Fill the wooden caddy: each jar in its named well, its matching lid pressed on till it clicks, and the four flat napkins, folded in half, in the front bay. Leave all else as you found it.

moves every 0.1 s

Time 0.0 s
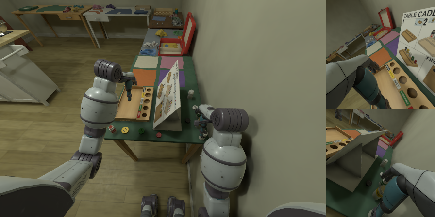C553 R550632327500600501507499600119t521486652i530630654m506630655e551657221 L448622380500600499493499400119t521514652i530370654m506370654e409640275

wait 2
R501500500 B500501500
R502500501 B499502500
R503500501 B499503500
R504500501 B499504500
R506500501 B499505500
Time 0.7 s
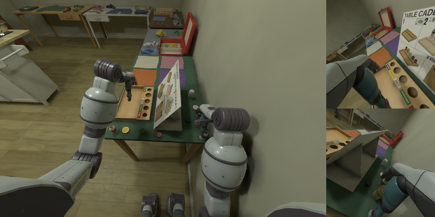C553 R552632327500600501507499600119t521486652i530630654m506630655e552657221 L448622380500600499493499400119t521514652i530370654m506370654e408640275

R506500501 B498506500
R507500501 B498507500
R508500501 B498508500
R509500502 B498509500
R510500502 B497510500
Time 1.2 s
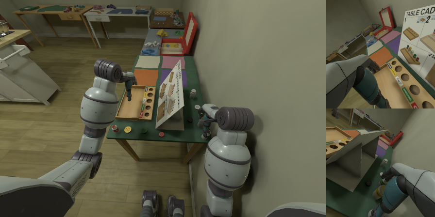C553 R556632328500600501507499600119t521486652i530630654m506630655e554657222 L448622380500600499493499400119t521514652i530370654m506370654e408640275

R510500502 B497510500
R511499502 B497511500
R513499502 B497512500
R513500503 B496513500
R513501503 B496513500
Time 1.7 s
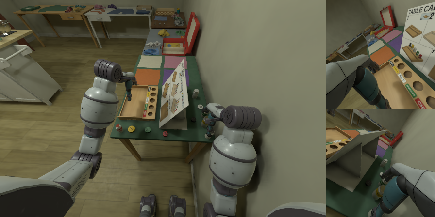C553 R562632329500600501506499600119t521486652i530630654m506630655e557657223 L448622380500600499493499400119t521514652i530370654m506370654e408640275

R514500503 B496514500
R515500503 B496515500
R516500504 B496515501
R516500504 B495516501
R517499503 B495516500
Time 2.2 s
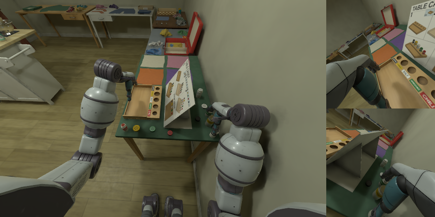C553 R570632331500600501506499600119t521486652i530630654m506630655e562656225 L448622380500600499493499400119t521514652i530370654m506370654e408640275

R517500503 B495517500
R517500503 B496517500
R517500504 B495517500
R517500504 B495517500
R518500504 B495517500
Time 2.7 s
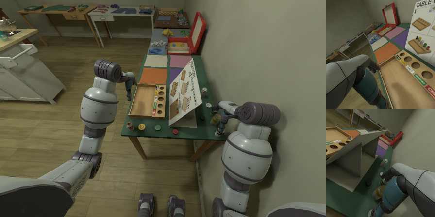C553 R578632333500600501506499600119t521486652i530630654m506630655e567656227 L448623380501600499493499400119t521514652i530370654m506370654e409640274

R519499503 B495517500
R518499503 B495517500
R518500504e506499504 B495518500
R517500504 B495518500
R517500504 B495517500
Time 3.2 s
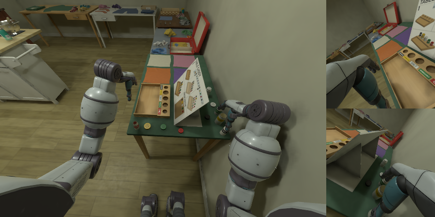C553 R588632335500600501506499600119t521486652i530630654m506630655e571655229 L448622380500600499493499400119t521514652i530370654m506370654e408640275

R517500503 B496517500
R518500503 B496517500
R517500503 B495516500
R516500504 B495516501
R516500503 B496516501
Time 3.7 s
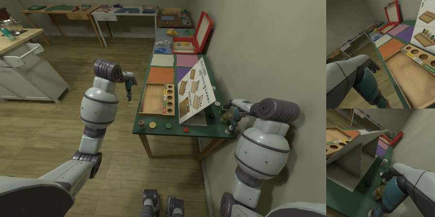C553 R596632337500600501506499600119t521486652i530630654m506630655e577654231 L448623380500600499493499400119t521514652i530370654m506370654e409640275

R516500503 B496515500
R515500503 B496514500
R515501503 B496514500
R514500502 B496514500
R512500502 B496513500
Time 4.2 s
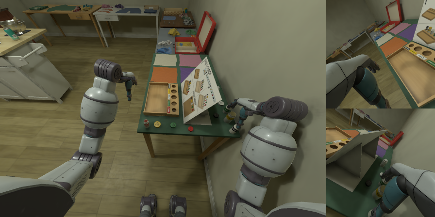C553 R604632338500600501506499600119t521486652i530630654m506630655e581653232 L448622380500600499493499400119t521514652i530370654m506370654e408640275

R511499503 B497512500
R511500503 B497511500
R511500503e502499504 B497510500
R510500502 B497509500
R509500501 B498508500
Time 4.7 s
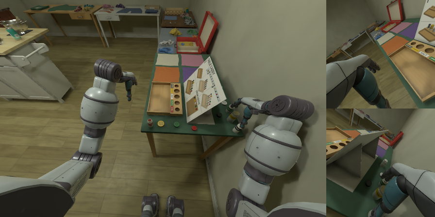C553 R610632339500600501506499600119t521486652i530630654m506630655e583652234 L448622380500600499493499400119t521514652i530370654m506370654e409640275

R508500501 B498508500
R508500501 B498507500
R506500501 B498506500
R505500501 B499505500
R504500501 B499504500
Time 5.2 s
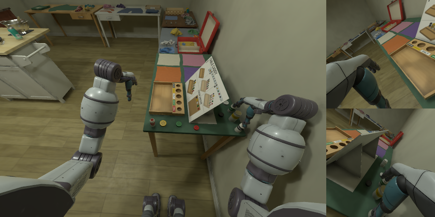C553 R613632340500600501506499600119t521486652i530630654m506630655e586651235 L448622380501600499493499400119t521514652i530370654m506370654e409640275

R503500501
B499502500
R501501500
hold
hold
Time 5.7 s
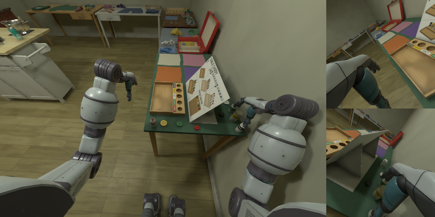C553 R614632340500600501506499600119t521486652i530630654m506630655e586651235 L448622380500600499493499400119t521514652i530370654m506370654e409640275

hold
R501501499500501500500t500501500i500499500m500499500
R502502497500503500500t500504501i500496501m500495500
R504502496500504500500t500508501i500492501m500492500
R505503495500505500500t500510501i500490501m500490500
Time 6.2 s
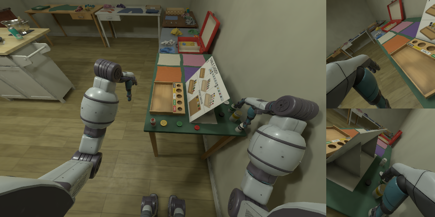C553 R615633339500600501510499600114t521491653i530625655m506626654e585651234 L448622380500600499493499400119t521514652i530370654m506370654e409640275

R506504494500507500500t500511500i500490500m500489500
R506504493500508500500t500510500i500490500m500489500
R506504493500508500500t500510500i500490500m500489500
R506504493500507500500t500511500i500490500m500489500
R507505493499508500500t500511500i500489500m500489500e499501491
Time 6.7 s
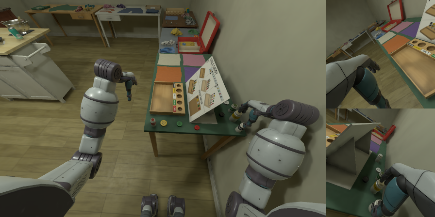C553 R618635336500600501523499597081t522507653i530608655m506608654e582653231 L448622380500600499493499400119t521514652i530370654m506370654e409640275

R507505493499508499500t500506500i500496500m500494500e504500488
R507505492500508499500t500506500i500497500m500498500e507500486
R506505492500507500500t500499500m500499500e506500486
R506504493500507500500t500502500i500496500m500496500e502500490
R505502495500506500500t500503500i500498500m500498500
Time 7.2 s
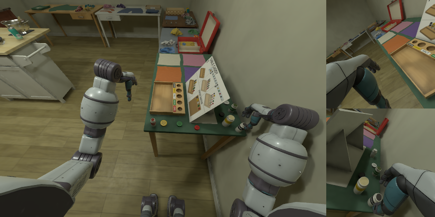C553 R621637332500600500536500593067t522514653i530601655m506601655e584653225 L448622380501600499493499400119t521514652i530370654m506370654e408640275

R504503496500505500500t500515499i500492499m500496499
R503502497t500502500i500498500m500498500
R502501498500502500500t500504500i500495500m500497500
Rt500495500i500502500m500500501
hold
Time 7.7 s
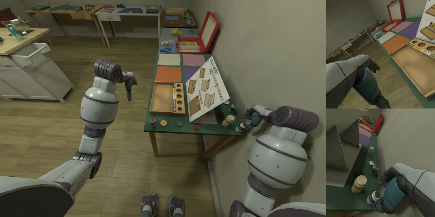C553 R623638331499600500541500591055t522521653i530595655m506597654e582653223 L448622380500600499493499400119t521514652i530370654m506370654e408640275

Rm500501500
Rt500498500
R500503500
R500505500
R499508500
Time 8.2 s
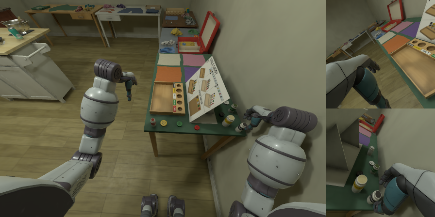C553 R623639331500600500541500591060t521518653i530598654m506598655e582653223 L448622380500600499493499400119t521514652i530370654m506370654e409640275

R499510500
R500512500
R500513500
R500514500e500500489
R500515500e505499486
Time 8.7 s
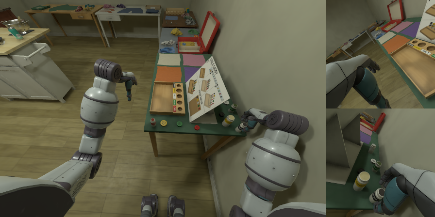C553 R623646331500600500541500591060t521518653i530598654m506598655e580654219 L448622380500600499493499400119t521514652i530370654m506370654e409640275

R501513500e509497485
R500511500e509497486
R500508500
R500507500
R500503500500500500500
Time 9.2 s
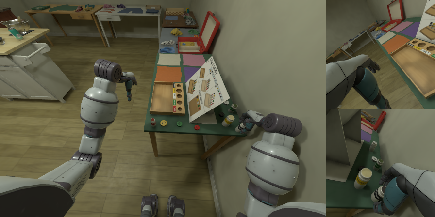C553 R623650331500600500541500591060t521518653i530598654m506598655e583653214 L448622380500600499493499400119t521514652i530370654m506370654e409640275

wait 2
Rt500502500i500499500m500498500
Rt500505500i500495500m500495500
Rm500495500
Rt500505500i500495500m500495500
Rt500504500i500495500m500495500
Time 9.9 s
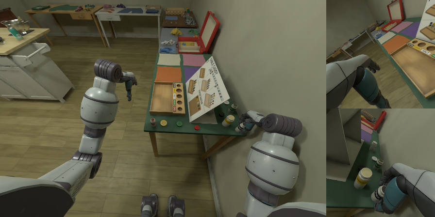C553 R623650331500600500541500591050t522522653i530593654m506593654e583653214 L448623380500600499493499400119t521514652i530370654m506370654e409640275

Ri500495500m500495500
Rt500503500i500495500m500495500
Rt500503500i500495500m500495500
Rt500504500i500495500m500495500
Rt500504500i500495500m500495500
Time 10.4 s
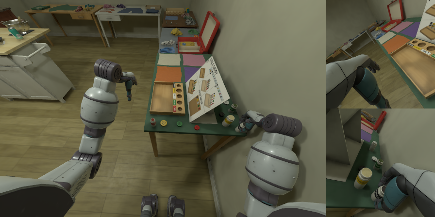C553 R623650331500600500541500591038t522527653i530585654m506585655e583653214 L448622380500600499493499400119t521514652i530370654m506370654e409640275

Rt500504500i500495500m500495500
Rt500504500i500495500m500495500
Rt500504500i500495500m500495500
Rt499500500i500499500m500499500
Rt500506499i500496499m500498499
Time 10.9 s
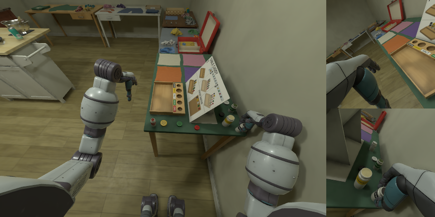C553 R623650331500600500541500591029t522530653i530580655m506580655e583653214 L448622380500600499493499400119t521514652i530370654m506370654e409640275

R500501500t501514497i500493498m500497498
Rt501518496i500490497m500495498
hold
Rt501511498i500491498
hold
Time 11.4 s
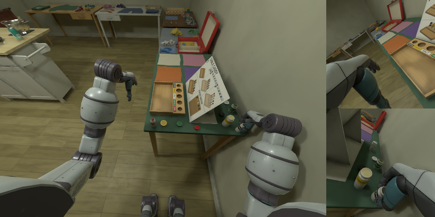C553 R623651331500600500541500591027t522533653i530579655m506580654e583653214 L448623380500600499493499400119t521514652i530370654m506370654e409640275

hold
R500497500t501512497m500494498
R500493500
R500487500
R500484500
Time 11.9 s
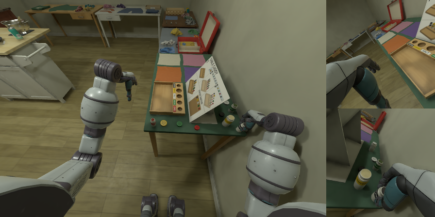C553 R623648331500600500541500591026t522532653i530579655m505579654e584653215 L448622380500600499493499400119t521514652i530370654m506370654e409640275

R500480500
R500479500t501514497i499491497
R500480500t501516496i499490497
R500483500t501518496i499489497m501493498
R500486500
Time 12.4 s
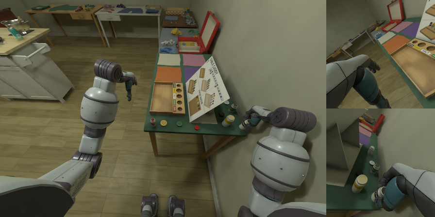C553 R623638331500600500541500591026t522532653i530579655m505579654e588651219 L448622380500600499493499400119t521514652i530370654m506370654e409640275

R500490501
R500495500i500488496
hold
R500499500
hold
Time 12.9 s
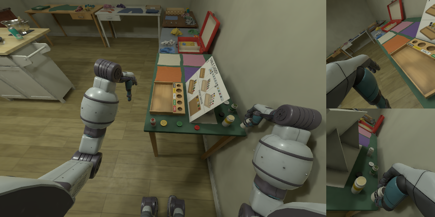C553 R623636331500600500541500591026t522532653i530578655m506579655e590651221 L448622380500600499493499400119t521514652i530370654m506370654e409640275

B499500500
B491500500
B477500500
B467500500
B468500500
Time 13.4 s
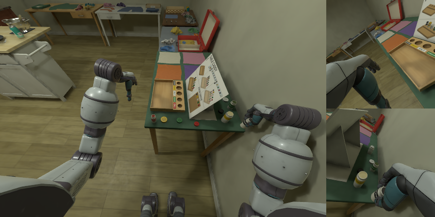C553 R623636330500600499541501591026t522532653i530578655m506579655e590651220 L448623379500600499493499400119t521513652i530370654m506370654e408640273

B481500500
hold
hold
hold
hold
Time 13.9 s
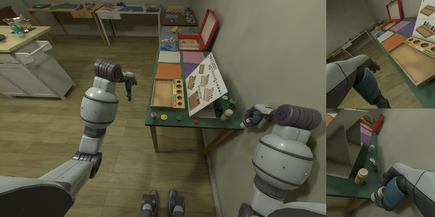C554 R623636330500600500541501591026t522532653i530578655m506579655e589651219 L448623379500600499493499400119t521514652i530370654m506370654e408640273

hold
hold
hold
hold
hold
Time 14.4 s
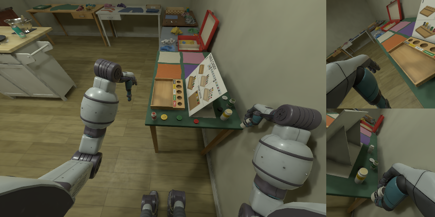C553 R623636330500600500541500591026t522532653i530578655m506579655e590651221 L448623380500600499493499400119t521514652i530370654m506370654e408640274

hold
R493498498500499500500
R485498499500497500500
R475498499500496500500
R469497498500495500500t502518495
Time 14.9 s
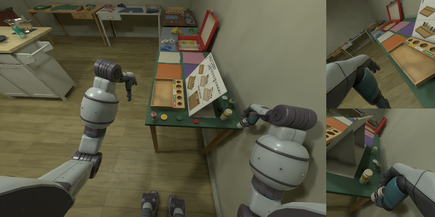C553 R615635330500600500537500593026t522532653i530578655m506579655e588651220 L448623380500600499493499400119t521514652i530370654m506370654e408640275

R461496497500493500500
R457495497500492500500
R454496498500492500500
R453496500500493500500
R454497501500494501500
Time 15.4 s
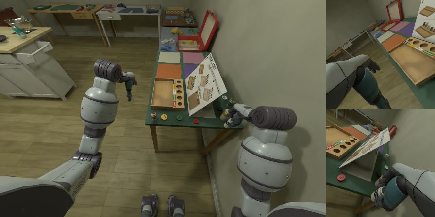C553 R593633329501600501525499597026t522533653i530578655m506579655e583653219 L448622380500600499493499400119t521514652i530370654m506370654e408640275

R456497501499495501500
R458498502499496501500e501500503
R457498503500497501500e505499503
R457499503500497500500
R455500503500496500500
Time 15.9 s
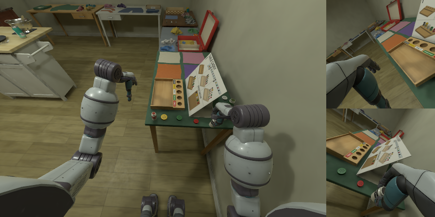C553 R570632330501600500518500598026t522533653i530578655m506579655e580654222 L448623380500600499493499400119t521514652i530370654m506370654e408640275

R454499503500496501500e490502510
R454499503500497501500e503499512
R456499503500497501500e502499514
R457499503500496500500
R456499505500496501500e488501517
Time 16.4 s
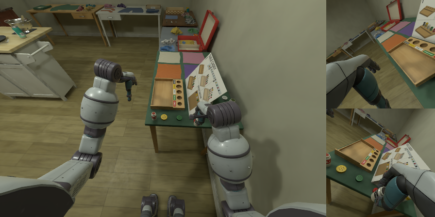C553 R547631332501600500512500599026t522533653i530578655m506579655e577654228 L448622380500600499493499400119t521514652i530370654m506370654e408640275

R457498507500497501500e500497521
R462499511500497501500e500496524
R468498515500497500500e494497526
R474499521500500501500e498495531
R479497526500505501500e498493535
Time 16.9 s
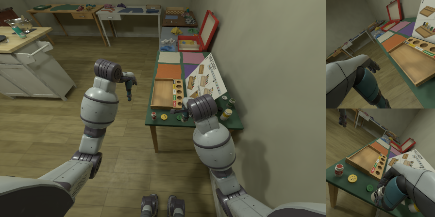C553 R529631340500600500510500600026t522533653i530578655m506579655e576652241 L448622380500600499493499400119t521514652i530370654m506370654e409640275

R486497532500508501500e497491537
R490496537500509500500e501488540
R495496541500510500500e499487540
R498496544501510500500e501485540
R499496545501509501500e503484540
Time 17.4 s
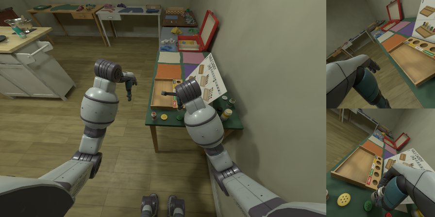C553 R525629360500600500527500596026t522533653i530578655m506579655e575646262 L448623380500600499493499400119t521514652i530370654m506370654e409640275

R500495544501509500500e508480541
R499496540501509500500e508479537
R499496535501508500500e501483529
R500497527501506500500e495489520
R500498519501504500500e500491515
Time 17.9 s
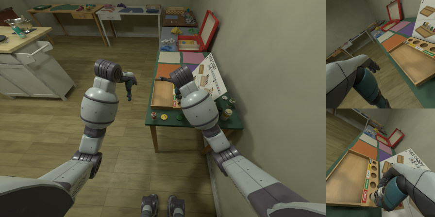C553 R525628378500600500539500592026t522533653i530578655m506579655e576637279 L448623380500600499493499400119t521514652i530370654m506370654e409640275

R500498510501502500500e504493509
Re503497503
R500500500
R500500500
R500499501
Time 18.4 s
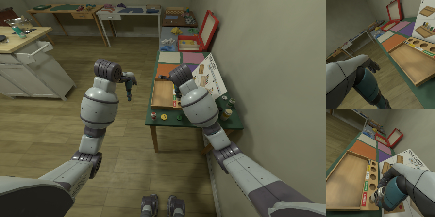C553 R525627380500600500540500591026t522533653i530578655m506579655e577636281 L448622380500600499493499400119t521514652i530370654m506370654e409640275

R501500507500502500500
R501501514500504500500e497495509
R502500523500506500500e504486519
R503500529500508500500e504482523
R506500536500510500500e495483524
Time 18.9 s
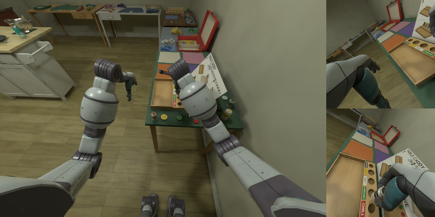C553 R526628390500600500549500587026t522533653i530578655m506579655e577631288 L448622380500600499493499400119t521514652i530370654m506370654e408640275

R504501539500511501500e485485523
R504500541501512500500e482484524
R504499542501512500500e481482524
R505501542501512500500e481481524
R505501542501511500500
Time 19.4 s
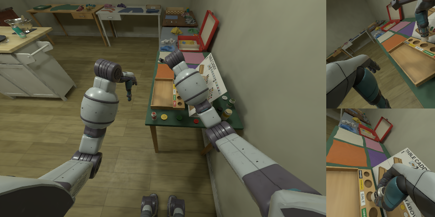C553 R528628412499600499567501575026t522533653i530578655m506579655e568622301 L448623380500600499493499400119t521514652i530370654m506370654e409640275

R505500542501511499500
R505499542501512499500
R505500541502512500500
R505501541502511500500t503517496m500493497
R504500537501510500500
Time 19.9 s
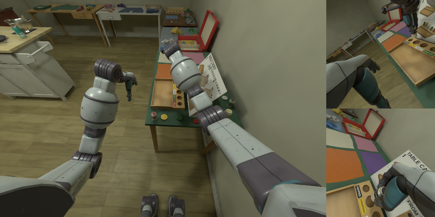C553 R531629433499600499580501560026t523532653i530579655m506579655e556608314 L448623380500600499493499400119t521514652i530370654m506370654e409640275

R504499533501509499500
R503500526502507499500e487473517
R502500518502505500500e495478513
R501499510502503500500e500488508
R501499503
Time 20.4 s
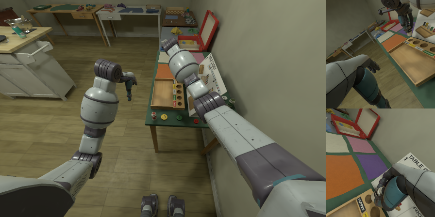C553 R532629444500600500586500551026t523532653i530579655m506579654e550594323 L448623380500600499493499400119t521514652i530370654m506370654e409640275

hold
hold
Rt500518496
hold
hold
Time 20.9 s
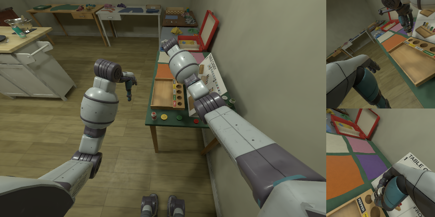C553 R532629443500600501586500552026t522532653i530578655m506579654e551595323 L448623380500600499493499400119t521514652i530370654m506370654e409640275

R500500500
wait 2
R500503501499500500500
R500505502499500501500e502495503
R500508502e505495503
R501510502499500501500e505496502
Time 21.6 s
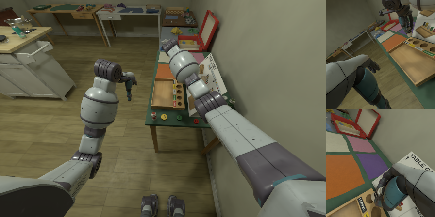C553 R532631444499600500586501552026t522532653i530578655m506579654e551594323 L448623380500600499493499400119t521514652i530370654m506370654e409640275

R501513503499500502500e500497502
R500514504499500503500e497497502
R500513504499500502500e496497501
R500512502499500502500e497498501
R500510502e500498502
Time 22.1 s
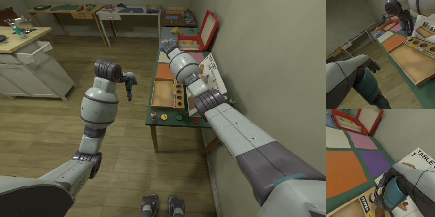C553 R532638446496600497586505551026t522532653i530578655m506579654e550592324 L448623380500600499493499400119t521514652i530370654m506370654e409640275

R500506502500500501500e502497502
R501503501e502498502
hold
hold
hold
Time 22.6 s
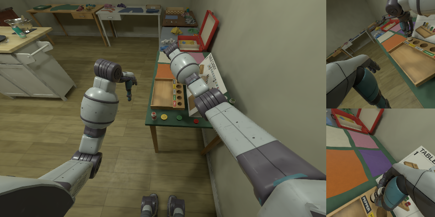C553 R532640446495600497586506551026t522532653i530578655m506579654e551591325 L448623380500600499493499400119t521514652i530370654m506370654e409640275

hold
R500500500
hold
R500499500
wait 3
R500501500
R500502500
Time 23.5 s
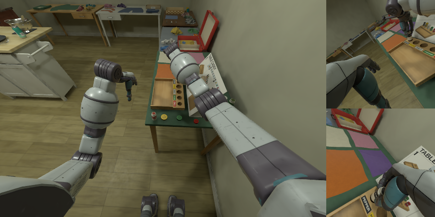C553 R532640446495600497586506551026t522532653i530578655m506579654e551591325 L448623380500600499493499400119t521514652i530370654m506370654e409640275

R500503500
R500503500
R501504500
R501505499
R500505499
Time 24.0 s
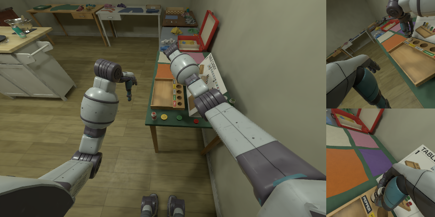C553 R532642446495600497586506551026t522532653i530578655m506579654e551592324 L448623380500600499493499400119t521514652i530370654m506370654e409640275

R500505500
R500504500
R500505500
R499504500
R500504500
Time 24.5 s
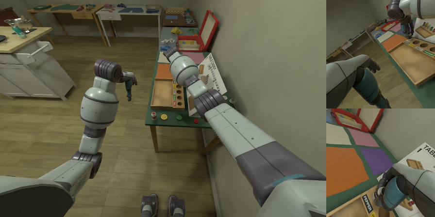C553 R532645446495600497586506551026t522532653i530578655m506579654e550592324 L448623380500600499493499400119t521514652i530370654m506370654e409640275

R500502500
R500502500
hold
hold
R500500500t500518496i499489497m501494498
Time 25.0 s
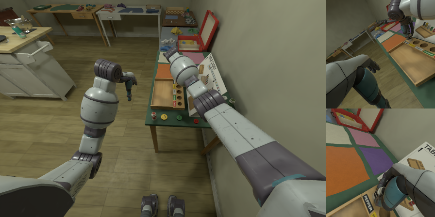C553 R532646446495600497586506551026t522532653i530578655m506579654e550592324 L448623380500600499493499400119t521514652i530370654m506370654e409640275

hold
hold
R500500500
R500501500
R500502500
R500503500
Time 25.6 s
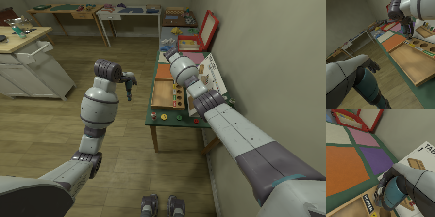C553 R532646446495600497586506551026t522533653i530579655m506579655e550592324 L448623380500600499493499400119t521514652i530370654m506370654e409640275

R500504499
R500505499
R500505500
R500505500e502497502
R500507500e504497502
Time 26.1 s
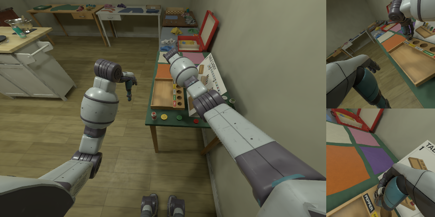C553 R532648447495600497586506551026t522533653i530579655m506579655e550592324 L448623380500600499493499400119t521514652i530370654m506370654e409640275

R501508500e504498502
R501509500e502501501
Re501502501
R501509500
hold
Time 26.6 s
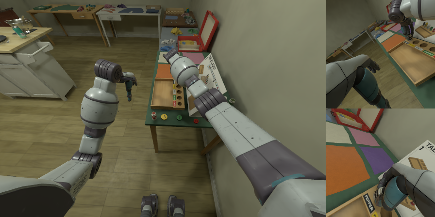C553 R532648447495600497585506552026t521532653i530578655m506579654e551591325 L448623380500600499493499400119t521514652i530370654m506370654e409640275

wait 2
R500507500
R500506500
R500505500
R501503500
R501501500
R500500500
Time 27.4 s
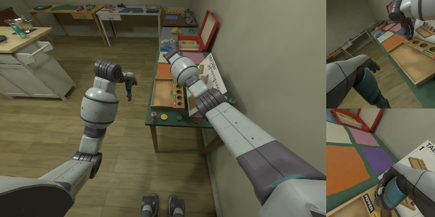C553 R532648446495600497586506552026t521532654i530578655m506579654e551592325 L448623380500600499493499400119t521514652i530370654m506370654e409640275

R500499500
R500498500
R500498500
R500498500
hold
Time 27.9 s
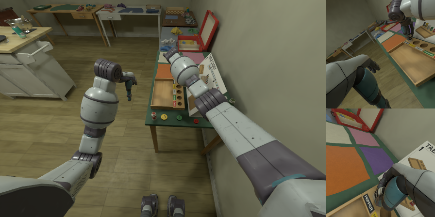C553 R532647446495600497585506552026t521532654i530578655m506579655e551591325 L448622380500600499493499400119t521514652i530370654m506370654e409640275

Rt502518495
hold
hold
R500503499
R500505499
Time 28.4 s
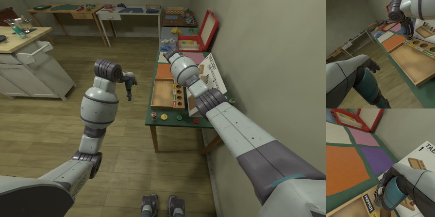C553 R532647446495600497585506552026t522533653i530579655m506579655e551591325 L448622380500600499493499400119t521514652i530370654m506370654e409640275

hold
R500502500
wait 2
Rt501509498i499494498m500497499
Rt500501500i500499500m500499500
Rt500499500i500501500m500501500
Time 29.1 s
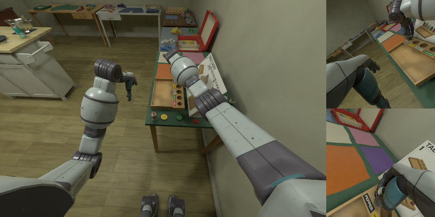C553 R532648446495600497586506552027t522531653i530579655m506579655e551592325 L448623380500600499493499400119t521514652i530370654m506370654e409640275

hold
Rt500500499i500501500m500502500
Ri500502500
Rt500496500i500506500m500506500
Rt500492500i500511500m500509500
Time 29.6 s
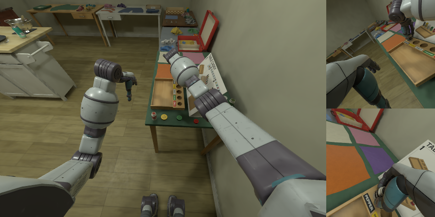C553 R532648446495600497586506551033t522529653i530582655m506582655e551592324 L448623380500600499493499400119t521514652i530370654m506370654e409640275

Rt500490500i500512500m500511500
Rt500493500m500508500
Rt500498500
hold
hold
Rt500501500
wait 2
R500493500
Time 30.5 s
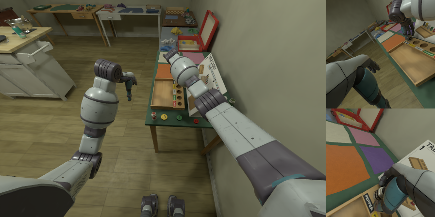C553 R532648446495600497586506552052t522522653i530594655m506594655e551592324 L448623380500600499493499400119t521514652i530370654m506370654e409640275

R500485500
R500474501
R500470499
R499465496
R499467491
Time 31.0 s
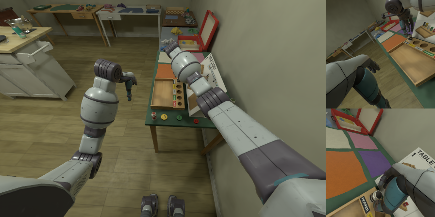C553 R532636446495600497586506551052t522522653i530594655m506594655e554590325 L448623380501600499493499400119t521514652i530370654m506370654e409640275

R498473483499496500500
R498482474500491500500e528521488
R497492465500487499500e534530481
R497498459500486499500e535533476
R495502455500486500500e532532474
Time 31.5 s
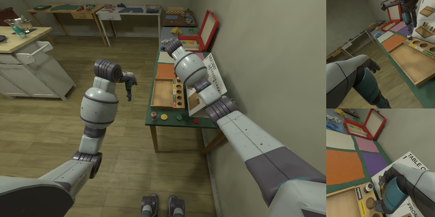C553 R530627431497600498576504564052t522522653i530594655m506594655e568601317 L448623380501600499493499400119t521514652i530370654m506370654e408640275

R494503454499487500500e531529473
R494503454499486500500e529525474
R495503454499486500500e528523474
R495502454499486500500e527520474
R495503454499487500500e526517474
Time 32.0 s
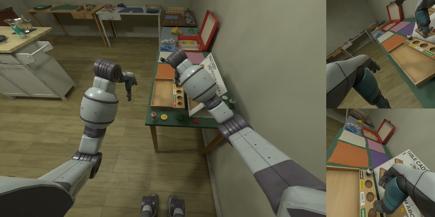C553 R528627407498600499559502581052t522522653i530594655m506594655e583614303 L448622380501600499493499400119t521514652i530370654m506370654e409640275

R495503454500487500500
R495503454500486500500
R495503454499486500500
R495503455499486500500
R495502459499488500500e522507478
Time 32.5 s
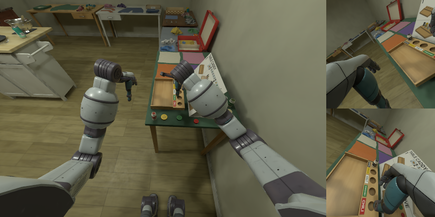C553 R526628384499600500537500593052t522522653i530594655m506594655e596622290 L448622380501600499493499400119t521514652i530370654m506370654e409640275

R495503464499489500500
R496502472499491500500
R498502479499494500500
R498501489499497500500
hold
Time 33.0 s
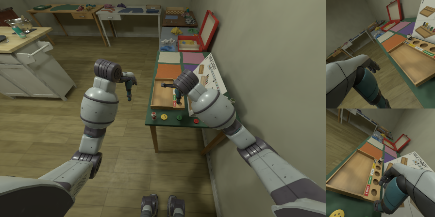C553 R524629370500600500525500597052t522522653i530594655m506594655e602624283 L448622380501600499493499400119t521514652i530370654m506370654e409640275

R500500500
hold
hold
hold
hold
R502502498
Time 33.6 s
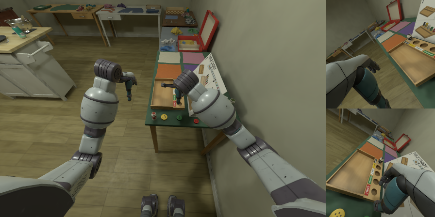C553 R524629370500600500525500597052t522522653i530594655m506594655e602624283 L448623380500600499493499400119t521514652i530370654m506370654e409640275

R506503494500499501500
R512505489e510506484
R517506485499498502500e512508478
R520508481499498502500e514509473
R523507478499498502500e518508468
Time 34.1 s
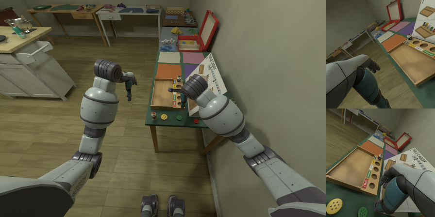C553 R532632363497600499522502598052t522522653i530594655m506594655e608627274 L448622380501600499493499400119t521514652i530370654m506370654e409640275

R525508474499497501500e519508463
R528507472499497501500e521507460
R529505469500497501500e522505458
R529504468500496500500e522503458
R527502468500496499500e521500459
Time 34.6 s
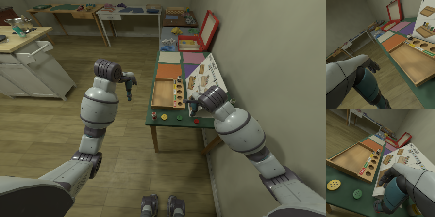C553 R544634350496600499517502599052t522522653i530594655m506594655e619630254 L449622380501600499493499400119t521514652i530370654m506370654e409640275

R501500500500500500500 L502500500
hold
hold
hold
L501499499
hold
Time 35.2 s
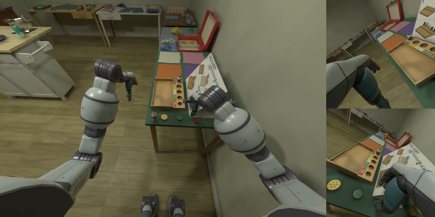C553 R543634350495600499517502599052t522522653i530594655m506594655e619630254 L449623380501600499493499400119t521514652i530370654m506370654e409640275

Re490509497
R501500500e477518492
Re468524490
Re466523490
Re464523490
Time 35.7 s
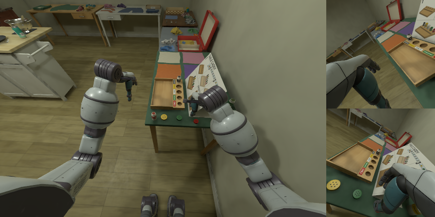C553 R543634350495600499517502599052t522522653i530594655m506594655e607638251 L449623380500600499493499400119t521514652i530370654m506370654e409640275

R499501500e463521491
Re462520491
Re461518492
Re460516493
R499500500e460514493
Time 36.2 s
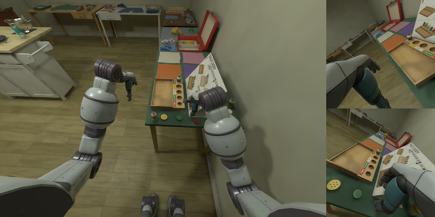C553 R544634351495600499517502599052t522522653i530594655m506594655e587648246 L449622380500600499493499400119t521514652i530370654m506370654e409640275

Re459513494
Re461511494
hold
R500500500
Re497500500
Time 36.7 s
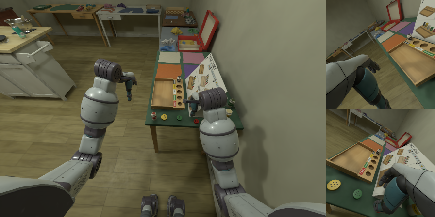C553 R544634351495600499517501598052t522522653i530594655m506594655e573652244 L449622380500600499493499400119t521514652i530370654m506370654e409640275

hold
R499500500
hold
R501500495e511498498
R504500488e525496494
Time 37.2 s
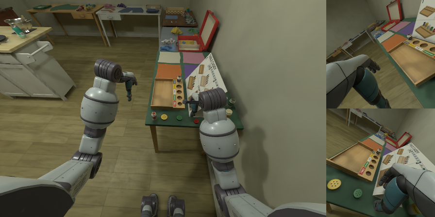C553 R544634349496600499517501598052t522522653i530594655m506594655e574652243 L449623380501600499493499400119t521514652i530370654m506370654e409640275

R508500480500501499500e527497486
R511500473500502498500
R515499469500502497500
R520500468500502497500
R527499474
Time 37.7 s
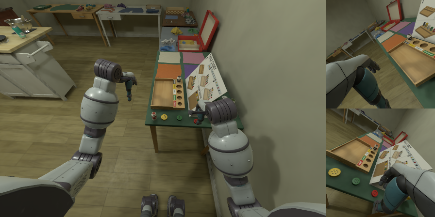C553 R552634335500600500520500598052t522522653i530594655m506594655e585652231 L449622380501600499493499400119t521514652i530370654m506370654e409640275

R531499482499501499500
R537498489499502500500
R540499493
R540499496500502500500
R536498497
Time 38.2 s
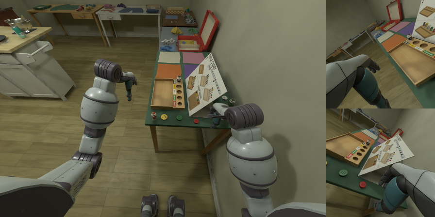C553 R571633330499600500523500597052t522522653i530594655m506594655e594649221 L449622380501600499493499400119t521514652i530370654m506370654e409640275

R530498497
R522499498500501499500
R513500499
hold
R501500500
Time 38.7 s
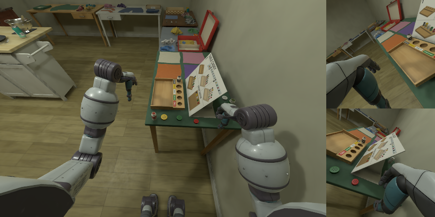C553 R579633329500600500524500597052t522522653i530594655m506594655e598648217 L449622380501600499493499400119t521514652i530370654m506370654e409640275

hold
hold
R501500500 L501500500 B500501501
R503500500 L503500500 B500503501
R505500500 L505500500 B500505500
R507500499 L507500499 B500507499
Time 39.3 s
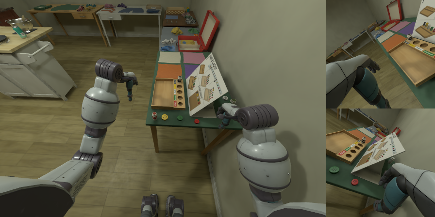C553 R580632329500600500524500597052t522522653i530594655m506594655e599647217 L450622379500600499494499400119t521514652i530370654m506370654e409640275

R509500499 L510500499 B500510500
R512500499 L513500499 B500512500
R513500499 L513500499 B500514500
R514500499 L514500499 B500515500
R516500499 L515500499 B500516500
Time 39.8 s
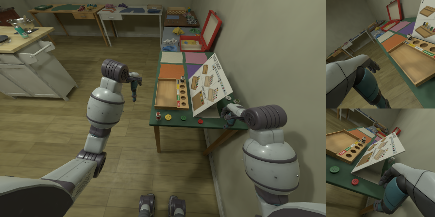C553 R587633329500600500524500597052t522522653i530594655m506594655e603646215 L457622379500600499493499400119t521514652i530370654m506370654e414640276

R517499499 L516500499 B500516500
R517500499 L517500499 B500516499
R516500499 L516500499 B500516500
R515500499 L515500499 B500515500
R514500499 L514500499 B500514500
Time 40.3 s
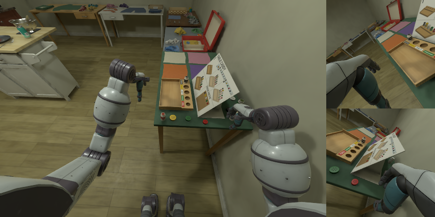C553 R595632329500600500524500597052t522522653i530594655m506594655e606644212 L465622378500600499493499400119t521514652i530370654m506370654e418641278

R512500499 L513500499 B500512499
R511500499 L511500499 B500511500
R509500499 L509499499 B500508500
R506500499 L506500500 B500506500
R504500500 L504500500 B500504500
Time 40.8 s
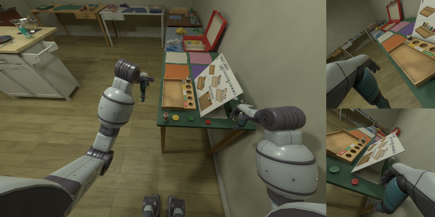C553 R600632328500600500524500597052t522522653i530594655m506594655e607643210 L470622378500600499494499400119t521514652i530370654m506370654e421641279

hold
hold
hold
R507499500t500498500i500502500m500503500
R513497501500501500500t500494500i500506500m500506500
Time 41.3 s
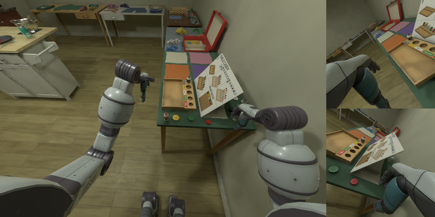C553 R602632328500600500524500597054t522521653i530595655m506595655e608643210 L470622378500600499493499400119t521514652i530370654m506370654e421641279

R521496502t500491500i500509500m500509500
R526495503500502500500
R532494506
R533494511500502500500
R529495517
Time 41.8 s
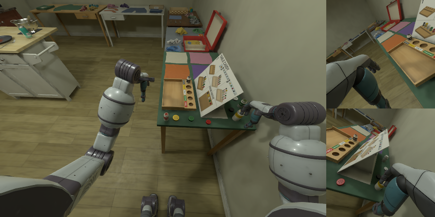C553 R616630332500600500527500596070t521513653i530603655m506603655e613640213 L470622378500600499493499400119t521514652i530370654m506370654e421641279

R524497522500501500500
R519498528
R516499532
R513499532
R510500529
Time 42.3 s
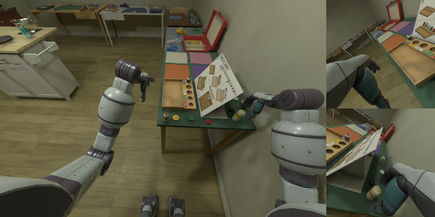C553 R625629347500600499527501596070t521513653i530603655m506603655e618636226 L470622378500600499493499400119t521514652i530370654m506370654e421641279

R508500523
R506500516
R503500508
hold
hold
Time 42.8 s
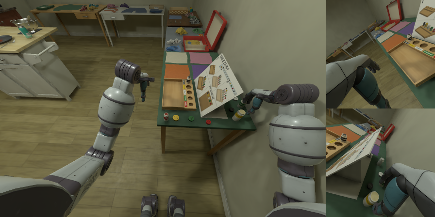C553 R627629353500600499527501596070t521513653i530603655m506603655e620635232 L470622378500600499493499400119t521514652i530370654m506370654e421641279

R500499500
hold
hold
R500504501
R499507501
R499511501
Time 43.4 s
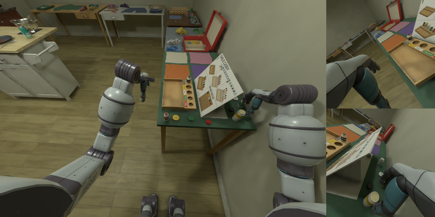C553 R627630353500600500527500596070t521513653i530603655m506603655e619635231 L470622378500600499493499400119t521514652i530370654m506370654e421641279

R499514502
R500518502
R500519502
R500520501
R499520501e490507493
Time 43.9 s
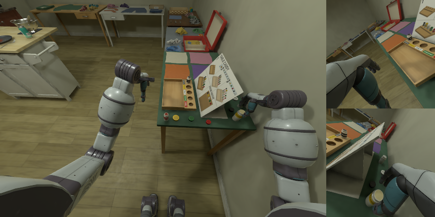C553 R627639354500600500527500596070t521513653i530603655m506603655e617637228 L470622378500600499493499400119t521514652i530370654m506370654e421641279

R500518500
R500516500
R500513499
R500509500
R500504500501500500500
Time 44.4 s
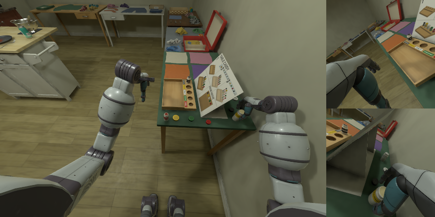C553 R627646354500600500527500596070t521513653i530603655m506603655e614639226 L470622378500600499493499400119t521514652i530370654m506370654e421641279

hold
hold
hold
Rt500506500i500497500m500496500
Rt500508500i500495500m500495500
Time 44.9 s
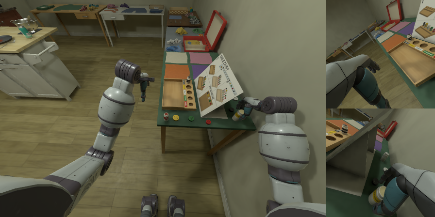C553 R627647354500600500527500596066t522515653i530602655m506601655e613640225 L470622378500600499493499400119t521514652i530370654m506370654e421641279

Rm500495500
Rt500504500i500495500m500495500
Rt500503500i500495500m500494500
Rt500503500i500495500m500494500
Rt500503500i500494500m500494500
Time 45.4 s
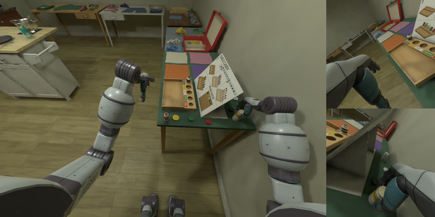C553 R627647354500600500527500596052t522522653i530595655m506593655e613640225 L470622378500600499493499400119t521514652i530370654m506370654e421641279

Rt500503500i500494500m500494500
Rt500503500i500494500m500494500
Rt500504500i500494500m500494500
Rt500504500i500494500m500494500
Rt500499500i500494500m500499500
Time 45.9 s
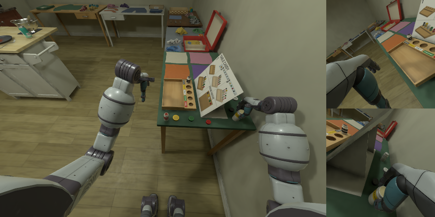C553 R627647354500600501527500596040t522525653i530585655m506585655e613640225 L470622378500600499493499400119t521514652i530370654m506370654e421641279

Rt500501500i500498500m500498499
Rt500508499i500496499m500497499
Rt501516497i500492497m500495498
Rt501517497i500491497m500494498
Rt501514498i500492498
R500500500
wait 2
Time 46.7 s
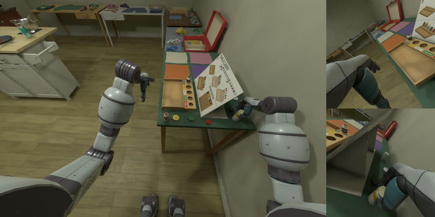C553 R627647354500600500527500596037t522527653i530584655m506585655e613640225 L470622378500600499493499400119t521514652i530370654m506370654e421641279

R500493500
R500484500
R500473500i499491498
R500467498t501516497i499490498m500493498
R498467491t501518496i499489497
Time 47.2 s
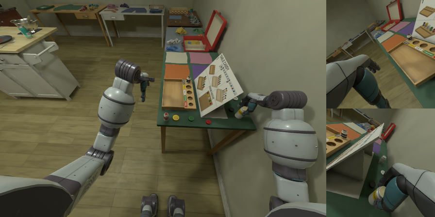C553 R627636353500600501527499596037t522527653i530583655m506585655e616638228 L470622378500600499493499400119t521514652i530370654m506370654e421641279

R495472482t501519496i500488497m500492498
R492481472499498500500
R491489465499497500500
R488495461500496500500
R485499461500496501500
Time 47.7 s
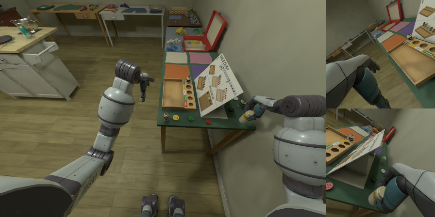C553 R622629337500600501523499597036t522527653i530583655m505584655e618637219 L470622378500600499493499400119t521514652i530370654m506370654e421641279

R479500467499497501500e489507473
R473500475499498500500
R465500486499498500500
R459501494
R456501500
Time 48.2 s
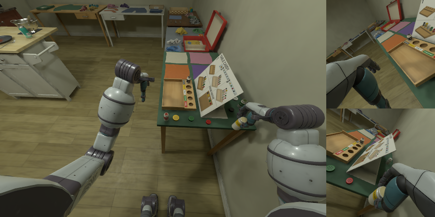C553 R605629328500600501520499598036t522527653i530583655m505584655e612641210 L470622378500600499493499400119t521514652i530370654m506370654e421641279

R454500503499499500500
R453499504
R452499504500499500500
R452500504500499501500
R452500503500498501500e479511518
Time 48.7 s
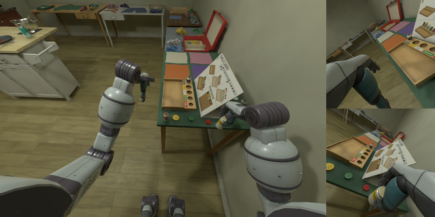C553 R581629329500600500519500598036t522527653i530583655m505584655e605645218 L470622378500600499493499400119t521514652i530370654m506370654e421641279

R453500503
R453499504
R454499505500499500500
R455500506
R461500511
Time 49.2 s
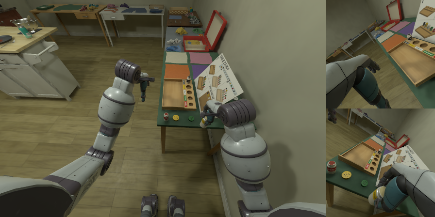C553 R557629332500600501517499599036t522527653i530583655m505584655e593649228 L470622378500600499493499400119t521514652i530370654m506370654e421641279

R468499518500501501500
R478499527500504501500
R486500534500508501500
R493500541500510500500
R498499545500511500500
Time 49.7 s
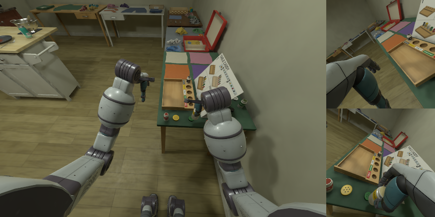C553 R549629348500600500528500596036t522527653i530583655m505584655e582650245 L470622378500600499493499400119t521514652i530370654m506370654e421641279

R500499547500511500500
R500499547501511500500t500519496i499489497m501493498e488490538
R501499547501511499500e504484539
R501499547501511499500e504483539
R502499548501511500500e498483537
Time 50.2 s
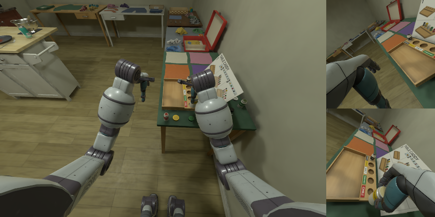C553 R548629373500600499547501588036t521527653i530583655m506585655e578644266 L470622378500600499493499400119t521514652i530370654m506370654e421641279

R500500547501511500500e502481537
R501498548501511500500e501479537
R502499547501511500500e502477537
R501499547501511500500e501476537
R503499547501511500500e495476535
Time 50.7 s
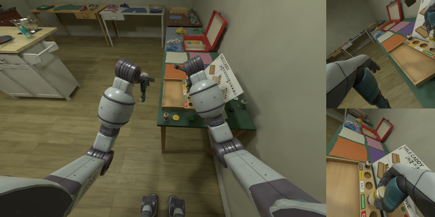C553 R549629397500600499563501577036t521527653i530583655m506585655e578632286 L470622378500600499493499400119t521514652i530370654m506370654e421641279

R503500547501512500500e485478533
R504499547502514500500
R504499546502515500500
R506499543501515499500
R505500535501514499500
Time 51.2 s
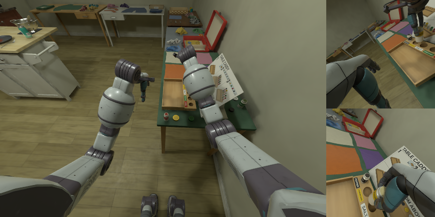C553 R551629421500600499581501559036t521527653i530583655m506585655e567620303 L470622378500600499493499400119t521514652i530370654m506370654e421641279

R504503527501512500500
R503508520501507500500
R503511516
R503509509501501499500
hold
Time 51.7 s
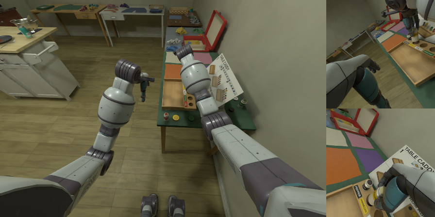C553 R552632429500600499586500551036t521527653i530583655m506585655e561613310 L470622378500600499493499400119t521514652i530370654m506370654e421641279

R500500499501500500500
hold
hold
R501501501
R501502501
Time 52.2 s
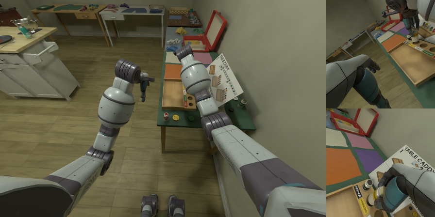C553 R552633429500600500586500552036t521527653i530583655m506585655e561613310 L470622378500600499493499400119t521514652i530370654m506370654e421641279

R501504501
R500505500
R500507500500500499500
R500507501
R501507501
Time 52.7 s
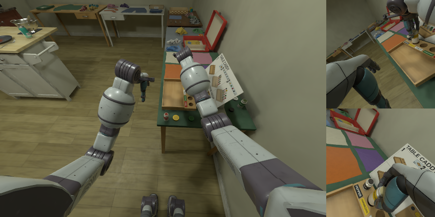C553 R552636430501600500586499552036t521527653i530583655m506585655e561614309 L470622378500600499493499400119t521514652i530370654m506370654e421641279

R501506501499500500500
R501505500
R500502500
R500501500
hold
R500499500
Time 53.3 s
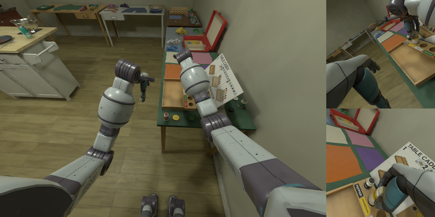C553 R552638430501600499586500552036t521527653i530583655m506585655e561614309 L470622378500600499493499400119t521514652i530370654m506370654e421641279

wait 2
R500500500
R500501500
R499502499
R499502499
R500503500
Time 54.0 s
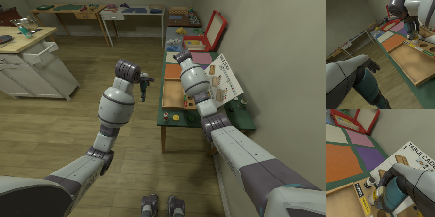C553 R552639430501600499586500552036t521527653i530583655m506585655e561614309 L470622378500600499493499400119t521514652i530370654m506370654e421641279

R500504500
R500504500e503500500
R500504500
R501504500
R500504500
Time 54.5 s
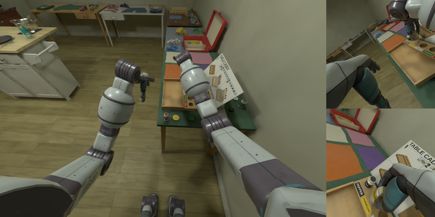C553 R552641430501600499586500552036t521527653i530583655m506585655e561615308 L470622378500600499493499400119t521514652i530370654m506370654e421641279

R500504500
R500504500t502519496m501492497
R500504500
R500503500
R500502500
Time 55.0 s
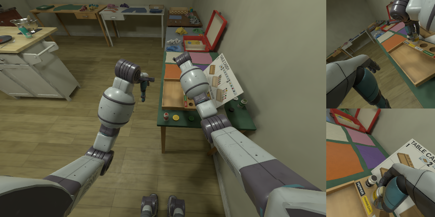C553 R552643430501600499586500552036t521527653i530583655m506584655e561615308 L470622378500600499493499400119t521514652i530370654m506370654e421641279

R500502499
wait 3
Rt501509498i500495499m500496499
R500500500t500499500i500499500m500499500
Ri500501500m500501500
hold
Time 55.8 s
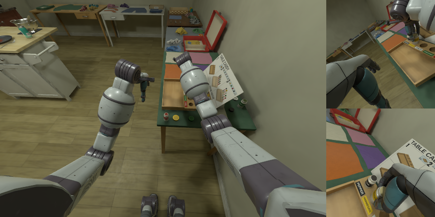C553 R552643430501600499586500552040t522525653i530584655m506586655e561615308 L470622378500600499493499400119t521514652i530370654m506370654e421641279

Rt500500499i500501500m500501500
Rt500499500i500501500m500501500
Rt500495500i500505500m500505500
Rt500492500i500512499m500511499
Rt500491500i500513500m500512499
Ri500510500
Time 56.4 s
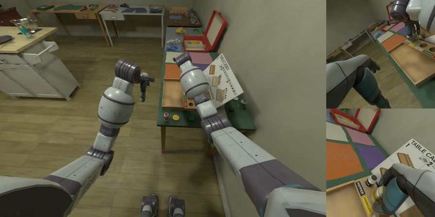C553 R552644430501600499586500552061t521517653i530597655m506598654e561615308 L470622378500600499493499400119t521514652i530370654m506370654e421641279

Rt500498500
Ri500501500
Rt500501500
hold
R500498500
R500492500
R500484500
R500475500
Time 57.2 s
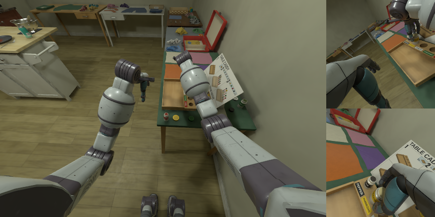C553 R552640430501600499586500552063t521516653i530600655m506600654e561615308 L470622378500600499493499400119t521514652i530370654m506370654e421641279

R499469499
R498468492500499500500
R498472484500497500500
R497482473500492500500e516513486
R497490465499488500500e522521478
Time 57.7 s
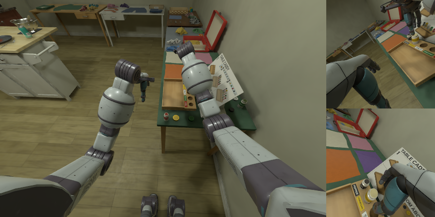C553 R551626424501600500583499556063t521516653i530600655m506600654e565615307 L470623378501600499493499400119t521514652i530370654m506370654e421641279

R497497458499486500500e523526471
R496501455499486501500e522528468
R495501454500486501500e522525466
R495503453499485501500
R496503453499485501500
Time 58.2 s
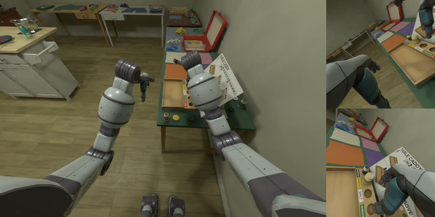C553 R549626401501600501566499575063t521516653i530600655m506600654e576629291 L470622378501600499493499400119t521514652i530370654m506370654e421641279

R497503453499486501500
R500504453499488500500
R502505453499490500500e522514466
R503505453498490501500e523513466
R504505453498490501500e522511465
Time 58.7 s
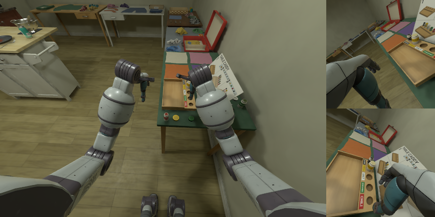C553 R549627377500600501549499587063t521516653i530600655m506600654e588638272 L470622378501600499493499400119t521514652i530370654m506370654e421641279

R505505453499490500500e521510463
R504505453499491500500e521509461
R504506453499491500500e521507461
R505505453499491500500e522505460
R506505454499490500500e522503459
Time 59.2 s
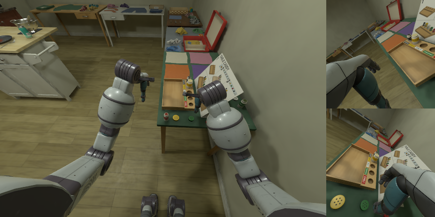C553 R551629352501600502533498594063t521516653i530600655m506600654e599642252 L470622378501600499493499400119t521514652i530370654m506370654e421641279

R507505456499490501500e523500458
R512504460499492501500e524497459
R519504466499494500500e525494460
R526502475e525491465
R529501484
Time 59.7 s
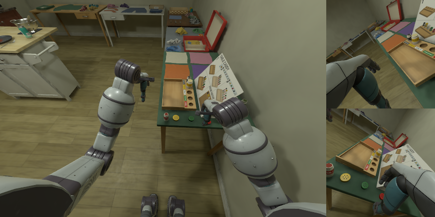C553 R559631334501600501521499598063t521516653i530600655m506600654e612640231 L470622378501600499493499400119t521514652i530370654m506370654e421641279

R527501491499500501500
R521501494
R511500497
hold
R500500500
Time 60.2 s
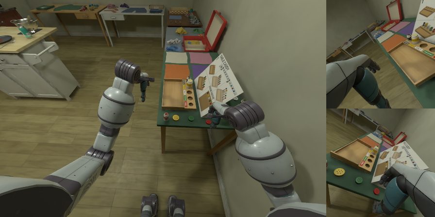C553 R567631331500600501521500598063t521516653i530600655m506600654e617637223 L470622378500600499493499400119t521514652i530370654m506370654e421641279

hold
R500500500
Re487508500
Re473516498
Re465520498
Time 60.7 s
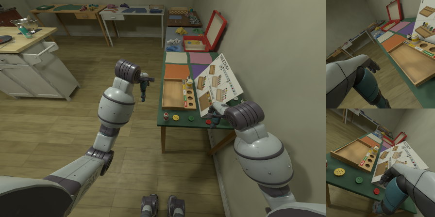C553 R567631331499600500521500598063t521516653i530600655m506600654e612640223 L470622378500600499493499400119t521514652i530370654m506370654e421641279

Re465519499
Re464518499
Re464516500
R499500500e463514501
Re463513501
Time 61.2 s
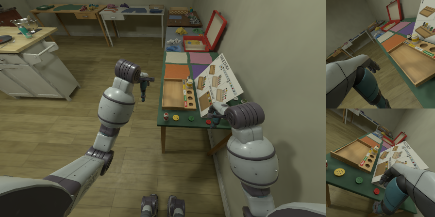C553 R568631331499600501521500598063t521516653i530600655m506600654e593649222 L470622378500600499493499400119t521514652i530370654m506370654e421641279

Re463512502
Re474508502
hold
hold
hold
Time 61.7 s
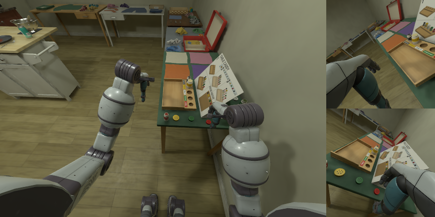C553 R568631331500600501521499598063t521516653i530600655m506600654e583653223 L470622378500600499493499400119t521514652i530370654m506370654e421641279

hold
hold
R507500499t500498500i500502500m500502500
R516500499
R526500498
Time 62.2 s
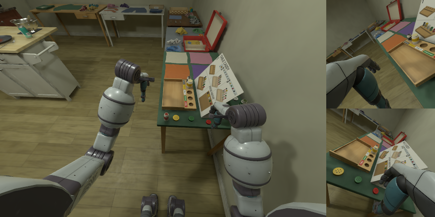C553 R571631330500600501521499598066t521515653i530601655m506601654e585652222 L470622378500600499493499400119t521514652i530370654m506370654e421641279

R533499497
R540499497
R544499496
R546499496499500500500
R547498496
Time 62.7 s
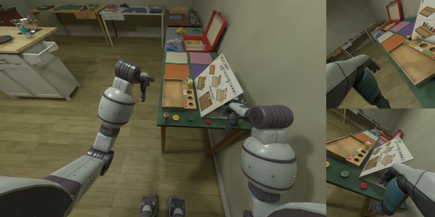C553 R591631329500600500521500598067t521515653i530601655m506601654e594649217 L470622378501600499493499400119t521514652i530370654m506370654e421641279

R547499497e517493492
R547499497e515493492
R545499497e516493493
R544498498e518492495
R540499504e517492501
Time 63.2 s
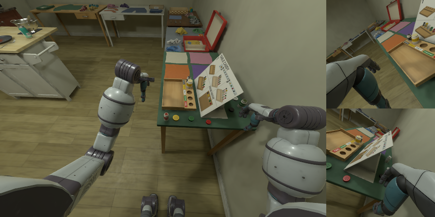C553 R614630327500600499521501598067t521515653i530601655m506601654e603645214 L470623378500600499493499400119t521514652i530370654m506370654e421641279

R536498511e516492508
R529499519500498499500e515492515
R522499526500497500500
R515498534500497500500
R510499540500497500500
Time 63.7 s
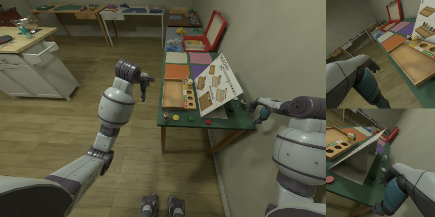C553 R628630338499600499517501598067t521514653i530601655m506601654e611641223 L470622378500600499493499400119t521514652i530370654m506370654e421641279

R507499544501497499500
R505499545501496499500
R504499541
R504498536501497500500
R503499528e500495524
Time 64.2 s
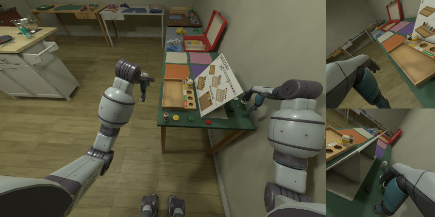C553 R631629360500600499512501599067t521514653i530601655m506601654e616635241 L470623378500600499493499400119t521514652i530370654m506370654e421641279

R502499521501498500500e498497518
R501500511
R500499504
hold
hold
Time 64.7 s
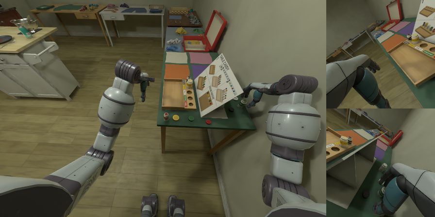C553 R632629366500600499510501600067t521514653i530601655m506601654e616634246 L470623378500600499493499400119t521514652i530370654m506370654e421641279

R500500507
R501500515
R502500524500499500500
R503500529500498500500
R504500536501497500500
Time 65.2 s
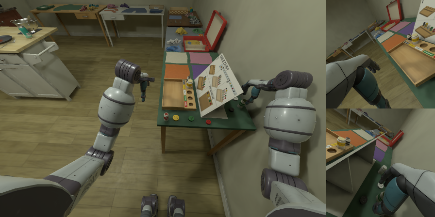C553 R633629374500600499508501600067t521514653i530601655m506601654e616631253 L470622378500600499493499400119t521514652i530370654m506370654e421641279

R505500540501497500500
R504500542501497500500
R504500542
R504500542501498499500
R504500542501497499500
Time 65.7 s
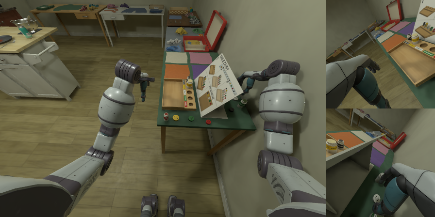C553 R635629395500600499504501600067t521514653i530601655m506601654e616623271 L470622378500600499493499400119t521514652i530370654m506370654e421641279

R504501542501497499500
R504502542501497500500
R505504542
R505506541501498500500
R504509537501498499500
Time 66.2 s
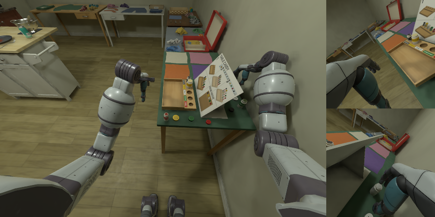C553 R637631417499600498499502600067t521514653i530601655m506601654e613611289 L470622378500600499493499400119t521514652i530370654m506370654e421641279

R503509532501498499500
R503508525
R502505518502499499500
R501503509
R500501503
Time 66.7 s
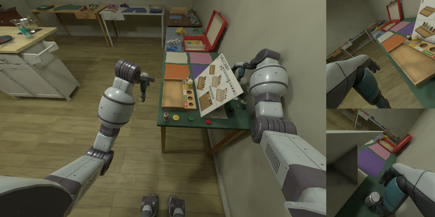C553 R638634429500600499496501600067t521514653i530601655m506601654e610603298 L470623378500600499493499400119t521514652i530370654m506370654e421641279

hold
R500500500
hold
R500503500
R500506500
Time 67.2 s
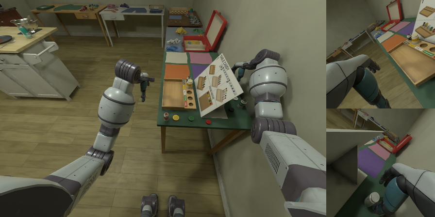C553 R638634429500600500496500600067t521514653i530601655m506601654e610604298 L470622378500600499493499400119t521514652i530370654m506370654e421641279

R500510500
R500512500
R500515500
R500517500
R500517500
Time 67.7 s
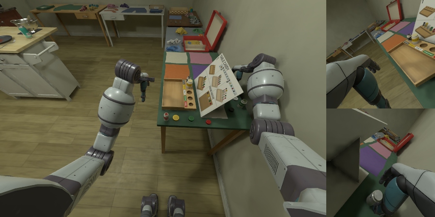C553 R638641429500600500496500600067t521514653i530601655m506601654e609605298 L470622378500600499493499400119t521514652i530370654m506370654e421641279

R500516500
R500515500
R500514500
R500511500
R500508500
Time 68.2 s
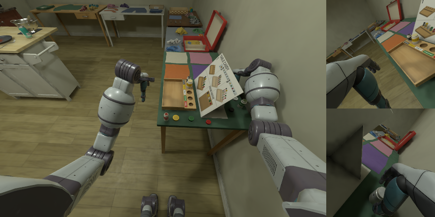C553 R638649429500600500496500600067t521514653i530601655m506601654e608607297 L470622378500600499493499400119t521514652i530370654m506370654e421641279

R500504500
hold
hold
Rt500502500i500498500m500499500
Rt500506500i500495500m500495500
hold
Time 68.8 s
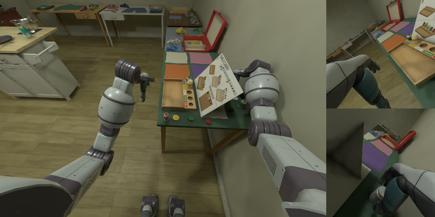C553 R638650429500600500496500600063t521516653i530599655m506600654e608607297 L470622378500600499493499400119t521514652i530370654m506370654e421641279

Ri500495500m500495500
Rt500504500i500495500m500495500
Ri500495500m500495500
Rt500503500i500495500m500495500
Rt500504500i500495500m500495500
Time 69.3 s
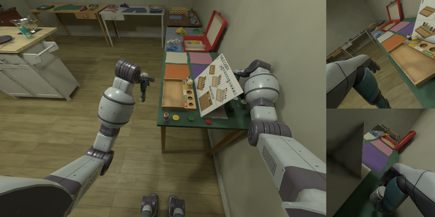C553 R638650429500600500496500600048t521523653i530591655m506591654e608607297 L470622378500600499493499400119t521514652i530370654m506370654e421641279

Rt500504500i500495500m500495500
Rt500504500i500495500m500495500
Rt500504500i500495500m500495500
Rt500504500i500495500m500495500
Rt500499500i500495500m500495500
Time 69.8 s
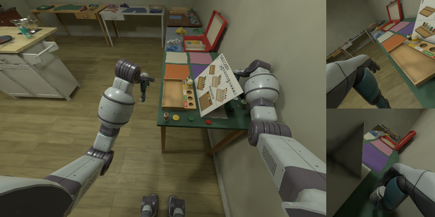C553 R638650429500600500496500600036t522527653i530584655m506583654e608607297 L470622378500600499493499400119t521514652i530370654m506370654e421641279

Ri500499500m500495500
Rt500502500i500499500m500501500
R500501500500500501500t500510499i500496499m500500499
Rt501515497i500492498m500498499
Ri500491498m500496499
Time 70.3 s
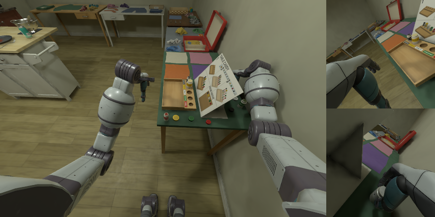C553 R638650429500600500496500600033t521529653i530583655m506583654e608607297 L470622378500600499493499400119t521514652i530370654m506370654e421641279

Rt501513498i500490498m500495499
Rt501513498
Ri499490497
Rt501515497
hold
R500499500t501516497
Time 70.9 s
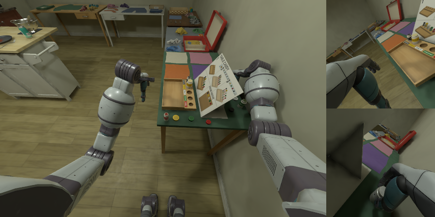C553 R638650429500600500496500600033t521529653i530582655m505582654e608607297 L470622378500600499493499400119t521514652i530370654m506370654e421641279

R500493499
R500484499i500489497m501495498
R500473499t502517496
R500466498
R500463494t502518496i499488497m500494498e503497500
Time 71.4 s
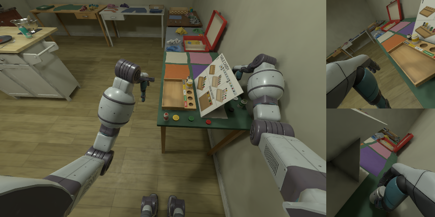C553 R638638428500600500496500600032t522529653i530582655m506582654e610606297 L470622378500600499493499400119t521514652i530370654m506370654e421641279

R499463490
R497470482500501500500
R497478474
R496489465499502500500
R496494459499502500500
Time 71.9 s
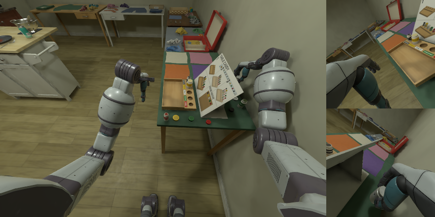C553 R636626416501600501499499600032t522529653i530582655m506582654e613611289 L470622378500600499493499400119t521514652i530370654m506370654e421641279

R495498455499502501500
R495500453499502501500
R495501453499503501500
R495501453
R495500453499502501500
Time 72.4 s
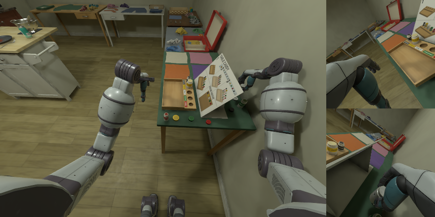C553 R634626392500600501503499600032t522529653i530582655m506582654e616624269 L470622378501600499493499400119t521514652i530370654m506370654e421641279

R494500454499502500500e501518464
R494501454499503500500
R494502453499503501500
R494502453499503501500
R493503453498503501500
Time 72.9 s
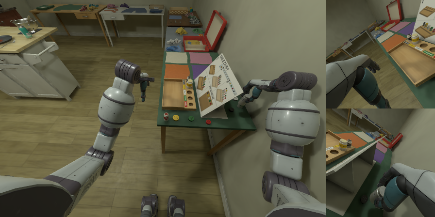C553 R631627368500600501508499600032t522529653i530582655m506582654e617633249 L470623378501600499493499400119t521514652i530370654m506370654e421641279

R493504454498503500500
R493504454499504500500e492514463
R493504454499504501500
R492505454499504501500
R492505454499504500500
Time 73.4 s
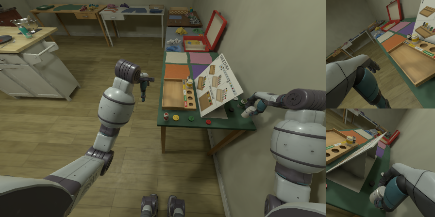C553 R628629344500600501515499599032t522529653i530582655m506582654e613640229 L470622378501600499493499400119t521514652i530370654m506370654e421641279

R490505456499504500500
R485504462499504501500
R479503470499503501500
R472503480e483509486
R465503489
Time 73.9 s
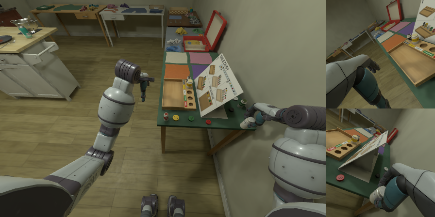C553 R617630328500600501520499598032t522529653i530582655m506582654e605644213 L470622378500600499493499400119t521514652i530370654m506370654e421641279

R458503497499499500500
R455502502
R453502503499499500500
R453501503
R453501504
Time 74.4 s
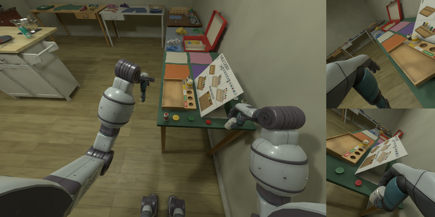C553 R594631328500600500519500598032t522529653i530582655m506582654e597648215 L470622378500600499493499400119t521514652i530370654m506370654e421641279

R453501504500499501500e479508511
R453502504500498501500e478508511
R453501503e478507512
R453501503e479507512
R453501504500499500500e478506513
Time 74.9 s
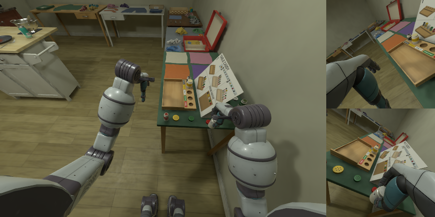C553 R570632330500600500518500598032t522529653i530582655m506582654e587652220 L470622378500600499493499400119t521514652i530370654m506370654e421641279

R455501505500498500500
R457501507t500518496
R464500513500501501500
R471500520500504501500e491500527
R481500529500509500500e501496536
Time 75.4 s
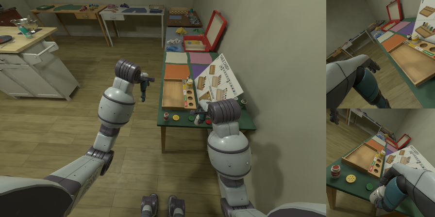C553 R551632337500600500520500598032t521529653i530582655m506582654e577654230 L470622378500600499493499400119t521514652i530370654m506370654e421641279

R490500536500513500500e495495540
R496499542500515500500e496492544
R499498546500516500500e500489546
R501498547500516500500e499487545
R501499547501516500500e502485545
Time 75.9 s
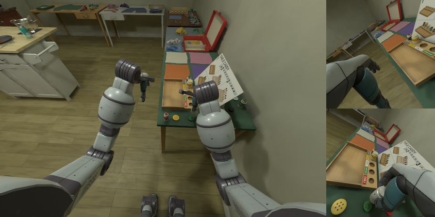C553 R549632359499600499546501589032t521529653i530582655m506582654e576649253 L470622378500600499493499400119t521514652i530370654m506370654e421641279

R501498547501516500500e499485543
R502499546501516500500e489486541
R501498546501516500500
R500499546501515499500
R501499545501515499500
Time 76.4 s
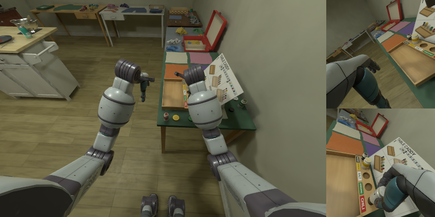C553 R549632383499600499569501572032t521529653i530582655m506582654e570641274 L470622378500600499493499400119t521514652i530370654m506370654e421641279

R502500542501516500500
R503502538501516500500
R503503534501516499500
R503504532501516499500e484482526
R503505531501516499500e485481526
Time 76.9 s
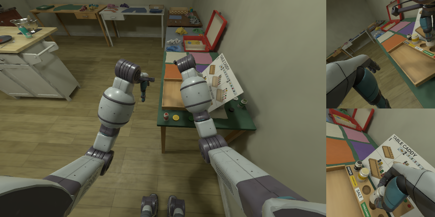C553 R551633402499600500587501549032t521529653i530582655m506582654e559632290 L470622378500600499493499400119t521514652i530370654m506370654e421641279

R503505528501515500500
R503505524500513500500
R502503519500510500500
R502501514501507499500
R501501507
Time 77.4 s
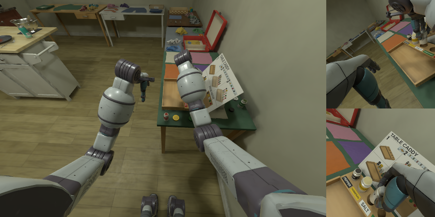C553 R552635413500600500595500532032t521529653i530582655m506582654e552624300 L470622378500600499493499400119t521514652i530370654m506370654e421641279

R501500502501501500500
hold
R500500499500500500500
Rt502518496
R500502500
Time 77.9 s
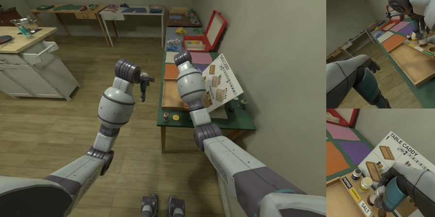C553 R552635413500600500595500531032t521529653i530582655m506582654e552624301 L470622378500600499493499400119t521514652i530370654m506370654e421641279

R500503500
R500504500
R500505500
R500507500500500499500
R500508499
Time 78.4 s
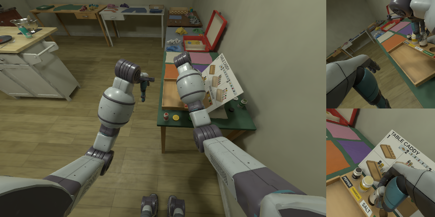C553 R552638413500600500595500531032t521529653i530582655m506582654e552624300 L470622378500600499493499400119t521514652i530370654m506370654e421641279

R500508499
R500507499
R500505500
R500503500
hold
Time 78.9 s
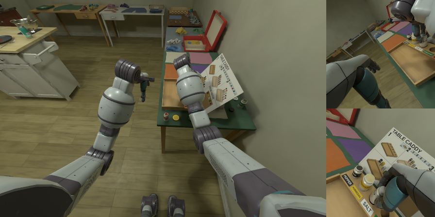C553 R552641413500600500595500531032t521529653i530582655m506582654e552625299 L470622378500600499493499400119t521514652i530370654m506370654e421641279

hold
hold
R500500500
R500501500
R500502500
R500503500
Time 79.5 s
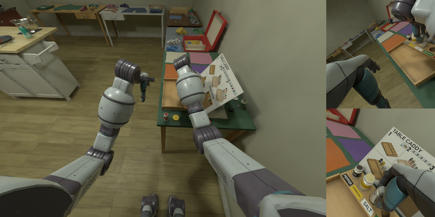C553 R552642413500600500595500531032t521529653i530582655m506582654e552626298 L470622378500600499493499400119t521514652i530370654m506370654e421641279

R500503499
R500504499
R500504500
R500504500
R500503500
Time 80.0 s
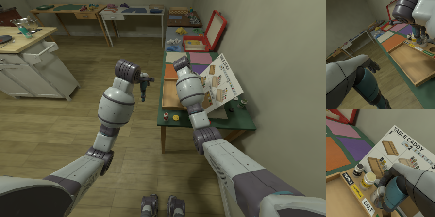C553 R552644413500600500595500531032t521529653i530582655m506582654e552626298 L470622378500600499493499400119t521514652i530370654m506370654e421641279

R500504500
R500504500
R500504499
R500503499
R500504500
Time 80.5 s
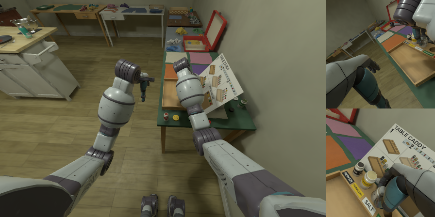C553 R552646413500600500595500531032t521529653i530582655m506582654e551627297 L470622378500600499493499400119t521514652i530370654m506370654e421641279

R500503500
R500503500
R500503500
hold
R499503500
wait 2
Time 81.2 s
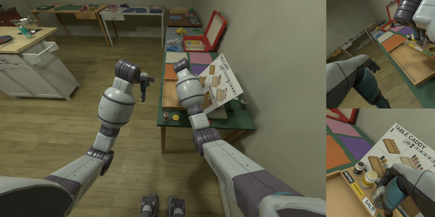C553 R552647413500600500595500531033t521529653i530582655m506582654e551627297 L470622378500600499493499400119t521514652i530370654m506370654e421641279

R500502500t501513497i499490497m501495498
R500501500t500504499i500497499m500498499
Rt500499500i500501500m500501500
hold
Ri500501500m500501500
Rt500499500i500501500m500501500
Rt500497500i500503500m500503500
Rt500493500i500509500m500509500
Rt500491500i500511500m500511500
Rt500492500i500510500m500510500
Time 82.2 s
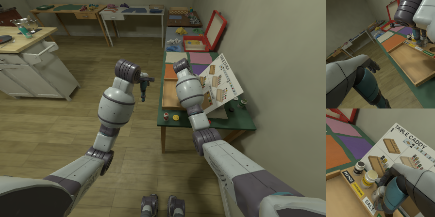C553 R552647413500600500595500531050t521521653i530592655m505592654e551627297 L470622378500600499493499400119t521514652i530370654m506370654e421641279

Rt500497500
hold
hold
hold
R500492500
R500484500
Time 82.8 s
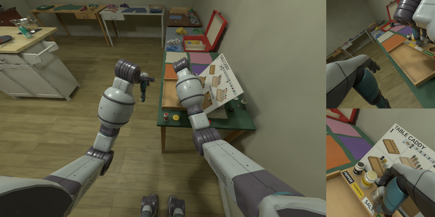C553 R552645413500600500595500531058t521518653i530597655m505597654e551627297 L470622378500600499493499400119t521514652i530370654m506370654e421641279

R500474501e503491509
R499470499e504490510
R499466495
R498469490
R498478488499494500500
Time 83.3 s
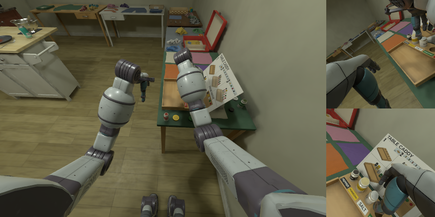C553 R551629410500600501595499532058t521518653i530597655m505597654e553624300 L470623378500600499493499400119t521514652i530370654m506370654e421641279

R498488487499488500500
R498495486499485500500
R497496485500484501500
R497498483500484501500
R497500481500484501500
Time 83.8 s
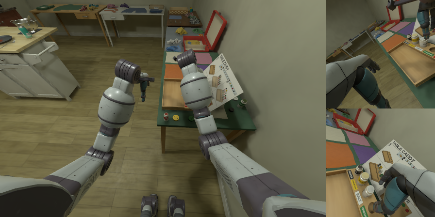C553 R550627402500600500582499557058t521518653i530597655m505597654e559630293 L470622378500600499493499400119t521514652i530370654m506370654e421641279

R497501480500484500500e518513481
R497501480500484500500e519512481
R498501480499484501500
R498502480499484501500
R499502478500485501500
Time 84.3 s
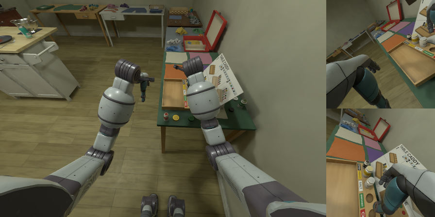C553 R549627392501600500563499578058t521518653i530597655m505597654e568636283 L470622378500600499493499400119t521514652i530370654m506370654e421641279

R499502474500486501500e528508479
R500502466499488501500e537506477
R502502459499490501500e533508472
R504504455499491501500
R504503455499491501500
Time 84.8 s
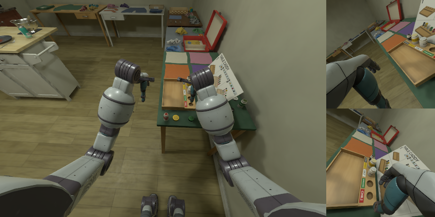C553 R549629372500600501545499589058t521518653i530597655m505597654e582641269 L470622378500600499493499400119t521514652i530370654m506370654e421641279

R504503455499491501500
R504503455499491500500
R505504455499491500500
R505504455499491500500e521504461
R506504456499491501500e523502461
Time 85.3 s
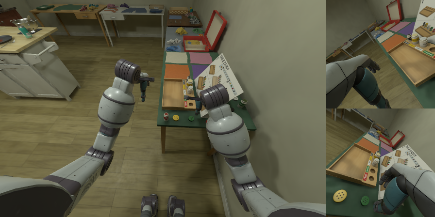C553 R551630349500600501530499595058t521518653i530597655m505597654e592646249 L470622378501600499493499400119t521514652i530370654m506370654e421641279

R507503458499492501500e522500461
R513503462499493500500
R520501468499495500500
R526502477
R529501485
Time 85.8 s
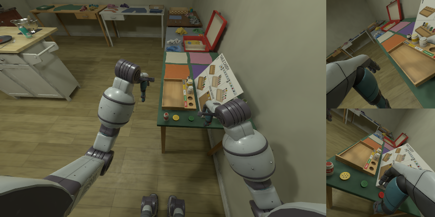C553 R561631333500600501521499598058t521518653i530597655m505597654e604644229 L470622378501600499493499400119t521514652i530370654m506370654e421641279

R526501492
R520500495
R511500497
hold
hold
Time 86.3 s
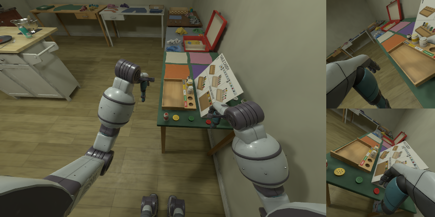C553 R568631330500600500521500598058t521518653i530597655m505597654e609642223 L470622378500600499493499400119t521514652i530370654m506370654e421641279

hold
Re494503500
Re481510499
Re470515498
R499501500500499500500e466516499
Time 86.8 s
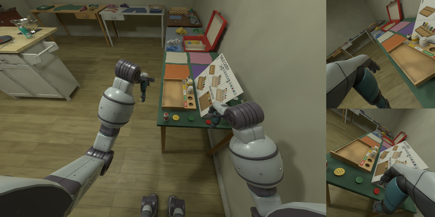C553 R568631330500600500521500598058t521518653i530597655m505597654e602646222 L470622378500600499493499400119t521514652i530370654m506370654e421641279

R499500500e466515500
Re466514501
Re467511502
hold
hold
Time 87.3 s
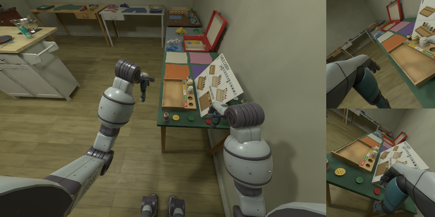C553 R568631330500600500520500598058t521518653i530597655m505597654e587652222 L470622378500600499493499400119t521514652i530370654m506370654e421641279

hold
hold
hold
hold
R507500499t500498500i500502500m500502500
R516500499500501500500m500503500
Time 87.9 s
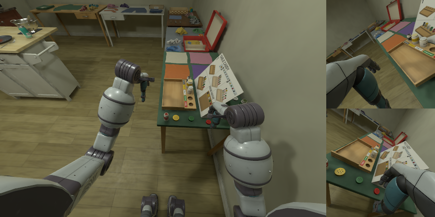C553 R569631330500600500520500598059t521518653i530598655m505597654e588652222 L470622378500600499493499400119t521514652i530370654m506370654e421641279

R525500498
R532499497500501500500e510497492
R539499496500502500500
R544499496
R546499497500502500500
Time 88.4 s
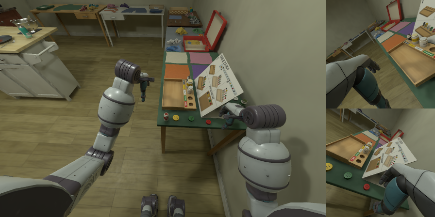C553 R586631329500600500523500597062t521517653i530599655m505600654e594649217 L470622378500600499493499400119t521514652i530370654m506370654e421641279

R546499497500502500500
R546499496
R546499496500502499500
R545499497500502499500
R543499500500502500500
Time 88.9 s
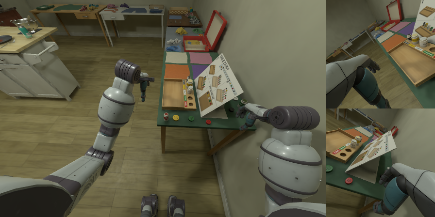C553 R609630327500600500526500597063t521517653i530599655m505600654e603645213 L470622378500600499493499400119t521514652i530370654m506370654e421641279

R540500506500502500500
R536500512
R531501520500502499500
R527502527500503499500e509495523
R522504533e506496529
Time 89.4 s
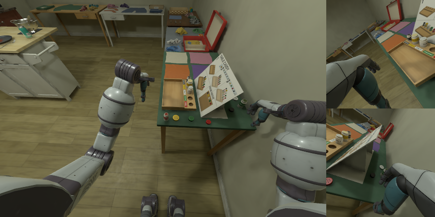C553 R627631335500600499529501596063t521517653i530599655m505600654e610642219 L470622378500600499493499400119t521514652i530370654m506370654e421641279

R519504538500502499500
R517504542501503499500
R516503543
R516504543501502500500
R517504543501503500500
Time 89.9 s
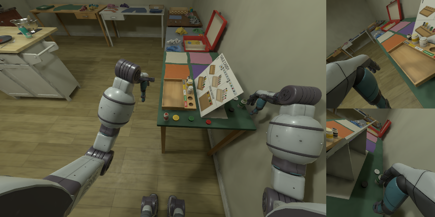C553 R637633356499600499533501595063t521517653i530599655m505600654e614638237 L470622378500600499493499400119t521514652i530370654m506370654e421641279

R516504543501503499500
R516503542501502499500
R515503538501502499500
R513503533501502499500
R510503526501502499500
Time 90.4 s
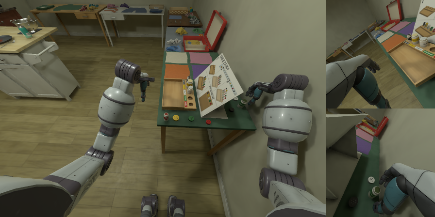C553 R645635376499600499537501593063t521517653i530599655m505600654e615632254 L470622378500600499493499400119t521514652i530370654m506370654e421641279

R506501520
R503500511
hold
hold
hold
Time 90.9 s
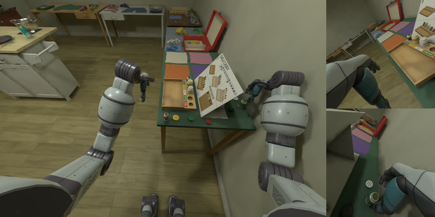C553 R647635382500600500537500593063t521517653i530599655m505600654e615630258 L470622378500600499493499400119t521514652i530370654m506370654e421641279

R500503500
R500507501
R500511501
R499512501
R499515501
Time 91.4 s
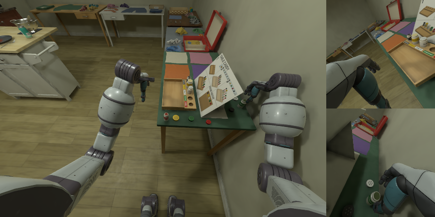C553 R647639382500600500537500593063t521517653i530599655m505600654e614631257 L470622378500600499493499400119t521514652i530370654m506370654e421641279

R500517501501500500500
R500519500
R500518500
R499516500
R499514500
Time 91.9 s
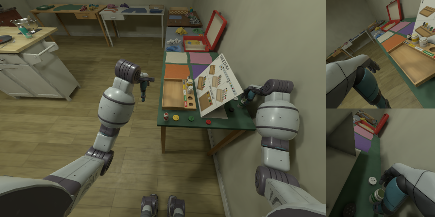C553 R647648382500600500537500593063t521517653i530599655m505600654e612634254 L470622378500600499493499400119t521514652i530370654m506370654e421641279

R500512500
R500508500
R500504500
hold
hold
Rt500503500i500498500m500498500
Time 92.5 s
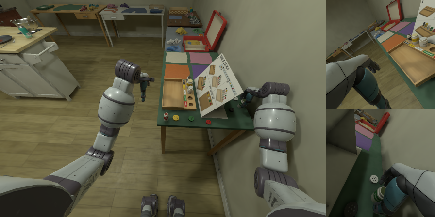C553 R646651382500600501537500593063t521517653i530599655m505600654e612634254 L470622378500600499493499400119t521514652i530370654m506370654e421641279

Rt500506500i500495500m500495500
Ri500495500
Rt500505500i500495500m500495500
Rt500504500i500494500m500495500
Ri500494500m500495500
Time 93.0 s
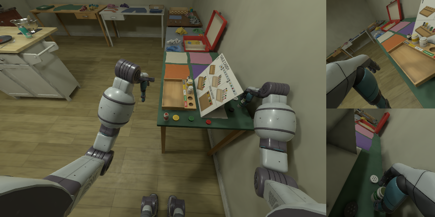C553 R646651382500600501537499593047t521524653i530591655m506592654e612634253 L470622378500600499493499400119t521514652i530370654m506370654e421641279

Rt500504500i500494500m500495500
Rt500504500i500494500m500495500
Rt500504500i500494500m500495500
Rt500504500i500494500m500495500
Rt500504500i500494500m500495500
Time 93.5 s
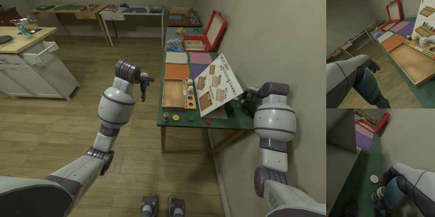C553 R646651382500600501537499593034t521529653i530582655m506584654e612634253 L470622378500600499493499400119t521514652i530370654m506370654e421641279

Rt500505500i500494500m500495500
Rt500500499i500499500m500495500
Rt500502499i500497499m501500500
Rt500509498i500493498m500499499
Rt501516497i500489497m500497498
Ri499490497
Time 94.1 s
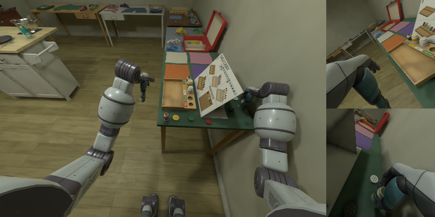C553 R646651382500600501537499593030t521530653i530579655m506582654e612634253 L470622378500600499493499400119t521514652i530370654m506370654e421641279

R500500500
Rt502514497
Rt502515497
Ri500490497
R500499500
R500493500t502516497i500489497m501496499
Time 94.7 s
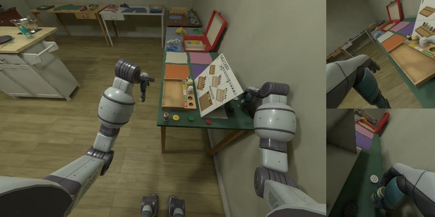C553 R646651382500600501537500593029t521531653i530579655m505581654e612634253 L470622378500600499493499400119t521514652i530370654m506370654e421641279

R500484499
R500474498
R499468496t502516496
R496469489t503518495i499487496m500495498e504497502
R492473481500499500500
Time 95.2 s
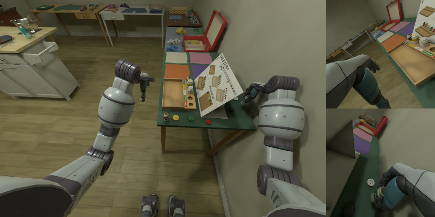C553 R646639380500600501537499593029t521531653i530579655m506582654e614632255 L470622378500600499493499400119t521514652i530370654m506370654e421641279

R489483472499498500500
R487489466499497500500t502518496
R485497460499497500500
R483499457500497501500
R482501456499496501500
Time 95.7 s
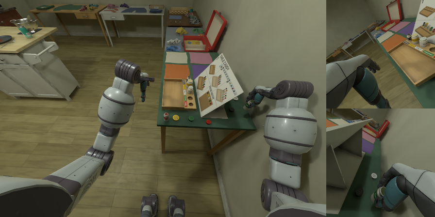C553 R639634362501600501533499594029t521531653i530579655m506582654e614637240 L470622378500600499493499400119t521514652i530370654m506370654e421641279

R482500456499496501500
R483501455499497500500
R482501455499497500500e490509462
R482501457499497501500
R480501460499497501500
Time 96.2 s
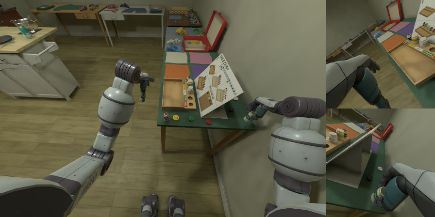C553 R630634340501600501528498596029t521531653i530579655m506582654e610642220 L470622378501600499493499400119t521514652i530370654m506370654e421641279

R476501466499497501500
R471501473499497501500
R465501483499497500500
R460502492499498500500
R455502499
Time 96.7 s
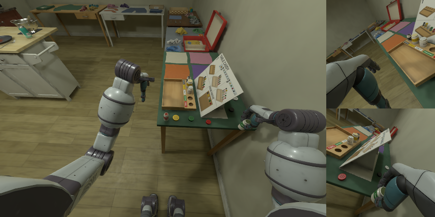C553 R614634328501600501523499597029t521531653i530579655m506582654e603645209 L470622378500600499493499400119t521514652i530370654m506370654e421641279

R453501502499498501500
R452500503e482508510
R453501504499498500500e481509511
R453501504500498500500
R453501504
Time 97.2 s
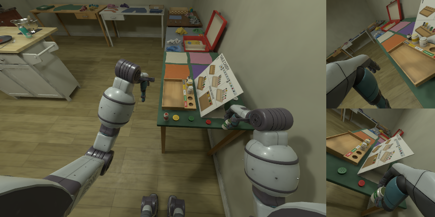C553 R590635329501600500520499598029t521531653i530579655m506582654e595649213 L470622378500600499493499400119t521514652i530370654m506370654e421641279

R452500503500498501500
R452500504
R453501504500498501500
R453501504500498500500
R455501505500498500500
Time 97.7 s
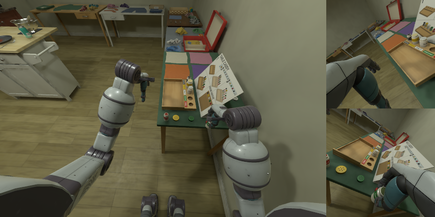C553 R565635331500600500518499598029t521531653i530579655m506582654e584653219 L470623378500600499493499400119t521514652i530370654m506370654e421641279

R459500509
R467501516500502501500
R475500523500507501500e488501531
R484500532500511500500e498497538
R492500539500514500500e496495543
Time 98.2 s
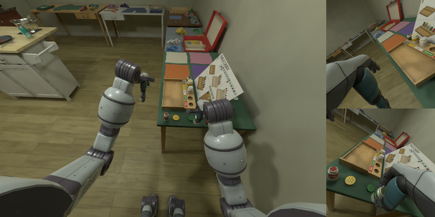C553 R550635340500600500526500597029t521531653i530579655m506582654e577653233 L470622378500600499493499400119t521514652i530370654m506370654e421641279

R498499543500516500500e501491546
R499500544500517500500e498490545
R501499545501517500500e501487545
R500499545501517500500e499486544
R502499544501517499500e493486542
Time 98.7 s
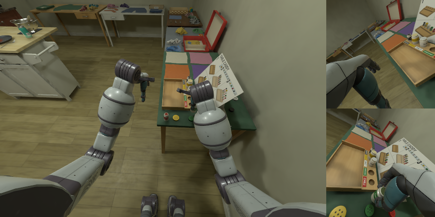C553 R549635363500600500553500585029t521531653i530579655m506582654e576648257 L470622378500600499493499400119t521514652i530370654m506370654e421641279

R501500543501516500500e482488538
R501502540501516500500e478489534
R502502538501516500500
R503503536501516499500
R504504533501516499500
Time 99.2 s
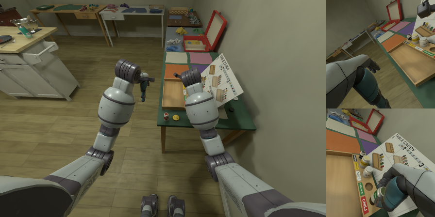C553 R550636384499600500575500566029t521531653i530579655m506582654e566642275 L470622378500600499493499400119t521514652i530370654m506370654e421641279

R503504529501515499500
R503503525501513500500
R503503520500510500500
R502502514500507500500
R501501507501504499500
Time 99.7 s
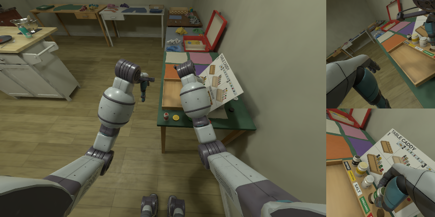C553 R551638396499600500588501548029t521531653i530579655m506582654e558636285 L470622378500600499493499400119t521514652i530370654m506370654e421641279

R500500502
hold
hold
R500501500
R500503500
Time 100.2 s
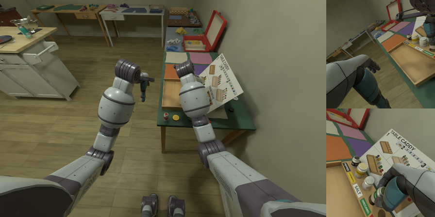C553 R551638397500600501588500547029t521531653i530579655m506582654e558636285 L470622378500600499493499400119t521514652i530370654m506370654e421641279

R501505500
R501507500
R500507500
R500507500e503501498
R500505500
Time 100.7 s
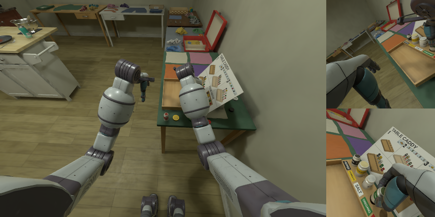C553 R551642397500600501588500547029t521531653i530579655m506582654e558637284 L470622378500600499493499400119t521514652i530370654m506370654e421641279

R500504500
hold
R500500500
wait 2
R500500500
R500501500
R500502500
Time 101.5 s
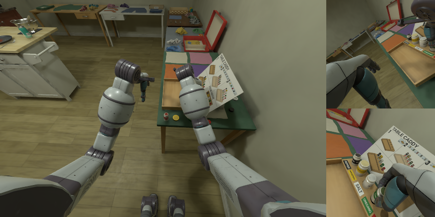C553 R551643397500600501588500547029t521531653i530579655m506582654e558637284 L470622378500600499493499400119t521514652i530370654m506370654e421641279

R500503500
R500504500
R500504500
R500504500
R500504500
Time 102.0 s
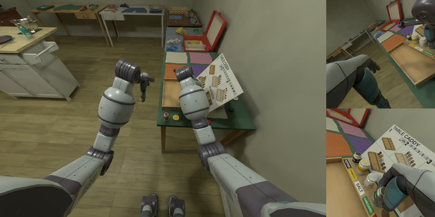C553 R551645397500600501588500547029t521531653i530579655m506582654e558638283 L470622378500600499493499400119t521514652i530370654m506370654e421641279

R500505499
R500504499
R500504500
R500504500
R500504500
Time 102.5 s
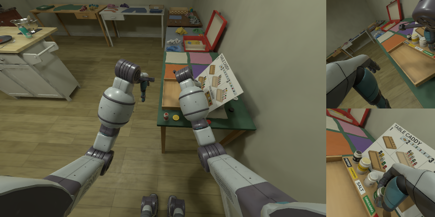C553 R551647397500600501588500547029t521531653i530579655m506582654e558638282 L470622378500600499493499400119t521514652i530370654m506370654e421641279

R500503500t503518496
R500502500
R500502500
hold
hold
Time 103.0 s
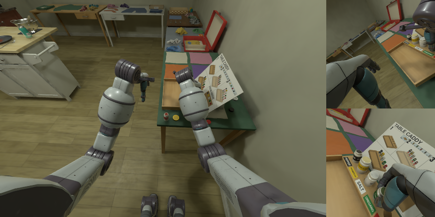C553 R551648397500600501588500547029t522531653i530579655m506581654e558638282 L470622378500600499493499400119t521514652i530370654m506370654e421641279

hold
Rt501509498i500493498m500497499
R500501500t500501500i500500501m500500501
Rt500499500i500501500m500501500
hold
Rt500499500i500501499m500501499
Rt500499500m500502500
Rt500495500i500505500m500506500
Rt500492500i500513500m500509501
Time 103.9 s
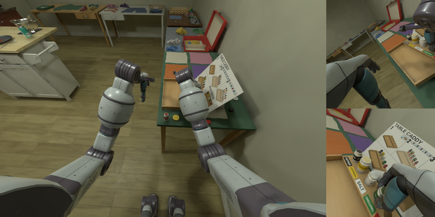C553 R551648397500600501588500547036t521528653i530583655m506585654e558639281 L470622378500600499493499400119t521514652i530370654m506370654e421641279

Rt500490500i500513500m500510500
Rt500494500m500507500
Rt500498500
hold
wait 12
R500493500
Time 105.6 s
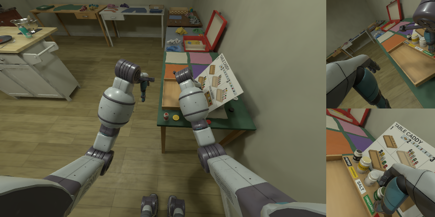C553 R551648397500600501588500547055t521520653i530596655m506595654e558639281 L470622378500600499493499400119t521514652i530370654m506370654e421641279

R500484500
R500474500
R499471499
R495470496499499500500e502493511
R492473492499497500500
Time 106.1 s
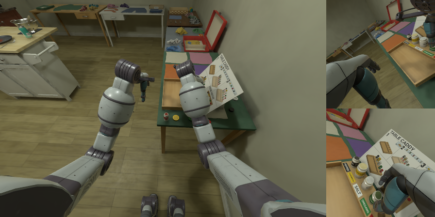C553 R551636396500600501588500548055t521520653i530596655m506595654e558636286 L470622378500600499493499400119t521514652i530370654m506370654e421641279

R490482488499492500500
R488489486500487500500
R486496483500484500500
R484499481499484500500
R483500481499484501500
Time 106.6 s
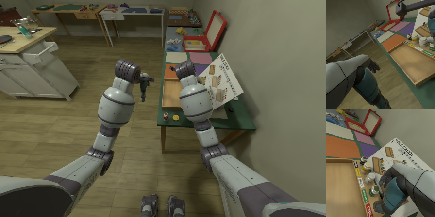C553 R544631388501600501576499566055t521520653i530596655m506595654e561638281 L470622378500600499493499400119t521514652i530370654m506370654e421641279

R483501481500484501500
R483502480500485500500e511508483
R483502480499485500500
R483501481499484501500
R482502481499484501500
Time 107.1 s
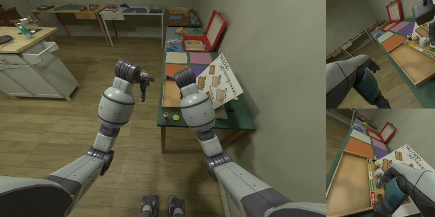C553 R535631378501600500554499584055t521520653i530596655m506595654e566643273 L470622378500600499493499400119t521514652i530370654m506370654e421641279

R480502481500484501500e513505487
R478502480500484501500e526499493
R476503479499485501500e531496496
R474503479499485501500e520498495
R472504480499484501500
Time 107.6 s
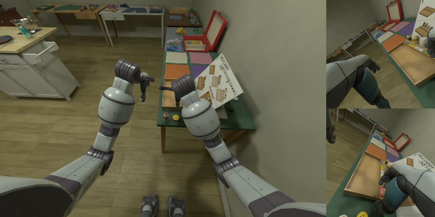C553 R523632367501600501529499596055t521520653i530596655m506595654e576643269 L470622378500600499493499400119t521514652i530370654m506370654e421641279

R470505479499484501500
R470504480500484501500e506501495
R470504480500484501500e511499497
R475504482499486501500e508499498
R478503485499488501500
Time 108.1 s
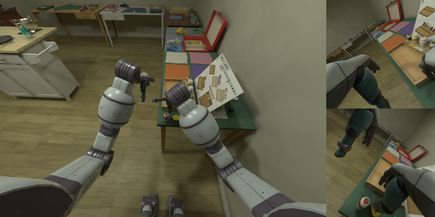C553 R508634357501600501501499600055t521520653i530596655m506595654e579643266 L470622378500600499493499400119t521514652i530370654m506370654e421641279

R482503488499491501500
R486502491500493500500
R493501495500496500500
hold
hold
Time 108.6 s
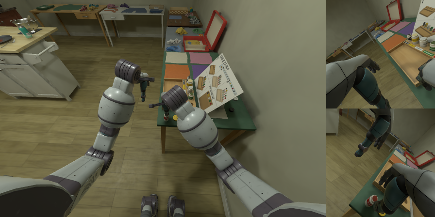C553 R503635353501600501490500599055t521520653i530596655m506595654e579644265 L470622378500600499493499400119t521514652i530370654m506370654e421641279

R500500500
hold
R499502500
R500504499
R500507498500500501500
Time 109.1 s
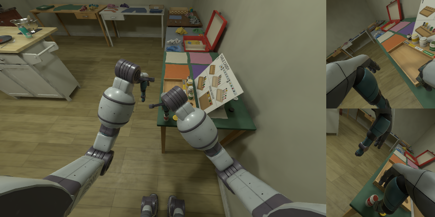C553 R502636353500600500490500599055t521520653i530596655m506595654e579644264 L470622378500600499493499400119t521514652i530370654m506370654e421641279

R500509497
R500510496
R500510496500499500500
R500508497
R500505498
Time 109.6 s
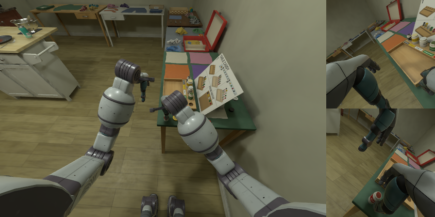C553 R502641351500600500489500599055t521520653i530596655m506595654e581645260 L470622378500600499493499400119t521514652i530370654m506370654e421641279

hold
R500501500
hold
hold
R500502500
R500504500
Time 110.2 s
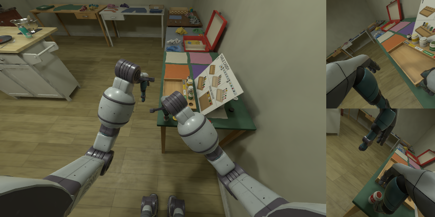C553 R502642351500600500489500599055t521520653i530596655m506595654e581646260 L470622378500600499493499400119t521514652i530370654m506370654e421641279

R500508500
R500510501
R500512500
R499513500
R499513500
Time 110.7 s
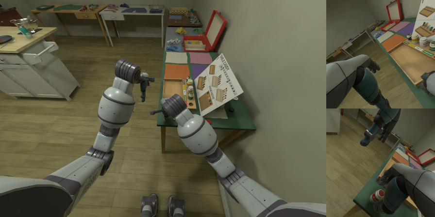C553 R502647351500600500489500599055t521520653i530596655m506595654e581646257 L470622378500600499493499400119t521514652i530370654m506370654e421641279

R500511501
R500508501
R500506500
hold
hold
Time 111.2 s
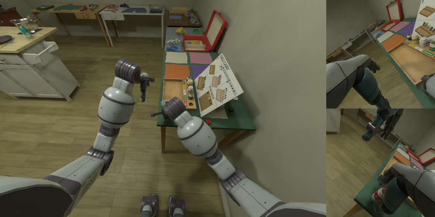C553 R502651351500600500489500599055t521520653i530596655m506595654e582647255 L470622378500600499493499400119t521514652i530370654m506370654e421641279

hold
Rt500505500i500496500m500497500
Rt500506500i500494500m500495500
Rt500506500
Rt500504500i500494500m500495500
Rt500504500i500494500m500495500
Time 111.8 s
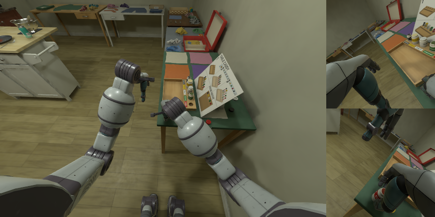C553 R502651351500600500489500599043t522526653i530589655m506590654e582647255 L470622378500600499493499400119t521514652i530370654m506370654e421641279

Rt500504500i500494500m500495500
Rt500504500i500494500m500495500
Rt500504500i500494500m500495500
Rt500504500i500494500m500495500
Rt500505500i500494500m500495500
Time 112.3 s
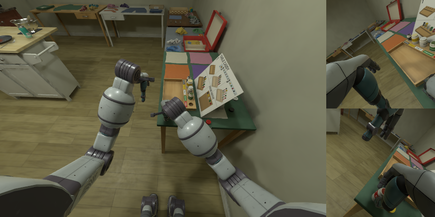C553 R502651351500600500489500599029t522532653i530580655m506582654e582647255 L470622378500600499493499400119t521514652i530370654m506370654e421641279

Rt500505500i500494500m500495500
Rt499500500i500499500m500495500
Rt500504499i499496499m500499500
R500501500t501511497i499492497m500498498
Rt501518495i499489496m500497498
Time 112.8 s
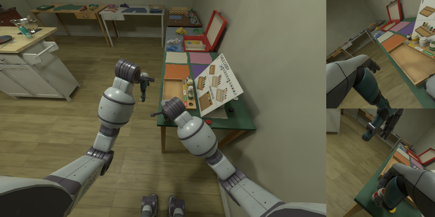C553 R502651351500600500489500599024t522533653i530576655m506579654e582647255 L470622378500600499493499400119t521514652i530370654m506370654e421641279

Rt501514497i500491497
hold
Rt501513497
hold
Rt501514497i499491497
Ri499490497
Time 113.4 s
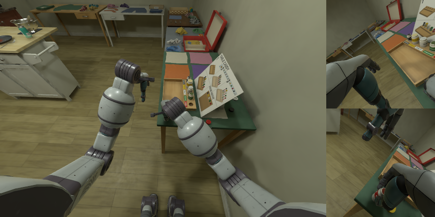C553 R502651351500600500489500599023t522534653i530576655m505579654e582647255 L470622378500600499493499400119t521514652i530370654m506370654e421641279

R500496500t501515496
R500490500m501496499
R500480501e499496512
R500472501i500489496m501495498e497494517
R503468502500501500500t501516496i500488496e496493519
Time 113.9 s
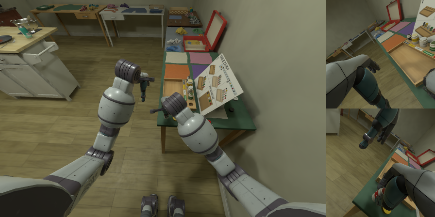C553 R502642351499600501489499599022t521535653i530576655m506579654e581646259 L470622378500600499493499400119t521514652i530370654m506370654e421641279

R507470504499502500500t502517496m500494498
R513475508499505500500
R518483510500510500500
R522491512500514500500
R525496514500516500500
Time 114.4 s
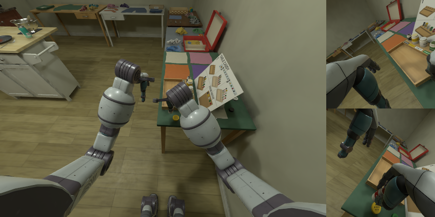C553 R511633356499600500505500600022t522535653i531576655m505579654e579644265 L470622378500600499493499400119t521514652i530370654m506370654e421641279

R527499515500516499500
R528500516500516499500
R528500516500515499500
R529500516500515499500
R529500516500516499500e503497506
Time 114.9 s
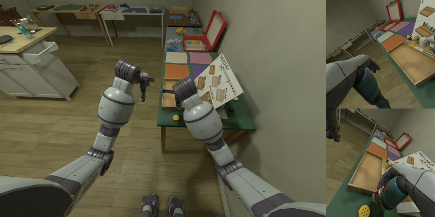C553 R525633364499600500533501595022t522535653i531576655m505579654e579643267 L470622378500600499493499400119t521514652i530370654m506370654e421641279

R528500516500516499500
R527501516501515499500
R526502516501515499500
R525503515500516499500
R523504515500516499500
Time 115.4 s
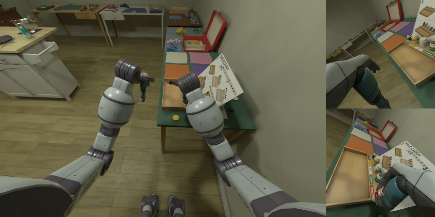C553 R539634373499600500558501581022t522535653i531576655m505579654e578642270 L470622378500600499493499400119t521514652i530370654m506370654e421641279

R521506515500515499500
R518507514500515499500
R517507514500515499500
R515507513501513499500
R512506510501511499500e498497506
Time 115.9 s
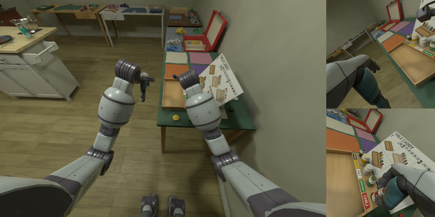C553 R548637380499600500577501564022t522535653i531576655m505579654e574641274 L470622378500600499493499400119t521514652i530370654m506370654e421641279

R509504507500508500500
R506502505500505500500
hold
hold
hold
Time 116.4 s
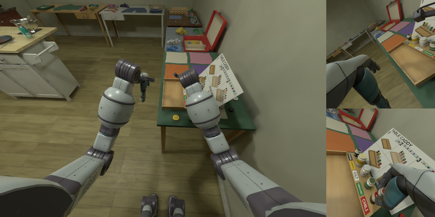C553 R550638382499600500580501559022t522535653i531576655m505579654e574640275 L470622378500600499493499400119t521514652i530370654m506370654e421641279

hold
R500501500500501499500
R500502500
R499504500
R499506500
R499507500499499499500
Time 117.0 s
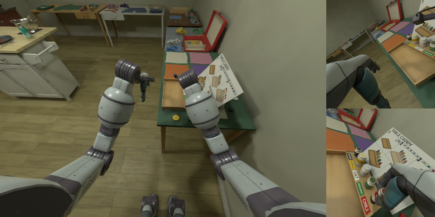C553 R550640382500600500581500559022t522535653i531576655m505579654e574640275 L470622378500600499493499400119t521514652i530370654m506370654e421641279

R500506499
R500505499499500499500
R500504500
hold
hold
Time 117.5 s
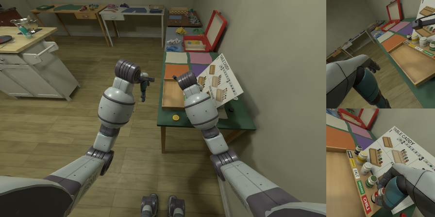C553 R550642382501600499581500559022t522535653i531576655m505579654e574640274 L470622378500600499493499400119t521514652i530370654m506370654e421641279

hold
R499501499
hold
R499502500
R500503501m501493497
R500504500
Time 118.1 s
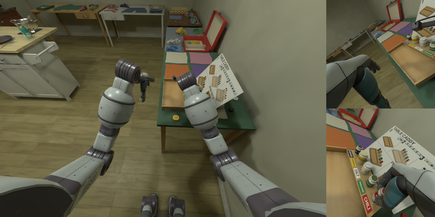C553 R550644382501600498581500559022t522535653i531576655m506579654e573641274 L470622378500600499493499400119t521514652i530370654m506370654e421641279

R500504500
R500504500
R500504500
R500504500
R500504500
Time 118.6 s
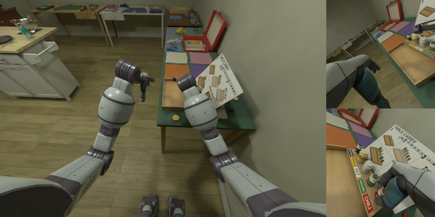C553 R550646382501600498581500559022t522535653i531576654m506579654e573641273 L470622378500600499493499400119t521514652i530370654m506370654e421641279

R500504500
R500504500
R500504500
R500504500
R500503500
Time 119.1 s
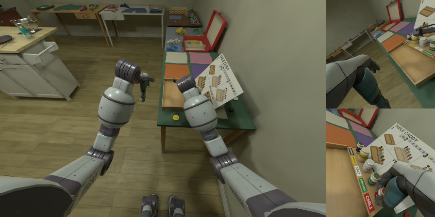C553 R550648382501600498581500559022t522535653i531576654m506579654e573642272 L470622378500600499493499400119t521514652i530370654m506370654e421641279

R500503500
R500503500
hold
R500503500
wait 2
Rt501509498i499495499m500497499
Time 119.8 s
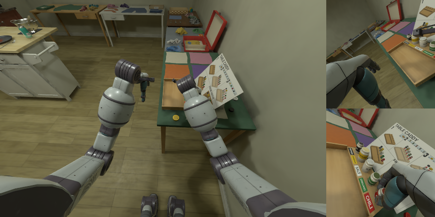C553 R550648382501600499581500559022t522535653i531576654m506579654e573642272 L470622378500600499493499400119t521514652i530370654m506370654e421641279

R500502500t500501500i500500501m500499500
Rt500499500i500501500m500501500
Rt500499500
Rt500499500i500501499m500501500
Rt500499500m500501500
Rt500495500i500505500m500505500
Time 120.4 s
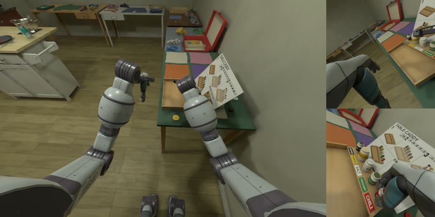C553 R550649381501600499581500559026t522533653i531578654m506581654e573642272 L470622378500600499493499400119t521514652i530370654m506370654e421641279

Rt500491500i500513500m500510500
Rt500490500i499515500m500512500
Rm500508500
Rt500498500
Ri500501500
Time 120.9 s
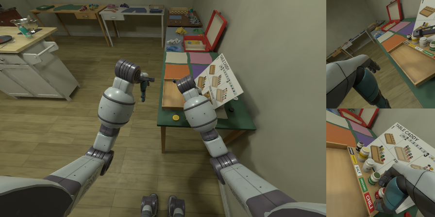C553 R550649381501600499581500559050t521523654i530593654m506593654e573642272 L470622378500600499493499400119t521514652i530370654m506370654e421641279

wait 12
R500493500500498500500
R500485500500496500500
R500475500501494501500e509494507
R500471499501492502500e511494507
R500473494500490502500e513495503
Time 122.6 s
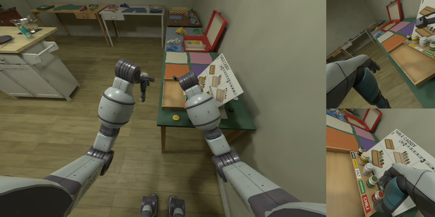C553 R550640381500600500576500565050t521523654i530593654m506593654e576640274 L470622378500600499493499400119t521514652i530370654m506370654e421641279

R500479488500488501500
R499486484500486501500
R499493481500485501500
R498498479500485500500
R498499479500486500500
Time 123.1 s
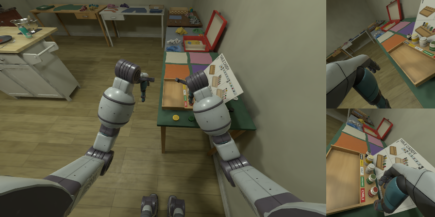C553 R549633373500600500557500582050t521523654i530593654m506593654e585641268 L470622378500600499493499400119t521514652i530370654m506370654e421641279

R499501485500491501500
hold
hold
hold
hold
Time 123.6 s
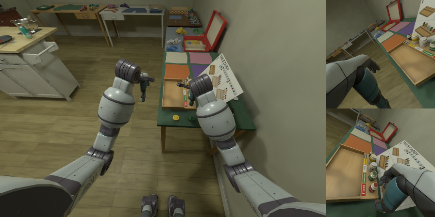C553 R549634369499600500550500586050t521523654i530593654m506593654e587642264 L470622378500600499493499400119t521514652i530370654m506370654e421641279

R499500490499494500500t500498500i500501500m500501500
R498501481500488500500t500495500i500505500m500505500
R499503476500485500500
R499504477500484500500
R498509479500484500500e523499475
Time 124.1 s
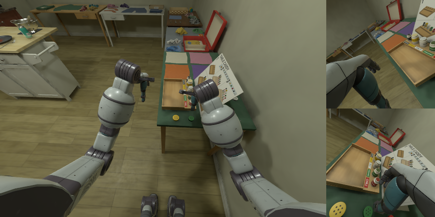C553 R548634361500600500533500595059t521519654i530598654m506598654e594642256 L470622378500600499493499400119t521514652i530370654m506370654e421641279

R499515481500485501500e523499473
R500523485499486501500e520500472
R500527489500488501500e516500473
R500525493500491501500
R500520495500493501500
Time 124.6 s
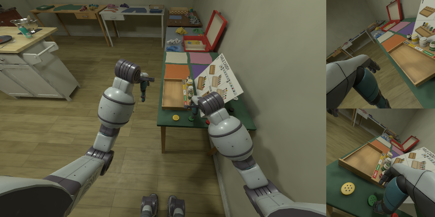C553 R547645354500600500510500599060t521518654i530598654m506598654e604642243 L470622378500600499493499400119t521514652i530370654m506370654e421641279

R500510497
R500504499500499500500
hold
hold
R499503500
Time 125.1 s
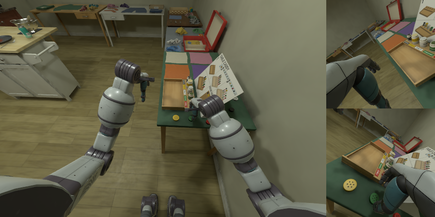C553 R547648353500600500507500600060t521518654i530598654m506598654e605642240 L470622378500600499493499400119t521514652i530370654m506370654e421641279

R499506499
R499509499501500500500
R500511498
R500515498501500500500
R499516498502500500500
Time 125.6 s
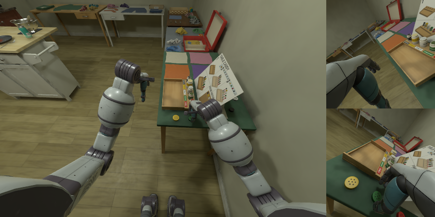C553 R547654352500600501507499600060t521518654i530598654m506598654e605643237 L470622378500600499493499400119t521514652i530370654m506370654e421641279

R499515499
R500513499
R500511500
R500508500
R500506500
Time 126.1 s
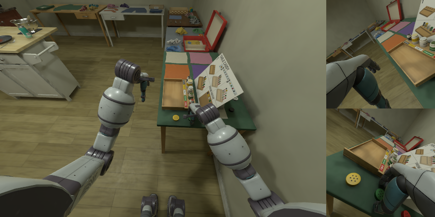C553 R547659352500600502507498600060t521518654i530598654m506598654e604644233 L470622378500600499493499400119t521514652i530370654m506370654e421641279

R500504500
R500504500
R500504500
hold
hold
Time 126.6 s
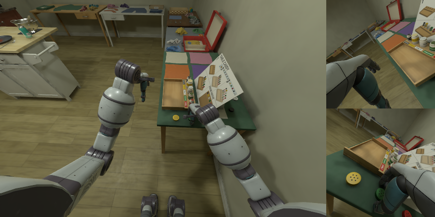C553 R547660352499600502507498600060t521518653i530598654m506598654e604644233 L470622378500600499493499400119t521514652i530370654m506370654e421641279

Rt500499500
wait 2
R500502500
R500500500
hold
Rt500498500
hold
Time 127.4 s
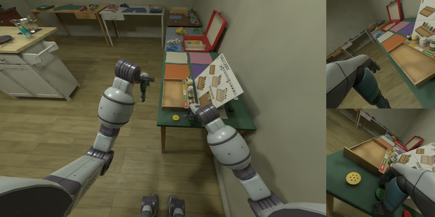C553 R547660352500600502507498600060t521518653i530598654m506598654e604644233 L470622378500600499493499400119t521514652i530370654m506370654e421641279

hold
Rt500504500i500497500m500497500
Rt500505500i500495500m500495500
Rm500495500
Rt500505500i500495500m500495500
Rt500504500i500495500m500495500
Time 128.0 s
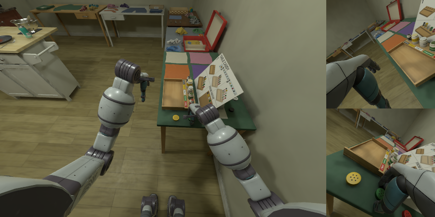C553 R547660352500600502507498600052t521521653i530593654m506593654e604644233 L470622378500600499493499400119t521514652i530370654m506370654e421641279

Rt500504500i500495500m500495500
Rt500505500i500495500m500495500
Rt500505500i500495500m500495500
Rt500505500i500495500m500495500
Rt500506500i500495500m500495500
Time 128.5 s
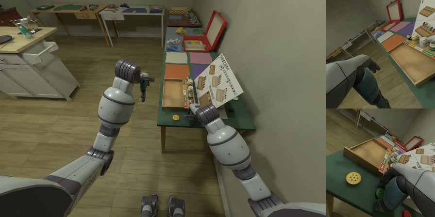C553 R547660352500600502507498600040t521525654i530585654m506585654e604644233 L470622378500600499493499400119t521514652i530370654m506370654e421641279

Rt500506500i500495500m500495500
Rt500507499i500495500m500495500
Rt500507499i500495500m500495500
Rt500506499i500499500m500499500
Rt501512498i500495499m500497499
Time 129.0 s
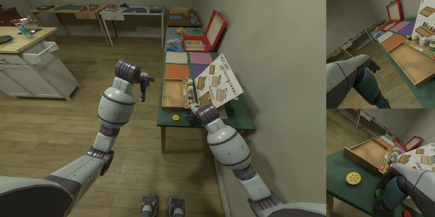C553 R547660352500600502507498600032t521527654i530580655m505580655e604644233 L470622378500600499493499400119t521514652i530370654m506370654e421641279

Rt501519496i500491497m501496498
Rt501520495i499489496m501494497
Rt501521495i499488496m501492497
hold
hold
R500497500
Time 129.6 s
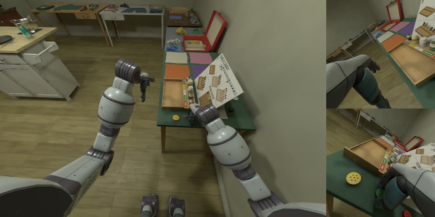C553 R547660352500600502507498600030t521530653i530579654m506580655e604644233 L470622378500600499493499400119t521514652i530370654m506370654e421641279

R500493500
R500488500
R500485500
R500481500
R500479500
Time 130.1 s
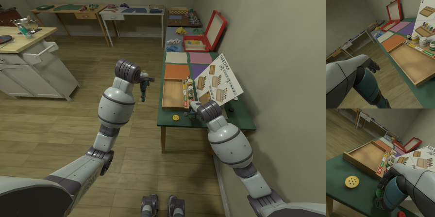C553 R547652352500600503507497600030t521530653i530579654m506580655e605643235 L470622378500600499493499400119t521514652i530370654m506370654e421641279

R500480500
R500483501
R500486501e503496510
R500490500
hold
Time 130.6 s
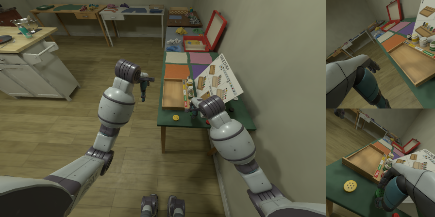C553 R547645352500600503507497600030t521530653i530579654m506580655e605642240 L470622378500600499493499400119t521514652i530370654m506370654e421641279

R500499500
hold
hold
R500493502500502500500
R500486504500505500500
R499477506500508500500
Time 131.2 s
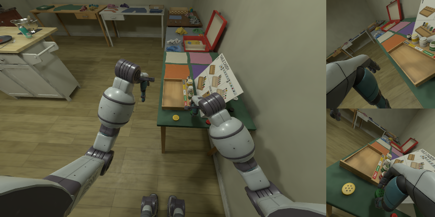C553 R547641353500600503511497599030t521530653i530579654m506580655e604642242 L470622378500600499493499400119t521514652i530370654m506370654e421641279

R499474509500509499500
R500474514500511499500
R500479519499513500500
R501486521499515500500
R501491522500515499500
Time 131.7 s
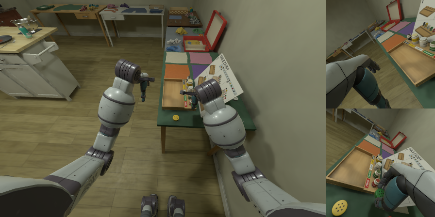C553 R547631361500600502533498594030t521530653i530579654m506580655e595642257 L470622378500600499493499400119t521514652i530370654m506370654e421641279

R502496523500515499500
R502499525500515499500
R501500526500515499500
R502501526500515499500
R502501525501514499500
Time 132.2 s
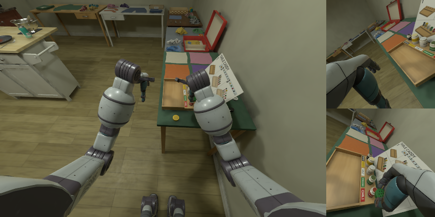C553 R548630374501600501557499582030t521530653i530579654m506580655e584640269 L470622378500600499493499400119t521514652i530370654m506370654e421641279

R503502526501514499500e485493522
R504503530501515499500e485491524
R504505535500515499500e482489526
R504506534500513500500e482489524
R504507531500511500500
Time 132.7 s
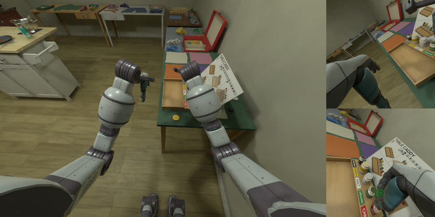C553 R550632391501600501576499565030t521530653i530579654m506580655e575636282 L470622378500600499493499400119t521514652i530370654m506370654e421641279

R504506524501509499500
R502504517501507499500
R502502509
hold
hold
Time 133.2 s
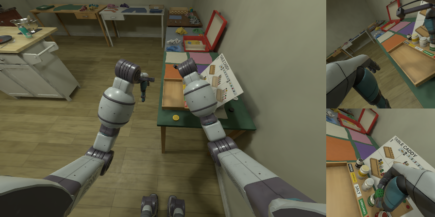C553 R551634397502600501581498559030t521530653i530579654m506580655e571633287 L470622378500600499493499400119t521514652i530370654m506370654e421641279

hold
R500502500
R500503500501500500500
R500506500
R500507500
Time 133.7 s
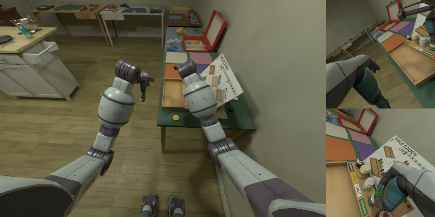C553 R551636397502600502581497559030t521530653i530579654m506580655e571634286 L470622378500600499493499400119t521514652i530370654m506370654e421641279

R499508500500500499500
R499508500501500499500
R500507500
R500505500
R500502500
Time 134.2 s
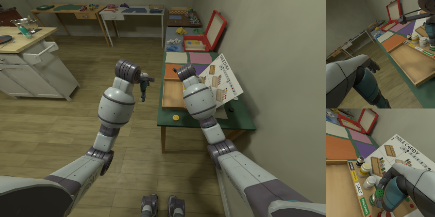C553 R551639397503600503581496559030t521530653i530579654m506580655e571635285 L470622378500600499493499400119t521514652i530370654m506370654e421641279

hold
Rt502519496m500491497
hold
hold
hold
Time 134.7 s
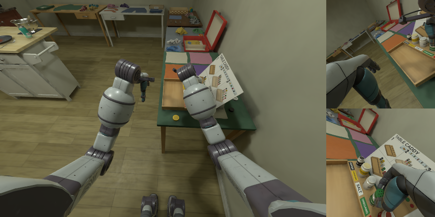C553 R551639397503600503581496559030t522529653i530579654m505580655e571635284 L470622378500600499493499400119t521514652i530370654m506370654e421641279

R500501499
hold
R500502499
R500502500
R500503500
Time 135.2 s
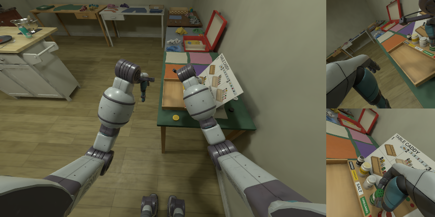C553 R551640397503600503581496559030t522529653i530579654m505580655e571635284 L470622378500600499493499400119t521514652i530370654m506370654e421641279

R500503500
R500503500
R500503500
R500503500
R500503500
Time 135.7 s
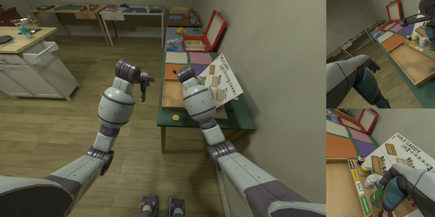C553 R551641397503600503581496559030t522529653i530579654m505580655e571636283 L470622378500600499493499400119t521514652i530370654m506370654e421641279

R500503500
R500503500
R500503500t500520496i500489497
hold
R500503500
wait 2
R500503500
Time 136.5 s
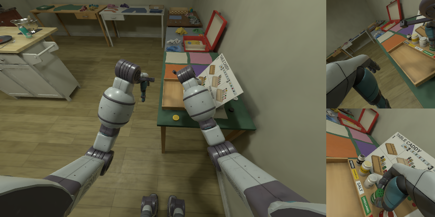C553 R551642397503600503581496559030t522530654i530579654m505580655e571636283 L470623378500600499493499400119t521514652i530370654m506370654e421641279

R500504500
R500505500
R500506500
hold
R500507500
R500507500
hold
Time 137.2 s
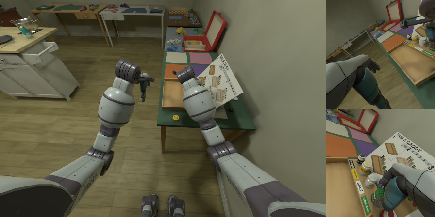C553 R551643397503600503581496559030t521530654i530579654m505580655e571636283 L470623378500600499493499400119t521514652i530370654m506370654e421641279

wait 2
R500504500
R500503500
R499502500
R499500500
R500498500e503498502
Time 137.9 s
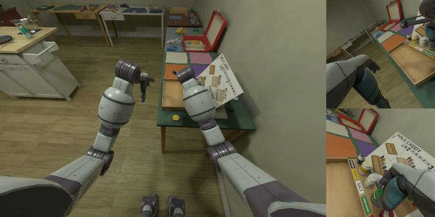C553 R551642397503600503581496559030t521530654i530579654m505580655e570636283 L470622378500600499493499400119t521514652i530370654m506370654e421641279

R500497500
R500496500
R500496500
R500497500
hold
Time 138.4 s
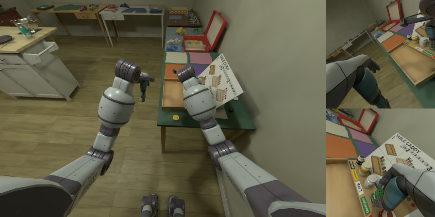C553 R551641397503600503581496559030t521530654i530579654m505580655e571635284 L470622378500600499493499400119t521514652i530370654m506370654e421641279

hold
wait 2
R500501500
R500502500
R500503500
R500503500
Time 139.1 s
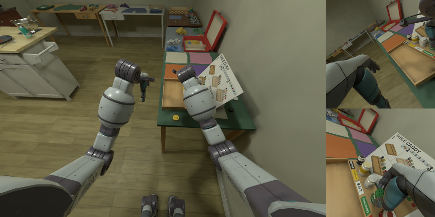C553 R551641397503600503581496559030t521530654i530579654m505580655e571635283 L470622378500600499493499400119t521514652i530370654m506370654e421641279

R500503500
hold
R500502499
hold
R500500500
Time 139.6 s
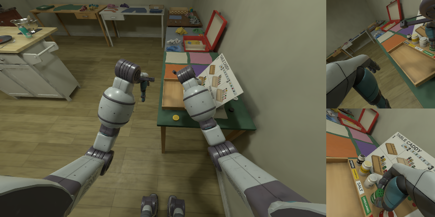C553 R551642397503600503581496559030t521530654i530579654m505580655e571636283 L470622378500600499493499400119t521514652i530370654m506370654e421641279

hold
hold
R500501500t500515497i499492498m501493497
Rt500505499i500497499m500498499
Rt500499500i500501500m500501500
hold
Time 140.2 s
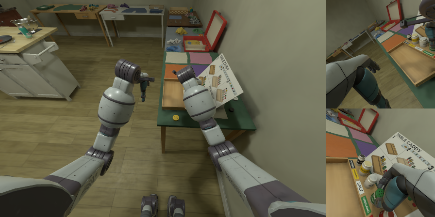C553 R551642397503600503581496559033t521528654i531580654m505581655e571636283 L470622378500600499493499400119t521514652i530370654m506370654e421641279

Ri500501500m500501500
Rt500499500i500501500m500501500
Rt500498500i500503500m500503500
Rt500495500i500508500m500509500
R500500500t500493499i500511500m500511500
Rt500492499i499512500m500511500
Rt500496500
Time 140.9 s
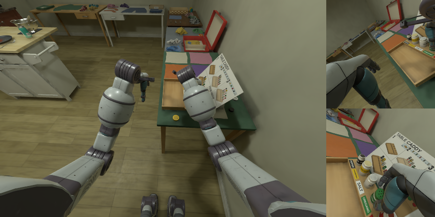C553 R551642397503600503581496559052t521520653i530592655m505593655e571636283 L470622378500600499493499400119t521514652i530370654m506370654e421641279

Rt500499500
hold
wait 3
R500493500500499500500t500498500i500503500m501503500
R500484500499497500500t500495500i500505500m501505500
R499476499499495501500
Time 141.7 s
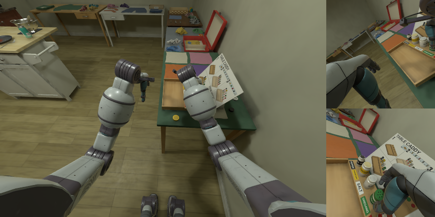C553 R551639397503600502580496560061t521518653i530599655m506599655e571635284 L470622378500600499493499400119t521514652i530370654m506370654e421641279

R497474496499493501500t500497500
R493478489499490501500
R489485483500487500500e512502493
R484495477500485500500e513507485
R482500473499484500500e512509482
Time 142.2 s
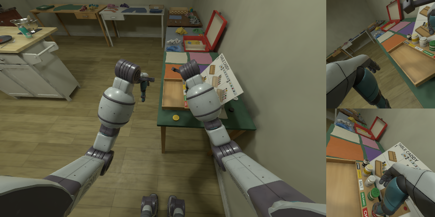C553 R546630390502600502567497575066t521515653i530601655m506601655e576635282 L470622378500600499493499400119t521514652i530370654m506370654e421641279

R480502471499484501500e510511479
R480502471500484501500e510510479
R479503471500484501500
R480503471499484500500
R479503471499484501500
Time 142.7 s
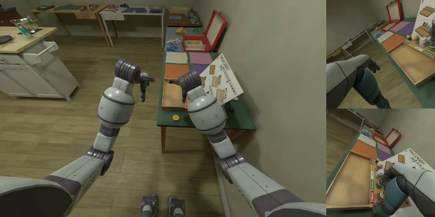C553 R536631375502600503543497590066t521515653i530601655m506601655e581640271 L470622378500600499493499400119t521514652i530370654m506370654e421641279

R479503471499484501500
R480506472499484501500
R481509474499484500500e513504481
R482516476499485501500e513505478
R483523478500487501500e512506476
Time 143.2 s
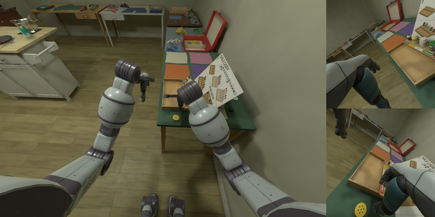C553 R526635361501600503515497599066t521515653i530601655m506601655e587643261 L470622378500600499493499400119t521514652i530370654m506370654e421641279

R485530482499488501500
R488529487500490501500
R492524491500492501500
R494519492500494501500
R497510496
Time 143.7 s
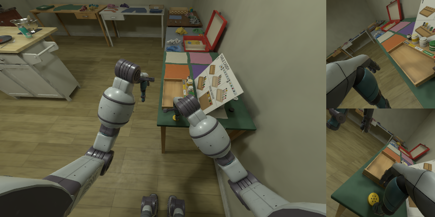C553 R520648354500600502499498600066t521515653i530601655m506601655e591645251 L470622378500600499493499400119t521514652i530370654m506370654e421641279

hold
hold
hold
R500503500
R500505500
R500509499
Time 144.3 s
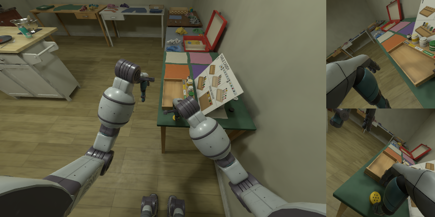C553 R520650354499600502498498600066t521515653i530601655m506601655e591646249 L470622378500600499493499400119t521514652i530370654m506370654e421641279

R500510499500500499500
R499513499
R499513499
R500514499
R500512499
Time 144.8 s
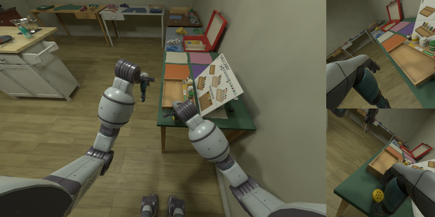C553 R520656353500600502498498600066t521515653i530601655m506601655e591647246 L470622378500600499493499400119t521514652i530370654m506370654e421641279

R500510499
R500507500
R500505500
R500504500
R500504500
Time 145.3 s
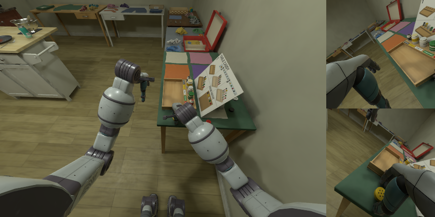C553 R520660353500600502498498600066t521515653i530601655m506601655e591647244 L470622378500600499493499400119t521514652i530370654m506370654e421641279

R500503500
R500503500
Rm499501499
hold
Rm499502500
hold
R501502501
R501501502t501499500m500502500
hold
Rm500503500
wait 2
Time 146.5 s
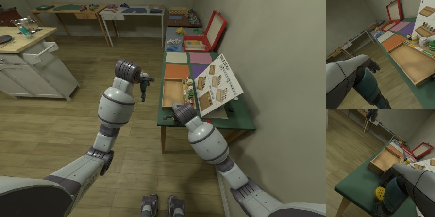C553 R520660353500600502498498600065t521515653i530601655m506600654e591647245 L470622378500600499493499400119t521514652i530370654m506370654e421641279

Rt500504500i500496500m500498500
Rt500505500i500495500m500496500
Ri500495500m500495500
R500501501t500505500i500495500m500495500
Rt500505500i500495500m500495500
Rt500505500i500495500m500496500
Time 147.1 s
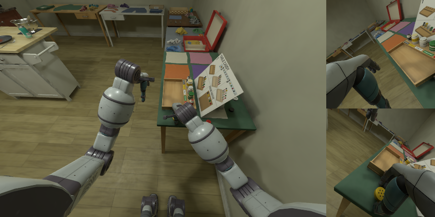C553 R520660353500600502498498600057t521516653i530593655m506593654e591647245 L470622378500600499493499400119t521514652i530370654m506370654e421641279

Rt500505500i500495500m500496500
Rt500506500i500495500m500496500
Ri500495500m500496500
Rt500506500i500495500m500496500
Rt500506500i500495500m500496500
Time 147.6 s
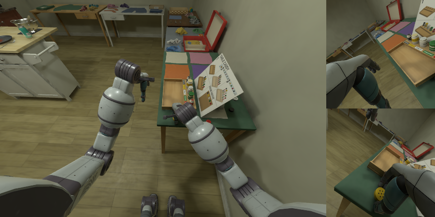C553 R520660353500600502498498600047t521519654i530586655m506587654e591647245 L470622378500600499493499400119t521514652i530370654m506370654e421641279

Rt500507500i500495500m500496500
Rt500507500i500495500m500496500
Rt501508499i500495500m500496500
Rt501504499i500498500m500496500
R500501501t501508499i500498499m500499500
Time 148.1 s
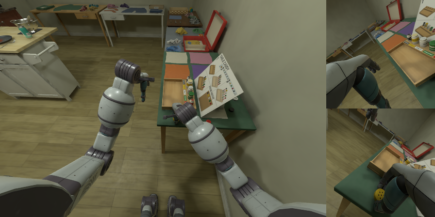C553 R520660353500600502498498600040t521521653i530580655m506582655e591647245 L470622378500600499493499400119t521514652i530370654m506370654e421641279

Rt501514498i500494498m500498499
Rt501521497i500490497m500496498
Rt501521496i500489497m500495498
Rt501521497i500488497m500493498
hold
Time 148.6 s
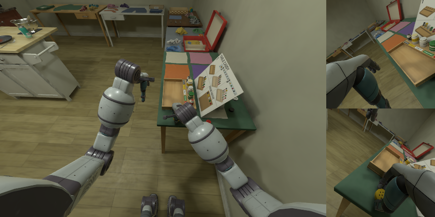C553 R519660353500600502498498600035t521525653i530577654m505583655e591647245 L470622378500600499493499400119t521514652i530370654m506370654e421641279

Rt501518497i499491498
Rt501519496i499491497m501491497
R500497501
R500490501
R500480501t501516497i500493498m501492497
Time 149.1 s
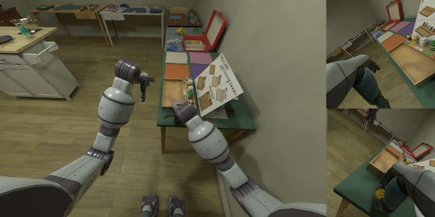C553 R519657354500600502498498600035t521525653i530577654m506583655e591647245 L470622378500600499493499400119t521514652i530370654m506370654e421641279

R500472500t501513498i500495499m501493498e501495515
R501468503500501500500
R503466508499502500500i499494498m500493497
R505469514499505500500t500515498i499493498m500492497
R508475520500510500500t500514498
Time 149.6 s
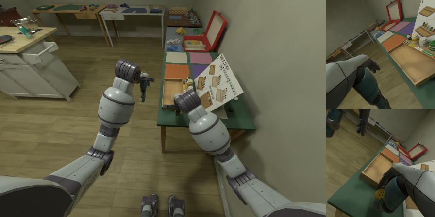C553 R521641358500600502503498600035t521525654i530577654m505583655e589645255 L470622378500600499493499400119t521514652i530370654m506370654e421641279

R509482525500514500500t500514498i499494499m501493498
R511486529500516499500i499494498
R512488532500516499500t501516497i500492497m501492497
R513489533500516499500t501518497i500491497
R513488533500516499500t501519496m501491497e485490529
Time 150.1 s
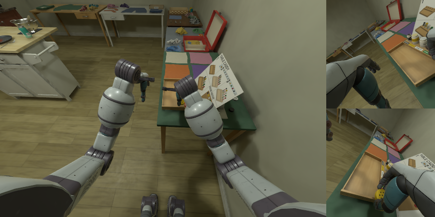C553 R527634373500600502531498595035t521525654i530577654m506583655e580642268 L470622378500600499493499400119t521514652i530370654m506370654e421641279

R512488533501516499500e486488529
R513488533501517499500e486487528
R513489533501516500500
R514489533500516499500
R514491533500516499500
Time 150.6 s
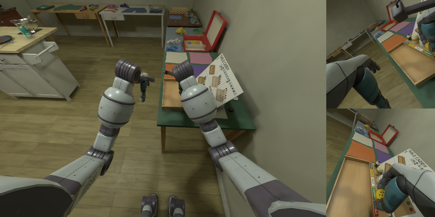C553 R534628390501600501557499582035t521525653i530577654m506583655e572636283 L470622378500600499493499400119t521514652i530370654m506370654e421641279

R515493535501516499500
R517496537501515499500
R520498539501515499500
R521500540501514499500e493479526
R521502539501514499500e493478526
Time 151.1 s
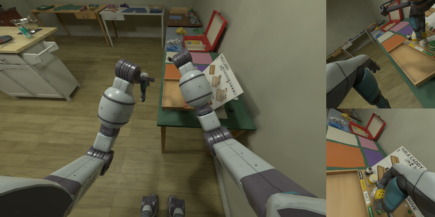C553 R544627410502600500577498564035t521525653i530577654m506583655e565626297 L470622378500600499493499400119t521514652i530370654m506370654e421641279

R520502538501514499500e491477525
R518504536501514500500e489478524
R517506535501512499500
R514509530501510499500
R510508523502507499500
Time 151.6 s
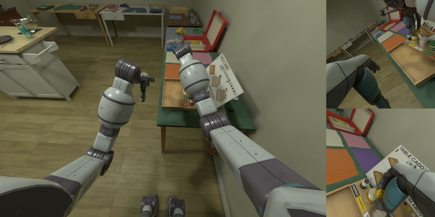C553 R552629427502600500589498546035t521525653i530577654m506583655e560614309 L470622378500600499493499400119t521514652i530370654m506370654e421641279

R506506513502504500500
R503504505501502500500
Rt500516497i499493498
Rt500513498i499495499m500492497
hold
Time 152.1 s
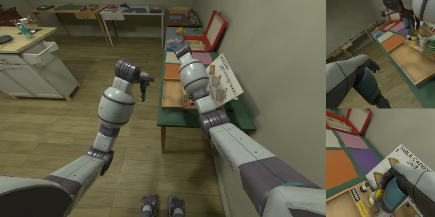C553 R553631429502600501590498544035t521525653i530578654m506583655e558612311 L470622378500600499493499400119t521514652i530370654m506370654e421641279

R500501501
R500501502
R500502502
R500503503
R500504503
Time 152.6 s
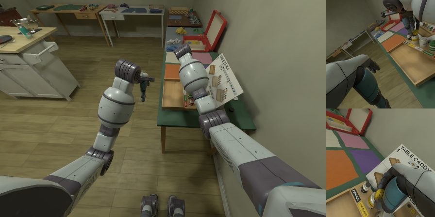C553 R553632430502600501590498544036t521525653i530578655m505583655e558611312 L470622378500600499493499400119t521514652i530370654m506370654e421641279

R500505504
R500506503
R500506501
R500505500
R500504500
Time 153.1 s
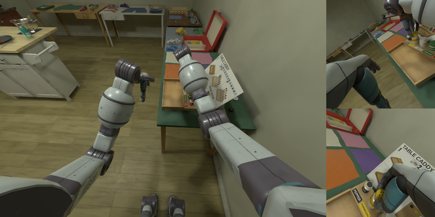C553 R553634431502600501590498544036t521525653i530578655m505583655e558611312 L470622378500600499493499400119t521514652i530370654m506370654e421641279

R500502500
hold
hold
R500500500
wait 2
R499501500
hold
R500502500
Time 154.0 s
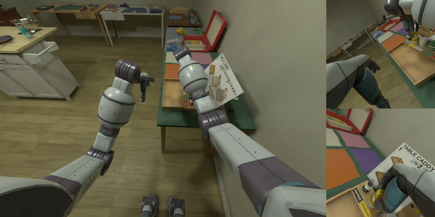C553 R553635431502600501590498544036t521525653i530578655m505583655e557612311 L470622378500600499493499400119t521514652i530370654m506370654e421641279

R500502500
R500503499
R500503500
R500503500
R500503500
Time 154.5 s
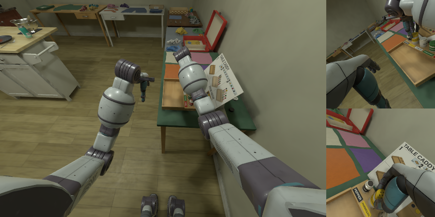C553 R553636431502600501590498544036t521525653i530578655m505583655e557612311 L470622378500600499493499400119t521514652i530370654m506370654e421641279

R500503500
R500503500
R500503500
R500504500t499513498m501492497
R500504500t499514498i500494498
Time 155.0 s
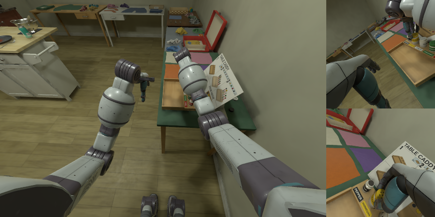C553 R553637432502600501590498544035t521525653i530577655m505583654e557612311 L470622378500600499493499400119t521514652i530370654m506370654e421641279

R500505500t499516497i500493498m501491497
Rt500518496i500492497m501490496
Rt500519496
hold
Ri499493498
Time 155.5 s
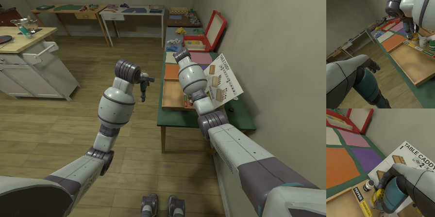C553 R553638432502600501590498544035t520525653i530576654m506583654e557612311 L470622378500600499493499400119t521514652i530370654m506370654e421641279

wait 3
R500505499
R500506499
R500507500
R500508500
hold
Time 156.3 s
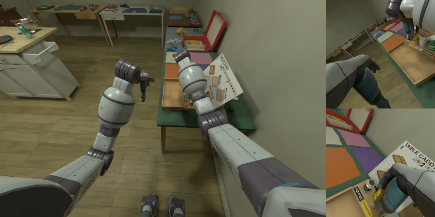C553 R553639432502600501590498544034t520525653i530576654m506583654e557613311 L470622378500600499493499400119t521514652i530370654m506370654e421641279

R500506499
R500507499
hold
hold
Rt501518497
R501505500
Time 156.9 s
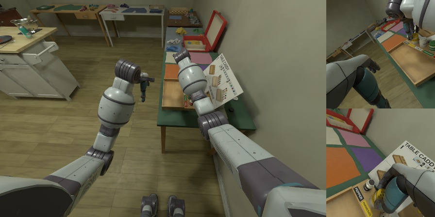C553 R553639432502600501590497544034t520525653i530576654m506583654e557613311 L470622378500600499493499400119t521514652i530370654m506370654e421641279

R501503500
R500502500
R500501500
R500499499
R500498499
R500497500
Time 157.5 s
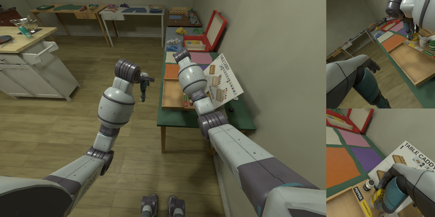C553 R553638431502600501590498544035t520525653i530576654m506583654e557613310 L470622378500600499493499400119t521514652i530370654m506370654e421641279

R500496500
R500497500t502517497i499494499
Rt501513498i499497499m500492497
Rt501513498
Ri500496499
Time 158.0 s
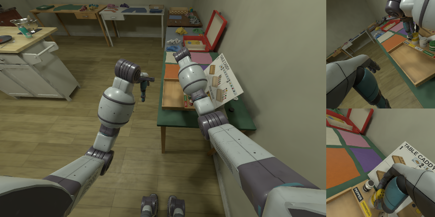C553 R553637431502600501590498544035t521525653i529577654m505583654e557612311 L470622378500600499493499400119t521514652i530370654m506370654e421641279

hold
hold
hold
hold
R500502500
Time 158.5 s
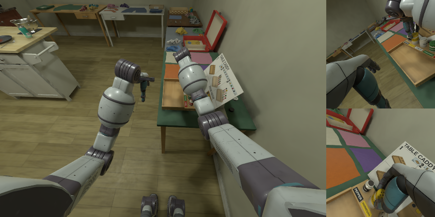C553 R553637431502600501590498544035t521525653i530577654m505583654e557612311 L470622378500600499493499400119t521514652i530370654m506370654e421641279

R500503500
R500503499
R500502499i500495498m501491497
hold
R500502500t500514498
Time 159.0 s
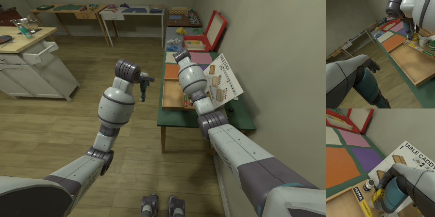C553 R553638431502600501590498544035t521524653i530577654m506583654e557613310 L470622378500600499493499400119t521514652i530370654m506370654e421641279

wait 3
Rt500507499i500498500m500496499
Rt500501500i500500501m500499500
Rt500499500i500501500m500501500
hold
Rt500499500i500501499m500501500
Ri500502500m500501500
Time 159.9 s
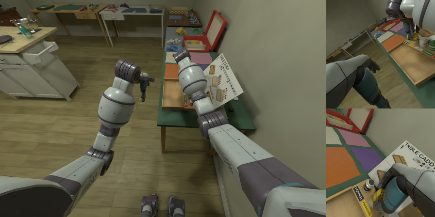C553 R553639431502600501590498544039t521522654i530578654m506584654e557613310 L470622378500600499493499400119t521514652i530370654m506370654e421641279

Rt500496500i500506500m500506500
Rt500493499i500514500m500510500
Rt500491499i500517500m500512500
Ri500516501m500510501
Rt500498500
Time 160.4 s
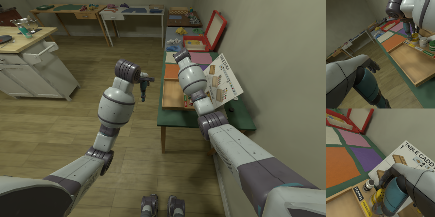C553 R553639431502600501590498544065t521513653i530598654m506598654e557613310 L470622378500600499493499400119t521514652i530370654m506370654e421641279

Rt500501500m500503500
Rt500503501
hold
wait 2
R500492500500499500500
R500484500500497500500
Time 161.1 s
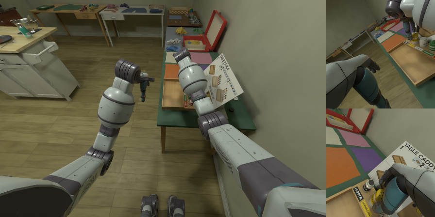C553 R553637431502600501590498544064t521516654i530600655m506600654e557613310 L470622378500600499493499400119t521514652i530370654m506370654e421641279

R500476498500496500500
R499474494500495500500e510498500
R498478484500492500500
R498485473500489500500
R497496462499488500500
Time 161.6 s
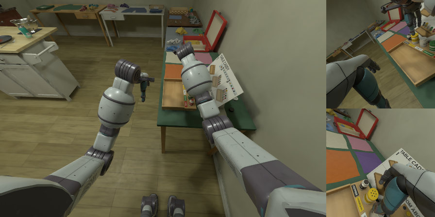C553 R552626423502600502582497557064t521516654i530600655m506600654e563616307 L470623378500600499493499400119t521514652i530370654m506370654e421641279

R496500456499488500500
R495503453499488501500
R494504453499487501500e522526466
R495503453499487500500
R496503454499487500500
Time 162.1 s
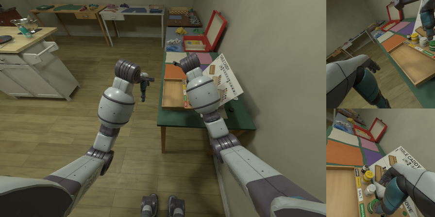C553 R549627399503600503568496574064t521516654i530600655m506600654e574630290 L470622378501600499493499400119t521514652i530370654m506370654e421641279

R495504453498488501500
R495504454498488501500
R496503458499489500500e518513470
R496503463499490500500e517510474
R498502471499492501500e513507480
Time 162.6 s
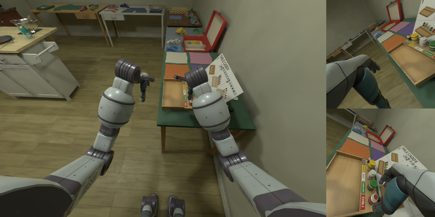C553 R547629378502600503552496586064t521516654i530600655m506600654e583639274 L470622378501600499493499400119t521514652i530370654m506370654e421641279

R498503479498494501500
R499501489
hold
hold
hold
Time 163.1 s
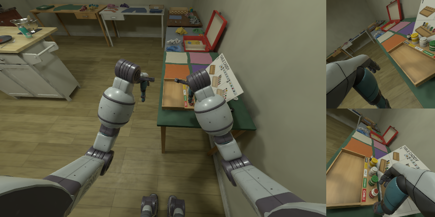C553 R547629374501600502548498588064t521516654i530600655m506600654e585640269 L470622378500600499493499400119t521514652i530370654m506370654e421641279

R500502493500501500500t500501500i500498500m500499501
R500503485t500504500i500495500m500495501
R500505476500502500500m500495500
R499505470500503500500t500505500i500496500
R499508463500504500500t500502499m500498499
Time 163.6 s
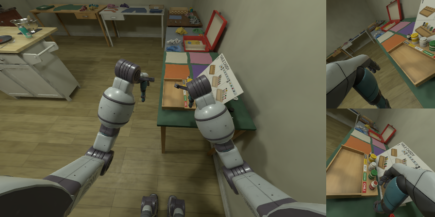C553 R546631363501600502552497586054t521520654i530595655m506595654e585643263 L470622378500600499493499400119t521514652i530370654m506370654e421641279

R499509460500505500500t500507499i500495499m500497499e505510471
R502511462499506500500t500501500i500499500m500499500e505508471
R505512468499508499500i500501500
R507513477499511499500
R508515484499514500500e483511481
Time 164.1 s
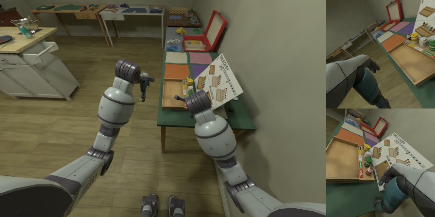C553 R549637347502600502564497577052t521522653i530594655m506594654e586648248 L470622378500600499493499400119t521514652i530370654m506370654e421641279

R510515488499515500500e468515480
R511516488499516499500e462515478
R511515488500516499500e465512479
R512515489500516499500e469509481
R513516490500516499500e471507483
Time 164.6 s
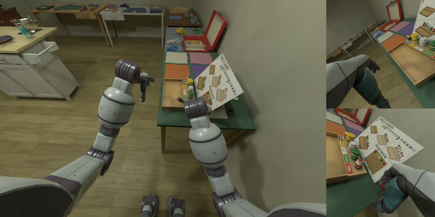C553 R555645341501600501583498556052t521522653i530594655m506594654e570654237 L470622378500600499493499400119t521514652i530370654m506370654e421641279

R514515492500516499500e472506486
R515512494500515499500e472504491
R516510496499515499500e473503495
R518508499500516499500e474501500
R519507501500516499500e474500503
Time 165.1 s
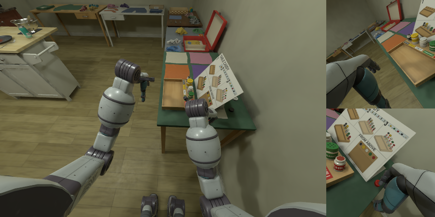C553 R563650338501600501595499531052t521522653i530594655m506594654e556656233 L470622378500600499493499400119t521514652i530370654m506370654e421641279

R520507502500516499500e475500506
R519505502500515499500e477499509
R518505502499514499500e480498509
R516504502500512498500e483498509
R512503502500510499500e487498507
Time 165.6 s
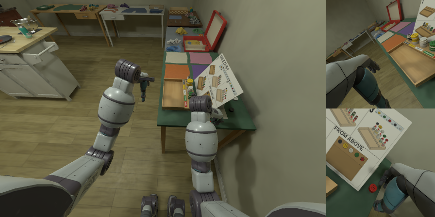C553 R573653339502600500600498507052t521522653i530594655m506594654e544655237 L470622378500600499493499400119t521514652i530370654m506370654e421641279

R509503500500507499500e491499505
R505500501500504499500
hold
hold
hold
R501500502
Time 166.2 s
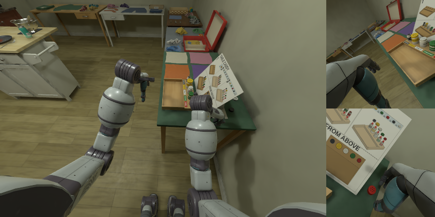C553 R575653339503600500600497502052t521522653i530594655m506594654e542655238 L470622378500600499493499400119t521514652i530370654m506370654e421641279

R502501504
R503501507e506499506
R504501509e508499507
R505501511e509499509
R505502512e509499509
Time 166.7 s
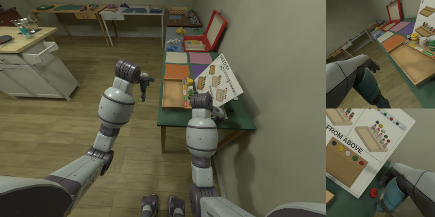C553 R576654343503600500600497502052t521522653i530594655m506594654e545655241 L470622378500600499493499400119t521514652i530370654m506370654e421641279

R504504510e510499506
R503506507e511500503
R502508504e511501499
R501509502e510501496
R500508501e506501496
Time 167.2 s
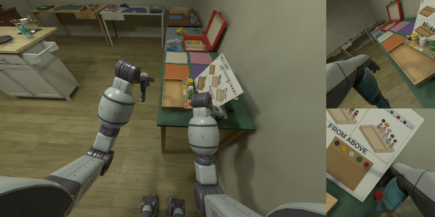C553 R577657346503600500600497502052t521522653i530594655m506594654e550655243 L470622378500600499493499400119t521514652i530370654m506370654e421641279

R500506500
R500505499
R500503500
R500504500
R500504500
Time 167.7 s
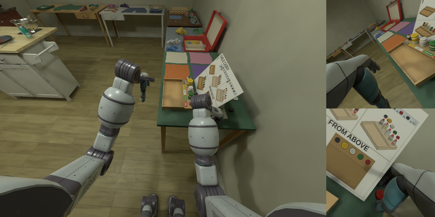C553 R578659346503600500600497502052t521522653i530594655m506594654e550655242 L470622378500600499493499400119t521514652i530370654m506370654e421641279

hold
hold
R499500500
R498499500
hold
hold
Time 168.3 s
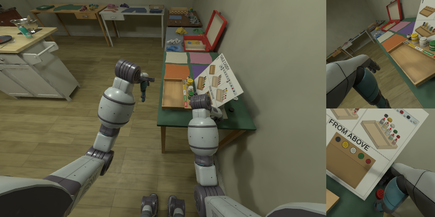C553 R577660346503600500600497502052t521522653i530594655m506594654e550655241 L470622378500600499493499400119t521514652i530370654m506370654e421641279

hold
Rt500504500i500496500m500497500
Rt500505500i500495500m500495500
Rt500505500i500495500
Rt500505500i500495500m500495500
Rt500504500i500495500m500495500
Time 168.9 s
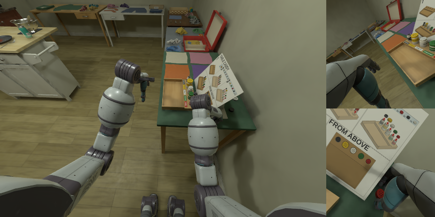C553 R577660346503600500600497502041t522527654i530588655m506589654e550655241 L470622378500600499493499400119t521514652i530370654m506370654e421641279

Rt500504500i500495500m500495500
Rt500505500i500495500m500495500
Rt500505500i500495500m500495500
Rt500505500i500495500m500495500
Rt500505500i500495500m500495500
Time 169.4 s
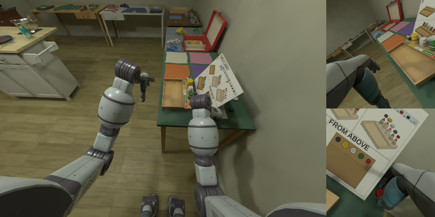C553 R577660346503600500600497502027t522533654i530581655m506581655e550655241 L470622378500600499493499400119t521514652i530370654m506370654e421641279

Rt500502500i500499500m500499500
Rt500508498i500496499m500498499
Rt501515496i500492497m500496498
Rt501519494i499489496m501494497
Rt501515496i499491497m501495498
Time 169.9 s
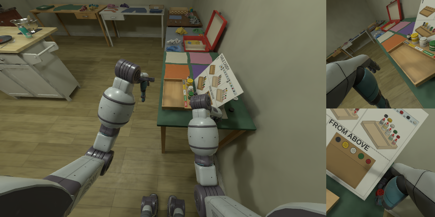C553 R577660346503600500600497502023t522536653i530579654m506581654e550655242 L470622378500600499493499400119t521514652i530370654m506370654e421641279

Rt500511497i499494498
hold
hold
R500493499
R498486498500499500500e495499503
R493482497500496500500e491499501
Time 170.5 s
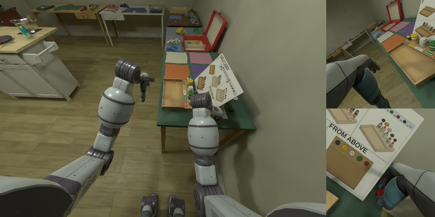C553 R576656346503600500600497503024t522536653i530579654m506581654e549655242 L470622378500600499493499400119t521514652i530370654m506370654e421641279

R488485496500494500500e491500498
R490491496
R496497498500498500500
R500500500
hold
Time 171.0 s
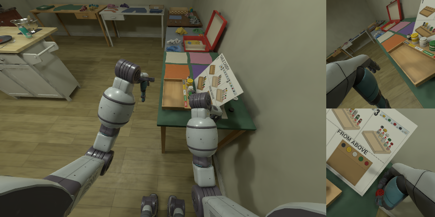C553 R573653345503600500600497508024t522536653i530579654m506581654e547655241 L470622378500600499493499400119t521514652i530370654m506370654e421641279

R498500500500499500500
R488497498500494500500
R477493495500488500500
R471492494500484500500e504503488
R471491495500484500500e506502489
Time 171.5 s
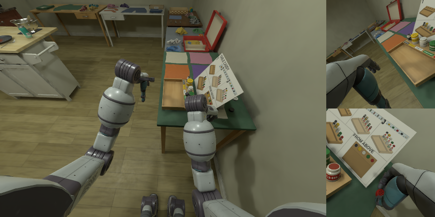C553 R564650343503600501597497525024t522536653i530579654m506581654e548655238 L470622378500600499493499400119t521514652i530370654m506370654e421641279

R474490498500484501500t500513496i500493498
R476487504500483501500t500511497i500494498
R479485509499483501500t501513497i500493498m500494498
R481482513499484501500t501515496i500492498
R483481515500484501500t501517496i500491498m500493498
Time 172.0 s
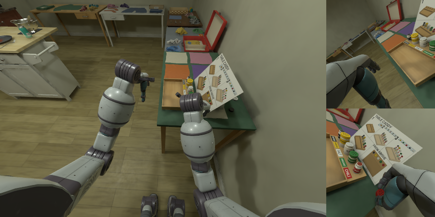C553 R553642346503600501585497552024t522536653i530579654m505581654e550655239 L470622378500600499493499400119t521514652i530370654m506370654e421641279

R484481516500484501500t501514496i500492498e517496520
R485482517500484501500t501516495i499491497m501493497e520495522
R488483519500485500500t501515496i499490497e514495522
R492488526500490501500e503494525
R498491534e498491530
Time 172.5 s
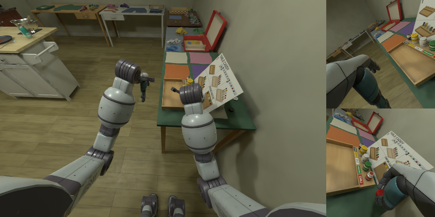C553 R546634357502600501571498571023t522536653i530578654m506581654e556652251 L470622378500600499493499400119t521514652i530370654m506370654e421641279

R503495541501501501500t501513497i500493498m500494498e496489533
R507498544501504500500t501515496i500492498m500493498e496488532
R508502540501504500500t501516496i499491498e496489529
R507502535501503500500e497490524
R505505526501503500500i499491497e498493516
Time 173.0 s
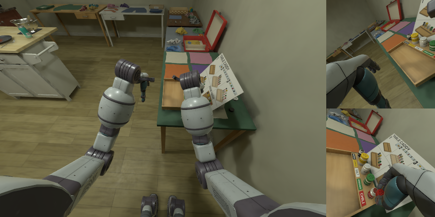C553 R549634377502600501574498567023t522536653i530579655m505581655e554647267 L470622378500600499493499400119t521514652i530370654m506370654e421641279

R504504519
R503504511
Rt501514496i500492497
Rt501510498i500494499m501495498
hold
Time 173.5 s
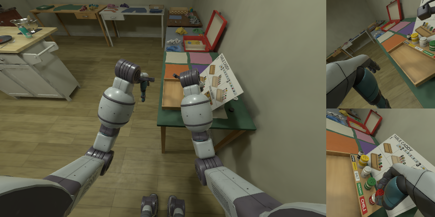C553 R550635381502600502575497566024t522536653i530579654m506581655e554645270 L470622378500600499493499400119t521514652i530370654m506370654e421641279

hold
R500501500t501511497
R500502500
R500504500
R500505500
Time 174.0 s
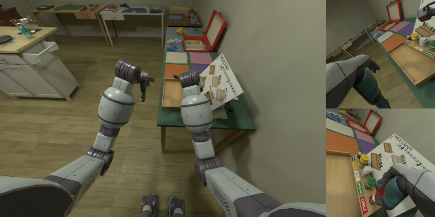C553 R550637381502600502575497566024t522536653i530579655m506581655e554645269 L470622378500600499493499400119t521514652i530370654m506370654e421641279

R500506500500500499500
R499506500
R499505500
hold
R500501500
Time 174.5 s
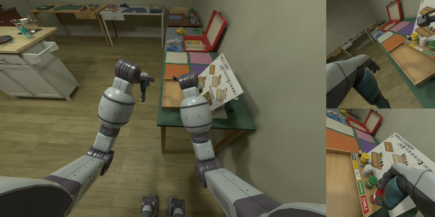C553 R550639381503600502575497566024t522536653i530579655m506581655e554646268 L470622378500600499493499400119t521514652i530370654m506370654e421641279

hold
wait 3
R501501500
R501502500
R500503500
R500503500
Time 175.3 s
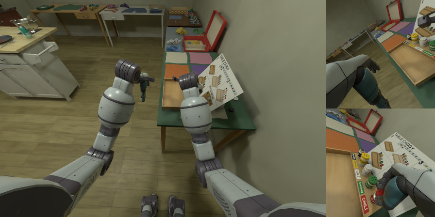C553 R550640381503600502575497566024t522536653i530579655m506581655e554646267 L470622378500600499493499400119t521514652i530370654m506370654e421641279

R500503500
R500503500
R500503500
R500504500
R500504500
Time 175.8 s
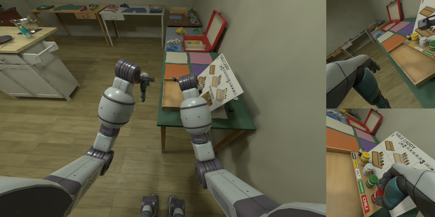C553 R550641381503600502575497566024t522536653i530579655m506581654e554647267 L470622378500600499493499400119t521514652i530370654m506370654e421641279

R500504500
R500504500499500500500t501513497i499493498m500494498
R500504500t502515496i499492497m500493497
R500504500t502516496i499491497
hold
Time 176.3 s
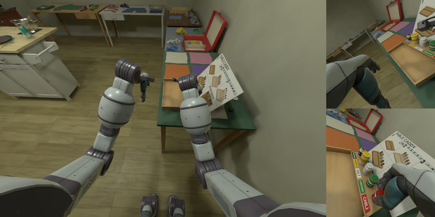C553 R550642381503600501575497566023t522535653i530578654m506580654e554647267 L470622378500600499493499400119t521514652i530370654m506370654e421641279

hold
hold
R500504500
R500505500
R500506499
R500507499
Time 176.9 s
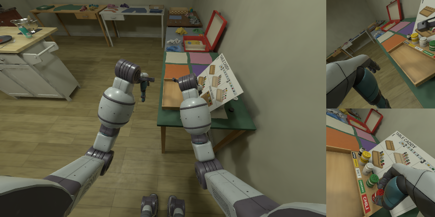C553 R550642381503600501575497566023t523536653i530578654m506580653e554647267 L470622378500600499493499400119t521514652i530370654m506370654e421641279

R501507500t500516496
R501507500
hold
R500507499
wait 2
R500506500
R500505500t499516496
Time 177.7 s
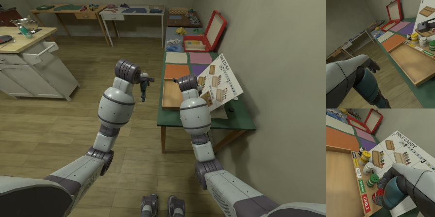C553 R550643381503600501575497566023t523536653i530578654m505580653e554647266 L470622378500600499493499400119t521514652i530370654m506370654e421641279

R500503500
R501502499
R501500500
R500498500
R500497500
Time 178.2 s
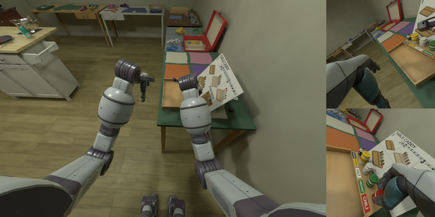C553 R550642381503600501575497566023t522536653i530577654m505580654e553647267 L470622378500600499493499400119t521514652i530370654m506370654e421641279

R500496500t498511497i500495499m501495499
R500497500
R500498500
Rm500494498
hold
hold
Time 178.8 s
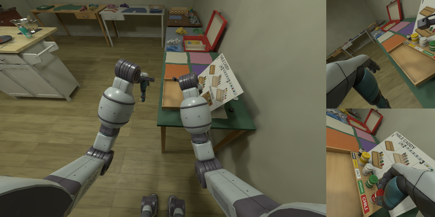C553 R550641381503600501575497566023t521536653i530578654m505581654e553646267 L470622378500600499493499400119t521514652i530370654m506370654e421641279

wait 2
R499502500
R500503500
R500503499
R500503499t501510497
hold
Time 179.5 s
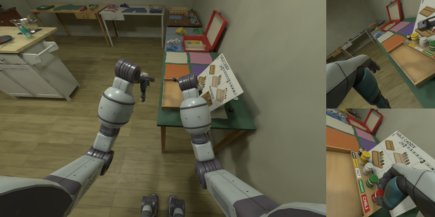C553 R550642381503600501575497566024t521536653i530578654m505581654e553647267 L470622378500600499493499400119t521514652i530370654m506370654e421641279

R500502500
hold
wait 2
Rt500505499i500498499m500497499
Rt499500500i500499500m500499500
Rt500499500i500501500m500501500
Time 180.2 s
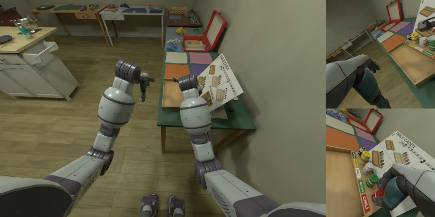C553 R550642381503600501575497566025t521534653i530578654m505581654e553647266 L470622378500600499493499400119t521514652i530370654m506370654e421641279

Ri500501500
Rt500500499i500502500m500502500
Rt500499500
Rt500495500i500506500m500505500
Rt500491500i500510500m500508500
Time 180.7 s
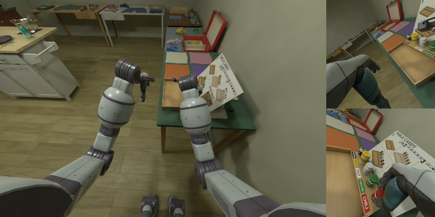C553 R550642381503600501575497566030t521532653i530581654m505584654e553647266 L470622378500600499493499400119t521514652i530370654m506370654e421641279

Rt500489500i500513500m500511500
Rm501507500
Rt500496500
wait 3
Rt500500501
hold
hold
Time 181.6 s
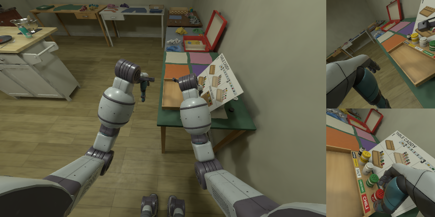C553 R550642381503600501575497566052t521521653i530594654m506594654e553647266 L470622378500600499493499400119t521514652i530370654m506370654e421641279

R500493500500499500500
R500485500500497500500
R500478498501495501500e507496508
R500476494500494501500
R501480485500491501500
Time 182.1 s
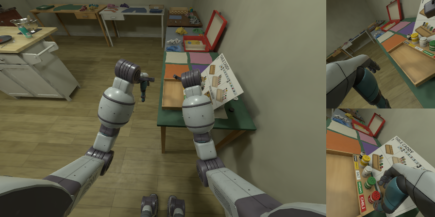C553 R550633379502600502570497572052t521521654i530594654m506594654e555646268 L470622378500600499493499400119t521514652i530370654m506370654e421641279

R502486475500488501500
R502496464500486500500
R502500459500485500500
R502503457499485501500e529510462
R503503457499485501500e544505464
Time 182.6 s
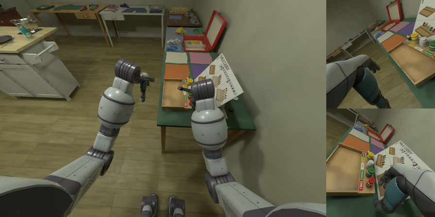C553 R551631360502600503549497587052t521521654i530594654m506594654e565651254 L470622378501600499493499400119t521514652i530370654m506370654e421641279

R503504457499486500500e543503463
R503505457499486501500e532504460
R503503458499485501500
R505503459499486501500
R512503464499489501500
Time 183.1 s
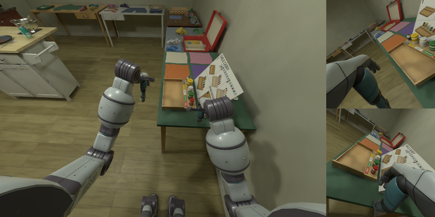C553 R553633339501600503526497597052t521521654i530594654m506594654e582652234 L470622378501600499493499400119t521514652i530370654m506370654e421641279

R520504471499492501500
R527504481
R529504488
R525502493
R518501495
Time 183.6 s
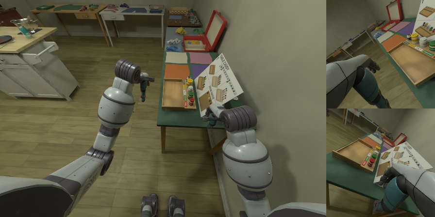C553 R566635330501600503521497598052t521521654i530594654m506594654e592650219 L470622378500600499493499400119t521514652i530370654m506370654e421641279

R510501497
hold
hold
hold
R507500500t500498500i500502500m500502500
R516499499
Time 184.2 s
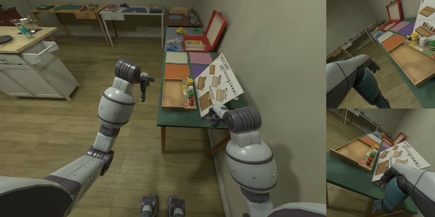C553 R569635330501600503521497598054t521521654i530595654m506595654e594649217 L470622378500600499493499400119t521514652i530370654m506370654e421641279

R526499498
R532499497
R538498497500501500500
R543498497
R545498497
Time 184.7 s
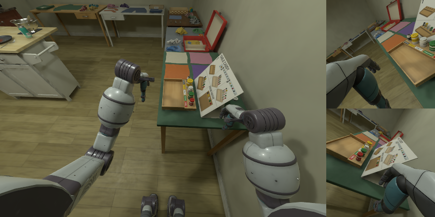C553 R588634329501600502521498598056t521520654i530596654m506596654e602646211 L470622378501600499493499400119t521514652i530370654m506370654e421641279

R546498497500501500500
R546498497
R546499497500501500500
R545498497
R544498498500501499500
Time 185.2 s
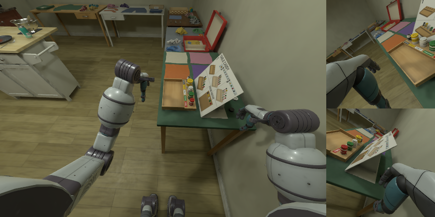C553 R611633327500600502522498597056t521520654i530596654m506596654e611641205 L470622378501600499493499400119t521514652i530370654m506370654e421641279

R540500502
R534501508500500500500
R525504517500497500500
R516507523500495500500
R509508523500495499500
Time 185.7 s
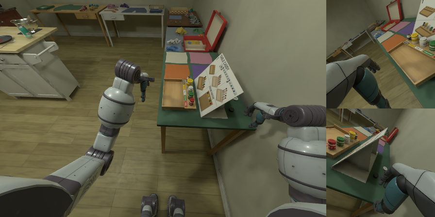C553 R625635334500600502518498598056t521520654i530596654m506596654e618636208 L470622378500600499493499400119t521514652i530370654m506370654e421641279

R504506518501496500500
R502503510501498500500
hold
hold
hold
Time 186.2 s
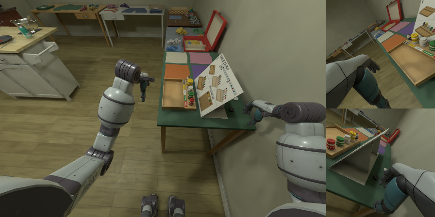C553 R626636338500600502516498599056t521520654i530596654m506596654e619636212 L470622378500600499493499400119t521514652i530370654m506370654e421641279

R500503506500498500500
R501506514500496500500
R502509521500494500500
R502512526500492500500e503498520
R502514531500491500500
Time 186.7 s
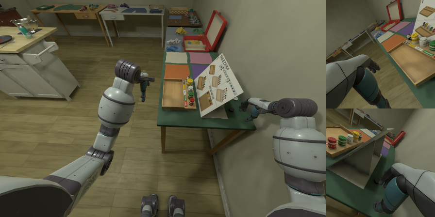C553 R626641348500600501506499600056t521520654i530596654m506596654e621635217 L470622378500600499493499400119t521514652i530370654m506370654e421641279

R502515536501490500500
R503516537501490500500
R502516537501491500500
R502514534501494500500
R501512531501496500500
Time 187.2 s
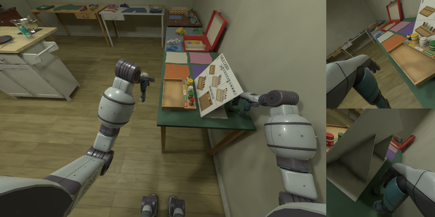C553 R627648366500600501491499600056t521520654i530596654m506596654e623632232 L470622378500600499493499400119t521514652i530370654m506370654e421641279

R500509525
R500506518501499500500
R500503509
hold
hold
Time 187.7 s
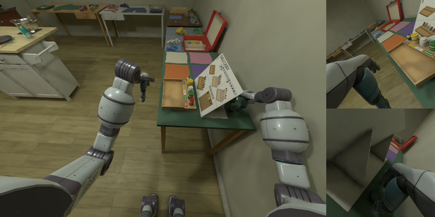C553 R627651372500600502489498599056t521520654i530596654m506596654e623631239 L470622378500600499493499400119t521514652i530370654m506370654e421641279

hold
R499502500
R498504500
R498507500
R498508500
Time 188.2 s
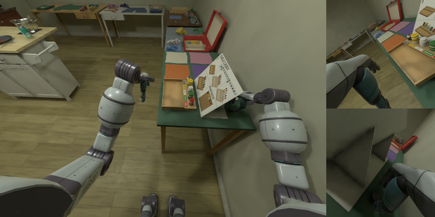C553 R627652372500600502489498599056t521520654i530596654m506596654e622632238 L470622378500600499493499400119t521514652i530370654m506370654e421641279

R498511500
R498512500
R498512500e493505498
R499510500
R500508500
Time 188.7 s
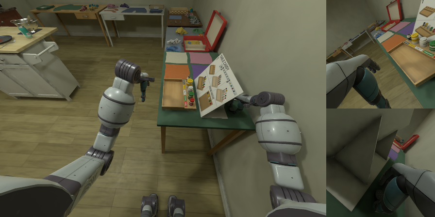C553 R626658373500600502489498599056t521520654i530596654m506596654e619634238 L470622378500600499493499400119t521514652i530370654m506370654e421641279

R501506500
R500504500
R500504500
R500504499
R500504499
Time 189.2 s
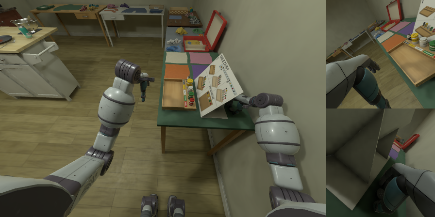C553 R626660372500600502489498599056t521520654i530596654m506596654e619634237 L470622378500600499493499400119t521514652i530370654m506370654e421641279

hold
hold
R500501500
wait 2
Rt500504500i500497500m500497500
Rt500506500i500495500m500495500
hold
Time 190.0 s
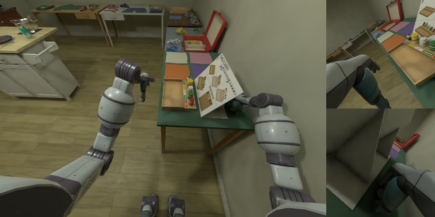C553 R626660372500600502489498599050t521522654i530592654m506592654e619634237 L470622378500600499493499400119t521514652i530370654m506370654e421641279

Rt500506500i500496500m500495500
Rt500505499i500496500m500495500
Rt500506499i500496500m500495500
Rt500506500i500496500m500495500
R499500500i500496500m500495500
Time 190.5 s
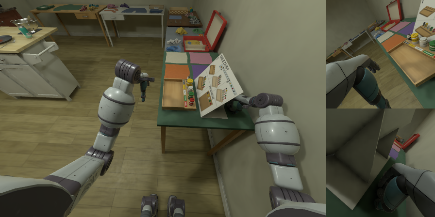C553 R626660372500600502489498599038t521527653i530586654m506585654e619634237 L470622378500600499493499400119t521514652i530370654m506370654e421641279

Rt500505500i500496500m500495500
Rt500506500i500496500m500495500
Rt501506500i500496500m500495500
Rt501501500i500496500m499500500
Ri500496500
Ri500498500
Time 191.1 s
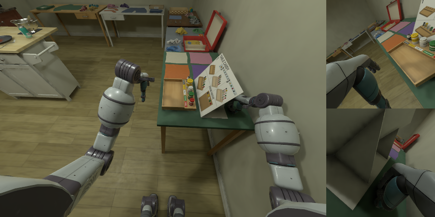C553 R626660372500600502489498599031t521530654i530580655m505581655e619634237 L470622378500600499493499400119t521514652i530370654m506370654e421641279

Rt501510498i500497499m500496499
Rt501516497i500494498m501494499
Rt501512498i500497499m501496499
Rt501512498i499495499m501496499
Rt501513497i499494498m500495498
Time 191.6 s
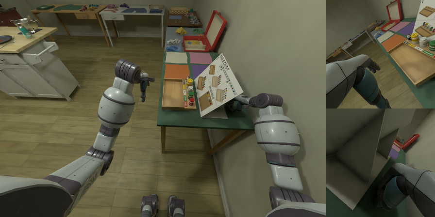C553 R626660372500600502489498599028t521532654i530580655m506581655e619634237 L470622378500600499493499400119t521514652i530370654m506370654e421641279

Rt501514497i499493498m500494498
hold
R501497500i500493498
R501489499
R501480495
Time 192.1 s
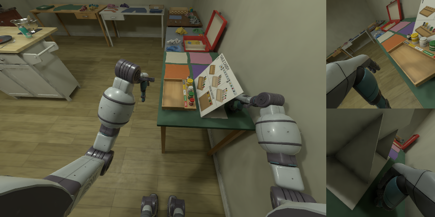C553 R626657372500600502489498599027t521532654i530580654m505580655e619634237 L470622378500600499493499400119t521514652i530370654m506370654e421641279

R501474488500501500500
R501479487
R500489493
R500498498t501515496i500492498
Rt500513497i500493498
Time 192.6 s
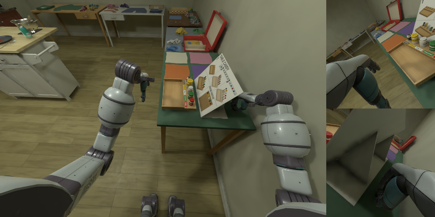C553 R626651368500600502490498599027t522533653i530580654m505581655e622633235 L470622378500600499493499400119t521514652i530370654m506370654e421641279

hold
R500497492500502500500
R499491478500505500500
R499487465500508500500e496507470
R498487458500509500500t501514497e494508465
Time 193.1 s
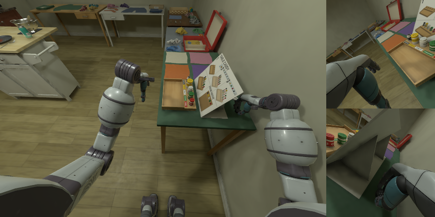C553 R626647358500600503498497600027t521533653i530580654m505581655e622634228 L470622378500600499493499400119t521514652i530370654m506370654e421641279

R497489455500509500500t501516496i499492498m501493497e493507462
R497489454499509500500t501517496i499490498m501492497e493506461
R497488455499510500500t501518495i499490497
R496489456499510500500m500492497
R491490461499508500500
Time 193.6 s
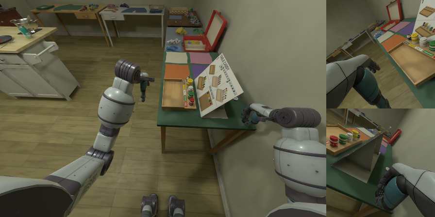C553 R625641335501600503515497599027t521533653i530579654m506581655e617637207 L470622378501600499493499400119t521514652i530370654m506370654e421641279

R484492469499506500500
R474493480499504500500
R465495490
R458497498
R454497502499499500500e486510512
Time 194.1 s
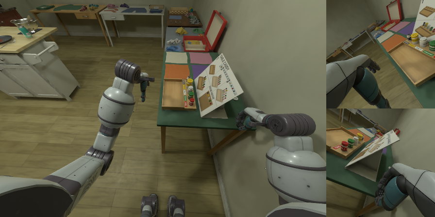C553 R608638327501600503520497598027t521533653i530579654m505581655e611640201 L470622378500600499493499400119t521514652i530370654m506370654e421641279

R452497504e484511515
R452497504500498500500e484510516
R453497504
R453498503499499501500
R452497504499499501500
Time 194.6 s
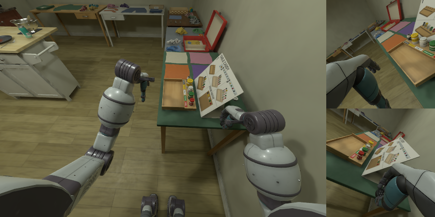C553 R584636329501600502518498598027t521533653i530579654m505581655e602645209 L470622378500600499493499400119t521514652i530370654m506370654e421641279

R452497504
R452497504500498500500
R452497503
R454497504
R456497507500499501500
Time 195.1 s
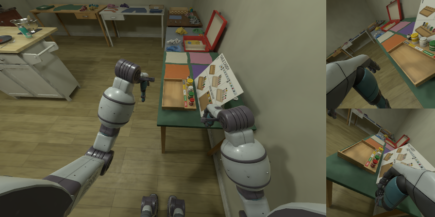C553 R559634331501600502516497599027t521533653i530579654m505581655e592650220 L470622378500600499493499400119t521514652i530370654m506370654e421641279

R462496514500500501500
R470495521500503500500
R479494531500507500500
R486494539500509500500
R491493544500510501500e480496547
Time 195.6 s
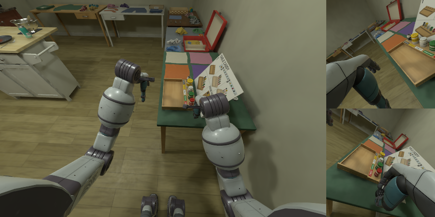C553 R547632345501600502526498597027t521533653i530579654m505581655e579652238 L470622378500600499493499400119t521514652i530370654m506370654e421641279

R494493546500511500500e497489549
R496494546500511500500e500486548
R498494547501511500500e496486544
R499496546501511500500e502483542
R502497547501511499500e503482540
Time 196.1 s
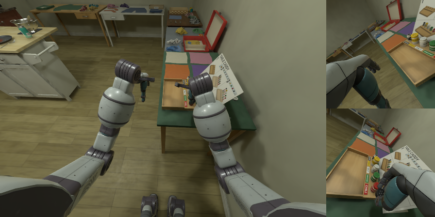C553 R545629370501600501545498589027t521533653i530579654m505581655e577645263 L470622378500600499493499400119t521514652i530370654m506370654e421641279

R504498547501511500500e498483537
R505500547501511500500e503480537
R505499547501511500500e503479537
R507499547501511500500e494480534
R505500547501510500500e484482532
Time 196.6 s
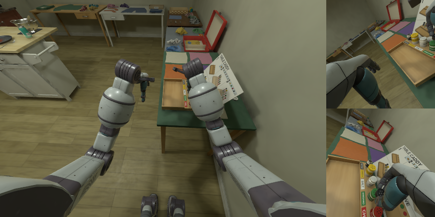C553 R548628394501600501562499579027t521533653i530579654m505581655e576635283 L470622378500600499493499400119t521514652i530370654m506370654e421641279

R505499547501510500500e483481532
R504499547501511500500t500517496m501491496e482480532
R505500547501511500500e482477531
R505499547502511499500e482474531
R505500547502511499500e482472531
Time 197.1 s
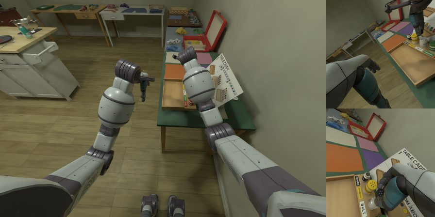C553 R550628419502600501576498565027t521532653i530579654m506580654e567623300 L470622378500600499493499400119t521514652i530370654m506370654e421641279

R505501545501511500500
R505500544501510500500
R505502541501510500500
R504508537502509499500
R504512530502507499500
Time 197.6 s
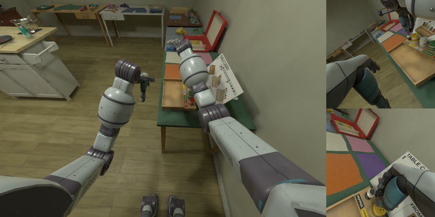C553 R552630440502600500586498551027t521532653i530579654m506580654e557605316 L470622378500600499493499400119t521514652i530370654m506370654e421641279

R504514521501505500500
R503511511501503500500
R501507504
Rt501515496i500492498m500493497
Rt500513497i500494498
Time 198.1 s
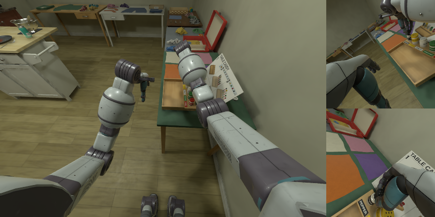C553 R553633445502600501588498547027t521532653i530579654m505580654e554600320 L470622378500600499493499400119t521514652i530370654m506370654e421641279

R500500500501500500500
R500501500
R500502500m501494498
R500504500
R500505500
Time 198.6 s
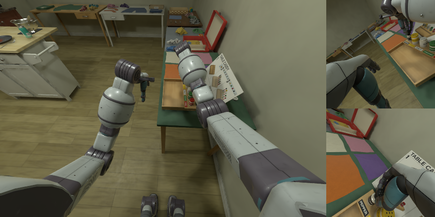C553 R553634445502600501588498547027t521532653i530579654m505580654e554600320 L470622378500600499493499400119t521514652i530370654m506370654e421641279

R500506500
R500506500500500499500
R500507500
R499506500
R500505500501500500500
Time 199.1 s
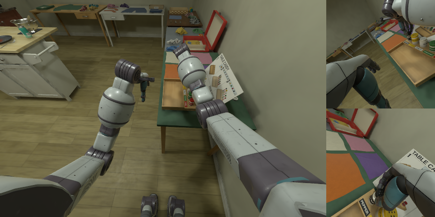C553 R553637445503600501588497547027t521532653i530579654m505580654e553601319 L470622378500600499493499400119t521514652i530370654m506370654e421641279

R500504500
hold
R500500501
hold
hold
hold
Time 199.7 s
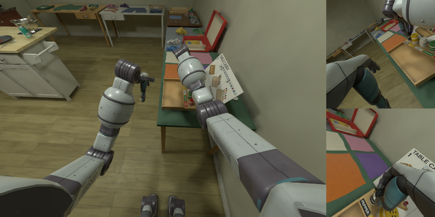C553 R553638445503600502588496547027t521532653i530579654m505580654e553601319 L470622378500600499493499400119t521514652i530370654m506370654e421641279

hold
R499501500
R499502500
hold
R500502500
R500503500
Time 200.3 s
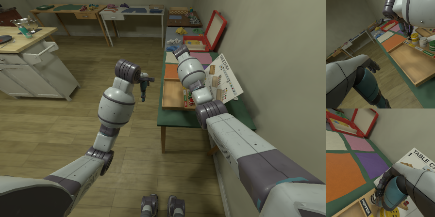C553 R553639445503600502588496547027t521532653i530579654m505580654e553602319 L470622378500600499493499400119t521514652i530370654m506370654e421641279

R500504499
R501503500
R501503500t501513498
R500503500
R500504500
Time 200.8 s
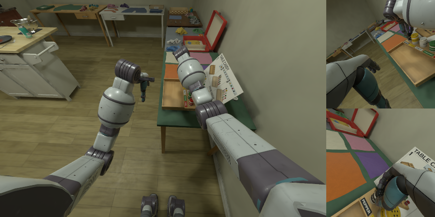C553 R553640445503600502588496547027t521532654i530579654m505580654e553602319 L470622378500600499493499400119t521514652i530370654m506370654e421641279

R500505500t502515496i499493498m501492497
Rt502517496i499492498
R500506500t502518495i499491498m501491497
R500506500
hold
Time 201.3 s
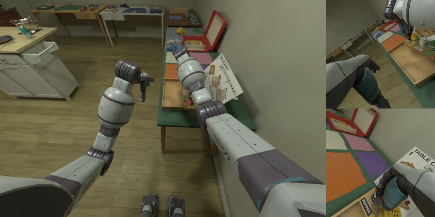C553 R553640445503600502588496547027t522533653i530579654m506580654e553602319 L470622378500600499493499400119t521514652i530370654m506370654e421641279

R500506500
hold
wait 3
R500506500
hold
R500507500
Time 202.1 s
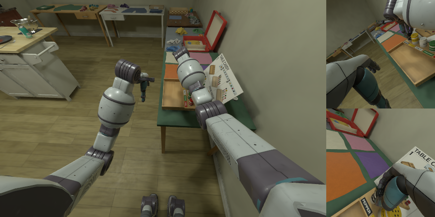C553 R553641445503600503588496547027t522533653i530579654m506580654e553602319 L470622378500600499493499400119t521514652i530370654m506370654e421641280

R500508500
R500509500
R500509500t500518496m500492497
R500509500
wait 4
R501506499
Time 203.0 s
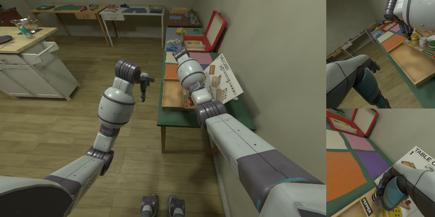C553 R553641445503600503588496547026t522533653i530578654m505580653e553602319 L470622378500600499493499400119t521514652i530370654m506370654e421641280

R500504499
R500503500
R500501500
R500499500
R500497500t499518496
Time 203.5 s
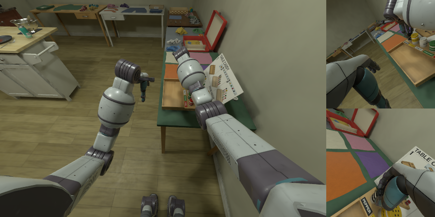C553 R553641445503600502588496547026t522533653i530579654m505580654e553602318 L470622378500600499493499400119t521514652i530370654m506370654e421641279

R500496500t498515496i500493498m501493498
R500496500t498512497i500495498
hold
R500499500
Rt500513497i500495499m500493498
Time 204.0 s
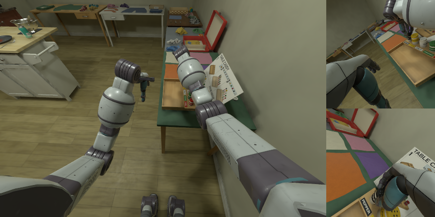C553 R553639445503600502588496547027t520532653i530578654m506580654e553602318 L470622378500600499493499400119t521514652i530370654m506370654e421641279

hold
hold
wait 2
R500501499
hold
hold
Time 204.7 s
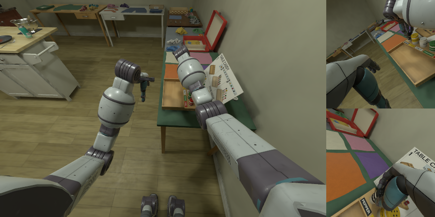C553 R553640445503600502588496547027t520532653i530579654m505581654e553602318 L470622378500600499493499400119t521514652i530370654m506370654e421641279

hold
R500501500
hold
R500502500
R500503500
R500503500
R499503500
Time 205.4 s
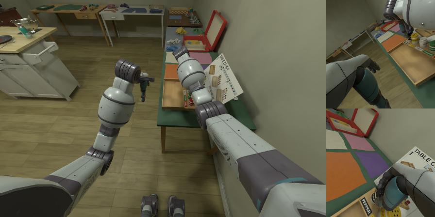C553 R553641445503600502588496547027t520532653i530579654m505581654e553602318 L470622378500600499493499400119t521514652i530370654m506370654e421641279

Rt501513497
R500502499
hold
hold
R500501500t501514497i500494498m501492497
Rt501516496i500493498
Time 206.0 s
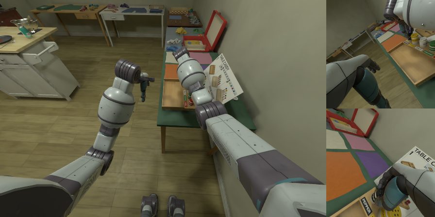C553 R553641445503600502588496547027t521533653i530578654m505581654e553602318 L470622378500600499493499400119t521514652i530370654m506370654e421641279

Rt501513497i500494498m501493498
Rt500504500i500498500m500498500
Rt500499500i500501500m500501500
hold
Ri499501500m500501500
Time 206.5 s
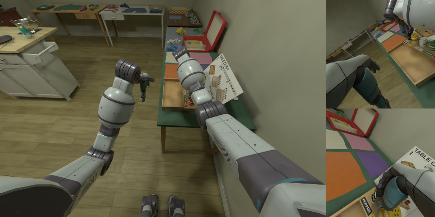C553 R553641445503600502588496547030t521531654i531579654m505582654e553602318 L470622378500600499493499400119t521514652i530370654m506370654e421641279

Rt500499500i499502500m500501500
Rt500497500i500504500m500503500
Rt500494500i500509500m500508500
Rt500492499i500511500m500510500
Rt500492499i500511500m500510500
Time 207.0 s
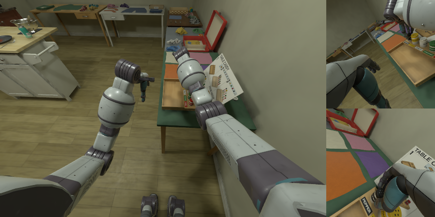C553 R553641445503600502588496547043t521525653i530588654m505589654e553602318 L470622378500600499493499400119t521514652i530370654m506370654e421641279

Rt500495500
hold
hold
hold
R500493500500499500500
R500485500
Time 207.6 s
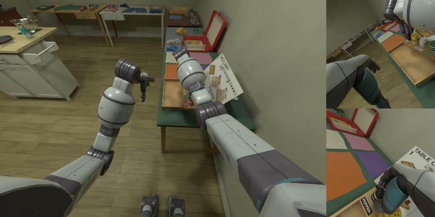C553 R553640445503600502588496548055t521520653i530595654m505595654e553602318 L470622378500600499493499400119t521514652i530370654m506370654e421641279

R500476500499498500500
R500471498499497500500e508495503
R499472491499495501500
R498478481499494501500
R497488470499492500500
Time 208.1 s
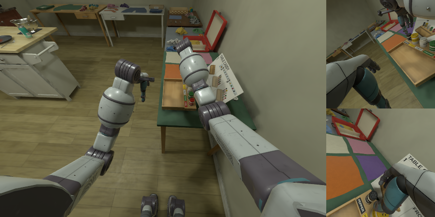C553 R552627441502600502585497553055t521520653i530595654m505595654e557604317 L470622378500600499493499400119t521514652i530370654m506370654e421641279

R496494463500491500500
R495501458499490500500
R495502457499490500500
R495503456499490501500e519529469
R496504455499490501500
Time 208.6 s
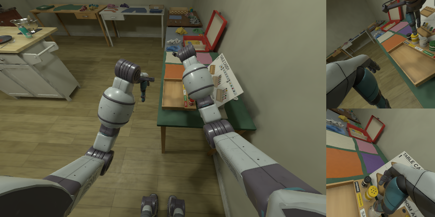C553 R550626420502600503574496567055t521520653i530595654m505595654e566621302 L470622378501600499493499400119t521514652i530370654m506370654e421641279

R496503455498490500500
R495504455498490500500
R495503455498490501500
R496503455499490501500e525516471
R497503455499490500500e529513471
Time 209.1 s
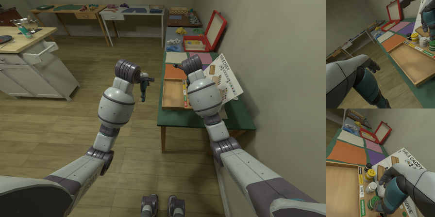C553 R548627397502600503561496579055t521520653i530595654m505595654e576633285 L470622378501600499493499400119t521514652i530370654m506370654e421641279

R499504455499490500500e525513470
R501504455498491501500e520514468
R502504455498491501500
R503503455499491501500
R504504455499491500500
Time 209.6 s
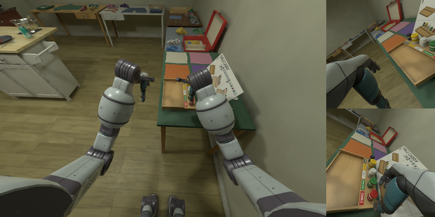C553 R549629374501600503547496588055t521520653i530595654m505595654e587640268 L470622378501600499493499400119t521514652i530370654m506370654e421641279

R504504455499491500500e527505466
R504504455499491500500e532501466
R504504455498491501500e529500464
R504504456498490501500e524501462
R505503457499490501500e523501461
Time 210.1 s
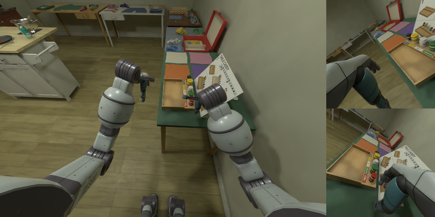C553 R551630351501600503531497595055t521520653i530595654m505595654e601641250 L470622378501600499493499400119t521514652i530370654m506370654e421641279

R507504458499491500500e523499460
R513503462499493500500e524496461
R520501469499495500500e526492462
R526502477e525490466
R529501486
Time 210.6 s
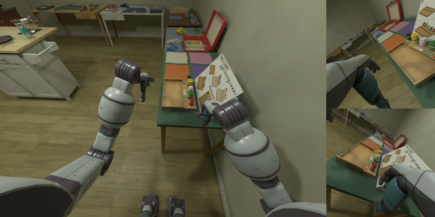C553 R559631333501600503521497598055t521520653i530595654m505595654e614639230 L470622378501600499493499400119t521514652i530370654m506370654e421641279

R525501492
R519501495
R510500497
R504500499500500500500
hold
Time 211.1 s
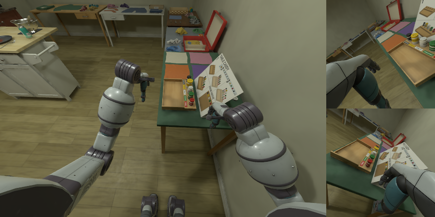C553 R567632330501600502521497598055t521520653i530595654m505595654e620636222 L470623378500600499493499400119t521514652i530370654m506370654e421641279

hold
hold
Re488509499
Re474517497
Re466521496
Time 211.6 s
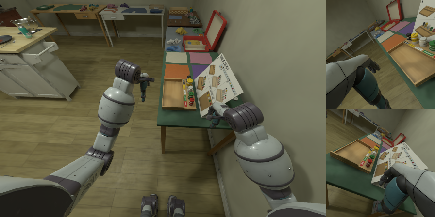C553 R567632330501600502521497598055t521520653i530595654m505595654e615639222 L470623378500600499493499400119t521514652i530370654m506370654e421641279

Re465520497
Re465519498
Re464518499
Re463516500
R499500500e463515500
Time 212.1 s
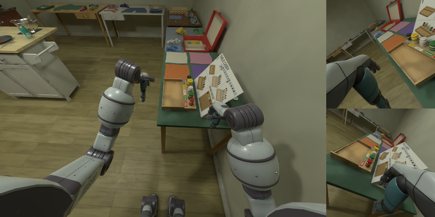C553 R567631330500600503521497598055t521520653i530595654m505595654e596648220 L470622378500600499493499400119t521514652i530370654m506370654e421641279

Re463513501
Re474509501
hold
hold
hold
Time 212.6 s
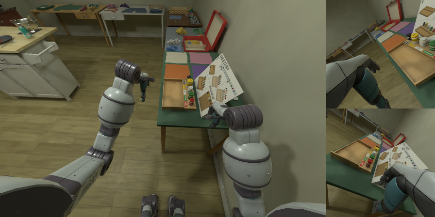C553 R567631330501600503521497598055t521520653i530595654m505595654e586652221 L470622378500600499493499400119t521514652i530370654m506370654e421641279

R508501499t501499500i499502501m500502500
R516502498t501497500i499504501m500504500
R525503498
R532503498t500497500i500502500
R539504497500500501500
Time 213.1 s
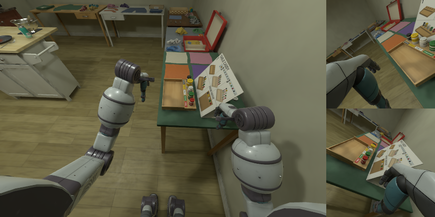C553 R579633330501600502521497598061t522517653i530599655m505599654e590651217 L470622378500600499493499400119t521514652i530370654m506370654e421641279

R544505496
R547505496
R547505496
R546505497
R546505497e514493488
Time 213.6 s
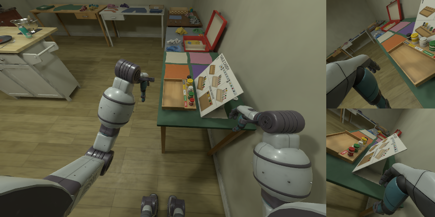C553 R602635328500600502521498598062t521517653i530599655m505599654e600647209 L470622378501600499493499400119t521514652i530370654m506370654e421641279

R546505497e513493490
R545505498500500500500e514493492
R541506504e514492497
R535508508e512494502
R522505507e507497503
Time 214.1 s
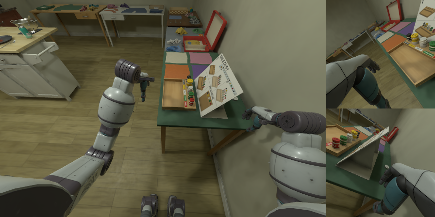C553 R623639329500600502520498598062t521517653i530599655m505599654e607643206 L470622378500600499493499400119t521514652i530370654m506370654e421641279

hold
hold
hold
hold
hold
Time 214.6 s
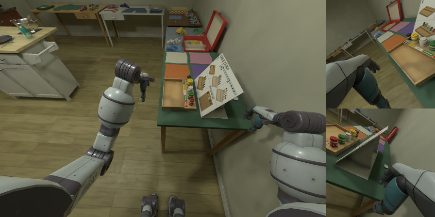C553 R624638330500600502520498598062t521517653i530599655m505599654e608643207 L470622378500600499493499400119t521514652i530370654m506370654e421641279

hold
R500500501
hold
hold
hold
R510505512
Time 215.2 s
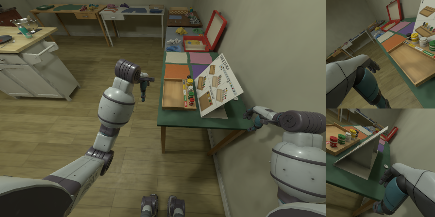C553 R624639330500600502520498598062t521517653i530599655m505599654e608643207 L470622378500600499493499400119t521514652i530370654m506370654e421641279

R519510524
R522514534
R519515539
R517514541
R515513542
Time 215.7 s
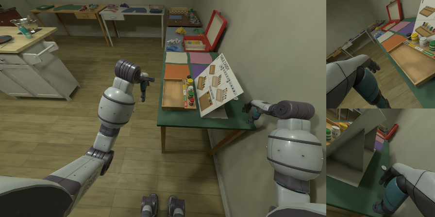C553 R634646349500600501521499598062t521517653i530599655m505599654e612641220 L470622378500600499493499400119t521514652i530370654m506370654e421641279

R514512542e501496536
R512510543
R510507545501501499500
R509505545
R507502546501501499500
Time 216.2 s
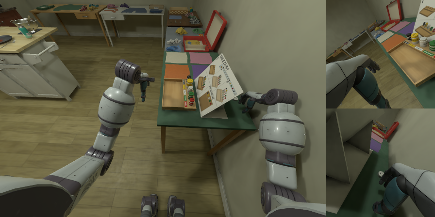C553 R640650371500600501521499598062t521517653i530599655m505599654e613637240 L470622378500600499493499400119t521514652i530370654m506370654e421641279

R507502546
R506502546501501500500
R506502546
R506501542501501499500
R505501537501501499500
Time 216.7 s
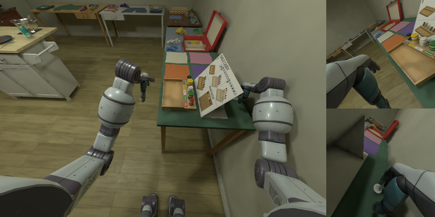C553 R643651394500600501523499597062t521517653i530599655m505599654e613630261 L470622378500600499493499400119t521514652i530370654m506370654e421641279

R503501528
R502500521501501500500
R501500511
hold
hold
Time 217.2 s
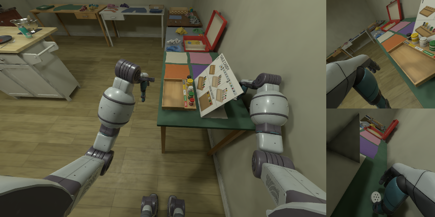C553 R644651402500600501524499597062t521517653i530599655m505599654e612627270 L470622378500600499493499400119t521514652i530370654m506370654e421641279

R500500500
hold
R500502500
R500505500
R500507499501500499500
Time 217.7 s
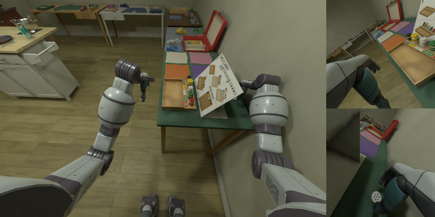C553 R644652402500600502524498597062t521517653i530599655m505599654e612627269 L470622378500600499493499400119t521514652i530370654m506370654e421641279

R500508499
R500510499
R500511500
R500511500
R500510500
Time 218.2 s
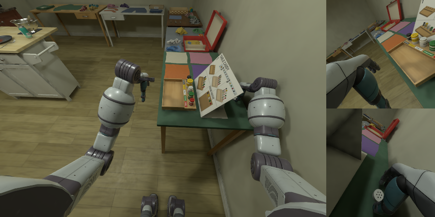C553 R644657401501600503524497597062t521517653i530599655m505599654e611629268 L470622378500600499493499400119t521514652i530370654m506370654e421641279

R500507500
R499506500
R499504500
R500504500
R500504500
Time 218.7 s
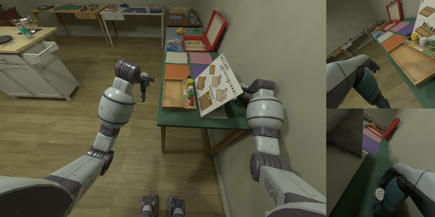C553 R644660401501600503524497597062t521517653i530599655m505599654e610629267 L470622378500600499493499400119t521514652i530370654m506370654e421641279

R500504500
hold
hold
R500502499
R499501499
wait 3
Rt500504500i500496500m500497500
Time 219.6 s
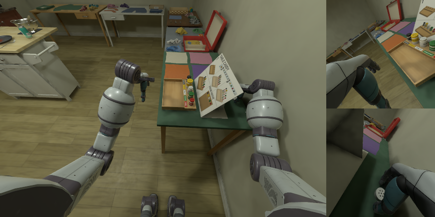C553 R644660401501600502524497597061t521517653i530599655m505599654e610629267 L470622378500600499493499400119t521514652i530370654m506370654e421641279

Rt500505500i500495500m500495500
Rt500505500i500495500
R500501500t501505500i500494500m500495500
Rt501505500i500494500m500495500
Ri500494500m500495500
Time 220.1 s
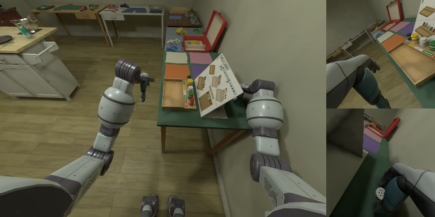C553 R644660401501600502524498597051t521520653i530591655m505592654e610629267 L470622378500600499493499400119t521514652i530370654m506370654e421641279

Rt500505500i500494500m500495500
Rt500506500i500494500m500495500
Ri500494500m500495501
Rt501507499i500494499m500495500
Rt501507500i500494500m500495500
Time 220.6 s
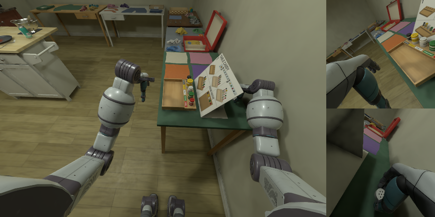C553 R644660401501600502524498597039t521523654i529582655m505584655e610629267 L470622378500600499493499400119t521514652i530370654m506370654e421641279

Rt501507500i500494500m500494500
Rt500501500i500501500m500495500
Rt501506499i500498499m500499499
Rt501514497i500494498m501498498
Rt502520496i500489497m501496498
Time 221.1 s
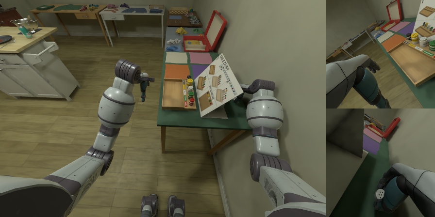C553 R644660401501600502524498597035t521525654i530579654m505582655e610629267 L470622378500600499493499400119t521514652i530370654m506370654e421641279

Rt501520496i500489497m501494498
Rt501520496i500489497m500492498
hold
hold
hold
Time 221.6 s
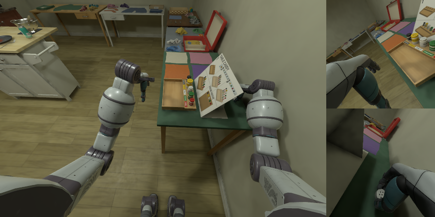C553 R644660401501600502524497597032t521527653i530577654m505582655e610629267 L470622378500600499493499400119t521514652i530370654m506370654e421641279

R500493500e498501501
R500485498
R499478492t501517497i499492498
R499478486t501514497i499494498m501494497
R499485488
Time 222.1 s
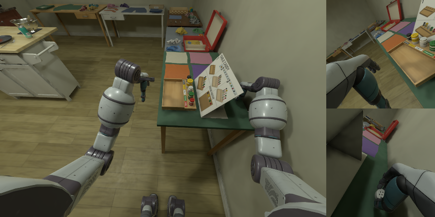C553 R643653398501600503524497597032t521527653i530577655m505582655e611630265 L470622378500600499493499400119t521514652i530370654m506370654e421641279

Rt501516497i499492497m501493497
Rt501514498i499493498m500494498
hold
Ri500493498
Rt501514497
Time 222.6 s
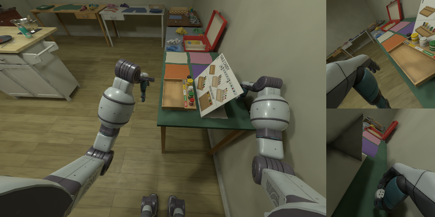C553 R643651397501600503524497597032t521527654i530578654m505582654e611630264 L470622378500600499493499400119t521514652i530370654m506370654e421641279

R500499499
hold
hold
hold
R498498486
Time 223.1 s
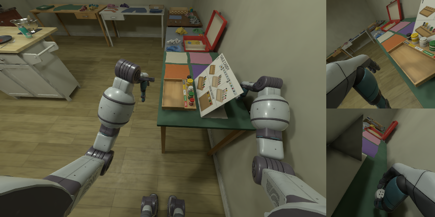C553 R643651396501600503524497597032t521528653i530578654m505582655e611630264 L470622378500600499493499400119t521514652i530370654m506370654e421641279

R495495470
R494496458500499500500t501514497i499492498m501493498
R494497455500498500500t501516497i499491498
R494499454t501518496i499490497m501492497
R493499454t501519496i500489497
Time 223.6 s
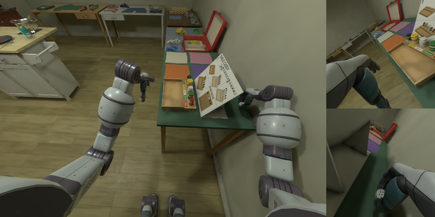C553 R640649375501600504522496597032t521528653i530577655m505582655e613636246 L470622378501600499493499400119t521514652i530370654m506370654e421641279

R492499454499499501500e498511459
R491497454
R489495454499499500500
R488493455499499500500
R485491457
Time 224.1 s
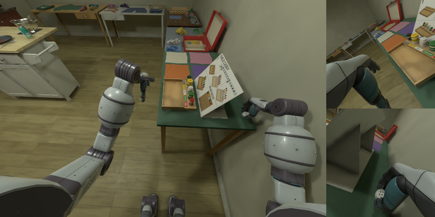C553 R635647351502600504521496598031t521528653i531577655m506582654e612640224 L470622378501600499493499400119t521514652i530370654m506370654e421641279

R484489458
R483488458e492504467
R481488459
R478489465
R474490471
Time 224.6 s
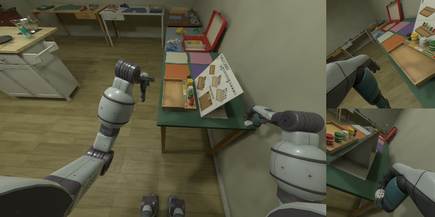C553 R625640331501600504521496598031t521528653i531577655m506582654e608642207 L470622378501600499493499400119t521514652i530370654m506370654e421641279

R467493481
R462495489499499501500
R457496497
R454497501499499500500e484509508
R453497504e483509512
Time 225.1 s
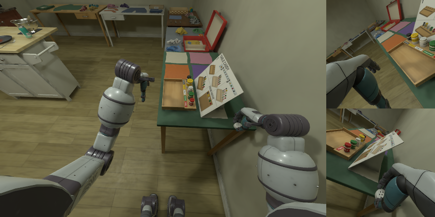C553 R604638327501600503520497598031t521528653i531577655m506582654e601646204 L470622378500600499493499400119t521514652i530370654m506370654e421641279

R453497504500498500500e483509513
R453497504e483508513
R453498503
R453496504500499501500
R453498503
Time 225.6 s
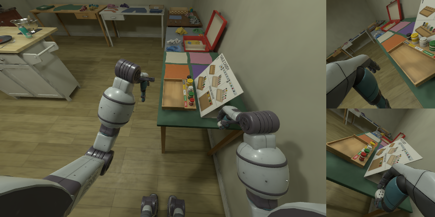C553 R580636329501600503518497598031t521528653i531577655m506582654e592650211 L470622378500600499493499400119t521514652i530370654m506370654e421641279

R453497504
R453497504500499500500
R453498504499498500500
R455497506
R461496511500500501500
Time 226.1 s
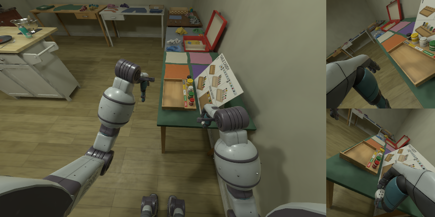C553 R556635332501600503516497599031t521528653i531577655m506582654e581653220 L470622378500600499493499400119t521514652i530370654m506370654e421641279

R468496519500503501500
R476496528500507501500e492498539
R484495536500511500500e497495546
R491495542500514500500e502491550
R493495545500515500500e500489551
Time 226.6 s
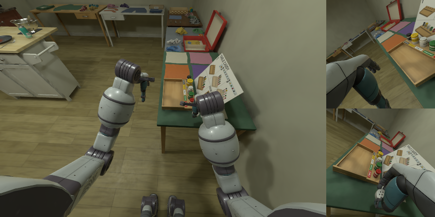C553 R547632349501600502534498594031t521528653i531577655m506582654e576652240 L470622378500600499493499400119t521514652i530370654m506370654e421641279

R496494546501514500500e505485551
R497495546501514500500e504484548
R500496544501515500500e494486543
R502497541501516500500e483489538
R503498539501516500500e480490534
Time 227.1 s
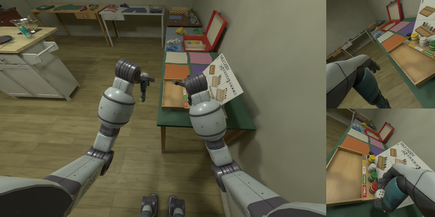C553 R546630371501600502558498582031t521528653i531577655m506582654e574645264 L470622378500600499493499400119t521514652i530370654m506370654e421641279

R504499539501516500500
R506498540501516499500
R506499539500516499500
R506499539501517499500
R506500539501517500500
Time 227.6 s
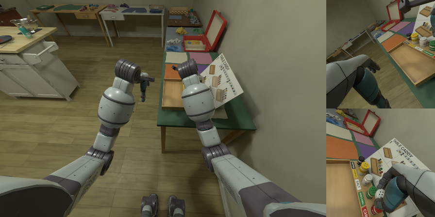C553 R549630392502600501579498561031t521528653i531577655m506582654e563638282 L470622378500600499493499400119t521514652i530370654m506370654e421641279

R506500537501516500500e484480530
R506500536501516499500
R506502534501514499500
R505506532501512500500
R505508525501510500500
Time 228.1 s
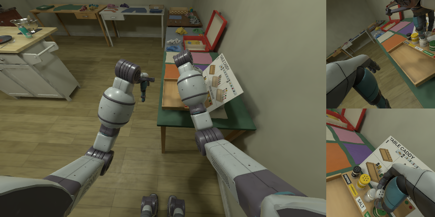C553 R552631410502600501592498539031t521528653i531577655m506582654e554627297 L470622378500600499493499400119t521514652i530370654m506370654e421641279

R504509517501507499500
R503508508
R502503503501501500500t502516497i499491497
Rt502513498i499493498m501493498
hold
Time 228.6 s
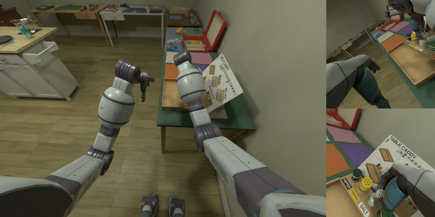C553 R552633413502600501594497534032t522527654i530577655m506582654e552624300 L470622378500600499493499400119t521514652i530370654m506370654e421641279

hold
Rm500494498
R500501500
hold
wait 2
R500501501t500514497
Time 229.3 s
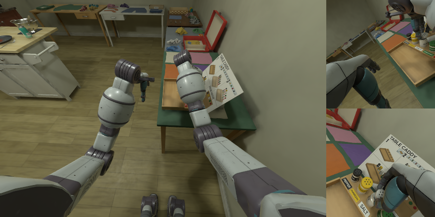C553 R552633413502600501594497534032t522527654i530577655m505581654e552624300 L470622378500600499493499400119t521514652i530370654m506370654e421641279

R500503502
R500504502
R500506502
R500507501
R500507501501500501500
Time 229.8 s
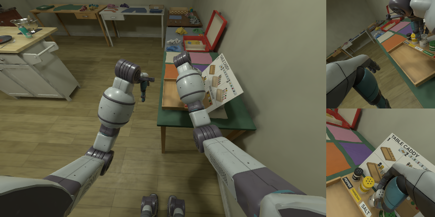C553 R552636414502600501594498534032t522527653i530577655m505581655e552625300 L470622378500600499493499400119t521514652i530370654m506370654e421641279

R500505501
R500503500
R500501500
hold
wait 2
R500501500
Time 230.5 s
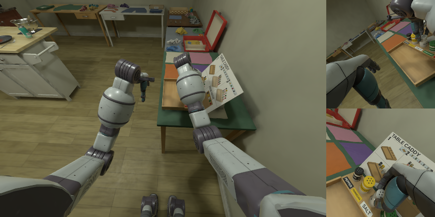C553 R552637414501600502594498534032t522527653i530577655m505581655e552625299 L470622378500600499493499400119t521514652i530370654m506370654e421641279

R500502500
R500502500
R500502500
R500503500
R500504500
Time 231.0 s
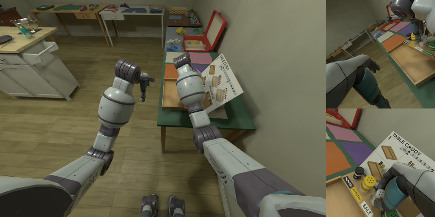C553 R552639414501600502594498534032t522527653i530577655m505581655e552626299 L470622378500600499493499400119t521514652i530370654m506370654e421641279

R500504500t499514497m501494498
R500503500
R500503500
R500503500
R500504500
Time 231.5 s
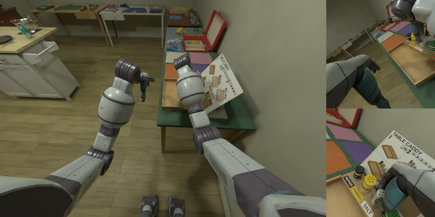C553 R552640414501600502594498534032t521527653i530577655m506582655e552626298 L470622378500600499493499400119t521514652i530370654m506370654e421641279

R500504500t501515498
R500505500t501517497i499492497m501493498
Rt501519496i499490496m501492497
Ri499490497
hold
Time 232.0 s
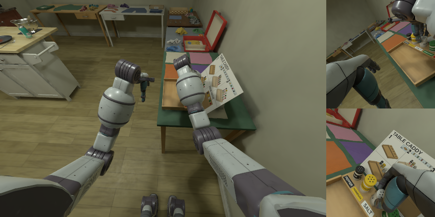C553 R552640415501600502594498534032t521527653i530576654m506582654e552626298 L470623378500600499493499400119t521514652i530370654m506370654e421641279

hold
R500505500
hold
R500506500
R501507500
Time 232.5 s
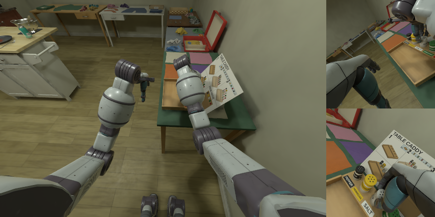C553 R552641415501600502594498534031t521528653i529576654m506582654e551626298 L470622378500600499493499400119t521514652i530370654m506370654e421641279

R501507500
R500506499
R500507499
hold
Rt502519496i500492497m500492498
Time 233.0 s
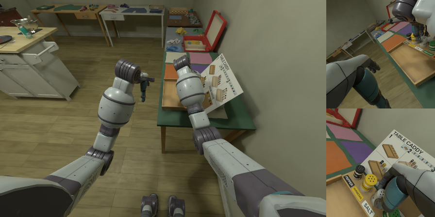C553 R552641415502600503594498534031t521528653i530575654m506582654e551626298 L470622378500600499493499400119t521514652i530370654m506370654e421641279

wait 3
R501505500
R501503500
R500502500
R500500500
R500499500
R500498500
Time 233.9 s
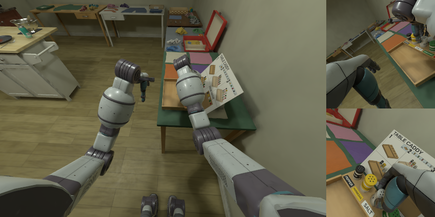C553 R552641414501600502594498534031t521528653i530576654m506582655e551626298 L470622378500600499493499400119t521514652i530370654m506370654e421641279

R500497500
R500497500e504498502
R500497500t501513498i499495499m500493498
hold
hold
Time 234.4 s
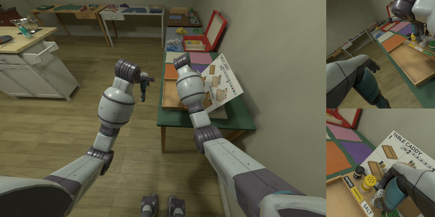C553 R552640414502600502594498534031t522528653i529577654m506582655e552626298 L470622378500600499493499400119t521514652i530370654m506370654e421641279

Ri500494498m501493497
hold
hold
R500501499
hold
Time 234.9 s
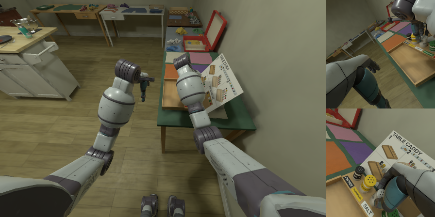C553 R552640414501600502594498534031t522527653i530576654m506582655e552626298 L470622378500600499493499400119t521514652i530370654m506370654e421641279

R500502500
R500502500
R500503500
R500503500
R500502500
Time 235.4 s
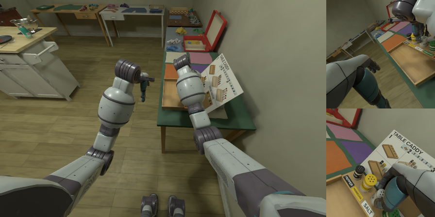C553 R552641414501600502594498534031t522527653i530576654m506582655e552626298 L470622378500600499493499400119t521514652i530370654m506370654e421641279

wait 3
Rt500510498i500496499m500495498
Rt500503500i500499500m500498500
Rt500499500i500501500m500501500
hold
Ri500501500m500501500
Rt500499500i500501500m500501500
R500501500t500497500i500503500m500503500
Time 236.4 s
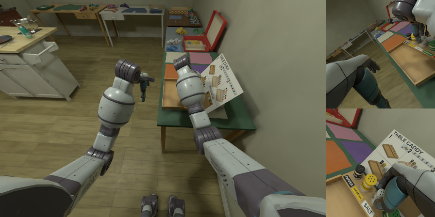C553 R552641414501600502594498534036t522525654i530578654m506584655e552626298 L470622378500600499493499400119t521514652i530370654m506370654e421641279

Rt500494500i500510500m500508500
Rt500493500i500515501m500510500
Rt500492500i500516501m500511500
Rt500495500i500511500m500508500
Rt500498500
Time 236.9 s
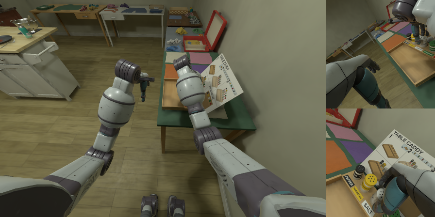C553 R552641414501600502594498534061t522516654i530597655m506598655e552626298 L470622378500600499493499400119t521514652i530370654m506370654e421641279

Rt500501500
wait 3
R500495500
R500489500
R500482500
R500478500
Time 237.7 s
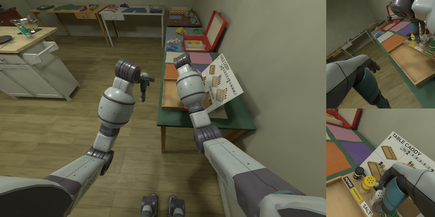C553 R552638414501600502594498534061t522517654i530598654m506598655e552625299 L470622378500600499493499400119t521514652i530370654m506370654e421641279

R499473500
R498471501
R495473500
R494476501
R493481500
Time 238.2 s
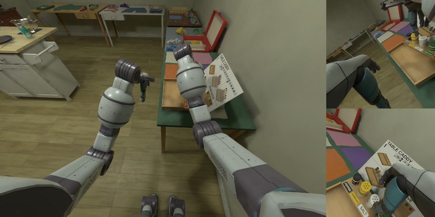C553 R551624414501600502594498534061t522517654i530598654m506598655e551621304 L470622378500600499493499400119t521514652i530370654m506370654e421641279

R495487500
R497493500
R499497501
hold
hold
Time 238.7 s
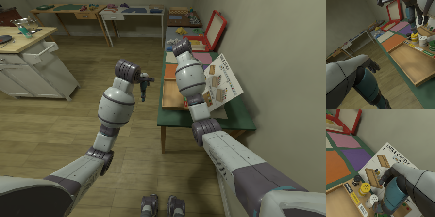C553 R549620415501600502594498534061t522517654i530598654m506598655e550619305 L470622378500600499493499400119t521514652i530370654m506370654e421641279

R500500497500498500500
R499500493500495500500
R499501489500492500500
R499501486500489500500e514512487
R500502483499487500500
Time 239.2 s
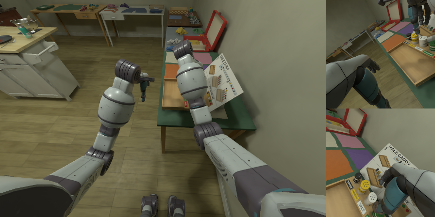C553 R549620411502600502590498544061t522517654i530598654m506598655e554623301 L470622378500600499493499400119t521514652i530370654m506370654e421641279

R500501482499485500500
R499501481500485500500
R499501481500485500500
R499501480500485500500
R499501480499484500500
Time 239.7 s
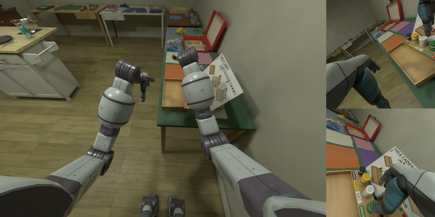C553 R549621401502600503575497567061t522517654i530598654m506598655e562631292 L470623378500600499493499400119t521514652i530370654m506370654e421641279

R499501481499484500500
R499501481499485501500
R499501481500485501500e519510483
R499501481500485500500e529506485
R500501481499485500500e536502486
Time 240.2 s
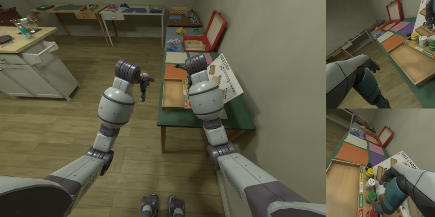C553 R548621391502600503553496585061t522517654i530598654m506598655e572636282 L470622378501600499493499400119t521514652i530370654m506370654e421641279

R500500481499485501500e531501485
R500500481499485501500e523503483
R498502480499484501500e518506482
R498501481500484501500
R499501481500485501500
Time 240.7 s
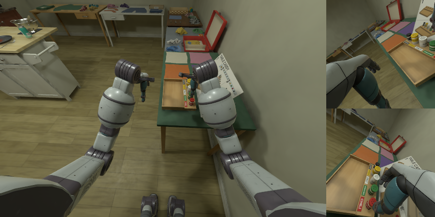C553 R547621380501600503527496596061t522517654i530598654m506598655e585638274 L470623378500600499493499400119t521514652i530370654m506370654e421641279

R500501483499487500500
R500501485499488500500
R500501489499491501500
R499500492500493501500
hold
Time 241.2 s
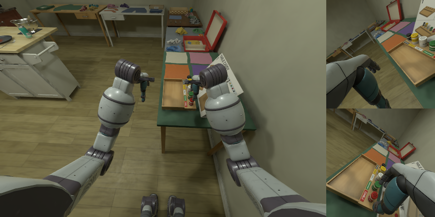C553 R547622373501600503508497600061t522517654i530598654m506598655e590639268 L470622378500600499493499400119t521514652i530370654m506370654e421641279

R500501498
hold
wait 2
B500501499
B501503498
B502505497
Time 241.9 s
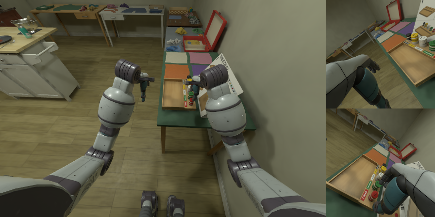C553 R547622373501600503507497600061t522517654i530598654m506598655e591639268 L470622378500600499493499400119t521514652i530370654m506370654e421641279

B503508495
B503510494
B504512492
B505514491
B506516489
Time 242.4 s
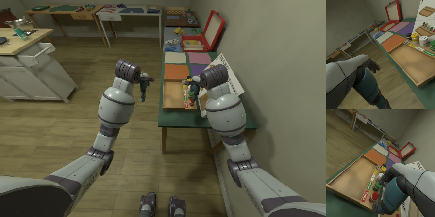C553 R547622373501600503507497600061t522517654i530598654m506598655e591639268 L470622378500600499493499400119t521514652i530370654m506370654e421641279

B507518488
B507520487
B508522486
B509524485
B509526483
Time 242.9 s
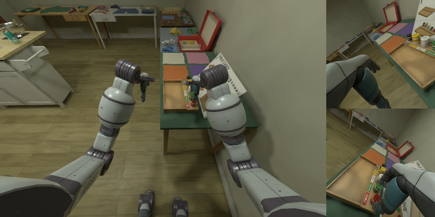C553 R547622373501600503507497600061t522517654i530598654m506598655e590639268 L470622378500600499493499400119t521514652i530370654m506370654e420641280

B510527482
B511529481
B511531480
B512532479
B512533478
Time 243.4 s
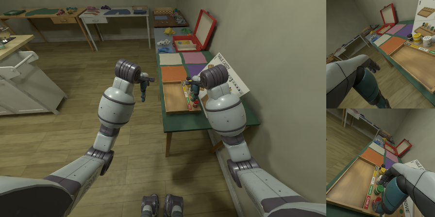C553 R547622373501600503507497600061t522517654i530598654m506598655e591639268 L470622378500600499493499400119t521514652i530370654m506370654e421641279

B513535477
B513536476
B514537476
B514538475
B515540474
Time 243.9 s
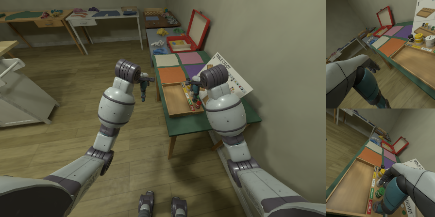C553 R547622373501600503507497600061t522517654i530598654m506598655e591639268 L470622378500600499493499400119t521514652i530370654m506370654e421641279

B515540474
B515541474
B515541473
B516542472
B516542472
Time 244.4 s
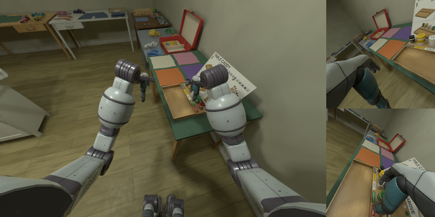C553 R547622373501600503507497600061t522517654i530598654m506598655e591639268 L470622378500600499493499400119t521514652i530370654m506370654e421641279

B516542473
B516542473
B516542472
B516542472
B516542472
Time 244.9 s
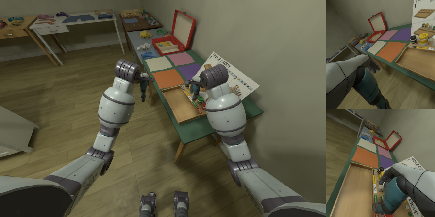C553 R547622373501600503507497600061t522517654i530598654m506598655e591639268 L470622378500600499493499400119t521514652i530370654m506370654e421641279

B516542473
B515542473
B515541474
B515540474
B515539474
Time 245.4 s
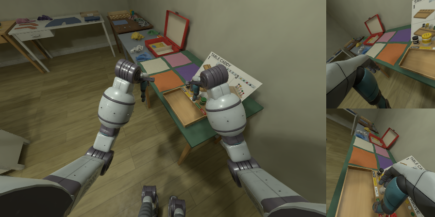C553 R547622373501600503507497600061t522517654i530598654m506598655e591639268 L470622378500600499493499400119t521514652i530370654m506370654e421641279

B514538474
B514537475
B513536477
B513535478
B512534478
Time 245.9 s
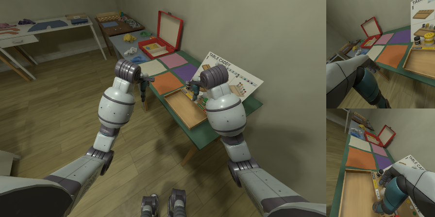C553 R547622373501600503507497600061t522517654i530598654m506598655e591639268 L470622378500600499493499400119t521514652i530370654m506370654e421641279

B512533478
B511531480
B511529481
B510527482
B510526483
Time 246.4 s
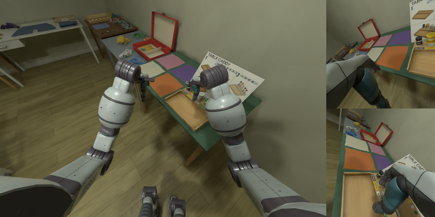C553 R547622373501600503507497600061t522517654i530598654m506598655e591639267 L470622378500600499493499400119t521514652i530370654m506370654e421641279

B509524484
B508522485
B507520487
B507519488
B506517489
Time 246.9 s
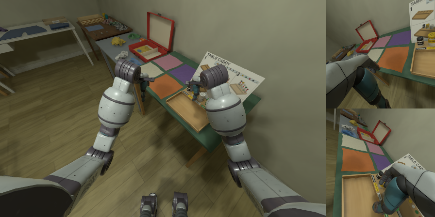C553 R547622373501600503507497600061t522517654i530598654m506598655e591639268 L470622378500600499493499400119t521514652i530370654m506370654e421641279

B505514491
B504512493
B503510494
B503508495
B502505496
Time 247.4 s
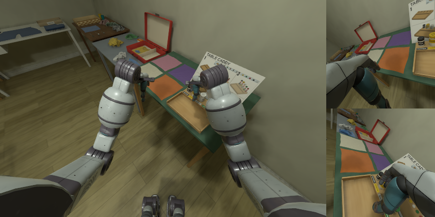C553 R547622373501600503507497600061t522517654i530598654m506598655e591639268 L470622378500600499493499400119t521514652i530370654m506370654e421641279

B501503498
hold
hold
hold
B500501499
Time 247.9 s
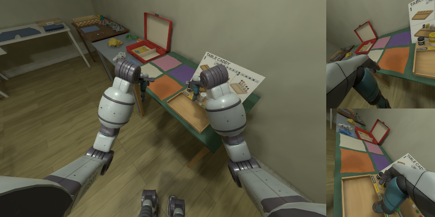C553 R547622373501600503507497600061t522517654i530598654m506598655e591639268 L470622378500600499493499400119t521514652i530370654m506370654e421641279

B501503498
B502505497
B503507496
B503509494
B504511492
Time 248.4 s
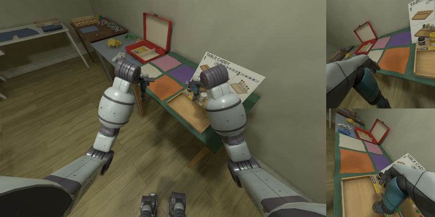C553 R547622373501600503507497600061t522517654i530598654m506598655e591639267 L470622378500600499493499400119t521514652i530370654m506370654e421641279

B505513490
B506516489
B507518487
B508520486
B508522485
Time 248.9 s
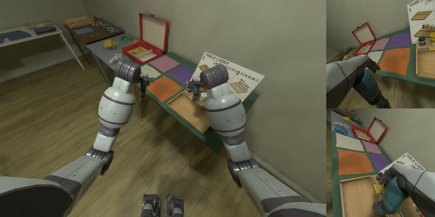C553 R547622373501600503507497600061t522517654i530598654m506598655e591639268 L470622378500600499493499400119t521514652i530370654m506370654e421641279

B509523484
B510525482
B510527481
B511529479
B512530478
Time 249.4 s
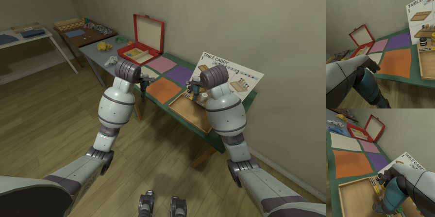C553 R547622373501600503507497600061t522517654i530598654m506598655e591639267 L470622378500600499493499400119t521514652i530370654m506370654e421641279

B513532477
B513534477
B513535476
B514536475
B514537474
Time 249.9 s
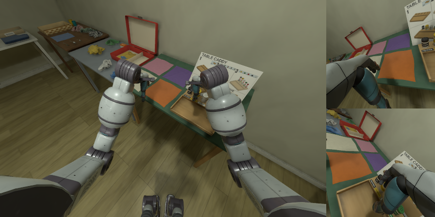C553 R547622373501600503507497600061t522517654i530598654m506598655e591639268 L470622378500600499493499400119t521514652i530370654m506370654e421641279

B515538473
B515539472
B516540471
B516540471
B516541471
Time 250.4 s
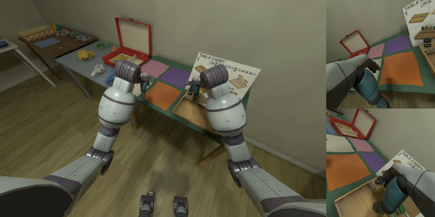C553 R547622373501600503507497600061t522517654i530598654m506598655e591639268 L470622378500600499493499400119t521514652i530370654m506370654e421641279

B516542471
B517542470
B517542470
B517542470
B517542470
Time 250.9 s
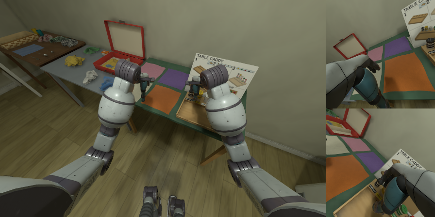C553 R547622373501600503507497600061t522517654i530598654m506598655e591639267 L470622378500600499493499400119t521514652i530370654m506370654e421641279

B517542470
B516542470
B516542471
B516541471
B516541471
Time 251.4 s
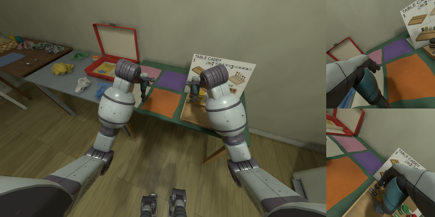C553 R547622373501600503507497600061t522517654i530598654m506598655e591639268 L470622378500600499493499400119t521514652i530370654m506370654e421641279

B516540471
B516539472
B515538473
B514537474
B514536475
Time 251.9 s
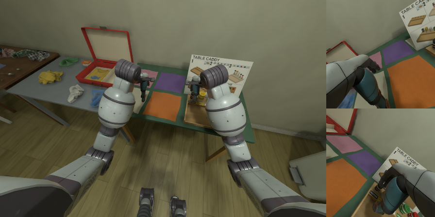C553 R547622373501600503507497600061t522517654i530598654m506598655e591639267 L470622378500600499493499400119t521514652i530370654m506370654e421641279

B514535476
B513533476
B512532477
B512531478
B511529480
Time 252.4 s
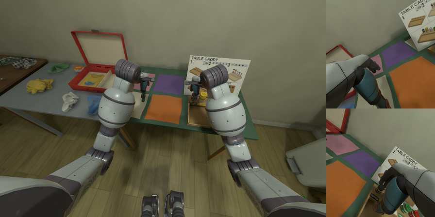C553 R547622373501600503507497600061t522517654i530598654m506598655e591639267 L470622378500600499493499400119t521514652i530370654m506370654e421641279

B510527481
B509525482
B509524483
B509522485
B508520486
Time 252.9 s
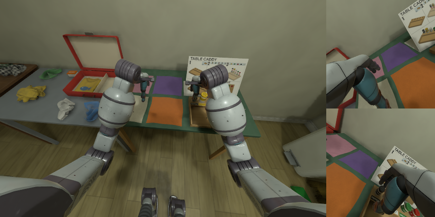C553 R547622373501600503507497600061t522517654i530598654m506598655e591639268 L470622378500600499493499400119t521514652i530370654m506370654e421641279

B507517488
B506515489
B505513491
B504512492
B503510493
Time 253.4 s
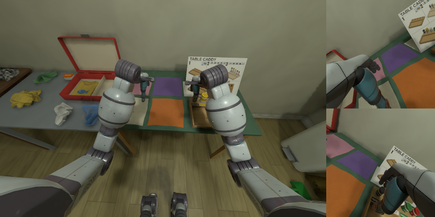C553 R547622373501600503507497600061t522517654i530598654m506598655e591639267 L470622378500600499493499400119t521514652i530370654m506370654e421641279

B502507495
B502504497
hold
hold
hold
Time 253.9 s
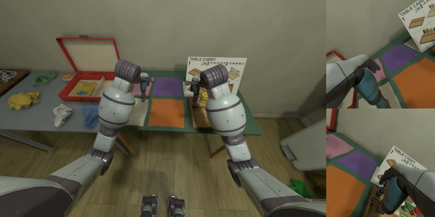C553 R547622373501600503507497600061t522517654i530598654m506598655e591639267 L470622378500600499493499400119t521514652i530370654m506370654e421641279

hold
hold
hold
hold
Rt500501500m500499500
R498502499t500502500i500499500 L502502499t500497501i500503501m500504500
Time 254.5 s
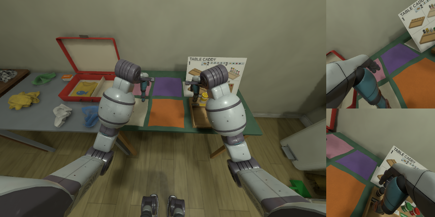C553 R547622373501600503507497600061t522517654i530598654m506598655e591639267 L470622378500600499493499400119t521514652i530370654m506370654e421641279

R495504498t500506499i500497500m500498499 L504505497t500493501i500507501m500507500
R492508496t500501500i500499500m500499500 L506508496t500490501i500510501m500510500
R490509496t500505500i500497500m500498500 L507509495501500500500t500489500i500510500m500511500
R488511495t500499500i500500501m500499500 L508511494t500490500i500510500m500511500
R486512494499500500500i500500501 L510513492t500490500i500510500m500511500
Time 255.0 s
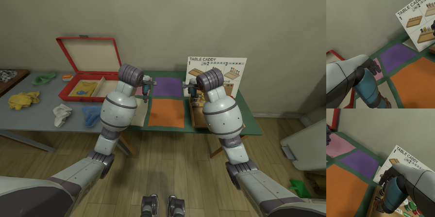C553 R543626371501600503507497600054t522522653i530595655m506596654e589641265 L473626376500600500493500400095t522500653i530384655m506384654e422643276

R485514493i500501500 L511514492t500489500i500510500m500511500
R485514494 L510515493501500500500t500489500i500510500m500511500
R487514494 L509515494t500489500i500511500m500511500
R487514495 L508514494t499500500i500499500m500501500
R488515495 L508515494t500493500i500504500m500502500
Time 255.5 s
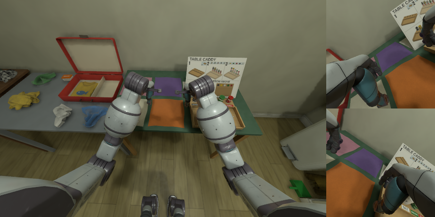C553 R535633368501600502507498600056t522520653i530596655m506596654e585644261 L478634373500600501494501400066t521486653i530399655m506399655e423646270

R490516495 L507516495501500500500t500501500i500502500m500502500
R491516496 L505516496t500497500m500505500
R492517497499500501500 L504517497i500500499m500501500
R494517497 L504517498t501488499i500507499m500503499
R496518498500500500500 L503518498t500499500i500502500m500502500
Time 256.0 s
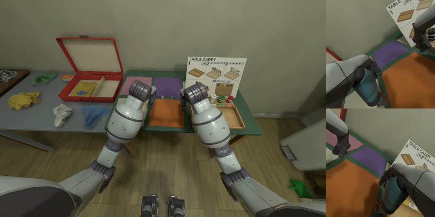C553 R531641366500600501507499600056t522520653i530596655m506596654e583646256 L481642371500600502494502400060t521482653i530402654m506402654e424649264

R498520499 L502518499t500499500i500502500
R498521499 L500518500
R499520499 L500519500
R500520500 L500519499
R501519500 L500517500
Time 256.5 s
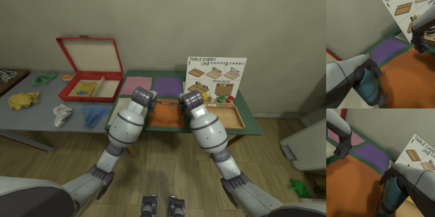C553 R530652366500600501507499600056t522520653i530596655m506596654e583648251 L481652370500600502494502400056t521481653i530404654m506404654e423650258

R500516500 L500514500
R500512500 L500512500
R500509500 L500509500
R500505499
R500502499 L500501500
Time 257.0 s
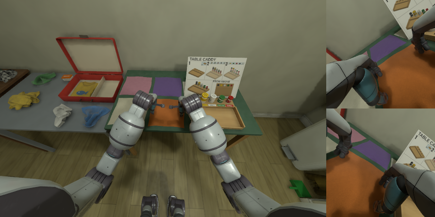C553 R530657366500600502507498600056t522520653i530596655m506596654e583649248 L481657370500600502494502400056t521481653i530404654m506404654e423651256

hold
hold
R500501501
L500501500
R500502500 L500502500
R500502500 L500503500
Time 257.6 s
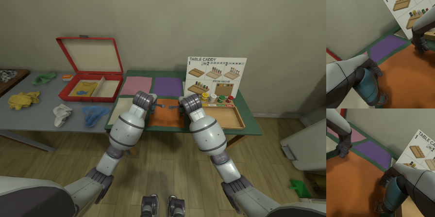C553 R530658366500600502507498600056t522520653i530596655m506596654e583649248 L481658370500600502494502400056t521481653i530404654m506404654e423651255

R500503500 L500504500
R499503500 L500504500
R499503500 L500504500
R500503500 L500504500
R500502500 L500504500
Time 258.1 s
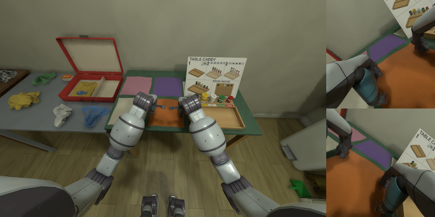C553 R530659366500600502507498600056t522520653i530596655m506596654e583649247 L481659370500600502494502400056t521481653i530404654m506404654e423651254

R500502500 L500503500
R500502500 L500502500
L500502500
hold
R500502500t499500500
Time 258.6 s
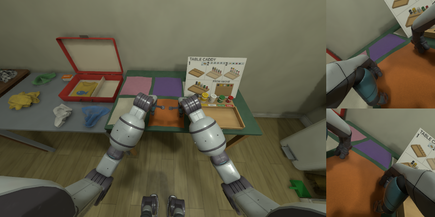C553 R530660366500600501507499600056t521520653i530596655m506596654e583649247 L481661370500600502494502400056t521481653i530404654m506404654e422651254

hold
hold
L500501500
Rt500499500
L500502501
R500503500 L500502501
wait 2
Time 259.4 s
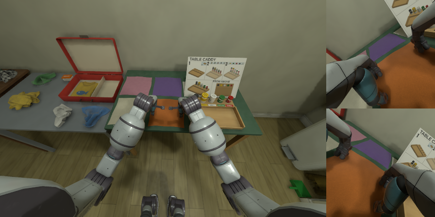C553 R530660366500600501507499600056t521520653i530596655m506596654e583649247 L481661371500600502494502400056t521481653i530404654m506404654e422651254

hold
Rt500501500i500498499m500499500 Lt500499500i500501500m500502500
Rt500505500i500495500m500495500 L500502500t500496500i500504500m500505500
hold
Ri500496500m500495500 Lt500495500i500504500m500505500
Rt500505500i500495500m500495500 Li500504500m500505500
Ri500495500m500496500 Lt500495500i500504500m500505500
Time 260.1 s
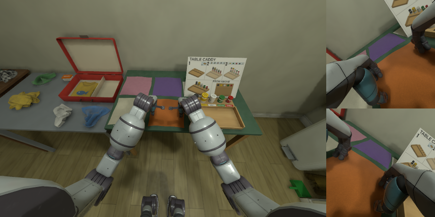C553 R530660366500600501507499600049t521522653i530591655m506590654e583649247 L481661370500600501494501400049t521479653i530409654m506410654e423651254

Rt500505500i500495500m500496500 Li500504500m500505500
Rt500505500i500494500m500496500 Lt500494500i500504500m500505500
Rt500506500i500494500m500496500 Lt500494500i500504500m500505500
Rt500506500i500494500m500496500 Lt500493500i500504500m500505500
Rt500506499i500493499m500496500 Lt500492499i500504500m500505500
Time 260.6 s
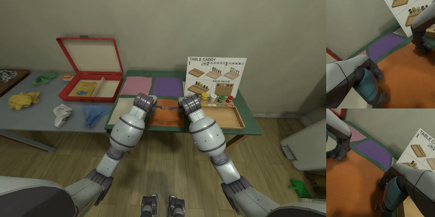C553 R530660366500600502507498600041t521524654i530587655m506583654e583649247 L481661370500600501494501400040t521478654i530415654m506418654e423651254

Rt500507499i500492499m500496500 Lt500492499i500504500m500505500
Ri500493499m500496500 Lt500492499i500504500m500505500
Rm500496500 Lt500493500i500504500m500505500
Rt500506500i500496500m500496500 Li500504500m500505500
Rt500507500m500495500 Lt500493500i500504500m500505500
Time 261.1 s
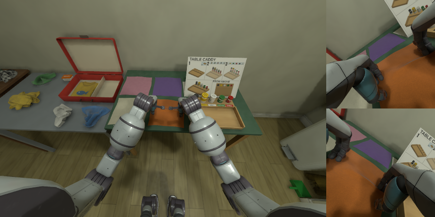C553 R530660366500600501507499600031t521525653i530577654m506577654e583649247 L481661370500600501494501400028t521472654i529421654m506426655e423651254

Rt500508500i500497500m500495500 Lt500491499i500504500m500505500
Rt500509499i500496500m500495500 Lt500491499i500504500m500505500
Rt500510499m499495500 Lt500492499i500504500m500505500
Rt500511499i500496500m499495500 Lt500493500i500504500m500505500
Ri500496500m500495500 Lt500493500i500504500m500505500
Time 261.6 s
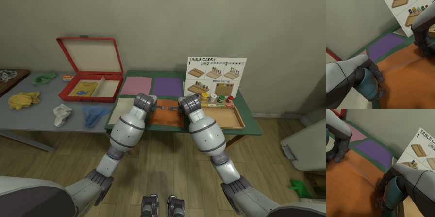C553 R530660366500600501507499600021t521529654i530572654m505569654e582649247 L481661370500600501494501400014t521465654i529428654m506434655e423651254

Rt500510499i500496500m500495500 Lt500493500i500504500m500505500
Rt500510499i500496500m500495500 Lt500491499i500505500m500504500
Ri500496500m500495500 Lt500490499i500505500
Rt501510499i500495500m500495500 Lt500490499i500505500
Rt501510499i500495500m500497500 Lt500492499i500505500
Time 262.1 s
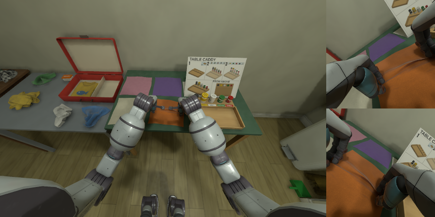C553 R530660366500600501507499600009t521535654i530566655m506562655e583649247 L481661370500600501494501400001t521458654i529434655m506439655e423651254

Rt501510499i500495500 Lt500491499i500505499
Rt500511499i500496499 Lt500492499
Rt500511499 Lt500492499
Rt500512499 Lt500493500
Rt500513498 Lt500493500
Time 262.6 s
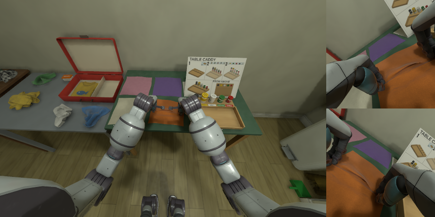C553 R530660366500600501507499600001t521539655i530561654m506561655e583649248 L481661371500600502494502400000t521451654i530438654m506439655e423651254

Rt500514498 Lt501495498m500502499
Rt500513498 Lt502484494i500510497m500505497
Rt501514496i500498499m500498498 Lt503474489i499517493m500508495
Rt502523492i500491496m501495497 Lt504470487i499520492m501509495
Rt503530488i499484493m501491495
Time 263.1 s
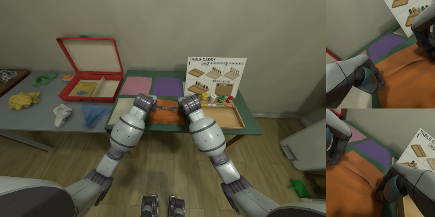C553 R530660366500600501507499600000t521549654i530561654m506559654e583649247 L481661370500600502494502400000t520449653i529438655m506441654e423651254

Rt504529488i499483493
L499502501
hold
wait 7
R501502500 L499501500
R501501500 L499500500
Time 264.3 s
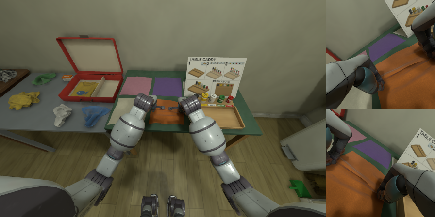C553 R530660366500600502507498600000t519550653i526562654m506557652e582649247 L481661370500600502494502400000t519450654i526438654m507441654e423651254

R501499500 L500498500
R501497500e505498503 L500496501
R501495500e504497504 L500494501
R501494500 L500494500
R500494500 L500494500
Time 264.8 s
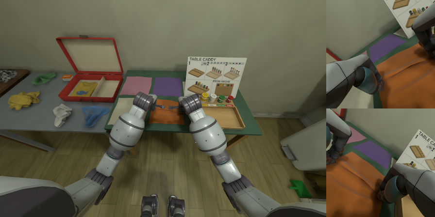C553 R530658366500600502507498600000t519550653i526562654m505557653e583649248 L481659370500600502494502400000t519450654i526438654m507441654e422651254

R499496500 L500496500t503499500i504498501m499495501
R499497500 L500496500
R500498500 L500497500i503498500
Rt502500500i504502500m500507502
hold
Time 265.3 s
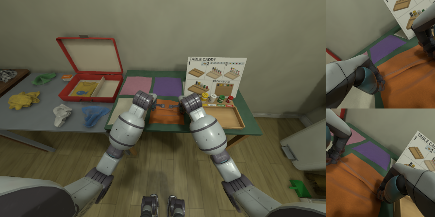C553 R530656366500600502507498600000t519550653i527563655m505558653e583649249 L481657370500600502494502400000t520451654i530438655m506436655e423651255

Rt502501500i503501500 Li500498500
R500500500t503514496i500491497m501499499
Rt503512496i500492497 Lt501497499i500497500
Rt502504499i500497499m500500499
Rt501501499i500499499m500501500
Li501497500
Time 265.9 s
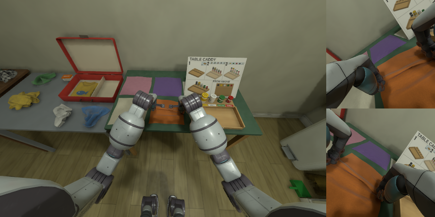C553 R530656366500600502507498600000t520551653i530565655m506564654e583649249 L481657370500600502494502400000t519452654i530438654m506436655e423651255

Rt501502499 Li501497500
Rt501503499m500499500 Li501496500
Lt501498499i500496500
Li500496500
Lt501497499i500496500
Li500497500
Lt502496499
hold
Li501497500
Lt501496499i501497500
Li501497500
Lt501497499i500496500
Li500496500
Li500496500
Lt501496499i500497500
Ri500498500 Lm500500499
Li501497500
Li501497500
Li501497500
Li500497500
Li500497500
Li500497500
Rt501502499 Li500497500
hold
Li501497500
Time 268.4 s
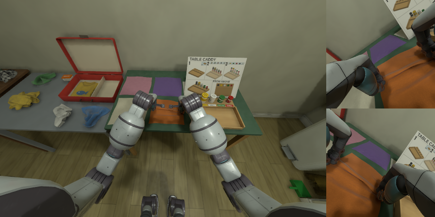C553 R530656366500600502507498600000t520550652i530564655m506563654e583649249 L481657370500600502494502400000t519452653i531439654m506436654e423651255

Li501496500
Li501496500
Li500496500
Li500496500
Li500496500
Li501496500
Li501496500
Li501496500
Li500496500
Li500496500
Rt501503499 Li500496500
Li501496500
Li501496500
Li501496500
Li500496500
Li500496500
Li500496500
Li501496500
Lt501497498i501496500
Li501496500
Li500496500m500501500
Lt501496499i500496500
R500499500 L500499500i500496500
R500497500 L500498500i501497500
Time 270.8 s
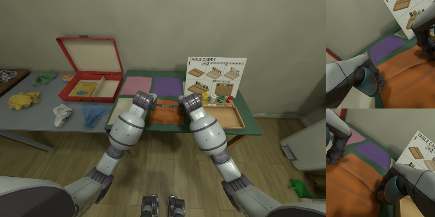C553 R530656366500600502507498600000t520550652i530564655m506563654e583648249 L481657370500600502494502400000t519451653i530439654m506437654e423651255

R500495500 L500496500i501497500
R500494500 L500496500i501496500
R500492500 L500495500i500496500
R500491500 L500494500i500496500
R500491500 L500493500i500496500
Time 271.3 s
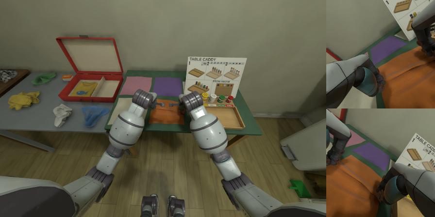C553 R530653366500600502507498600000t520550652i530564655m506563654e583648250 L481655370500600502494502400000t519451653i531439654m506437654e423651256

R500493500 L500495500i501496500
R500494500 L500496500i501496500
R500496500 L500497500i501496500
Lt501497499i501496500
R500499500 Li500496500
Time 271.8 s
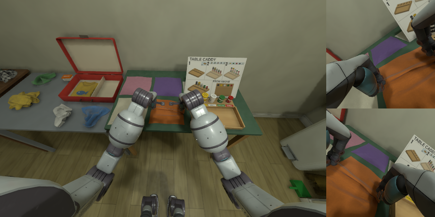C553 R530650366500600502507498600000t520550652i530564655m506563654e583648251 L481653370500600502494502400000t519451653i531439654m506437654e423650257

Li500496500
Li500496500
Rt501503500 Li501496500
R500501500t501497501i500505501m500506501 L500500500500501500500t500505501i501494500m500492502
Rt501483501i500515501m500515501 L501500500t500524501i503470503m500475502
Rt501475501i501524501m500528502 Lt500537501i503462501m500463500
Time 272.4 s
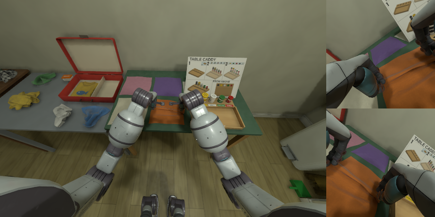C553 R530650366500600502507498600003t521546653i530569656m506569655e583648252 L481653370500600502493502400008t519458653i532431656m506428656e423650258

R499500500t500476500i500523499m500520500 L501500501500501500500t501532499i500466500m500471499
Rt500486499i500515498m500514499 L501500501t501518499i498481498m500483499
R499501500i499507499m500506499 L501500501499501500500t501506499
L502500501499502500500t501501500i498497499
R500501500 Li499500500m500499500
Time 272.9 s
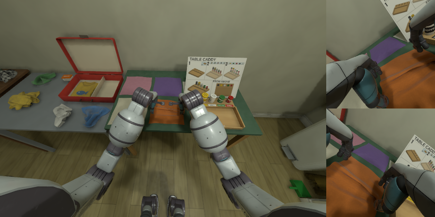C553 R530650366500600502507498600049t521523653i530593655m506593654e583648252 L482653371500600501491501400072t520489653i531395655m506397655e423650259

L501500501500501500500i499501500
R500501500 L501500501500501500500t500499500
L502500502500502500500
hold
R499501501 L501500501500501500500
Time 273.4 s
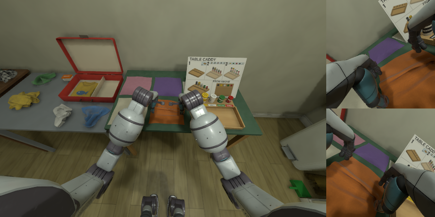C553 R530651366500600502507498600050t521523653i530593655m506593655e583648251 L483653372500600501488501401071t521488653i530396655m506397655e423650260

L501500501500501500500
L502500501500502500500
R500500500 L502501501
R500501500 L501501501500501500500
L501500501500501500500
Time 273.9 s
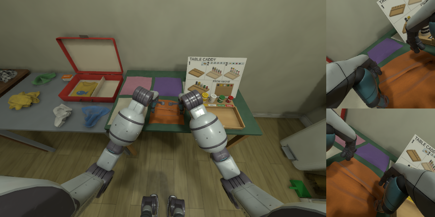C553 R529651366500600502507498600050t521523653i530593655m506593655e583648251 L483653372500600501486501401071t521488653i530396655m506397655e423650260

hold
L501501500499501500500
R500504500 L500504500
R500507500 L500506500
R500509499 L500508500
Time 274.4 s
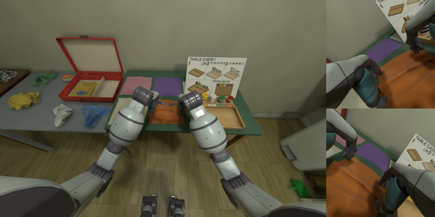C553 R529653366500600502507498600050t521523653i530593655m506593655e583648251 L483654372500600500485500401071t521488653i530396655m506397655e422649260

R500508500 L501508500
R500509500 L500508500
R500509500 L500508500
R500509500 L500508500
R500509500 L500508500
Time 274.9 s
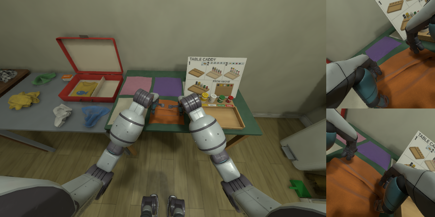C553 R529657366500600502507498600050t521523653i530593655m506593655e583649249 L484659372500600500485500401071t521488653i530396655m506397655e422650258

R500508499 L500507500
R500505499 L500505500
R500503500 L500504500
R500503501 L500503500
R500503500 L500503500
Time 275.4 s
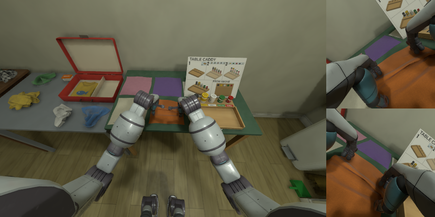C553 R529660366500600502507498600050t521523653i530593655m506593655e583649247 L484661372500600500485500401071t521488653i530396655m506397655e422650257

R500503500 L500503500
hold
Rt501500501 Lt501499500
hold
hold
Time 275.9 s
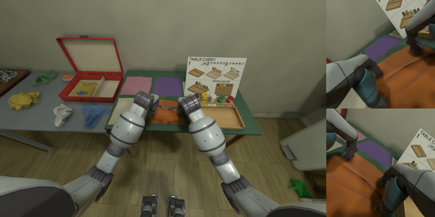C553 R529660366500600501507499600050t521523653i530593655m506593655e583649247 L484662372500600500485500401071t521488653i530396655m506397655e422650257

Rt500503500i500497500m500497500 Lt501496500i500502499m500503500
Rt500506500i500493500m500493500 L500502501t501493500i500505499m500507500
Rt500509500i500490500m500490500 Lt501489500i500508500m500510500
Rt500512500i500489500m500489500 Lt500487500i500510500m500512500
Rt501512500i500494500m500495500 Lt500488500i500511500m500512500
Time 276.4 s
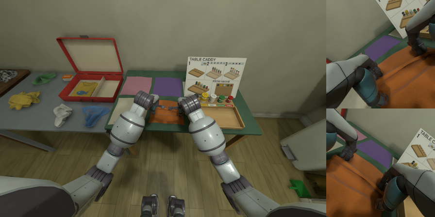C553 R529660366500600501507499600035t521526654i530582655m506582655e583649248 L484662373500600500484500401054t521482653i530406655m506408655e422650258

Rt501504499i500499500m500499500 Lt500501500i500511500m500511500
Rt501514497i500493498m500496499 Li500510500m500505500
Rt502523494i500486496m500492498 Li500504500m500505500
Rt503529492i500483495m500491497 Lt501496500m500501500
Rt502519495i500490497 Lt501484498i499507498m500505498
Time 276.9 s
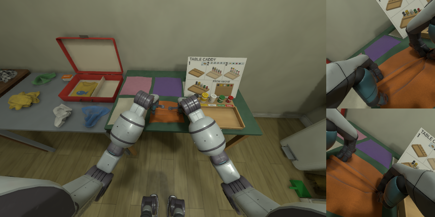C553 R529660366500600501507499600004t522547650i530569651m506574653e583649247 L484662372500600500485500401046t521483653i530416654m506416655e422650257

Rt500505499i500496500 Lt502473496i499514496m500508497
Rt500499501i500499501m500500501 L500502500t503470494i499517495m500510497
Rt499496502i500500501 Lt502478495i500513497m500509498
Rt499495502i500501501 Li500508499m500507500
Rt499495502i500502501m500499501 Lt499499501i500503501
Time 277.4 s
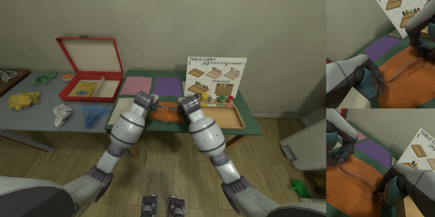C553 R529660366500600502507498600005t522546651i530569653m506573653e583649247 L484662372500600500485500401001t523452648i529433651m506429652e422650257

Lt499503502i500501501
Rt500496501i500502501 Lt499505502i500500501m500502501
Lt499506502i500499501
Rt500496501 Lt499505502i500499502m500501501
Lt499505502i500499502m500501501
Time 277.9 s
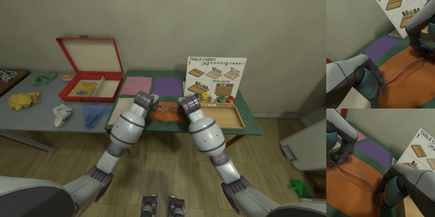C553 R529660366500600502507498600007t522543652i530570654m506572654e583649247 L484662372500600500485500401006t522459651i529433653m506431653e422650257

Ri500502501
Rt499497501 Lm500501501
Lm500501500
Lt500502501
Lt500501501m500502500
Rt500501500i500499500m500499500 Lt500497500i500502500m500503500
Rt500505499i500497499m500497500 Lt501494499i500504499m500503499
Li500505499m500503499
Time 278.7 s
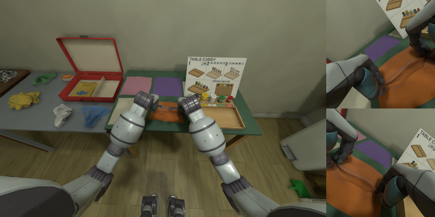C553 R529660366500600502507498600007t522543652i530570654m506571654e583649247 L484662372500600500485500401005t522460653i529434654m506434654e422650257

Rt500505499i500496499 Lt501494499i500504499m500503499
Rm500498499
Lt500495499i500503499m500502500
Rt500503499i500498499 Lm500502500
hold
Lt500494499
Rm500499500 Li500503500
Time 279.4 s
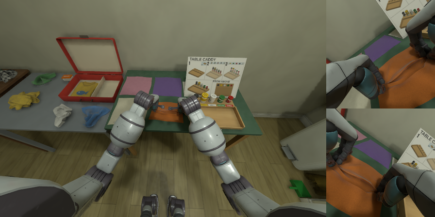C553 R529660366500600502507498600001t522547651i530567653m506569653e583649247 L484662372500600500485500401000t522457653i529437653m506437654e422650257

Li500504499m500502499
hold
Lt500493498m501503499
Li500504499
hold
L500501500
R500499500 L500500500i500505498
R500498500 L500499500
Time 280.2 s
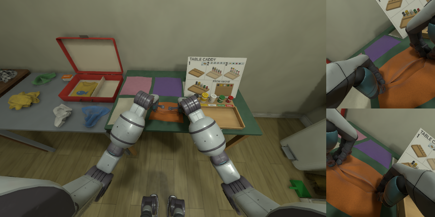C553 R529660366500600502507498600000t522547651i530567653m506569654e583649247 L484661372500600500485500401000t522457653i530438654m506439654e422650257

R500497500 L500497500
R500495500i500498500 L500495500
R500494500 L500494500
R499495501 L500495500
R499496500t500503500m500499500 L500495500e497499503
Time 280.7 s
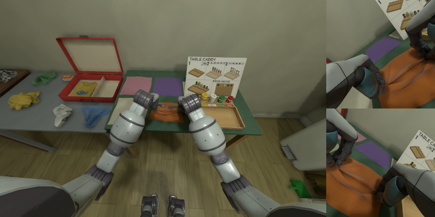C553 R529658366500600502507498600000t522547651i530566653m506568654e582649248 L484659372500600500485500401000t522457653i530438654m506439653e422650258

R500496500 L500495500
R500495500 L500495500
R500495500t500504499i500497499m500498499 L501495500
R500495500 L501494500
R500495500 L500494500
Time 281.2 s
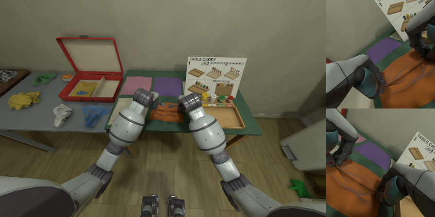C553 R529655366500600502507498600000t522548652i530567654m506567653e582649249 L484656372500600500485500401000t522456653i530438654m506439653e422649260

R500495500 L500495500
R500495500 L500495500
R500495500 L500495500
R500495500m500499500 L500495500
R500496500 L500496500
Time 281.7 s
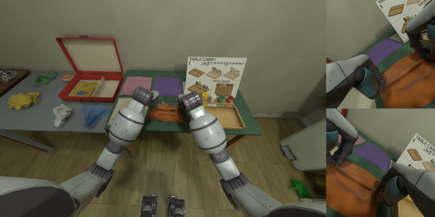C553 R529652366500600502507498600000t522548652i530567654m506567653e582648250 L484653372500600500485500401000t521456653i530438654m506439653e422649261

R500497500 L500497500
Ri500496499 L500498500
R500499500
hold
Rm500498500
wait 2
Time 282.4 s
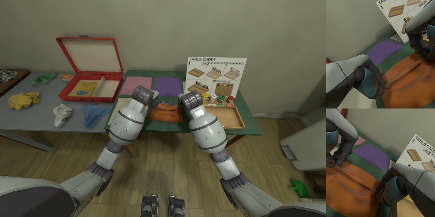C553 R529651366500600502507498600000t522548652i530566654m506566654e582648251 L484653372500600500485500401000t521456653i530438654m506439653e422649261

Rt500505499
hold
Ri499496499
R500498500 L500498500
R500496500m500498499 L500496499
R499493500t501506498i500495498 L500493499
R499492500 L500492500
R500491500 L500490500
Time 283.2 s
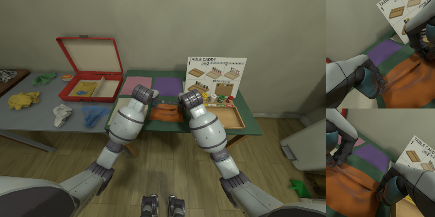C553 R529649366500600502507498600000t522547652i530566654m506566654e582648252 L484650372500600500485500401000t521456653i530438654m506439653e422649262

R500490500499499500500e504497507 L500490500500499500500
R500490500 L500490499
R500489501 L500490500
R500490501 L500490499
R500489501 L499489500
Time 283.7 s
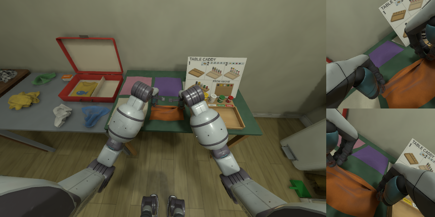C553 R529644366500600501506499600000t522547652i530566654m506566654e582647256 L484645372500600500485500401000t521456653i530438654m506439653e423648265

R500490500 L499489500
R500489500 L500489500501499500500
R500489500 L500490499
R500489501 L500490499
R500490501 L500490500
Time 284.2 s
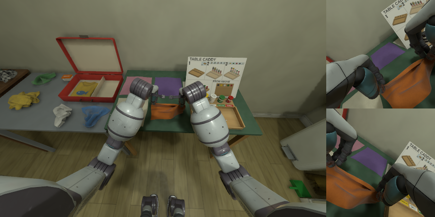C553 R529638366500600501506499600000t522547652i530566654m506566654e582646259 L484639372500600501486501401000t521456653i530438654m506439653e424647267

R499490501 L500490500
R499490500 L500490500
R500489500 L500489499
R500489500500499500500 L500489499500499500500
R500489501 L500489500
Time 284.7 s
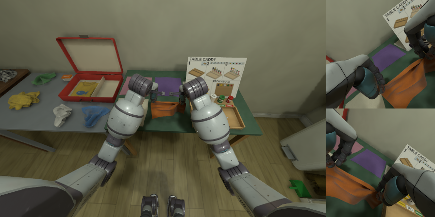C553 R529633366500600501506499600000t522547652i530566654m506566654e581644262 L484634371500600501487501401000t521456653i530438654m506439653e425646270

R500490501 L500490500
R500490500500500500500 L500490500
R500490500 L500490499
R500489500 L500489499
R500489501 L500489500
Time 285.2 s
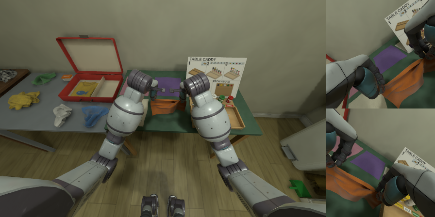C553 R529627366500600501505499600000t522547652i530566654m506566654e581643266 L484628371500600501487501401000t521456653i530438654m506439653e426645273

R499490501 L500490500500499500500
R499491501 L500491500
R500492500 L500493499
R501494500 L500494499
R500496500 L500496500
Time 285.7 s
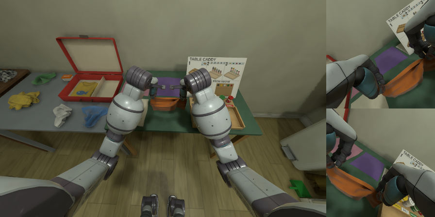C553 R529623366500600501505499600000t522547652i530566654m506566654e580642269 L484624371500600501488501401000t521456653i530438654m506439653e427644276

hold
hold
hold
hold
hold
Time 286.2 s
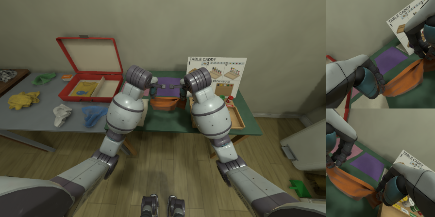C553 R529623366500600501505499600000t522547652i530566654m506566654e580642269 L483624371500600501488501401000t521456653i530438654m506439653e427644276

hold
hold
hold
hold
hold
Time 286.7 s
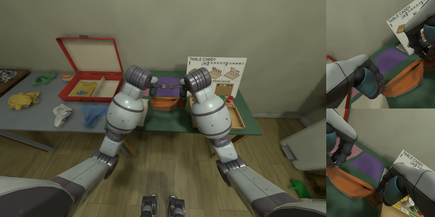C553 R529623366500600501505499600000t522547652i530566654m506566654e580642269 L484624371500600501488501401000t521456653i530438654m506439653e427644276

hold
hold
hold
R503497500 L503497499
R506494500 L506494499e500497505
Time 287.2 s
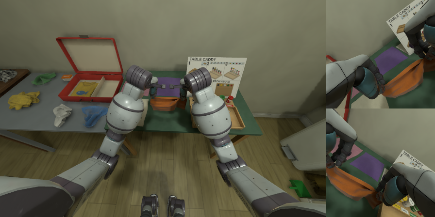C553 R529622366500600501505499600000t522547652i530566654m506566654e580642269 L484623371500600501488501401000t521456653i530438654m506439653e427644277

R509490499 L509490498e494493511
R511489499 L510488498500500500500e489490516
R514487498 L514487497e497491517
R518486499 L517486498
R520488499 L520488498
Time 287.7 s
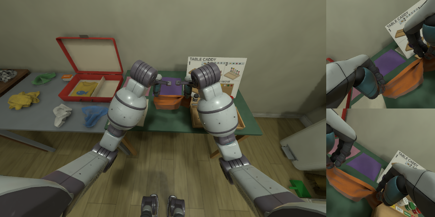C553 R535617366500600502505498600000t522547652i530566654m506566654e583640271 L489618370500600502488502401000t521456653i530438654m506439653e427640284

R521492499501499500500 L520492498e505493513
R521495499 L521495498501500500500e496491514
R520497499 L519497499e499492512
R520499499501500500500 L521499499501500499500e507497508
R522499499 L523499499e505495510
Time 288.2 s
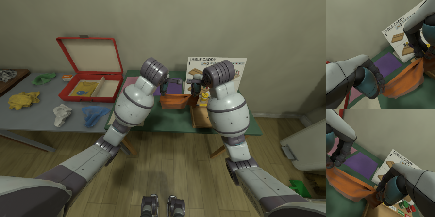C553 R546614366500600503504497600000t522547652i530566654m506566654e590639268 L501615369500600503488503401000t521456652i530438654m506439653e429636290

R524500499 L524499498e500491513
R524499499501499500500 L523499499501500500500e502491513
R523500499 L523500499e503491512
R523500499 L523501499501500499500e501491514
R524499500501500500500 L523498499e504490513
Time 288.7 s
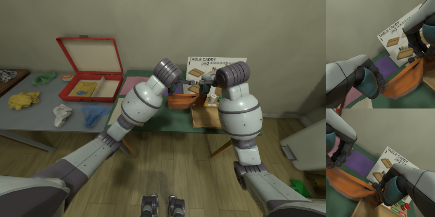C553 R558613365500600504503496600000t522547652i530566654m506566654e597638264 L513614369500600505489505401000t521456652i530438654m506439653e430632297

R523501499 L523501499e504491513
R523499499501499500500 L524499499501500499500e503487516
R524500499501499500500 L523500499e499484518
R524500499 L523500499501500500500e501485518
R523499499501500500500 L523499499e507488514
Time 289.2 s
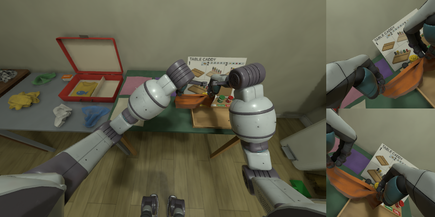C553 R570614365500600506502494600000t522548652i530566654m506566654e604637258 L525614368500600506489506401000t521456652i530438654m506439653e431625305

R523500499501500500500 L523500499501500499500e508489513
R523500499502499500500 L523499498e506485515
R523500499 L522500499e504482518
R523500499 L523500499501500500500e505481519
R523500500501500500500 L523500499e506480518
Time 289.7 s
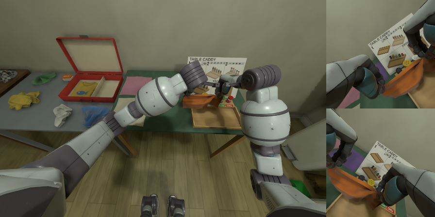C553 R582613365500600508501492600000t522548652i530566654m506566654e609636253 L537614368501600508489508401000t521456652i530438654m506439653e435617314

R524500500 L523500499e507481517
R524499499501500500500 L523499499501500499500e512487512
R523500498501499500500 L523500499e517495506
R522500499 L523499499501500499500e519498503
R522500500 L521499501
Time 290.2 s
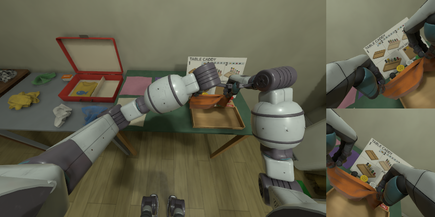C553 R594613364500600509500491600000t522548652i530566654m506566654e615634249 L549614368501600509490509401000t521456652i530438654m506439653e442611319

R521502501501500500500 L521502501
R521502502 L521503502501500500500
R522504504 L523504503
R523506505 L522506505
R521507505 L520507506
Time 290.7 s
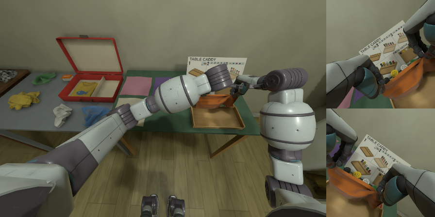C553 R605615366500599510500490599000t522548652i530566654m506566654e618632246 L560616369501599510490510401000t521456652i530438654m506439653e452610320

R517507506 L517507506
R512505505 L513505505
R509504503 L508503503e505497501
L504501501
R501500501
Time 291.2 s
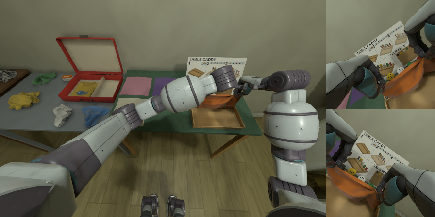C553 R612618368500599510500490599000t522548652i530566654m506566654e620632245 L566618371501599510490510401000t521456652i530438654m506439653e457609320

R500500500
hold
hold
hold
hold
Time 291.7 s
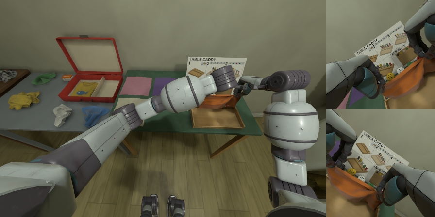C553 R612618368500599510500490599000t522548652i530566654m506566654e620632245 L566618371501599510490510401000t521456652i530438654m506439653e457609320

hold
hold
hold
hold
hold
R500501502 L500502502
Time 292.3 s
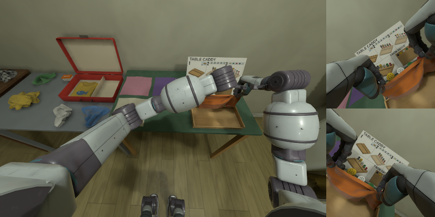C553 R612618368500599510500490599000t522548652i530566654m506566654e620632245 L566618371501599510490511401000t521456652i530438654m506439653e457609320

R500503503 L500503503
R500505505 L501505505
R500506506 L501506506
R501508507 L501508507
R501509507 L500508507
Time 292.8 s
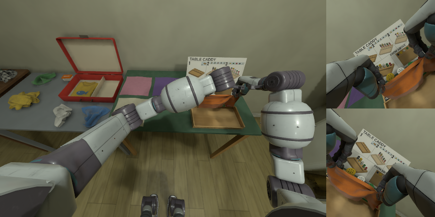C553 R612621371500599510500490599000t522548652i530566654m506566654e619632246 L567621374501599510490510401000t521456652i530438654m506439653e457610320

R501510506 L500509507
R500509505501499500500 L500510505501500500500
R500511502502499500500 L500511502502500499500
R500512500503500500500 L501512499502500499500
R500512496 L500512496502500500500
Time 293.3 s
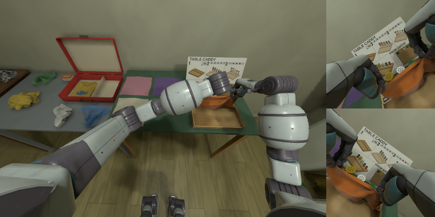C553 R612626373500599513500487599000t522548652i530566654m506566654e618634244 L567627376502599512490512401000t521456652i530438654m506439653e455612318

R500512494502500500500 L500512494503500500500
R500511493503500500500 L500511493e494505497
R499510493i500495499 L500510493502500499500
R499508493502500500500 L499508493502500500500
R500508492502500499500 L499509492502500500500
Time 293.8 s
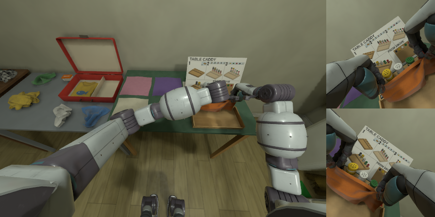C553 R612631369500599516500484599000t522548652i530565655m506566654e616637237 L567632372502599516490516402000t521456652i530438654m506439653e453615316

R500510491502500500500 L500509491502500500500
R500509491502500500500 L500508491502500500500
R500509490502500500500 L500509490502500500500
R500508490502500500500 L499509490502500500500
R499509490502500500500 L499509490502500500500
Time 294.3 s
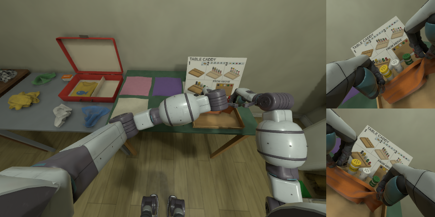C553 R612636364500598520500480598000t522548652i530565655m506566654e613639228 L566637367502598520490520403000t521456652i530438654m506439653e452618313

R499508490502500500500 L500507490
R499508490502500500500 L500508490501500500500
R500508490 L500508490502500500500e496504496
R500508490501500500500 L499508490e496504497
R500507489502500500500 L499507490502500499500e496504496
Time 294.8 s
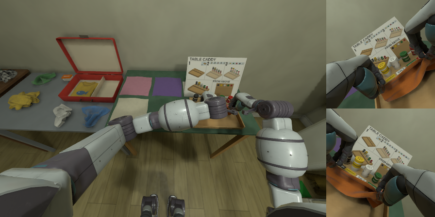C553 R612640359500597523500477597000t522548652i530565655m506566654e611641220 L566640362502597523490523403000t521456652i530438654m506439653e450621311

R499507489 L500508489
R499507489502500500500 L500506489502500500500
R500507490 L500507488
R500508489501500500500 L499508489501500500500
R500507489502500500500 L500507490502500500500
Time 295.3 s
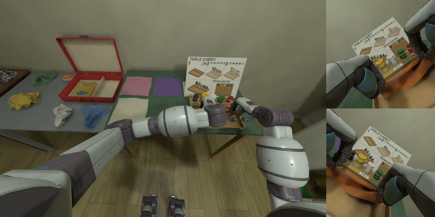C553 R611643354500597526500474597000t522548652i530565655m506566654e609642212 L566644357503597526490526404000t521456652i530438654m506439653e449624308

R499507489 L500506489502500500500
R499506489502500500500 L500506488502500500500
R500506489502500500500 L500506488e497503497
R500507488502500500500 L499507489502500500500
R500506489502500500500 L499506490
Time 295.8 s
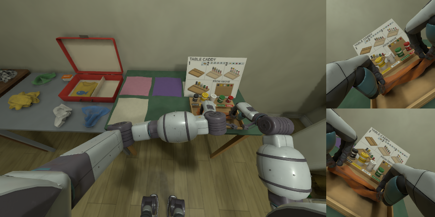C553 R611646348500596530500470596000t522548652i530565655m506566654e606643203 L566647351503596529490530405000t521456652i530438654m506439653e448626305

R499507489 L500507488502500500500
R499506489502500500500 L500505488
R500506488502500500500 L500505488502500500500
R500506488502500500500 L499506489502500500500
R500505490502500500500 L499506489502500500500
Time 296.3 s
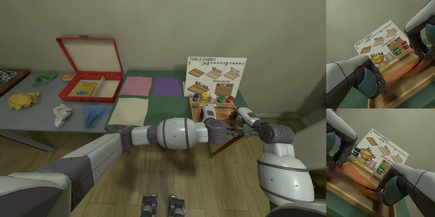C553 R611649342500595533500467595000t522548652i530565655m506566654e603643194 L566650345503594533490533406000t521456652i530438654m506439653e447629302

R499505491e492501488 L499505491
R499504493501500500500 L500504494501500500500
R500503495 L500503496e499500500
L500502497e499499501
hold
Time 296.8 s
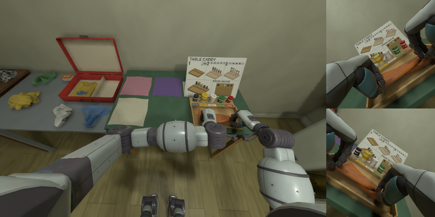C553 R611651340500594534500466594000t522548652i530565655m506566654e601643190 L566652343504594534490534407000t521456652i530438654m506439653e446630301

hold
hold
R500496501 L500496502
R500492504499500500500 L500492504499500500500
R500487507498500500500 L500487507498500500500
R500484509497500500500 L500484509497500500500
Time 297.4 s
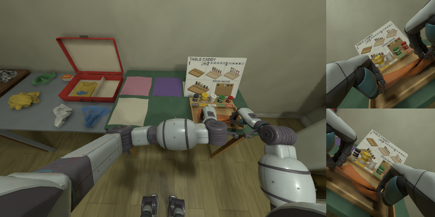C553 R611647342500595532500468595000t522548652i530565655m506566654e603643193 L566648345503595532490532406000t521456652i530438654m506439653e447629302

R500480510496500500500 L500480511496500500500e505491510
R500478511496500500500 L500478511496500500500e505490512
R500476511496500500500 L500476511496500501500e506490511
R499476511496500500500 L500476510496500501500e507490510
R499475510496500500500 L500475510496500500500e506490510
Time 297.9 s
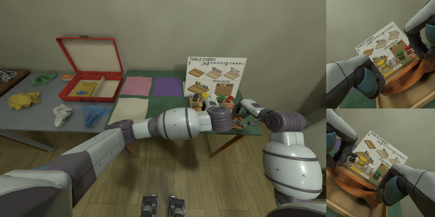C553 R611635347500597526500474597000t522548652i530565655m506565654e610641205 L566636350503597525490525404000t521456652i530438654m506439653e450624307

R499476509496500500500 L498476509497500500500e505491510
R498475508497500500500 L498476508497500500500e505491510
R498474507497500500500 L498475507497500501500
R497475506497500500500 L497475506
R496476505 L496476505498500500500
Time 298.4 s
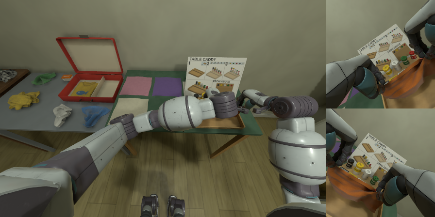C553 R610623350501598520500480598000t522548652i530565655m506565654e618637218 L564624353502598521490521403000t521456652i530438654m506439653e452619312

R493479504498500500500 L493479504497500500500
R491481504497500501500 L491481504
R488485504 L488485503498500501500e494493506
R485488503499500500500 L485488502e490494505
R482492501 L482491501e486497503
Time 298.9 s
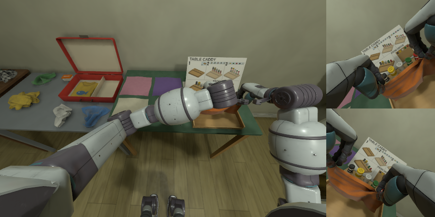C553 R604615352500598518500482598000t522548652i530565655m506565654e621634227 L558615354502598517489517402000t521456652i530438654m506439653e450616315

R479494500499500500500 L479496500e483501500
R476498499 L476498500e480502499
R474498500 L475499500499499500500e478502498
R474500500 L474500499
R475500500e489506509 L474500499
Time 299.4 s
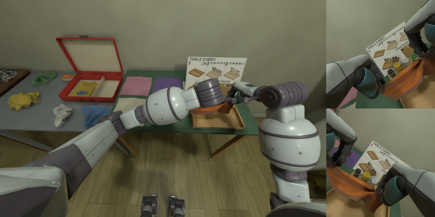C553 R591614351500599517500483599000t522548652i530565655m506565654e618636232 L546615354502599517490517402000t521456652i530438654m506439653e440617314

R474501499e488506509 L475500499
R474500499499500500500e489505510 L475500499
R474500499e490504510 L474500499
R474500499 L474501499499500501500
R474501499 L474501499
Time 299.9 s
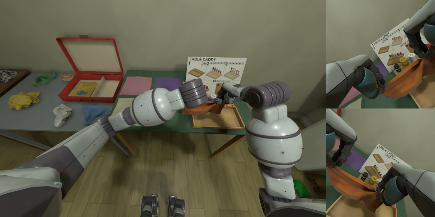C553 R578614351500599516500484599000t522548652i530565655m506565654e612639237 L533615354502599516490516402000t521456652i530438654m506439653e427618311

R475500500 L475499500499500500500
R475500499 L475500499
R474500499499500500500 L474500499e474498494
R474500499 L474500499e473497494
R474500500 L474500500e474497493
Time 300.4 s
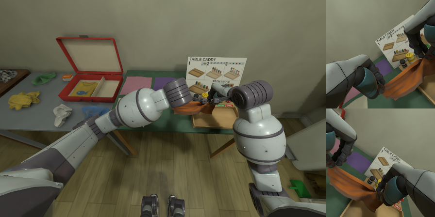C553 R565614350500599515500485599000t522548652i530565655m506565654e606641242 L519615353502599516490516402000t521456652i530438654m506439653e414618308

R474500500 L475501499499500500500e475498492
R474500499 L475500499
R474500499 L475499499
R475500499499499500500 L474500499499500501500
R475501499 L474500499
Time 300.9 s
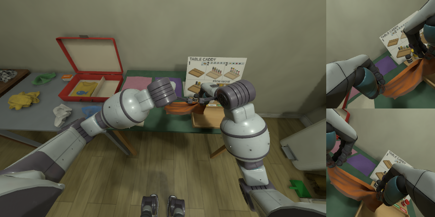C553 R551614350500599515500485599000t522548652i530565655m506565654e599643248 L506614353502599515490515402000t521456652i530438654m506439653e401617303

R475501499 L475501500
R475502499 L476502499
R476502499 L476503498499500500500e474494487
R477504498499500500500 L477505498e473494487
R477507497 L477506497499500500500
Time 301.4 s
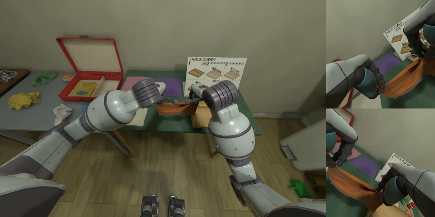C553 R539615349500599514500486599000t522548652i530565655m506565654e591645252 L494616352501599514490514402000t521456652i530438654m506439653e388614297

R477511496498500500500 L478511496498500500500
R479512495 L479512495498500500500
R481512495498500500500 L481512495
R484512495 L484512495499500500500
R488509497499500500500 L488509497499500500500
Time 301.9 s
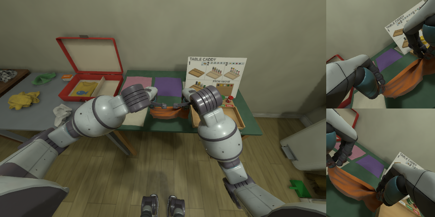C553 R529621346500599511500489599000t522548652i530565655m506565654e585647251 L484622349501599511490511401000t521456652i530438654m506439653e377613287

R492508498 L491507498
R496504499
hold
L500501500
R500500500 L500501500
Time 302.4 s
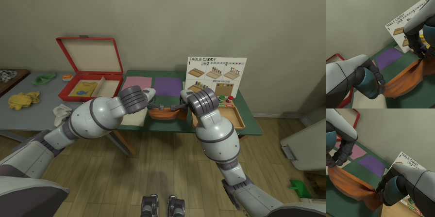C553 R527623346500599511500489599000t522548652i530565655m506565654e584648250 L482623349501599511490511401000t521456652i530438654m506439653e374613285

hold
hold
hold
hold
hold
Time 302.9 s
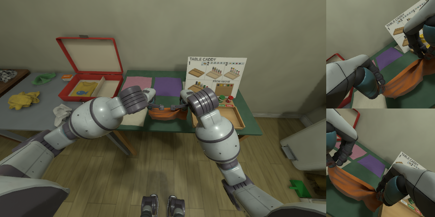C553 R527623346500599511500489599000t522548652i530565655m506565654e584648250 L482623349501599511490511401000t521456652i530438654m506439653e374613285

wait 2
R500502501 L500502501499500500500
R500504502499500500500 L500504501
R500508502 L500507503
R500509504499500500500 L500509504499500500500
R500511506499500500500 L500511506
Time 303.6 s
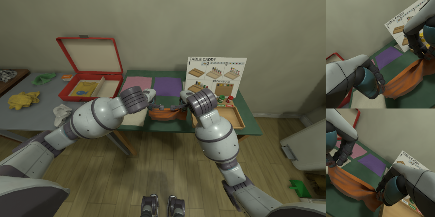C553 R527626347500600509500491600000t522548652i530565655m506565654e584648249 L482626350501600509490510401000t521456652i530438654m506439653e374613284

R501510508 L500511508499500500500
R501510508499500500500 L501510509e500499501
R501509509 L501508509
R500508510 L500508510
R500509510 L500509510499500500500
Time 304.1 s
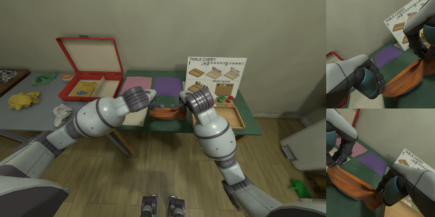C553 R528630351500600508500492600000t522548652i530565655m506565654e584648249 L482631354501600508490508401000t521456652i530438654m506439653e375613284

R500509510500500500500 L500509510
R501509511 L501509511
R501509511 L501509511
R501508511499500500500 L501508511500500500500
R500508511 L500508510
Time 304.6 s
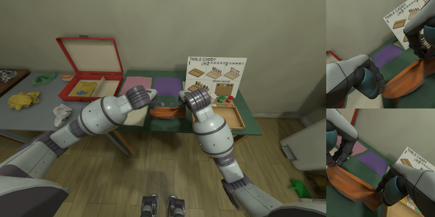C553 R528635357501600507500493600000t522548652i530565655m506565654e583648251 L483636360501600507490507401000t521456652i530438654m506439653e376614285

R500508511 L500509511499500500500
R500509510 L500509511
R501509510499500500500 L500508511499500500500
R501509511 L501508510
R500508511 L501509511
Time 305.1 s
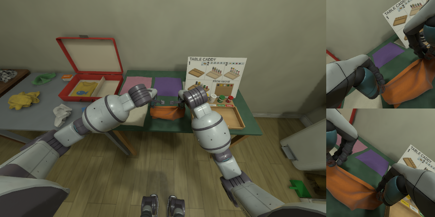C553 R528640363501600505500495600000t522548652i530565655m506565654e582648253 L483640366501600505490505401000t521456652i530438654m506439653e378615286

R500509511 L501509511499500500500
R501508511499500500500 L500508511e502498504
R501508511 L500508511
R501508511 L500508512500500500500
R501509511 L501509511
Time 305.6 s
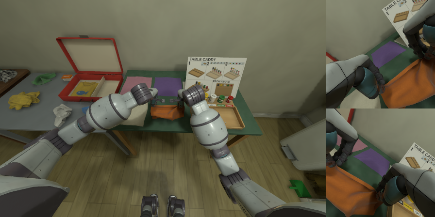C553 R528644368501600504500496600000t522548652i530565655m506565654e581647255 L483645371501600504490504401000t521456652i530438654m506439653e380615288

R501508511500500500500 L500507511500500500500
R500508511 L500507511
R500508511499500501500 L500508512499500500500
R501508512 L500508512
R501507512 L501507512
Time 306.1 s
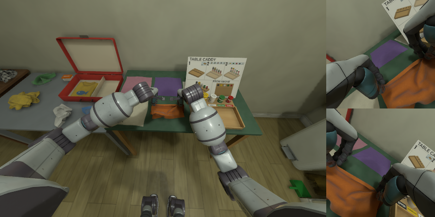C553 R528648374500600503500497600000t522548652i530565655m506565654e580646258 L483649377500600503490503401000t521456652i530438654m506439653e382616290

R500507511 L501507511
R500507511 L500508511
R500508511 L500507511500500500500
R500507511500500500500 L500507511
R501507511 L501507512
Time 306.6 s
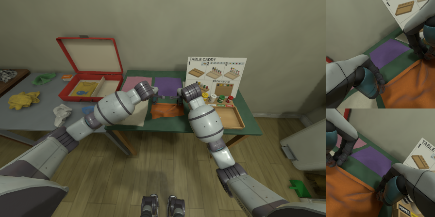C553 R528652380500600502500498600000t522548652i530565655m506565654e579646261 L483653383500600502490502401000t521456652i530438654m506439653e385616291

R501507512 L501508512500500500500
R501508512 L501507512e504498506
R501506512500500500500 L500506512
R501506511 L500506511
R500505510 L500507509
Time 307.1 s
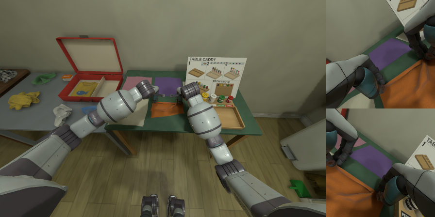C553 R529656386500600502500498600000t522548652i530565655m506565654e578645264 L484656389500600502490502401000t521456652i530438654m506439653e387616294

R500505507 L500504507
R500502505 L500502505
R500501503 L500501503
hold
hold
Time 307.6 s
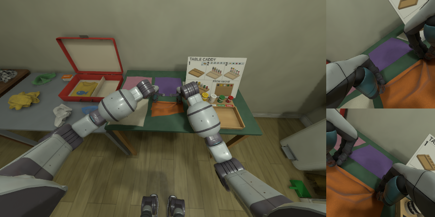C553 R529657389500600502500498600000t522548652i530565655m506565654e577644265 L483658392500600502490502401000t521456652i530438654m506439653e388616294

hold
Rt500504499i499497499m501500500 Lt501495499i500502499m499500500
Rt500497500i500505500m500506501 Lt501501500i500494501m499491501
Rt500490501i500513500m500513501 Lt501507500i500487500m500483501
Rt500487501i500514500m500514500 Lt500510501m500486500
Ri500511500m500510500 Li500486501m500487501
Li500491501
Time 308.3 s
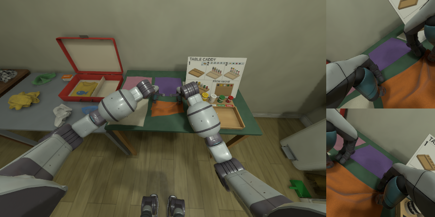C553 R529657389500600502500498600023t521536653i530579654m506580654e577644265 L483658392500600502490502401020t521464653i530424654m506423654e388616294

hold
Lm500499500
hold
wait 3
R500498500 L500498500
R500496500 L500495499
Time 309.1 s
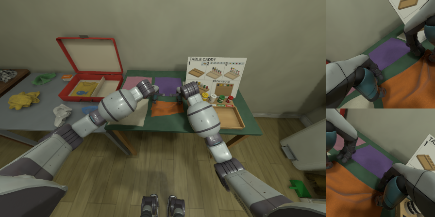C553 R529656389500600502500498600026t522534653i530581654m506581654e577644265 L483657392500600502490502401026t521466653i530419655m506419655e388616294

R500492499 L500491499
R500491499 L500489499
R500489499e503497505 L500486499
R500488499e503497506 L500486498
R500488497e502498504 L500487495
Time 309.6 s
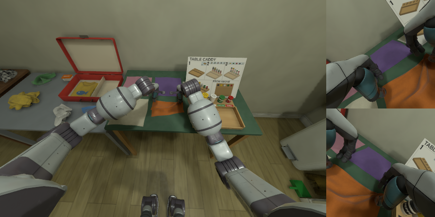C553 R529651388500600502500498600026t522534653i530581654m506581654e578643267 L484651390501600502490502401026t521466653i530419655m506419655e388615295

R500489495 L500489493
R501490494 L499491490
R501492492 L499493488499500500500
R501494490 L500496486
R501495489 L500497485
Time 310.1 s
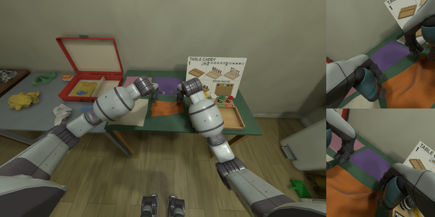C553 R529647384500600502500498600026t522534653i530581654m506581654e579643266 L483647385501600502490502401026t521466653i530419655m506419655e385614294

R501496488 L500497484
R501497487 L500497484e494498496
R500496487499500500500 L500497485
R500496488 L499497485
R500497489 L499498486
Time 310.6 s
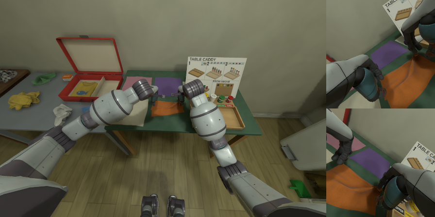C553 R529645377500600502500498600026t522534653i530581654m506581654e580644263 L483646376501600502490502401026t521466653i530419655m506419655e382614291

R501497490 L499497488499500500500
R501497492 L500498491
R500498494 L500499493
L500500496
hold
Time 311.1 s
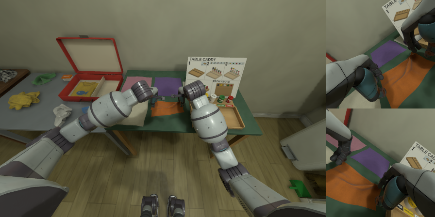C553 R530644374500600502500498600026t522534653i530581654m506581654e581645261 L483645373501600501490501401026t521466653i530419655m506419655e381615290

hold
R500503500t500502500i500499500m500499500 L500502499t500499500i500501500
R500505499t500504499 L500504496t500498500i500502500m500501500
R500507497500499500500t500507498i500497499m500498499 L500507494500499500500
R499508497t500501500i500501500m500501500 L499509493
R499511497500498500500t500498501i500500501m500500501 L499511491500499500500m500501500
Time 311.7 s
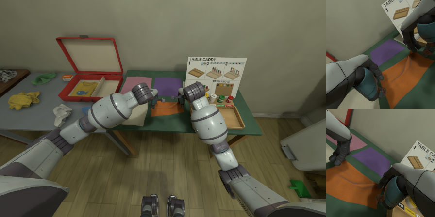C553 R529646374500600501499499600020t522539652i530579654m506580654e581646259 L483647371501600501490501400023t521464653i530420655m506420655e381616288

R499513497500498500500i500501501m500500501 L499512490500499500500
R500513497500498500500 L500512490500498500500
R500512497500498500500 L500512491
R500513497500498500500 L500513492
R499514498 L499515493499499500500e497502495
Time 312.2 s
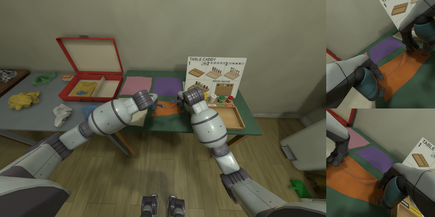C553 R529653372500600501495499600023t521536653i530580655m506580655e583647255 L483654366501600501493501400023t521464653i530421655m506420655e380619283

R499513499 L499514495
R500511500 L500512498500500500500
R500509500 L500510500
R500507499 L500508500
R500505499 L500505500
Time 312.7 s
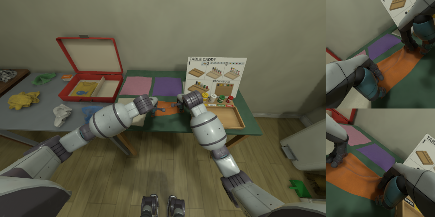C553 R529658372500600501495499600023t521536653i530580655m506580655e583648252 L482659365500600500493501400023t521464653i530421655m506420655e379620281

R500504500 L500504500
R500503500 L500504500
R500503500 L500504500
R500503500 L500503500
R500503500 L500503500
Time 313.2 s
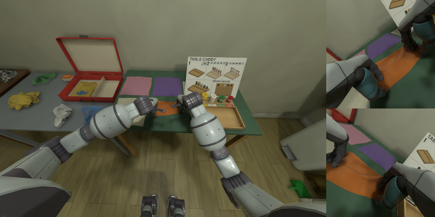C553 R529660372500600501495499600023t521536653i530580655m506580655e583648251 L482661365501600501493501400023t521464653i530421655m506420655e380620281

hold
hold
hold
Rt500504500i500496500m500496500 Lt500496500i500504500m500504500
Rt500506500i500494500m500495500 Lt500495500i500506500m500505500
Ri500494500m500495500 L500502500t500494500i500506500m500505500
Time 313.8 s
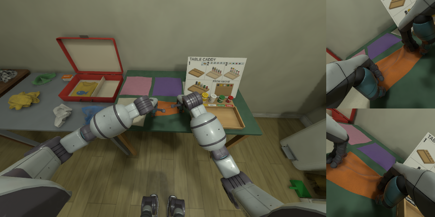C553 R529660372500600501495499600018t521538654i530576655m506576655e583648252 L483661365501600500493500400017t521462654i530425655m506424655e380620281

Rt500507500i500494500m500495500 Lt501493500i500507500m500505500
Rt500507500i500494500m500495500 Lt501493500i500506500m500505500
Rt500508499i500494500m500495500 Lt501492499i500507499m500505499
Rt500510499i500493500m500494500 Lt501490499i500507500m500506500
Rt500511499i500493500m500494500 Lt501490499i500506500m500505500
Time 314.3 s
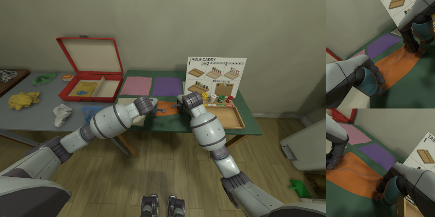C553 R529660372500600501495499600005t521542655i530567655m506568655e583648252 L483661365501600500493500400003t521457654i530433656m506432655e380620281

Rt500510499i500493499m500494500 Lt500491499i500507499m500505500
Rt500511498m500494499 Lt500492499m500505500
Rt500508498m500499499 Lt500490499m500505500
Rt501512497i500495498m500499499 Lt501493498i500504499m500501500
Rt501515495i499492497m500499499 Lt501489497i499506498m500501499
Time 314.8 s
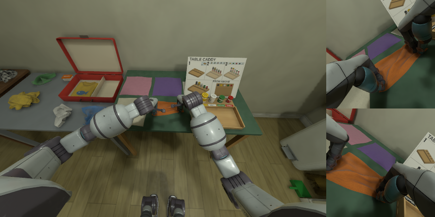C553 R529660372500600501495499600000t521546655i530562655m506563654e583648252 L483661365501600500493500400000t521451655i530438655m506438655e380620281

Rt501515495 Lt501487495i499508497m500502498
Lt501487496
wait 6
R500502502 L499501502
R500501502
R501499501 L499499501
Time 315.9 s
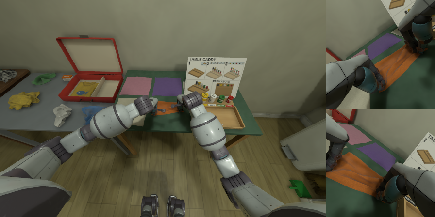C553 R529660372500600501495499600000t521548654i529562655m506563654e583648252 L483661365501600500493501400000t520449654i530438655m505438654e380620281

R501497501 L500497500
R500495500 L500495500
R499494500 L500494500
R500495500 L500494500i500508497
R500495500 L500495500
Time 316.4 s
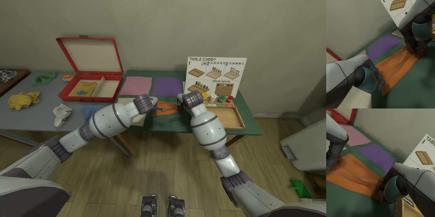C553 R529657372500600502495498600000t521548654i529563655m506563654e583648253 L482658365501600501493501400000t519449654i530437655m505438654e380620281

R500495500 L500495500
R500495500 L500495500t502500500i499498500m500497501
R500494500 L500494500
R500494500 L500495500
R500495500 L500495500t502498499i500501499
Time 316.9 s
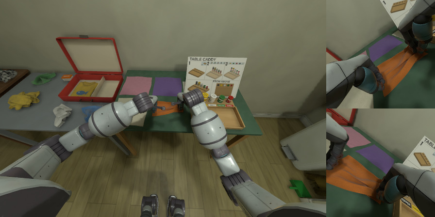C553 R529654372500600501495499600000t521548654i529563655m506563654e583647254 L482655365501600501493501400000t520449654i530435655m505436654e379619282

R500496500 L500496500m501500500
R500497500 L500497500i500502499
R500497500 L500498500t502497499
Li500503499m500501499
hold
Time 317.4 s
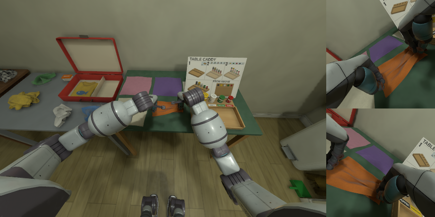C553 R529653372500600501495499600000t521548654i529563655m506563654e583647254 L482654365501600501493501400000t520449653i530435655m506436654e379619283

Lt501497499
Lm500501500
Lt502496499
hold
hold
hold
Lt501497499i500502499
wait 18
Lt501498499
hold
hold
L501500500i500501500
L502501501t501503500i500496501m500496500
L504501501500501500500t501512501i500489501m500489501
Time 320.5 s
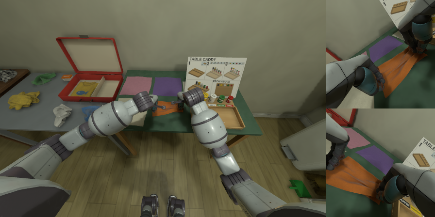C553 R529653372500600501495499600000t521548654i529563655m506563654e583647254 L483654365501600501493501400000t520450653i530433655m506434654e380619283

L505502502t501517500i500486501m500484500
L505502503500501500500i500486500m500487500
L505503503500501500500t500507500i500493500
L506502502500502500500i500497499
L506502502
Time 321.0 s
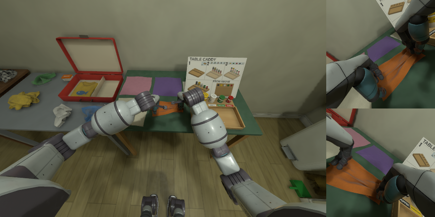C553 R529653372500600501495499600000t521548654i529563655m506563654e583647254 L486655366500600500490500400026t521466653i530419655m506419654e382620284

L504501502t500499500i499501499
L502502501
L501504501e499498501
L500506500
L500506500
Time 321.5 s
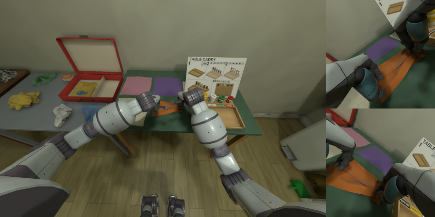C553 R529653372500600501495499600000t521548654i529563655m506563654e583647255 L487657367500600500490500400025t521465653i530419654m506419654e383620285

L500507499500501500500
L500506500
L500506500
L500505500
L500503500
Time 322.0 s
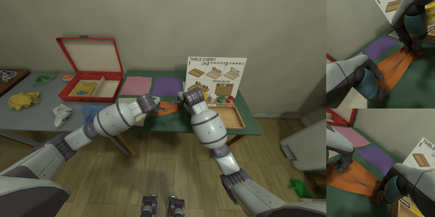C553 R529653372500600501495499600000t521548654i529563655m506563654e583647254 L487660367500600500489501401025t521465653i530419654m506419654e383620284

L500502500
L500502500
L500503500
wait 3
L500501500t500499500m500501500
Lt500496500i500504500m500505500
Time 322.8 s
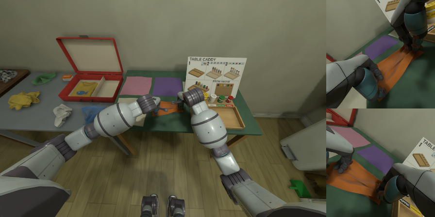C553 R529653372500600501495499600000t521548654i529563655m506563654e583647255 L487661367500600500489501401025t521465653i530420654m506419654e383621284

hold
Lt501495500m500505500
L500502501t501495500i500504500m500505500
Lt501494500m500505500
Lt501498499i500504500m500505500
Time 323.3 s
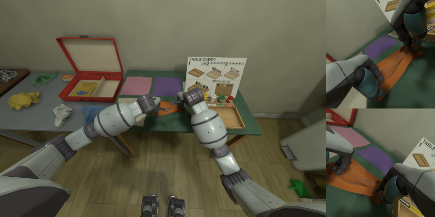C553 R529653372500600501495499600000t521548654i529563655m506563654e583647255 L487661367500600500489500401016t521463654i529425654m506427654e383621284

Li500504500m500505500
Li500504500m500505500
Li500504500m500505500
Lt501498500i500504500m500505500
Li500504500m500505500
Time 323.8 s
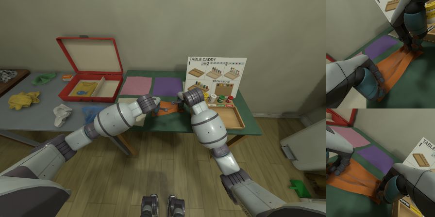C553 R529653372500600501495499600000t521548654i529563655m506563654e583647255 L487661367500600500489500401010t521464653i529431655m506435655e383621284

Li500505500m500505500
Li500505500
Li500505500
Lt501495499i500501499
Lt501491498i500503498m500502499
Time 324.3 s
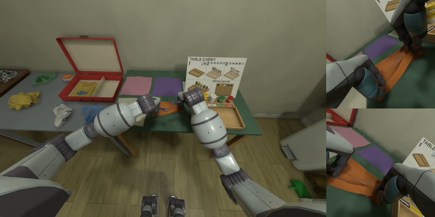C553 R529653372500600501495499600000t521548654i529563655m506563654e583647255 L487661367500600500489500401005t521463654i529437655m506440655e383621284

Lt501487497i500505497m500503498
hold
Li500499500
Lt501493499
hold
Lt501493499
Lt501492498i500501500
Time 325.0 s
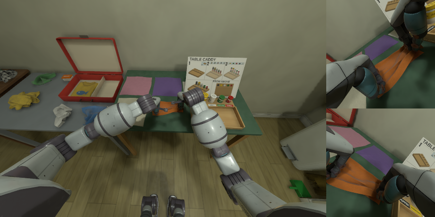C553 R529653372500600501495499600000t521548654i529563655m506563654e583647255 L487661367500600500489500401000t521457653i529443653m506443653e383621284

hold
hold
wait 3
L499500501
L499499501
L500498500
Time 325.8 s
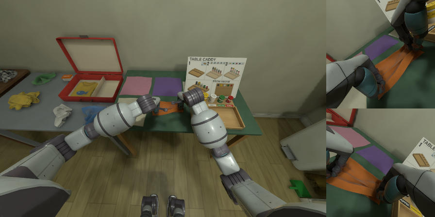C553 R529653372500600501495499600000t521548654i529563655m506563654e583647254 L487661367500600500489500401000t521455652i529441654m506442653e383621283

L501496500
L500495500
L500495500
L500495500
L500495500i500501499m500496501
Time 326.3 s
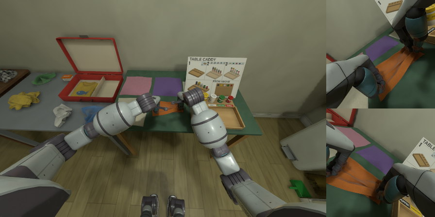C553 R529653372500600501495499600000t521548654i529563655m506563654e583647254 L487659367500600501489501401000t521455652i529440654m506442653e383620284

L500495500
L500495499t501497499i500499499m500496500
L500495500t501500500i500499499m500497500
L500495500i500499500
L500496500i500501500
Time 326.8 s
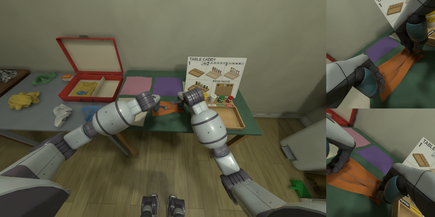C553 R529653372500600501495499600000t521548654i529563655m506563654e583647254 L487656367500600501489501401000t521454652i530437654m506437653e383620285

L500495500t501499500i500502500m500501500
L500496500t501495499i500504499
L500496500
L500497500t501498500i500502499
L500497500t500501500i500500499m500499500
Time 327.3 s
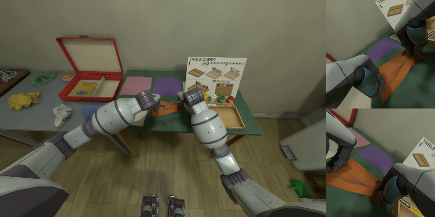C553 R529653372500600501495499600000t521548654i529563655m506563654e583647254 L487654367500600501489501401000t521453652i530438654m506438653e383619285

hold
Li500501500
Lt501499500i500502500
Lt501495499i500504499m500501500
hold
L500500501500499500500t501501500i500497500m500495501
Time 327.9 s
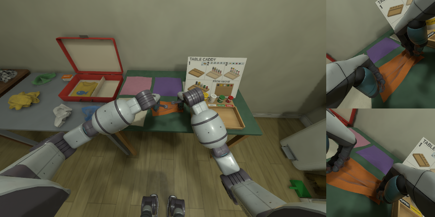C553 R529653372500600501495499600000t521548654i529563655m506563654e583647254 L487654367500600501489501401000t521452652i530438654m506438653e383619285

L499501501t500511501i500482503m500487501
Lt500518501i501475502m500481501
L498502501500499500500i500483500m500487499
L498502501500498500500i499491498m500488500
L498503502499498500500i499497499
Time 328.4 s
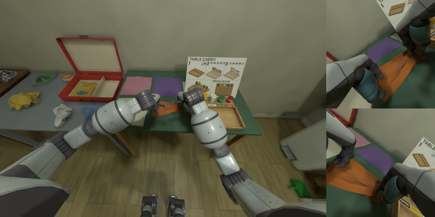C553 R529653372500600501495499600000t521548654i529563655m506563654e583647254 L486654367500600501492501400032t521469653i530416655m506418654e383620285

L498503502m500495501
L498502502500499500500
L498502501500498500500
L498502501
hold
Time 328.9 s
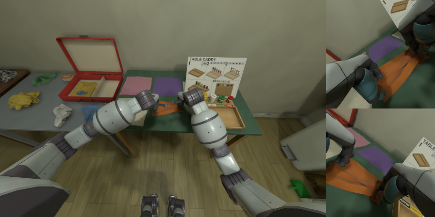C553 R529653372500600501495499600000t521548654i529563655m506563654e583647254 L485656368501600500494500400036t521471653i530414655m506414655e383620285

L499502500500499500500
L499504500
L500506500
L500506500e499499501
L500506500
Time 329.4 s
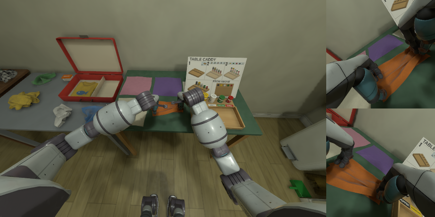C553 R529653372500600501495499600000t521548654i529563655m506563654e583647254 L485658368501600500495500400036t521471653i530414655m506414655e383620284

L500507501
L500507500
L500505500
L500503500
L500503500
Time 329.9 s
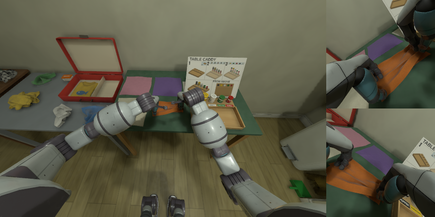C553 R529653372500600501495499600000t521548654i529563655m506563654e583647254 L485660368501600500495500400036t521471653i530414655m506414655e383621284

L500503500
L500503500
L500503500
Lm500499500
Li500499500
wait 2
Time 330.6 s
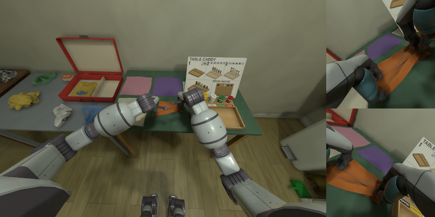C553 R529653372500600501495499600000t521548654i529563655m506563654e583647255 L485661368501600500495500400036t521471653i530414655m506414654e383621283

Lt500499500i500501500m500501500
Lt500496500i500505500m500504500
hold
Lt500495500i500505500m500504500
Lt500495500i500506500m500504500
Li500506500m500504500
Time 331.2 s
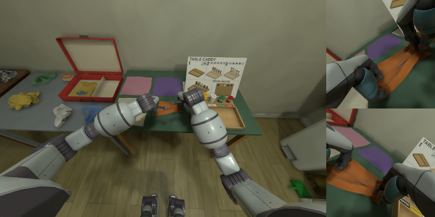C553 R529653372500600501495499600000t521548654i529563655m506563654e583647255 L485661368501600500495500400027t521466653i530418655m506419654e383621284

Lt500495500i500504500m500504501
Lt500496500i500501499m500504500
Lt500496500m500505500
Lt500495500m500505500
Lt500495500m500505500
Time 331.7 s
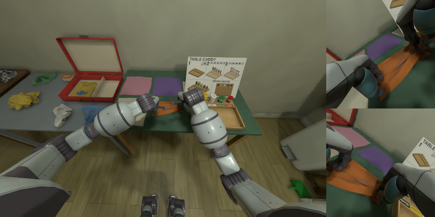C553 R529653372500600501495499600000t521548654i529563655m506563654e583647255 L485661368501600500495500400018t521461654i530419654m506426655e383621284

Lt500495500m500505500
Lt500494500m500505500
Lt500498499i500499500m500505500
Lt500499499m500505500
Lm500505500
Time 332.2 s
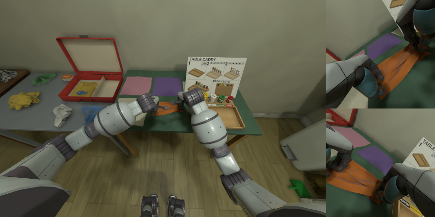C553 R529653372500600501495499600000t521548654i529563655m506563654e583647255 L485661368501600499495499400014t521461654i530419654m506434655e383621284

Lm500505500
Lm500503500
Lt501494499i500502500m500501499
Lt501490497i500504499m500501498
Lt501489497i500505499
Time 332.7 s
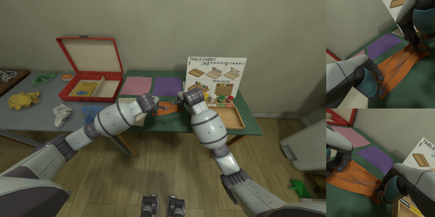C553 R529653372500600501495499600000t521548654i529563655m506563654e583647255 L485661368501600499495499400007t522457652i530421654m506437653e383621284

Lm500501499
hold
Lt500498500
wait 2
Lt500498500m500501500
hold
Li500502500m500502500
hold
Lt500498499
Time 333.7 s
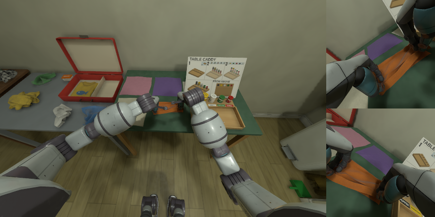C553 R529653372500600501495499600000t521548654i529563655m506563654e583647254 L485661368501600500495500400000t522450651i530426653m506438653e383621283

Lt500497499m500502499
Li500501499
Li500501500
Lm500502500
hold
hold
Lm500502499
hold
hold
Li500501500
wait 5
L499500500
L499499500
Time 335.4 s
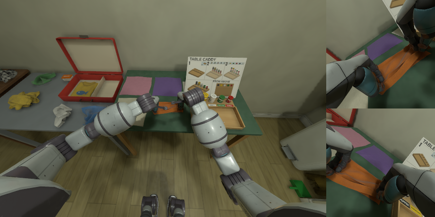C553 R529653372500600501495499600000t521548654i529563655m506563654e583647254 L485661368501600500495500400000t522450651i530426654m505439654e383621283

L500498500
L500497500t500498500m501502500
L500495500
L500495500
L500495500t500498499i500501499m500502499
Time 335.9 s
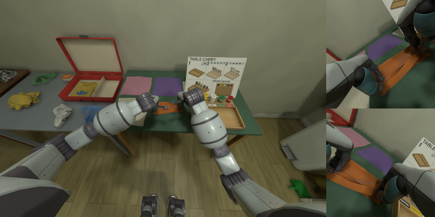C553 R529653372500600501495499600000t521548654i529563655m506563654e583647255 L485659368501600500495500400000t522448651i530427654m506440654e383621284

L500496500
L500496500i500501500
L500496500
L500495500t499506503i500495502m500499501
L500495500t499503503i500499502m500496501
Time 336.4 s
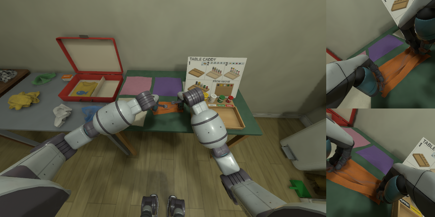C553 R529653372500600501495499600000t521548654i529563655m506563654e583647254 L485657368501600500495500400000t523449651i530427654m506440654e383620285

L500496500t499501502i500502501m500495501
L500496499t499497500i500505500
L500496499i500507500
L500496500i500506500
Li500506500
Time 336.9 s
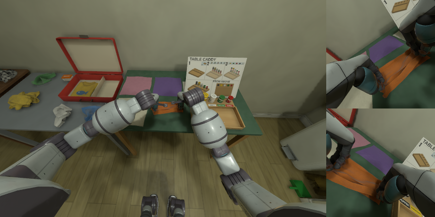C553 R529653372500600501495499600000t521548654i529563655m506563654e583647254 L485655368501600500495500400000t521449653i530432655m506435655e383620285

Lt500497499i500502499m500501499
Lt501494498i500503498m500502499
L500500500t501495498i500502498
Lt500496499i500502499m500501500
Lt500501500i500499500m500497500
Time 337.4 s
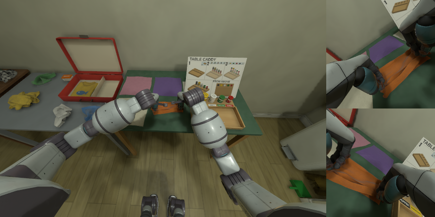C553 R529653372500600501495499600000t521548654i529563655m506563654e583647254 L485654368501600500495500400000t521448653i530432654m506436654e383620285

L500500501t500512501i500490500m500492500
L501500502t501515501i500486501m500480501
L501501503t500521500i500484500m500485500
L501501503500501500500i500488500m500486500
L501501503m500493500
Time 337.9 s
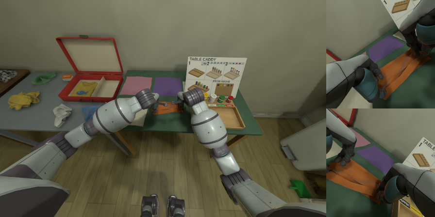C553 R529653372500600501495499600000t521548654i529563655m506563654e583647254 L485655369501600500494500400033t521469653i530414655m506416654e383620286

L501501503m500495500
L501501503
L501501503500501501500
L501501503
L501501503
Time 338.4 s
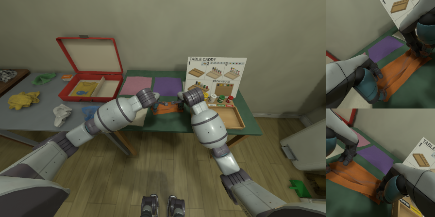C553 R529653372500600501495499600000t521548654i529563655m506563654e583647254 L485655371500600500493500400038t521471653i530413655m506413654e384619287

hold
L501502501
L500505500
L500507500
L500508500
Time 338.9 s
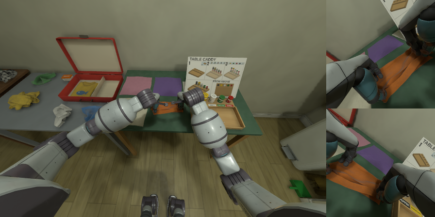C553 R529653372500600501495499600000t521548654i529563655m506563654e583647254 L485657371500600500493500400038t521471653i530413655m506413654e385620286

L501508500
L500508500
L500506500
L500504500
L500503500
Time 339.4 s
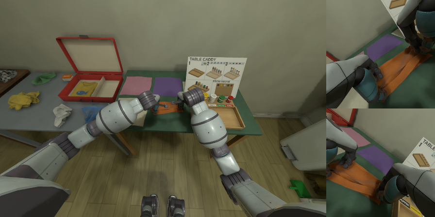C553 R529653372500600501495499600000t521548654i529563655m506563654e583647254 L486660371500600500493500400038t521471653i530413655m506413654e385621285

L500503500
L500503500
L500503500
hold
hold
Lt500497500i500502500m500502500
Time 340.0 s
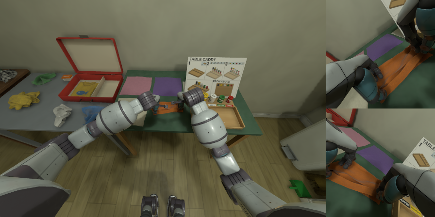C553 R529653372500600501495499600000t521548654i529563655m506563654e583647255 L486661371500600500493500400037t521471653i530413654m506413654e385621285

Lt500495500i500505500m500504500
Lm500504500
Lt500495500i500505500m500505500
Lt500496500i500501499m500505500
Lm500505500
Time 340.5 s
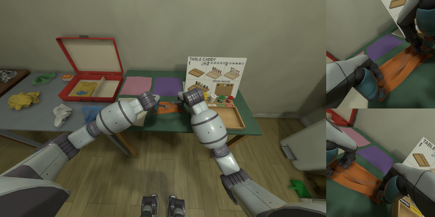C553 R529653372500600501495499600000t521548654i529563655m506563654e583647254 L486661371500600500493500400027t521465653i530415654m506420654e385621285

Lt500496500m500505500
Li500499500m500505500
Lt500496500i500498501m500505500
Lt500496500m500505500
Lt500495500m500505500
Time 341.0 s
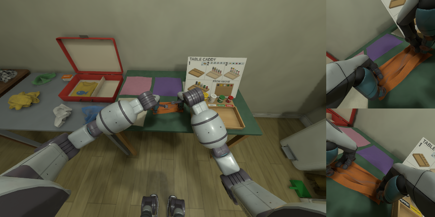C553 R529653372500600501495499600000t521548654i529563655m506563654e583647255 L486661371500600500493500400021t521462654i530415655m506426655e385621285

Lt500494500m500505500
Lt500494500m500506500
Lt500494499m500506499
Lt500493499m500506499
Lm500506499
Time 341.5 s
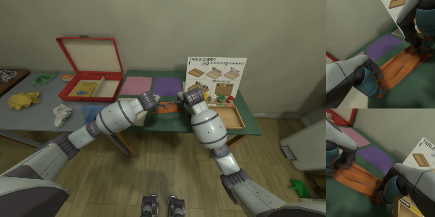C553 R529653372500600501495499600000t521548654i529563655m506563654e583647255 L486661371500600500493500400011t522456653i530415655m506433655e385621285

Lt500496500
Lt500496500m500500499
Lt500496500
Lt500495500
Lt500495500
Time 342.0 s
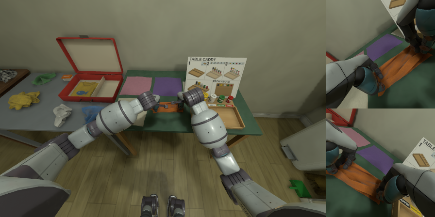C553 R529653372500600501495499600000t521548654i529563655m506563654e583647255 L486661371500600500493500400007t522451654i530414655m506433654e385621285

Lt500494500
Lt500496499i500502500
Lt500490496i500507498m500502499
Lt501484494i500511498m500505498
Lt501482493i500511497m500506498
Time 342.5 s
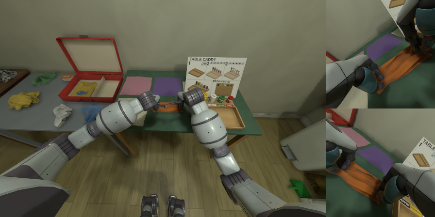C553 R529653372500600501495499600000t521548654i529563655m506563654e583647254 L486661371500600500493500400000t523443652i530421653m506434654e385621285

hold
hold
Lm501505498
hold
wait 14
L500501500
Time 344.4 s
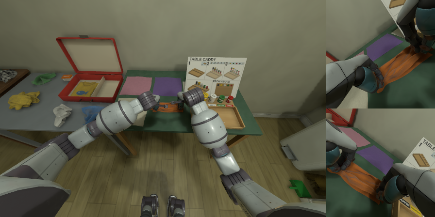C553 R529653372500600501495499600000t521548654i529563655m506563654e583647255 L486661371500600500493500400000t523441651i530423653m506434654e385621285

hold
L500500500t500490496
L500498500
L500497500
L500497501
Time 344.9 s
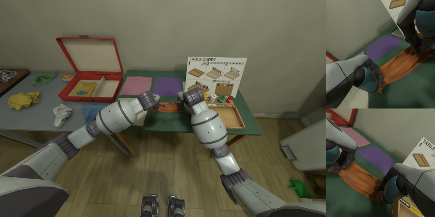C553 R529653372500600501495499600000t521548654i529563655m506563654e583647254 L486660371500600500493500400000t523439650i530422653m506437653e385621285

L500496501
L500496500
L500496500
L500496500
L500496500
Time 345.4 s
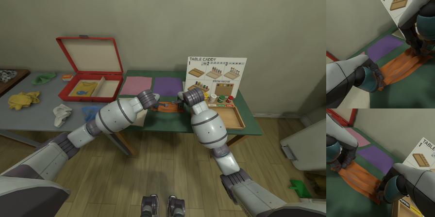C553 R529653372500600501495499600000t521548654i529563655m506563654e583647254 L486658371500600500493500400000t523438650i530422653m506437653e385621286

L500496499
L500496500
L500496500
L500496500
L500496500e498496503
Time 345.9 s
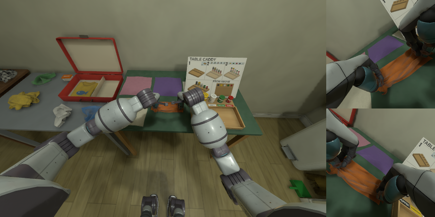C553 R529653372500600501495499600000t521548654i529563655m506563654e583647254 L486656371500600500493500400000t523437650i530423653m506437653e385620286

L500495500
L500496500
L500497500t500495498
L500497500t498511504i500497502m500498502
L500497500i500499502
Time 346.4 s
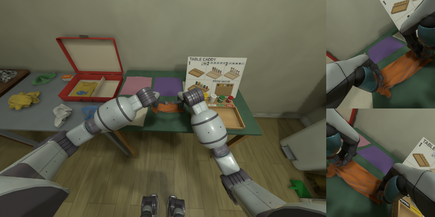C553 R529653372500600501495499600000t521548654i529563655m506563654e583647254 L486654371500600500493500400000t523438650i530422653m506437653e385619288

Lt498510503i500501501
Li500504500m500499500
L500500500i500505500
Li500504500
Li500505500
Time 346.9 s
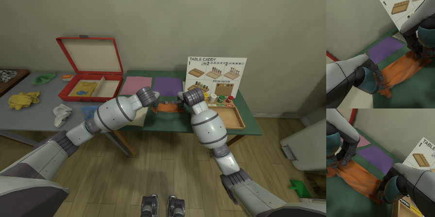C553 R529653372500600501495499600000t521548654i529563655m506563654e583647254 L486653371500600500493500400000t522448653i530426655m506436654e385619288

Li500505500
Li500505500
L500500500i500505500
Li500505500
Lt500496499i500503499m500501500
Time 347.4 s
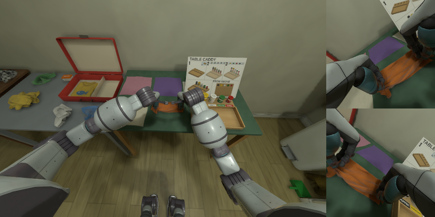C553 R529653372500600501495499600000t521548654i529563655m506563654e583647254 L486653371500600500493500400000t521449653i530432655m506436654e385619288

Lt501491497i499505498m500503499
hold
Lt500497499i500501499m500501499
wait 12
Lt500503500i500498500m500496501
L499500500t500512500i500491500m500492500
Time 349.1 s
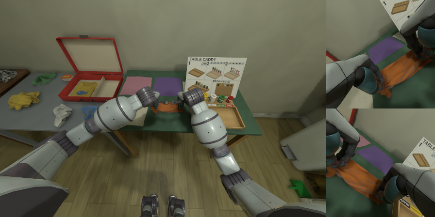C553 R529653372500600501495499600000t521548654i529563655m506563654e583647254 L486653371500600500493500400000t521448653i530431654m506434654e385619288

Lt500517501i500488501m500486501
Lt500516500i500488500m500487500
Lm500489500
Lt500504500
hold
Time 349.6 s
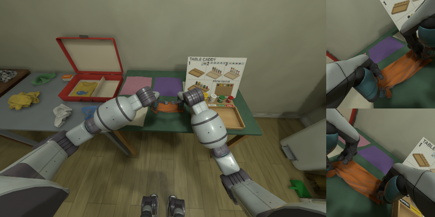C553 R529653372500600501495499600000t521548654i529563655m506563654e583647254 L485653371500600500493500400028t521466653i530417654m506418654e384619288

hold
L500501499
L499501499
L498501499
L498501499
L498502499
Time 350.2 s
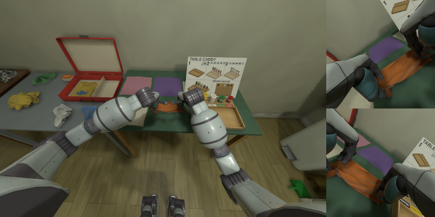C553 R529653372500600501495499600000t521548654i529563655m506563654e583647254 L485654371500600500493500400028t521466653i530417654m506418654e384619287

L498501500
L498500500
L499501500
L499504499
L500507500
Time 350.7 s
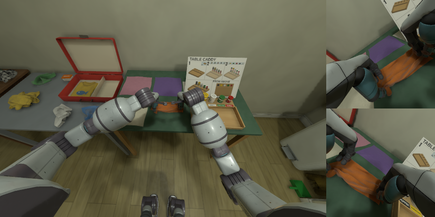C553 R529653372500600501495499600000t521548654i529563655m506563654e583647254 L484655371500600500493500400028t521466653i530417654m506418654e383619286

L500508500
L500508500
L500508500
L500508500
L500507500
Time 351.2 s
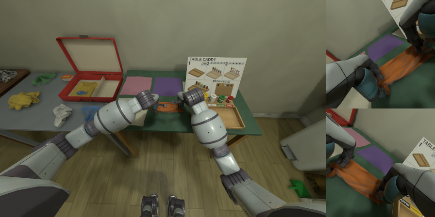C553 R529653372500600501495499600000t521548654i529563655m506563654e583647254 L484659371500600500493500400028t521466653i530417654m506418654e384620285

L500505500
L500503500
L500502500
L500503500
hold
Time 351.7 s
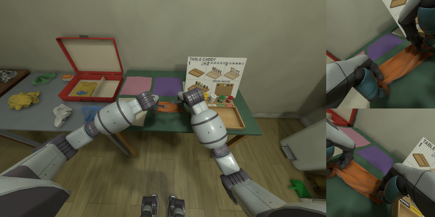C553 R529653372500600501495499600000t521548654i529563655m506563654e583647254 L484661371500600500493500400028t521466653i530417654m506418654e384621284

L500502500
L500501500
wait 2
Li499501501
hold
Lt501498500
Lt500494500i500503500m500504501
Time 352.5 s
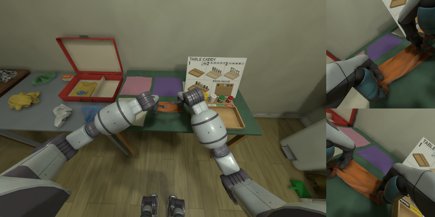C553 R529653372500600501495499600000t521548654i529563655m506563654e583647255 L484661371500600500493500400027t521466653i529418655m506418654e384621284

Li500506500
Lt500495500i500507499m500505500
Lt500495499i500508499m500506499
Lt500495500i500507500m500506500
Lm500505500
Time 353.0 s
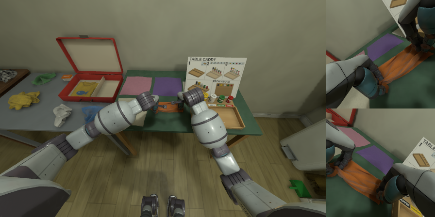C553 R529653372500600501495499600000t521548654i529563655m506563654e583647254 L484661371500600500493500400012t521458653i529426655m506425654e384621284

Lt500497500i500506500m500505500
Lt500495500i500508499m500506500
Lt500495500i500508499m500505500
Lt500495500i500508499m500505500
Lt500494500i500508499m500506500
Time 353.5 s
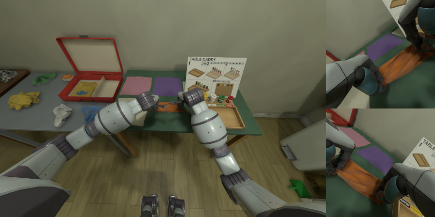C553 R529653372500600501495499600000t521548654i529563655m506563654e583647254 L484661371500600500493500400000t521453654i529433656m506433655e384621284

Lt500494500i500503499m500506500
Lt500496499i500503499m500503500
Lt501491497i500508497m500502498
Lt501486496i500510497m500503498
Lt501485496i500510497m500503498
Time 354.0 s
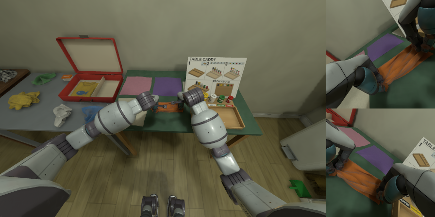C553 R529653372500600501495499600000t521548654i529563655m506563654e583647254 L484661371500600500493500400000t521454655i530436655m506438654e384621284

hold
hold
L500502500
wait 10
L500501500
L500500500
L500499500
L500498500
L500497500
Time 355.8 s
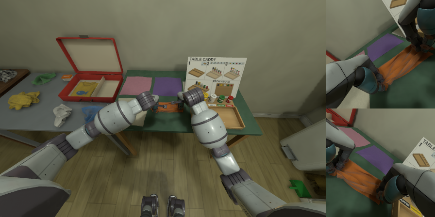C553 R529653372500600501495499600000t521548654i529563655m506563654e583647254 L484660371500600500493500400000t521452655i531435656m506438654e384621284

L500496500
L500495500
L500496500
L500496500
L500496500
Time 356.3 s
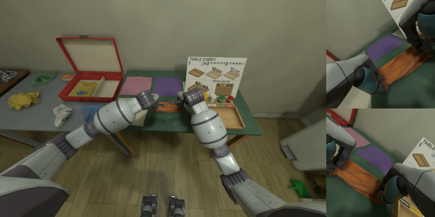C553 R529653372500600501495499600000t521548654i529563655m506563654e583647254 L484658371500600500493500400000t521452655i531435656m506438654e384620285

L500495500
L500496500
L500496500
L500496500
L500495500
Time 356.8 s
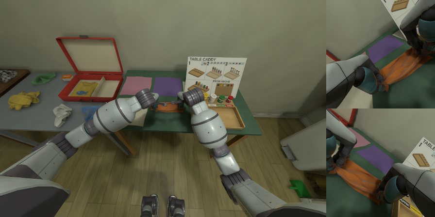C553 R529653372500600501495499600000t521548654i529563655m506563654e583647254 L484656371500600500493500400000t521452655i531435656m506438654e384620286

L500496500
L500496500e498496503
L500497500
L499497501
L500499500
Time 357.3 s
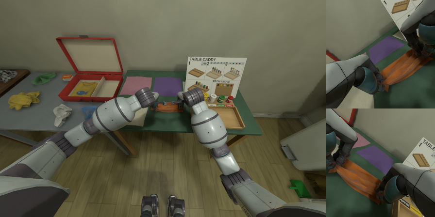C553 R529653372500600501495499600000t521548654i529563655m506563654e583647254 L484654371500600500493500400000t521452655i531435656m506438654e383619287

L500499500
hold
hold
R500498500 L500498500
R500495500501500500500 L500495500501500500500
R500492500 L500492500
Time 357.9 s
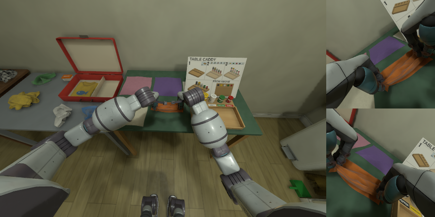C553 R529652372500600502495498600000t521548654i529563655m506563654e583647255 L484653371500600500493500400000t521452655i531435656m506438654e383619287

R500490499502500500500 L500490500502500500500
R500488499502500500500 L500488500
R500487499502500500500 L500487500502500499500
R500486500502500500500 L500486500502500499500
R500486499502500500500 L500486500503500500500
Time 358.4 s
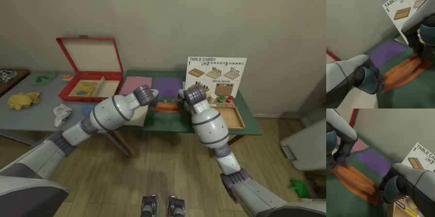C553 R529646372500600505495495600000t521548654i529563655m506563654e583646256 L484647371501600504493504400000t521452655i531435656m506438654e382618287

R500486499502500500500 L500486500
R500486499502500500500 L500486500502501500500
R500486500502500500500 L500486500502501500500
R499486500502500500500 L500486500503500500500
R499486499502501500500 L500486500e497495504
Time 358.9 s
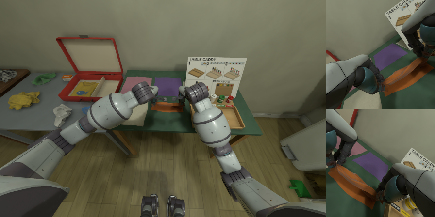C553 R529638371500600509495491599000t521548654i529563655m506563654e583646257 L484639371500600508493508401000t521452655i531435656m506438654e382616288

R500486499502501500500 L500486500502500500500
R500486499503500500500 L500485500502500500500
R500486500 L500487499502500499500
R500486499502500500500 L500486500503500499500
R500486500502500500500 L500486500
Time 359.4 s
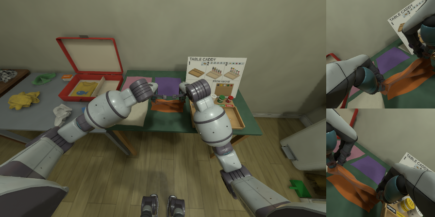C553 R529631371500599513495487599000t521548654i529563655m506563654e583645259 L484632371501599512493512401000t521452655i531435656m506438654e381614290

R500486499502500500500 L500486500502500500500
R500486499502500500500 L500486501503500500500
R500486499502500500500 L500486501
R500486500502500500500 L500486500502500500500
R500485500503500500500 L500485500502501500500
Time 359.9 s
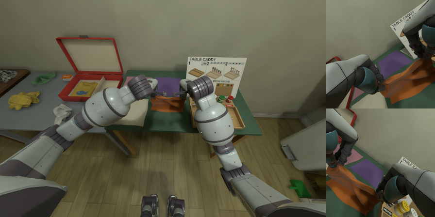C553 R529624371500599517495483598000t521548654i529563655m506563654e583644261 L484624372502599516493517402000t521452655i531435656m506438654e381613292

R500486500 L500486500503501500500e497494504
R500486499502500500500 L500486500503500500500e498494505
R500486499502500501500 L500487500
R500486499503501501500 L500486500502500500500
R500486500 L500486500503500500500
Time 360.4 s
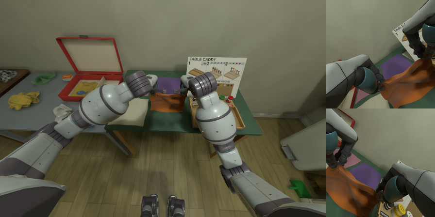C553 R529616371499598522496478598000t521548654i529563655m506563654e583643263 L484617372502598521492521402000t521452655i531435656m506438654e380610294

R500486499502500500500 L500486500503500500500
R500486499502500499500 L500486500502500500500
R500486500503500500500 L500486500502500500500
R500486500 L500486500502500500500
R500486499502500500500 L500486500502500499500
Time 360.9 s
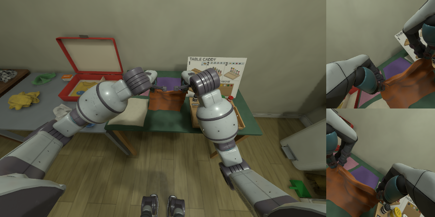C553 R529609370499597526496474597000t521548654i529563655m506563654e582642266 L484610372502597525492525404000t521452655i531435656m506438654e381609295

R500486499502500500500 L500486500503500499500
R500486499502500500500 L500487500e498494504
R500486500502500500500 L500486500502500500500
R500487500503500500500 L500487500502501500500
R500490499 L500490500502501500500
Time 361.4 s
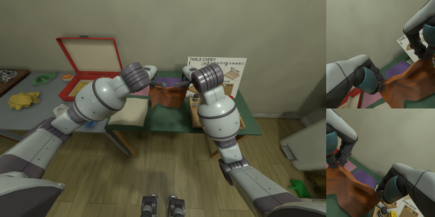C553 R529602370499596530496470595000t521548654i529563655m506563654e582641270 L484603372503596529492529405000t521452655i531435656m506438654e380607297

R500492499 L500491500502500500500
R499493500501500500500 L500493500
L500497500
hold
hold
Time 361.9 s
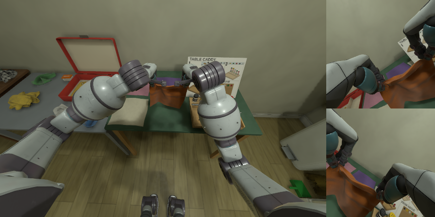C553 R529599370499595531496469595000t521548654i529563655m506563654e582640271 L484600372503595531492531405000t521452655i531435656m506438654e381606298

hold
hold
hold
hold
hold
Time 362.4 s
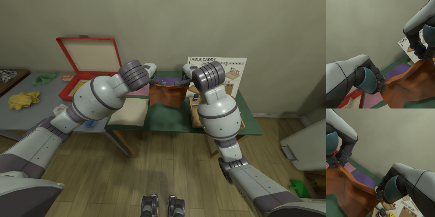C553 R529599370499595531496469595000t521548654i529563655m506563654e582640271 L484600372503595531492531405000t521452655i531435656m506438654e381606298

hold
hold
hold
R500500498 L500501498
R500500496 L500502496
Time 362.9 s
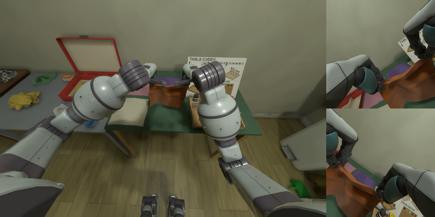C553 R529599370499595531496469595000t521548654i529563655m506563654e582640271 L484600372503595531492531405000t521452655i531435656m506438654e381606298

R500500493499500500500 L499503494499500500500
R499501491498500500500 L499504492498500500500
R499501490498500500500e502500500 L499505490498500500500
R499502489498500500500e503500499 L500505489498500500500
R499502489498500500500 L499505489498500501500
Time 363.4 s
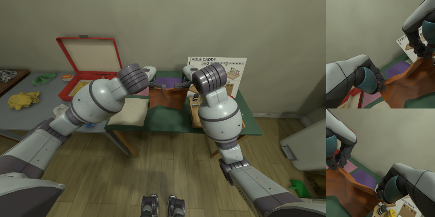C553 R529599365499596529496471596000t521548654i529563655m506563654e583641270 L484602367503596528492528404000t521452655i531435656m506438654e380607296

R499501488497500500500 L499505489498500501500
R499501488 L499506488497500500500
R499501488497501500500 L499506488
R499502488 L499506489498500500500
R499501488498500499500 L499506489498500501500e497499498
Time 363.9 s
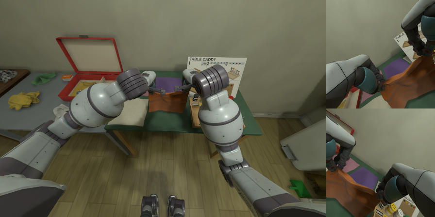C553 R528600359499597525497475597000t521548654i529563655m506563654e582641268 L483605361503597525492525403000t521452655i531435656m506438654e379609294

R499502489497500499500 L500506488497500501500
R499501489497500500500 L500505488
R498501488 L499506489497500500500
R498501488498500500500 L499506489
R499502488497500500500 L499505488498500500500
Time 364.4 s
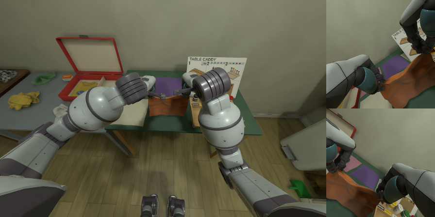C553 R528601353499598522497478598000t521548654i529563655m506563654e582642267 L483608355502598521492521403000t521452655i531435656m506438654e378609292

R499502488497500500500 L499506488498500500500
R499501488498500500500 L499505489497500500500
R499501489498500499500 L499506489
R499501490497500499500 L499505490498500501500
R499501491 L499505491498500501500
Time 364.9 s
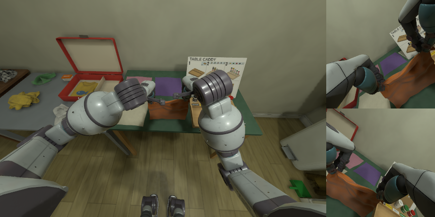C553 R527602347500598517497483598000t521548654i529563655m506563654e581643266 L482611349502598517492517402000t521452655i531435656m506438654e377611290

R499501493 L500503493498500500500
R499501494499500500500 L500503495
hold
hold
hold
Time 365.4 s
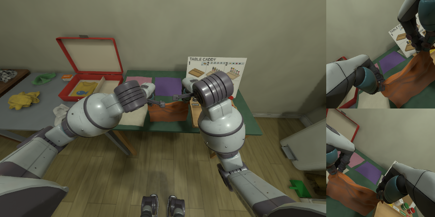C553 R527602344500599516497484599000t521548654i529563655m506563654e580643265 L482612347502599516492516402000t521452655i531435656m506438654e377612289

L500500500
hold
hold
hold
hold
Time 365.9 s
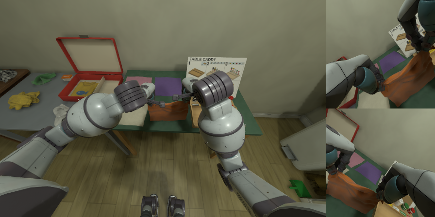C553 R527602344500599516497484599000t521548654i529563655m506563654e580643265 L482612347502599516492516402000t521452655i531435656m506438654e377612289

hold
hold
hold
hold
hold
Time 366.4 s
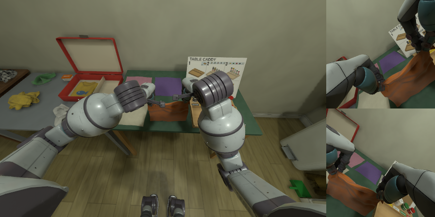C553 R527602344500599516497484599000t521548654i529563655m506563654e580643265 L482612347502599516492516402000t521452655i531435656m506438654e377612289

hold
hold
hold
hold
hold
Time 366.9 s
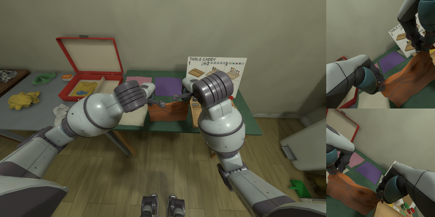C553 R527602344500599516497484599000t521548654i529563655m506563654e580643265 L482612347502599516492516402000t521452655i531435656m506438654e377612289

hold
R500503500499500500500 L500502500
R500506501 L500505501499500500500
R500509501498500500500 L500508501498500500500
R501511502497500500500 L500509501497500500500
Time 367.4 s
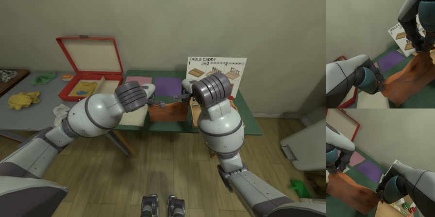C553 R527605344500599514497486599000t521548654i529563655m506563654e581644264 L482614347501599514492514401000t521452655i531435656m506438654e377612288

R501512504497500500500 L500511502497500500500
R500513507497500500500 L500512505497500500500e499499500
R500512509 L500511507e499498500
R500511511499500500500 L500509508499500500500
R501511512 L501509509499500500500
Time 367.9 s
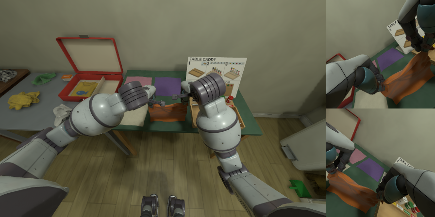C553 R527611349500600510497490599000t521549654i529563655m506563654e581644263 L482620350501599510492510401000t521452655i531435656m506438654e376612288

R501511513499500500500 L501509510
R501510513 L500508510
R500510513 L500508510499500500500
R500511512 L500509510
R501510513499500500500 L500508511
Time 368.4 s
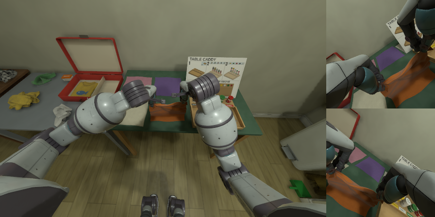C553 R527616355500600509496491600000t521549654i529563655m506563654e581645262 L483624355501600508492508401000t521452655i531435656m506438654e377613288

R501510513 L500509511500500500500
R500510513 L501509511499500500500
R500511513 L500509510
R501510513500500501500 L501508510
R501510513 L501508510500500500500
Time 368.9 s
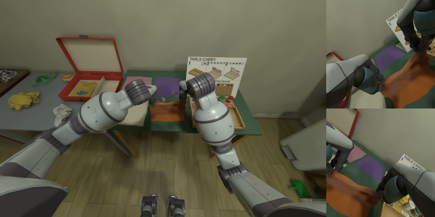C553 R527622362500600507497493600000t520549654i529563655m506563654e580644263 L483629361501600507492507401000t521452655i531435656m506438654e378614288

R500510512499500500500 L501508511
R500511512 L500508511499500500500
R501511513 L500509511
R501511512500500500500 L500509510
R501510512 L500509509500500500500
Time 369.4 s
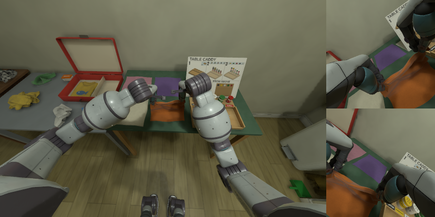C553 R528627368500600506497494600000t520549654i529563655m506563654e580644264 L483633366501600506492506400000t521452655i531435656m506438654e380615289

R500511511499500500500 L500509509499500500500e500498502
R500512511 L500510510
R501512511 L500510510
R501513511 L500511509
R501512511500500500500 L501509508500500500500
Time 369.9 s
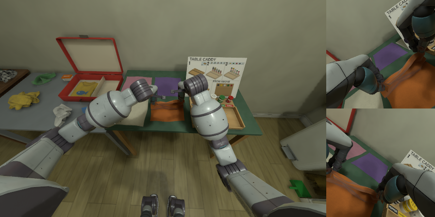C553 R528634374500600504496496600000t520549654i529563655m506563654e579644265 L483639371500600504492504400000t521452655i531435656m506438654e381615289

R500512511 L500510509499500500500
R500512511 L500510509
R501513511500500500500 L501510509
R501512511499500500500 L501510509
R501512511 L500510509500500500500
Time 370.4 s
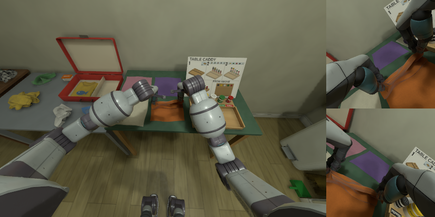C553 R528640380500600503496497600000t520549654i529563655m506563654e578644266 L483644376500600503492503400000t521452655i531435656m506438654e383616290

R500512511 L500510509499500500500
R500513510 L500510509
R500512511500500500500 L500510509
R501512511 L500510509500500500500
R500512511 L501510509
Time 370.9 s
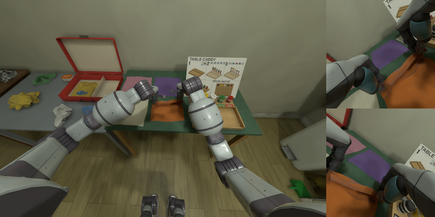C553 R528646386500600502496498600000t520549654i529563655m506563654e577643267 L483649380500600502492502400000t521452655i531435656m506438654e385617291

R500512511499500500500 L501509510
R500512512 L501509510500500500500
R501511512 L500509510
R501512511 L500510510499500500500
R501511511 L500509510
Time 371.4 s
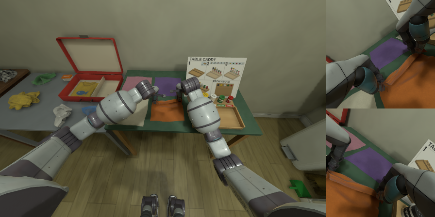C553 R528652392500600501496499600000t520549654i529563655m506563654e576642270 L484654385500600500492500400000t521452655i531435656m506438654e387618292

R501511510500500500500 L500508509e502498504
R501509509 L500507507
R500507507 L500505506500500500500
R500506505 L501504504
R500503502500500500500
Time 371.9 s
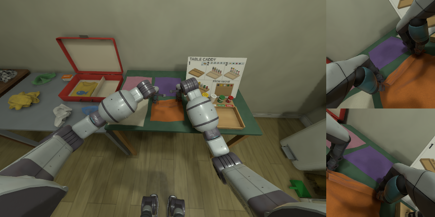C553 R528656396500600501496499600000t520549654i529563655m506563654e575642271 L484657389500600500492500400000t521452655i531435656m506438654e389617293

R501500501 L500500501
hold
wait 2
L500501500
R500500502
R500501503 L500501501
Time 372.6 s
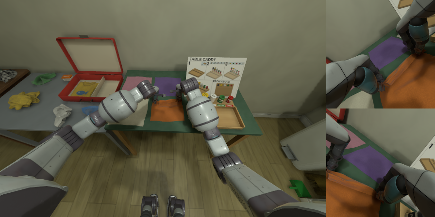C553 R529656396500600501496499600000t520549654i529563655m506563654e575642272 L484657389500600500492500400000t521452655i531435656m506438654e389618293

R500501505e503497505 L500500502
R500501505e507495506 L500501502
R501500505e509494506 L500501502
R501501504e506496504
R500501502e502499503
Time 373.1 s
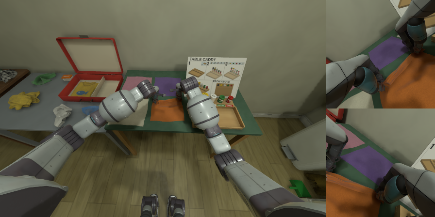C553 R529657399501600501496500600000t520549654i529563655m506563654e578640274 L484658390500600500492500400000t521452655i531435656m506438654e389618294

Re500500501 L500500500
hold
hold
R500501500
hold
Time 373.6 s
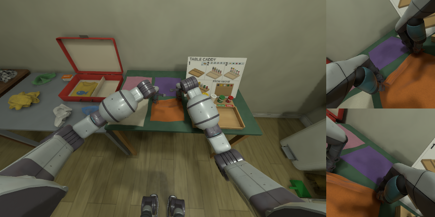C553 R529657399500600500496500600000t520549654i529563655m506563654e578639274 L484658390500600500492500400000t521452655i531435656m506438654e389618294

hold
Rt502510497i500495498m500501500 Lt501489496i499508497m500501499
Rt501500499i501506501m500508501 Lt501499498i499498499m500492500
Rt501488500i500516500m500513500 Lt501511499i499487499m500483501
Rt501484500i500517501m500512500 Lt501516499i499484500m501487500
Rt500485500i500516500m500513500 Lt500516500i499485499m500486500
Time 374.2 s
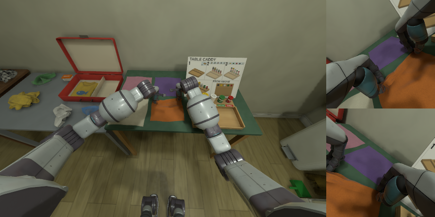C553 R529657399500600501496499600015t521540654i530576655m506575654e578639274 L484658390500600500492500400015t522460653i530424655m506424655e389618294

Ri500508499 Lt500508500
Ri500503499 Lm500495500
Li500499500
hold
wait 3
R500497500 L500498500
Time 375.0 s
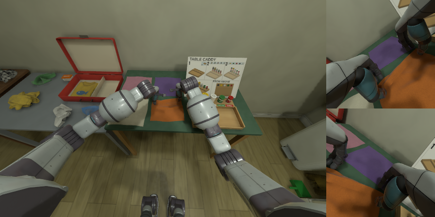C553 R529657399500600501496499600030t521533653i530584655m506583654e578639274 L484658390500600500492500400031t522468653i529417654m506417654e389618294

R500494500 L500496500
R500490499 L500493500
R500488498 L500492500
R500485498 L500490499
R500484498 L500489499
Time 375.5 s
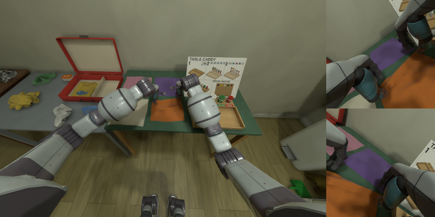C553 R529651398500600501496499600030t521533653i530584655m506583654e578639276 L484653389500600500492500400031t522468653i529417654m506417654e389617294

R500485496 L500489499
R499487493 L500489499
R499490490 L500490498
R500493487500501500500 L500490496
R500495484 L499491494
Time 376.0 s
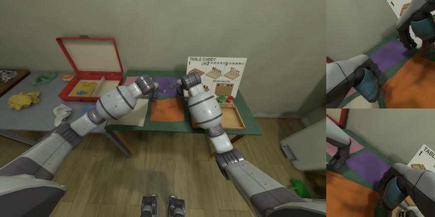C553 R529645393500600501497499600031t521533653i530584655m506583654e579639275 L484648388500600500492500400031t522468653i529417654m506417654e388615295

R500496483500501500500 L499492494
R500496483500501500500 L499493493
R500497483 L500494492
R500497483499501500500 L499495490
R499497483 L499496490
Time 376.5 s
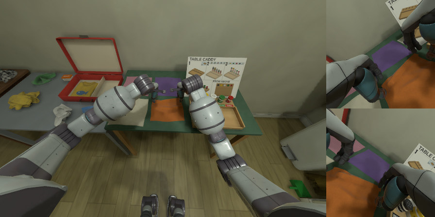C553 R529643384500600501499499600031t521533653i530584655m506583654e580642269 L483645384500600501492501400031t522468653i529417654m506417654e386615294

R499497484500501500500 L499496490
R500498486 L499496491e495497499
R500498490 L499498493
R500499493 L500498496
R499499496
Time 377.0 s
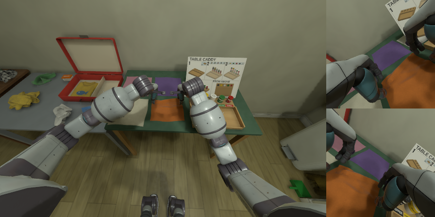C553 R529642378500600502499498600031t521533653i530584655m506583654e581643265 L483643380500600501492501400031t522468653i529417654m506417654e385614293

L500500499
R500500500
hold
hold
L500502501499500500500
L500504501498500500500
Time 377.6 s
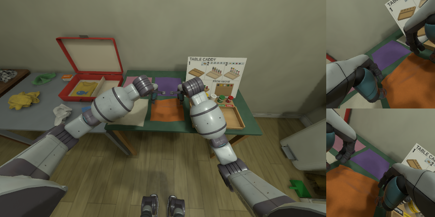C553 R528642378500600501499499600031t521533653i530584655m506583654e581643265 L483644380500600499492499400031t522468653i529417654m506417654e385614293

L501507502497500500500
L501509502497500500500
L502511503497500500500
L501513503496500501500
L501513503495500501500
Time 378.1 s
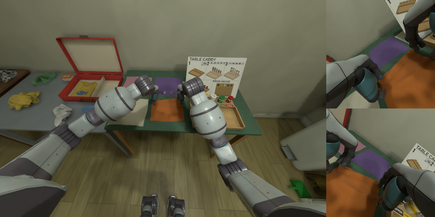C553 R528642378500600501499499600031t521533653i530584655m506583654e581643265 L483649381499600493492493401031t522468653i529417654m506417654e387615294

L501513503495500500500
L502513503496500500500
L501513503496500501500
L501511502496500501500
L501510502497500500500
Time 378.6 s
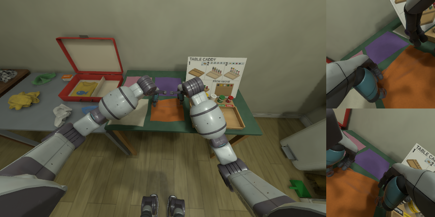C553 R528642378500600501499499600031t521533653i530584655m506583654e581643265 L484656382499599485492485402031t522468653i529417654m506417654e390616296

L501508502498500500500
L500507502498500500500
L500505501
L500504500
L500504500
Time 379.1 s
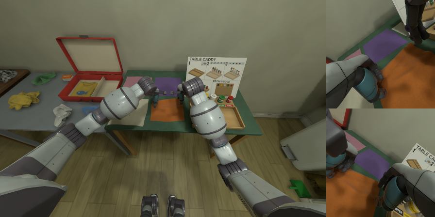C553 R528642378500600501499499600031t521533653i530584655m506583654e581643265 L484659382499598483492483402031t522468653i529417654m506417654e392617296

L500504500
L500504500
L500504500
hold
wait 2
L500501501i501500501
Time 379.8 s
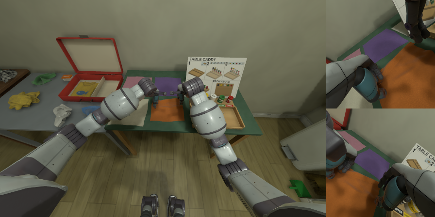C553 R528642378500600501499499600031t521533653i530584655m506583654e581643265 L484660383499599483492483402030t522468653i529417654m506417654e392618295

L500501502
L500501503
L500501504e500497504
L500501506i500497501
L499501508
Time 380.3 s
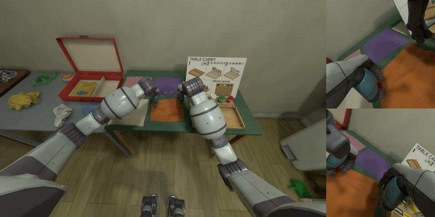C553 R528642378500600501499499600031t521533653i530584655m506583654e581643265 L484660384499599483492483402029t522468653i530419655m506417654e392617297

L499501508i500496500m499499501
L499502508i500496500
L499502507i500496500
L499501507
L498501507i500494501
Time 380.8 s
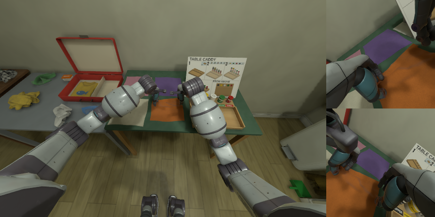C553 R528642378500600501499499600031t521533653i530584655m506583654e581643265 L484660388499599483491483402030t522468653i530417654m505417655e393616298

L498501508m501498500
L498501508
L499501508
L499501508
L499501508
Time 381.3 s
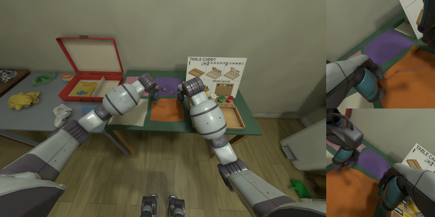C553 R528642378500600501499499600031t521533653i530584655m506583654e581643265 L483660392499599483491483402031t522468653i530417654m506416654e394616300

L499501507
L499501507i500496501
L499501508
L499501508
L499501508m499500501
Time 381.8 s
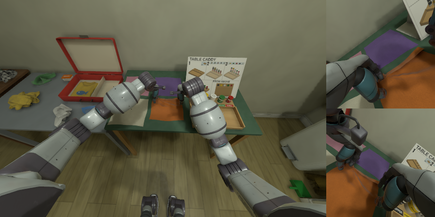C553 R528642378500600501499499600031t521533653i530584655m506583654e581643265 L483660395499599483492483402031t522468653i530416655m506416654e396615301

L499501507
L499501507m500501500
L499501507
L499501508
L499501508i500497501
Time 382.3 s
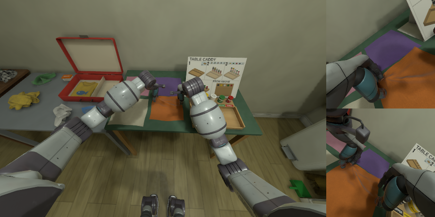C553 R528642378500600501499499600031t521533653i530584655m506583654e581643265 L482660399499599483491483402031t522468653i530417654m506417655e397614303

L499501508
L499501507
L499501507
L499501506
L499501505i500495501
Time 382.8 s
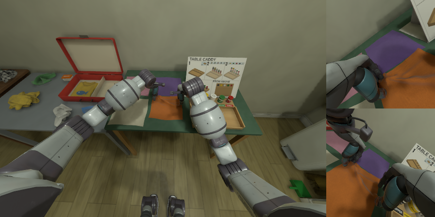C553 R528642378500600501499499600031t521533653i530584655m506583654e581643265 L482660402499599483491483402030t522468653i530418655m506417655e398614304

L500501504
L500501502
hold
hold
L500499501
L499496502
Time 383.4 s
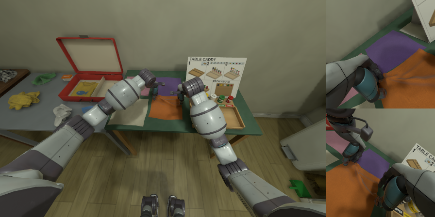C553 R528642378500600501499499600031t521533653i530584655m506583654e581643265 L482660403499599483491483402031t522468653i530416655m506417655e399613305

L499492503
L500489502i500501500e498493505
L500486501i500503499
L500485500
L500487498i500502499
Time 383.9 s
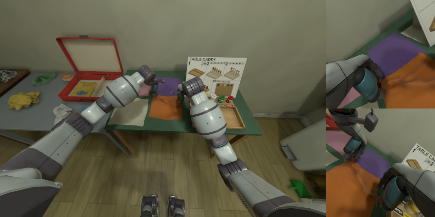C553 R528642378500600501499499600031t521533653i530584655m506583654e581643265 L482654403499599483492483402031t522468653i530416655m506417655e398611306

L500488496i500501500
L500490492502500500500
L500492488503500500500
L500494486503500500500
L500495485503500500500
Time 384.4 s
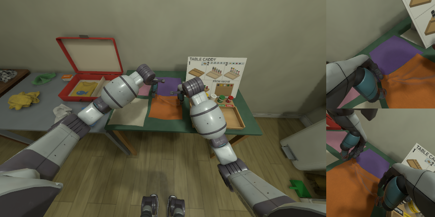C553 R528642378500600501499499600031t521533653i530584655m506583654e581643265 L482649399499599487492487401031t522468653i530417655m506417655e395611304

L501496485504500499500
L500496485504500499500
L500496484503500500500
L500495484503500500500
L501495484503500500500
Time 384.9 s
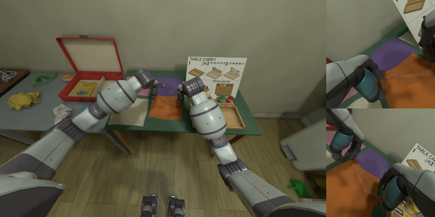C553 R528642378500600501499499600031t521533653i530584655m506583654e581643265 L482647391500600494492494401031t522468653i530417655m506417655e390613299

L500496485503500500500
L501496486503500500500e491500493
L500497488503500500500
L500498491
L500499493501500499500
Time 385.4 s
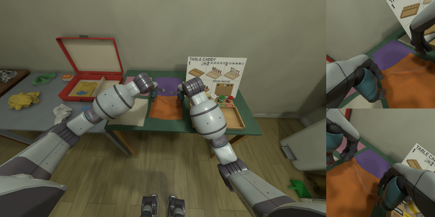C553 R529642378500600501499499600031t521533653i530584655m506583654e581643265 L482645385500600499492499400031t522468653i530417655m506417655e386614295

L500499496
L500499499500500500500
hold
hold
R500502500500501500500t500499500i500501500m500502500 L500503500500501500500t500501500i500498500m500498500
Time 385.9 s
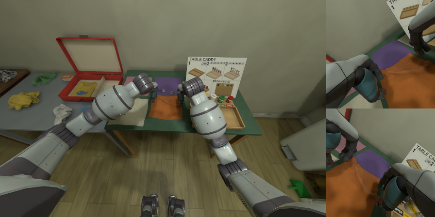C553 R528642378500600501499499600031t521533653i530584655m506583654e581643265 L482644384500600499492500400031t522468653i530417655m506417655e385614295

R499505501t500496500i500503500m500504500 L500505501t500505500i500495500m500495500
R498508501 L499508502500501500500t500506500i500494500m500493500
R498510502500501500500 L499509503500501500500t500505500i500495500m500495500
R498512502i500501500 L498512504500502500500
R498514502500501501500 L498513504500502499500
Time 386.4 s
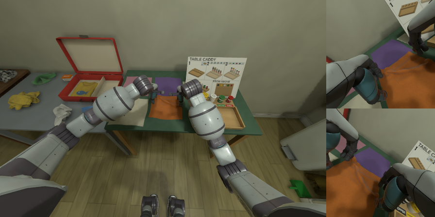C553 R528647379500600501501499600038t521529653i530587655m506587654e580644264 L482648385500600499489499401043t521474653i530410655m506410655e385615294

R498514502500502501500 L499513503500502499500
R498514502 L499512502500502499500
R498514502 L499513503
R499515501e502501495 L499514503500501500500
R500514501e503501495 L500514501
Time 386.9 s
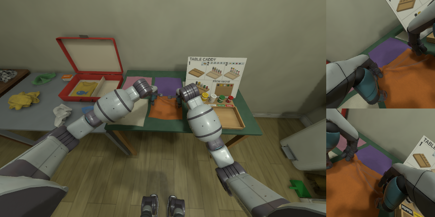C553 R527654380499600501503499600038t521529653i530587655m506587654e579645261 L481655387501600499487499401044t521474653i530410655m506410655e385616292

R501512500e502502495 L500512500
R500510500e500502495 L500509500
R499507500e500502496 L500506500
R500504500e500500498 L500504500
R500505499500501500500e500501498 L500505499
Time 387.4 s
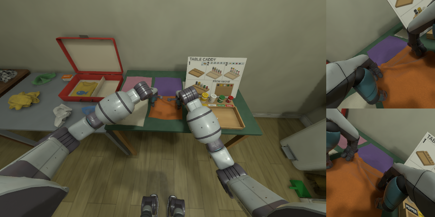C553 R527659380499600501503499600038t521529653i530587655m506587654e579646260 L481660387501600499486499401044t521474653i530410655m506410655e386617291

R500503500 L500503500
R500503500 L500503500
R500504500 L500504500
L500503500
R500502500 L500502500
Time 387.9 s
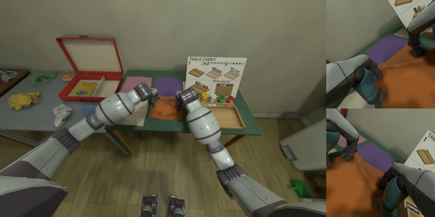C553 R527660380499600501504499600038t521529653i530587655m506587654e579646259 L481661387501600499486500401044t521474653i530410655m506410655e386618290

hold
hold
Rt500503500i500497500m500497500 Lt500496500i500504500m500504500
Rt501507499i500495499m500498500 Lt500494499i500503499m500502499
Rt502516497i500489498m500496499 Lt501487498i500508499m500504499
Rt502521495i500485496m500494498 Lt501481496i500511497m500506498
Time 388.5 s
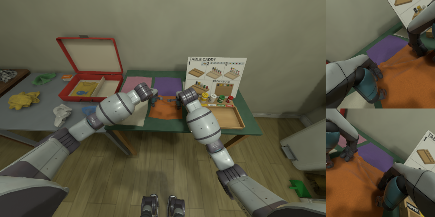C553 R527660380499600501504499600024t522538652i530581654m506584654e579646259 L481661387501600500486500401032t522466652i530414654m506413654e386618290

Rt501516496i500489497 Lt501484497i500510498
Rt499490502i500506501m500501501 Lt501492499
Rm500504502 Lt500501501i500501501m500502501
Rt499486504i500509503 Lt500505502i500499501
Rt499493502i500504501m500504502 Lt499506502i500498501
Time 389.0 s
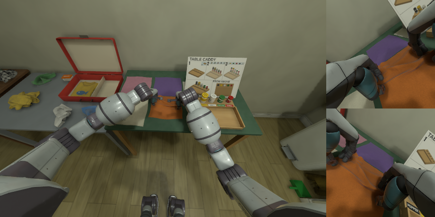C553 R527660380499600501504499600028t522535653i530583654m506584654e579646259 L481661387501600499486500401018t522457651i530421653m506417654e386618290

Rt500495502 Li500499501
Rt500495501 Lt499503501i500499501m500502500
Lt500503501
Rt500495500
Ri500499500
hold
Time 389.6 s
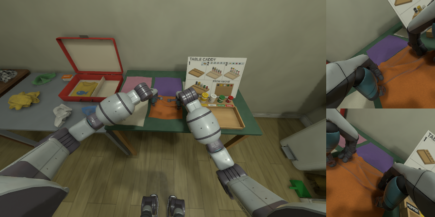C553 R527660380499600501504499600033t521531653i530584654m506584655e579646259 L481661387501600499486500401020t522460653i530420654m506419654e386618290

Rm500501500
Rm500499500 Lt500502501
Rt500503500i500497500m500496500 Lt500503501i500499501m500500501
Rt500506499i500497499m500497499 Lt500504501i500498501
Rt501517497i500490498m500494498 Lt500506500m500499500
Rt502526493i500485496m500492497 Lt500505500i500497500m500499500
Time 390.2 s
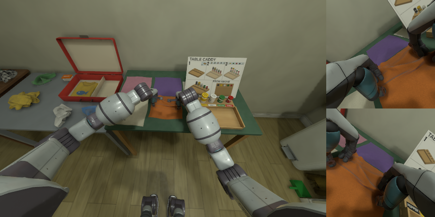C553 R527660380499600501504499600017t522540652i530577653m506579653e579646259 L481661387501600499486500401024t522464653i530420655m506418654e386618290

Rt502521494i500488497 Lt500504500i500497500
Rt501510497m500495499 Li500496500
Rt500499501i500500501m500498500
Rt499495502i500502501m500500501 Lt500502500
Rt499493502i500502501 Lt500503501
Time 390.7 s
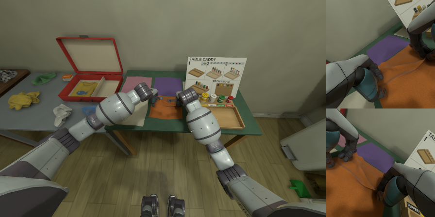C553 R527660380499600501504499600001t523550649i530571652m506574652e579646259 L481661387501600499486499401027t522465653i530417654m506418654e386618290

Rt499493502i500502501m500501501
Rt499490503i500506502m500504502 Li500499501
Rt500490503i500508502m500506502 Li500500501
Rt500491502i500508501m500506501 Li500501500
Rt500493501i500506501m500505501
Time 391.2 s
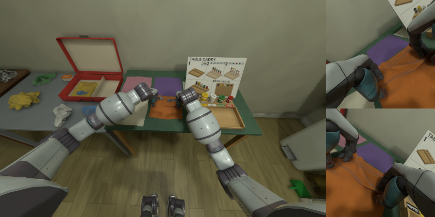C553 R527660380499600501504499600021t522538653i530580654m506579654e579646259 L481661387501600499486500401029t521467654i530417655m506418654e386618290

Rt500494501m500504500
Ri500501500 Lt499502500i500501500
Rt500495501
Rm500499500
Ri500499500 Lt500501500
Rm500498500
R500501500 L500500500
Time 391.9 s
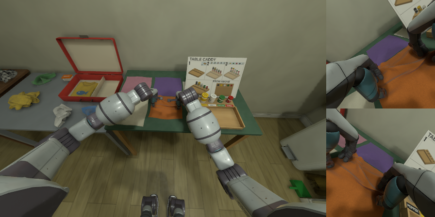C553 R527660380499600501504499600025t522536653i530580655m506581654e579646259 L481661387501600499486500401029t521467653i530418655m506418654e386618290

L500499500
R500500500 L500497500
Rt499497500 Lt500499500
L500498500
Rt500502500
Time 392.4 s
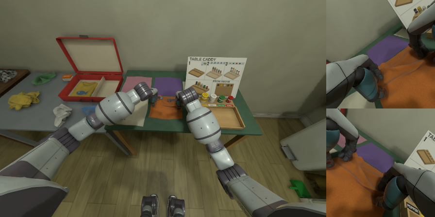C553 R527660380499600501504499600028t521532653i530580654m506580654e579646259 L481660387501600499486499401028t521467653i530418655m506418654e386618290

Rt500503500
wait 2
Rt500502500 Li500499500m500499500
Rt500505500i500496500m500496500 Lt500504500i500496500m500496500
Rt500506500i500495500m500495500 Lt500508500i500492500m500492500
Rt500506500i500495500m500495500 Lt500510500i500490500m500490500
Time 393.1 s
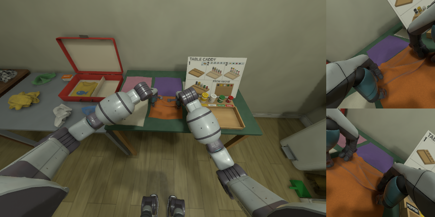C553 R527660380499600501504499600018t521539654i530577655m506577654e579646259 L481660387501600499486499401035t521470653i530414655m506414654e386618290

Rt500506500i500495500m500495500
Rt500505500i500495500m500495500
Rt500506500i500495500m500495500
R500501500t500506500i500495500m500495500 L500500500
Rt500506499i500495500m500495500
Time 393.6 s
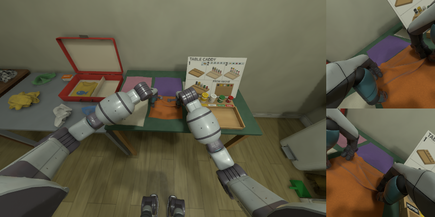C553 R527660380499600501504499600003t521546654i530570655m506570655e579646259 L481660387501600499486499401049t521477653i530407655m506407654e386618291

Rt500507499i500494500m500495500
R500501500t500507499i500494500m500495500
Ri500493499m500495500
Rt500504499i500496499m500499500
Rt501508498i499492498m500498499
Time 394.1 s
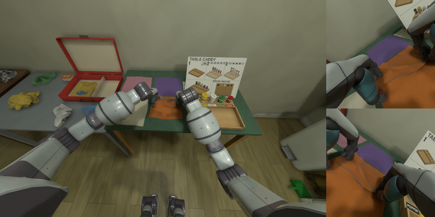C553 R527660380499600501504499600000t521549654i531567656m506563655e579646259 L481660387501600499486499401049t521477653i530407655m506407654e386618290

Rt501512496i499490496m500497498
hold
Rt501513496
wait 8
L500501500
L500503500
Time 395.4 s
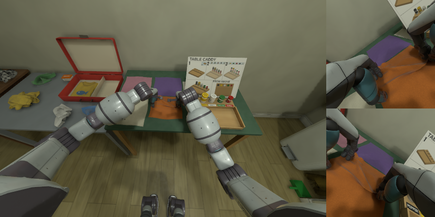C553 R527660380499600501504499600000t520548654i530564655m506562654e579646259 L481660387501600499486499401049t521477653i530407655m506407654e386618290

L500504500
L500503500
L500502500
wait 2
Lt500501500
Lt500499500i500501500
Lt500495500i500504500m500504500
Lt500492500i500508500m500507500
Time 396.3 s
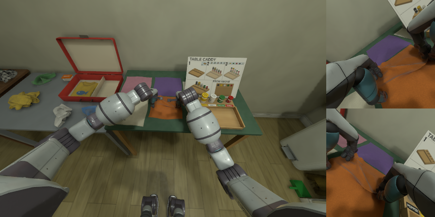C553 R527660380499600501504499600000t520548654i530564655m506562654e579646259 L481661387501600499486500401049t521476653i530408655m506407654e386618290

Lt500488500i500511500m500510500
Lt500489500i500513500m500511500
Lt500490500i500514499m500511500
Lt500500499i500505499m500501500
Lt500495498i500506498m500502499
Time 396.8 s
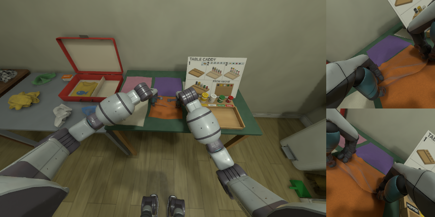C553 R527660380499600501504499600000t520548654i530564655m506562654e579646259 L481661387501600500486500401020t521462653i530421655m506421654e386618290

Lt501492498i500506498m500502499
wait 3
Li500501500m500501500
hold
Li500501500m500501500
Lt500499500m500502500
Li500502500
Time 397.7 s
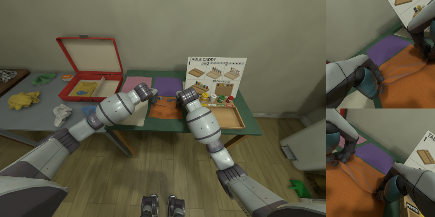C553 R527660380499600501504499600000t520548654i530564655m506562654e579646259 L481661387501600499486500401008t522454651i530428653m506424654e386618290

hold
Lt500499500m500502500
Li500501500
Lt500499500i500501500
Lt500499500
Li500501500m500501500
Lt499500500
Lt499502500
Lt499503501i500499500
Lt500503501
hold
Lt500502501i500498501m500500501
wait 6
Lt500497500i500502500m500501500
L500501500t501494498i500505499m500502499
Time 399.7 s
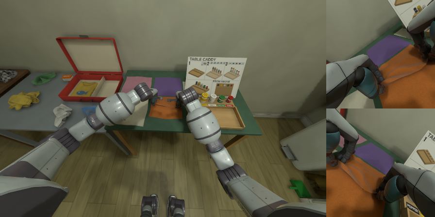C553 R527660380499600501504499600000t520548654i530564655m506562654e579646259 L481661387501600499486500401009t521456653i530428654m506426654e386618290

Lt501493498m500503499
Li500504499
hold
hold
Lm500501500
Lt500498500i500502499
hold
hold
Lt500497499i500503499m500501500
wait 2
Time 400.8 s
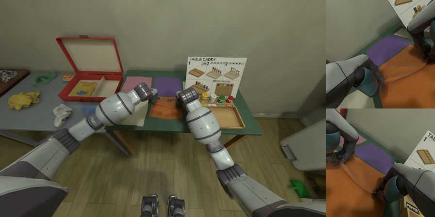C553 R527660380499600501504499600000t520548654i530564655m506562654e579646259 L481661387501600499486499401000t522450652i530432653m506430654e386618290

R500500500 L500499500
R500499500 L500498500
R500498500 L500497500
R500497500 L501496500
R500496500 L501496500
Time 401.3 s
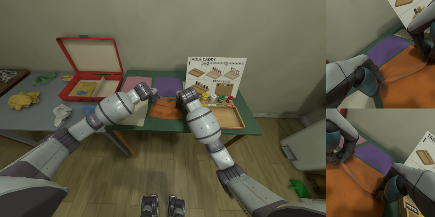C553 R527659380499600501504499600000t520548654i530564655m506562654e579646259 L481660387501600499486500401000t522450651i530432653m506431653e386618290

R500495500 L500495500
R499495500 L500495500e497496503
R499495500 L500495500
R500495500 L500496500
R500495500 L500495500
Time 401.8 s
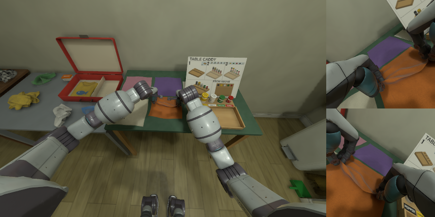C553 R527656380499600501504499600000t520548654i530564655m506562654e579646260 L481657387501600499486499401000t522450651i530432653m506431653e385616291

R500495500 L500494500
R500495500 L500494500
R500495500 L500495501
R500496500 L500495500
R500496500 L501496500
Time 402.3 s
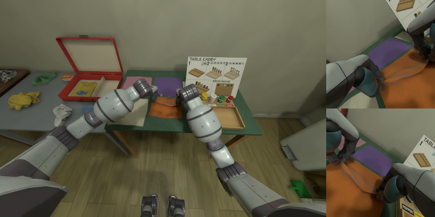C553 R526654380499600501504499600000t520548654i530564655m506562654e579645261 L481654387501600499486500401000t522450651i530432653m506431653e385616292

R500496500 L500496500
R500497500 L500497500
R500498500 L500498500
hold
hold
hold
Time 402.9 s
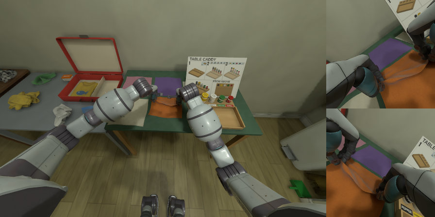C553 R526652380499600501504499600000t520548654i530564655m506562654e579645262 L481653387501600499486499401000t522450651i530432653m506431653e385615293

R500498500 L500498499
R500496500 L500496499
R500493500 L500493499
R500492499 L500491498
R500489499 L500489498501500500500
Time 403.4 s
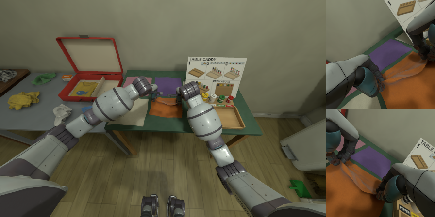C553 R527649380499600501504499600000t519548654i530564655m506562654e579645263 L482650386501600499486500401000t522450651i530432653m506431653e385615293

R500488499 L500488498
R500488500 L500488498
R500488500 L500487498500499500500
R500488499500500499500 L500487498
R500487499 L499487498
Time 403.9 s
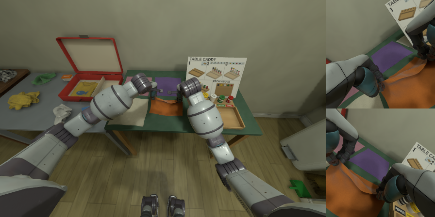C553 R527643379500600502504498600000t519548654i530564655m506562654e578644265 L482643385501600500487501401000t522450651i530432653m506431653e384613294

R500488499 L499488497501500501500
R500488499 L500488497
R500489498 L501489496e498495503
R500488498 L500488496500499500500e497494503
R500487498501500500500 L500488496501499500500
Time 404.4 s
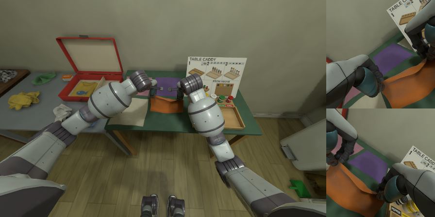C553 R527637379500600502504498600000t519548654i530564655m506562654e578643268 L481637383500600502488502401000t522450651i530432653m506431653e383611295

R499488497 L500489495
R500489496501499500500 L500489495501499500500
R500488496502499500500 L500488495
R501488496 L500488495501500500500
R500489496501500500500 L500489494502500500500
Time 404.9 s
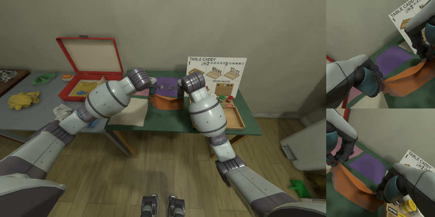C553 R527631377500600505503495600000t519548654i530564655m506562654e579642269 L481631381500600504489504401000t522450651i530432653m506431653e382610296

R500489495501500500500 L500489494502499500500
R500489495501500500500 L500489494
R501488495502500499500 L500488494501499500500
R500489495 L500488494
R500489494501499500500 L500489494501500500500
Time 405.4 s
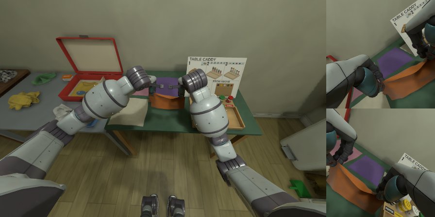C553 R527625374500600507503493600000t519548654i530563655m506562654e579642269 L481625378501600507490507401000t522450651i530432653m506431653e381610295

R500489495501499500500 L500489494502500500500
R500489495501500500500 L500489493502499500500
R500489495501500500500 L500490493
R500490496501500500500 L501490494501499500500
R500491496501500500500 L500492496
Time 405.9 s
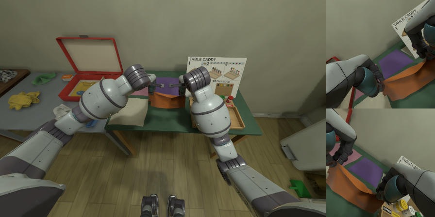C553 R527619372500600510502490600000t519548654i530563655m506562654e580641270 L481620375501600510492510401000t522450651i530432653m506431653e381609296

R500493497501500500500 L500493497501500500500
R500495498 L500495497e497496501
R500497499 L500497498
hold
hold
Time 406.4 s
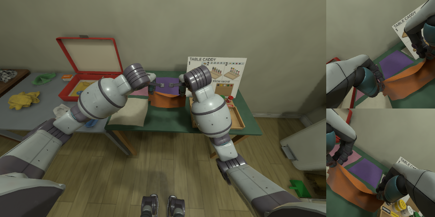C553 R527617371500599510502490599000t519548654i530563655m506562654e580641271 L481618374501599510491510401000t522450651i530432653m506431653e380608296

hold
hold
hold
hold
hold
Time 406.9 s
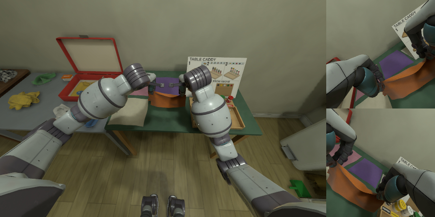C553 R527617371500599510502490599000t519548654i530563655m506562654e580641271 L481618374501599510491510401000t522450651i530432653m506431653e380608296

hold
hold
R503499499 L503499499
R507498498e509499498 L506498498
R511497497 L510497497
R513496497 L513496497
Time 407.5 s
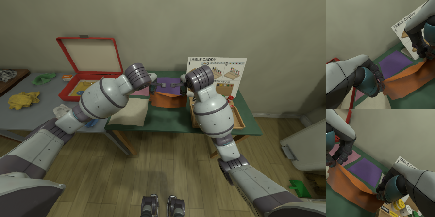C553 R529617370500599510502490599000t519548654i530563655m506562654e582640270 L484618373501599510491510401000t522450651i530432653m506431653e382608297

R516495496 L517495497
R519495496 L519495497
R521496497 L520496496
R520498497 L521497497
R519498498 L519498498
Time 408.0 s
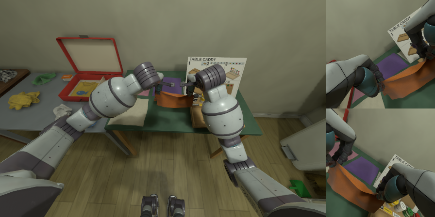C553 R539615368500599510502490599000t519548654i530563655m506562654e588640268 L493615372501599510491510401000t522450651i530432653m506431653e391610302

R517498498 L517499499
R517499499 L517499498e514501509
R518500499 L518499498e515500509
R519500499 L519499499e517501509
R520499499 L520500500e518502508
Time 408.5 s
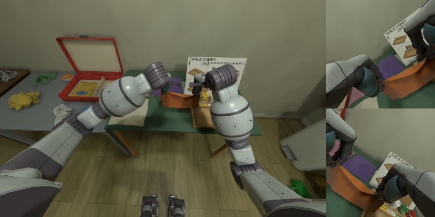C553 R548614368500599511502489599000t519548654i530563655m506562654e594639265 L502615371501599510491510401000t522450651i530432653m506431653e399611307

R520501499 L520501499
R520500499 L520500499
R519500499 L519499499
R519500499 L519500499
R520500499 L520500499
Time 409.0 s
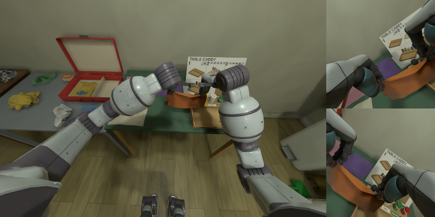C553 R558614367500599510502490599000t519548654i530563655m506562654e599638261 L513615370501599510491510401000t522450651i530432653m506431653e409613310

R520500499 L520500499
R519500499 L520500499
R520500499 L519500499e516499506
R520500499 L519500499e516498506
R519500500 L519500499e516499506
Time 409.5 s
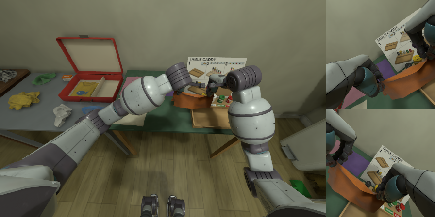C553 R568614367501599510502490599000t519548654i530563655m506562654e605637257 L523615370501599510491510401000t522450651i530432653m506431653e418613314

R519500499 L520501499e518501505
R520500499 L519500500e518501505
R520499499501500500500 L520499500501500499500e518499505
R519501499 L519500499
R520500499 L519500498
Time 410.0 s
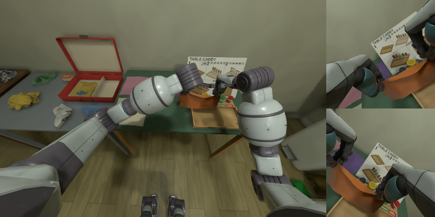C553 R578614366500599511502489599000t519548654i530563655m506562654e610636253 L533615370501599511492511401000t522450651i530432653m506431653e427613316

R520499499 L519499499
R519500499 L520500500
R519501499 L520500499
R520500499 L520500499
R520500499 L519500499
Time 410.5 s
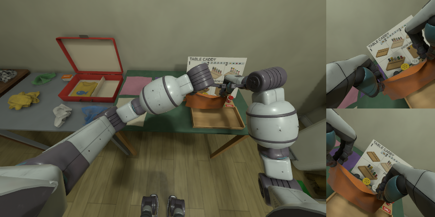C553 R589614366501599511502489599000t519548654i530563655m506562654e615634249 L543615369501599511492511401000t522450651i530432653m506431653e437613317

R519500499 L519500499e517496504
R518500500 L518501499
R518500500 L518501500
R517501500 L517501500
R518502501 L518501501
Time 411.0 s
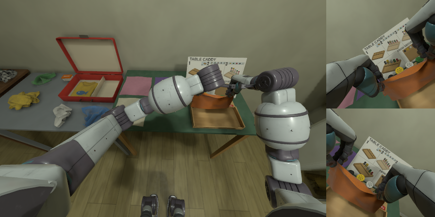C553 R598614366501599511502489599000t519548654i530563655m506562654e619632246 L553615369501599511492511401000t522450651i530432653m506431653e445612319

R520502502 L520502502
R521504502 L520504503
R520505503 L520504504e516495502
R517505504 L517504504
R514503504 L514504504
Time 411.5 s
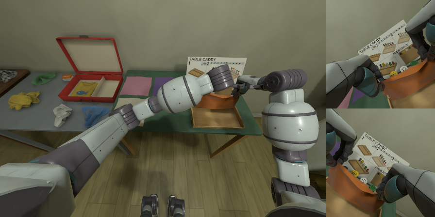C553 R608616368501599511502489599000t519548654i530563655m506562654e622631244 L562617371501599511491511401000t522450651i530432653m506431653e454610320

R511504503 L510505503
R508502502 L508503502
R504501501
hold
R500500500
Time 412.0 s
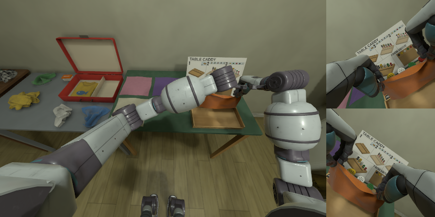C553 R611618368501599511502489599000t519548654i530563655m506562654e623630244 L566618372501599511491511401000t522450651i530432653m506431653e457610319

hold
hold
hold
hold
hold
R500501502 L500501502
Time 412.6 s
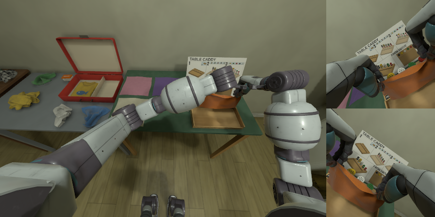C553 R612618369501599511502489599000t519548654i530563655m506562654e623630244 L566618372501599511491511401000t522450651i530432653m506431653e457610319

R500503504 L500503504
R500505506 L500505506
R500506507 L500506507
R500507508 L501507508
R500508508 L500508508
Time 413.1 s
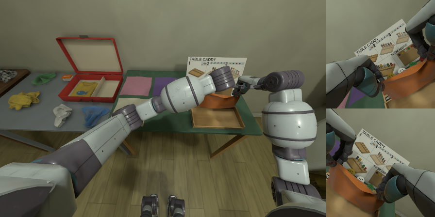C553 R612620372501599511502489599000t519548654i530563655m506562654e622630245 L566621375501599511491511401000t522450651i530432653m506431653e457610319

R500509508 L500509508
R500509506 L500509507
R500511504501500500500 L500510504501500500500
R500512501502500500500 L500512501502500500500
R500513498502500500500 L500512498502500500500e496504498
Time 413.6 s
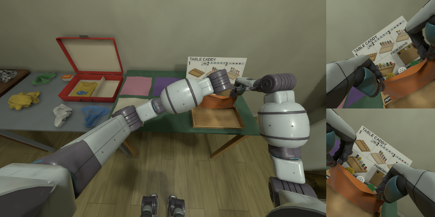C553 R612626374500599512502488599000t519548654i530563655m506562654e620632244 L566626377501599512491512401000t522450651i530432653m506431653e456612318

R501511496503500500500 L500511496502500500500e495504498
R500510494 L500510494502500499500
R500509492502500500500 L500510492502500499500
R500507491502500500500 L500507491503500500500
R500507490502500500500 L499507490
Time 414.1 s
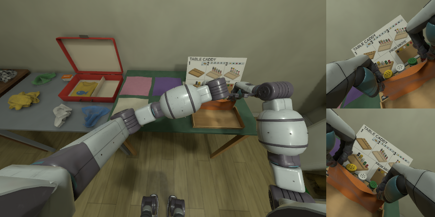C553 R612630371500599516502484599000t519548654i530563655m506562654e619635237 L566631374502599516492516402000t522450651i530432653m506431653e454614316

R499506489502500500500 L499506489502500500500
R499507488502500500500 L499506489502500500500
R499507488502500500500 L500506488502500500500
R499506488502500500500 L500506487502500500500
R500506488502500500500e493506483 L500506487502500500500
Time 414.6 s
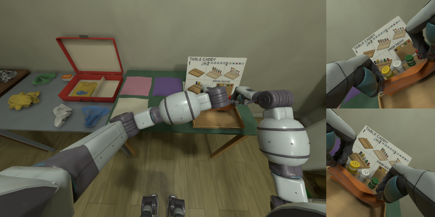C553 R611633365500598519502481598000t519548654i530563655m506562654e617637228 L566634368502598519492519402000t522450651i530432653m506431653e452618313

R500506488502500500500 L500506488502500500500
R499507489502500500500 L500506489e497503497
R500508489 L500508489501500500500e496504497
R500507489502500500500 L500508489502500500500
R499507489 L499508489
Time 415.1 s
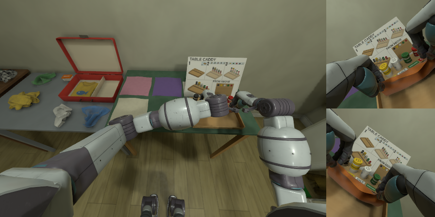C553 R611637360501597523502477597000t519548654i530563655m506562654e614639220 L566638363502597523492523403000t522450651i530432653m506431653e451620311

R499507489502500500500 L499507488501500500500
R499508489 L499507489502500500500
R499508489501500500500 L500508489502500500500
R500508489502499500500 L500508489
R500508489 L500507489501500500500
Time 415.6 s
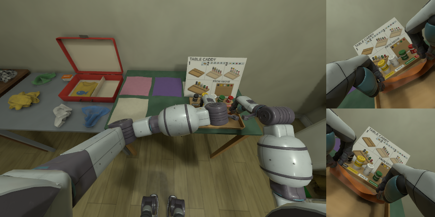C553 R611641354500597526502474597000t519548654i530563655m506562654e612641211 L566641357502597525492525404000t522450651i530432653m506431653e450624308

R500508488502500500500 L500508489502500500500e497504497
R500507489 L500507489502500500500e497503497
R499508489502500500500 L499508489502500500500e497504495
R499508489502500500500 L500507489502500500500e498505494
R499509489502500500500 L500509489502500500500e498506494
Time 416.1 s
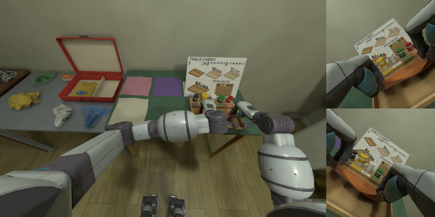C553 R611645348500596529501471596000t519548654i530563655m506562654e609641202 L565645352502596529492529405000t522450651i530432653m506431653e448626305

R500508489502500500500 L500508489502500500500e498505495
R500507490502500500500 L500507489502500500500e498505495
R499509489502500500500 L500508489502500500500e498505495
R499508489502500500500 L499508489502500500500e498505494
R500508490502500500500 L499508490e498504495
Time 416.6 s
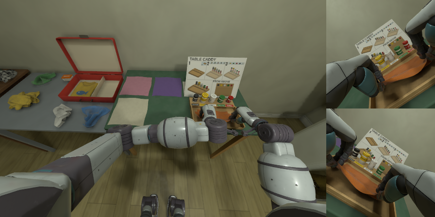C553 R610649343500595532502468595000t519548654i530563655m506562654e605642193 L565649346503595532492532406000t522450651i530432653m506431653e447629302

R500506492 L500506492501500500500
R500506493501500500500 L500506494501500500500
R500503496 L500504495
R499502498
R499501499
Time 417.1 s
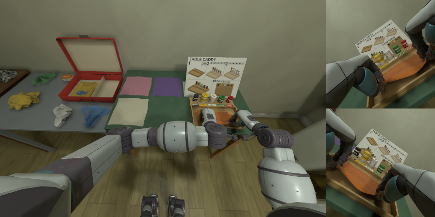C553 R610651340500594534502466594000t519548654i530563655m506562654e603641189 L565652343503594534492534406000t522450651i530432653m506431653e447630301

hold
hold
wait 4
L500500500501500499500
Rt503509497i500501500m500502500 Lt500501500i499500500m500498500
Rt502498499i500508501m500510501 L500500500500500500500t499507501i500494501m500494501
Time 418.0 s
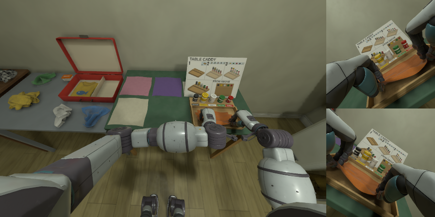C553 R610651340500594534502466594000t519548654i530563655m505564654e603641189 L565652343503594534492535407000t522451652i530431654m506430653e447630300

Rt502490499i500515500m500515500 L500500500t499512502i500490501m500491501
Rt503489499i500516500m500513500 Lt499511502i500490501m500492501
Ri500514499m500508500
Ri500506499 Lt500503500i500498500
hold
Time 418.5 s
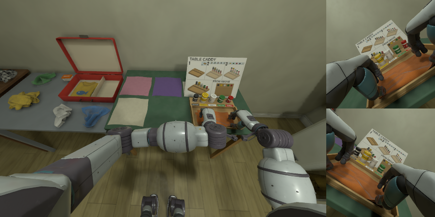C553 R610651340500594534502466594022t522537653i530580655m505579654e603641189 L565652343503594534492534406021t521463653i530421655m506421655e447630301

hold
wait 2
R500497500 L500497500
R500493500 L500493500
R500488500 L500488499
R500486499 L500485499
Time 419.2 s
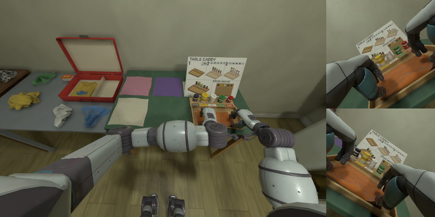C553 R610648340500594534501466594022t522537653i530580655m505579654e604641189 L565649343503594534492534406022t521463653i530421654m506420655e447630301

R500483500 L499482500e503494507
R500481501 L498481502e503493508
R499480503498500500500 L497480504497500500500e503493508
R497481506495500500500 L496481505494500501500e503494507
R496481509492500500500 L494481508493500501500e502493508
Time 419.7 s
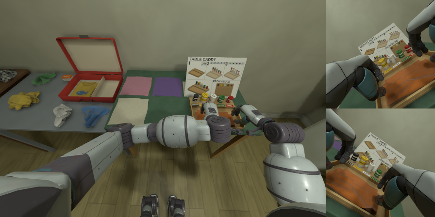C553 R610639341500595531502469595022t522537653i530580655m505579654e609640195 L564639344503595530492531405022t521463653i530421654m506420655e448627305

R496481511491500500500 L493482510492500501500e501493507
R495481511491500500500 L492482511491500501500e501493507
R495481511492500500500 L492482511491500501500e502492507
R496483509492500500500 L492484510492500501500e502493507
R497485508493500501500 L494486508494500500500e502494507
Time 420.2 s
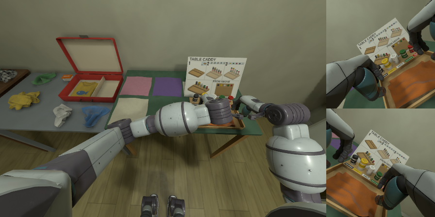C553 R607630345501599517501483599022t522537653i530580655m505579654e619636212 L560631348502599516491516402022t521463653i530421654m506420655e449623308

R497489506494500501500 L495489506495500500500
R498491505496500500500 L496492505496499501500
L498495503
hold
hold
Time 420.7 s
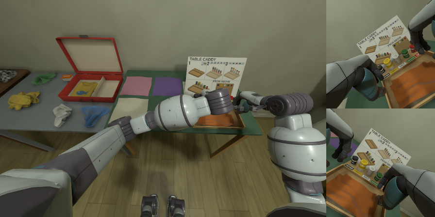C553 R606626347500599511502489599022t522537653i530580655m505579654e622634219 L558627350501599510492510401022t521463653i530421654m506420655e450621310

hold
R493500502t499498500i500502500m500503500 L493500501t500502500i500498500m500499500
R485501503t499494500i500505500m500506500 L486501502t500505500i500495500m500495500
R476501504499500500500t500491500i500509500m500509500 L477501504t500508500i500492500m500492500
R470500504t500489500i500510500m500510500 L471501505t500510500i500490500m500490500
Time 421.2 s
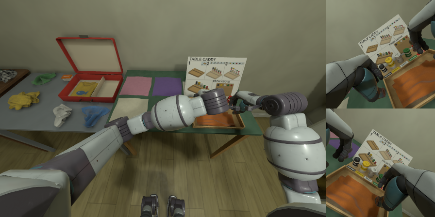C553 R601627348500599511502489599033t521532653i530584655m505585654e620635221 L553627351501599511492511401031t521467653i530416654m506416655e445622309

R464500505t500490500i500510500m500510500e485509516 L465501506499500500500t500511500i500489500m500490500e465500497
R461501506e481511518 L461502506i500493500e461499496
R459502507499500500500 L459501506499501500500e459499495
R458502506 L459502506e460500492
R458501506 L459501506499500500500e460498492
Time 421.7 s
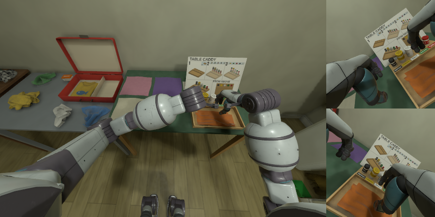C553 R581627351500600509502491600052t521522653i530594655m505594654e612640231 L533628354501600510491510401051t521478653i530406654m506406655e425622307

R459501506499500500500 L459501506e461497491
R459502506 L459501506499500500500e461496490
R458501507 L459501507e461495489
R458501507 L459501507498500500500e461493488
R458501506499500500500 L459502506e461492487
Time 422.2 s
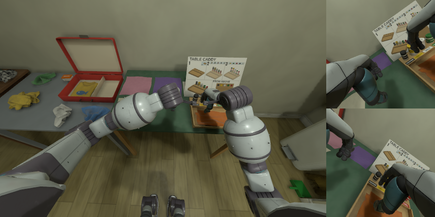C553 R560628354500600508502492600052t521522653i530594655m505595654e601644241 L512628357501600508491508401051t521478653i530406654m506406655e405620301

R458501506 L459501506
R458502506499500500500 L459502506
R459501506 L459502506499500501500
R459502506499500500500 L459501507
R459501507 L459501507499500500500e462484483
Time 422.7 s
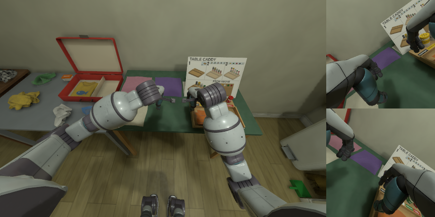C553 R538628357500600507502493600052t521522653i530594655m505595654e587647252 L491629360500600507491507401051t521478653i530406654m506406655e385615293

R458501506 L459502506
R458501506499501500500 L458501506499500500500
R458502506e483497521 L459501506
R459501507e493492525 L459501507
R460501507e499489527 L459502507499500500500
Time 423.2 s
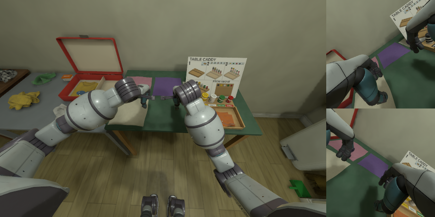C553 R517629360500600505503495600052t521522653i530594655m505595654e577646262 L470630363500600506491506401051t521478653i530406654m506406655e367606283

R460501506e495489527 L459502506
R459501506e494488529 L459501506
R458502506499500501500e496484532 L459502506499500500500
R459502506e499480535 L459502506
R460503507499500501500e499478534 L460504507
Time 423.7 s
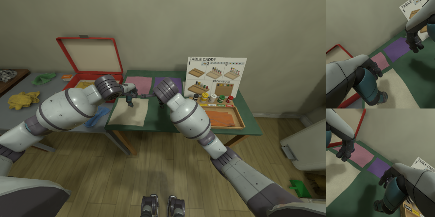C553 R495630363500600505503495600052t521522653i530594655m505595654e575638278 L448631366500600504490504401051t521478653i530406654m506406655e352595272

R461507506e490485527 L461507506499501500500
R461509506499500501500e479493516 L461509506
R461513505e472500508 L461512506498500499500
R461514506 L461514507
R463517505499500501500 L463517507498500499500
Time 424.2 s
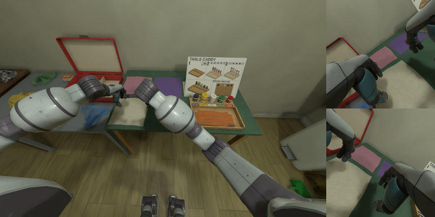C553 R475635366500600503504497600052t521522653i530594655m505595654e564634287 L428636370500600502490502401051t521478653i530406654m506406655e342584262

R467516505499500501500 L467516506
R471517504 L470517506499500500500
R475520504 L475520504499500500500
R480523503500500501500e489502498 L481523503
R489522501 L489522502
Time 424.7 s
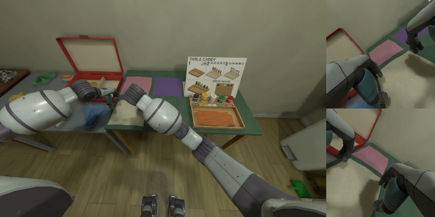C553 R460645368499600501504499600052t521522653i530594655m505595654e553635287 L414646372501600499489499401051t521478653i530406654m506406655e338579257

R497517501 L496518501
R500510500 L501510500
hold
hold
hold
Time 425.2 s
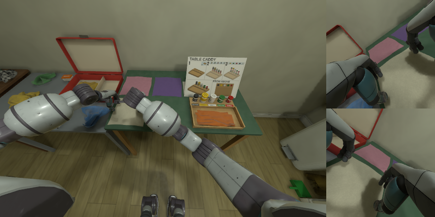C553 R459650368499600501504499600052t521522653i530594655m505595654e553636286 L413651372501600499490500401051t521478653i530406654m506406655e338581256

R500502500 L499502500
R500504500 L500503500
R501506500 L500505500
R501506500 L500506501
R500507500 L499507501
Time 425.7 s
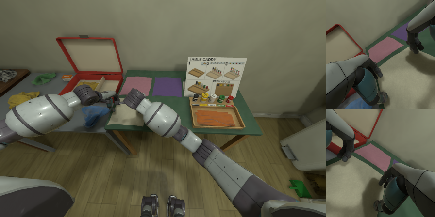C553 R459652368499600501504499600052t521522653i530594655m505595654e553637285 L412653372501600499490500401051t521478653i530406654m506406655e339582256

R500509500 L500508500
R500510500 L500509500
R501509500 L500509501
R500508500 L499508501
R500507500 L499507501
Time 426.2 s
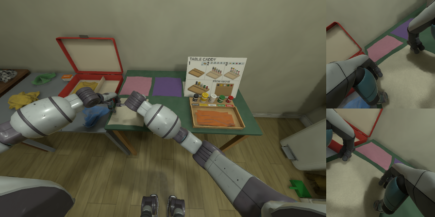C553 R459656368499600501504499600052t521522653i530594655m505595654e553638283 L412657373501600499489500401051t521478653i530406654m506406655e340584256

R500506500 L500506500
R500505500 L500504500
R500504500 L500503500
R500503500 L500503500
R500503500 L501503500
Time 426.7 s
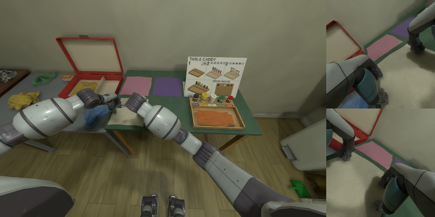C553 R459659368499600501504499600052t521522653i530594655m505595654e553638282 L412659373501600499490500401051t521478653i530406654m506406655e340585256

R500504500 L500503500
R501504500 L500503500
R501503500 L500503500e500498502
hold
hold
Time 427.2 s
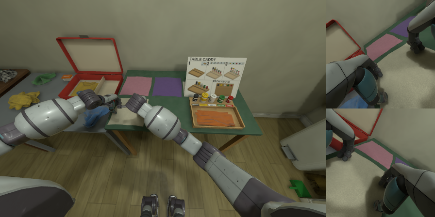C553 R459660368498600501504499600052t521522653i530594655m505595654e554638282 L412661373501600500490500401051t521478653i530406654m506406655e340585256

hold
L500501500
Rt500500501m501499500 L500502500
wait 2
Rt500499500
Rm499500500
hold
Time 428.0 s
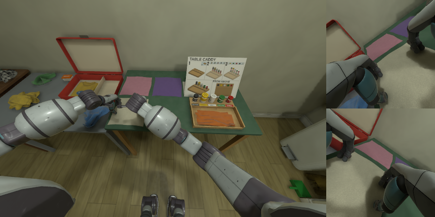C553 R459660368498600501504499600052t522522653i530594655m506594654e553638282 L412661373501600500490500401052t521478653i530406654m506406654e340585256

L500502501
L500503500m500499500
Lm500499500
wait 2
Rt500501500i500498500m500499500 Lt501498500i500501500m500501500
Rt500505500i500495500m500495500 Lt501495500i500505500m500505500
Rt500509500i500492500m500492500 Lt501491500i500508500m500508500
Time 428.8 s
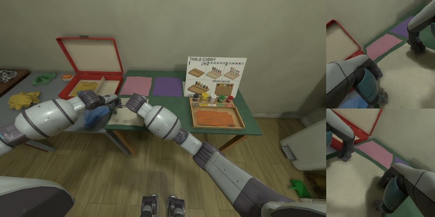C553 R459660368498600501504499600048t522523653i530591655m506591654e553638282 L412661373501600500490500401048t521476653i530407655m506408654e340585256

Rt500512500i500490500m500489500 Lt500489500i500512500m500511500
Rt500513500i500489500m500489500 Lt500489500i500501500m500511500
Rt500513499i500489500m500489500 Lt500490500i500498500m500511500
Rt500513499i500495500m500495500 Lt500501500i500504499m500499500
Rt500507499i500495500m500496500 Lt500498499i500509499m500499500
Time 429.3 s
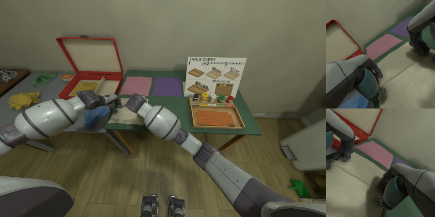C553 R459660368498600501504499600022t521535654i530577655m506577654e553639282 L412661373501600500490500401030t521466653i530411655m506420654e340585256

R500503502t500506499 Lt501494498i500512498m500500499
Rt500504499i500499500m500499500
Rt501509498i500497499m500498499 Li500507499
Rt501512497i500495498m500497499 Lt500496499
hold
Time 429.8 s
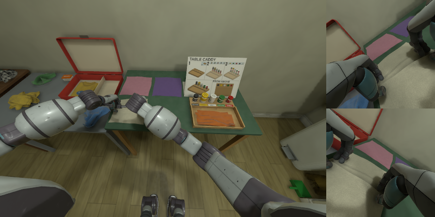C553 R459660368498600501504499600011t522542652i530572653m506573654e553638282 L412661373501600500490500401018t522460652i530422653m506421653e340585256

Lm500501500
Lt500498500i500501500
Li500501500
Lm500501500
Rt500501500 Lt500499500i500502500
Ri500499500 Lt500499500m500502500
Rt500501500m500499500
Lt500498500i500502500
Li500503500m500501500
Rt500500501 Lm500501500
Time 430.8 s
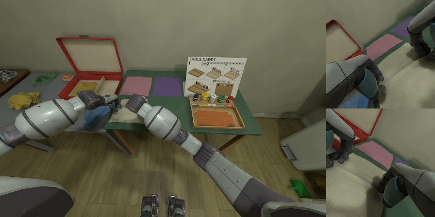C553 R459660368499600501504499600004t522546651i530570653m506572653e554639282 L412661373501600500490500401011t522456651i530424654m506424653e340585256

Rt500499501i500501501 Lt500499500
Lt500498500i500503499m500502500
Rt500498501m500500501
Rt499497501 Li500504499
Lm500501500
Lt500499500
Rt499497501 Lt500499500m500501500
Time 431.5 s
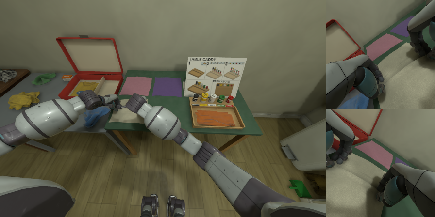C553 R459660368499600501504499600004t522546652i530570654m506571654e554638282 L412661373501600500490500401006t523454651i530428653m506427653e340585256

Ri500501501 Li500501500
Rt499496501 Lt500498500m500502500
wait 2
Lt499500500
Rt500496501i500505500m500504500 Lt499502501i500499501
Ri500506500 Lt499503501m500500501
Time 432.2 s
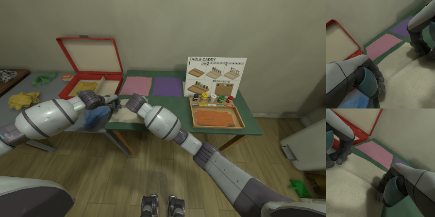C553 R459660368498600501504499600008t522544653i530572654m506573654e554638282 L412661373501600499490500401004t522453652i530428653m506428653e340585256

Rt499495501i500507500 Li500499501
Rt499494501i500502500 L499502501
Ri500499500
Rt499494501
Rt499494501 Lt499501500
Rt499493502 Lt500498500i500502500m500501500
Lt500495498i500503499m500502499
L499501500t500495499i500503499
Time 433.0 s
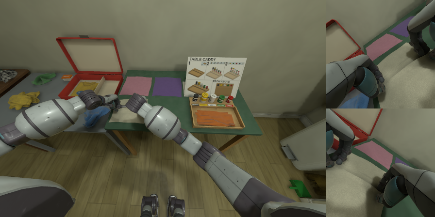C553 R459660369498600501504499600012t522542653i530575654m506575654e553638282 L412661373501600500490500401003t522453652i530430654m506430654e340585256

Li500503499
R500502499 Lm500501500
Rt499493501
Lm500501500
Rt499494501 Lt500499500
Li500501500m500501500
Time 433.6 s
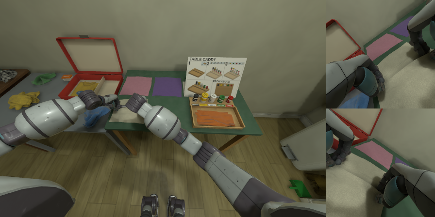C553 R459660368498600501504499600015t521540653i530575654m506575654e554638282 L412661373501600499490500401000t522449651i530432653m506432653e340585256

Lt500498499m500501500
Rt499496501
Li500502500m500501500
hold
Rt499497501
hold
L500501500
Rt500497501
hold
hold
Rt500498500
hold
hold
hold
hold
hold
hold
hold
hold
Rt500499500
hold
hold
hold
hold
Rt500499501
hold
hold
hold
Rt500499500
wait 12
Rt500500499
Rt500500499
hold
hold
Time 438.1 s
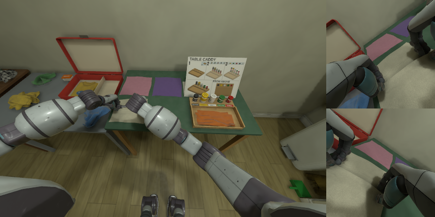C553 R459660368499600501504499600014t521541653i530575654m506575654e554639282 L412661373501600500490500401000t522449651i530433654m506433653e340585256

Rt500500501
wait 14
Rt500501500
hold
hold
hold
hold
hold
hold
hold
Rt501500500
hold
hold
hold
hold
hold
hold
hold
hold
hold
hold
Rt500500499
hold
hold
hold
hold
R500501501499500500500t500500501
hold
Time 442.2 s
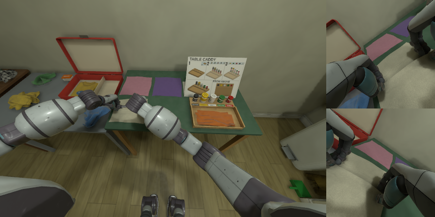C553 R459660368499600501504499600014t521541653i530575654m506575654e553638282 L412661373501600500490500401000t522449651i530433654m506433653e340585256

hold
Rt500501500
hold
hold
hold
hold
hold
Rt500501500
hold
R500501500
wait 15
Rt500497499i500504500m500503500
R500501501499500500500t499494499i500506500m500505500
Rt499493499
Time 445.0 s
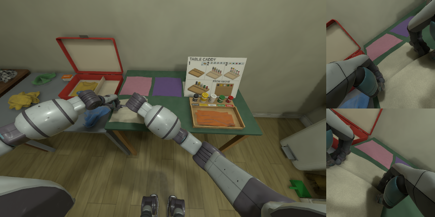C553 R459660368498600499504501600017t521539653i530577654m506577654e553638282 L412661373501600500490500401000t522449651i530433654m506433653e340585256

Rt500495500i500504501
Rt500499501i500503501
hold
Ri500503501
hold
Ri500503501
Ri500503501
R500501501t500503500i500500501m500499501
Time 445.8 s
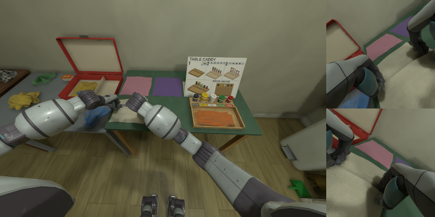C553 R459660368498600499504501600024t521535653i530579655m506580654e553638282 L412661373501600500490500401000t522449651i530433654m506433653e340585256

Rt500506500i500496500m500496500
R500502502i500495500m500495500
Rt500506500i500494500m500495500
Rt500505500i500494500m500495500
Rt500505500i500493500m500495500
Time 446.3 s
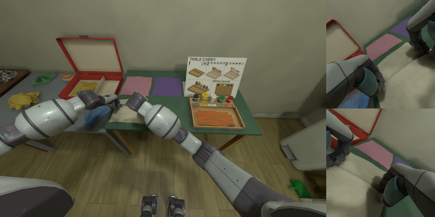C553 R459660369498600500504500600011t521543654i530575655m506574655e553638283 L412661373501600500490500401000t522449651i530433654m506433653e340585256

Rt500505500i500492499m500495500
Rt500505500i500491499m500495500
Rt500505500i500492499m500495500
Rt500505500i500497499m500495500
Rt500505500m500495500
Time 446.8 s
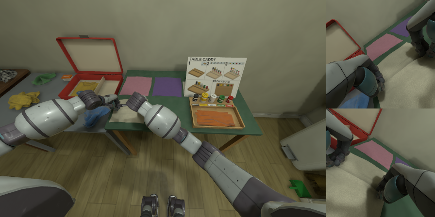C553 R459660369498600500504500600000t521550654i530569656m506566655e553638283 L412661373501600500490500401000t522449651i530433654m506433653e340585256

Rt500506500m500494500
Rt500504498i500493498m500499499
Rt501508497i499489498m501498498
Rt501511496i499488497m501497498
hold
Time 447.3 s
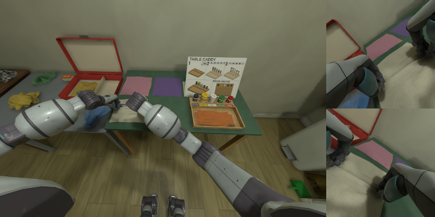C553 R459659369498600500504500600000t521550654i530567656m506564654e553638283 L412661373501600500490500401000t522449651i530433654m506433653e340585256

Rm500497499
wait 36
R499502500 L500500500
R499501500 L500499501
R500500500 L500498501
R500498500 L500497501
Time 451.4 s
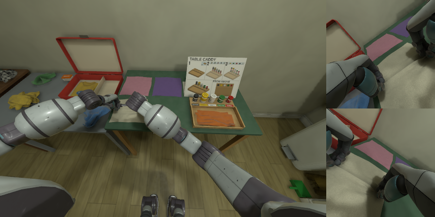C553 R459659369498600499504501600000t521551654i530567656m506564655e553638283 L412661373501600499490500401000t522449651i530433654m506433653e340585256

R500497500 L500495500
R499495500e501496505 L501495500t499506502i500498501m500499501
R499495501e501496505 L501495500t499503502i500502501m500503501
R500495501 L501495500t499501502
R500496501 L500495500t500498501i500505500m500504500
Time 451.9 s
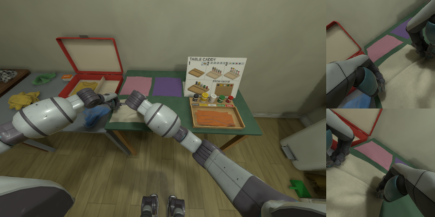C553 R459657369498600499504501600000t521551654i530567656m506564655e553637284 L412658373501600500490500401000t521452653i530434655m506435654e340584256

R499495501 L500495500t500496500i500504500
R499496501 L500496500t501498499i500503499
R500498500 L500498500t501494498i500505498m500502499
Lt501496499i500503499m500501500
hold
R500500500 L500500500
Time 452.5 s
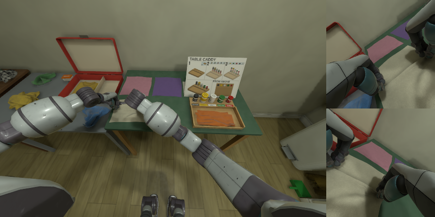C553 R459655370499600499504501600000t521551654i530567656m506564655e553636285 L413656373501600500490500401000t521450653i530435655m506437654e340583256

Lt500498499i500502499m500499500
Lt500504500i500495500m500492501
L500501500t500513500i500487501m500484500
L500502499t500516500i500482500
L500503499m500487500
hold
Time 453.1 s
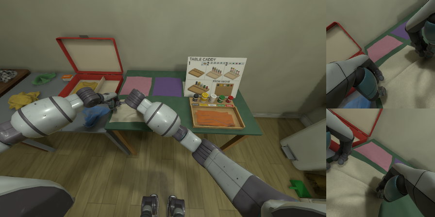C553 R459655370498600499504501600000t521551654i530567656m506564655e553636285 L413657373501600500490500401024t521465653i530419655m506421654e340584256

L500502500
L500503500
L500504500
L500506500
L500507499
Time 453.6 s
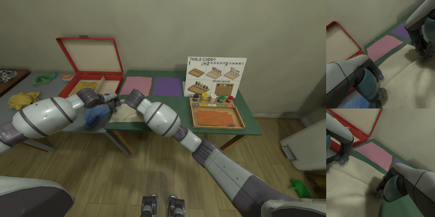C553 R459655370498600499504501600000t521551654i530567656m506564655e553636285 L412659373501600499490500401029t521467653i530417655m506417655e340584256

L500506499
L500503500
L500502500
L500503500
hold
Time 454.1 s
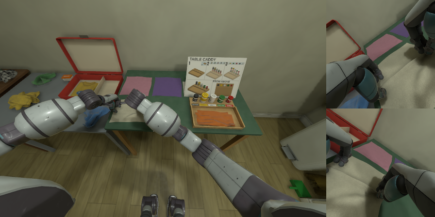C553 R459655370498600499504501600000t521551654i530567656m506564655e553636285 L412661373501600499490500401029t521467653i530417655m506417655e340585256

L500502500
L500502500
L500503500
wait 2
Lt500497500i500503500m500503500
Lt500495500i500505500m500505500
Li500506500
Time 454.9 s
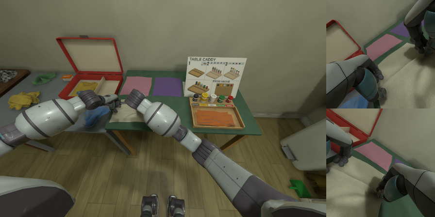C553 R459656370498600499504501600000t521551654i530567656m506564655e553637285 L412661373501600500490500401026t521465653i530418655m506419655e340586256

Lt500496500i500506500m500505500
Lt500497500i500503499m500505500
Lt500497500i500502499m500505500
Lt500497500m500505500
Lt500496500m500505500
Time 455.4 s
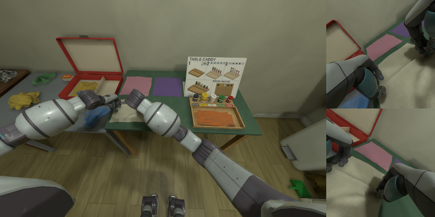C553 R459656370498600499504501600000t521551654i530567656m506564655e553637285 L412661373501600500490500401016t521460653i530419655m506427655e340586256

Lt500496500m500505500
Lt500495500m500505500
Lt500495500i500501500m500505500
Lt500495500m500506500
Lt500494500m500506500
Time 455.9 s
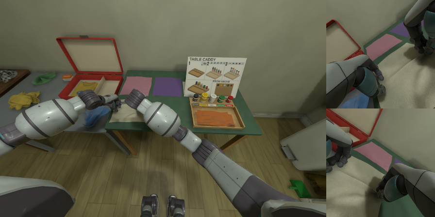C553 R459655370498600499504501600000t521551654i530567656m506564655e553637285 L412661373501600499490500401009t521457654i530421655m506434655e340586256

Lt500497499i500501499m500501499
Lt501492498i500505499m500502499
Lt501489497i500508499m500502499
Lt501488497i500507499m500503499
hold
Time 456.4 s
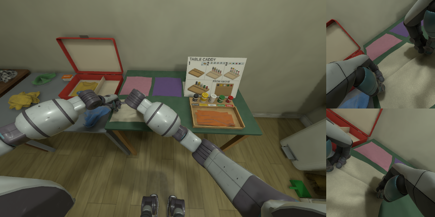C553 R459655370498600499504501600000t521551654i530567656m506564655e553637285 L412661373501600499489499401000t522450653i530428654m506438654e340586256

Lt500494498m500502499
hold
Li500501500
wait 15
L499500501
L500498501
L500497501
L500496500
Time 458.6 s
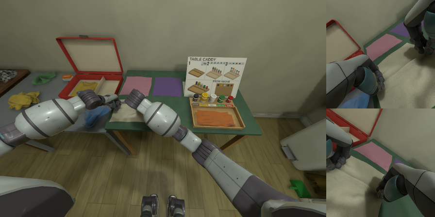C553 R459655369499600499504501600000t521551654i530567656m506564655e553636285 L413661373501600499490500401000t522447652i530429653m506439654e340585256

L500495500
L500495500
L501496500
L501497500
L500496500
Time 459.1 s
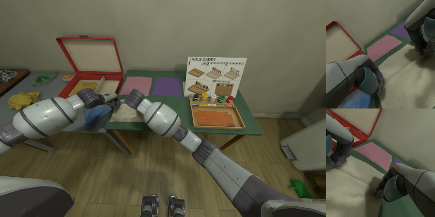C553 R459655370499600499504501600000t521551654i530567656m506564655e553636285 L413658373501600500490500401000t522447652i530429653m506439654e340585256

L500496500
L500496500t500501500i500498500m500498500
R500500500 L500496500
R500498500 L500495501
R500495501 L500495501t500498500i500501500m500501500
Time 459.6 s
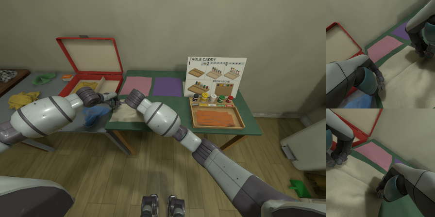C553 R459655370499600499504501600000t521551654i530567656m506564655e553636285 L413656373501600500490500401000t522448652i530428653m506437654e340584256

R500494501 L500495500t500496499i500502500
R500494501 L500494500t499504501i500497501m500499501
R500494500 L501494500t499502501i500500501
R500494500 L501494500i500502501
R500494501 L500494500m500499500
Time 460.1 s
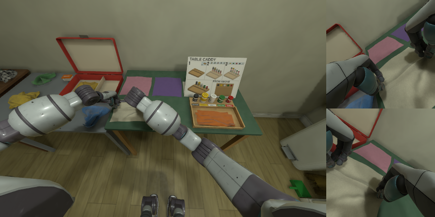C553 R459652370498600499504501600000t521551654i530567656m506564655e552636286 L413653373501600499490500401000t522449653i530428655m506436654e339583257

R500494501 L500494501i500505500
L500496501i500505500
Li500505500
Lt500498500i500502499m500501500
Lt501494498i500504498m500502499
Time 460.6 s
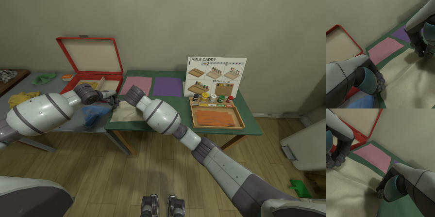C553 R459650370498600499504501600000t521551654i530567656m506564655e552635287 L413651373501600499490500401000t521449653i530433655m506436654e339582257

Lt501493498
L500501499t500502499i500497499m500494500
L500502499t500516501i500488501m499479503
L501503498t501519501i500475502m500475502
L501504498t500522501i500482501m501483500
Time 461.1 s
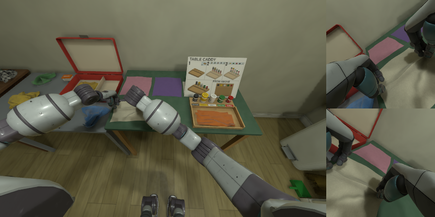C553 R459650370499600499504501600000t521551654i530567656m506564655e552635287 L413652373501600499490500401019t522460653i530421655m505419656e339582257

L501504498i500490499m501492498
L500503499m500497499
L500503499
L500505500
L500509500
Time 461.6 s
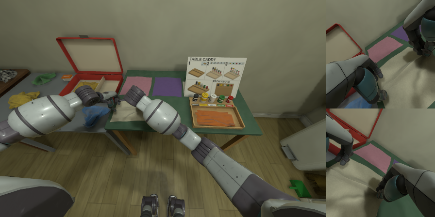C553 R459650370499600499504501600000t521551654i530567656m506564655e552635287 L413654373501600499490500401041t521473653i530411654m506411655e339583256

L500511500
L501512499
L501511499
L500509499
L500506500
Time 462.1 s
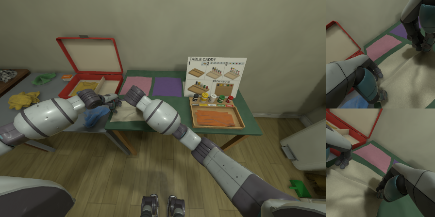C553 R459650370499600499504501600000t521551654i530567656m506564655e552635287 L413659372501600499490500401042t521473653i530411654m506411655e340585256

L500504500
L500503500
L500503500
L500503500
hold
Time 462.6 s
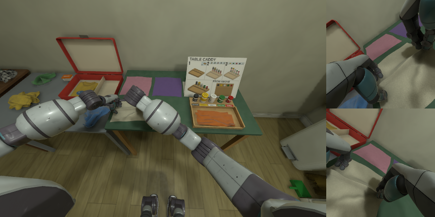C553 R459650370499600499504501600000t521551654i530567656m506564655e552635287 L413661372501600500490500401042t521473653i530411654m506411654e341586256

L500503500
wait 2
Lt500496500i500502500m500502500
Lt500493500i500505500m500505500
hold
Li500505500m500505500
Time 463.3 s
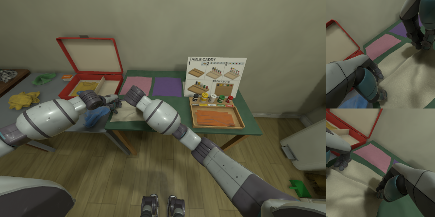C553 R459651370498600499504501600000t521551654i530567656m506564655e552635287 L413661372501600499490499401037t521472654i530415655m505415654e341586256

Lt500492499i500505500m500505500
Li500505500m500505500
Lt500497499i500505500m500505500
Li500505500m500505500
Li500505500m500505500
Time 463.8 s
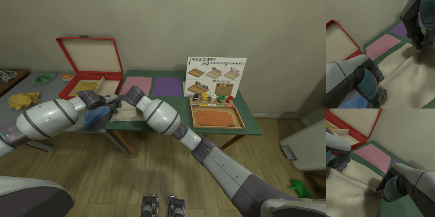C553 R459651370498600499504501600000t521551654i530567656m506564655e552635287 L413661373501600500490500401026t521469653i530422655m505422655e341586256

Li500506500m500505500
Li500506500m500505500
Li500502499m500505500
Lm500505500
Lm500506500
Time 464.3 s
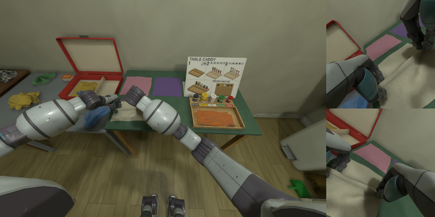C553 R459651370498600499504501600000t521551654i530567656m506564655e552635287 L413661373501600500490500401022t521468653i530423655m505429655e341586256

Lm500506499
Lt501496500i499502500m500502499
Lt501492499i499504499m501501499
Lt500496500i500502500
Lt500495500i500505500
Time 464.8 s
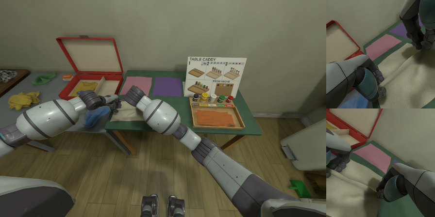C553 R459650370498600499504501600000t521551654i530567656m506564655e552635287 L413661373501600500490500401014t522463653i530425654m506432654e341587256

Lt500496500m500499500
Li500505500
Lt500496500i500500499
Lt500496500i500500499
hold
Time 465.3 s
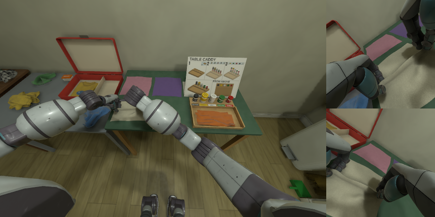C553 R459650370498600499504501600000t521551654i530567656m506564655e552635287 L413661373501600500490500401008t522457653i530426655m506431654e341586256

Lt500496501
Lt500496500i500501500m500499500
Lt499495500
Lt499494499
hold
Lt500494500
Lt500493500
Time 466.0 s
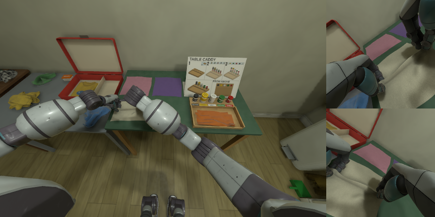C553 R459650370498600499504501600000t521551654i530567656m506564655e552635287 L413661372501600499490499401005t521454654i530427655m506430654e341586256

Lt500493499
Li500501500
Lt500491497i500503499m500501500
Lt501487496i500506498m500502499
hold
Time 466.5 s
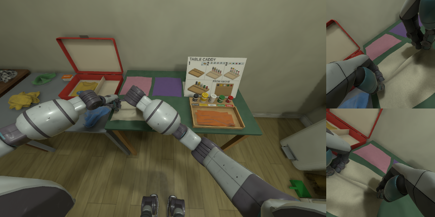C553 R459650370499600499504501600000t521551654i530567656m506564655e552635287 L413661372501600499490499401000t522449654i530429654m506431654e341586256

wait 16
L500502501
hold
hold
hold
hold
hold
hold
hold
hold
hold
L499499501
L499497501
L500494501
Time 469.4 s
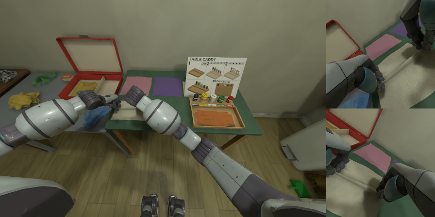C553 R459650370499600499504501600000t521551654i530567656m506564655e552635287 L413661372501600499490499401000t522447653i530429654m506431653e341586256

L500493500
L500492500
L500493500
L500494501
L500494501
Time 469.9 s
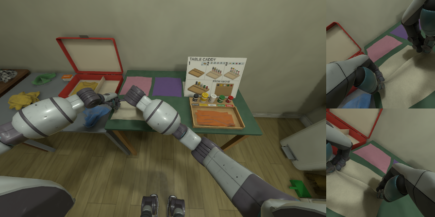C553 R459650370499600499504501600000t521551654i530567656m506564655e552635287 L413657373501600500490500401000t522447653i530429654m506431653e340584256

L500493501
L500493500
L500493500
L500493500
L500493501
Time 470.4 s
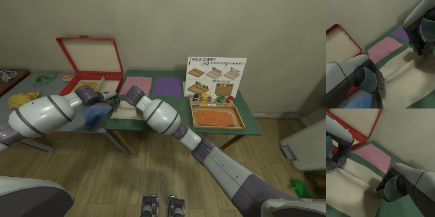C553 R459650370499600499504501600000t521551654i530567656m506564655e552635287 L413653373501600500490500401000t522447653i530429654m506431653e339583256

R500500500 L500494500
R500498500 L500494500
R500496500 L500494500
R500493501501500500500 L500494501
R500492501 L500493501501500500500
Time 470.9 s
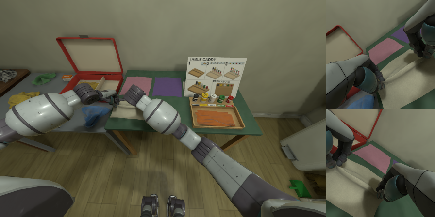C553 R459649370499600500504500600000t521551654i530567656m506564655e552635287 L413650373501600499490500401000t522447653i530429654m506431653e339582256

R500490501501500500500 L500490501
R500489501501500499500 L500489501501500500500
R500488501502500499500 L500488501501500500500
R500488501 L500488501502500500500
R500489501501500500500 L500488501
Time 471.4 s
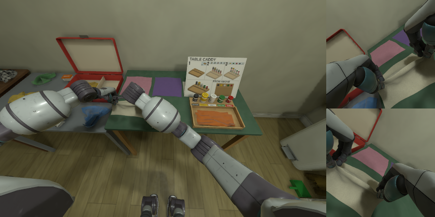C553 R459643371499600502504498600000t521551654i530567656m506564655e551634289 L413644374501600502490502401000t522447653i530429654m506431653e338579256

R500488501501500500500 L500489501501500500500
R500489501 L499489501501500500500
R500488501501500499500 L499489501501500500500
R500490501501500499500 L500489501501500500500
R499491501 L501491501501500500500
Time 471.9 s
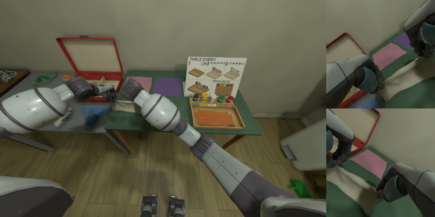C553 R459637371500600504504496600000t521551654i530567656m506564655e550632291 L413638374501600504490504401000t522447653i530429654m506431653e337577256

R500493501501500500500 L500493500
R500494501e502497504 L500495500
R500497500
L500499501
R500500500500500500500
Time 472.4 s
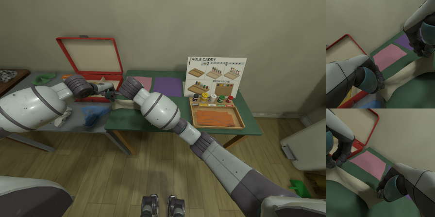C553 R459635372500600505504495600000t521551654i530567656m506564655e550631292 L413636374501600505490505401000t522447653i530429654m506431653e337576256

R500500500
hold
hold
hold
hold
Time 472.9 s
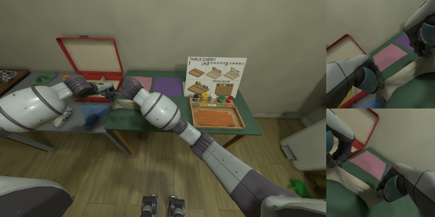C553 R459635372500600505504495600000t521551654i530567656m506564655e550631292 L413636375501600505490505401000t522447653i530429654m506431653e337576256

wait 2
L500499500501500500500
R501496500 L501496500
R502492500501500500500 L502492499
R503487500 L504488499501499500500
R504484500501499500500 L505484499
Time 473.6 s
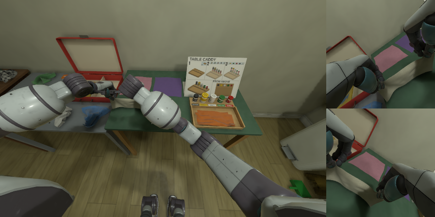C553 R460631372500600506504494600000t521551654i530567656m506564655e551631293 L414632374501600506490507401000t522447653i530429654m506431653e336576256

R505480500502499500500 L505480500502500500500e498492502
R506478500502499499500 L505478500502500500500
R508479500502500499500 L508479499502499500500
R510481500502500500500 L511481499
R513485499501499500500 L513484499501499500500
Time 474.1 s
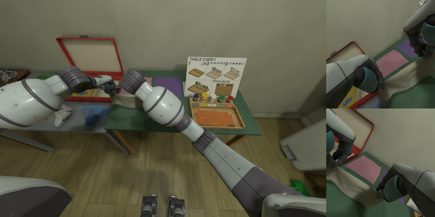C553 R464621372500599510502490599000t521551654i530567656m506564655e552628296 L418622374501600509491510401000t522447653i530429654m506431653e336574258

R515487499e513496504 L515487499501500500500
R517490499e515497503 L517491499
R520492500 L519493499
R521495499500500500500 L522495499
R523496499 L523496499
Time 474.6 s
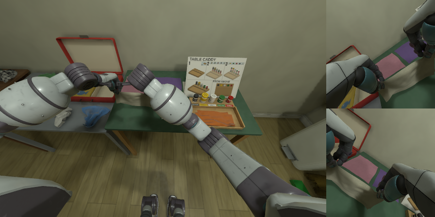C553 R474616371500599510501490599000t521551654i530567656m506564655e560627296 L428618374501599510491510401000t522447653i530429654m506431653e340579263

R524498499 L524497499
R524498499e527495502 L524498499
R524497499e534489506 L524497499
R525497500e531490503 L524497499
R524497499e524496497 L525498499
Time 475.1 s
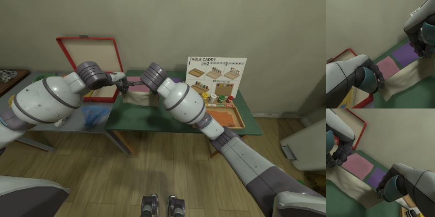C553 R486615371500599511501489599000t521551654i530567656m506564655e573625296 L440616373501599510491510401000t522447653i530429654m506431653e346587271

R524499498e520500494 L524499499
R524498499e519501493 L524498499
R524498499e519500493 L524498499
R524498499e519499493 L525498499
R525499499e520499492 L524500499
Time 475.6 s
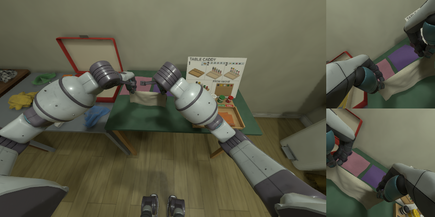C553 R499614370500599510501490599000t521551654i530567656m506564655e584625293 L453616373501599510491510401000t522447653i530429654m506431653e355594279

R524500499e520500492 L524500499
R525500499 L524499499
R524499499 L524499499
R524499499 L525500499e518508515
R524499499 L524500499e518507515
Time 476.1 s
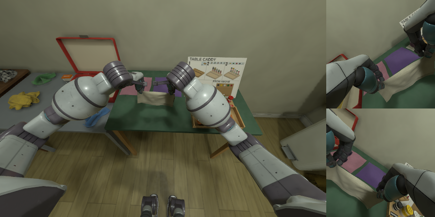C553 R511614370500599510501490599000t521551654i530567656m506564655e594625288 L466615372501599510491510401000t522447653i530429654m506431653e365600287

R524500499 L524500499e519508515
R525501499 L524501498e520510514
R525500499 L524499499501500500500e520509514
R524500499 L525500499e521508514
R524500499 L524501499
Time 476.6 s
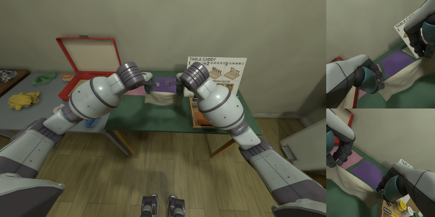C553 R524614369500599510501490599000t521551654i530567656m506564655e604624282 L478615372501599511491511401000t522447653i530429654m506431653e375604295

R524499499 L524500499
R524500499 L524500499
R525501499 L524500500
R525500499 L524500499
R524500499 L525500499
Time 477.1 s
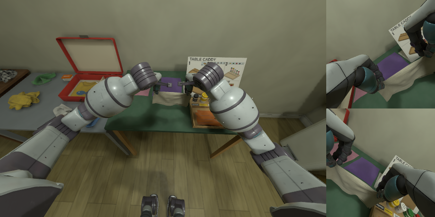C553 R536614369500599510501490599000t521551654i530567656m506564655e613622276 L491615371501599511491511401000t522447653i530429654m506431653e386608301

R524500499 L525499499e521503513
R524500499e520493487 L524500499e521502513
R525499499 L523500499e521502511
R524500499 L524500499
R525500499 L524499499
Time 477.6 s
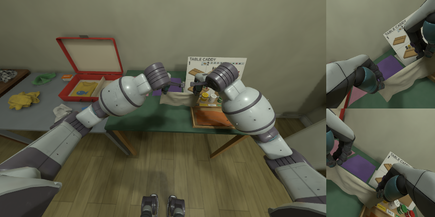C553 R549614368500599510501490599000t521551654i530567656m506564655e623619269 L503615371501599510491511401000t522447653i530429654m506431653e397610307

R524500499 L524500499
R525499499 L525500499
R524500499 L524500499
R524501499 L524500499e522500509
R524500499e509500484 L524500499e521499509
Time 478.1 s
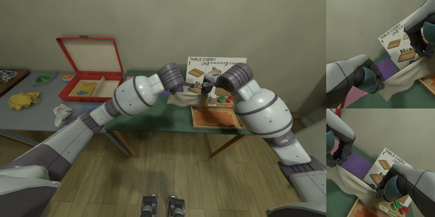C553 R562614368501599510501490599000t521551654i530567656m506564655e631616262 L516615370501599510491510401000t522447653i530429654m506431653e409611312

R524499499e508501484 L524500499e522500509
R524501498 L524501499e523502507
R525500499 L524499499e523501507
R525500499 L525499499e523500506
R525500499 L525500499e523500506
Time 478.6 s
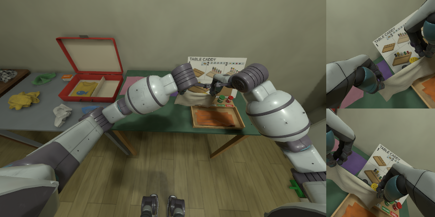C553 R573614367501599510501490599000t521551654i530567656m506564655e636613254 L527615370501599510491510401000t522447653i530429654m506431653e421612315

R524500499 L524500499e522499506
R524500499 L523500499
R524499499 L524500499
R525499499 L524500499
R524500499 L525500499
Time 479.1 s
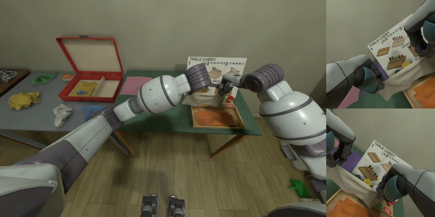C553 R587614367501599510501490599000t521551654i530567656m506564655e643609247 L541615369501599510491510401000t522447653i530429654m506431653e433611318

R524500499 L524500499
R523501499 L523500499e520497504
R523500499 L522501500e519496504
R522500500 L521500501e519496503
R522502500 L521502500e519498502
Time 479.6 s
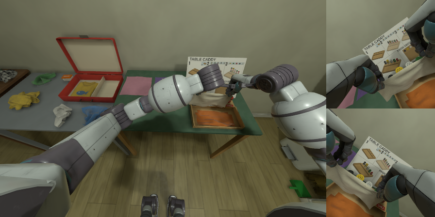C553 R599614367501599510501490599000t521551654i530567656m506563655e648605241 L553616369501599510491510401000t522447653i530429654m506431653e444610320

R524503502 L523503502e520498502
R525505503 L525505503e522498501
R523505505 L524505505e520497500
R519505504 L519505505e516498500
R514504504 L514504504e511499500
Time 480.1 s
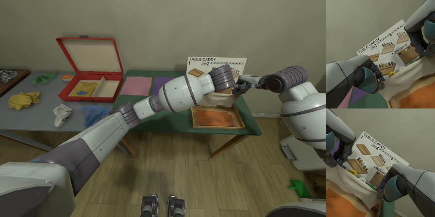C553 R609617368501599510501490599000t521551654i530567656m506563655e651601236 L563618371500599510491510401000t522447653i530429654m506432653e454609321

R509503503 L509503503
R505501502
L501501500
hold
hold
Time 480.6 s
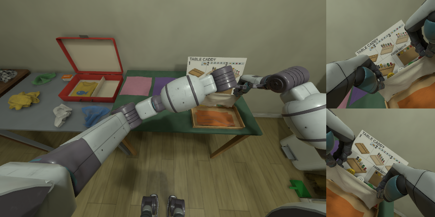C553 R612617369501599510501490599000t521551654i530567656m506563655e651601236 L566619372501599510491510401000t522447653i530429654m506432653e456609320

hold
hold
hold
hold
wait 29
R501502501 L501501502
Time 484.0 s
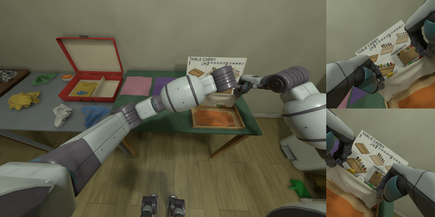C553 R612617369501599510501490599000t521551654i530567656m506563655e651601236 L566619372501599510491511401000t522447653i530429654m506432653e456609320

R501503503 L502503503
R502505504 L503505505
R503506506 L503506506
R504508507 L503507507
R504509507 L503509507
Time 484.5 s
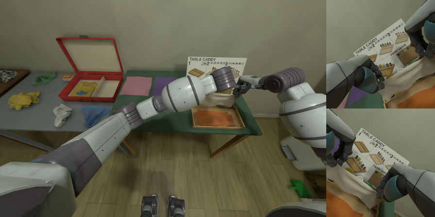C553 R613621372501599510501490599000t521551654i530567656m506563655e650602237 L567622375501599510491510401000t522447653i530429654m506432653e457609320

R504509506 L503510507
R503509505501500500500 L503510506
R503511504502500500500 L502511504501500500500
R502513502502500500500 L502512501502500499500
R501513499502500500500 L501513498503500499500
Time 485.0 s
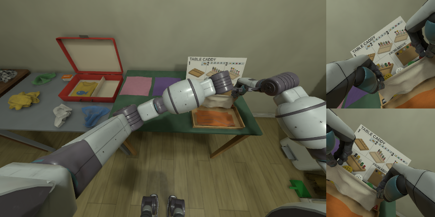C553 R614626374500599512501488599000t521551654i530567656m506563655e649604236 L569627377501599512491512401000t522447653i530429654m506431653e458610319

R500512496502500500500 L500512496e495505497
R499510494503500500500 L499510494502500500500e495504498
R499509492503500500500 L499508492502500500500e496504497
R500507491503500500500 L500508490503500500500
R500507490 L500506490
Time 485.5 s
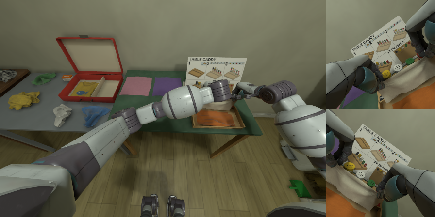C553 R614631371500599517501483599000t521551654i530567656m506563654e648606230 L569632373501599517491517402000t522447653i530429654m506432653e455613317

R500507489502500500500 L500507489502500500500
R499507488502500500500 L499507489502500500500
R499506488502500500500 L499507488502500500500
R500506488502500500500 L499507488502500500500
R500507488502500500500 L500507488502500500500
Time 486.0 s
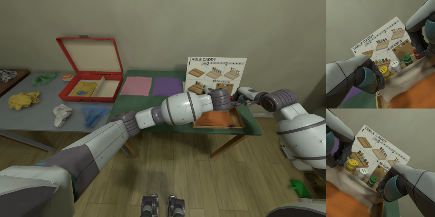C553 R614634365500598520501480598000t521551654i530567656m506563655e649607222 L568636368502598520491520402000t522447653i530429654m506432653e454617314

R500507489502500500500 L500507489502500500500
R500504493 L500504493
hold
hold
hold
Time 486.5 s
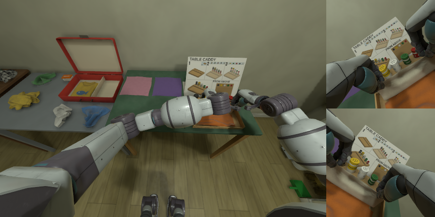C553 R614636362500598522502478598000t521551654i530567656m506563655e649607217 L568637365502598521491522403000t522447653i530429654m506432653e453618313

hold
R500500500
hold
hold
hold
R500503496501500500500 L500503496501500499500e497500500
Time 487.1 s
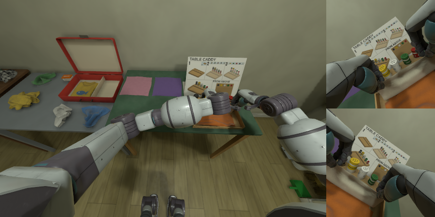C553 R614636362500598522502478598000t521551654i530567656m506563655e649607217 L568637365502598521492522403000t522447653i530429654m506431653e453618313

R499506491 L500505491502500499500
R499507488502500500500 L499507488502500500500
R499507488502500499500 L500506487502500500500
R500508488502500499500 L500508488
R500507489502500500500 L500508488501500500500
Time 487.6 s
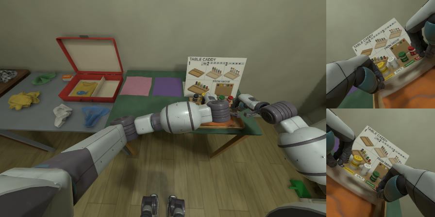C553 R614639357501597525501475597000t521551654i530567656m506563655e648608210 L568641359502597525492525403000t522447653i530429654m506431653e452621311

R500507489 L499508489502500500500
R500507488502500500500 L499507489
R499508488 L499507489502500500500
R499508488502500500500 L500508488e498504497
R499507490502500500500 L500508488502500500500
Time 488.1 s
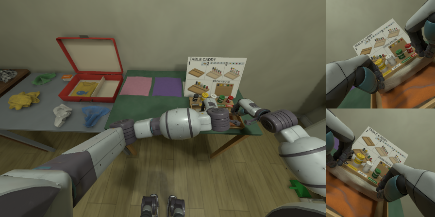C553 R613643351501596528502472596000t521551654i530567656m506563655e646610202 L568644354503596528492528404000t522447653i530429654m506432653e451624308

R499509489502500500500 L499508489502500500500
R500508490502500500500 L499508489502500500500
R500509489502500500500 L500508490502500500500
R500508489502500500500 L500508490502500500500
R499508489502500500500 L500509489502500500500
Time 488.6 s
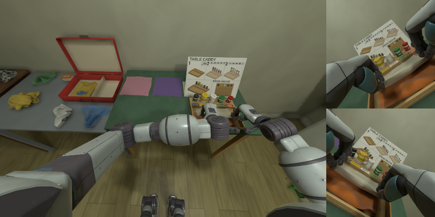C553 R613647345501595532502468595000t521551654i530567656m506563655e642611193 L568648348503595531492532405000t522447653i530429654m506432653e450626305

R499508490502500500500 L499508490502500500500
R499507491 L500506492502500500500e499502497
R500505493501500500500 L500505494e499500499
R500504496501500500500 L500504495501500500500
hold
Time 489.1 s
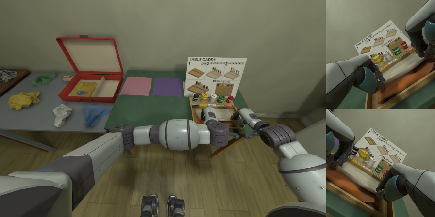C553 R613650342500594534502466594000t521551654i530567656m506563655e640613188 L567651345503594534492534406000t522447653i530429654m506432653e449628303

R500501499
hold
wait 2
L500500499
R500500499501500500500
R500501498 L500501498501500500500
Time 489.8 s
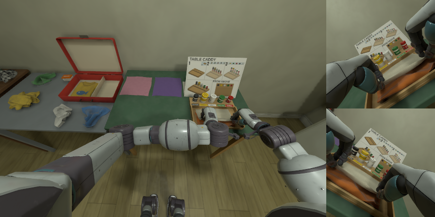C553 R613650341501594535502465594000t521551654i530567656m506563655e639613187 L567651344503594534492534406000t522447653i530429654m506431653e449628303

R500502497 L500502497
R500502497501500500500 L500502496
R500502497 L500502497501500500500
R500502497 L500501497
L500501498
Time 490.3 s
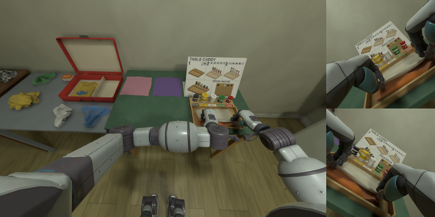C553 R613651340501593536502464593000t521551654i530567656m506563655e638613185 L567652343503593536492536407000t522447653i530429654m506432653e449629302

hold
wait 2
Rt501509497i500492497m500499499 Lt500495498i500503499m500499500
Rt501500499i500500499m500506500 Lt500503500i500499500m500496501
Rt501490499i500509499m500513500 Lt500513500i500494500m500491501
Rt501486500i500513500m500513500 Lt500516501i500493501m500491501
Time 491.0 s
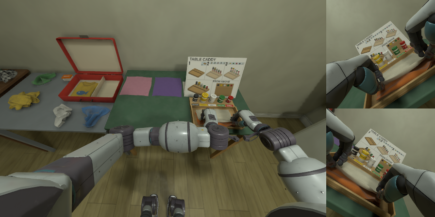C553 R613651340501593536502464593000t521550653i530568655m506569654e638613185 L567652343503593536492536407002t522450653i530427654m506427654e449629302

Rt500486500i500513500m500510500
Rt500493500i500506500 Lt500507500
Ri500501499
hold
hold
hold
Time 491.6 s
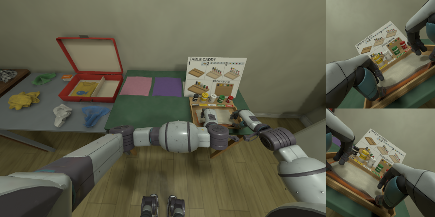C553 R613651340501593536502464593022t522537653i530579654m506579654e638613185 L567652343503593536492536407021t522463653i530422655m506421655e449629302

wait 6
R500498500 L500498500
R500496500 L500496500
R500493499 L500493500
R500491499 L499491499
R501489499 L499488499
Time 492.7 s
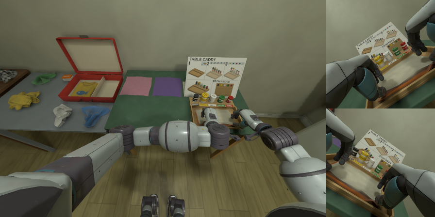C553 R613648340500593536502464593022t522537653i530579654m506579654e639612184 L567649343503593536492536407021t522463653i530422655m506421655e449628302

R501488500 L499488500e501496505
R500487500 L499487500e501495506
R499487501 L498487501e501495505
R499487502 L498487502499500500500e500496504
R499487503498500500500 L497488503498500500500e500496504
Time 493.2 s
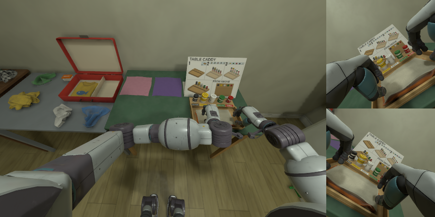C553 R613642340501593536502464593022t522537653i530579654m506579654e641610186 L567643343503594535492535407021t522463653i530422655m506421655e449626305

R498488504497500500500 L496488504497500500500e500497505
R497488505496500500500 L496488505496500500500e500496505
R496489505495500500500 L496489505495500501500
R497487506495500500500 L495488505495500501500
R497490505496500500500 L495490505496500500500
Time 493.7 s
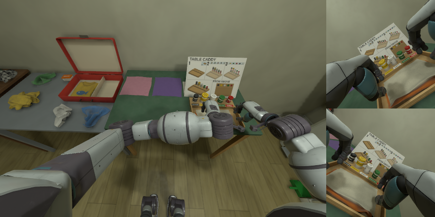C553 R612636342501596529502471596022t522537653i530579654m506579654e647606193 L564637345502596528491528405021t522463653i530422655m506421655e449624307

R497490504496500500500 L496491505497500500500
R498492503 L497492504497500500500
R499494503498500500500 L498494503
R499498502
L500499500
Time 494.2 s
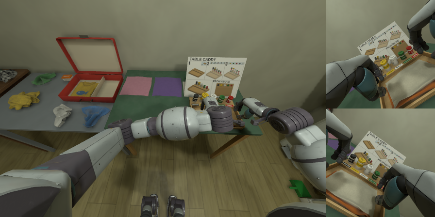C553 R611632344501597524502476597022t522537653i530579654m506579654e650603198 L563634346503597524491525403021t522463653i530422655m506421655e449623308

hold
hold
R493499501t500496500i500503500m500504500 L493499502t500503500i500496500m500497500
R484499503499500500500t500493500i500507500m500507500 L484498503499500501500t500506500i500493500m500493500
R474498505t500490500i500510500m500510500 L474498505498500501500t500509500i500490500m500490500e477498502
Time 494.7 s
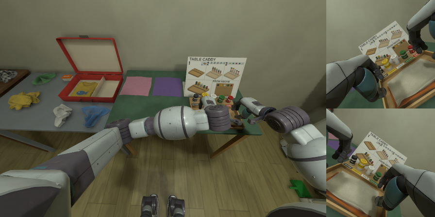C553 R606632344501597524502476597032t522532653i530584654m506584654e649604200 L559633347502597524491524403030t522467653i530417655m506417655e446624308

R468497507498500500500t500489500i500511500m500511500 L468497507498500500500t500511500i500489500m500489500e470497502
R462496508498500500500t500491500i500509500m500509500 L461496508498500500500t500510500i500490500m500490500e463497500
R457495508498500500500 L457496508498500500500e459497497
R454496508497501500500 L454496508497500500500m500497500e457496496
R454496509 L454496509497500500500e456495496
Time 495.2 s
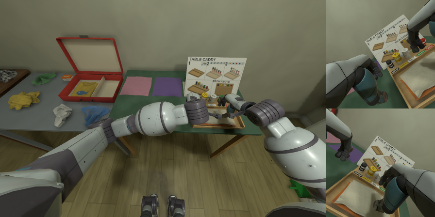C553 R588630348501598520502480598052t521522653i530595654m506594654e643614215 L540631350502598521491521403052t521478653i530405655m506405655e427622308

R454496509497500500500 L454496509497500501500e457494495
R454496509 L455496509498500501500e457492493
R454495509498500500500 L455495508498500500500e456490491
R454496508497500500500 L454496508497500500500e456489490
R454495508497500500500 L454496509497500501500e457488489
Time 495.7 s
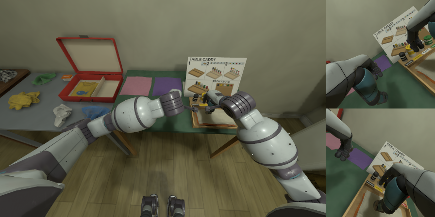C553 R562628352501599516503484599053t521522653i530595654m506595654e630626235 L514629355502599516491516402053t522479653i530405655m506405655e404618303

R454495509498500500500 L455496509497500501500e457487488
R455496510498500500500 L455496510497500500500e457485487
R456498511497500500500 L456497510e458484486
R457498513497501500500 L457497513498500500500
R458499516 L458498516498501500500
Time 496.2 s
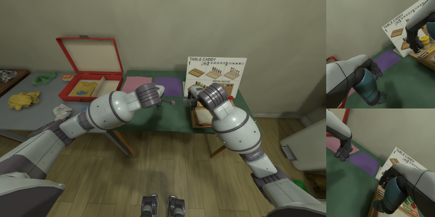C553 R539626358501599512504488599053t521522653i530595654m506595654e612634255 L491627360501599512490512401053t522479653i530405655m506405655e383610296

R460500519498500500500 L459499519498500500500
R462501521 L461501522498500500500
R463502524498500500500 L464502525498500500500
R465504527e470498530 L465503528498500500500e477482492
R466504530499500501500 L466504531498500500500e481483494
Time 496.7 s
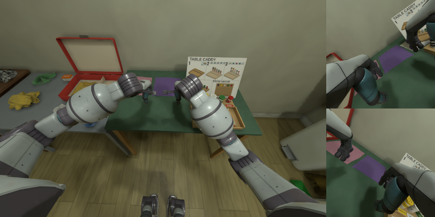C553 R520627370501600508504492600053t521522653i530595654m506595654e594635272 L472628373501600508490508401053t522479653i530405655m506405655e368601290

R468505532499500501500 L467505533e484485495
R468506533 L468506533499500500500
R469506533499500500500 L467505533499500500500
R468506533 L468505533499500500500
R468506533499500501500e480484528 L468506533499500500500
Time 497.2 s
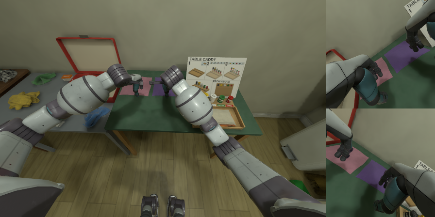C553 R503630387501600505504495600053t521522653i530595654m506595654e577632286 L455631390501600505489505401053t522479653i530405655m506405655e362595289

R468506533e495472536 L468506534499500500500
R470505534499500501500e497469537 L468505534499500500500
R471507534e484477529 L469506533499499500500
R469506533499500501500 L468505533499499500500
R468505532 L467505533499500499500
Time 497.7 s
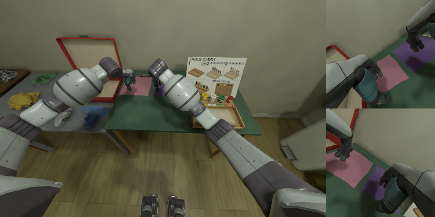C553 R486633404500600502504498600053t521522653i530595654m506595654e568620303 L438634407501600502490502401053t522479653i530405655m506405655e361591291

R468506532500500501500 L468506533499500499500
R471508532499500501500 L471507532499500500500
R473508531 L473507532
R476511531500500501500 L474511532
R476515532e478477518 L475513533500500500500
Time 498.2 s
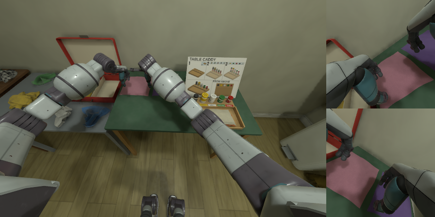C553 R471638420500600499504501600053t521522653i530595654m506595654e550611312 L424639424501600500489500401053t522479653i530405655m506405655e365590296

R478519534e486467524 L478519534
R482523536501500501500e488461526 L481523536
R487525533e487464521 L486525533
R491523528e486469516 L490523527
R494518520e487476511 L494518520501499501500
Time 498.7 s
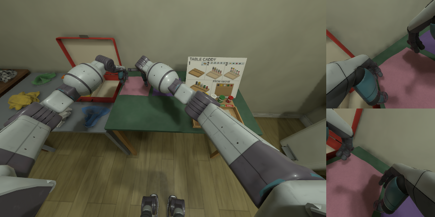C553 R462650435500600499503501600053t521522653i530595654m506595654e541593323 L416650439502600499489499401053t522479653i530405655m506405655e375591304

R496512514e490483508 L496513514
R499506508e495491504 L498507507
R500503503e500498501
hold
L500500500
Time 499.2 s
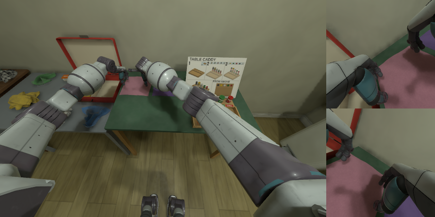C553 R462652439499600500503500600053t521522653i530595654m506595654e538588325 L415653442501600499490499401053t522479653i530405655m506405655e378592307

hold
R500502501 L500502501
R499504501e500496502 L500503501
R499506501e500494503 L500506502
R500506502e499494503 L500507503
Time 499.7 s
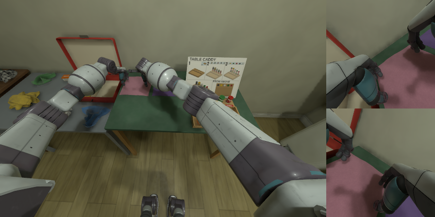C553 R461654439499600500503500600053t521522653i530595654m506595654e538587326 L415654443501600499490500401053t522479653i530405655m506405655e379593308

R499507502e497496501 L501508503
R499508502e496496501 L501509503
R499508502e496496501 L501510503
R500507501e497496501 L501508503
R500506501e498496501 L500506502
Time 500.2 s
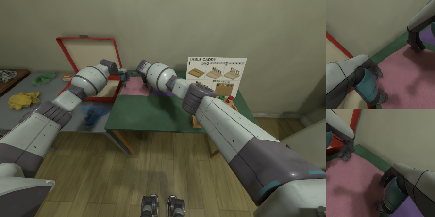C553 R461658440499600499503501600053t521522653i530595654m506595654e536585327 L415659445501600499490499401053t522479653i530405655m506405655e382594309

R499504501e498496502 L500504501
R499503501e499496502 L500504500
R500503500e500496502 L500504500
R500502500e500495502 L500503501
R500503500e500495502 L501503500
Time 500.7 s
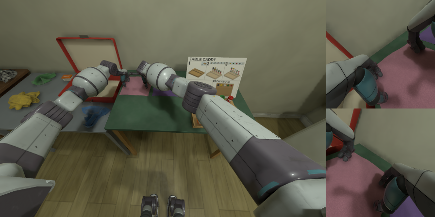C553 R461659440499600500503500600053t521522653i530595654m506595654e536582327 L415661445501600499490500401053t522479653i530405655m506405655e382594309

R500504500e499496502 L500504500
R500503500e500496501 L500503500
hold
R500501500 L500502500
hold
Li499500500
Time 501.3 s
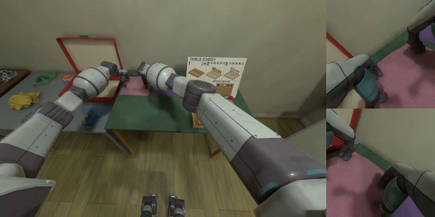C553 R461661440499600500503501600053t521522653i530595654m506595654e535581328 L415661445501600500490500401053t521479653i530405655m506405654e383595309

hold
R500501501 Li499500499
R500502501 L500503500
R500503500
Ri499500501
Li501500501m499500500
hold
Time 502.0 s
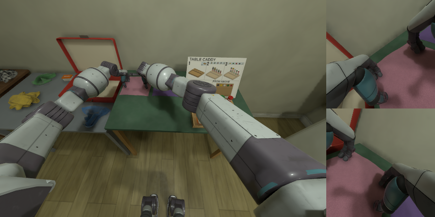C553 R460661440499600500503500600053t521521653i529594655m506594654e535581328 L415661445501600500490500401053t521479653i530405654m506405654e383595310

Rt500503500i500498500m500499500 Lt500498500m500502500
Rt500506500i500494500m500495500 Lt500495500i500504500m500505500
R501502501t500509500i500491499m500492500 Lt500492500i500507500m500508500
Rt500511500i500488499m500490500 Lt500489500i500511500m500510500
R500502500t500511500i500486499m500489500 Lt500488500i500513500m500511500
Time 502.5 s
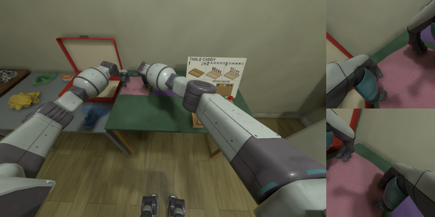C553 R461661440499600500503500600036t521529654i529585654m506585654e535581328 L415661445501600500490500401038t521471653i530410655m505415654e383595309

Rt500499500i500488500m500489500 Lt500489500i500500499m500511500
Rt500504499i500499500m500499500 Lt500490500m500505500
Rt500509498i500498499m500499499 Lt500497500m500505500
Rt501512498i500498499m500500499 Lt500495500i500498500
Lt500497499i500503500m500501500
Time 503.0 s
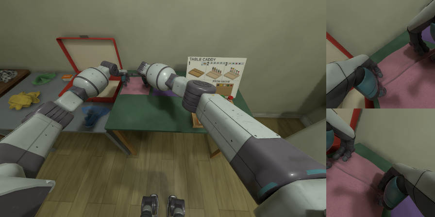C553 R461661440499600499503501600021t522537652i529578654m506579654e535581328 L415661445501600499490499401027t522463654i530409654m505424655e383595310

Lt500493498i500506500m500501499
Rt500503500i500498500m500498500 Lt500490497i500507499m500502499
hold
hold
Rt500502499i500497499m500498500
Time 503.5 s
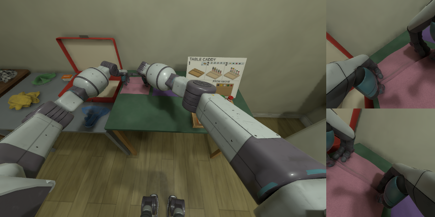C553 R461661440499600500503500600013t522543652i529575654m506577653e535581328 L415662445501600500490500401013t522454651i530414654m506426653e383595309

Rt500502499 Li500502500
Rm500498500 Lm500501500
Ri500499500 Li500503500
Lt500499500
Rt499501500
Ri500499500 Lm500501500
Lt500499500i500503500
Rm500499500
R500501500t500501500 Lt500499500m500501500
Ri500499500 Lt500498500m500502500
Rm500499500 Li500503499
Rt500501500
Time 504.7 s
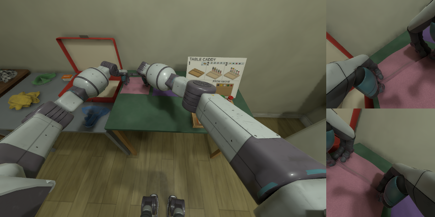C553 R461661440499600500503501600006t522547651i529572653m506574654e535581328 L415661445501600500490500401008t522452651i530417654m506429654e383595309

Lt500498500i500503500m500501500
Li500502500
Rt500499501 Lm500502500
hold
Lt500502500
Rt500498501i500500501 Lt499503501i500499500
Rt500497501i500501501 Lt499504501
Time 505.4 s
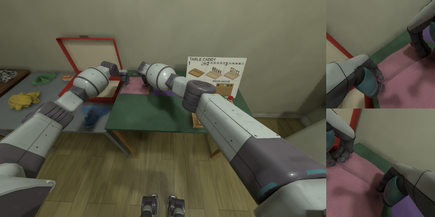C553 R461661440499600500503501600006t522546652i529571654m506573653e535581328 L415662445501600500490500401007t522452652i530419654m505430654e383595309

Rm500500501 Lm500500501
Lt500502501i500499501
Rt500498501 Lt500502501i500499501
hold
Rt500498501
Rm500499500 Lm500501500
hold
R500501500 L499502500
hold
R500500500 L499501500
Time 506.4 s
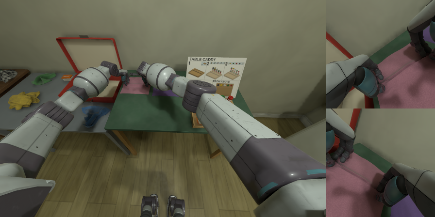C553 R461661440499600499503501600007t522545653i529572654m506573654e535581328 L415661445501600500490500401010t521454653i530418655m505430654e383595309

R500498500 L499499499
R500497500 L500498499
R499496501 L500497500
Rt500498500i501503501m500503500
R500499500 L500499500t500505500i500507500m500494500
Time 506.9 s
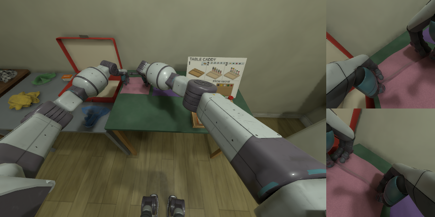C553 R461659440499600500503501600010t522543653i530573654m506573654e536580328 L415660445501600500490500401010t521455653i530418655m505431654e382594309

L500500500
Rt500499500i500501500
Lt500501500
hold
Rt500498500i500501500m500501500 Lt500502500i500498500m500498500
Rt500495500i500505500m500505500 Lt500505500i500495500m500495500
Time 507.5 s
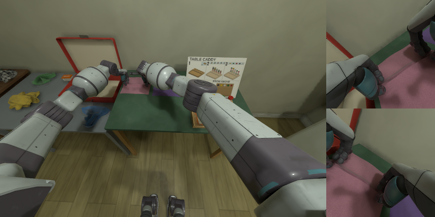C553 R461659440499600499503501600014t522541653i530575655m506576654e536580328 L415660445501600500490500401014t521459653i530425655m505424654e382594309

Rt500492500i500508500m500508500 Lt500509500i500491500m500491500
Rt500490500i500510500m500510500 Lt500511500i500490500m500489500
Rt500489500i500511500m500510500 Lt500510500i500490500m500490500
Rm500507500 Lt500507500
hold
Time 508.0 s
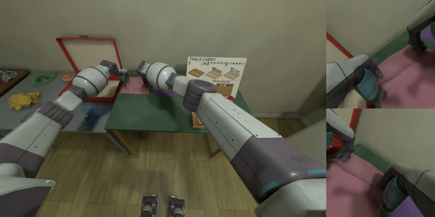C553 R461659440499600499503501600041t521527653i530589655m506589654e536580328 L415660445501600500490500401041t521473653i530411655m505411654e382594309

hold
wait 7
R500501500 L500501500
R500502500 L500502500
R500503500 L500503500
R500503500 L500504500
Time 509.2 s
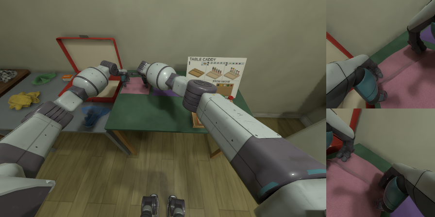C553 R461660440499600499503501600044t521526653i530590655m506590654e535581328 L415661445501600499490500401043t521474653i530410655m505410654e383594309

R500503501
R500503501 L500503501
hold
R500502500
Li500499500
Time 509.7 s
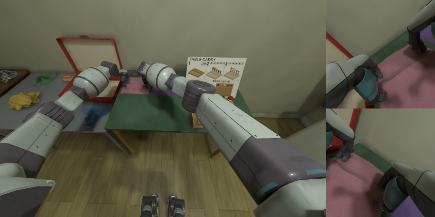C553 R461661440499600500503500600044t521526653i530590655m506590654e534581328 L415661445501600500490500401043t521474653i530411654m505410654e383595310

Lm501499500
R500502500t500503500i500498500m500499500 Lt501498500i500501500m501501500
Rt500506500i500495500m500495500 Lt500495500i500504500m500504500
hold
Rt500505500i500494500m500495500 Lt500496500i500505500m500505500
Rt500504500i500493500m500495500 Lt500496500i500505500m500505500
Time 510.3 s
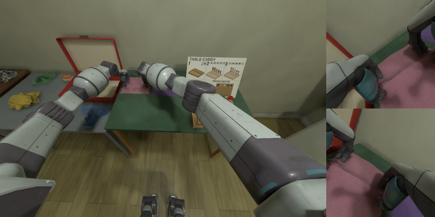C553 R461661440499600500503500600034t522532653i530589655m506584654e535581328 L415661445501600500490500401036t521471653i530413655m506415654e383595310

Rt500504500m500495500 Li500505500m500505500
Rt500504500i500492499m500495500 Lt500496500i500506500m500505500
Rt500504500i500491499m500495500 Lt500496500i500507499m500505500
Rt500504500i500491499m500495500 Lt500496500i500508499m500505500
Rt500504500i500492499m500495500 Lt500496500i500508499m500505500
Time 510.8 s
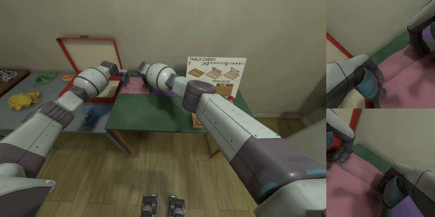C553 R461660441499600500503500600021t522538653i530582655m506576654e535581328 L415661445501600500490500401022t521465653i530421654m506423654e383595310

Rt500504500i500492499m500495500 Lt500496500m500505500
Rt500504500i500492499m500495500 Lt500496500i500504500m500505500
Rt499504500m500495500 Lt500495500i500504500m500505500
Rt499504500i500493499m500495500 Lt500494500i500504500m500505500
Rt500504500i500494500m500495500 Lt500493499i500504500m500505500
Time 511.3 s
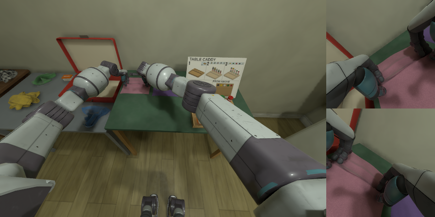C553 R461661440499600500503500600007t521544653i530574655m506569655e535581328 L415661445501600499490499401013t522463654i530427654m506431655e383595310

Rt500505500i500495500m500495500 Lt500498499i500504500m500505500
Rt500505500i500494500m500495500 L500503501i500504500m500505500
Rt500505500i500493500m500495500 Li500505500m500505500
Rt500505500i500493500m500495500 Li500505500m500505500
Rt500506500i500498499 Li500505500m500502500
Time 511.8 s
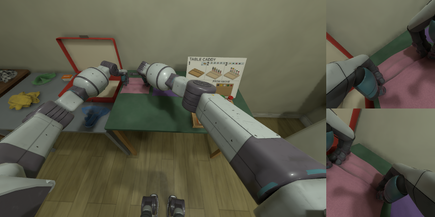C553 R461660440499600500503500600000t522548654i530569656m506563656e535581328 L415661445501600500490500401005t522461653i530434655m506437655e383595310

Ri499495498m500498499 Li500505500m500500499
Rt500508497i499492497m500496498 Li500505499
Rt501511496i499489497m501495497 Lt500496500i500502499m500503500
Rt501512496i500488497 Lt500492498i500503498m500504499
Rm501495498 Lt500491498i500502499m500504499
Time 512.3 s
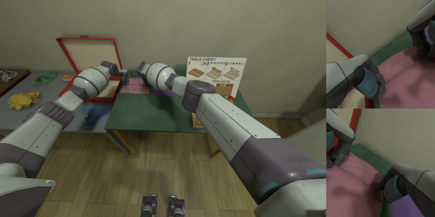C553 R461660440499600500503500600000t521548654i530566656m506563655e535581328 L415661445501600500490500401000t522457652i530438654m506439654e383595310

Lt500492498i500503499m500504499
Ri499491497 Li500504499
hold
hold
Li500504498
hold
hold
hold
hold
hold
hold
hold
L500501500
R500502500
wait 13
L500502501
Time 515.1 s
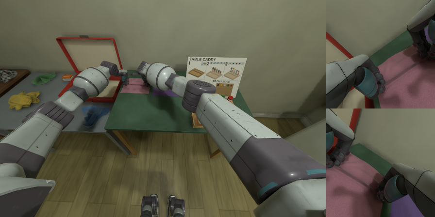C553 R461660440499600500503500600000t521548655i530566656m506562655e535581328 L415661445501600500490500401000t522456652i530438654m506441654e383595309

hold
L500502500
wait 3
R500501500 L500500500
R500499500 L500499500
R500498500 L500498500
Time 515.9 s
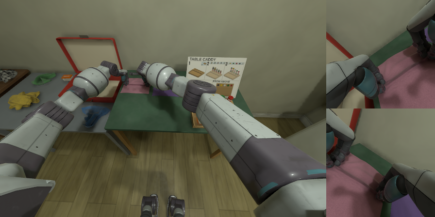C553 R461660440499600499503501600000t521548655i530566656m506562655e535581328 L415661445501600499490500401000t522456652i530438654m506441654e383595309

R500496500 L500496500
R500495500 L500494500
R500494500 L500494500
R501496499 L500495499
R501496499 L500496499
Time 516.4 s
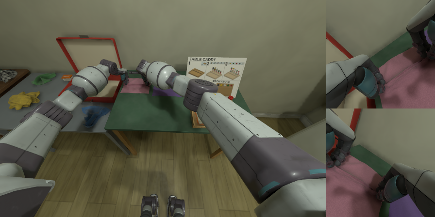C553 R461657440499600500503500600000t521548655i530566656m506562655e536580329 L415658445501600500490500401000t522456652i530438654m506442654e382594309

R501496500 L500496500e496495501
R500495500 L500495500e497495501
R500496500 L500494500
R499495500 L500495499
R499496499 L500496499
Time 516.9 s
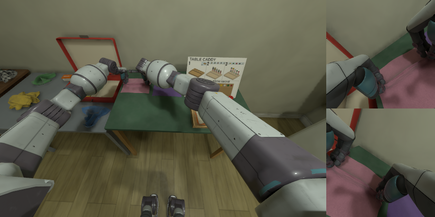C553 R461655440499600499503501600000t521548655i530566656m506562655e537579329 L415656445501600500490500401000t522456652i530438654m506442654e381592309

R499495499 L500495499
R500495500 L500495500
R500495500 L500495500
R500495500 L501495500
R500496500 L501495499
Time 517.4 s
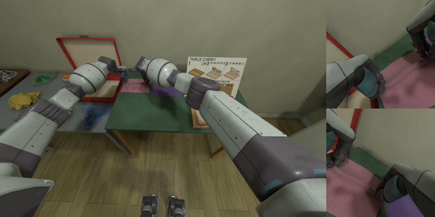C553 R461652440499600500503501600000t521548655i530566656m506562655e539578329 L416653445501600500490500401000t522456652i530438654m506442654e380592309

R500496500 L500496499
R500497499
L500498500
R500499500
hold
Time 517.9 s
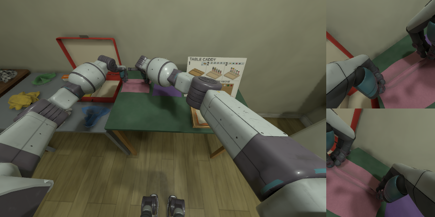C553 R461651440499600499503501600000t521548655i530566656m506562655e539578330 L416652444501600500490500401000t522456652i530438654m506442654e380591309

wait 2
R500499500 L500499500
R500497500 L500497500
R500494500501500500500 L500494499
R500492499 L500493499501500500500
R500491499e506494503 L500491499
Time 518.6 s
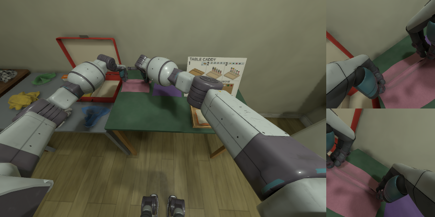C553 R460649439499600500503500600000t521548655i530566656m506562655e541577330 L416650444501600500490500401000t522456652i530438654m506442654e379591309

R501490499501500500500e506493503 L500490499
R500490499e506494502 L499489499501500500500
R500490499 L500489499
R500491498500500499500 L500491498
R500489499501500499500 L500490499
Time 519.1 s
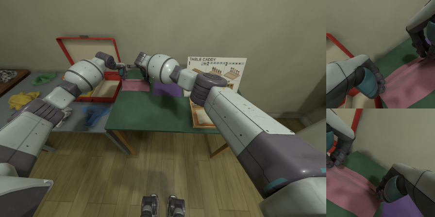C553 R461644439499600502503499600000t521548655i530566656m506562655e543574331 L416644444501600501490501401000t522456652i530438654m506442654e377589308

R500488500 L500489499501500500500
R500490499 L501490499
R499490499501500500500e505493503 L501490499501500500500
R500489499e506490503 L499489499501500500500
R501490499e506492503 L499490498
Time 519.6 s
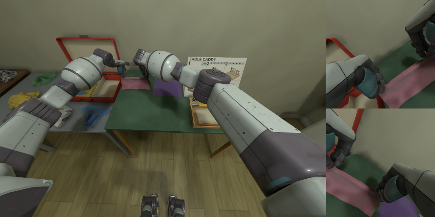C553 R461638438500600503503497600000t521548655i530566656m506562655e546571332 L416639443501600503490503401000t522455652i530438654m506442654e375588307

R500488499e504494502 L500489499501500500500
R500490499500500500500e504496501 L501490499
R500490500501500500500e504495501 L500489499501500500500
R500491500 L500489499
R500492499 L500492499
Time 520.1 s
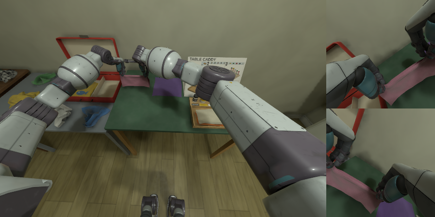C553 R461633438500600504503496600000t521548655i530566656m506562655e548568333 L416633442501600505490505401000t522455652i530438654m506442654e373586306

R500493499 L500494500
R500495500501500500500 L500496500501500499500
R500498500 L500498499
L500499499500500500500
L500499500
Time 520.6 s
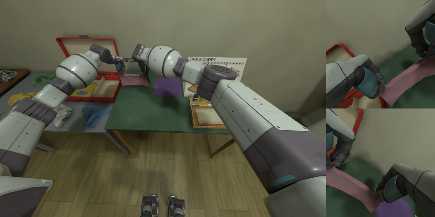C553 R461630438500600505503495600000t521548655i530566656m506562655e549568333 L416631442501600505490505401000t521455652i530438654m506442654e372586306

hold
hold
hold
hold
hold
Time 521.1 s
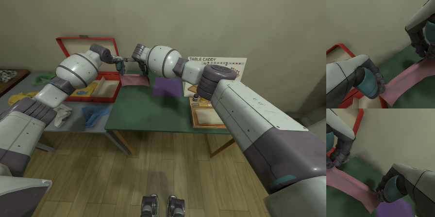C553 R461630438500600505503495600000t521548655i530566656m506562655e549568333 L416631442501600505490505401000t522455652i530438654m506442654e372586306

hold
hold
R502498497 L501498497
R503495493 L503496493
R505492489501500500500 L505492488501500500500
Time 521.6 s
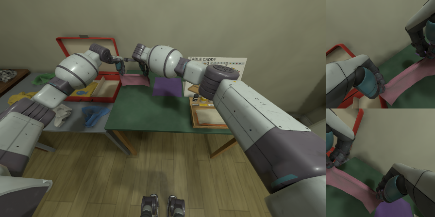C553 R462629436500600506503494600000t521548655i530566656m506562655e551568333 L416630440501600505490505401000t522455652i530438654m506442654e372586305

R506490485 L507490484
R508489482501500500500 L508488481501500500500e487496489
R509487480501499500500 L509488480501499500500e486495489
R510487480 L510488479501499500500
R510489479500499500500 L511490478
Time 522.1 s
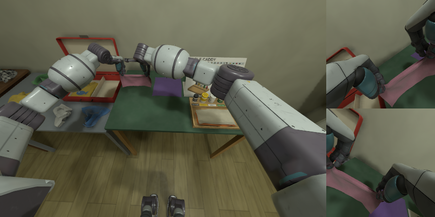C553 R466623427500600508502492600000t521548655i530566656m506562655e563567333 L421624430501600508491508401000t521455652i530438654m506442654e365585300

R511489480e524495498 L511489480501500500500
R512490480500500500500e524494497 L512490480
R514493480500500500500 L514493480
R515496480 L516494480
R517497481 L517496481
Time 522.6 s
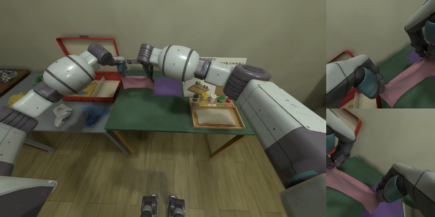C553 R473619416499600510502490600000t521548655i530566656m506562655e576566331 L428620420501600509491509401000t521455652i530438654m506442654e361585295

R518497482 L518497481
R518498482 L518499481500500500500
R518498481e523498494 L518499481
R518498481e523497494 L518498481
R518498481e523498493 L518498481
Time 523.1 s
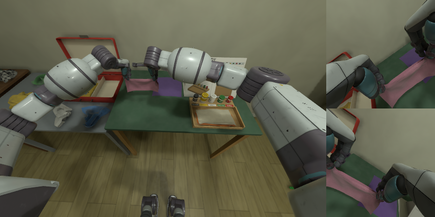C553 R482618406499600510502490600000t521548655i530566656m506562655e588566328 L437618410500600510491510401000t521455652i530438654m506442654e360586293

R519499481 L519499480
R519498482500500499500 L519499481
R519498482 L519499481
R518499481 L519499481500500500500
R518499481 L519498481
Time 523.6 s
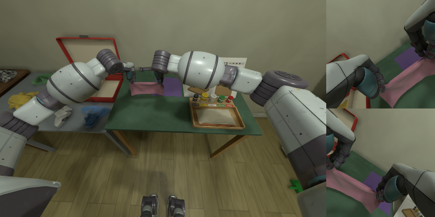C553 R492617397500599510502490599000t521548655i530566656m506562655e600567323 L447618400501599510491510401000t521455652i530438654m506442654e360588292

R518498481e522497490 L518498481e501501500
R518498481e522496490 L518499481
R519499481e522497489 L518499481
R519500481 L519499481
R519498481500500500500 L519498481
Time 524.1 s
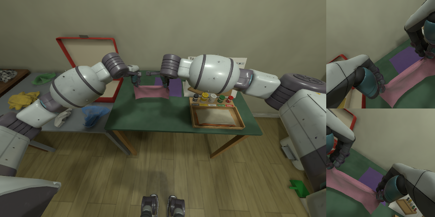C553 R502616387500599510502490599000t521548655i530566656m506562655e611566317 L457617391501599510491510401000t521455652i530438654m506442654e362590292

R518498481 L519499481500500500500
R518499481 L519499480
R518498482 L519498480
R519498482e520495487 L518498481i499504499
R519498482e520494486 L518498482500500500500
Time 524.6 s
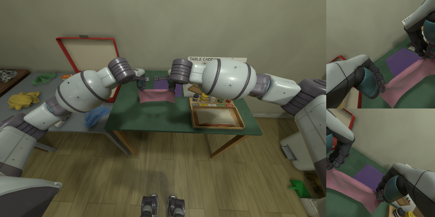C553 R512615377500599511502489599000t521548655i530566656m506562655e622566310 L466616380501599511491511401000t521455652i530438654m506442654e365593293

R519498483e519496485 L520498483
R520499485e519497484 L520499485t501494499
R522500487e520497484 L522500487
R523500490e520496483 L523499490i500505498
R524499492500500500500e520496482 L523499492t501494498
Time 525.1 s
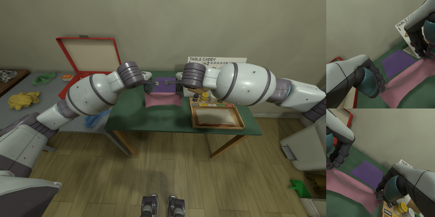C553 R523615370500599511502489599000t521548655i530566656m506562655e632564302 L477616374501599511492511401000t521455653i530439654m506442654e371597297

R525498495e520495481 L525498494
R526500496e519495481 L525501495
R526500498 L526500498
R527500499 L527500499e522505514
R527501499 L527500499e523504514
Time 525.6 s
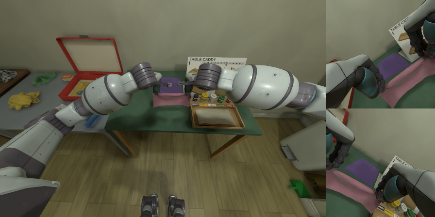C553 R536615369500599511502489599000t521548655i530566656m506562655e642562291 L491616372501599510491511401000t521455652i530439654m506442654e382601304

R527499499 L527499499e523505514
R527500498 L527501498e524506513
R527500498 L527501498
R527499499 L527499500
R527500499 L526500499
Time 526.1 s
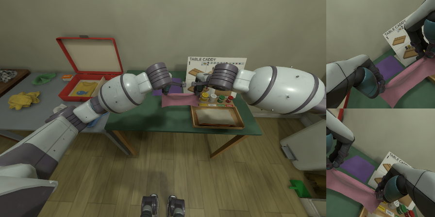C553 R550614368500599511502489599000t521548655i530566656m506562655e651559280 L505616371501599510491510401000t521455652i530439654m506442654e395604311

R527501499 L526501498
R527500499 L527499499
R527500499e513491480 L527500499e524501510
R527499499e512490480 L527500499e523500510
R527499499e511491480 L526500499e524501509
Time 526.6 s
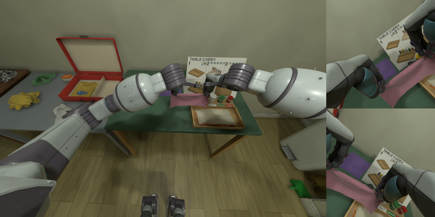C553 R564614368500599511502489599000t521548655i530566656m506562655e658555269 L518616371501599510491510401000t521455652i530439654m506442654e408605316

R526500498 L526500498e525502508
R527500498 L527500498e525502507
R527500499 L527500499e525501507
R527500499 L527500499e525501507
R527500499 L526500499e524500506
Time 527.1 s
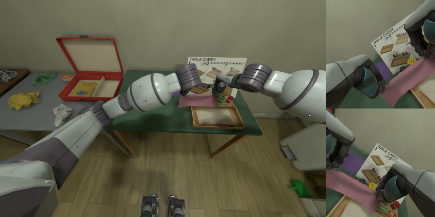C553 R578614367500599511502489599000t521548655i530566656m506562655e663552258 L532616370500599510491510401000t521455652i530439654m506442654e421606320

R527499498 L527499498501500499500e524500506
R527500498 L527499498e525499505
R527501498 L527501498
R527499499 L526499500
R527500499 L526501499
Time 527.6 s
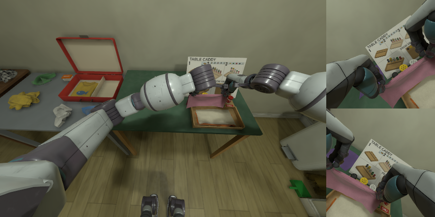C553 R592614367500599511502489599000t521548655i530566656m506562655e667549248 L546616370501599511492511401000t521455652i530439654m506442654e434606323

R526500499 L526501499
R524501499 L525500499
R524501500 L523501500e521495504
R526502501 L525502502
R527503503 L527504504
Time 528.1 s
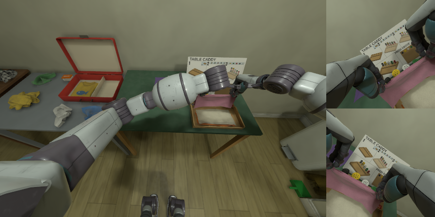C553 R605615367500599511502489599000t521548655i530566656m506562655e669547240 L559616370501599511492511401000t521455652i530439654m506442654e447604324

R526506504 L525506504
R521506505 L521506504
R516505504 L515505504
R510503503 L511503503
R505501501500500499500
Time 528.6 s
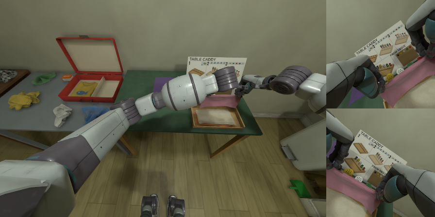C553 R613618369500599510502490599000t521548655i530566656m506562655e669546237 L568619372501599511492511401000t521455652i530439654m506442654e456604324

hold
R500500500 L500500500
hold
hold
hold
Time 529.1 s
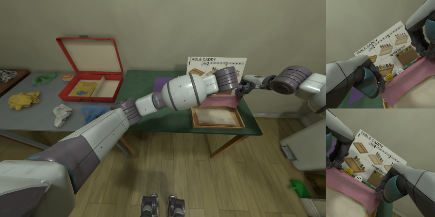C553 R614618369500599511502489599000t521548655i530566656m506562655e669546237 L568619372501599511492511401000t521455652i530439654m506442654e456604324

L500499500
hold
hold
hold
hold
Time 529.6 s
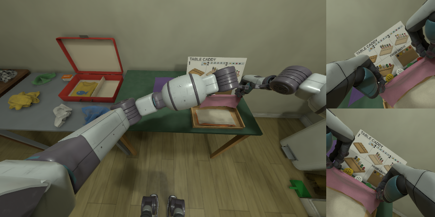C553 R614618369500599511502489599000t521548655i530566656m506562655e669546237 L568619372501599511492511401000t521455652i530439654m506442654e456604324

hold
R500500501501500500500 L500500500501500500500
R500501501503500500500 L500501501502500500500
R500503502504500500500 L500503502504500500500
R501504502505500500500 L500504502505500500500
R501505503506500500500 L500505502506500500500e494500501
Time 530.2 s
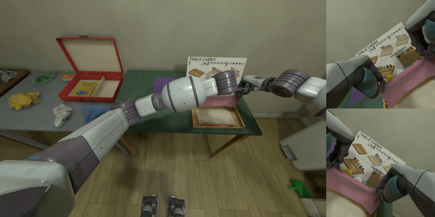C553 R614619370500599517502483599000t521548655i530566656m506562655e669547236 L568620373501599517492517402000t521455652i530439654m506442654e455604323

R501505503507500500500 L500505503507500499500
R500505504508500499500 L500505504507500499500
R500505504508500499500 L500505503507500499500
R500506503508500500500 L500505503507500499500
R500506503507500500500 L500506503507500499500
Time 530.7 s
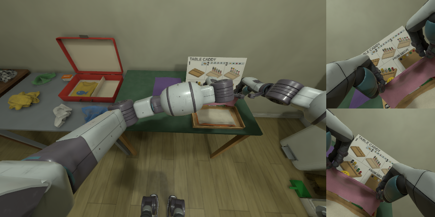C553 R614621372501596530502470596000t521548655i530566656m506562655e670548234 L568622375503596529492529405000t521455652i530439654m506442654e453605323

R501505503506500500500 L500506503507500500500
R500504503506500500500 L500505503506500500500
R500504502505500500500 L499504503505500499500
R500503501504500500500 L499502502504500499500
L500501501
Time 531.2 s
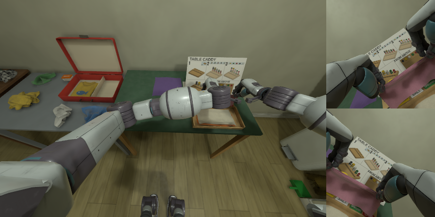C553 R614623374501593537502463593000t521548655i530566656m506562655e670549233 L568624377503593538492538408000t521455652i530439654m506442654e451607322

hold
hold
hold
hold
hold
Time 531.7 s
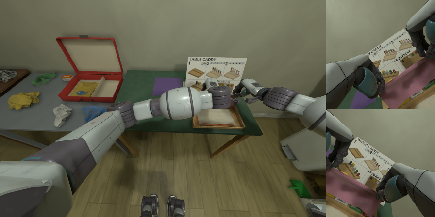C553 R614623374501593538502462593000t521548655i530566656m506562655e670549233 L568624377503593538492538408000t521455652i530439654m506442654e451607322

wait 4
R500502500 L500502500
R500504500501500500500 L500504500501500500500
R500507500502500500500 L500507499502500500500
R500508499502500500500 L500509499502500500500e497501499
R500510498503500499500 L500510498502500500500
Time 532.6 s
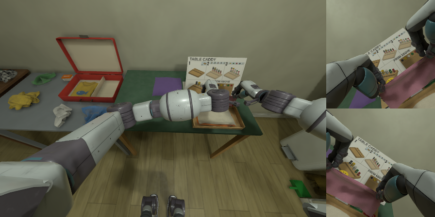C553 R614626374501592540502460592000t521548655i530566656m506562655e669550233 L568627377503592540492540409000t521455652i530439654m506442654e450608322

R500510497503500499500 L499510497503500500500
R499510495502500500500 L500510494
R500507494 L500508493
R500506492 L500506493
R500506491 L500507492
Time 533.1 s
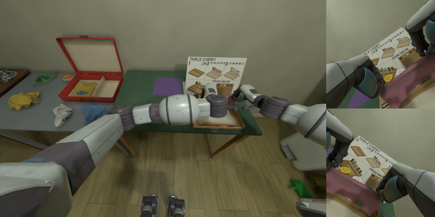C553 R614630371501591542502458591000t521548655i530566656m506562655e669551232 L568631374503591542492542410000t521455652i530439654m506442654e449610320

R500505491 L500505491
R500505490 L500505490
R499506490 L499505490
R499505490 L499506489e498502498
R500505490 L499506490
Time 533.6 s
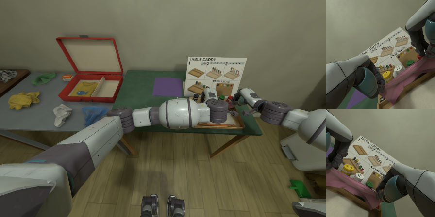C553 R614633366501591542502458591000t521548655i530566656m506562655e670551229 L568634369503591542492542410000t521455652i530439654m506442654e449613318

R500505490 L500505491
R500504494 L500504494
R500501498
hold
hold
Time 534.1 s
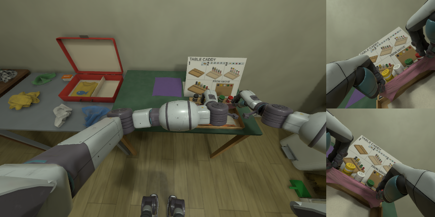C553 R614634364501591542502458591000t521548655i530566656m506562655e670550227 L568635367503591542492542410000t521455652i530439654m506442654e449613317

hold
hold
hold
hold
hold
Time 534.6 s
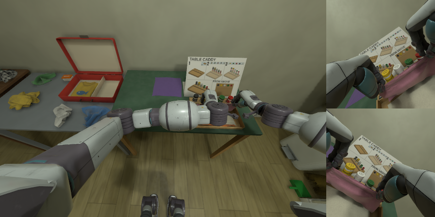C553 R614634364501591542502458591000t521548655i530566656m506562655e670550227 L568635367503591542492542410000t521455652i530439654m506442654e449613317

hold
hold
hold
hold
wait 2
R500501499 L500501498
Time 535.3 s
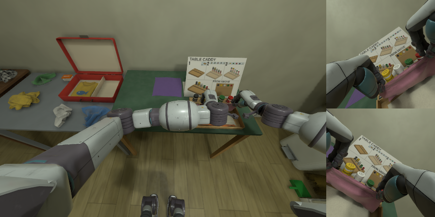C553 R614634364501591542502458591000t521548655i530566656m506562655e670550227 L568635367503591542492542410000t521455652i530439654m506442654e449613317

R500502497 L500502496
R500503494 L500502495
R500503493499500500500 L500502494499500500500
R500504492 L500503492
R500504491498500500500 L499505490499500500500
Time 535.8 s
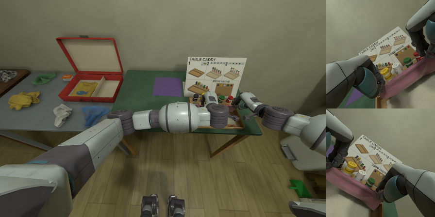C553 R614636360501591541502459591000t521548655i530566656m506562655e670549226 L568637363504591541492541409000t521455652i530439654m506442654e449615316

R500505490 L499505490499500500500
R499504490 L499505491499500500500
R499504490499500500500 L500504491499500500500e500501499
R500504491498500500500 L500505491498500501500
R500505491 L500504491
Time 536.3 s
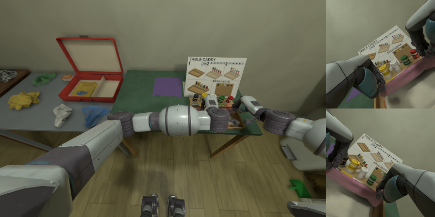C553 R613638356501592539502461592000t521548655i530566656m506562655e671548224 L568639359503592539492539408000t521455652i530439654m506442654e449616315

R500505491 L500505491498500500500
R500505491499500500500 L500504491
R500504491 L499504491499500500500
R499505491499500500500 L499506491
R499505491499500500500 L499506491
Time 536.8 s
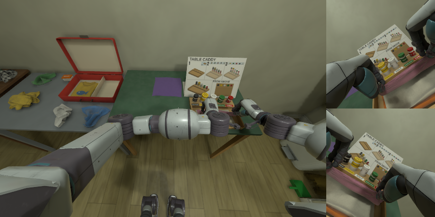C553 R613640351501593538502462593000t521548655i530566656m506562655e671547222 L567642354503593537492538408000t521455652i530439654m506442654e449619313

R500506491 L500506491499500500500
R500506491499500500500 L500506491
R500506492 L500506492e500502499
R500505493499500500500 L500505493
R500504495 L500503495499500500500
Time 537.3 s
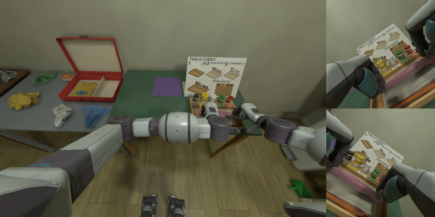C553 R613643346501593536502464593000t521548655i530566656m506562655e671546220 L567644349503593537492537407000t521455652i530439654m506442654e448620311

R500502496 L500502496
hold
R500501499 L500501499
hold
hold
hold
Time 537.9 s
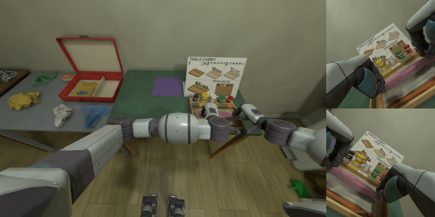C553 R613644345501593536502464593000t521548655i530566656m506562655e671546219 L567645349503593536492536407000t521455652i530439654m506442654e449621310

R500501499 L500501499
R500502498 L500502498
R500503497 L500503497501500500500
R500504497501500500500 L500504496
R500505496 L499505496501500500500
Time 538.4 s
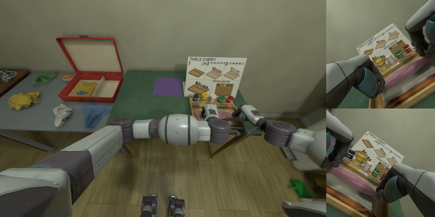C553 R613645344501593537502463593000t521548655i530566656m506562655e671546219 L567646347503593537492537407000t521455652i530439654m506442654e448622310

R499506495501499500500 L499506495501500500500
R499506495501500500500 L500506495501500500500
R500506495502500500500 L500506495501500500500
R500505496 L500505496501500500500
R500505496 L500505496501500500500
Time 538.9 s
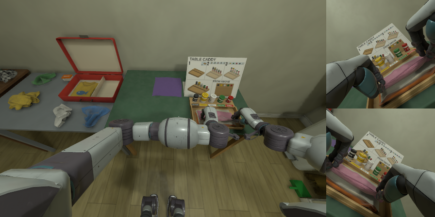C553 R613648342501592539502461592000t521548655i530566656m506562655e671546219 L567649345503592538492539408000t521455652i530439654m506442654e448623308

R500504497 L500504497
R500503498 L500503498
hold
hold
hold
R500500499501500500500 L500501499
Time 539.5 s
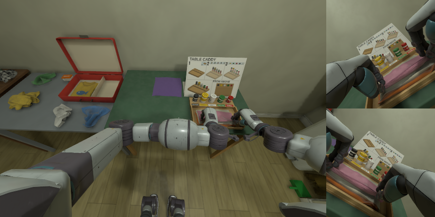C553 R613649341501592539502461592000t521548655i530566656m506562655e671546219 L567650344503592539492539408000t521455652i530439654m506442654e448624307

R500501498t500507497i499497498m500501499 L500501498t500498499i500499500m500495500
Rt500496498i499507499m500512500 Lt500505500i500488501m500488500e500498502
Rt500489499i500513500m500514500 Lt500509501i500482502m500482501
Rt500486500i500516501m500513500 Lt500510501i500485501m500487500
Rt500490501i500509500m500509500 Lt500506501i500491500m500489501
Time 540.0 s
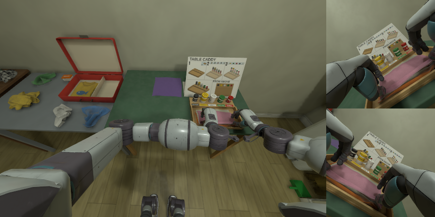C553 R613649341501592540502460592020t521537653i530580656m506576655e671546218 L567651344503592539492539408019t521463653i530422655m506425654e448624308

Rt500496500
hold
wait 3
R500498500 L500498499
R500495499 L499495499
R500492499 L499492499
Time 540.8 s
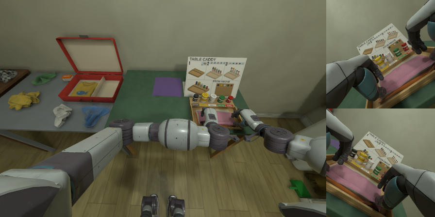C553 R613648341501592539502461592024t521536653i530580655m506580655e671546218 L567650344504592539492539408024t521464653i530420655m505420655e448623308

R500490499 L499491500
R501489500 L500489500
R501488500 L500488500
R501487500 L499487500
R500487500 L498486500e501494506
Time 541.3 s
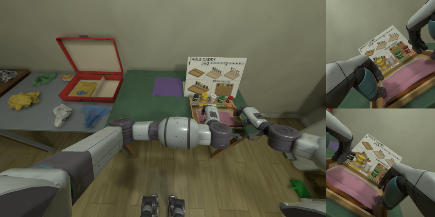C553 R613643340501592540502460592024t521536653i530580655m506580655e671543216 L567644343504592539492539408024t521464653i530420655m505420655e448623309

R499487501498500500500 L498486502499500500500
R499487503497500500500 L498487503498500500500
R499487505495500500500 L497488504496500501500
R498488505495500500500 L496487504495500501500
R497487506494500500500 L496487505494500501500
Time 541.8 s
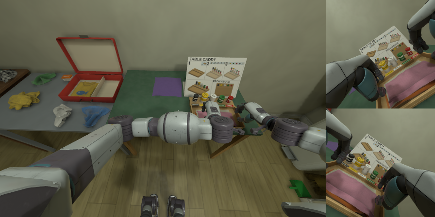C553 R612636342501594534502466594024t521535653i530580655m506580655e671540215 L565637345503594534492534406024t521464653i530420655m505420655e448620311

R496488505494500500500 L496488505494500500500
R497489505495500501500 L496489505495500500500
R497491504496500501500 L496490505496500501500e500494506
R498492504496500500500 L497492504496500501500e500494505
R498494503497500500500 L498494503e501496503
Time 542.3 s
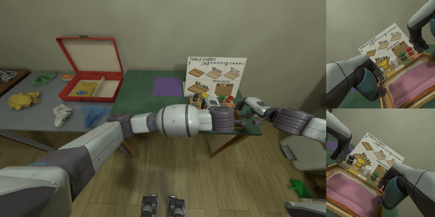C553 R611631344500597526502474597024t521535653i530580655m506580655e671541216 L563632347502597526491526404024t521464653i530420655m505420655e448618314

L499498501e501499501
R500499500 L500500500
hold
R500499500
R499500500m500501500 L499500500499500500500t500501500i500499500m500499500
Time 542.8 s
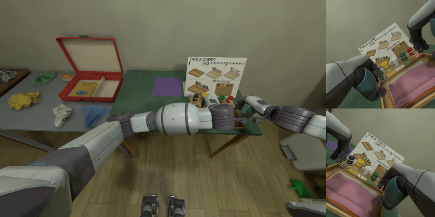C553 R611630344500597525502475597024t521535653i530580655m506580655e671541216 L563631347502597525491525404024t521464653i530420655m505420655e448617314

R496500501t500496500i500504500m500505500 L494500502t500504500i500495500m500496500
R491499503499500500500t500494500i500506500m500506500 L487499505t500506500i500494500m500494500
R485498504 L479498508499500500500
R480498505 L473497510498500500500e474497502
R476498505499500500500 L468497512497500500500e469495502
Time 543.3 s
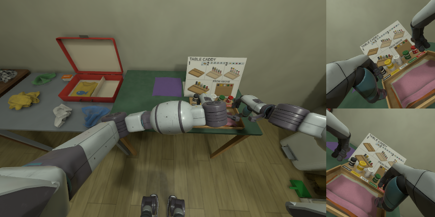C553 R605629345500597524502476597036t521530653i530586655m506586655e671543220 L555630350502597523491523403035t521470653i530414655m505414655e441617314

R474498506498501500500e498511521 L464497514497500501500e465495501
R472498507 L462497514497500501500e463495499
R471497508 L462497514497500500500e463495498
R471497506498500500500 L462496514497500500500e463494497
R473497506 L462497514e464493496
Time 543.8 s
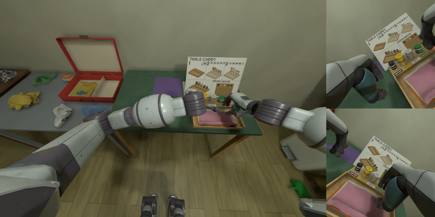C553 R591628348500598521503479598036t521530653i530586655m506586655e670550231 L536629356502598518491518402036t521470653i530414655m505414655e422614313

R472497507499500500500 L463496514498500500500e464491495
R473498507499500500500 L463497514497500501500e465491495
R473497507498500499500 L464497516497501501500e467491495
R473497506 L466499518497501500500e468491494
R472498506499500500500 L468500520497500500500e471490495
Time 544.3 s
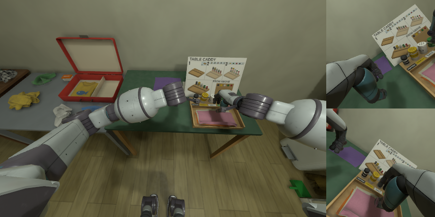C553 R577627351501598519502481598036t521530653i530586655m506586655e667557244 L518627364501599513489514401036t521470653i530414655m505414655e404610311

R472497507499500500500 L470500522497500500500
R472498507498500500500 L474502524
R472498507 L476504527498500500500
R473498507499501500500 L479505530498500500500
R473498507499501500500 L481506532498500500500
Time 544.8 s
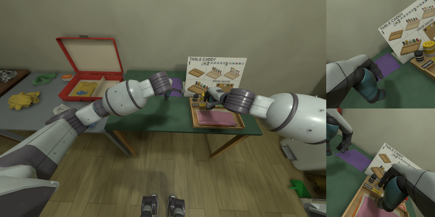C553 R563625355501599517503483599036t521530653i530586655m506586655e661564258 L504629377501600509489509401036t521470653i530414655m505414655e394605309

R474499508499500500500 L483507534498500500500e493491503
R474500510498500500500 L485507536e496491504
R476501511 L486508537499500500500e499492505
R476502513498500500500 L487509537498500500500e501494505
R478504514 L487510537e503495506
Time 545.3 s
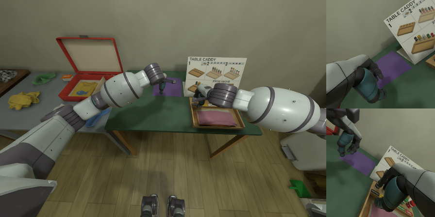C553 R550626360501599513503487599036t521530653i530586655m506586655e653570272 L496633395500600505489505401036t521470653i530414655m505414655e393601311

R478505515498500500500 L487508537499500499500e504494506
R479506516 L487509537499500499500e505494507
R480507517498500500500 L488508537499500500500
R481509518498500500500 L488510535499500500500
R482509519498500501500 L489509534499500500500
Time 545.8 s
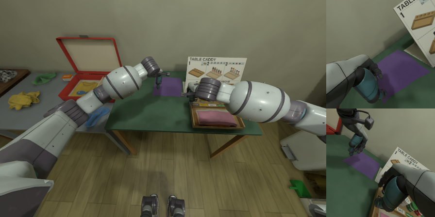C553 R540629367501599510503490599036t521530653i530586655m506586655e643575285 L490637412501600502489502401036t521470653i530414655m505414655e396598315

R482508520498500501500e482505521 L490509531499499500500
R482509520498500500500e481504521 L492510530499500500500
R482509520498500500500 L492515534
R482509519 L492520539
R484509517499500500500 L496524534
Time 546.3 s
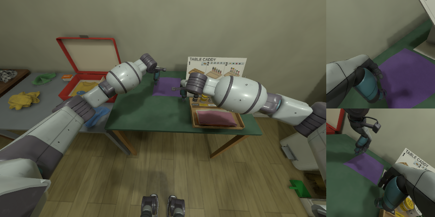C553 R530634378500600506504494600036t521530653i530586655m506586655e633578295 L485645432501600499489499401036t521470653i530414655m505414655e404596320

R486508516499500500500 L498521527
R489505512499500500500 L500516519e513499506
R492503508 L500512513
R496501504500500500500 L500507506
hold
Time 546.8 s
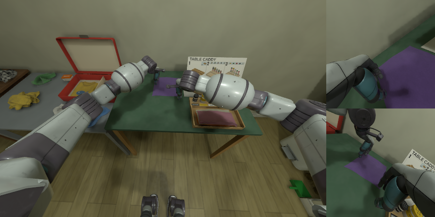C553 R525636384501600504504496600036t521530653i530586655m506586655e627580300 L484652441501600499489499401036t521470653i530414655m505414655e411596323

hold
hold
L501502500
L501504501
L501506501
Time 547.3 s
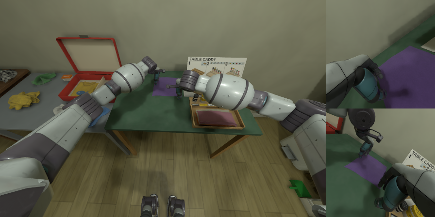C553 R525636384501600504504496600036t521530653i530586655m506586655e627580300 L484653441501600500489500401036t521470653i530414655m505414655e411596323

L502507500
L502508500
L502509501
L501509501
L501508501
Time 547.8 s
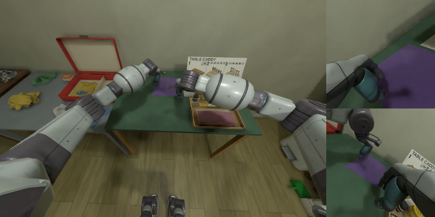C553 R525636384501600504504496600036t521530653i530586655m506586655e627580300 L485658441501600500489500401036t521470653i530414655m505414655e413598323

L501506501
L501504500
L500504500
L500503500
L500503500
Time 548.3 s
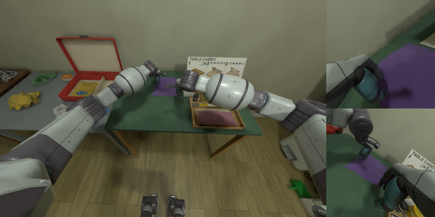C553 R525636384501600504504496600036t521530653i530586655m506586655e627580300 L485660442501600500489500401036t521470653i530414655m505414655e414599322

L500503500
L500504500
L500503500
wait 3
L499501500
L498501500
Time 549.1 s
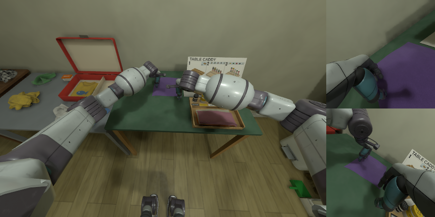C553 R525636384501600504504496600036t521530653i530586655m506586655e627580300 L485661442501600500489500401036t521470653i530414655m505414655e414599322

L497501500m501500500
L496501500
L494501500
L493502500
L493502501
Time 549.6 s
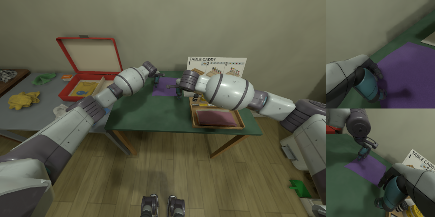C553 R525636384501600504504496600036t521530653i530586655m506586655e627580300 L484661442501600500489500401036t522470653i530414655m506414655e413599322

L493502501i500499499
L493502501m499500499
L494502501
L496502500t497501500i500500501m499500500
L496501500
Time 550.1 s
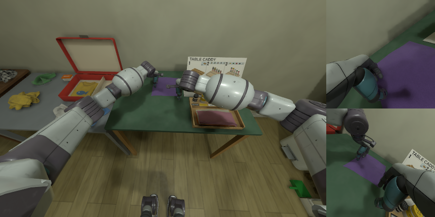C553 R525636384501600504504496600036t521530653i530586655m506586655e627580300 L481661442501600500489500401036t524470653i530413654m506414654e411599321

L498501500500500500500t496501500
Li500501500
hold
Lt500501500
Lt501498500i500503500m500502500
Lt501494500i500507500m500505500
Lt501491500i500510500m500508500
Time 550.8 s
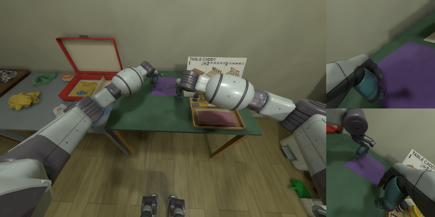C553 R525636384501600504504496600036t521530653i530586655m506586655e627580300 L481661442501600500489500401033t521469653i530415655m505416654e411599321

Lt501490500i500508499m500510500
L500502500t500496500i500508499m500505500
Lt500496500m500504500
Lt500499500m501500500
Lt500495499i500504499m501502500
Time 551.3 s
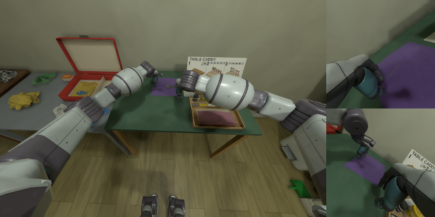C553 R525636384501600504504496600036t521530653i530586655m506586655e627580300 L481661442501600499489500401015t522460653i530425655m506425654e411599321

Lt500492498i500506499m500503499
Lt500492498i500505499
Lm500503499
hold
Lt500501500i499500500m500501500
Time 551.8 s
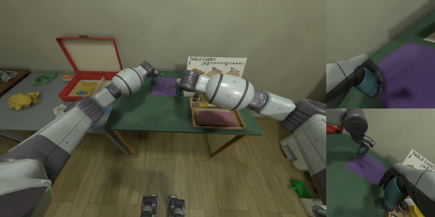C553 R525636384501600504504496600036t521530653i530586655m506586655e627580300 L481661442501600499489500401003t522453652i530430653m506429653e411599321

Lt499506502i500495501m500497501
Li500494501
Li500494502
Lt500503501i500496501
Lt500503501
hold
Lt500503500
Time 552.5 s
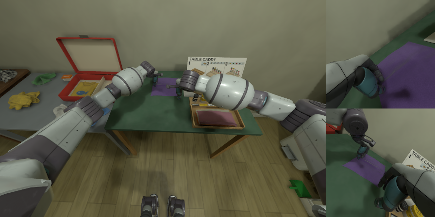C553 R525636384501600504504496600036t521530653i530586655m506586655e627580300 L481661442501600500489500401012t521457653i530424655m506426654e411599321

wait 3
Li501499500
hold
Li500500501
hold
L500501500
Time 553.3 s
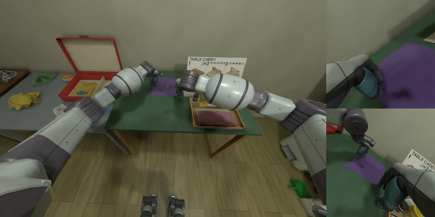C553 R525636384501600504504496600036t521530653i530586655m506586655e627580300 L481661442501600500489500401014t521460653i530425655m506426654e411599321

L500500499t500499500
L501498499501500500500i500500499
L502496499i500501499
L502495498501500500500
hold
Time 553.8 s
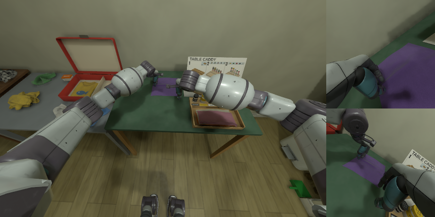C553 R525636384501600504504496600036t521530653i530586655m506586655e627580300 L481659441501600501489501401013t521459653i530426655m506426654e410599321

hold
hold
hold
Lt500502500i500498500m500498500
Lt500506500i500494500m500494500
Lt500509500i500491500m500491500
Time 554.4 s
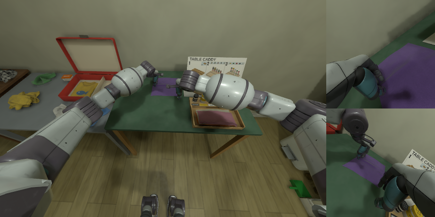C553 R525636384501600504504496600036t521530653i530586655m506586655e627580300 L481659441501600501489501401020t521462653i530422654m506422654e410600321

Lt500511500i500489500m500489500
Lt500511500i500489500m500489500
Lt500511500i500489500m500489500
hold
hold
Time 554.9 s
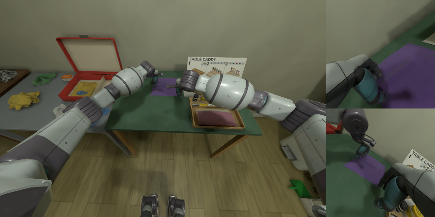C553 R525636384501600504504496600036t521530653i530586655m506586655e627580300 L481659441501600501489501401050t521477653i530406655m506406654e410600321

hold
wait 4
L501500500
L502501499
L503501498
L502502498
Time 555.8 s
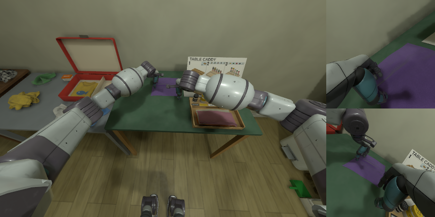C553 R525636384501600504504496600036t521530653i530586655m506586655e627580300 L482660441501600501489501401051t521478653i530406655m506406654e410600321

L501501499e499498500
L500502500e499498501
L500502500e499499500
L500504499
L500503500
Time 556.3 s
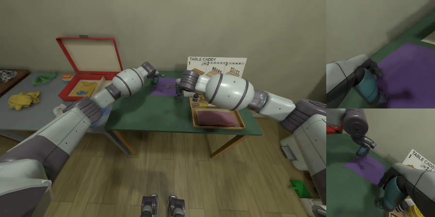C553 R525636384501600504504496600036t521530653i530586655m506586655e627580300 L482661440501600501489501401051t521478653i530406655m506406654e410600321

R500500500 L500502501
hold
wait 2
Lt500497500i500502500m500501500
Lt500494500i500505500m500505500
L500502500500500500500
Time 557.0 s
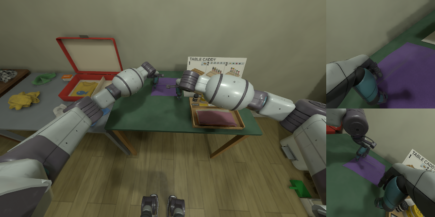C553 R525636384501600504504496600036t521530653i530586655m506586655e627580300 L482661441501600501489501401049t521478653i530408655m506407654e410600321

Li500505500m500505500
Lt500495500i500505500m500505500
Lt500495500i500505500m500505500
Lt500494500i500505500m500505500
Lt500493499i500505500m500505500
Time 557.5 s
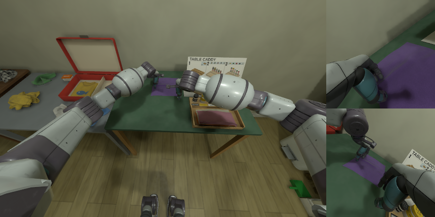C553 R525636384501600504504496600036t521530653i530586655m506586655e627580300 L482661441501600500489500401039t521475654i530416655m506416654e410599321

Lt500493499i500505500m500505500
Lt500493499i500505500m500505500
Lt500494500i500505500m500505500
Li500505500m500505500
Lt500494500i500505500m500505500
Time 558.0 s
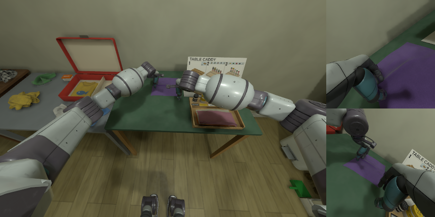C553 R525636384501600504504496600036t521530653i530586655m506586655e627580300 L482661441501600500489500401027t521471654i530424655m506423654e411599321

Lt500492500i500505500m500505500
Lt500492499i500505500m500505500
Lt501491499i500505500m500505500
L500502500t501491499i500506500m500505500
Li500506500m500505500
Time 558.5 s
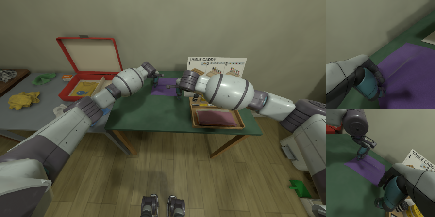C553 R525636384501600504504496600036t521530653i530586655m506586655e627580300 L482661441501600500489500401012t521464654i530431655m506431655e410599321

Lt500493500i500506500m500505500
Lt500494500i500506499m500505500
Lt500493500i500505499m500505500
Lt500491499m500504500
Lt500491499
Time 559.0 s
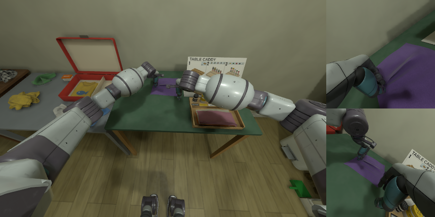C553 R525636384501600504504496600036t521530653i530586655m506586655e627580300 L482661441501600501489501401000t521457654i530439654m506438655e410599321

Lt500491499
Lt500493500
Lt500492499
Lt500492499
Lt501492498i500505499m500502499
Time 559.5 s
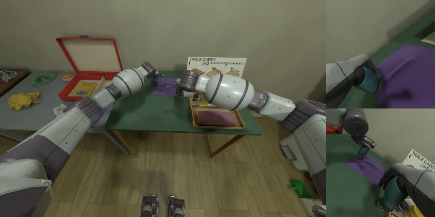C553 R525636384501600504504496600036t521530653i530586655m506586655e627580300 L482661441501600501489501401000t521451654i530437655m506439655e410600321

Lt501490496i499508497m500504498
Lt501488496i499509497
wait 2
L500501500
L500500501
L499499501
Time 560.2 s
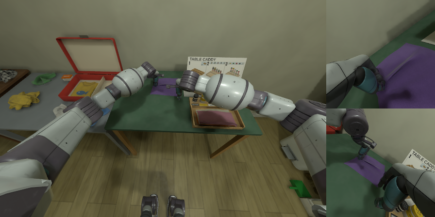C553 R525636384501600504504496600036t521530653i530586655m506586655e627580300 L482661441501600501489501401000t520451654i530438655m506441654e410600321

L499497500
L499495500
L498495500
L497496500
L497498500
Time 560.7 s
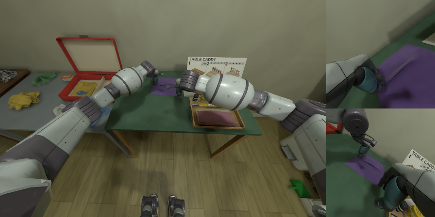C553 R525636384501600504504496600036t521530653i530586655m506586655e627580300 L481659441501600501489501401000t520451654i530438655m506441654e409599321

L496498500
L496497500t501498499i500498500m500495501
L496497500
L496497500i500498500
L495498500m500498500
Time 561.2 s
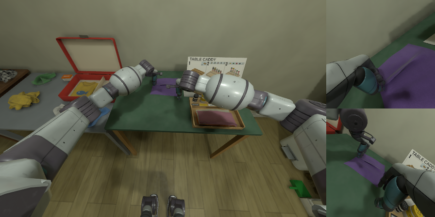C553 R525636384501600504504496600036t521530653i530586655m506586655e627580300 L479657441501600501489501401000t520452654i530438654m506437655e408598321

L495498500
L496498500t501496499
L497498500t501495499i500498500
L497499500t501496499i500497500
L497499500
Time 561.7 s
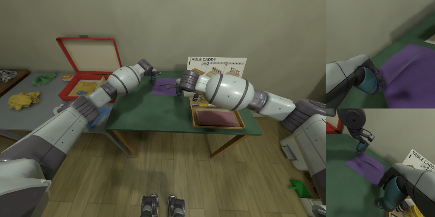C553 R525636384501600504504496600036t521530653i530586655m506586655e627580300 L477656441501600501489501401000t520452654i530439654m506436654e406598320

Li501497500
Li501497500
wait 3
Li500496500
Lt501497499i500496500
Li500496500
Li500497500
Lt501496499
Li501497500
Li501497500
Li501497500
Li500496500
Li500496500
Li500496500
Li500496500
Li501496500
Li501496500
Li501496500
Li500496500
Lt500497499i500496500
Li500496500
Li501496500
Li501496500
Li500497500
hold
hold
Li501496500
Li501496500
Li501496500
Li500496500
Li500496500
Li500496500
Li500496500
Li501496500
Li501496500
Li501496500
Li500496500
L501501500t501501499i501492501m500497500
L503501501t501512500i501483502m500486501
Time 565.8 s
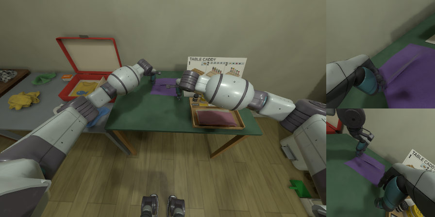C553 R525636384501600504504496600036t521530653i530586655m506586655e627580300 L477656441501600501489501401000t520452654i530438655m506435654e406598320

L505501501t501521500i502474502m500477501
L507501501t501522500i499476500m500482500
L508502501i499483499m500486499
L509502501i499492498
L507502501t500502500i500497499
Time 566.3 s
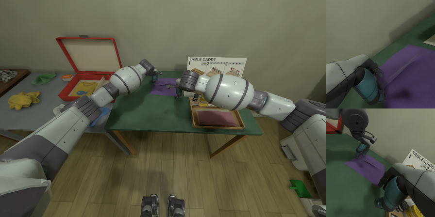C553 R525636384501600504504496600036t521530653i530586655m506586655e627580300 L480657441501600501489501401046t521476653i531409656m506410654e409598321

L505501501
L502502500t500499500i499501500
L501502500
L500504500
L501505500
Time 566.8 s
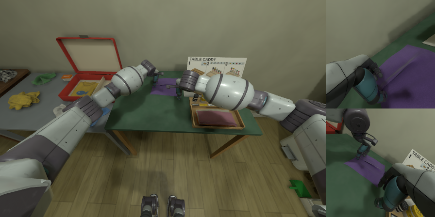C553 R525636384501600504504496600036t521530653i530586655m506586655e627580300 L482658441501600501489501401046t521475653i530409655m506409654e410599321

L501505500
L501504500
L500502500
L500503499
L500503500
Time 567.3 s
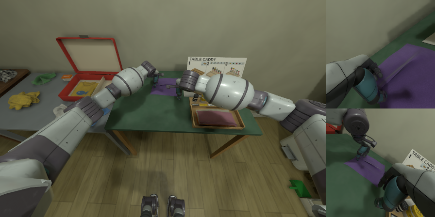C553 R525636384501600504504496600036t521530653i530586655m506586655e627580300 L482660441501600501489501401046t521475653i530409655m506409654e411600321

L500503500
L500502500
L500502500
L500502500
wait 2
Lt501498500i500504499m500502500
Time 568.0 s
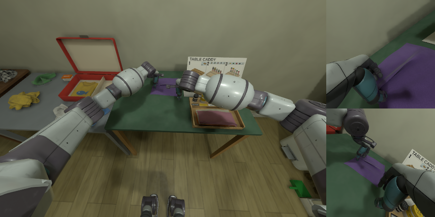C553 R525636384501600504504496600036t521530653i530586655m506586655e627580300 L482661441501600501489501401046t521475653i530409655m506409654e411600321

Lt500494500i500508499m500506500
Lt500491500i500510500m500509500
Lt500488500i500509500m500510500
Lt501500500i500504500m500505500
Lt501498499m501500500
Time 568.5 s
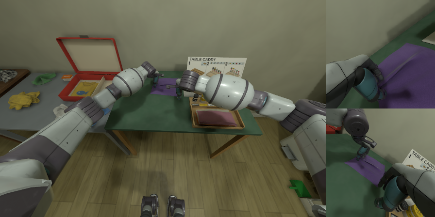C553 R525636384501600504504496600036t521530653i530586655m506586655e627580300 L482661441501600500489500401030t521470654i530420654m506420654e411600321

Lt501494499i500503500m500501500
Lt501490498i500505499m500502499
Lt501489498i500505499m500503499
Lt501491498i500504499m500502499
hold
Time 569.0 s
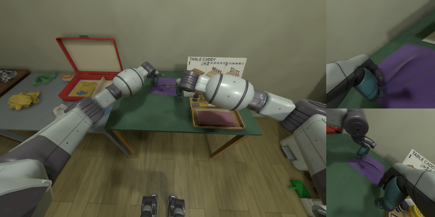C553 R525636384501600504504496600036t521530653i530586655m506586655e627580300 L482661441501600500489501401017t522461652i530426653m506422653e411600321

Lm500501500
Li500501500m500501500
Lm500501500
Lt500499500i500501500m500501500
Lm500501500
Lt500498500m500501500
Li500502500m500501500
Lm500501500
Lt500500501i500501500
Lt499501501
Lt499502501i500499500m500500501
Lt499503501m500501501
Li500499501
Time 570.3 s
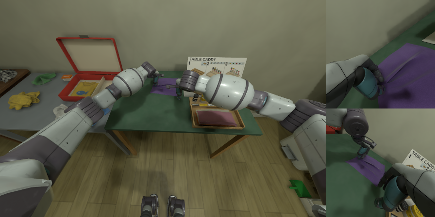C553 R525636384501600504504496600036t521530653i530586655m506586655e627580300 L482661441501600501489501401012t522458652i530427654m506425654e411600321

Lt499504501
hold
Lt499503501
Lt499500500i500502500m500501500
Lt500496499i500504499m500502499
L500502501t500494499i500505498m500503499
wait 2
Li500502500m500501500
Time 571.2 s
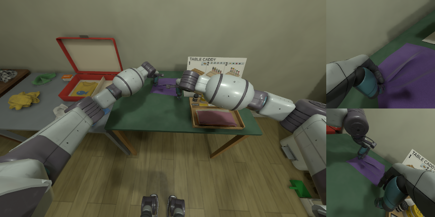C553 R525636384501600504504496600036t521530653i530586655m506586655e627580300 L482661442501600501489501401005t522456652i529432653m506428653e412600321

Lt500497499m500501500
hold
Lt500496499i500502500m500502500
hold
hold
Lt500497500m500501500
Li500502500m500501500
hold
Lt500496499m500502500
Li500503499
Lm500502500
hold
Lt500496499
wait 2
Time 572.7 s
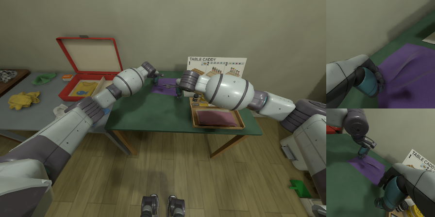C553 R525636384501600504504496600036t521530653i530586655m506586655e627580300 L482661442501600501489501401000t522452652i530435653m506433654e412600321

L500500500
Lm500501500
L500499500i500503499
L500497500
L500496500t501496499
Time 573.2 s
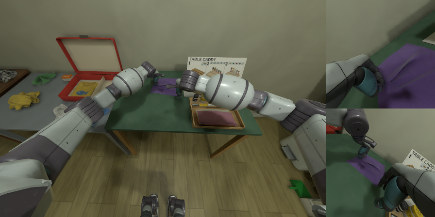C553 R525636384501600504504496600036t521530653i530586655m506586655e627580300 L482661441501600501489501401000t521450652i530436653m506433654e411600321

L500496500
L500496500e498495502
L500496500m500501499
L499496501
L499497500m500501500
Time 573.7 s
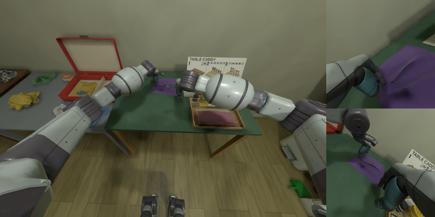C553 R525636384501600504504496600036t521530653i530586655m506586655e627580300 L482659442501600501489501401000t521450652i530436653m506434653e411598322

L500496500t500504501i500498501m500499501
L500495500t500500501i500501501m500502501
L500497500t500499502i500501501m500502501
L499497500
L500498500i500501500m500499500
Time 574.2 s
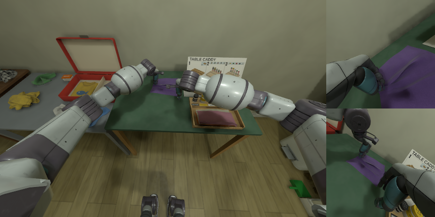C553 R525636384501600504504496600036t521530653i530586655m506586655e627580300 L482657442501600501489501401000t521451654i530435655m506436654e410598322

L499498500t501496499i500503499m500501500
L500499500t501495498
Lt501494498i500504498m500502499
Lt501498499i500502499m500500499
Lt501498499
Lt501497499i500503499
hold
Lt500502500i500498500m500495501
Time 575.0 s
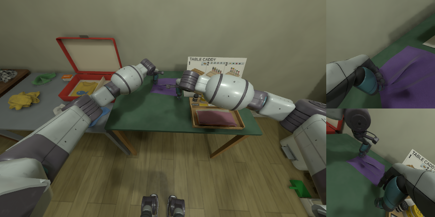C553 R525636384501600504504496600036t521530653i530586655m506586655e627580300 L482656442501600501489501401000t521450653i530435655m506436654e410598322

L502500499t500513500i500491500m500486501
L504500499t501519500i500483500m500478501
L506501499t500520500i499481500
L506501499i499485500m500488500
L506501498t500506500
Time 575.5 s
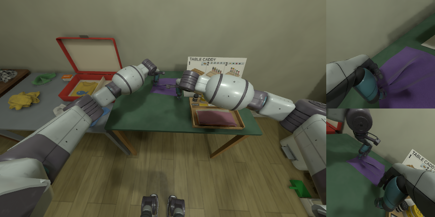C553 R525636384501600504504496600036t521530653i530586655m506586655e627580300 L484657441501600501489501401038t521471653i529414655m506413655e411598322

L505501499m500498500
L504501499
L502502500
L501503500
L501506500
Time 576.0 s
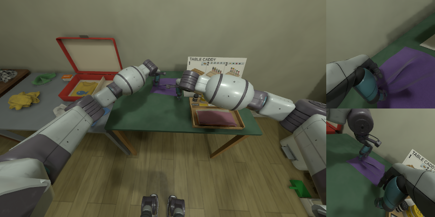C553 R525636384501600504504496600036t521530653i530586655m506586655e627580300 L486658441501600501489501401040t521473653i529412655m506411655e412599322

L501507500
L501507500
L500505500
L500504499
L500503499
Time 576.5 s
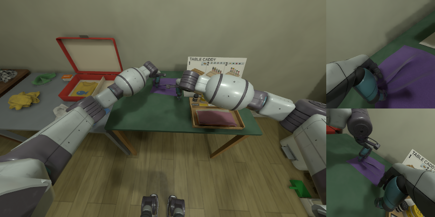C553 R525636384501600504504496600036t521530653i530586655m506586655e627580300 L486660441501600501489501401040t521473653i529412655m506411655e413600322

L500503500
hold
L500503500
L500503500
hold
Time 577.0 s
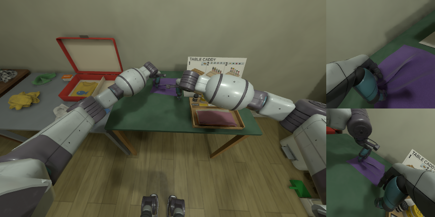C553 R525636384501600504504496600036t521530653i530586655m506586655e627580300 L486661441501600501489501401040t521473653i529412655m506411655e413600322

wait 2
L499502500t500501500i500498500m500499500
L498502500t500505500i500495500m500495500
L497502500t500510500i500492500m500492500
L496502500t500515500i500490500m500490500
L496502500t500520500i500489500m500489500
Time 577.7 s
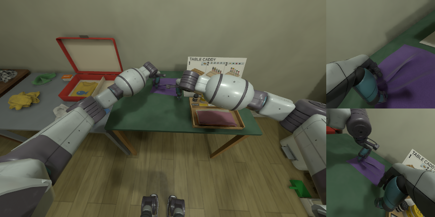C553 R525636384501600504504496600036t521530653i530586655m506586655e627580300 L485661441501600501489501401054t522479653i529404655m506404655e413600322

L497502500t500522500i500489500m500487500
L497502500t499522499i500489500m500484500
L497502500t499520498i500489500m500481499
L497501501t500508499i500489500m500479499
L497501501t500502501i500489500m500479499
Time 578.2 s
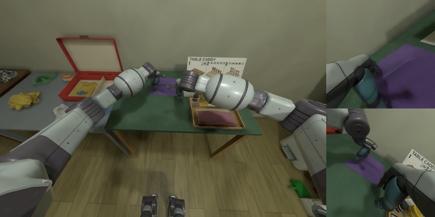C553 R525636384501600504504496600036t521530653i530586655m506586655e627580300 L484662441501600501489501401104t521509652i530386655m506382654e412600321

Lt500500502i500489500m500480498
L498500501t500503501i500491500m500483498
L497501500t499504499i500494499m500499500
Lt499504499i500498500m500508502
L497501500t499503499m500511502
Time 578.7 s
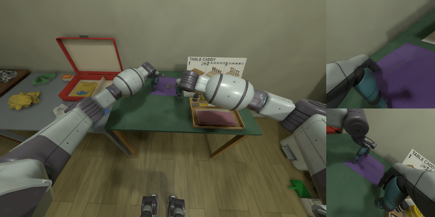C553 R525636384501600504504496600036t521530653i530586655m506586655e627580300 L482662441501600500490501401119t522511653i530373654m506366653e411600321

Lt499502499
L497501500m500503501
L498501500m500502501
L497501500t500499501m499503501
L497501500
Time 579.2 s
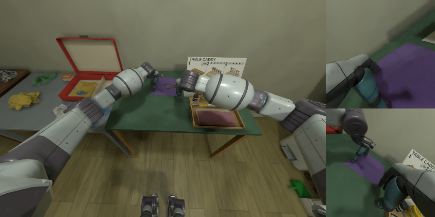C553 R525636384501600504504496600036t521530653i530586655m506586655e627580300 L481662441501600501489501401119t521513652i530373654m507371654e410600321

L497501500m499503501
L497501500
L497501501t500499500m499503500
L496501501
L496501500
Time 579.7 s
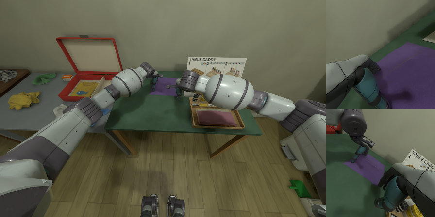C553 R525636384501600504504496600036t521530653i530586655m506586655e627580300 L480662441501600501489501401117t522511652i530373654m506374654e410600320

L496501500
L497501500
L497501500m499500500
Lt499499500
hold
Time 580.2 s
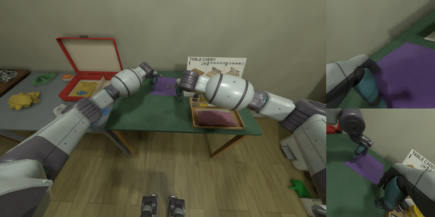C553 R525636384501600504504496600036t521530653i530586655m506586655e627580300 L479662441501600501489501401117t522511652i530373654m506374654e409600320

hold
L500499501m500499501
L500497501t499500499
L500495501t499499500
L500494500t500501501
Lm500500499
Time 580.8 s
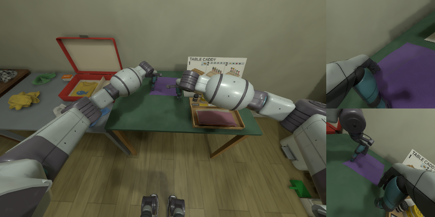C553 R525636384501600504504496600036t521530653i530586655m506586655e627580300 L479660441501600501489501401117t521510652i530373654m505373655e409600320

hold
hold
hold
R500501505t500498500i500502500m500502500 L500500500t500495500i500503500m500504500
R499502510t500494500i500505500m500506500 L500499501t500492500i500507500m500507500
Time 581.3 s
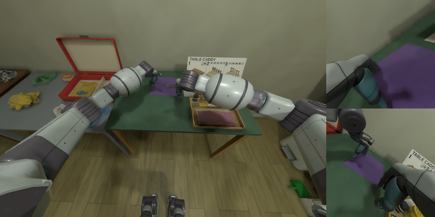C553 R525637385501600504504496600038t521529653i530587655m506587655e626580300 L479660441501600501489501401112t521508653i530376655m506375654e409599320

R498503515t500491500i500509500m500509500 L500498501t500489500i500509500m500510500
R498504519499500500500t500491500i500509500m500509500 L500498502t500490500i500510500m500511500
R498505524 L500498502t500489500i500510500m500511500
R497506527e488499511 L500498502500501500500t500489500i500510500m500511500
R497506528500500501500e487499511 L500498502t500489500i500510500m500511500
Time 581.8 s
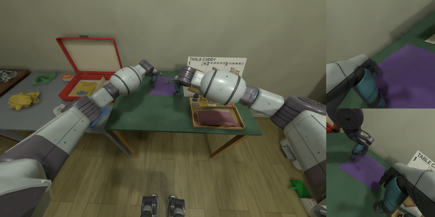C553 R523639396501600502504498600058t521519653i530597655m506597655e621581305 L479658442501600501489501401079t521491653i530392655m506392654e409599321

R498505528e486499511 L500498502499501500500t500489500i500511500m500511500
R497505528500500501500 L500497502t500500501i501500500m500500501
R497506528 L500497502500501500500t500496500i500502500m500501500
R497507527499500500500 L500498502t500501500i500502500m500502500
R498506528 L500498503t500497500i500505500m500505500
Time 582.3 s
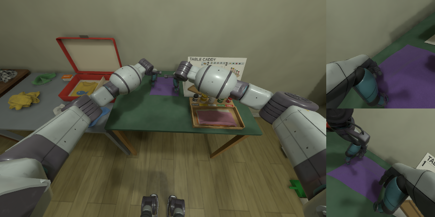C553 R522642411500600500503500600058t521519653i530597655m506597655e613581311 L479657443501600500487500401065t521485653i530399655m506399655e409598322

R498506528e484499511 L500498503t500497500i500505500m500505500
R500508527500500501500e485499510 L500499503i500501500m500501500e501495503
R501509526e485500509 L501499503t500493499i500503499m500501499
R502509527e484501508 L501498504t500499500i500501500m500501500
R502512526e483502508 L501500503t500499500i500502500m500502500
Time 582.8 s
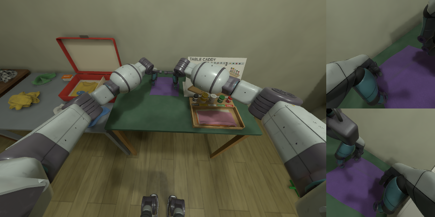C553 R522647425499600499503501600058t521519653i530597655m506597655e604581316 L479657445501600500487500401057t521480653i530403654m506402654e410596323

R502511526 L500499504t500502500i500500501m500501500
R503511526 L500499504
R503512524 L501501503
R503511522 L501500503
R503509520 L501499503i500500499
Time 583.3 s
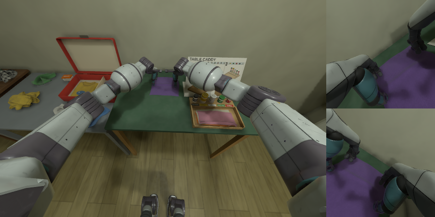C553 R523653438499600499503501600058t521519653i530597655m506597655e594582320 L479656447501600500487500401058t521481653i530403655m506403654e412596324

R502507516 L501499502
R502506511
R501503506
hold
hold
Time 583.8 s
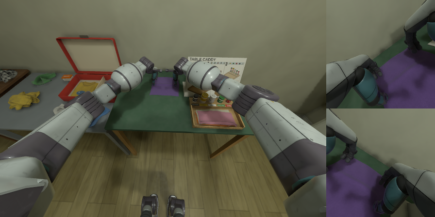C553 R523654442499600500504500600058t521519653i530597655m506597655e590582322 L480656447501600500487500401057t521481653i530403654m506403654e413595324

hold
R500502500 L500501501
R500503501 L500502501
R500505501 L500504500
R500506501 L499506500
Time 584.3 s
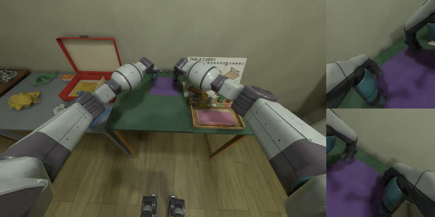C553 R523656442499600500504500600058t521519653i530597655m506597655e589583322 L480657447501600500487500401057t521481653i530403654m506403654e413596324

R500508501 L499506500
R500507502e497499502 L500505500
R501506502 L501504500
R501503501 L500504500
R500503500 L500503500
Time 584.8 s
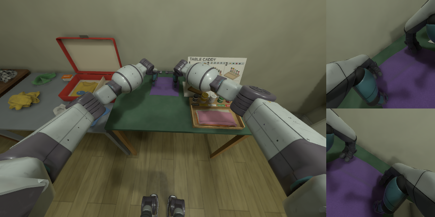C553 R523659443499600500504500600058t521519653i530597655m506597655e588583322 L479660447501600500487500401057t521481653i530403654m506403654e414596324

R500503500 L500503500
R499503500 L500503500
R500503500 L500504500
R500503500 L500504500
R500504500 L500503500
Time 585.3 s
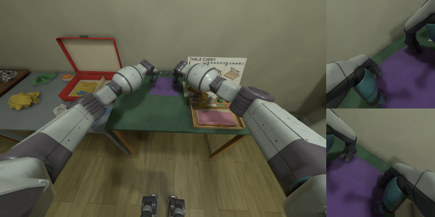C553 R523660443499600500504500600058t521519653i530597655m506597655e587584322 L480661447501600500487500401057t521481653i530403654m506403654e414597324

hold
L500501500
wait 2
R500502500
L500502500
R500502500m500500499
hold
R500502500
Lt500501501
Rt501502500i500498500m500499501 Lt500499500i500501500m500501500
Rt500506500i500494500m500496501 L500502500500500500500t500495500i500505500m500505500
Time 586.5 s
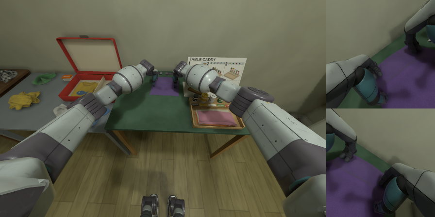C553 R523661443499600501504499600058t521519653i530597655m506597654e587584322 L480661447501600500487500401056t521480653i530403654m506404654e414597324

Rt500509500i500491500m500492501 Lt500492500i500508500m500508500
Rt500511500i500488500m500489500 Lt500489500i500510500m500510500
R500503500t500511500i500489500m500491500 Lt500497500i500511500m500511500
Rt500510500i500489500m500502500 Lt500501499i500511500m500511500
Rt501510500i500494500 Lt501497499i500499500m500499500
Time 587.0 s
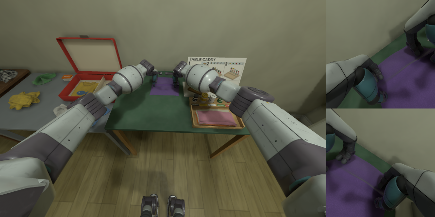C553 R523661443499600500503500600035t521530654i530581655m506590655e587584322 L480661447501600500487500401038t521477653i530419654m506419654e415597324

Rt501502499i500498499m500497499 Lt501492500i500499500m500498500
Rt501506498i500497499m500492499 Lt501487499i500501499m500499499
Rt501509498i500495499m500490499
Rt501510498i500495499 Lt501490498i500504499m500503499
Lt500493499m500502500
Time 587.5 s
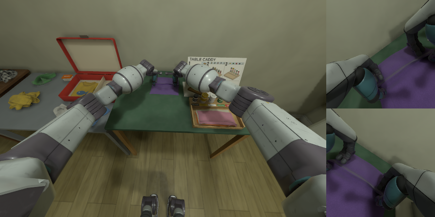C553 R523661443499600500503500600021t522537652i530575654m506582654e587584322 L480662447501600500487500401027t522467652i530420653m506418653e414597324

Rt501506499i500497500m500498500 Li500502500m500502500
Ri500498500
Rm500498500 Lt500496499i500502500m500502500
R500501500t500503500i500498500m500497500 L500501500i500502500m500502500
Ri500497500 Li500502500
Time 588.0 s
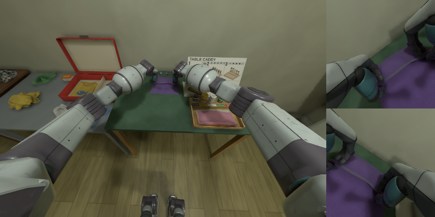C553 R523661443499600500504500600013t522542652i530572654m506579654e587584322 L480662447501600500487500401020t522462651i530423653m506421653e414597324

L500500501t500497500m500502500
Rt500503499i500496499m500498499 Li500502500
Rt500503499m500497500 Lt500498500
Rt500501500m500498500 Lt500498500i500502500m500502500
R500500500t499499500i500500501 Lt500498500i500502500
Rt499498501 Lt500498500m500502500
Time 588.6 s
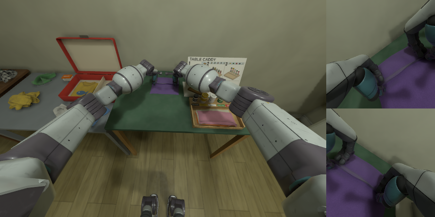C553 R523661443499600500504500600009t522544652i530569654m506576654e587584322 L480661447501600500487500401014t522459652i530426653m506424653e414597324

Rt499498501 Lt500498500i500502500m500502500
Lt500498500
Lt500498500i500502500m500502500
hold
Rt500499500
R500499499i500501500 L500499499499500500500t500502501
R499498499 L500497499i500499501m500500501
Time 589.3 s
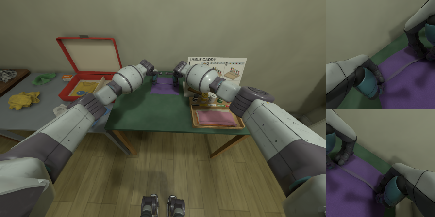C553 R523661443499600500504500600011t522542653i530570654m506576654e587584322 L480661447501600500487500401009t522457652i530428653m506427653e414597324

R499496499 L501496499t499503501
R499497499499500500500t500497501i500507501m500501501 L501497499t499503501i500495501m500497501
R500498499 Lm500496500
Ri500506500
Lt500501500
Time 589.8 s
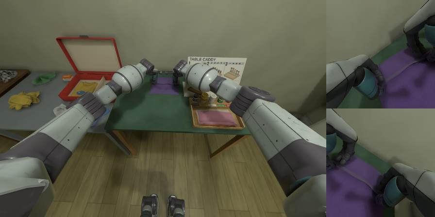C553 R523659442499600500504500600018t521539653i530577655m506577655e588584322 L480660447501600499487499401017t521461653i530423655m506423654e414597324

hold
Rt500498500i500502500m500502500 Lt500503500i500498500m500498500
Rt500495500i500505500m500505500 Lt500506500i500494500m500494500
Rt500492500i500508500m500508500 Lt500509500i500491500m500491500
Rt500490500i500510500m500510500 Lt500511500i500489500m500490500
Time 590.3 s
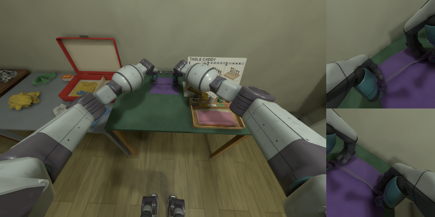C553 R523659442499600500504500600030t521533654i530583654m506583655e588584322 L480660447501600499487499401032t521468653i530416655m506415654e414597324

Rt500490500i500509500m500510500 Lt500511500i500489500m500489500
Ri500506500m500506500 Lt500509500i500492500
hold
Lm500498500
hold
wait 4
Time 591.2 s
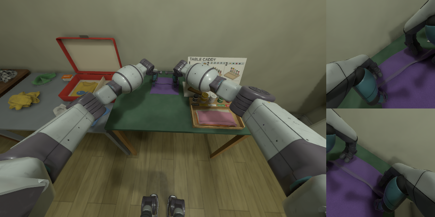C553 R523659442499600500504501600046t521525653i530591655m506591655e588584322 L480660447501600499487499401052t521478653i530406655m506406654e414597324

R500501498 L500501499
R500502497 L500501498
R500502497 L499501497
R500501498 L499501497
R500502499 L500502498
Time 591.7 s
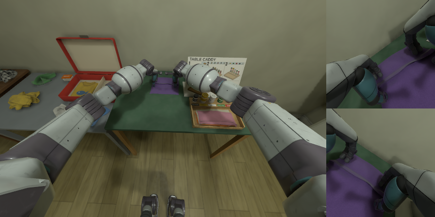C553 R523660441499600500503500600046t521525653i530591655m506591655e588584321 L480661446501600499487499401052t521478653i530406655m506406654e413597323

R501503499 L500503500
R501504500 L500503501
R500503500 L500502500
R500504500 L500503500
Rm500501500 Li500499500
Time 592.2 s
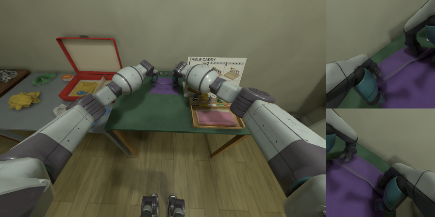C553 R523661441499600500504500600046t521525653i530591654m506590654e588585322 L480662446501600500487500401052t521478653i530406655m506406654e413598323

R500504500 L500503500
Rm500501500
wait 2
R500504500t500504500i500498500m500498500 Lt500497500i500503500m500502500
Rt500506500i500496500m500496500 Lt500495500i500505500m500505500
hold
Rt500506500i500495500m500496500 Li500505500m500505500
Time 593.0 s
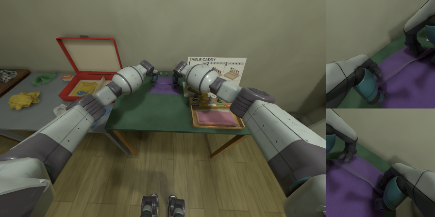C553 R523661441499600500504500600042t521526654i530591655m506587654e588585322 L480661446501600500487500401046t521475653i530407655m506410654e413598324

Rt500507500i500494500m500496501 Lt500496500i500506500m500505500
Rm500496500 Lt500496500
Rt501508499i500493499m500495500 Lt500496500i500501499m500505500
Rt501503499i500493500m500494500 Lt500496500m500504500
Lt500496500m500504500
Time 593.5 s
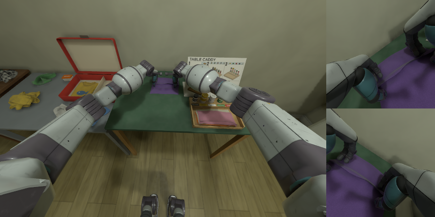C553 R523661441499600500504500600031t521531654i530585655m506580655e588585322 L480661446501600499487500401038t521471653i530409654m506416654e413598324

Ri500494500m500495500 Lt500496500i500499500m500505500
Ri500500499m500494500 Lt500496500
Lt500495500m500505501
Rm500495500 Lt500494499m500505500
Rt500502500i500499500m500499499 Lt500493500m500505500
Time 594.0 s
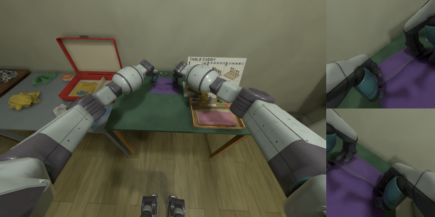C553 R523661442499600500503500600028t522531653i530584654m506575655e588585321 L480661446501600499487499401031t521467653i530408654m506422655e414598323

Rt500505499i500496500m500498499 Lt500495500m500506500
Rt500503500i500499500 Lm500501500
Rt500505500i500495500m500500501 Lt500495500
Rt500504501i500499500 Lt500494499
Rt500504500m500501500 Lm500499500
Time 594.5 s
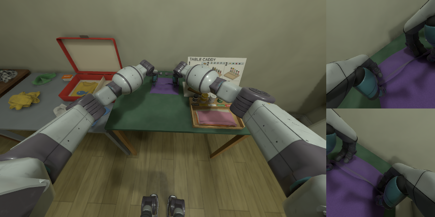C553 R523661442499600500504500600021t522537654i530584655m506574655e588585322 L480661446501600499487499401026t521463654i530408654m506424655e413598324

Rt500505500 Lt500497499m500501499
Rt500506500 Lt500494498i500502500m500502499
Lt501491498i500504500m500503499
Rt500503499i500497499m500499500 Lt501491498i500504500
Rt500507498i500495499m500497500
Rt501510497i500493499m500496499 Li500504499m500502499
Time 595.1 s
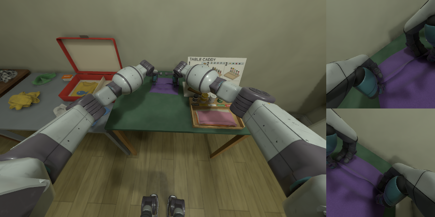C553 R523661441499600499504501600018t521539654i530581654m506573654e588585322 L480661446501600500487500401015t522454652i530410654m506427654e413598323

Rt501511497 Lt500498500m500502500
hold
hold
Rm500499500 Lt500498500i500503500m500501500
Lt500498499m500502500
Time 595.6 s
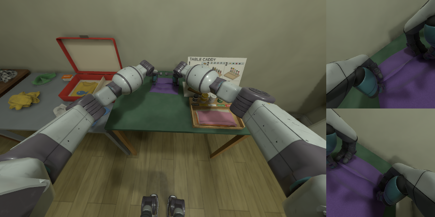C553 R523661441499600500504500600003t522550651i530575653m506570653e588585321 L480662446501600500487500401012t522453652i530413654m506428654e413598323

Ri500499500 Li500503500
Rt500501500m500499500 Li500503500
Lt499499500
hold
Ri500499500m500499500
Rt500501500 Lt500498500i500502500m500501500
Ri500498500 Lm500502500
hold
Rm500499500 Li500503499
Rt500501500i500498499 Lt500498499m500502499
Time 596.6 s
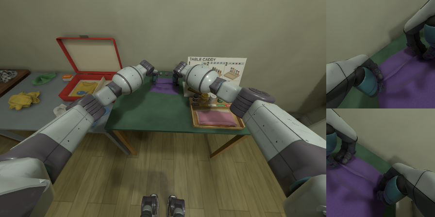C553 R523661441499600500504500600000t522551651i530575654m506568654e588585321 L480662446501600500487500401006t522450651i529416654m506430654e413598323

hold
Li500501500
Rm500499500
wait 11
R500502499
hold
L500501500
R500501500i500499500 L500500500
R500500500
L499499500
hold
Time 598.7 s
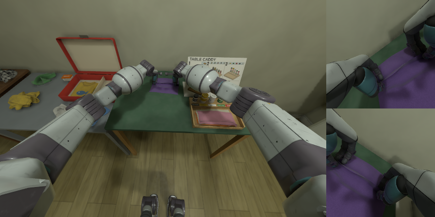C553 R523661441499600500504500600000t523552651i530572653m506567654e588585321 L480661445501600499487499401004t523449651i529418653m506432653e413598323

Rt500501500
R500500499
hold
Rm500499500
Ri500499500
L500500500
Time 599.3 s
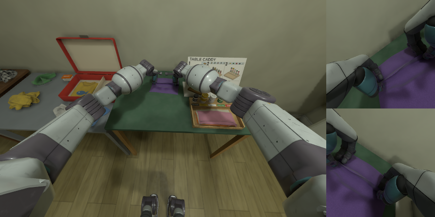C553 R523661441499600500504500600000t523552651i530572653m506566654e588585321 L480661446501600499487499401003t522449650i529418653m506432653e413598323

hold
Rt500501500
L500501500
hold
Rt500502500i500499500m500499500
Li501502500
Ri500498500
Rm500498499 Li501502500
Rt500502499 Li501502500
Rt500503499i500497499 Li500502500
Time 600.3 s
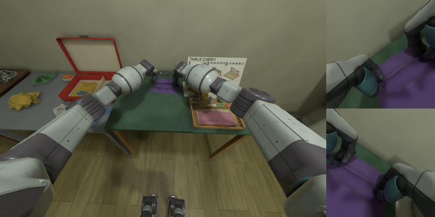C553 R523661441499600500504500600000t523553652i530572654m506565653e588585321 L480661446501600499487499401002t522449650i531421653m506432653e413598323

Li500502500
Li500502500
Li500502500
Li500502500
Li500502500
Li500502500
Li500502500
Li500502500
Lt499507503i499498501m500499501
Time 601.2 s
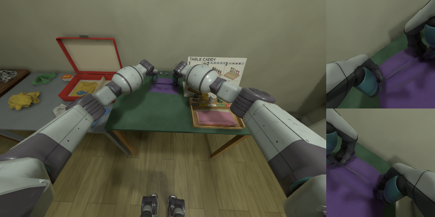C553 R523661441499600500504500600000t523553652i530572654m506565653e588585321 L480661446501600499487499401000t522449650i531426654m506432653e413598323

Lt499504503i499501501m500503501
Lt499502502i499502501
Lt500497500i500504500m500504500
Lt500495500i500505500m500505500
Li500505500
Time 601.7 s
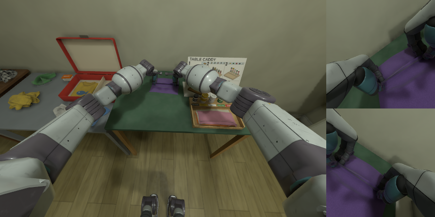C553 R523661441499600500504501600000t523553652i530572654m506565653e588585321 L480661446501600499487499401000t521451653i530429655m506437655e413598323

Lt500496500i500505500m500504500
Lt500494500i500506500
Li500506499
R500499501 Lt500498499i500507499m500502499
L500500500t500494498i500505499m501503499
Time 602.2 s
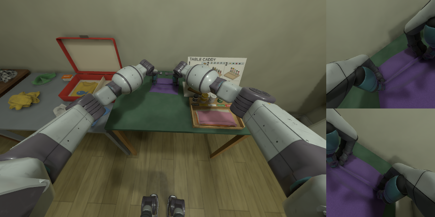C553 R523661441499600500504501600000t523553652i530572654m506565653e588585321 L480661446501600499487499401000t522451655i530433656m505438655e413597323

R500498500 L500499500t500490496i500507497m501504498
R500497500 L500497500t501486496i499508497m501504498
R500495500 L500496500
R500495500 L500495500
R500496500 L500496500
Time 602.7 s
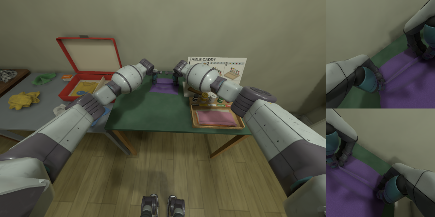C553 R523659441499600500504500600000t523553652i530572654m506565653e589584321 L480659446501600499487499401000t522450655i530433656m506438655e413597323

R500496500 L500496500m500505498
R500496500 L500496500
R500496500 L500496499
R500496500 L500496499
R500495500 L500496500
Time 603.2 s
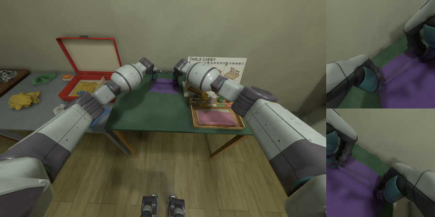C553 R523657441499600500504501600000t523553652i530572654m506565653e589583321 L480657445501600499487499401000t522450655i530433656m506438655e412597323

R500495500 L500496500
R500496500 L500496500
R500496500 L500496499
R499496500 L500496499
R499495500 L500496500
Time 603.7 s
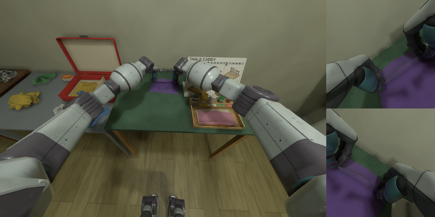C553 R523654441499600500504500600000t523553652i530572654m506565653e590583322 L480655445501600499487499401000t522450655i530433656m506438655e411596323

R500496500 L500496500
R500496500 L501496500
R500496500 L501496500
R500496500 L500496500
R500496500 L500497500
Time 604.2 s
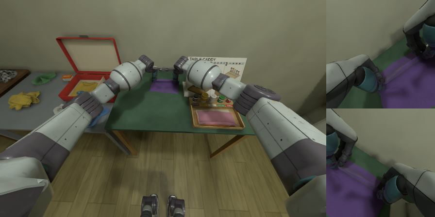C553 R523652441499600500504500600000t523553652i530572654m506565653e590582322 L480653445501600499487499401000t522450655i530433656m506438655e411595324

L500498500
R499499500e501496501 L500498500
hold
R500499500 L500499500
hold
hold
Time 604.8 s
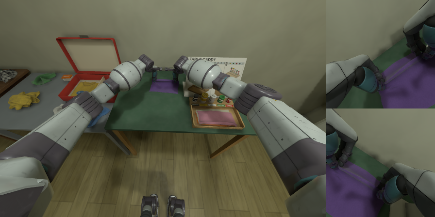C553 R523652441499600500504501600000t523553652i530572654m506565653e591581322 L480652445501600499487499401000t522450655i530433656m506438655e411595324

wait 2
R500498500 L500499500
R500496500 L500497500
R499494500 L500494499
R499493500 L499492499
R499491500 L499491499
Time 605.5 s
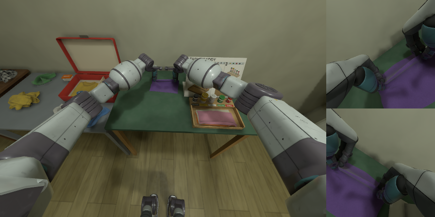C553 R522649441499600500503500600000t523553652i530572654m506565653e591580322 L480650445501600499487499401000t522450655i530433656m506438655e410595324

R500490500500500499500 L498490500
R500489500 L499489500
R499490499 L499489500e496493503
R499489499 L499489499
R499490499 L498490499
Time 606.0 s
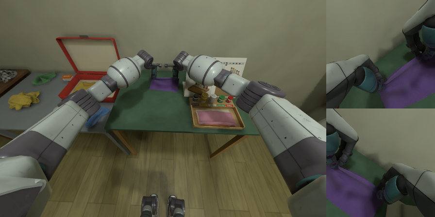C553 R522644441500600500503500600000t523553652i530572654m506565653e592578323 L479644445501600499487500401000t522450655i530433656m506438655e408592325

R499490500 L499491499
R498490499 L499490499
R498489499 L499489499
R498489499501500499500 L498490498
R497490498 L497490498501500500500
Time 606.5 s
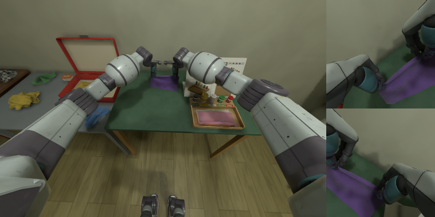C553 R521639440500600500503500600000t523553652i530572654m506565653e593576323 L478639444501600499487500401000t522450655i530433656m506438655e407591325

R497490498501500500500e504494501 L496490498
R496490498501499500500e504494500 L496490498502500500500
R496490498502499500500e504495500 L496490497
R496491497 L497490497502500500500
R496491496501500500500 L497491497
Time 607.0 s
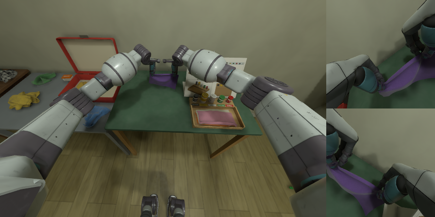C553 R520634439501600503503497600000t523553652i530572654m506565653e595573323 L477634443501600503487503401000t522450655i530433656m506438655e403590324

R496491497501500500500 L497492497501500500500
R497493498501500500500 L497493498501499500500
R498495499501500500500 L497495498501499500500
R499496499 L498496499
L499498499
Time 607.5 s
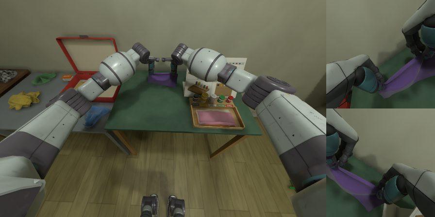C553 R518630438501600505503495600000t523553652i530572654m506565653e596573323 L475631442501600504488505401000t522450655i530433656m506438655e400589323

R500499500
hold
hold
hold
hold
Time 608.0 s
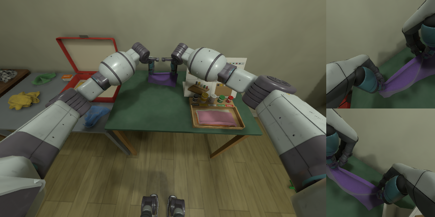C553 R518630438501600505503495600000t523553652i530572654m506565653e596573323 L475631442501600504488504401000t522450655i530433656m506438655e400589323

hold
R500500500501500500500
hold
hold
hold
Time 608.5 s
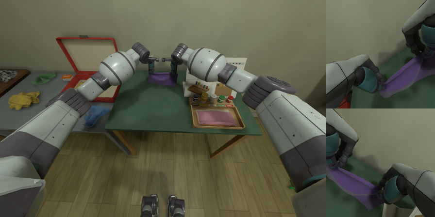C553 R518630438501600505503495600000t523553652i530572654m506565653e596573323 L475631442501600504488504401000t522450655i530433656m506438655e400589323

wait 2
R500498496 L500498497501500500500
R499496492 L499496492
R499494488501500500500 L499494487501500500500
R498492485 L498492484
R498490481501499500500 L498491481501500500500e484499492
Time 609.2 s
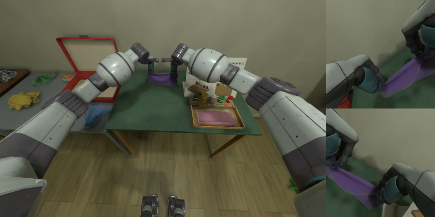C553 R518628433501600506503494600000t523553652i530572654m506565653e599573321 L475628437501600506488506401000t522450655i530433656m506438655e396590320

R498489479501499500500 L498489479501500500500
R498490478501500500500 L498489478501500500500
R498491477501500500500e515497493 L499490477501500499500
R500491477501500500500e516496493 L499491476501500500500
R500490476501500500500e516497492 L500491475501500500500
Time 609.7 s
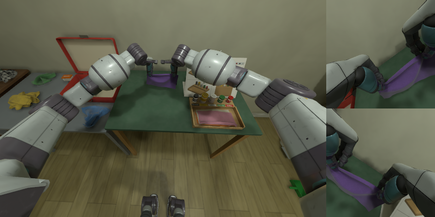C553 R517622422501600510502490600000t523553652i530572654m506565653e608572317 L474623426501600509488509401000t522450655i530433656m506438655e388591315

R501492475e515499491 L501492475
R501493476500499500500e514499491 L502493476500499500500
R502495478e513499492 L502495477
R502497479 L503497478500500500500
R503496480 L503496479
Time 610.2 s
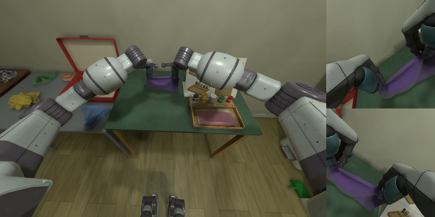C553 R518619410500599511502489599000t523553652i530572654m506565653e615572313 L475620413501599511489511401000t522450655i530433656m506438655e382592311

R503495479 L503495479
R504496478 L503497478
R504497477 L504498476
R503497477e512497492 L504497476499500500500e493499495
R504498477 L504497477e493498496
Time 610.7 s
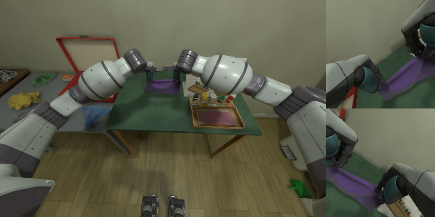C553 R520617398500599511502489599000t523553652i530572654m506565653e621572309 L476618402501599511489511401000t522450655i530433656m506438655e378593307

R504497477 L504498477
R505498476 L505498476
R505497476 L505497476
R505498477 L505497477
R506498478 L506498478
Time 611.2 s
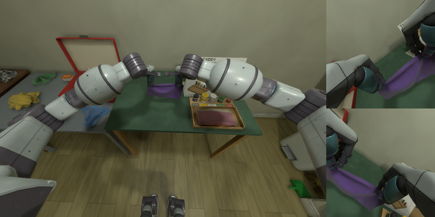C553 R522616386500599511501489599000t523553652i530572654m506565653e627572303 L479616389501599510489511401000t522450655i530433656m506438655e376594304

R507497480e511496491 L507498480
R508497482e512494490 L508498481
R510498483e512496490 L510498482
R512499484e513498488 L512499484
R513500486e514498487 L514500485
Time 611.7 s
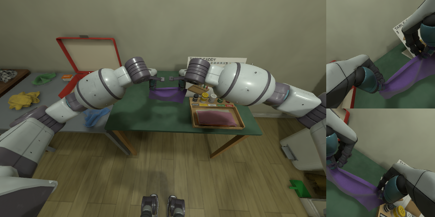C553 R527615376500599510501490599000t523553652i530572654m506565653e634571298 L483616380501599510489510401000t522450655i530433656m506438655e377595304

R515497488500500500500e514495487 L515497488500499500500
R516499489 L516499488
R518500490 L517501490e513504508
R519498493500500500500 L519498493e514502509
R521499494 L520499494e517503510
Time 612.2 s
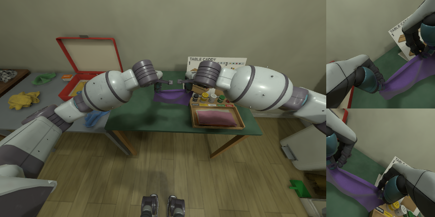C553 R536614371500599511502489599000t523553652i530572654m506565653e641569290 L492615374501599510490511401000t522450655i530433656m506438655e383597307

R522500495 L522500495e519505510
R523500497500500500500 L524500497e521505511
R524499498 L524499498501500500500e522504511
R525500498 L524500498e522505510
R525499498 L525500498e522504510
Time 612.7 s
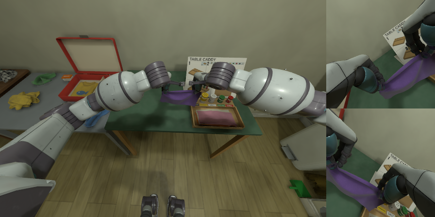C553 R548614369500599511501489599000t523553652i530572654m506565653e649566280 L504615372501599511490511401000t522450655i530433656m506438655e394600313

R525499498501500500500 L525499498
R525500498 L524500498501500500500
R525500498 L524500498
R525499498 L525500498
R525500498 L524500498
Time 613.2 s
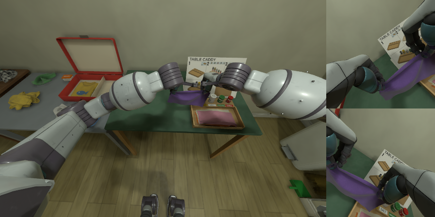C553 R560614369500599512501488599000t523553652i530572654m506565653e656562270 L517615372501599512490512401000t522450655i530433656m506438655e406602317

R525500498 L524500498e522500509
R525500498 L525499498501500500500
R525500498501500500500 L525500498
R524500498 L525500498
R525499499 L524500498
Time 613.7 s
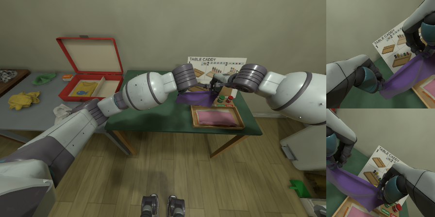C553 R573614368500599513501487599000t523553652i530572654m506565653e662559259 L530615371501599512490512401000t522450655i530433656m506438655e418603321

R525499499e509488482 L524500499
R525500498 L524500498e522498506
R525499498 L524500498e521497506
R525499498 L524499498501500500500
R523501498 L524501498
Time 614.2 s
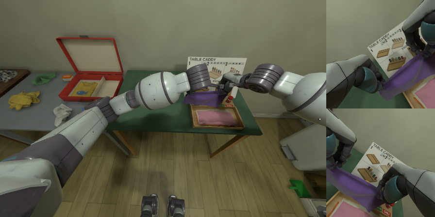C553 R586613367500599513501487599000t523553652i530572654m506565653e666554250 L542615370501599512490512401000t522450655i530433656m506438655e430602324

R523500498501501500500 L522500499
R521499499 L521500499
R520500499 L520501499501500499500
R519500499 L518500499
R519501499 L518500500e516496503
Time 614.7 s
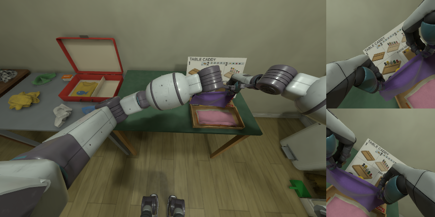C553 R597613367501599513502487599000t523553652i530572654m506565653e668551242 L553615369502599513490513401000t522450655i530433656m506438655e440603325

R525502501501500500500 L525501501501500500500e522495504
R532503502502500500500 L532503503502500500500e528496503
R531505503502500500500 L530505503502500500500e525499501
R523505503502500500500 L522504504503501500500e517498500
R515504503502500500500 L514503503e511499500
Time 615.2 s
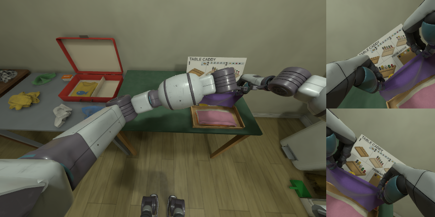C553 R610615368501599516502484599000t523553652i530572654m506565653e669548235 L566616371501599516490516402000t522450655i530433656m506438655e451601326

R509502503 L508503503501500499500e507500499
R504501502501500500500 L504502501
L502500501
hold
hold
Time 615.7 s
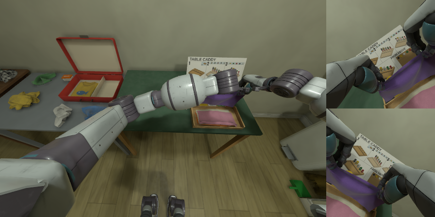C553 R613616369500598517502483598000t523553652i530572654m506565653e670548234 L569617372502599517490517402000t522450655i530433656m506438655e454601326

R500499500
hold
hold
hold
hold
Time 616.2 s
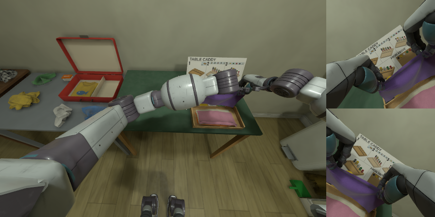C553 R613616369500598517502483598000t523553652i530572654m506565653e670548234 L569617372502599517490517402000t522450655i530433656m506438655e454601326

hold
hold
R500502501 L500501500501500500500
R501504502501500500500 L501503501502500500500
R502506503503500500500 L502506503503500500500
R502507503504500500500 L502507504503500500500
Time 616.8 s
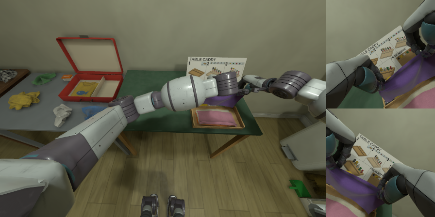C553 R613617370500598520502480598000t523553652i530572654m506565653e670548234 L569619373502598520490520403000t522450655i530433656m506438655e454601326

R503509503504500500500 L502509504503500500500
R503509504504500500500 L502509503504500499500
R503510504504500500500 L502510503505500499500
R502511503505500499500 L501511502505500499500
R501512500505500499500 L501512500504500500500
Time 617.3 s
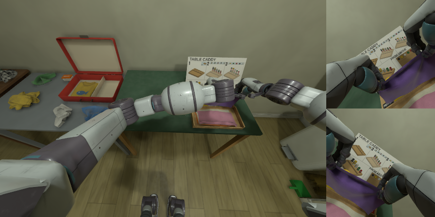C553 R614622372501596527502473596000t523553652i530572654m506565653e669550234 L570624374503596527490527404000t522450655i530433656m506438655e453604324

R500512497505500500500 L500511497504500500500
R500510494 L500509494504500499500e496504498
R500507492502500500500 L500508492
R500505492 L499506492
R500505492 L499505492
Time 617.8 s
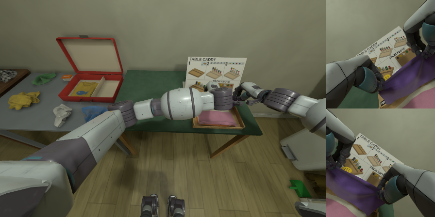C553 R614626369501595531502469595000t523553652i530572654m506565653e670550231 L570628371504595531490531405000t522450655i530433656m506438655e452606323

R500506491 L499505491501500500500
R500506490501500500500 L500506490
R500505489 L500505489
R500505489 L500505489
R500506490 L499506489
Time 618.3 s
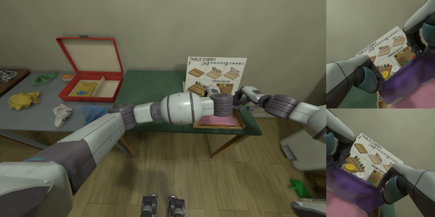C553 R614629363501595532502468595000t523553652i530572654m506565653e670549228 L570630366504595532490532406000t522450655i530433656m506438655e451609321

R500506491 L499506490e499502498
R500503494
L500500499
hold
R500501500
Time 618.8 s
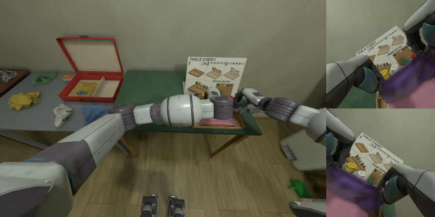C553 R614630361501595532502468595000t523553652i530572654m506565653e670548226 L570632364504595532490532406000t522450655i530433656m506438655e451610320

L500500500
hold
hold
hold
L500500500501500500500
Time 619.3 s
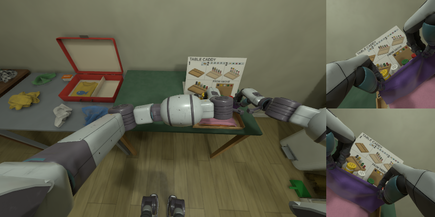C553 R614631361501595532502468595000t523553652i530572654m506565653e670548226 L570632364504595532490532406000t522450655i530433656m506438655e451610320

hold
hold
hold
hold
hold
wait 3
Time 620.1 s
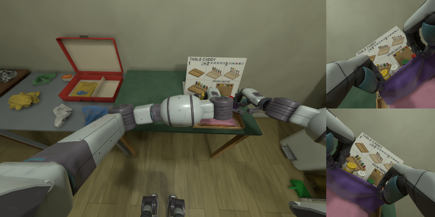C553 R614631361501595532502468595000t523553652i530572654m506565653e670548226 L570632364504595533490533406000t522450655i530433656m506438655e451610320

R500501499501500500500 L500501498
R500503497 L499502497
R500504494 L499504494
R500504493 L499505493
R500505492 L500506491
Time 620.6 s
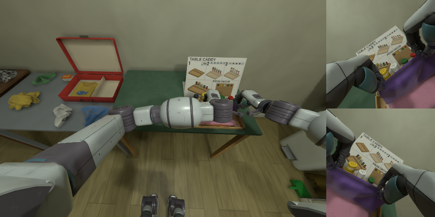C553 R614632359501594533502467594000t523553652i530572654m506565653e671548225 L570633361504594533490533406000t522450655i530433656m506438655e451611319

R500506491 L500506491
R500507490 L500506490
R500507490 L500506490
R500507490501499500500 L500507490501500500500
R499506490 L499507490e499502498
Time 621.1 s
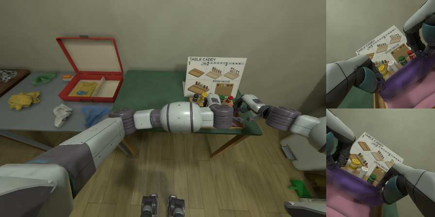C553 R614635355501594533502467594000t523553652i530572654m506565653e671547222 L570636357504594533490533406000t522450655i530433656m506438655e451614317

R499507490 L499507490
R500506491 L499506491
R500508491 L500508491
R500508491501500500500 L500508491
R500508490 L500508490501500500500
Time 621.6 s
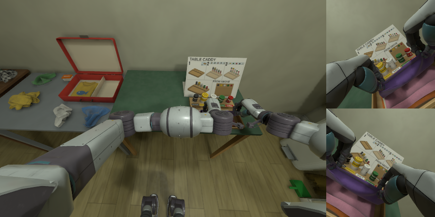C553 R613639349500594535501465594000t523553652i530572654m506565653e671546220 L570640351504594534490534406000t522450655i530433656m506438655e450616315

R500508490501500500500 L499507490
R500508491 L499507491501500500500
R500508492501500500500 L500508492501500500500
R500508492 L500509492e500503498
R500508492501500500500 L500509491501500500500
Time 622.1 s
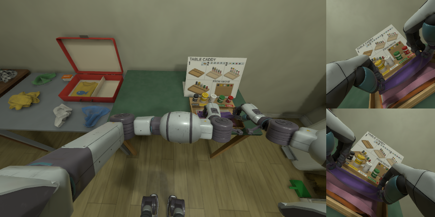C553 R613643345500593536501464593000t523553652i530572654m506565653e671545218 L569644347504593536490536407000t522450655i530433656m506438655e450618313

R500508492501500500500 L499507492501500500500
R500507493 L500506493501500500500
R499505494 L500505495
R500504496501500500500 L500504496
hold
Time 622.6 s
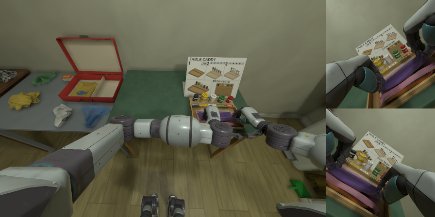C553 R613646342500593538501462593000t523553652i530572654m506565653e671545218 L569647344504593537490537408000t522450655i530433656m506438655e450620311

L500501499
hold
hold
hold
R500501499501500500500 L500500500502500500500
R500502499502500500500 L500501499503500500500
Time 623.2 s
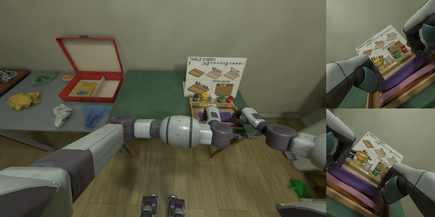C553 R613647342500592538502462592000t523553652i530572654m506565653e671545218 L569647344504592538490538408000t522450655i530433656m506438655e450620311

R500503498504500500500 L499502498504500499500
R500503498506500499500 L499503498505500499500
R500503497507500499500 L500504497507500499500
R500504497508500500500 L500504497508500500500e500499501
R500504497507500500500 L500504497507500500500
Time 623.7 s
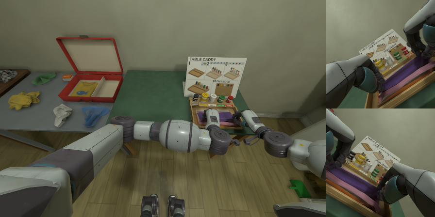C553 R613648341501587548501452587000t523553652i530572654m506565653e671546218 L569649343505588548491548413000t522450655i530433656m506438655e450621311

R500504498506500500500 L500503498506500499500
R500503498505500500500 L500503497505500499500
R499503498504500500500 L499502498504500500500
L500501499502500500500
R500500500501500500500
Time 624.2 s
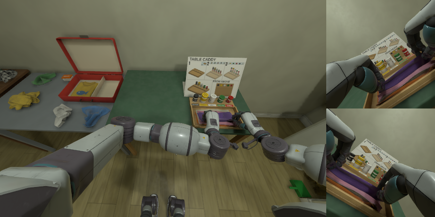C553 R613649340501584554502446584000t523553652i530572654m506565653e671548218 L569649342506584554491554416000t522450655i530433656m506438655e449621310

hold
hold
hold
R500501498 L500500499
R500501497501500500500 L500500497501500500500
R500501494502500500500 L499500494502500500500
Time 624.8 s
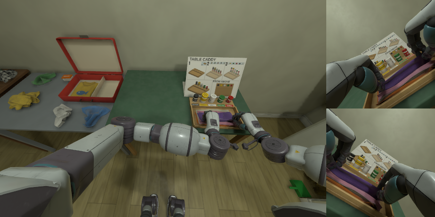C553 R613649339501583555502445583000t523553652i530572654m506565653e671548218 L569649342506584555491555417000t522450655i530433656m506438655e450621310

R500501492502500500500 L499501493503500500500
R500501493502500500500 L500501494
R500501496 L500501495501500500500
hold
R500500500
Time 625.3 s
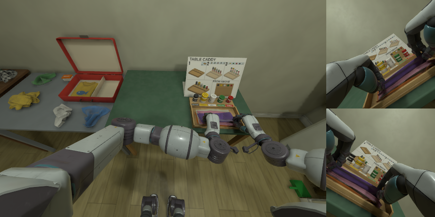C553 R613649337501582557502443582000t523553652i530572654m506565653e671547217 L569650339506582557491557418000t522450655i530433656m506438655e450622309

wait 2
Ri500498499m500499500 L500499500m500504498
R500499501t499497500i500501500m500503500 L500499501t500494497i500503498m500498498
R500498501t499488501i500506501m500511501 L500498501t500507499i500490501m500489499
R500498501t499482502i500510501m500513501 L500499502t500515499i500491498m501486500
R500499501t499484502m500514501 L500498501t500517499i500486499m500482500
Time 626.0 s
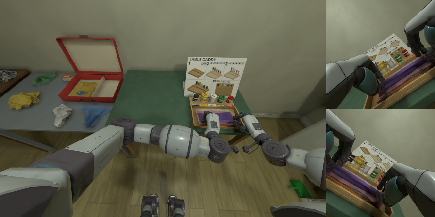C553 R613649337501582557502443582013t522543653i530577654m506574654e671547217 L569649340506582557491557418007t522455653i530426656m506429654e450622309

R500499501m500508500 L500499501t500511500i500491499e500497503
R500499501 Lm500494500
Rt500499500 Li500499500
L500500500
hold
hold
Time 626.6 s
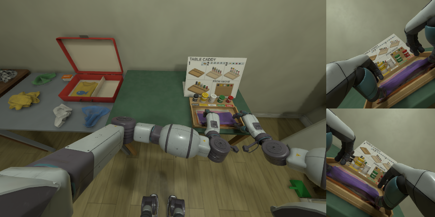C553 R613648338501582557502443582028t521534654i530582655m506582654e671547217 L569649340506582557491557418028t522466653i530418654m506418655e450621310

hold
R501499498 L500499498
R501498496 L500498496
R501497494 L500497494
R501496493 L500497493
R501494492 L499495493
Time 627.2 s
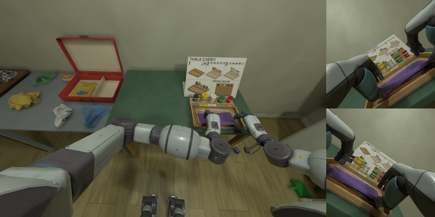C553 R614647336501582557502443582028t521534654i530582655m506582654e671545216 L569648338506582557491557418028t522466653i530418654m506418655e450622309

R501493493499501500500 L499493493499500500500
R501491496497501500500 L499491496497500500500
R500490499495500500500 L499490498495500500500e500496504
R500488501495500500500 L498489501495500501500
R499488502495500500500 L498487503495500501500
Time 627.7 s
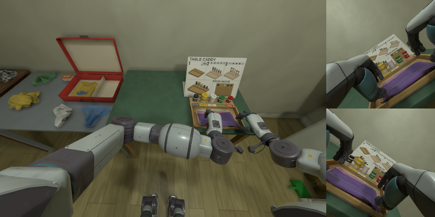C553 R614643334501585552502448585028t521534654i530582655m506582654e671540213 L569643336506585552491552415028t522466653i530418654m506418655e450621311

R499488504495500500500 L498488504495500501500
R499489505494500500500 L497489505495499500500
R499489506494500500500 L497491506494499500500
R499490507494500500500 L497490507494500501500
R499490508495500501500 L498490508495500501500
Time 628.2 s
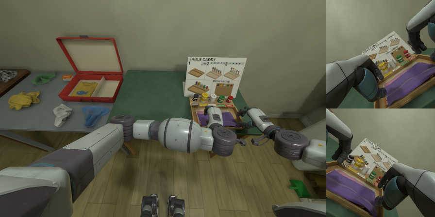C553 R613637336502590544502456590028t521534654i530582655m506582654e671537211 L567638338504590543491543410028t522466653i530418654m506418655e450620312

R498490508495500501500 L498490508495500501500
R498489508494500500500 L497490508494499500500e500494505
R498489508494500500500 L497490508494499500500
R498490508495500500500 L497490508495500500500
R497491508495500500500 L497491507495500501500
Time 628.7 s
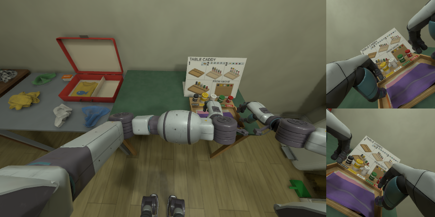C553 R613632340501594535502465594028t521534654i530582655m506582654e671537212 L566633342504594534491534406028t522466653i530418654m506418655e449617314

R497491507495500500500 L497491507495500501500
R498492506495499500500 L498492506496499501500
R499494504 L498494505497499500500
R499495503498500501500 L499495504498500500500
hold
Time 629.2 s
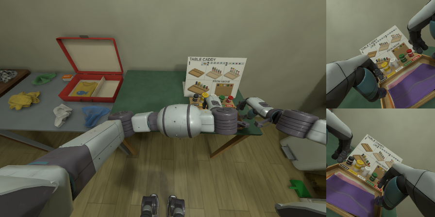C553 R611629342501596528502472596028t521534654i530582655m506582654e671538214 L564630345503596528492528404028t522466653i530418654m506418655e450616315

R499499501499500500500
hold
hold
R501502501t500503500i500499500m500499500 L501502502499500500500t500498500i500501500m500502500
R501505503499500500500t500506500i500495500m500495500 L501505503t500494500i500504500m500505500
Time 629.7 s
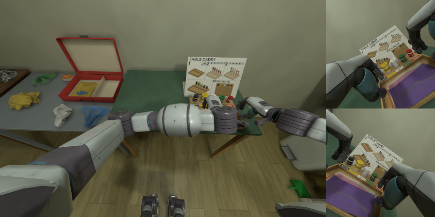C553 R611629342501596527502473596027t521534654i530582655m506582654e671538214 L565630345503596527491527404027t522466653i530418654m506418655e450616315

R501508505498500500500t500506500i500492500m500492500 L502508504498500500500t500491500i500508500m500508500
R501510506498500500500t500506500i500495500 L503510505498500500500t500495500i500510500m500505500
R501512507498500500500t500505500i500495500m500495500 L504512507497500500500t500495500i500505500m500505500
R501514508497500500500t500501499i500499500m501500500 L505513508497501500500t499500500i500500499m500501500e501500500
R501515508497500500500t500505498i500496499m500499499 L504514508497501500500t500496498i500501499m500502499e501500501
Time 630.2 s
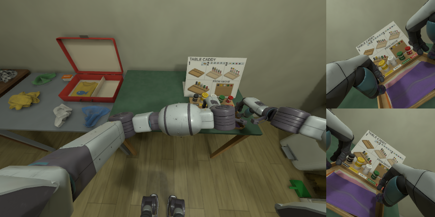C553 R612634345500597523501477597011t521543653i530574655m506574654e671543218 L566635348502597523491523403011t522458653i530427654m506426655e450617314

R501515508497500500500t500502500i500498500m500499500 L504514508497501500500t500499500i500501501m500502500
R501514508497500500500t500501500i500499500m499500500 L504514507497500500500t500499500i500499501m500501500
R501513508497500500500t500502499i500498499m500499500 L504513507497500500500t500497500i500500499m500501500
R501514507496501500500t501507498i500495498m500497499 L504514506497501500500t499500500i500502500m500501500
R500515506496500500500e498509513 L503514506497501500500t500499500i500502500
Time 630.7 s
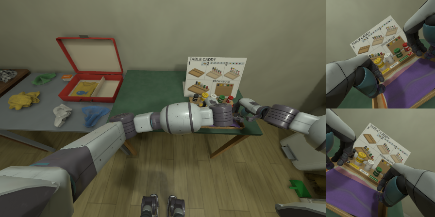C553 R612642349500598517502483598004t522547652i530570653m506573654e670549223 L568642351502598517490517402007t522455653i530427654m506428654e451618313

R500515506497500500500 L503514505497500500500t500497499i500504500m500501500
R501515505497500500500i500499500 L502515504496500500500t500500501i500501500
R500516501497500501500t499494502i500504502m500501501 L502516502
R501513501497500501500t499496501i500504501 L502513501498500500500e499502499
R500510500t500501500i500501500m500499500 L501509500498500500500i500499500
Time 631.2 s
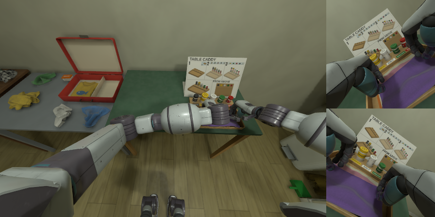C553 R612649351499599512502488599004t522547652i530571654m506571654e670553228 L569650353501599512490512401006t521455654i530430655m506429654e452620311

R500507500499500500500t500498501i500500501m500500501 L500506500498500500500t500500499
R500504500i500500501 L500504500
hold
hold
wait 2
L500501500
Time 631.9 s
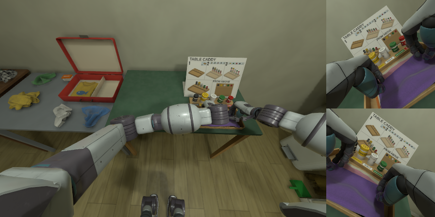C553 R612652351499599511502489599005t522545653i530571655m506572655e669554229 L570652353501599510490510401006t521455653i530429654m506429654e452620311

R500501500 L500502500
R500503500 L500503500
R500504500 L500503500
R500504500 L500504500
R500504500 L500505500
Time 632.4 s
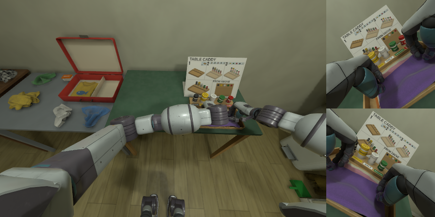C553 R612653351499599511502489599005t522545653i530571655m506572655e669555229 L570653353501599510490510401006t521455653i530429654m506429654e452621311

R500505500 L500505500
R500504500 L500504500
R500503500 L500503500
R500502500 L500502500
R500502500
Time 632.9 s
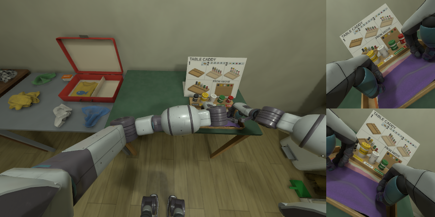C553 R612655351499599511502489599005t522545653i530571655m506572655e669556229 L570655353501599510490510401006t521455653i530429654m506429654e451621310

hold
hold
hold
R500501500 L500501500
R500502500 L500502500
L500502500
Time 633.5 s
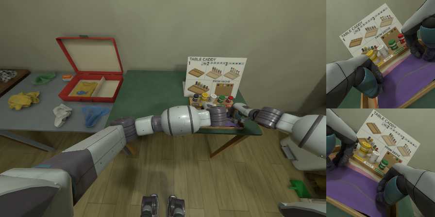C553 R612655351499599511502489599005t522545653i530571655m506572655e669556230 L570656353501599510490510401006t521455653i530429654m506429654e451621310

hold
hold
R500501500 L500502500
L500503500
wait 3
R500501500 L500501500
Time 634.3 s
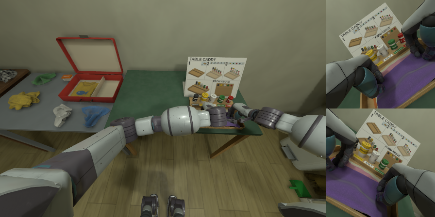C553 R612656351499599511502489599005t522545653i530571655m506572655e669556230 L570656353501599510490510401006t521455653i530429654m506429654e451622310

L500502500
L500502500
hold
hold
R500501500 L500501500t500500501
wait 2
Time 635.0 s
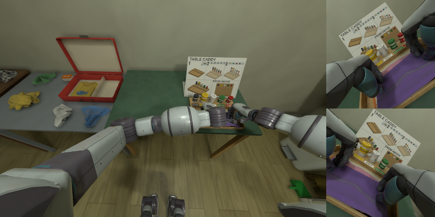C553 R612656351499599511502489599005t522545653i530571655m506572655e669556230 L570657353501599510490510401005t521455653i530429654m506429654e451622309

hold
hold
R500501500
R500502500 Lt500501500
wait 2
Rt500499500
Lt500501500
hold
R500501500
R500502500 Lt500501500
Rt500499500
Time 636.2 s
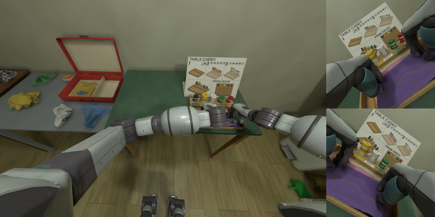C553 R612657351499599511502489599005t522546653i530571655m506572655e669557230 L570657353501599510490510401006t521455653i530429654m506429654e451622310

hold
Rt500498501
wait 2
R500501501 L500501501
R500501502 L500501502
R501502503t499497500 L500501503
R501502503 L500501504t500501500
R500502504 L500501504
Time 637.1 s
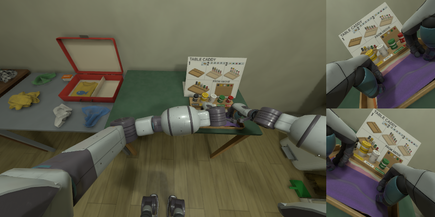C553 R612657352499599511502489599007t521543653i530571655m506571655e669557231 L570657353501599510490510401007t521456653i530429654m506429654e452622310

R500502504 L500501505
R501502504t500501500 L500501505
R501502504 L501501504
R501502504t501502500 L501501503t500499500
L500501503
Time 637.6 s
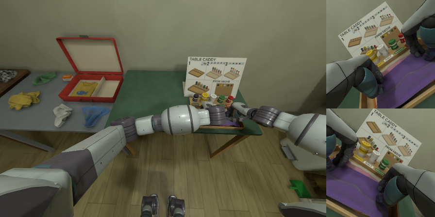C553 R612657353499599511502489599008t521543653i530571655m506571655e669558232 L570657355501599510490510401007t521456653i530429654m506429654e452621310

Lt501499500
Rt501502500
Lt501499500
Lt500499500
hold
Lt500499500
hold
R500501501t501500500
Rt501500499
R500501502 L500501502
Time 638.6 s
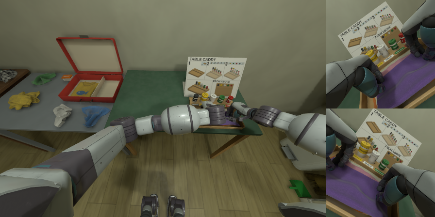C553 R612657353499599511502489599005t522545653i530571655m506571655e669558232 L570657355501599510490510401006t522455653i530429654m506429654e452621310

R500501503 L500501503
R500501504 L500501504e499496503
R500501504 L501501504
R500501503 L500501504
R500501502
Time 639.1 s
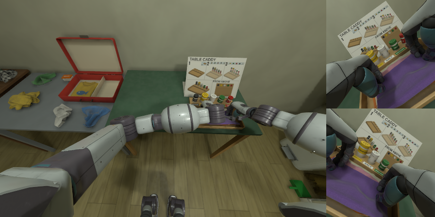C553 R612657355499599511502489599006t522545652i530571655m506571655e668559233 L570657357501599510490510401005t522455653i530429654m506429654e452620311

Rt500499501 L500501501
Lt499500500
hold
L500501501
hold
R501500501 L500500501
R501497501t499500501 L500497500
R500493500t499500500 L500493500
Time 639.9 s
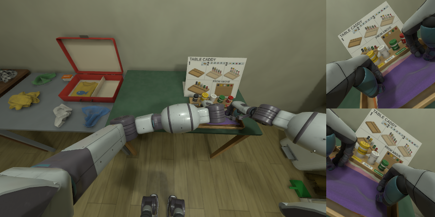C553 R613656355499599511502489599007t521544654i530571655m506571655e668559233 L570656357501599510490510401006t521455653i530429654m506429654e451620311

R500490499 L500489500
R500487499 L500486499
R500485498 L499485497t501500500
R500484497 L498484497501500500500
R501484495501500500500 L497484496502500500500
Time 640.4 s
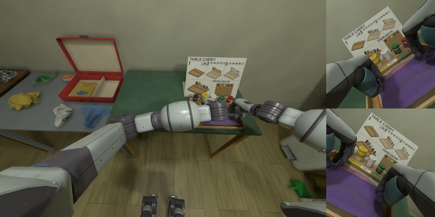C553 R613649354499599511502489599006t521545653i530571655m506571655e669555231 L569649356502599511490511401006t522455653i530429654m506429654e452619312

R501484495502500500500 L496484495502500500500e497495505
R501484494503500500500 L495485494502499500500e496495505
R501484494 L495484495502499500500
R501484493502500500500 L495485495502500500500
R501484494502500499500 L495484495502500500500
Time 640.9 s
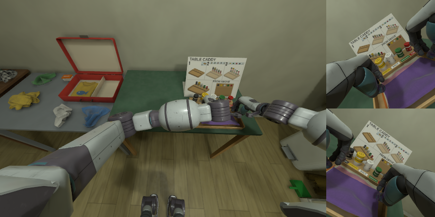C553 R613640351500599515502485599006t521545653i530571655m506571655e670550225 L567641354502599515490515402005t522455653i530429654m506429654e450617314

R501485494502500499500 L495485494502499500500
R500484494502500500500 L496485494502499500500
R501484494502500500500 L496485494502500501500
R501485494502500500500 L496485495502500501500e499494505
R501487495502500500500 L496486495e499494505
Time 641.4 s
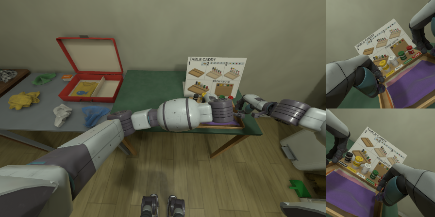C553 R614632348501598519502481598006t521545653i530571655m506571655e671544220 L564633351502598519491519402005t522455653i530429654m506429654e449616315

R501489496 L496489496501499500500e499496504
R500491497501500500500 L497492497501500500500
R501494498 L499495498501500500500
hold
L500500500
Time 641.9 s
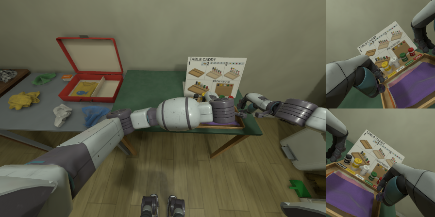C553 R614629347501598521502479598006t521545653i530571655m506571655e671541218 L563629350502598520491521402005t522455653i530429654m506429654e449614317

hold
hold
R501497498t500498500i500503500m500503500 L496497500t500504500i500497500m500497500
R502495497501500500500t500494500i500506500m500506500 L490493500501500500500t500507500i500493500m500493500
R503492495t500491500i500509500m500509500 L484490500t500510500i500490500m500490500
R504491494501500500500t500489500i500511500m500510500 L480488500501500500500t500511500i500489500m500489500
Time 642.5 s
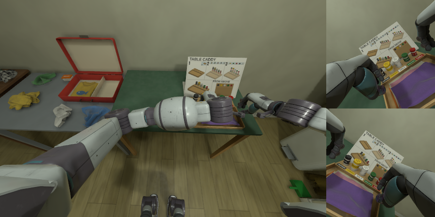C553 R615627346501598521502479598017t521540653i530576655m506577655e671540216 L560627350502598521491521403018t522461653i530423654m506423654e445614317

R506488493502500500500t500489500i500511500m500511500 L475486501501500500500t500511500i500489500m500489500e478495503
R507487492t501489500i500511500m500511500 L471486502502500500500t500511500i500489500m500489500e474493504
R508486491501500500500t501488500i500511500m500511500 L469488503t500511500i500489500m500489500e471495502
R508487491501500500500t500488500i500511500m500511500 L468492503t500512500i500489500m500489500e471497499
R510487492502500500500t500488500i500511500m500511500 L469494504t500512500i500489500m500489500e470497498
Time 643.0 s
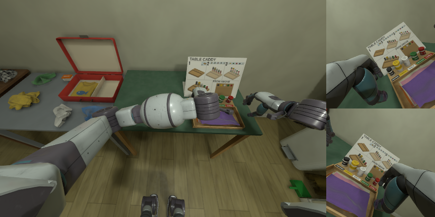C553 R618620342501597524502476597052t521522653i530594655m506594655e671532209 L545621351503597524491524403052t521478653i530405654m506405654e432612318

R511489492502500500500t500489500i500511500m500511500 L469497504t500512500i500489500m500489500e470497497
R512490492t500489500i500511500m500511500 L469499504t500512500i500489500m500489500e469497495
R511492493501500500500t500489500i500511500m500511500 L468500504t500511500i500489500m500489500e467497494
R512492494501501500500t500488500i500511500m500511500 L467500505t500511500i500489500m500489500e466496493
R512494493t500488500i500511500m500511500 L466501505t500511500i500489500m500489500e466496491
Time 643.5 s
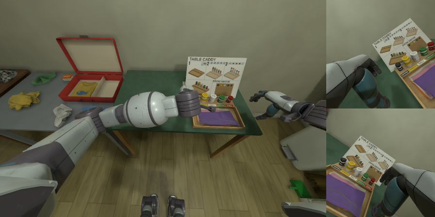C553 R624615338501596527502473596087t521505654i530612655m506612655e670526202 L529620353502597524491524403088t521496653i530387655m506388654e415610315

R514494493501501500500t500488500i500511500m500511500e497492487 L467500506t500512500i500491500m500489500e466495490
R515495493501501500500t500489499i500509500m500511499e497493487 L467500505t500510500i500493501m500489500e466494490
R516495493501501500500t500490498i500509499m500511499 L467500505t500510498i500493500m500489500e466493489
R515495493i500507499 L467500505i500494499e465492488
R515494493501501500500 L467500505i500495498e466491487
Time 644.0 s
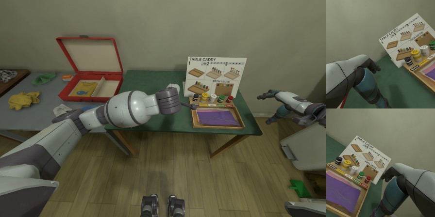C553 R631613335501596528504472596118t521489652i530627654m505627654e668521196 L513620356502597524491524403118t521512652i530374655m506372655e397607309

R515495493 L467500505i500497499e466491486
R515495493501501500500m500501500 L467500505e466490485
R516495493 L467500505e466489484
R515495493501501500500 L466501505e467488483
R515495494 L467500505e468487483
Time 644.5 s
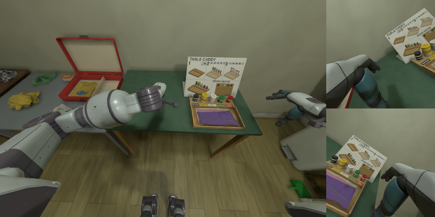C553 R640610331502595530505470595119t521487652i530628654m505630654e666516190 L494620358502597524491524403119t521514652i530371654m506370655e379601301

R514496494501501500500 L471500504e471487483
R512496495 L474500504
R510496496 L480500503
R507498497500501500500 L485501502
R504499499 L492500502
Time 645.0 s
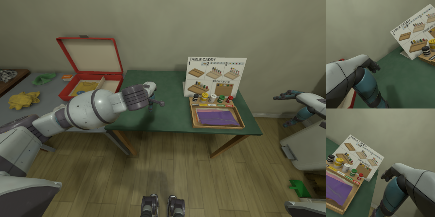C553 R645608329502595531507469595119t521487652i530628654m505630654e665513187 L482620360502597524491524403119t521514652i530371654m506370655e367596294

hold
hold
hold
hold
hold
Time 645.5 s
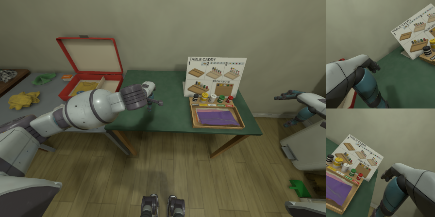C553 R646608329502595531507469595119t521487652i530628654m505630654e665513187 L481620360502597524491524403119t521514652i530371654m506370655e367596293

hold
hold
hold
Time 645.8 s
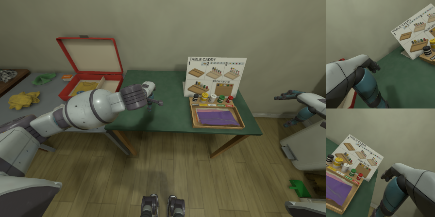C553 R646608329502595531507469595119t521487652i530628654m505630654e665513187 L481620360502597524491524403119t521514652i530371654m506370655e367596293

hold
hold
hold
hold
hold
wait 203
done
